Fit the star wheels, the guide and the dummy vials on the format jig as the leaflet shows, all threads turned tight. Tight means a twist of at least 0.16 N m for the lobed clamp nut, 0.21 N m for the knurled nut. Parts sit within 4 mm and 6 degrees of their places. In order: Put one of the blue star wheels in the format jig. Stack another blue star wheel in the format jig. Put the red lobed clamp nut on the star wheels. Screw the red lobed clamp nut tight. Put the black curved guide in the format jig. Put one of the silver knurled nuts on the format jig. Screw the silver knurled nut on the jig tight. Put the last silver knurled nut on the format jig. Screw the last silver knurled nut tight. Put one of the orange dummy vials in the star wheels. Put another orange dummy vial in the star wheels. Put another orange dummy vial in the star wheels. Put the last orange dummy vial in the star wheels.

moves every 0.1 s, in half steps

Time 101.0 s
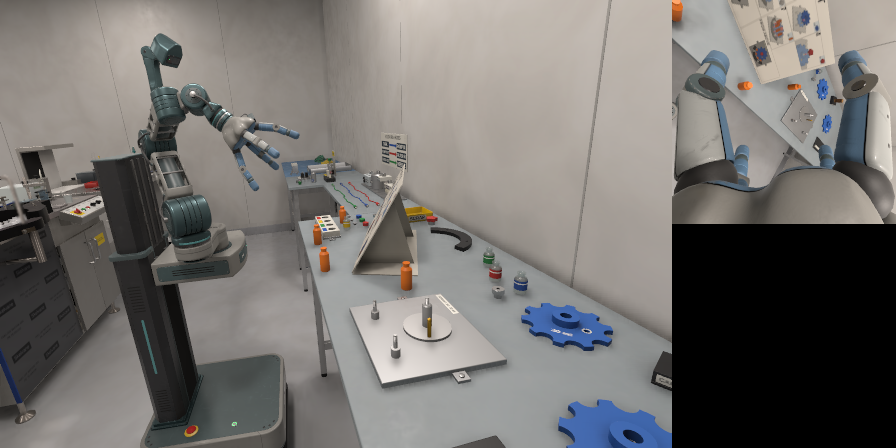C516 R456523498574567495518472406160t500407658i593500658m500593658r407500658e359507533

hold
R500494500
R500480500e500482500
R500464500e500464500
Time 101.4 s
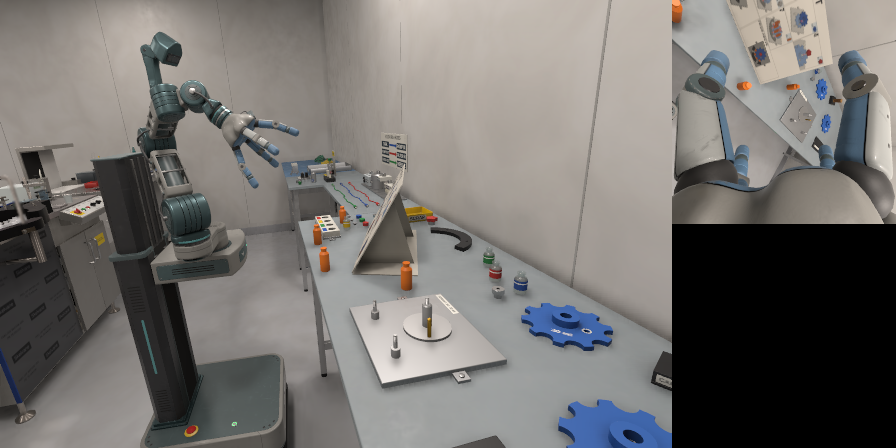C516 R456520498574567495518472406160t500407658i593500658m500593658r407500658e359506533

R500454500e500456500
R500454500e500456498
R500460500e500460502
R500474500e499468506
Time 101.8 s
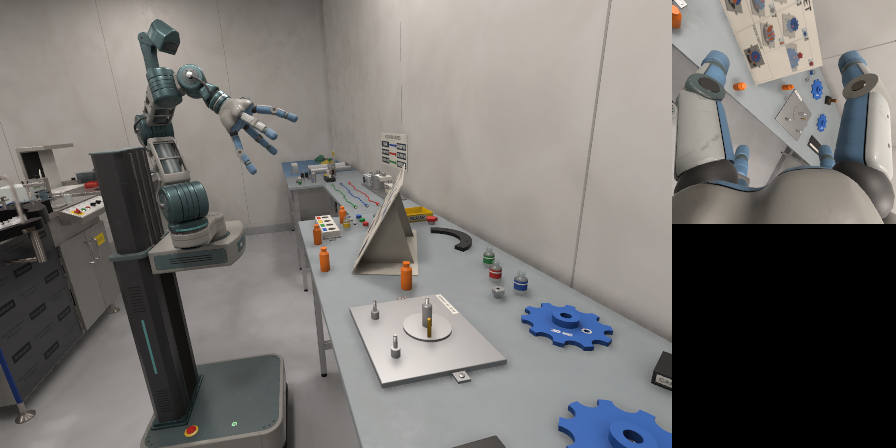C516 R456510498574567495518472406160t500407658i593500658m500593658r407500658e360496533

hold
hold
hold
hold
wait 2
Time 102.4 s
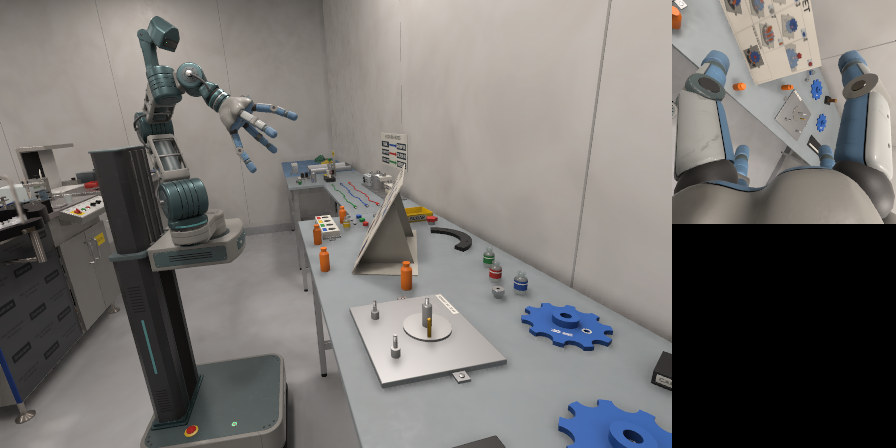C516 R456510498574567495518472406160t500407658i593500658m500593658r407500658e359494534

R505498495502502500500
R515496483506508499500
R529492469510514500500
R541488455514518502500
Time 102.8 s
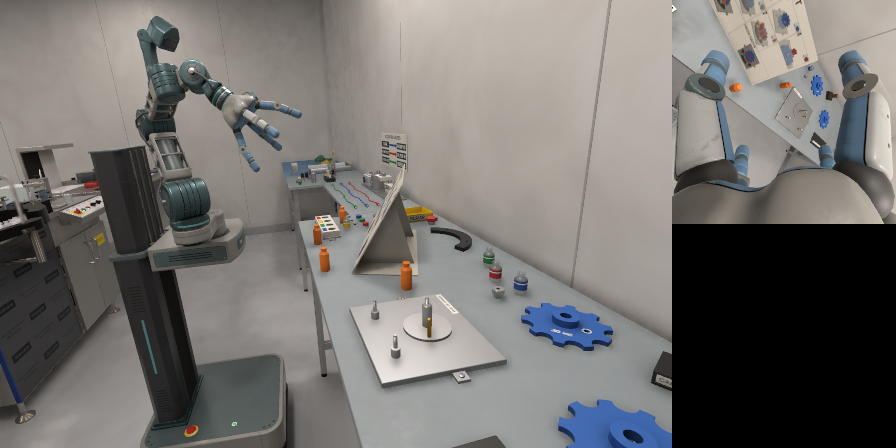C516 R459509494574567493513476404160t500407658i593500658m500593658r407500658e362492532

R551488441518524501500
R561490429522530500500
R572494419526536500500
R580500408528540499500
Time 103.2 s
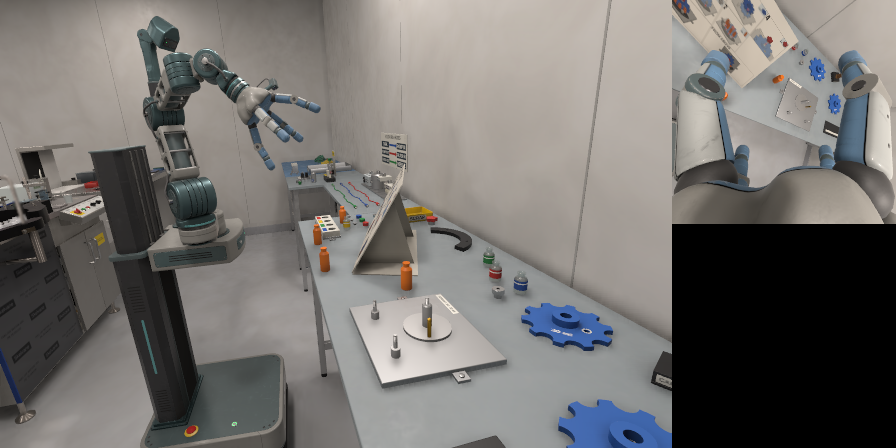C516 R475507477571570489488496401160t500407658i593500658m500593658r407500658e374485522

R587510400528544499500
R591520398529548501500
R591532398529550501500
R588544396529552501500
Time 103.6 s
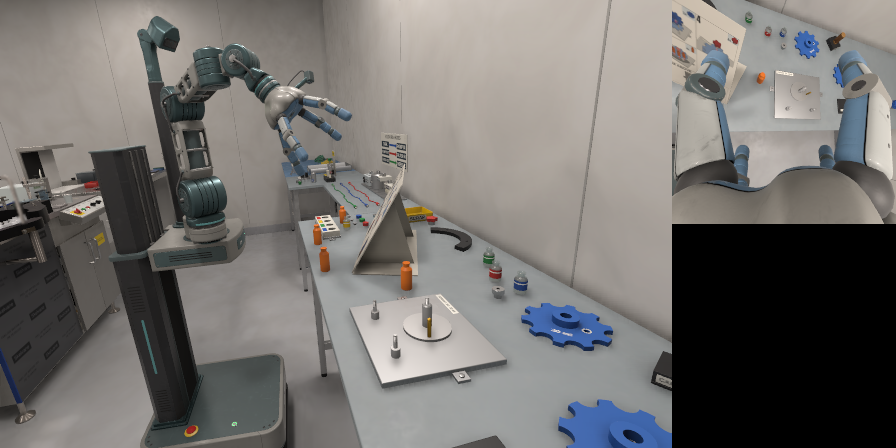C516 R494513455564575482455517412160t500407658i593500658m500593658r407500658e395481509

R585556399527552502500e610504453
R580566408525552502500
R574572419523552504500
R561576427521550505500
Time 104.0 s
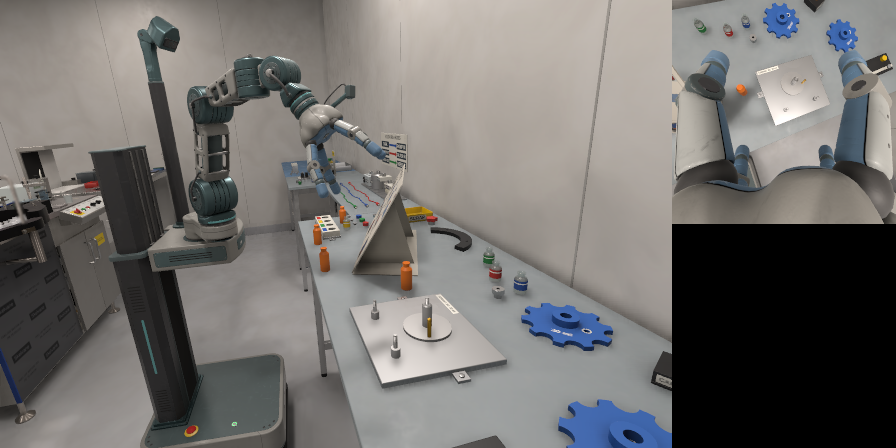C516 R510528436553581475426530440160t500407658i593500658m500593658r407500658e418483497

R552580437517548503500e587528475
R544578448514544502500e580530483
R536572462511538502500e569530487
R527564467509532503500e557528489
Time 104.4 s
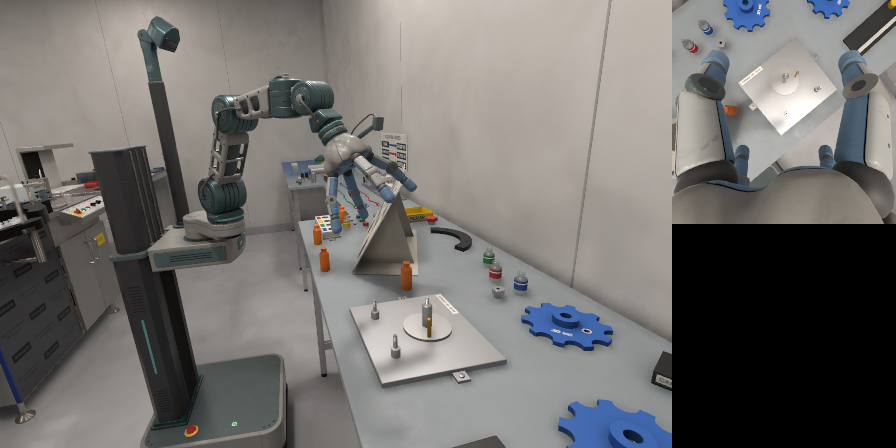C516 R518543426543585471412533466160t500407658i593500658m500593658r407500658e435490492

R520554476507526503500
R514540486505520503500
R507526491502512502500
R503512495500506500500
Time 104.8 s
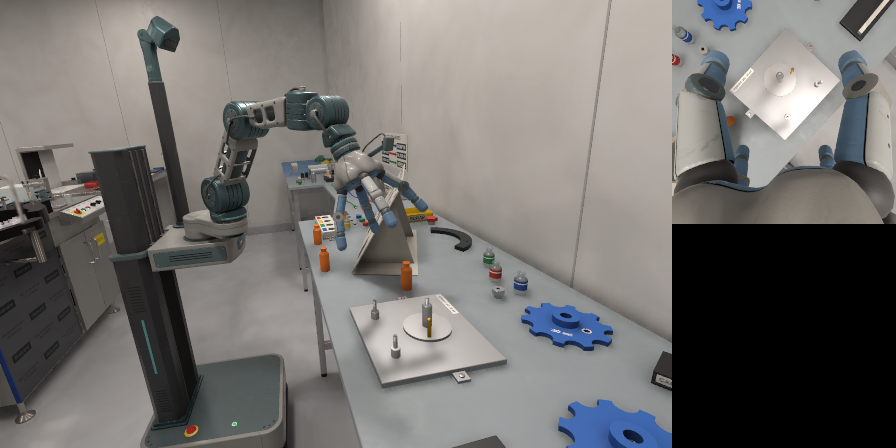C516 R521552422537588469407532482160t500407658i593500658m500593658r407500658e443495490

R500502498
hold
hold
hold
R456474505500502502500t500512500i488500500m500488500r512500500
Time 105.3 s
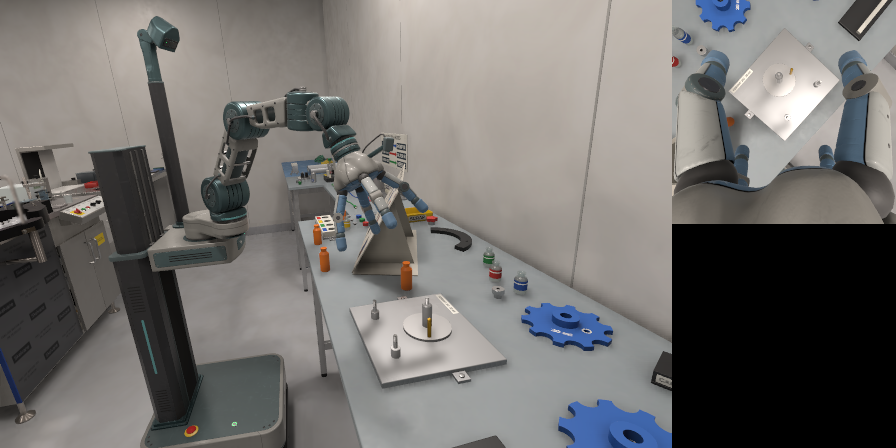C516 R521552422537587468407532482160t500407658i593500658m500593658r407500658e443495490

R412446508499502504500
R385428513499502506500t500511500i489500500m500489500r511500500
R385428517501502508500t500510499i490500499m500490499r510500499
R388430523501504508500t500511500i490500500m500490500r510500500
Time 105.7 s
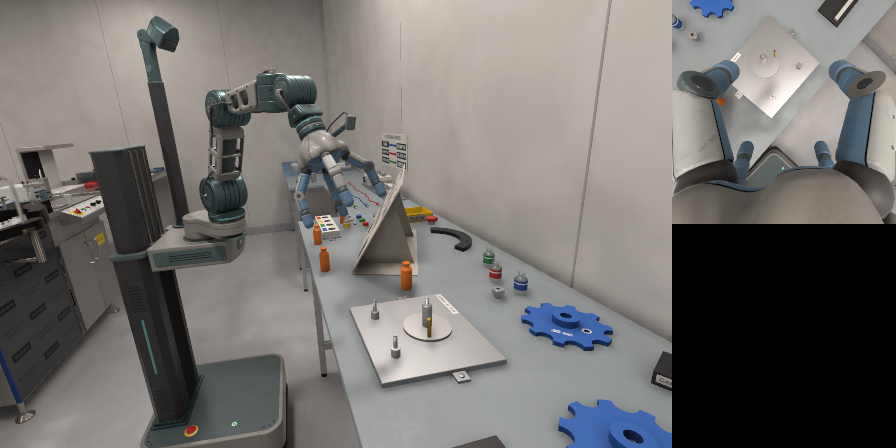C516 R500539424533588467406529483140t500421658i580500658m500580658r420500658e428486497

R385428525501504508500t500511500i489500500m500489500r511500500
R388428531501502508500t500512500i489500500m500489500r511500500
R392430532503502508500t500511500i489500500m500489500r511500500
R402434532503504508500t500511500i489500500m500489500r511500500
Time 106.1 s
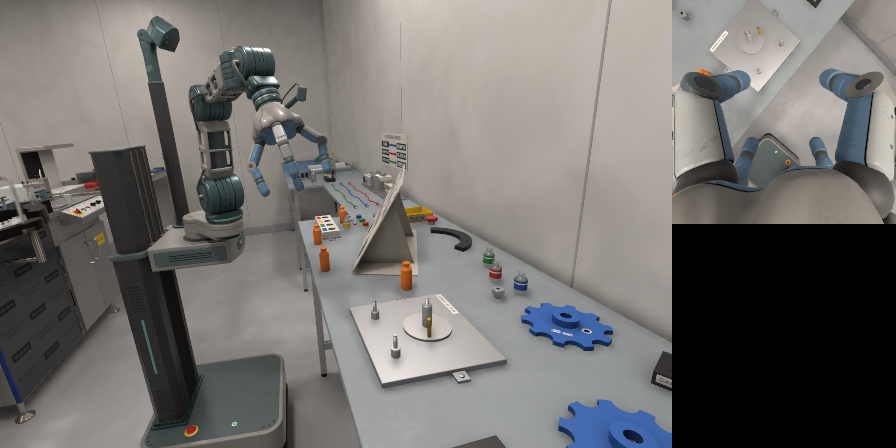C516 R476524430528590466404525485112t500436658i567500658m500567658r433500658e414481507

R416442530t500512500i489500500m500489500r511500500
R451466520t500512500i489500500m500489500r511500500
R481488507503500504500t500511500i489500500m500489500r511500500
Rt500505500i489500500m500489500r511500500
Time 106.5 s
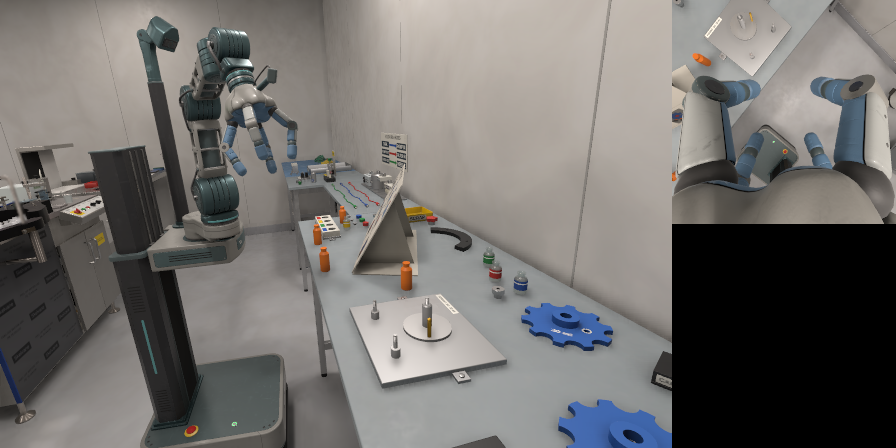C516 R464516434526591466404523487089t500448658i556500658m500556658r444500658e407481511

R502500500500500502500t500503500i495500500m500495500r505500500
Ri499500500m500499500r501500500
Rt500505499i495500499m500495499r505500499
Rt500501499i498500499m500498499r502500499
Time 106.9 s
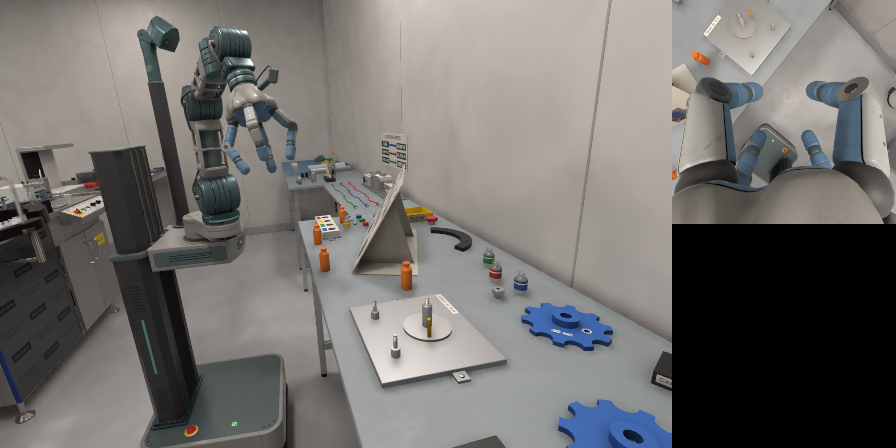C516 R464516434525591467403522487077t500453658i549500658m500549658r451500658e408481511

Rm500498500r502500500 B502500505
Rt500498500 B504500513
R502500502 B507500523
R503500504 B511500533
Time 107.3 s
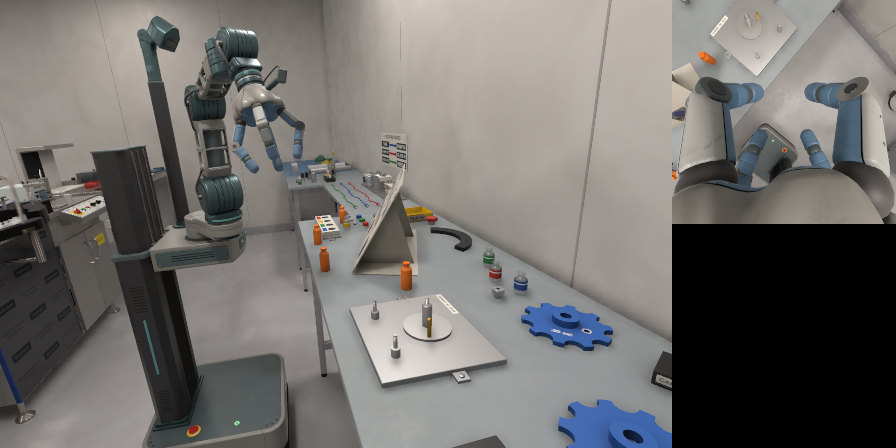C516 R469516438526591468404522484075t500453657i547500657m500547658r453500658e411481513

B514501541
R504500502 B516501549
B518501555
B520501560
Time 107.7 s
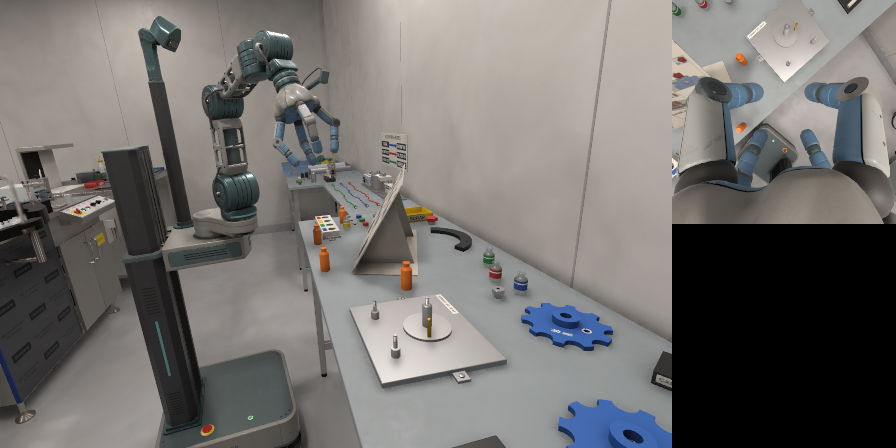C516 R491516456531591472407522469075t500453657i547500657m500547658r453500658e422481521

B522501566
R502500502 B524502571
B525502575
B525502576
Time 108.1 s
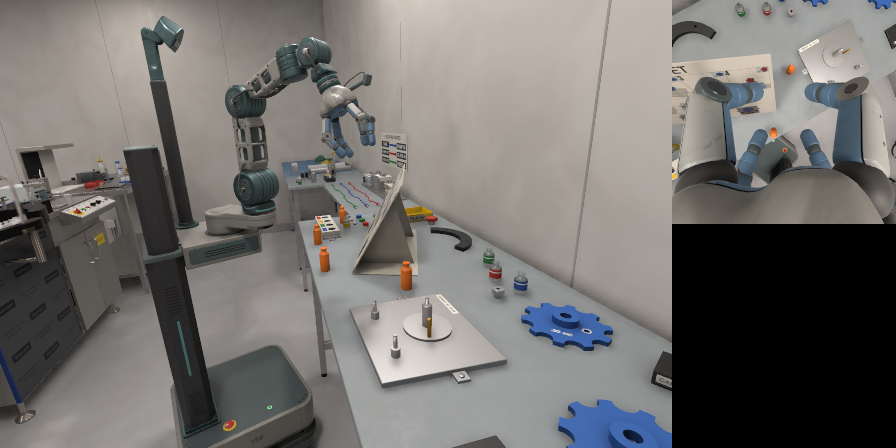C516 R517516488536591479416522450075t500453657i547500657m500547658r453500658e435481537

B526502577
B526502578
B526502578
B525502576
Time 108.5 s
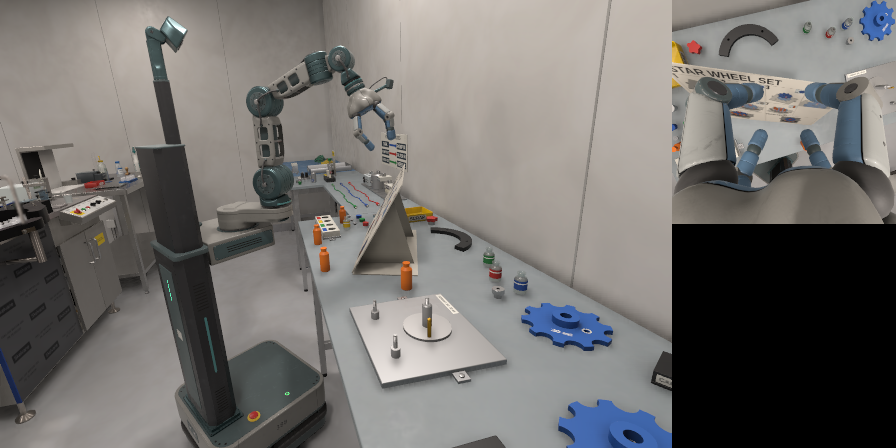C516 R537516530540591489431522431075t500453657i547500657m500547658r453500658e446481557

B524502572
B523502568
B522502563
B519502557
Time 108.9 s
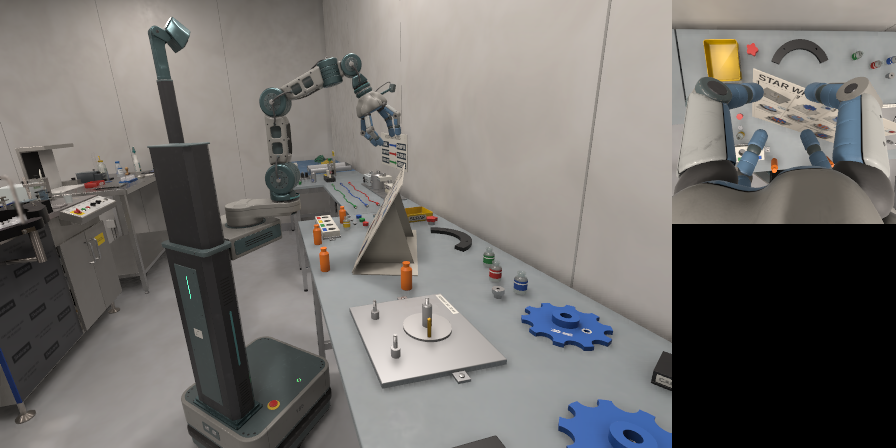C516 R546516570541591498448522418075t500453657i547500657m500547658r453500658e451481576

R498500499 B517501550
B514501542
B512501535
B509501528
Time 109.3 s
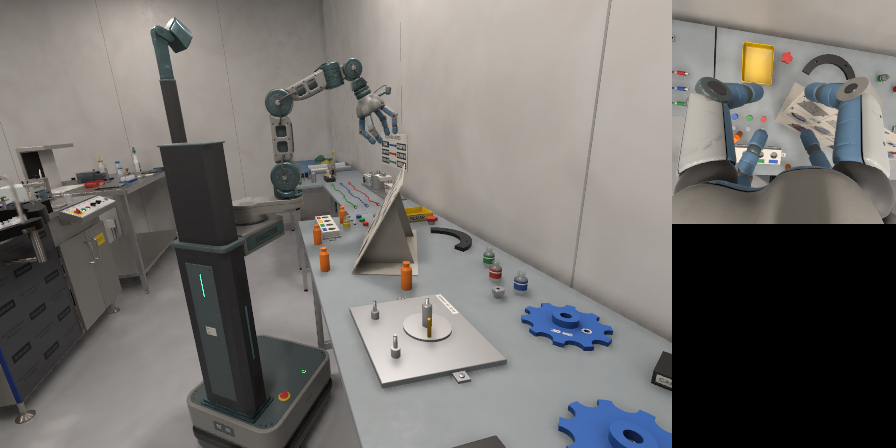C516 R547516593541591503458522412075t500453657i547500657m500547658r453500658e452481589

R500500497 B506501519
B503501509
B498501506
B491501511
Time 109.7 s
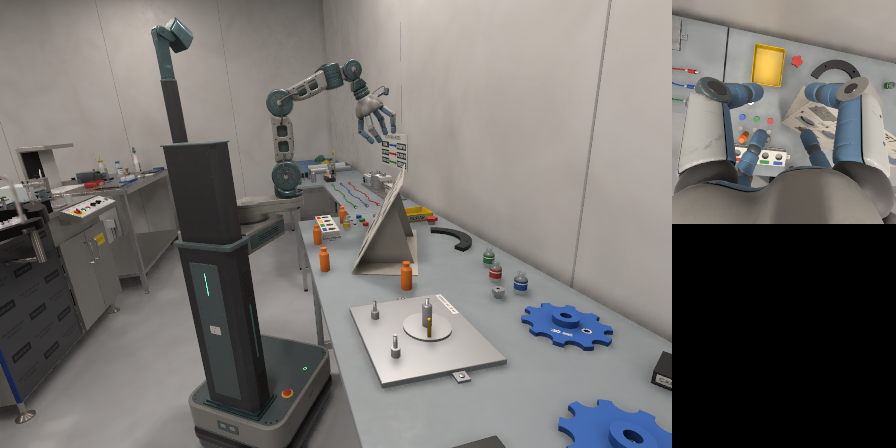C516 R546516601541591505462522410075t500453657i547500657m500547658r453500658e452481592

B483500523
B475500536
R497498500 B467499546
B460498555
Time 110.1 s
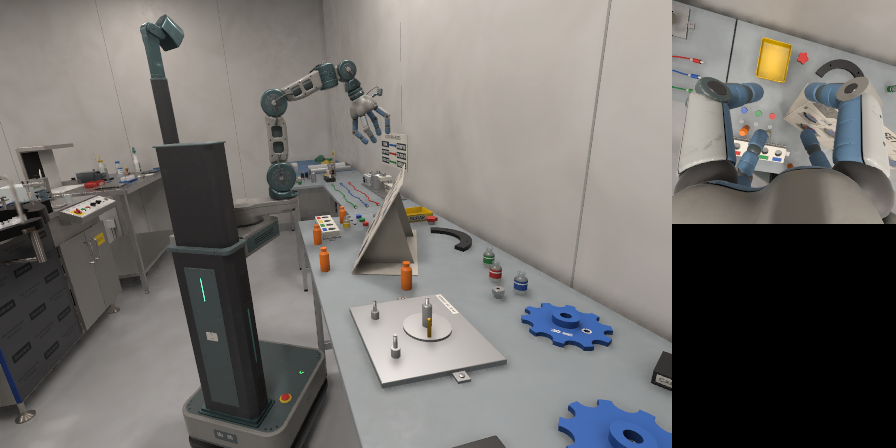C516 R539516603541591508470522407075t500453657i547500657m500547658r453500658e446481585

B453497563
R500500500 B448497568
R500500500 B444496573
B440495578
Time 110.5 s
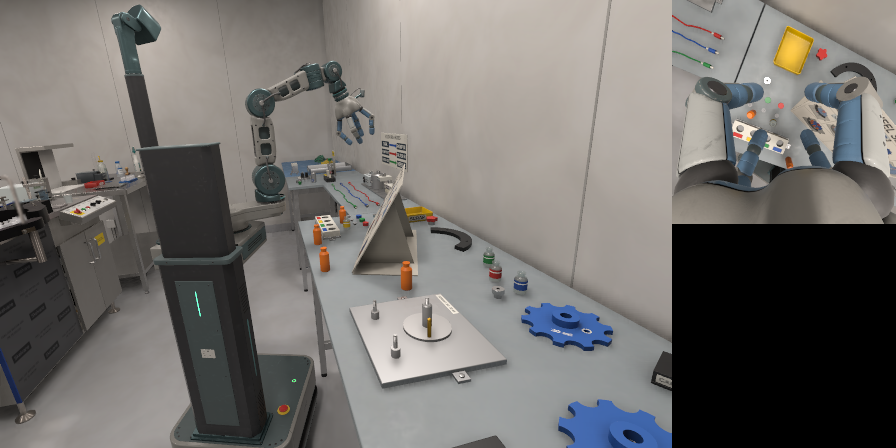C516 R523516607538591516489522403075t500453657i547500657m500547658r453500658e435481572

B438495580
B437494579
B436494579
B437494576
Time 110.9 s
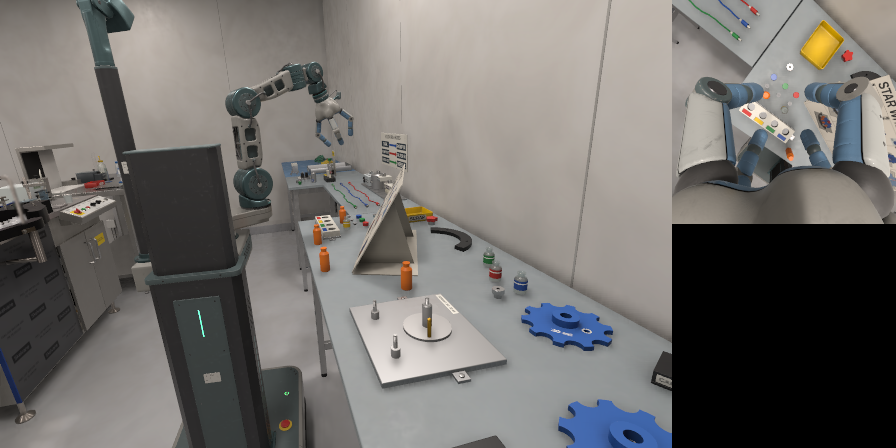C516 R502516609533591525513522403075t500453657i547500657m500547658r453500658e425481553

B440495571
B443495567
B448496561
B453496555
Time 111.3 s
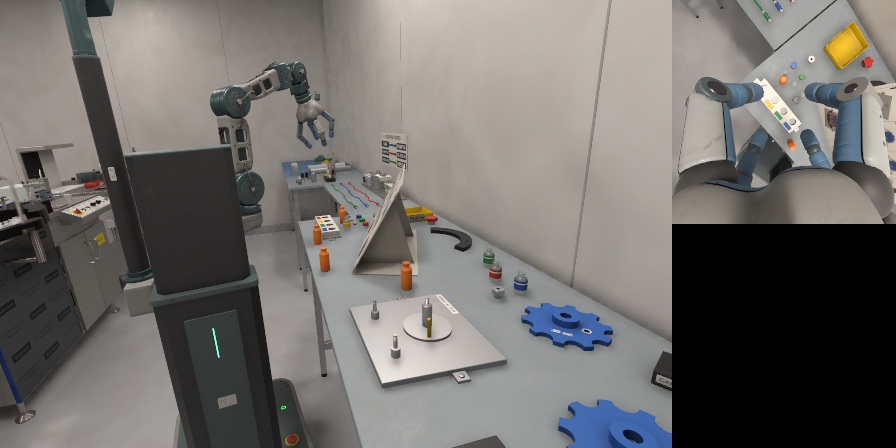C516 R484516604527591532534522409075t500453657i547500657m500547658r453500658e421481533

B459497547
B466498538
R502500500 B474498528
B482498521
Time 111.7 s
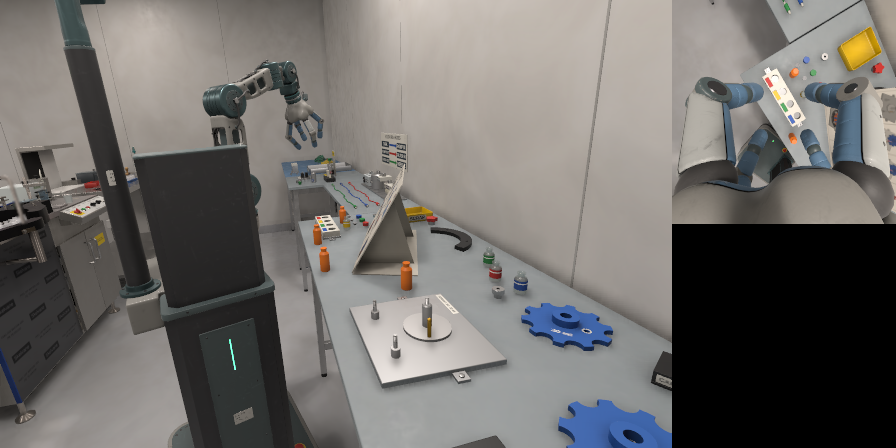C516 R475516600523591535545522413075t500453657i547500657m500547658r453500658e421481521

B490499511
B496499502
R502500500 B494499498
B487499497
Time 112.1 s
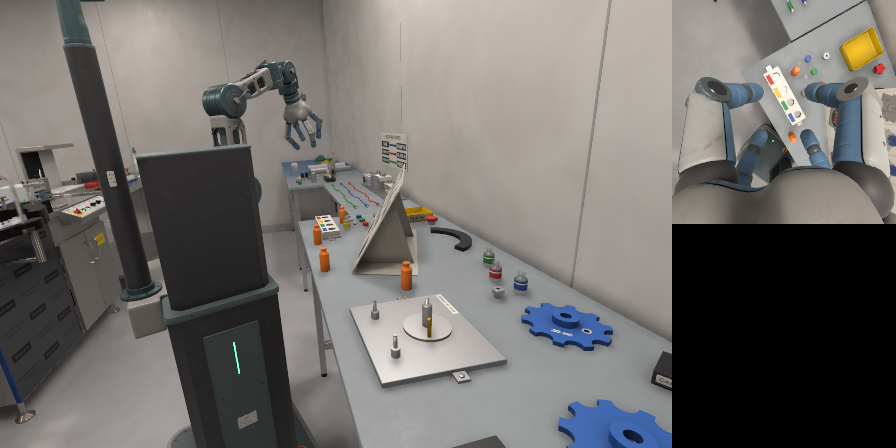C516 R474516598522591535547522414075t500453657i547500657m500547658r453500658e422481518

B478499493
B470499487
R500500500 B463500481
B457500476
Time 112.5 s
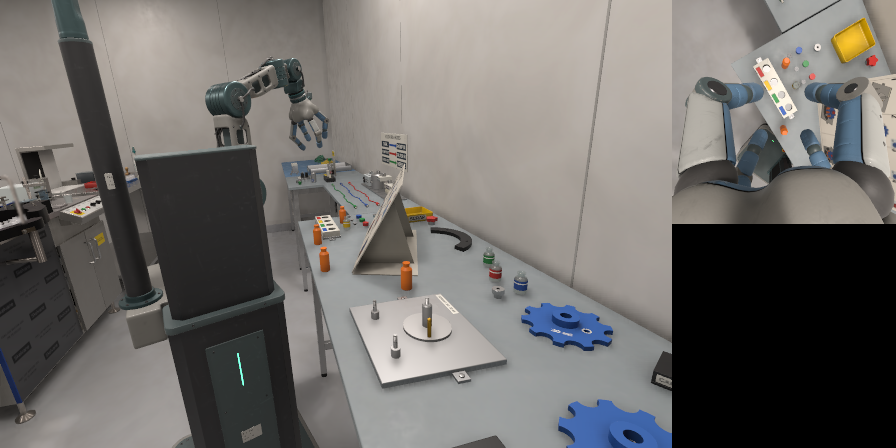C516 R482516586523591535546522414075t500453657i547500657m500547658r453500658e429481506

R503500496 B451501474
B446501473
B441502472
B437502472
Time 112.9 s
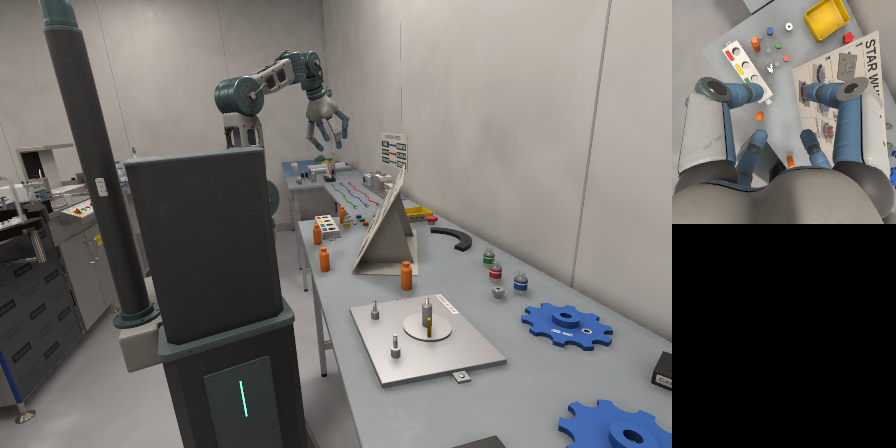C516 R498516563524591534541522411075t500453657i547500657m500547658r453500658e443481484

B434503471
B432503472
B431503473
B431503475
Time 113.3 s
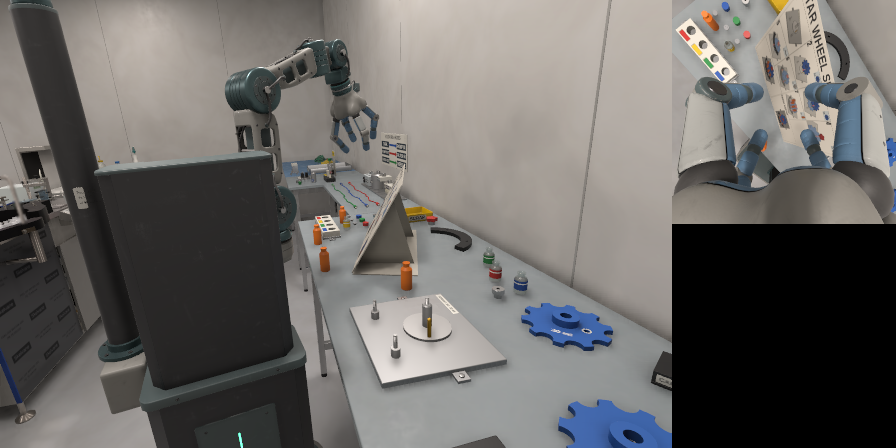C516 R521516524527591531533522408075t500453657i547500657m500547658r453500658e458481454

B432503475
B433503477
B435503479
B439502481
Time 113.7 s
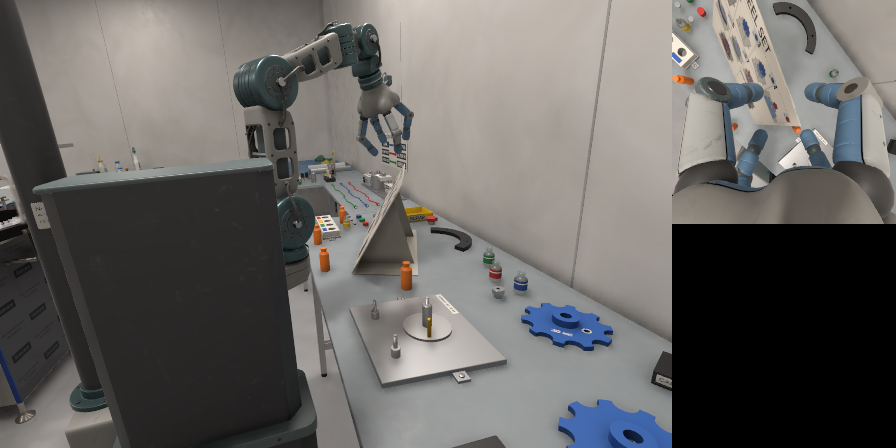C516 R539516488530591529525522406075t500453657i547500657m500547658r453500658e470481423

R498500502 B443502483
B448502484
B454502486
B460501489
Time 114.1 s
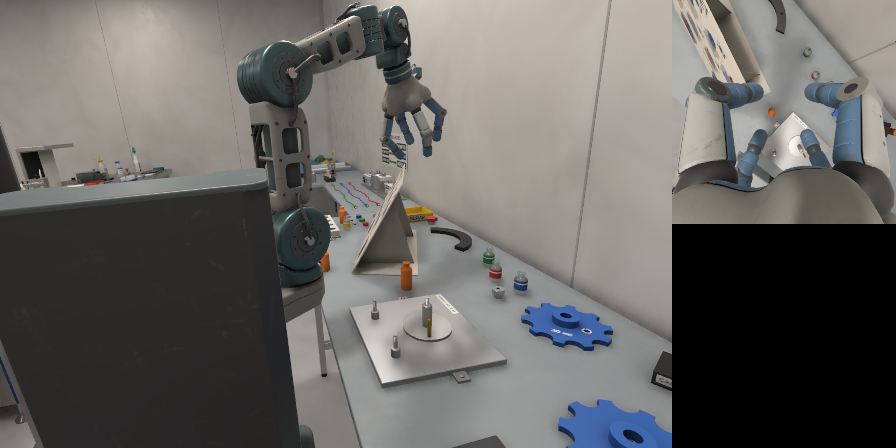C516 R551516460531591527520522405075t500453657i547500657m500547658r453500658e478481399

B467501492
B474501493
B481501494
B489501497
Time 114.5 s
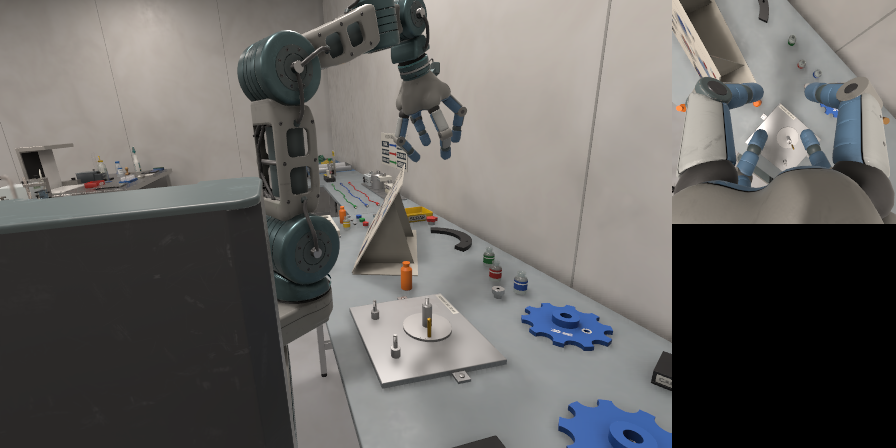C516 R555516445532591527518522404075t500453657i547500657m500547658r453500658e481481386

hold
R498500504
hold
hold
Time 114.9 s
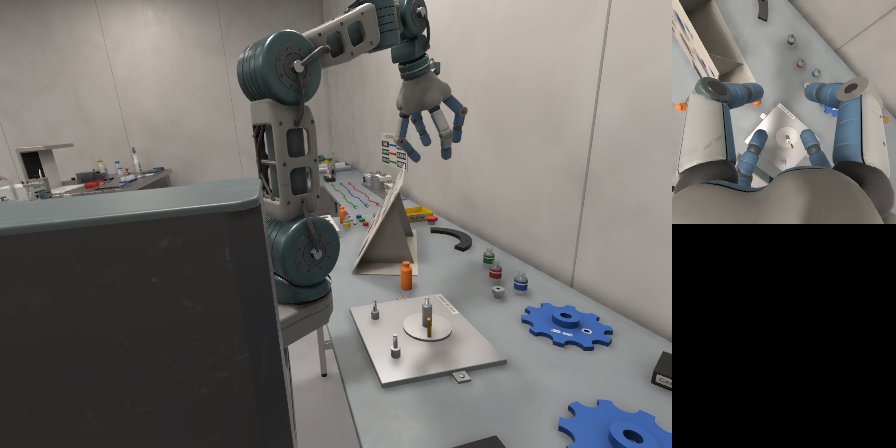C516 R555516445532591527518522404075t500453657i547500657m500547658r453500658e481481385

hold
hold
hold
hold
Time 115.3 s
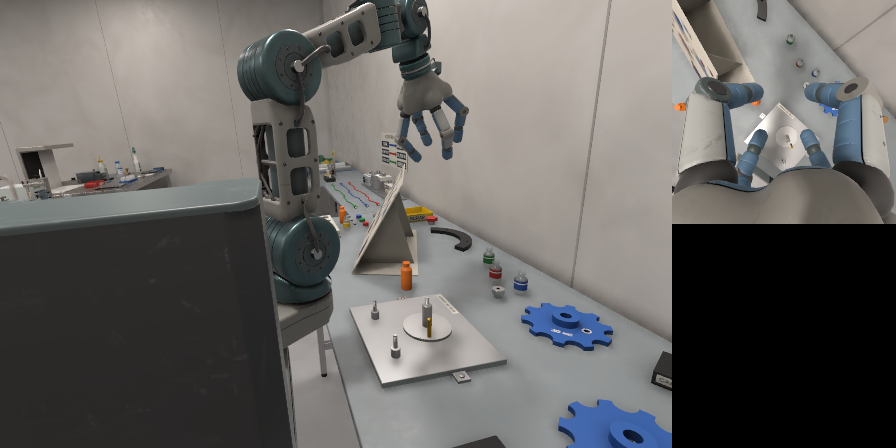C516 R556516445532591526518522404075t500453657i547500657m500547658r453500658e481481385

hold
R528534483498504500500 B500500500
R556568463498508500500
R569586450498508498500
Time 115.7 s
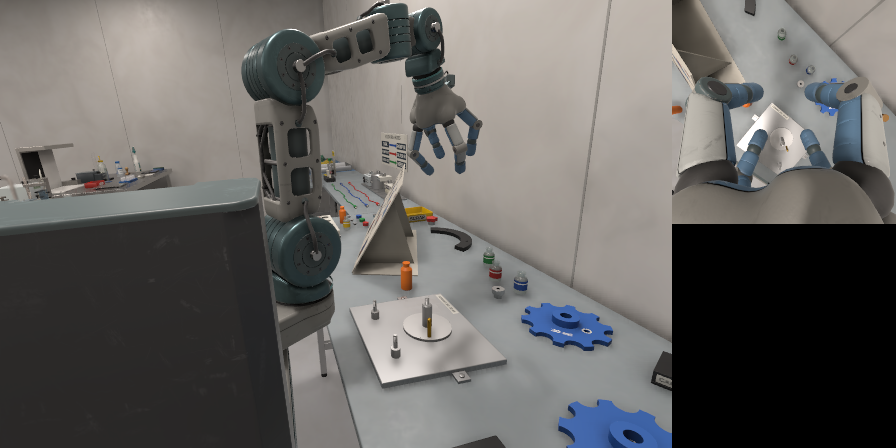C516 R564526440533591524514521403075t500453657i547500657m500547658r453500658e483481385

R570588443498508496500
R568590442497510494500
R569592439497510494500
R569592433498510496500
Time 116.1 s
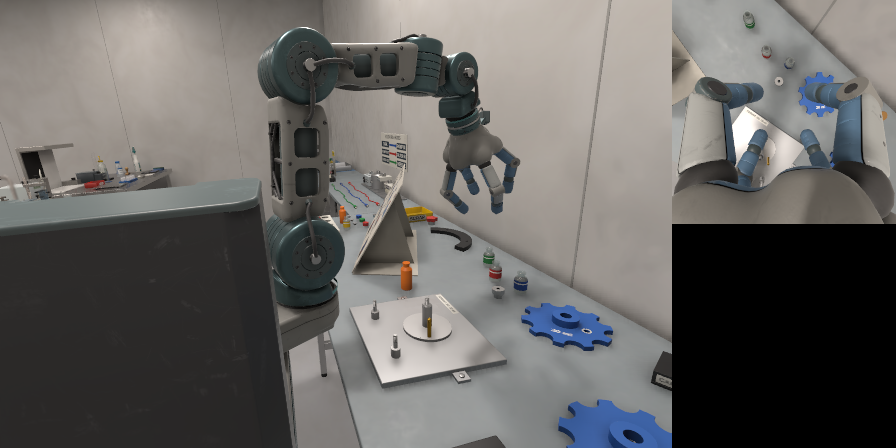C516 R579545427537591520508518402075t500453657i547500657m500547658r453500658e488481384

R566590432498510496500
R566590432498510498500
R566590432496510500500
R566588432493508507500
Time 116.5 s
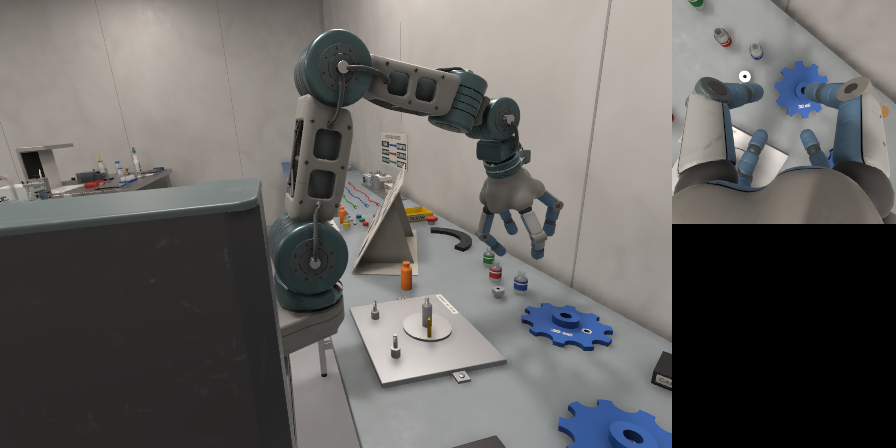C516 R593565412537592515501516401075t500453657i547500657m500547658r453500658e500483383

R563586436491506513500
R550588450492504517500
R534582464492502517500
R516550482495500511500
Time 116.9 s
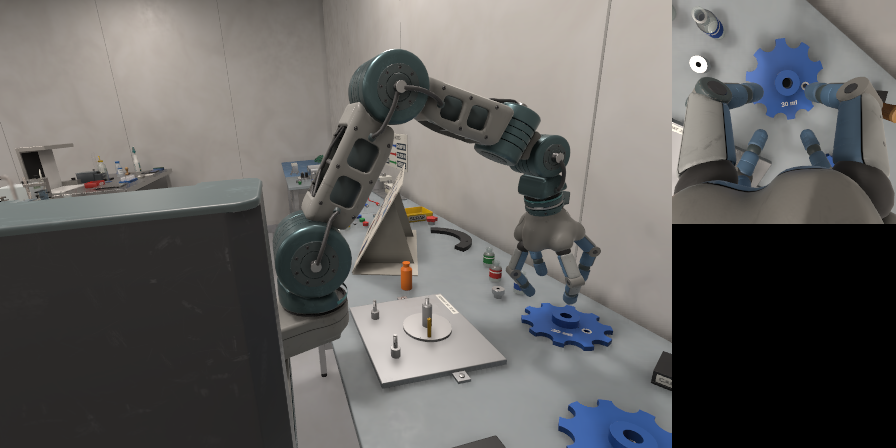C516 R602583402526596508497509400075t500453657i547500657m500547658r453500658e520490382

R504516496
R498500500
hold
R502502502498496500500
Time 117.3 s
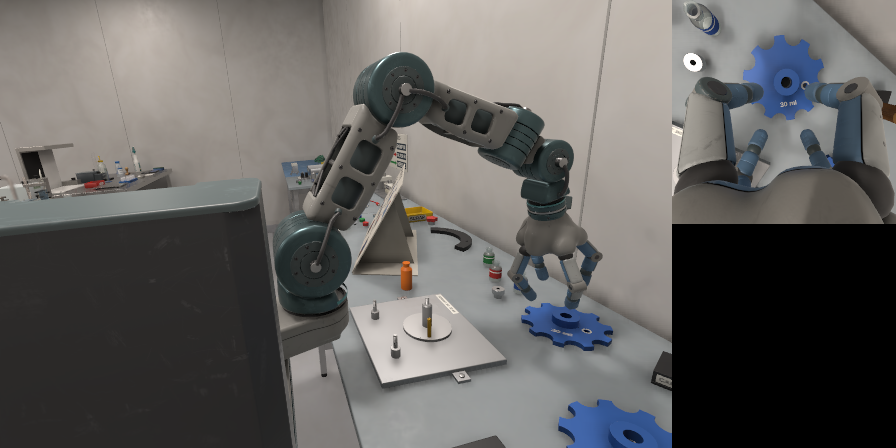C516 R602584401525596508497509400075t500453657i547500657m500547658r453500658e521491382

R509510505490470499500
R517518508484440498500
R523524509482426498500
R523524509482424498500
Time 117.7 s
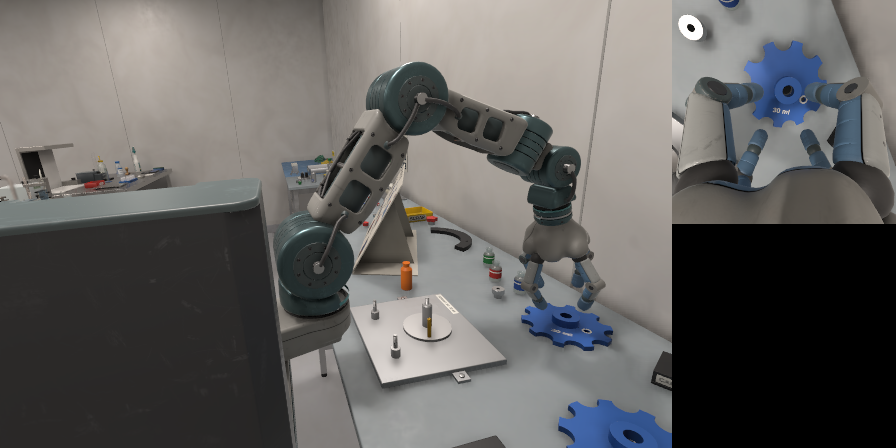C516 R605587403523597507533499406075t500453657i547500657m500547658r453500658e526494383

R522524512482426500500
R522524512480428504500
R521524510481428512500
R519524508484430518500
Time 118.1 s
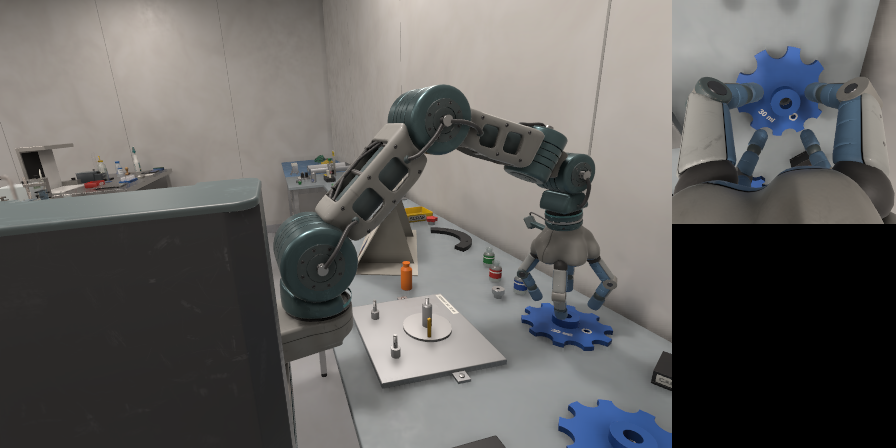C516 R610593405513599504582491444075t500453657i547500657m500547658r453500658e535501385

R517524506486432520500
R511524505490436519500
R504516504493460513500
R502506500498486504500
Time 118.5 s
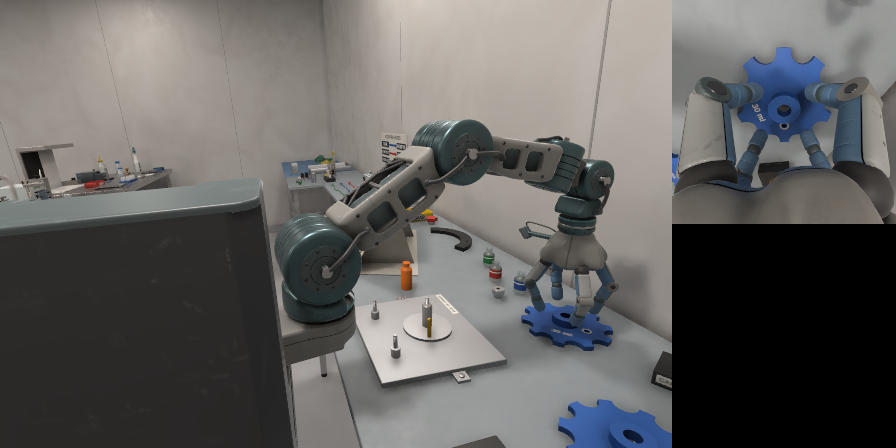C516 R612597406501600500597499477075t500453657i547500657m500547658r453500658e544514386

hold
hold
R500510498t500504501i496500501m500494500r506500500
R500520500498500502500
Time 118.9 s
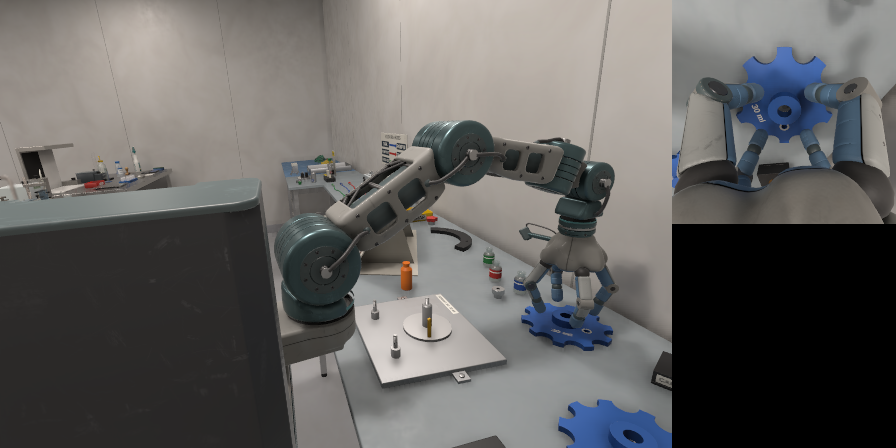C516 R612598406501600500597499478074t500453657i547500657m500547658r453500658e545514386

R502526498t500505500i496500500
R502524500t500505500i495500500m500496500r504500500
R500514498t500504499i495500499m500495499r505500499
Rt500508498i488500497m500488497r512500497
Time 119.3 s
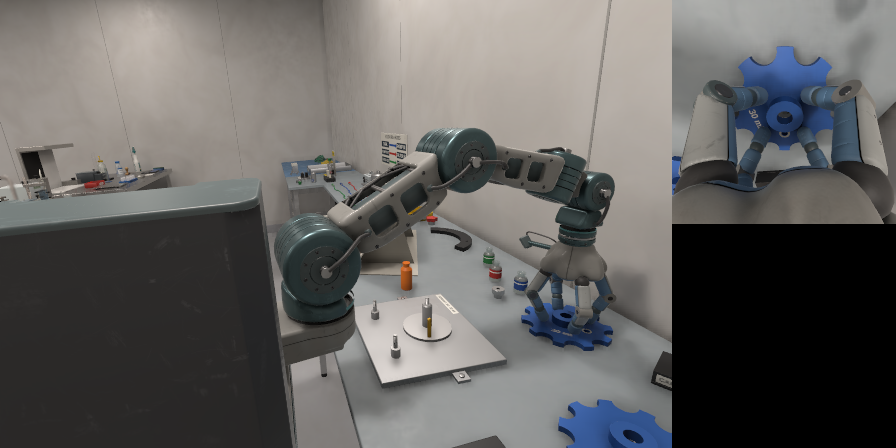C516 R612603406500600499598500478060t500460657i541500657m500539657r461500657e546517387

Rt500503499i497500499m500496499r504500499
Rt500504501i496500501m500496501r504500501
Rt500509501i492500501m500491501r509500501
Rt500510501i491500501m500491501r509500501
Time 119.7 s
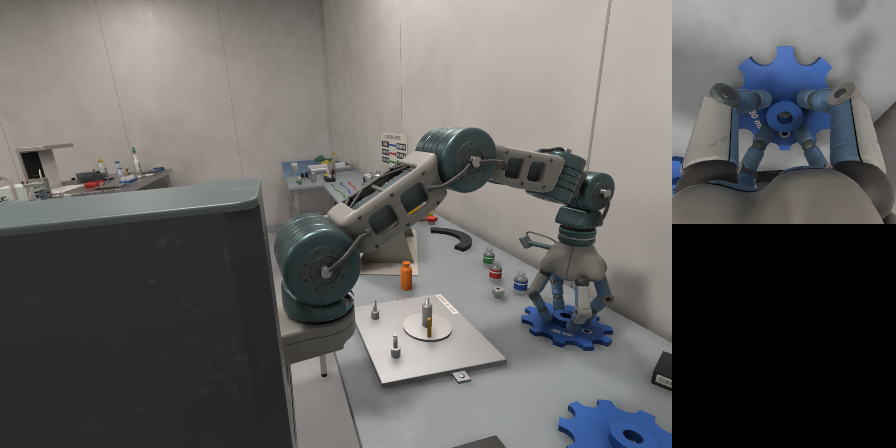C516 R612603406500600500598500478048t500466657i535500657m500533657r467500657e546516387

Rt500505500i490500500m500499500r505500500
Rt500504498i494500498m500493497r506500497
Rt500512494i482500492m500480491r519500491
Rt500519490i471500485m500469484r530500484
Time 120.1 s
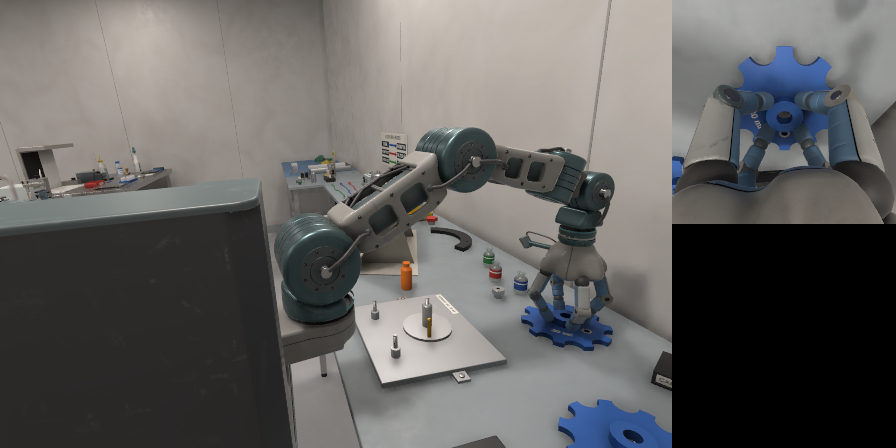C516 R612602406500600500598500478043t500469657i532500658m500531658r470500657e546516387

Rt500521490i468500483m500467483r532500483
Rm500467483
hold
R500496500
R500488500
R500478500
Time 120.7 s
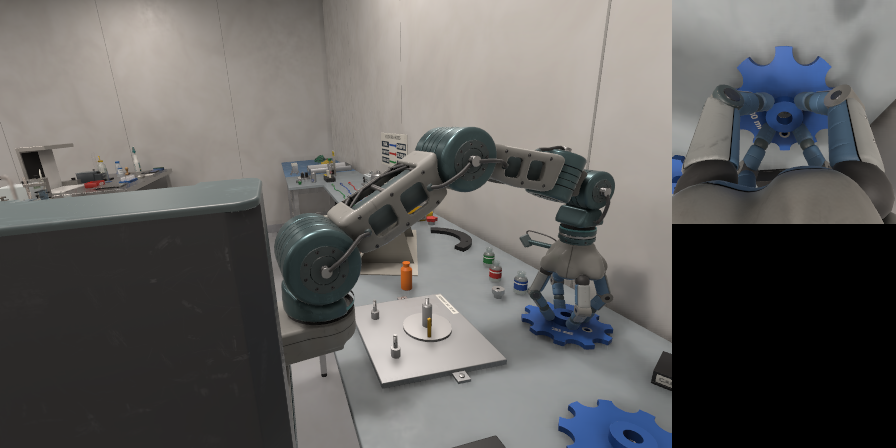C516 R612601406500600499598500478041t500470657i531500657m500530657r471500657e546516386

R494460499503500494500
R490444497505500487500e466438482
R483432496506500483500
R483436494506500481500
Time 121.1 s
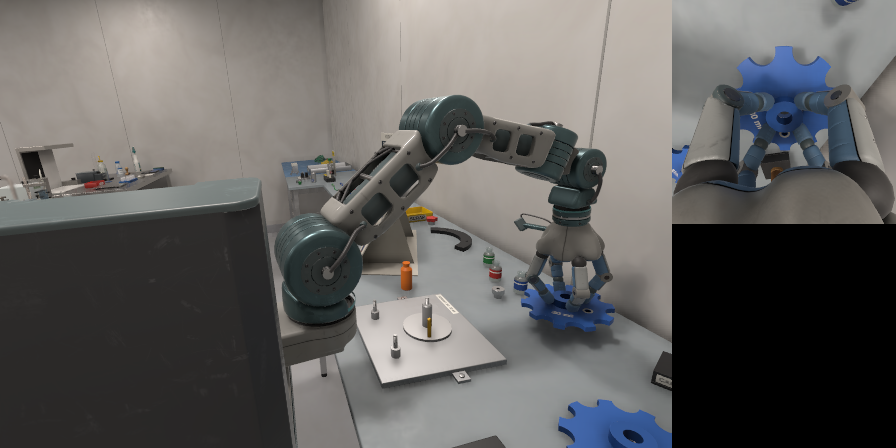C516 R610590405510599503597491478041t500470657i531500657m500530657r471500657e539505384

R488458497
hold
hold
hold
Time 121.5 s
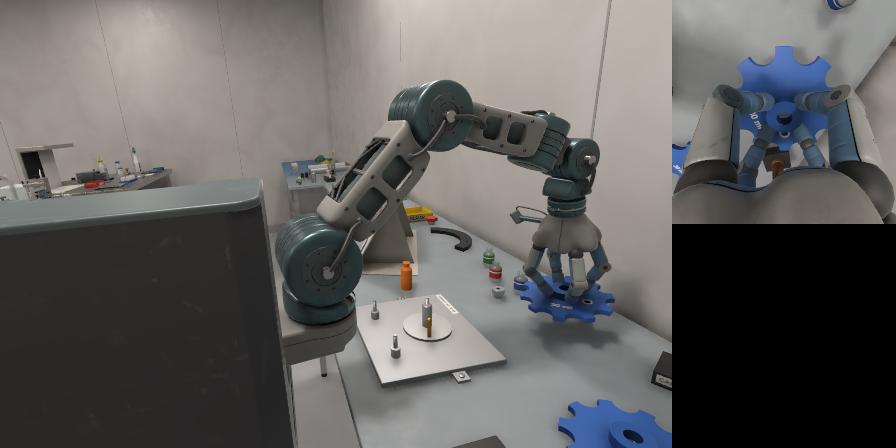C516 R609586405513599504597489478041t500470657i531500657m500530657r471500657e535500382

R462474500507512487500
R422452503513524476500
R392438503519532472500
R385438502523534473500
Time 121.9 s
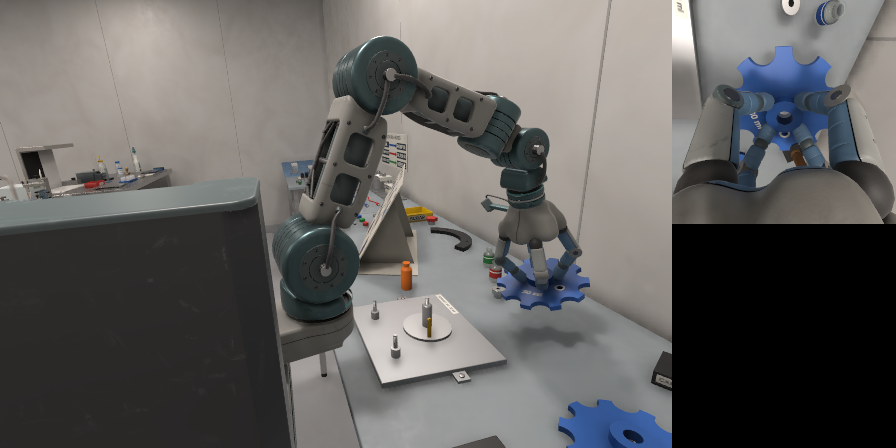C516 R596578406528595509590477462041t500470657i531500657m500530657r471500657e515486379

R382446504522532483500
R377456513520530496500e364482470
R377476519513528511500
R380494520509526521500
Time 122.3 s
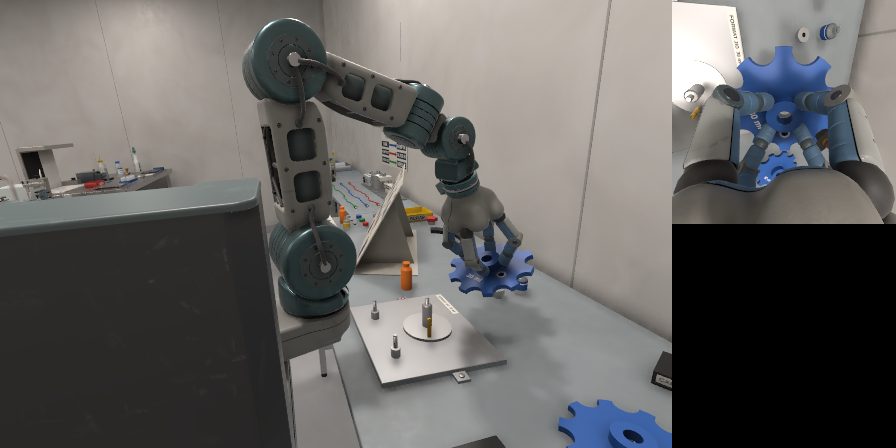C516 R567569408536592515575481437041t500470657i531500657m500530657r471500657e485481373

R383512514500526534500i469501483r532501483
R388524503491526543500
R409538497485528546500
R433550496481528545500
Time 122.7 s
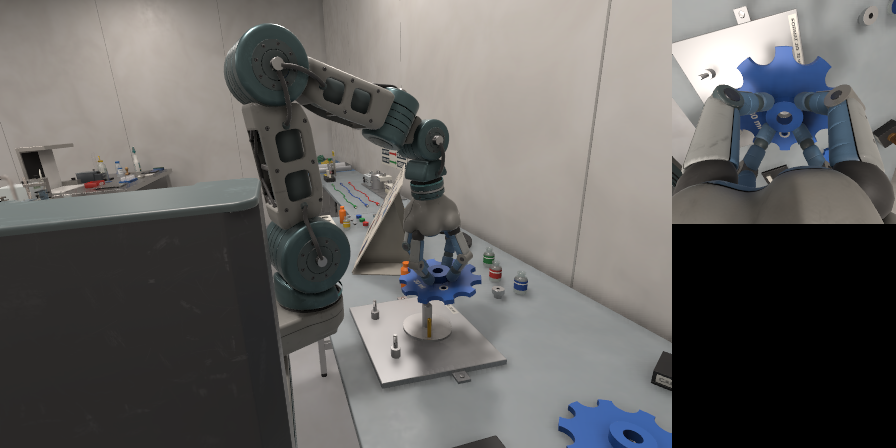C516 R547574409514599507566496425041t500470657i531500657m500530657r471500657e478481375

R461538497486520532500
R486516498
Ri469501483r532501483
Ri469501483r532501483
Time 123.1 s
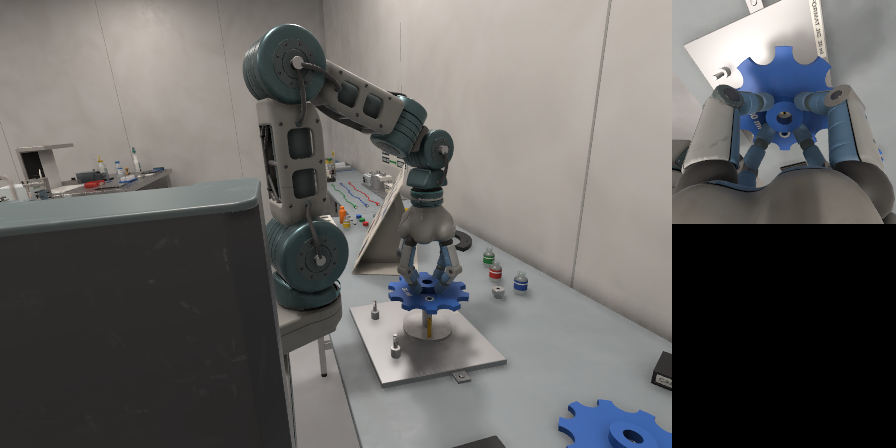C516 R541579408500600500559499419041t500470657i531500657m500530657r471500657e484481380

Ri469501483r532501483
R500502500t500519492i469501483m499467483r532501483
R498506498500500502500i469501483m499467483r532501483
R498516500i469501483m499468483r532501483
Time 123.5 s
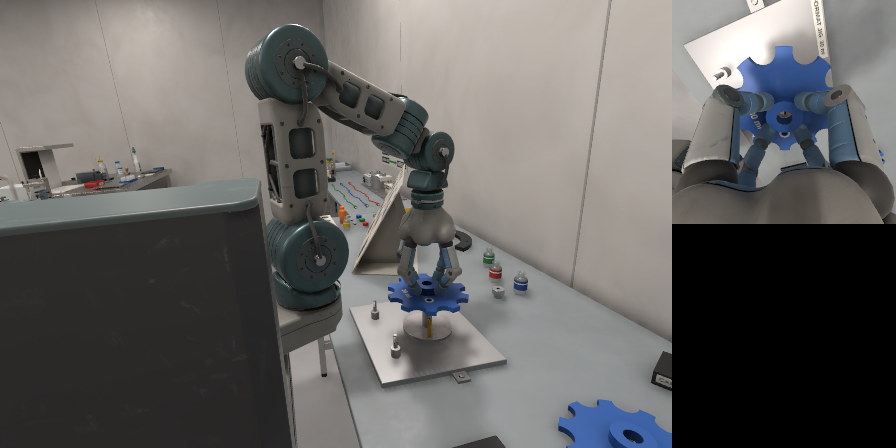C516 R541580408500600500559500419041t500470657i531500657m500530657r471500657e485481380

R500524500i469501483m499468483r532501483
R498530500i469501483m499468483r532501483
R500532500i469502483m499468483r532502483
R500532500i469502483m499468483r532502483
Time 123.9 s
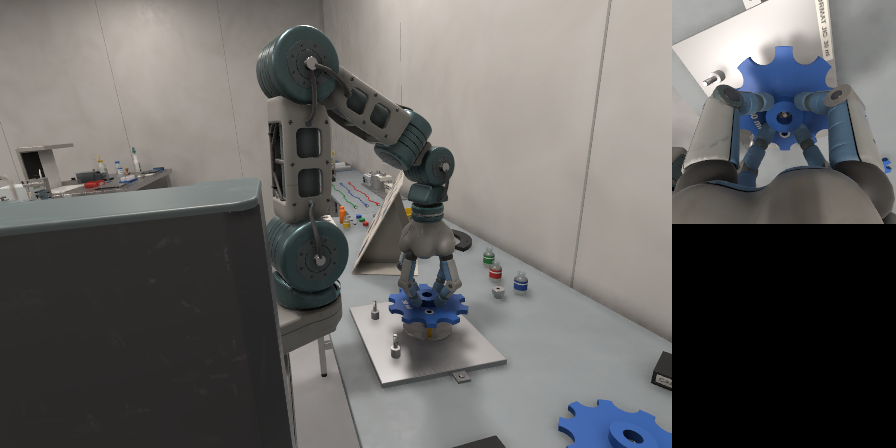C516 R541587408500600500559500419041t500470657i531500657m500530657r471500657e488481382

R498534500i469502483m499468483r532502483
R498536500i468502483m499468483r532502483
R498538500i468502483m499467483r532502483
R498532500i468502483m499467483r532502483
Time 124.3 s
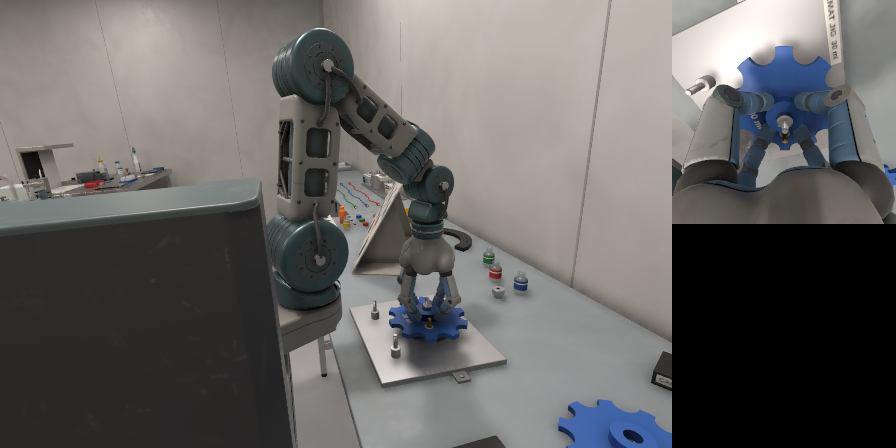C516 R541596408499600500559500419041t500470657i531500657m500530657r471500657e493481384

R498524500i468502483m499468483r532502483
R498512500i468502483m499468483r532502483
Ri468502483m499468483r532502483
Ri468502483m499468483r532502483
Ri468502483m499467483r532502483
R498500500t500516493i472502486m499472486r527502486
Rt500507497i488501495m500488495r512501495
Rt500499500i501500500m500501500r499500500
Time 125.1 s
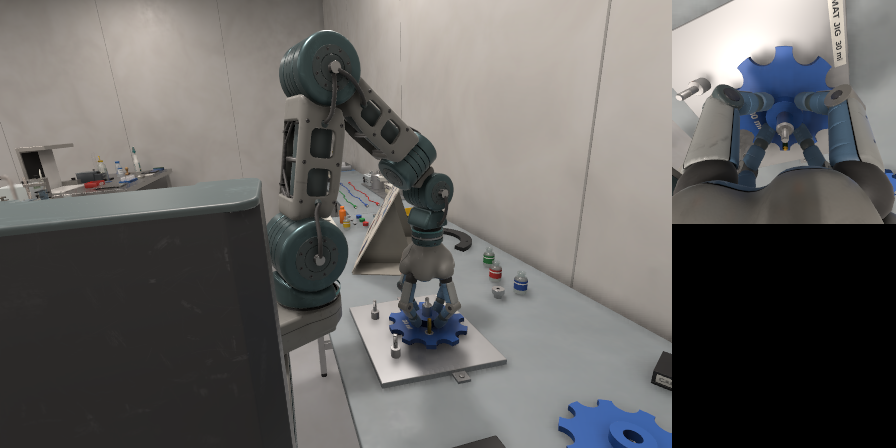C516 R541598408500600500559500419042t500469657i532500657m500531657r470500657e496482386

Rt500497500i503500500m500503500r497500500
Rt500496500i504500500m500504500r495500500
Rt500490500i509500500m500509500r489500500
Ri509500500m500510500
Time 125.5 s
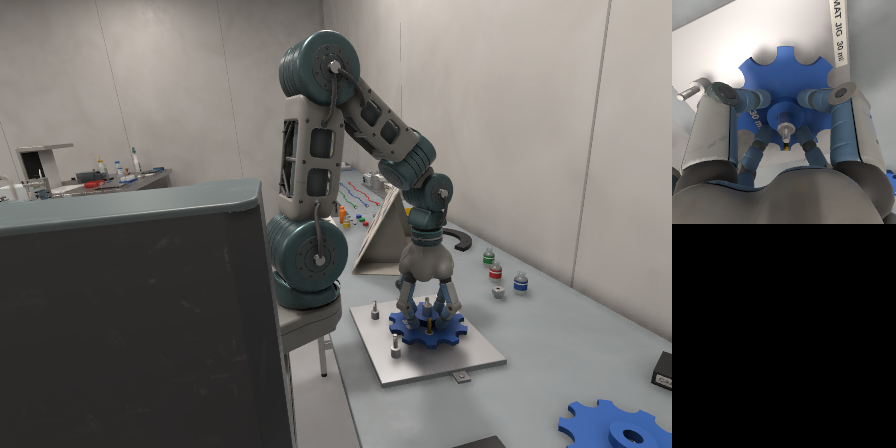C516 R541598408499600500559500419052t500465657i536500657m500535657r465500657e496482386

Ri506500500m500506500r493500500
Ri502500500
hold
Rt500500501
hold
R500498500
hold
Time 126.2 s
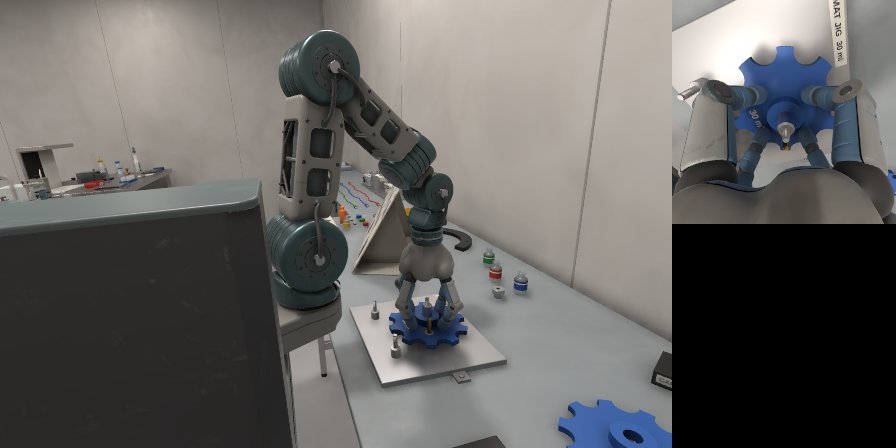C516 R541598408499600500559500419064t500458658i542500657m500542657r458500657e496482386

R500496500t500497500i503500500m500503500r497500500
R500474500t500495500i505500500m500505500r495500500e484496482
R500444500502500498500
R502424496505500491500
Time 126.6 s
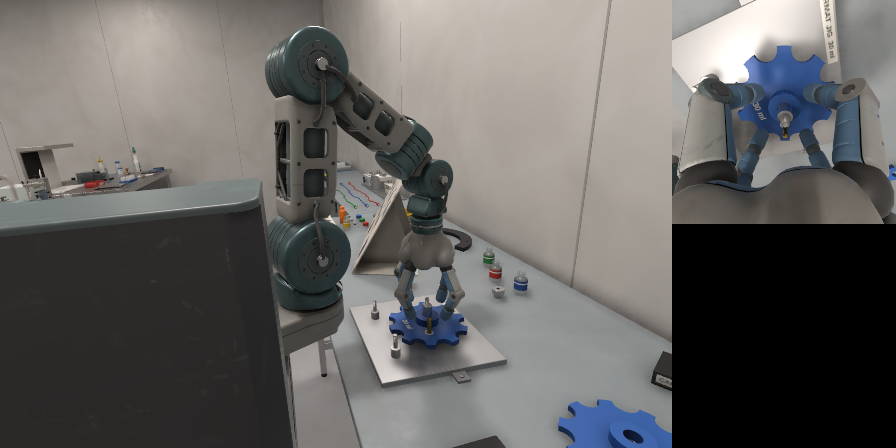C516 R541590408501600501559500419073t500454658i546500657m500546658r454500657e491481382

R501416494508500485500
R512426478513506474500
R527444457518514466500
R530466450517516470500
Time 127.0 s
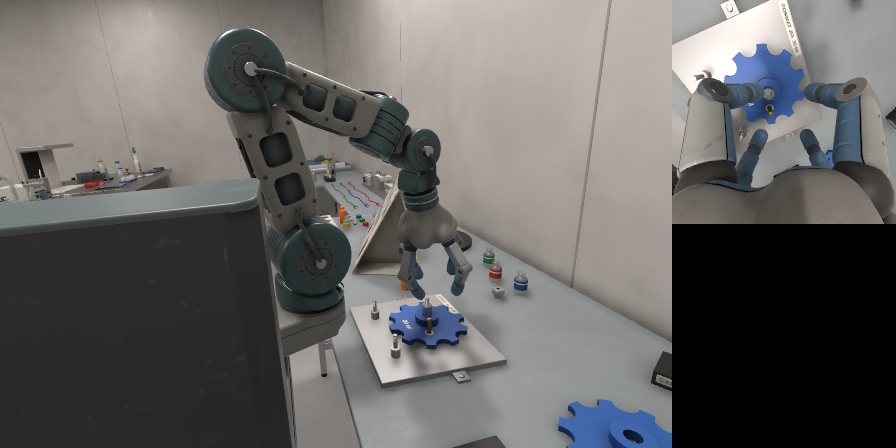C516 R545575402522597511553497415074t500453658i547500657m500547658r453500657e472483372

R525486457508514483500
R524498463503512490500e479502531
R524502463503512492500e483498562
R520500465503512490500e489496560
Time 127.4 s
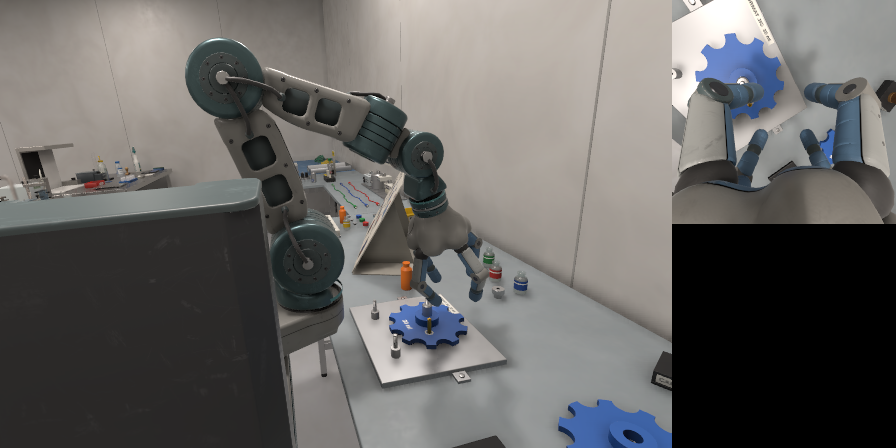C516 R551575394531594512545497411074t500453658i547500657m500547658r453500657e465484376

R523498455503514490500e499496544
R535500423501522494500e525492537
R546500394502530496500e552488528
R548500380500534498500e566486514
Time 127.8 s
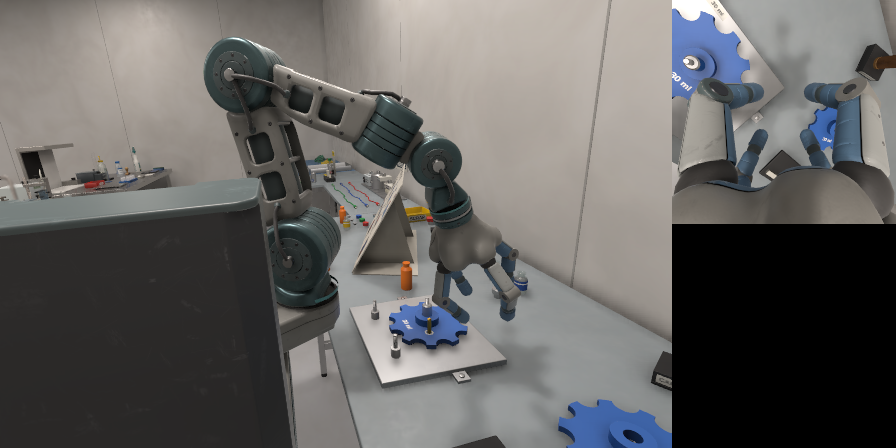C516 R558575379537593509532496405074t500453658i547500657m500547658r453500657e470482384

R546502376500534500500e570490492
R550504381500532500500
R559506386498528504500
R566508392499526510500
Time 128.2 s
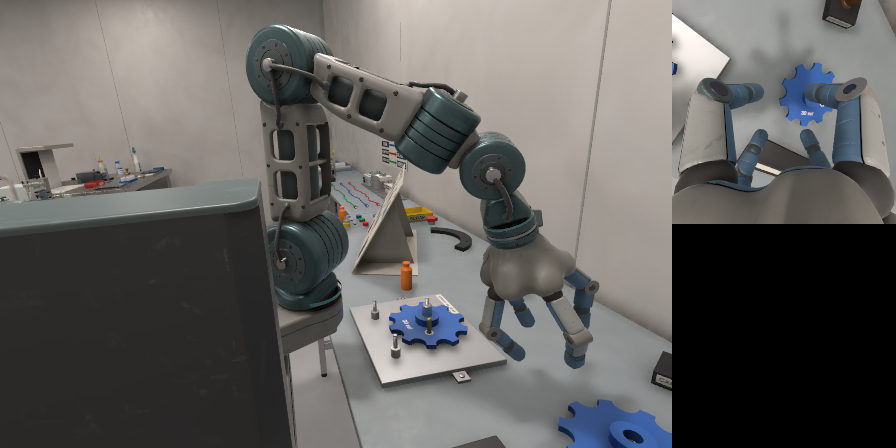C516 R571576350535594500507497400074t500453658i547500657m500547658r453500657e487481378

R562516398500524514500
R547532418499518512500
R530542444501512510500
R513528474
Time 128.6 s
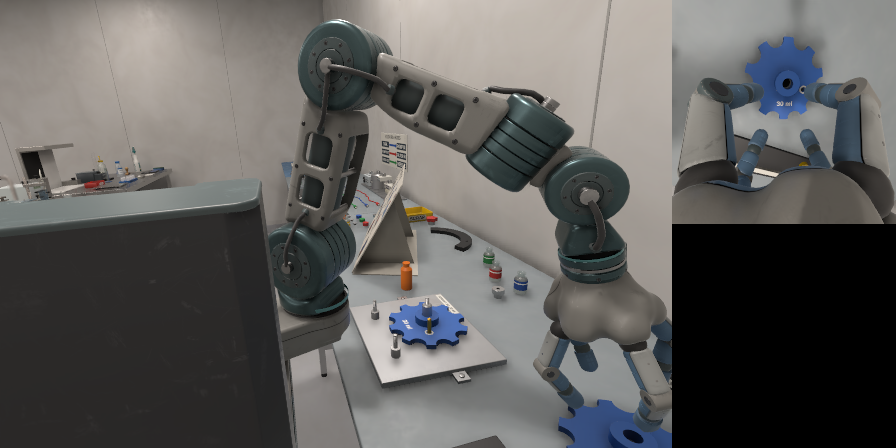C516 R580583334526597497495498400074t500453658i547500657m500547658r453500657e505484365

R503510494
R498500502
hold
R502502500498494502500
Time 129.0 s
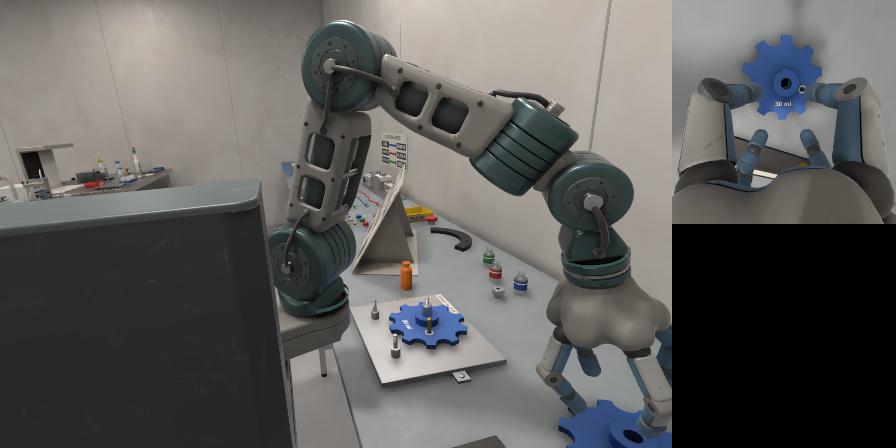C516 R580583334526596497495498400074t500453658i547500657m500547658r453500657e506484364

R510512503493470505500
R519522504487446508500
R523526503485436506500
R523526503485436506500
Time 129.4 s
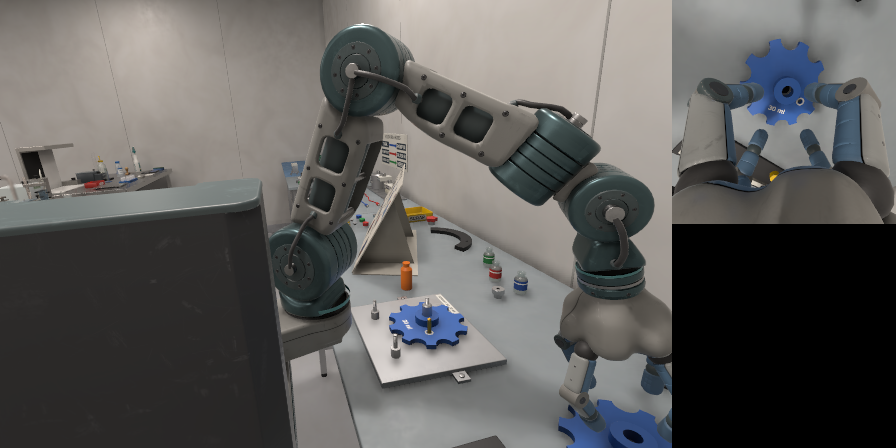C516 R583587335523597497528490405074t500453658i547500657m500547658r453500657e512486362

R523524503487438510500
R523524505489438513500
R521524504492438517500
R518524502494440521500
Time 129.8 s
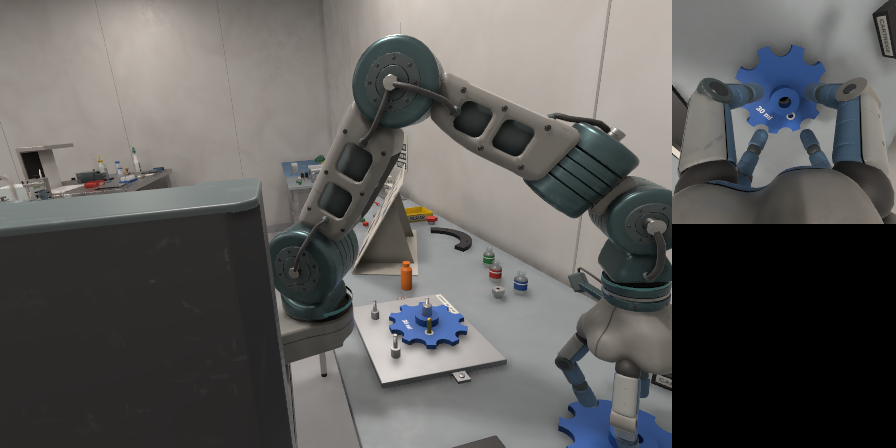C516 R588593336513599498574490433074t500453658i547500657m500547658r453500657e520490359

R514526502497442525500
R510524503499450522500
R504514502501470512500
hold
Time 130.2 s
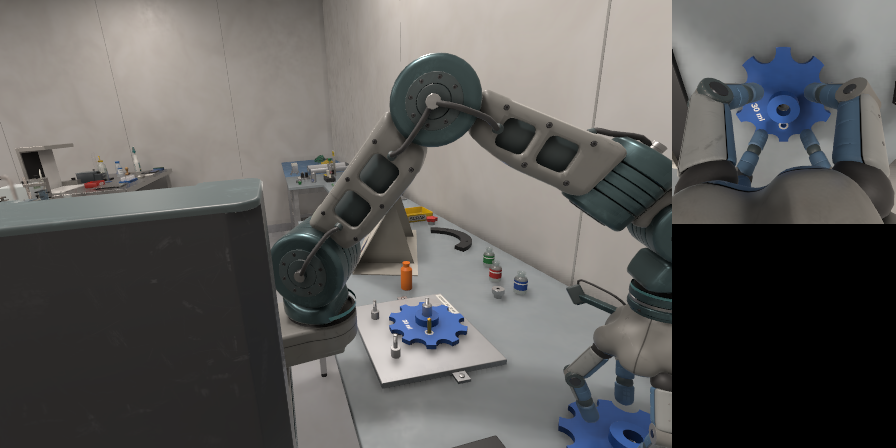C516 R590597336500600500591500458074t500453658i547500657m500547658r453500657e530496356

hold
hold
R500512500t500506500i495500500m500495500r505500500
R500522498
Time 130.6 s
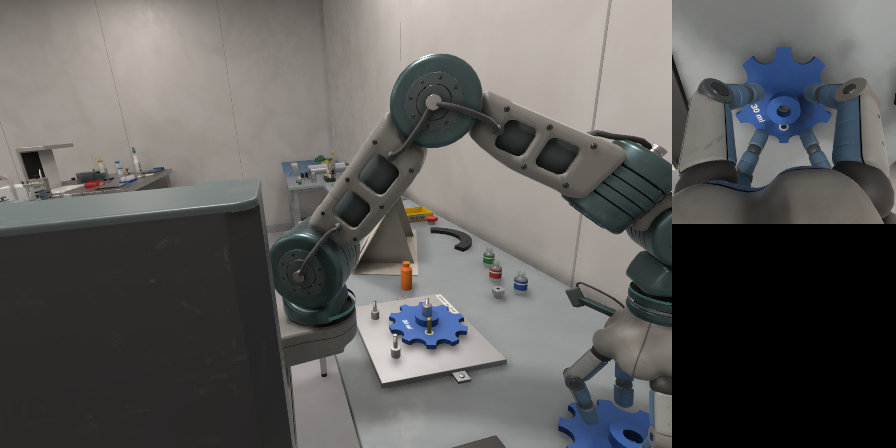C516 R590598336501600500591500458073t500454658i546500657m500546658r454500657e530496355

R500526498498500502500t500506500i495500500m500495500
R500524498t500502500i499500500m500499500r501500500
R500514500t500505499i493500499m500493499r507500499
Rt500501500i497500500m500498500r503500500
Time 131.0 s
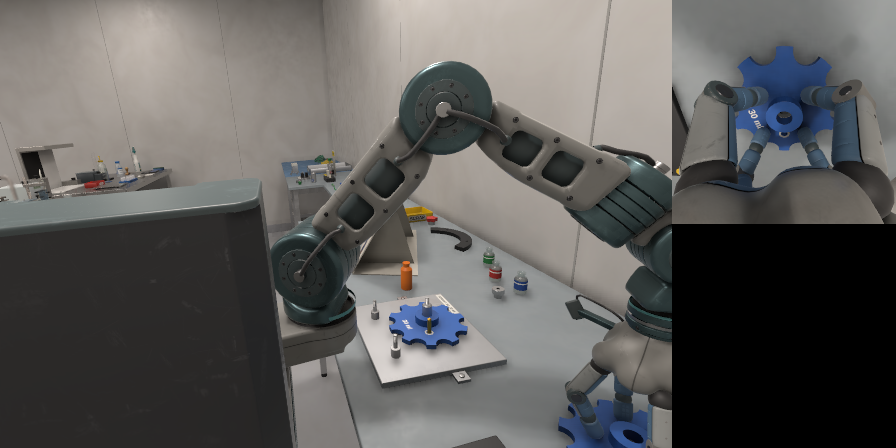C516 R590603336499600499591500458059t500461657i540500657m500540657r460500657e532498355

Rt500504499i495500499m500494499r505500499
Rt500504500i497500500m500496500r503500500
Rt500512500i489500500m500489500r511500500
Rm500489501r510500501
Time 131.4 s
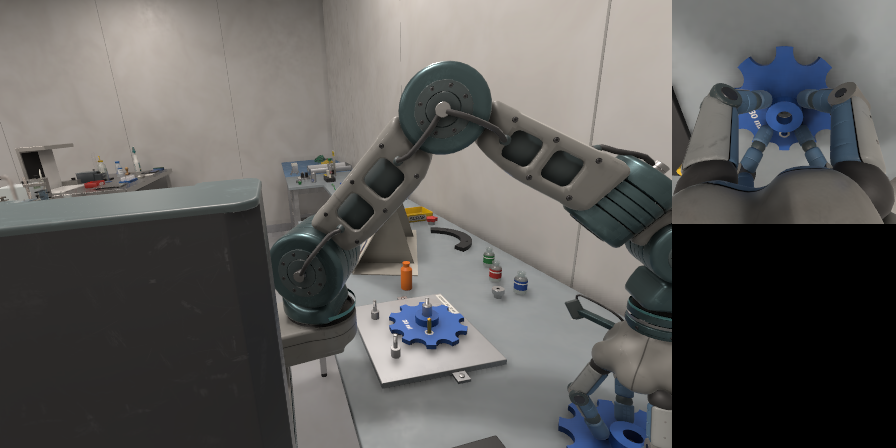C516 R589603336500600499591500458049t500466657i536500657m500535657r465500657e532498355

Rt500505500i490500500r510500500
Rt500503499i497500499m500497499r502500499
Rt500512495i485500494m500484493r514500494
Rt500520491i474500487m500473486r525500487
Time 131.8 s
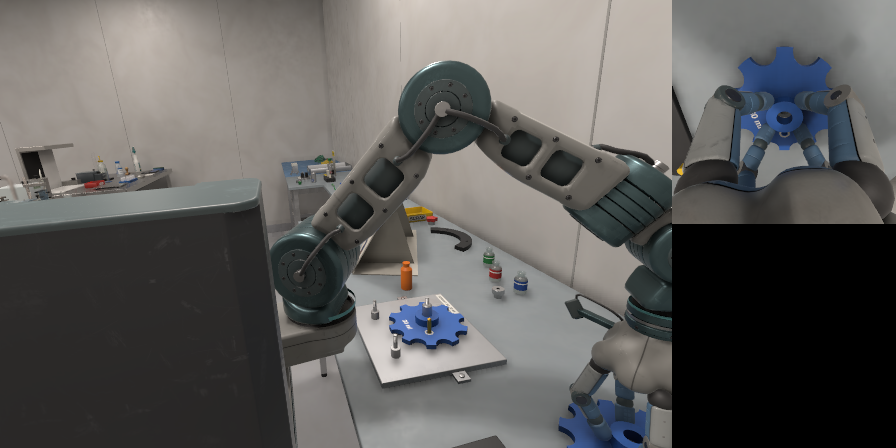C516 R589602336500600499591500458043t500469658i532500658m500532658r469500658e532498355

Rt500523489i468500483m500467482r531500484
Rr531500484
R500500500
R500494500
R500486500
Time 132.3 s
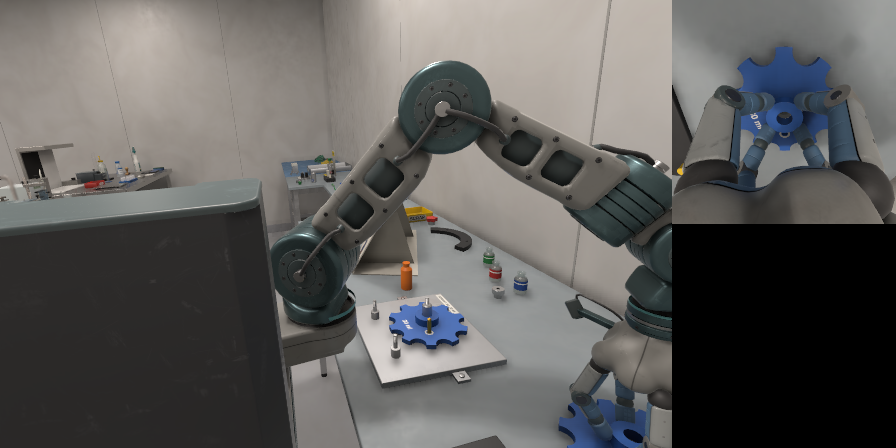C516 R589602336500600499591500458041t500471657i531500657m500531658r470500657e532498355

R496470500500500496500
R490452501499500490500
R486438502498500484500
R484432502498500480500
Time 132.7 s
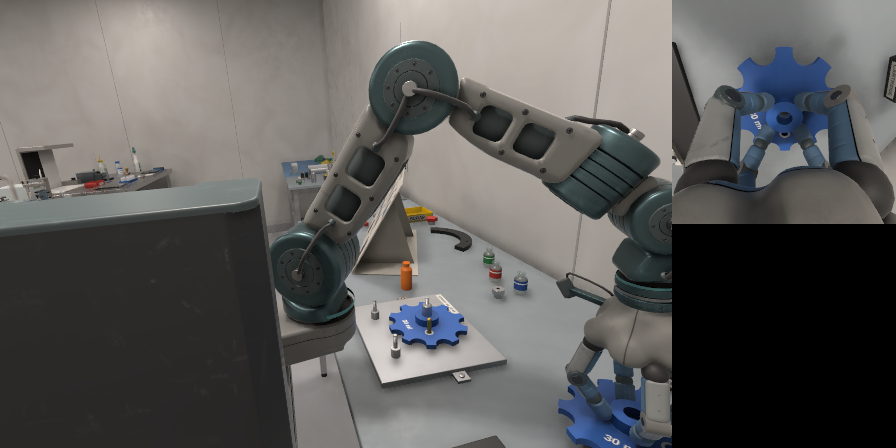C516 R588593336506600498590493458041t500471657i531500657m500531658r470500657e525492357

R486446504498500484500
R492472503
hold
hold
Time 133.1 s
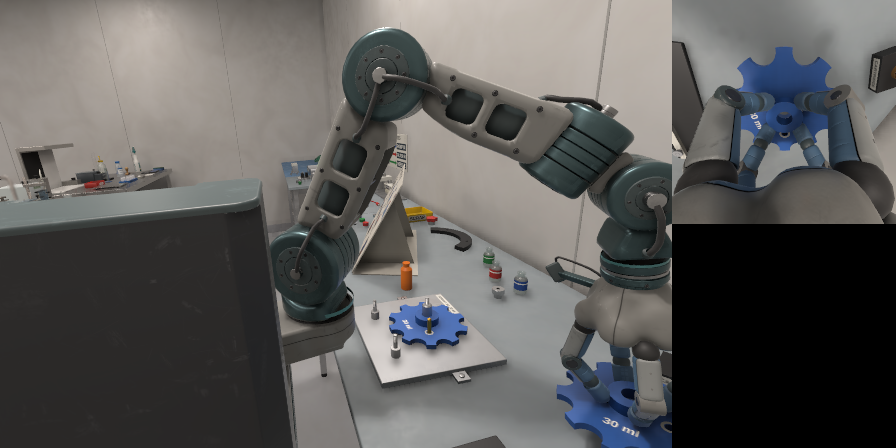C516 R586586336514599498590487458041t500471657i531500657m500531658r470500657e517488360

hold
R485472540502508486500
R469446582505518471500
R454432606508520467500
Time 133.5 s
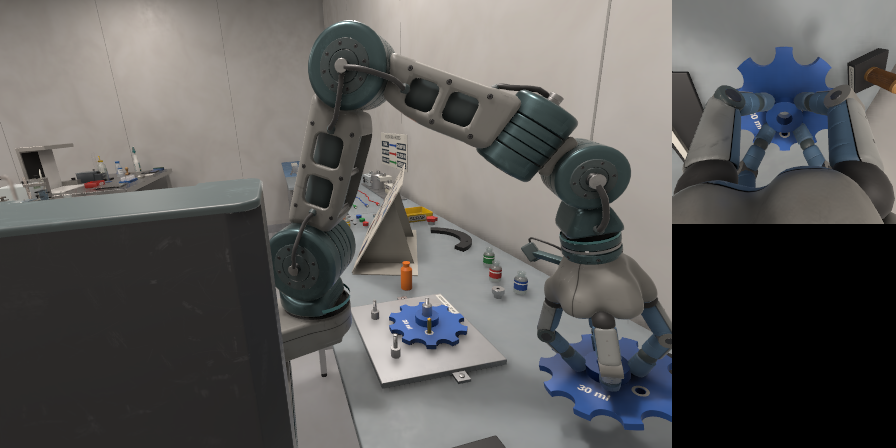C516 R584581345524597498585478452041t500471657i531500657m500531658r470500657e508484367

R450434605510520469500
R450446605516520480500
R445460611519516492500
R443478613518514500500
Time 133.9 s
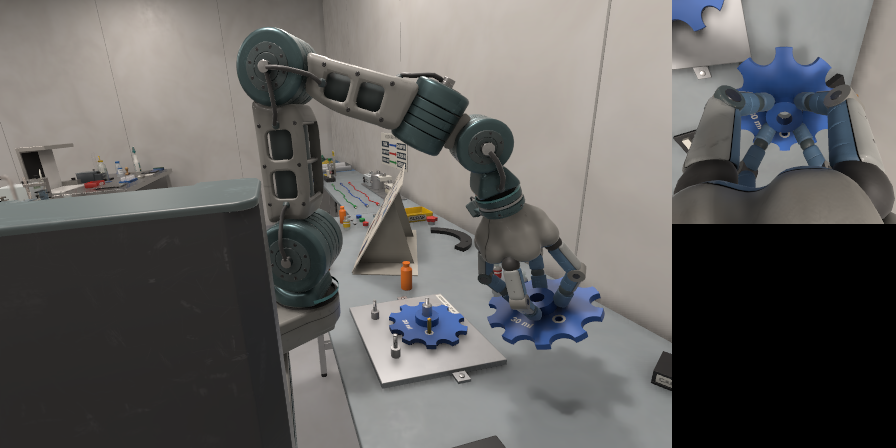C516 R572568371540592505572472436041t500471657i530500657m500531658r470500657e483481381

R439494614517512506500
R429502611515512510500
R422508606514512516500
R417516596506512532500
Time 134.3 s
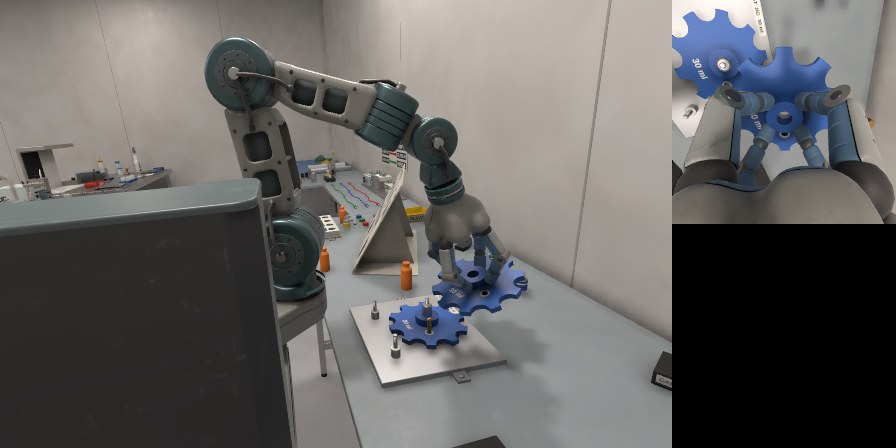C516 R555570395531594510567486427041t500471657i530500657m500531658r470500657e469481388

R420526586497514543500
R433542566489516546500
R449548546485518542500m500467482
R473532523489512525500
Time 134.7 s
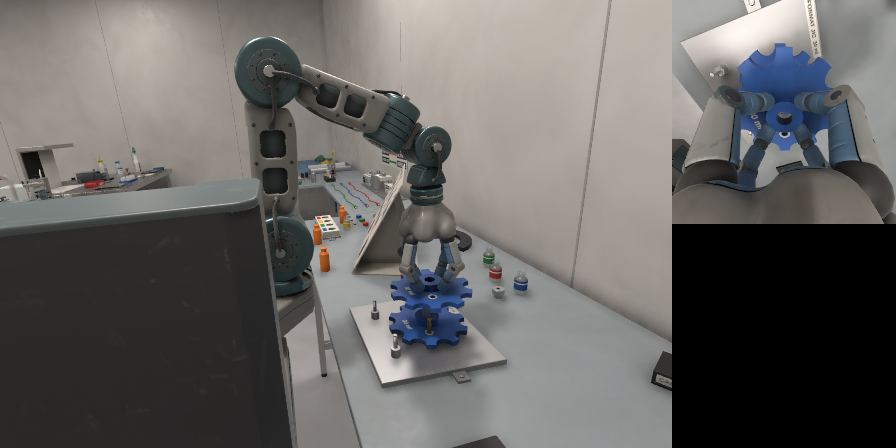C516 R541579408501600500560499420041t500471657i530500657m500531658r470500657e476481392

R491512507
R498500498500500502500
hold
hold
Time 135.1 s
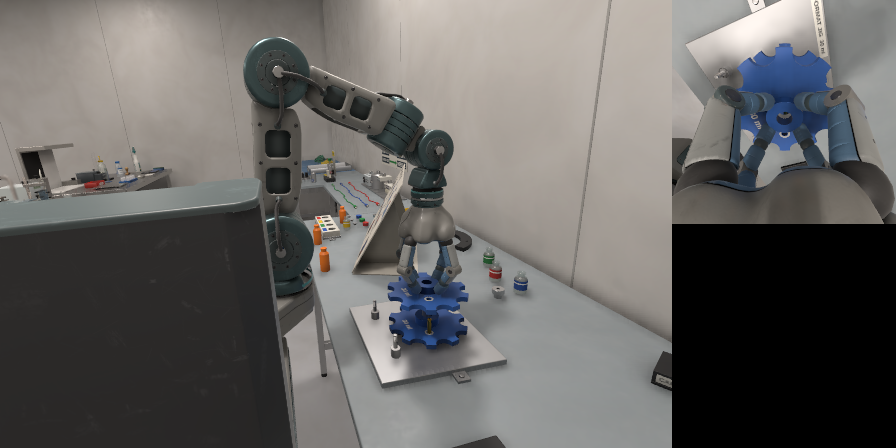C516 R541579408500600500559500419041t500471657i530500657m500531658r470500657e479481393

R500502500
R500506500502500498500
R502516502
R500522502
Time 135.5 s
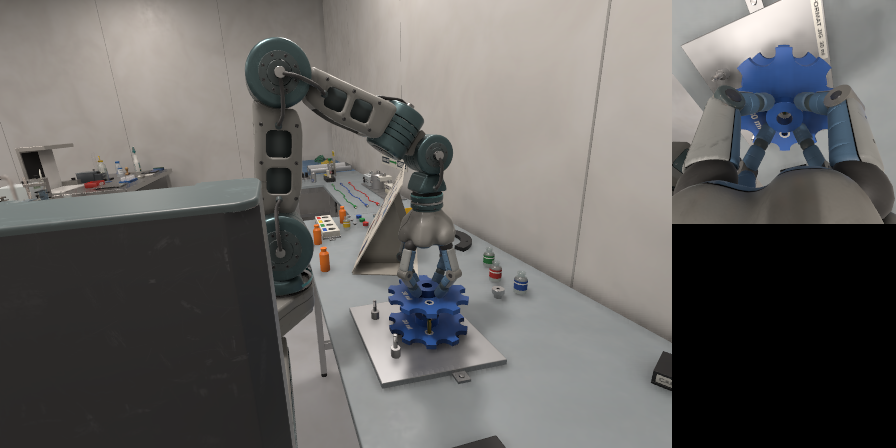C516 R541582408500600500559500419041t500471657i530500657m500531658r470500657e479481393

R500526500
R500528500
R500528498
R500528500
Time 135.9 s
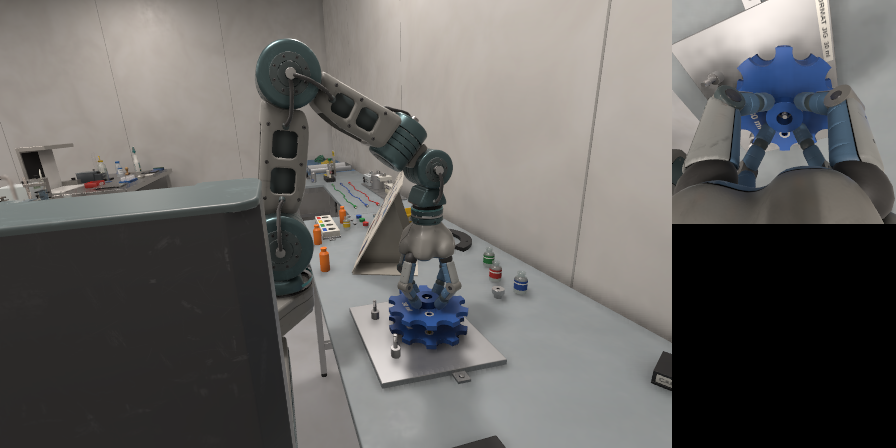C516 R541588408500600500559500419041t500471657i531500657m500531658r470500657e483482394

R500522500
R500516500
hold
R500502500
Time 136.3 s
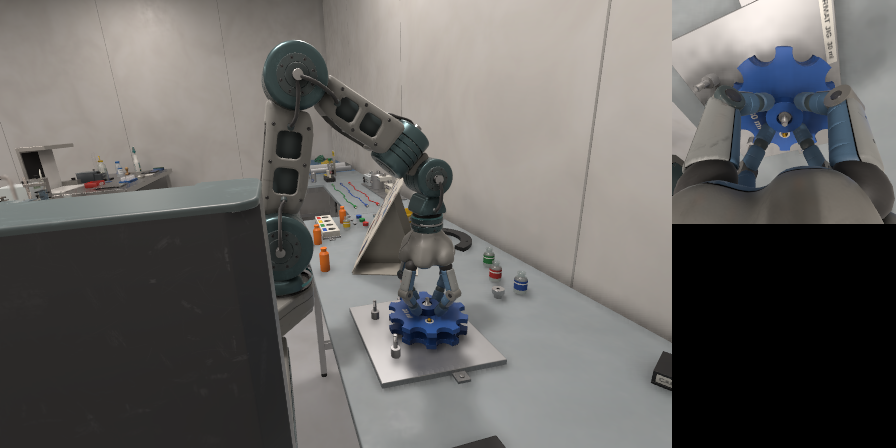C516 R541592408500600500559500419041t500471657i531500657m500531658r470500657e485482395

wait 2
Rt500516493i476500488m501474487r523500489
Rt500506498i491500497m500491497r508500497
Rt500499500i501500500m500501500r499500500
Rt500497500i503500500m500503500r497500500
Rt500495500i505500500m500505500r495500500
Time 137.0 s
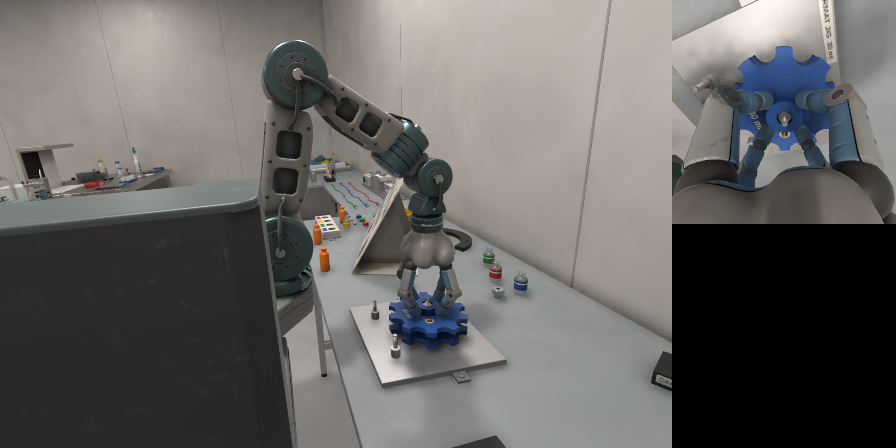C516 R541592408500600500559500419047t500468658i533500658m500533658r468500657e485482395

Rt500489500i511500500m500510500r489500500
Ri509500500r491500500
Rt500494500i505500500m500505500
Rr498500500
hold
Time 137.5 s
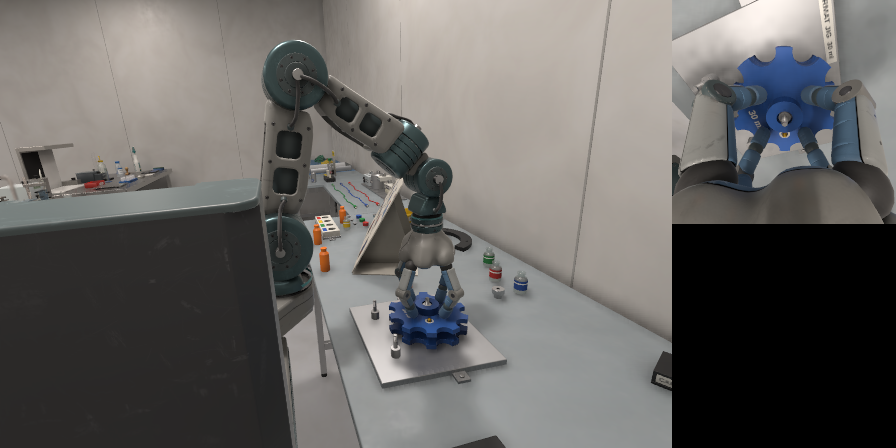C516 R541592408500600500559500419065t500458658i542500658m500542658r459500657e485482395

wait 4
R500498500
hold
R500494500t500499500i501500500m500501499r499500500
R500470500500498498500
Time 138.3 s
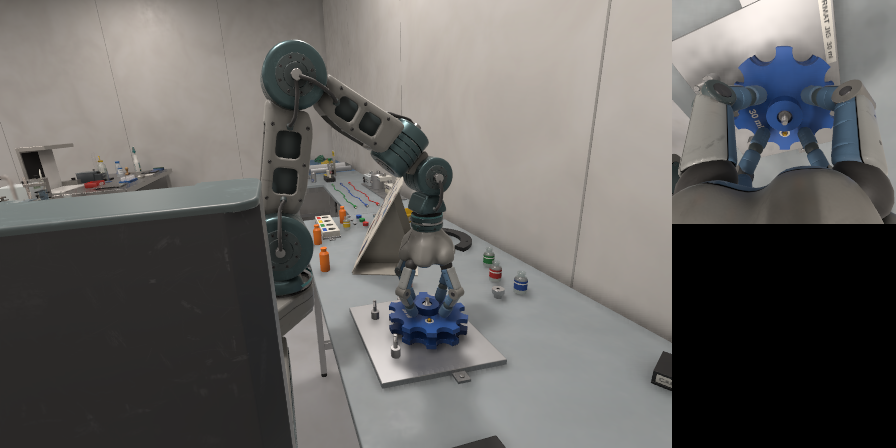C516 R541590408500600500559500420065t500458658i542500658m500542658r458500657e485482395

R504442502503494494500m500501500
R514426502508486485500e445492476
R525422503511478475500
R535420506512468466500
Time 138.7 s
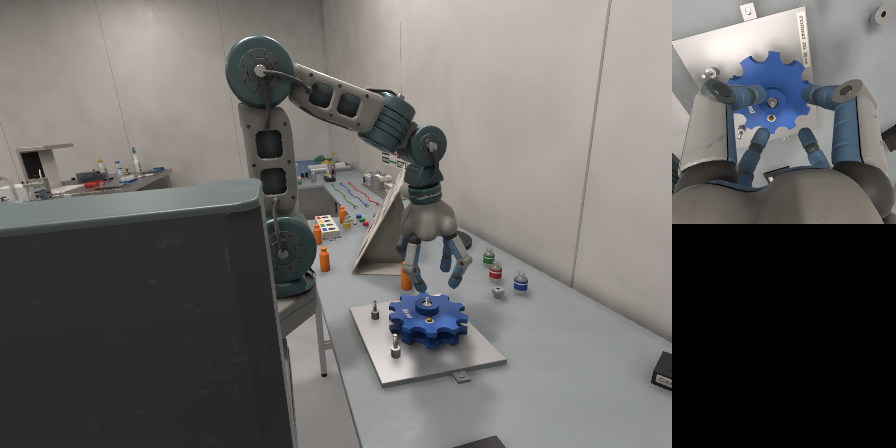C516 R546574409515599508569495428066t500457658i543500658m500543658r458500657e473481391

R542414511512462462500
R552406510506458463500
R557398509498458470500
R560394511490456481500
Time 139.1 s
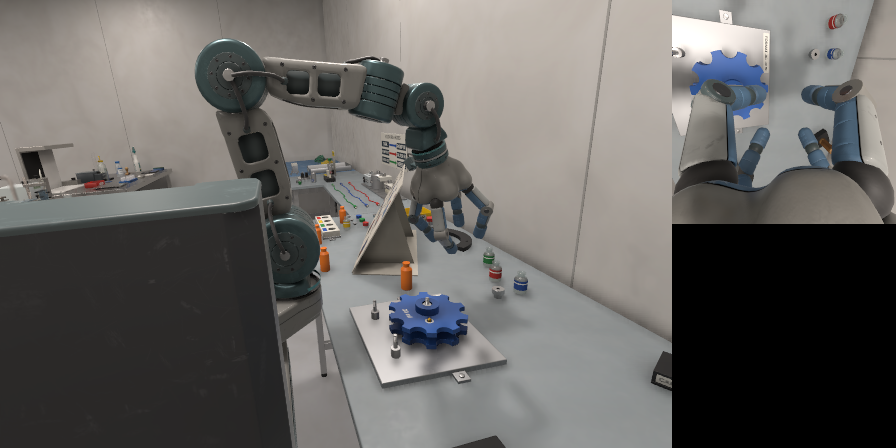C516 R556556411533593517583480448066t500457658i543500658m500543658r458500657e465482388

R560394511484456488500
R562396511483456492500
R559398509483456492500
R557404507485460490500
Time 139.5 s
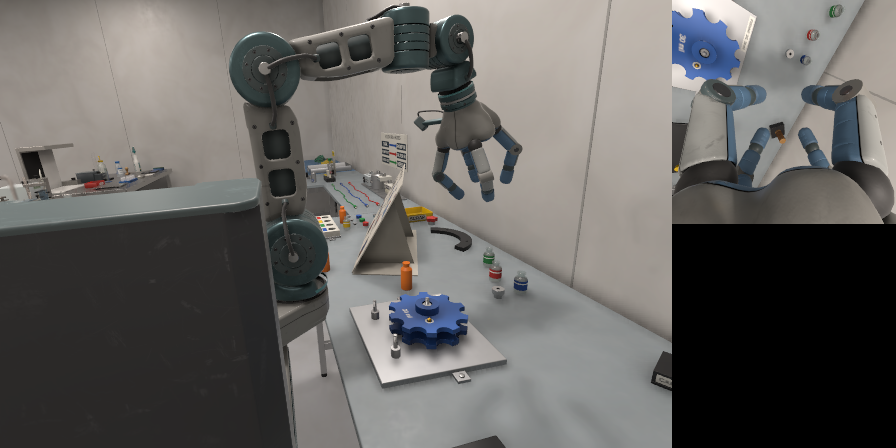C516 R570530414535592517593467486066t500457658i543500658m500543658r458500657e476481386

R549416506488466487500
R529450503493478491500
R510484501
hold
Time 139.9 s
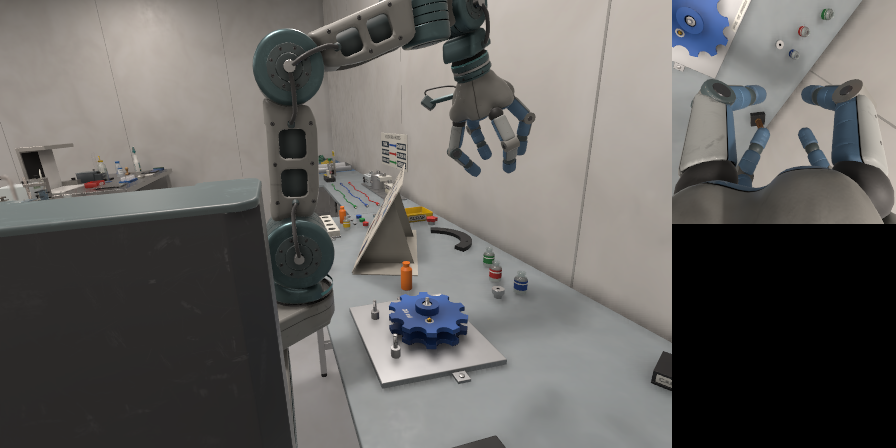C516 R575521414538591518592462500066t500457658i543500658m500543658r458500657e485481385

hold
hold
hold
B501500500
B505500500
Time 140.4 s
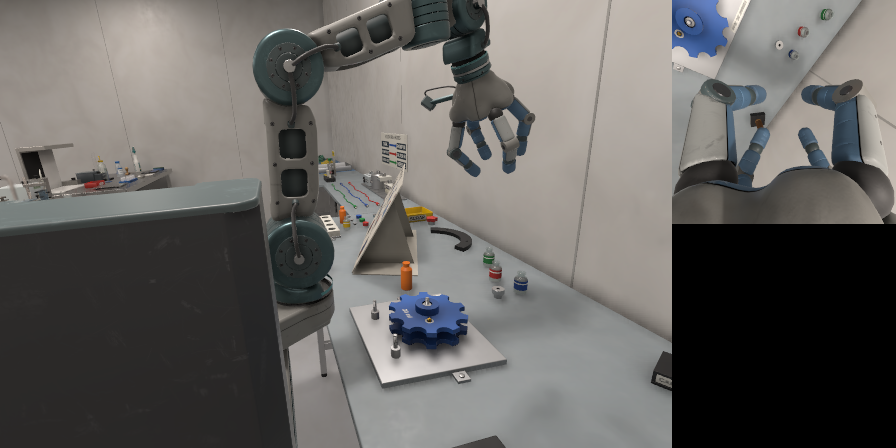C516 R575521414538591518592462499066t500457658i543500658m500543658r458500657e485481385

B511500499
B516500499
B522500499
B527500499
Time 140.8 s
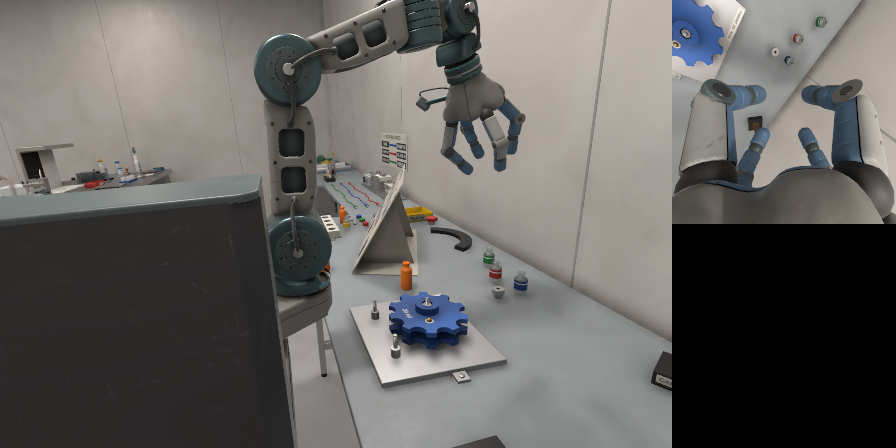C516 R574521422538591518592462499066t500457658i543500658m500543658r458500657e484481391

B532500498
B537500498
B542500498
B546500498
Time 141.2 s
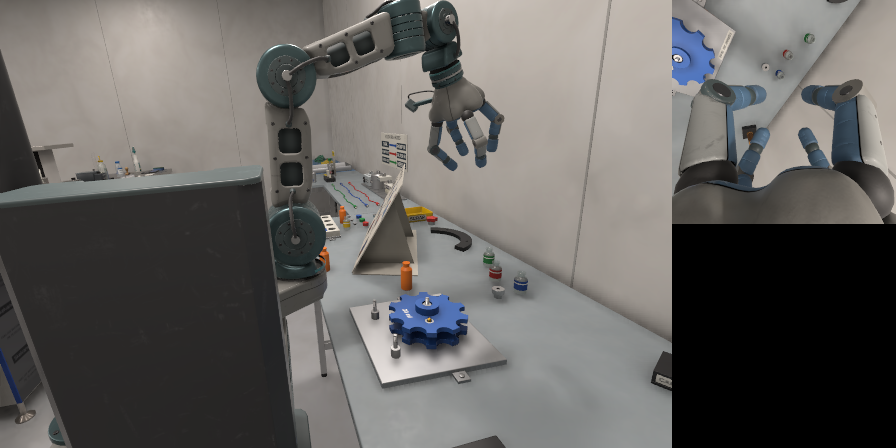C516 R571521439538591518592462499066t500457658i543500658m500543658r458500657e481481407

B550500497
B554500497
B558500497
B561500497
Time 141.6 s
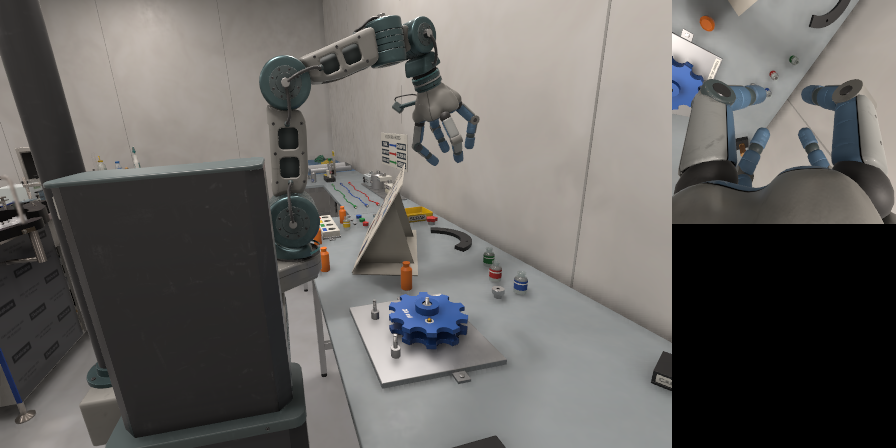C516 R568521463538591517592462498066t500457658i543500658m500543658r458500657e478481431

B563500497
B566500496
B568500496
B570499496
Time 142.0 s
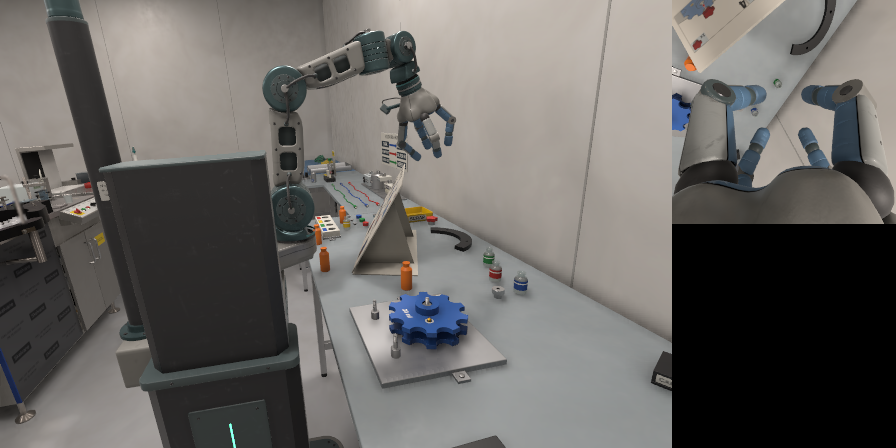C516 R564521491538591517592462497066t500457658i543500658m500543658r458500657e474481460

B571500497
B571500498
B571500498
B572500496
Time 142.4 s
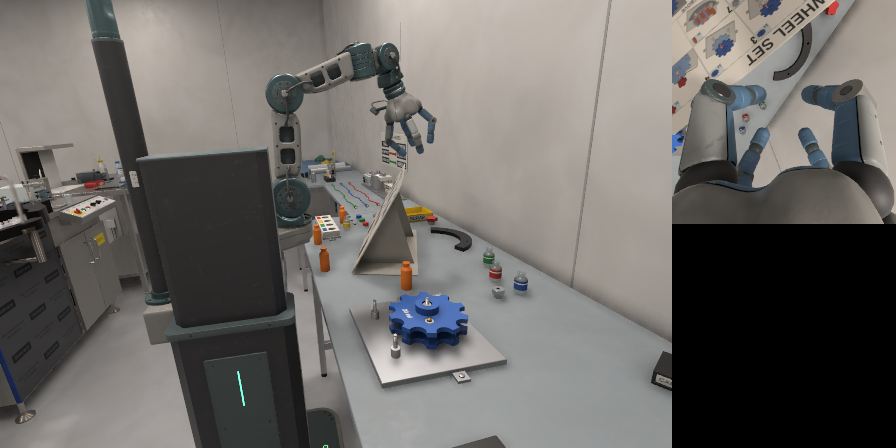C516 R560521522538591516592462496066t500457658i543500658m500543658r458500657e469481491

B572500496
B570499496
B568499496
B567500498
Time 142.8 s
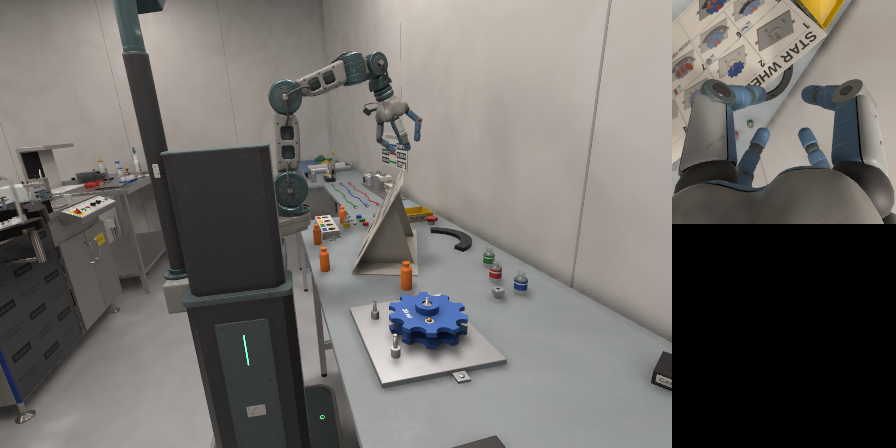C516 R557521551538591516592462495066t500457658i543500658m500543658r458500657e466481522

B565500499
B562500498
B559500497
B556500497
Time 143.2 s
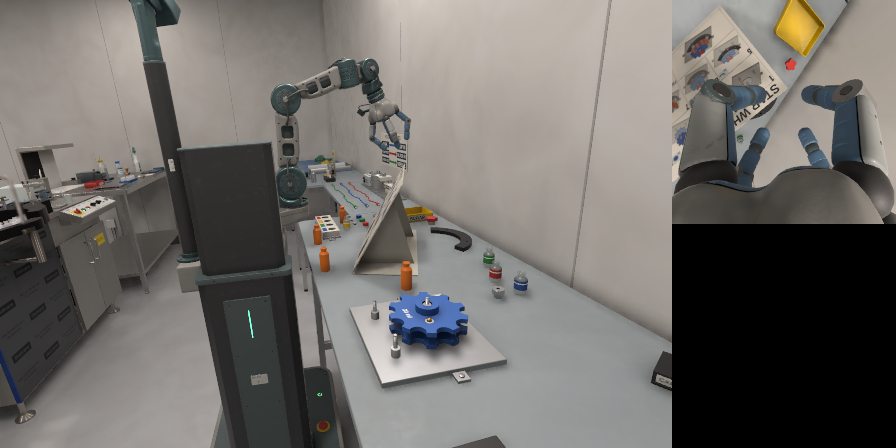C516 R554521578538591516592462494066t500457658i543500658m500543658r458500657e463481550

B553500497
B548500498
B544500498
B539500498
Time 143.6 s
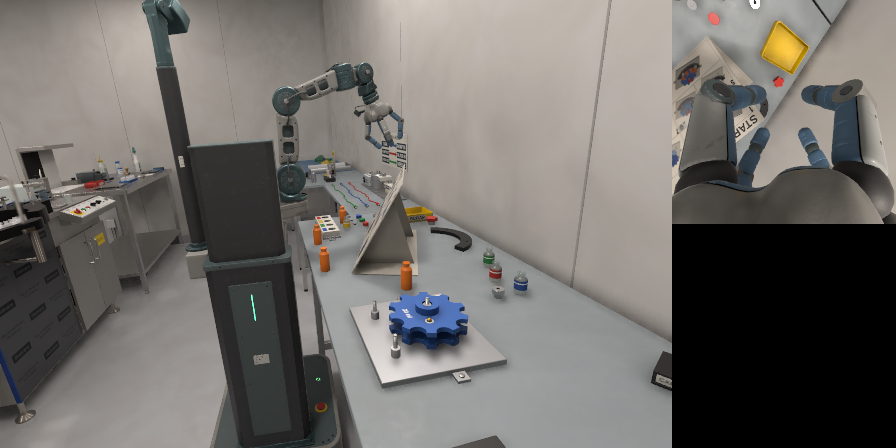C516 R552521598539591515592462494066t500457658i543500658m500543658r458500657e460481572

B535500498
B530500498
B524500499
B519500499
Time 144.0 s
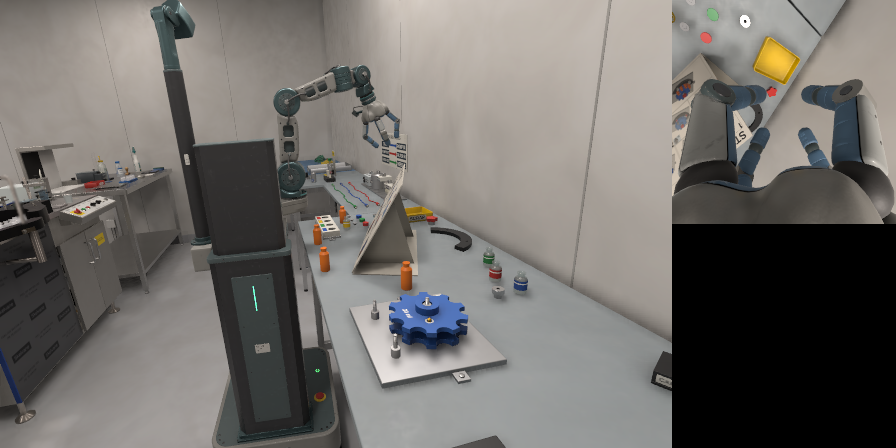C516 R551521609539591515592462493066t500457658i543500658m500543658r458500657e459481585

B514500500
B508500500
hold
hold
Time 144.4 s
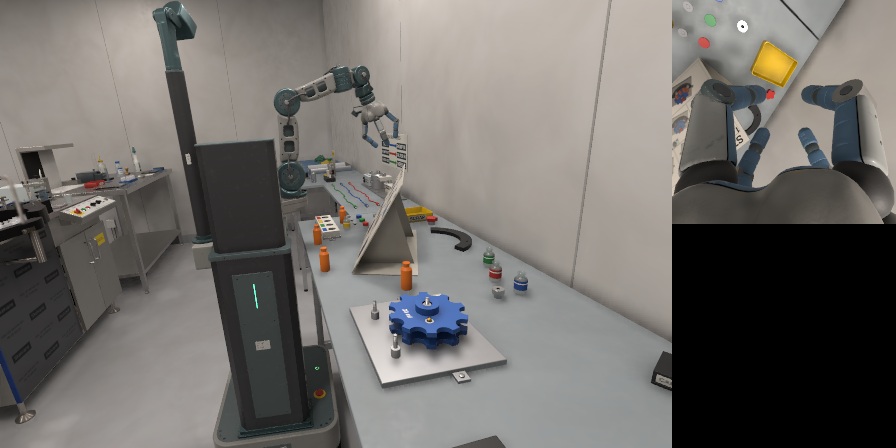C516 R551521613539591515592462493066t500457658i543500658m500543658r458500657e459481589

hold
hold
R531522500502510502500
R561544501504518501500
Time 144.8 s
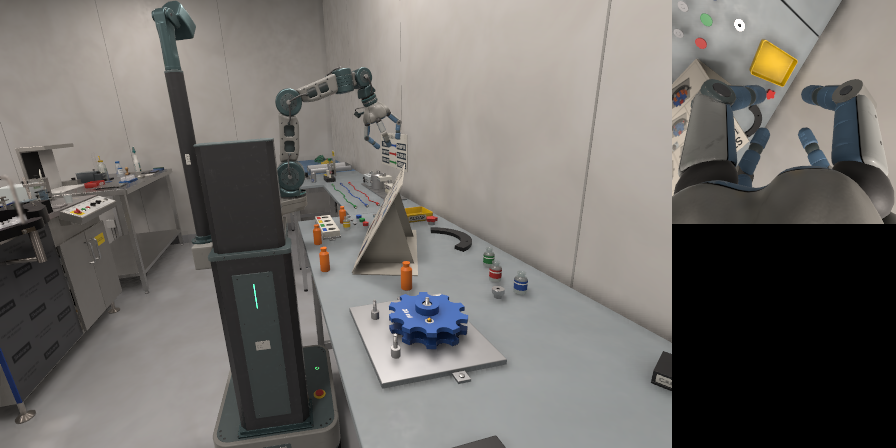C516 R555524612539591515592463488066t500457658i543500658m500543658r458500657e461481590

R578558504504514501500
R576564504500504500500
R574570503493490497500
R571578507489478494500
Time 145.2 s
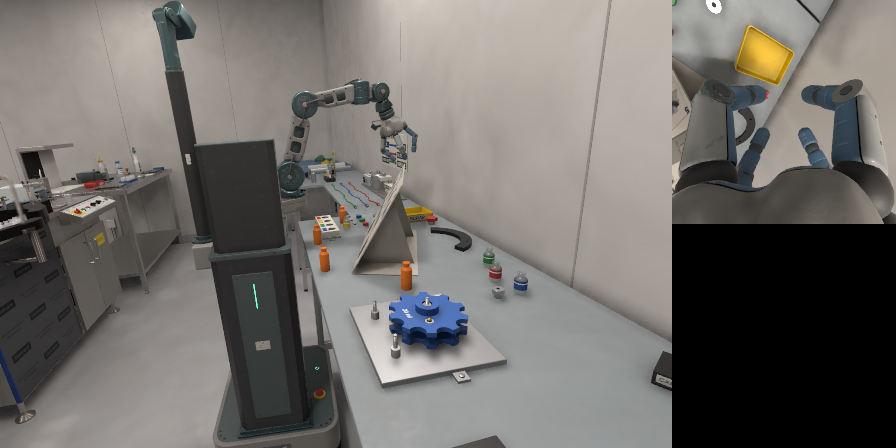C516 R571539614538592513592463490066t500457658i543500658m500543658r458500657e474484592

R566580504485468495500
R562580495479460498500
R561580479476450502500
R557580465471442509500
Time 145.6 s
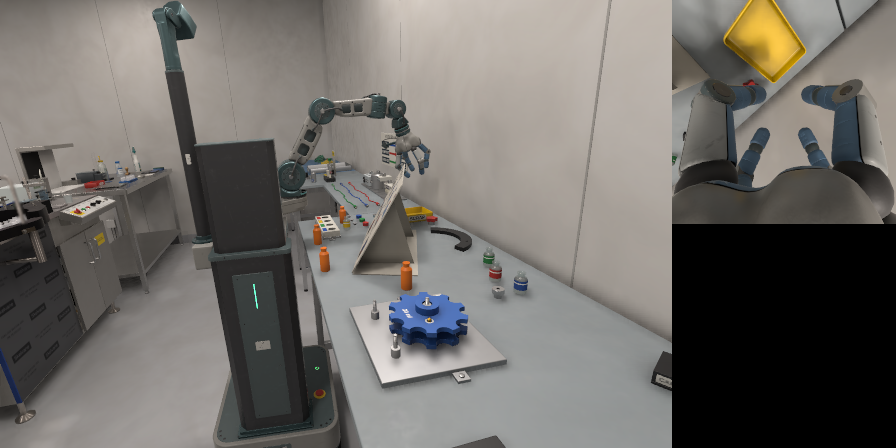C516 R584556611533594510590466527066t500457658i543500658m500543658r458500657e489491593

R554578451472438513500
R550576450474436515500
R548576450477438517500
R543576456481442516500
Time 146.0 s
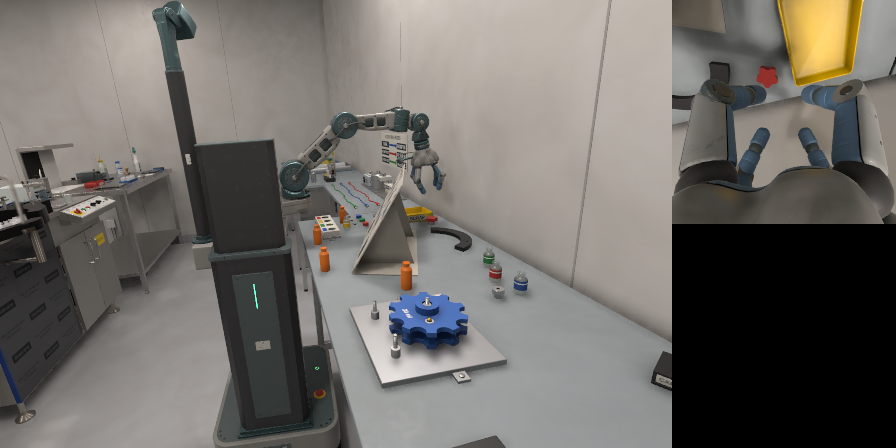C516 R595573600517598504570485570066t500457658i543500658m500543658r458500657e509505589

R531576468488456512500
R519570480493472507500
R509542492496486503500
R502514498
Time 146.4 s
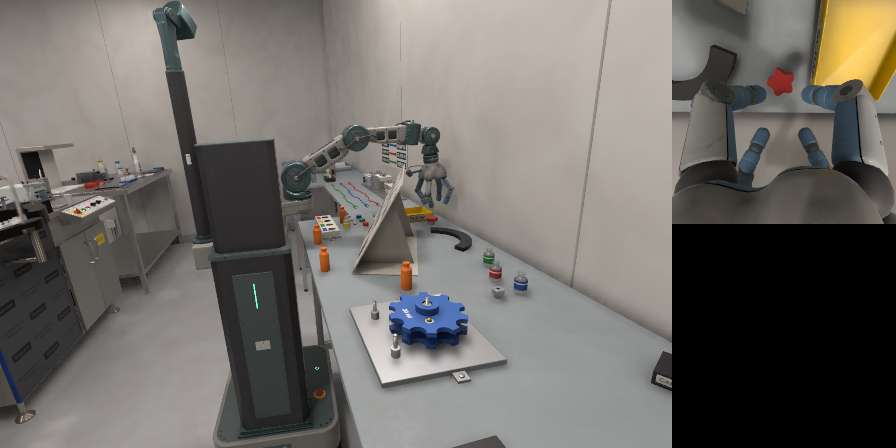C516 R598585596511599502556492582066t500457658i543500658m500543658r458500657e519516586

hold
hold
hold
hold
R496516499498502502500
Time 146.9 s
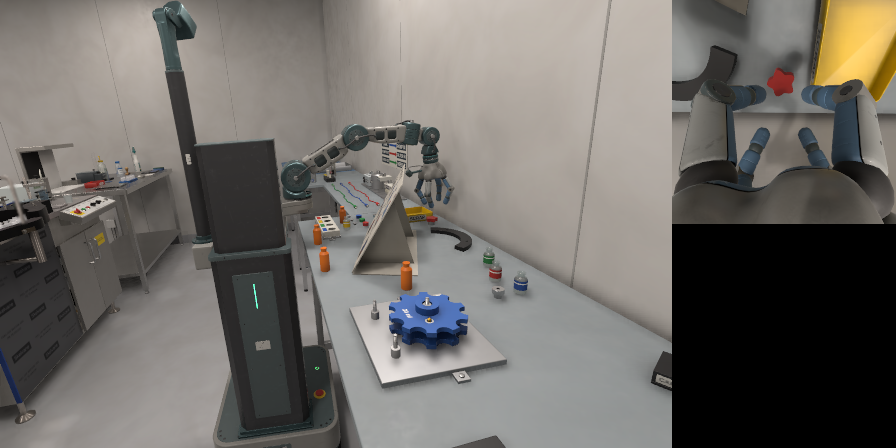C516 R598585596512599502557492582066t500457658i543500658m500543658r458500657e519516586

R489534496497504507500
R487542496497506507500
R487542494497506507500t500501500i499500500m500499500
R487540494497504507500t500505499i493500498m500492498r507500499
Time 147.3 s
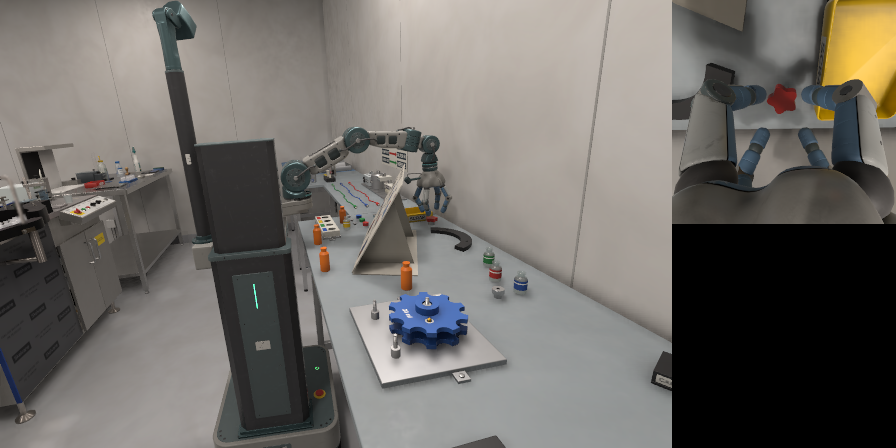C516 R595594595506600499560497580066t500458658i542500658m500542658r458500657e520518587

R493540495499504504500t500503500i497500500m500497500r503500500
R498540498498502502500t500506499i491500498m500491498r509500498
R498536500t500501500i500500501m500500501r500500501
R500522500t500499501i501500501m500502501r499500501
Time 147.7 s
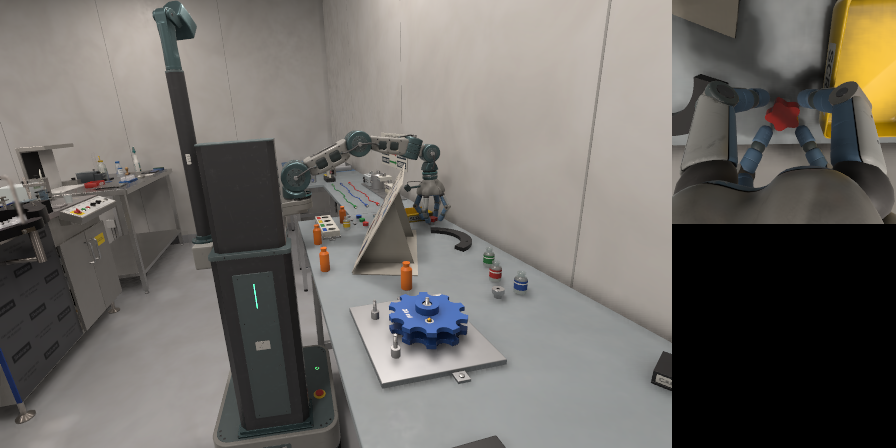C516 R594602595505600498561499579055t500462657i537500657m500536657r463500657e521522588

Rt500498501
Rm500502500
R500498500t500507500i494500500m500493500r506500500
Rt500513500i487500500m500487500r512500500
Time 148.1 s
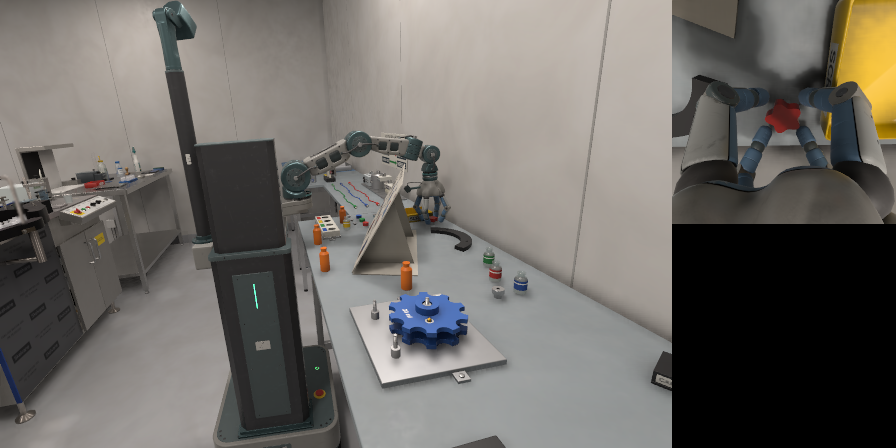C516 R594602595505600498561498579053t500464658i536500658m500536658r464500658e521522588

Rt500513500r513500500
Rt500513500i487500500m500487500r513500500
Rt500504498i494500497m500494497r505500498
Rt500510494i484500491m500483491r514500492
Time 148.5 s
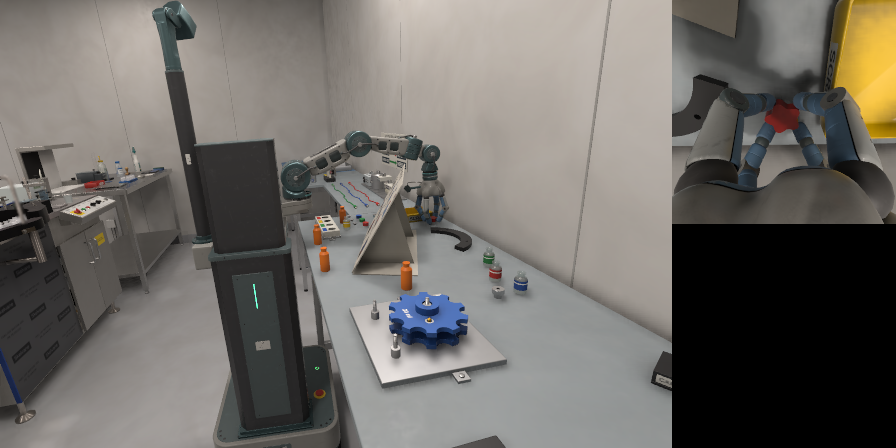C516 R594602595505600498561498579039t500472659i530500659m500530659r472500659e521522588

Rt500515490i475500485m500474485r523500486
Rt500514493i477500488m500476488r520500489
Rr519500491
Ri476500489m500475488r519500491
R500498500t500515493i473500486m500472485r523500488
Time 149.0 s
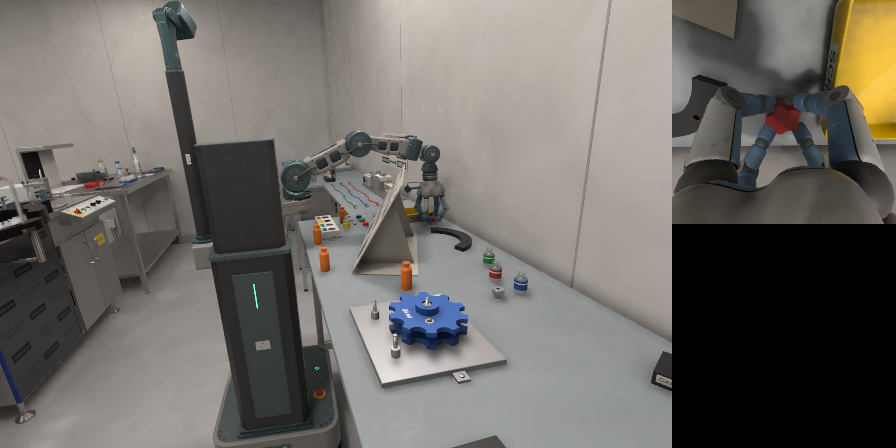C516 R594603595505600498561498579037t500474656i529500657m500529657r474500656e521522588

R500490500t500517492i470500484m500469483r526500487
R500478500t500518492i468501483m501467482r527501486
R504462501499500496500m501467482
R509446502498500490500i468501483m501467482r526501486
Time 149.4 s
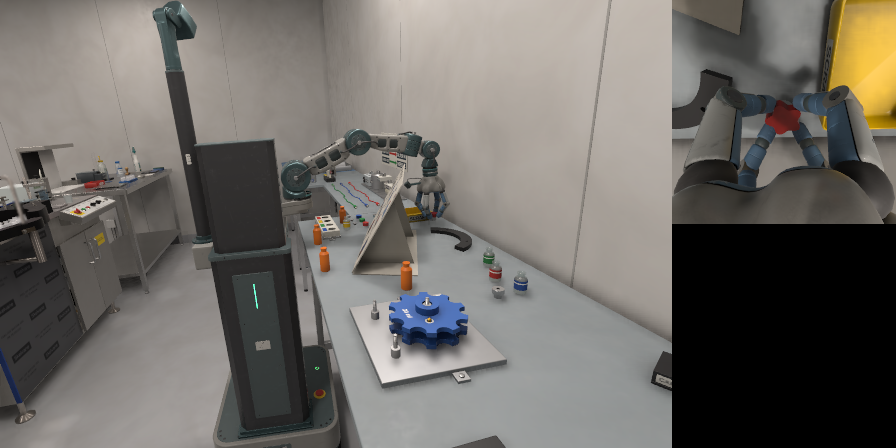C516 R595597595507600498561497579036t500474656i529500657m500529657r474500656e520520588

R511436504496500489500
R511436502496500489500
R509458502
hold
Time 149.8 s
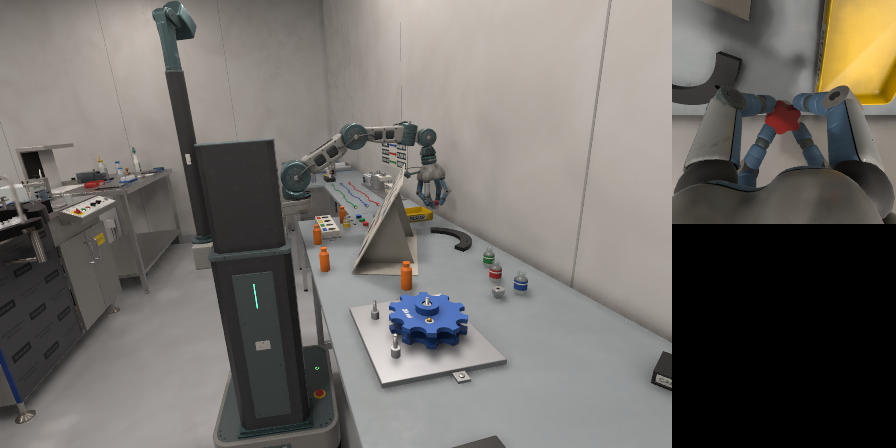C516 R597586595513599496561495579036t500474656i529500657m500529657r474500656e517515590

Ri468501483m501467482r526501486
Ri468501483m501467482r526501486
R500494502500500498500t500517492i468501483m502467482r526501486
R499470514504504489500i468502482m502467481r526502486
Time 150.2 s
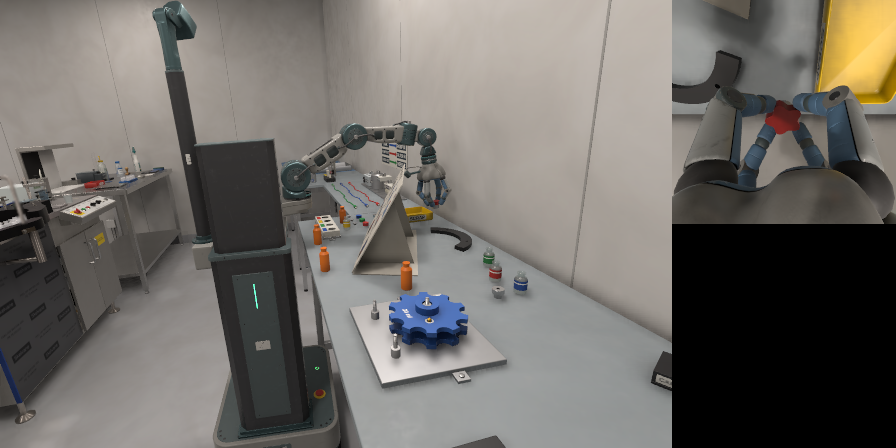C516 R598585596514599496561494579036t500474656i529500657m500529657r474500656e517515590

R496444531510508478500i468502482m502467481r526502486
R492426542515510473500i468502482m502467481r526502486
R494420544517508472500i468502482m502467481r526502486
R499418537514500475500i468502482m502467481r526502486
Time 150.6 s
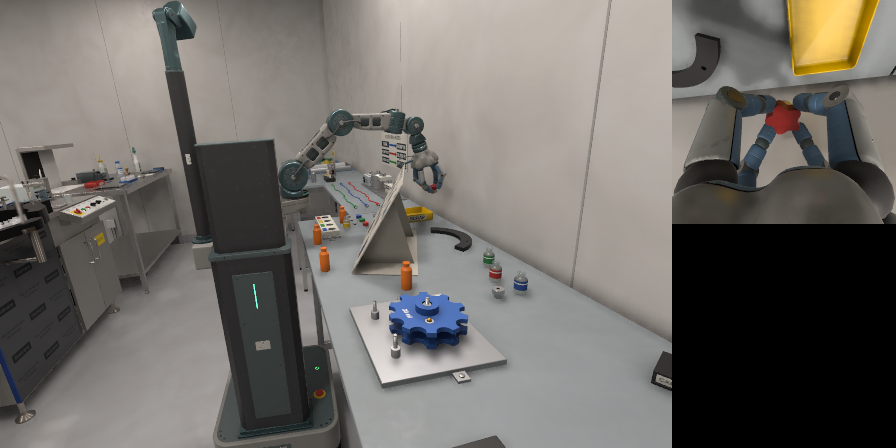C516 R597569605534594505562474574036t500474656i529500657m500529657r474500656e506502592

R499414529507490480500i468502482m502467481r526502486
R505412513495472485500i468502482m502467481r526502486
R510414498484456491500i468502482m502467481r526502486
R508426476478448492500i468502482m502467481r526502486
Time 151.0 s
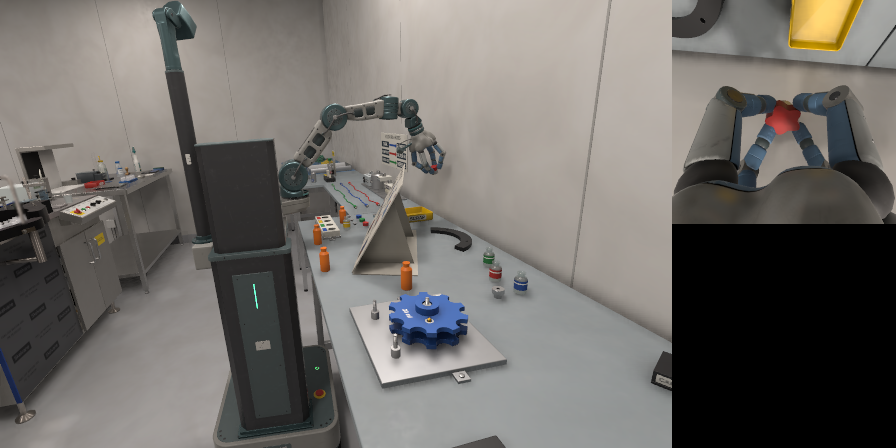C516 R598553607541591509544472585036t500474656i529500657m500529657r474500656e500497591

R503442459473444489500i468502482m503467481r526502486
R494458444471442487500i468502482m503467481r526502486
R488474445472448489500i468502482m503467481r526502486
R493486465482468493500i468502482m503467481r526503487
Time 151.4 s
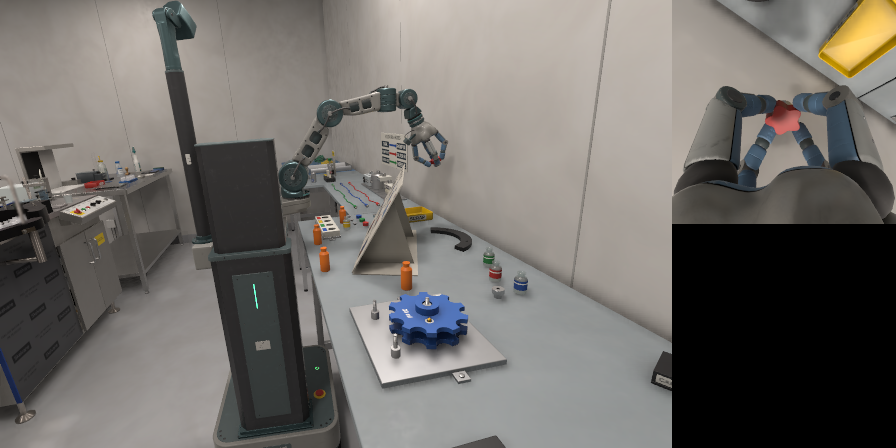C516 R598543597545589508504489599036t500474656i529500657m500529657r474500656e497493586

R498494488i468502482m503466481r525503487
Ri468503482m503466481r525503487
R500500500i467503481m503466480r525503486
Rt500516492i467503481m503466480r525503486
Ri467503481m503466480r525503486 B496500499
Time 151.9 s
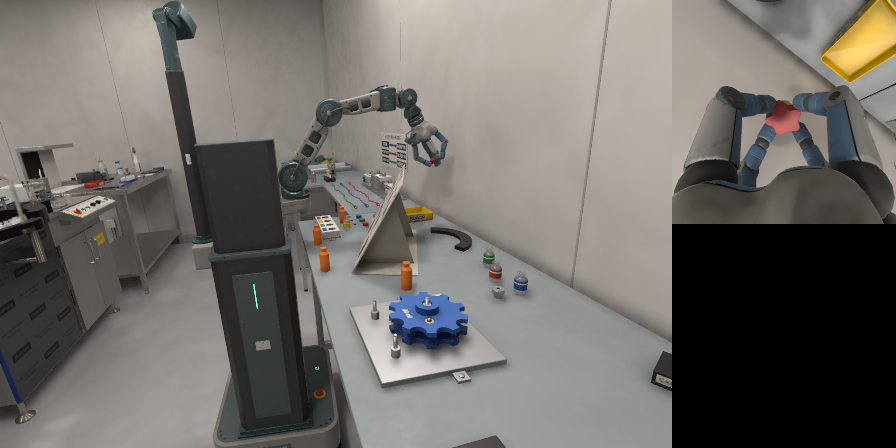C516 R597543595545589508499491600036t500474656i529500657m500529657r474500656e496493585

Ri467503481m503466480r525503487 B488500498
Ri467503481m503466480r525503487 B479500497
Rt501516493i467503481m503466480r525503487 B471500496
Ri467503481m503466480r525503487 B464500495
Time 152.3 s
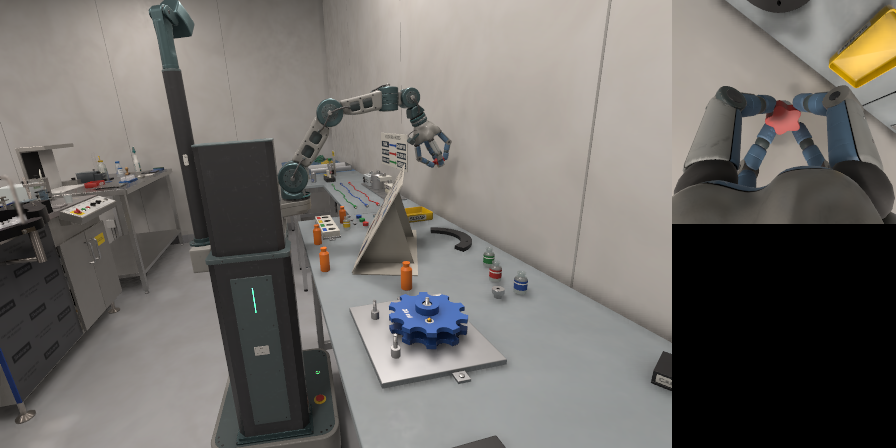C516 R598543588545589508500491600036t500474656i529500657m500529657r474500656e497493576

Ri467503481m503466480r525503487 B457500495
Ri467503481m503466480r524503487 B451500494
Ri467503481m503466480r524503487 B445500493
Ri467503481m503466480r524503488 B441501492
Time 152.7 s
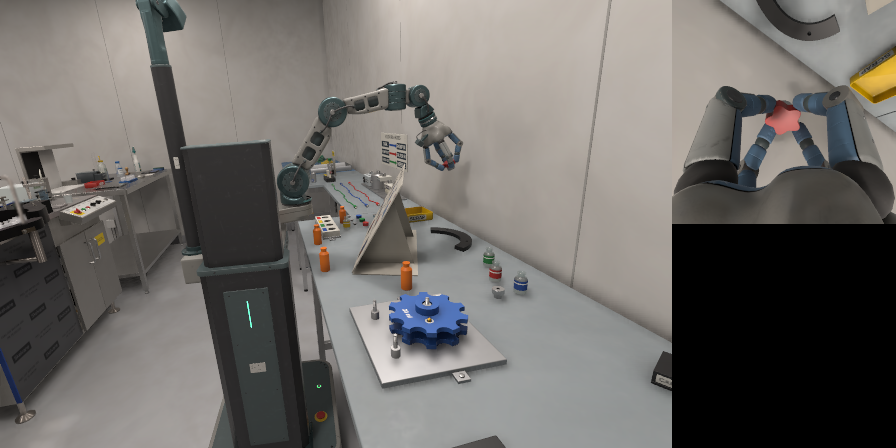C516 R601543561546589507501491600036t500474656i529500657m500529657r474500656e500493553

Ri466503481m503466480r524503488 B437501492
Ri466503480m504466479r524503487 B434500493
Ri466503480m504466479r524503487 B432500494
Rt501515493i466503480m504467480r524503487 B432501492
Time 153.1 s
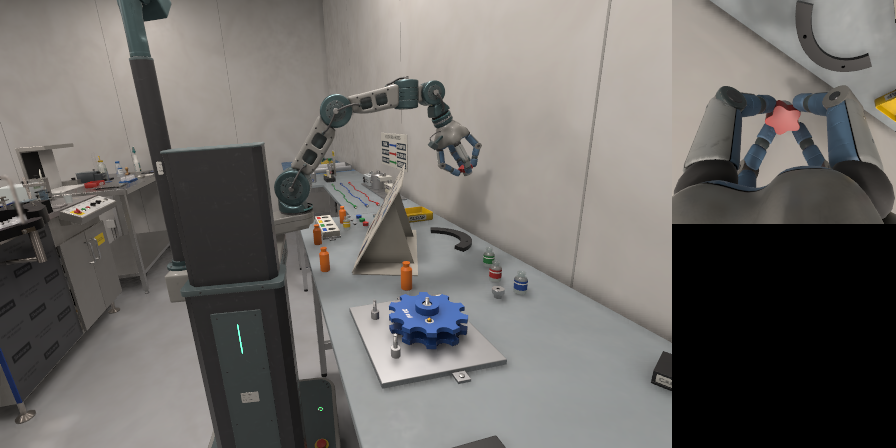C516 R604543532546589506503491600036t500474656i529500657m500529657r474500656e503493522

Rt501515493i467503481m504467481r524503488 B433501491
Rt501515493i467503481m504467481r524503488 B434500493
Rt501515493i467503481m504466480r524503488 B436500494
Ri467503481m504466480r524504488 B440500493
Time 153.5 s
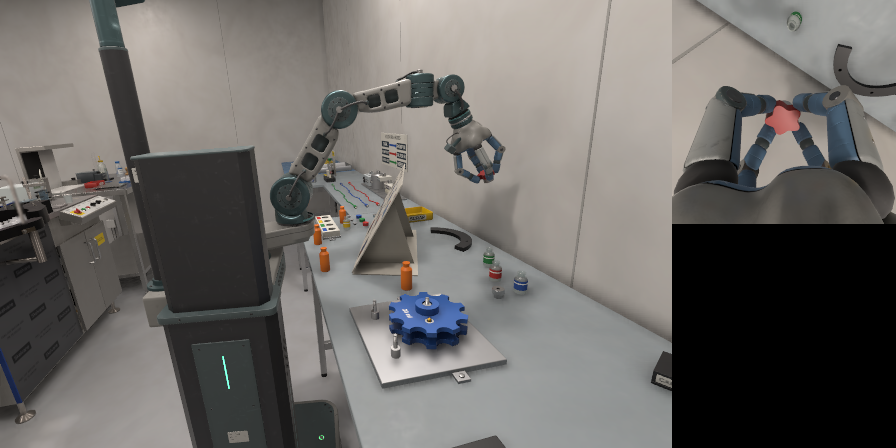C516 R606543498546589505506491599036t500474656i529500657m500529657r474500656e505493491

Ri467503481m504466481r524504488 B445500493
Ri467503481m504467481r524504488 B450500494
Rt501515494i467503481m504467481r524504488 B456500494
Ri467503480m504466480r523504488 B463500495
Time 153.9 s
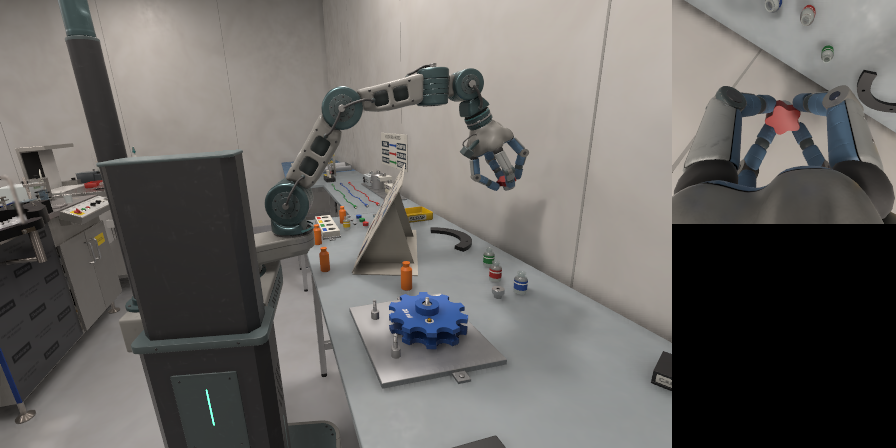C516 R608543467546589504508491599036t500474656i529500657m500529657r474500656e506493466

Rt501515494i466503481m504466480r523504488 B471500496
Rt501515493i467504481m504466480r523504488 B478500497
Rt501515493i468504481m504467480r523504488 B486500498
Rt501515493i468504481m504467480r523504488 B494500500
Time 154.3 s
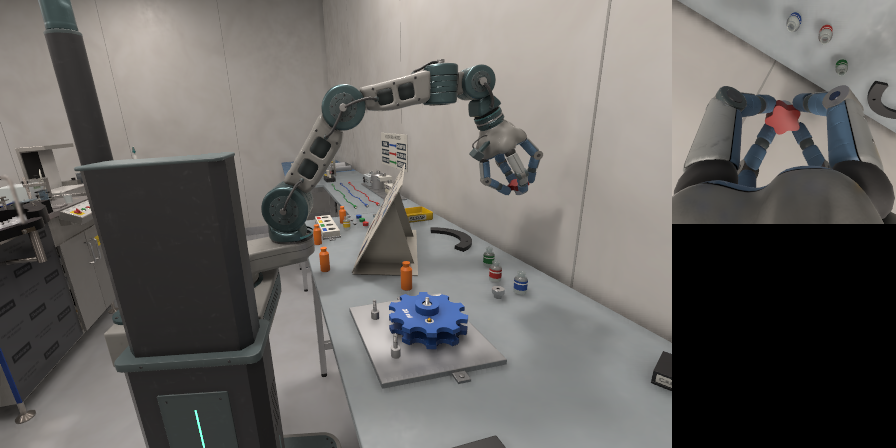C516 R608543455546589504509491599036t500474656i528500657m500529657r474500656e506493455

Rt501515493i467504481m504466480r523504488 B491500506
Ri467504481m504467480r523504488 B478500516
Rt501515494i468504482m504467481r523504489 B463499527
R500498492t501515494i468504482m504467481r523504489 B453499534
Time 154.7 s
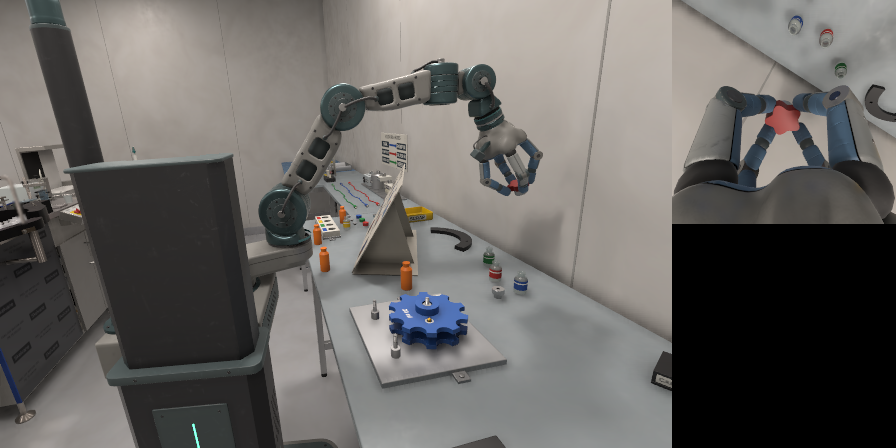C516 R607543454546589505506491599036t500474656i528500657m500529657r474500656e505493449

R499500502i467504481m504467480r523504488 B448498536
Rt501515493i467504481m504466480r523504488 B448498535
Rt501515493i467504481m505467480r523504488 B454499530
Rt501515493i468504481m505467480r523504488 B466499521
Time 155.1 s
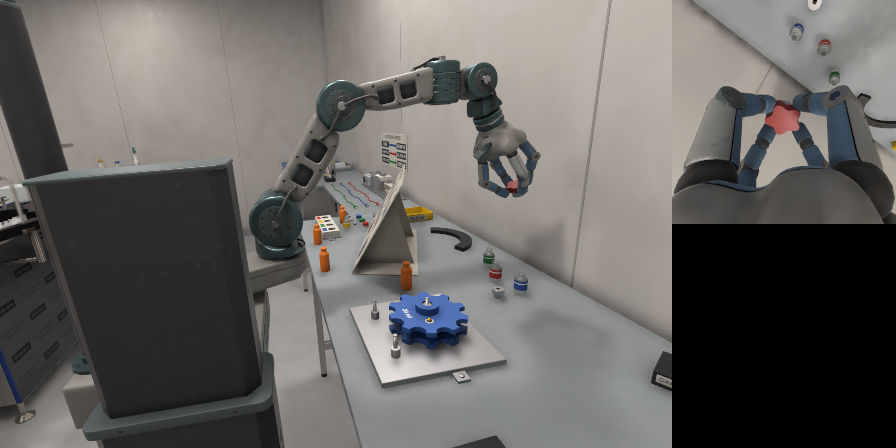C516 R604543450545589511494491599036t500474656i528500657m500529657r474500656e503493435

R500500502t501515494i468504482m505467481r523504489 B481500513
R500500504t501515494i467504481m505467481r523504489
Rt501514494i467504481m505467481r523504489
Rt501515494i467504481m505466481r523504489
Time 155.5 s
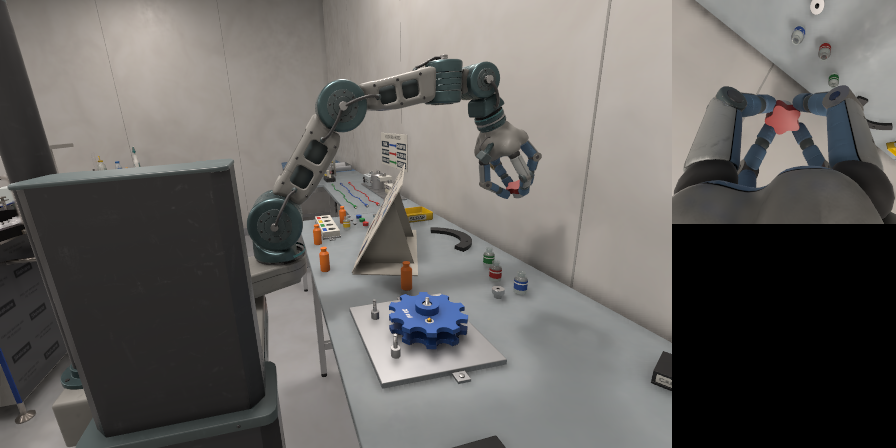C516 R604543449545589512492491599036t500474656i528500657m500529657r474500656e504493431

Rt501515493i467504481m505467480r523504488
Rt501515493i467504481m505467480r523504488
Rt501514493i468504481m505467480r523504488
Rt501514494i467504481m505467481r522504489
R498498500t501514494i467504481m505467481r522504489
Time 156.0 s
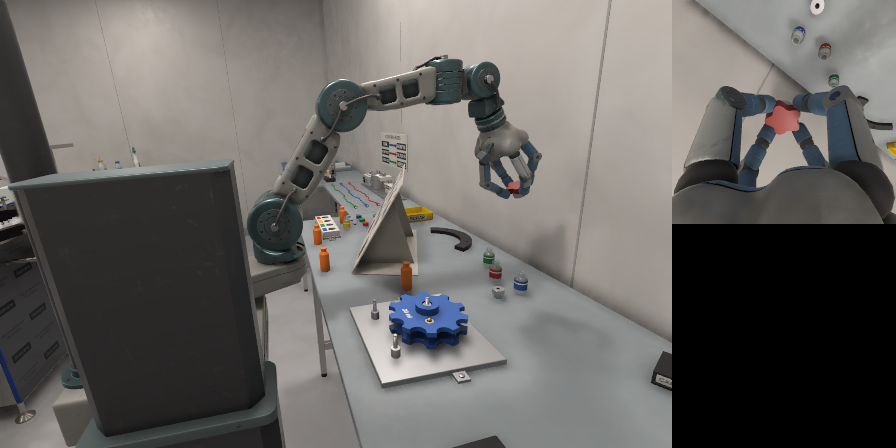C516 R604543449545589512492491599036t500474656i528500657m500529657r474500656e504493431

Rt501514494i467504481m505467480r522505489
Rt501514494i468504481m505467480r522505489
R496500496500498500500t501514494i468504481m505467480r522505489
R469512477492488501500t501514494i467504481m505467480r522505489
R436524453482474504500t501514494i468504481m505467480r522505489
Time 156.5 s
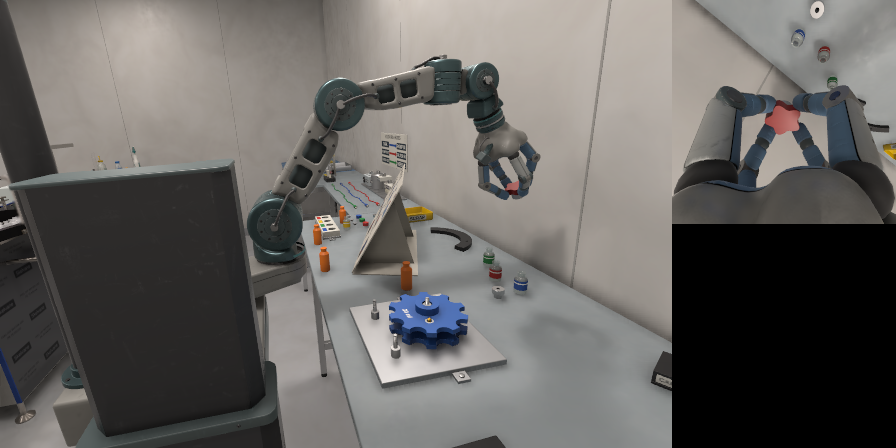C516 R601544447544589511488493599036t500474656i528500657m500529656r474500656e501491431

R411530439478466502500t501514494i468504481m505467480r522505489
R404536436478464498500t501514494i468504481m505467480r522505489
R404542436480464498500t501514494i468504481m505467480r522505489
R404546434478464498500t501514494i468504481m505467480r522505489
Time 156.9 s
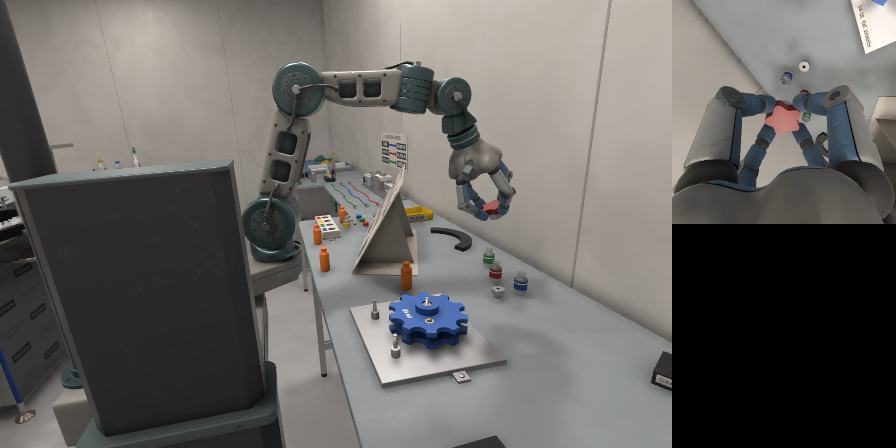C516 R582552434542590508463509592036t500474656i528500657m500529656r474500656e483484429

R406550434478464500500t501514494i468504481m505467480r522505489
R406552436478464504500t501514494i468505481m505467480r522505489
R409554438477464511500t501514494i468505481m505467480r522505489
R411554441478464519500t501514494i468505481m505467480r522505489
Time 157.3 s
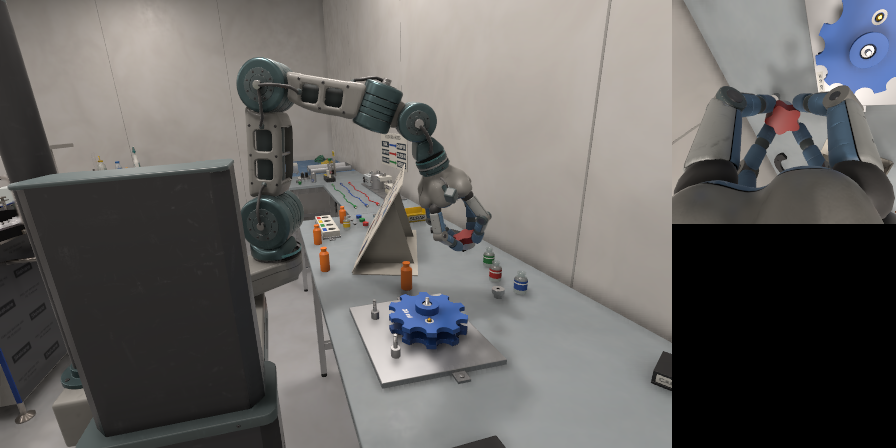C516 R562563419539592505439522576036t500474656i528500657m500529656r474500656e469481429

R414552449481464530500t501514494i468505481m505467480r522505489
R421550454484464540500t501514494i468505481m505467480r521505489
R440556464489466545500t501514494i468505481m506467480r521505489
R459558478493468545500t501513494i468505481m506466480r521505489
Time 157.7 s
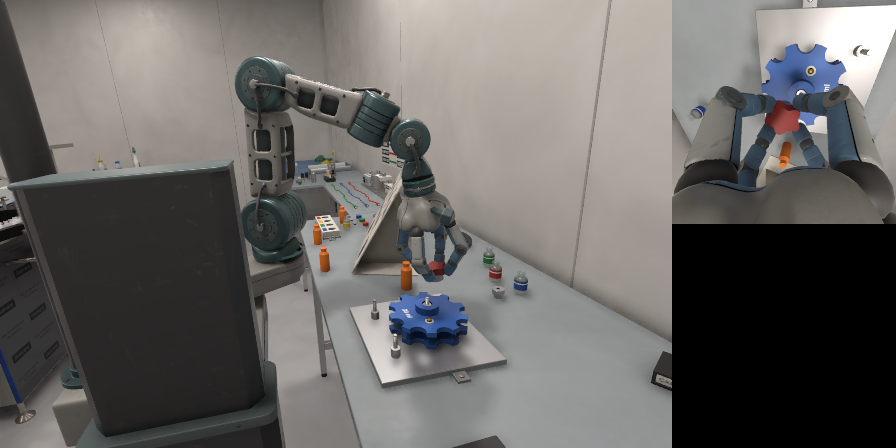C516 R544575409514599501417511555036t500474656i528500656m500529656r474500656e472481426

R481538490495480531500t501513494i468505481m506466480r521505489
R494512497t501513495i468505482m506467481r521505490
R496500500t501513495i468505482m506467481r521505490
Rt501513495i468505482m506467481r521505490
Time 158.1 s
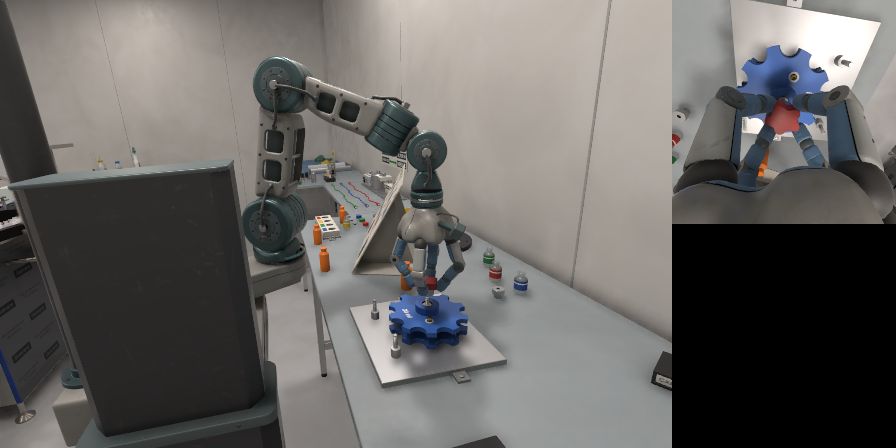C516 R541580408500600500412500547036t500473656i528500657m500529656r474500656e479482424

Rt501514494i468505481m506467480r521505489
R502504500500500502500t501514494i468505481m506466480r521505490
R500508500t501514494i468505481m506467480r521505490
R502512500t501513494i468505481m506467480r521505490
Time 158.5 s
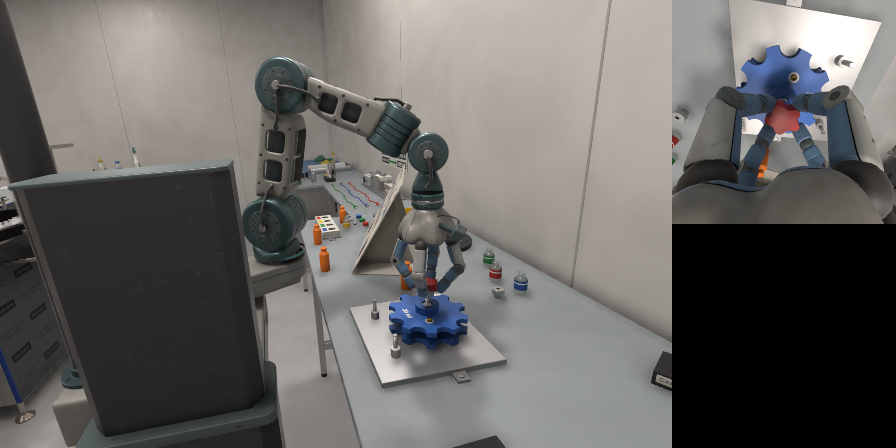C516 R541581408499600500412499547036t500474656i528500656m500529656r474500656e480482424

R500510500t501513494i468505481m506467480r521505490
R500510500t501513494i468505481m506467480r521505490
R500510500t501513494i468505481m506467480r521505490
R500510500t501513495i467505481m506467481r521506490
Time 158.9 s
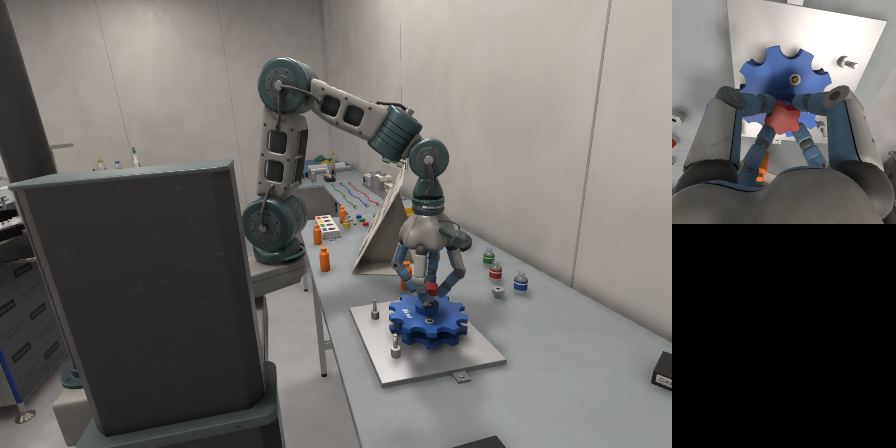C516 R541583408499600500412500547036t500474656i528500656m500529656r474500656e481483424

R498508500t501513494i468505481m506467480r521506490
R498506500t501513494i468505481m506466480r521506490
Rt501513494i468505481m506467480r520506490
Rt501513494i468505481m506467480r520506490
Rt501513495i467505481m506467481r520506491
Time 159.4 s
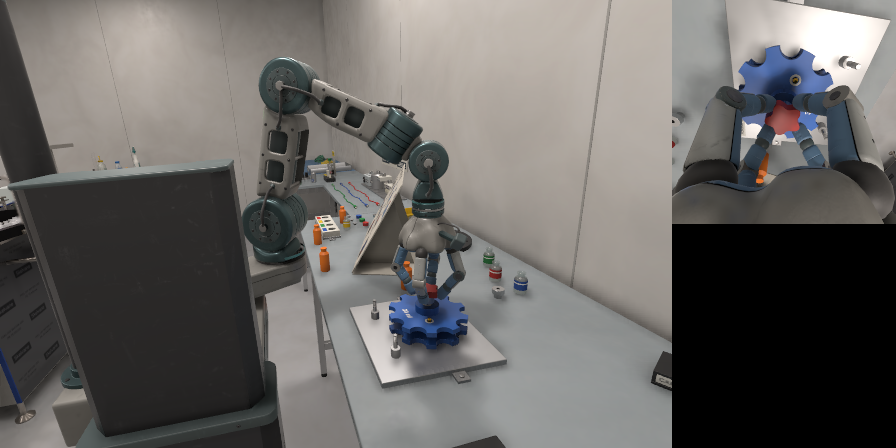C516 R541584408500600500412500547036t500473656i528500657m500529656r474500656e481483424

R500502500500506500500t501513495i467505481m506467481r520506491
R500502500500542500500t501513495i467505481m506467481r520506491
R500502500498584500500t501513495i467505481m506467481r520506491
R500502500498606500500t501513495i467505481m506467481r520506491
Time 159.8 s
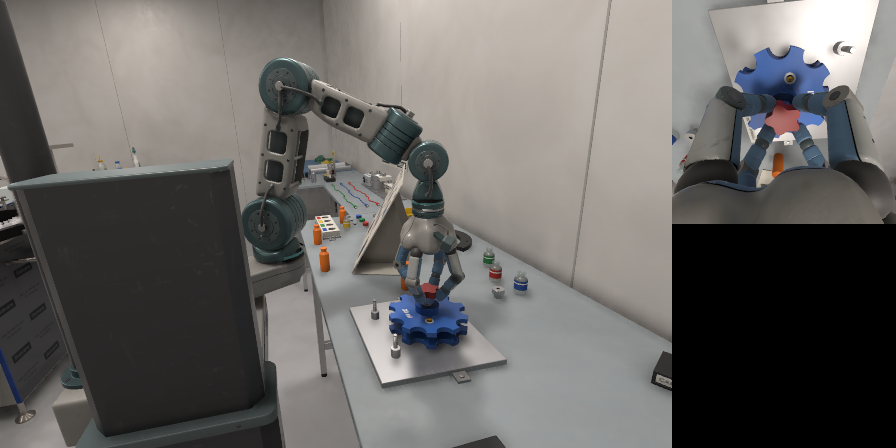C516 R541584408500600501430500571036t500473656i528500657m500529656r474500656e481483424

R500502500500612500500t501513495i467505481m506467481r520506491
R500504500500614500500t501513495i467505481m506467481r520506491
R500504500500612502500t501513495i467505481m506467481r520506491
R500502500500612502500t501513495i467505481m507467481r520506491
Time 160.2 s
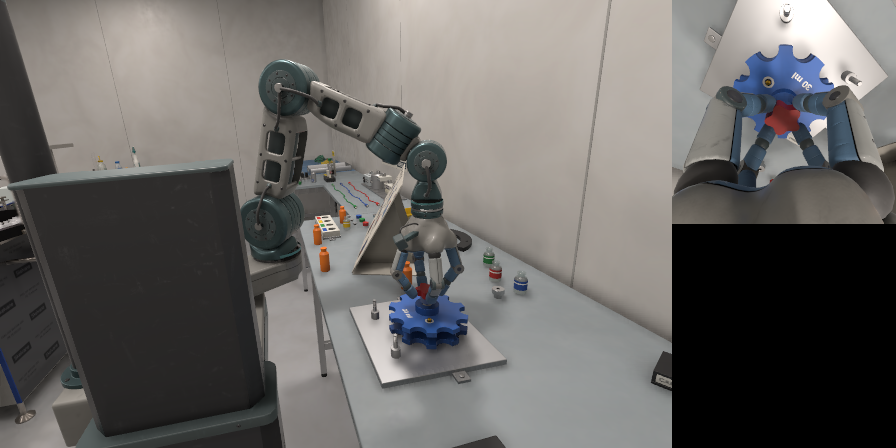C516 R541584408501600501505499600036t500473656i528500657m500529656r474500656e481483426

R500502500500612502500t501513494i467505481m507467481r519506491
R500504500498612502500t501513494i467505481m507467481r519506491
R500504498500612502500t501513495i467505481m507467481r519506492
R500502498500614500500t501513495i467505481m507467481r519506492
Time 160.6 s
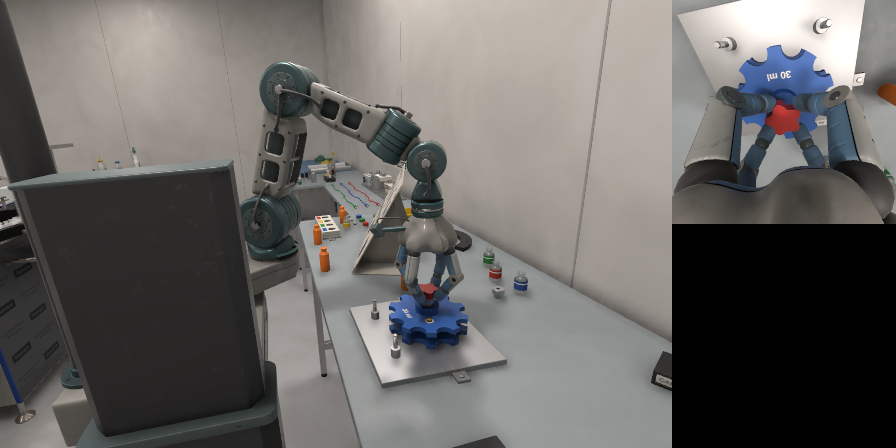C516 R541584408500600500570500571036t500474656i528500657m500529656r474500656e481484427

R500502498500614500500t501513495i467505481m507467481r519506492
R498504498500612502500t501513495i467505481m507467481r519506492
R498504498502612502500t501513495i467505481m507467481r519506492
R498502498502612500500t501513495i467506481m507467481r519506492
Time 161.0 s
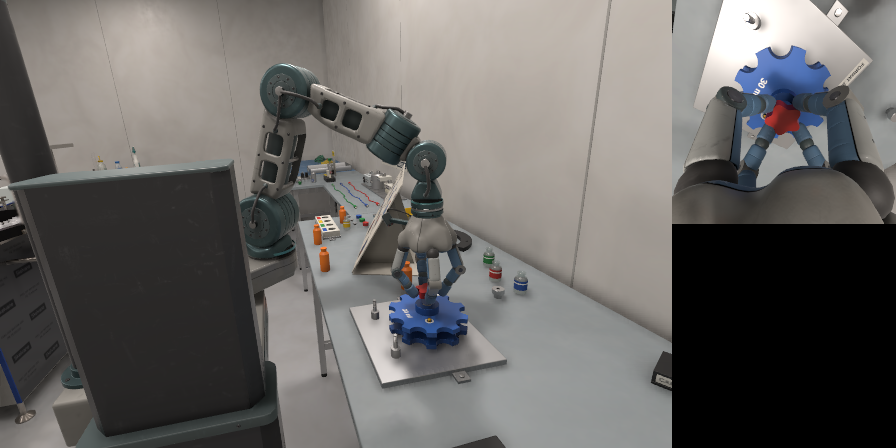C516 R542584408501600500600499496036t500474657i528500657m500529656r474500656e481485428

R498502498500612500500t501513495i467506481m507467481r519506492
R498504498500614502500t501513495i467506481m507467481r519506492
R498504498502614500500t501513495i467506481m507467481r519506492
R498504498502612500500t501513495i467506481m507467481r519506492
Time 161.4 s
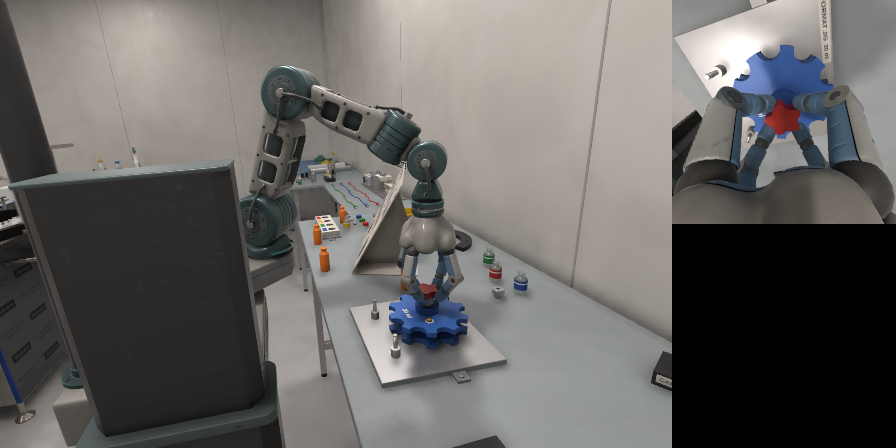C516 R542584408500600499564499424036t500473657i528500657m500529656r474500656e481485429

R498504498500612500500t501513495i467506481m507467481r519506492
R498504498500612500500t501513495i467506481m507467481r518506492
R498504498500612498500t501513494i467506480m507467481r518506492
R498504500500612498500t501513494i467506480m507467481r518506492
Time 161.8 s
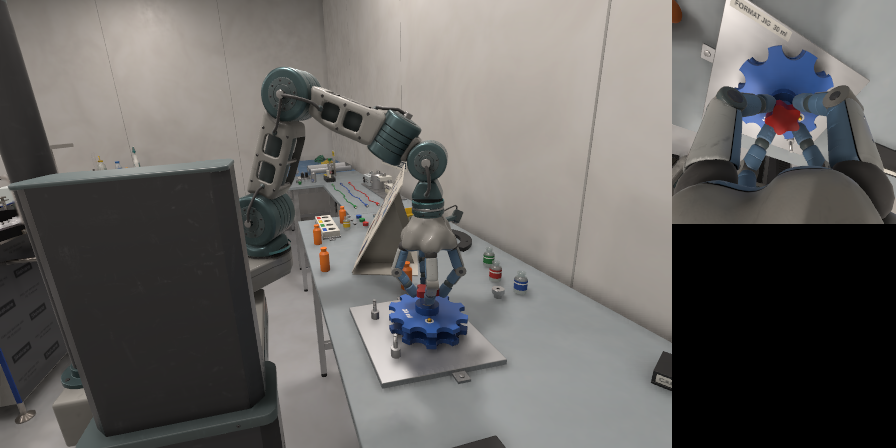C516 R542584408500600499477499403036t500473657i528500657m500529656r474500656e481486429

R498502500500614500500t501513494i467506480m507467481r518506492
R498502500502614500500t501513495i467506481m507467481r518506492
R498504500500612498500t501513495i467506480m507467481r518506492
R498504500500612498500t501513495i467506480m507467481r518506492
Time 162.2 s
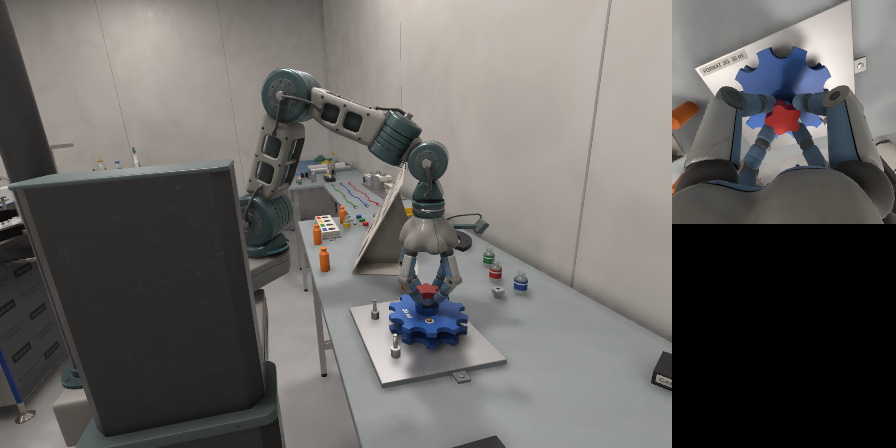C516 R542584408500600500413500451036t500473657i528500657m500529656r474500656e481486429

R498504500500608500500t501510496i473503485m503473486r515503494
R498504500500570500500t500504499i489502496m503489496r506502498
R498502500498528500500t500499500i501500500m500501500r499500500
Rt500497500i503500500m500503500r497500500
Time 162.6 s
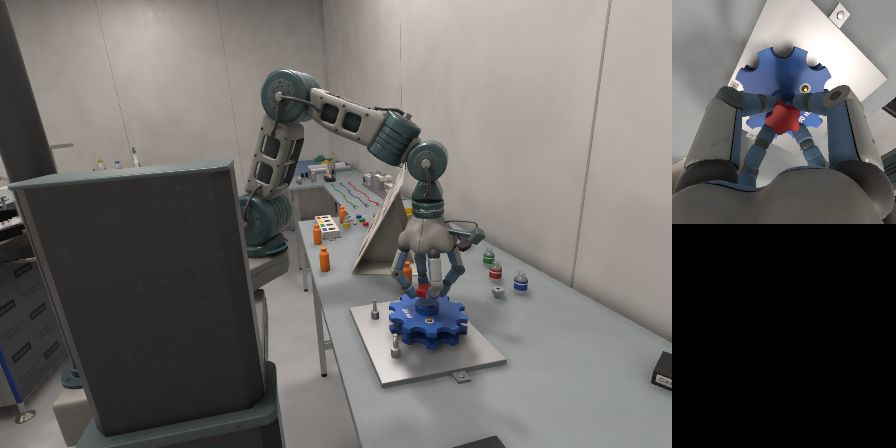C516 R542584408500600500400500501038t500473657i530500657m500530656r473500656e481487429

Rt500495500i504500500m500504500r495500500
Rt500491500i507500500m500508500r491500500
Rt500491500i507500500m500507501r491500501
Rt500495500i504500500m500504501r494500501
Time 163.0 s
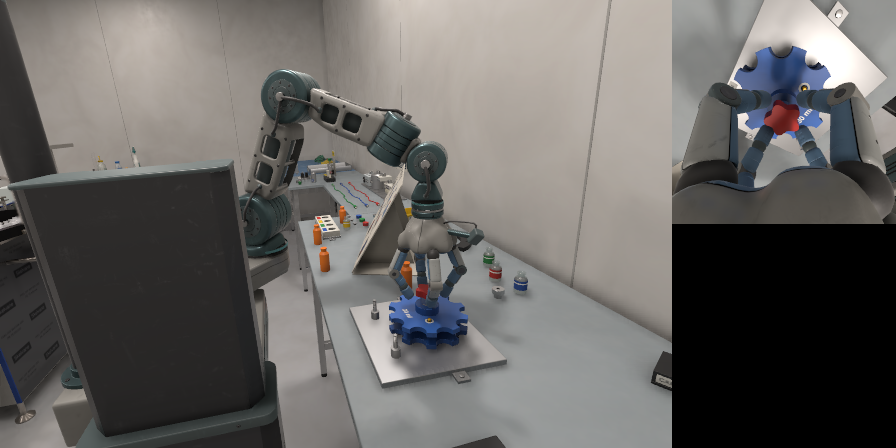C516 R541585408500600500400500502050t500466657i535500657m500535656r467500656e481487430

Rr498500501
hold
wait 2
R502498500500454500500
R502496500500408500500
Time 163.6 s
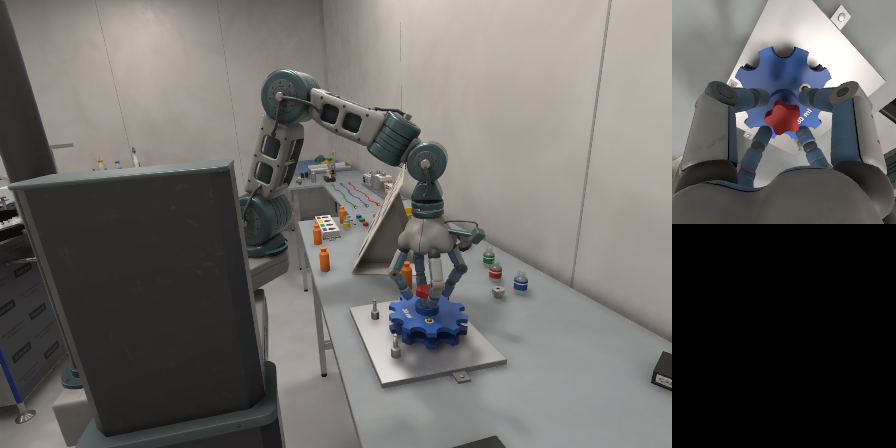C516 R541585408500600499400500498056t500463657i538500657m500538657r463500657e481487430

R500498500500392500500
R500500500500392500500
R500500500500390500500
R500500500500390500500
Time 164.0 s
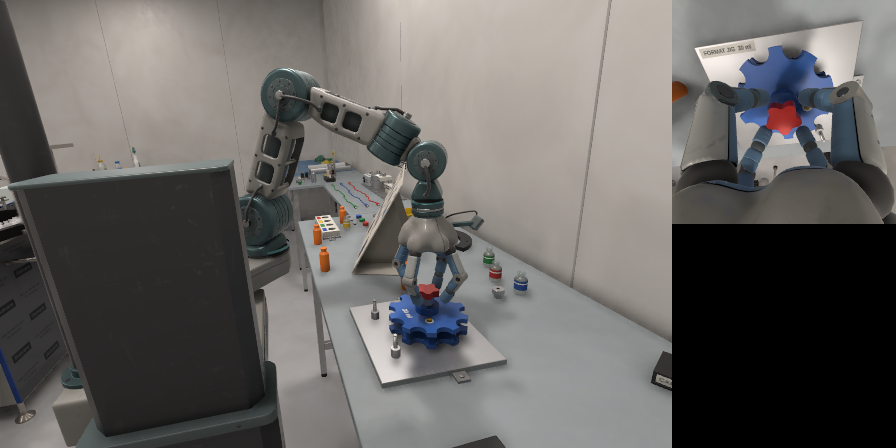C516 R542584408500600499432500427056t500463657i538500657m500538657r463500657e481486429

R500500500500390500500
R500500500500392502500
R500500500500392502500
R500500500500390500500
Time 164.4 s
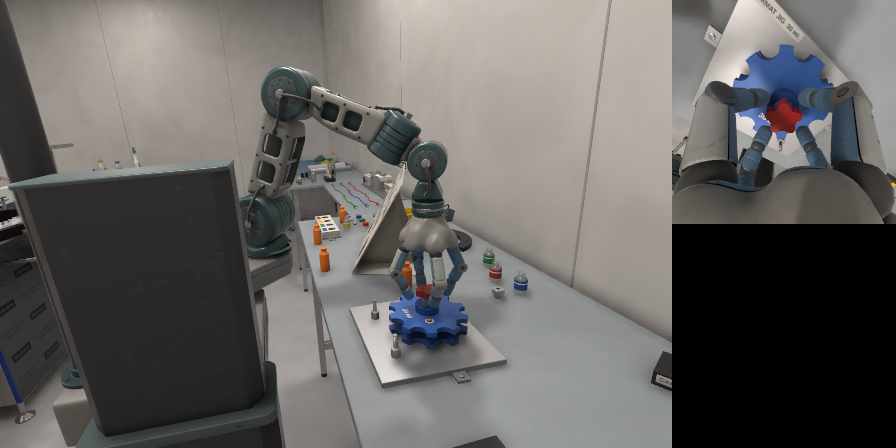C516 R542584408500600499517499402056t500463657i538500657m500538657r463500657e481486429

R500500500500390500500
R500500500500392500500
R500500500500392500500
R498500500500390500500
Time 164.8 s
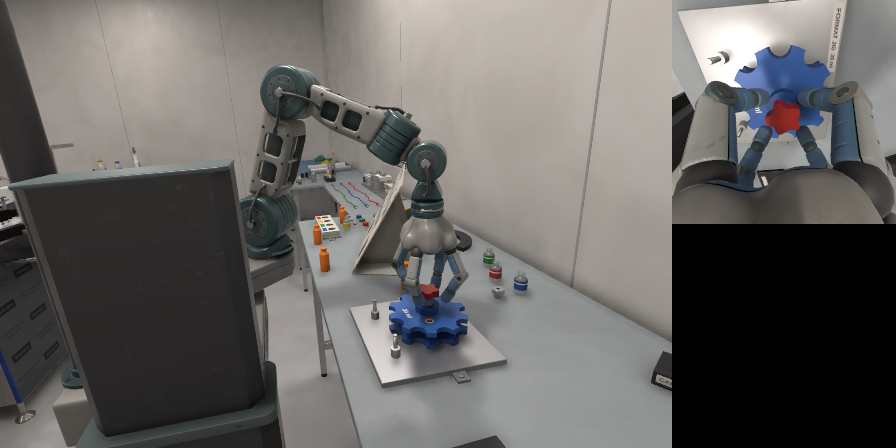C516 R542584408501600500578499437056t500463657i538500657m500538657r463500657e481485428

R500498500500390500500
R500500500500392500500
R500500500500392502500
R500500500500390502500
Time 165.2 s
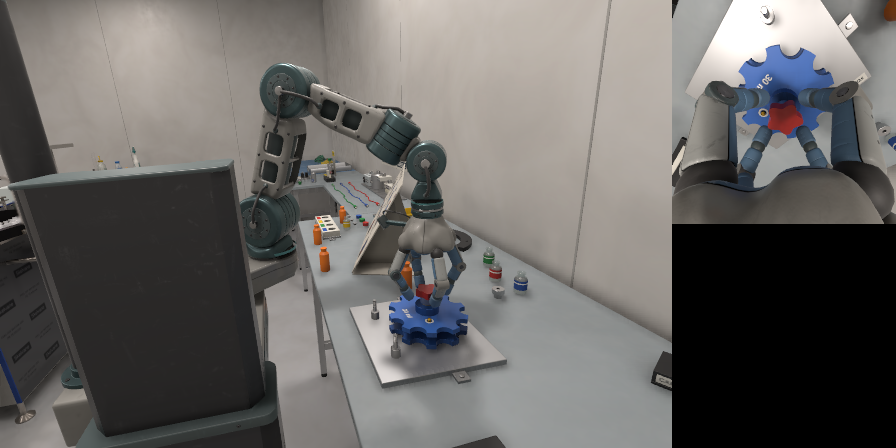C516 R541584408500600500597500524056t500463657i538500657m500538657r463500657e481484427

R500500500500390500500
R500500500500392500500
R500500500500392500500
R500500500500390500500
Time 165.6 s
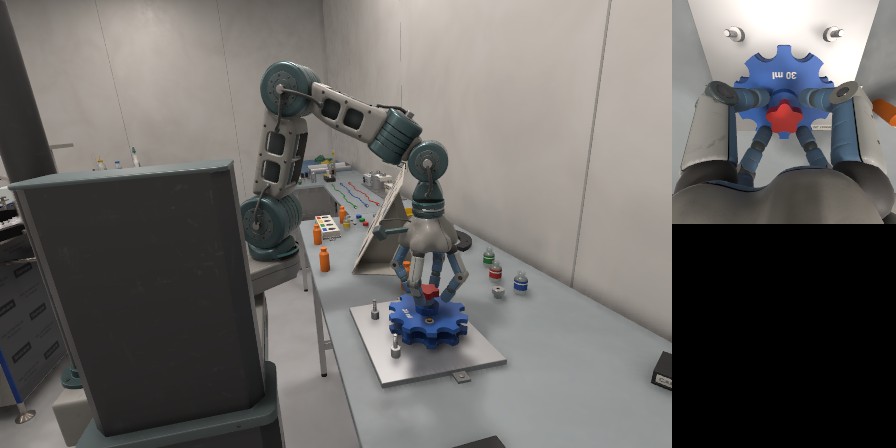C516 R542584408500600500549500587056t500463657i538500657m500538657r463500657e482484426

R500500500500390500500
R498500500500392500500t500505500i495500500m500494500r506500500
R500500500500392500500t500511500i489500500m500488500r512500500
R500498500500398500500i489500500m500488500
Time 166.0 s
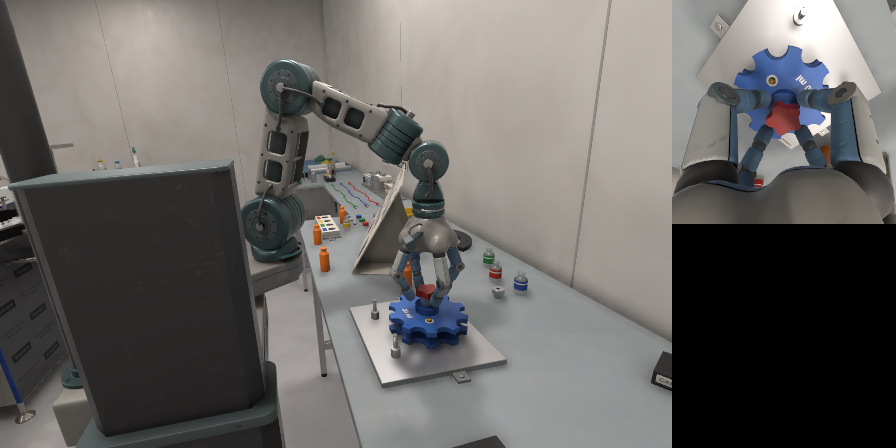C516 R542584408499600500470500595047t500467657i534500657m500533657r467500657e482483425

R500500500500434500500t500501500i498500499m500497499r503500499
R500500498500476500500t500503497i491500495m500489494r509500495
R500500498500496500500t500510494i479500489m500477488r521500489
Rt500518491i470500484m500468483r529500484
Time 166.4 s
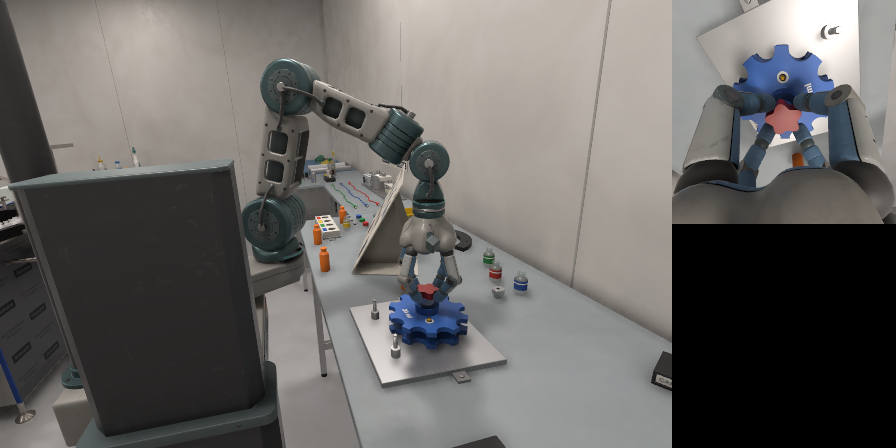C516 R542585408499600500443499582037t500473655i529500656m500530657r473500656e482483424

R500498498500500498500t500514493
R498498498500506498500t500513494
R498498498500544500500
R498498498500588500500t500512495
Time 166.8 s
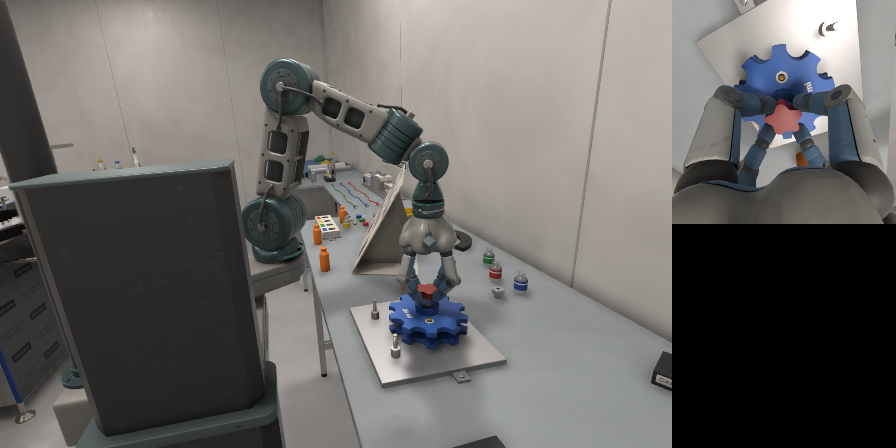C516 R542585408500600500453499589035t500475654i529500656m500529656r474500656e482483425

R498498498500608500500
R498498498500612500500
R498498498500612500500
R498498498500612500500
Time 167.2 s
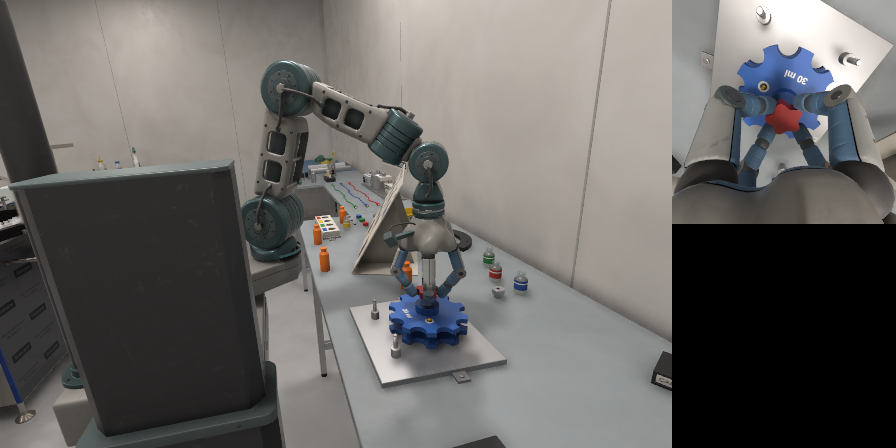C516 R542585408500600501531499595035t500475654i529500656m500529656r474500656e481484426

R498498500500612500500
R498498500500612500500
R498498500500612500500
R498498500500610500500
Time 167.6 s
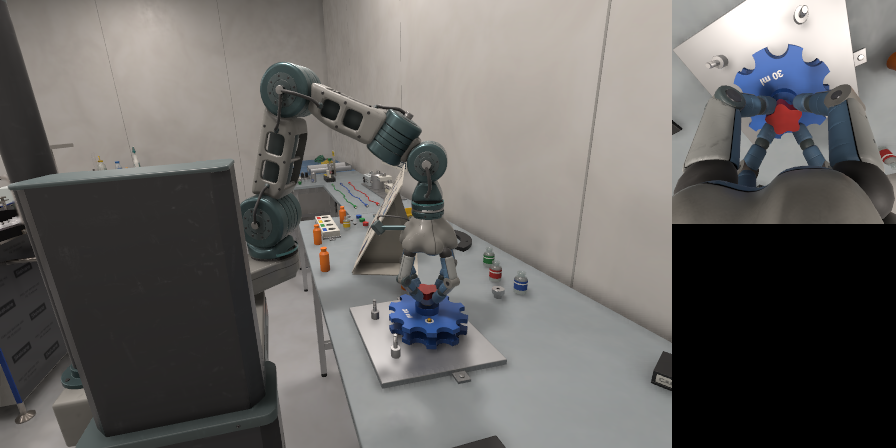C516 R542585408501600501591499541035t500475654i529500656m500529656r474500656e481484427

R498498500500610502500
R500498500500610502500
R500498500500610500500
R500498500500610500500
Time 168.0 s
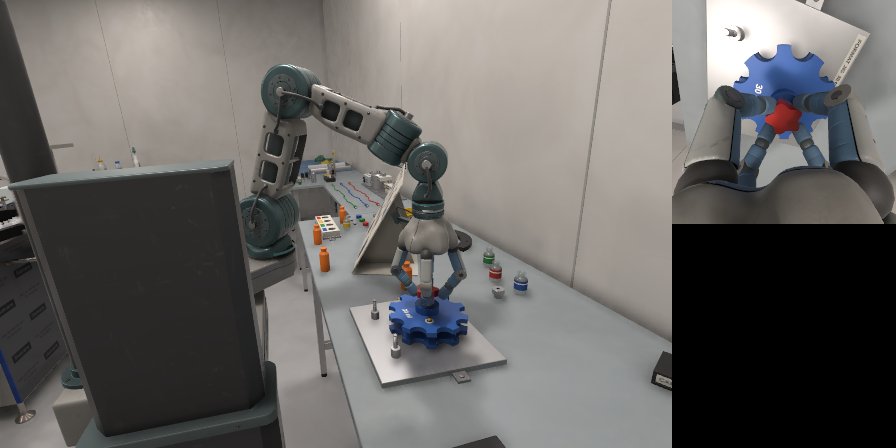C516 R542585408500600500596500470035t500475654i529500656m500529656r474500656e481485428

R500498500500610500500i471501485m501470484r526501486
R500498500500610500500i471501485m501470484r526501486
R500498500500610500500i471501485m501470484r526501486
R500498500500610500500i471502485m501470484r526502486
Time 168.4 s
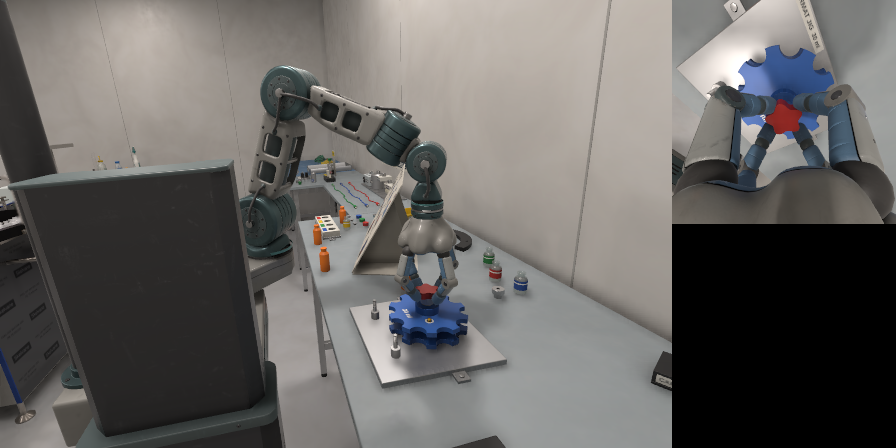C516 R541585408500600500534500406035t500475654i529500656m500529656r474500656e481485428

R502498500500610500500i471502485m501470484r526502486
R502498500500610500500i471502485m501470484r526502486
R502498500500610500500i471502485m501470484r526502486
R502498500500610500500i471502485m501470484r526502485
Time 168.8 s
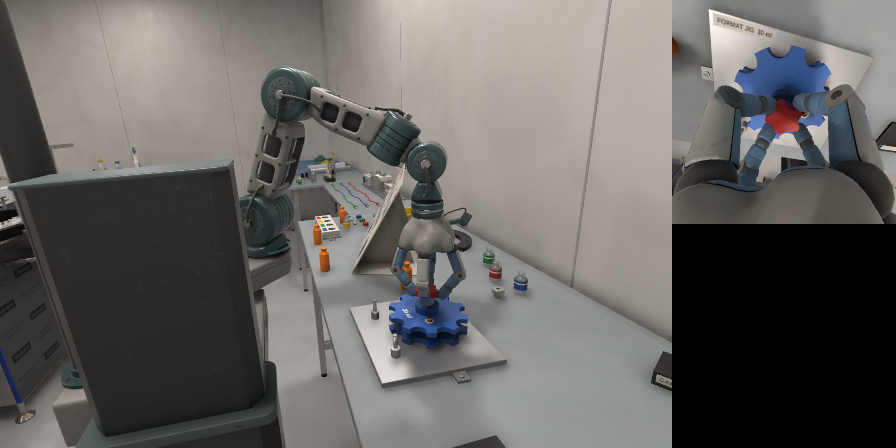C516 R541585408500600500463500407035t500475654i529500656m500529656r474500656e481486429

R502498500500610500500t500511495i471502485m501470484r526502485
R502498498500610500500i471502485m501470484r526502486
R502498498500610500500i471502485m501470484r526502486
R500498498500602500500t500509497i478502490m501477489r520502490
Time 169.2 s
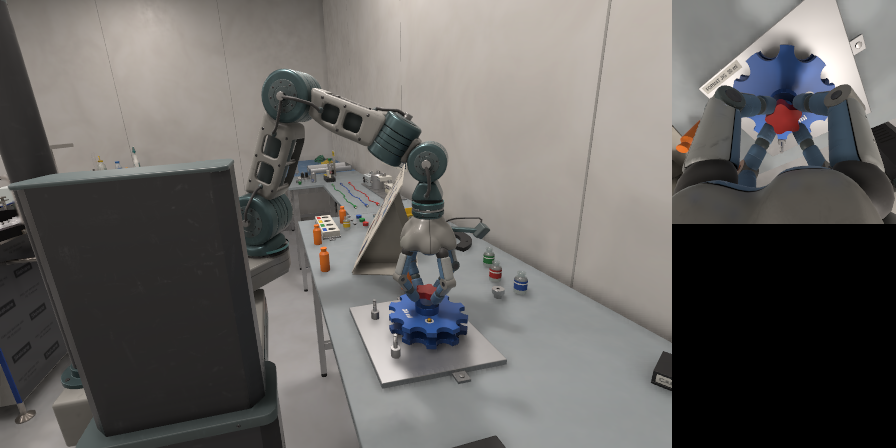C516 R541585408499600500404499473035t500475654i529500656m500529656r474500656e481487429

R500498498500564500500t500503499i492501497m500492497r507501497
Rt500499500i501500500m500501500r499500500
R500498498500504500500t500497500i503500500m500503500r497500500
Rt500495500i505500500m500504500r496500500
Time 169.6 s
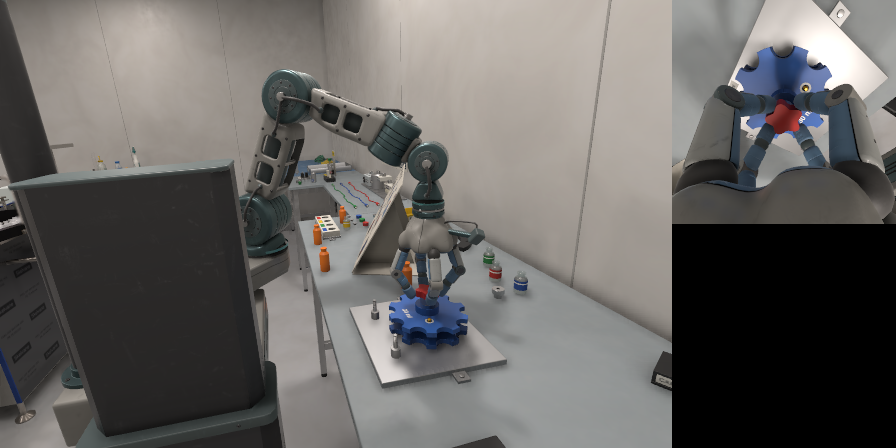C516 R542585408499600500400499501039t500474655i530500656m500531657r472500656e481487429

hold
Rt500498500i501500500r498500500
Rt500499500r497500500
Rt500497501i501500500m500502500r496500500
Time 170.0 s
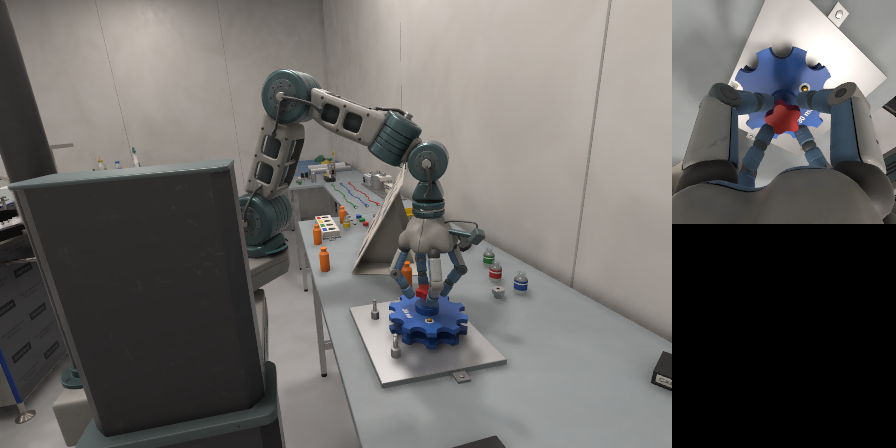C516 R542585408499600500400499502046t500470655i534500656m500534657r469500656e481487429

Rt500495502i503500501r495500501
Rt500495502m500502500r496500501
R500498500t500496501i503500501r497500501
Rt500497501m500501501
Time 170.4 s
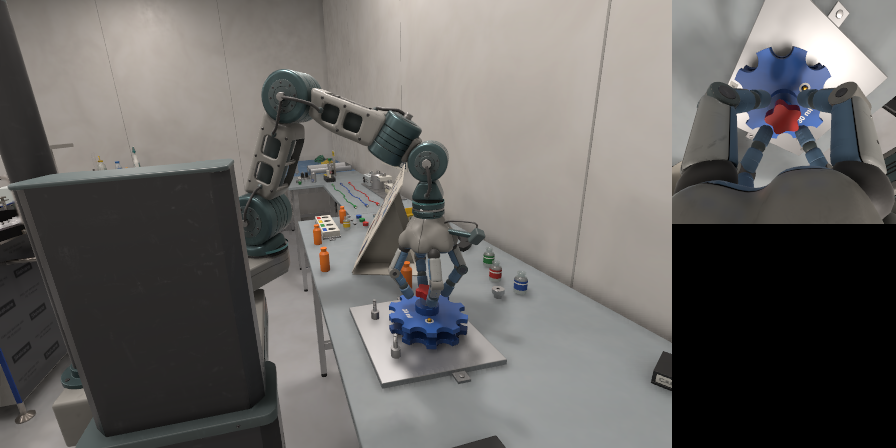C516 R541584408499600500400499502053t500464657i536500657m500536657r464500657e481487429

hold
hold
R500502500500454500500
R500502500500408500500
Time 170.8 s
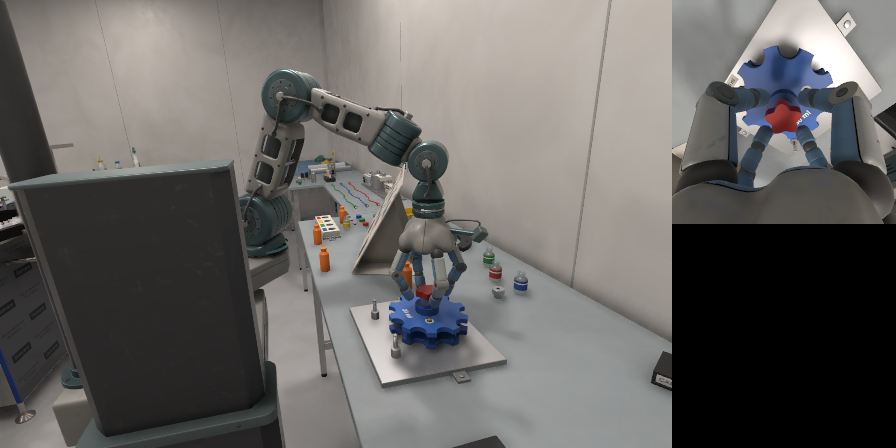C516 R542585408499600500402499479056t500462657i537500657m500537658r463500657e481487429

R500500500500392500500
R500500500500392500500
R500500500500390500500
R500500500500390500500
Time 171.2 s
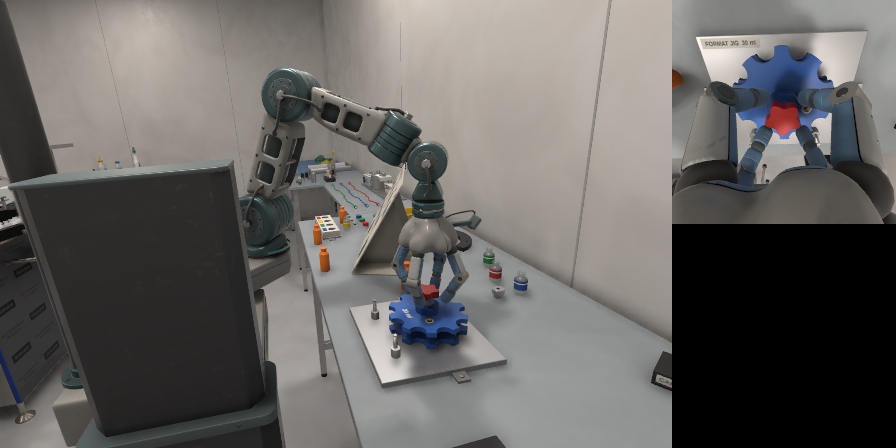C516 R542585408500600499449499414056t500462657i537500657m500537658r463500657e481486429

R498500500500390500500
R498500500502392500500
R500500500502392500500
R502498500500390500500
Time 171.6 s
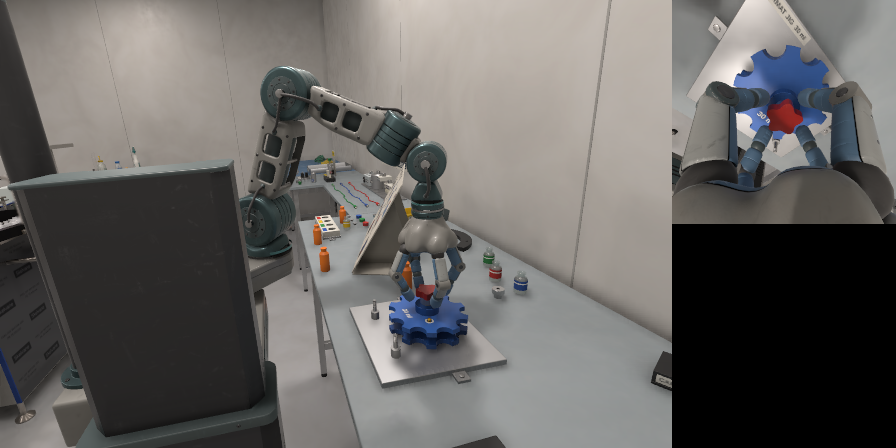C516 R541585408500600500517500402056t500462657i537500657m500537658r463500657e481486429

R500498500500390500500
R500500500500392500500
R500502500500392500500
R500500500500390500500
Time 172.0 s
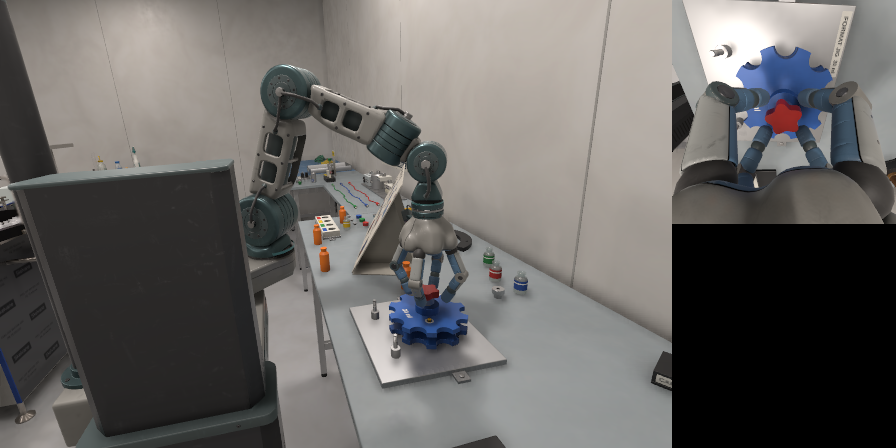C516 R542585408501600500589500454056t500462657i537500657m500537658r463500657e481485428

R500498500500390500500
R500500500500392500500
R500500500500392500500
R500500500500390500500
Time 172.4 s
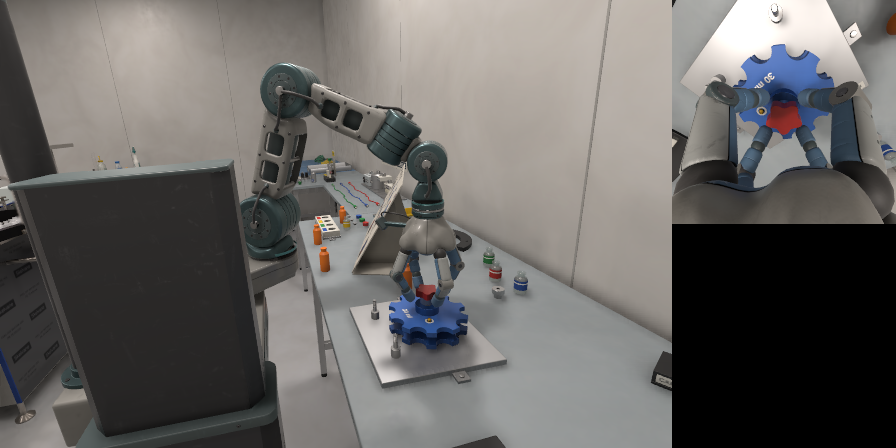C516 R542585408500600501594499534056t500462657i537500657m500537658r463500657e481484427

R498500500500390500500
R498500500500392500500
R500500500500392500500
R502500500500390500500
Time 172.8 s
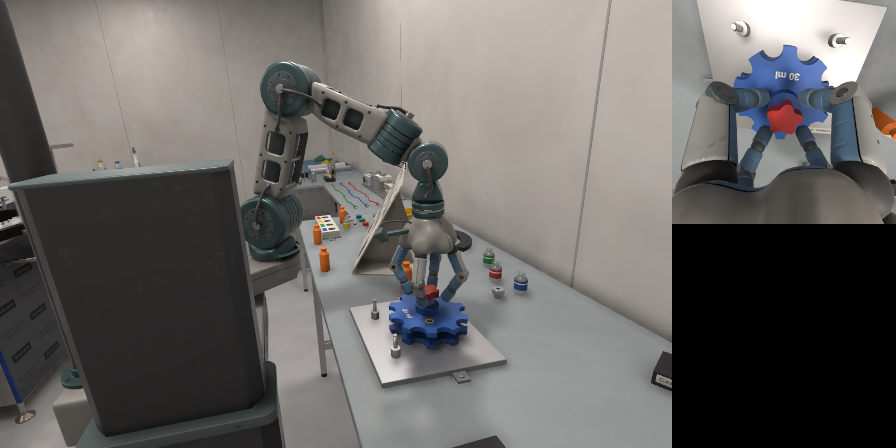C516 R542585408500600501540499592056t500462657i537500657m500537658r463500657e481484426

R500500500500390500500
R498500500500392500500t500506500i495500500m500493499r505500500
R500500500500392498500t500512500i489500500m500487499r511500500
R500498500500398498500t500512500m500488500r511500500
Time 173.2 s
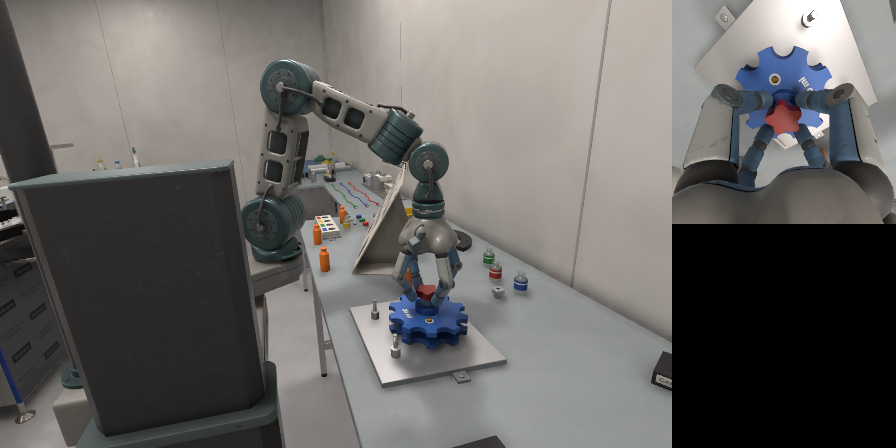C516 R542585408500600501461499592042t500470658i531500657m500532658r469500657e482483425

R500500500500436500500t500501499i498500499m500497499r502500499
R500500498500476500500t500503497i492500496m500488494r509500495
R500500498500494500500t500510493i482500490m500477488r520500489
Rt500517491i474500486m500470483r528500485
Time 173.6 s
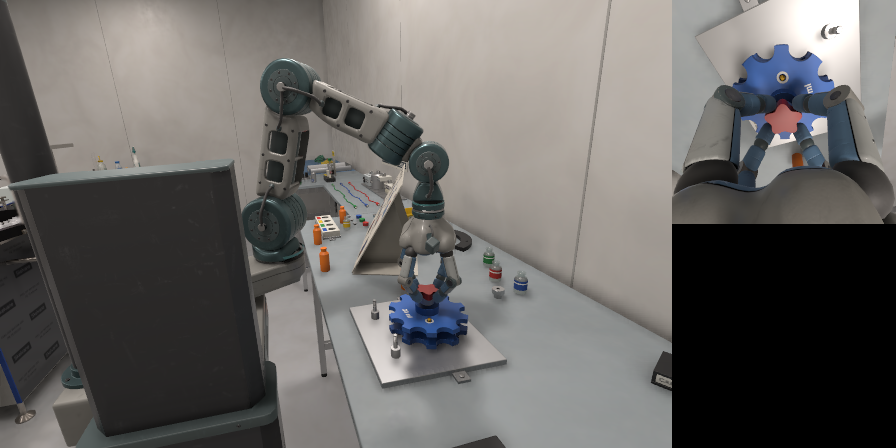C516 R541585408499600501443499582037t500474655i527500655m500530657r471500656e482483424

Ri474500487m500470484
R500496498500506500500t500514494i475500487m500470484r528500486
R500496500498544500500t500513494r528500485
R500498500498586500500
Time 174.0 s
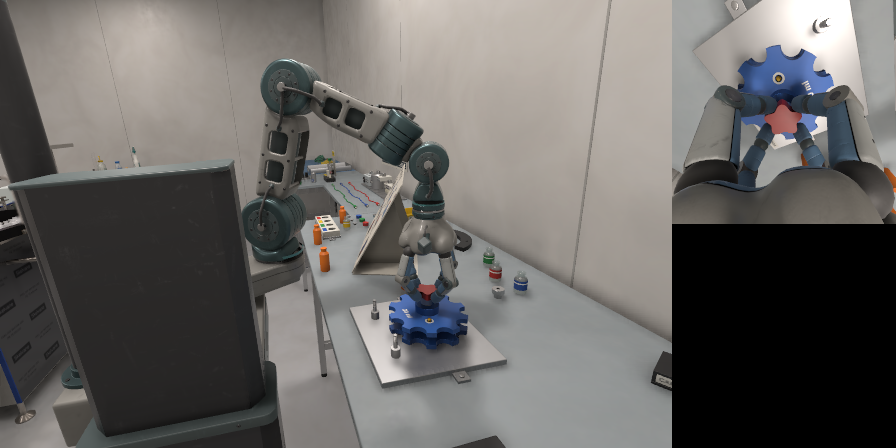C516 R541585408499600500462499593035t500475654i526500655m500529657r472500656e482483424

R500498498500606500500
R500496498500610500500
R500496498498610500500
R500498498498610500500
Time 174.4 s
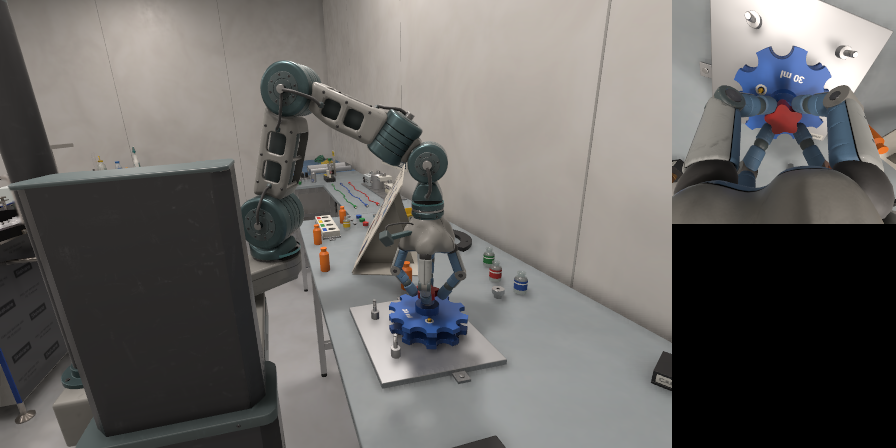C516 R541585408500600501532499595035t500475654i526500655m500529657r472500656e481484426

R500498498500610500500
R500498498500610500500
R500498498500610500500
R500498498500610502500
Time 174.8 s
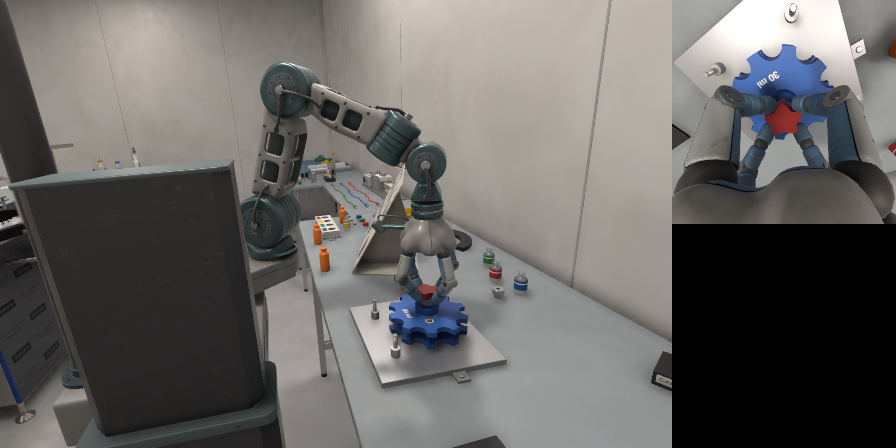C516 R542585408501600500595499531035t500475654i526500655m500529657r472500656e481484427

R500498498500610502500
R500498498500610500500
R498498498500610500500
R498498498500610500500
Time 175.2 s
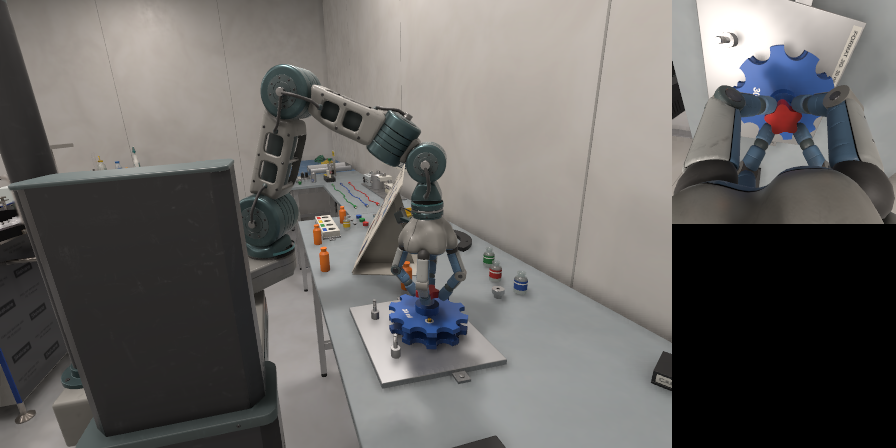C516 R542585408501600500588499452035t500475654i526500655m500529657r472500656e481485428

R498498498500610502500
R498498498500610500500t500512495i475501487r528501485
R498498498500610500500i475501487m499469483r528501485
R498498500502610500500i475501487r528501485
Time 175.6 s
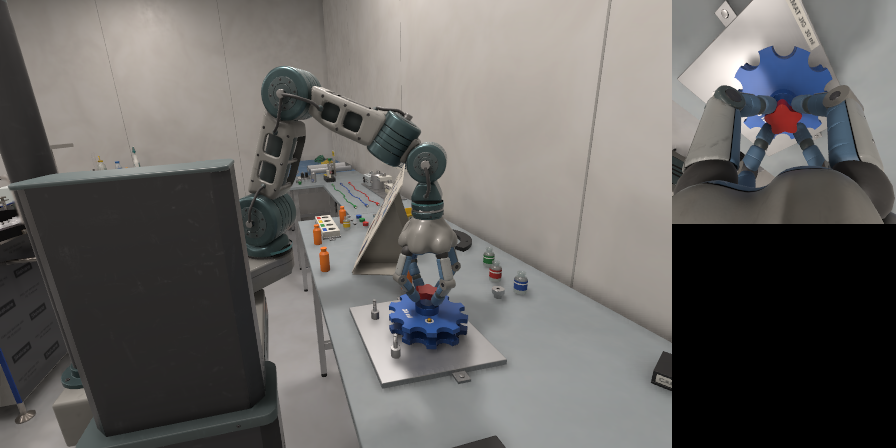C516 R542585408500600499524499403036t500475654i526500655m500529657r472500656e481486429

R498498500502610500500i475501487r528501485
R498498500500610500500i475501487m499470483r529501484
R500498500500610500500i475502487m499470483r529501484
R500498500500610500500i475502487m499470483r529502484
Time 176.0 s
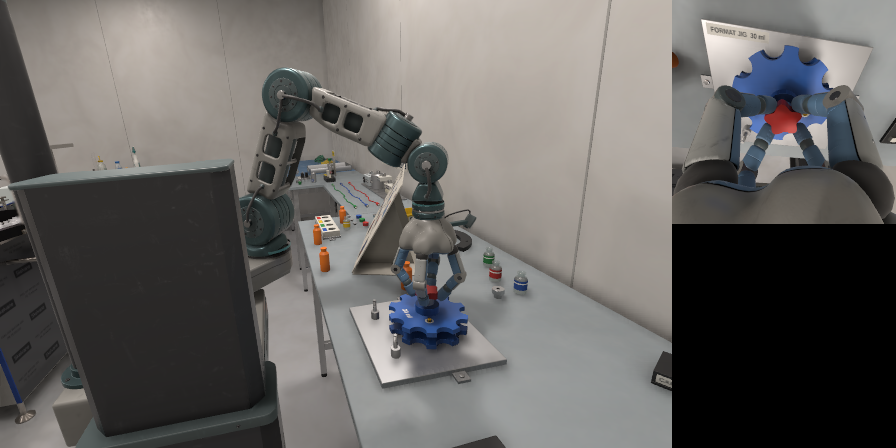C516 R542585408500600500445499416035t500475655i526500655m500529657r472500656e481486429

R500498500500610500500i476502487m499470483r529502484
R500498500500610498500i476502487m499470483r529502484
R500498500500610498500i476502487m499470483r529502484
R500498500500602500500t500509496i481501491m499476488r522501489
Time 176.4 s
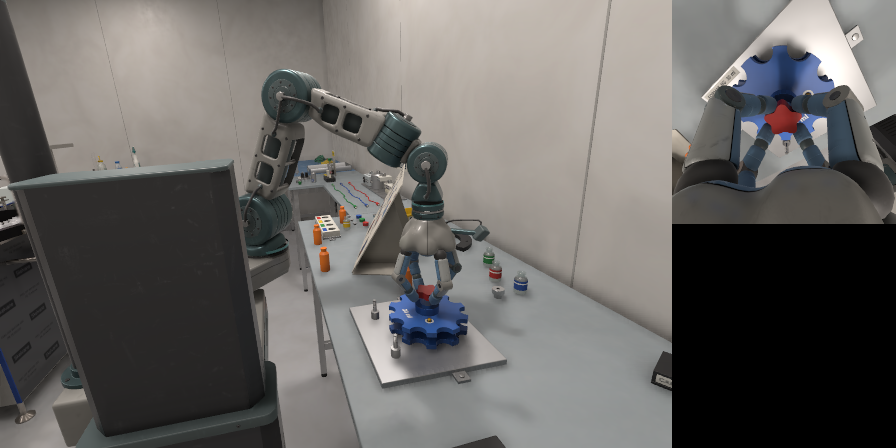C516 R541585408500600500402500483035t500475655i526500655m500529657r472500656e481487429

R500498500500564500500t500503499i493500497m500492497r508501497
Rt500499500i501500500m500501500r499500500
Rt500497500i503500500m500503500r497500500
R500498500500500500500t500495500i505500500m500504500r496500500
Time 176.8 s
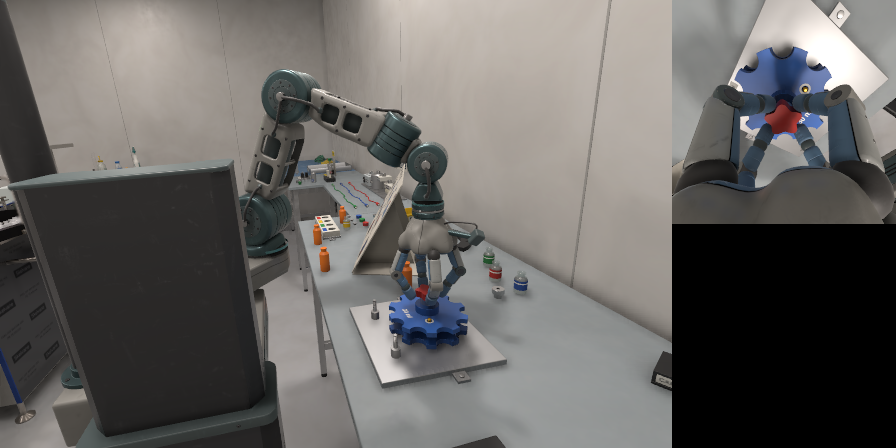C516 R542585408500600500400500501041t500472655i529500655m500532657r469500656e481487429

hold
hold
Rt500497501i503500501m500502500r498500500
Rt500495502i504500502m500502501r497500501
Rt500495502i504500502m500502501r497500501
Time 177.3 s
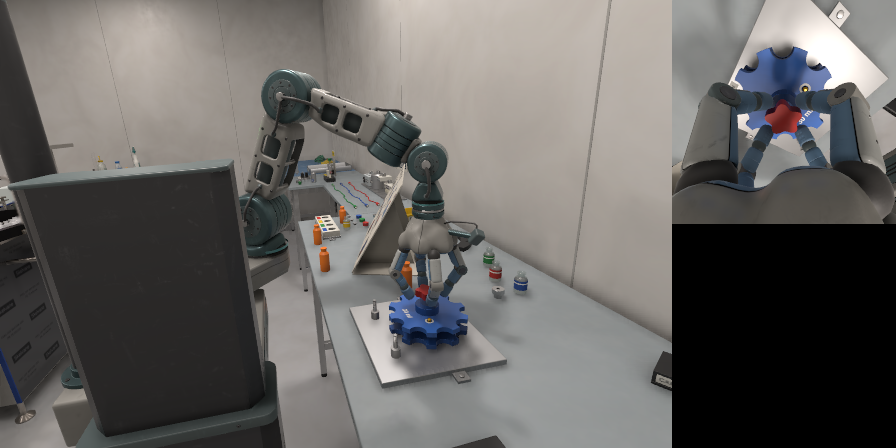C516 R542585408500600500400500501049t500467656i533500656m500535657r466500656e481487429

R500498500i504500501m500502500r497500501
Rt500498501
Rm500501500
hold
Rt500499500
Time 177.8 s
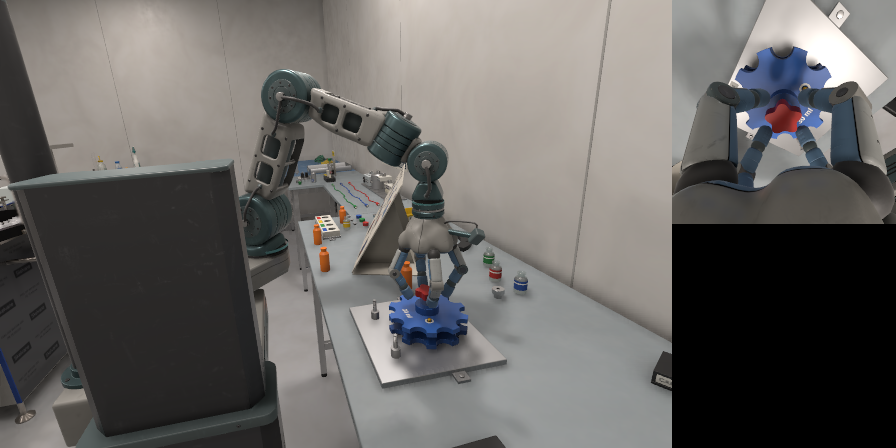C516 R542585408500600500400500501055t500463657i537500657m500537657r463500657e481487429

R500500500500492500500
R500500500500454500500
R500502500500414500500
R500502500500396500500
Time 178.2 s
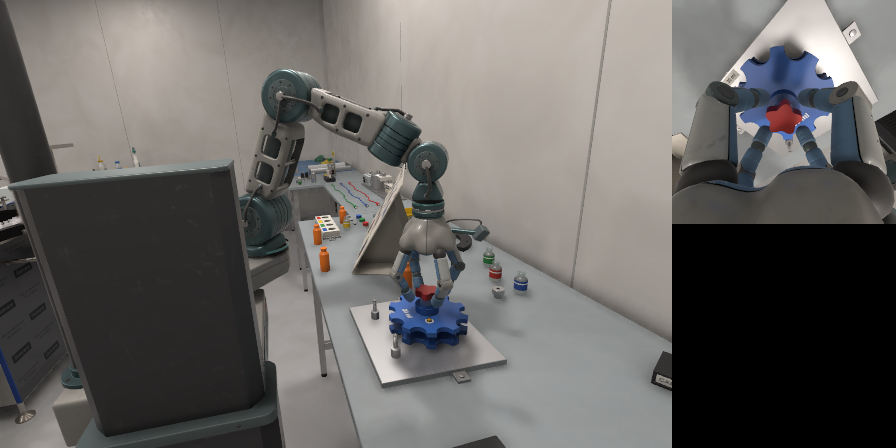C516 R542585408500600500402500478056t500462657i537500657m500538658r463500657e481487429

R500500500500392500500
R498498500500390500500
R498500500500390500500
R500500500500390500500
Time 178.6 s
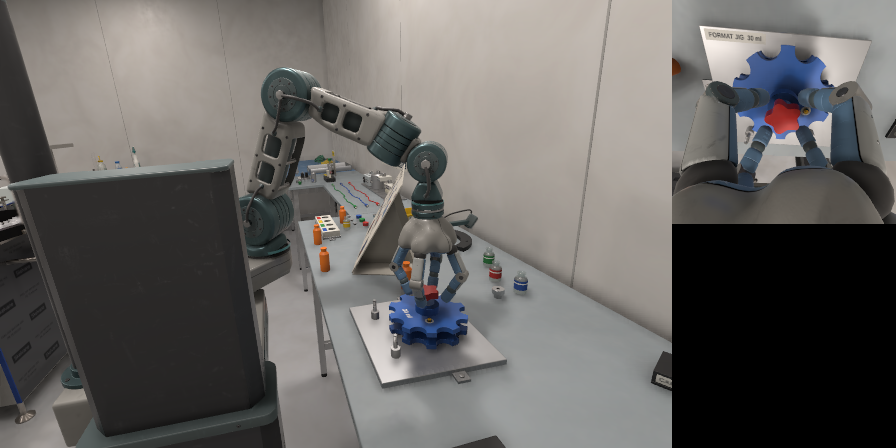C516 R541585408500600500458500409056t500462657i537500657m500538658r463500657e481486429

R500500500500392500500
R500500500500392500500
R500500500500390500500
R500500500500390500500
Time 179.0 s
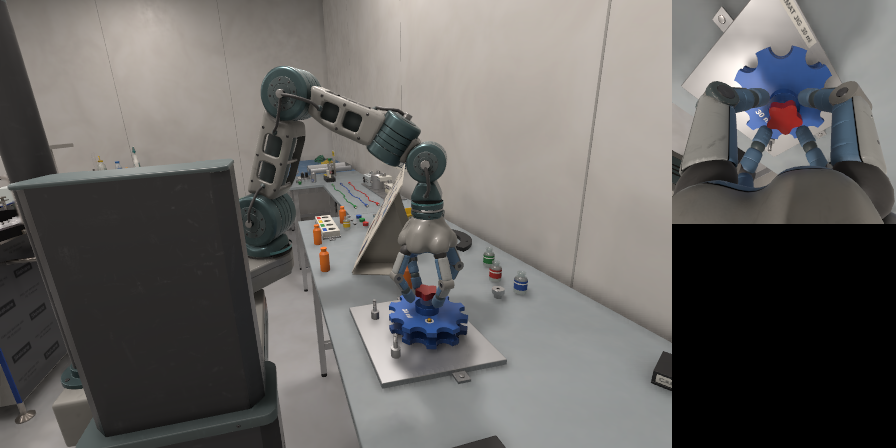C516 R541585408500600500527500404056t500462657i537500657m500538658r463500657e481485429

R500500500500392500500
R500500500500392500500
R500500500500390500500
R500500500500390500500
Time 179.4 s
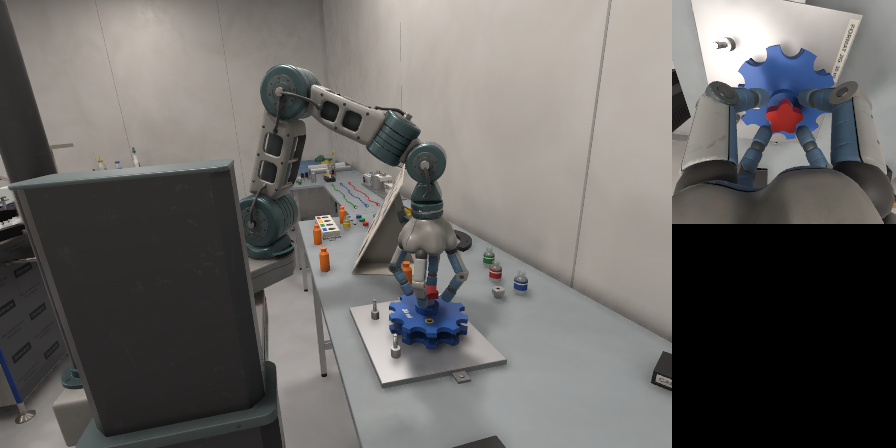C516 R542585408501600500593499464056t500462657i537500657m500538658r463500657e481485428

R500498500500390500500
R500498500500392500500
R500500500500392500500
R500500500500392500500
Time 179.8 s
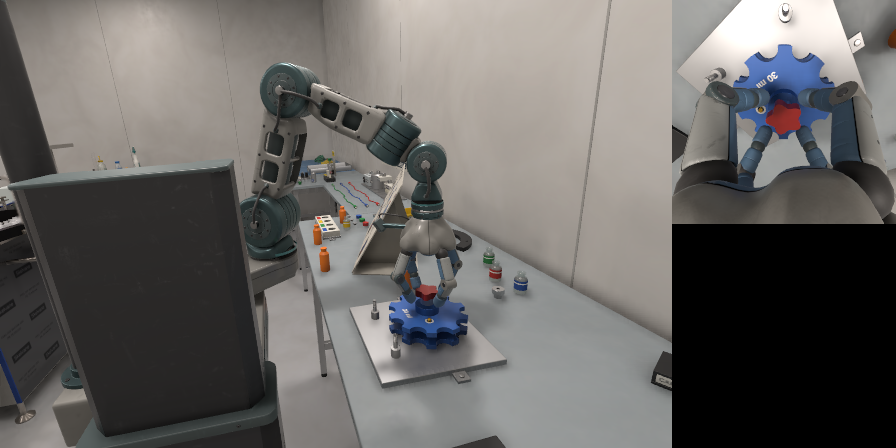C516 R542585408501600501590499543056t500462657i537500657m500538658r463500657e481484427

R500500500500390500500
R500500500498390500500
R500500500498392500500
R500500502500392500500
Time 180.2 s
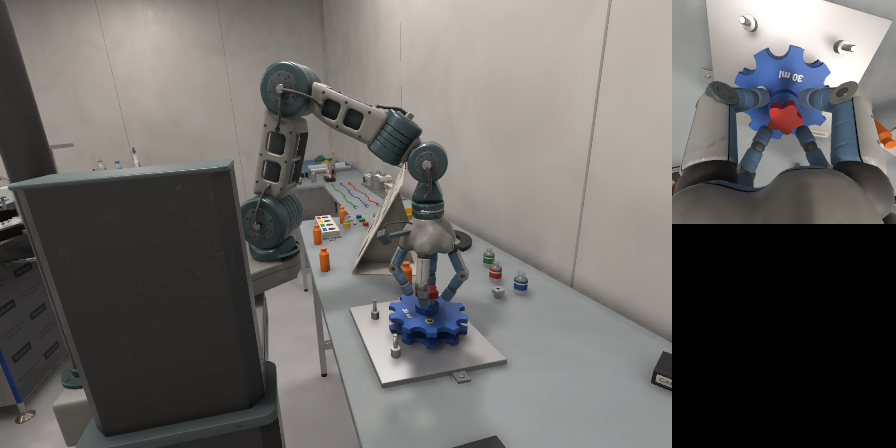C516 R542585408500600500540500592056t500462657i537500657m500538658r463500657e481484426

R500500500500390500500t500506500i495500500m500494500r505500500
R500500500500390500500t500512500i489500500m500488500r511500500
R500500500500398500500t500512500i489500500m500488500r511500500
R500500500500436500500t500502499i497500499m500496498r503500499
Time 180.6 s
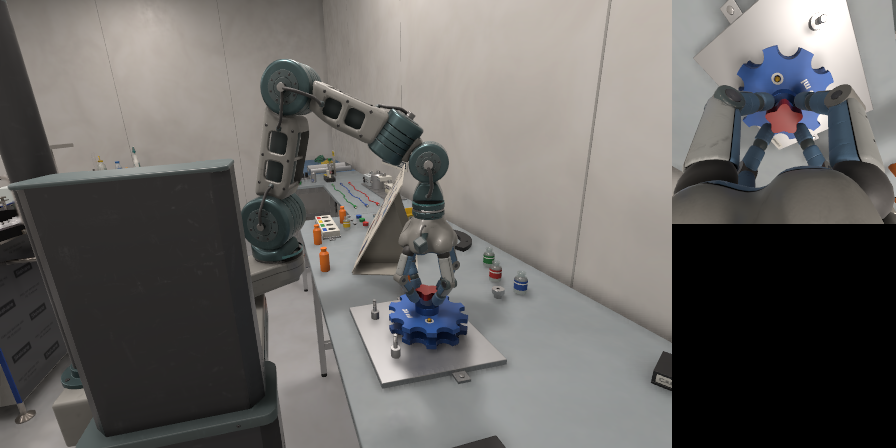C516 R542585408500600500452500588040t500472658i529500657m500530658r469500658e482483424

R498500500500476500500t500505496i490500495m500487493r512500494
Rt500512493i480500490m500475487r524500488
R500500498500498500500t500516492i476500488m500472486r528500486
Rt500516492i475500486m500470484r530500484
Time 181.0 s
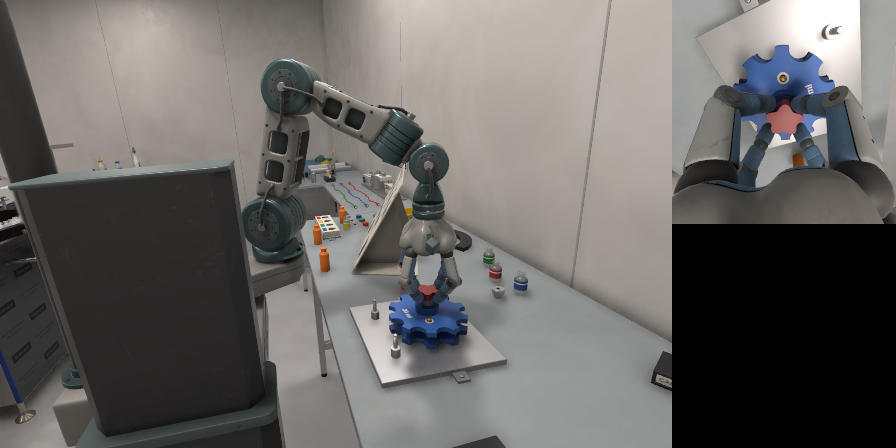C516 R542585408500600500443499582036t500474655i525500655m500529656r470500657e482483424

R500498500500506500500i476500487
R498498500500546500500t500515493
R498496500500586500500r530500484
R500496500498606500500
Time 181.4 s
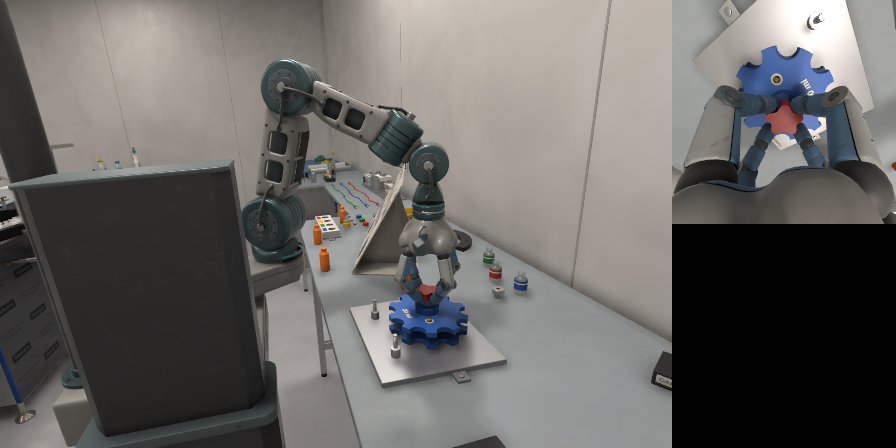C516 R542585408500600501472499596036t500474655i525500655m500529656r471500656e482483425

R500498500498610500500
R500498500500610500500
R500498500500610500500
R500498500500610500500
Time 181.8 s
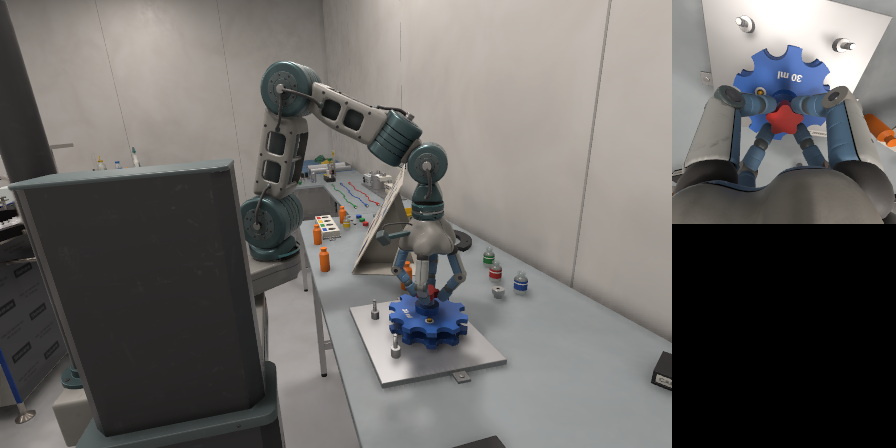C516 R541585408500600501551499586036t500474655i525500655m500529656r471500656e482484426

R500498500500610500500
R500498500500610502500
R500498500500610502500
R500498500500610500500
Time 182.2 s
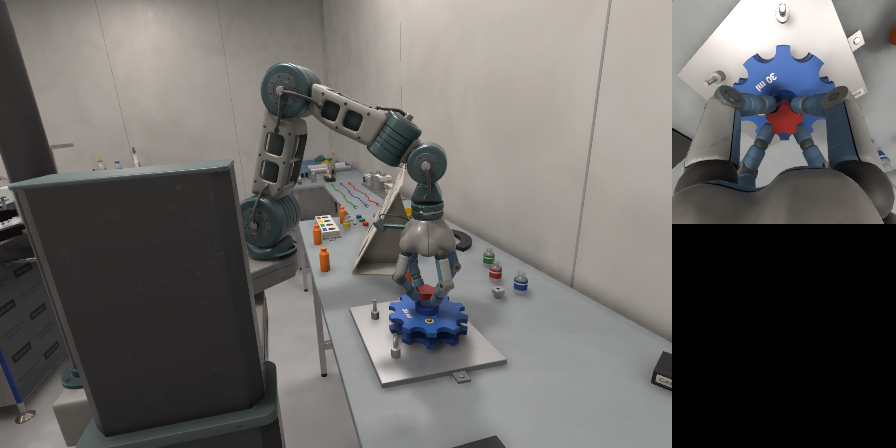C516 R541585408500600500598500521036t500474655i525500655m500529656r471500656e481485427

R500498500500610500500
R502498500500610502500t500514494i477501487m499470484r530501484
R502498498500610502500i477501487m499470484r530501484
R500498498500610500500i477501487m499470484r530501483
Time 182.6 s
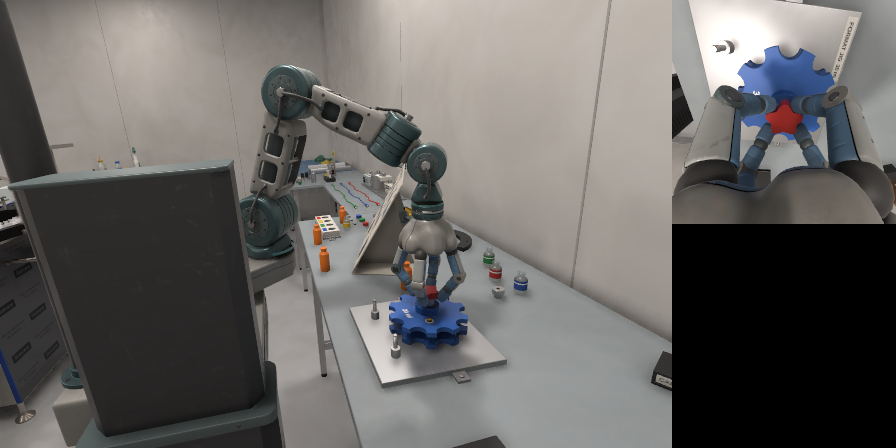C516 R541585408500600500582500443036t500474655i525500655m500529656r471500656e481485428

R500498498500610500500i477501487m498470484r530501484
R500498498500610500500i477501487m498470484r530501483
R500498498500610500500i477501487m498470484r530501484
R500498498500610498500i477501487m498470484r530501483
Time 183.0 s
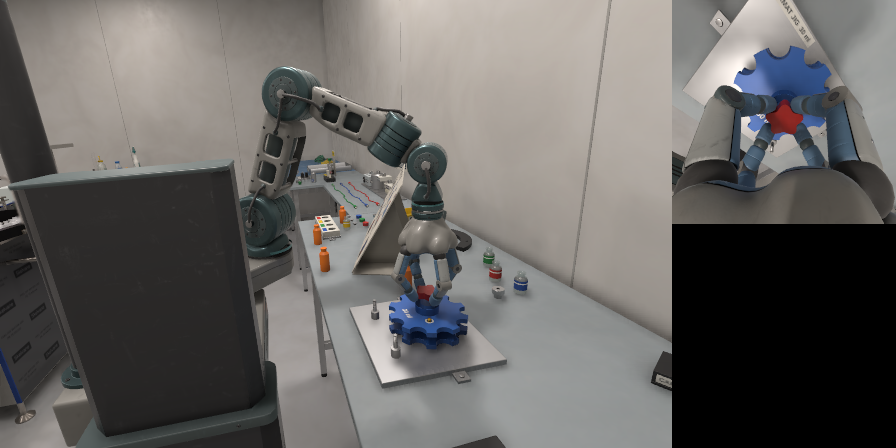C516 R542585408500600499524499403036t500474655i525500655m500529656r471500656e481486429

R500498498500610498500i477501487m498470484r530501483
R500498498500610500500i477501487m498470484r531501483
R500498498502610500500i477501487m498470484r530501484
R500498498500610500500i477501487m498470484r530501483
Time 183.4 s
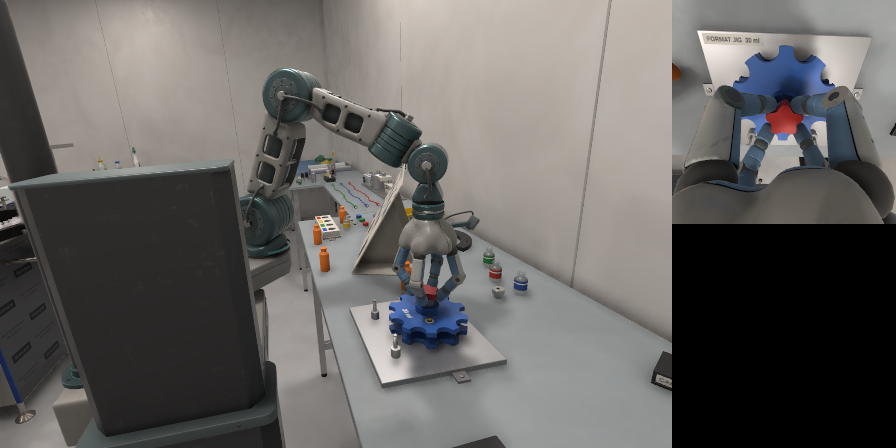C516 R542585408500600500437499422036t500474655i525500655m500529656r471500656e481486429

R500498498500610500500i477501487m498470484r531501483
R498498498500610500500i477501487m498470484r531501483
R498498498500602498500t500510496i482501491m498477489r524501489
R498498498500564500500t500504499i494500498m499492497r508500497
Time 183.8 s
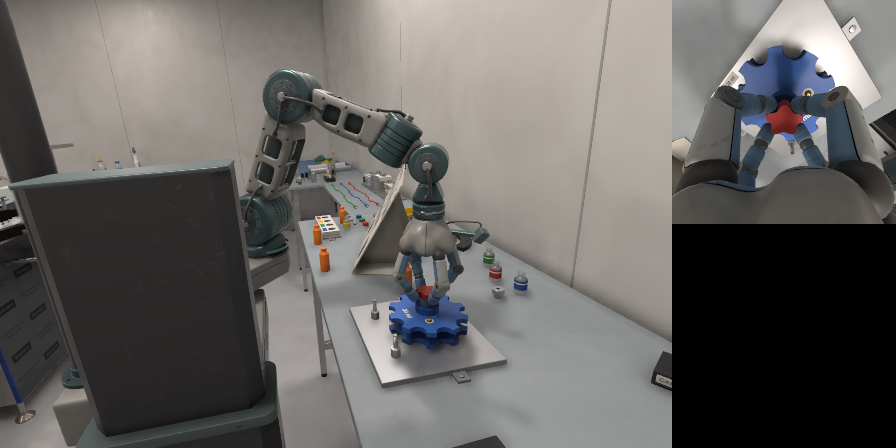C516 R542586408500600500400500491036t500474655i525500655m500529656r471500656e481487429

R498496498500524500500t500499500i501500500m500501500r499500500
Rt500497500i503500500m500503500r497500500
R498498500t500495500i505500500m500505500r496500500
hold
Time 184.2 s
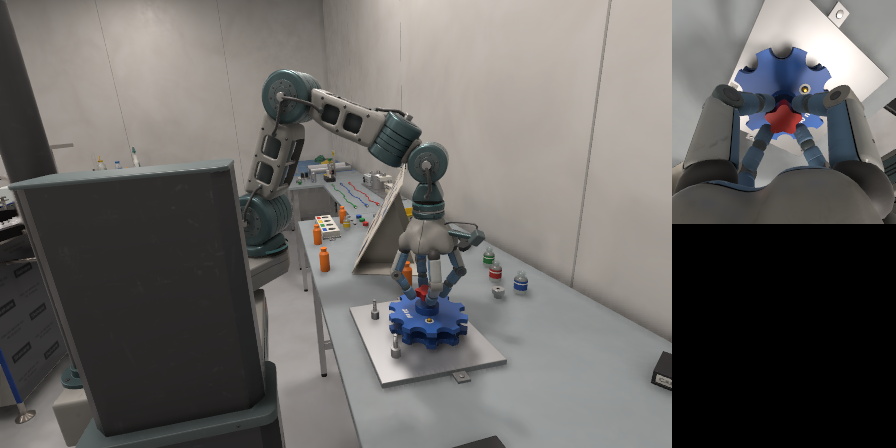C516 R542585408500600500400500502042t500471655i528500655m500532657r467500657e481487429

hold
Rt500497501i504500501m500502500r499500500
Rt500496501i505500501m500502500r498500500
Rt500496501i506500501
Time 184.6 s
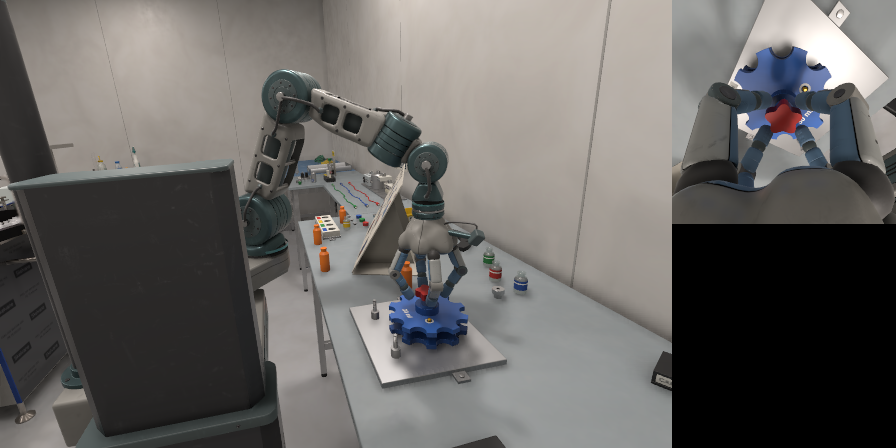C516 R541585408500600500400500502050t500467656i532500656m500535657r465500657e481487429

Rt500497501i505500501m500502500
Rt500498501i503500501m500501501r499500501
Rt500498501
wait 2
R500500500500454500500
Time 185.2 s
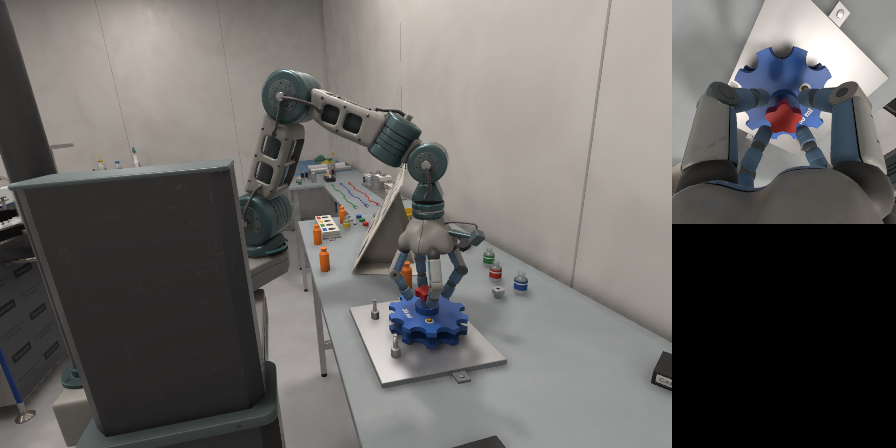C516 R541585408500600500400500502055t500463658i537500657m500537658r463500658e481487429

R500500500500408500500
R500500500500392500500
R500500500500392500500
R500500500500390500500
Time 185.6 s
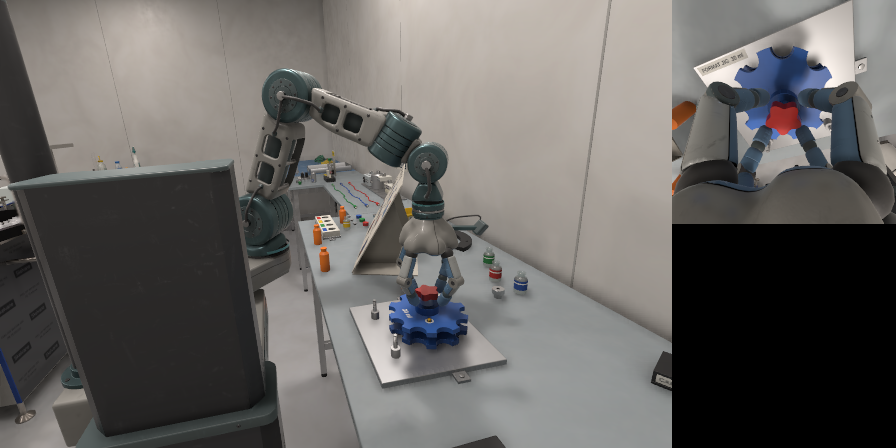C516 R542585408500600500425499434055t500463658i537500657m500537658r463500658e481486429

R500500500500390500500
R500500500500390500500
R500500500500392500500
R500500500500392500500
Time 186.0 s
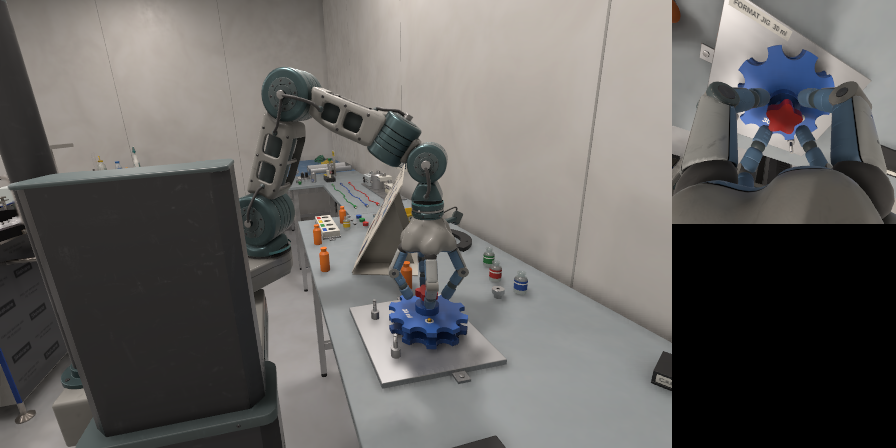C516 R542585408500600499497499400055t500463658i537500657m500537658r463500658e481486429

R500500500500390500500
R500498500500390500500
R500498500500392500500
R500500500500392500500
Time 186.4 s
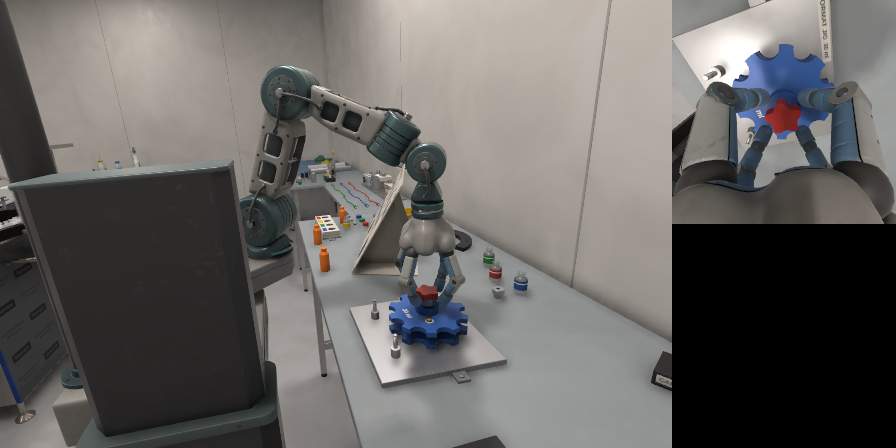C516 R542585408501600500571499430055t500463658i537500657m500537658r463500658e481485428

R500500500500390500500
R500500500500390502500
R500500500500392502500
R500500500500392500500
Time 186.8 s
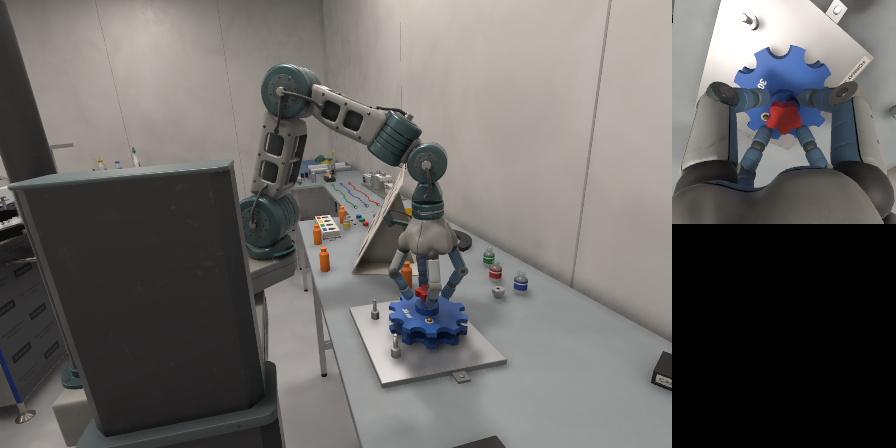C516 R542585408500600500600500504055t500463658i537500657m500537658r463500658e482485427

R500500500500390500500
R498500500500390500500
R500500500500392500500
R500500500500392500500
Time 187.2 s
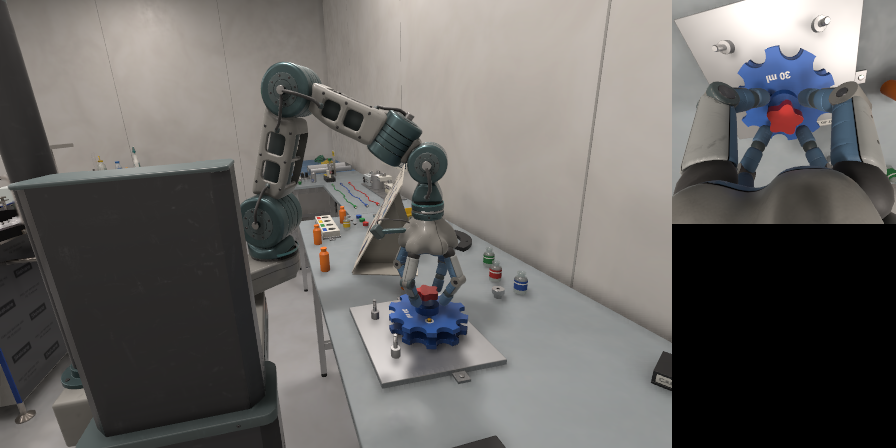C516 R541585408500600501573500569055t500463658i537500657m500537658r463500658e482484426

R500500500500390500500
R500500500500390500500
R500500500500392500500t500506500i495500501m500493500r507500500
R500500500500392500500t500512500i489500501m500487500r513500500
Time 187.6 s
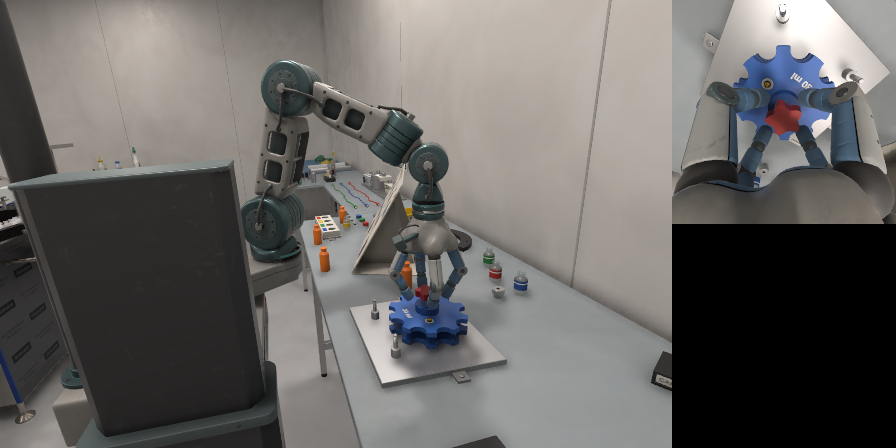C516 R542585408500600501500499600055t500463658i537500657m500537658r463500658e482484425

R500498500500398500500t500512500i489500500m500487500r513500500
R500498500500434500500t500508500i491500500m500495500r505500500
R498500500500476500500t500501498i497500497m500494496r506500496
R498502500500496500500t500505496i492500495m500487493r514500493
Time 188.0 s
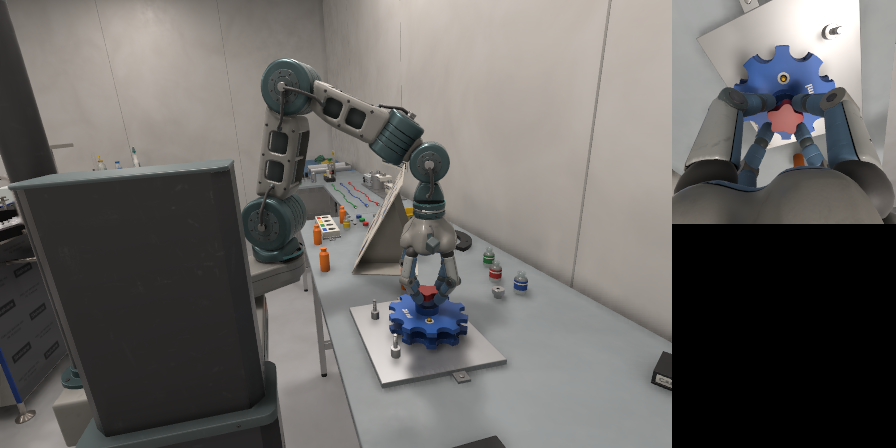C516 R542585408500600500443500582039t500472658i527500658m500530659r469500659e482483424

R498502500500498500500t500509494i487500492m500480490r521500490
Ri487500494m500482492r519500491
R498498498500506500500i489500495
R498498500500546500500t500508497
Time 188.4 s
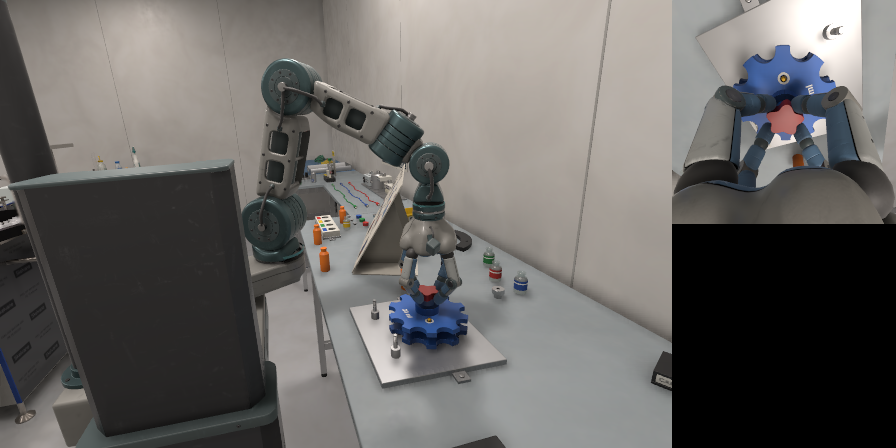C516 R542585408500600500443499582037t500473656i526500656m500529657r470500657e482483424

R498498500500586500500
R498498500500606500500
R498498500500610500500
R498498500500608500500
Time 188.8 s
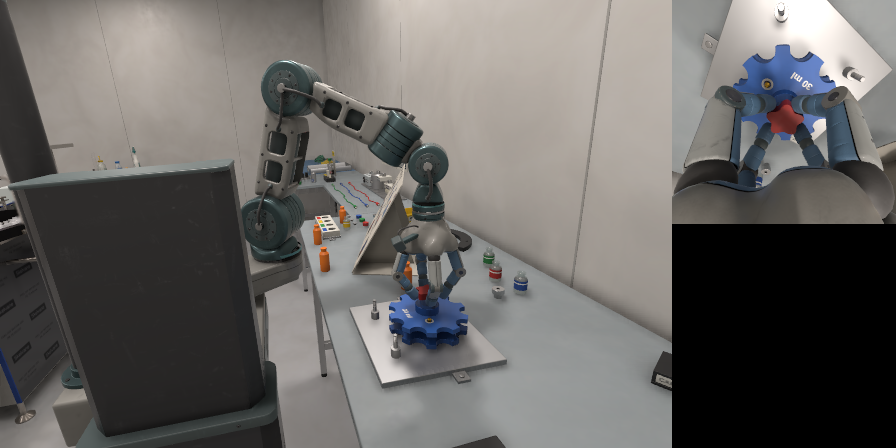C516 R542586408500600501512499599037t500473656i526500656m500529657r470500657e482484425

R498498500500608500500
R498498500500608502500
R500498500500608502500
R500498502500608500500
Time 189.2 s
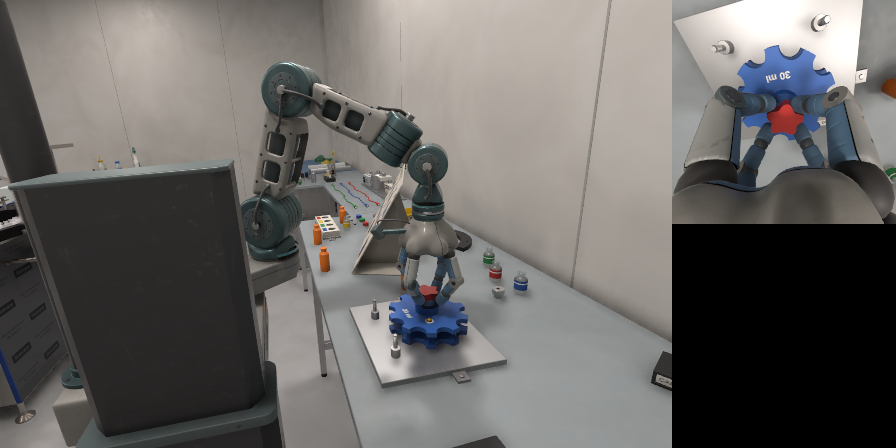C516 R542586408500600501580500560037t500473656i526500656m500529657r470500657e482484426

R500498502500610500500m499482492
R500498500500610500500
R500498500500608500500m499482492
R500498500500608500500m499482492
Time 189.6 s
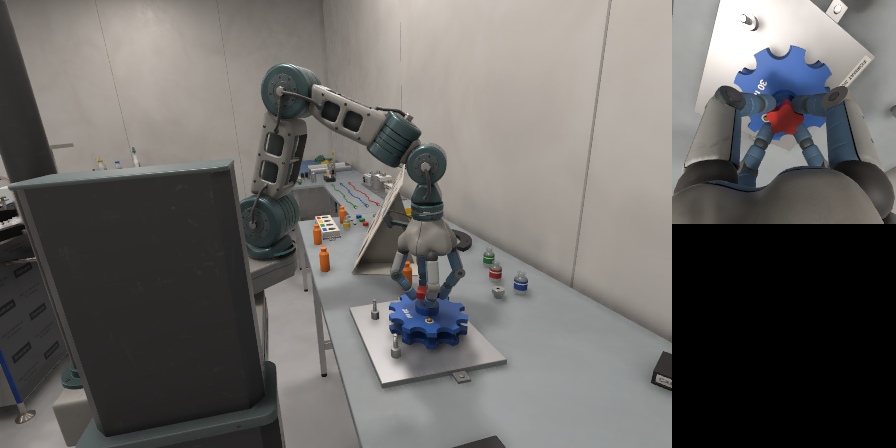C516 R541586408500600500599500483037t500473656i526500656m500529657r470500657e481485427

R502498500500608500500m499482492
R502498500500608500500m498482492
R502498500500608500500m498482492
R502498500500610500500m498482492
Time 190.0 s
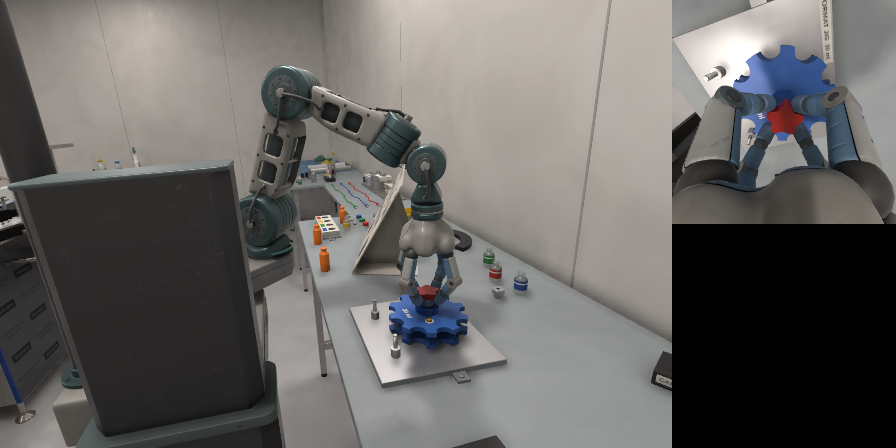C516 R541586408500600500564500423037t500473656i526500656m500529657r470500657e481485428

R502498500500610500500m498482492
R502498498500608500500i490501496m498482492
R502498498500608498500m498482492
R500498498500610498500m498482492r519501492
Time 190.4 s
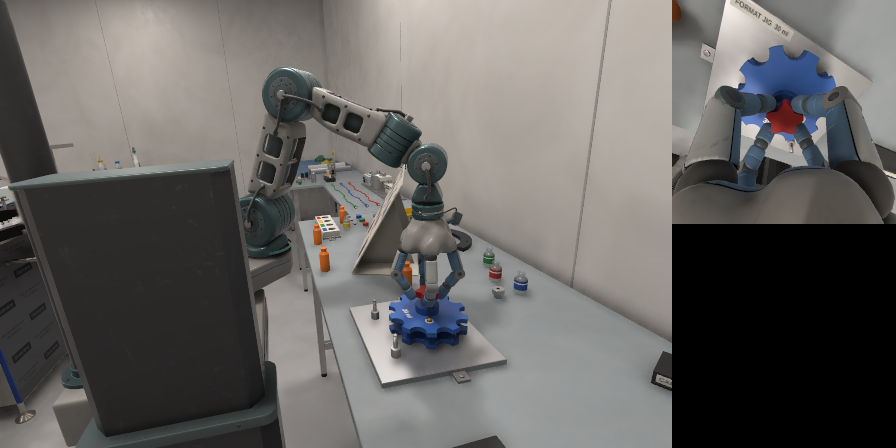C516 R541586408500600500488500401037t500473656i526500656m500529657r470500657e481486429

R500498498500602500500m498482492
R500498498500564500500m498482492
R496498502500526500500t500506497i490501496m498482492r520501491
R498500500500508500500i489501496m497481492r519501492
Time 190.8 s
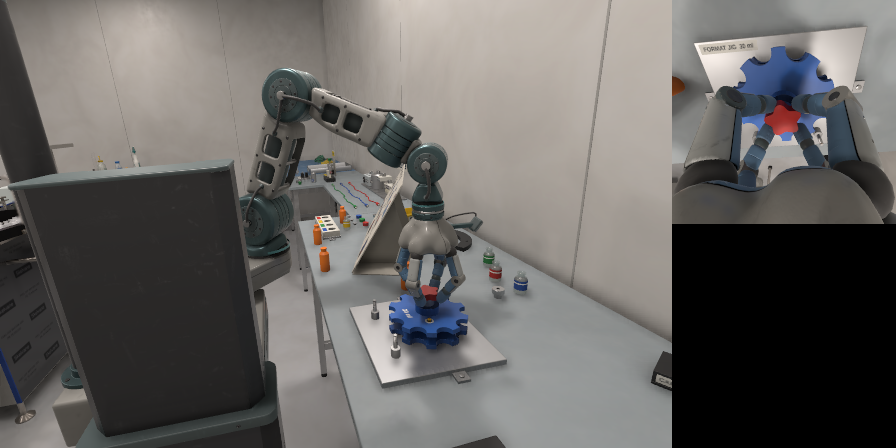C516 R542585408500600499435500424037t500474656i527500656m500531657r472500657e481486429

R498500500i487501495m498480492r517501493
Rt500506498i487501495m498480492r516501493
Ri487501495m498480491r516501493
Ri487501495m498480491r516501493
Ri487502495m498479491r516502493
Ri487502495m498480491r516502493
Ri487502495m498480491r516502493
Ri487502495m498480491r516502493
Rt500505498i487502495m498480491r516502493
R498498500500528500500i487502495m499480491r516502493
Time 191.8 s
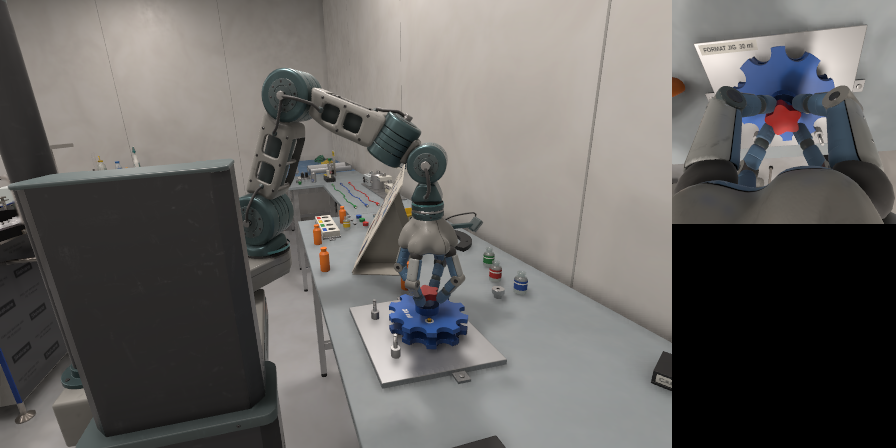C516 R542585408500600499435500424037t500474656i528500656m500530657r472500657e481486429

R498498500500572500500i487503495m499479491r516503493
R498500496500578500500i486503494m499479490r513503494
R495500494502546502500i483503493m499478490r511503495
R502500496500516500500t500508497i479502491m500486493r509502496
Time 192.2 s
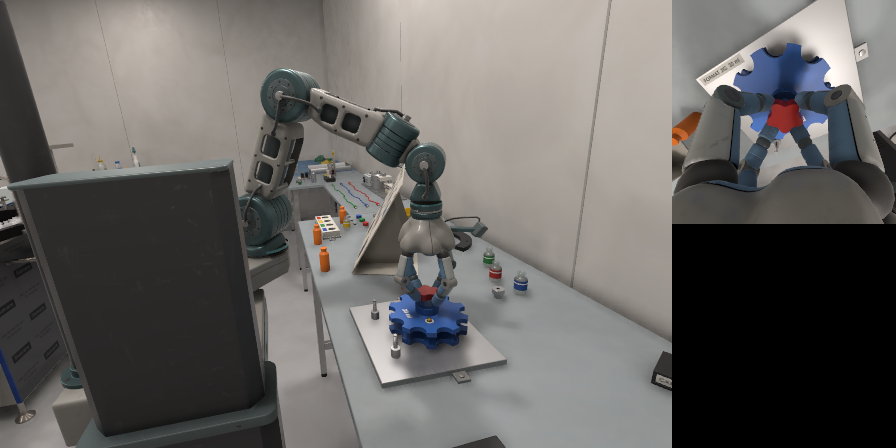C516 R541585409500600500411500454033t500471656i532500658m500524655r477500655e481486429

Ri479502491m501489495r507502497
Ri479501491m501490496r507502497
Rt500505498i489501496m500495498r504501498
Rt500501500i501500500m500499500r501500500
Rt500498500i502500500m500502500r498500500
Rt500496500i504500500m500504500r496500500
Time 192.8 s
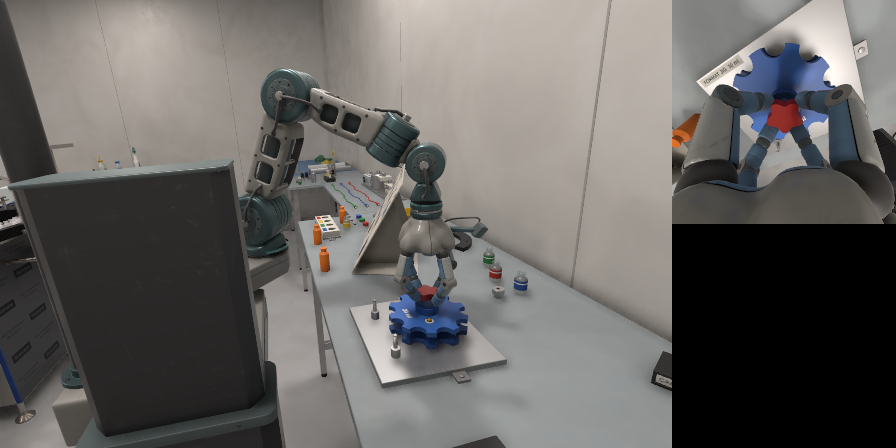C516 R541585409500600500410500456036t500469657i533500658m500524655r476500655e481486429

R504500496t500494500i506500500m500509501r490500501
Rt500493500i504500499m500512501r487500501
Rt500494501i502500500m500510502r487500502
Rt500498500r494500501
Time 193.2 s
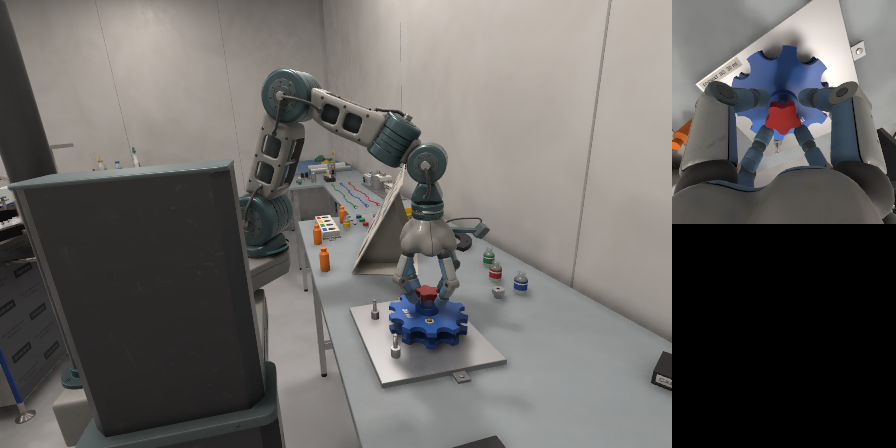C516 R541585408500600499410500457052t500463657i538500657m500533656r466500656e481487429

Rt500501501
hold
Rt500501500
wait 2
R500498500
hold
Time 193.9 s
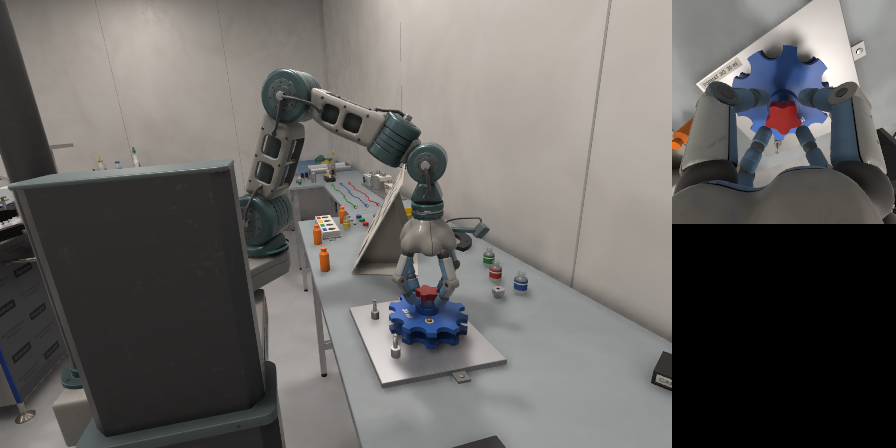C516 R541585408500600499410500457055t500463657i538500658m500537657r462500657e481487429

hold
R500498500
hold
R500482502500498498500t500488500i512500499m500513500r488500500
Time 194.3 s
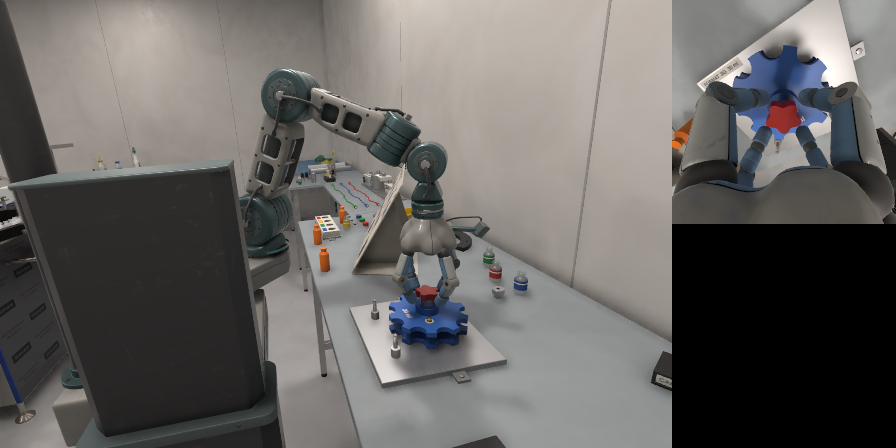C516 R541585408500600499410500457056t500462657i538500658m500537657r462500657e481486429

R504450504501494492500t500485500i514500499m500515500r486500500
R513426509500486482500i513500500
R522418516498474468500
R520436518499474470500
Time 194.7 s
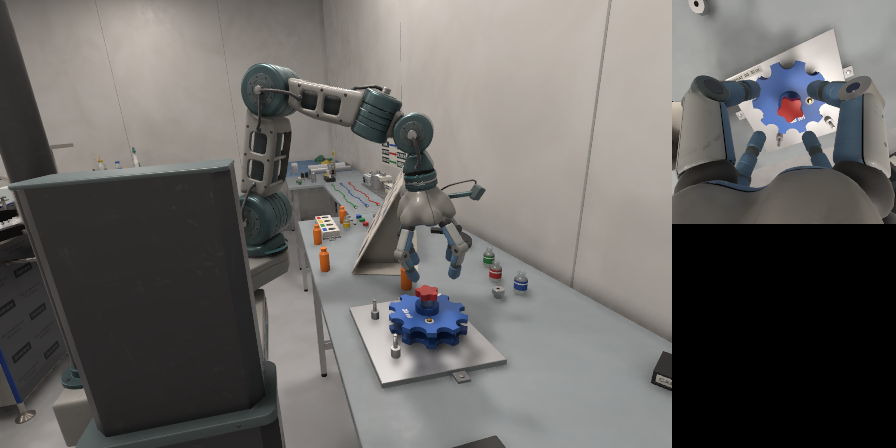C516 R545569411517599500418514445084t500448657i551500658m500551657r449500657e471483432

R509468511500486484500
hold
hold
hold
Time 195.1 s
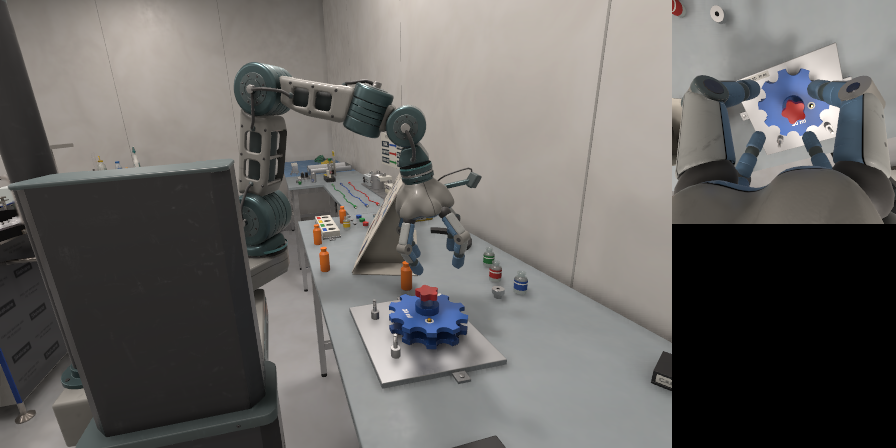C516 R546567411521598501420517442085t500448657i552500658m500552657r448500657e467482434

hold
R502500498
hold
R502502500
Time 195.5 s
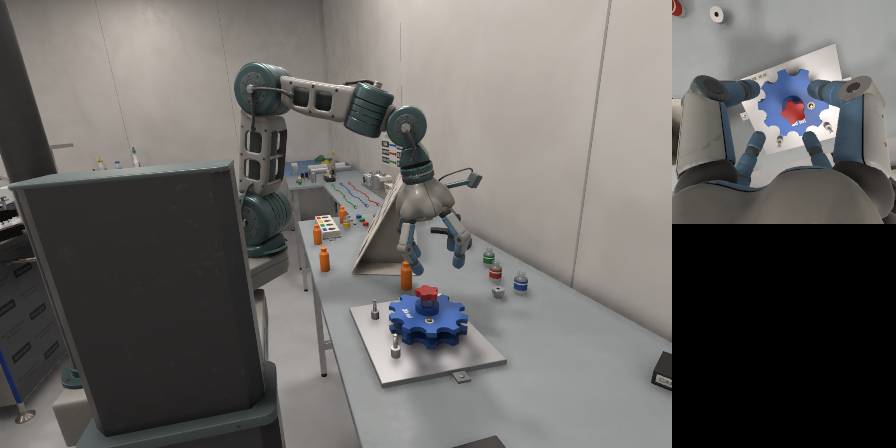C516 R546567411521598501420517442085t500448657i552500658m500552657r448500657e468482433

hold
hold
hold
R500498500
R502496500
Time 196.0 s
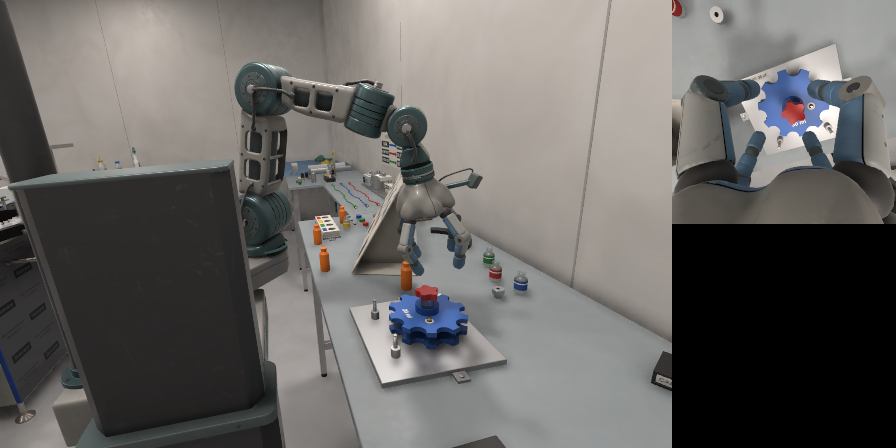C516 R546567411521598501420517443085t500448657i552500658m500552657r448500657e468482433

R508492501498496500500
R517486506498492498500
R523478510498488496500
R530470513496486496500
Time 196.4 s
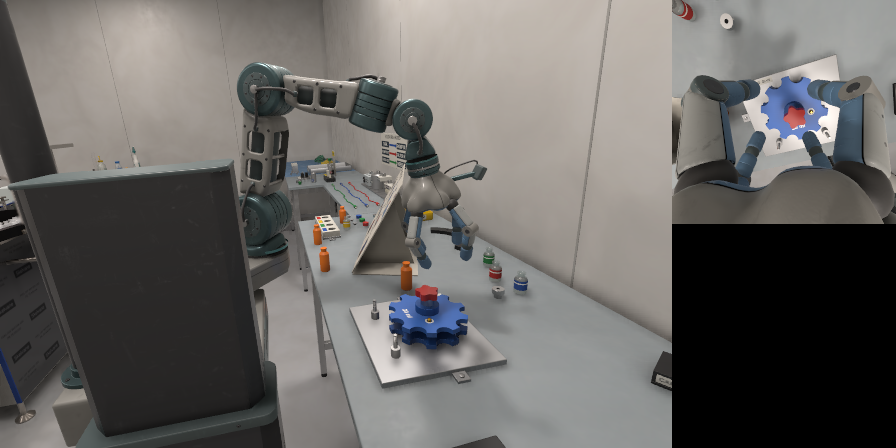C516 R550563413522598501424517437085t500448657i552500658m500552657r448500657e469483433

R536462516493482495500e511496491
R540458518493478495500e512494485
R542452517493478495500e512496483
R541446522493474493500e512496483
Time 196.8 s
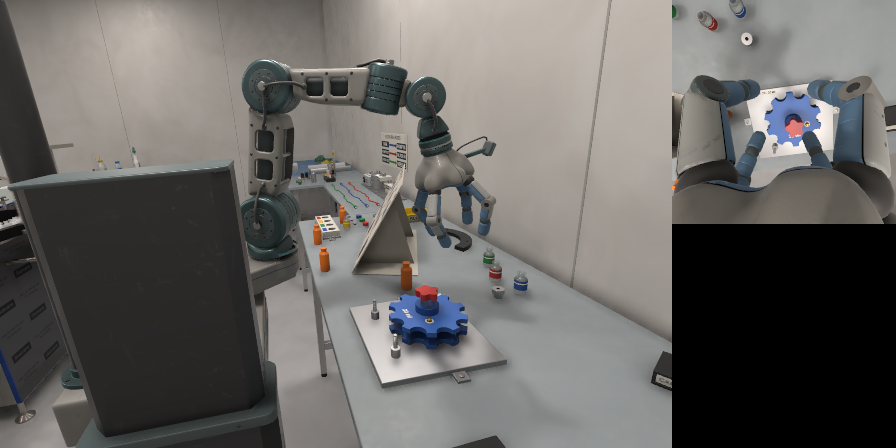C516 R559554417526597499436516425085t500448657i552500658m500552657r448500657e472482431

R539442524493472491500e510496479
R535442524495472491500e507498475
R529440523495472492500e507498471
R523438524495472492500e505498469
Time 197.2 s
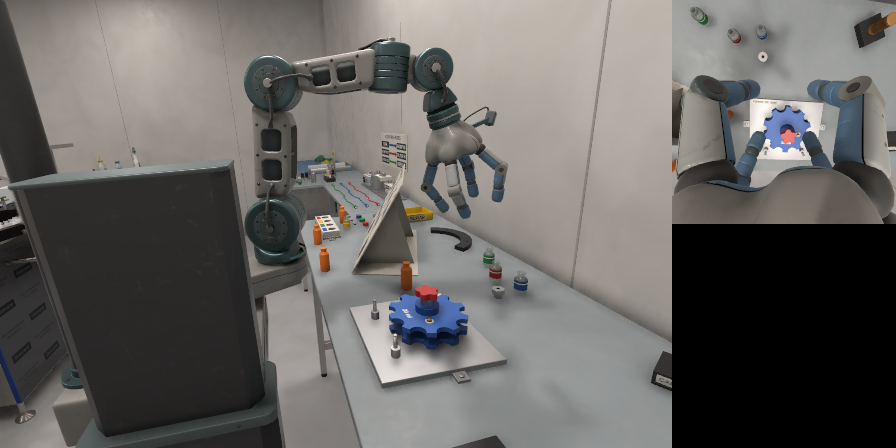C516 R566542421531595500452516414085t500448657i552500658m500552657r448500657e473481426

R517440522495474491500e500498466
R510444521495474491500e496500464
R504448518497476492500e496500464
R500452516497478492500e496500466
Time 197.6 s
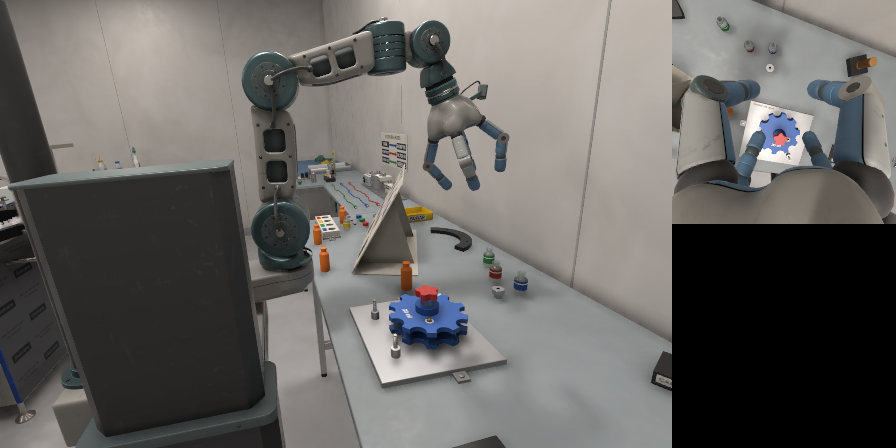C516 R568528426538593503473515405085t500448657i552500658m500552657r448500657e473481419

R495460513497480494500e494500468
R493466511499482494500e495500472
R493472509500486496500e495500476
R495478507500490498500e498500482
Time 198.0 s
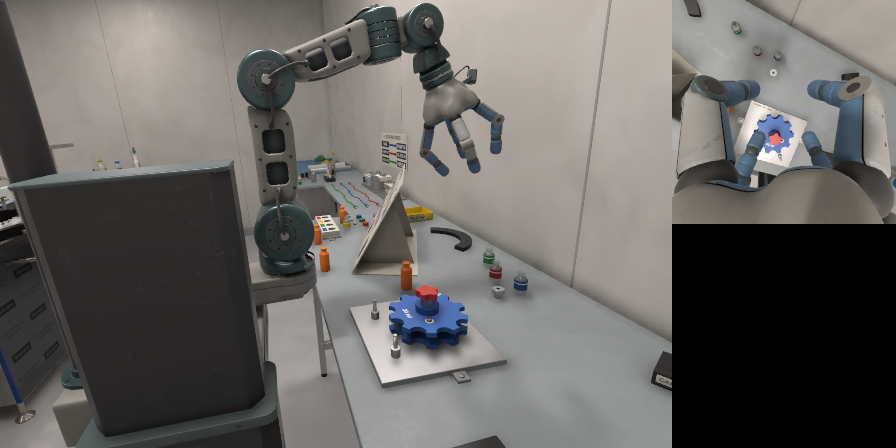C516 R567521428540591507485514402085t500448657i552500658m500552657r448500657e472481413

R496488504500494498500e499500488
Re499500492
hold
R500500498
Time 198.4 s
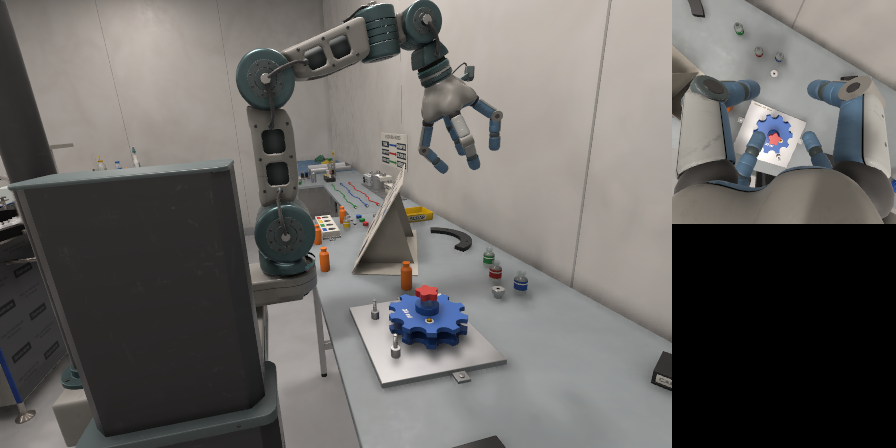C516 R567520429541591508487514402085t500448657i552500658m500552657r448500657e472481412

hold
hold
B506500494
B518500482
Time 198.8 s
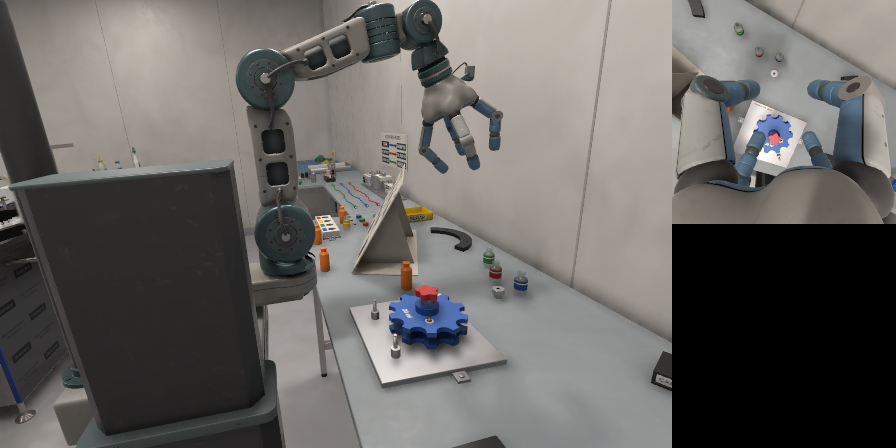C516 R567520429541591508486514402085t500448657i552500658m500552657r448500657e472481412

B533499464
B545498449
R500500502 B551497442
R502500500 B552497443
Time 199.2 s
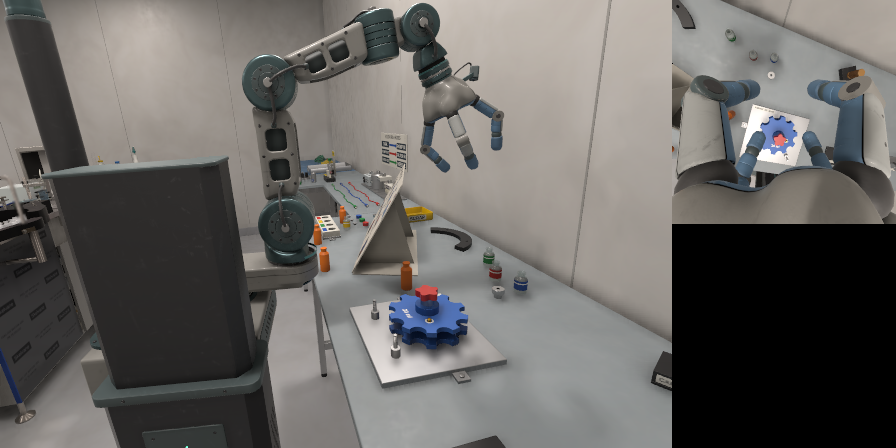C516 R568520430542591502474514404085t500448657i552500658m500552657r448500657e472481425

B549497448
B540497458
B526498472
R499500496 B511499491
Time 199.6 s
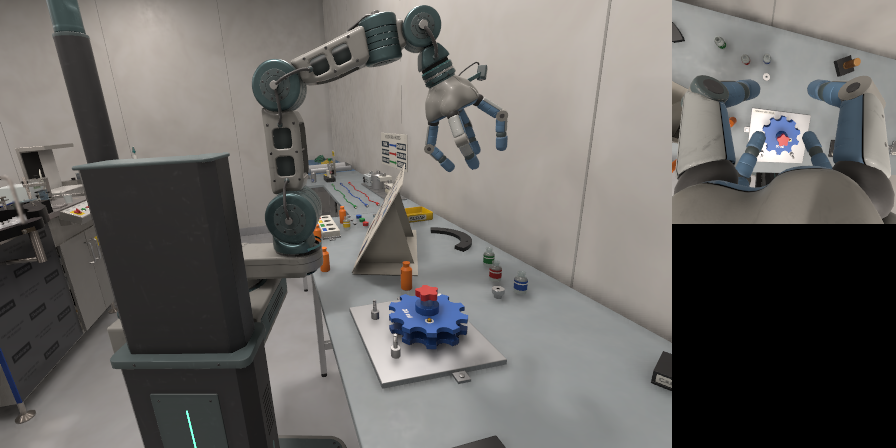C516 R571520430542591496461514409085t500448657i552500658m500552657r448500657e474481437

B508499503
B516499507
R501500508 B528499510
B539499513
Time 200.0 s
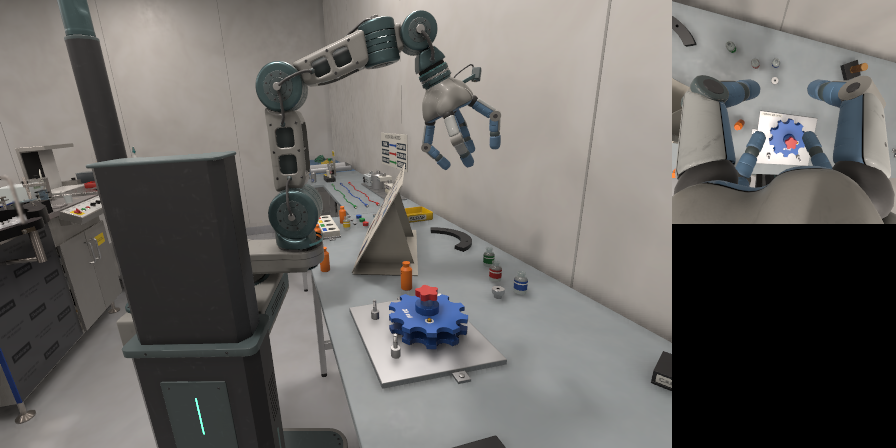C516 R571520441542591498463514408085t500448657i552500658m500552657r448500657e475481445

B548500515
B555500517
B560500518
B562500518
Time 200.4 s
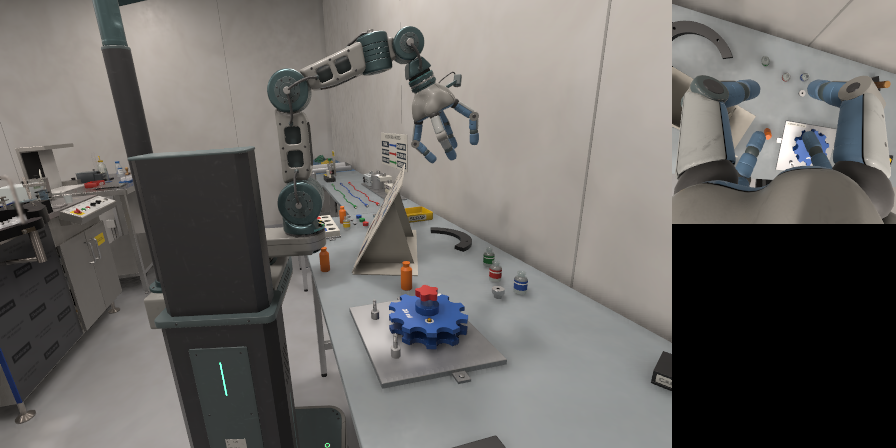C516 R572520468542591499467514407085t500448657i552500658m500552657r448500657e475481471

B563501519
B561501518
B557501516
B551500514
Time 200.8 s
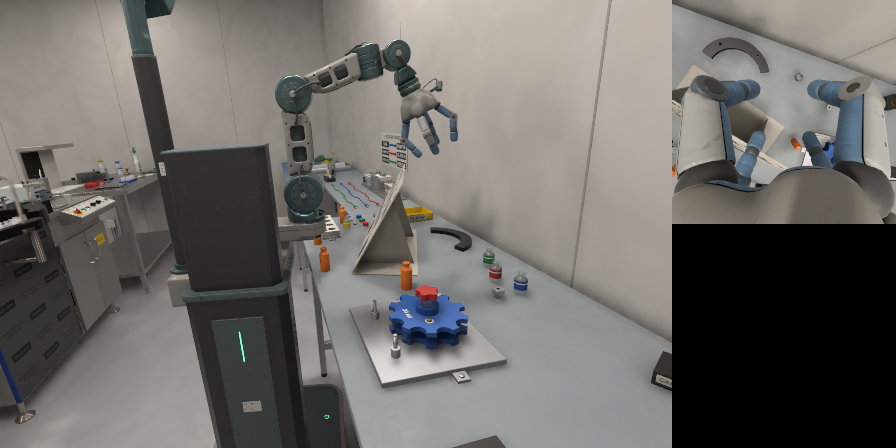C516 R571520507542591501472514405085t500448657i552500658m500552657r448500657e475481501

B543500512
B533500511
B522500509
B511500504
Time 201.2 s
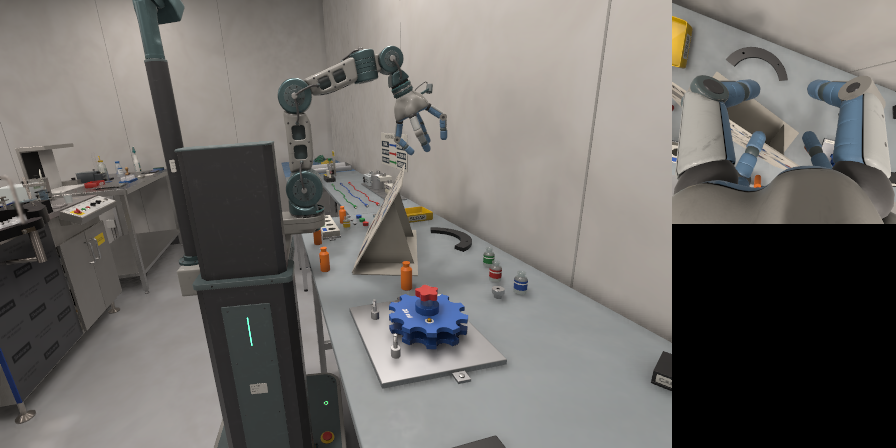C516 R570520523542591502475514404085t500448657i552500658m500552657r448500657e474481517

hold
hold
hold
hold
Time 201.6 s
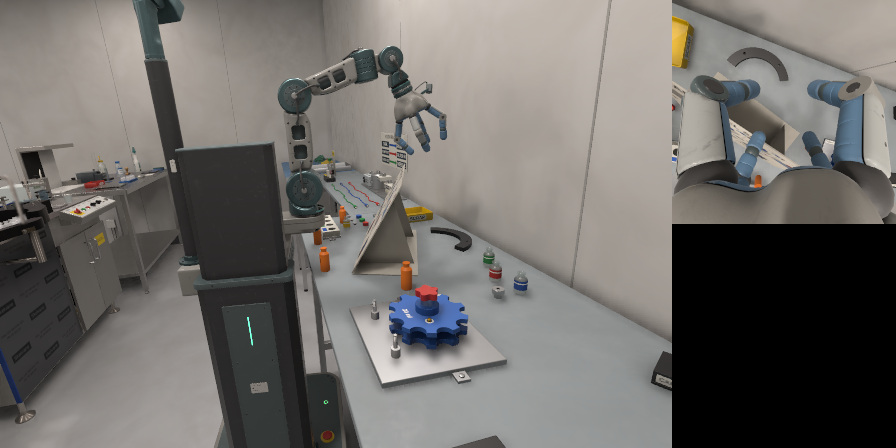C516 R570520523542591502475514404085t500448657i552500658m500552657r448500657e474481518

hold
hold
hold
hold
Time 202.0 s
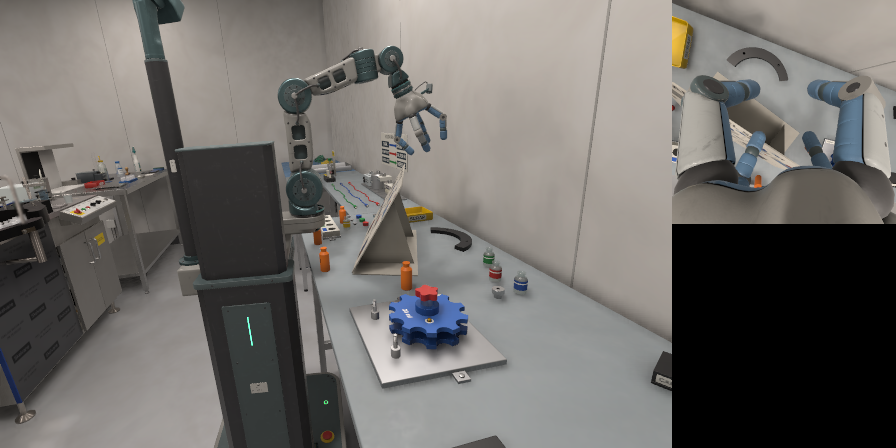C516 R570520523542591502475514404085t500448657i552500658m500552657r448500657e474481518

R528536516492482502500
R559572531486464501500
R576592541483456498500
R574594542482452494500
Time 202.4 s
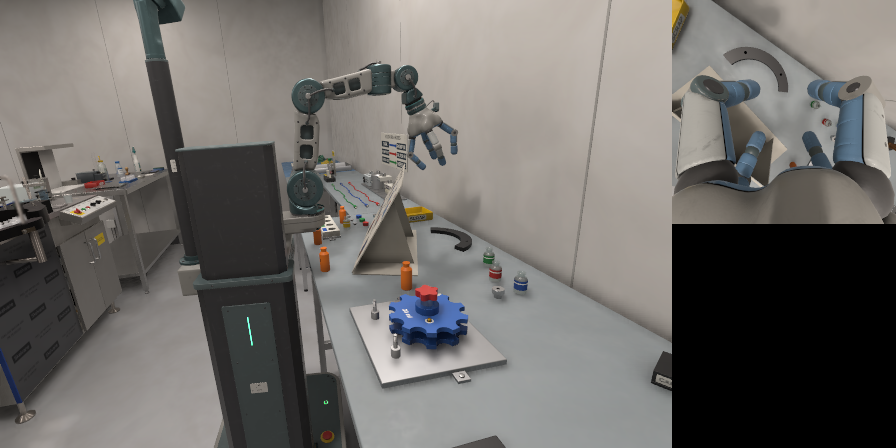C516 R582536530541591504500504400085t500448657i552500658m500552657r448500657e482481520

R572596544481450490500
R573600546481450490500
R564606544482452492500
R554610538480454494500
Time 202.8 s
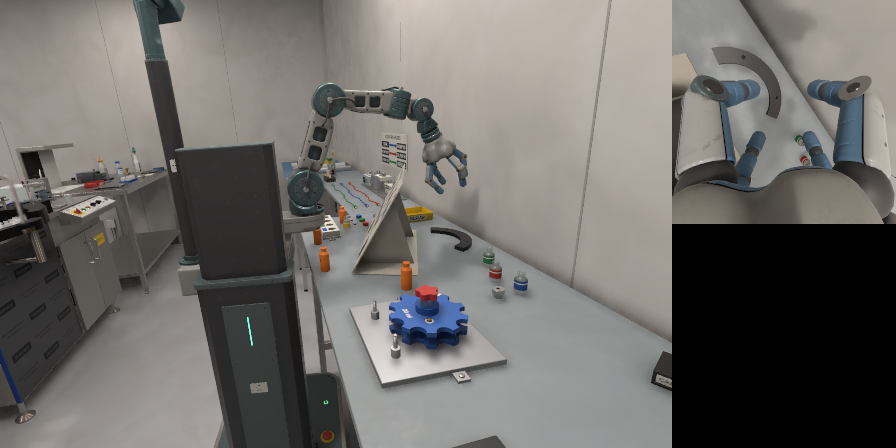C516 R596555538543590506532491406085t500448657i552500658m500552657r448500657e497485524

R545616532479454499500
R540620529479454507500
R535618527480456519500
R532612523483458531500
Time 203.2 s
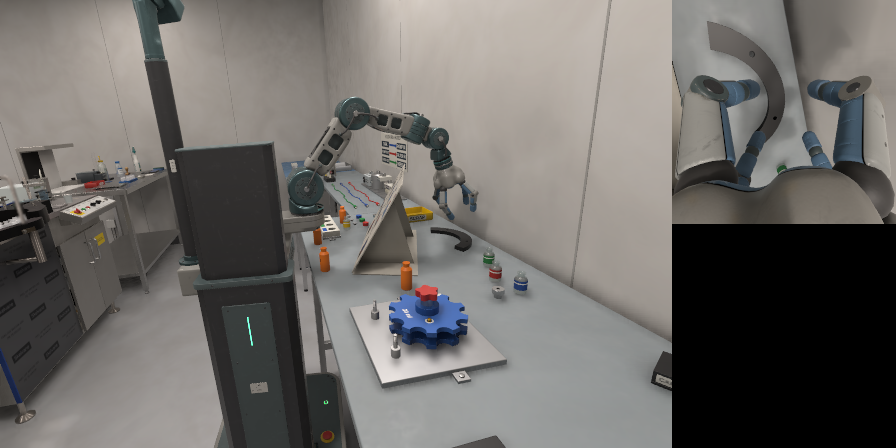C516 R605583545531595505566482427085t500448657i552500658m500552657r448500657e514495529

R527598518484464537500
R519584512488470536500
R510560508492478527500
R504528501496490511500
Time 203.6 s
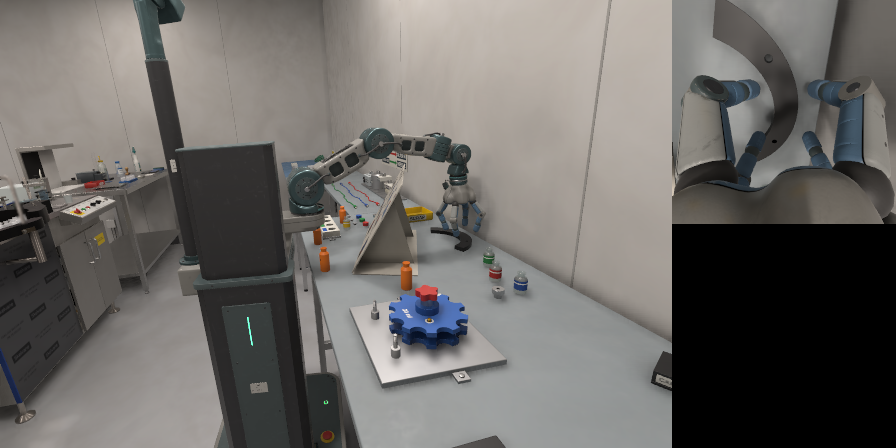C516 R608599548508600502581494442085t500448657i552500658m500552657r448500657e532519533

hold
hold
R502500500500500500500
hold
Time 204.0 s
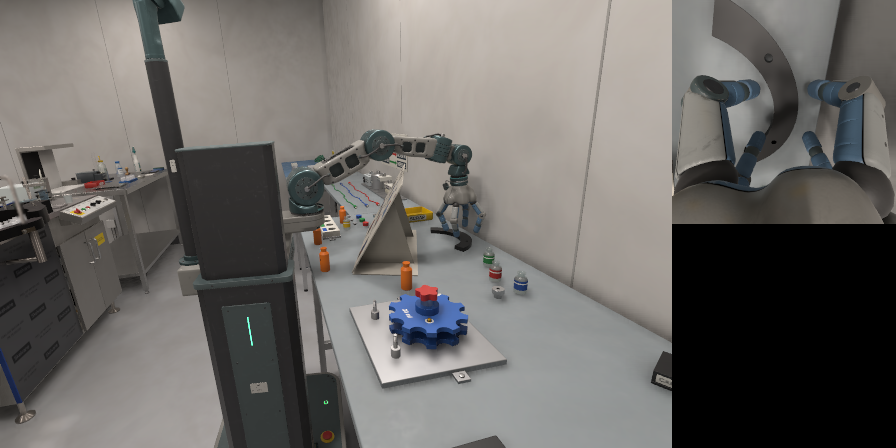C516 R608599548507600501582495443085t500448657i552500658m500552657r448500657e533520534

hold
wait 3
R499498502
hold
hold
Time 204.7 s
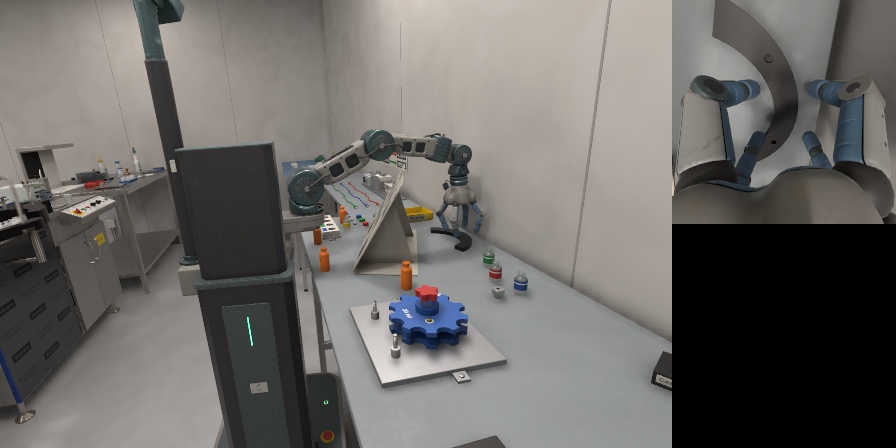C516 R608599548508600501582494443085t500448657i552500658m500552657r448500657e533520534

hold
R500510500t500504500i497500500m500496500r503500500
R500520500t500505499i492500498m500492499r508500499
R502524500t500503500i497500500m500497500r503500500
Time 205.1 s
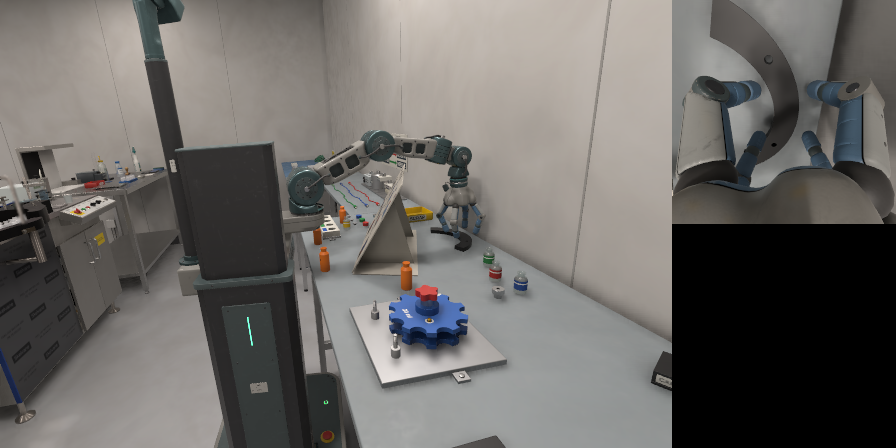C516 R608601548508600501582495443082t500449657i551500658m500551657r449500657e533521534

R502522500t500506499i490500498m500490498r510500498
R500514502t500500501i501500501m500502501r499500501
Rm500502501r498500501
hold
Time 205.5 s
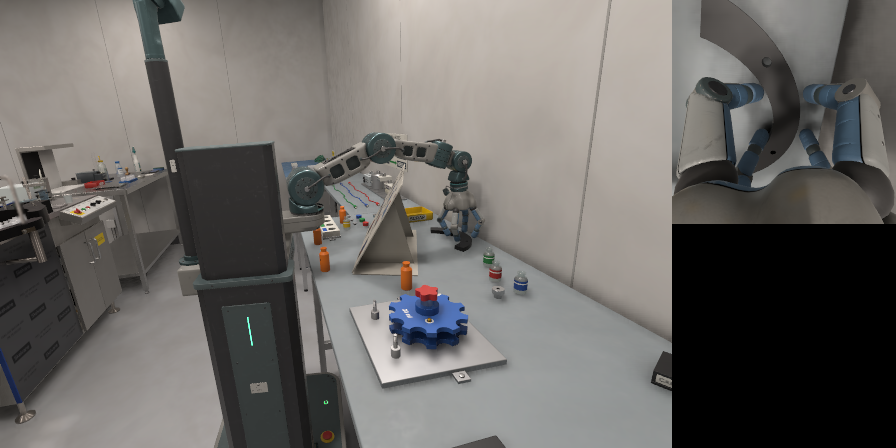C516 R608605548508600501582495443072t500454657i545500657m500545657r455500657e534523534

Rt500506500i494500500m500494500r505500500
Rt500512500i488500500m500488500r512500500
Rt500512500i488500500m500488500r512500500
Rt500512500i488500500m500488500r512500500
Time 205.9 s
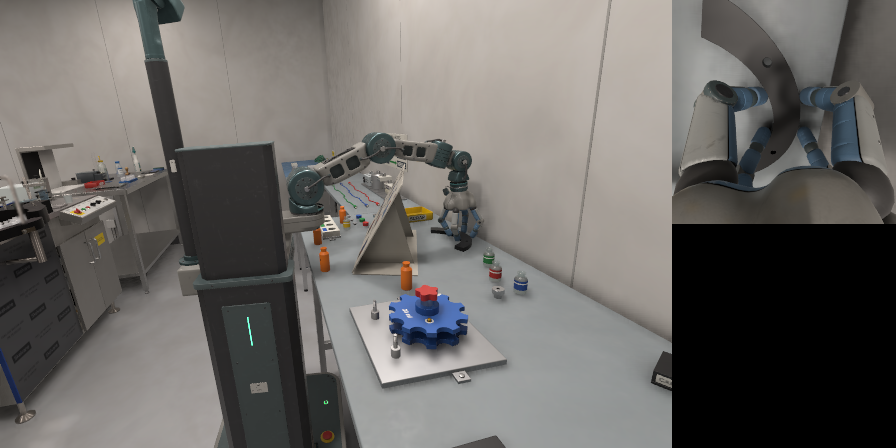C516 R608604548508600501582495443061t500460658i540500658m500540658r459500657e534523534

Rt500503499i495500499m500496499r504500499
Rt500509496i484500494m500484494r515500494
Rt500517492i472500487m500472487r526500488
Rt500520491i468500484m500468484r530500485
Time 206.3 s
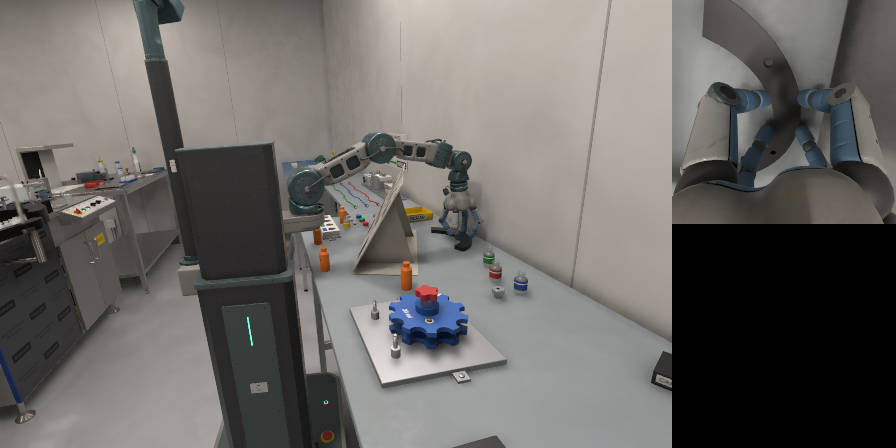C516 R608604548508600501582494443051t500466656i535500657m500536657r467500656e534523534

Rm500469485
hold
R498504499t500513495i476500489m500476489r521500491
R498496499t500514494i474500488m500475488r522500490
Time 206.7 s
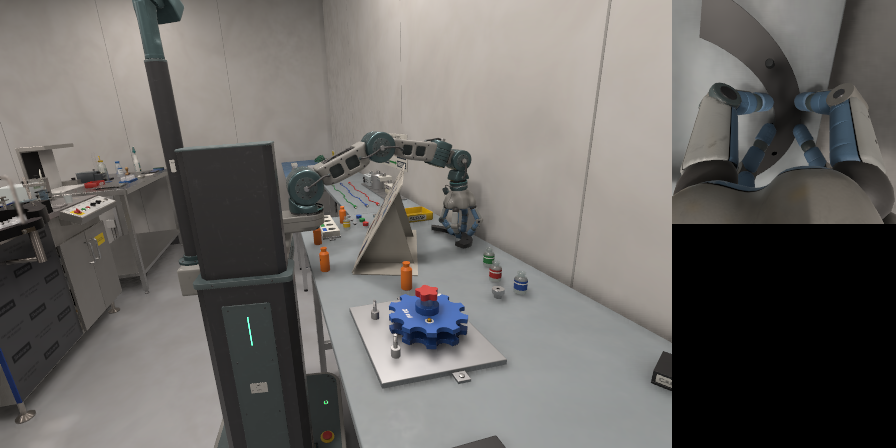C516 R608604548508600501582494443043t500469655i531500655m500531655r471500654e534522534

R498486499500500500500
R493464498500500498500i474500487m500474487r523500489
R489444498501500494500
R485434499502500493500e470444487
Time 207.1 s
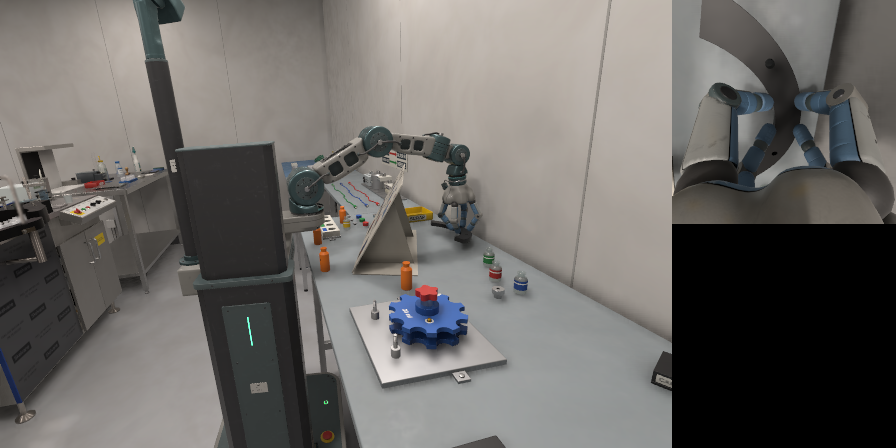C516 R607597548510599502582492443043t500469655i531500656m500532655r471500654e531516534

R485434497502500493500e470448487
R491458496e480470493
R496484501e493492498
hold
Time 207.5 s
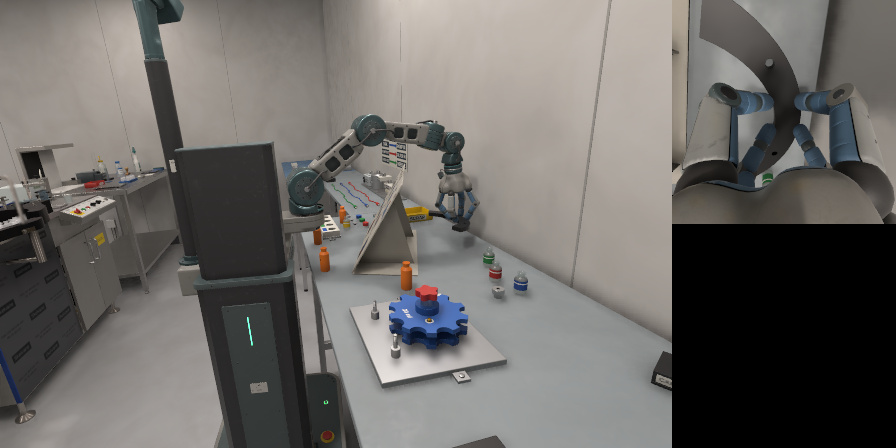C516 R605588548514599503582490443043t500469655i531500656m500532655r471500654e527509532

hold
R491520488501500494500
R482544476500498490500
R478552470501498487500
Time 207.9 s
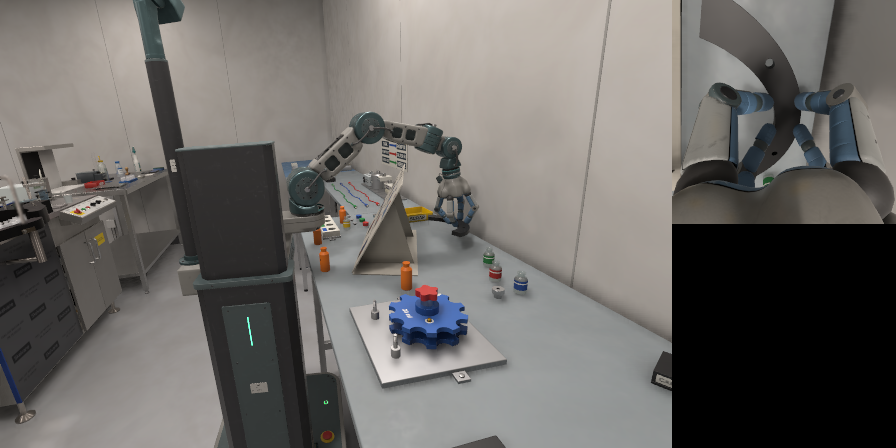C516 R603593545517598503581487443043t500469655i531500656m500532655r471500654e525506530

R479548472502498489500
R486538483501500494500
R492528492501500496500
R497520497
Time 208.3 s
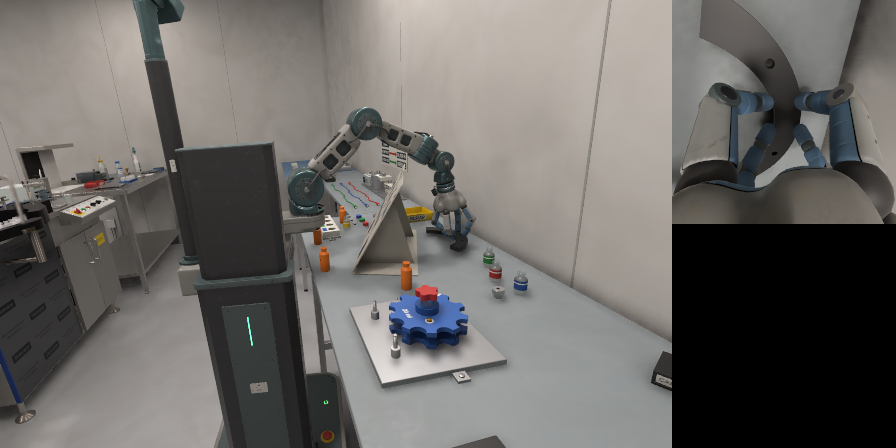C516 R601602541523597504581483444043t500469655i531500656m500532655r471500654e523503528

R500516498r522500489
R500508500t500508497i483500492m500483492r514500494
Rt500496501i500500499m500499499r498500500
Rt500487503i512500502m500511502r486500503
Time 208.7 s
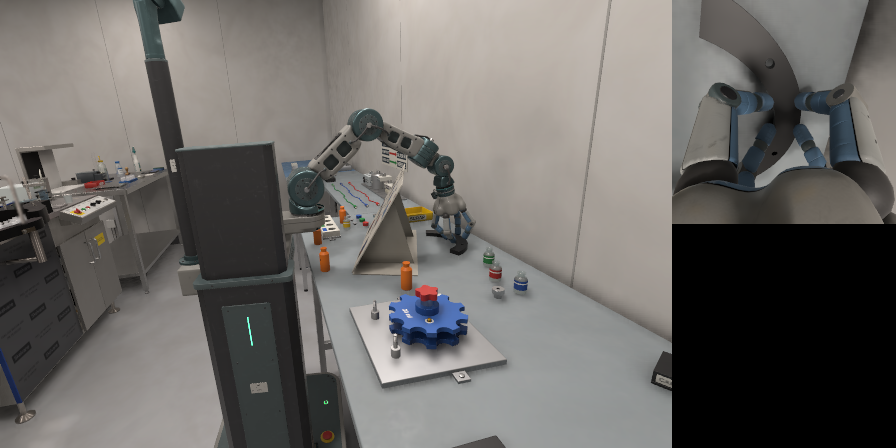C516 R601604541524597504581483444044t500469655i531500656m500532655r471500654e524504528

Rt500485503i514500502m500514502r483500503
Rt500486502i514500502m500514502r482500503
Rt500489501i507500501m500507501r492500501
Rt500492501i502500500m500502500
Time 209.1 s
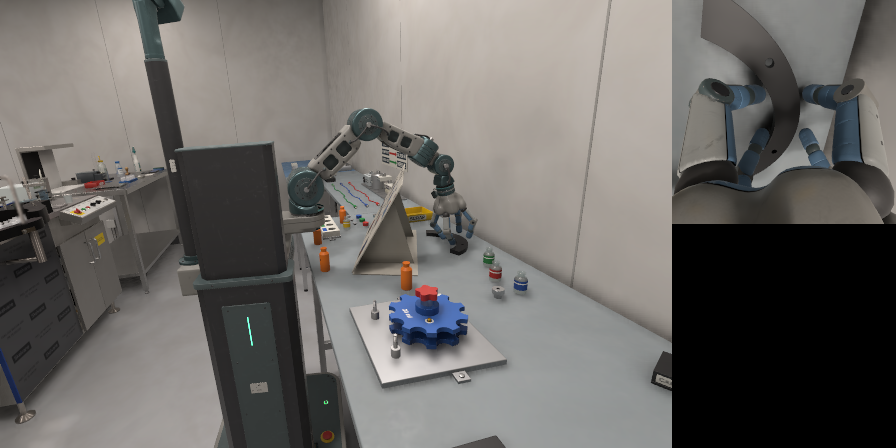C516 R601603541524597504581483444071t500455657i545500657m500545657r455500657e524504528

Rt500494501
Rt500497501i498500500m500498500r501500500
R498504500t500503500i493500499m500494499r506500499
Rt500507499i489500498m500489498r511500498
R498502500t500501500i501500500m500501500r499500500
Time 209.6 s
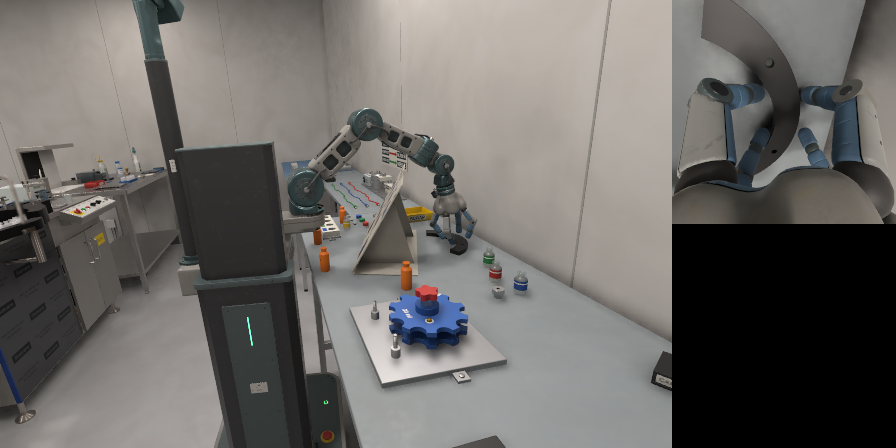C516 R601603541523597504581483444065t500456657i540500657m500540657r459500657e524504528

R498500499r496500501
R500496500498500500500t500493501i510500501m500510501r490500501
R502498500498500509500t500492501i508500501m500508501r493500501
R504500499498500517500t500495500
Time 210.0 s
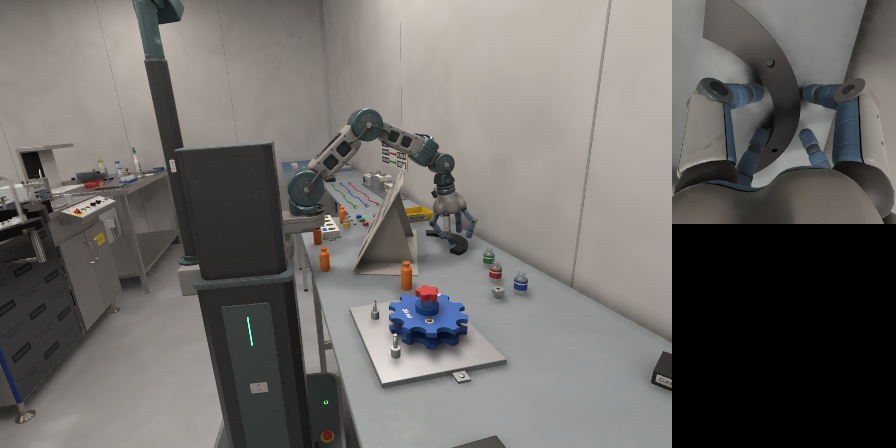C516 R601603541521598503581484444075t500452658i546500657m500546657r454500657e524505528

R506502499496500519500i503500500m500503500
R506502499495500522500t500501500
R506502499495500522500
R506504499496500519500
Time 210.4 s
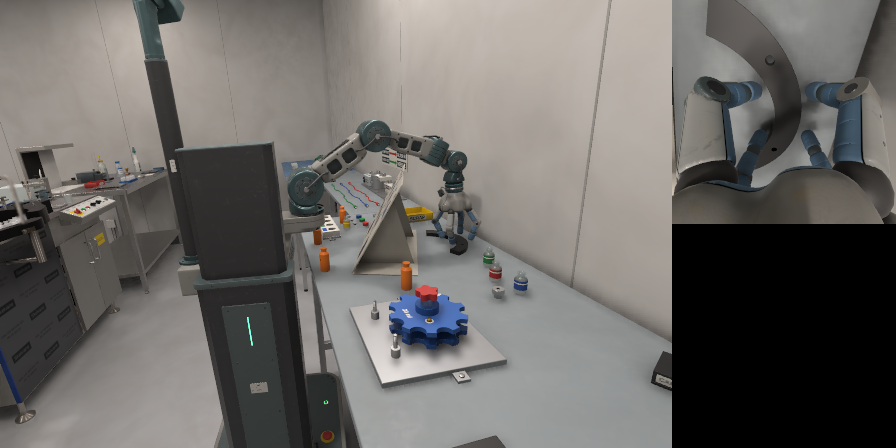C516 R602604540505600500583496444079t500451658i549500658m500549657r452500658e531514529

R502502500498500511500
hold
hold
R500500500500500500500
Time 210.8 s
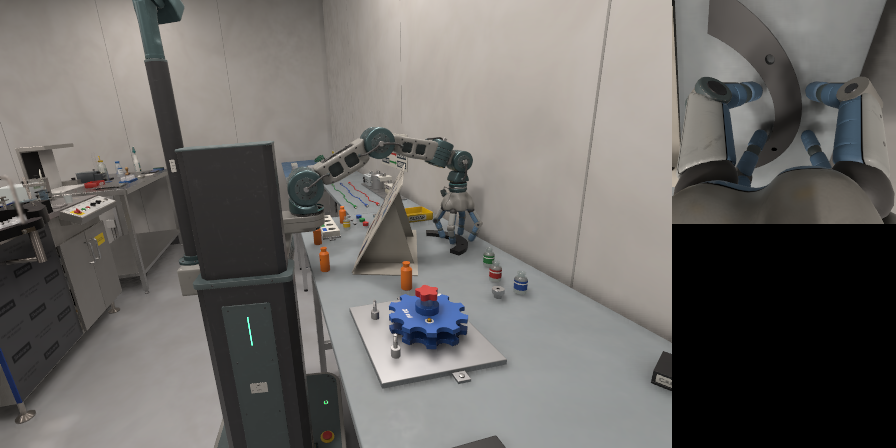C516 R602604540500600500583499444079t500451658i549500657m500549657r452500658e533518530

hold
hold
R500506502t500501500i499500500m500499500r501500500
R502510501500502502500t500505499i493500499m500493499r508500499
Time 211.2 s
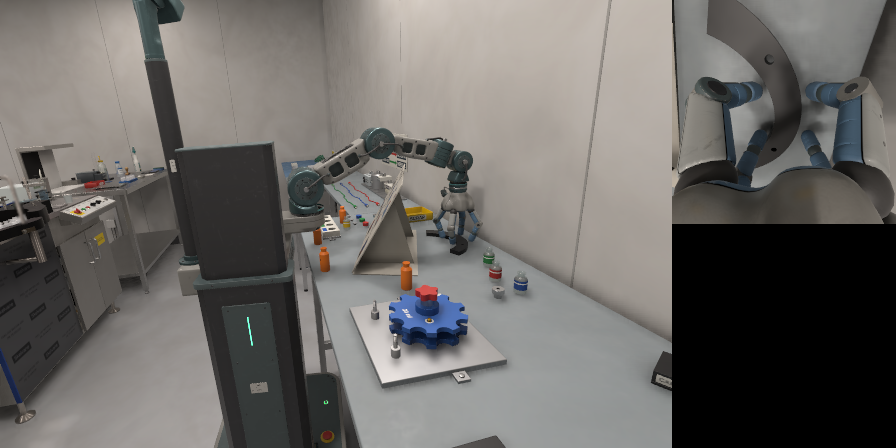C516 R602604540500600500583500444079t500451658i549500657m500549657r452500658e533519530

R502508501t500505500i495500500m500495500r505500500
Rt500512500i488500500m500488500r512500500
Rt500511500i489500500m500489500r512500500
Rt500512500i488500500m500489500r512500500
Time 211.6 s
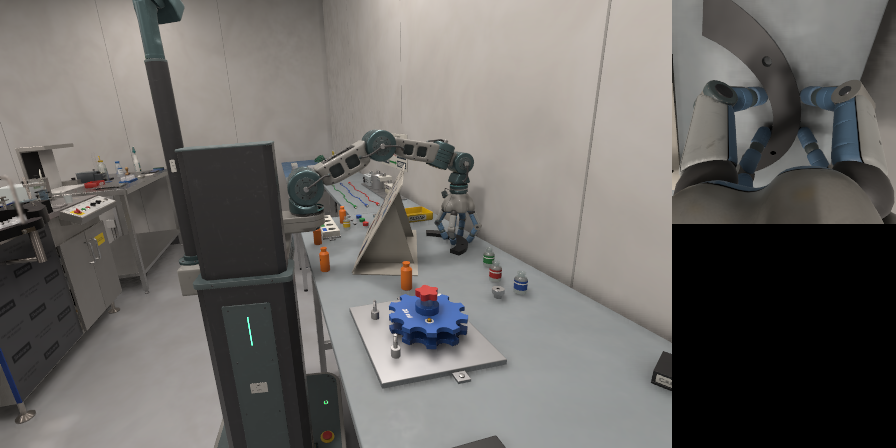C516 R602605541499600500582500443058t500462658i539500657m500539657r462500658e534520530

Rt500505498i493500498m500493498r508500497
Rt500511495i481500493m500481493r518500492
Rt500518491i470500486m500470486r529500485
Rt500519492i468500485m500468485r530500485
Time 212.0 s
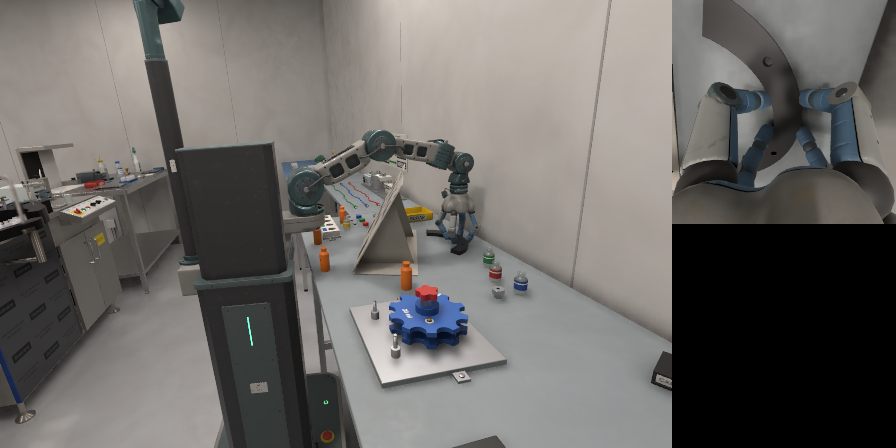C516 R602605541500600500582500443051t500467656i537500657m500537657r467500656e534520530

hold
R500498500r527500487
R500490500
R498478500500500498500
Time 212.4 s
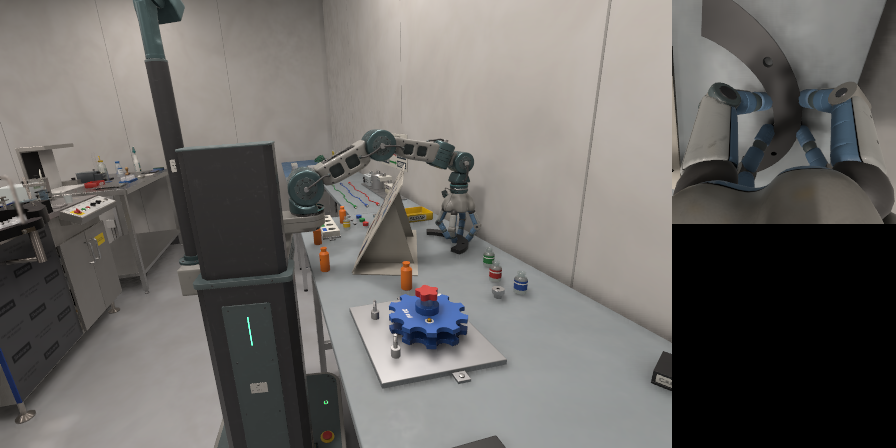C516 R602604540500600500582500443049t500468655i536500657m500536657r469500656e534520530

R494460499500500492500
R487444499503500487500
R483434498504500483500
R483434496502500483500
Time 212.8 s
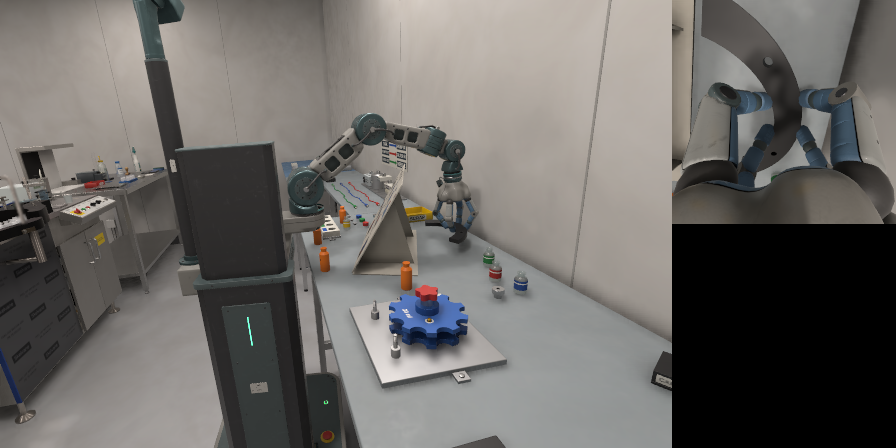C516 R600593540511599502582492443049t500468655i536500657m500536657r469500656e526508529

R487458499502500489500e469460489
hold
hold
hold
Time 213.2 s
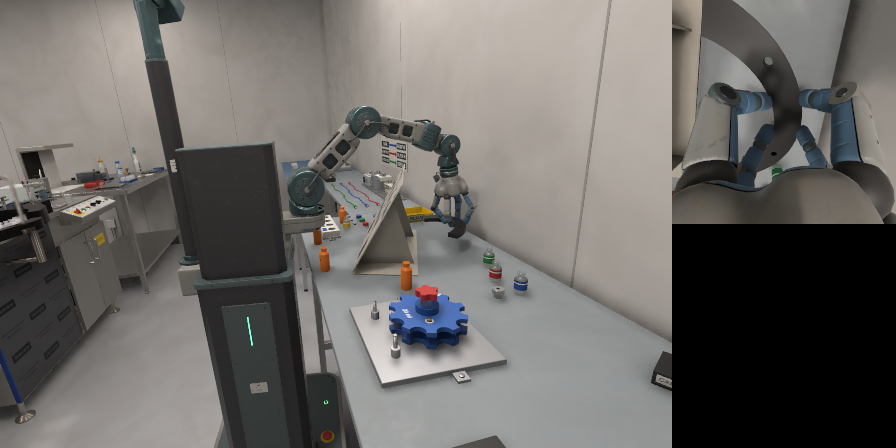C516 R599589540514599502582490443049t500468655i536500657m500536657r469500656e522502527

R498450500498482482500
R498400499495464462500
R491372498492456457500
R494370499489454464500
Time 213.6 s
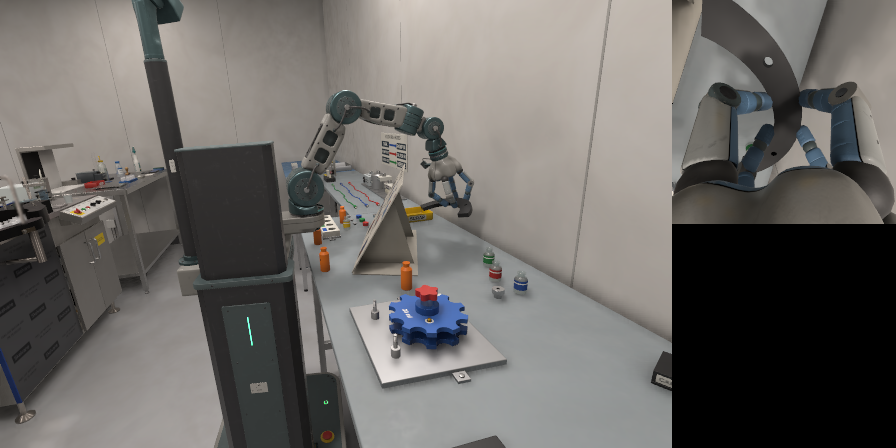C516 R599568540537593505588466467049t500468655i536500657m500536657r469500656e508491525

R500368500484452477500
R500364500479452491500
R500370500477454497500
R500388502477456499500
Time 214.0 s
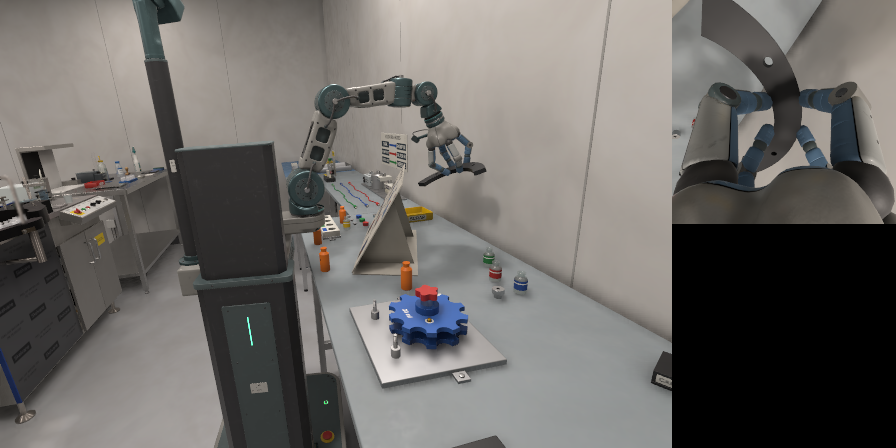C516 R599540540543590506590457505049t500468655i536500657m500536657r469500656e500486524

R500442500479458497500
R500492500482464494500e496498491
R500510500491478496500e495498489
hold
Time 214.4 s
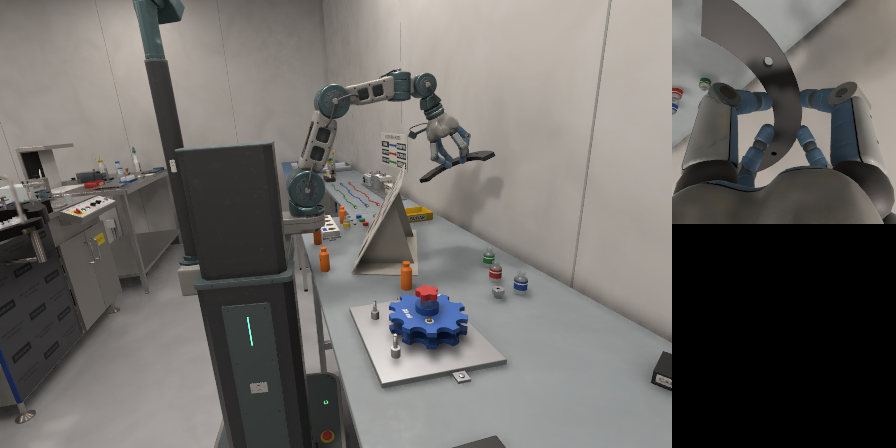C516 R599537540544589506585456528049t500468655i536500657m500536657r469500656e499486523

R499502502
hold
R500500500
B496500500
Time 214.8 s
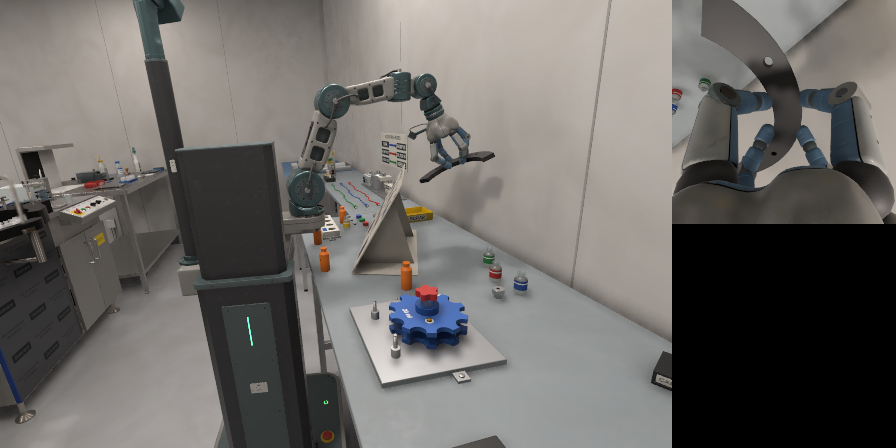C516 R599537540544589506585456528049t500468655i536500657m500536657r469500656e499486523

R500498500 B489500499
B481500498
B473500497
B465500496
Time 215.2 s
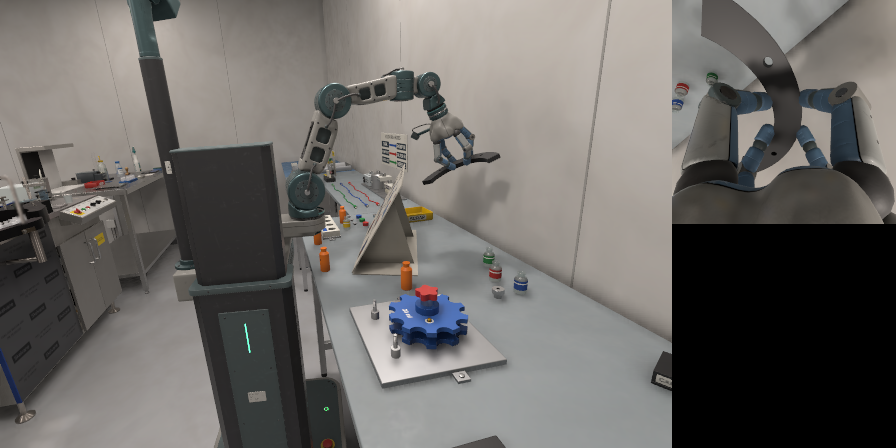C516 R600537532544589506585456528049t500468655i536500657m500536657r469500656e500486515

B459500495
B453500494
B447501494
B443501494
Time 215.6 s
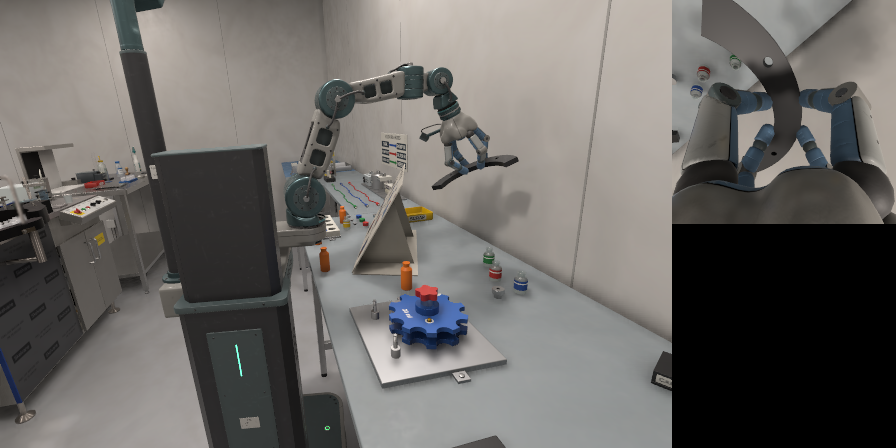C516 R601537505544589505586456526049t500468655i536500657m500536657r469500656e501486493

B439500496
B435500496
B433500494
B432501493
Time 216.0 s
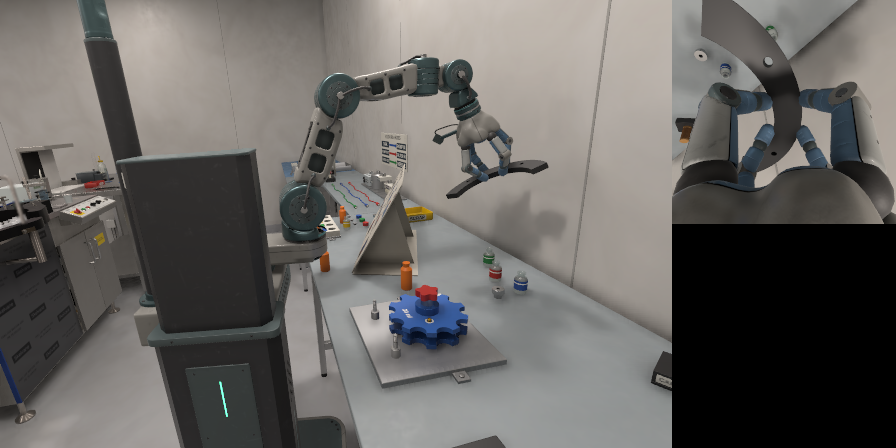C516 R603537473545589505586456525049t500468655i536500657m500536657r469500656e502486463

B431501494
B431500495
B432500496
B435500494
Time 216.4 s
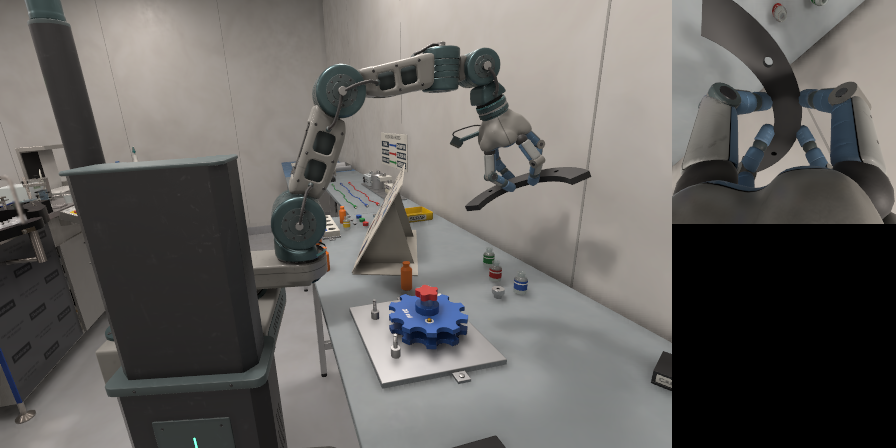C516 R603537439545589504587456524049t500468655i536500657m500536657r469500656e503486431

B438501493
B442501494
B447500496
B453500498
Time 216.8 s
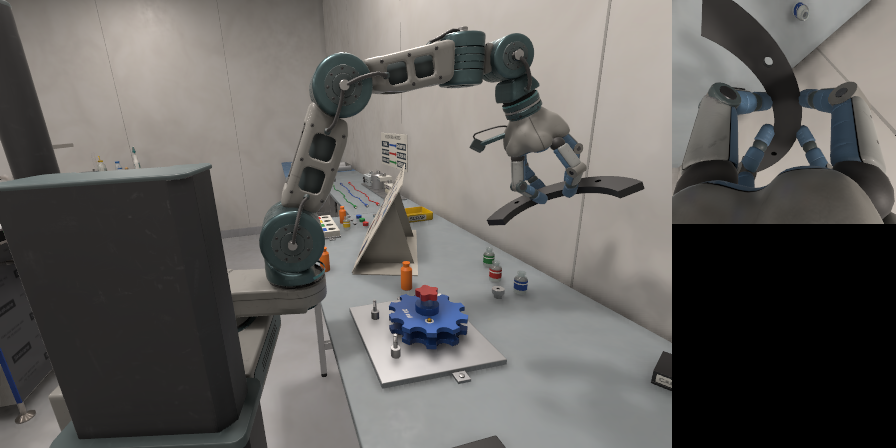C516 R604537413545589503587456522049t500468655i536500657m500536657r469500656e503486403

R499498504497500499500 B459500497
B465500497
B472500497
B479500498
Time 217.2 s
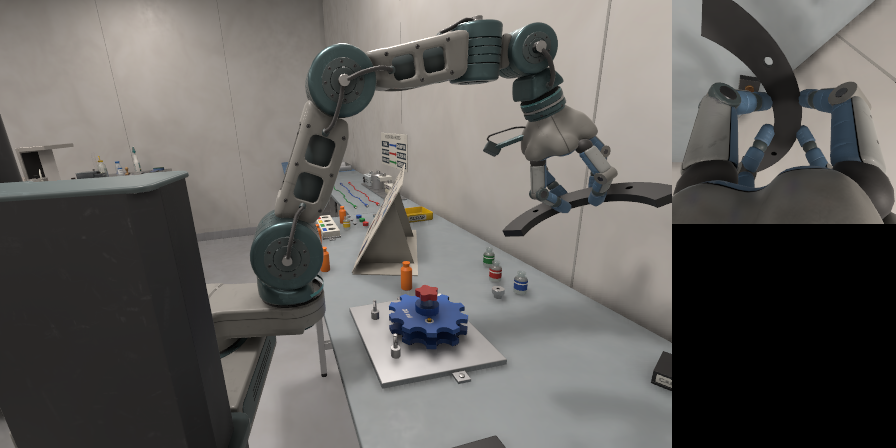C516 R604537396545589502587455522049t500468655i536500657m500536657r469500656e503486387

B487500499
B494500501
B491500507
B478500518
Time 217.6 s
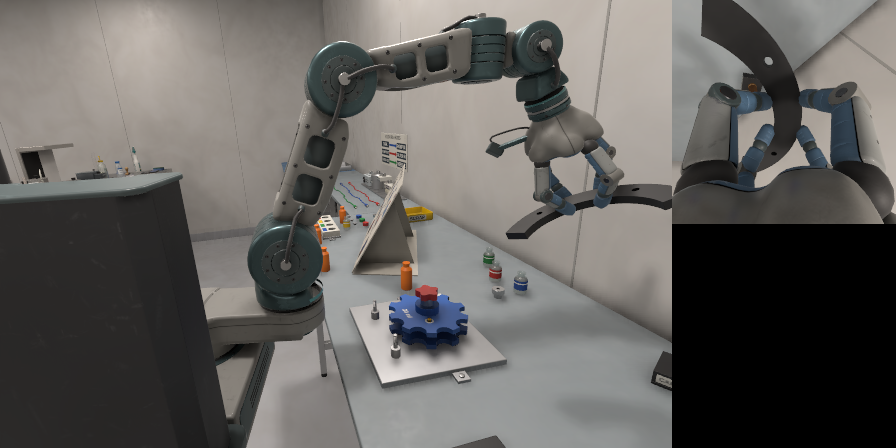C516 R603537393545589502587456522049t500468655i536500657m500536657r469500656e503486383

B463499531
R498498492 B453498539
B448498542
B448498540
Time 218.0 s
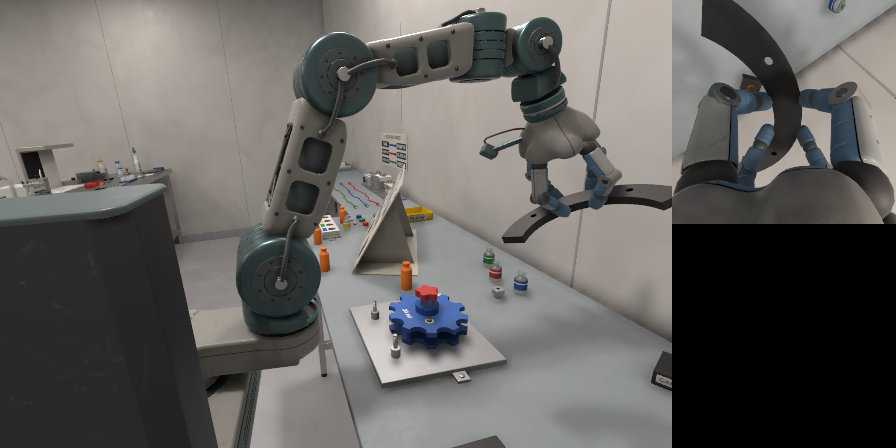C516 R599537391545589508583455533049t500468655i536500657m500536657r469500656e501486371

R500498500 B454498536
B466499527
B481500514
R500500502
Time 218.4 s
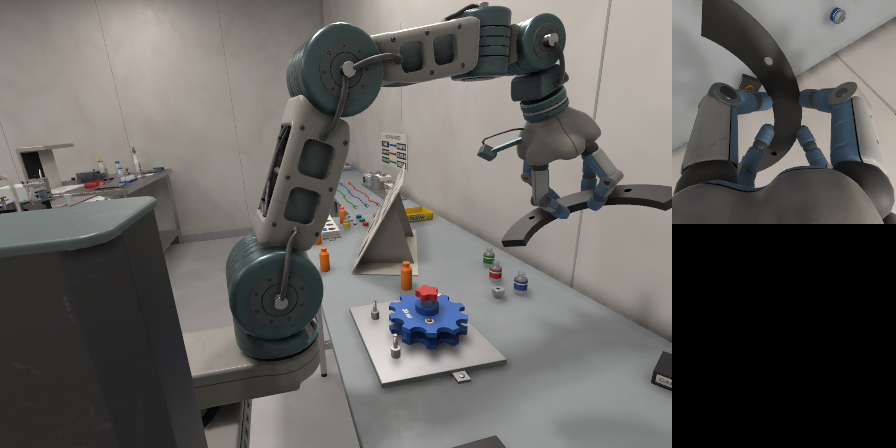C516 R597537389544589511581455539049t500468655i536500657m500536657r469500656e500486361

hold
hold
hold
hold
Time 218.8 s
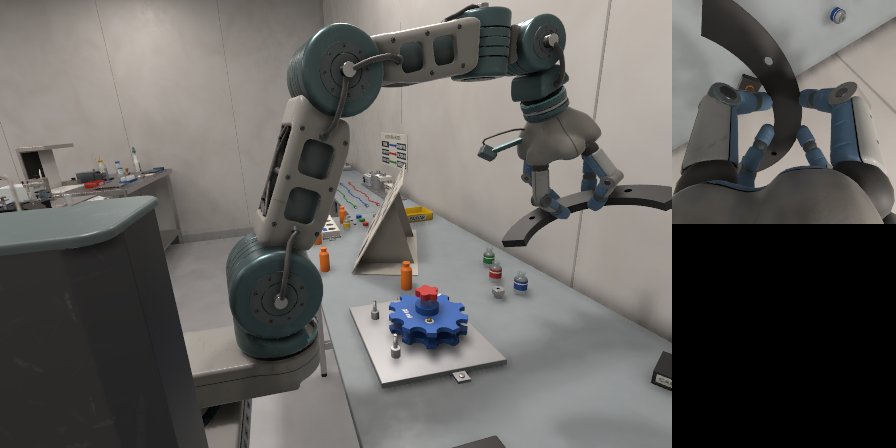C516 R598537390544589511581455539049t500468655i536500657m500536657r469500656e500486361

hold
R456520519488474501500
R414542538478446500500
R388552545473432497500
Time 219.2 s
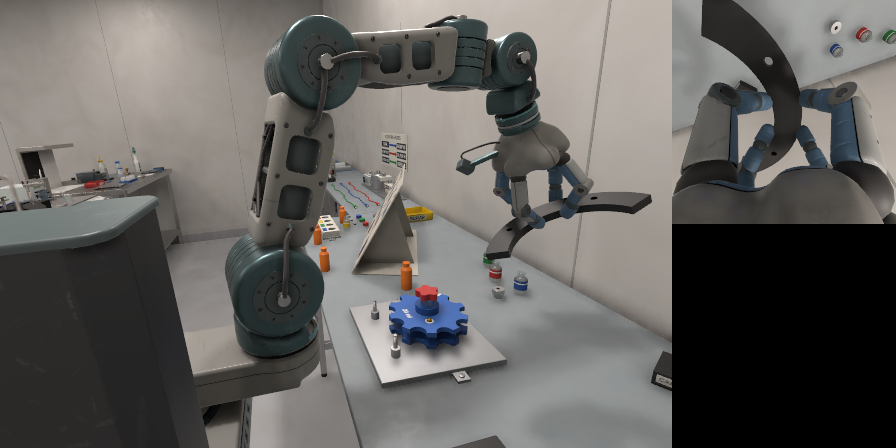C516 R586543395541590513567460562049t500468655i536500657m500536657r469500656e494484360

R384554539473430495500
R383558533475428493500
R381558530475428493500
R382558523473428495500e442498464
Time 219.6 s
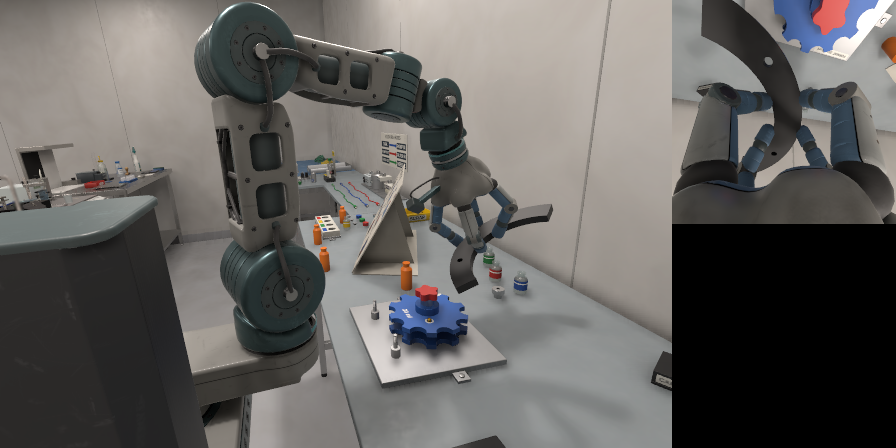C516 R560556402539590517522473594049t500468655i536500657m500536657r469500656e476481355

R383558519473428495500
R385558511475428495500
R384558509475428495500
R390556502474430501500
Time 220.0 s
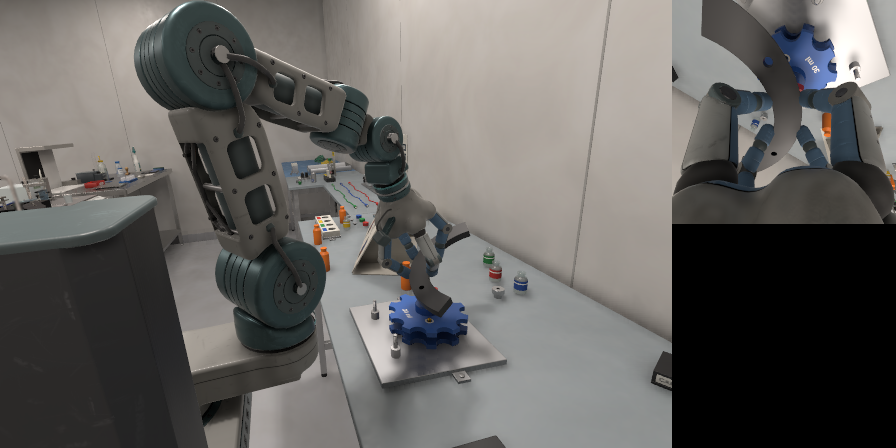C516 R538567405535592520474489596049t500468655i536500657m500536657r469500656e466482347

R399554497471432509500
R411552496470438518500
R425552496471444525500
R449562498469448532500
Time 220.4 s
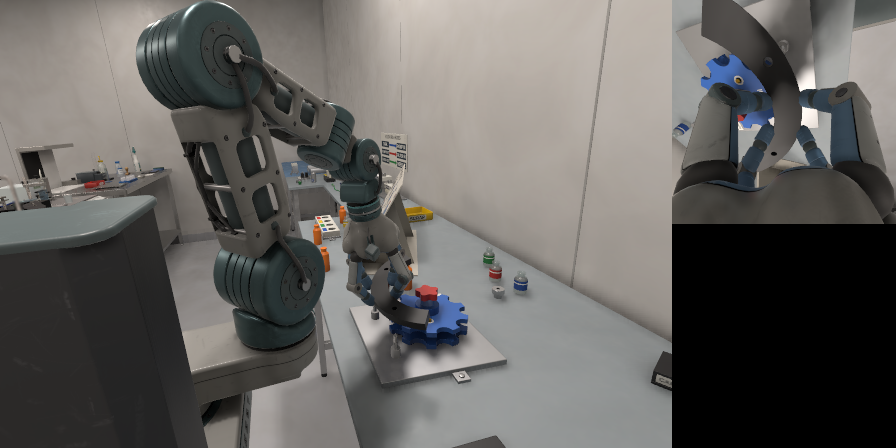C516 R517581404513599509429503571049t500468655i536500657m500536657r469500656e467482347

R473568497471454531500
R490546499484474520500
R498514498495492509500
hold
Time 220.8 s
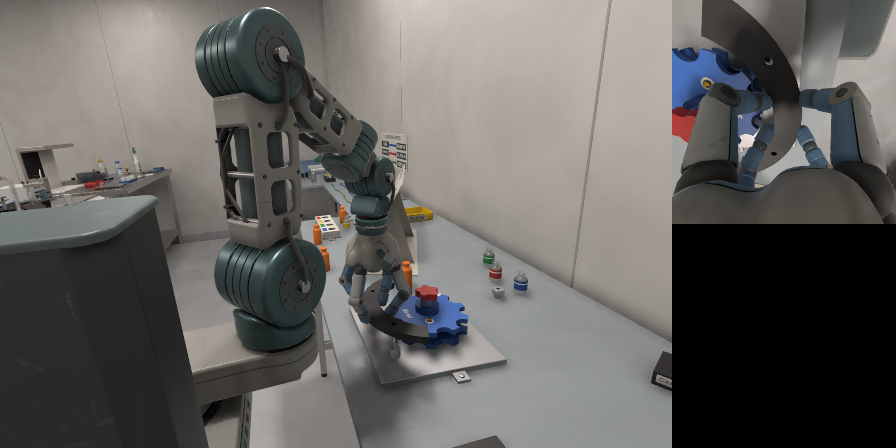C516 R514589403499600500418500557049t500468655i536500657m500536657r469500656e477481358

R500498500
hold
hold
R502504500502500498500
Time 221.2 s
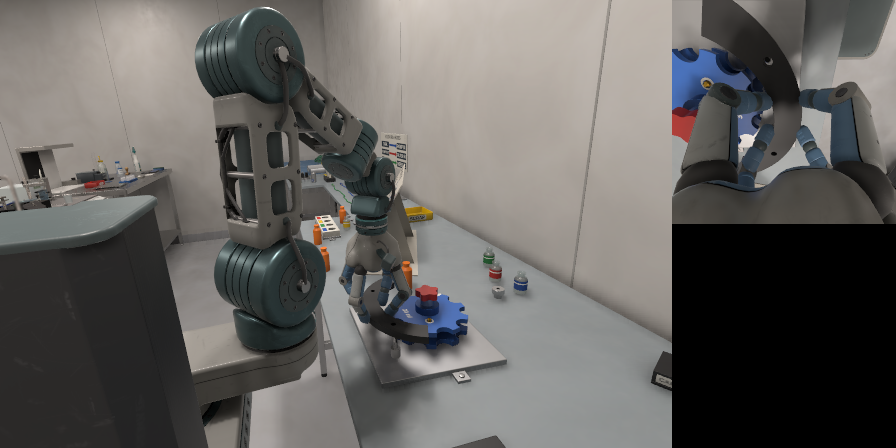C516 R514589403500600500418500558049t500468655i536500657m500536657r469500656e477481359

R504510502
R502510500500500498500
R500508500
R500508500
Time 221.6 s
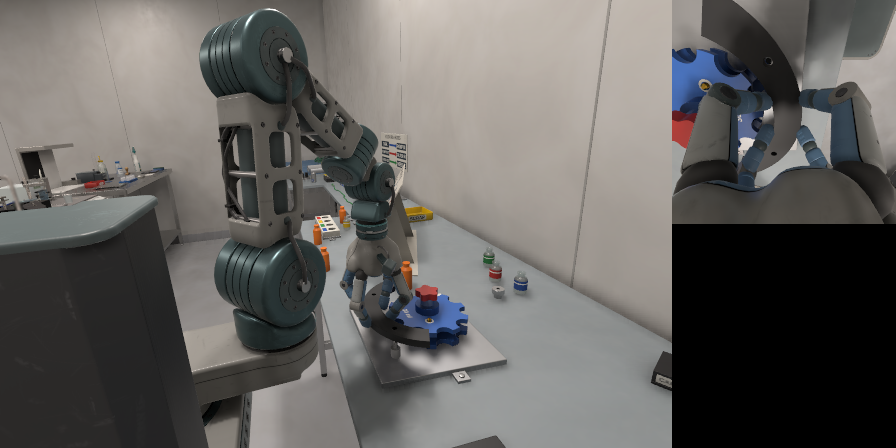C516 R514591403501600500418500558049t500468655i536500657m500536657r469500656e478481360

R500508500
R500506500
hold
R500498500
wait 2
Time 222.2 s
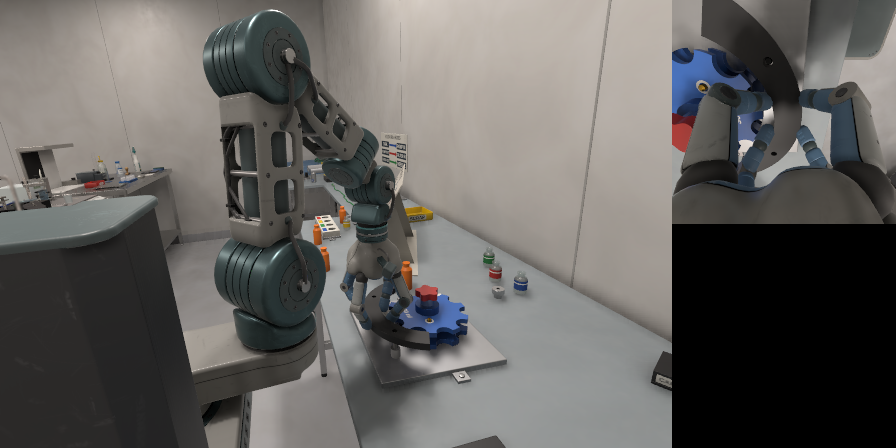C516 R515593403501600500418500558049t500468655i536500657m500536657r469500656e479481361

hold
R500508500
R500516500
R500520500
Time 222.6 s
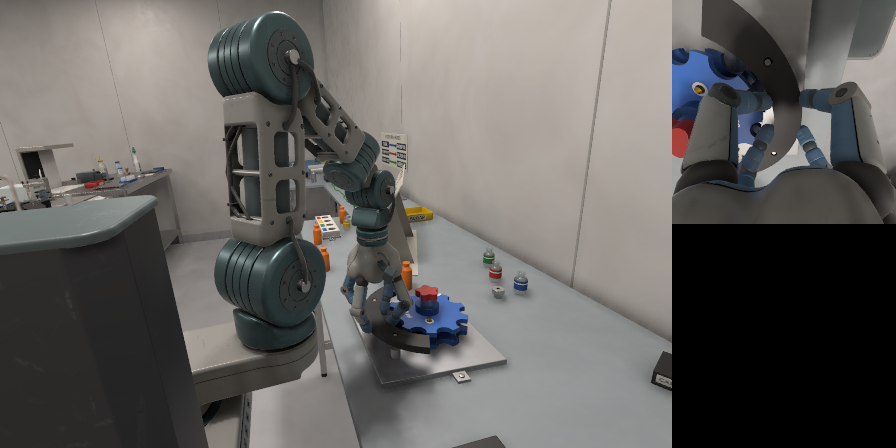C516 R515595403501600500418500558049t500468655i536500657m500536657r469500656e480481362

R498518500
R498514500
R500510500
R500506500
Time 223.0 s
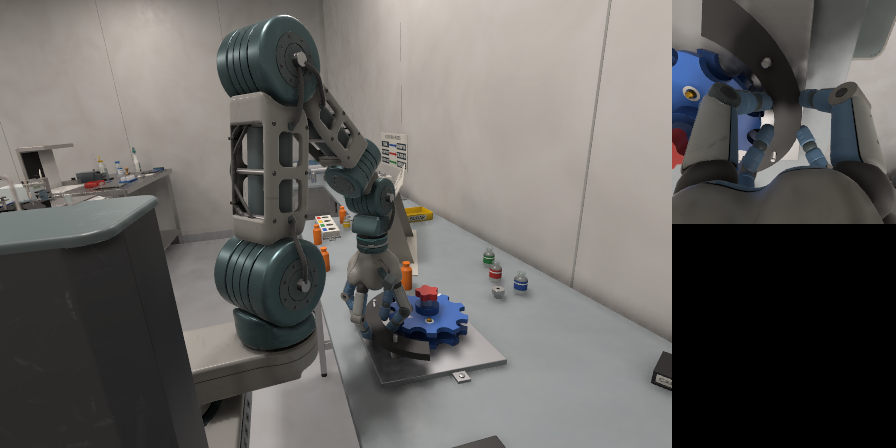C516 R515598403501600500418500558049t500468655i536500657m500536657r469500656e482482364

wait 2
Rt500513495i472500488m500472488r524500489
Rt500503499i486500495m500486495r510500496
Rt500491502i502500500m500502500r493500501
Rt500487502i508500500m500508500r487500502
Rt500487502i509500500m500509500r486500502
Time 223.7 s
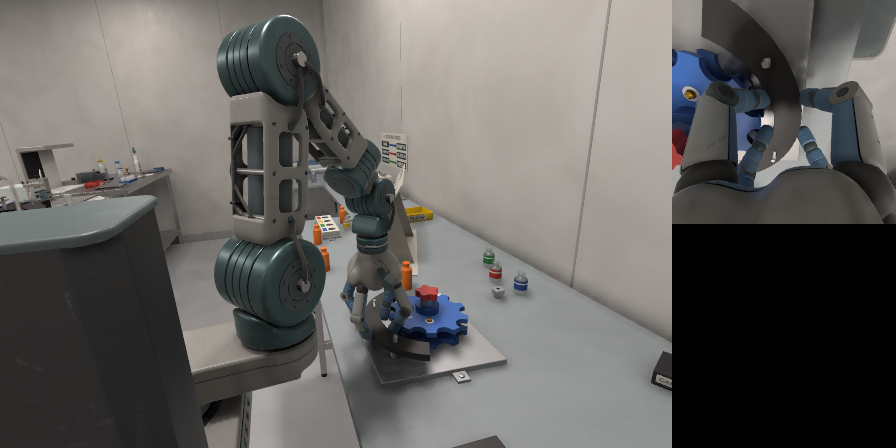C516 R515598403501600500418500558058t500462657i539500657m500539657r464500656e482482364

Rt500490501i509500500m500508500r487500501
Rt500491501i503500500m500503500r488500501
Rt500492501r489500501
hold
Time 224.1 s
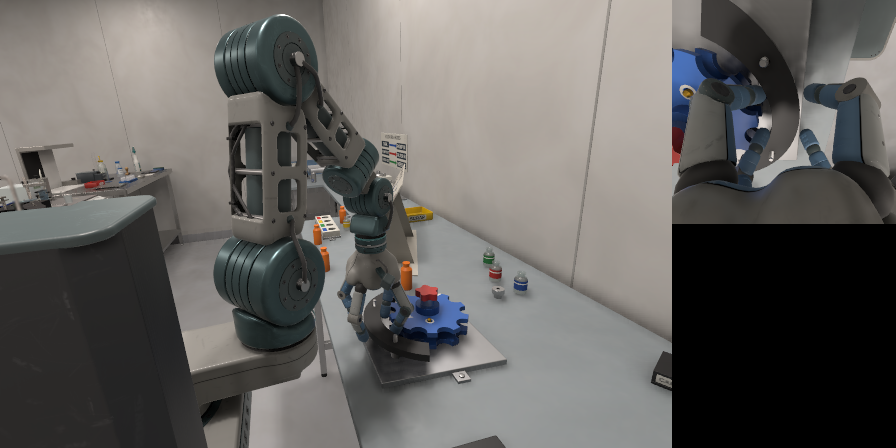C516 R514598403501600500418501557070t500457657i546500657m500546657r458500657e481482364

Rt500493501r490500501
R506502499t500493501r489500501
Rr489500501
Rr489500502
Rt500493501
R506486501
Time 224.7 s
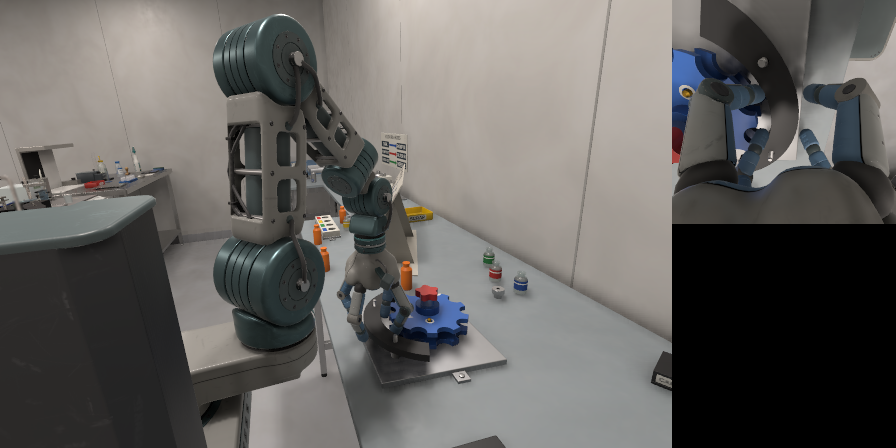C516 R514598403501600500418501557071t500455657i545500657m500545657r455500657e481482364

R508458501
R506436501504502498500t500510500i489500500m500489500r510500500
R502428504507500491500t500512500r512500500
R499424510512498483500t500513499i490500500m500490500r514500499
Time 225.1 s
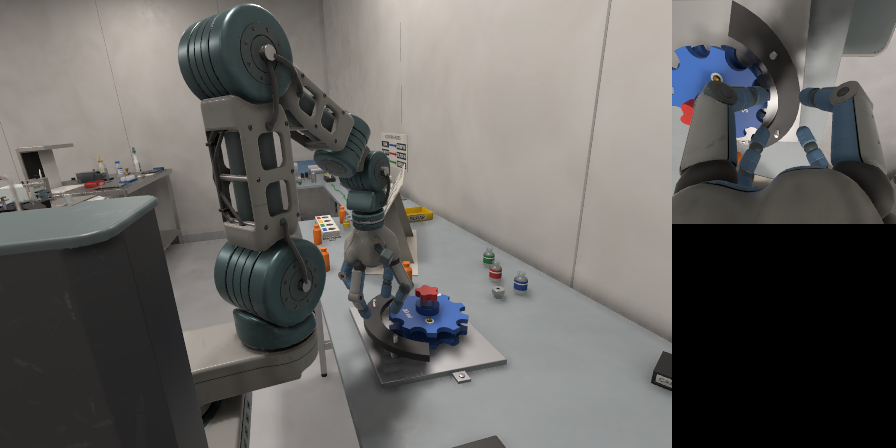C516 R515586404504600503418502558060t500459658i538500657m500539657r458500658e474481355

R500418516521498473500m500496500r507500499e446514412
R502408522523498471500t500504499i495500499m500495499r507500498
R503398524519496476500t500512496i484500494m500483494r519500493
R503400530514496482500t500503500i496500499m500496499r505500499
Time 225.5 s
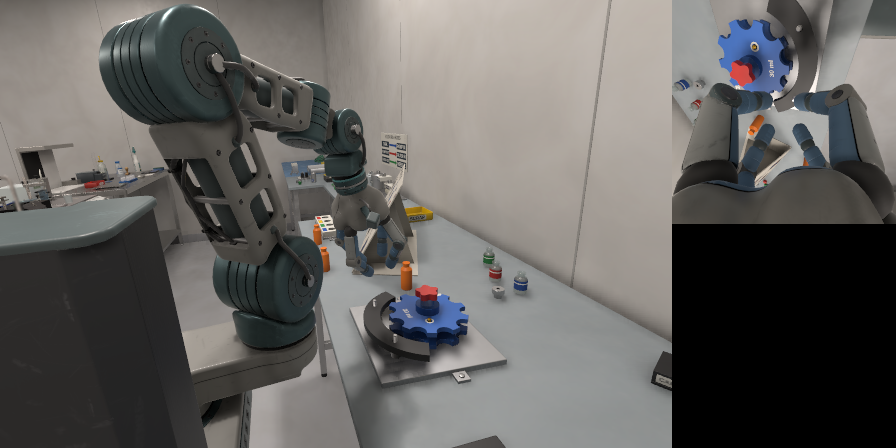C516 R516563409525595520418510557037t500471655i527500655m500527655r472500655e464485338

R501406530511496487500t500507498i489500496m500489496r512500496
R502430520507498491500t500495502i508500503m500509503r492500503
R501466510504498496500i508500503m500508503
R500492504
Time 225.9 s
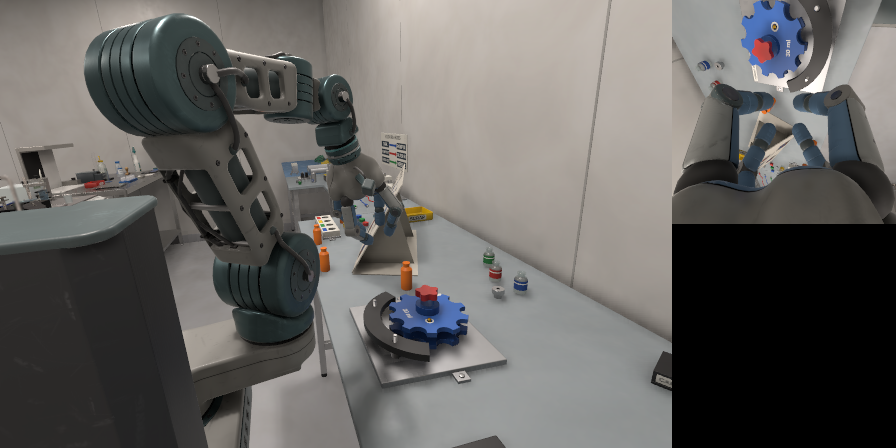C516 R516551413529592525418511556041t500469656i529500656m500529656r471500656e462487334

R500500502500500500500
hold
B501500500
B505500500
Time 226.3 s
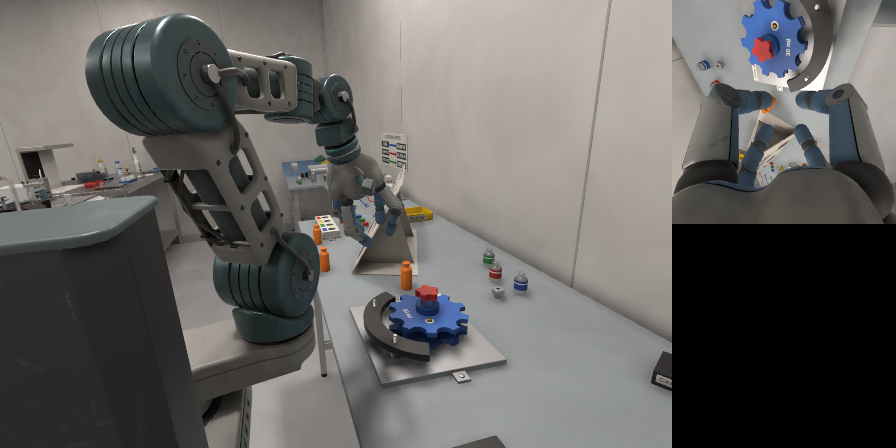C516 R516551413529592525418511556047t500467657i533500657m500533657r467500657e462487334

B511500499
B517500498
B523500497
B528500496
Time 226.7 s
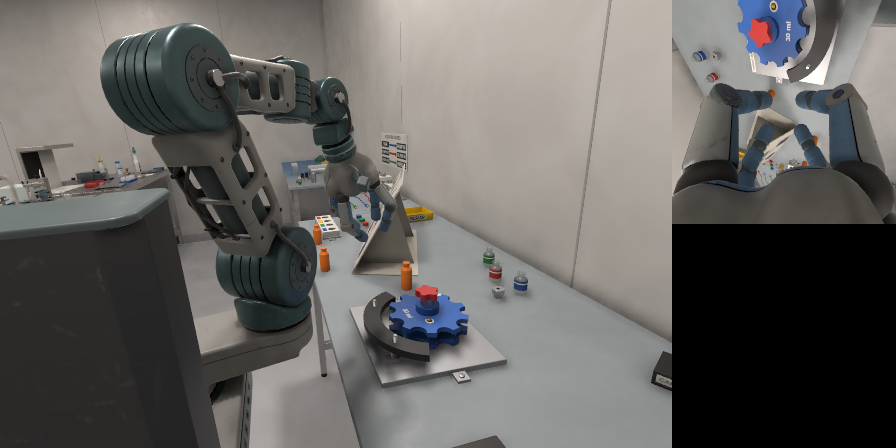C516 R514551420529592525418511556047t500467657i533500657m500533657r467500657e461487342

B533500495
B538500495
B543499496
B548499496
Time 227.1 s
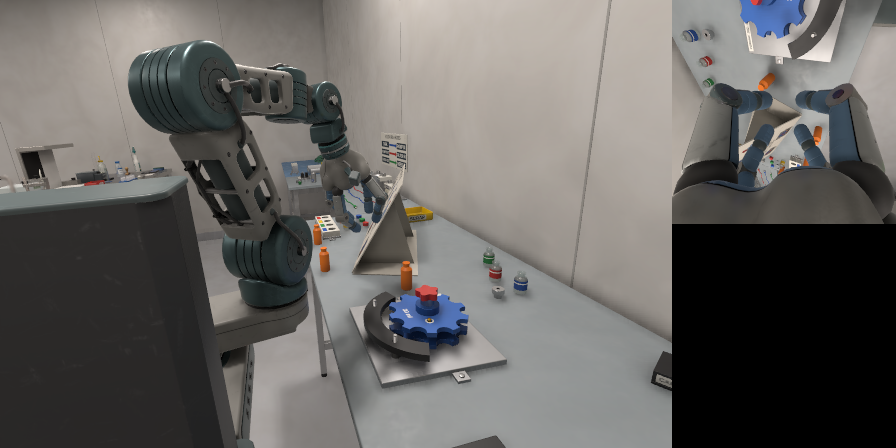C516 R512551439530592525418511557047t500467657i533500657m500533657r467500657e458487358

B552499497
B555499498
B559499498
B562500499
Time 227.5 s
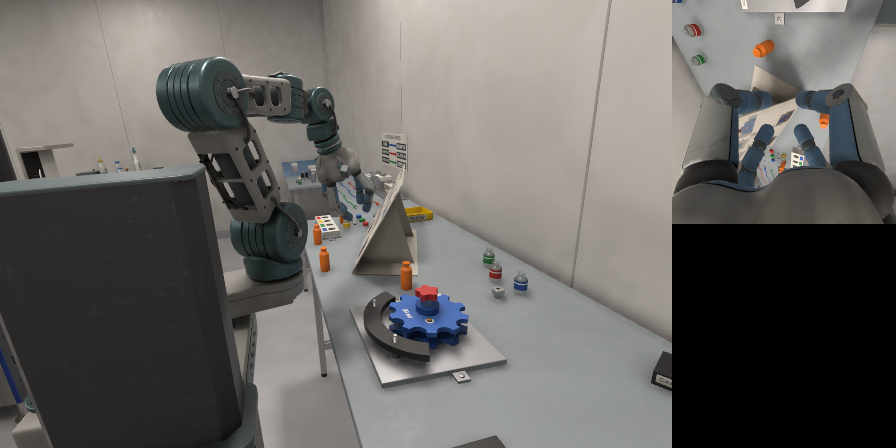C516 R508551463530592524419511557047t500467657i533500657m500533657r467500657e454487382

B565500499
B567500498
B569499497
B570499497
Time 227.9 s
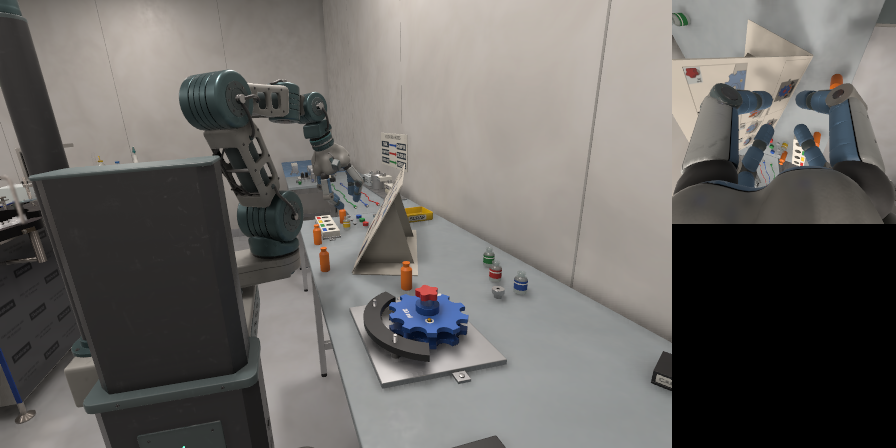C516 R505551489530592524419511558047t500467657i533500657m500533657r467500657e449487412

B571500499
B571500500
B571500498
B571500497
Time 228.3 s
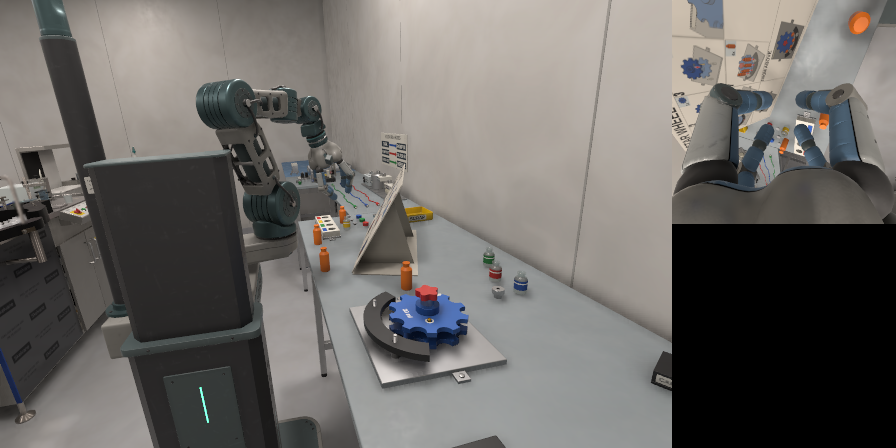C516 R500551520530592524419511558047t500467657i533500657m500533657r467500657e445487443

B570500497
B569500497
B567499497
B564499497
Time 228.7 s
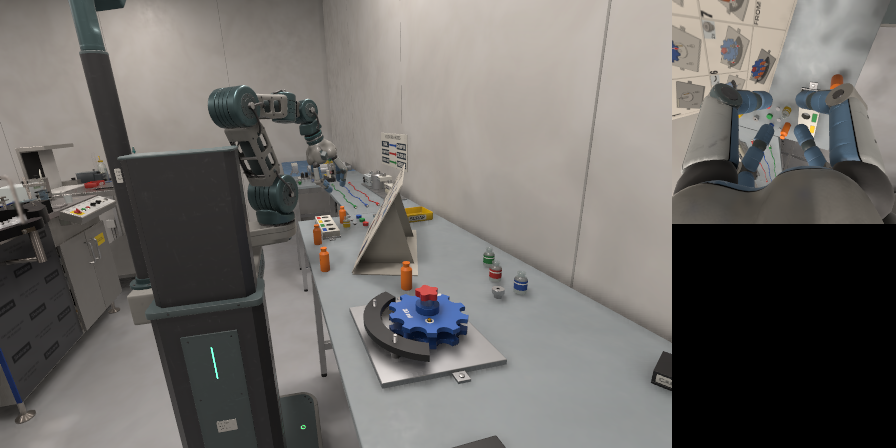C516 R496551554530592523420511559047t500467657i533500657m500533657r467500657e440487474

B561500499
R500500498 B558500500
B555500499
B551500498
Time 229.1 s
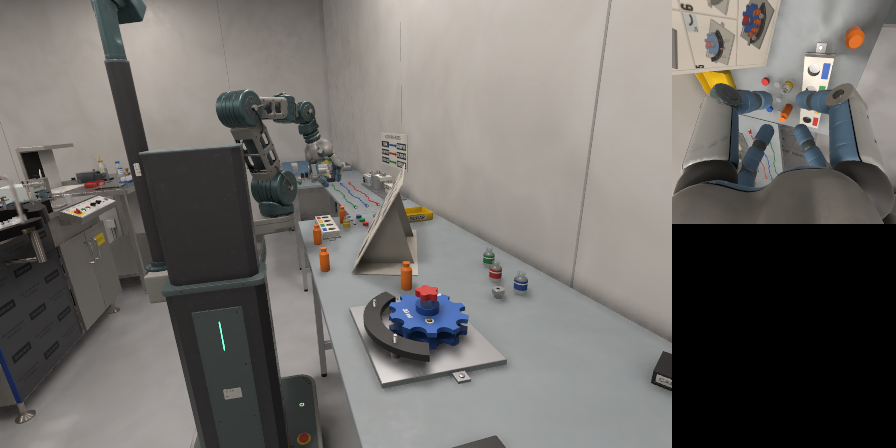C516 R493551579530592523420511559047t500467657i533500657m500533657r467500657e437487499

B547500498
B542500498
B537500498
B532500499
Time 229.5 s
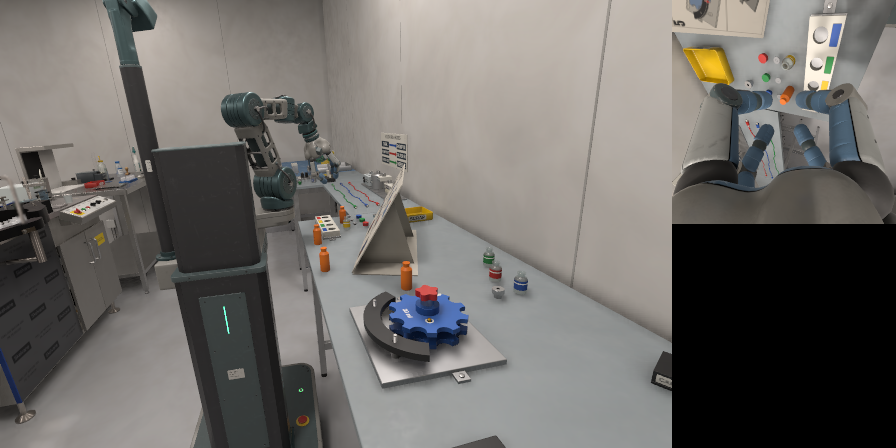C516 R491551596531592523421511560047t500467657i533500657m500533657r467500657e434487518

B527500499
B522500499
B516500500
B510500500
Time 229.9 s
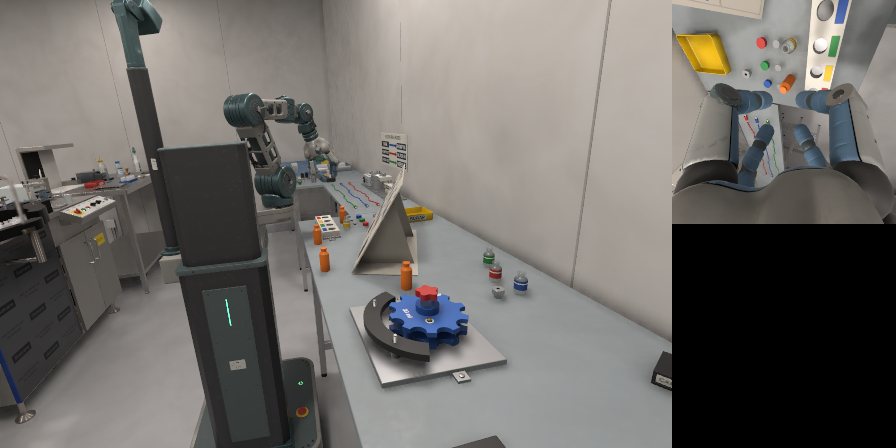C516 R490551605531592523421511560047t500467657i533500657m500533657r467500657e433487528

hold
hold
hold
hold
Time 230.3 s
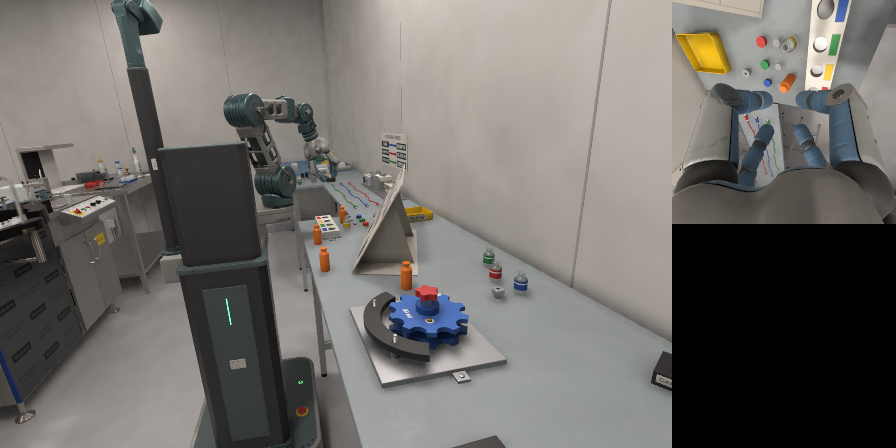C516 R490551605531592523421511560047t500467657i533500657m500533657r467500657e433487529

hold
hold
R536522522500502500500
R573544549500504500500
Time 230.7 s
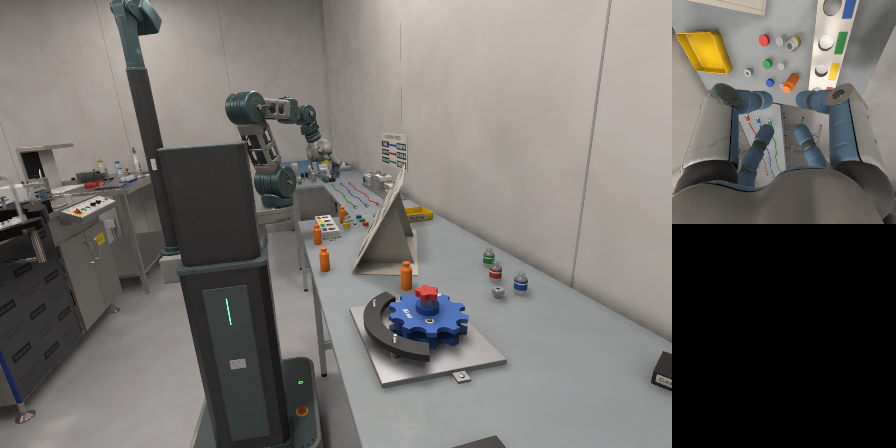C516 R495554608531592523421511561047t500467657i533500657m500533657r467500657e434486533

R593558562502504500500
R597560561504504497500
R599560561503506495500
R601562562502506498500
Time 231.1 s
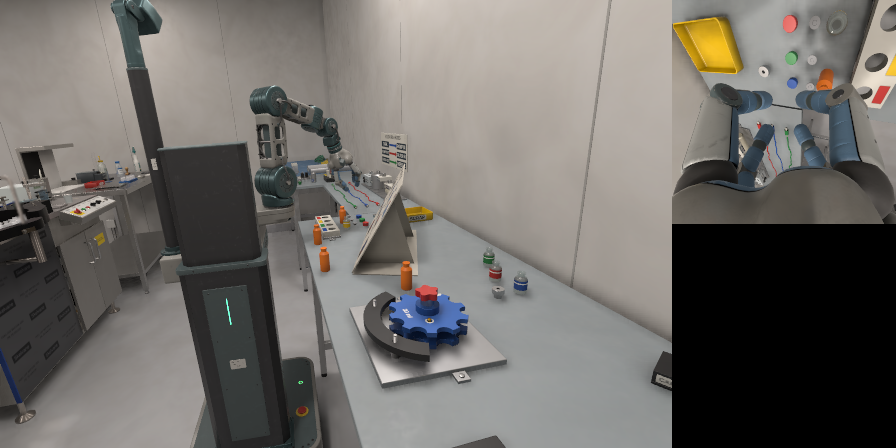C516 R516567622532592522424511563047t500467657i533500657m500533657r467500657e448481555

R601562562499504504500
R596562555495504509500
R576570544492504511500
R554570532490504514500
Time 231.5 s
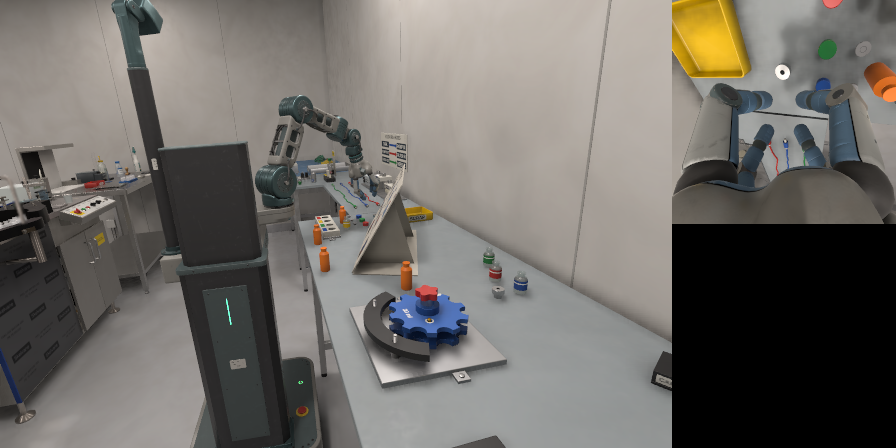C516 R534582632525596516424508565047t500467657i533500657m500533657r467500657e467488575

R527544518
R509516505498502502500
hold
hold
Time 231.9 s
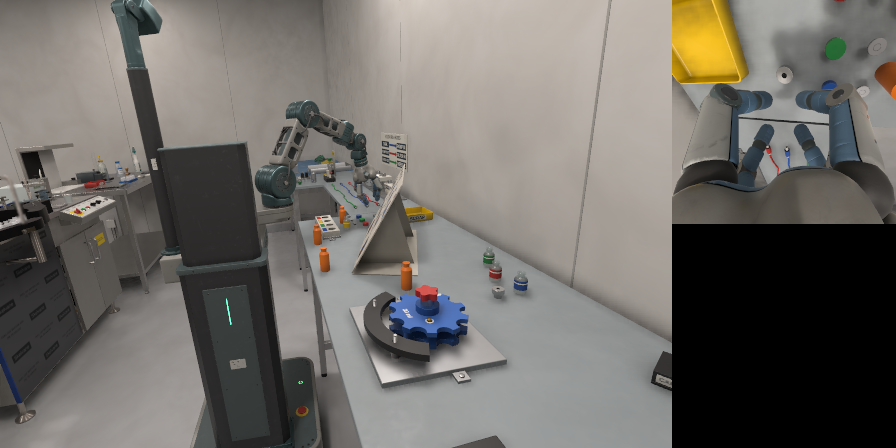C516 R536586634522597514425508566047t500467657i533500657m500533657r467500657e473493581

R514524484495500507500
R525548466489500518500
R527556467482500529500
R519550479481500532500
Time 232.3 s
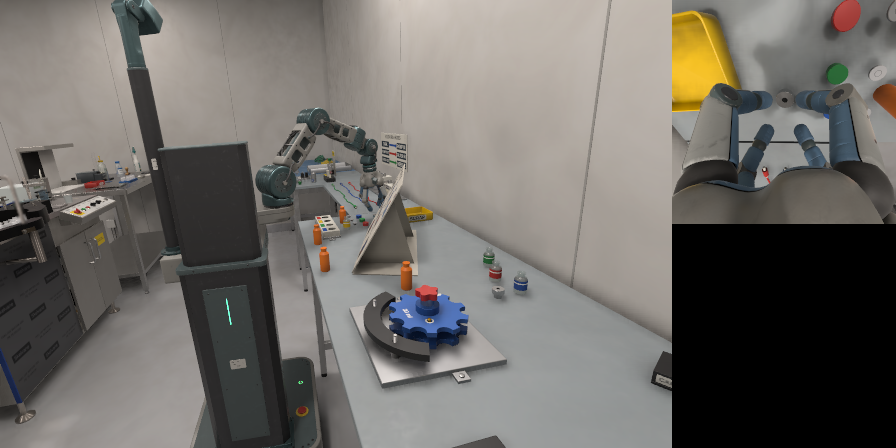C516 R540595628507600504424502565047t500467657i533500657m500533657r467500657e481499584

R508530489487500520500
hold
hold
R500498500500500500500
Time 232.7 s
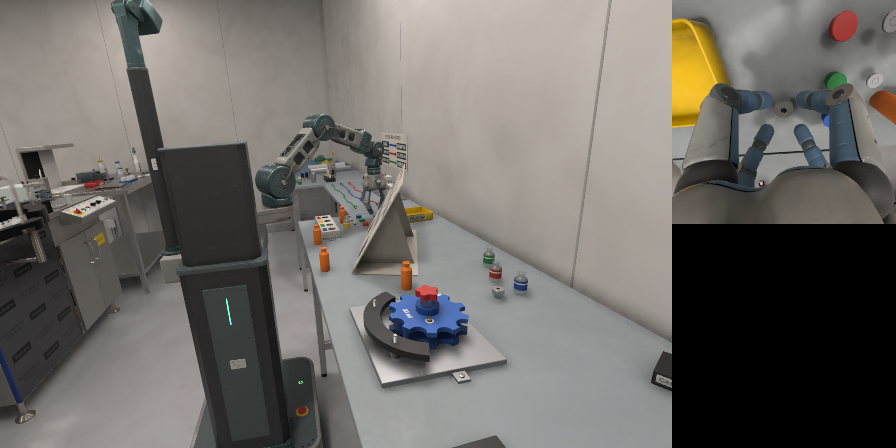C516 R540597626501600501424500565047t500467657i533500657m500533657r467500657e486505586

R500500502
hold
R498502500t500499500
R500512500t500503499i494500498m500494498r505500498
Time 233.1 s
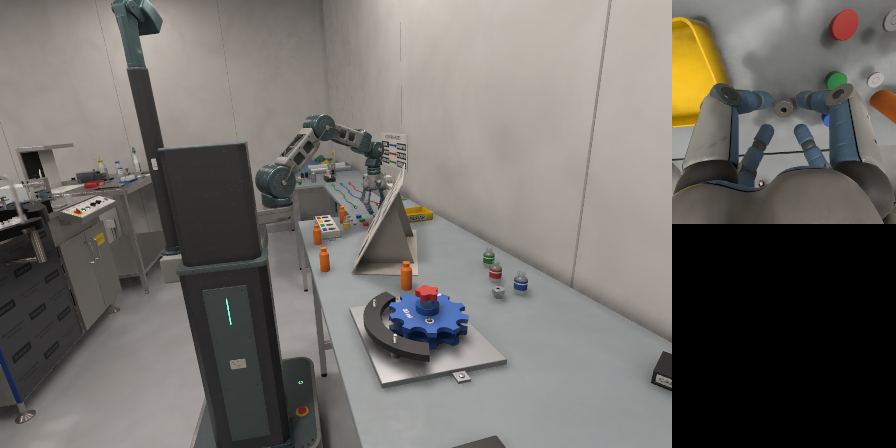C516 R540598627500600500424500565047t500467657i533500657m500533657r467500657e486505587

R500522502t500502500i498500500m500498500r502500500
R502526502t500504499i493500498m500493498r506500498
R500526500t500508497i487500495m500487495r513500496
R500516500t500501500i498500500m500498500r502500500
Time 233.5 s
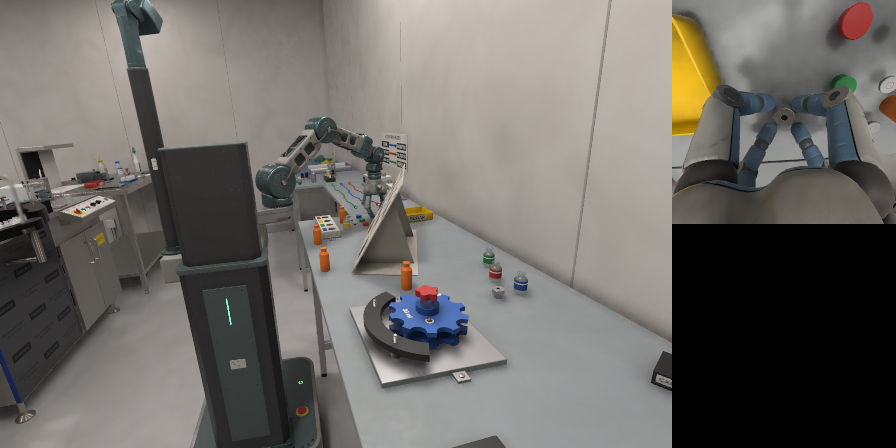C516 R540603627500600500424500565032t500473655i524500654m500524654r475500654e488507588

Rt500497502i505500502m500505502r496500502
hold
Rt500503501i498500502m500498502r501500502
Rt500512500i490500501m500490501r510500501
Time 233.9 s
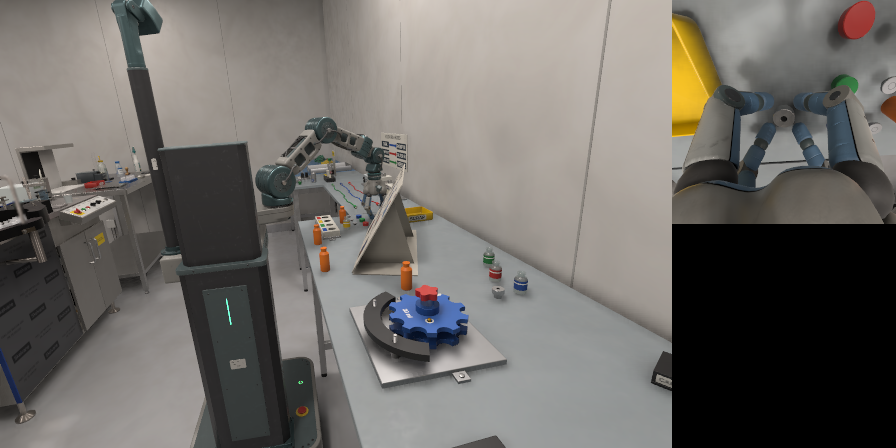C516 R540603627500600500424500565038t500471658i528500657m500528657r472500657e488508588

Rt500512500i488500500m500488500
Rt500502499i496500499m500496499r503500499
Rt500508495i486500493m500486493r513500493
Rt500515491i476500486m500475486r524500486
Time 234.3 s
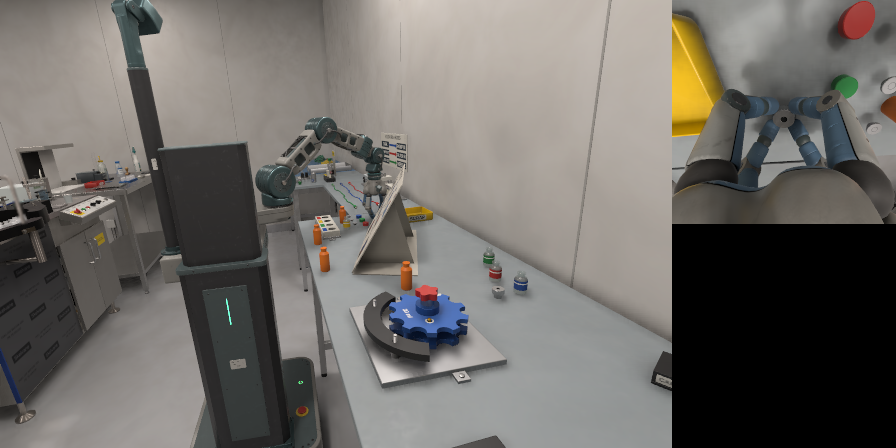C516 R540603627500600500424500565025t500478657i521500657m500522657r478500657e488508588

Rt500520490i470500482m500470482r529500483
Rt500519490i471500482m500471482r529500483
R500498500i471500482
R500490500m500471482
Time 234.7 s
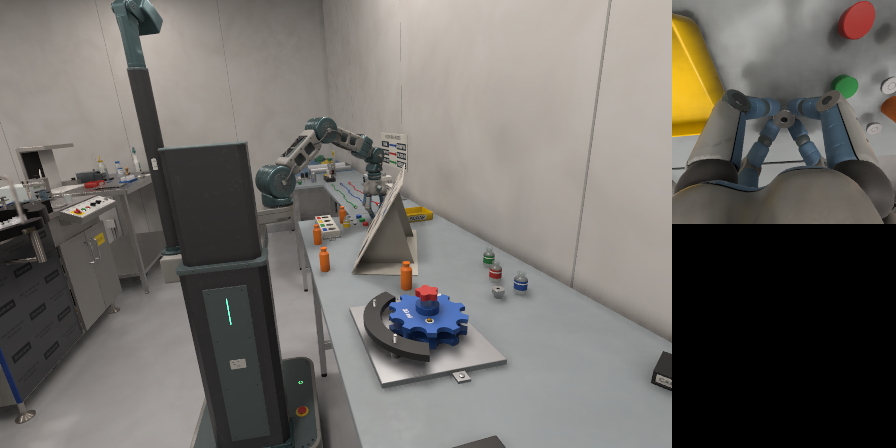C516 R540603627500600500424500565021t500480656i520500657m500520657r480500656e488508588

R500478500
R495462497503500495500
R491446493506500489500
R486436490510500484500
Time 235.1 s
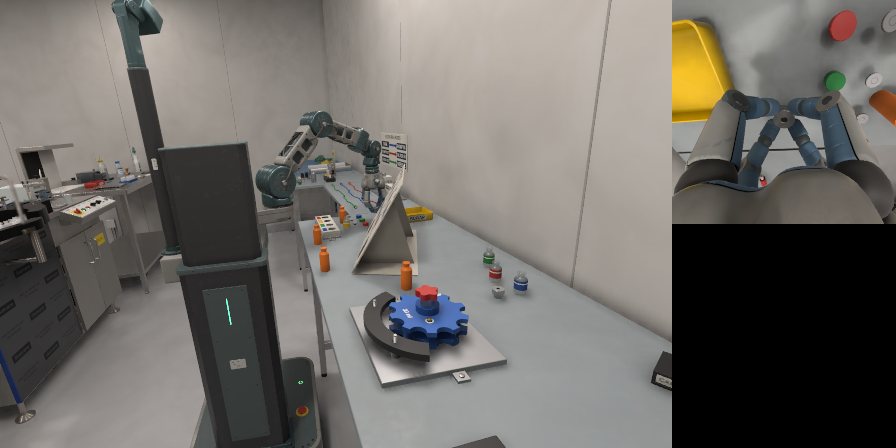C516 R539594626506600504424502565021t500480656i520500657m500520657r480500656e484502585

R485436492510500484500
R491460495507500491500
hold
R500500500
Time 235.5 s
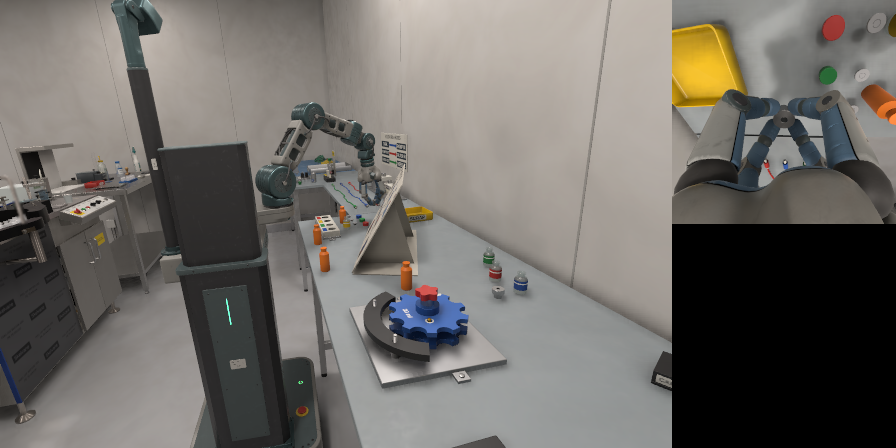C516 R538587625512599508424504565021t500480656i520500657m500520657r480500656e477495580

hold
R495494495500498498500
R481474473506494487500e464466453
R463450447512492474500
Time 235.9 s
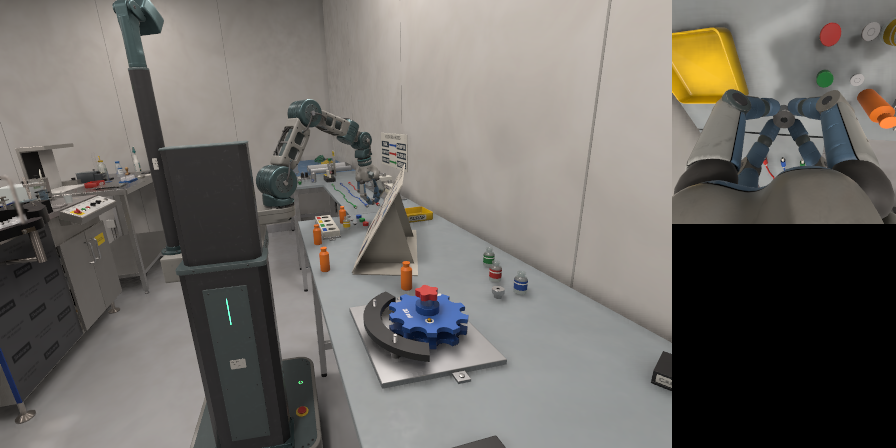C516 R536584622518598511423507563021t500480656i520500657m500520657r480500656e474492576

R448432428513490469500
R441428427510488472500
R446430428503488479500
R445430424496488488500
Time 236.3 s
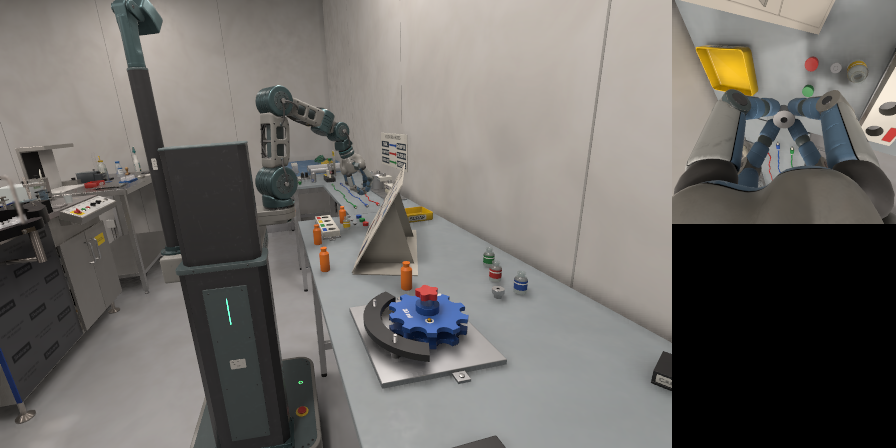C516 R526570608535592519421518558021t500480656i520500657m500520657r480500656e452481553

R443430426491490497500
R444430428490490502500
R444430430488490504500
R442430432488490504500
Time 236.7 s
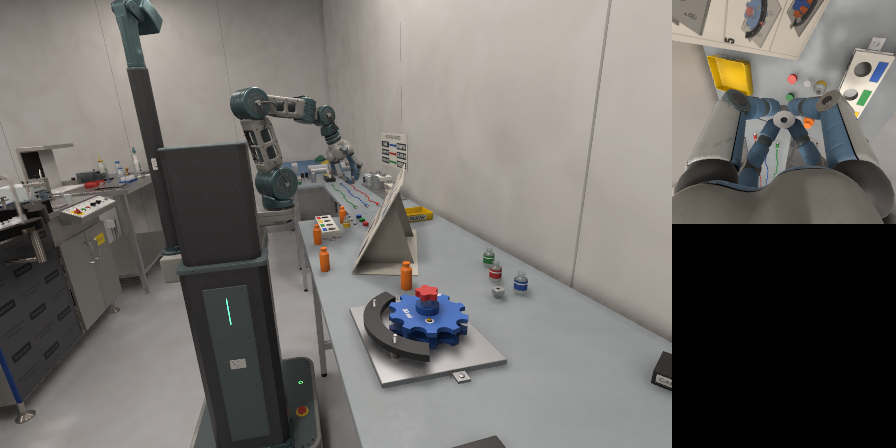C516 R512553590535592516416523550021t500480656i520500657m500520657r480500656e436483536

R444434440492490501500e452524439
R450444452494492499500t500517491i470499481m500470481
R469466471
hold
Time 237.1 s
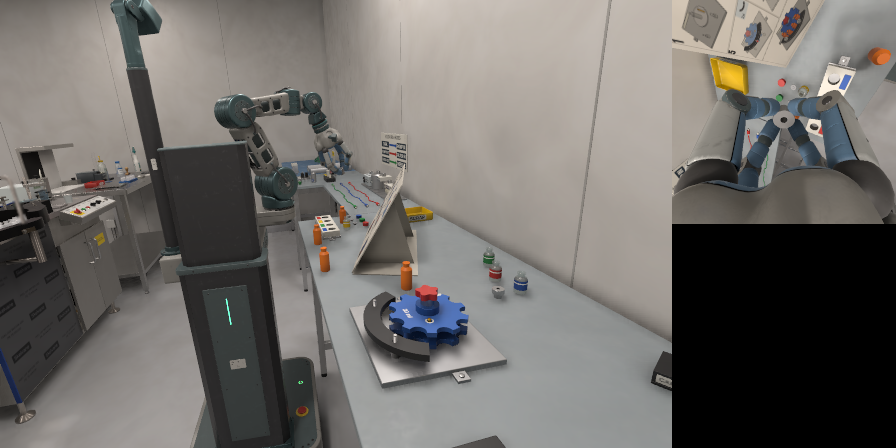C516 R503543581535592515415525545021t500480656i520500657m500520657r480500656e427488525

R500500502
R500500500498500500500
hold
hold
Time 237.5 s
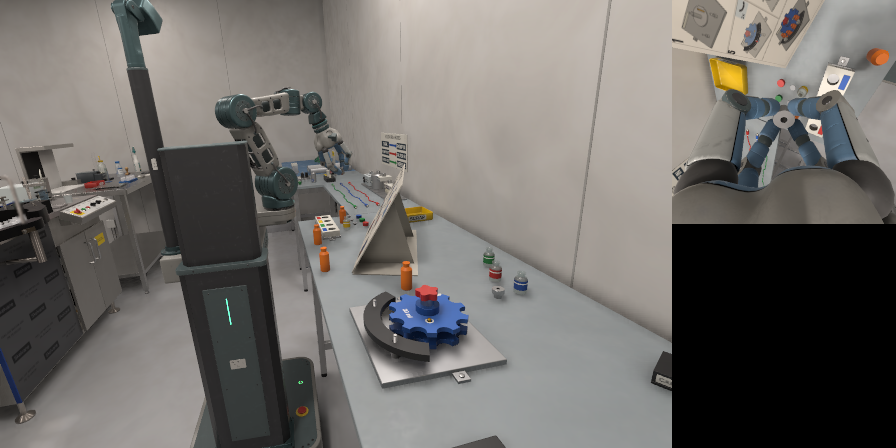C516 R503544582535593514414526545021t500480656i520500657m500520657r480500656e427488526

hold
B494500498
B483500495
B472500492
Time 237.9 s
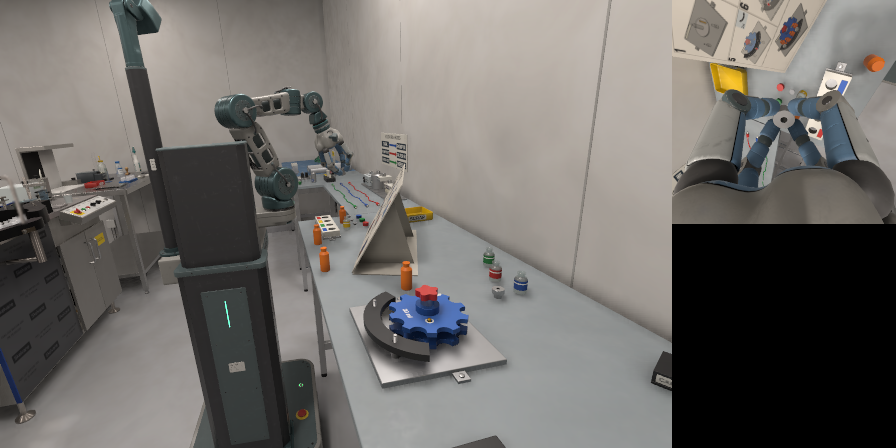C516 R504544578535593513415526545021t500480656i520500657m500520657r480500656e428488522

B461500489
B452501487
B445501485
B441501485
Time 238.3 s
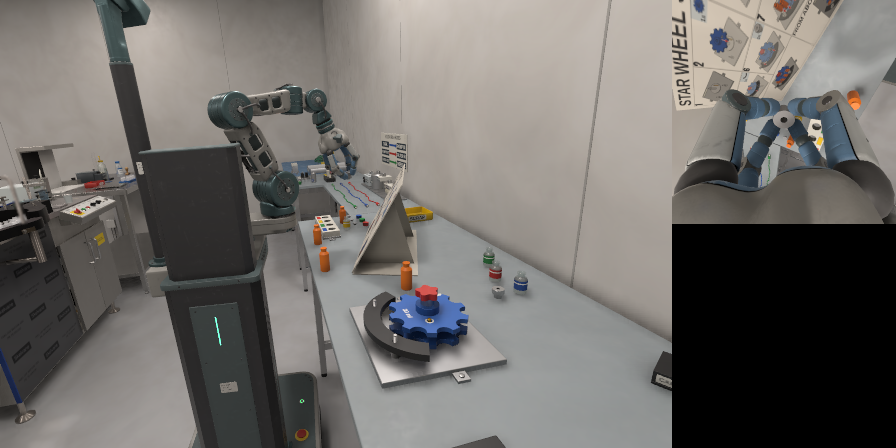C516 R509544553536593512417526549021t500480656i520500657m500520657r480500656e430488501

B438501485
B437501484
B438501484
B442501485
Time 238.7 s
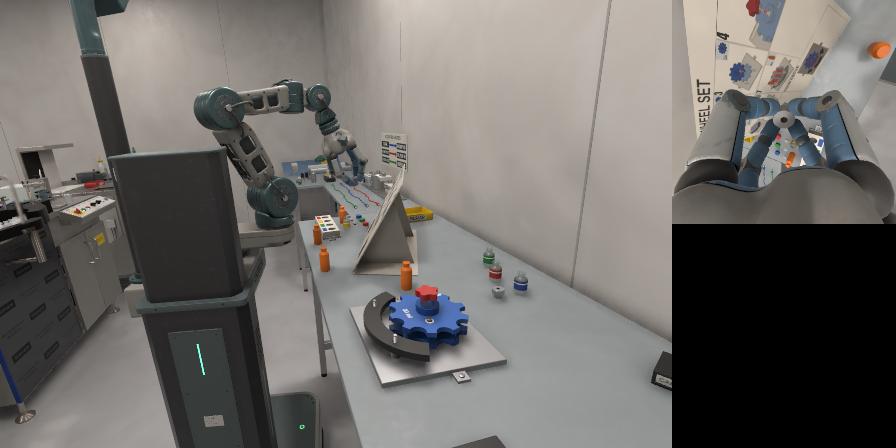C516 R513544520536593510419526553021t500480656i520500657m500520657r480500656e431488472

B448501486
B455501489
B465500492
B476500495
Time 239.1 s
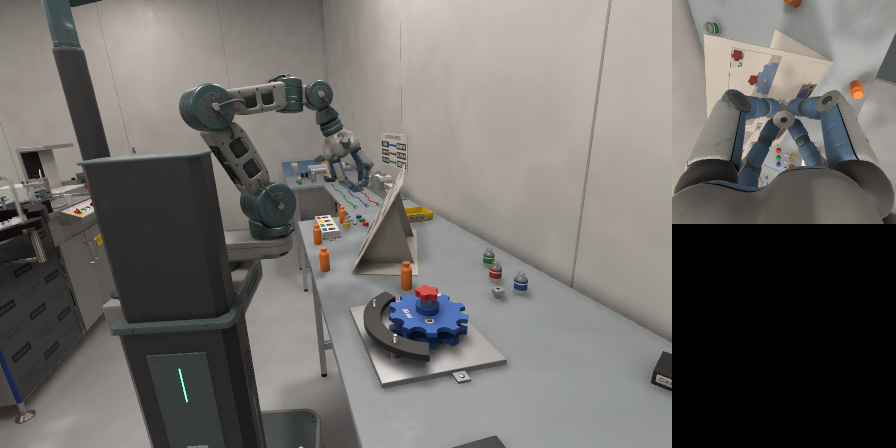C516 R514543494537593509421525556021t500480656i520500657m500520657r480500656e431488451

B487500496
B493500500
B487500508
Ri470499481r528499483 B472500517
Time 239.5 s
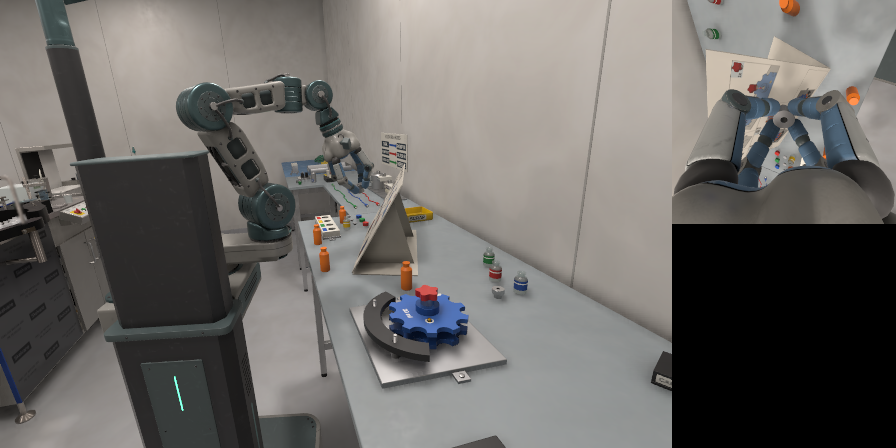C516 R514544492537593509421526556021t500480656i520500657m500520657r480500656e431488446

B458499526
Rt500517492i470499481r528499484 B450499532
Ri470499481r528499484 B445498534
R500500502i470499480m500470480r528499483 B444498534
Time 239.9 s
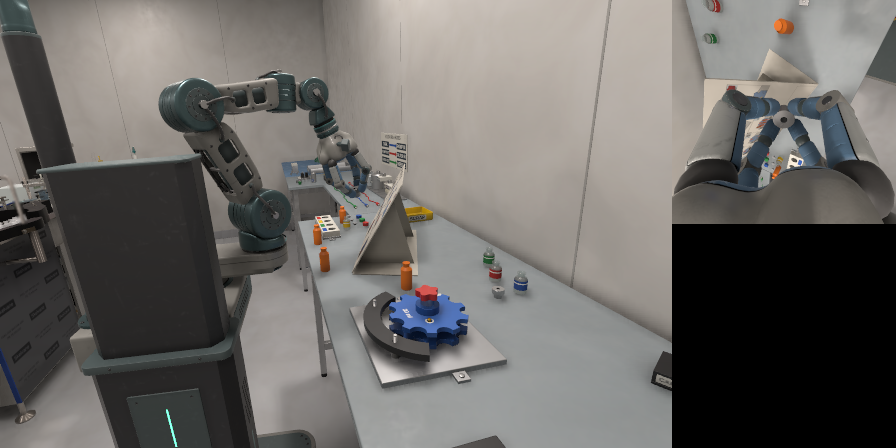C516 R510544477535593513416526547021t500480656i520500657m500520657r480500656e432488426

Ri470499481r528499483 B448498531
Rt500517491i470499481r528499483 B457499524
Ri470499481m500470481r528499483 B468499518
R500500502i470499481r528498483 B482500510
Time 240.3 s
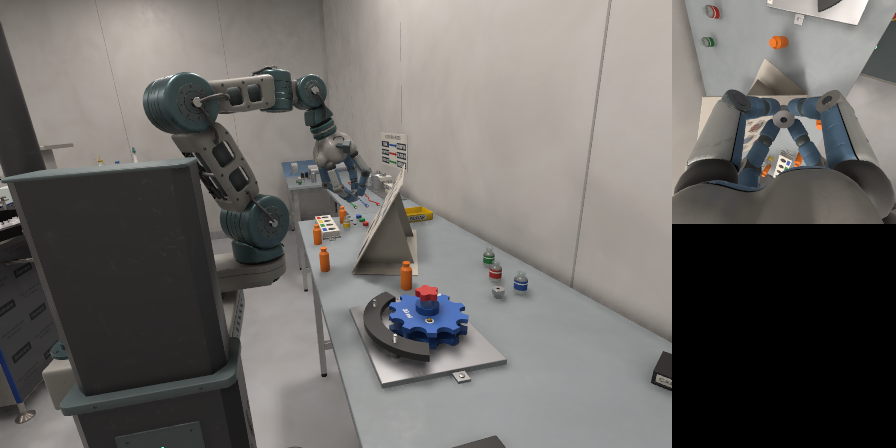C516 R509544466534593516412526541021t500480656i520500656m500520656r480500656e435488408

Ri470498481r528498483
Ri470498481r528498483
Ri470498481r528498483
Ri470498481r528498483
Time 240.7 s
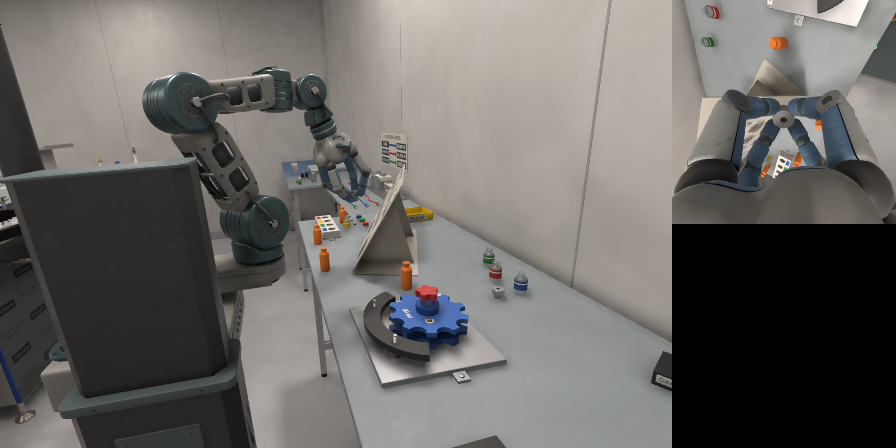C516 R509544466534593515412526541021t500480656i520500656m500520656r480500656e435488407

Ri470498481r528498483
Ri470498481r528498483
Ri470498481r528498483
Ri470498481r528498483
Ri470498481r528498483
Ri470498481r528498483
R500502496i470498481r528498483
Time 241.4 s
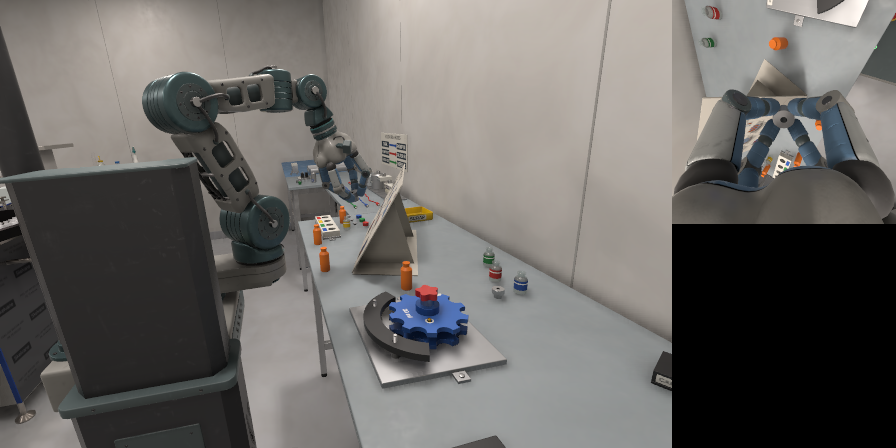C516 R509544466534593515412526541021t500480656i520500656m500520656r480500656e435488407

R502526468496502502500i470498481r528498483
R504554433493504505500i470498481r528498483
R508570411492506501500i470498481r528498483
R509576404494506497500i470498481r528498483
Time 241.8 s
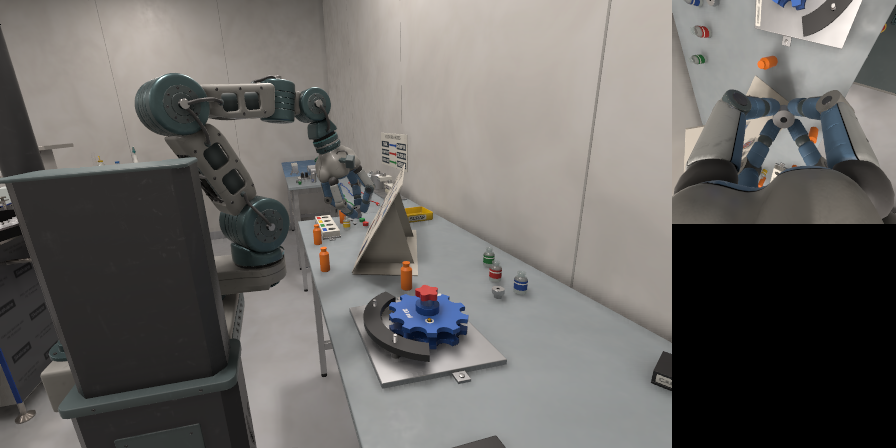C516 R510552456533594511413525542021t500480656i520500656m500520656r480500656e431489403

R513580404494506499500i470498481r528498483
R517582405493506505500i470498481r528498483e502484496
R519580407490506517500i470498481r528498483e542466513
R520578409490504531500i470498481r528498483
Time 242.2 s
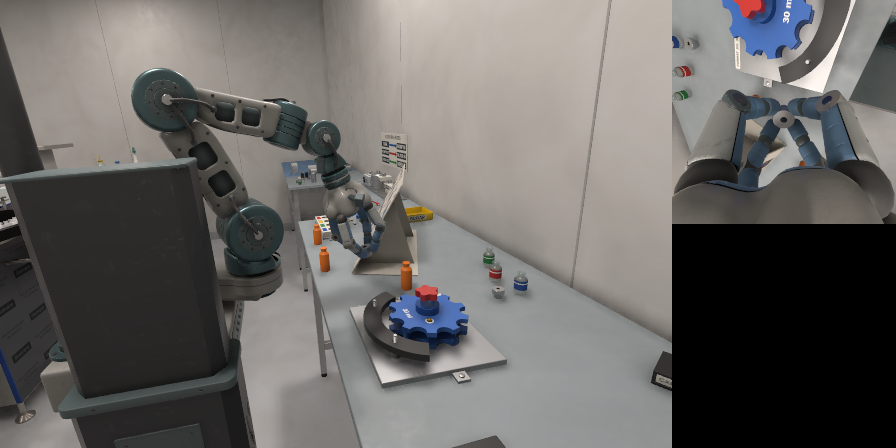C516 R513569436531595505414526544021t500480656i520500656m500520656r480500656e432485403

R518580425493502543500i470498481r528498483
R514578446497498545500i470498481r528498483
R507550471499498530500i470498481r528498483
R501518490i470498481r528497483
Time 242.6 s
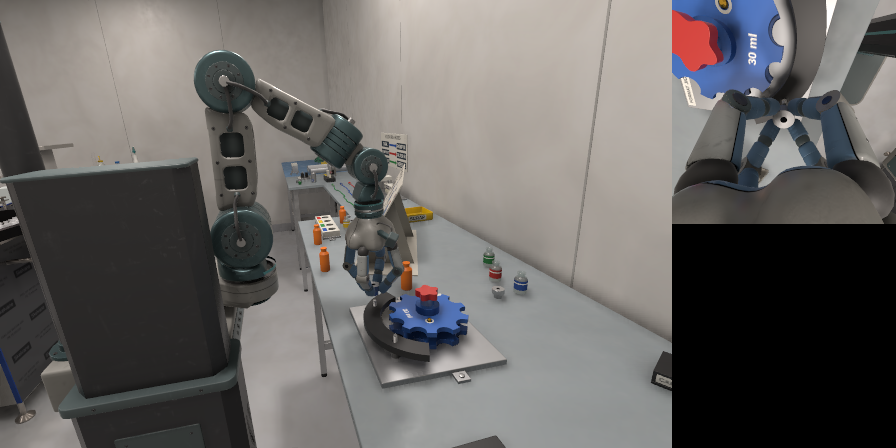C516 R516587421500600501410500544021t500480656i520500656m500520656r480500656e457481409

Ri470497481r528497483
Ri470497481r528497483
Ri470497481r528497483
R500504500498500498500i470497481r528497483
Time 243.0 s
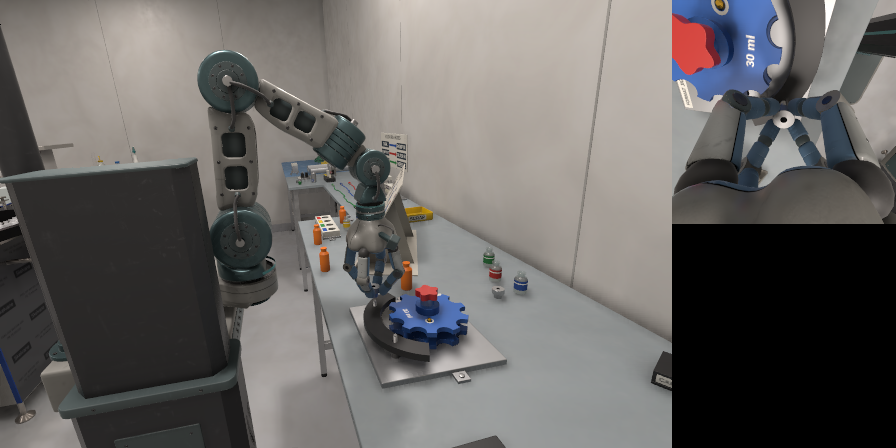C516 R515587421500600501410500544021t500480656i520500656m500520656r480500656e457481409

R500510500i470497481r528497483
R500512500i470497481r528497483
R500510500i470497481r528497483
R500510500i470497481r528497483
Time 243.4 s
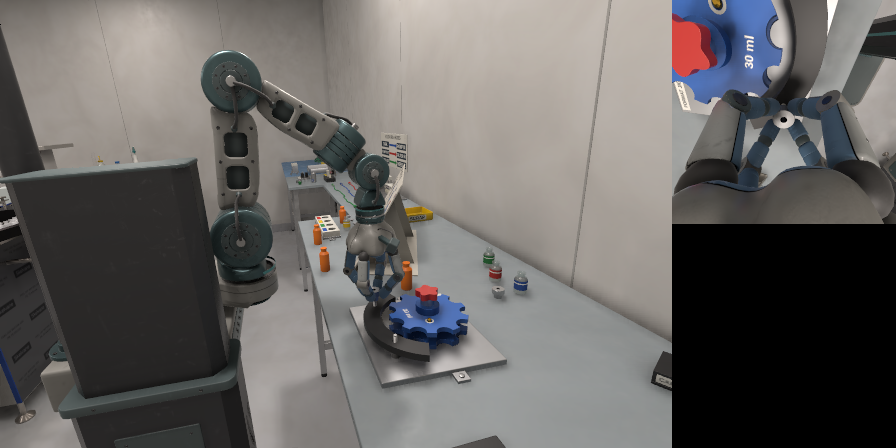C516 R515589421500600500410501544021t500480656i520500656m500520656r480500656e458481410

R500510502i470497481r528497483
R500510500i470497481r528497483
R500510498i470497481r528497483
Ri470497481r528497483
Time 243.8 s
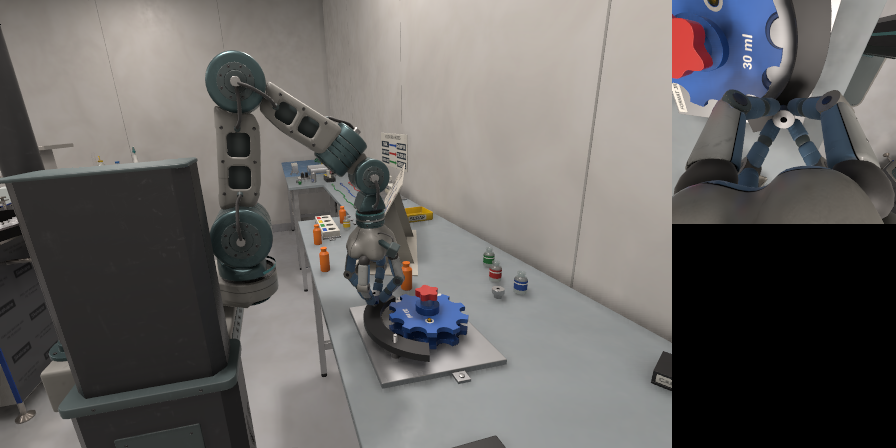C516 R516591421501600500410501544021t500480656i520500656m500520656r480500656e460481410

Ri470497481r529497482
Ri470497481r528497482
Ri470497481r528497482
R498500498498504500500i470497481r528497482
R498502498498540500500i470497481r528497483
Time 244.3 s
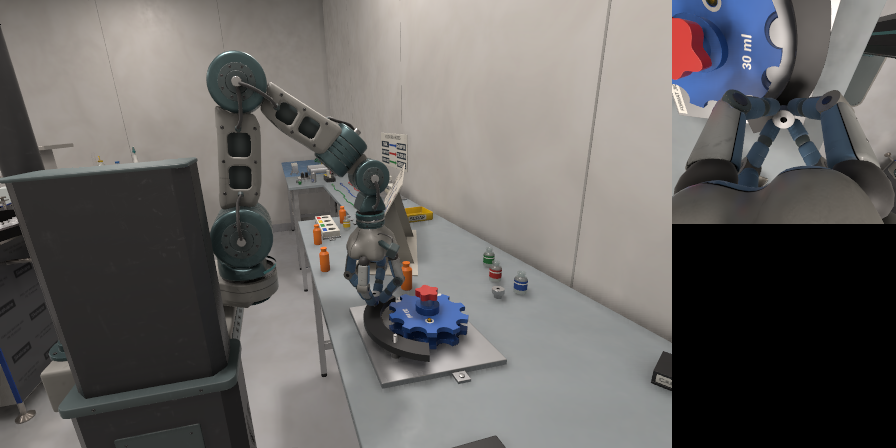C516 R516592421501600499412501548021t500480656i520500656m500520656r480500656e460481410

R498502498500584500500i470497481m500471481r528497483
R498502498500608500500i470497481r528497483
R498502498500612500500i470497481r528497482
R498502498500612500500i470497481r528497482
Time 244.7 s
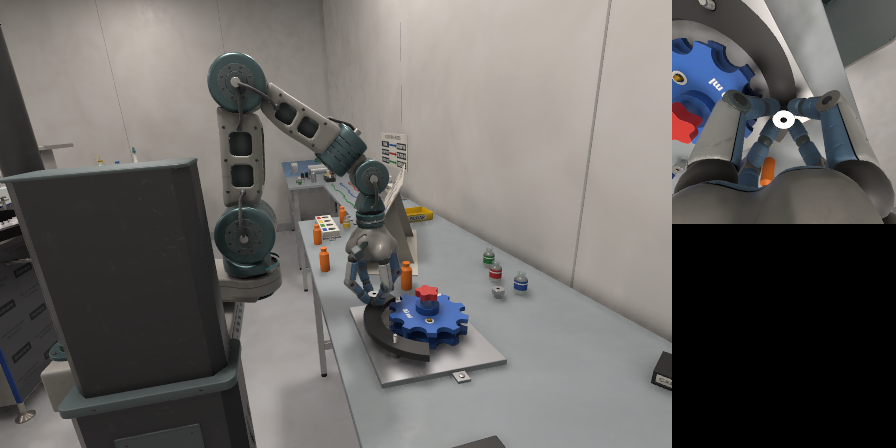C516 R516592421500600500470501595021t500480656i520500656m500520656r480500656e460481414

R498502498500614502500i470497480r528497482
R498502498500614502500i470497480r528497482
R498502498498612502500i470497480r528497482
R498500498498612500500i470497481r528497483
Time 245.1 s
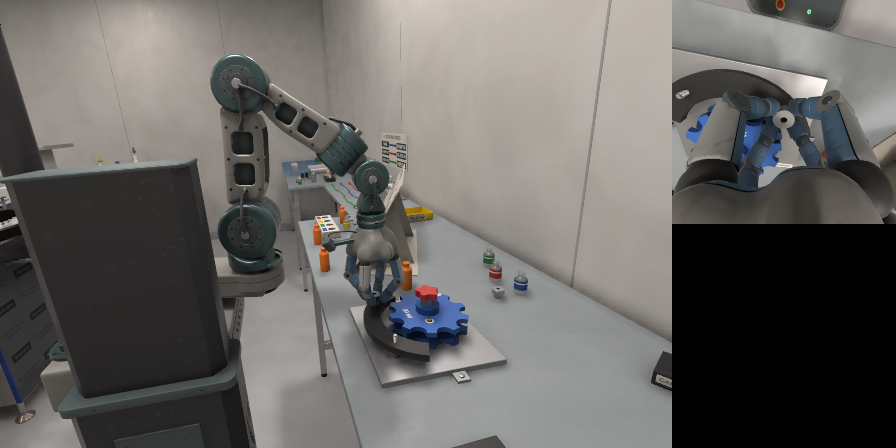C516 R516592421500600500541500591021t500480656i520500656m500520656r480500656e460481419

R498502498500614500500i470497481r528497483e502500516
R498502498500614500500i470497481r528497483
R498500498500612502500i470497481r528497483
R498500498500612502500i470497481r528497483
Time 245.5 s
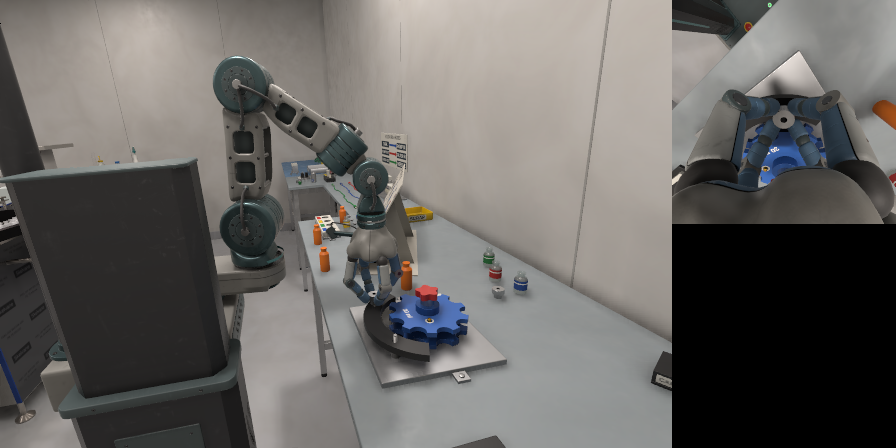C516 R516592421500600500598500521021t500480656i520500656m500520656r480500656e460481423

R498502498500612500500i470497481r528497483
R498502498500612500500i470497481r528497483
R498500498500612502500i470497481r528497483
R498500498500612502500i470497481r528497483
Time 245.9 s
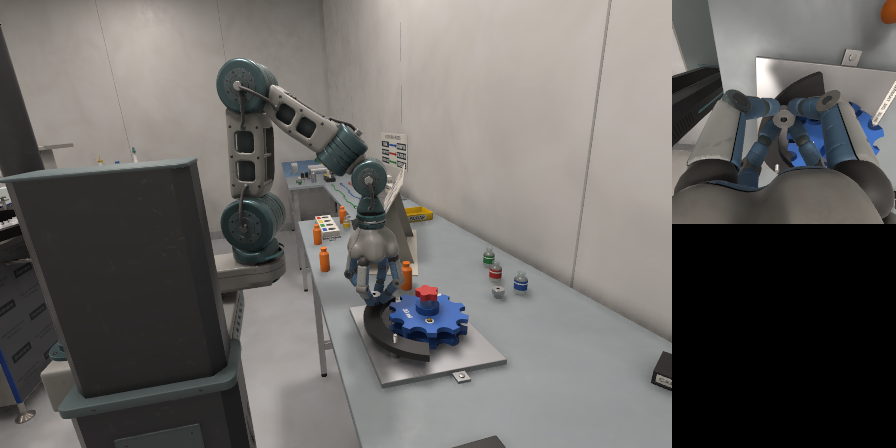C516 R516592421500600501582501442021t500480656i520500656m500520656r480500656e460481428

R498502498500614500500i470497481r528497483
R498502498500614500500i470497481r528497483
R498500498500612500500i470497481r528496483e499502512
R498500498500612500500i470497481r528496483
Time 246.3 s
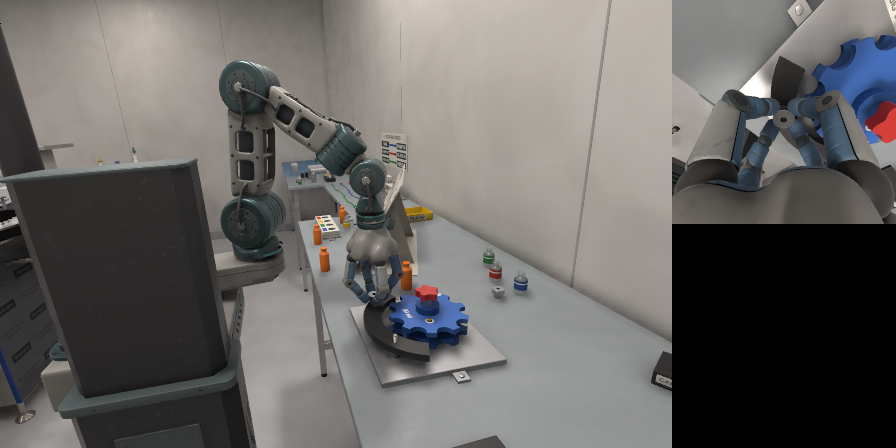C516 R516592421501600501512501401021t500480656i520500656m500520656r480500656e461481432

R498502498500612500500i470497481m500471482r528496483
R498502500500612500500i470496481r528496483
R498500500500612500500i470496481r528496483
R498500500500614500500i470496481r528496483
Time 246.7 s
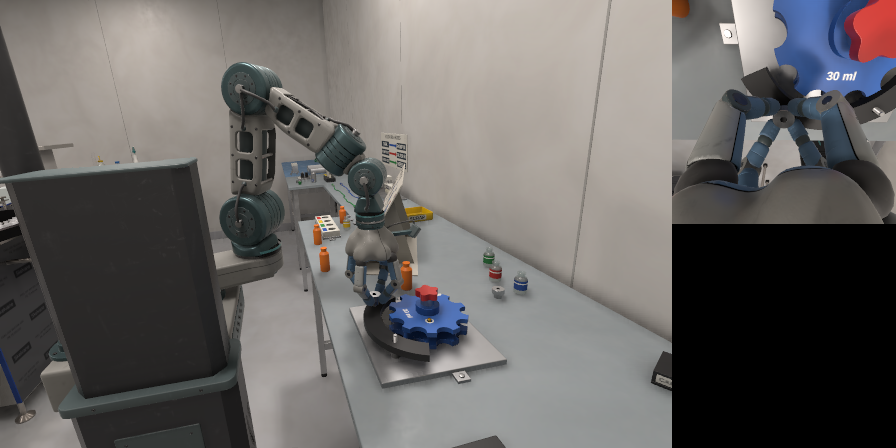C516 R516592421501600500435501424021t500480656i520500656m500520656r480500656e461482436

R498502500500608500500t500514493i475497485m500476486r523497487
R498500498500570500500t500505498i490499496m500491496r509499496
R498500498500526500500t500499500i501500500m500501500r499500500
Rt500497500i503500500m500503500r497500500
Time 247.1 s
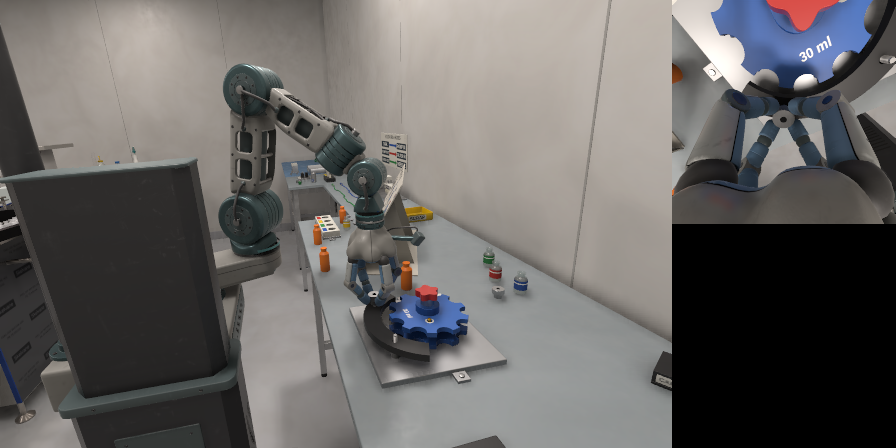C516 R516592421501600500409501458023t500478656i521500657m500521656r479500656e461482438

Rt500496500i505500500m500505500r496500500
Rt500491500i510500500m500510500r491500500
Rt500490501m500509501
Rt500494501r494500501
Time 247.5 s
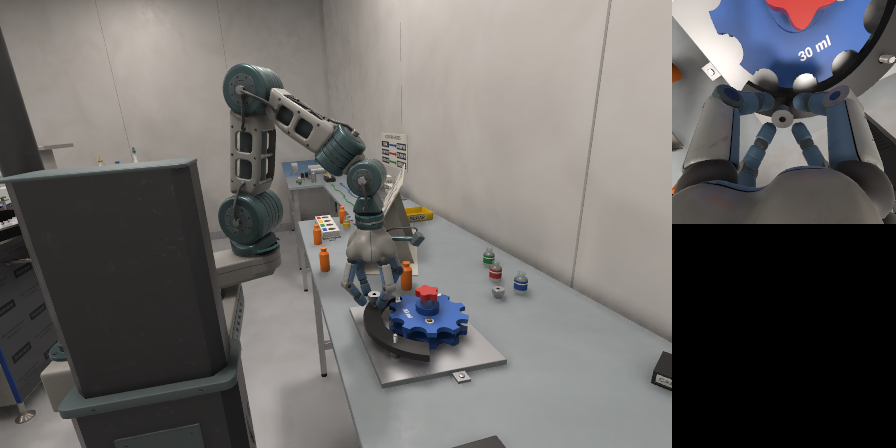C516 R515592420501600500409501458042t500468657i530500657m500530657r470500657e461482438

Rr497500501
R500496502
R500492502
R500494500m500501500
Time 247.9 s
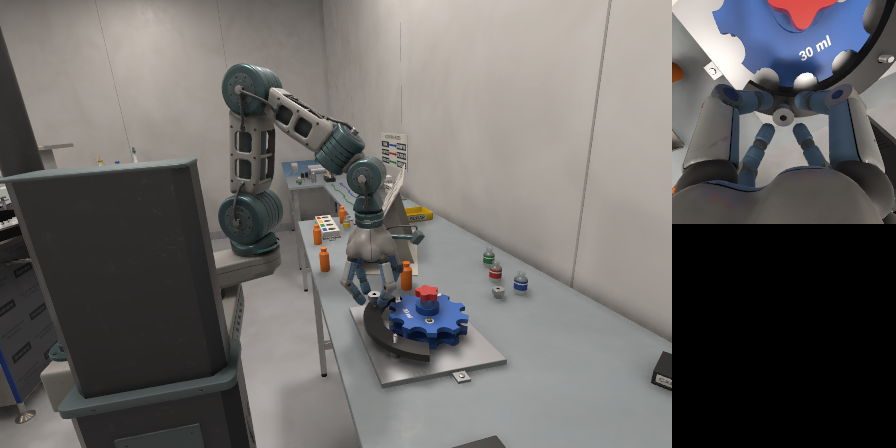C516 R515591421501600500410501457044t500468657i532500657m500531657r468500657e460482438

hold
hold
hold
R500500502500454500500
R502500502500408500500
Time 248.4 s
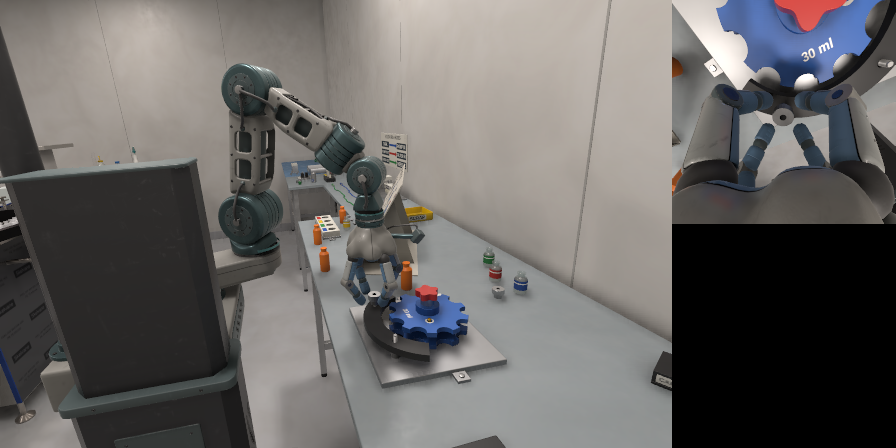C516 R515591421501600500416501446045t500468657i532500657m500532657r468500658e460482438

R502500500500390500500e500498480
R500500500500390500500
R500500500500390500500
R500500500500390500500
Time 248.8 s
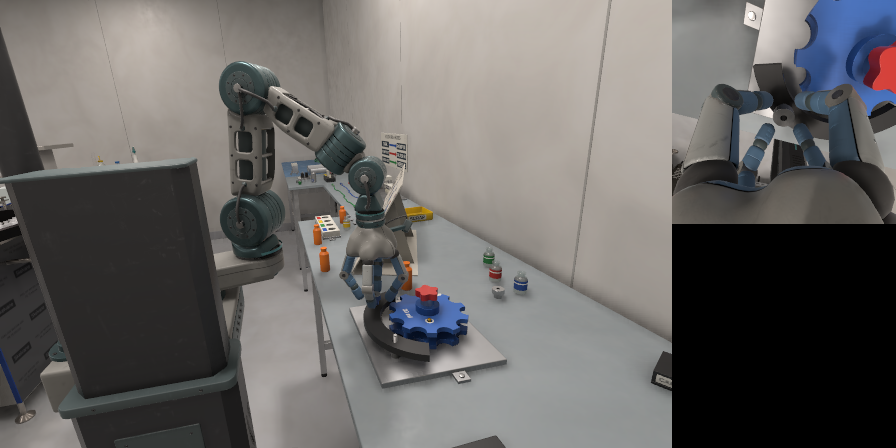C516 R516591421501600500482501402045t500468657i532500657m500532657r468500658e460481434

R500500500500388500500
R500500498500388500500
R500500500500390500500e499500476
R500500502500390500500
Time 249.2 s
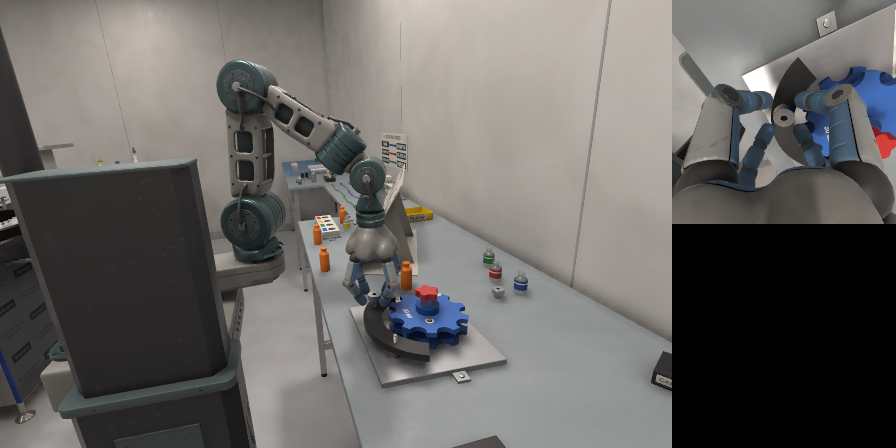C516 R516591421500600501553500415045t500468657i532500657m500532657r468500658e460481430

R500498500500390500500
R500500500500390502500
R500500500500390502500
R500500500500390500500
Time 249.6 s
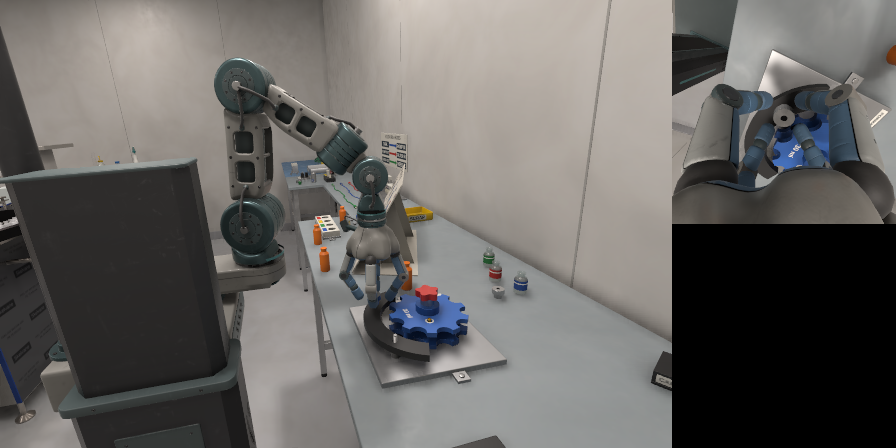C516 R516591421499600500598501481045t500468657i532500657m500532657r468500658e460481426

R498500500500388500500
R498500500500388500500
R500500500500390500500e499500470
R500500500500390500500
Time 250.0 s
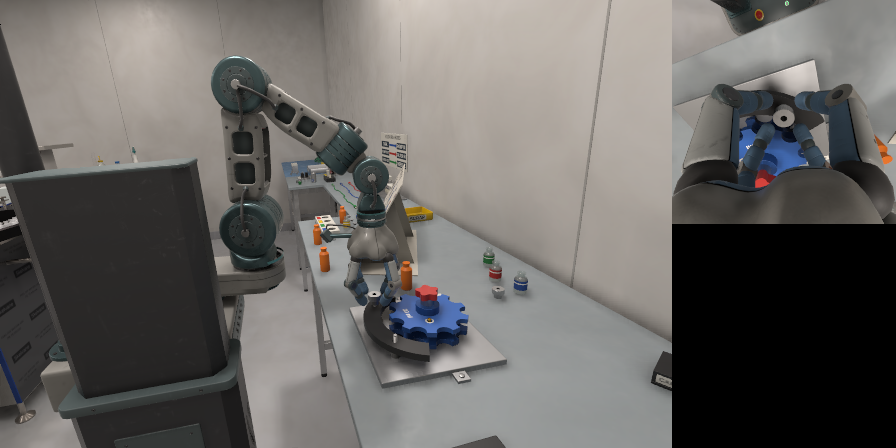C516 R516591421499600500573501568045t500468657i532500657m500532657r468500658e459481421

R500500498500390500500
R500500500500390500500
R500500502500390500500
R500500500500390500500
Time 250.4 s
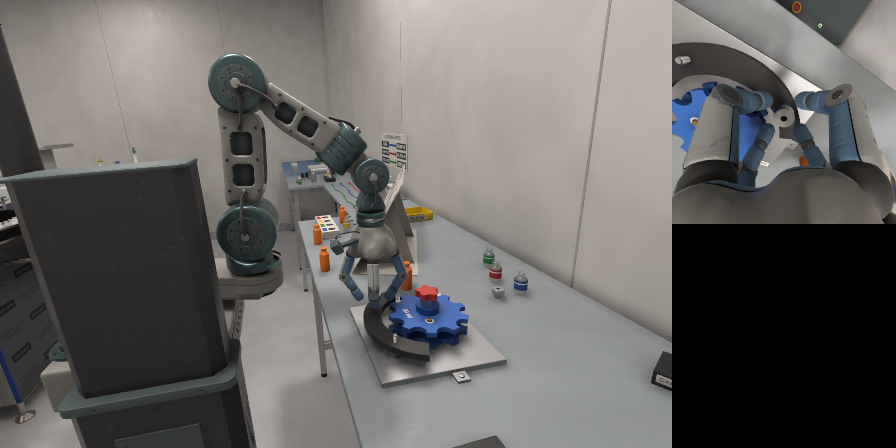C516 R516591421500600499499501600045t500468657i532500657m500532657r468500658e459481416

R500500500500388500500
R500498500500388500500
R500498500500390500500
R500500500500390500500t500506500i495500500m500495500r506500500
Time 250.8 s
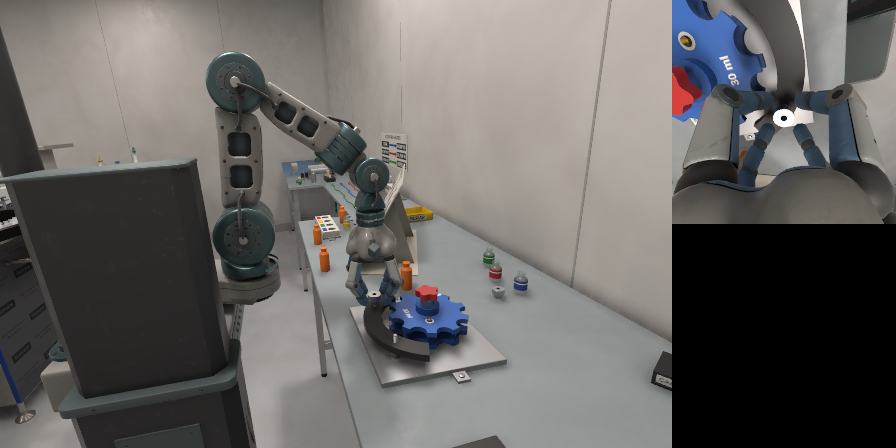C516 R516591421500600499433501574045t500468657i532500657m500532657r468500658e459481412

R500500500500390500500t500503499i498500499m500497499r503500499
R500500500500396500500t500509497i487500496m500487495r514500495e505502471
R500500500500434500500t500505500i496500500m500496500r505500500
R500502498500476500500t500503501i493500501r503500501
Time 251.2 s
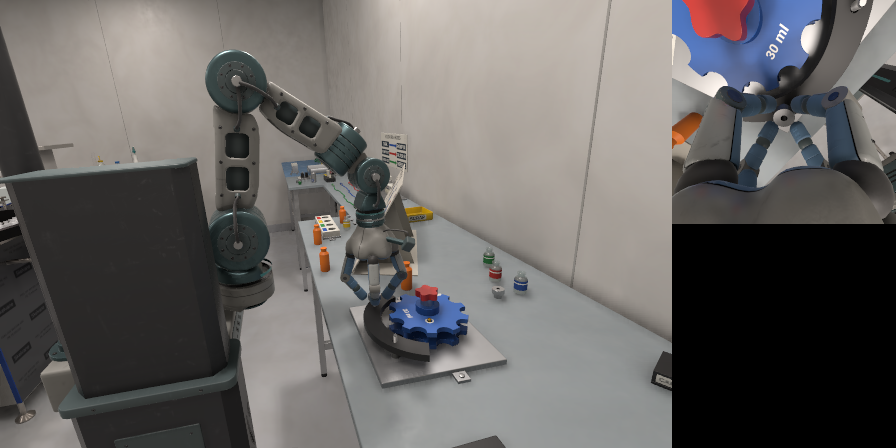C516 R516591421501600499400501503029t500475656i524500655m500523655r477500655e460481407

R500502500500496500500t500501502i501500503m500501503r495500502
Rt500503501i498500502m500498502
R498500498502500500500i498500500m500496500
R498500500500506500500t500506497i490500496m500491496r511500496
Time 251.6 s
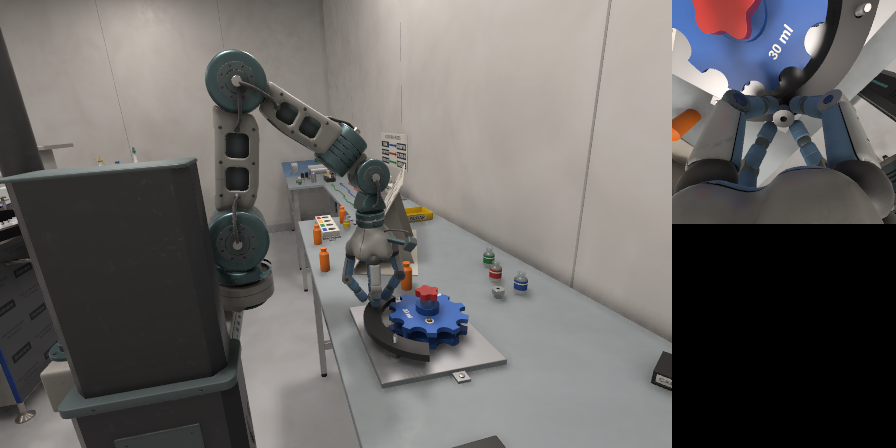C516 R516591421501600500400501501027t500477658i523500658m500523658r473500657e460481407

R500500500500546500500t500513493i480500490m500481490r523500490
R500502502500588500500t500508496i488500495m500489495r516500495
R500500502500608500500t500509496i487500494m500488494r513500495
R500498502500610500500t500510495i485500492m500485492r515500493
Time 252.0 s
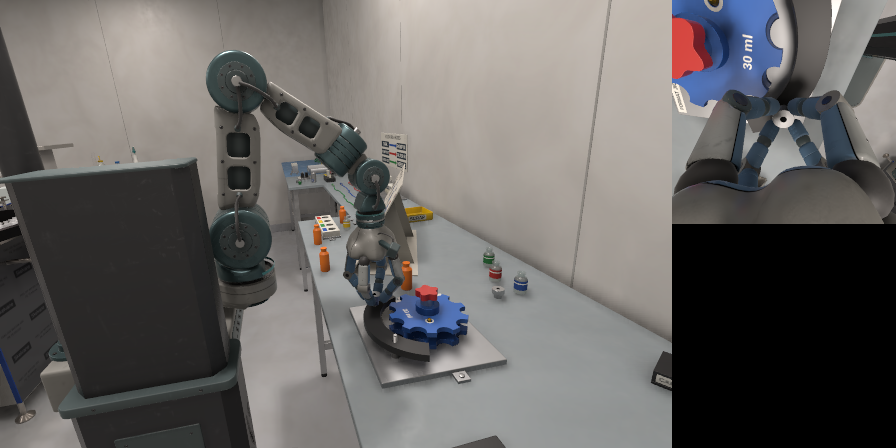C516 R516591421500600499415501552023t500479657i520500657m500521656r478500656e460481410

R500500502500610500500
R500500500500612500500m500486493r515500493e501500512
R502500500500612500500t500509496i485500493
R502500500500612500500
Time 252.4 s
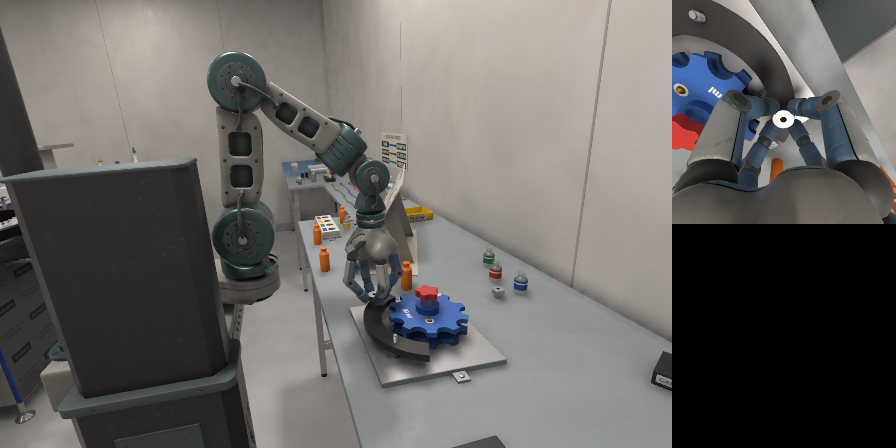C516 R516592421500600500481500598022t500479656i520500656m500521656r478500656e460481413

R502500500500612500500t500510495i484500492m500485492r516500492
R502500500500612500500
R502500500500612500500
R502500500500612502500
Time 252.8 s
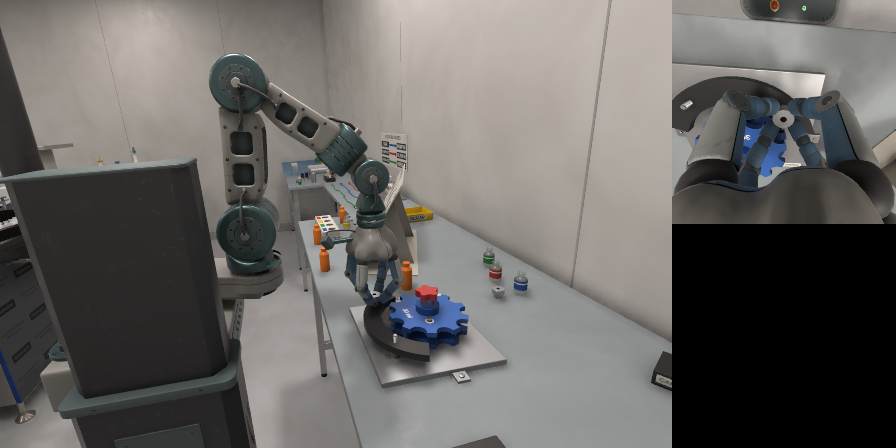C516 R516592421500600500552500586022t500479656i520500657m500521656r478500656e460481418

R500500498500610502500m501485492r517500492
R500500498500610500500m501484492
R500500498498612500500i483500491m501484492
R500500498498612500500m501484492
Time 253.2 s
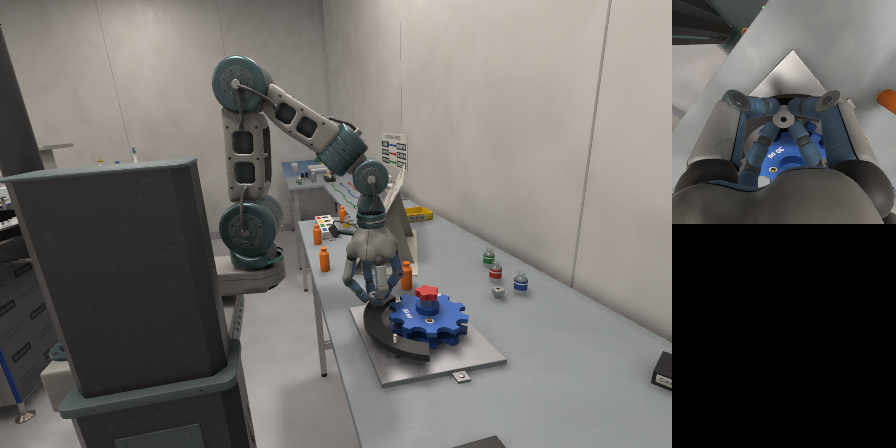C516 R516592421499600501600500509022t500479656i520500657m500521656r478500656e460481423

R500500498500612500500
R500500498500612500500
R498500498500612500500
R498500498500612500500
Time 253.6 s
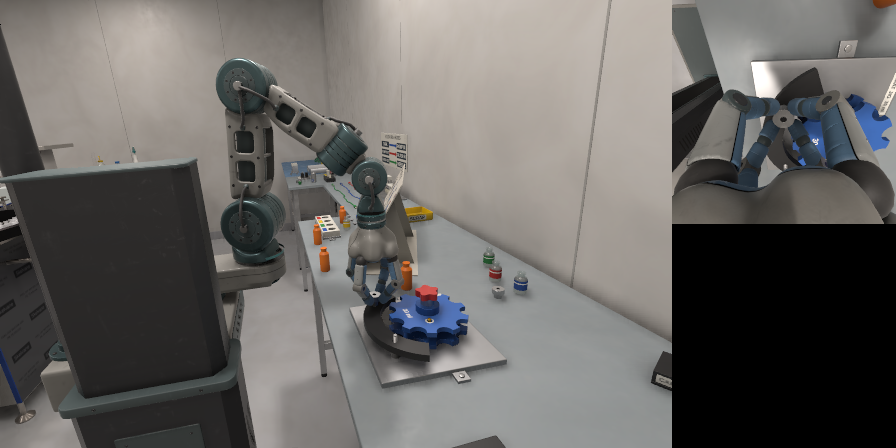C516 R516592421500600501580501440022t500479656i520500656m500521656r478500656e460481428

R498500498500610500500m501484492r518500491
R498500498500610500500m501484492
R498500500500612500500m502484492e499502512
R498500500500612500500m502484492
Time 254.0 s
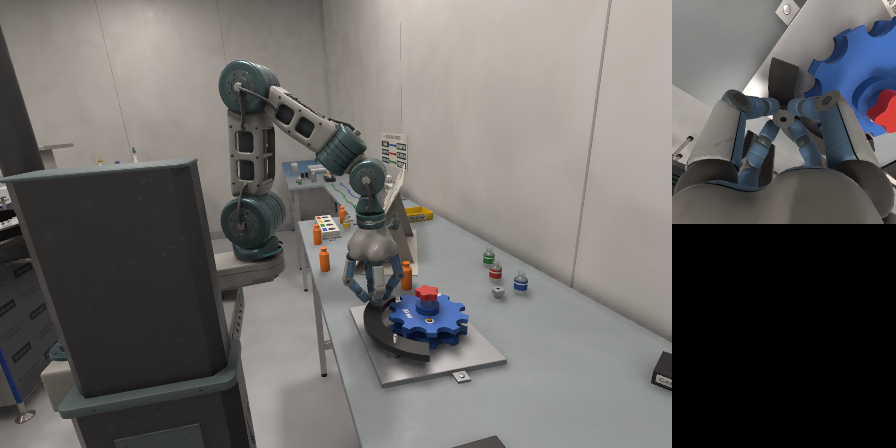C516 R516592421501600501510501400022t500479656i520500656m500521656r479500656e460481432

R498500500500612500500t500510496m502484492
R498500500500612500500m502484492
R498500500500610500500m502484492
R498500500500602500500t500508497i487500494m501488495r514500494
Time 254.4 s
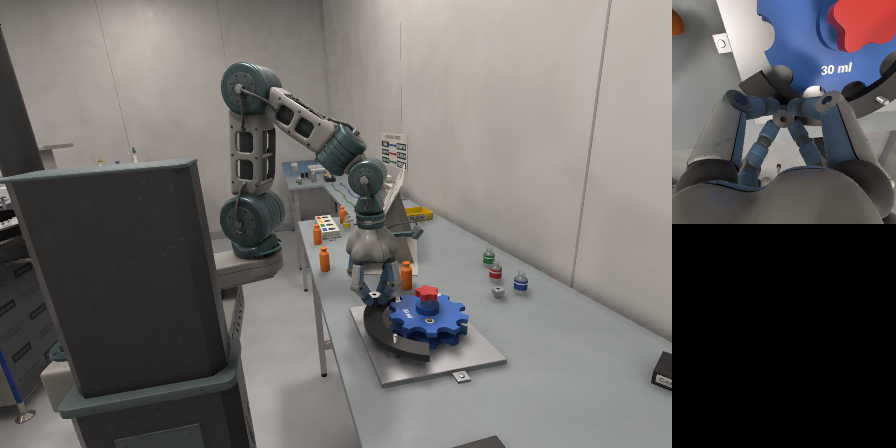C516 R516592421501600500425501433022t500479657i520500656m500521656r478500656e461482436

R498500500500566500500t500503499i495500498m501496498r505500498
Rt500499500i501500500m500501500r499500500
Rt500497500i503500500m500503500r497500500
Rt500495500i505500500m500505500r495500500
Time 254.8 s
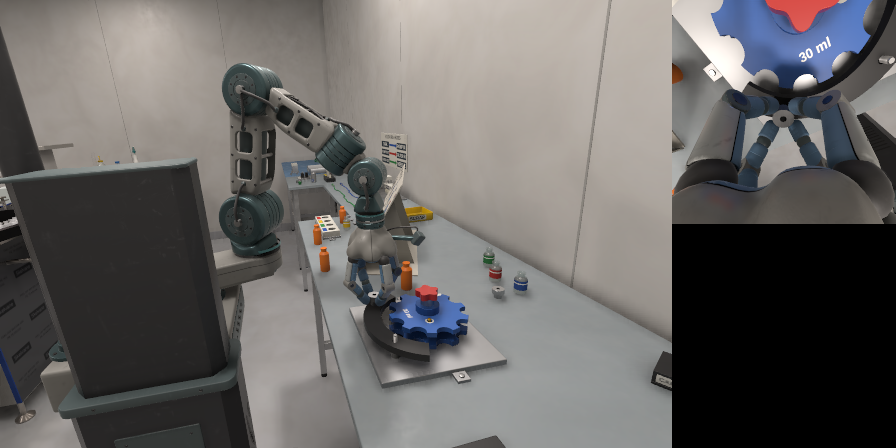C516 R516592421501600500409501458026t500477657i522500657m500522656r477500657e461482437

R500500502t500491500i511500500m500510500r490500500
Rt500491500m500508501r493500501
Rt500495500i507500500
hold
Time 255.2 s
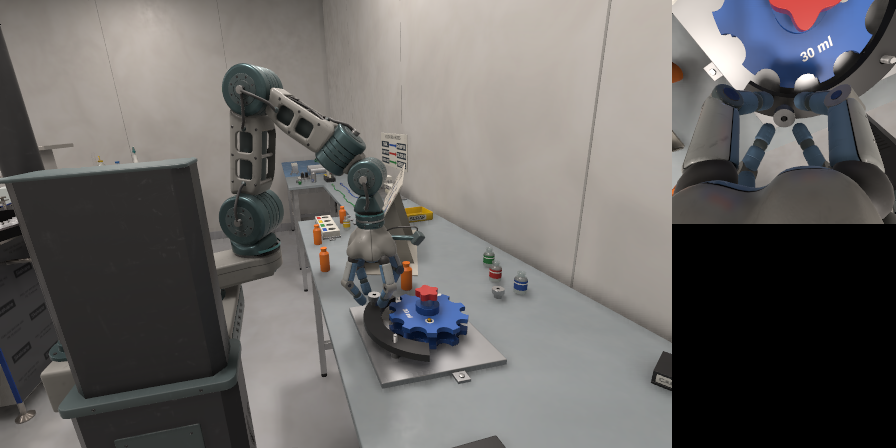C516 R516592421501600500410501457044t500468657i532500657m500531657r469500657e461482437

R500496498
R500494500m500501500
R500496500
hold
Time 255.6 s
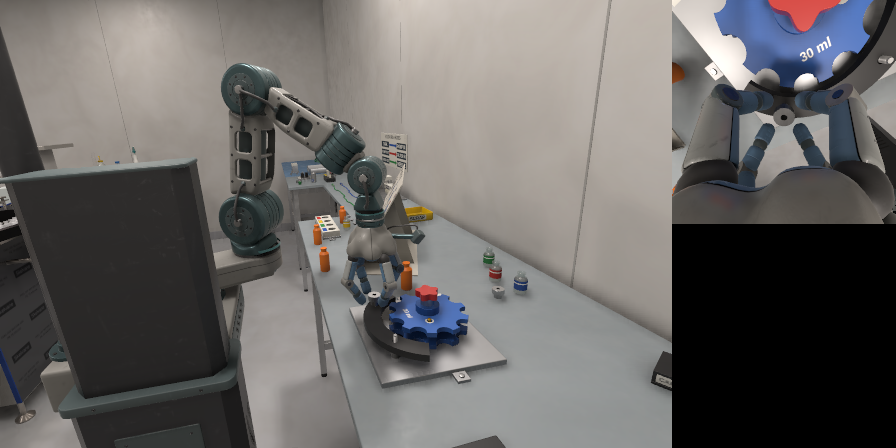C516 R516591421501600500410501457044t500468657i532500657m500532657r468500657e460482437

hold
hold
R500500500500454500500
R500500500500408500500
R500500500500390500500e498498480
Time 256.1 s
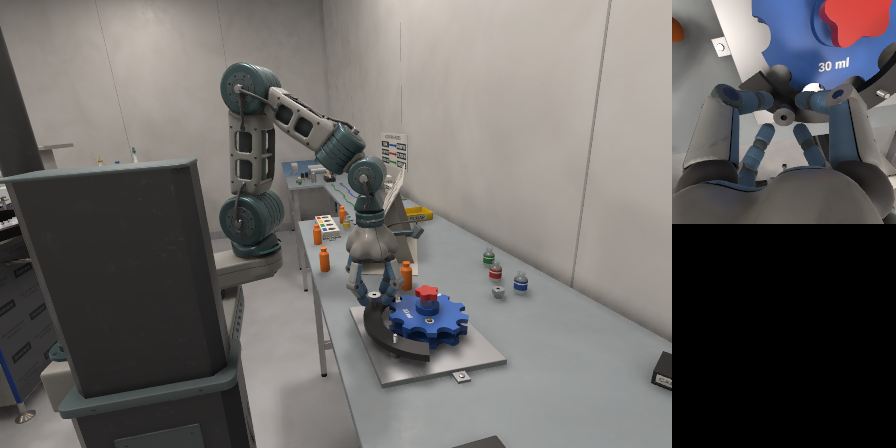C516 R516591421501600500436501423045t500468657i532500657m500532657r468500657e460482436

R500500500500390500500
R500500498500390500500
R500500500500390500500
R500500500500388500500
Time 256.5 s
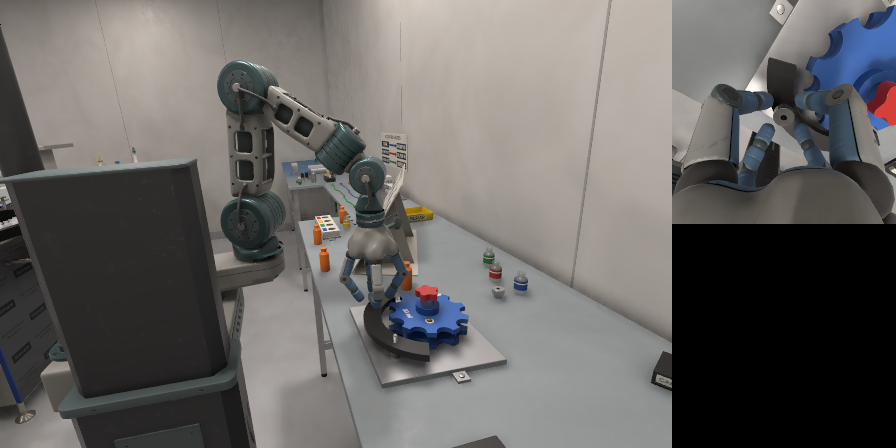C516 R516591421501600500513500401045t500468657i532500657m500532657r468500657e460481432

R500500500500388500500
R500500500500390500500e499498476
R500500500500390500500
R500500500500390502500
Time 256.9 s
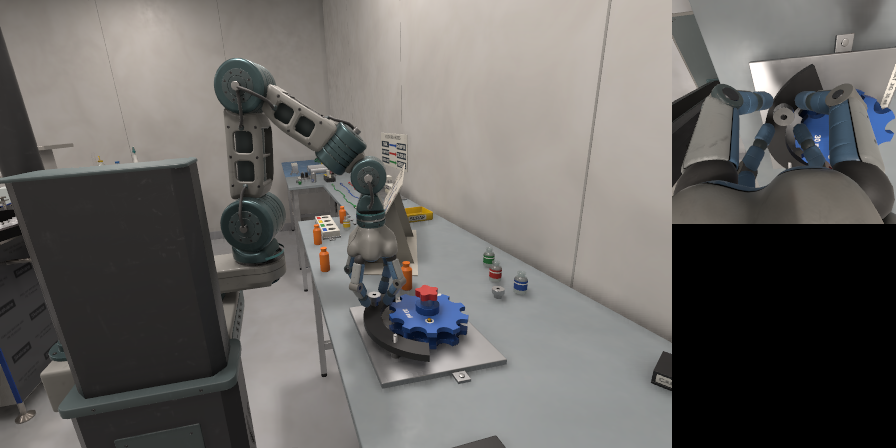C516 R516591421500600501582500443045t500468657i532500657m500532657r468500657e459481428

R498500500500390502500
R500500500500390500500
R500500500500390500500
R500500500500388500500
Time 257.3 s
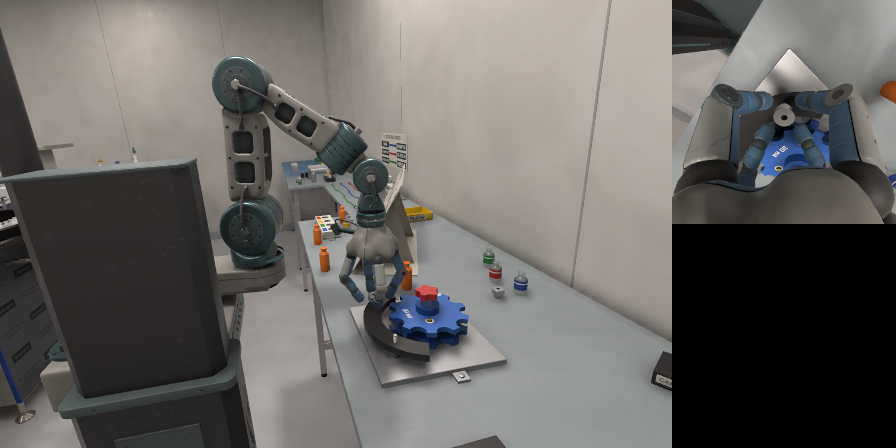C516 R516591421499600500597501523045t500468657i532500657m500532657r468500657e460481424

R500500500500388500500e499500470
R500498500500390500500
R500498500500390500500
R500500502500390500500
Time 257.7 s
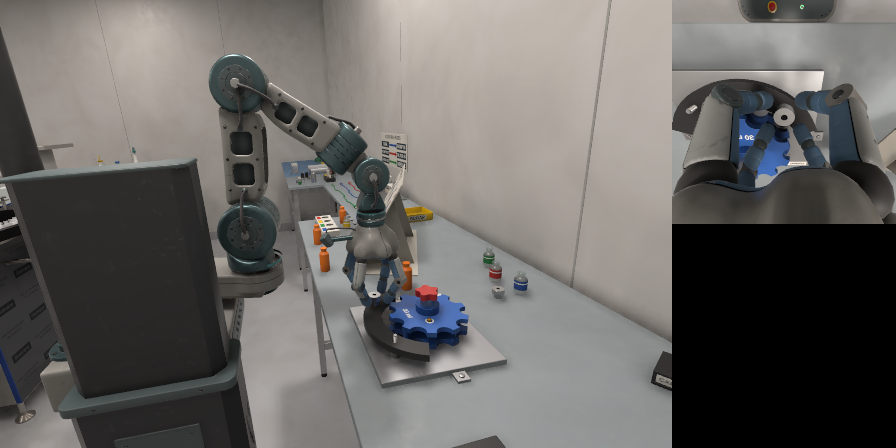C516 R516591421500600499549501587045t500468657i532500657m500532657r468500657e459481418

R500500500500390500500
R500500498500390500500
R498500500500390500500
R500500500500390500500
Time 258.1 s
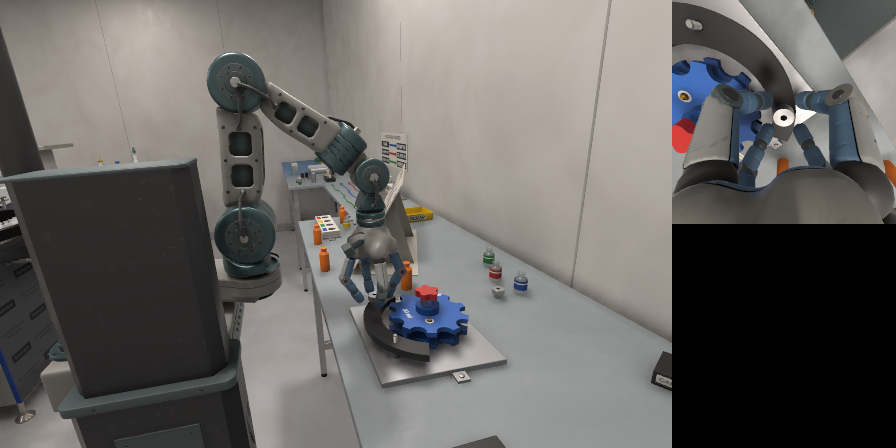C516 R516591421500600499479501598045t500468657i532500657m500532657r468500657e459481414

R500500500500388500500
R500500500500388500500
R500500500500390500500t500505500i495500500m500495500r506500500
R500500500500390500500t500511500i489500500m500489500r511500500
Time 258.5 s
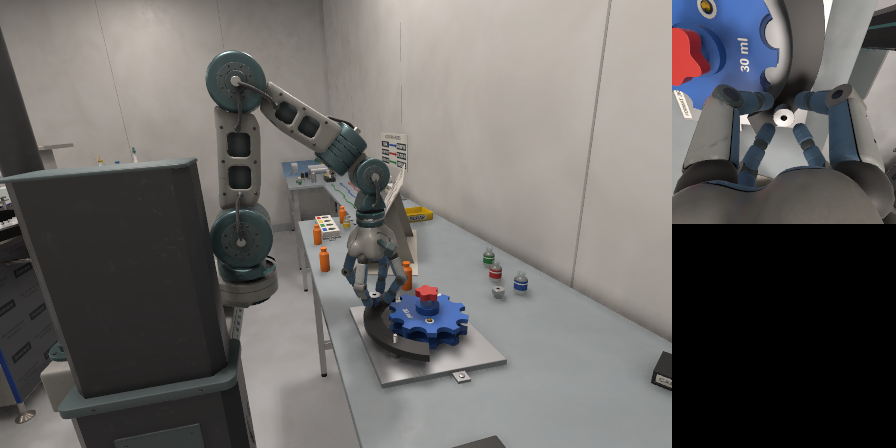C516 R516591421501600499409501541040t500471657i530500657m500530657r471500657e460481410

R500500500500396500500r507500500e503502475
R500500500500434500500t500505498i492500497m500492497r508500497
R498502498500476500500t500502500i497500500m500497500r503500500
R500504502500496500500t500504498i494500498m500493497r508500497
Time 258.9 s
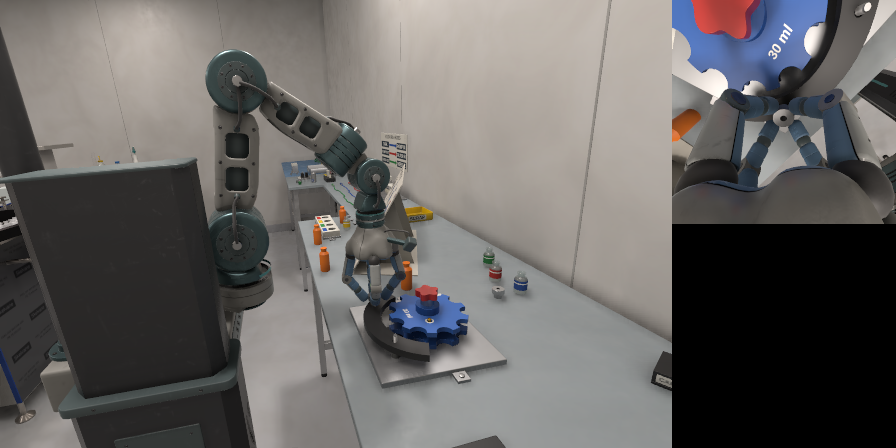C516 R516591421501600499400501502026t500478656i522500656m500522656r477500657e460482407

Rt500510496i486500494m500485493r516500493
R500502500500498500500t500516493i477500488m500477488r523500488
R500502500500506500500t500513494i481500490m500481490r519500490
R500500500500546500500t500509496i487500493m500486493r514500493e500502498
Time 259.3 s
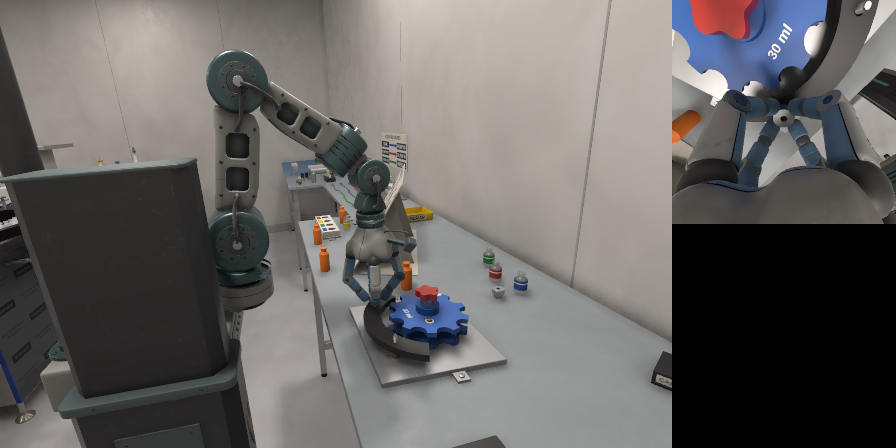C516 R516592421501600499400501507022t500480656i520500656m500521656r479500657e461482407

R500500500500588500500t500509496i486500493m500485493r515500493
R500500500500608500500t500508497i487500494m500487494r513500494
R500502500500612500500t500509496i486500493m500485493r515500493
R500502500500612500500t500510495i484500492m500484492r516500492
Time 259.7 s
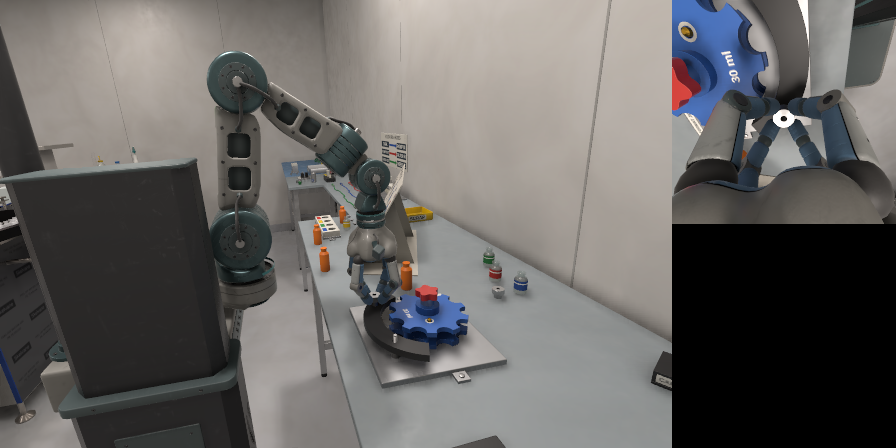C516 R516592421500600499435501576022t500479656i520500656m500521656r479500657e460482409

R500502500500612500500r517500492
R500502500500612500500r516500492
R500500500500612500500
R500500500500610500500
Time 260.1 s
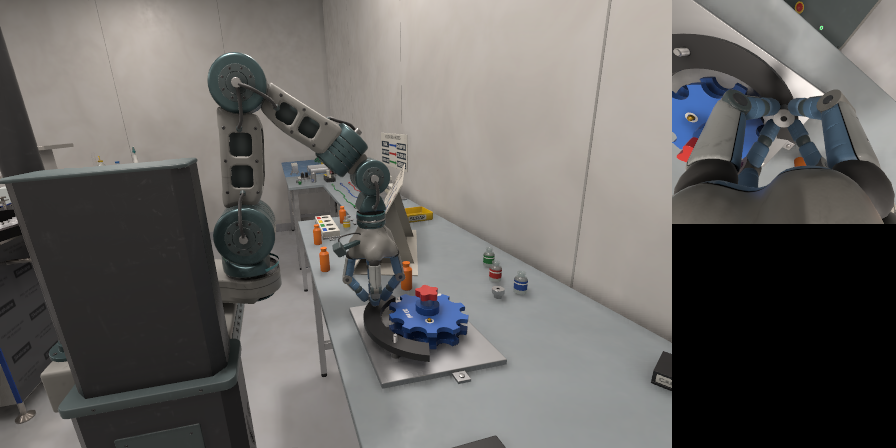C516 R516592421500600500513500599022t500480656i520500656m500521656r479500657e460481413

R500502500500610500500e504498514
R500502500500612502500
R500502500500612502500
R500500500500612500500
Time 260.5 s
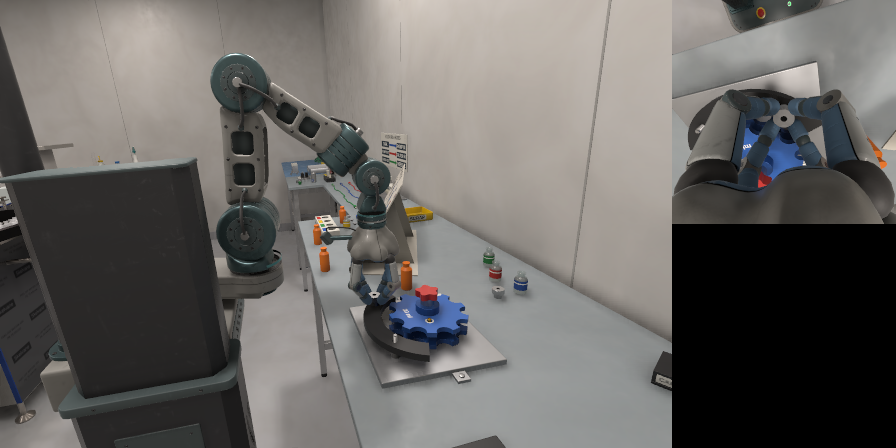C516 R516592421499600500582501557022t500480656i520500656m500521656r479500657e460481417

R500500500500612500500
R500502500500610500500i483499491m501484492
R500502500500610500500
R500500500500612500500
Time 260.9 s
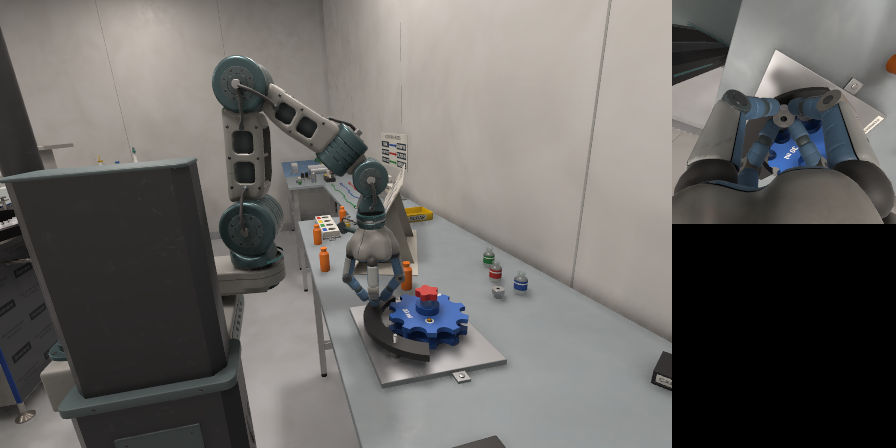C516 R516592421500600501599500488022t500480656i520500656m500521656r479500657e460481422

R500502500500612502500
R500502500500612502500
R498502500500610500500m501484492r517499491
R498502500498610500500
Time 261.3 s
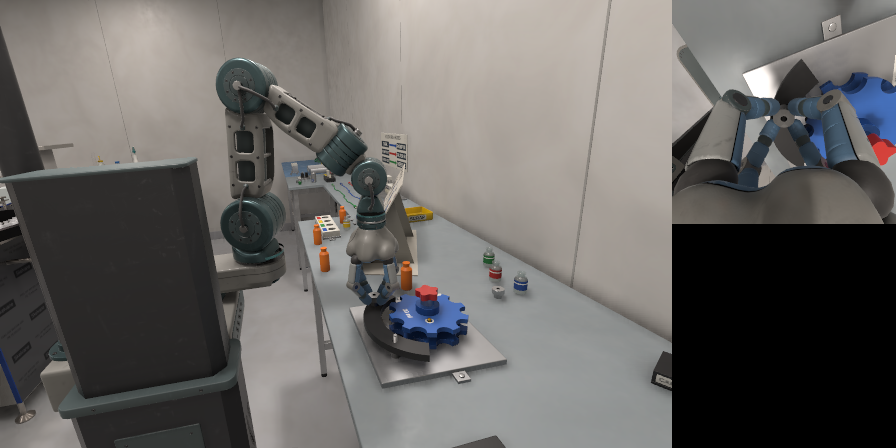C516 R516592421500600501549501413022t500480656i520500656m500521656r479500656e460481428

R498502500500612500500
R498502500500612500500
R498502500500610500500i482499490m501484492r517499491
R500502500500610500500i482499490m501484492r517499491
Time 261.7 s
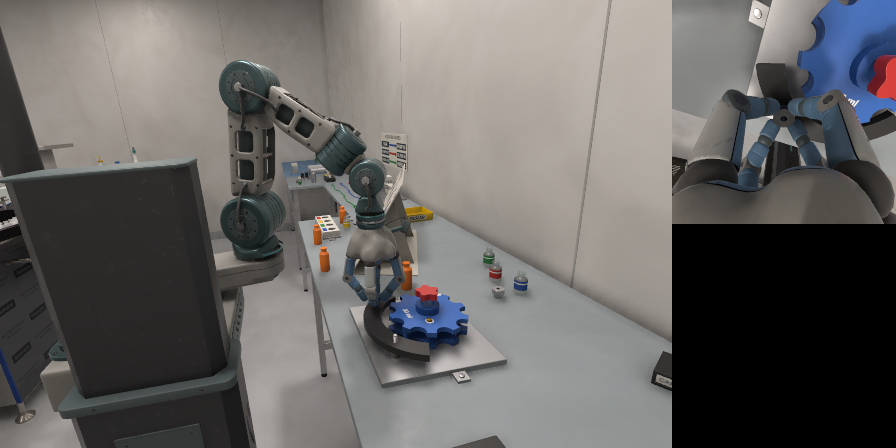C516 R516592421501600501469501405022t500479656i520500656m500521656r479500656e461481433

R498502500500612500500i482499490m501484492r517499491e501502512
R498502500500612500500t500511495i482499490m501483492r517499491
R500502500500604500500t500508497i486499493m501487495r513499494
R500500500500566500500t500503499i495500498m500496498r505500498
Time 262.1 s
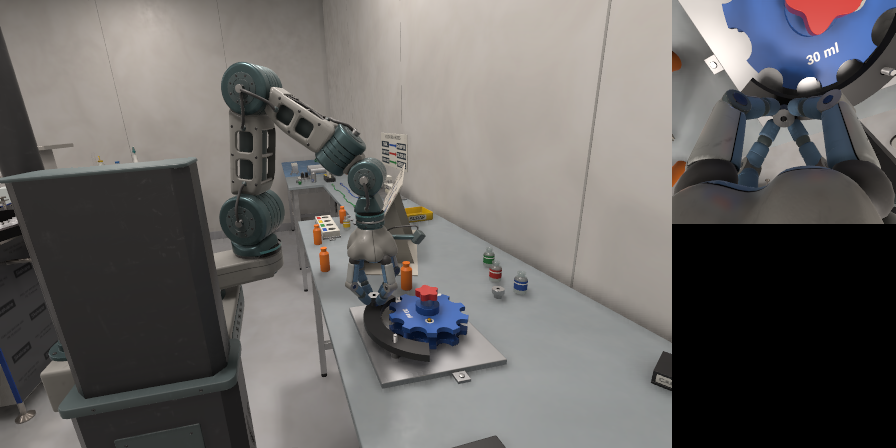C516 R516592421501600500414501449022t500479656i520500656m500521656r479500656e461482436

Rt500499500i501500500m500501500r499500500
Rt500497500i503500500m500503500r497500500
Rt500495500i505500500m500505500r495500500
Rt500491500i510500500m500510500r491500500
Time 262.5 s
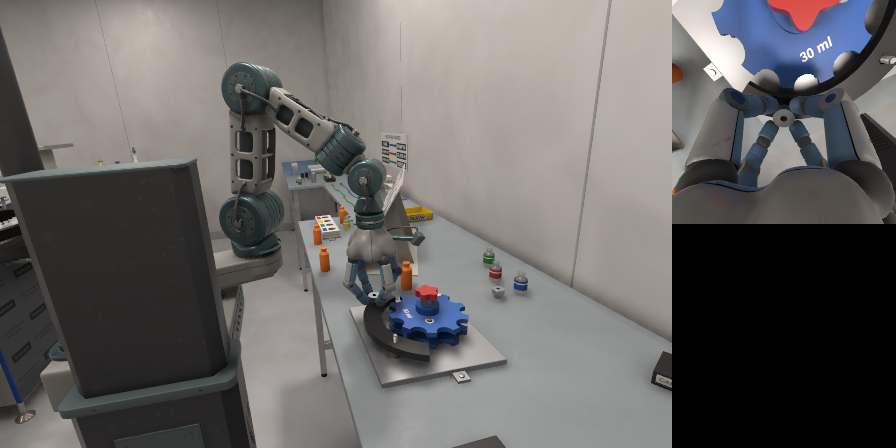C516 R516592421501600500409501458028t500476656i523500656m500523657r476500657e461482436

R500500500t500492501i509500501
Ri506500501m500506501
hold
R500496500
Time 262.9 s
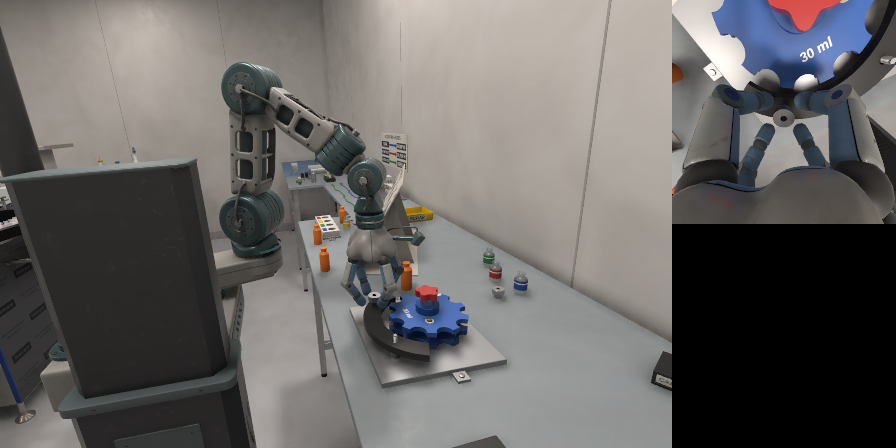C516 R516592421501600500410501457044t500468657i531500657m500532657r469500657e461482436

R500492500
hold
Rr500500501
hold
hold
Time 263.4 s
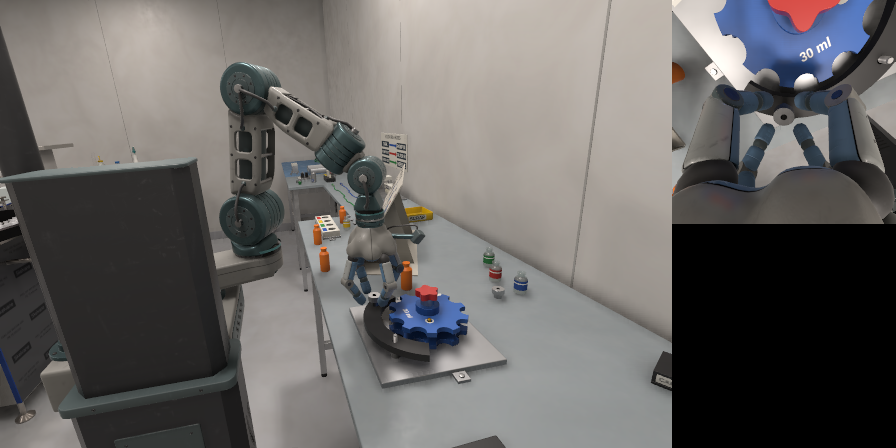C516 R516591421501600500410501457044t500468657i531500657m500532658r468500658e460481436

R500500500500454500500
R500500500500408500500
R500500500500392500500
R498500500500390500500e497500478
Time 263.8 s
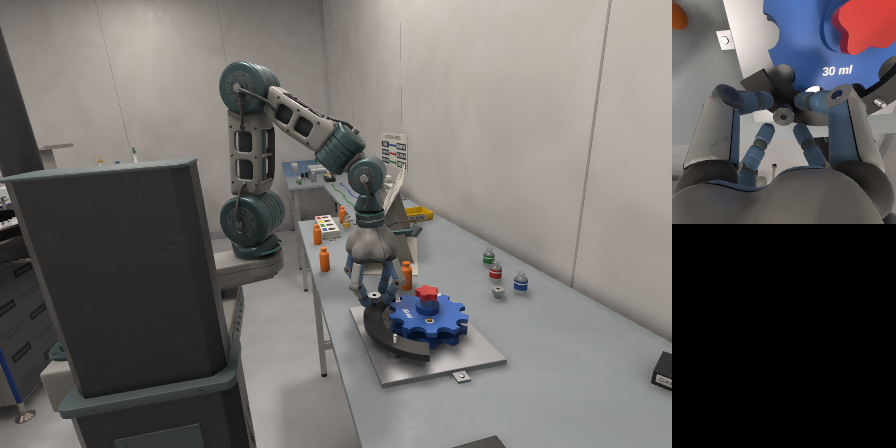C516 R516591421501600501444501417045t500468657i531500657m500532658r468500658e460481435

R500500500500388500500
R500500498500388500500
R500500500500390500500
R500500502500390500500
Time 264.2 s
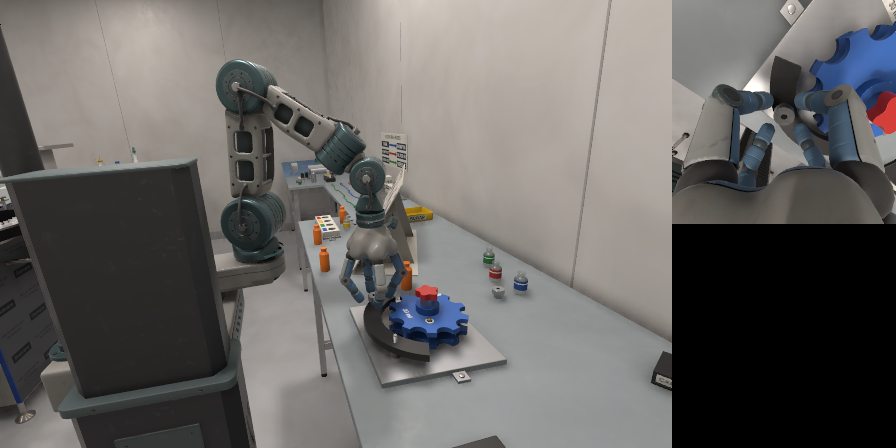C516 R516591421500600501524501403045t500468657i531500657m500532658r468500658e460481430

R500500500500390500500e499500474
R500500500500390500500
R500500498500390500500
R500500500500388500500
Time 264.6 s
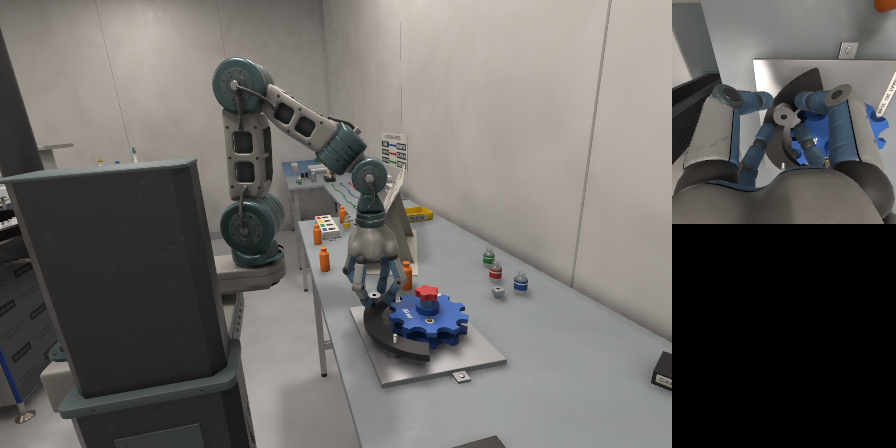C516 R516591421500600501582500443045t500468657i531500657m500532658r468500658e459481425

R500500500500388500500
R500500500500390500500
R500500500500390500500
R500500500500390500500
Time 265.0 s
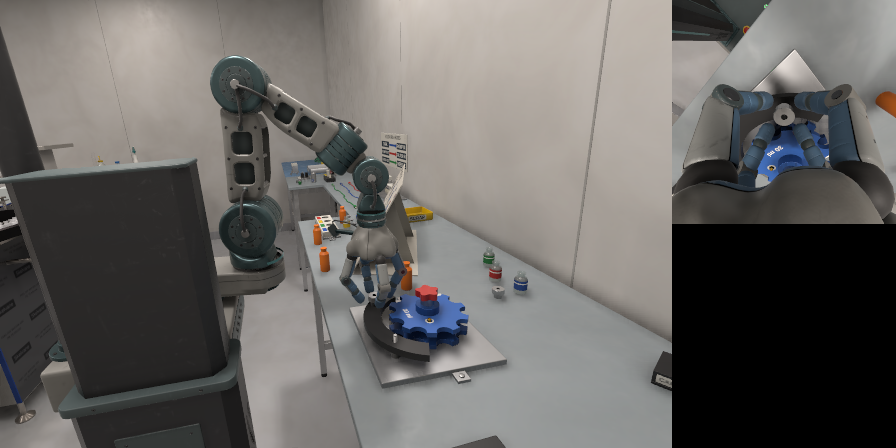C516 R516591421500600500594500533045t500468657i531500657m500532658r468500658e459481421

R500498500500390500500e501500472
R500498500500390500500
R498500500500390500500
R500502500500390500500
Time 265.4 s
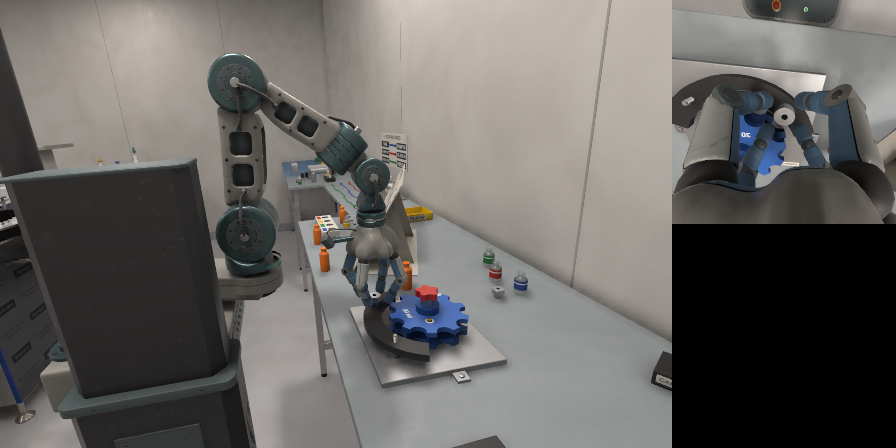C516 R516591421500600500540500592045t500468657i531500657m500532658r468500658e459481416

R500500500500388500500
R500500500500388500500
R500500500500390500500
R500500500500390500500
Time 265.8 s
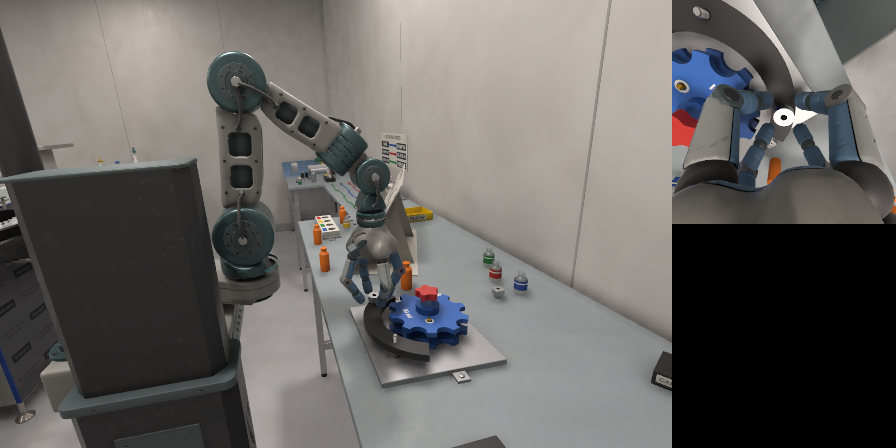C516 R516591421500600499468501595045t500468657i531500657m500532658r468500658e460481412

R500500500500390500500
R498500500500390500500t500506500i495500501m500494500r506500500
R500498500500390500500t500511500i490500501m500489500
R500498500500396500500t500505500i490500500m500493500r506500500
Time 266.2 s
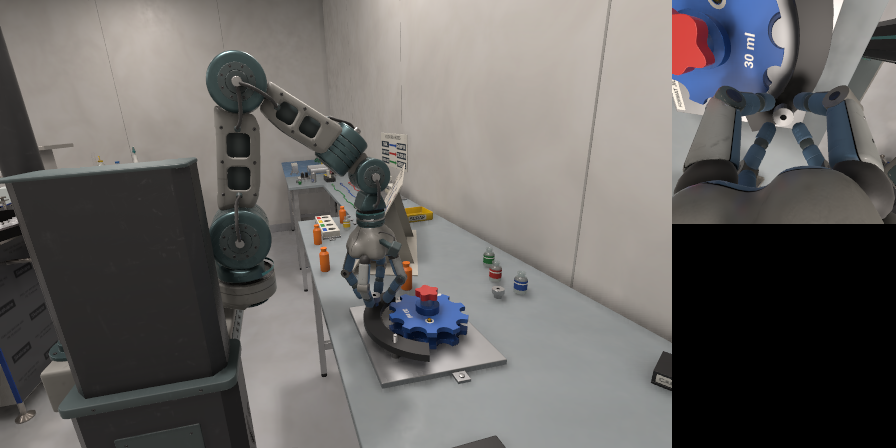C516 R516591421500600499409500541040t500471658i530500658m500530658r470500658e460481408

R500502500500434500500t500505500i494500500m500494500r506500500
R500504500502474500500i497500499m500497499r504500499
R500504500t500507497i491500496m500490496r510500496
R500504500500500500500t500501499i497500499m500497499r503500499
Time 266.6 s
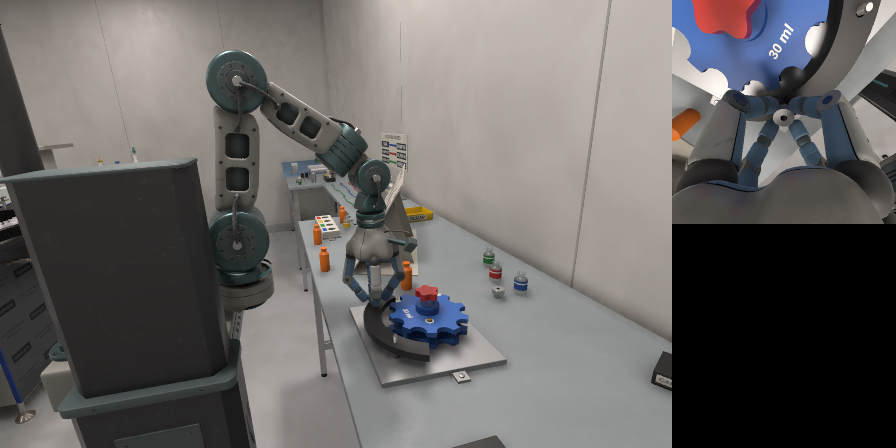C516 R516591421500600500400500501026t500478658i522500658m500523657r477500658e460482407

Rt500504498i493500497m500494497r507500497
R500502500500506500500t500505498i491500496m500491496r509500496
R500502500500546500500t500508497i487500495m500488495r512500495
R500502500500588500500t500508497i486500494m500487494r514500494e501500506
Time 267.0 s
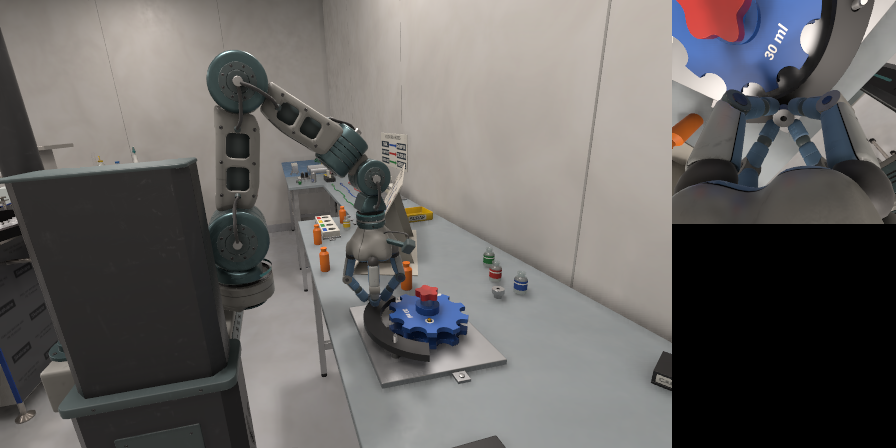C516 R516592421500600500401500515023t500479657i520500657m500521657r478500657e461482408

R500502500500608500500t500509496i485500493m500485493r515500493
R500502500500612500500m500486493
R500502500498612500500m500487494r514500494
R500502500498612500500t500507497i487500494r513500494
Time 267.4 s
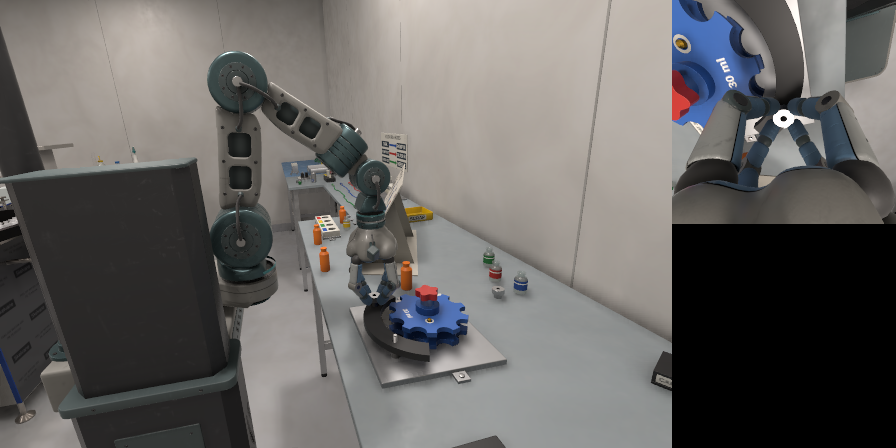C516 R516592421500600500435500576022t500479656i520500657m500521656r479500657e460481411

R500502500500612500500
R500502500500612500500
R500502500500612500500m500488495
R500502500500614500500
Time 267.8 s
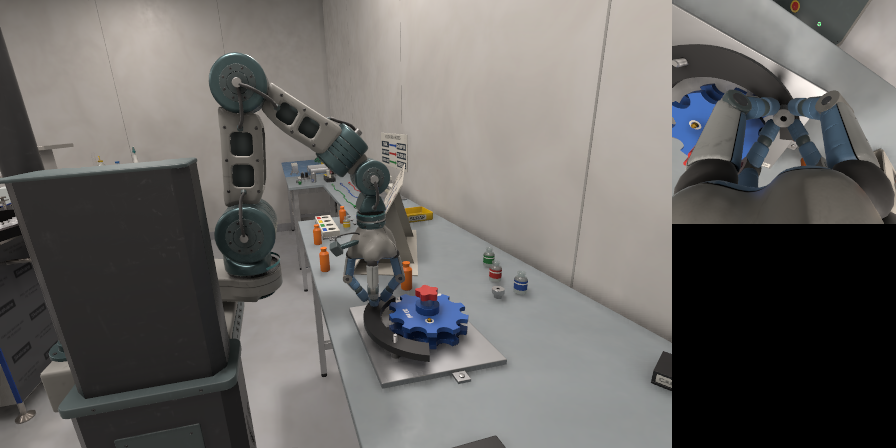C516 R516592421500600500522500598022t500479657i520500657m500521657r479500657e460481415

R500502500500614500500r512500495e502500516
R500502500500612500500
R500502498500612500500
R500502498500612502500
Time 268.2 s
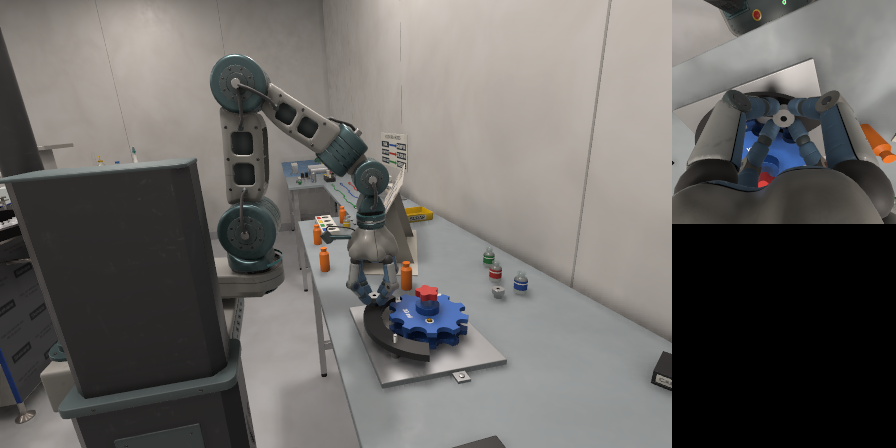C516 R516592421500600500587500549022t500479656i520500657m500521657r479500657e460481419

R500502498500612502500
R500502498500612500500
R500502498498612500500
R500502498500612500500
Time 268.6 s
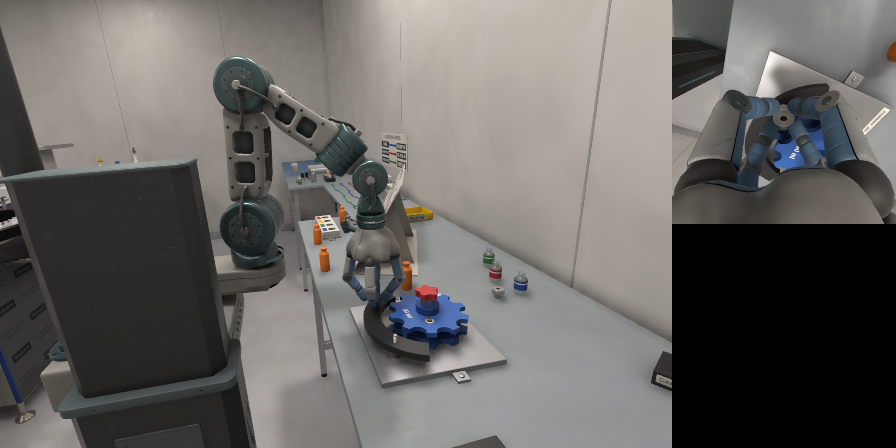C516 R516592421500600501598500478022t500479657i520500657m500521657r479500657e460481425

R498502500500612500500t500506497i488500494m500489495r511500495e502500516
R498502500500612500500
R498502500500612502500
R498502500500612502500r512500495
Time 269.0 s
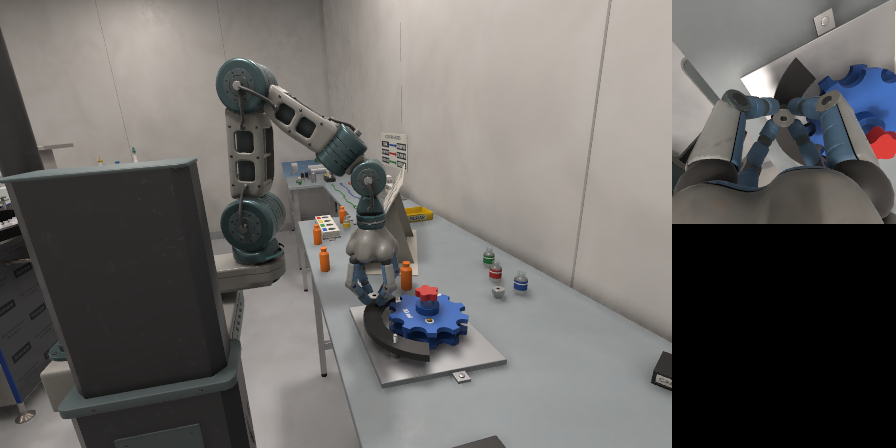C516 R516592421500600501540501408023t500479656i520500657m500521657r479500657e460481429

R498502500500612500500t500507497i486500493m500487494r513500494
R498502500500612500500
R498502500500612500500t500508497r514500494
R498502500500612500500
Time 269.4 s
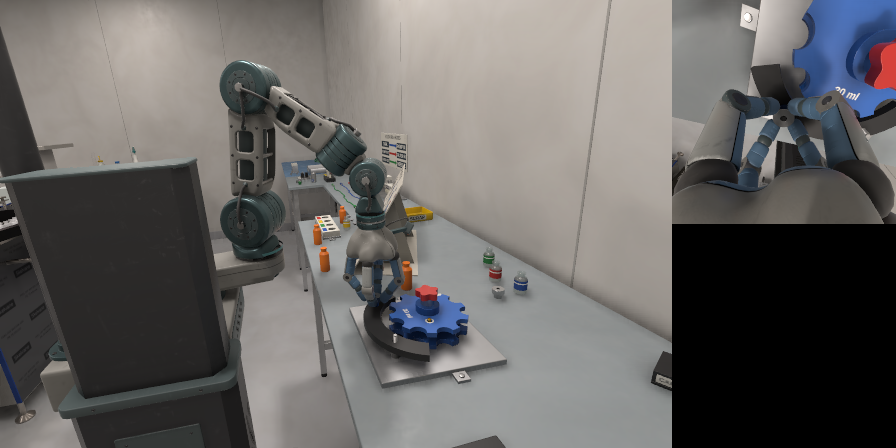C516 R516592421501600501459501409022t500479656i520500657m500520657r479500657e461481433

R498502500500612500500
R498502500500604500500t500506497i489500495m500490495r510500495
R500502500500564500500t500502499i496500498m500497498r503500498
R500502500500524500500t500499500i501500500m500501500r499500500
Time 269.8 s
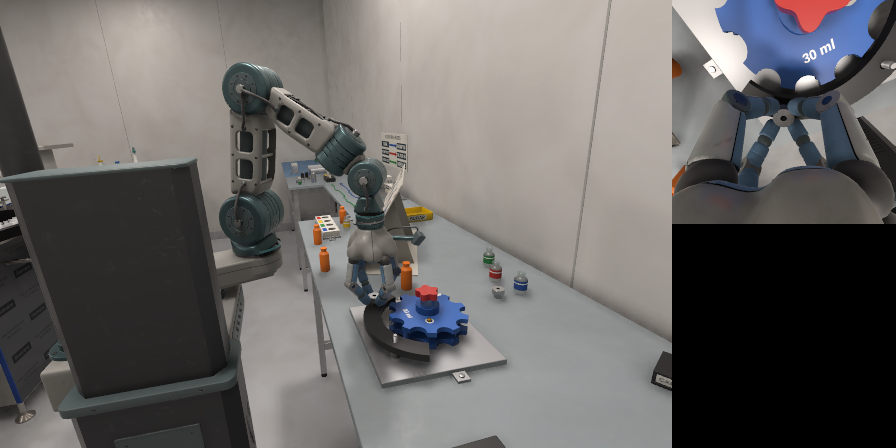C516 R516592421501600500410501456023t500479657i520500657m500521657r479500657e461482436

Rt500497500i503500500m500503500r497500500
Rt500495500i505500500m500505500r495500500
Rt500490500i511500500m500510500r490500500
Rr492500500
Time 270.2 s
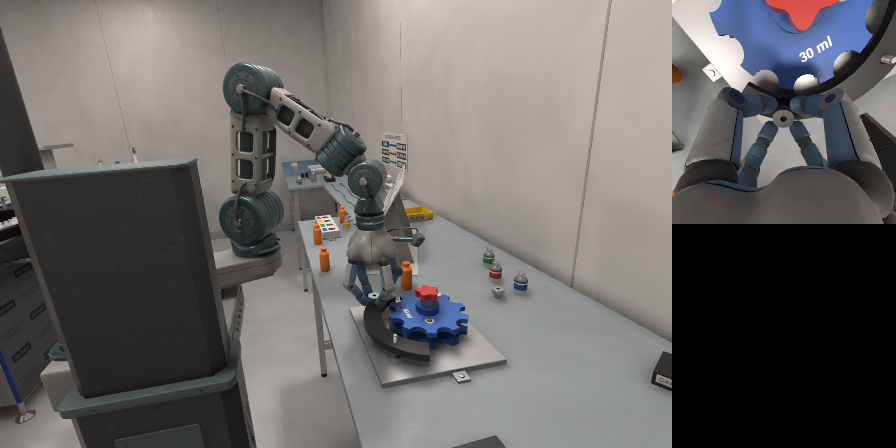C516 R516592421501600500409501458033t500473657i526500657m500526657r473500657e461482437

Rt500495501i507500501m500506501
R500498500
R500494500e493500495
R500490500
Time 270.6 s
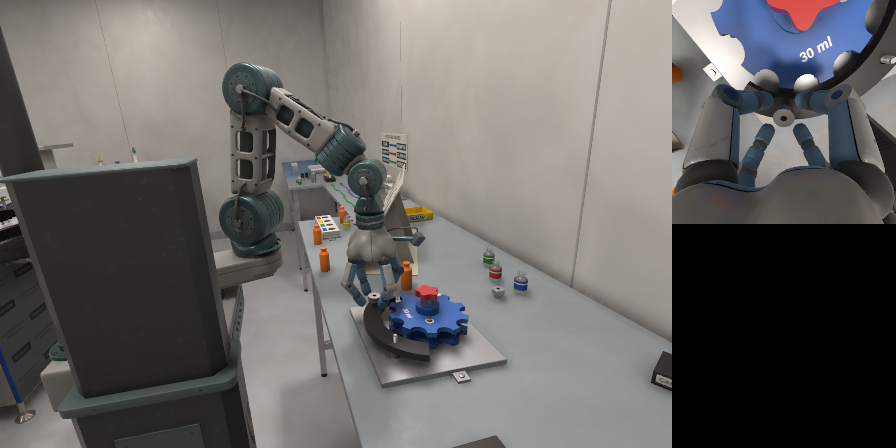C516 R516592421501600500409501458045t500468658i533500658m500532657r468500657e461482436

hold
Rr500500501
hold
hold
hold
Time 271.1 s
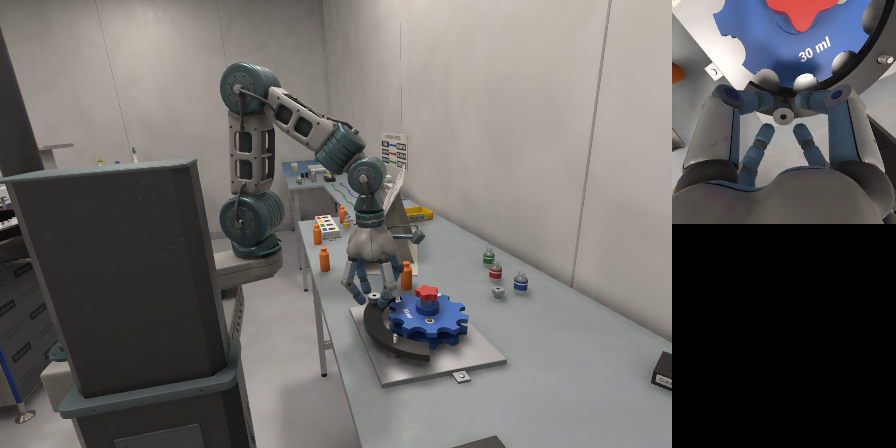C516 R516591421501600500409501458045t500468658i533500658m500532658r468500658e460482436

R500500502500454500500
R500500500500408500500
R500500498500390500500
R498500500500388500500
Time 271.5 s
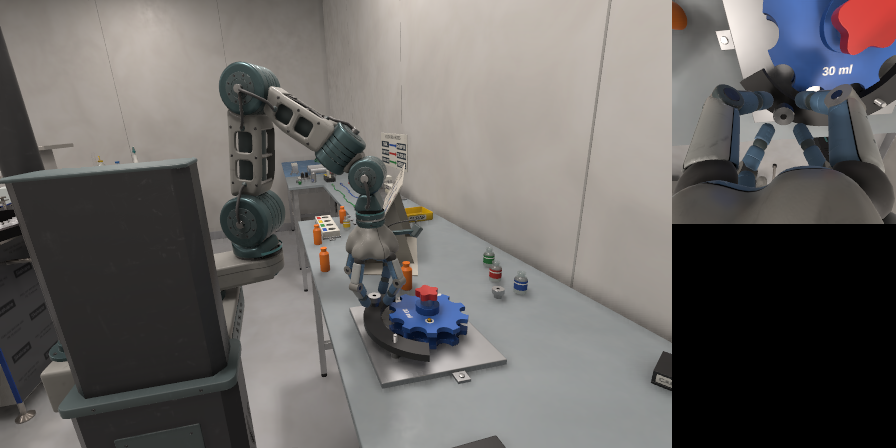C516 R516591421501600501444501417045t500468658i533500658m500532658r468500658e460481434

R500500500500388500500e497498478
R500500500500390500500
R500500498500390500500
R500500502500390500500
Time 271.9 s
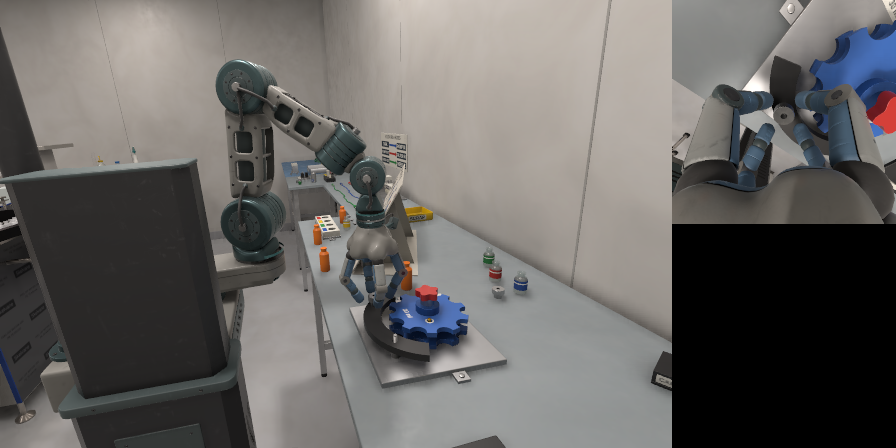C516 R516591421500600501524501403045t500468658i533500658m500532658r468500658e459481430

R500500500500390500500
R500500498500390500500e499498474
R500500500500388500500
R500500500500388500500
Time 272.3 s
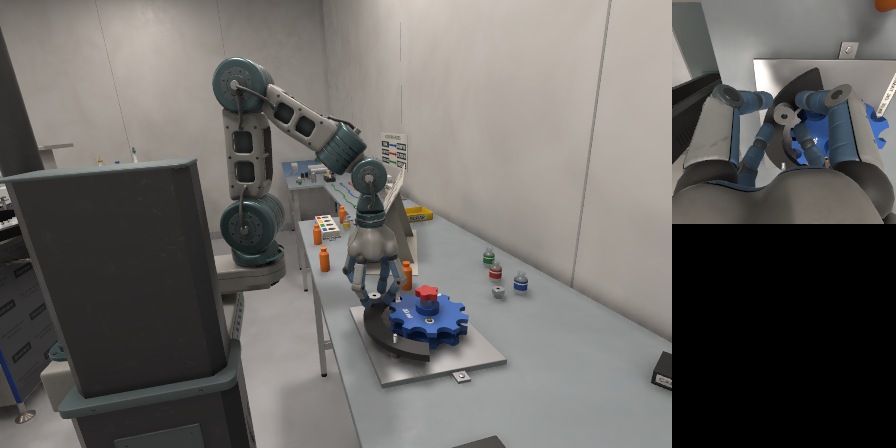C516 R516591421500600500582500443045t500468658i533500658m500532658r468500658e459481425

R500500500500390500500
R500500500500390500500
R500500500500390500500
R500500500500390500500
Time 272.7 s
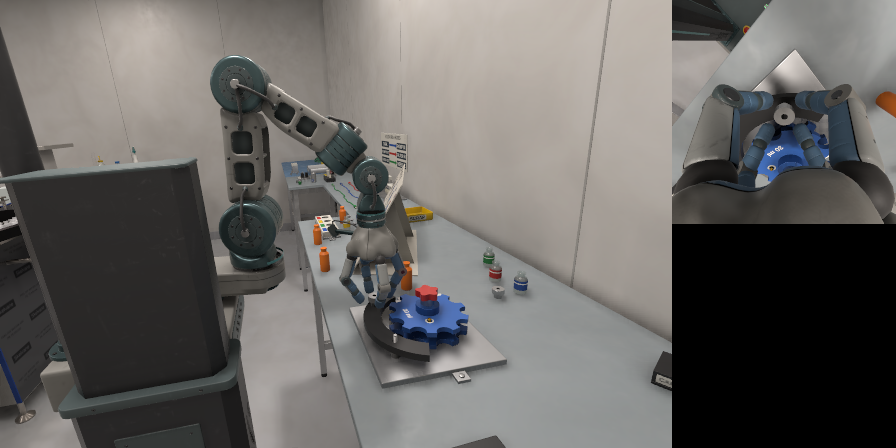C516 R516591421500600500595500533045t500468658i533500658m500532658r468500658e459481421

R500498500500390500500e501500472
R500498500500390500500
R500500500500390500500
R500500502500388500500
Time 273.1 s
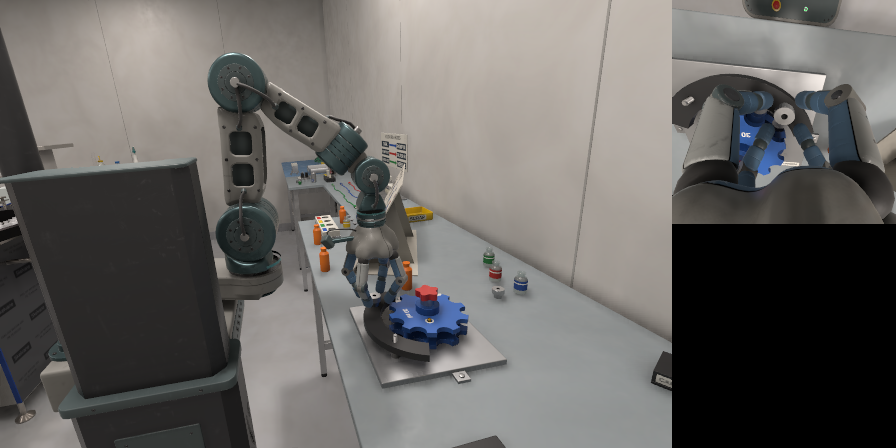C516 R516591421500600500540500592045t500468658i533500658m500532658r468500658e460481416

R500500500500388500500
R498500498500390500500
R500500500500390500500
R500500502500390500500
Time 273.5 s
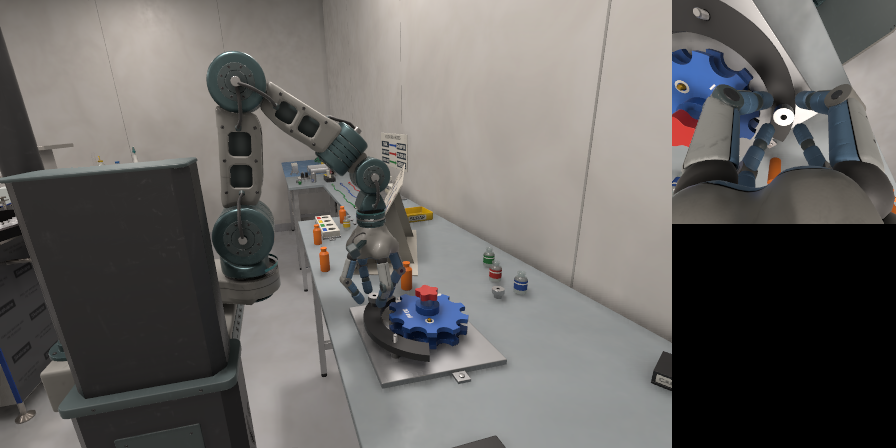C516 R516591421500600499459500591045t500468658i533500658m500532658r468500658e460481412

R500500500500390500500
R500500500500390500500t500506500i493500500m500494500r507500500
R500500500500390500500t500513500i487500500m500488500r513500500
R500500500500396500500i487500500m500488500
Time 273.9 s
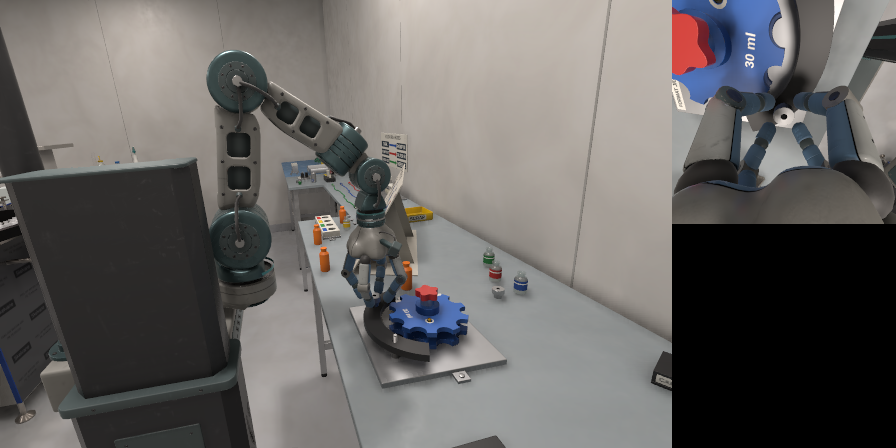C516 R516591421500600499405500531035t500473658i528500658m500528658r473500658e460481408

R498502500500434500500t500506497i490500496m500491496r510500496
R498504500500474500500t500512494i481500490m500481491r519500490
R498506500t500508496i488500494m500488494r514500493
R500506500t500511495i484500492m500484492r517500491
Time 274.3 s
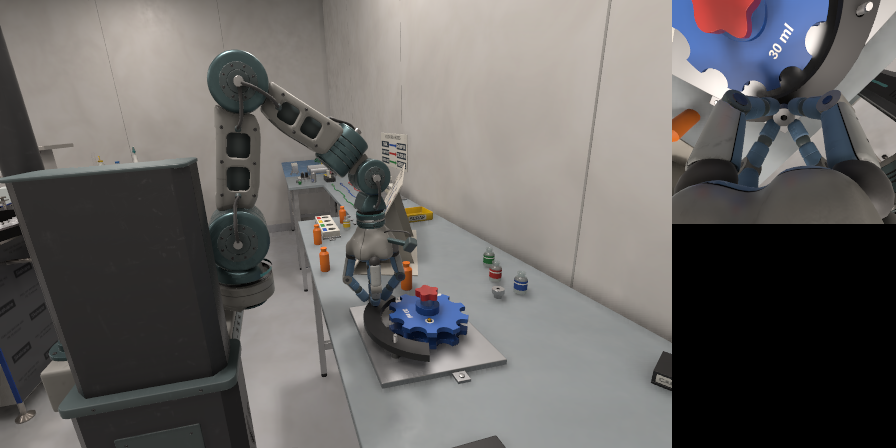C516 R516592421500600499400500501022t500479656i521500657m500521656r479500657e461481407

R500504500502500500500t500513494i480500490m500480490r521500489
R500504500500506500500t500515492i477500487m500477488r524500487
R500504500500546500500t500517491i473500484m500474485r527500484
R500504500500588500500t500518490i472500483m500473484r529500483e501500506
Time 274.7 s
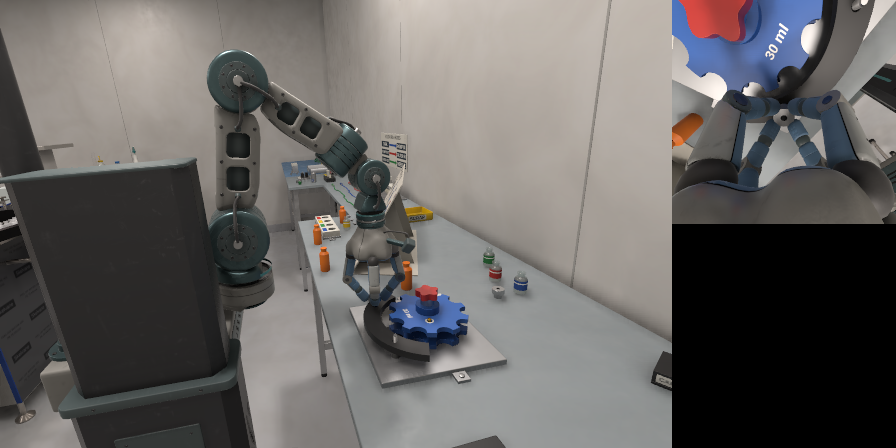C516 R516592421500600499401501514021t500480656i520500656m500520656r480500657e461481408

R500504500500608500500m500472483r529500482
R500504500500612500500t500518490
R500504500500614500500i472500483m500471483r530500482
R500504500500614500500t500519490
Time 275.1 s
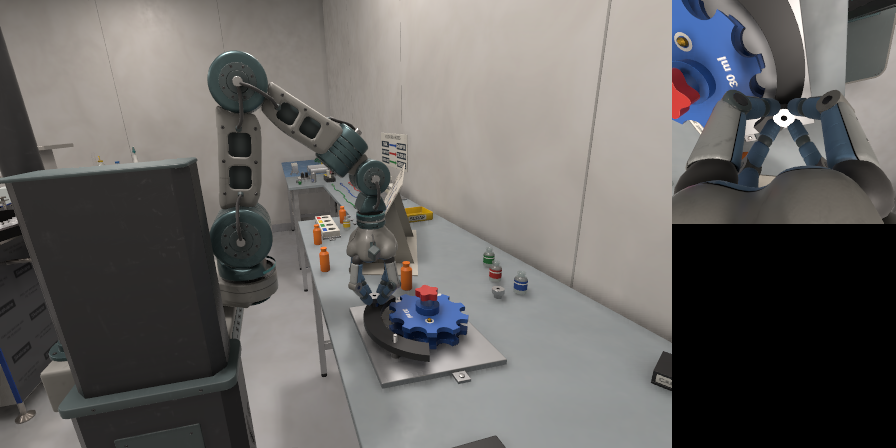C516 R516592421500600500442500581021t500480656i520500656m500520656r480500656e460481411

R500504500500614500500
R500504500498614500500
R500504500498614502500
R500504500500612502500e504500516
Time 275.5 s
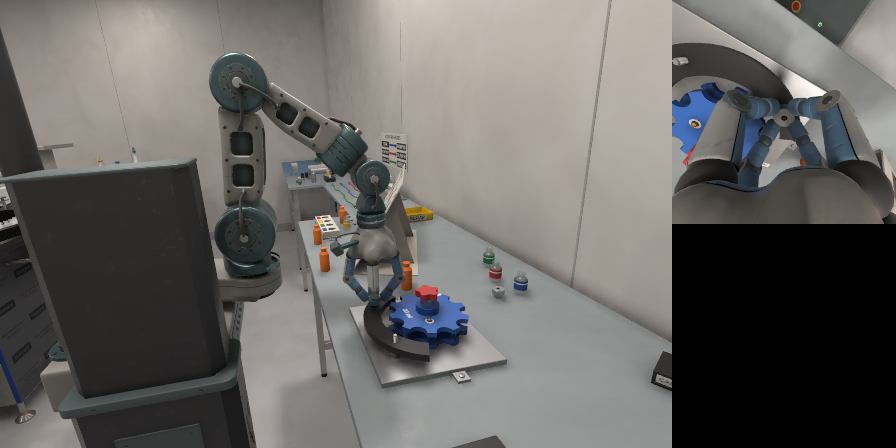C516 R516592421499600499521501598021t500480656i520500656m500520656r480500656e460481415

R500504500500612500500
R500504500500614500500
R500504500500614500500
R500504500500614500500
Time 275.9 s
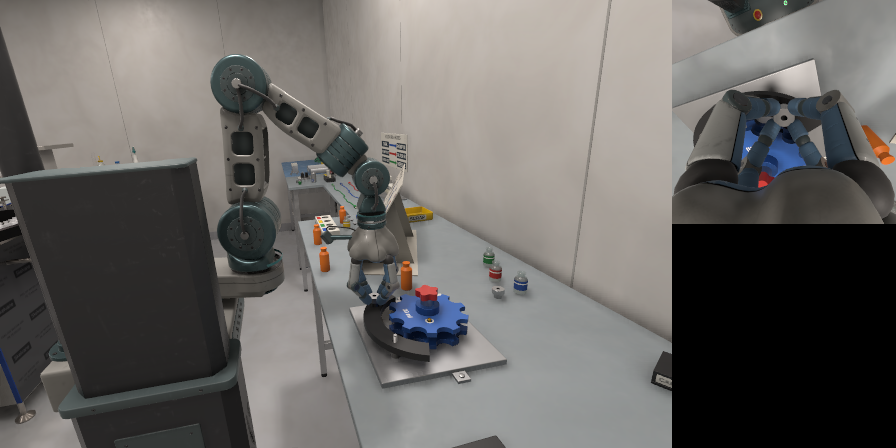C516 R516592421499600500580500559021t500480656i520500656m500520656r480500656e460481419

R500504500498614500500
R500504500500614502500
R500504500500614500500e504500518
R500504500500616500500
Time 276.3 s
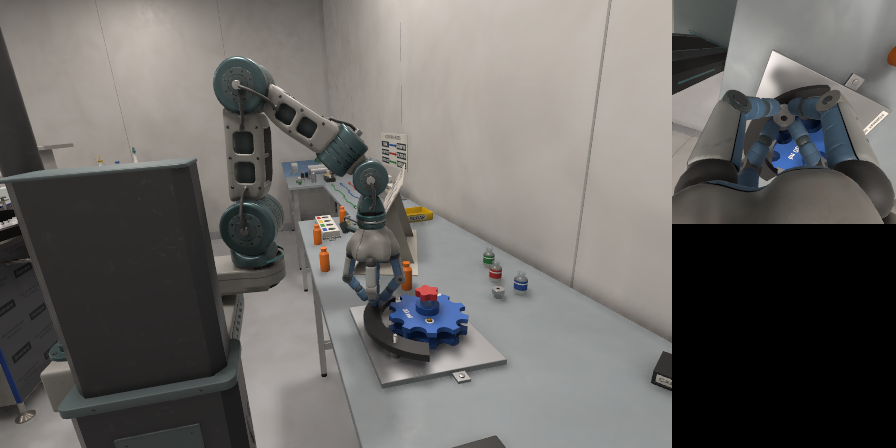C516 R516592421500600501596501472021t500480656i520500656m500520656r480500656e460481424

R500504500500616500500
R500502500500616500500
R500502500500614500500
R500502500500614500500
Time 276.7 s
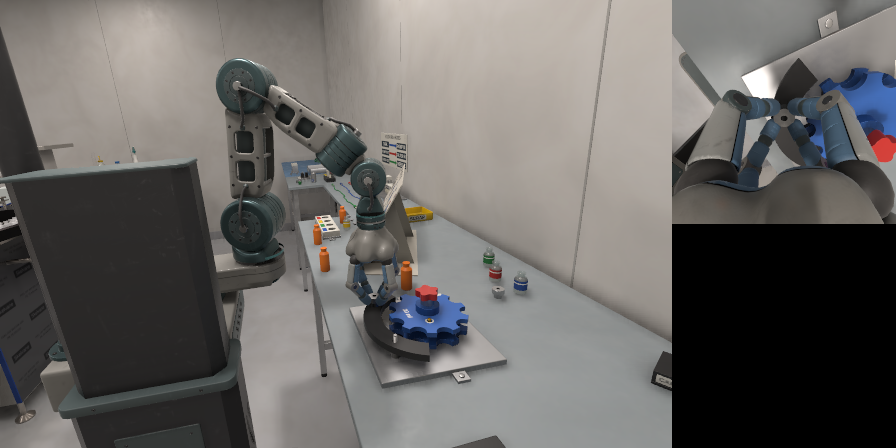C516 R516592421500600501553501415021t500480656i520500656m500520656r480500656e460481429

R500502500500616500500
R500502500500618500500
R500502498500616500500t500517491i472499483m500471482r529499482e502502514
R500502498500608500500
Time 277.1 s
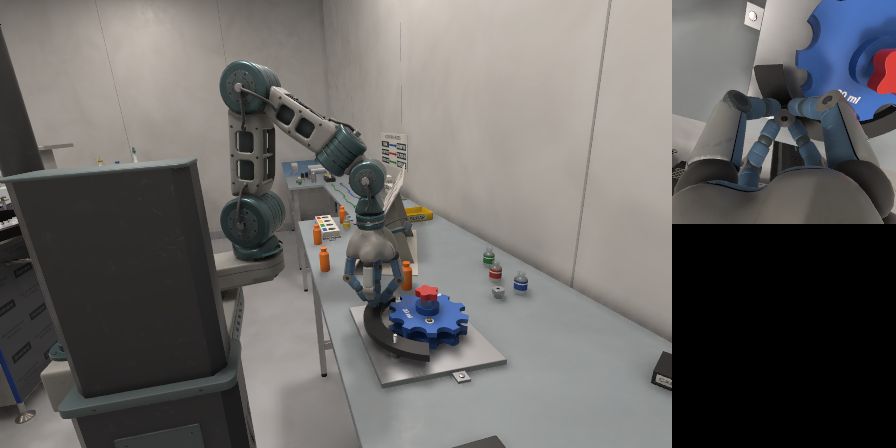C516 R516592421501600501463501407021t500481656i520500656m500521657r480500656e461481433

R498502498500568500500
R498502498500528500500i472499483r529499482
hold
Ri472499483r529499482
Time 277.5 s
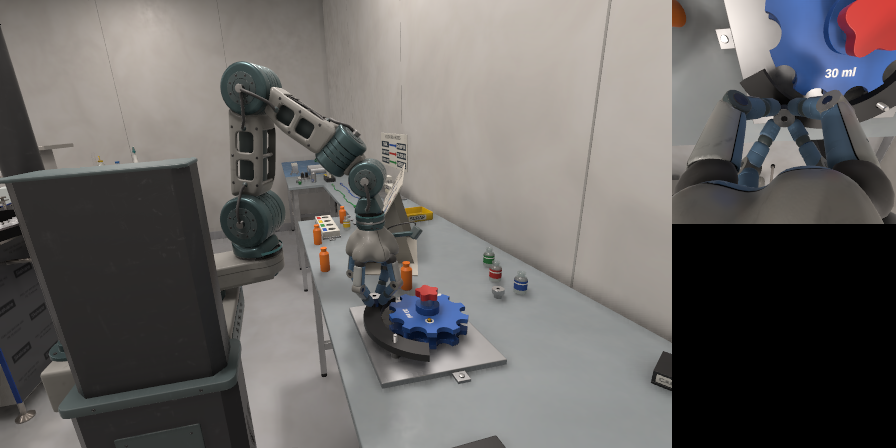C516 R516592421501600501437501422021t500480656i520500656m500521656r480500656e461482434

R498500500498508500500
R498500500498546500500
R500500498500582500500i472499483r529499482
R500500498500564500500i472499483r529499482
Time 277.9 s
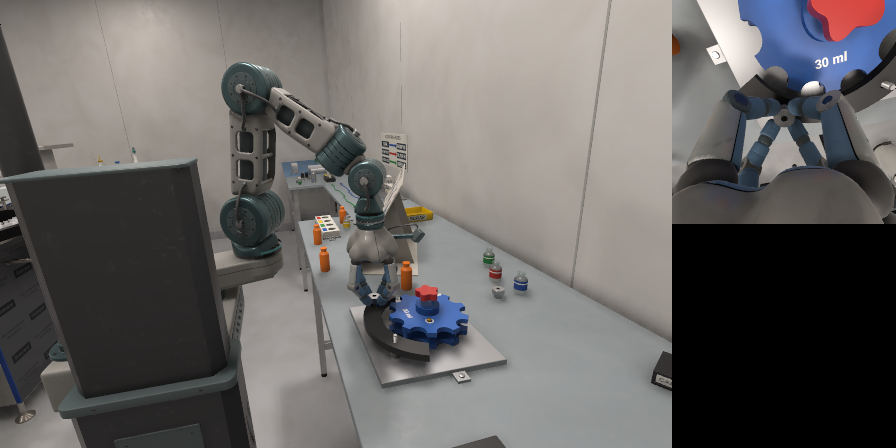C516 R516592421501600500422501438021t500480656i520500656m500521656r480500656e461482436

R498502498500526500500i472499483r529499482
R498500500500506500500
hold
Ri472499483m499470482r529499482
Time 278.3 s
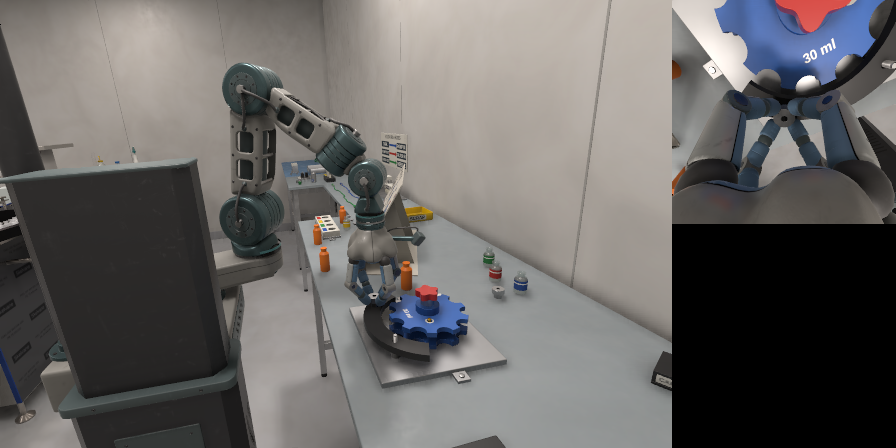C516 R516592421501600500411501454021t500480656i520500656m500520656r480500656e461482436

R498500498500504500500i471499482m499470481r530499481
R498500498500508500500i471499482r530499481
Ri471499482r530499481
Ri471499483r530499482
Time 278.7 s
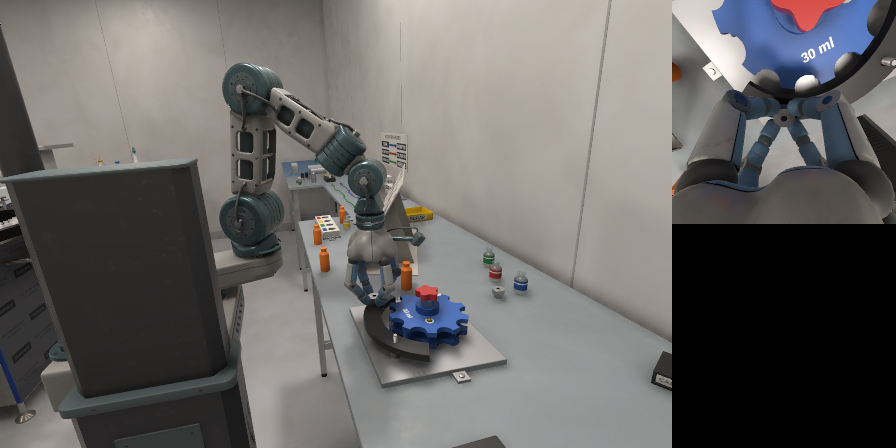C516 R516592421501600500410501456021t500480656i520500656m500520656r480500656e461482436

R500500500i471499483r530499482
Ri471499483r530499482
Rt500514494i478499488m500477487r523499487
Rt500505498i492500496m500492496r508500496
Rt500499500i501500500m500501500r499500500
Rt500497500i503500500m500503500r497500500
Rt500495500i505500500m500505500r495500500
Rt500490500i510500500m500510500r490500500
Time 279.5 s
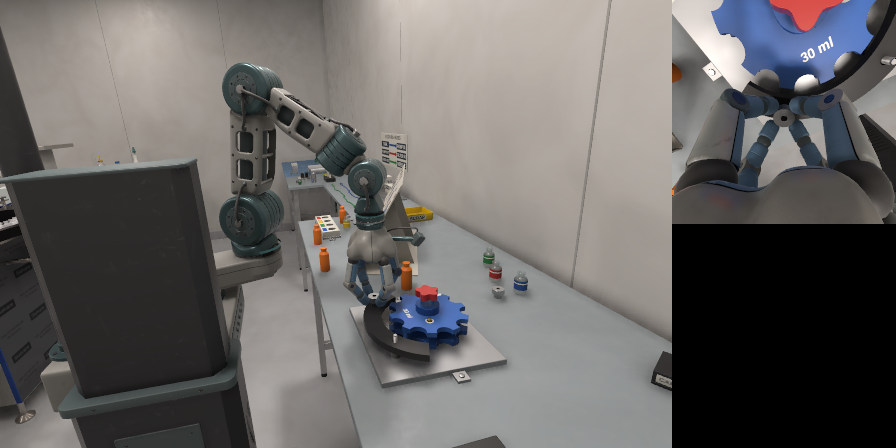C516 R516592421501600500410501457028t500477656i523500657m500523657r477500657e461482436

Rt500491501
Rt500494501m500506501
hold
hold
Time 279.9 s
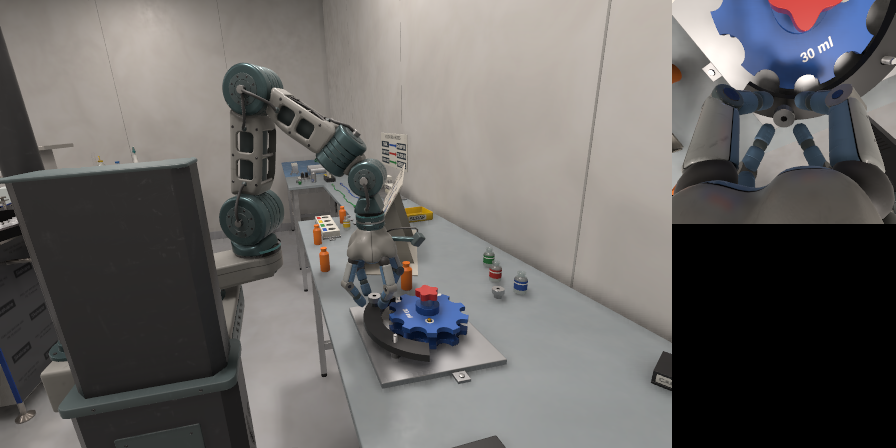C516 R516592421501600500410501457045t500468657i532500657m500532657r468500657e461482436

hold
R500498500
hold
R500498500
R500496500
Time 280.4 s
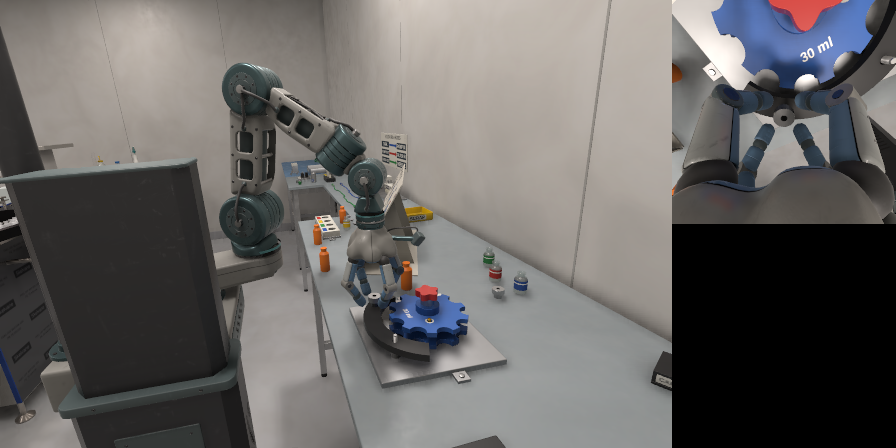C516 R516592421501600500410501457045t500468657i532500657m500532658r468500657e461482436

hold
hold
hold
R500496500
R500488500t500498500i501500501m500502500r498500501
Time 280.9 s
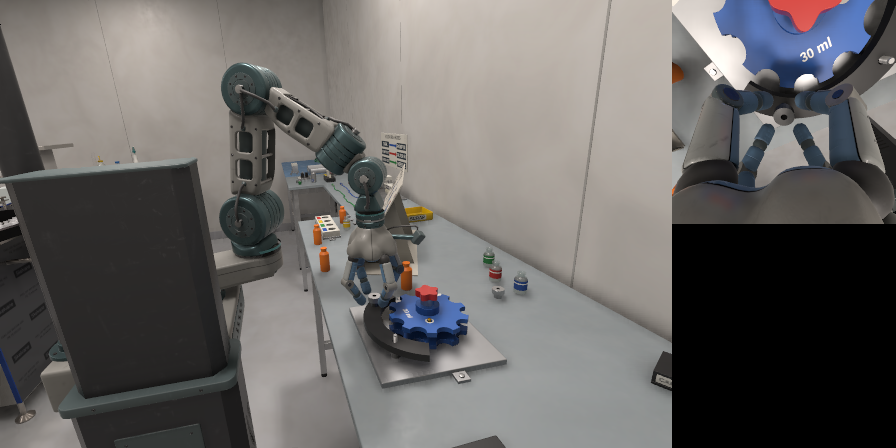C516 R516591421501600500410501457045t500468657i532500657m500532658r468500657e460482437

R504468500500494498500
R510448501499484494500
R521446504499466488500
R533456506496448482500
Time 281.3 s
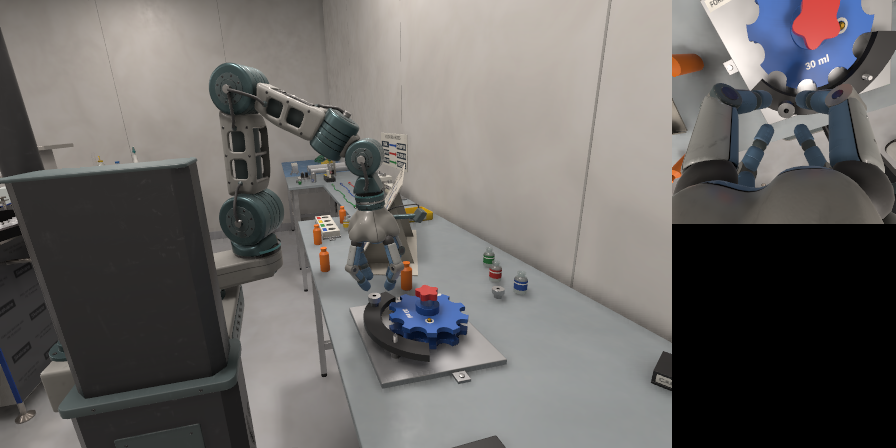C516 R519581421508600499419506441048t500466657i533500658m500534658r466500658e454481438

R542468511493438479500e475500493
R544476517491434477500
R543488523489432475500
R544496529485432476500
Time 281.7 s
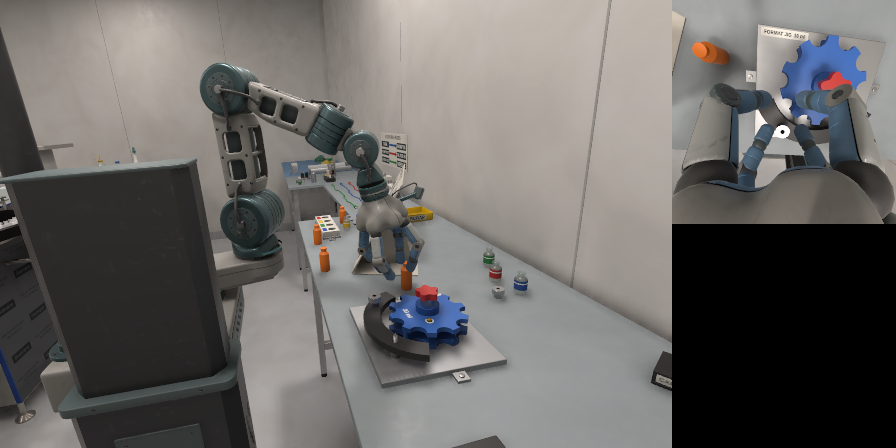C516 R529577426525597500459511409049t500466657i533500658m500534658r466500658e450481437

R542500533483432476500
R542500533481432478500
R547504527478432482500
R553510522476430487500
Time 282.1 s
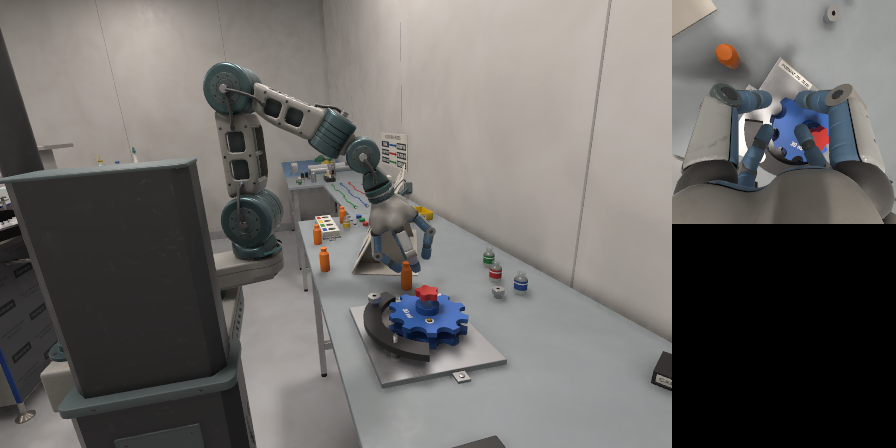C516 R538577431537593502504500400049t500466657i533500658m500534658r466500658e451481437

R560514515473430489500
R564514511471430491500
R565516509469428494500
R567518508469428496500
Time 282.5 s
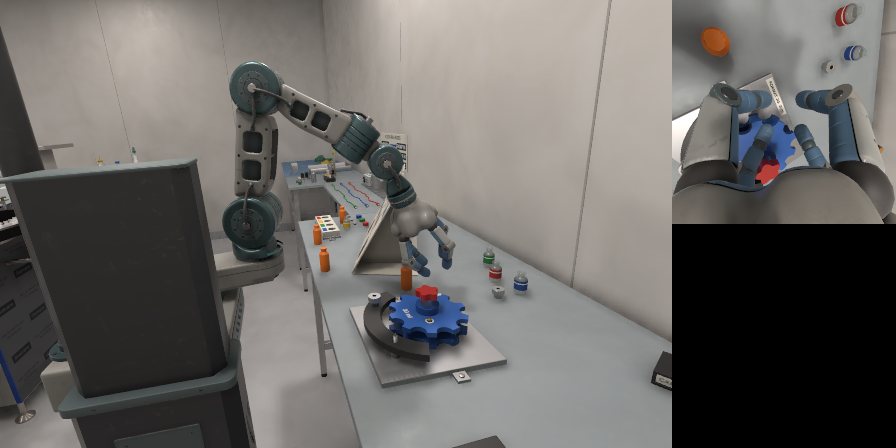C516 R552580434541591503553479418049t500466657i533500658m500534658r466500658e464482434

R565518509467430494500
R565516509467430494500
R565516509469430496500
R565516507470430497500i498500500m500499500r502500500
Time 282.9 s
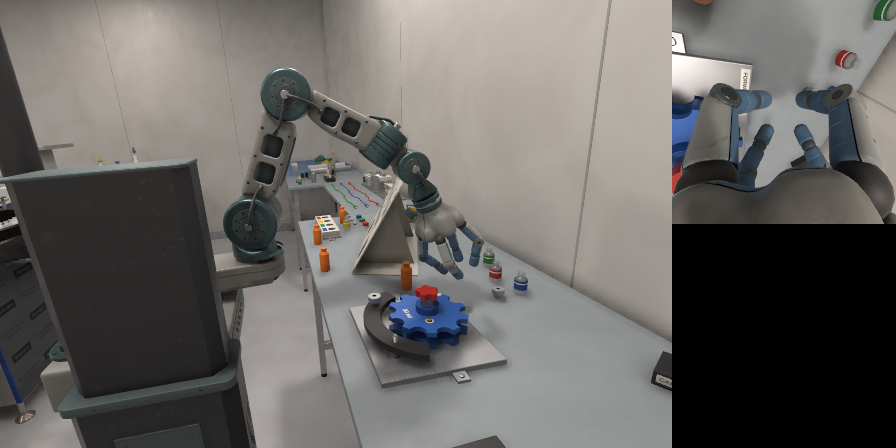C516 R568585436542591504587461470049t500466657i533500658m500534658r466500658e478486432

R563516509470432505500t500504499i493500498m500494498r507500498
R561516509471434511500t500501500i498500500m500499500r501500500
R563516509472434515500t500503499i495500498m500495498r505500498
R561516509474432519500t500500501i503500501m500501501r498500501
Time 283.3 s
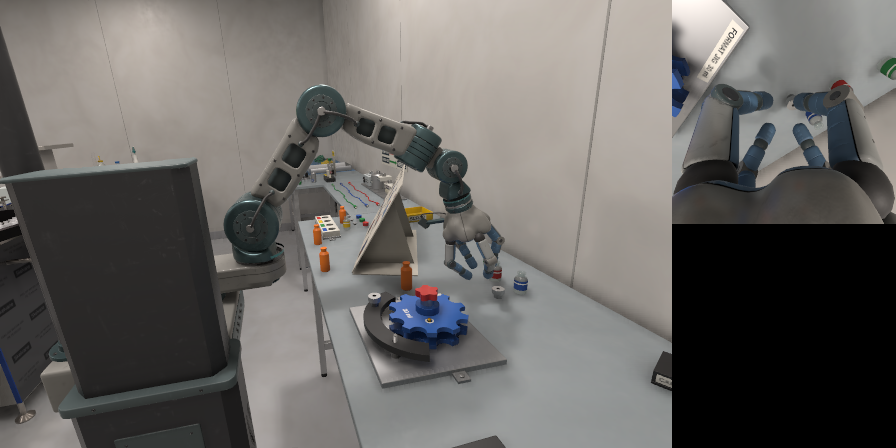C516 R582588438531595503592469524043t500469657i529500657m500530656r470500657e494494432

R559516509478432521500
R555520506482432520500t500498501i505500501m500504501r496500501
R541532503486430520500t500498500i503500500
R525542503488436518500m500502500
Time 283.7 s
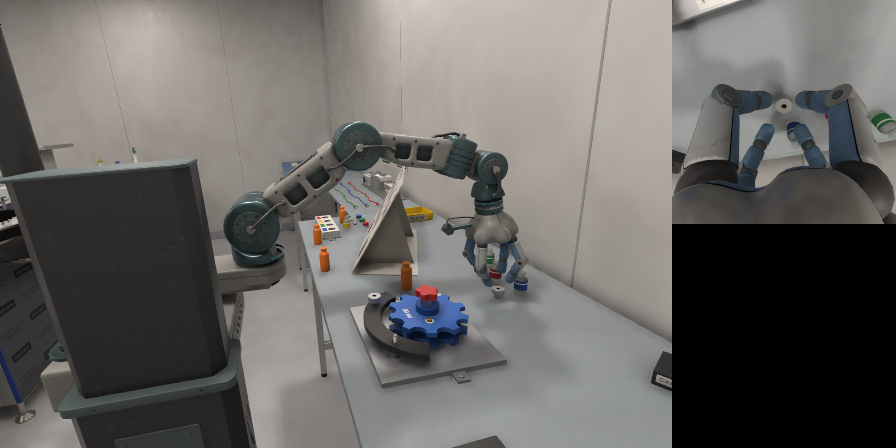C516 R591595439513599502570489570047t500467658i533500658m500533657r467500658e510512432

R510528503493460511500
hold
R500498500
R502498500500500498500
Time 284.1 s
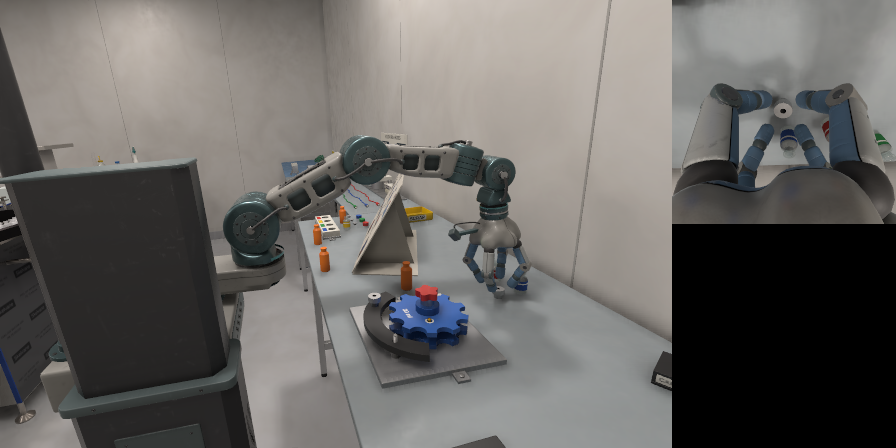C516 R591597440510600501562493578048t500466658i533500657m500534657r467500658e514519432

hold
R500498500
hold
R500502500t500501500i499500500m500499500r502500500
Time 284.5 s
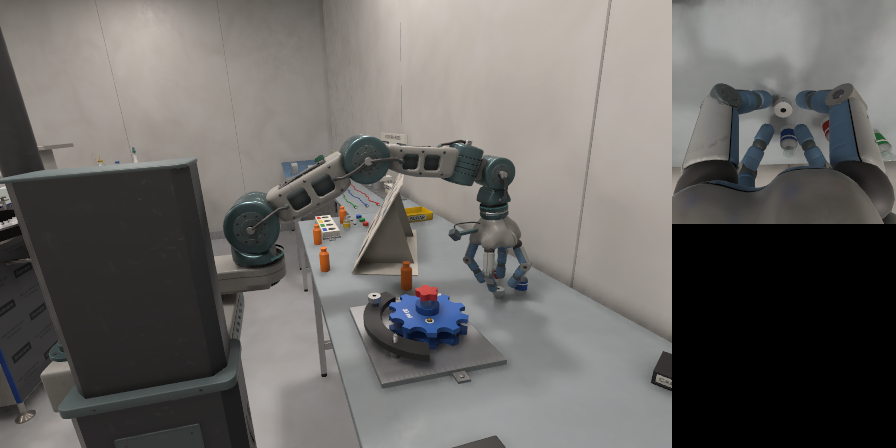C516 R591597440510599501562493578048t500466658i533500657m500534657r467500658e514519432

R504510500498490500500t500504499i494500498m500494498r507500498
R508518497498480500500t500501500i499500500m500499500r501500500
R508528497498484500500t500504499i495500499m500495499r505500498
R504532500t500500501i501500501m500501501r498500501
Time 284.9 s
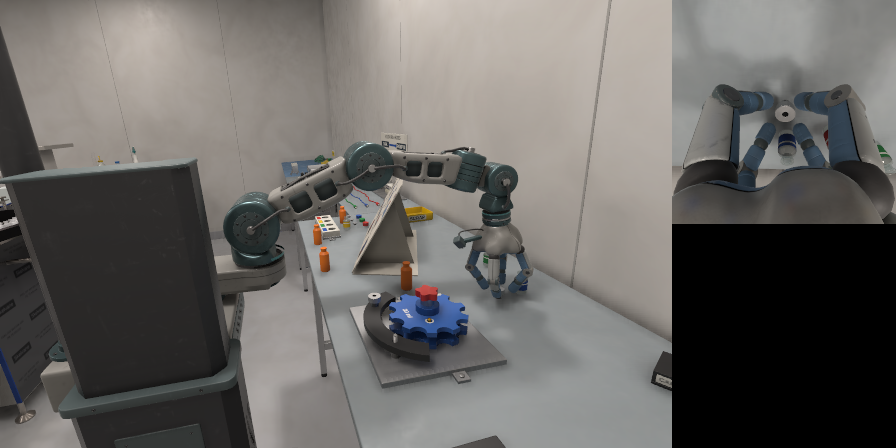C516 R593602439510600501554494584041t500470657i530500657m500530657r471500657e516522432

R502520502
hold
R500500500
Rt500507499i494500500m500494500r506500500
Rt500514499i488500500m500488500r513500500
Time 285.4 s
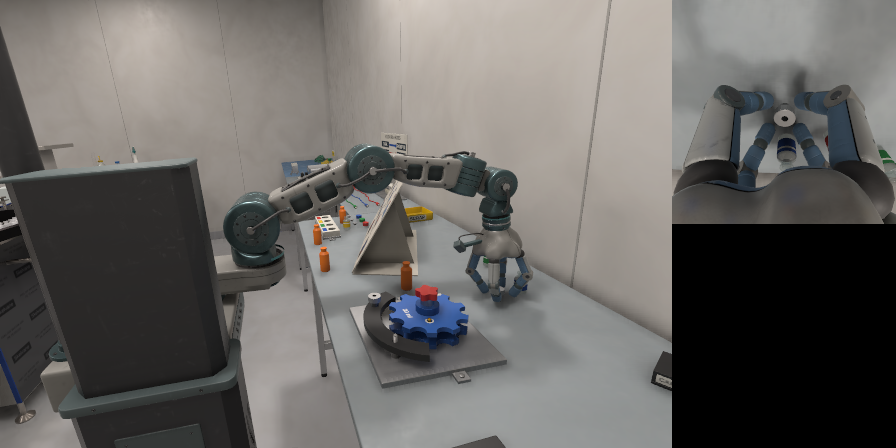C516 R593603439510600501554494584041t500470658i530500658m500530658r470500658e516524432

Ri488500500m500488500
Rt500503499i496500498m500496498r505500498
Rt500507496i487500493m500487493r512500493
Rt500512492i480500488m500480488r519500488
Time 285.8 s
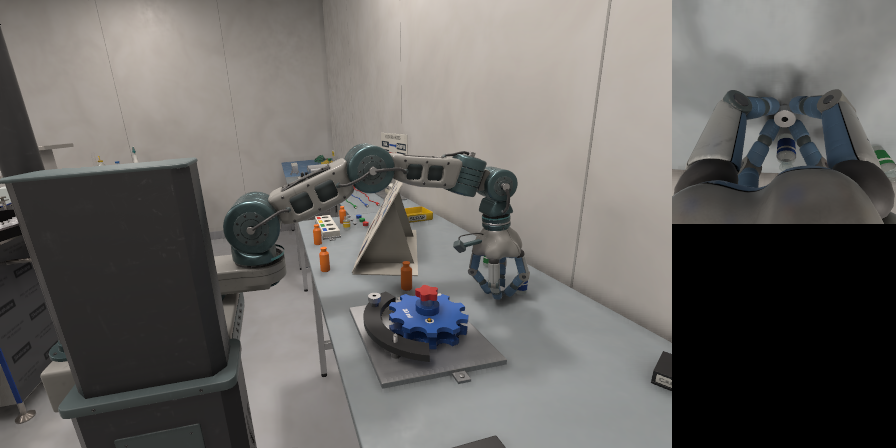C516 R593603439510600501554494584024t500479657i522500657m500522657r479500657e516524432

hold
Rt500512494i480500490m500480490
Rr518500491
R498490498
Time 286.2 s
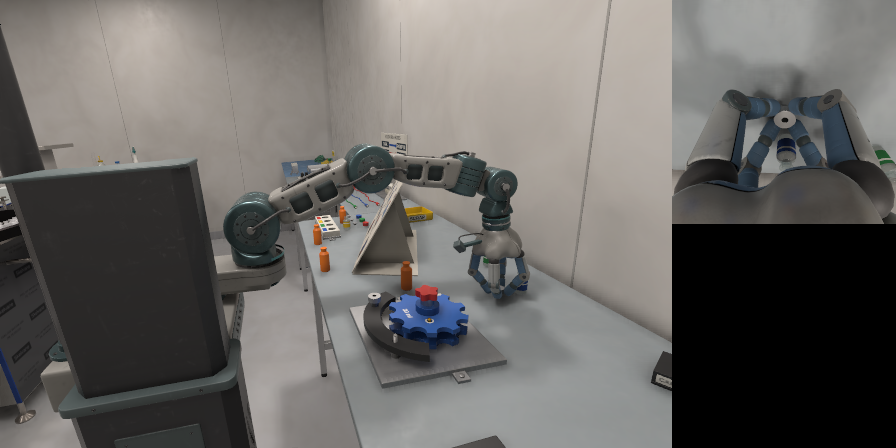C516 R593603440510600501554494584022t500480656i521500656m500521656r480500656e516524432

R498478498
R494460499502500498500
R490446499502500496500
R486436500500500496500t500514493i477500487m500477487r521500488
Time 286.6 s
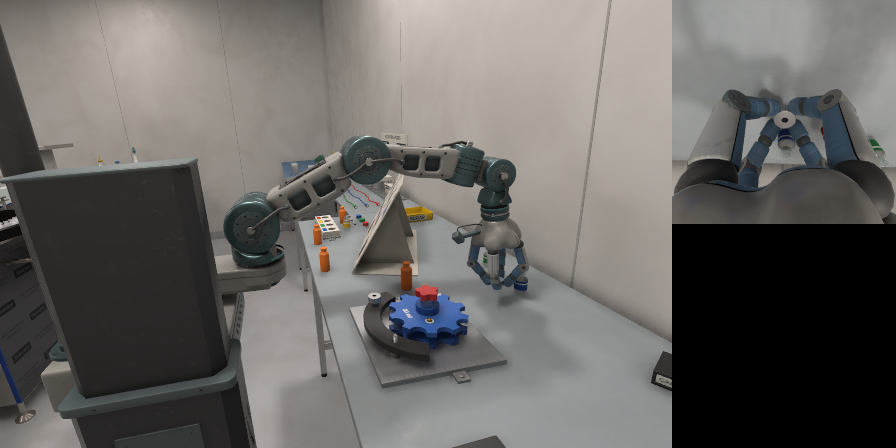C516 R592596439512599501553493584022t500480656i521500656m500521656r480500656e514518432

R486436500500500496500t500516492i474500485m500474485r524500486
R490460499t500518491i471500483m500472483r527500484e483470490
Re493490491
R500500498500500500500
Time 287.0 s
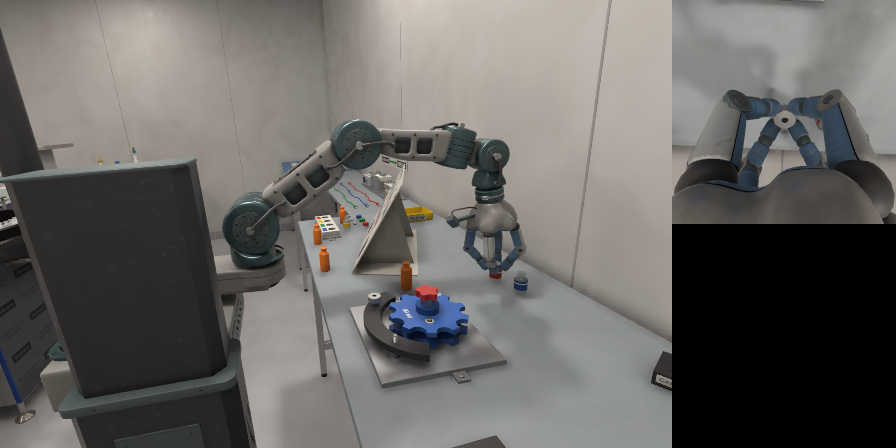C516 R590587439514599501553492584021t500481656i521500656m500521656r481500656e510511431

hold
hold
hold
hold
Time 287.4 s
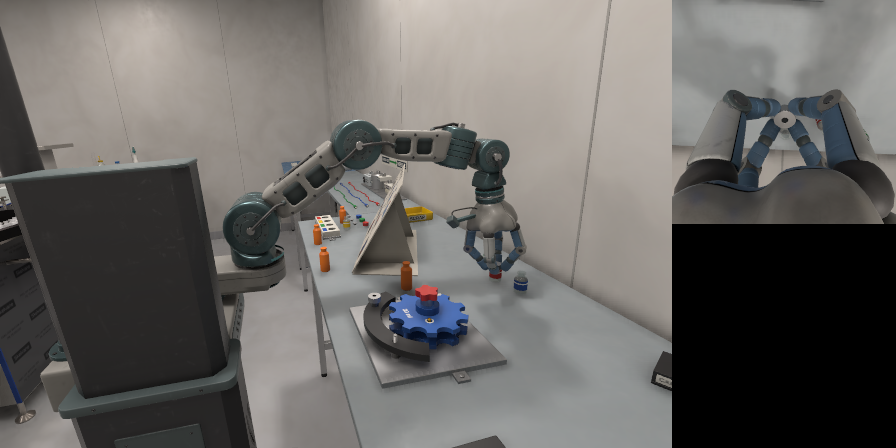C516 R590587439514599501553492584021t500481656i521500656m500521656r481500656e510511431

hold
R500500498
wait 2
R500498500
hold
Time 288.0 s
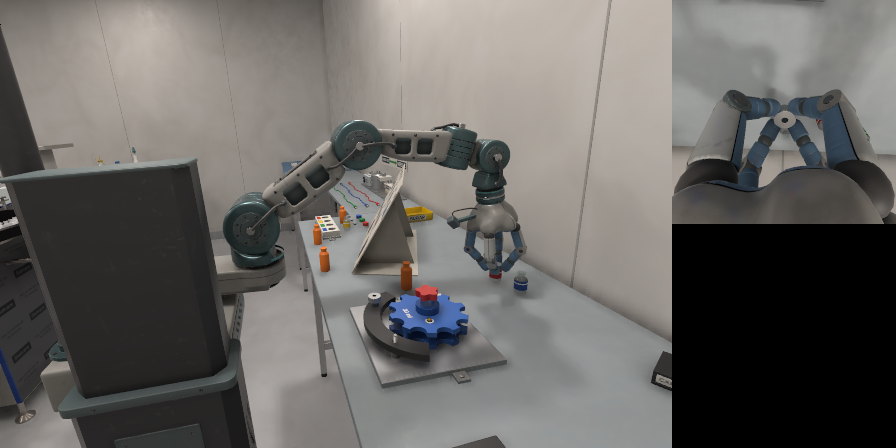C516 R590587439514599501553492584021t500481656i521500656m500521656r481500656e510511430

R489492489499494494500
R467478472496480484500
R449466456495470476500
R431458446491464473500
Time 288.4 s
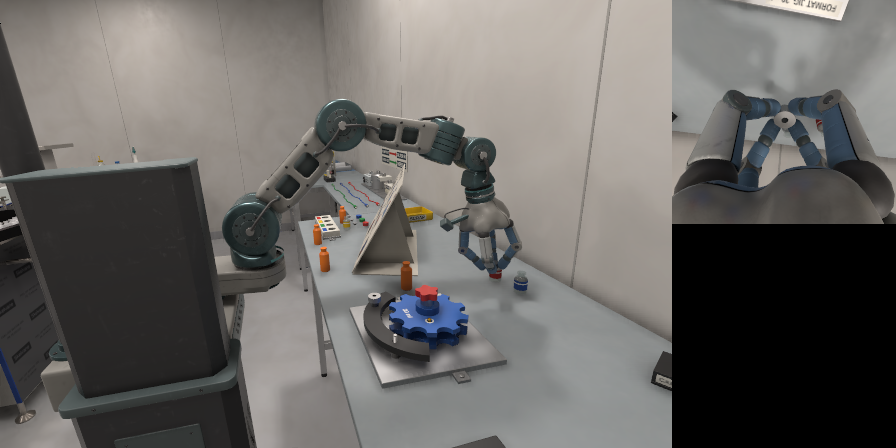C516 R584583433524597501541488591021t500481656i521500656m500521656r481500656e500499427

R421456441484458470500
R412454438479454474500
R408456432476454483500
R411468426475456495500
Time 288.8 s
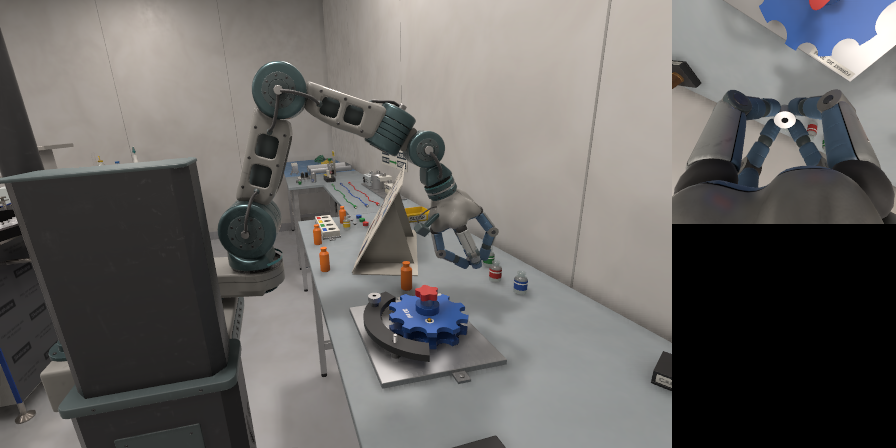C516 R567573420543590499507497600021t500481656i521500656m500521656r481500656e474484419

R414482417472458503500e417482459
R413494413473458507500
R410504416473460511500i471499482m501472483r526499485
R409514428478460517500
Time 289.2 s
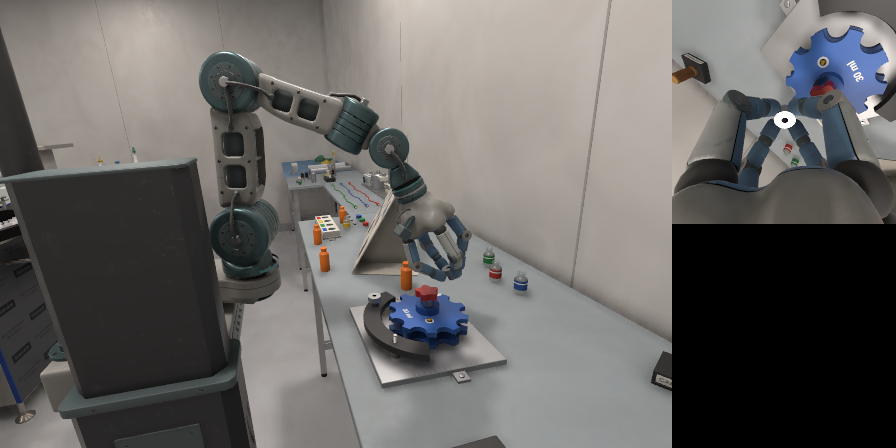C516 R548571401541591494476517596021t500481656i521500656m500521656r481500656e456481411

R410526440481460526500i471499482m501472483r526499485
R414536450488460536500i471499482m501471483r526499485
R419540461495460543500i471499482m501471483r526499485
R434548471501460544500i471499482m501472483r526499485
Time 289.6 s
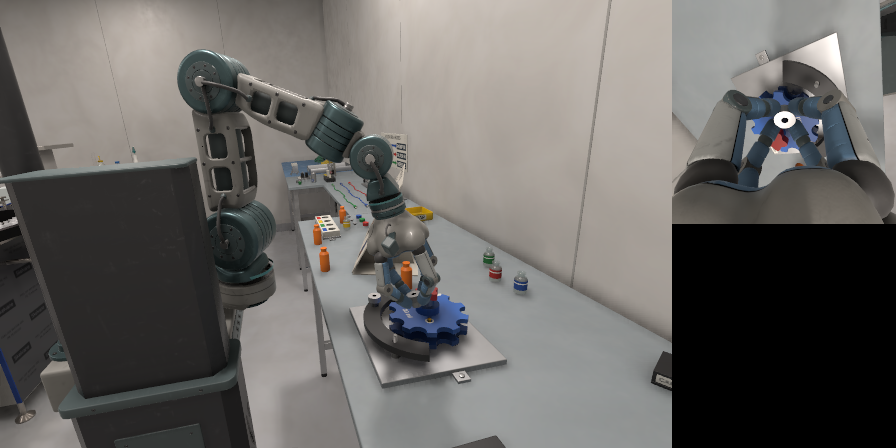C516 R529578390521598495445516582021t500481656i521500656m500521656r481500656e453481406

R451556479505460544500i471499482m501472483r526499485
R472542487506470532500i471499482m501472483r526499485
R489518495i471499482m501472483r526499485
Rt500517491i472499483m501472484r525499486
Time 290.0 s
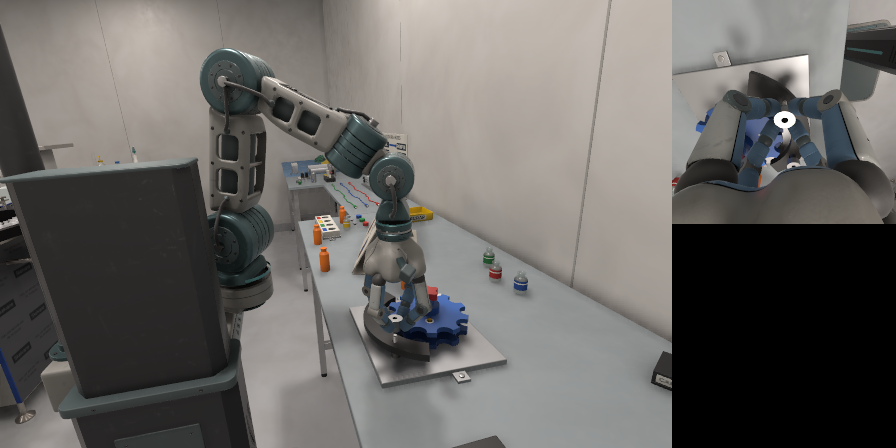C516 R522587387500600501427499568021t500481656i521500656m500521656r481500656e463482401

Rt500511495i480499489m501480490r517499492
Ri480499489m502480490r517499492
R500504502i480499489m502480489r517499491
R500510502t500512494i480499489m502480489r517499491
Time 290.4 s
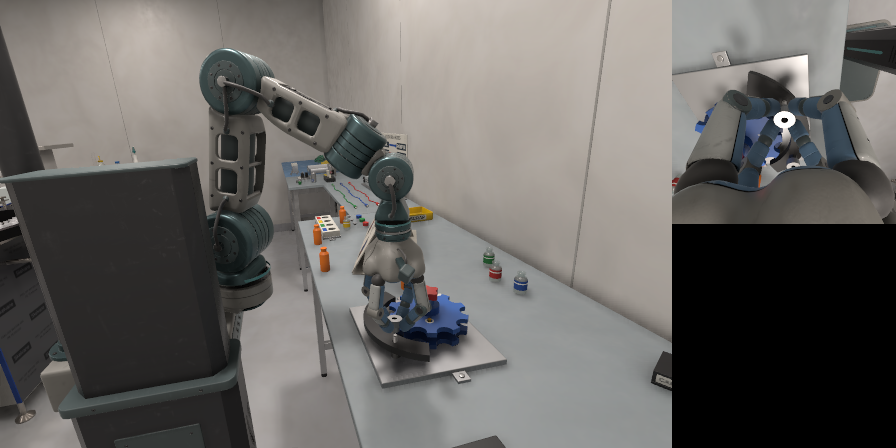C516 R521587388500600500427500568022t500480656i521500656m500521656r480500656e463482401

R500514502i480499489m502480489r517499491
R500514502i480499489m502480489r517499491
R500512500498500500500i480499489m502480489r517499491
R500510500i480499489m502480489r517499491
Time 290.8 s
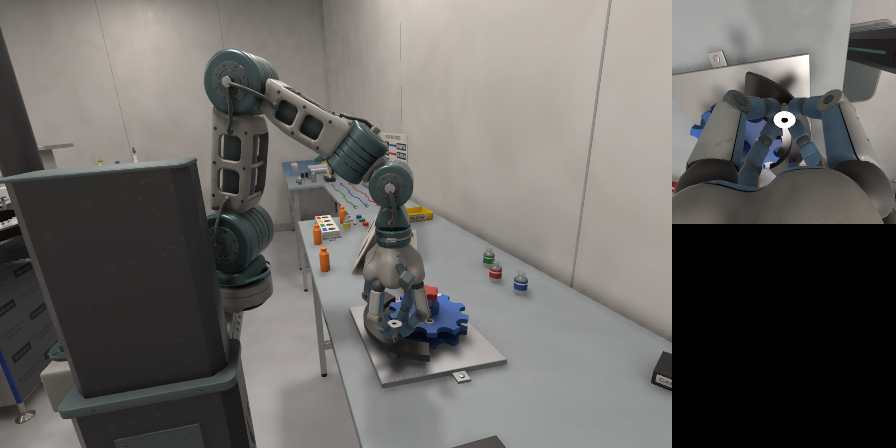C516 R522590388500600500427500569022t500480656i521500656m500521656r480500656e465482401

R500510500i479499489m502479489r518499491
R500510500t500514492i476499486m502476486r521499488
Rt500516491i473499484m502473484r524499486
Rt500518490i470499481m502472483r525499485
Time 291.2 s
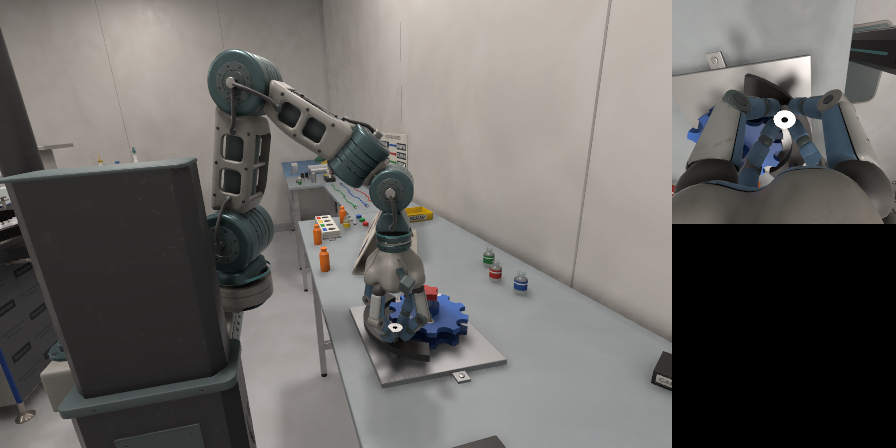C516 R522592388500600500427500569021t500480656i521500656m500520656r481500656e466483401

Ri470499481m502472483r525499485
Ri471499481m502472483r525499485
Ri471499481m502472483r525499485
R498502500500502500500i471499481m502472483r525498485
R498504500500506500500i471499481m502472483r525498485
R498504500500534500500i471498481m502472483r525498485
R498504502498572500500i471498481m502472483r525498485
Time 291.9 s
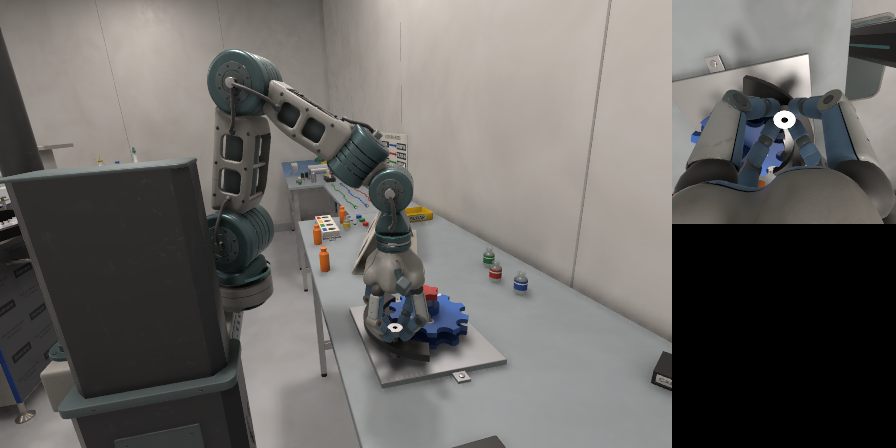C516 R522592388500600500435500576021t500480656i521500656m500520656r481500656e466483401

R498504502498594500500i471498481m502472483r525498485
R498504502500602500500i471498481m502473483r525498485
R498504502500606502500i471498481m502473483r525498485
R500504502500608502500i471498481m502473483r525498485
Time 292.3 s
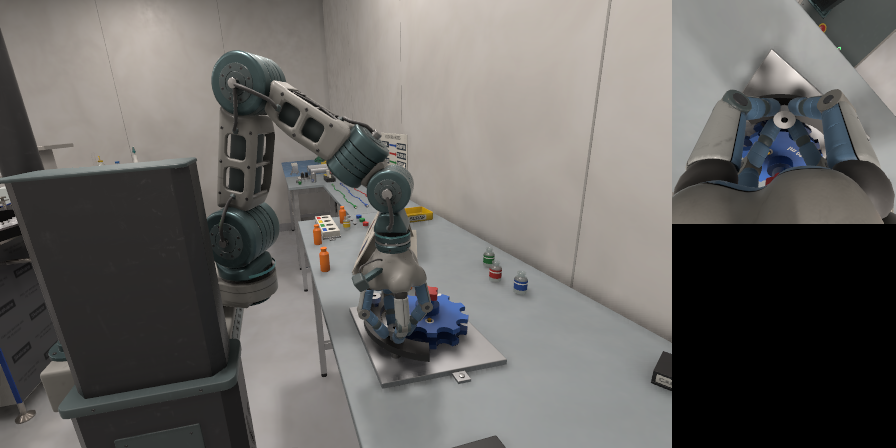C516 R522592387501600500492500600021t500480656i521500656m500520656r481500656e467483404

R500504502500606502500i471498481m502473483r525498485
R498504502500606500500i471498482m502473484r525498486
R500504502500606502500i471498482m502473484r525498486e505502511
R500504504500606502500i471498482m502473484r525498486
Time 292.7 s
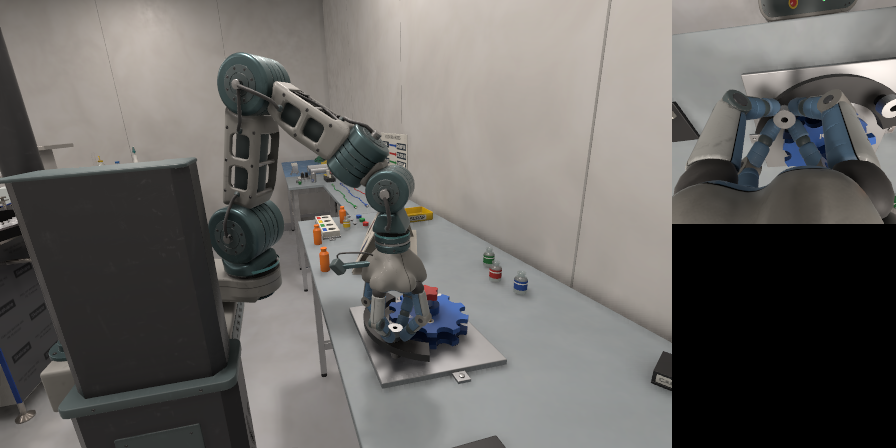C516 R522592387500600500573500569021t500480656i521500656m500520656r481500656e468483408

R500504504500606502500i471498481m502473483r525498485
R500504504500606502500i471498481m502473484r525498486
R500504504500606502500i471498481m502473484r525498486
R500504504500606500500i471498481m502473484r525498486
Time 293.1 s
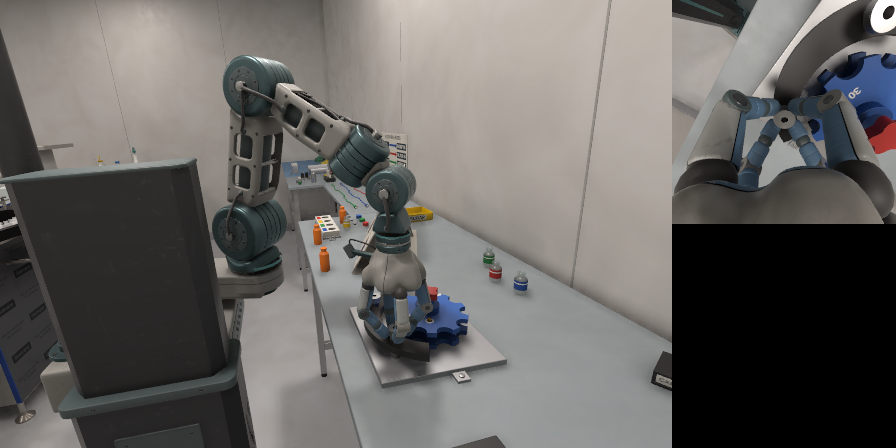C516 R521592387500600500600500497021t500480656i521500656m500520656r481500656e469483411

R500504504500606500500i471498481m502473484r525498486
R502504502502606500500i471498481m502473484r525498486
R502504502502606500500i471498481m502473484r525498486
R502504502500606500500i470498481m502473484r525497486
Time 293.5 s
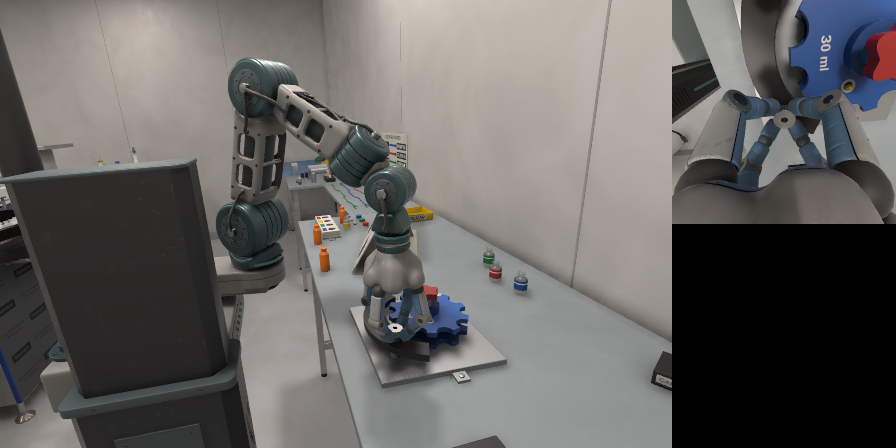C516 R521592387500600500575500434021t500480656i521500656m500520656r481500656e470484415

R502504502500608500500i470498481m502473484r525497486
R502504502502608500500i470498481m502473484r525497486
R502504502502606500500i470498481m502473484r525497486e504502502
R502504502500606500500i470497481m502473484r525497486
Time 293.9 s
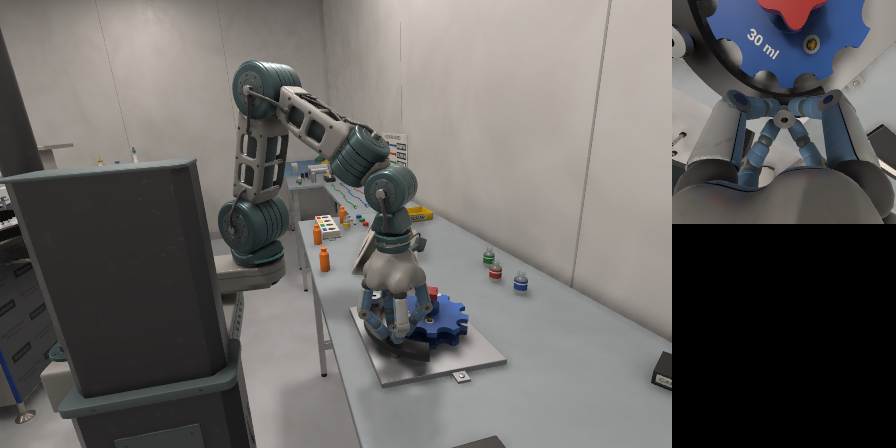C516 R521592388500600500506500400021t500480656i521500656m500520656r481500656e471484417

R502504502500606500500i470497481m502473484r525497486
R502504502500606498500i470497481m502473484r524497486
R502504502500606498500i470497481m502473484r524497486
R500504500500606498500i470497481m502473484r524497486
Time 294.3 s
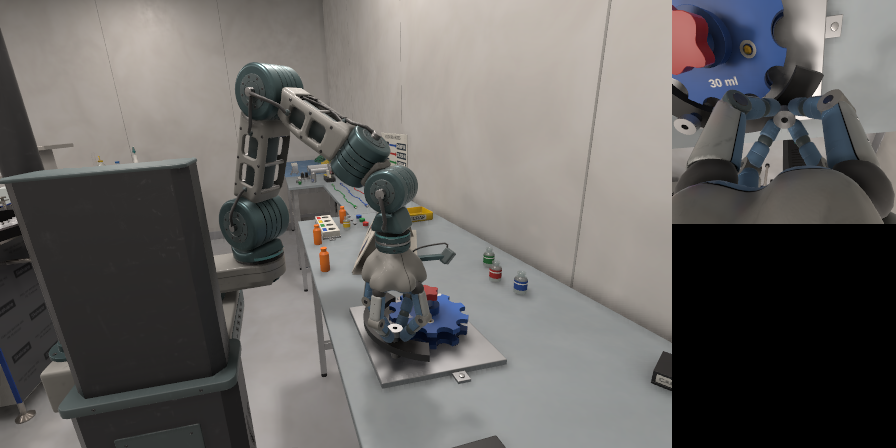C516 R521592388500600500427500432021t500480656i521500656m500520656r481500656e472485419

R500504500500606500500i470497481m502473484r524497486
R500504500500606500500t500517491i473497483m502476486r522497488
R500504500500576500500t500508496i487499493m501489494r510499495
R500504500500534500500t500499500i501500500m500501500r499500500
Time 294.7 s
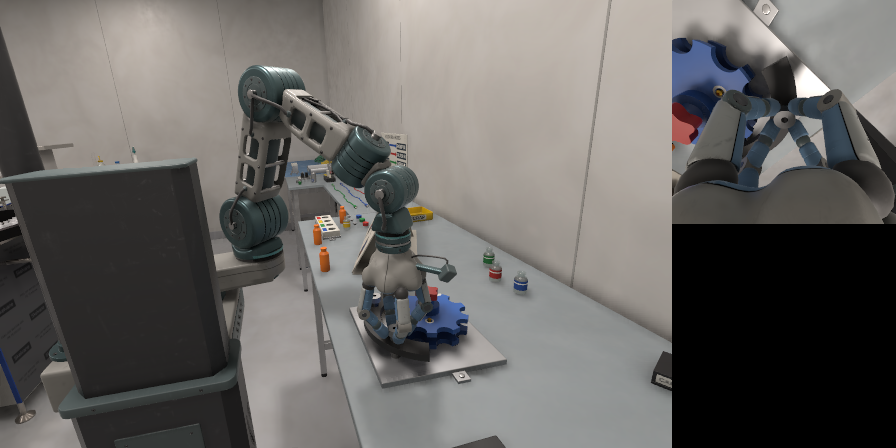C516 R522592388500600500400500495021t500480656i521500656m500521656r480500656e473486421

Rt500497500i503500500m500502500r497500500
Rt500496500i504500500m500504500r496500500
Rt500491500i508500500m500509500r491500500
Rt500491501i509500501m500510501r490500501
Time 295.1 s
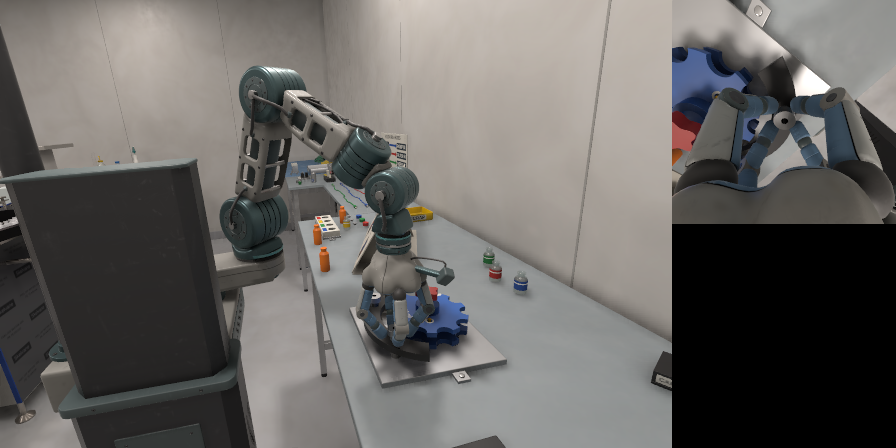C516 R522593388500600500400500498031t500475656i525500656m500525656r476500656e473486420

Ri506500501m500507501r492500501
Rt500497501i503500501m500503501r496500501
R500496500
R500490500m500500501
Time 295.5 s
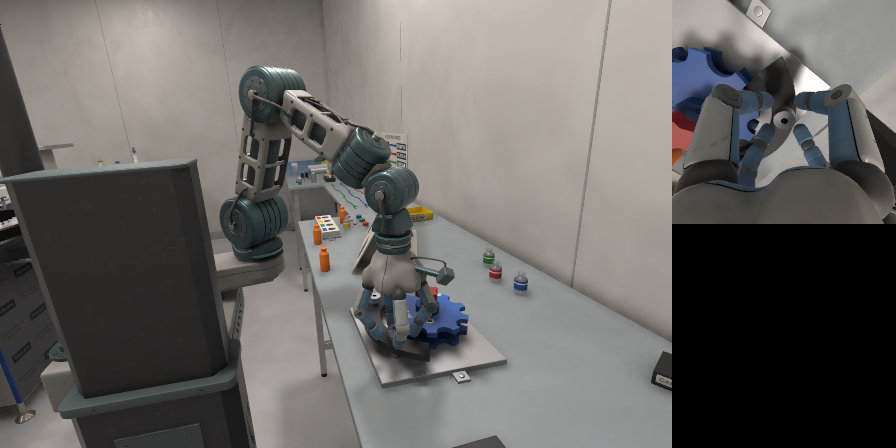C516 R522592388500600500400500498044t500468657i532500657m500532657r468500657e473486421

R500490500
hold
hold
R500500500500454500500
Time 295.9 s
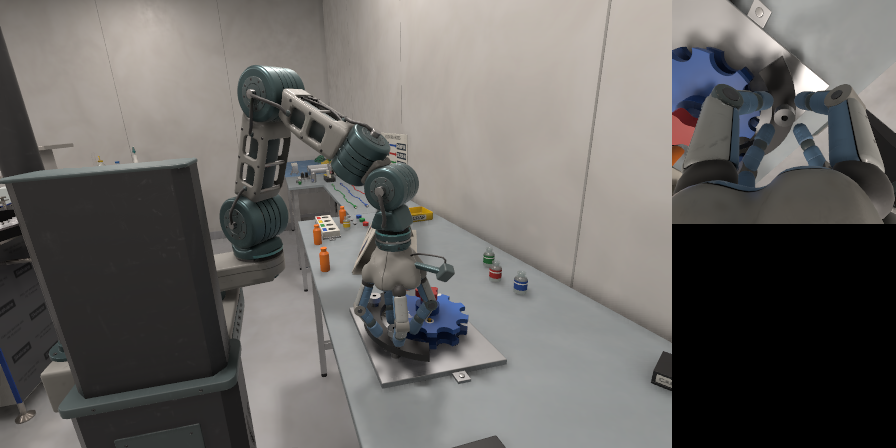C516 R522591388500600500400500498044t500468657i532500657m500532658r468500657e472485421

R498500500500408498500
R498500498500390498500e495492489
R500500500500390500500
R500500500500390500500
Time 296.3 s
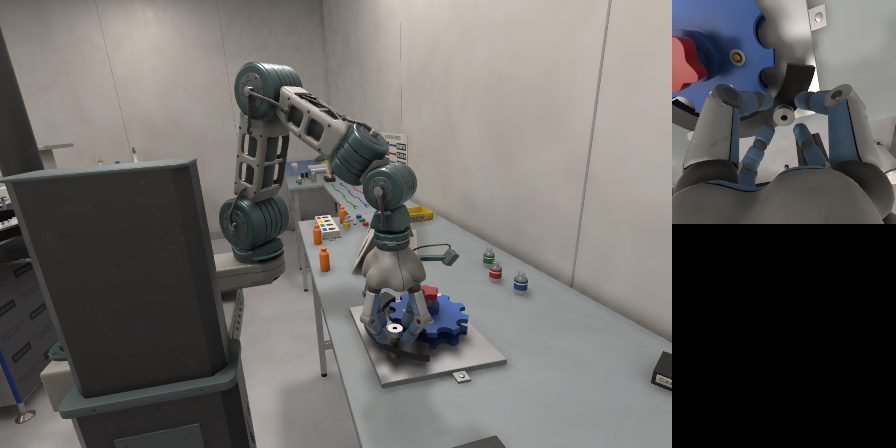C516 R521591388500600500428500431044t500468657i532500657m500532658r468500657e472484419

R500500500500390500500
R500500500500390500500
R500500500500390500500
R500500500500390500500e494498485
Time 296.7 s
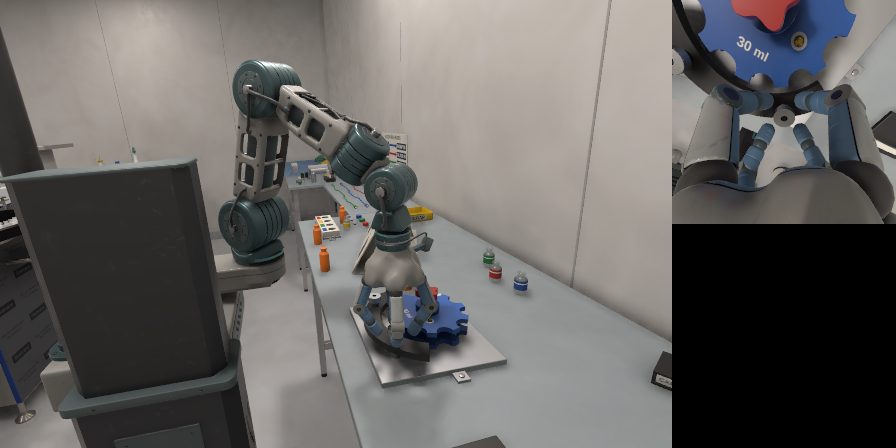C516 R522591388500600500502500400044t500468657i532500657m500532658r468500657e471484418

R500500500500390500500
R500500498500390500500
R500500502500390500500
R498500502500390500500
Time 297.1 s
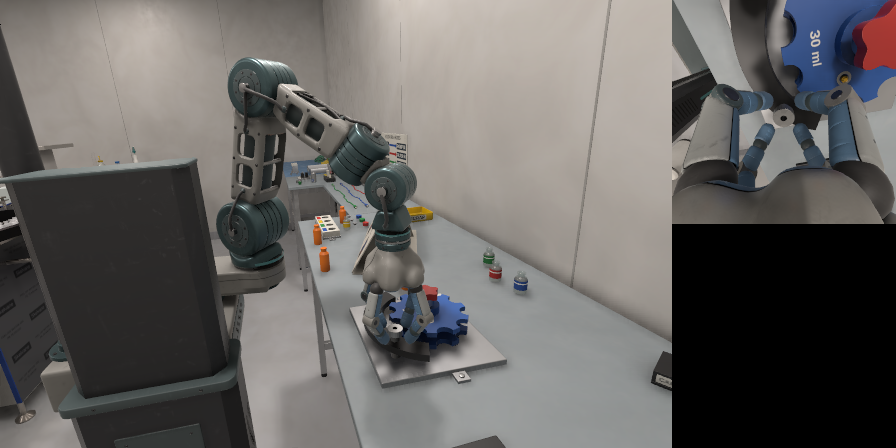C516 R522591388500600500575500434044t500468657i532500657m500532658r468500657e470483415

R498500498500390500500
R500500498500390500500
R502500500500390500500e495498478
R500500502500390502500
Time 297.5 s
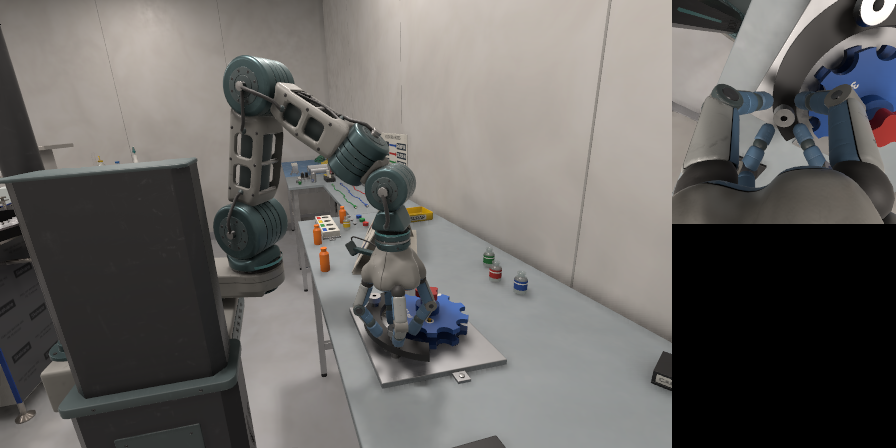C516 R522591388500600500599500510044t500468657i532500657m500532658r468500657e469483411

R498500500500390500500
R500500500500390500500
R500500500500390500500
R500500500500390500500
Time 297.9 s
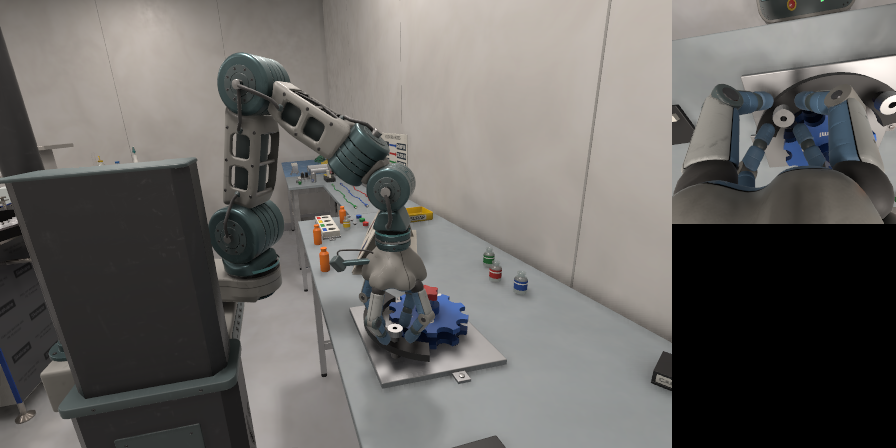C516 R521591388500600500560500580044t500468657i532500657m500532658r468500657e468483408

R500500500500390500500
R500500500500390500500
R500500500500390500500
R500498500500390500500
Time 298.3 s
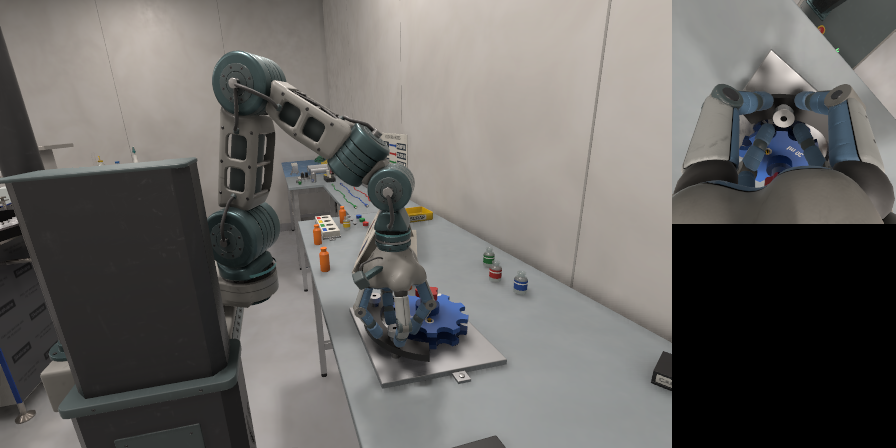C516 R521591388500600500492500600044t500468657i532500657m500532658r468500657e466482404

R500498500500390500500t500505500i494500500m500494500r505500500e491500475
R500500500500390500500t500502500i497500499m500497499r502500499
R500500498502396500500t500508497i487500495m500486495r513500495
R500500502502434500500t500504500i495500500m500495500r504500500
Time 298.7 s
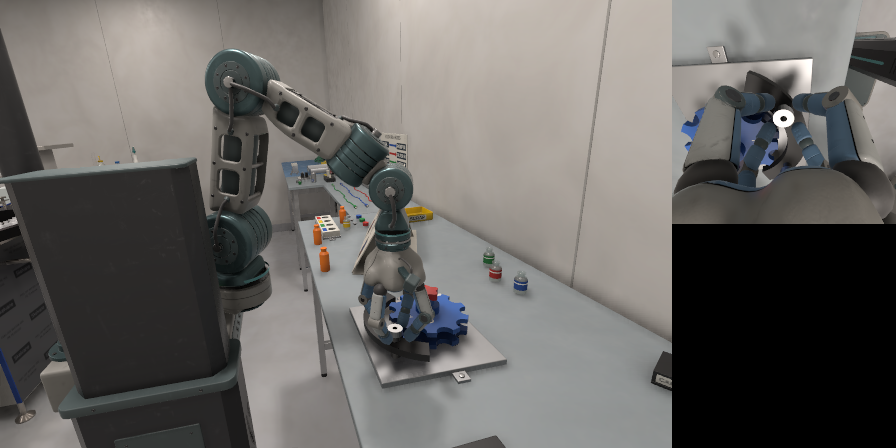C516 R521591387500600499421500562038t500471657i528500657m500528657r471500657e465483399

R500502500500476500500t500503501i498500501m500497501r502500501
Ri505500503m500505503r499500503
R500502500500498500500t500503501i505500501m500505501r502500501
Rt500504500r504500500
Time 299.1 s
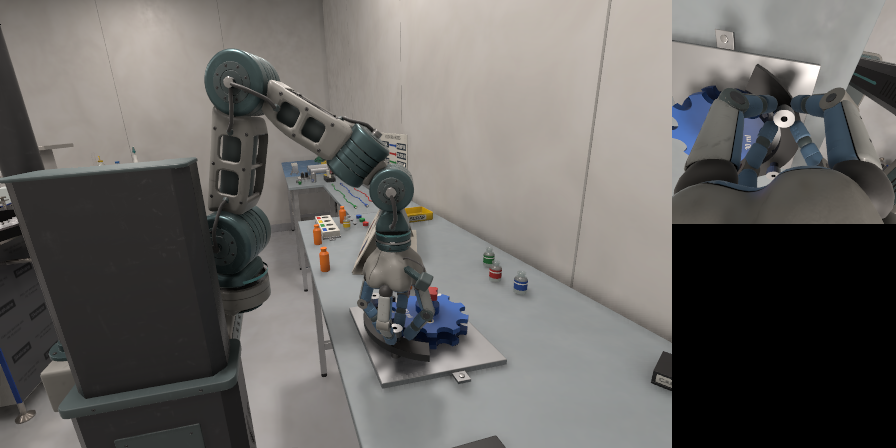C516 R522591388500600500410500544031t500475658i526500657m500526658r475500657e465483399

R498500500500508500500t500505498i491500497m500491497r507500497
R500500500500546500500t500511494i478500491m500477490r517500491
R500500500500588500500t500511494r517500491
R500500500500608500500t500508496i488500495m500487495r512500494
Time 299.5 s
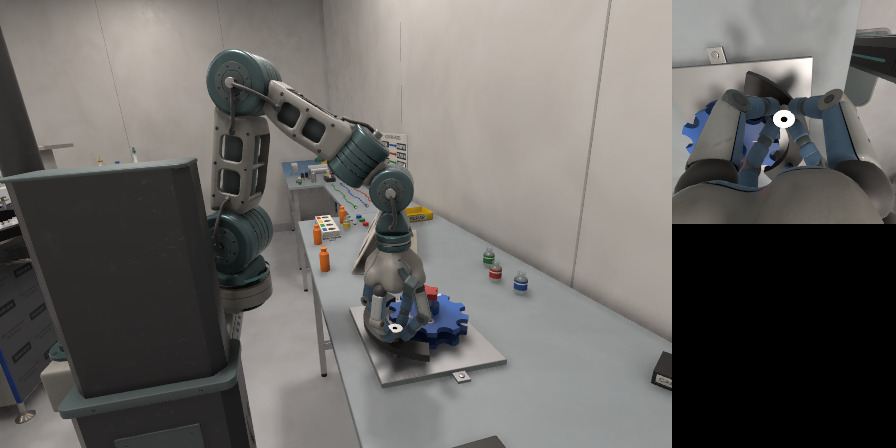C516 R522592388500600500430500571023t500479656i521500656m500521656r479500656e466483400

R500500500500610500500t500509496i486500494m500486494r514500494
R500498500498610500500t500511495i483500492m500483492r517500492
R498500500498610500500t500513494i481500490m500480490r519500490
R498500500500612500500t500514493i479500489m500479489r521500489
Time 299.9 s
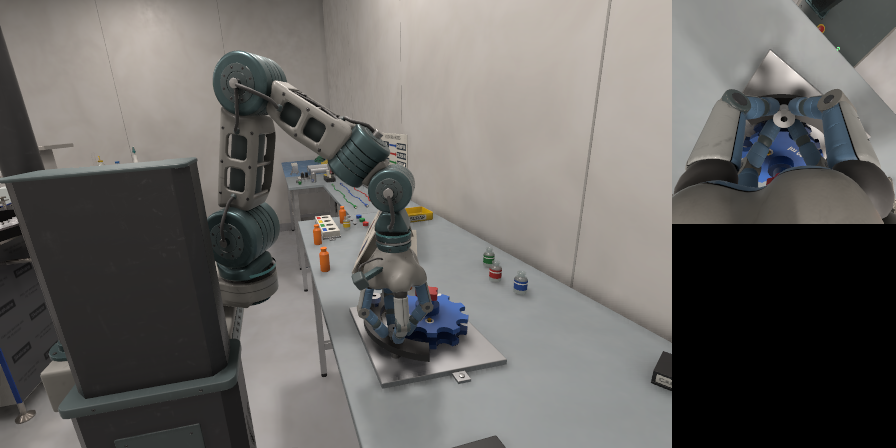C516 R522592388500600500494500600022t500479656i521500656m500520656r480500656e467483405

R498500500500612500500r520499489
R498500500500610500500t500513493i480499489r520499489
R498500500500610500500t500513494i481499490r519499490
R500500500500610502500
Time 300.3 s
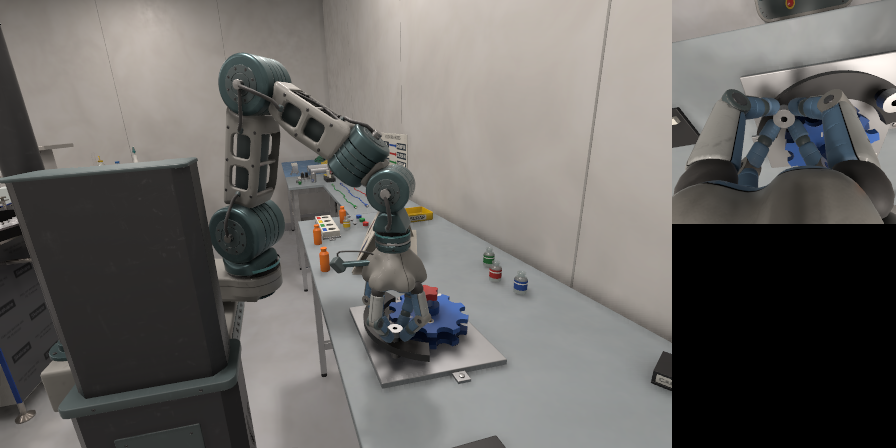C516 R522592388500600500577500564022t500479656i521500656m500520656r480500656e468483409

R500500500500612502500
R498500502500612500500
R498500502500610500500e501502512
R498500502500610500500t500512494i481499490m499480489r519499490
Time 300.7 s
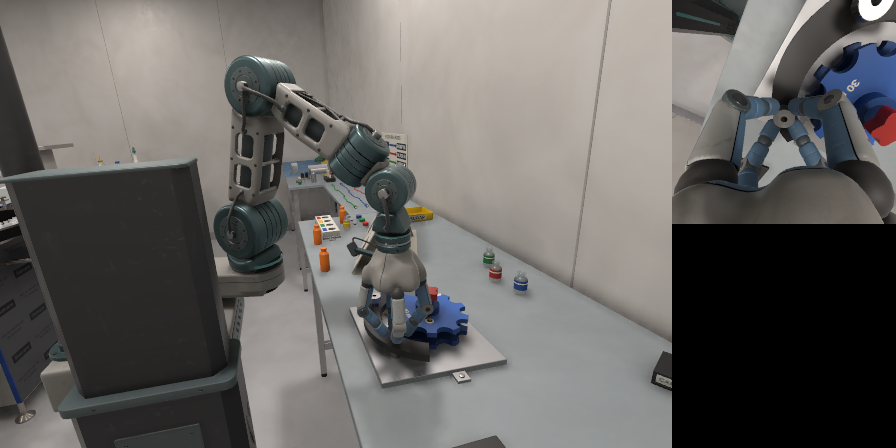C516 R522592388500600500600500496022t500479656i521500656m500520656r480500656e469483412

R500500502500610502500i481499490m499480489r519499490
R500500502500610502500i481498490m499480489r518498490
R500500502500610500500i481498490m499480489r518498490
R500500502500610500500i481498490m499480489r518498490
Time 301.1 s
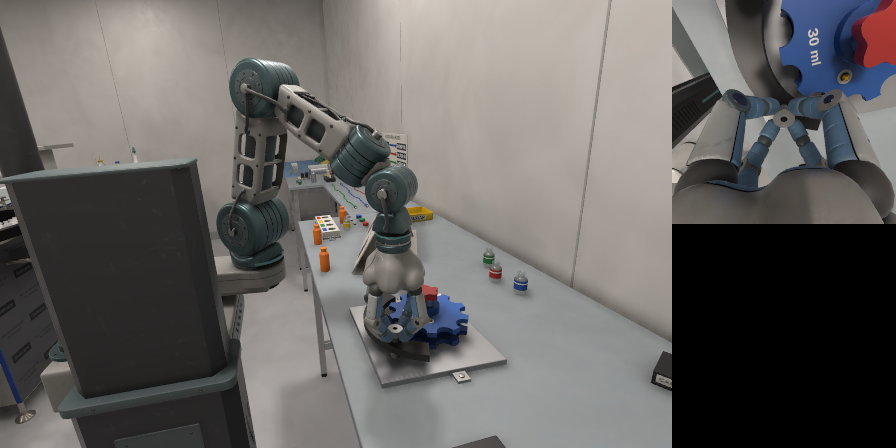C516 R521592387500600500557500418022t500479656i521500656m500520656r480500656e471484415

R500500502500610500500i481498490m499480489r519498490
R500500502500610500500i481498490m499480489r519498490
R500500502500612500500i481498490m499480489r519498490
R500500502500612500500i480498489m499480489r518498490
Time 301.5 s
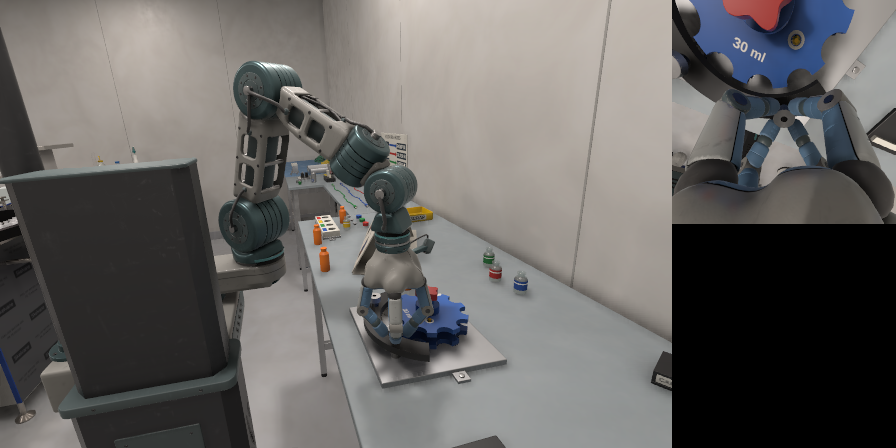C516 R521592388500600500488500401022t500479656i521500656m500520656r480500656e472484418

R500500502500610500500i480498489m499480489r518498490e500500504
R500500502500610500500i480498489m499480489r518498490
R500500500500610500500i480497489m498480489r518497490
R500500500500610500500i480497489m498480489r518497490
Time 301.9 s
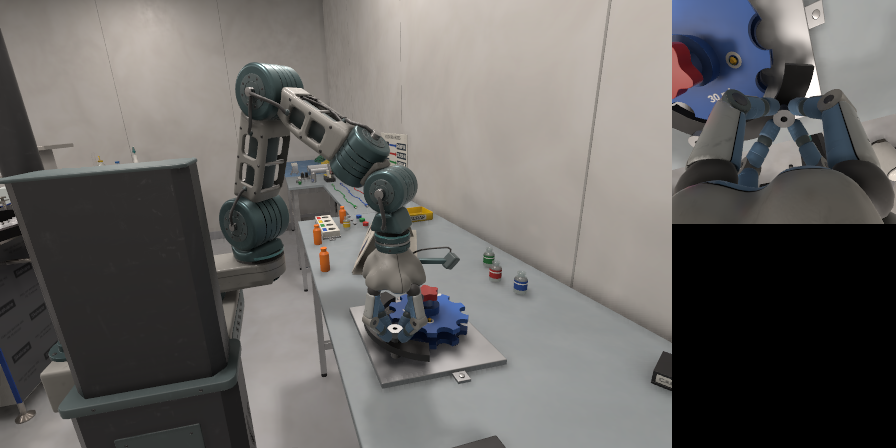C516 R521592388500600500413500451022t500479656i521500656m500520656r480500656e472485420

R500500500500604500500t500509496i485498492m499485492r514498493
R500500500500566500500t500503499i495499498m500495498r505499498
Rt500499500i501500500m500501500r499500500
R500500500t500497500i503500500m500503500r497500500
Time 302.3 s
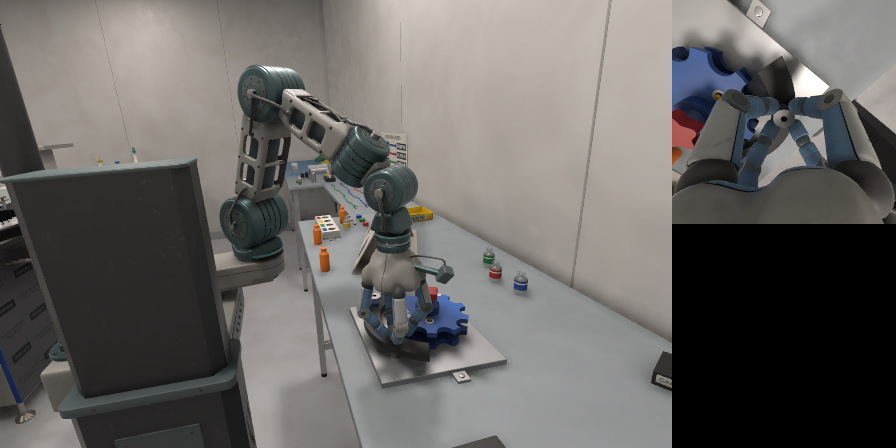C516 R521592388500600500400500498024t500478657i522500656m500521656r479500656e472485421

R500500500500500500500t500495500i505500500m500505500r495500500
Rt500491500i509500500m500509500r491500500
Ri508500501m500509501r492500501
Rt500495501m500506501r494500501
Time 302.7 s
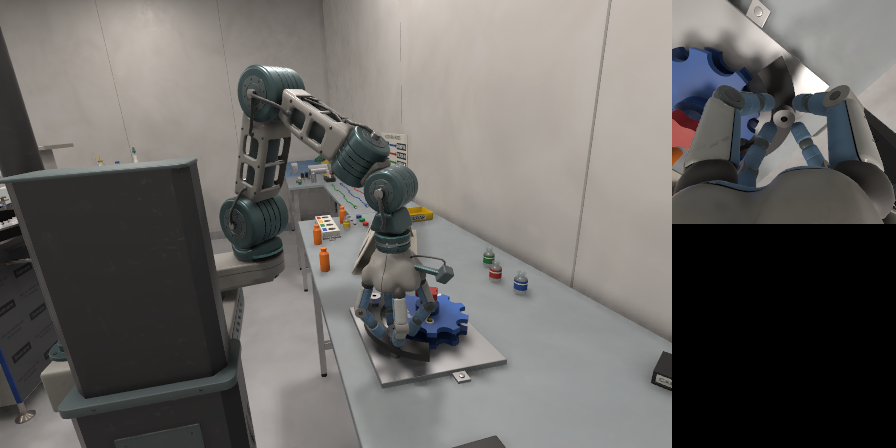C516 R521592388500600500400500498040t500470657i530500656m500529657r471500656e472485421

hold
R500496500
R500494500
hold
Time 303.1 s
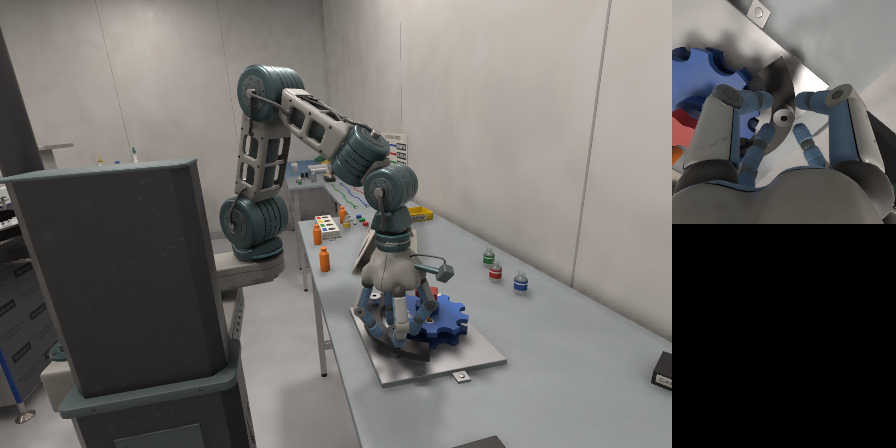C516 R521591388500600500400500498044t500468658i532500657m500531657r469500657e472485421

hold
hold
R500500500500454500500
R500500500500408500500
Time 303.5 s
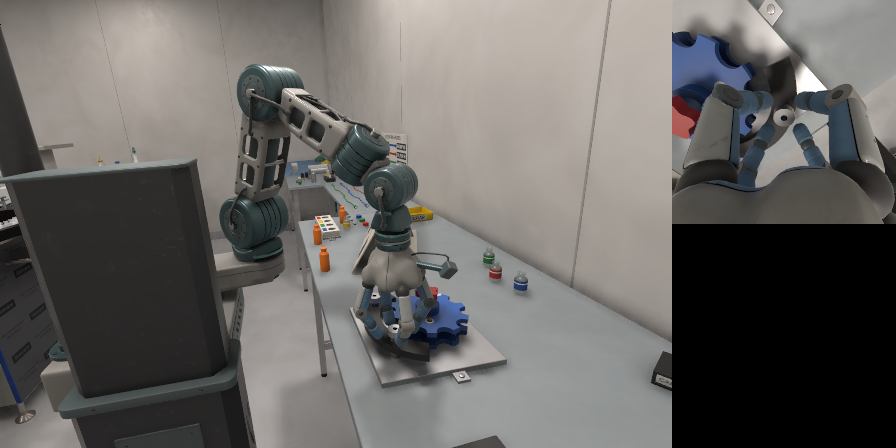C516 R521591388500600500403500475044t500468658i532500657m500531657r469500657e472485421

R500500500500390500500
R500498500500390500500
R500498500500390500500m500501500
R500500500500390500500e494494485
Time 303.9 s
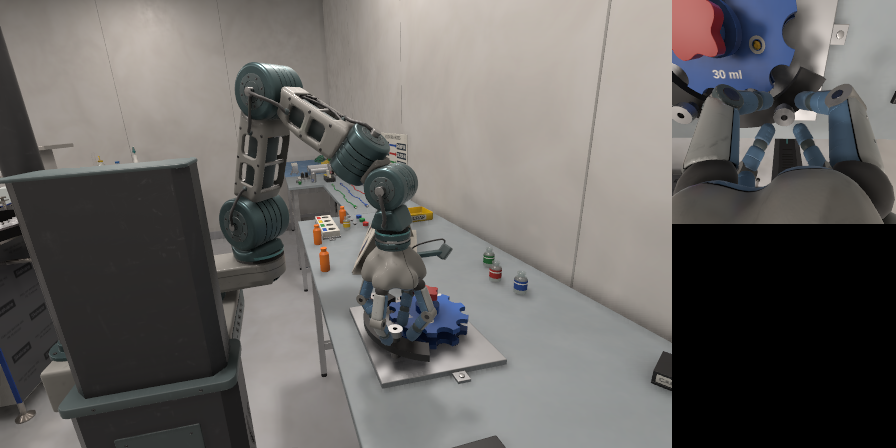C516 R521591388500600500443500418044t500468658i532500657m500531657r469500657e472484419

R500500500500390500500
R500500498500390500500
R500500500502390500500
R500500500502390500500
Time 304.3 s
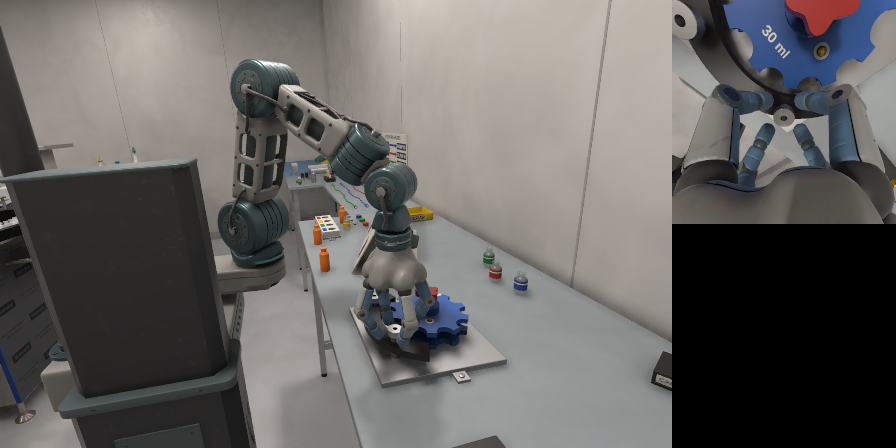C516 R522591388500600500532500405045t500468658i532500657m500532657r469500657e471484416

R500500500500390500500
R500500502500390500500
R498500502500390500500
R498500500500390500500
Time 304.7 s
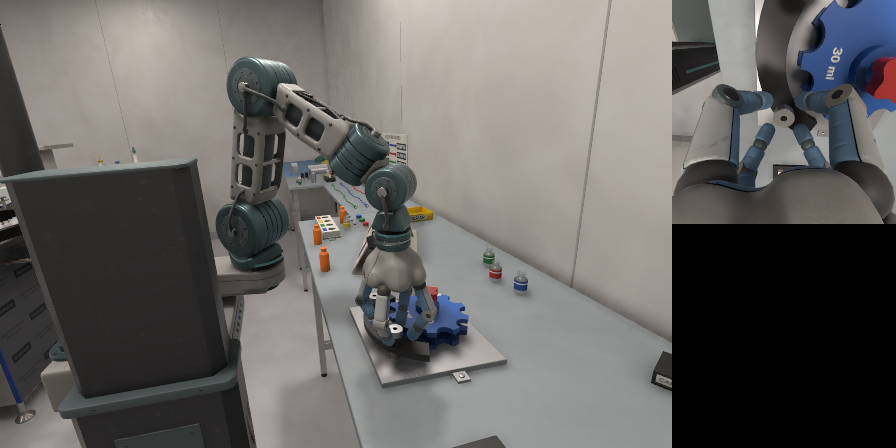C516 R521591388500600500587500450045t500468658i532500657m500532657r469500657e470483414

R500500500500390500500
R502500500500390500500e493498479
R500500498500390500500
R498500498500390500500
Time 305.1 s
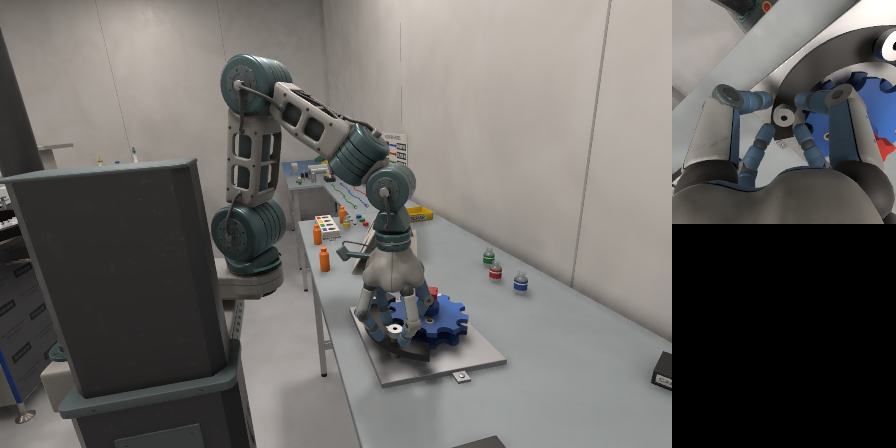C516 R521591387500600500592500540045t500468658i532500657m500532657r469500657e468483410

R500500502500390500500
R502500502500390500500
R500500498500390500500
R498498498500390500500
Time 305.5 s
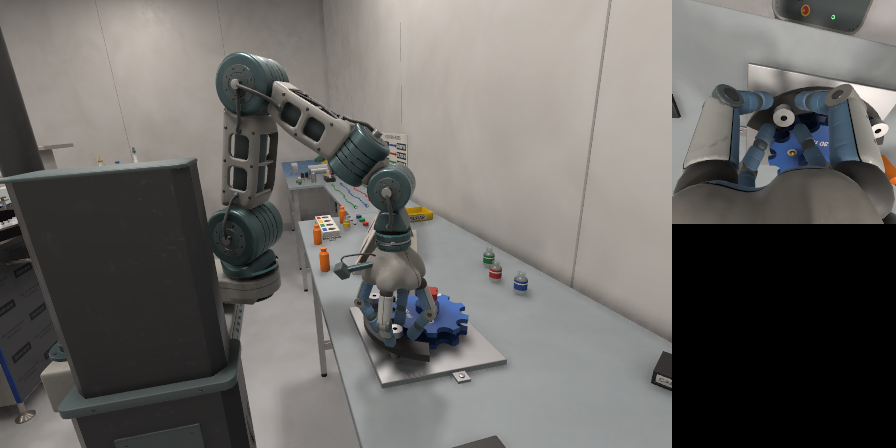C516 R522591388500600500542500591045t500468658i532500657m500532657r469500657e467483407

R500498500500390500500
R500500502500390500500
R500500500500390500500
R500500500500390500500t500506500i495500500m500495500r505500500
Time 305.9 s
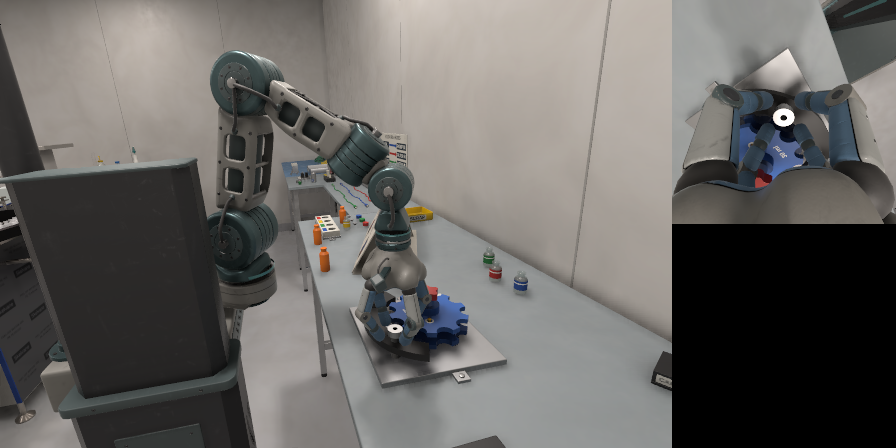C516 R521591388500600500453500588045t500468658i532500657m500532657r469500657e466483403

R500500500500390500500t500503499i498500499m500498499r502500499
R500500500500396500500t500509497i487500496m500487496r513500496e491500477
R500500500502434500500t500505500i496500500m500496500r504500500
R500502498502476500500t500503501i493500501r502500501
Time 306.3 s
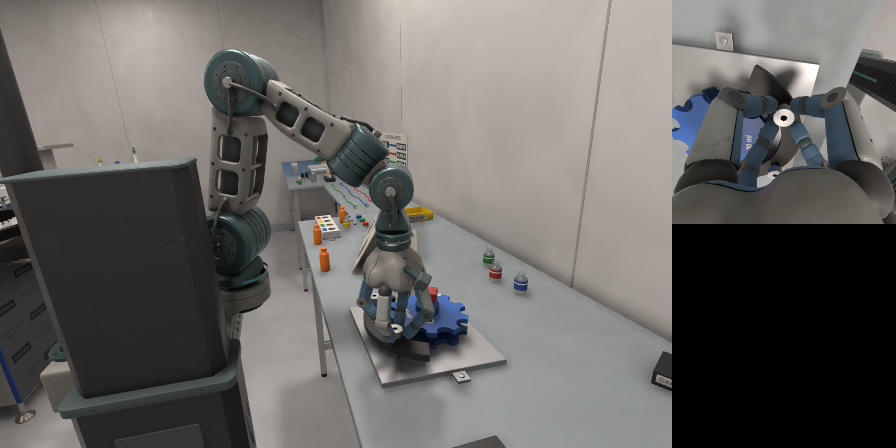C516 R521591388500600500412500547029t500476656i524500655m500524655r477500655e465483399

R500504502500496500500t500501501i501500502m500500502r500500502
R498504502500498500500t500503500i498500501m500498501r496500501
Ri501500501m500496501
R500500500500508498500t500502499i496500498m500496498r504500498
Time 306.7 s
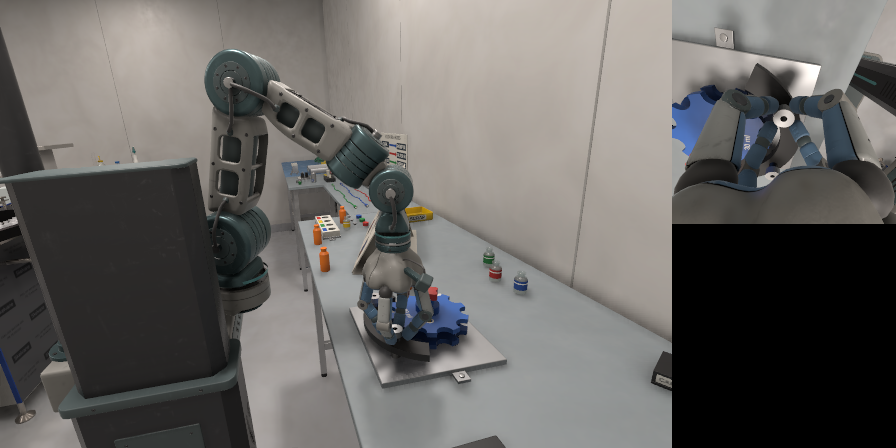C516 R521592388500600500411500545026t500478657i523500657m500523657r473500657e465483399

R500500500500546500500t500507497i488500495m500490495r514500495
R500500500500588500500m500490495
R500500500500608500500t500508496i488500494m500489494r512500495
R500500500500610500500t500509496i486500494m500488494r512500495
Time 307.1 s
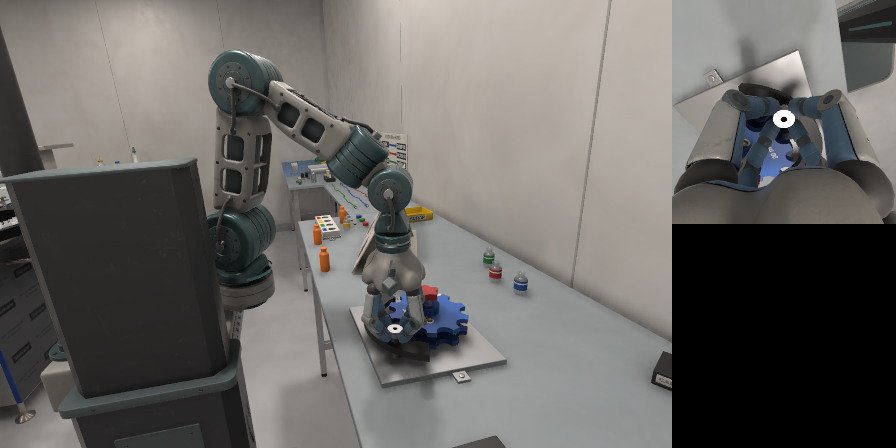C516 R521592388500600500455500589023t500479656i521500656m500521656r479500656e466483402

R500500500500610500500t500510495i485500492m500486493r514500493
R500500500500610500500t500511495i483500491m500484492r516500492
R500500500500612502500t500512494i481500490m500482491r518500491
R500498500500612502500t500513493i480500489m500481490r519500490
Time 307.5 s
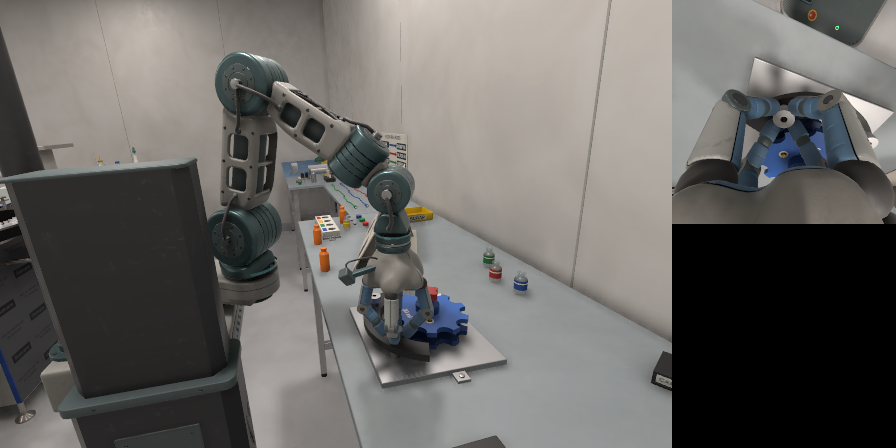C516 R522592388500600500535500594022t500479656i520500656m500520656r480500655e467483406

R500500500500610500500
R500500500500610500500
R500498500500610500500i479500489r520500490
R500498502500610502500m500480489r521500489
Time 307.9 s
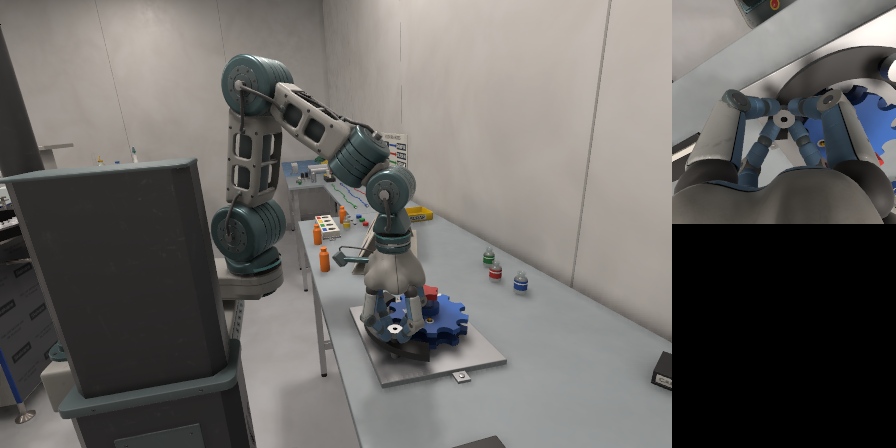C516 R522592388500600500593500537022t500480656i520500656m500520656r480500655e469483410

R500498502500612500500
R500500500500612500500e503500510
R500498500500610500500
R500498500500610500500
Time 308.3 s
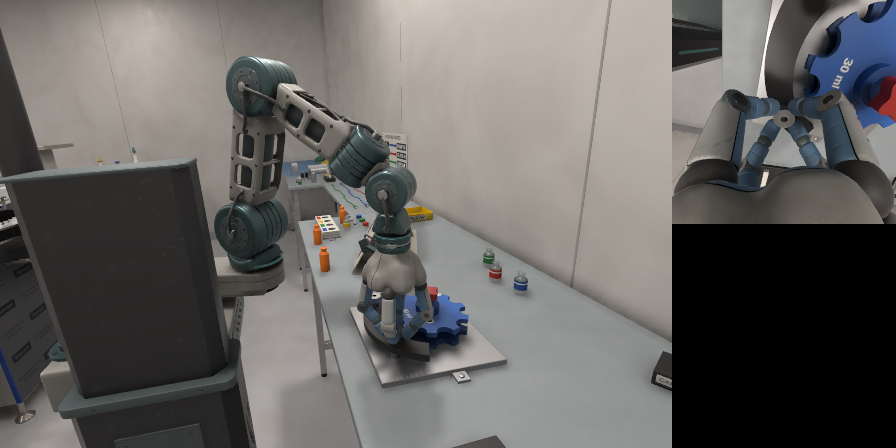C516 R522592388500600500590500457022t500480656i520500656m500520656r480500655e470483413

R500500502500610500500
R500500500500610500500
R500500500500612500500
R500500502500612500500
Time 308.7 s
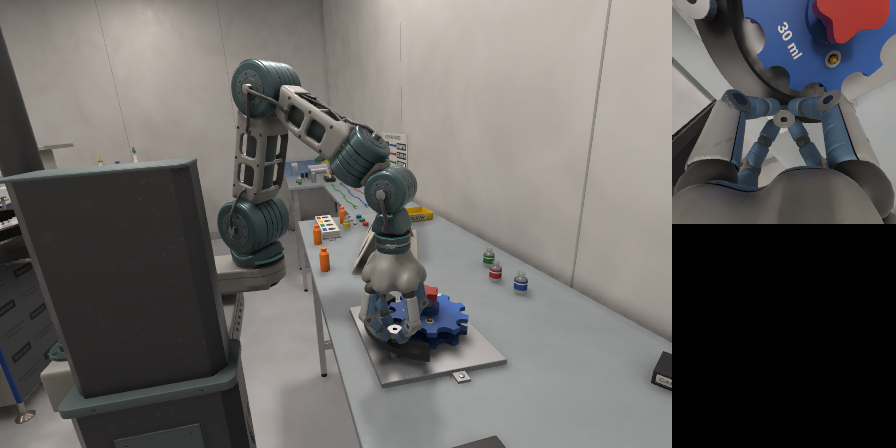C516 R522592388500600500529500404022t500480656i520500656m500520656r480500655e471484416

R500500500500610500500
R500500500500610500500
R500500500500612500500
R500500500500612500500i479500488m501481490r521500488
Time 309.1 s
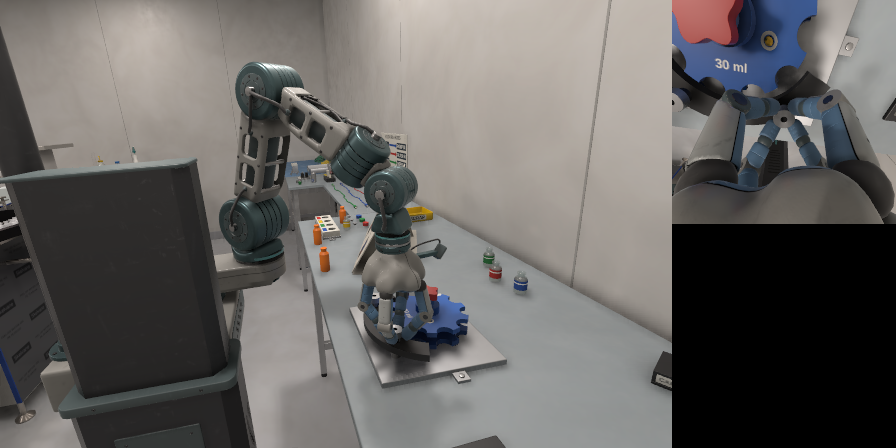C516 R521592388500600500449500414022t500480656i520500656m500520656r480500655e472484418

R500500500500610500500
R500500500500610500500
R500500500500610500500
R500500500500604500500t500510496i484500492m501485493r516500492
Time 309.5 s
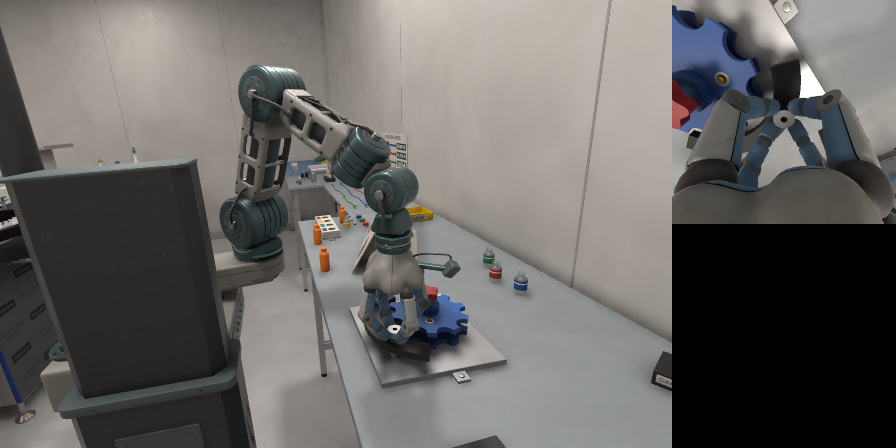C516 R522592388500600500402500479022t500480656i520500656m500520656r480500655e473485420

R500498500500566500500t500503499i494500498m500495498r506500498
Rt500499500i501500500m500501500r499500500
Rt500497500i503500500m500503500r497500500
Rt500495500i505500500m500505500r495500500
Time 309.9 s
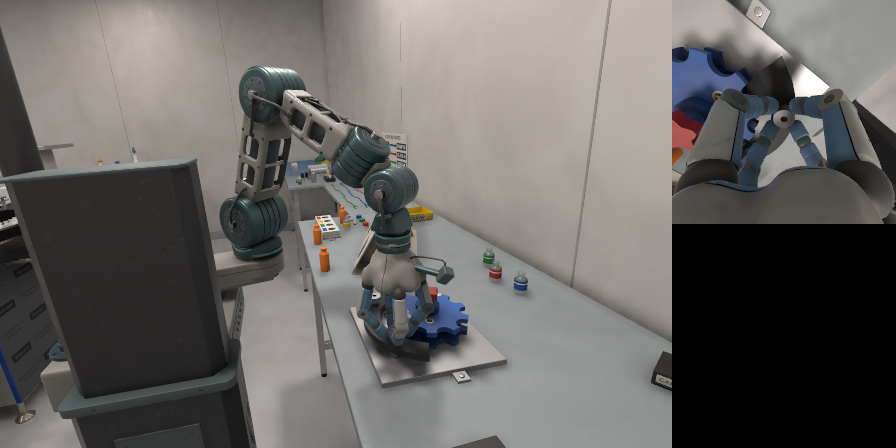C516 R522592388500600500400500498027t500477656i523500656m500523656r477500656e473486421

Rt500491500i509500500m500509500r491500500
Rt500492501i508500501m500508501r492500501
hold
Rr497500501
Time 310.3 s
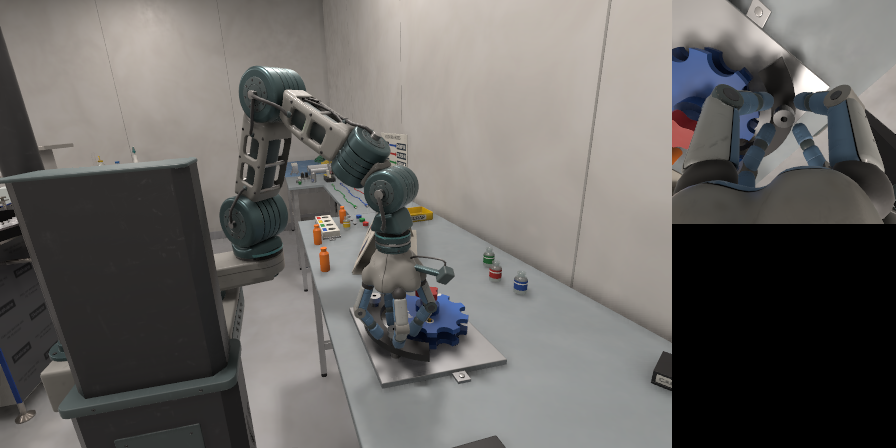C516 R522592388500600500400500498042t500469657i530500657m500530657r470500657e473486421

R500496502
R500494502i501500500
R500494500
hold
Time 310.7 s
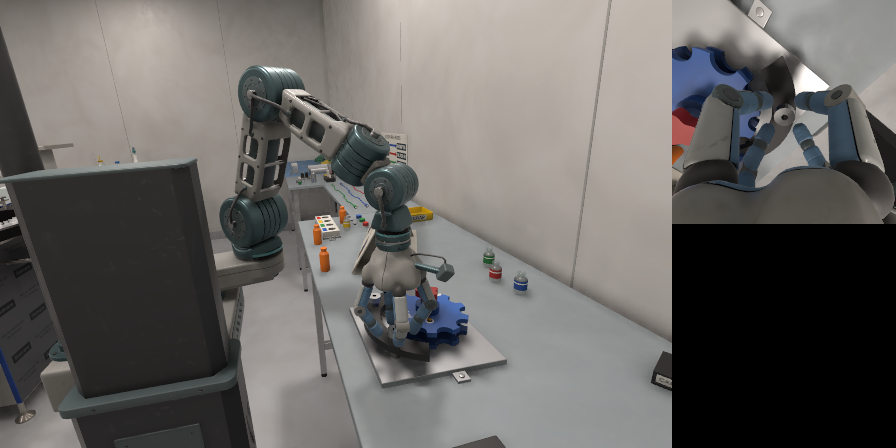C516 R522591388500600500400500498043t500469657i532500657m500531657r469500657e472485421

hold
hold
R498500500500456500500e497494492
R498500500500410500500
R500500498500390500500
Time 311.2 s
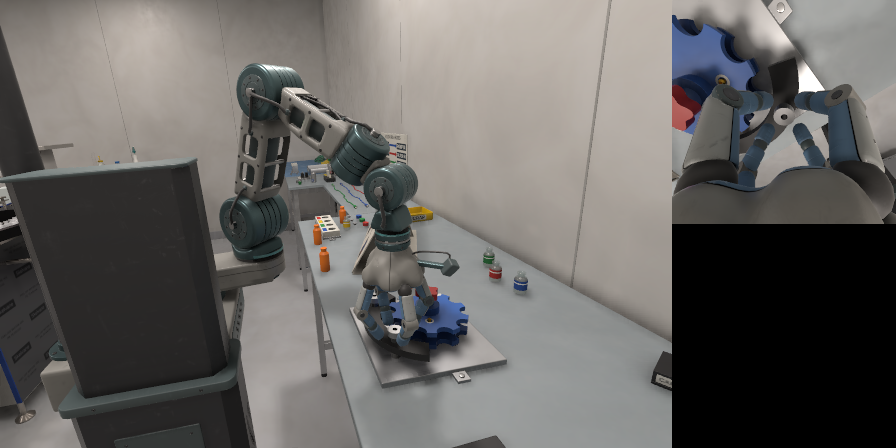C516 R521591388500600500403500476043t500469657i532500657m500531657r469500657e472485420

R500500500500390500500
R500500502500390500500
R500500500500390500500
R500500500500390500500
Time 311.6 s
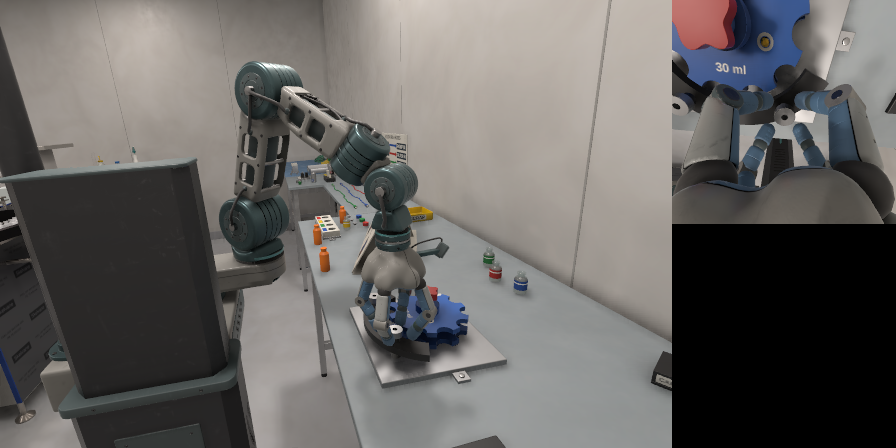C516 R521591388500600500461500408043t500469657i532500657m500531657r469500657e472484419

R500500500500390500500e492496483
R500500500502390500500
R500500498502390500500
R500500500500390500500
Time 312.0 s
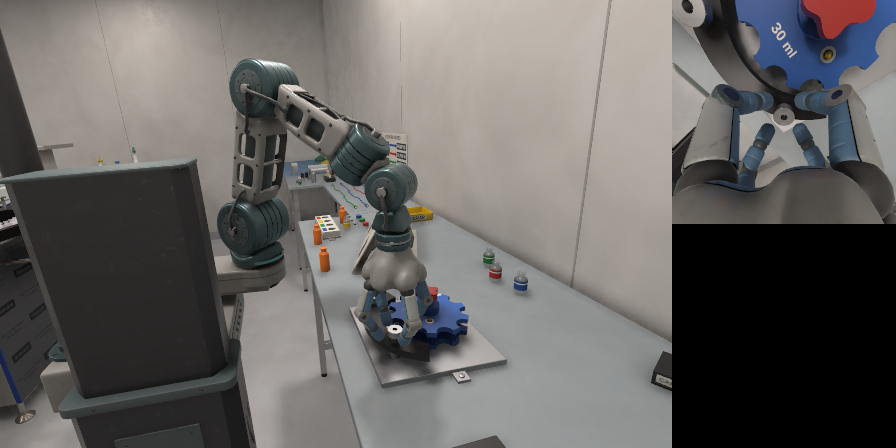C516 R521591387500600500532500405043t500469657i532500657m500531657r469500657e470483416

R500500502500388500500
R500500500500390500500
R498500498500390500500
R500500500500390500500
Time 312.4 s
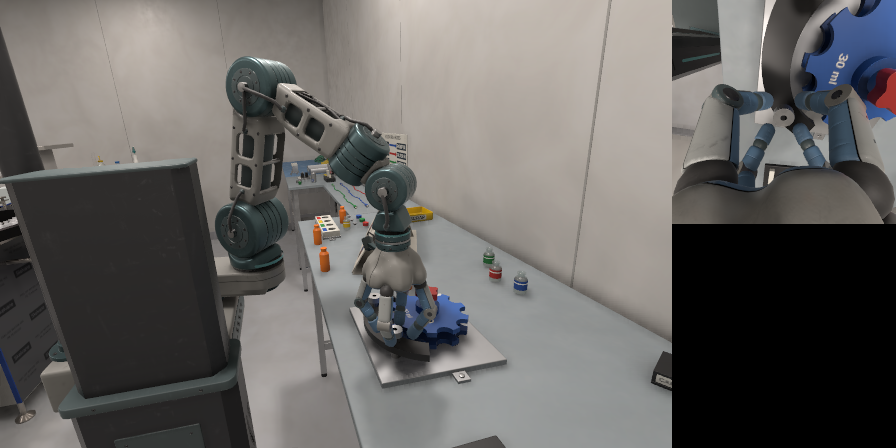C516 R521591388500600500595500469043t500469657i532500657m500531657r469500657e469483413

R500498500500390500500
R500500500500390500500
R500500500500390500500
R500500500500390500500e493498477
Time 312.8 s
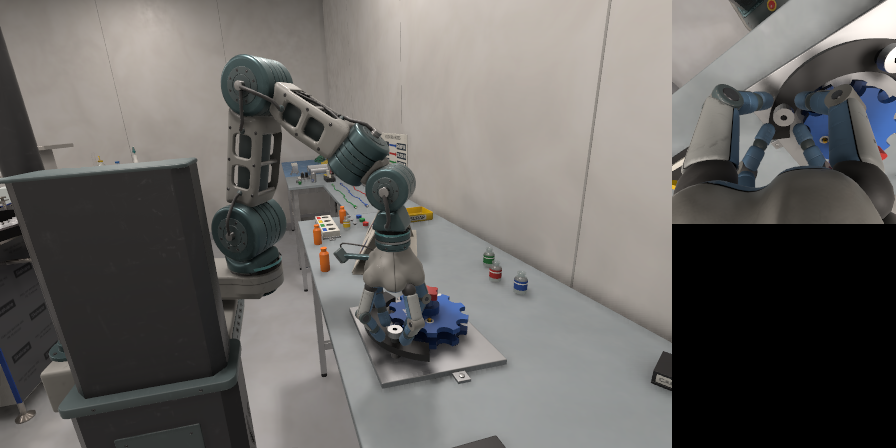C516 R522591388500600500587500549043t500469657i532500657m500531657r469500657e468483410

R500500500500390500500
R500500500500390500500
R500500502500390500500
R500500500500390500500
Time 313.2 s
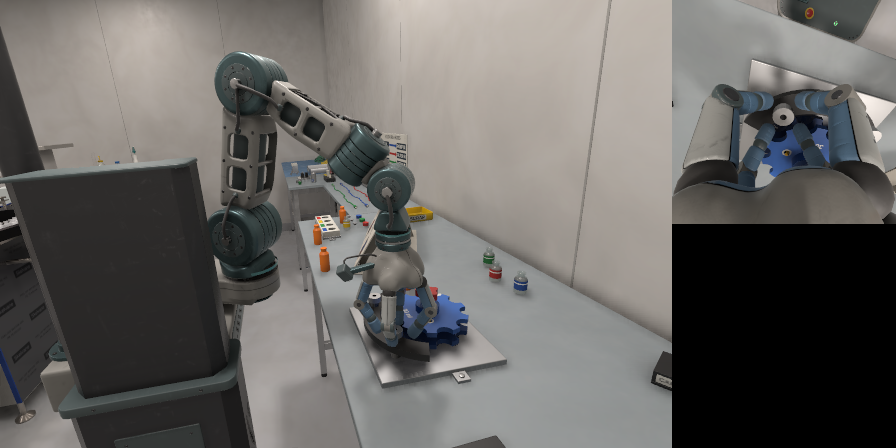C516 R522591388500600500522500597044t500469657i532500657m500531657r469500657e467482406

R500498498500390500500
R500498500500390500500
R500500502500390500500t500505500i495500500m500495500r505500500
R500500500500390500500t500502500i498500500m500498500r502500500
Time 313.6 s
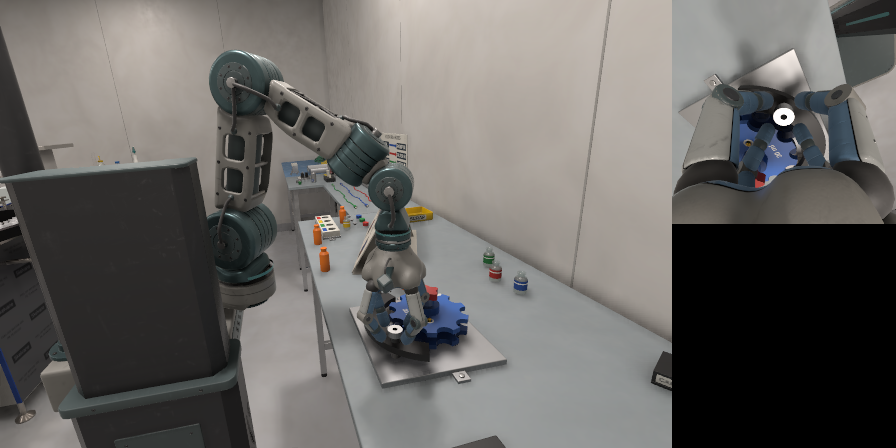C516 R522591388500600500452500588043t500469657i532500657m500531657r469500657e466482402

R500500498500398500500t500508497i487500495m500487495r513500495
R498502500500434500500t500504500i496500500m500496500r504500500
R500504500i497500501
R500504500500494500500t500501502i500500503m500501503r499500503
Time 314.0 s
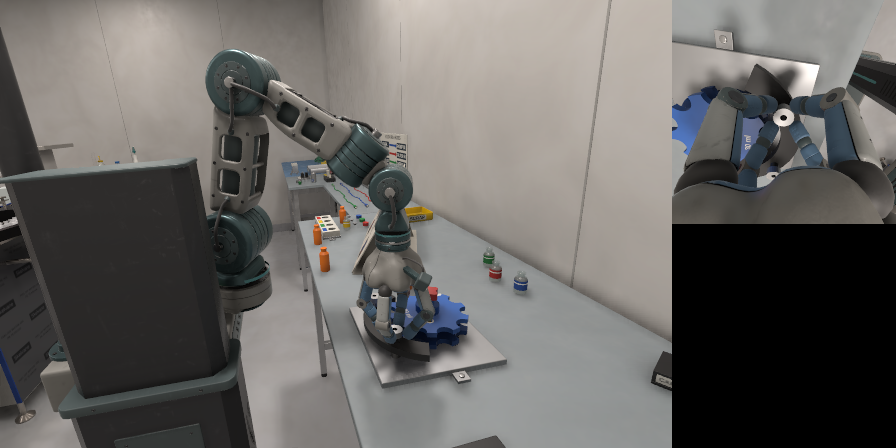C516 R521591388500600499411500545029t500475656i524500656m500523655r477500655e466483400

R500504500t500503500i498500501m500498501r502500501
Rt500504500i496500500r504500500
R500500502500508500500t500508497i487500495m500488495r512500495
R500500502500546500500t500511494i482500491m500483491r518500491
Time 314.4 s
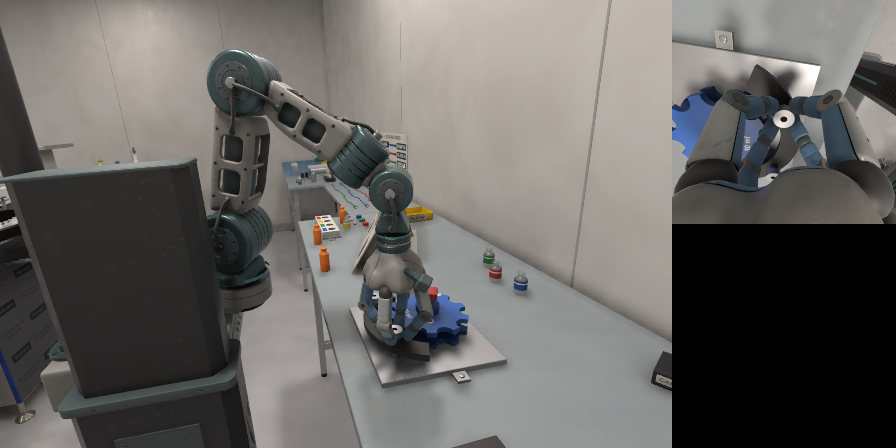C516 R521592388500600499411500546025t500478657i522500657m500522657r478500657e466483400

R500500500500586498500t500508496i487500494m500488494r512500494
R500500500500606498500t500507497i489500494
R500498500500612500500t500508497i486500493m500487494r513500494
R500498500500612500500t500510495i483500491m500484492r516500492e503500512
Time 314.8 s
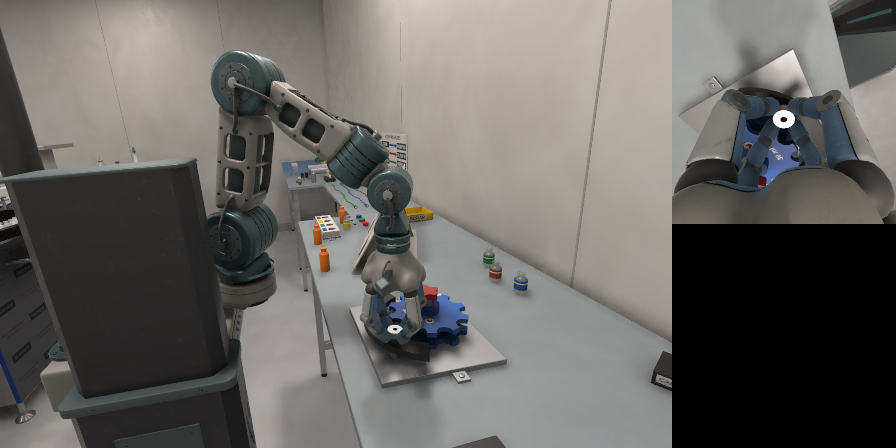C516 R521592388500600500464500593023t500479656i521500657m500521656r479500656e467483403

R500498500500610500500t500511495
R500498500500610500500
R500498500500612500500t500510495
R500498500500612500500
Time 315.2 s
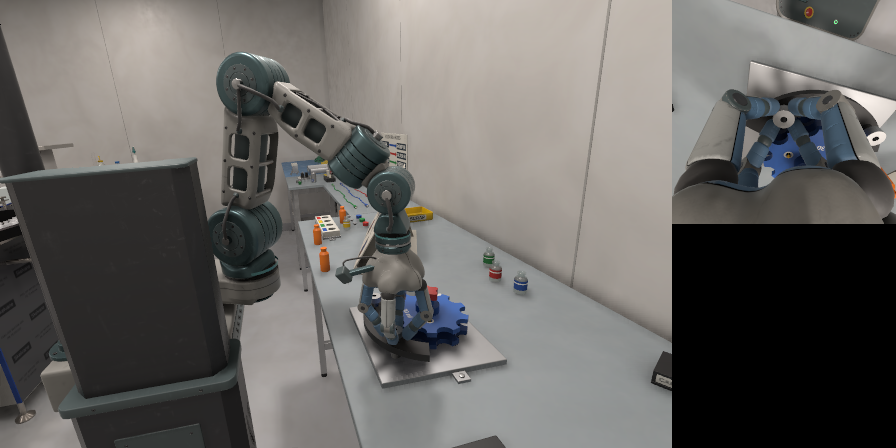C516 R521592388500600500545500589022t500479656i521500657m500521656r479500656e468483407

R500498500500610500500
R500498500500610500500
R500498500500612500500
R500498500500612500500
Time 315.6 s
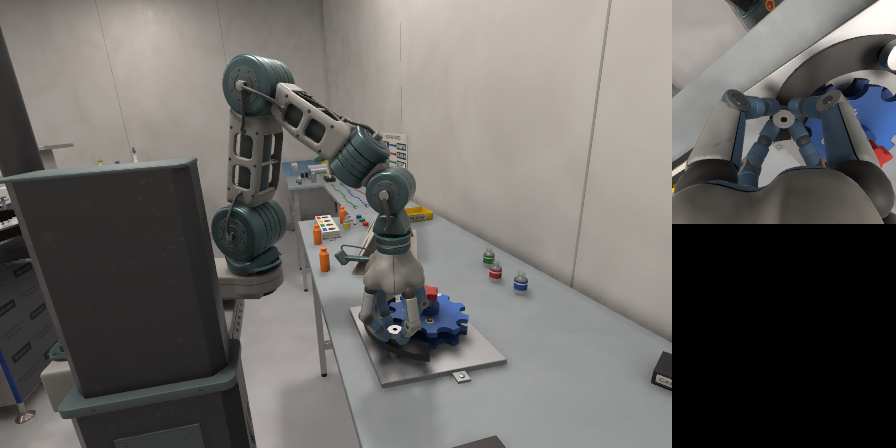C516 R522592388500600500593500537022t500479656i520500656m500521656r479500656e469483411

R500498500500610500500i482500491m500483492r517500491
R500498500500610500500
R500498500500610500500
R500498500500610500500
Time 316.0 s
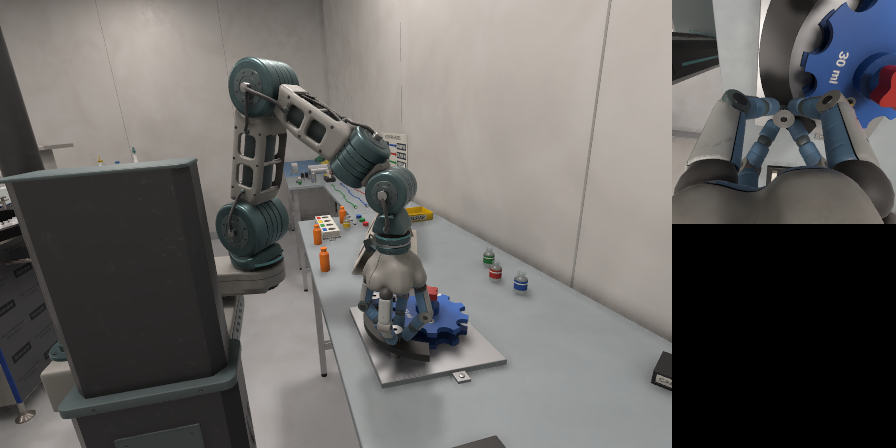C516 R522593388500600500585500448022t500479656i520500657m500520656r479500656e471483414

R498498500500612500500
R498498500500612500500
R500498500500610500500e501502506
R500500502500610500500
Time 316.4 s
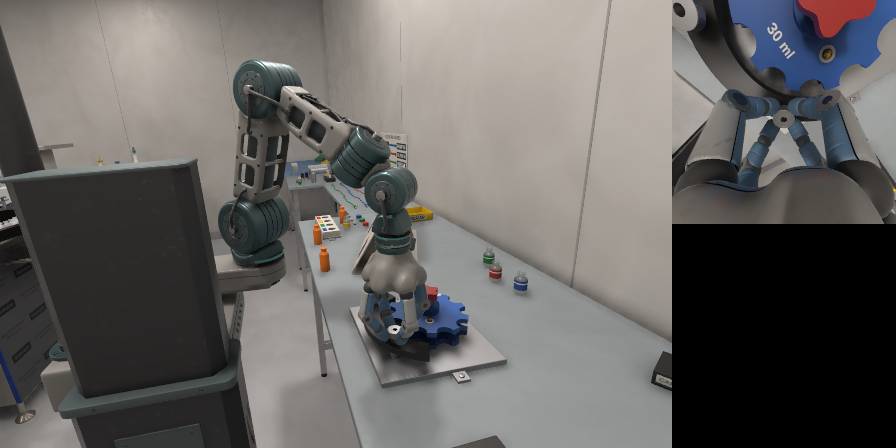C516 R522593388500600500519500402022t500479656i520500656m500520656r479500656e472484416

R498500500500610500500
R498498502500612500500
R500498500500612500500
R500500500500610500500
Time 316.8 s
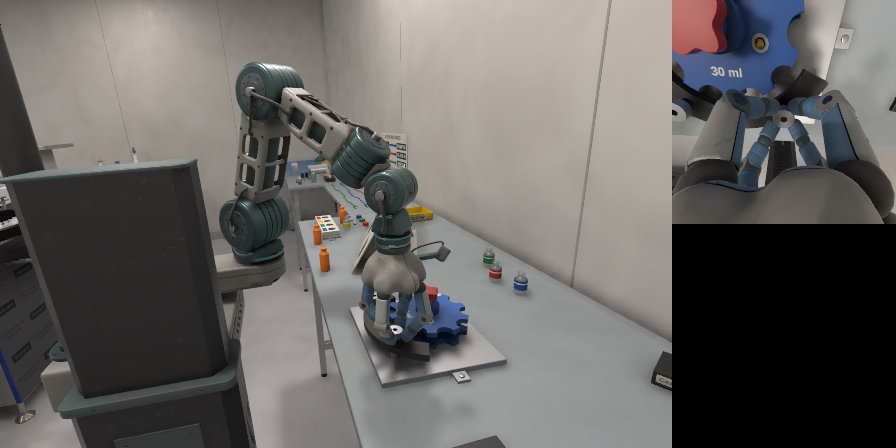C516 R522593387500600500440500420022t500479656i520500657m500520656r479500656e472485419

R500500502500610500500
R500498502500610500500
R500498502500604500500t500508497i487500494m500487494r513500494
R500498502500566500500t500503499i495500498m500496498r504500498
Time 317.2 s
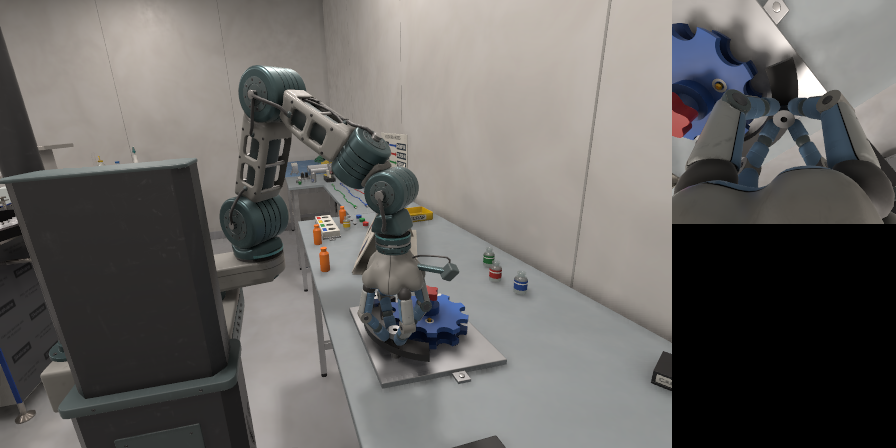C516 R521593388500600500401500488022t500479656i521500657m500521656r479500656e473486421

Rt500499500i501500500m500501500r499500500
Rt500497500i503500500m500503500r497500500
Rt500495500i505500500m500505500r495500500
R500500500t500490500i510500500m500510500r491500500
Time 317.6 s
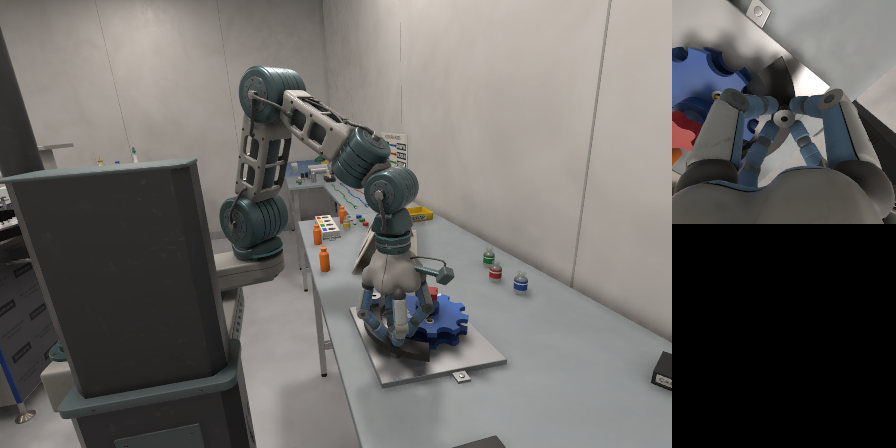C516 R522592388500600500400500498028t500476656i524500657m500524657r476500656e473486421

Rt500492501r492500501
Rm500506501
hold
R500494500
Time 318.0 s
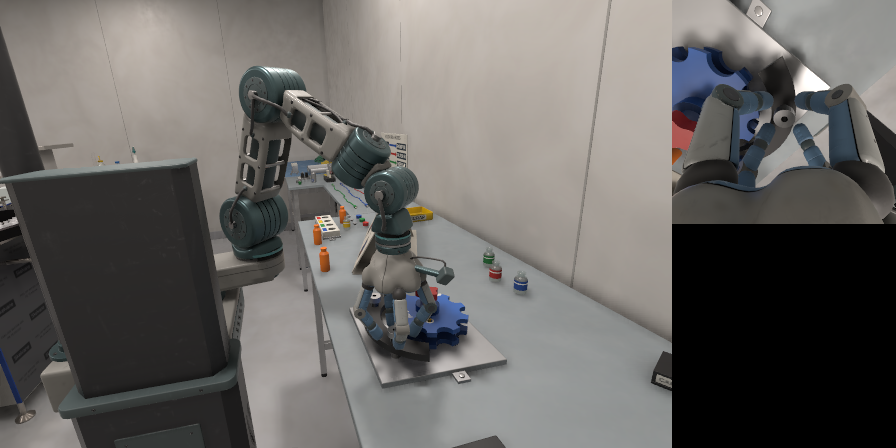C516 R522593388500600500400500498044t500468657i532500657m500532657r469500657e473486421

R500490500r499500500
hold
R498498500i499500500
hold
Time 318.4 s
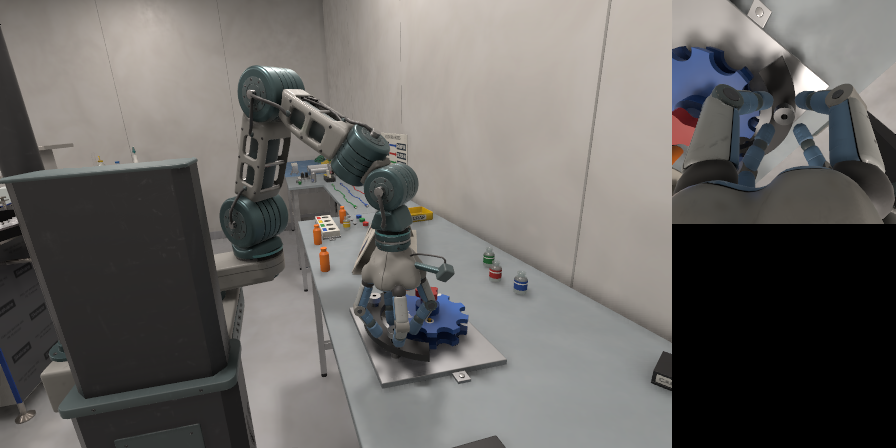C516 R521591388500600500400500498045t500468657i532500657m500532658r468500657e472485421

hold
R500500500500456500500
R500500500500410500500
R500500500500390500500e496494486
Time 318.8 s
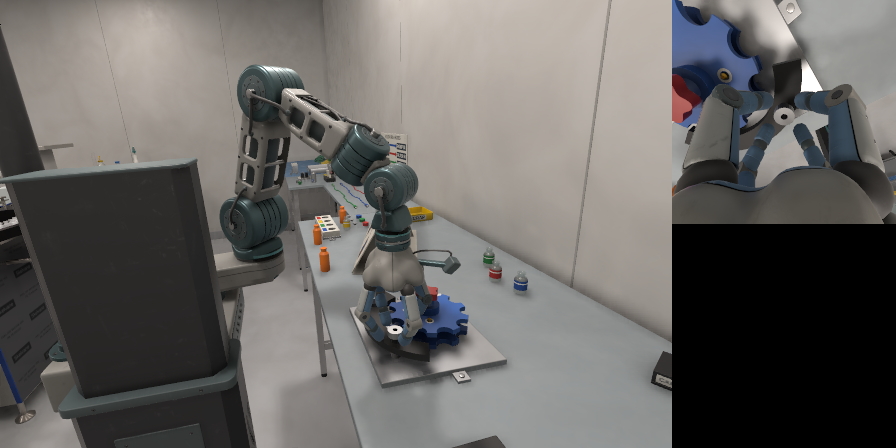C516 R521591388500600500406500466045t500468657i532500657m500532658r468500657e472485421

R500500500500388500500
R500500498500390500500
R500500500500390500500
R500498500500390500500
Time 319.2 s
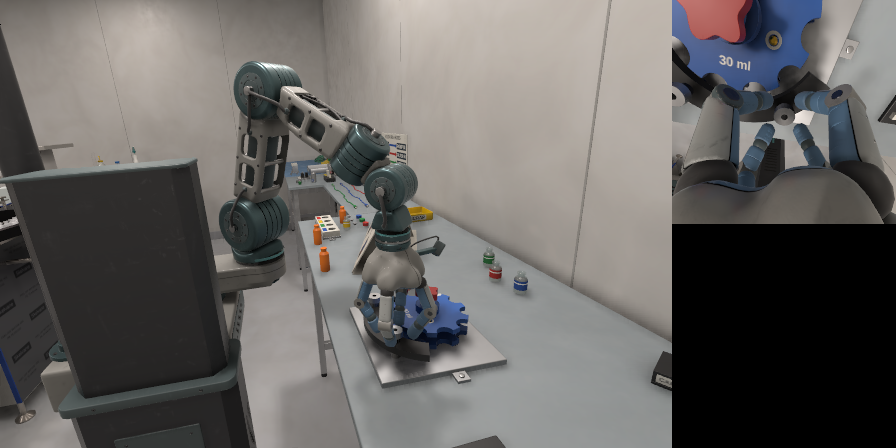C516 R521591388500600500471500404045t500468657i532500657m500532658r468500657e471484419

R500500500502390500500
R500500500502390500500
R500500500500390500500
R500500500500390500500
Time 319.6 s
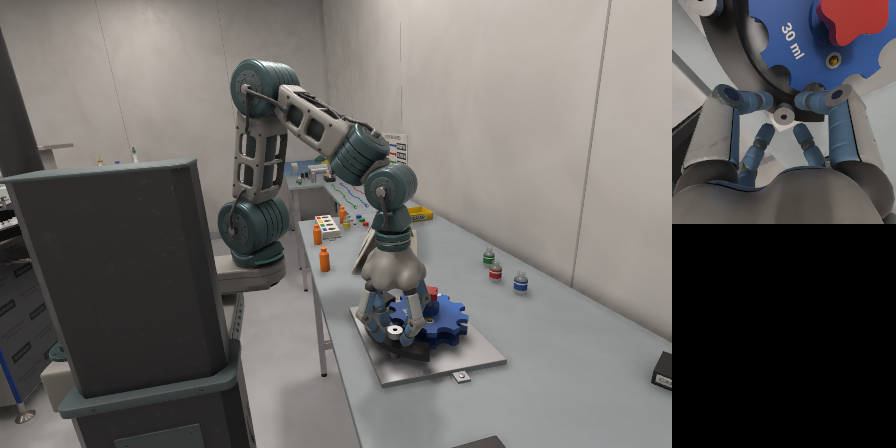C516 R521591388500600500542500409045t500468657i532500657m500532658r468500657e471484416

R500500500500390500500e494496481
R500500500500390500500
R498500500500390500500
R500500502500390500500
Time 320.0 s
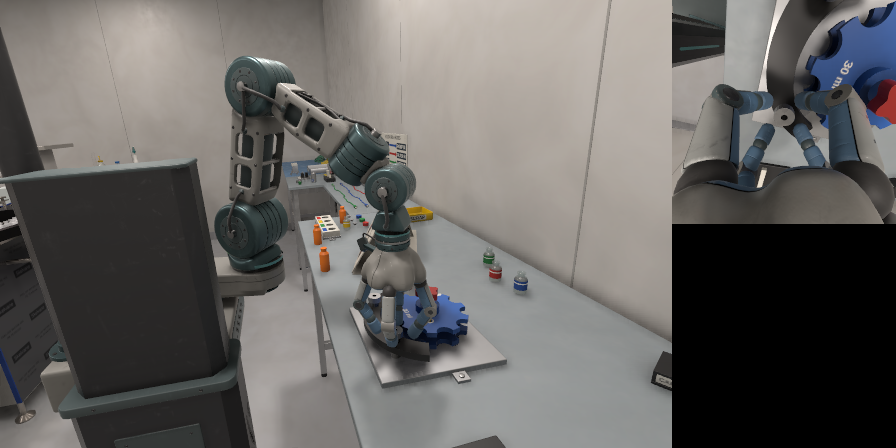C516 R521591388500600500598500479045t500468657i532500657m500532658r468500657e469483413

R500500500500390500500
R500500498500390500500
R500500500500390500500
R500500500500390500500
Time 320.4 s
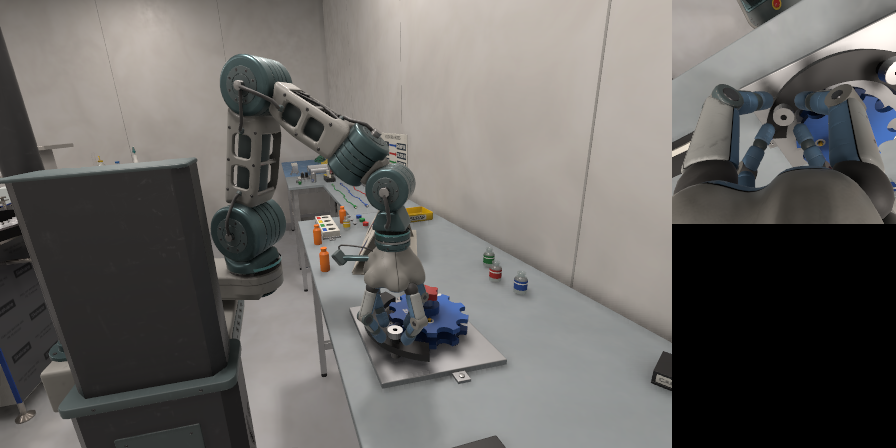C516 R521591388500600500587500549045t500468657i532500657m500532658r468500657e468483410

R500498500500390500500
R500498500500390500500
R500500500500390500500
R500500500500390500500e493500475
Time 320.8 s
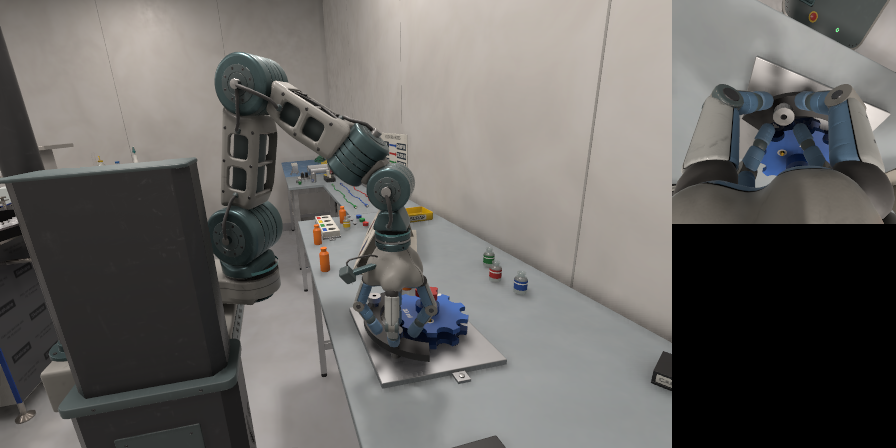C516 R522591388500600500512500599045t500468657i532500657m500532658r468500657e467483407

R500500500500390500500
R500500500500390500500
R500500502500390500500t500506500i495500500m500494500r506500500
R500500500500390500500t500512500i489500500m500488500r512500500
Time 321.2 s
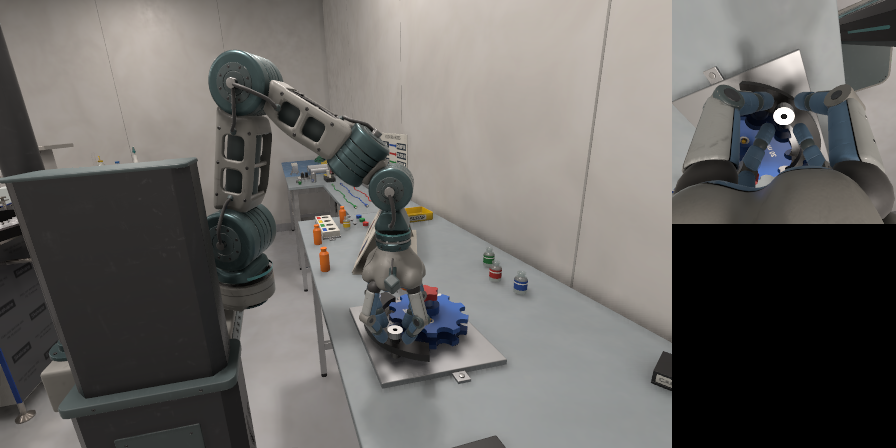C516 R522591388500600500444500583043t500469657i531500657m500531658r469500657e466483402

R500500498500396500500t500512500i489500500m500487500
R500502500500434500500t500510500i489500500m500489500r511500500
R500504502500476500500t500505498i493500497m500492497r507500497
R498506502t500512493i483500491m500481489r518500490
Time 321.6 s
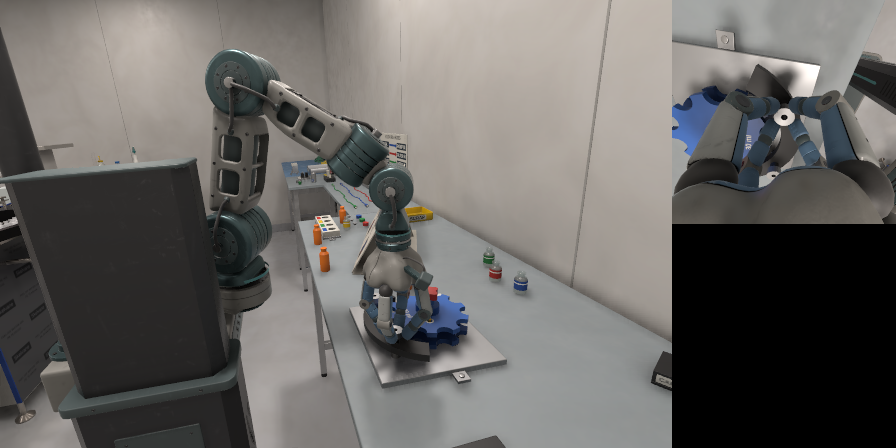C516 R522591388500600499411500545023t500479658i522500658m500522658r479500658e465483400

R498508500500498500500t500519488i473500482m500471481r528500482
hold
R498506500502508500500t500519489i473500483m500471481r528500482
R498504500502546500500i473500483m500471481
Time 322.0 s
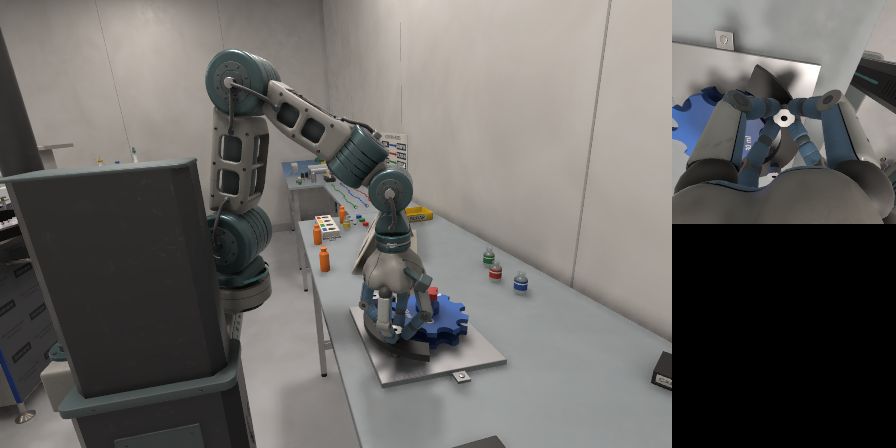C516 R522592388500600500411500545021t500480656i520500656m500520657r480500656e466483400

R498504500500588500500r528500482
R500504502498610500500
R500504502500614502500
R500504502500612502500
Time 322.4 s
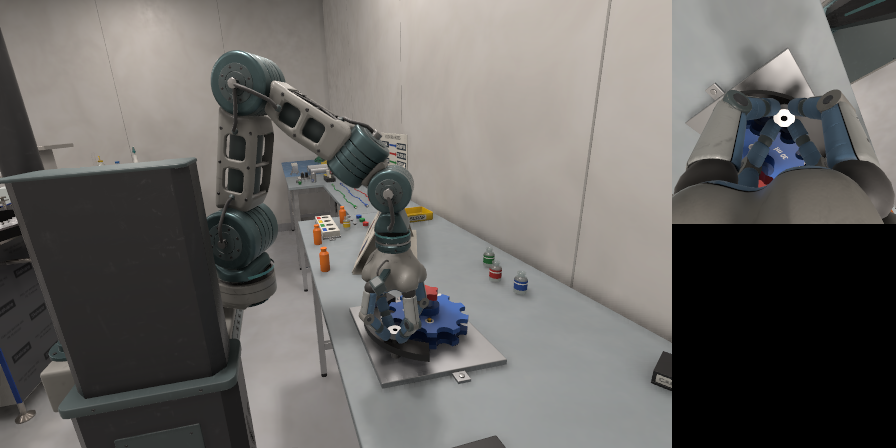C516 R522592387500600500472500596021t500480656i520500656m500520657r480500656e467483403

R500504502500612500500
R498504502500614500500
R500504502500614500500
R500504502500612502500
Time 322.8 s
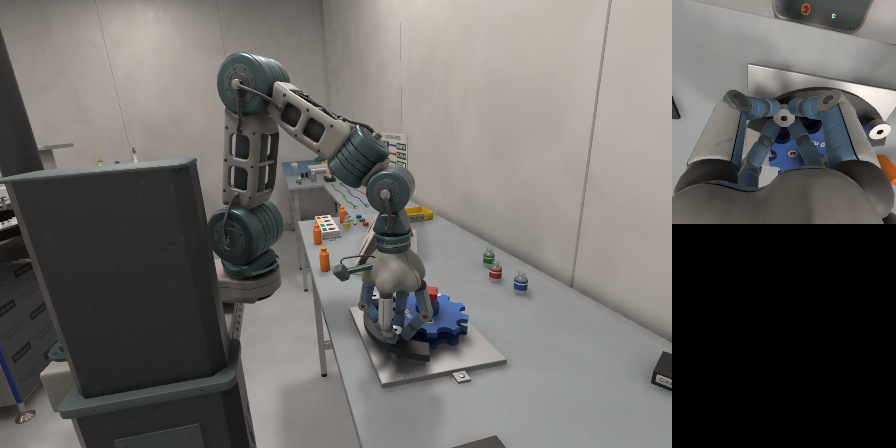C516 R522592387500600500543500590021t500480656i520500656m500520656r480500656e468483407

R500504502500612500500e507502511
R500504502500614500500
R500504500500614500500
R500504502500612502500
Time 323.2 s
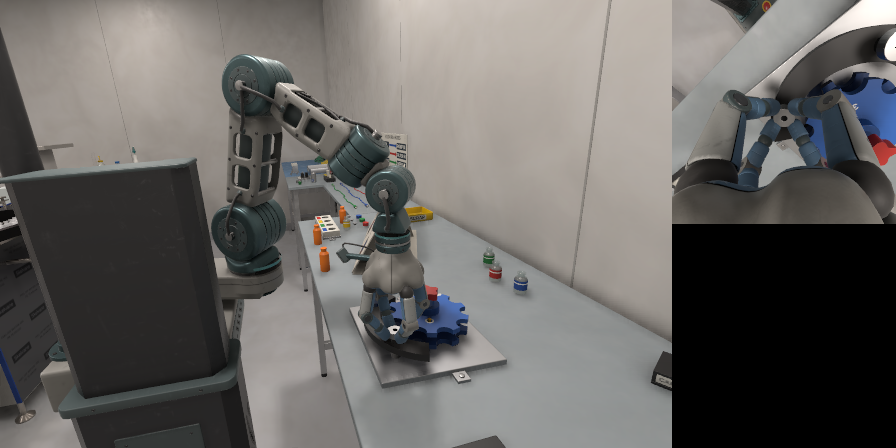C516 R521592388500600500598500520021t500480656i520500656m500520656r480500656e469483410

R500504502500612500500
R500504500500614500500
R500504500500614500500
R500504500500614500500
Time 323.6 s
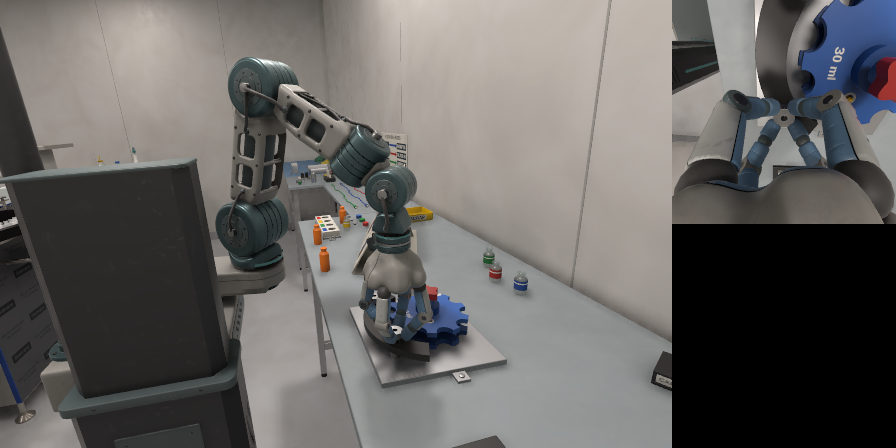C516 R521592388500600500581500442021t500480656i520500656m500520656r480500656e470483414

R500504500500614500500
R500504500500612500500
R500504500500612500500
R500504500500614500500
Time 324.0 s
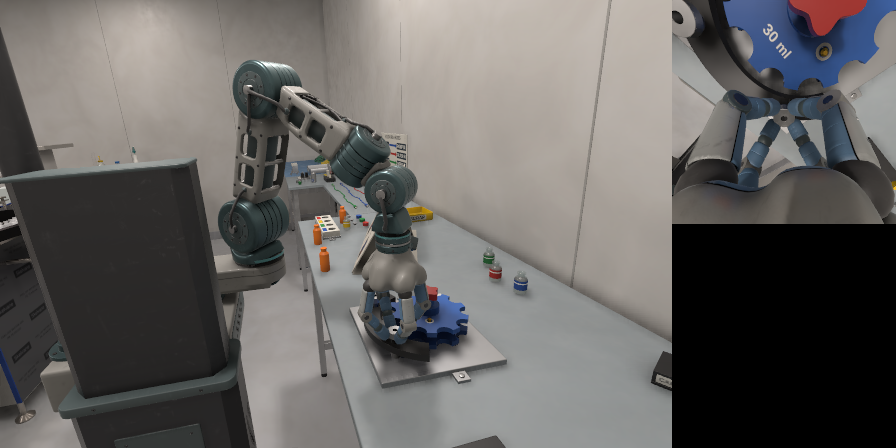C516 R522592388500600500524500403021t500480656i520500656m500520656r480500656e472484417

R500504500500616500500
R500504500500616500500
R500504500500618500500e500502504
R498502500500618500500
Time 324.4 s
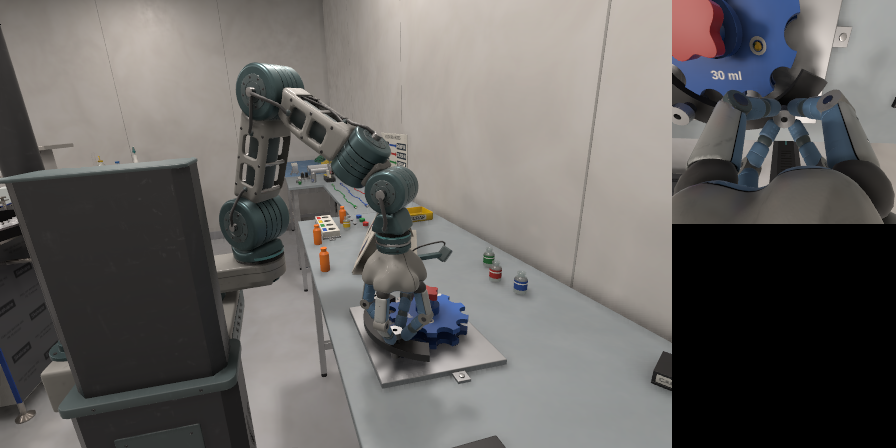C516 R522592388500600500437500423021t500481655i520500656m500521657r479500656e472485419

R498502500500610500500
R498502500500570500500
Rt500517491m500469481r529500482
hold
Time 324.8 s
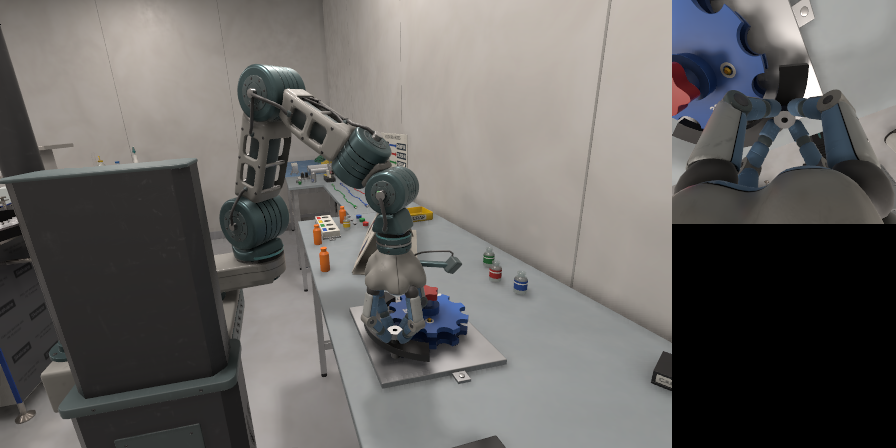C516 R522593388500600500411500454021t500482655i520500656m500522657r480500656e473485420

hold
Rt500508496i486500493m500483492r516500492
Rt500501500i499500500m500501500r499500500
Rt500498500i502500500m500502500r498500500
Rt500496500i504500500m500504500r496500500
R496502500500502500500t500491500i508500500m500508500r492500500
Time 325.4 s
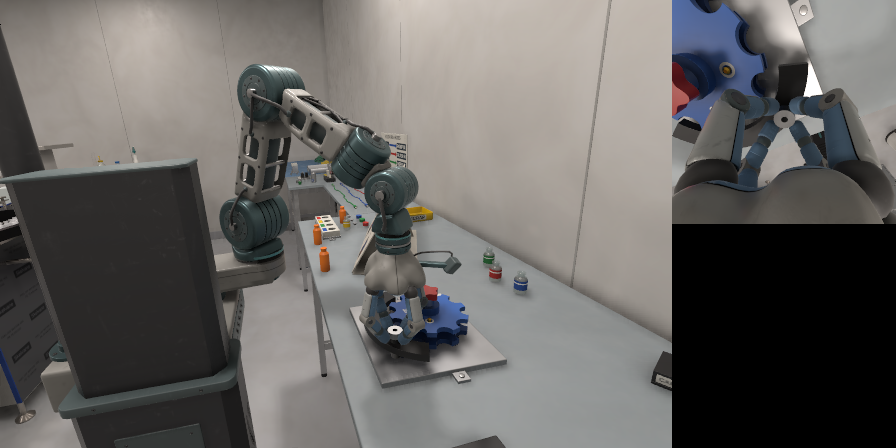C516 R522593388500600500411500454026t500479656i523500656m500524657r477500656e473485420

R498500500t500489501i510500500m500508500r491500500
Ri507500501r493500501
Rt500496501i504500501
Rt500499501
hold
R500498500
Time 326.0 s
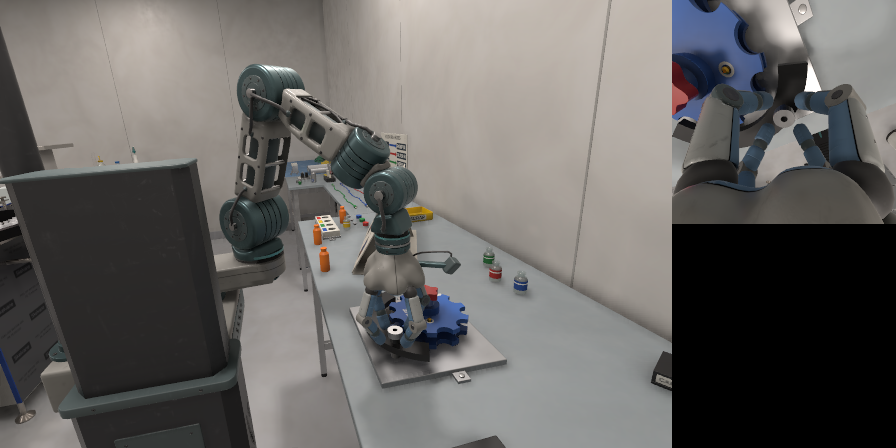C516 R521593388500600500411500455045t500468657i532500657m500532657r469500657e472485420

hold
R500498500
R500496500
R500496500
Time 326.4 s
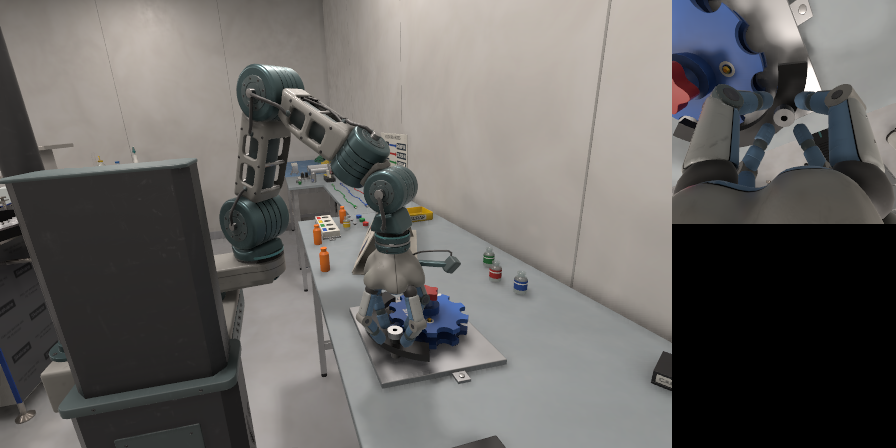C516 R521592388500600500411500455045t500468657i532500657m500532657r469500657e472485420

R500496500
R501482506500498498500t500502499i498500499m500498499r503500499
R500454514497496494500t500505498i493500498m500494498r508500498
R496436539496490484500t500502500i498500500m500499500r502500500
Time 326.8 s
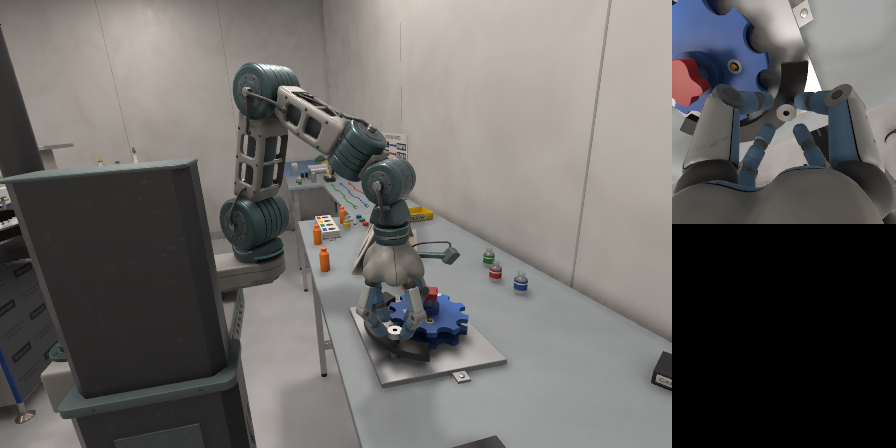C516 R522589388501600500411501454043t500469657i531500657m500531657r470500657e469484423

R494436569493484471500t500504499i494500498m500495499r506500498
R490438592491478461500t500497501i503500501m500503501r497500501
R486440604491472461500t500498501m500502501r496500501
R480440607496470468500
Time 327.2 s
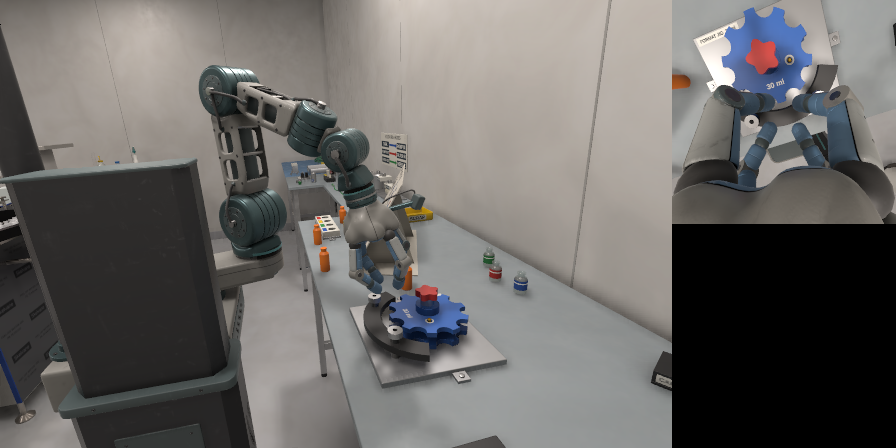C516 R520573407528596496423520440040t500470657i529500656m500530656r472500657e445481443

R476438607500470480500i502500501m500501501
R474440608501468492500e413526548
R470444606500468498500e427524529
R470458608500468502500
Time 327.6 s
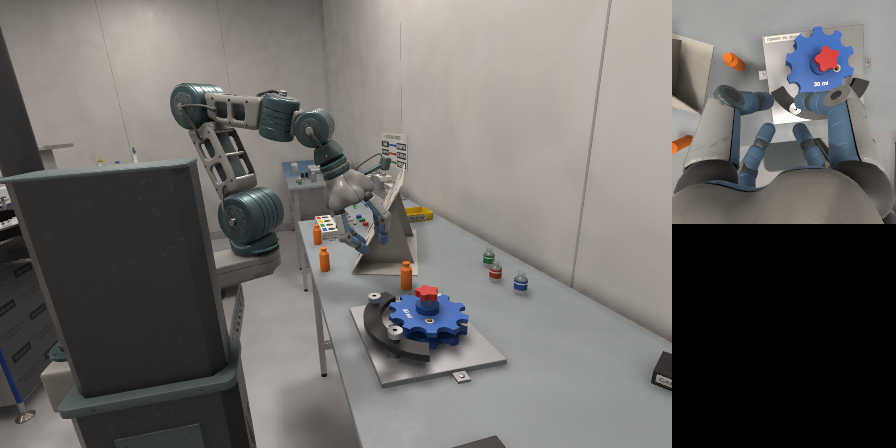C516 R516562428538592502439527425042t500469658i531500657m500531657r469500657e425487455

R469476616500464502500
R468490621500462502500
R462496621500462502500
R455498618502462502500
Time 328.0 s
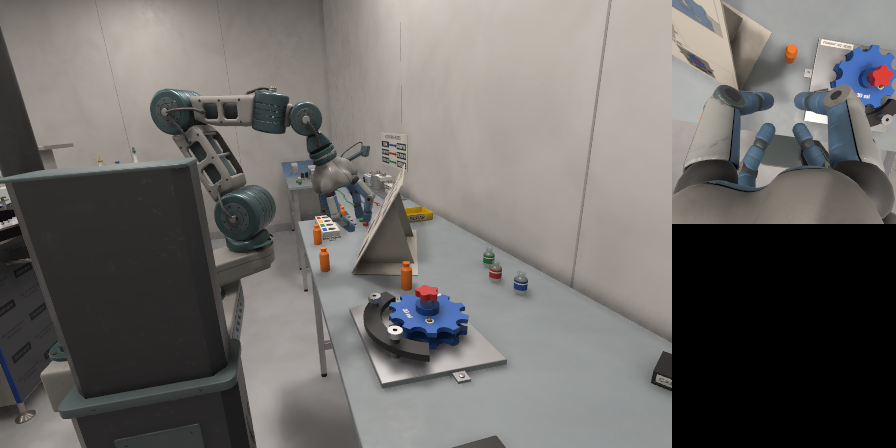C516 R507557456536593512464526410042t500469658i531500657m500531657r469500657e413489455

R447500617502460500500
R442502611500460500500
R440504610500462500500
R454510608502468500500
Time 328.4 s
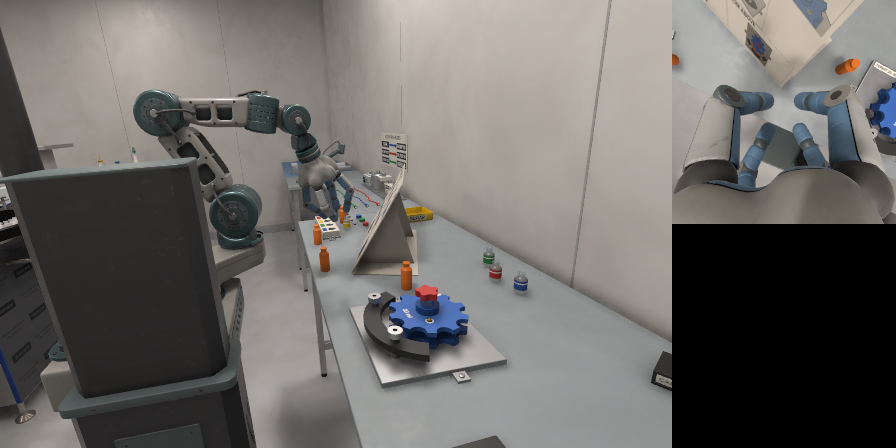C516 R495557481531593521491525404042t500469658i531500657m500531657r469500657e406489451

R474520608502472500500
R491528610502474500500
R497534615504476498500
R496534619504478496500
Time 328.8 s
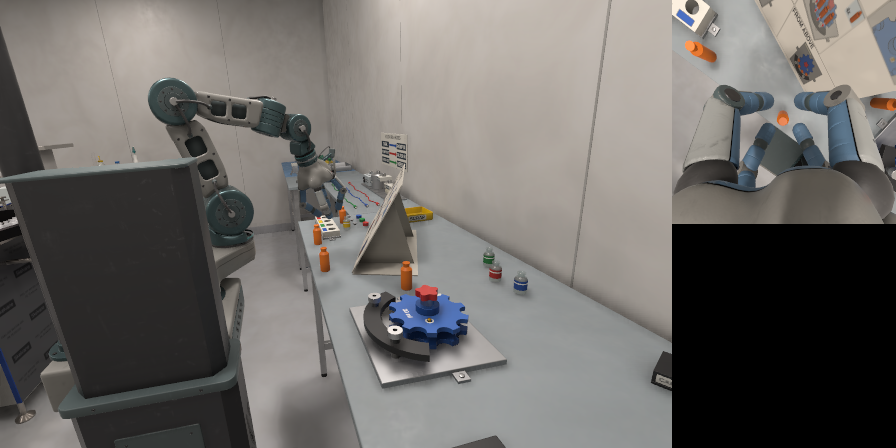C516 R491562502526593527508526404042t500469658i531500657m500531657r469500657e414483452

R490534620504478496500
R482536621502478498500
R474536622500478502500
R468536624491478507500
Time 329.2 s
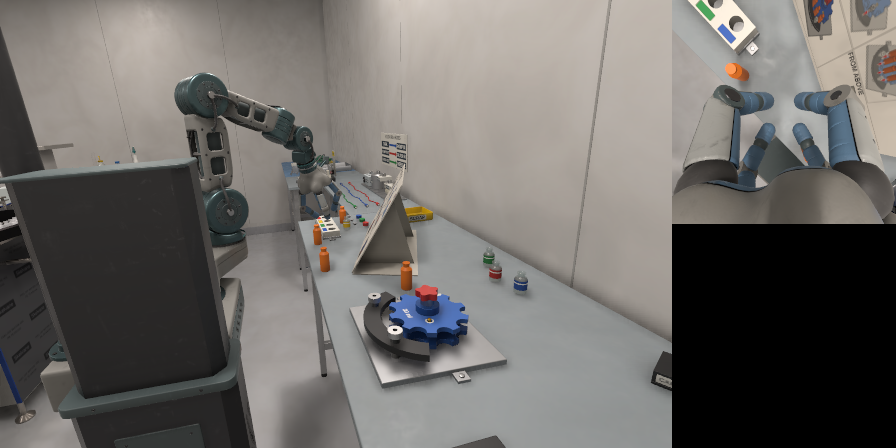C516 R486571532521592532526526407042t500469658i531500657m500531657r469500657e427481464

R462536623481478512500
R462546607474480515500
R469558582470486516500
R480550551477492511500
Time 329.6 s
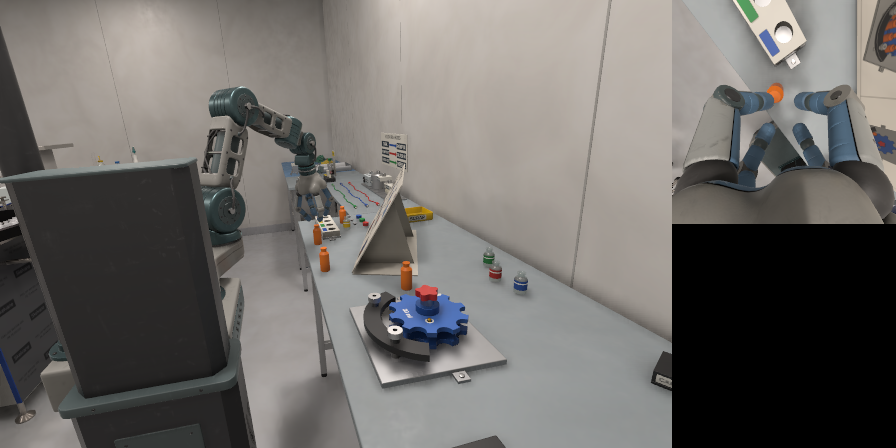C516 R478581554507599515537511408042t500469658i531500657m500531657r469500657e438488488

R492526521491496505500
hold
hold
hold
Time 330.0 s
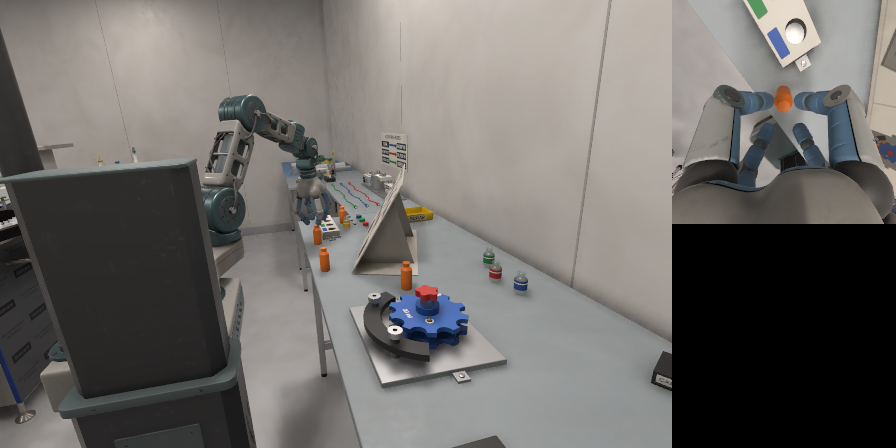C516 R477584557505599511539508408042t500469658i531500657m500531657r469500657e440491493

hold
hold
R502498500
hold
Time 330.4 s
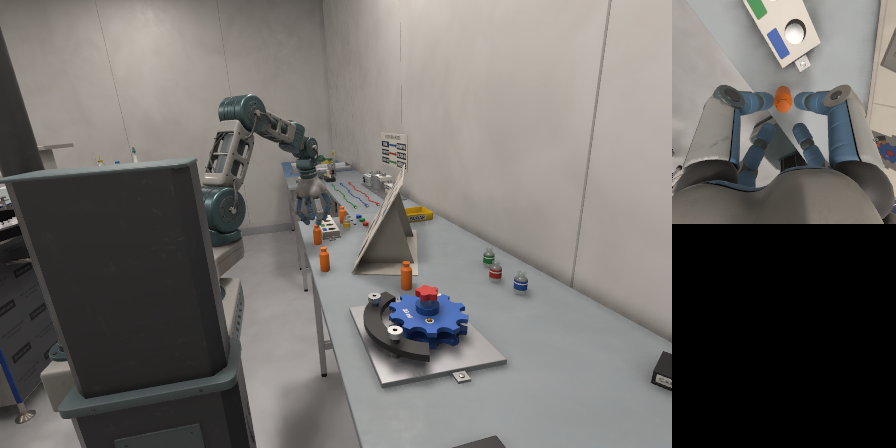C516 R477584557505599511539508408042t500469658i531500657m500531657r469500657e440491492

hold
hold
R498514504
R499528506
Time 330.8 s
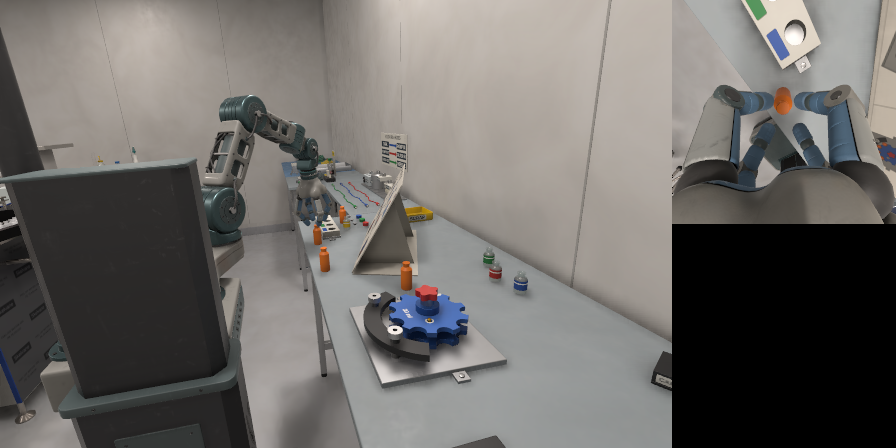C516 R477586557505599511539508408042t500469658i531500657m500531657r469500657e440491493

R499534506498500500500
R500532504
R500518502
R500506500
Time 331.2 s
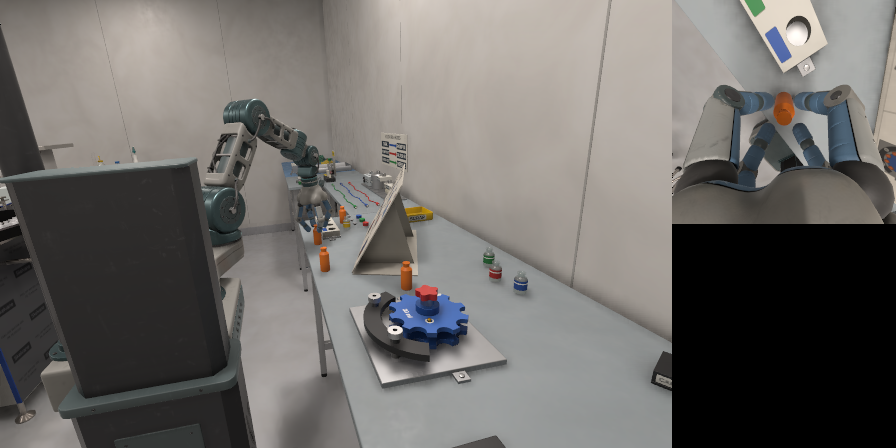C516 R477591558505599510539508408042t500469658i531500657m500531657r469500657e442494496

hold
Rt500506500i494500500m500494500r506500500
Rt500512500i488500500m500488500r512500500
Rt500512500i488500500m500488500
Rt500513500i488500500m500488500r512500500
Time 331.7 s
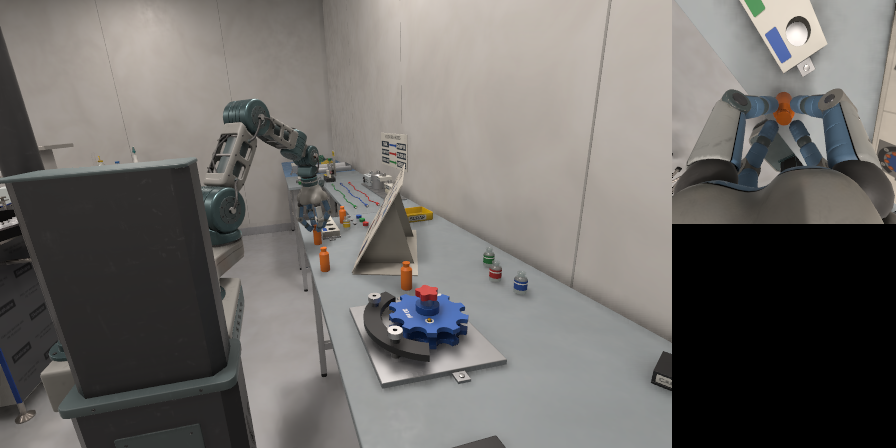C516 R477591558505599510539508408024t500479658i522500658m500522658r478500658e442494496

Rt500502499i496500499m500496499r504500499
Rt500506497i491500496m500491496r509500496
Rt500513492i480500488m500480488r519500488
Rt500521488i471500481m500471481r529500482
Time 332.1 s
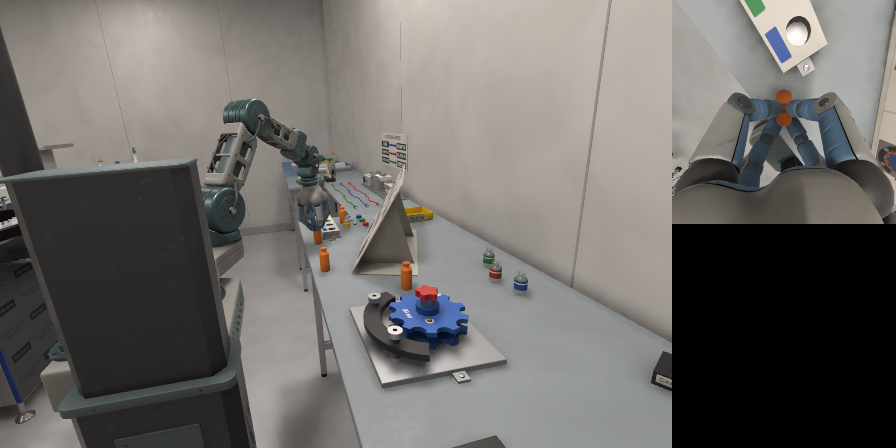C516 R477591558505599510539508408013t500484656i516500656m500516656r484500656e442494496

Rm500472481r528500482
Rt500518489r527500483
R500498500
R498488498
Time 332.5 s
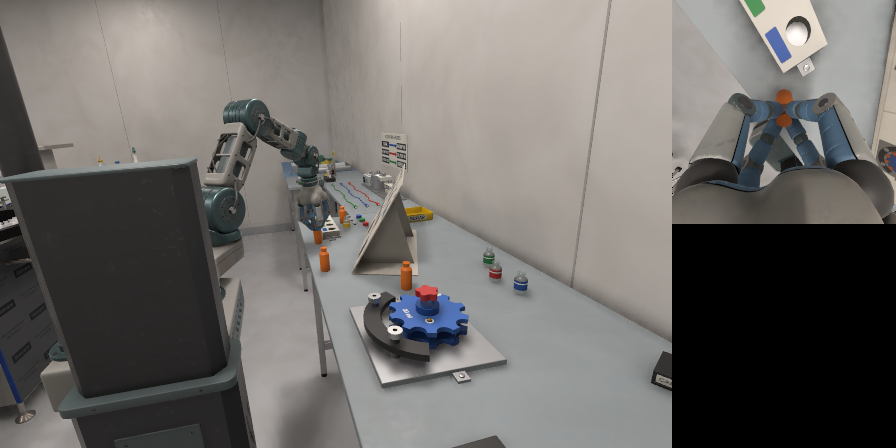C516 R477591558505599510539508408011t500485656i515500656m500516656r485500656e442494496

R498474496
R497448492502500500500
R497426490
R495416489502500498500
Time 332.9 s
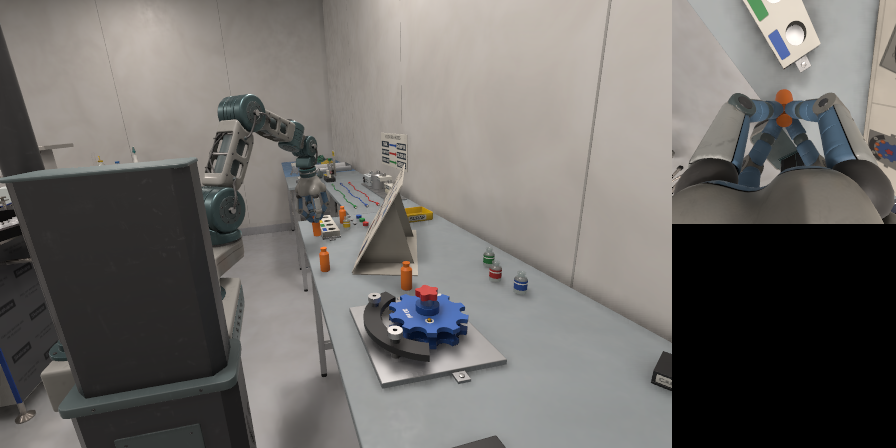C516 R477581557505599512539509408011t500485656i515500656m500516656r485500656e439490491

R495422491
R495450495
R500482498500500500500
hold
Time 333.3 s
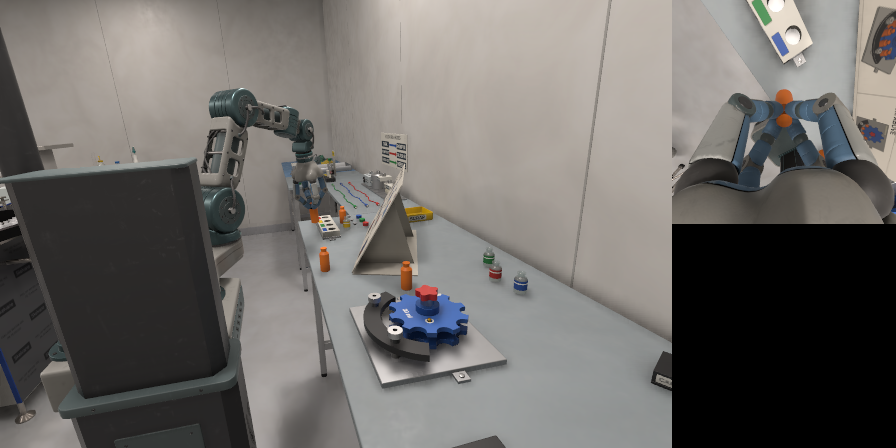C516 R476570555506599512539509408011t500485656i515500656m500516656r485500656e436488487

hold
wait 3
R498502500
hold
hold
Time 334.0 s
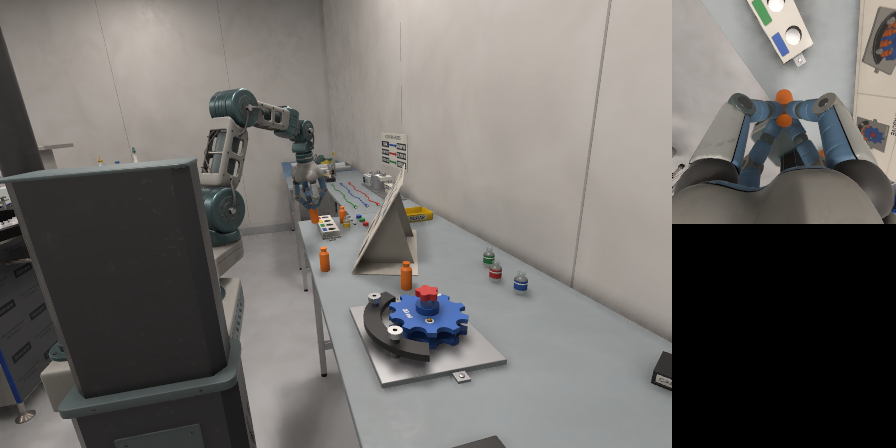C516 R476570556506599512539509408011t500485656i515500656m500516656r485500656e436488487

hold
R516490448513500492500
R532482394524502485500e460458382
R535474363528504481500e442464362
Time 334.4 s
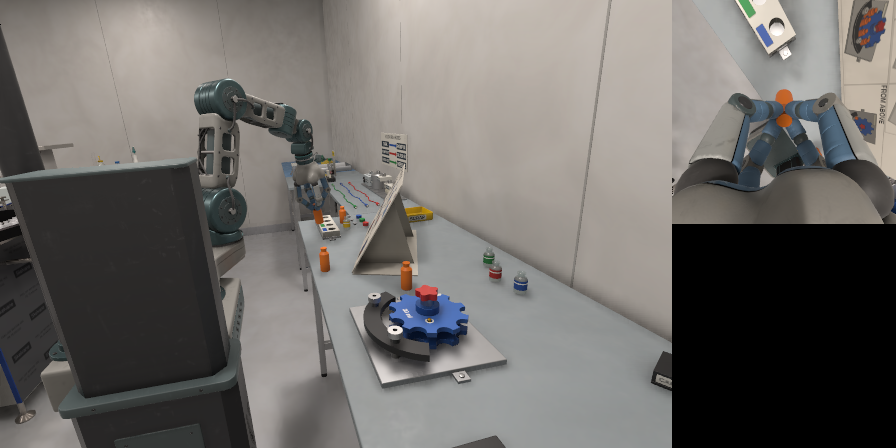C516 R480568541514596524539517409011t500485656i515500656m500516656r485500656e432483475

R529478364524502481500e429484373
R517482369512502484500e426502396
R511480368501504490500e428518420
R505478369493504495500
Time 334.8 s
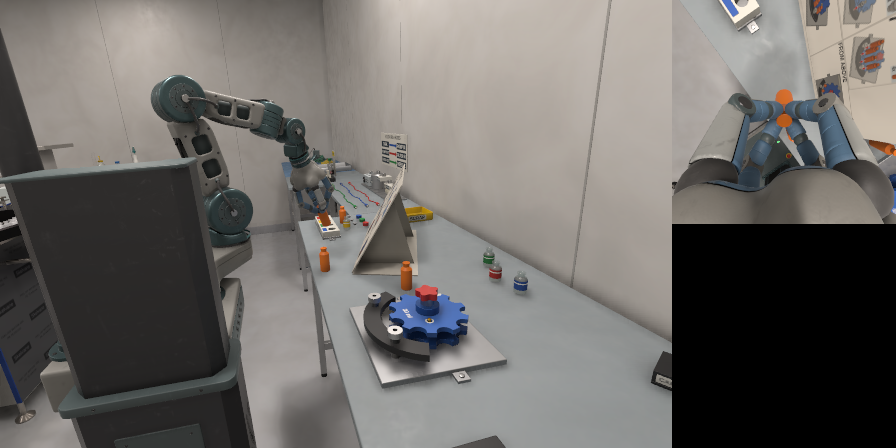C516 R484563516524592532539521411011t500485656i515500656m500516656r485500656e416483451

R504478375492504497500
R514482382490508499500
R533488385490512499500
R556494389492516499500
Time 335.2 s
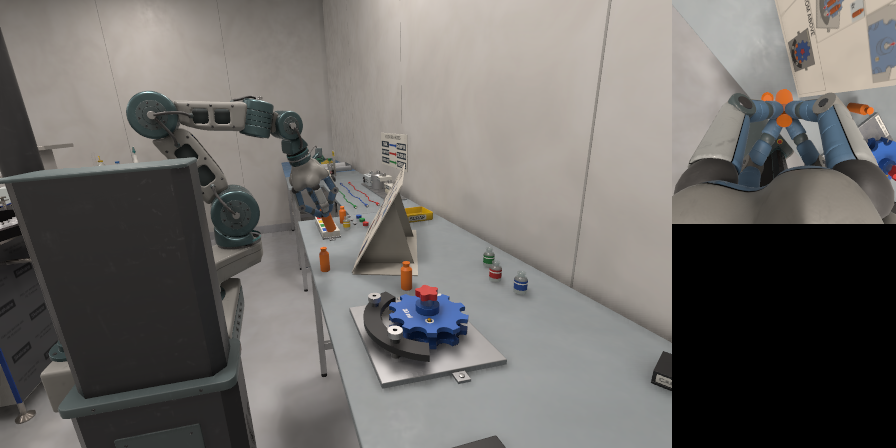C516 R490560488529592525534515407011t500485656i515500656m500516656r485500656e404490446

R570498389492520499500
R572498387492522499500
R567500386492522497500
R563502386494522497500
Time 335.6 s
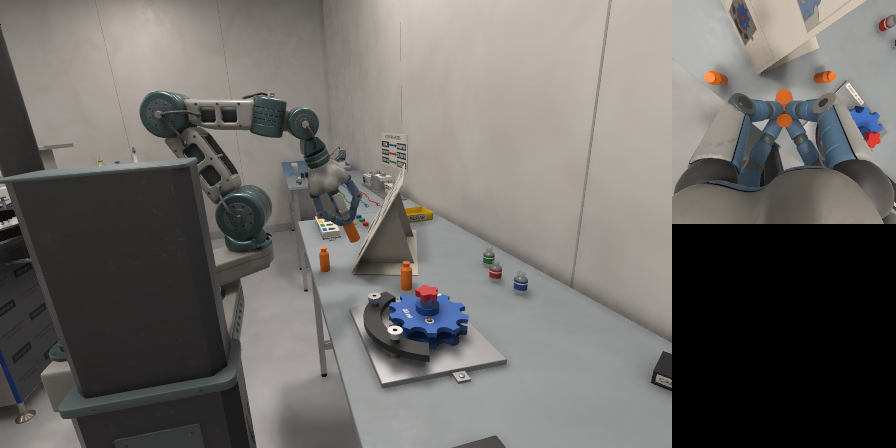C516 R505560463534593516519510402011t500485656i515500656m500516656r485500656e411490450

R564506388494520497500
R568510387492520501500
R570514389491518507500
R566518390490516521500
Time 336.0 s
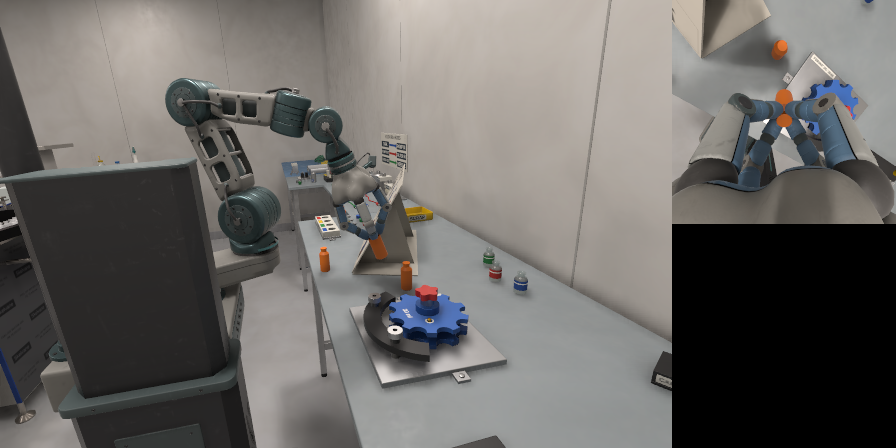C516 R519562438531595506505505400011t500485656i515500656m500516656r485500656e427485449

R558526395490514535500
R543546419491506543500
R526562449495498543500
R511544477497498527500
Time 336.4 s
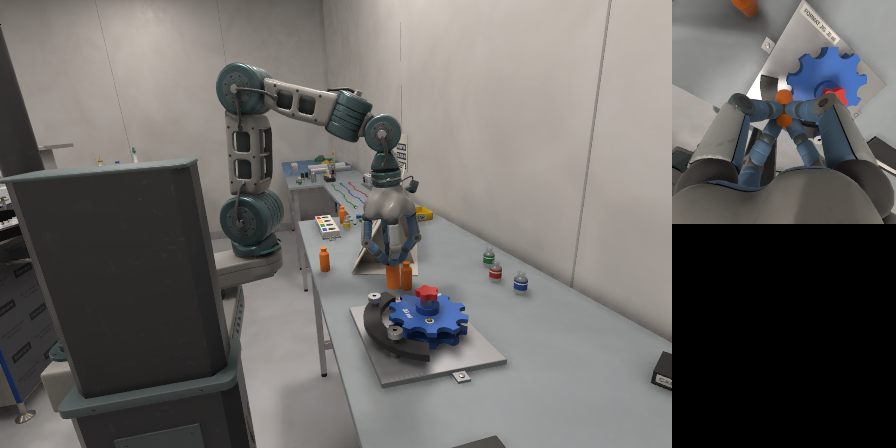C516 R526571423504600501501501400011t500485656i515500656m500516656r485500656e457481438

hold
hold
hold
R502514502500500498500
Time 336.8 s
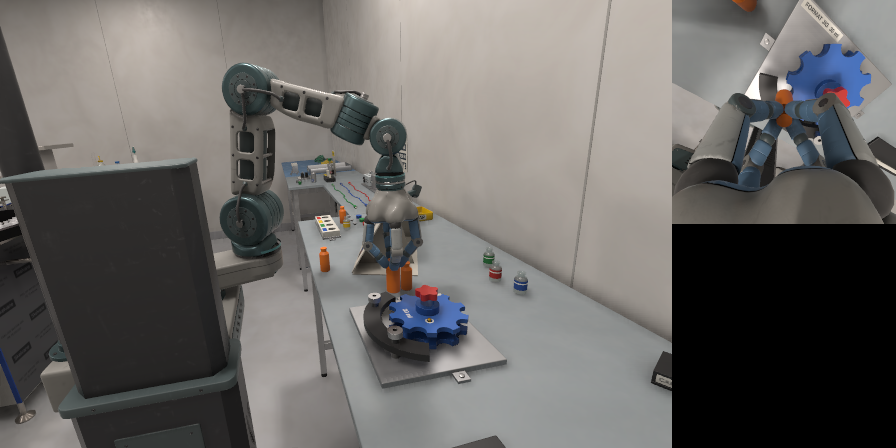C516 R527574422501600500501500400011t500485656i515500656m500516656r485500656e461482437

R500528502502498496500
R500530500
R500526498
R500526498
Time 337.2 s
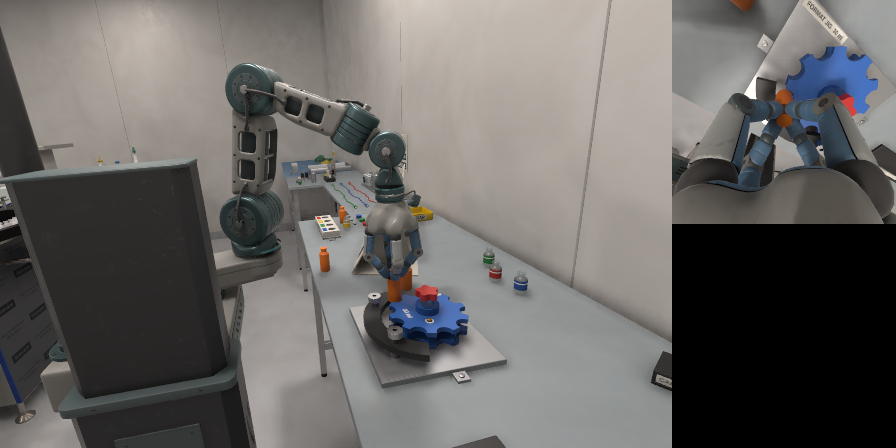C516 R527579422502600501502501400011t500485656i515500656m500516656r485500656e462482436

R500528500
R502530500
R500530500
R498526500
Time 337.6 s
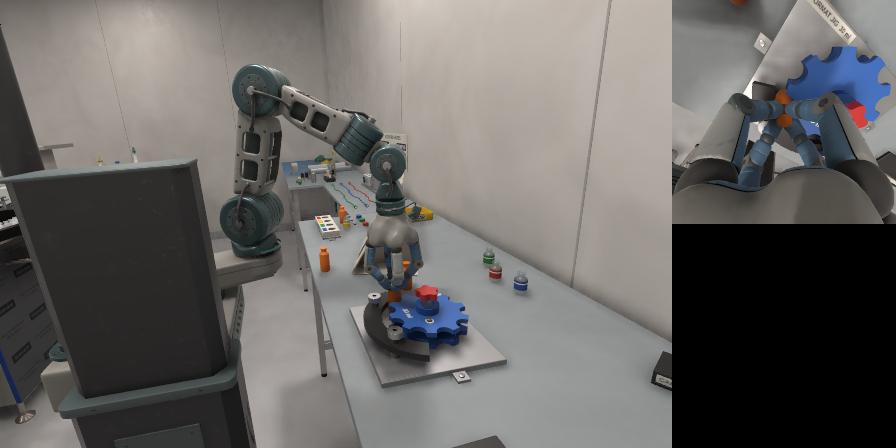C516 R527587422502600501502501400011t500485656i515500656m500516656r485500656e466483436

R500520500
R500512500
hold
hold
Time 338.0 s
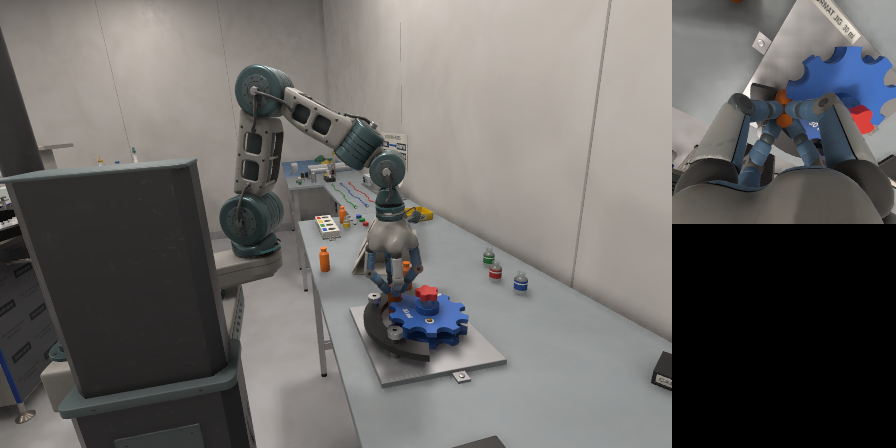C516 R527589422502600501502501400011t500485656i515500656m500516656r485500656e467483435

Rt500509496i486500492m500485492r514500492
Rt500500499i501500500m500499500r500500499
Rt500498500i502500500m500502500r498500500
R500500500t500496500i504500500m500504500r496500500
Rt500490500i510500500m500510500r490500500
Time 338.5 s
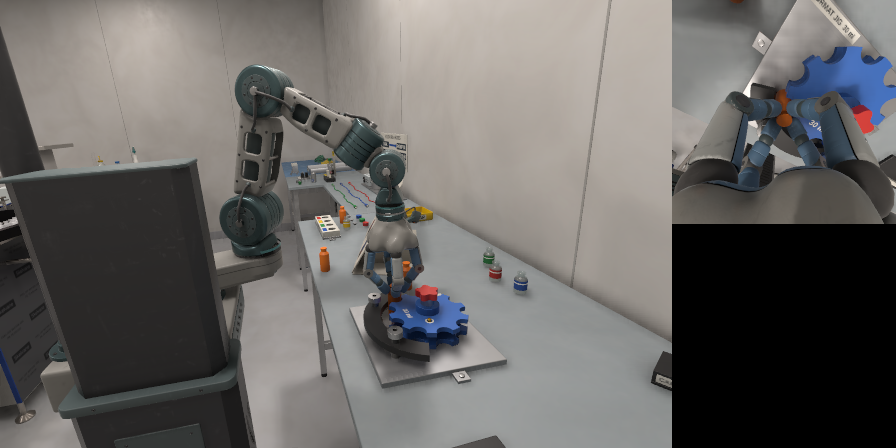C516 R527589422502600501502501400017t500482656i519500656m500518656r482500656e467483435

Rt500488501i512500501m500513501r488500501
Ri509500501m500509501r491500501
Rt500496501i504500501
Rr499500501
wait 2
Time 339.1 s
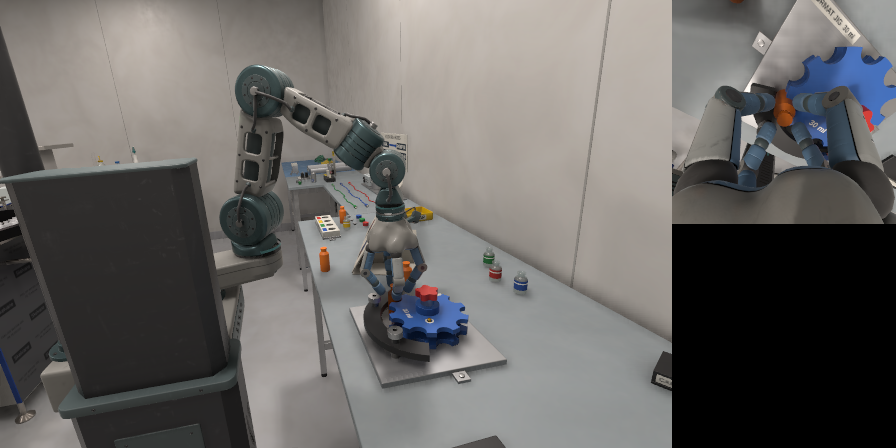C516 R527589422502600501502501400038t500471657i528500657m500528657r472500657e467483435

R500498500
hold
hold
R500498500
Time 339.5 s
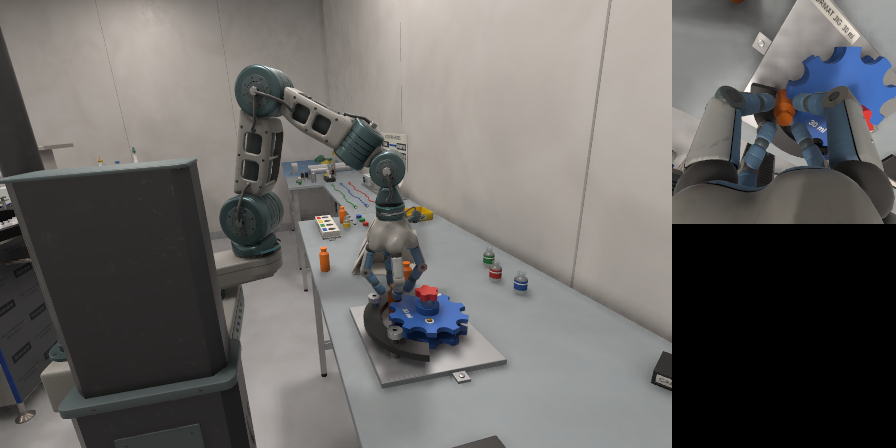C516 R527588422502600501502501400038t500471657i528500657m500528657r472500658e467483435

hold
R498482504500500498500t500498500i502500500m500502500r498500500
R495456511499496494500e460490505
R485436528500488484500r498500500
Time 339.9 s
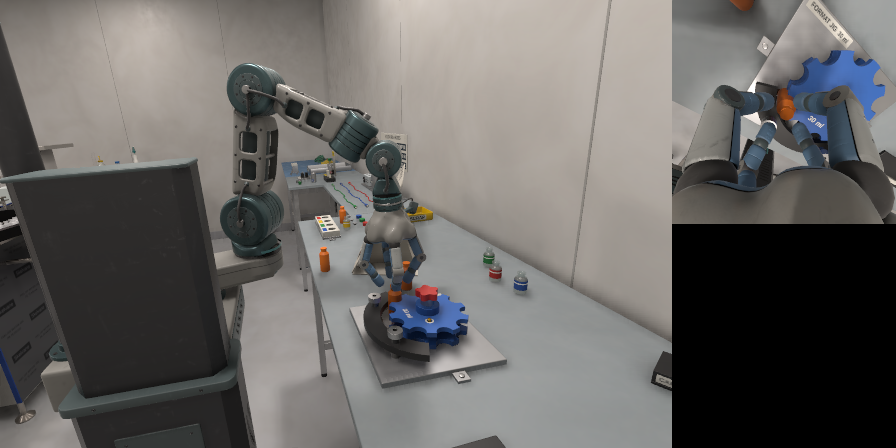C516 R526582424506600501504501400041t500470657i530500657m500530657r470500658e463482436

R472432550501480472500
R460434569502472466500
R451432580502466464500
R447432581501462470500
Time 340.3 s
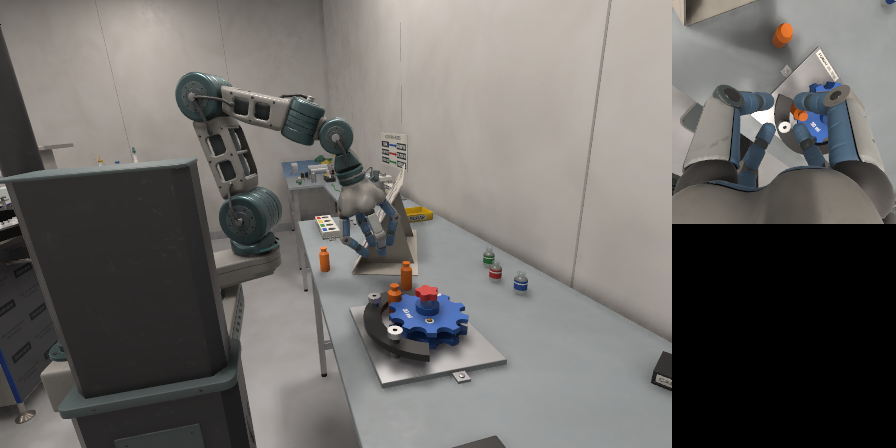C516 R518567439531595506526498403042t500469657i530500657m500530657r470500658e434483445

R443434583498460480500
R446446589497458490500
R451464596496454496500
R450480604496452498500
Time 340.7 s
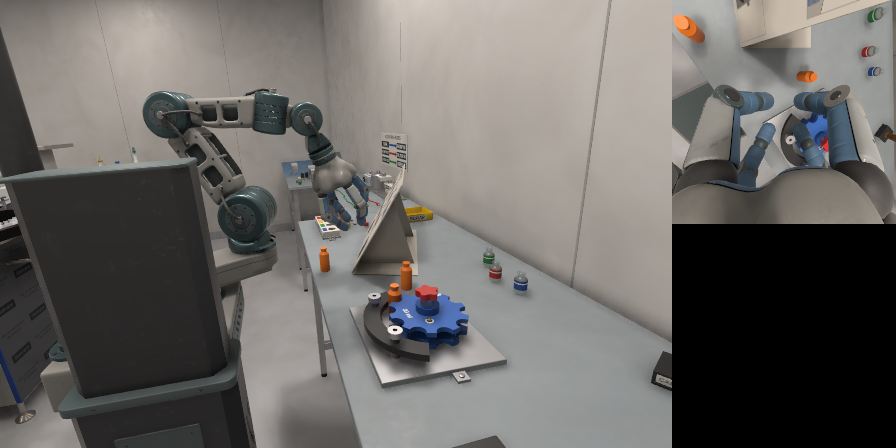C516 R507557459535593514555491417042t500469657i530500657m500530657r470500658e413490449

R446492611496450500500
R446500611496450500500
R448504607496452498500
R462512605498456496500
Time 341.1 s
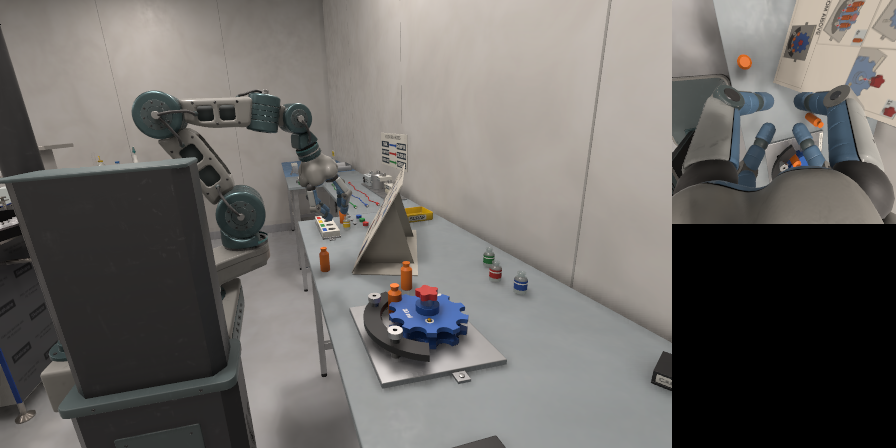C516 R496557480530593521578488439042t500469657i530500657m500530657r470500658e408490445

R484522609497460494500
R503530612497464494500
R509534616499466494500
R506534618499466494500
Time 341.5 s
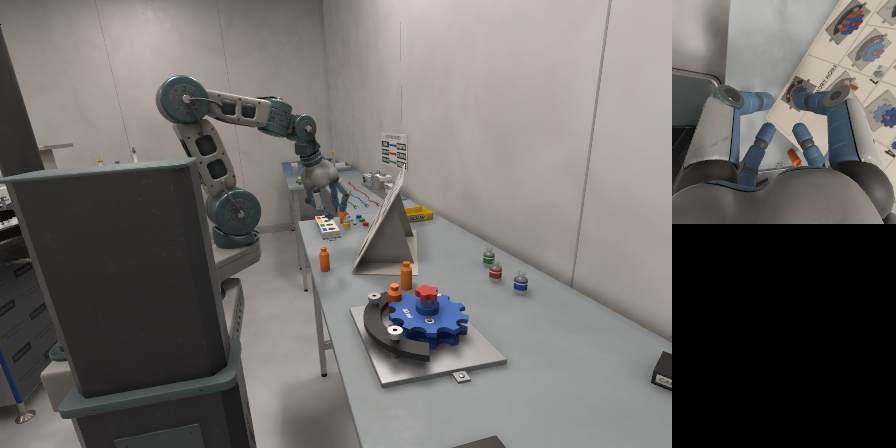C516 R495563508526592528593484466042t500469657i530500657m500530657r470500658e419483448

R502534619499466494500
R495534617499468494500
R491532610501472492500
R490522584503480492500
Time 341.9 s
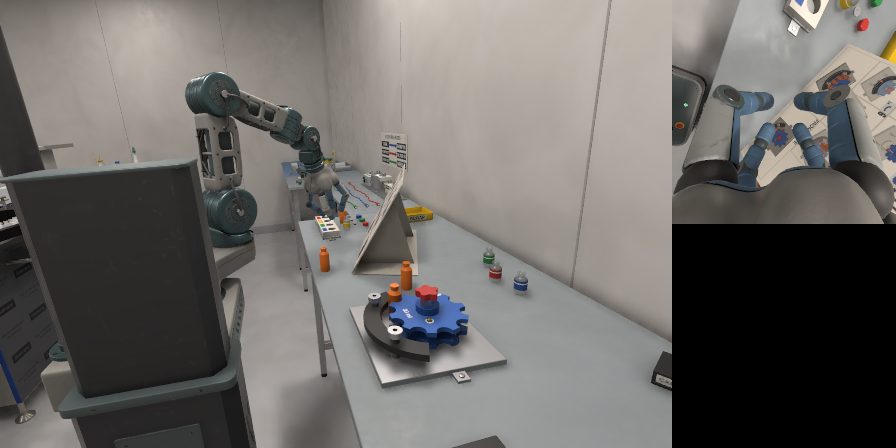C516 R493571532524592532597479488042t500469657i530500657m500530657r470500658e432481461

R494510539504490496500
hold
hold
R502500500
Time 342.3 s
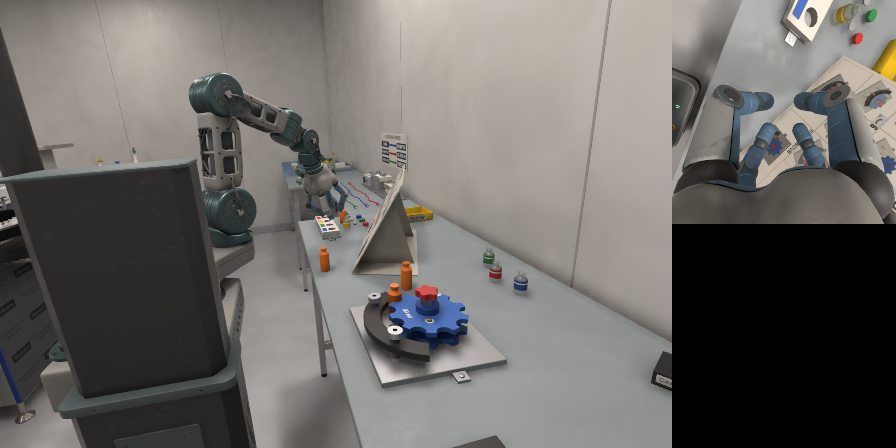C516 R492571534524591534597478490042t500469657i530500657m500530657r470500658e433481464

hold
hold
R502498500
R502498500
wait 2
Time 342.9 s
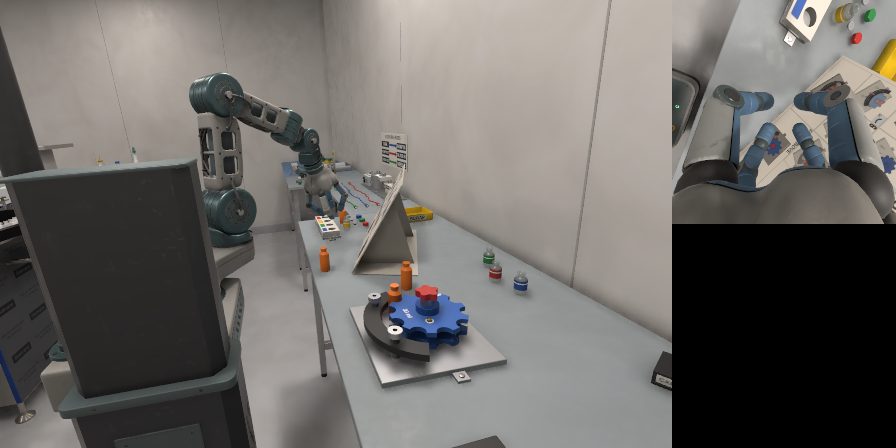C516 R493571535524591534597478490042t500469657i530500657m500530657r470500658e433481464

hold
B504500500
B515500500
B529500500
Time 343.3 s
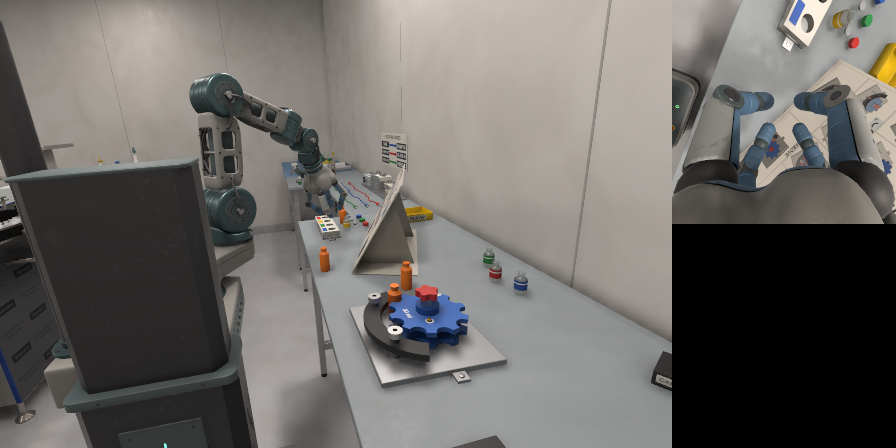C516 R491571539524591534597478491042t500469657i530500657m500530657r470500658e433481467

B542500498
B551500497
B555499497
B553499498
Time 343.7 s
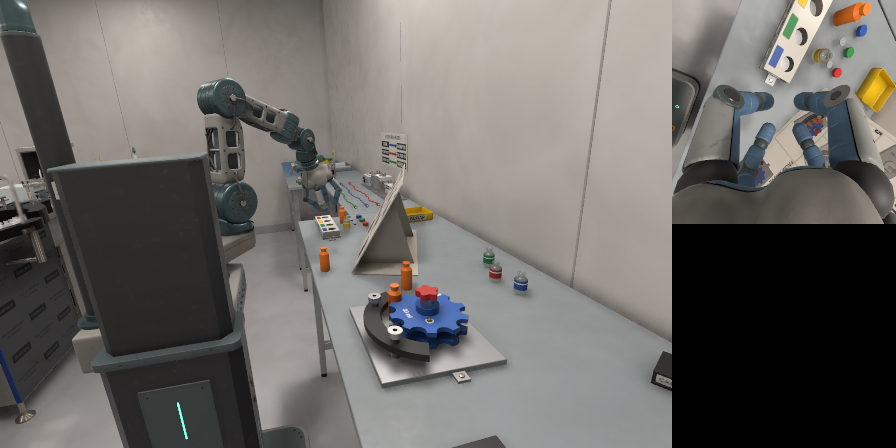C516 R488571562524591534597478490042t500469657i530500657m500530657r470500658e429481488

B546500501
B534500502
B520500500
hold
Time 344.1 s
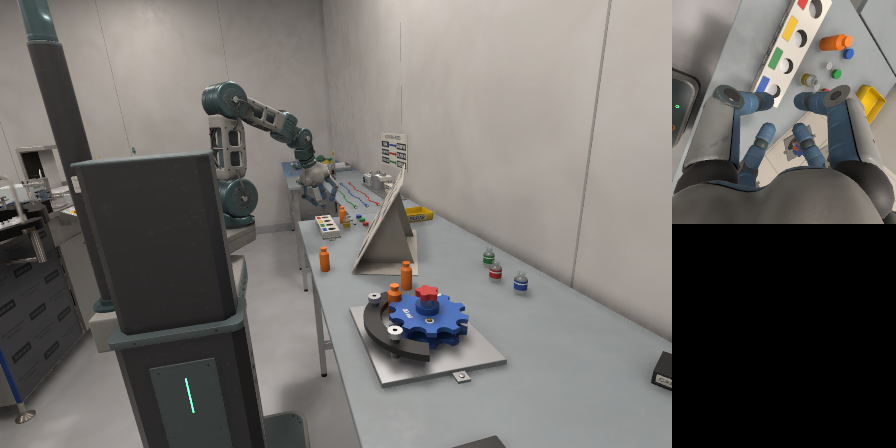C516 R486571575524591534597478490042t500469657i530500657m500530657r470500658e426481503

hold
hold
hold
hold
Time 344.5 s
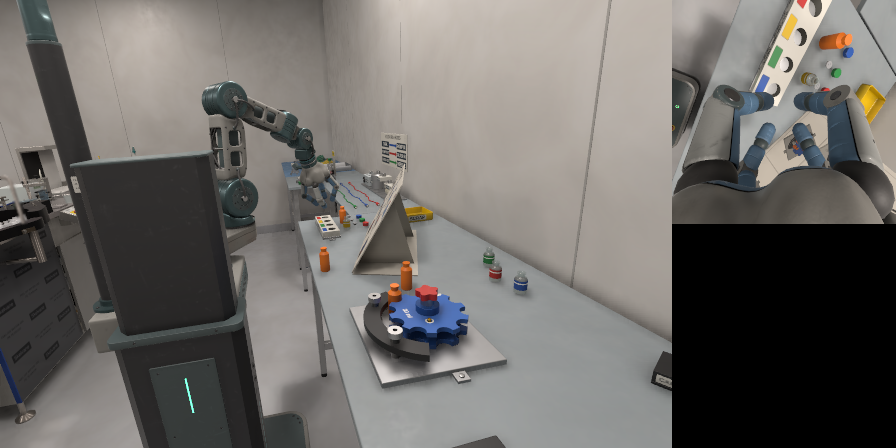C516 R486571574524591534597478490042t500469657i530500657m500530657r470500658e426481503

hold
hold
hold
hold
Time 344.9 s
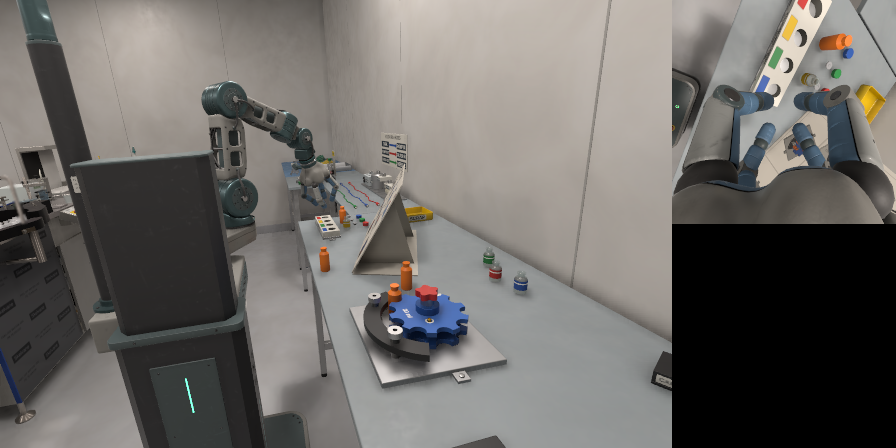C516 R485571574524591534597478490042t500469657i530500657m500530657r470500658e426481503

R514504535498494500500
R530510573496488498500
R539516594498484496500
R537514598499484494500
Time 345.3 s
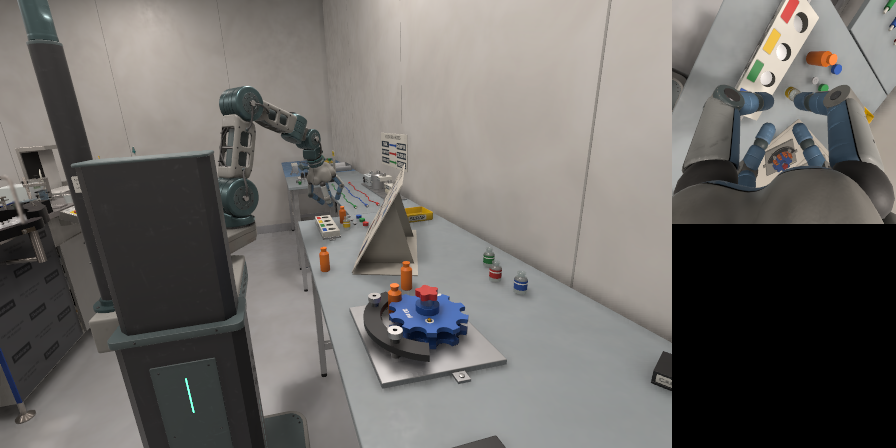C516 R492573589522591534597477500042t500469657i530500657m500530657r470500658e435484514

R536512601499484494500
R536514607497482494500
R536516603492484499500
R531516593484484504500
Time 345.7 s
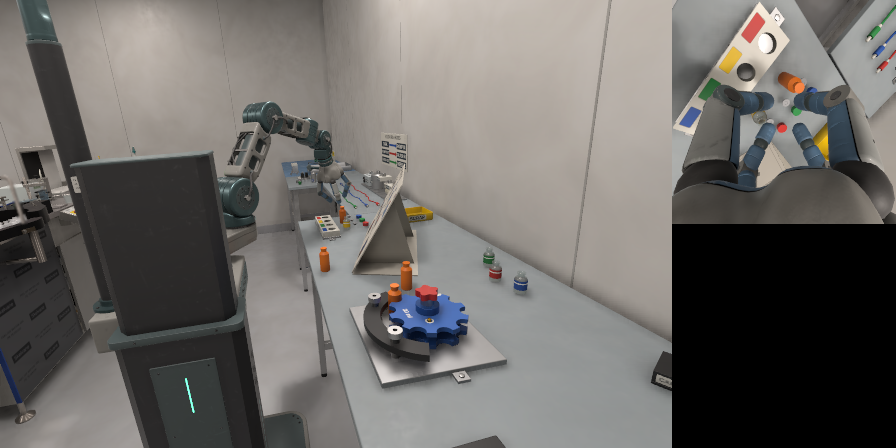C516 R499576611519593531596476513042t500469657i530500657m500530657r470500658e446494531

R522530572481486508500
R514544549479488510500
R509532525487492506500
R503512510
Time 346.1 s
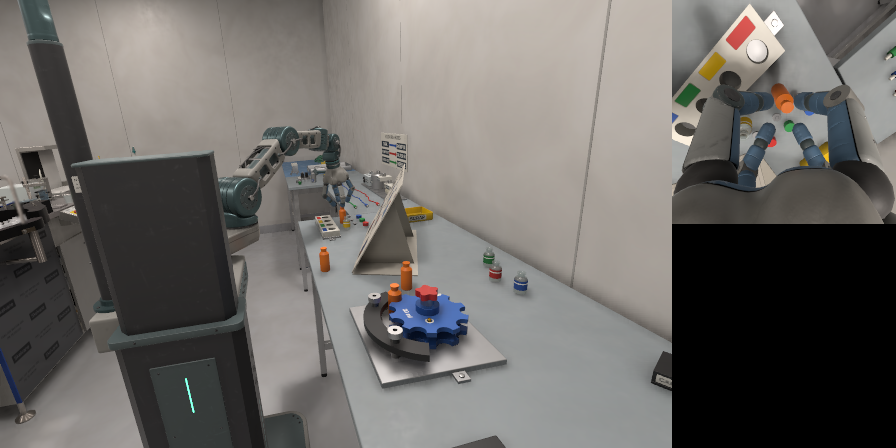C516 R501584620512597519596484523042t500469657i530500657m500530657r470500658e455513546

hold
hold
hold
hold
hold
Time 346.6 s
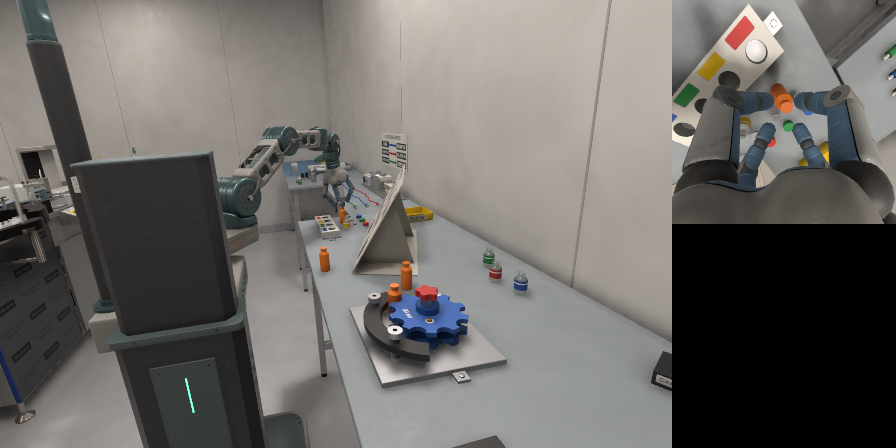C516 R501583620512597520596483523042t500469657i530500657m500530657r470500658e455513546

R498498500
hold
hold
hold
R500508496509500495500
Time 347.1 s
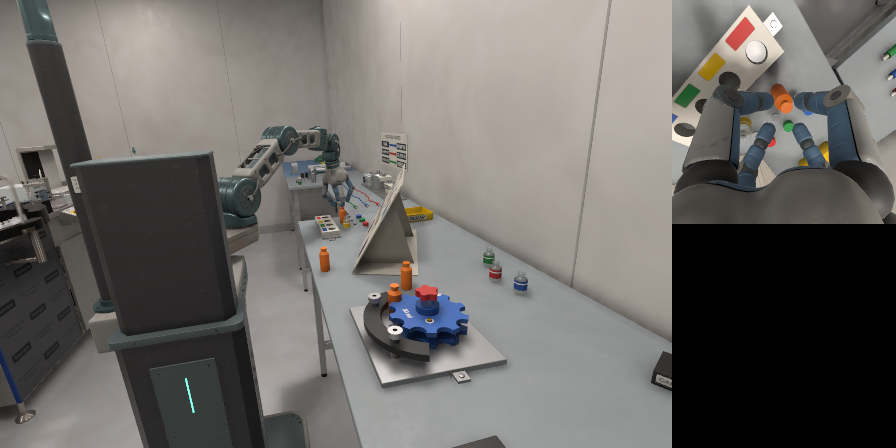C516 R501584620513597521596482522042t500469657i530500657m500530657r470500658e455512546

R499516494517500492500
R500520496
R502526504504500498500
R507530509
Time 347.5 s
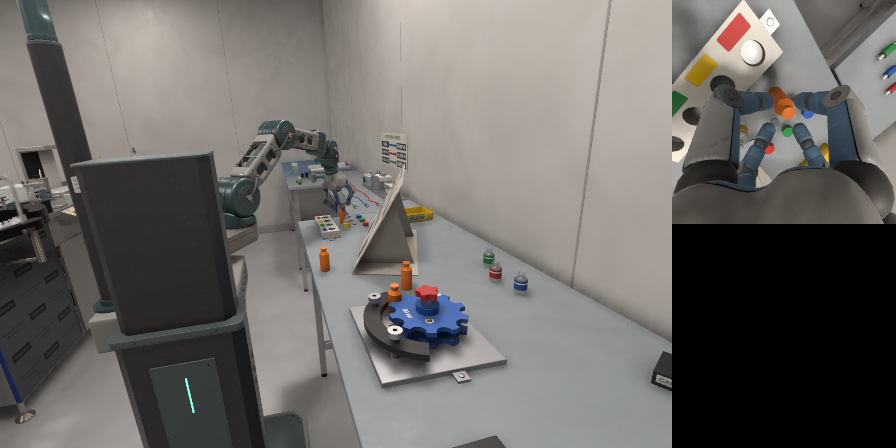C516 R502589620516595528595478521042t500469657i530500657m500530657r470500658e453508543

R505528508
R503516506
hold
hold
R500498498t500505500i494500500m500495500r506500500
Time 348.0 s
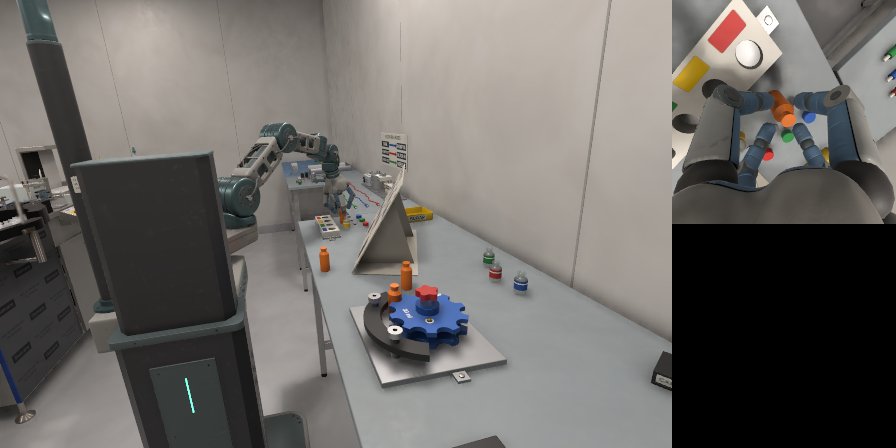C516 R502592621516595528595477521042t500469657i530500657m500530657r470500658e454510544

Rt500511500i488500500m500489500r512500500
Rt500512500r512500500
Rt500512500i488500500m500489500r513500500
Rt500508500i492500500m500491500r505500500
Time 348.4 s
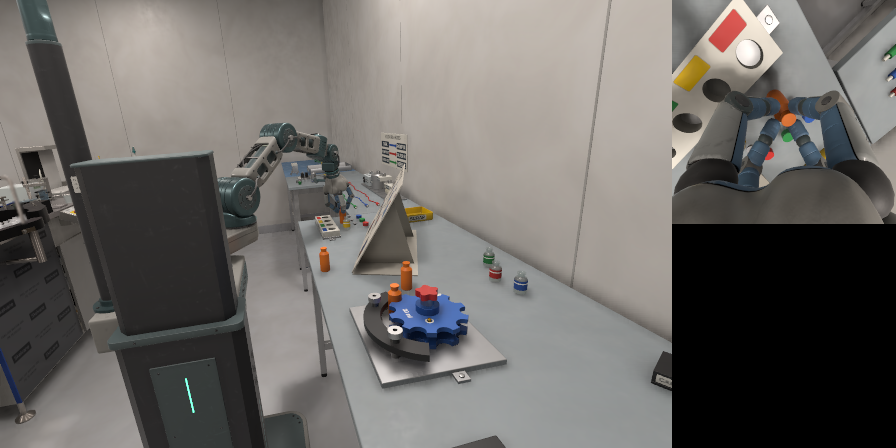C516 R502592621516595528595477521021t500481658i521500658m500521658r480500658e454510544

Rt500505496i488500493m500489494r512500493
Rt500512491i477500484m500477485r523500484
Rt500517487i469500477m500469477r531500478
Rt500514491i473500481m500474482r525500483
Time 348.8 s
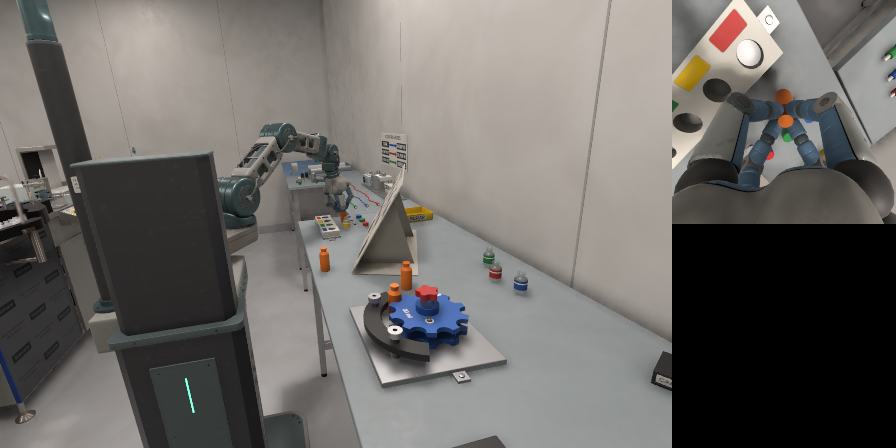C516 R502592621516595528595478521011t500486654i516500655m500516655r486500655e454510544

Ri474500483r524500484
R500496500m500475484
R498488498
R497474494
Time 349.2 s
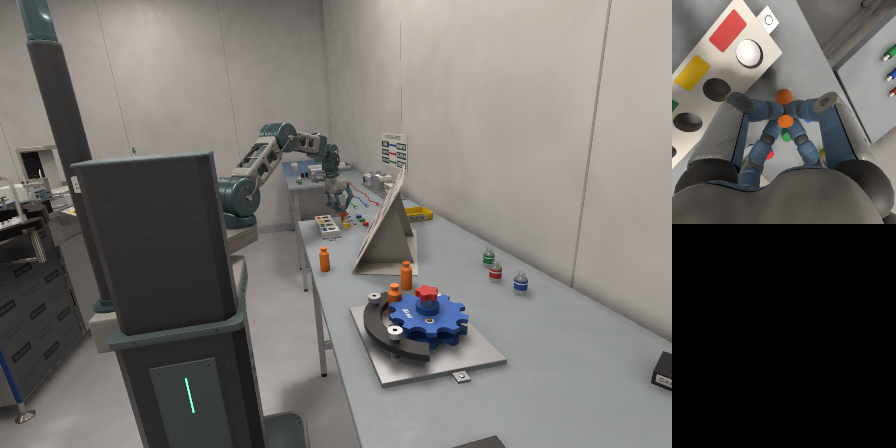C516 R502591621516595528595477521011t500486654i516500655m500516655r486500655e454510544

R495450491
R495426491
R495414492
R495420493
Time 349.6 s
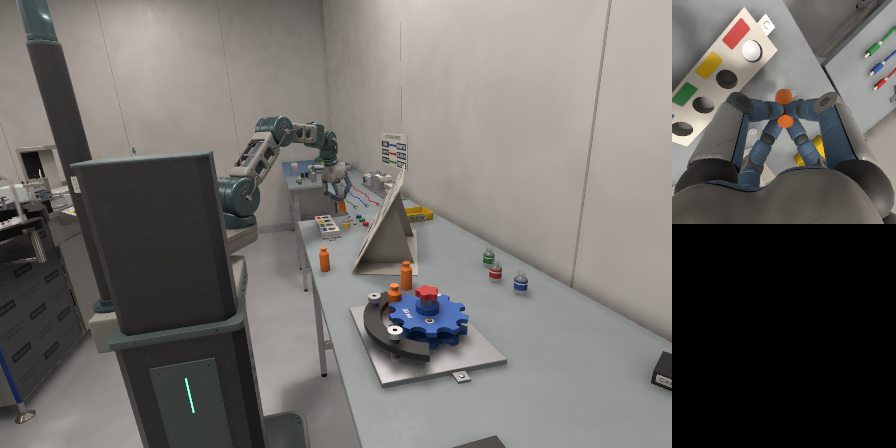C516 R501577619516595528595477521011t500486654i516500655m500516655r486500655e452504541

R498450496
hold
R500500500
Rt500513493m501475483
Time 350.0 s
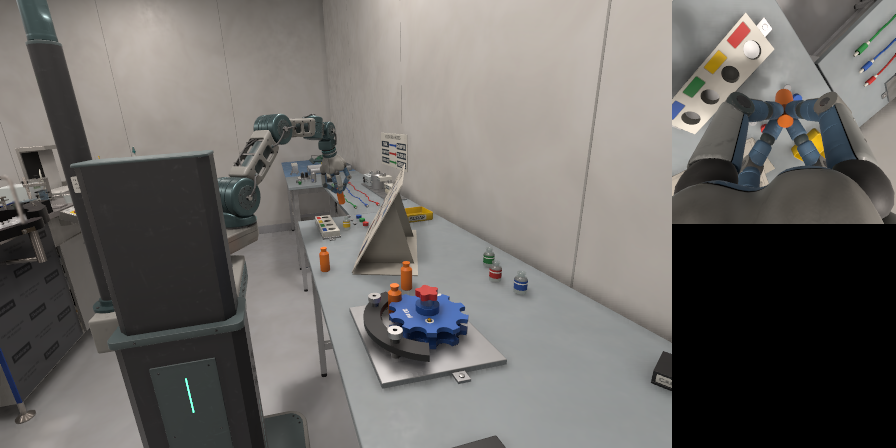C516 R501570618516595528595478521011t500486654i516500655m500516655r486500655e451503540

R499496492
R497482458505496493500
R495464418509490487500
R488450393508488485500
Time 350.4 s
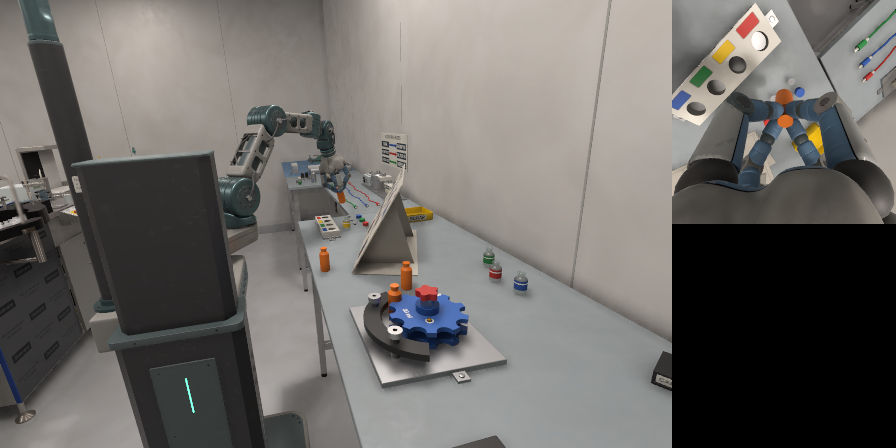C516 R501568613519593530594474522011t500486654i516500655m500516655r486500655e447494531

R483450389506488485500
R483452389501488488500
R485450387495488491500
R495448388491492493500
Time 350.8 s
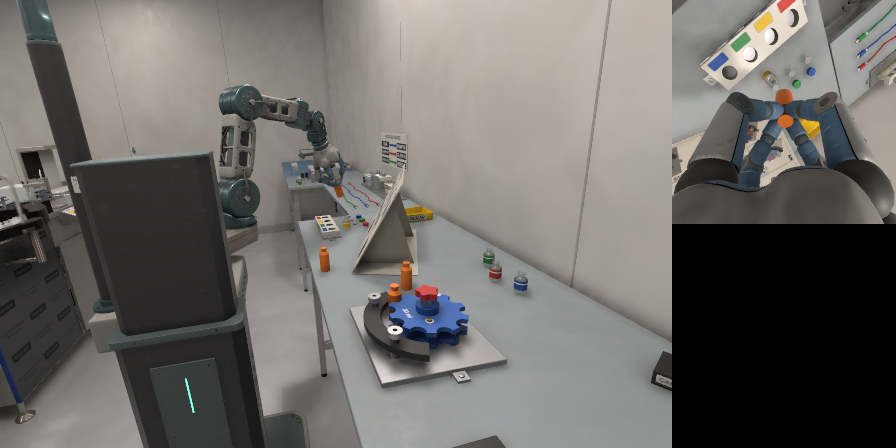C516 R498557589526590536588463530011t500486654i516500655m500516655r486500655e434482509

R504448389489494495500
R508446388488494497500e472494433
R509446386488496497500
R508446388488496497500t500512493m501475483r524500485
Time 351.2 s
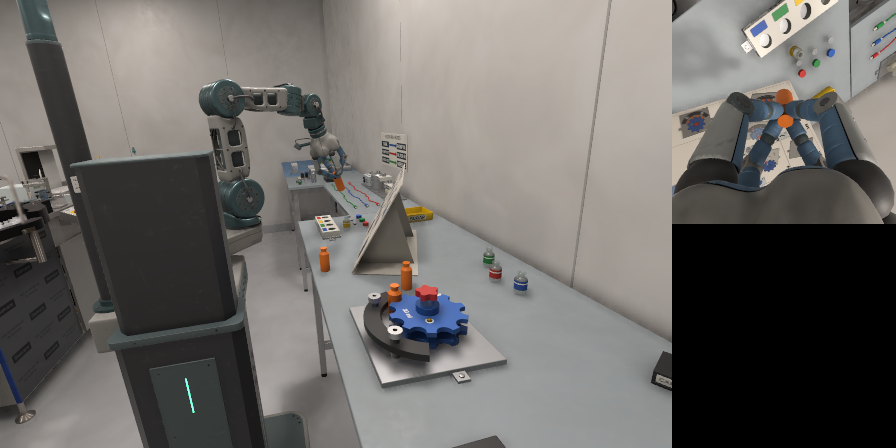C516 R499544561528591531584461537011t500486654i516500655m500516655r486500655e426481494

R502446395490496497500m501474483
R497450404490496497500m501474483
R496456414492498497500m501474482
R496474448m501474482
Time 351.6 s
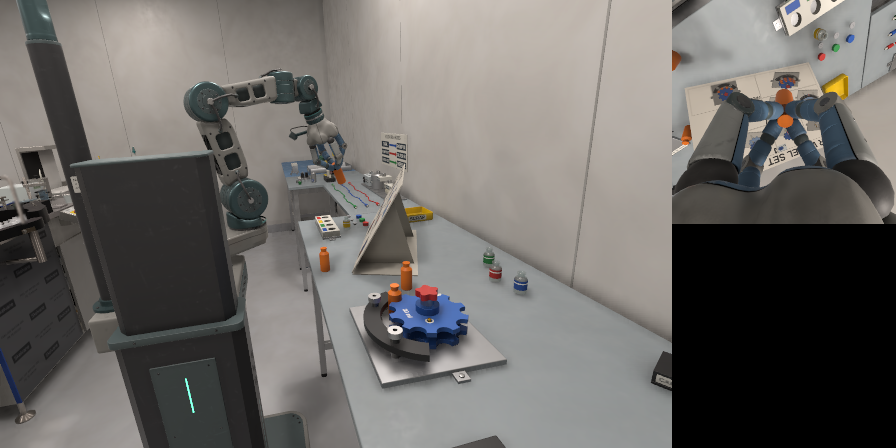C516 R498534540531591527582460541011t500486654i516500655m500516655r486500655e418483485

R498490482m501474482
Rm501474482
Ri473500482m502474482
Rm502474482
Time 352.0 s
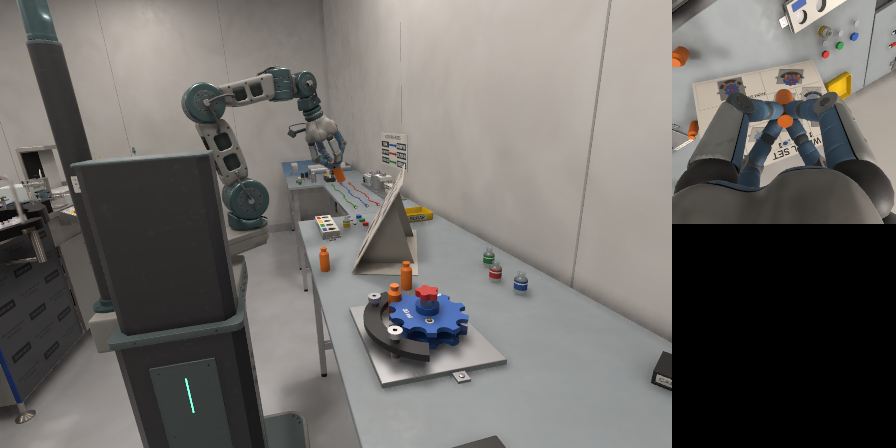C516 R498532538531592526582461542011t500486654i516500655m500516655r486500655e418483484

Rm502474482 B495500500
Rm502474482 B487500500
Rm502474482 B478500500
Rm502474482 B469500499
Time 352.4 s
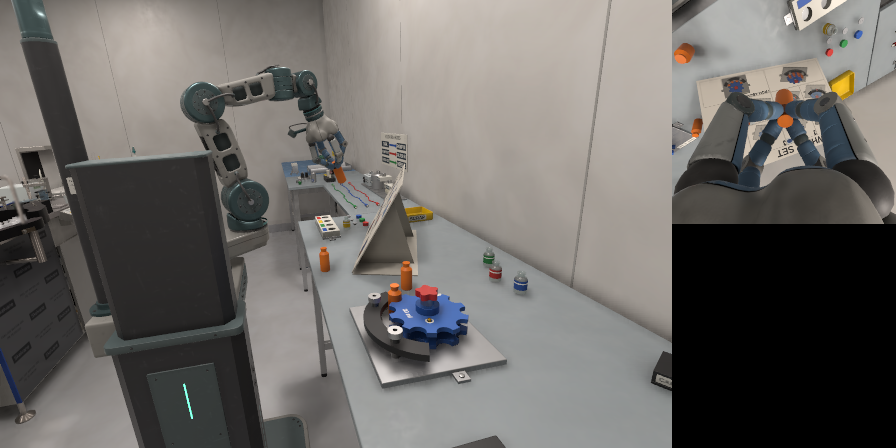C516 R499532533531592525582461542011t500486654i516500655m500516655r486500655e419483479

Rm502474482 B461500499
Rm502474482 B454500499
Rm502474482 B448500500
Rm502474482 B442500500
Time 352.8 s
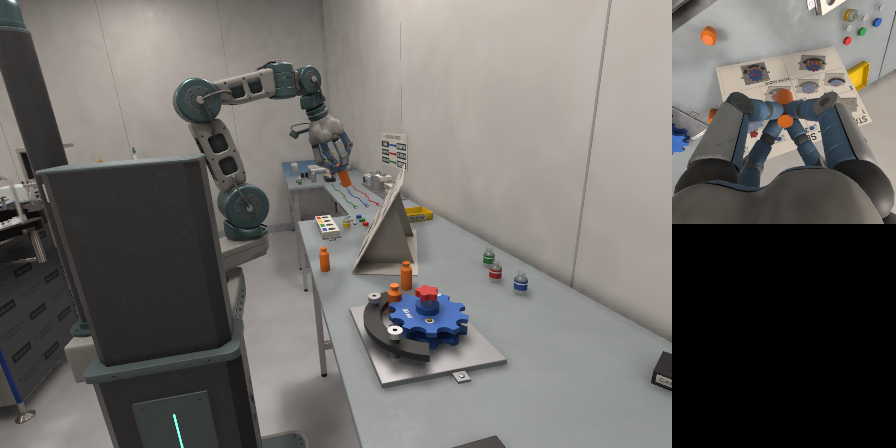C516 R503532513531592525582461542011t500486654i516500655m500516655r486500655e422483459

Rm502474482 B438500500
Rm502474482 B435500499
Rm502474482 B433500499
Rm502474482r523501485 B433500500
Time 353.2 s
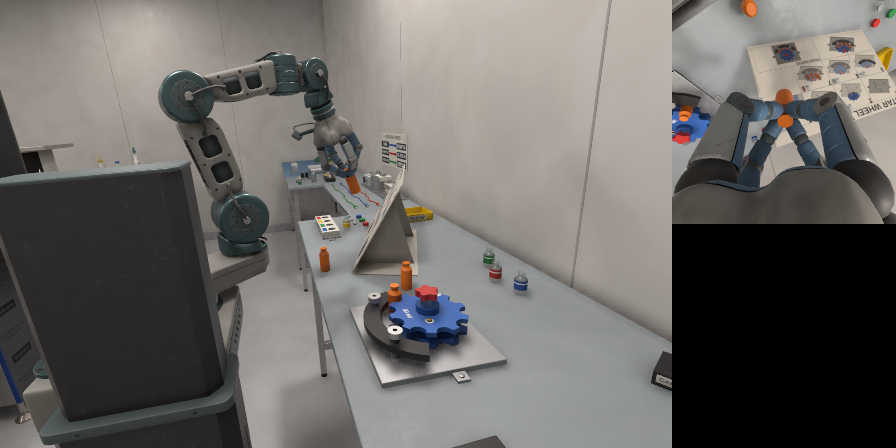C516 R508532484531592525582461541011t500486654i516500655m500516655r486500655e428483430

Rm502474482 B433500500
Rm502474482 B435500500
Rt501512494m502474482 B438500499
Rm502474482 B443500499
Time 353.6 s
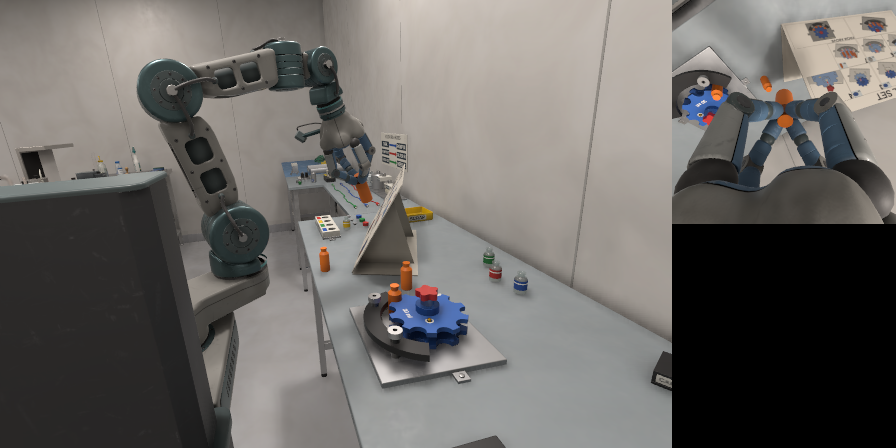C516 R513532455531592526582461541011t500486654i516500655m500516655r486500655e433483401

Rm502474482 B448500499
Rm502474482 B455500500
Rm502474482 B462500500
Rm502474481 B470500500
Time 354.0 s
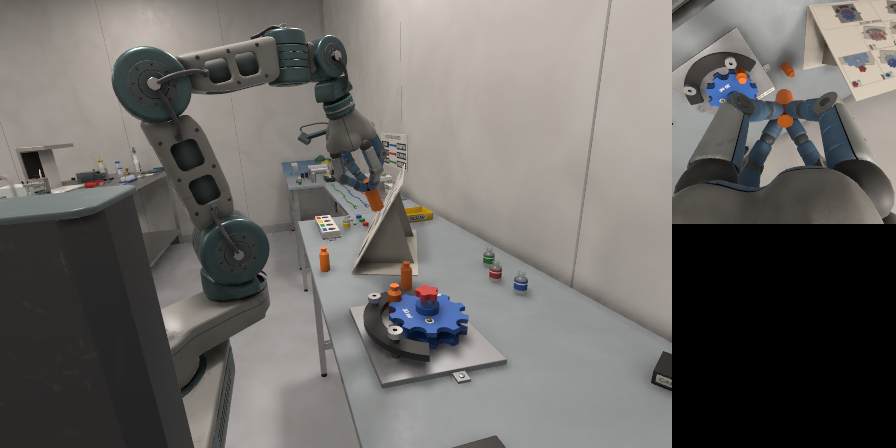C516 R517532435531592526582461541011t500486655i516500655m500516655r486500655e436483381

Rm502474481 B478500500
Rm502474481 B487500500
Rm502474482
Rm502474482
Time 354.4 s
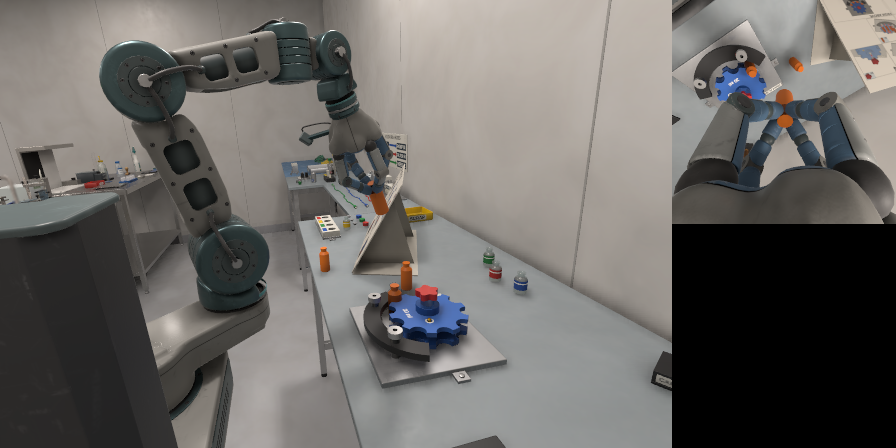C516 R518532428531592526582461541011t500486655i516500655m500516655r486500655e437483375

Rm502474482
Rm503473481
Rm503473481
Rm503473481
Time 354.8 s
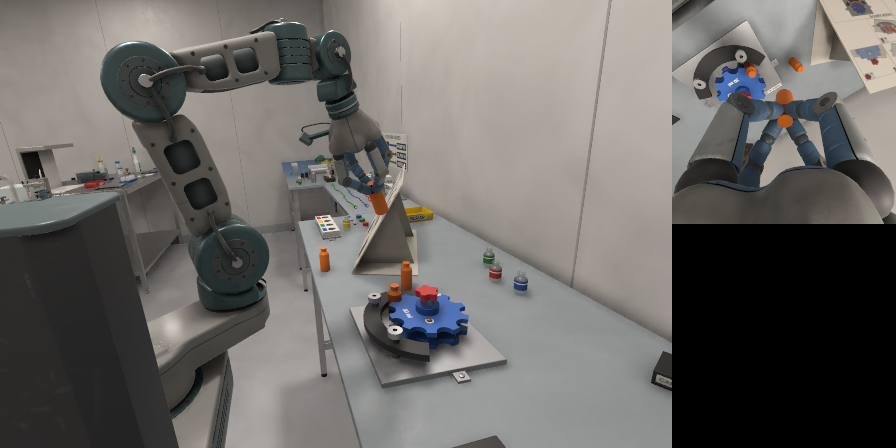C516 R518532429531592525582461541011t500486655i516500655m500516655r486500655e437483375

Ri473501481m503473481
Rm503473481
Rm503473481
Rm503473481
Rm503473481
R504526485496498502500m503473481
R508562465491496505500m503473481
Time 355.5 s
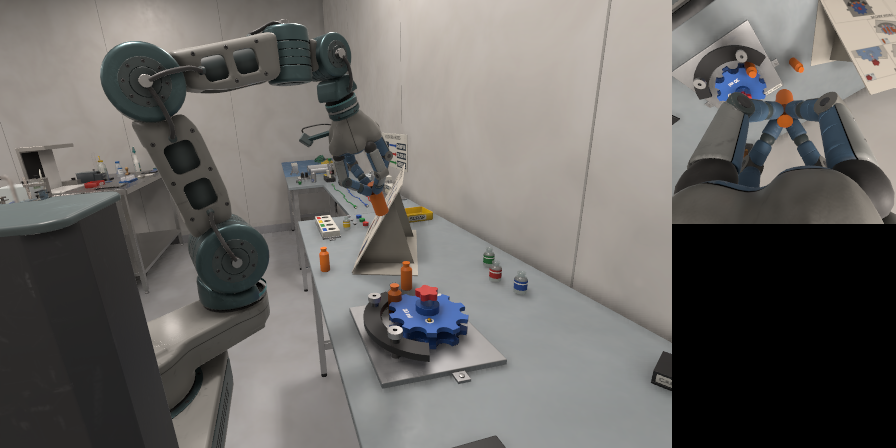C516 R518535428530592525582462542011t500486655i516500655m500516655r486500655e437483375

R512588450488494503500t501511494i472501481m503473481r523501486
R512598444488492501500t501511494m503473481r523501486
R510600446485492510500t501511494m503473481r523501486
R508600451480490520500t501511494m503473481r523501486
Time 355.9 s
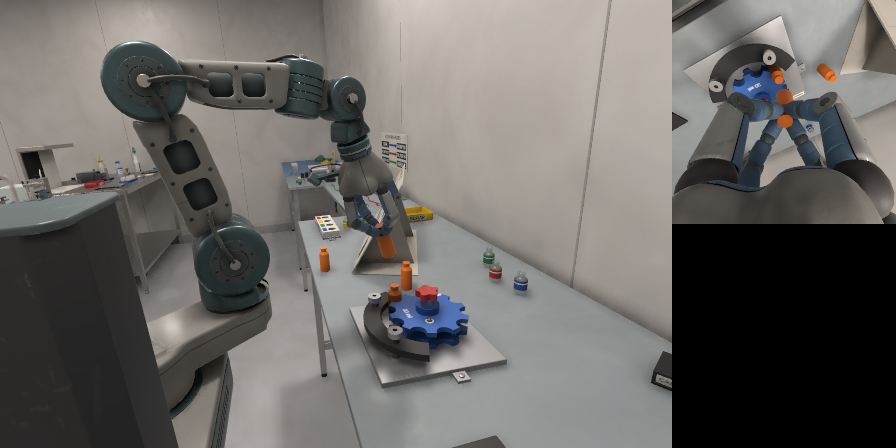C516 R520555416524595517581470550011t500486655i516500655m500516655r486500655e439483376

R508596465475488529500t501511494m503473481r523501486
R504588481474488535500t501511494m503473481r523501486
R503560494481492528500t501511494i472501481m503473481
R502524500491496513500t501511494i472501481m503473481
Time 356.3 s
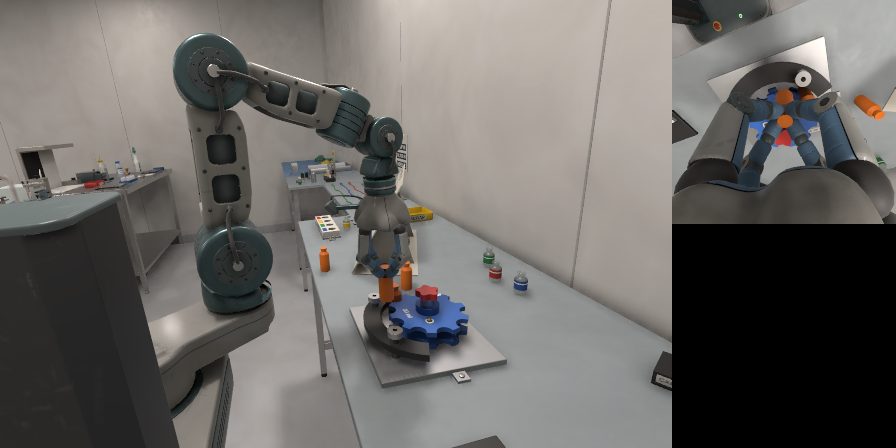C516 R521573411501600502580498559011t500486655i516500655m500516655r486500655e459481382

Rt501511494i472501481m503473481
Rt501511494i472501481m503473481
R500500500t501511494i472501481m503473481r522501486
R502510500500500498500t501511494i472501481m503473481r522501486
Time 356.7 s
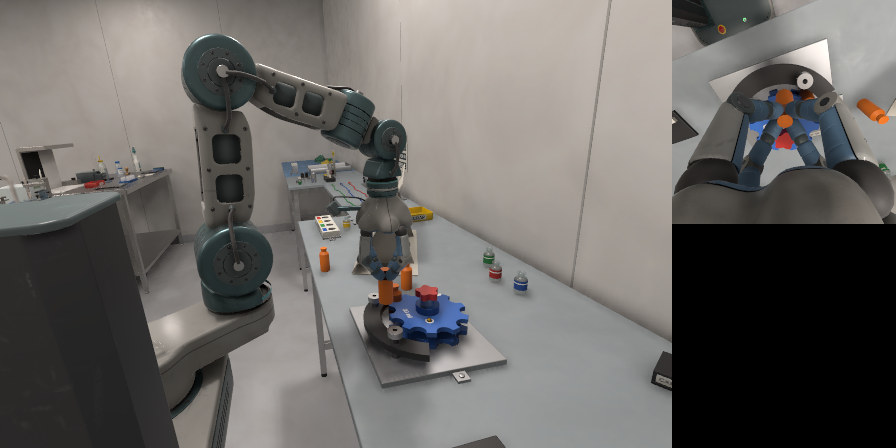C516 R521574411500600501580499560011t500486655i516500655m500516655r486500655e460481383

R500522500498500496500t501511494i472501481m503473481r522501486
R500528502t501511494i472501481m503473481r522501486
R502526500t501511494i472501481m503473481r522501486
R502526498t501511494i472501481m503473481r522501486
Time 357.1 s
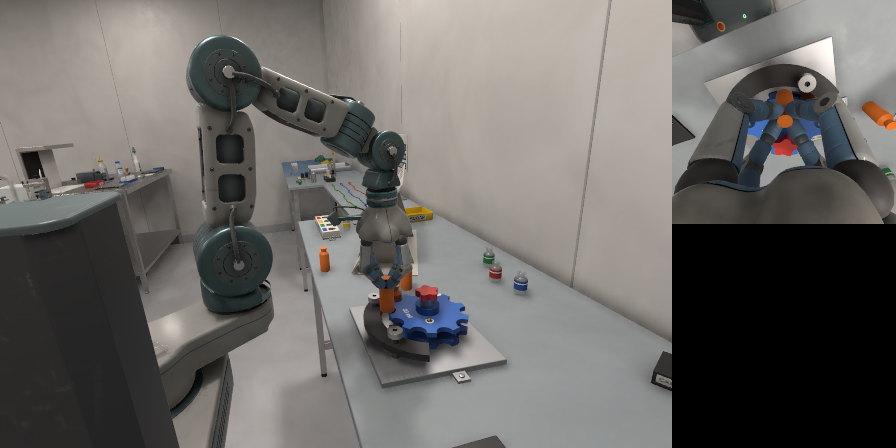C516 R521579411502600500580499560011t500486655i516500655m500516655r486500655e462481384

R502526498t501511494i472501481m503473481r522501486
R500528500t501511494i472501481m503473481r522501486
R500532500t501511494i472501481m503473481r522501486
R500528500t501511494i472501481m503473481r522501486
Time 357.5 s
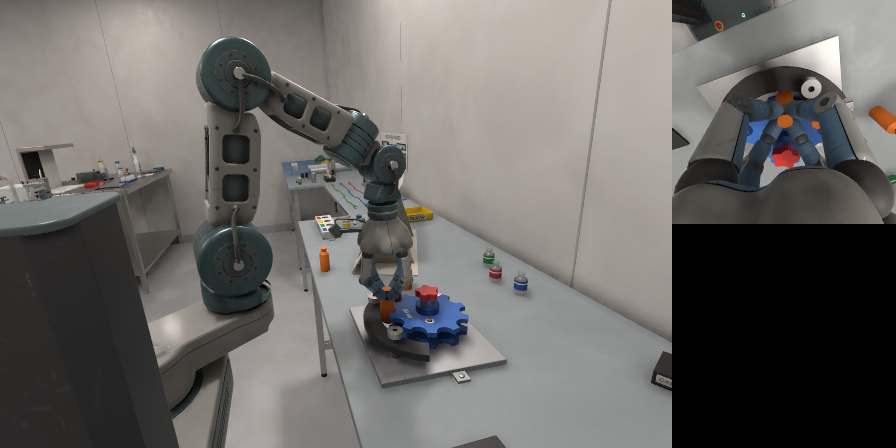C516 R521585411501600500580499560011t500486655i516500655m500516655r486500655e465482386

R500522500t501511494i472501481m503473481r522501486
R500514500t501511494i472501481m503473481r522501486
Rt501511494i472501481m503473481r522501486
Rt501511494i473501481m503473480r522501486
Rt501511494i472501480m503473480r522501486
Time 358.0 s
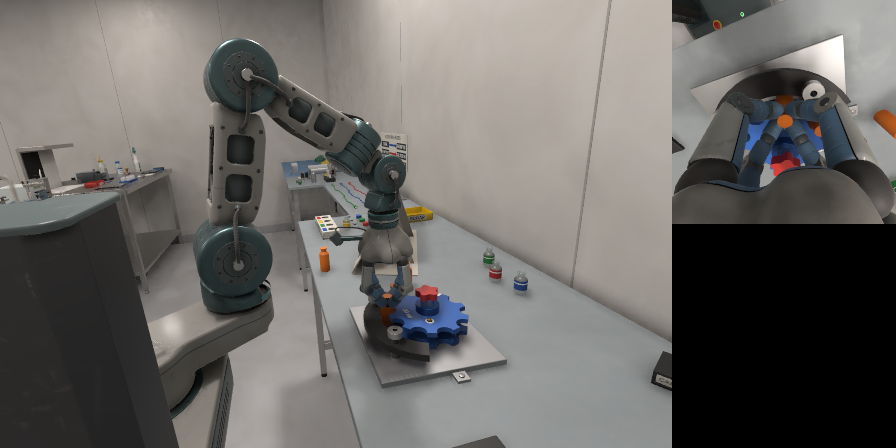C516 R521589411502600500580499560011t500486655i516500655m500516655r486500655e467482386

Rt501510495i474501483m503475483r520501488
Rt500504497i488500493m502488493r509500495
Rt500499500i501500500m500501500r499500500
Rt500497500i503500500m500503500r497500500
Rt500495500i504500500m500504500r495500500
Rt500491501i509500501m500509501r490500501
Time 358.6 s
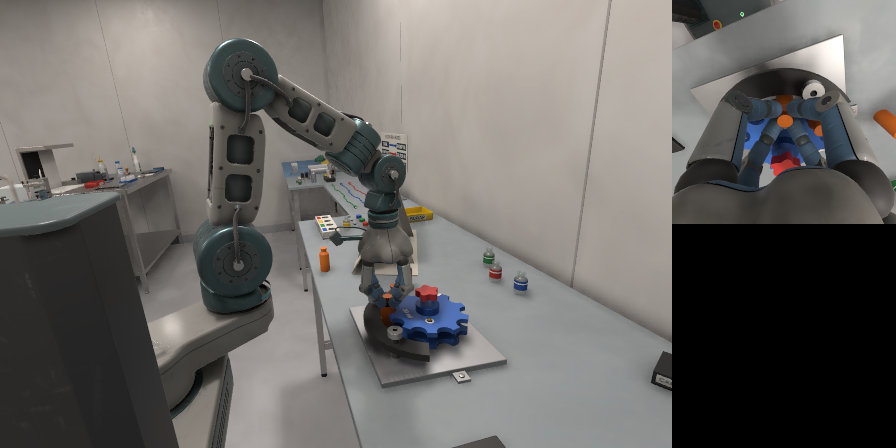C516 R521589411502600500580499560016t500483655i518500655m500519655r483500655e467482386

Rt500490502i510500502m500510502r488500502
Rm500507502r491500502
Rt500496502i504500501
Rt500498501
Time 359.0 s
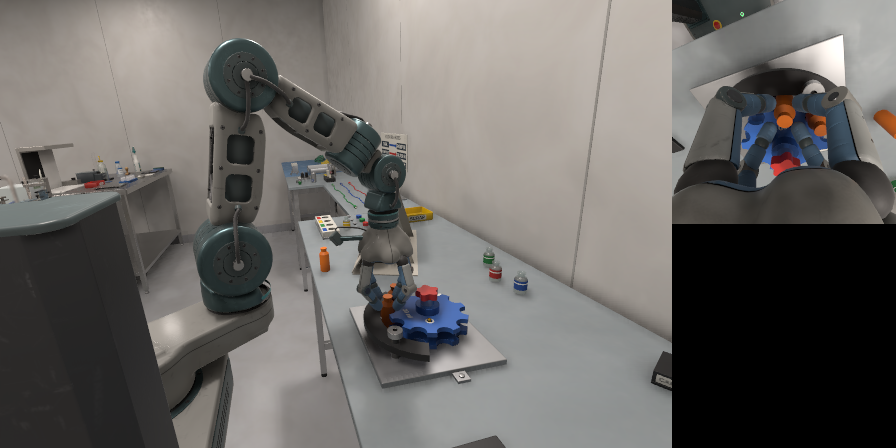C516 R521589411502600500580499560035t500473657i528500657m500527657r472500657e467482386

Rm500501500
hold
Rm500501500
R500498500
hold
R500498500
R500498500t500498500i503500500m500502500r498500500
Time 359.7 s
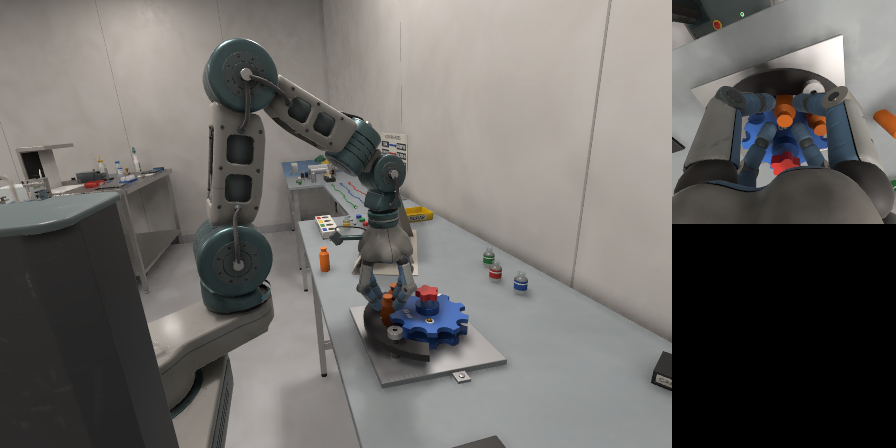C516 R521589411502600500580499560037t500472657i528500657m500529657r472500657e466482386

R498480504502498498500
R497454512504494496500t500498500
R494446531509486487500
R490456554515476476500
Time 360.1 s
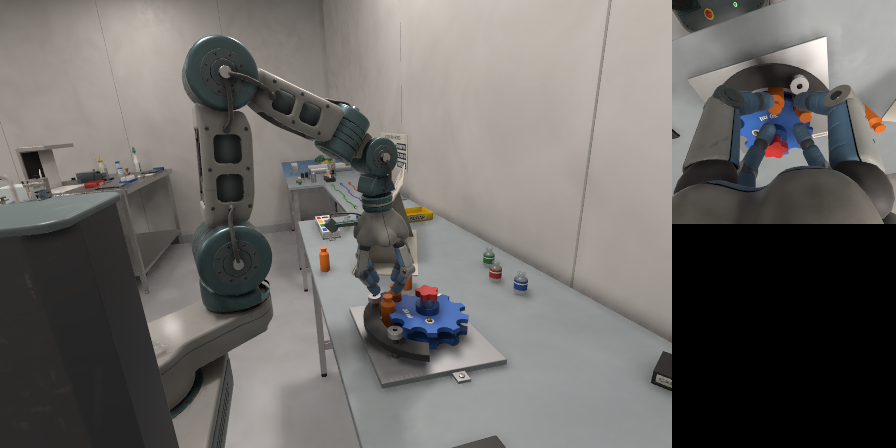C516 R521580416509599505575490565041t500470657i530500657m500530657r470500657e460481384

R482470573518466468500
R474484584520460465500
R465494593517458470500
R457498600513454476500
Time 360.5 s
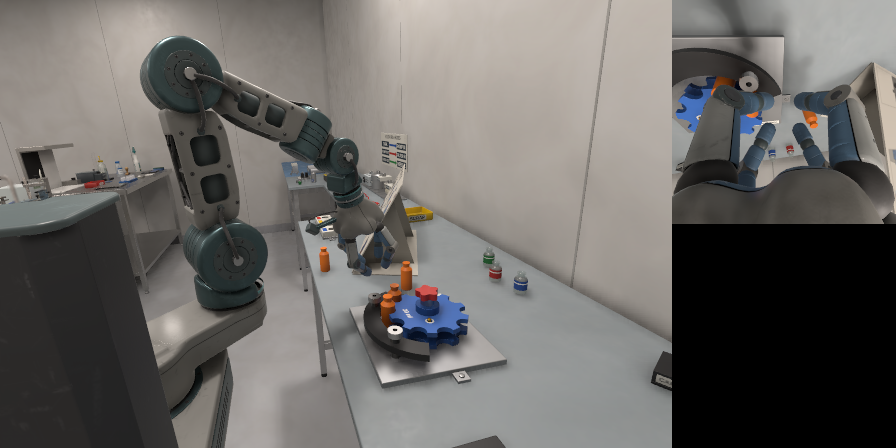C516 R515576435527593524547466581042t500470657i531500657m500530657r470500657e447481382

R450500605506452483500
R444500603501452488500
R436500604497452490500
R430500603495452493500
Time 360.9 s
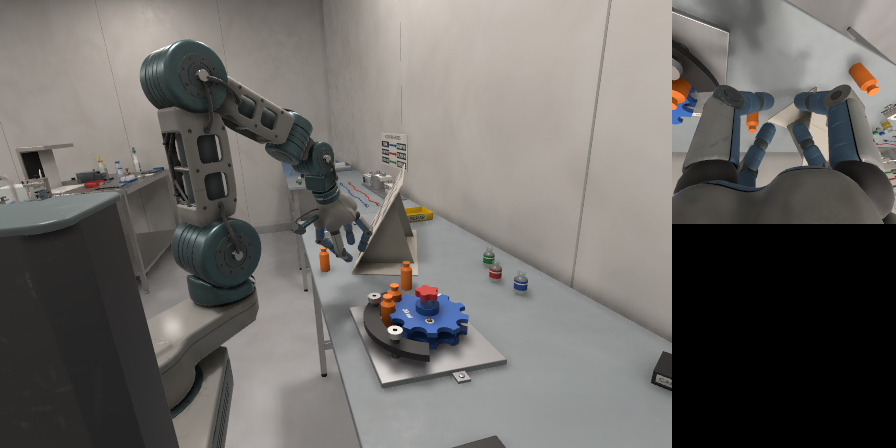C516 R502576458525591533512463592042t500470657i531500657m500530657r470500657e446481387

R427500601495452493500
R425500599495452493500
R435500600495456493500
R452504602495460493500
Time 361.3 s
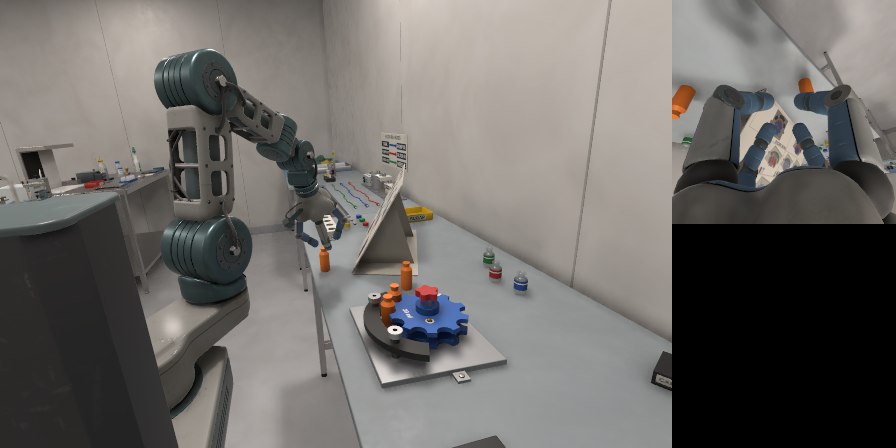C516 R489576477519591536482467593042t500470657i531500657m500530657r470500657e447482398

R470520588497466492500
R481538563499472492500
R490532533502482496500
R497514510502494498500
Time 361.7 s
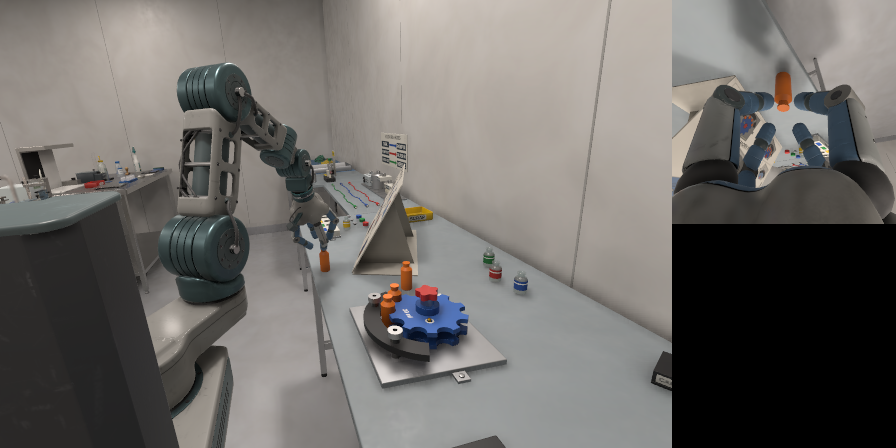C516 R483583492516591538461471587042t500470657i531500657m500530657r470500657e449485410

hold
hold
R502500500
hold
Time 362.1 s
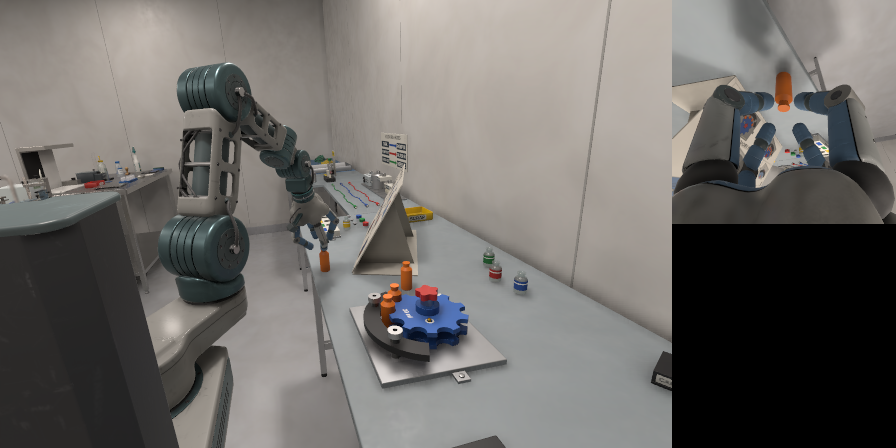C516 R483583492516591538461470587042t500470657i531500657m500530657r470500657e449485411

R502502502
R503514506
R505524509
R507528511
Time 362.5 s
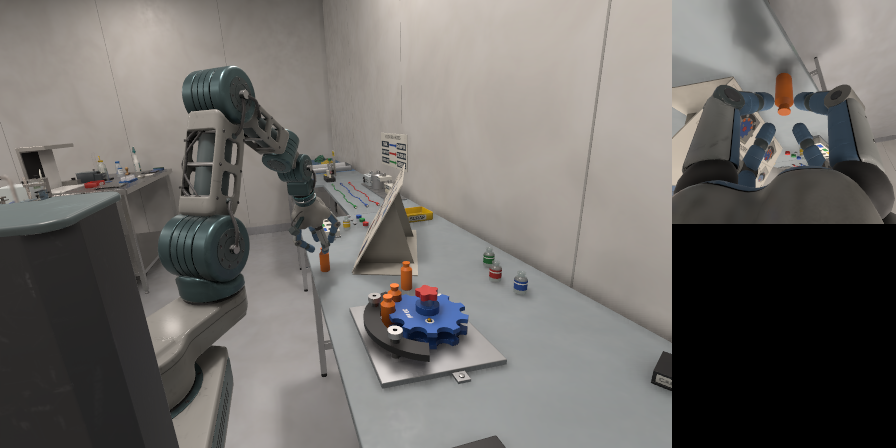C516 R484586493516591538461471587042t500470657i531500657m500530657r470500657e451486413

R507528509
R505528509
R503524510
R503512506
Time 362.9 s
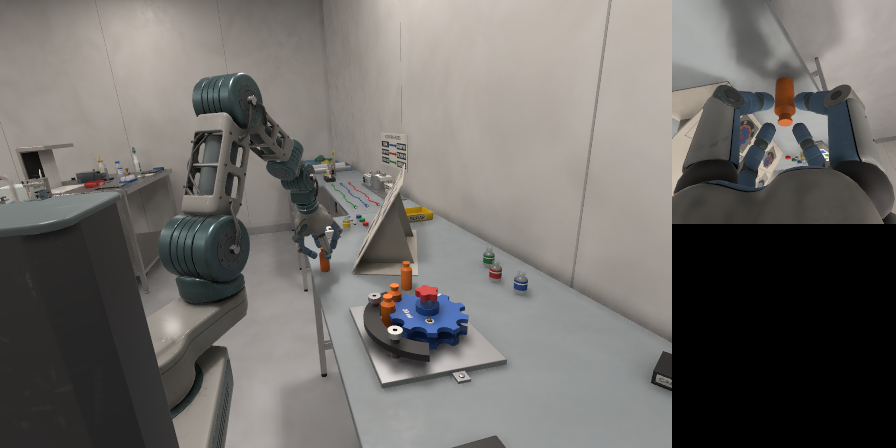C516 R485592495516591538461471587042t500470657i531500657m500530657r470500657e453488418

hold
hold
Rt500508500i493500500m500492500r508500500
Rt500512500i489500500m500489500r512500500
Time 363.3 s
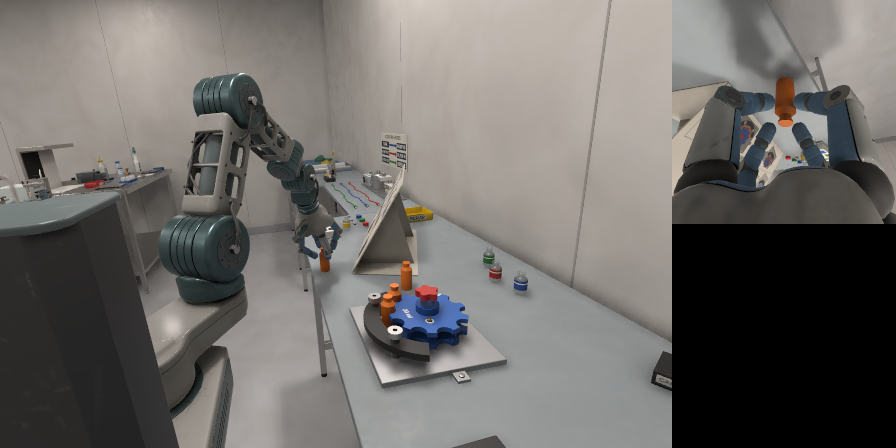C516 R486592495516591538461470587035t500473657i528500657m500527657r473500657e453488418

Rt500512500i489500500m500489500r512500500
Rt500512500i489500500m500488500r512500500
Rt500501499m500495499r503500499
R500502500t500508495i487500493m500485492r513500493
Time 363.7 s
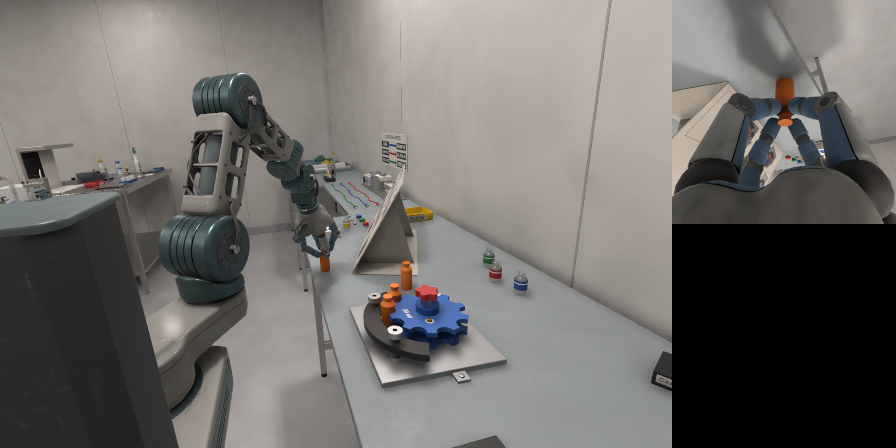C516 R485591495516591538461470587021t500481659i521500659m500522659r481500659e453488418

Rt500515490i476500485m500473483r525500484
Rt500519488i470500478m500468478r531500478
Rt500516491i476500484r530500480
Rm500474482r526500482
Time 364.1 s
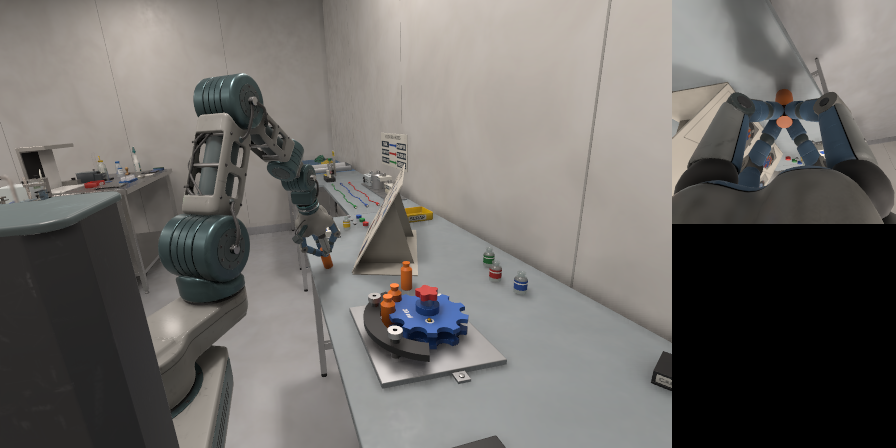C516 R486592495516591538461471587011t500486655i515500655m500516655r485500655e453488418

R498494498t500514492m500474483
R497486494
R497470492
R497444490
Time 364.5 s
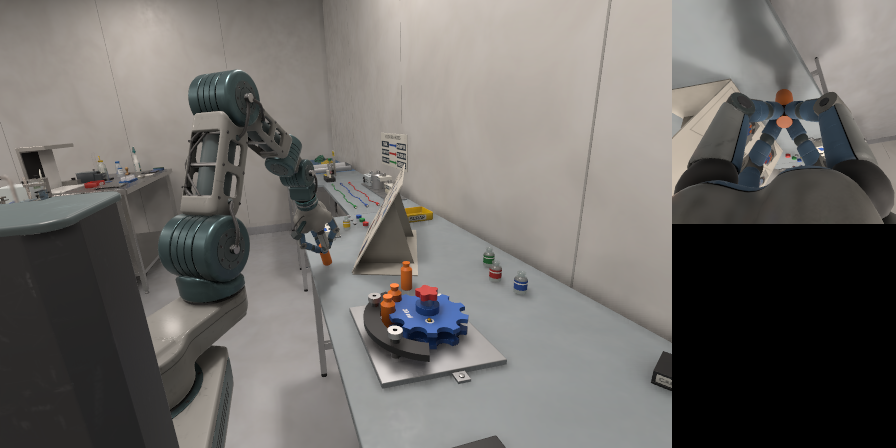C516 R485587494516591538461470587011t500486655i515500655m500516655r485500655e452487416

R497422492
R497414492
R497426494
R498458496
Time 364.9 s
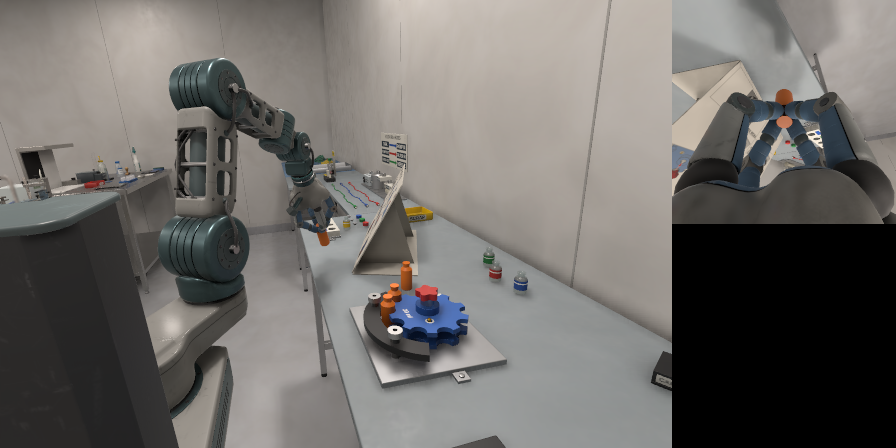C516 R484571492516591538461470587011t500486655i515500655m500516655r485500655e448483407

hold
R500498502
hold
Rm499474482
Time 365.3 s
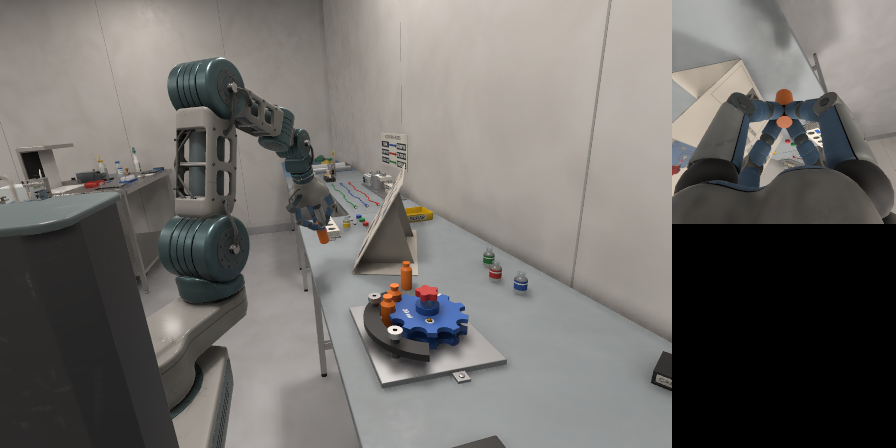C516 R484570492516591538461470587011t500486655i515500655m500516655r485500655e448483406

R509496489498502502500m499474482
R535486460498508502500m499474482
R560474430498514500500m499474482
R568466413500518500500m498474482
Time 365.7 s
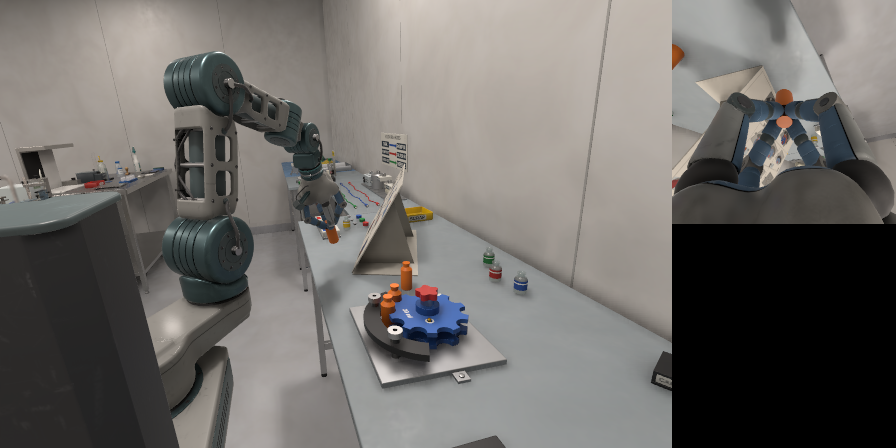C516 R493566482518592536468471590011t500486655i515500655m500516655r485500655e449482401

R568466407502520500500m498474482
R565470402500520498500m498474482r527500482
R562476398500520498500m498474482
R558486396498522500500i478501486m498474482e495500442
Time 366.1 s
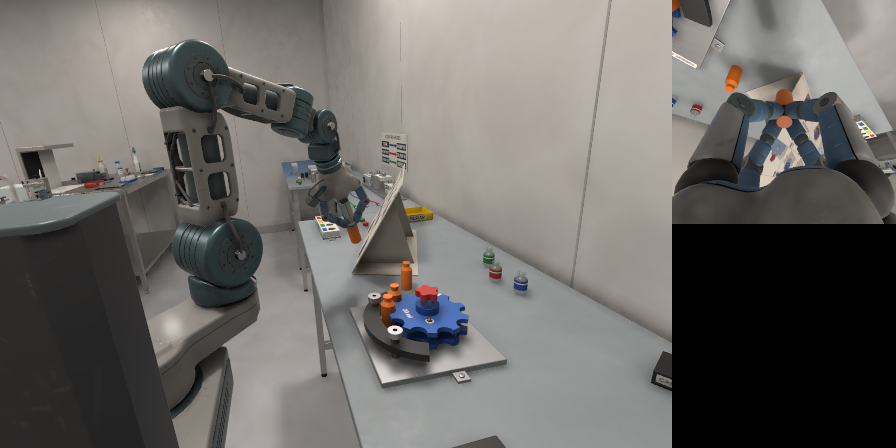C516 R506561463524591534480470593011t500486655i515500655m500516655r485500655e447481387

R556494393498522500500m498474482
R554498391498522502500t499513492m498474482
R545500388496524502500m498474482
R539502387496524500500m498474482
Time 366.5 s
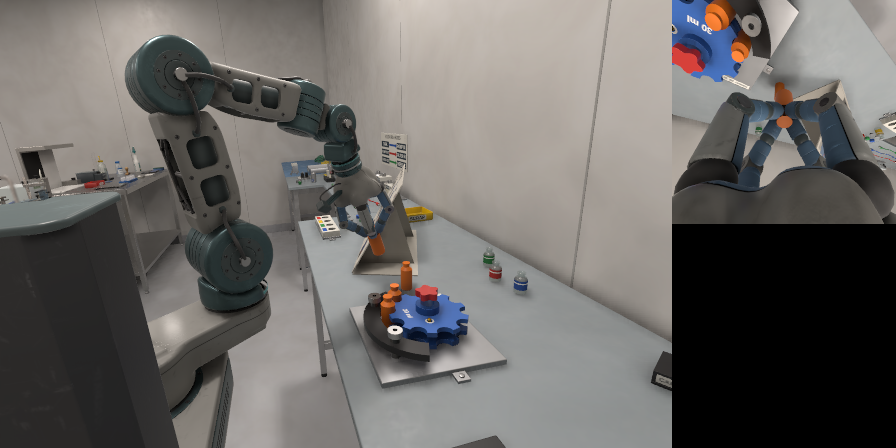C516 R518560436529592528499472596011t500486654i515500655m500516655r485500655e445482376

R531504386496524502500i478501486m498474482
R524510382493524507500t499513493i478501486m498474482
R519516385489524513500t499513493i478501486m498474482r527501482
R511524392485524524500t499513493i478501486m497473482r527501482
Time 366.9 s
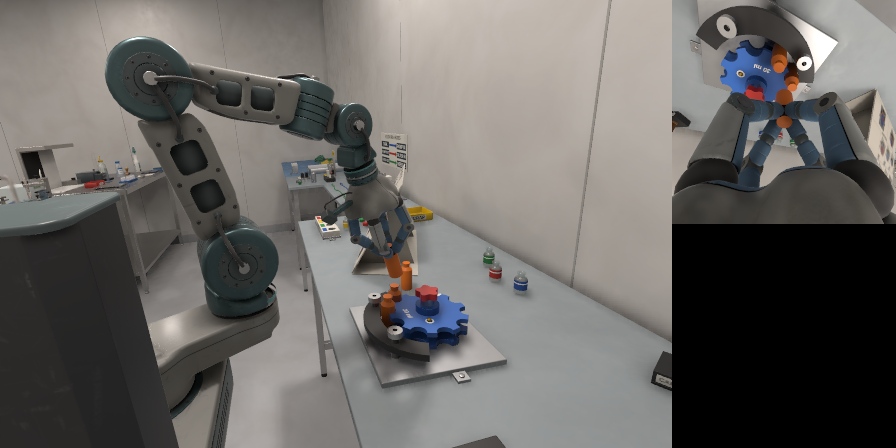C516 R523563411526595518518477596011t500486655i515500655m500516655r485500655e442483371

R507534407480520535500t499513493i478501486m497473482r527501482
R505552437478514539500t499513493i478501486m497473482
R504558465480508535500t499513493i478501486m497473482
R501536488488502520500t499513493i478501486m497473482r527501481
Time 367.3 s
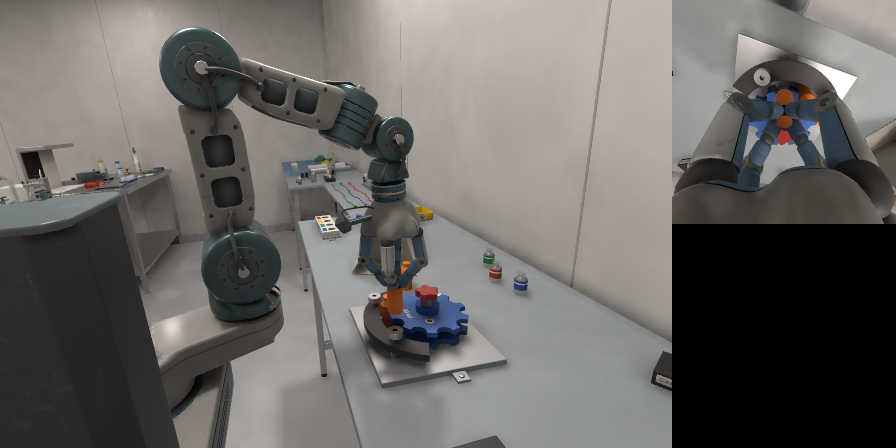C516 R523574398502600503529497596011t500486655i515500655m500516655r485500655e457481374

R500510496t499513493i478501486m497473482r527501481
Rt499513493m497473482r527501481
Rt499513493m497473482r527501481
R500504502t499513493i479501486m497473482r527501481
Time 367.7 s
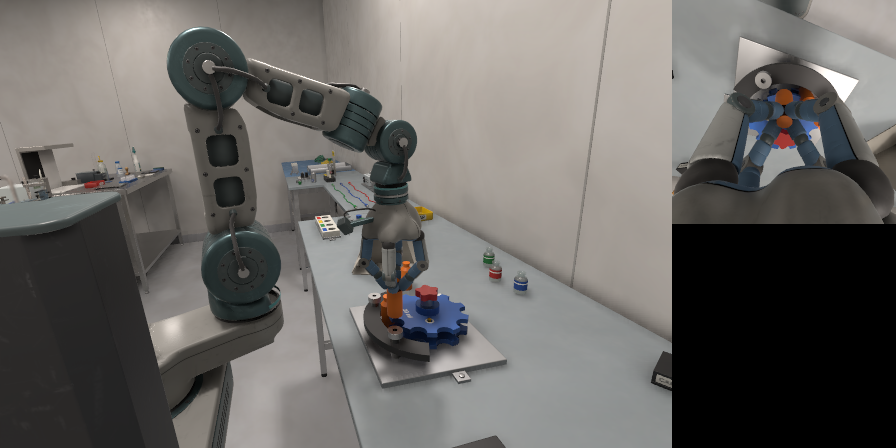C516 R523574398501600502529498596011t500486655i515500655m500516655r485500655e459481375

R500516502500502498500t499513493i479501486m497473481
R500526502500502496500t499513493i479501486m497473481
R502528502t499513493i479501486m497473481r528501481
R500526502t499513493m497473482r528501481
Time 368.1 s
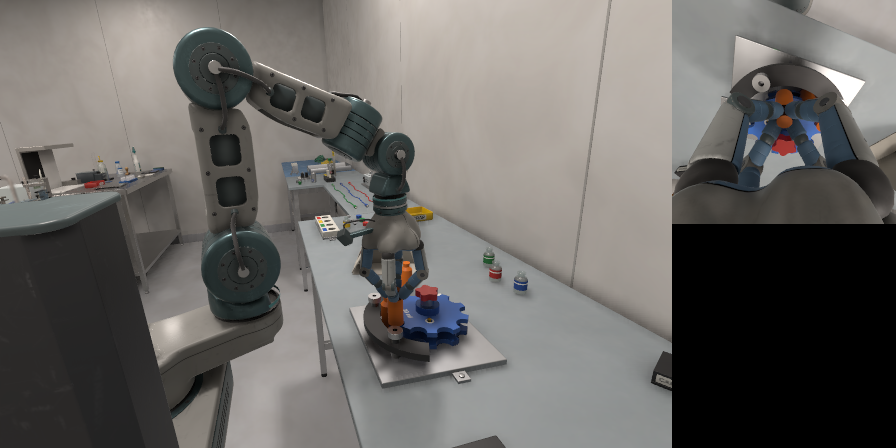C516 R523579398503600502530497595011t500486655i515500655m500516655r485500655e461481376

R500526502t499513493i479501486m497473481r527501481
R500528502t499513493m497473482r528501481
R500530500t499513493m497473481
R500530500t499513493m497473481
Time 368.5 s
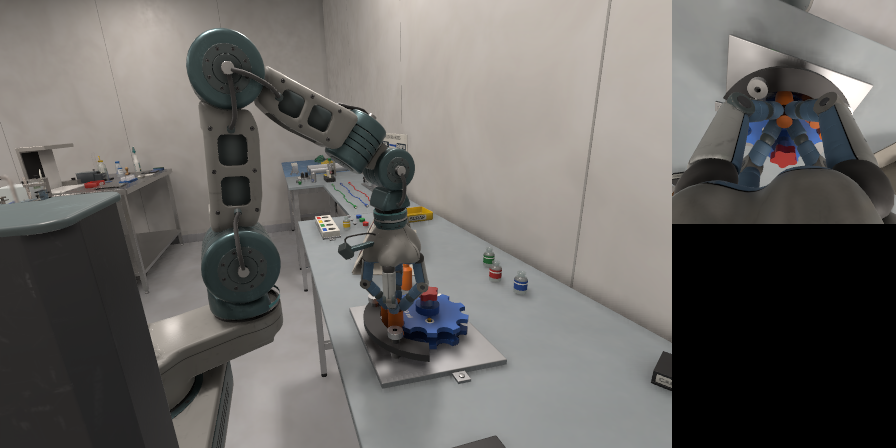C516 R523585399503600502530497595011t500486655i515500655m500516655r485500655e464481377

R500526500t499513493m497473481r528501480
R500518500t499513493i479501487m497473481r528501480
R500508500t499513493i479501487m497473481r528501480
Rt499513493i479501487m497473481r528501480
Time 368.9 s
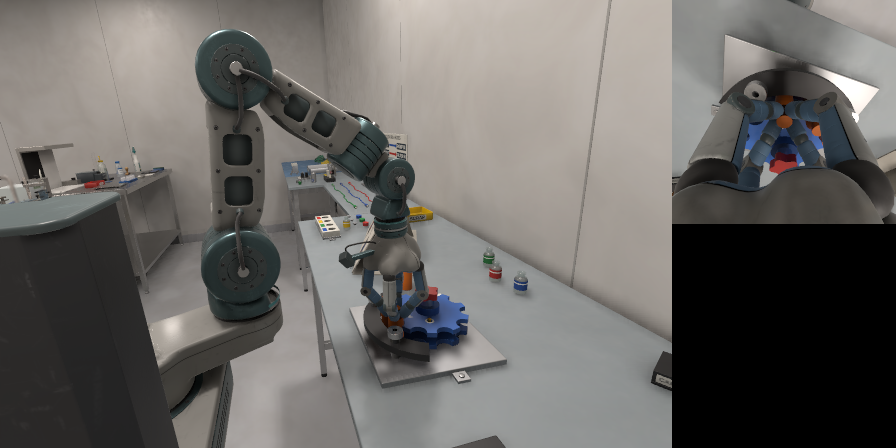C516 R524589399503600502530497595011t500486655i515500655m500516655r485500655e467481378

Rt499513493i479501487m497473481r528501480
Rt499513493i479501487m496473481
Rt499508496i486500492m497481489r519500488
Rt500502499i497500498m499495498r505500498
Rt500498500i502500500m500502500r498500500
Rt500496500i504500500m500504500r496500500
Rt500492501i507500501m500507500r493500500
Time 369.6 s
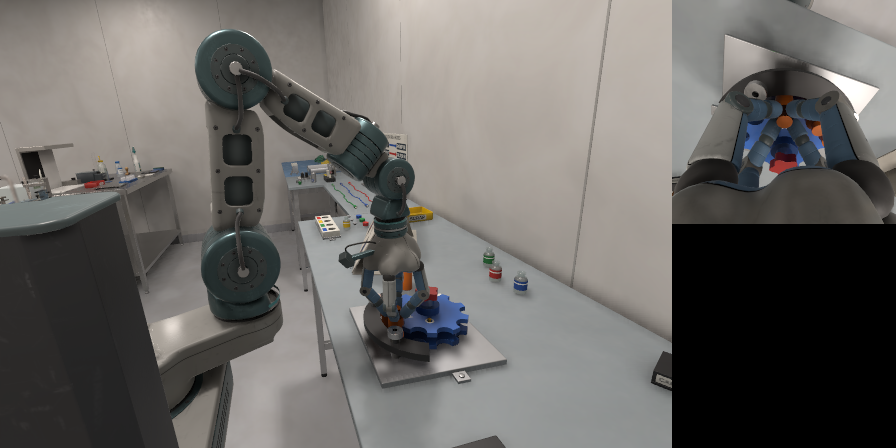C516 R524589399503600502530497595017t500483655i518500655m500519656r482500656e467481378

Rt500489502i511500502m500510501r490500501
Rr490500501
Rr494500501
Rt500497501i503500501m500502501r497500501
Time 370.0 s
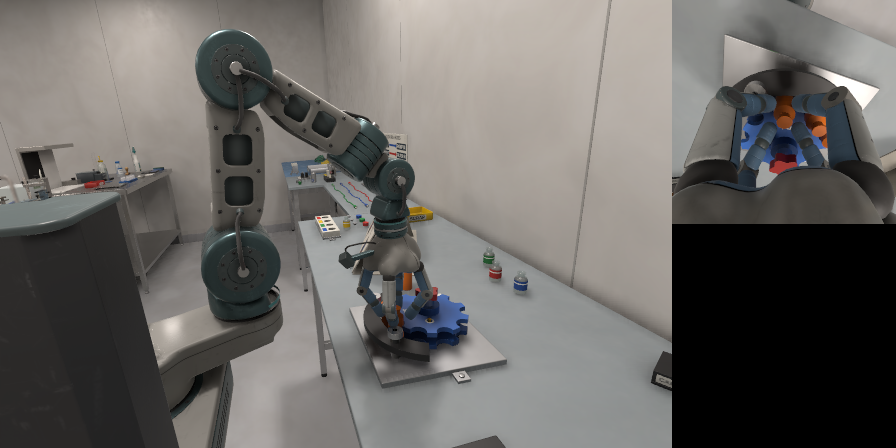C516 R523589399503600502530497595035t500473657i527500657m500528657r472500657e467481378

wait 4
R500498500
Rt500498501
hold
R500490502t500497500i502500500m500502500r498500500
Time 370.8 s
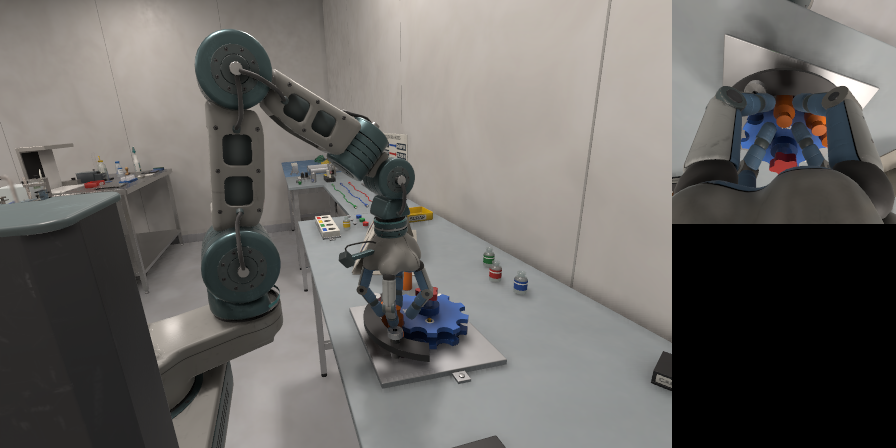C516 R524589399503600502530497595037t500472657i528500657m500528657r471500657e467481378

R502466504502498496500t500497500
R508446515505496489500
R514442537510494481500
R519446558515490472500t500501500
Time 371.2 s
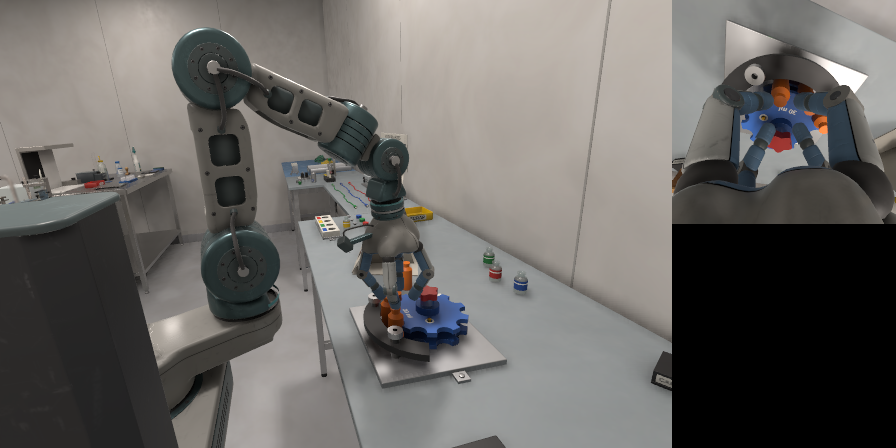C516 R526579403511599506527491596042t500469658i530500657m500530657r470500657e459481376

R517454579518486466500t500501500
R507464592518482468500
R496480601515480476500
R494496603510480485500
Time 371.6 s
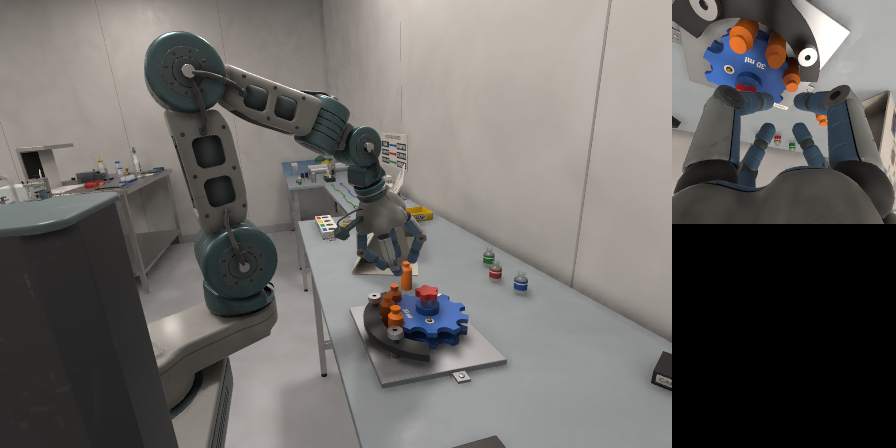C516 R528571422530593521511475596041t500470657i530500657m500530657r469500657e451481376

R510510604503482494500
R530518603500486500500
R540524600500488502500
R539530590500490500500
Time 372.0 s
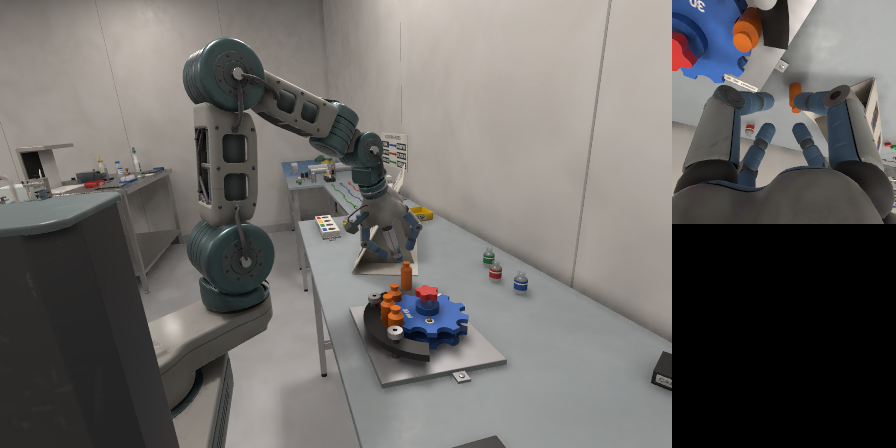C516 R533575445529592525500474597041t500470657i530500657m500530657r469500657e462482389

R528542567502494498500
R517548542504496498500
R508530517504498498500
hold
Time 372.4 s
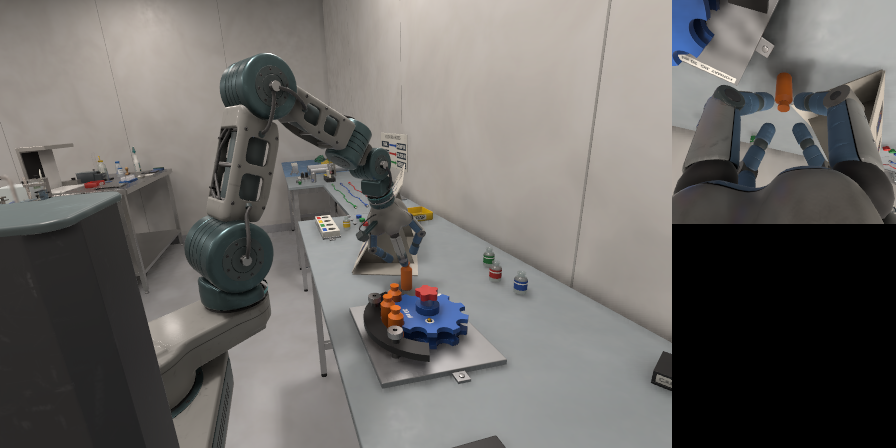C516 R537583455529592527496473596041t500470657i530500657m500530657r469500657e471485398

hold
hold
hold
R504512504
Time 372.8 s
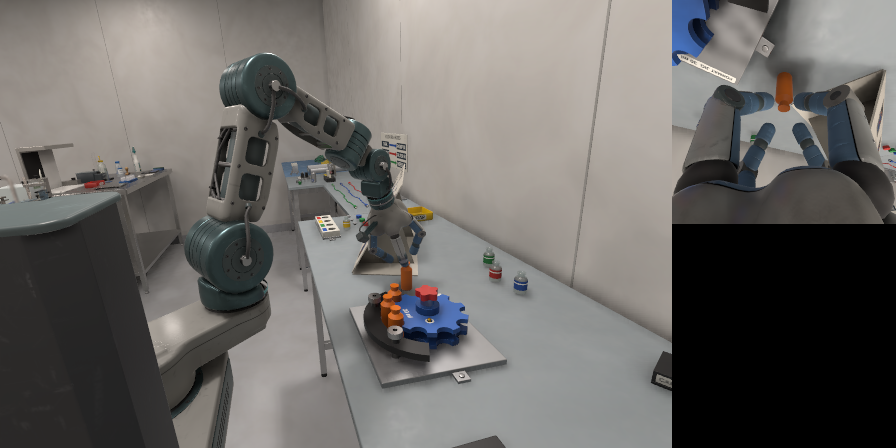C516 R537583455530591527496473596041t500470657i530500657m500530657r469500657e471485397

R507524507
R509528509
R509526507
R509528505
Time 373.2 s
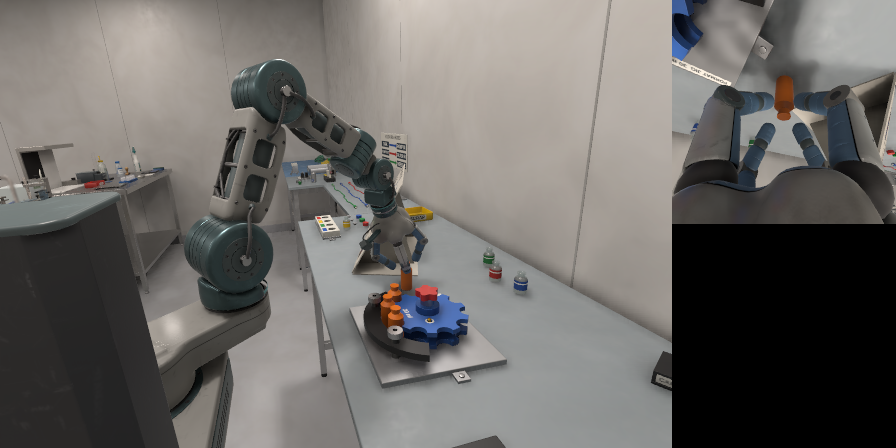C516 R539589457530591527496473596041t500470657i530500657m500530657r469500657e474487400

R509526507
R507516505
hold
hold
Rt500506500i495500500m500494500r506500500
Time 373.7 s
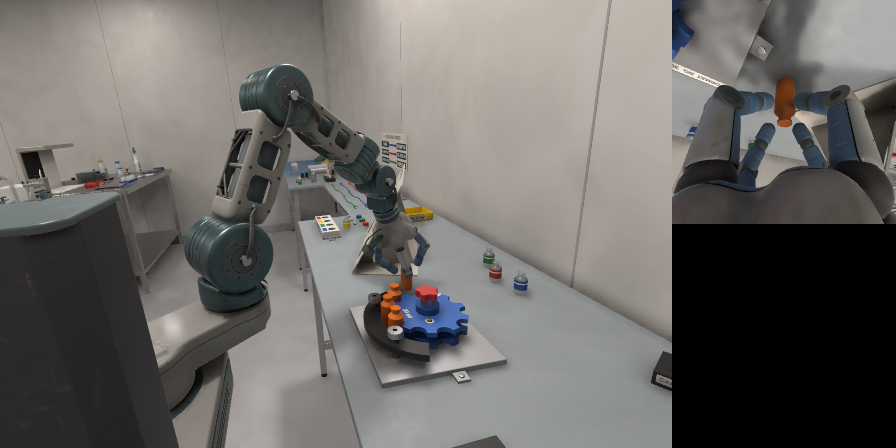C516 R540592458530591527496473596041t500470657i530500657m500530657r469500657e477488402

Rt500512500i488500500m500488500r512500500
Rt500512500m500488500
Rt500512500i488500500m500488500r512500500
Rt500501499i496500499m500496499r504500499
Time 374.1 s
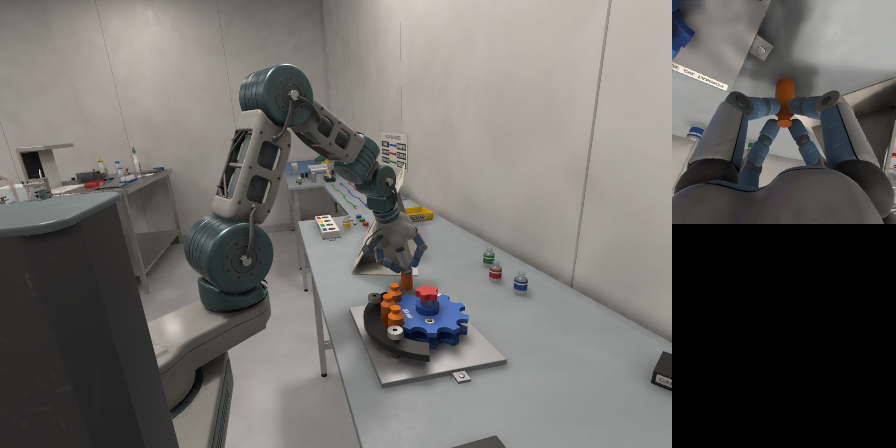C516 R540592458530591527496473596021t500481658i521500658m500521659r479500658e477488402

Rt500507495i488500493m500487492r512500493
R500502500t500515490i477500485m500475484r524500485
Rt500519488i471500480m500469478r531500479
Rt500515492i478500486m500472482
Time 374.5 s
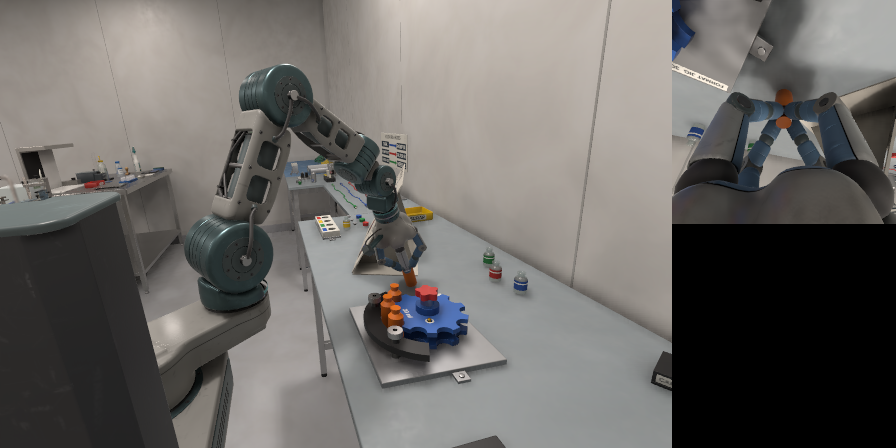C516 R540592458530591527496473596012t500486654i514500654m500516655r483500655e477488402

Rt500514492m500474483r526500483
R498496500
R496488496
R493476493
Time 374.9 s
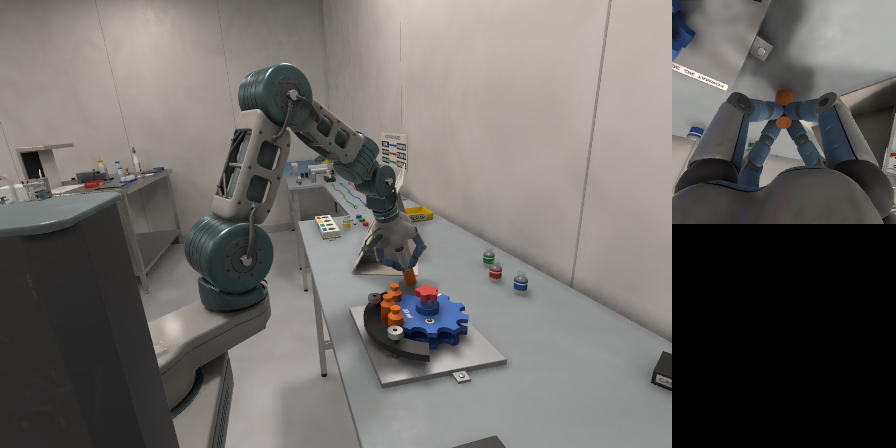C516 R539591457530591527496473596011t500486654i514500654m500516655r483500655e476488402

R493450493
R493426493
R493414495
R495418495
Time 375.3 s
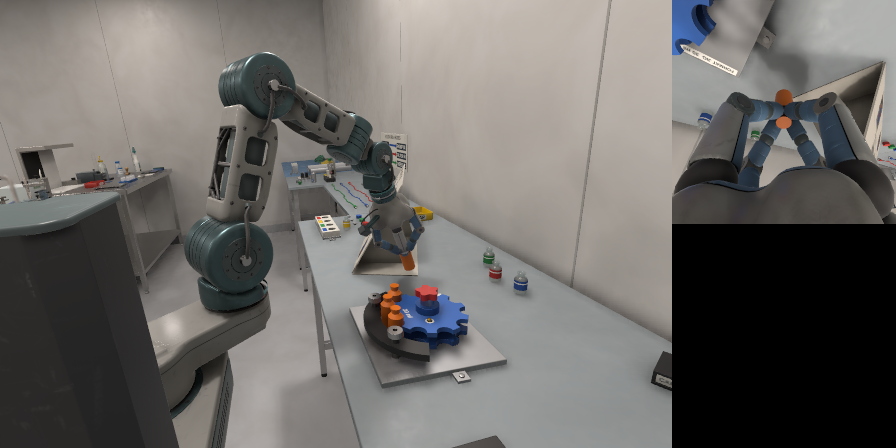C516 R538577456530591528496472596011t500486654i514500654m500516655r483500655e469484396

R498450496m499473483
Ri479501487m499473482r527501482
R500500502i479501487m499473482r527501482
Ri479501487m499473482r527501482
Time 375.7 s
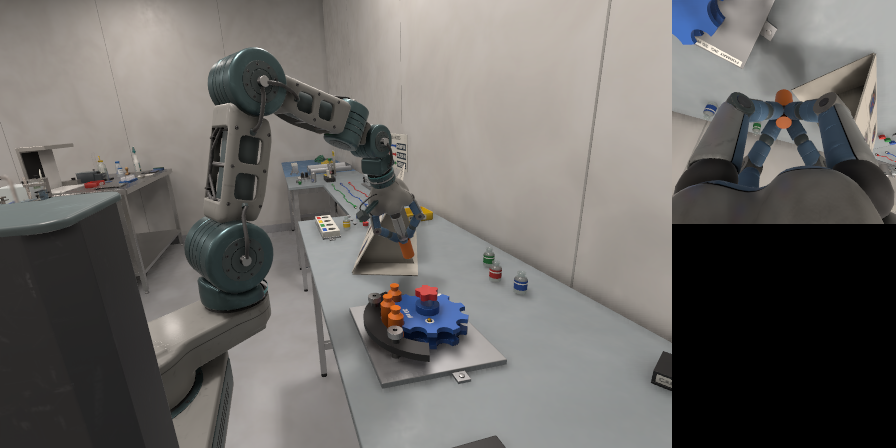C516 R538571455530591527496473596011t500486654i514500654m500516655r483500655e467483394

Ri479501487m498473482r527501482
Ri479501487m498473482r527501482
R494486483502508502500i479501487m498473482r527501482
R480464450505522505500i480501487m498473482r527501482
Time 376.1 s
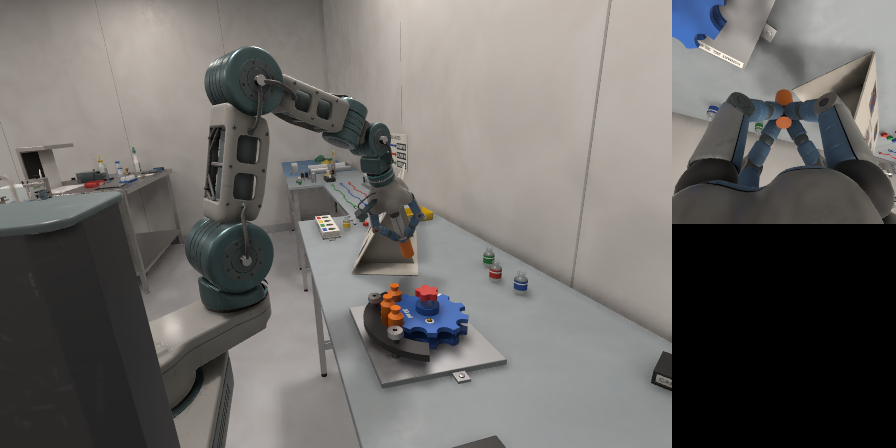C516 R537569453530591527501471596011t500486654i514500654m500516655r483500655e466483393

R474452420507534509500t500513493i480501487m498473482r527501482
R477454406509542509500i480501487m498473482r527501481
R490470396511548507500i480501487m498473482r527501481
R503484389511552507500i480501487m498473482r527501481
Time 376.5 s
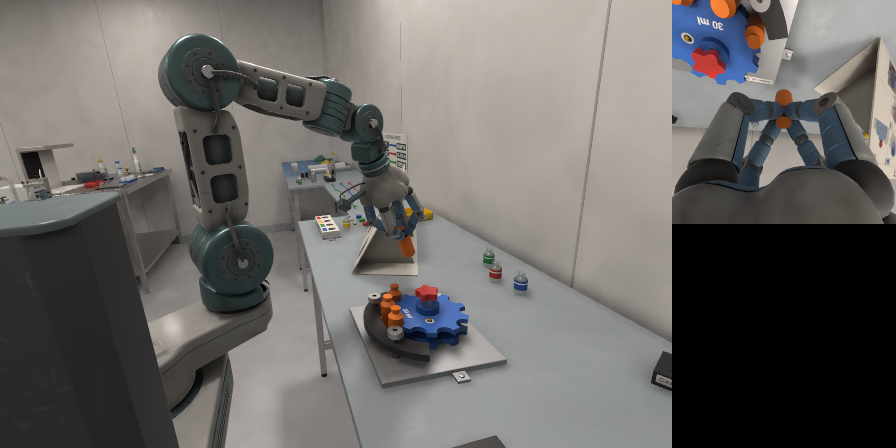C516 R533560432534591524532465588011t500486654i514500654m500516655r483500655e453481381

R510494384511554509500i480501488m498473482r527501482
R510498384511556509500i480501488m498473482r527501482
R505500387508554513500t499513493i480501488m498473482r527501482e479506474
R499502393502552520500t499513493i480501488m497473482r528501482e496502484
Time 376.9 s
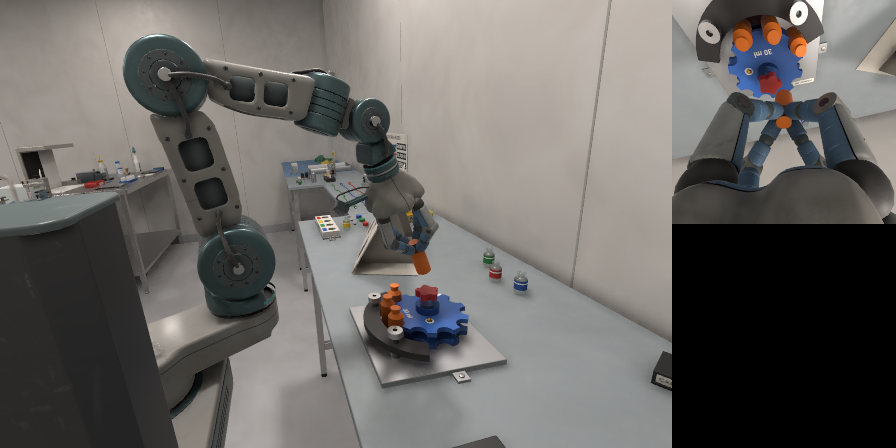C516 R535560407534592517567464565011t500486654i514500654m500516655r483500655e446482374

R497514404497550527500t499513493i480501488m497473482r528501482e518498496
R491528421492546533500t499513493i480501488m497473482r528501481
R489546443490542537500t499513493i480501488m497473482r528501481
R494566464489536540500t499513493i480501488m497473482r528501481
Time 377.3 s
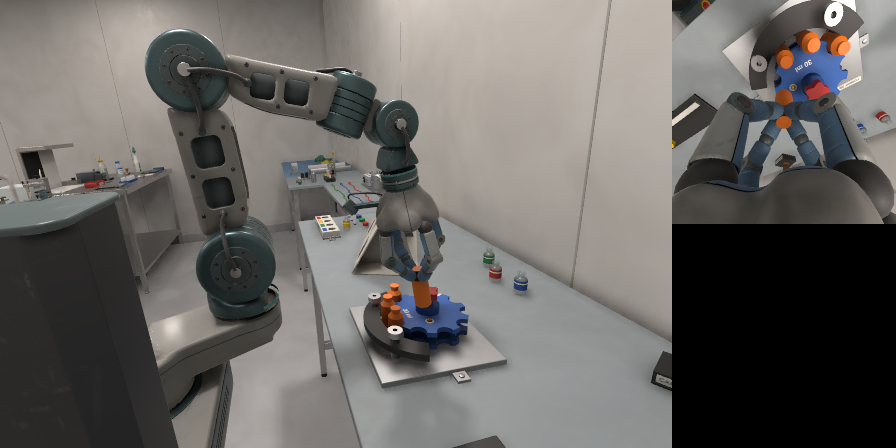C516 R533566392517598505589482542011t500486654i514500654m500516655r483500655e454481375

R498558484490524531500t499513493i480501488m497473482r528501481
R500530496494510515500t499513493i480501488m497472482r528501481
Rt499513493i481501488m497472481r528501480
Rt499513493i481501488m497472481r528501480
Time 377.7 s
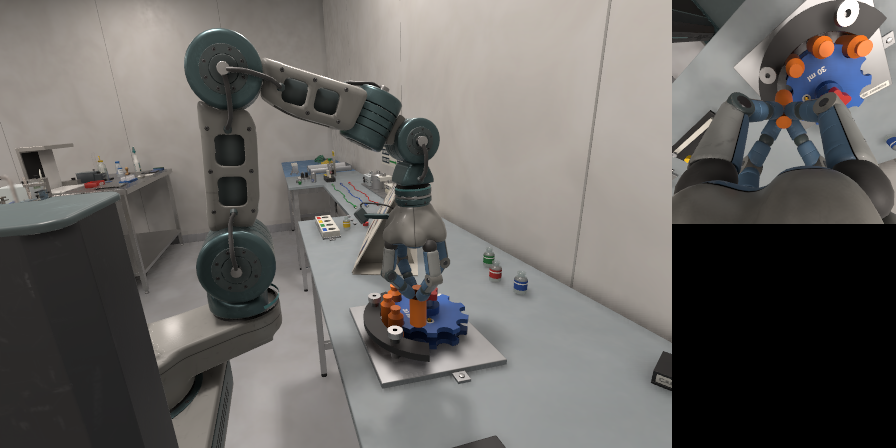C516 R532574390503600499595498532011t500486654i514500654m500516655r483500655e465481377

Rt499513493i481501488m497472481r528501480
R500506500t499513493i481501488m497472481r528501480
R500520500500500502500t499513493i481501488m497472481r529501480
R500528502498500504500t499513493i481501488m497472481r529501480
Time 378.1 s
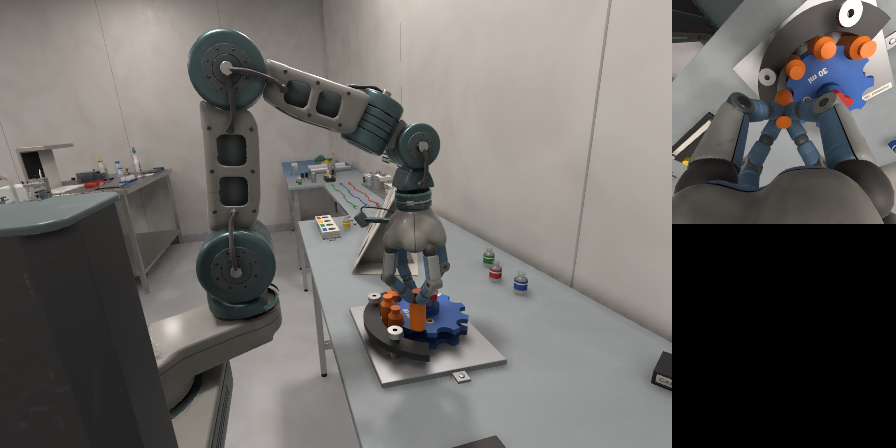C516 R532577390502600499595499532011t500486654i514500654m500516655r483500655e466481377

R502528502t499513493i481502488m497472481r529501480
R500526502t499508496i488502494m496479487r522502486
R500526502t499506497i490502495m496480488r521502487
R500528502t499506497i490502495m496480488r521502487
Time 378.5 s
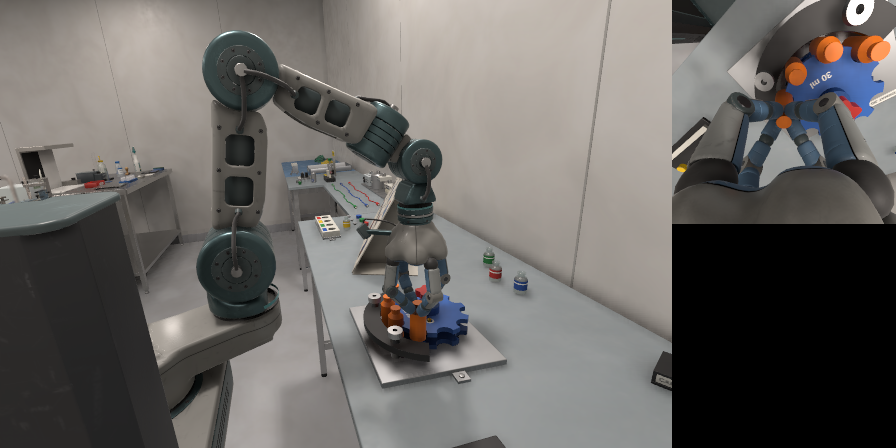C516 R532583390501600498595500532012t500486655i514500655m500516655r483500655e470482378

R498532500t499508497i488502494m496479487r522502486
R500530500t499507497i490502495m496480488r521502487
R500524500t499509496i487502493m496477486r524502485
R500516500t499507496i489502494m496479487r522502486
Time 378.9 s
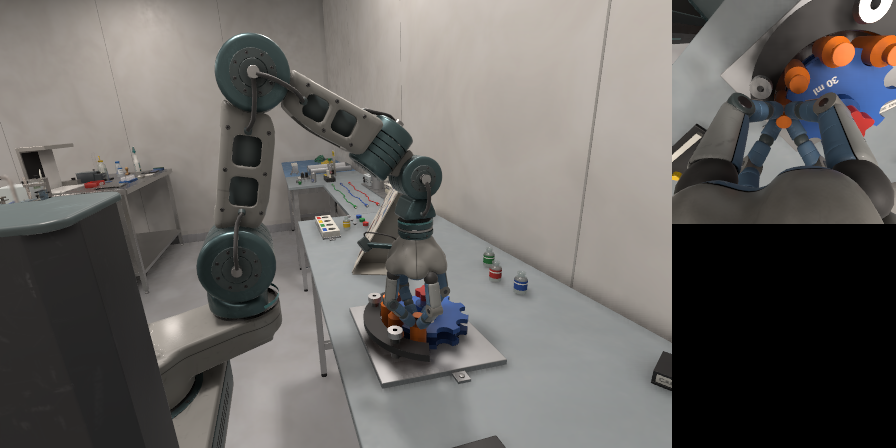C516 R532589390501600498595500532012t500486655i514500655m500516655r484500655e473482379

Rt499506497i490502495m496480488r521502487
Rt499507496i489502494m496478487r523502486
Rt499506497i490502495m496480488r521502487
Rt499508495i487502493m496477485r524502484
Rt500504498i493501497m498488494r513501493
Rt500500501i501500500m500500501r500500501
Rt500498500i502500500m500502500r498500500
Rt500496500i505500500m500504500r496500500
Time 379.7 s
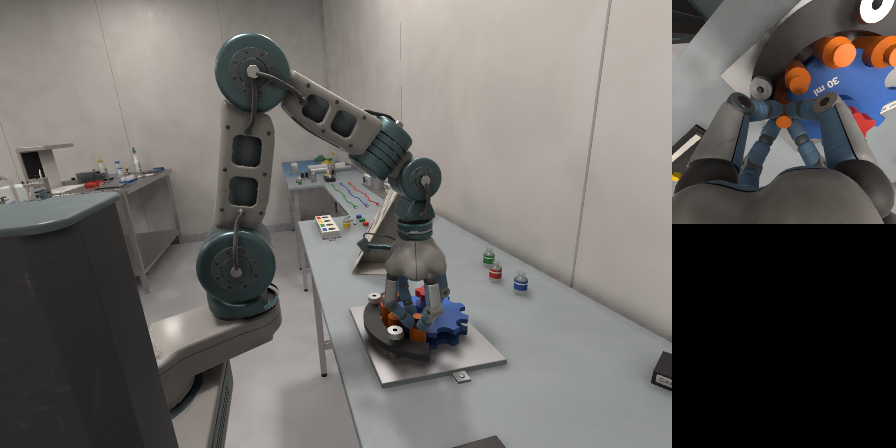C516 R532589390501600498595499532015t500484655i516500655m500518656r481500656e473482379

Rt500490501i509500501m500509500r492500500
Rt500487502i511500502m500511501r489500501
Rt500491502m500508501r492500501
Rm500504501r496500501
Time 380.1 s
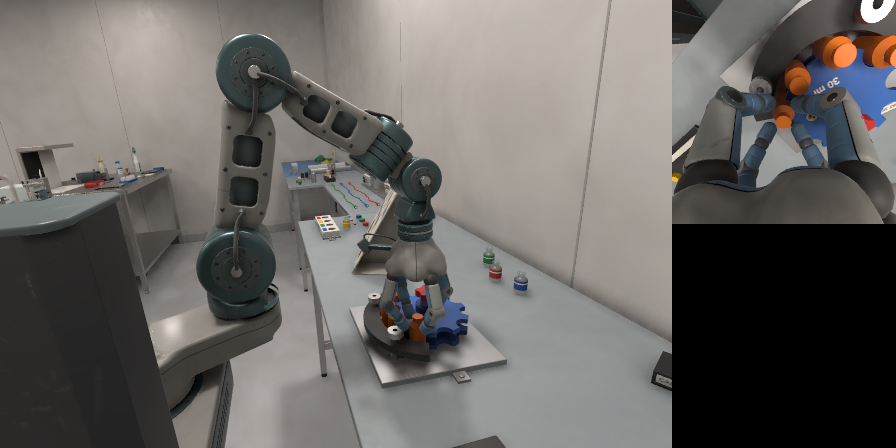C516 R532589390501600498595499532036t500473657i526500657m500528657r472500657e473483379

Ri503500501
Rt500499501
hold
hold
Rt500498500
R500498498
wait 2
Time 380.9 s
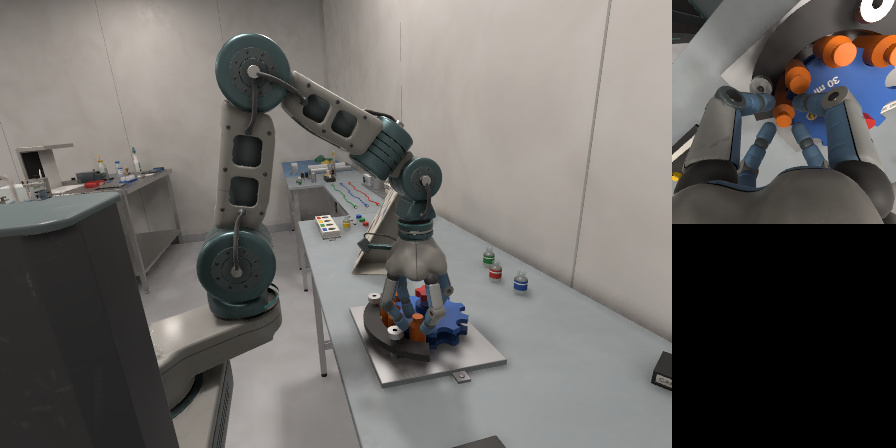C516 R532589390501600498595499532038t500471657i528500657m500529657r472500657e473482379

R498484502502498498500t500485500i513500500m500512500r488500500
R496456504503494494500t500477500i519500500m500518500r482500500
R493436511506488485500t500483500r483500500
R488430520509478473500t500493500
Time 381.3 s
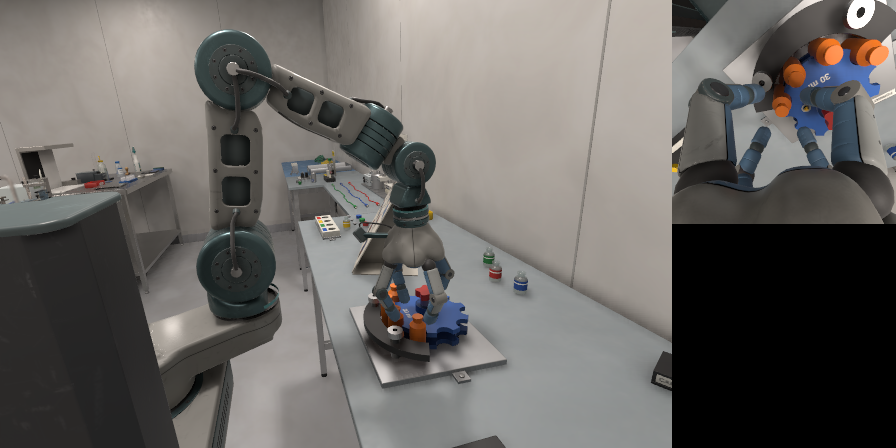C516 R532581392507600501593493537071t500452657i543500657m500543657r457500657e465481378

R483428528510468467500
R480420537508460467500t500501500
R481416541504456469500t500501500
R479414541501454474500
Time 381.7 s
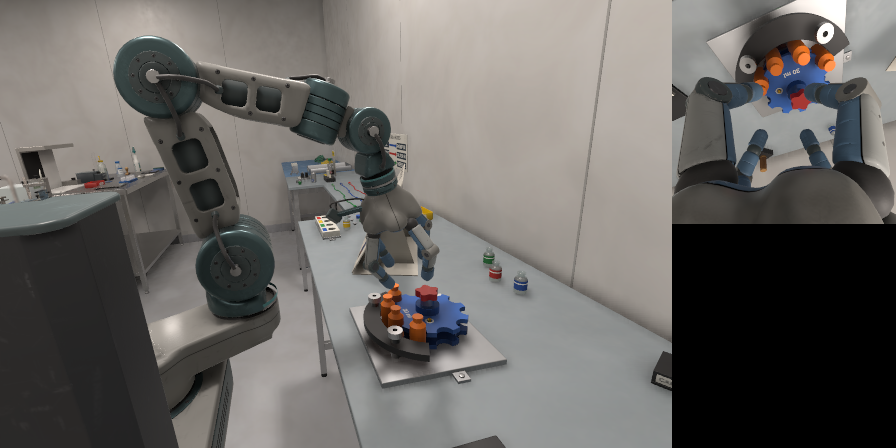C516 R529563399530595512574469559075t500452657i547500657m500546657r453500657e442483373

R484434532500464482500
R494468515499482492500
hold
hold
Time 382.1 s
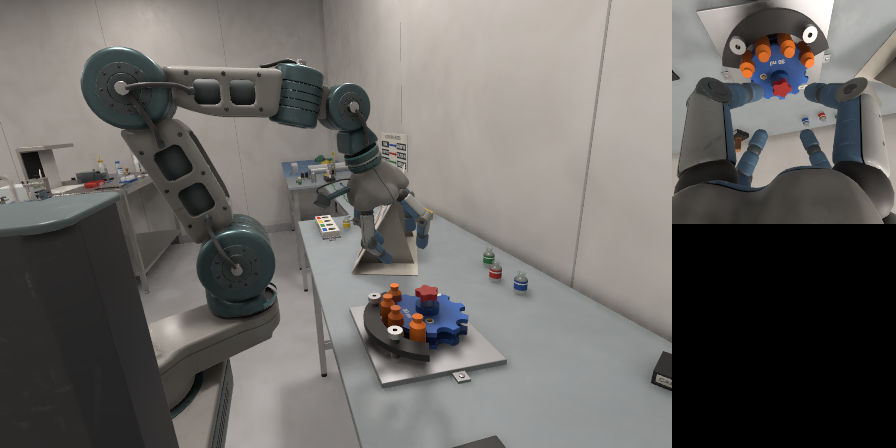C516 R527554403535592517560464571075t500453657i547500657m500546657r453500657e435485371

hold
hold
hold
hold
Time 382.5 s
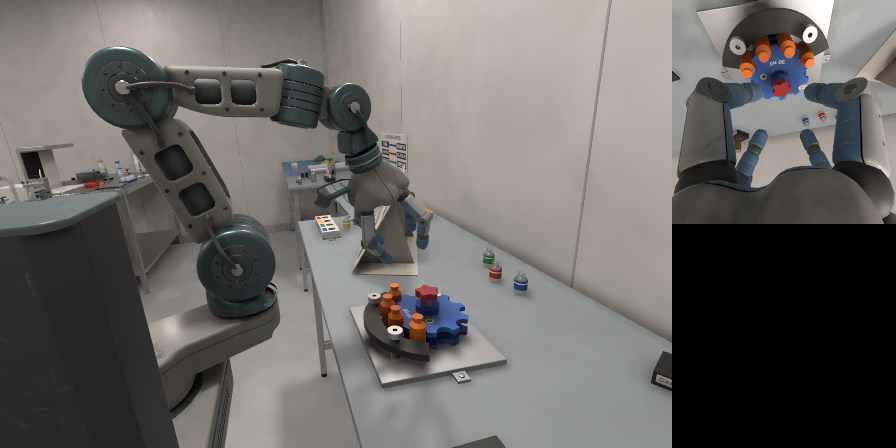C516 R527554403535592517561464571075t500453657i547500657m500546657r453500657e435485371

hold
hold
hold
hold
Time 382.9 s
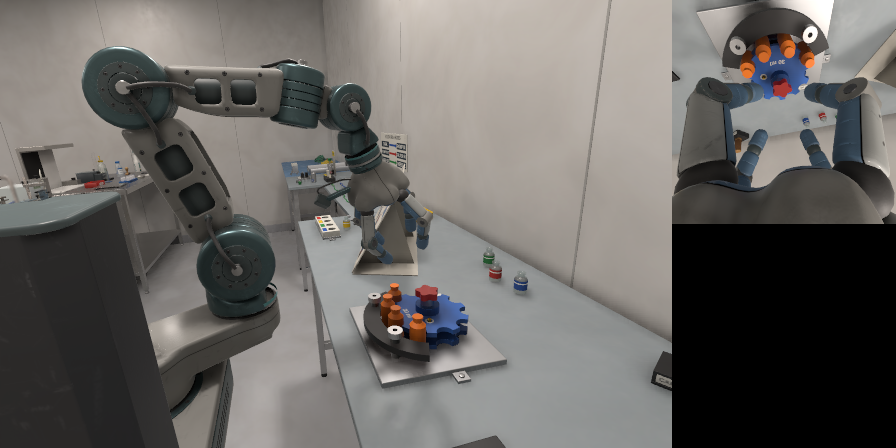C516 R527554403535592517561464571075t500453657i547500657m500546657r453500657e435485371

done
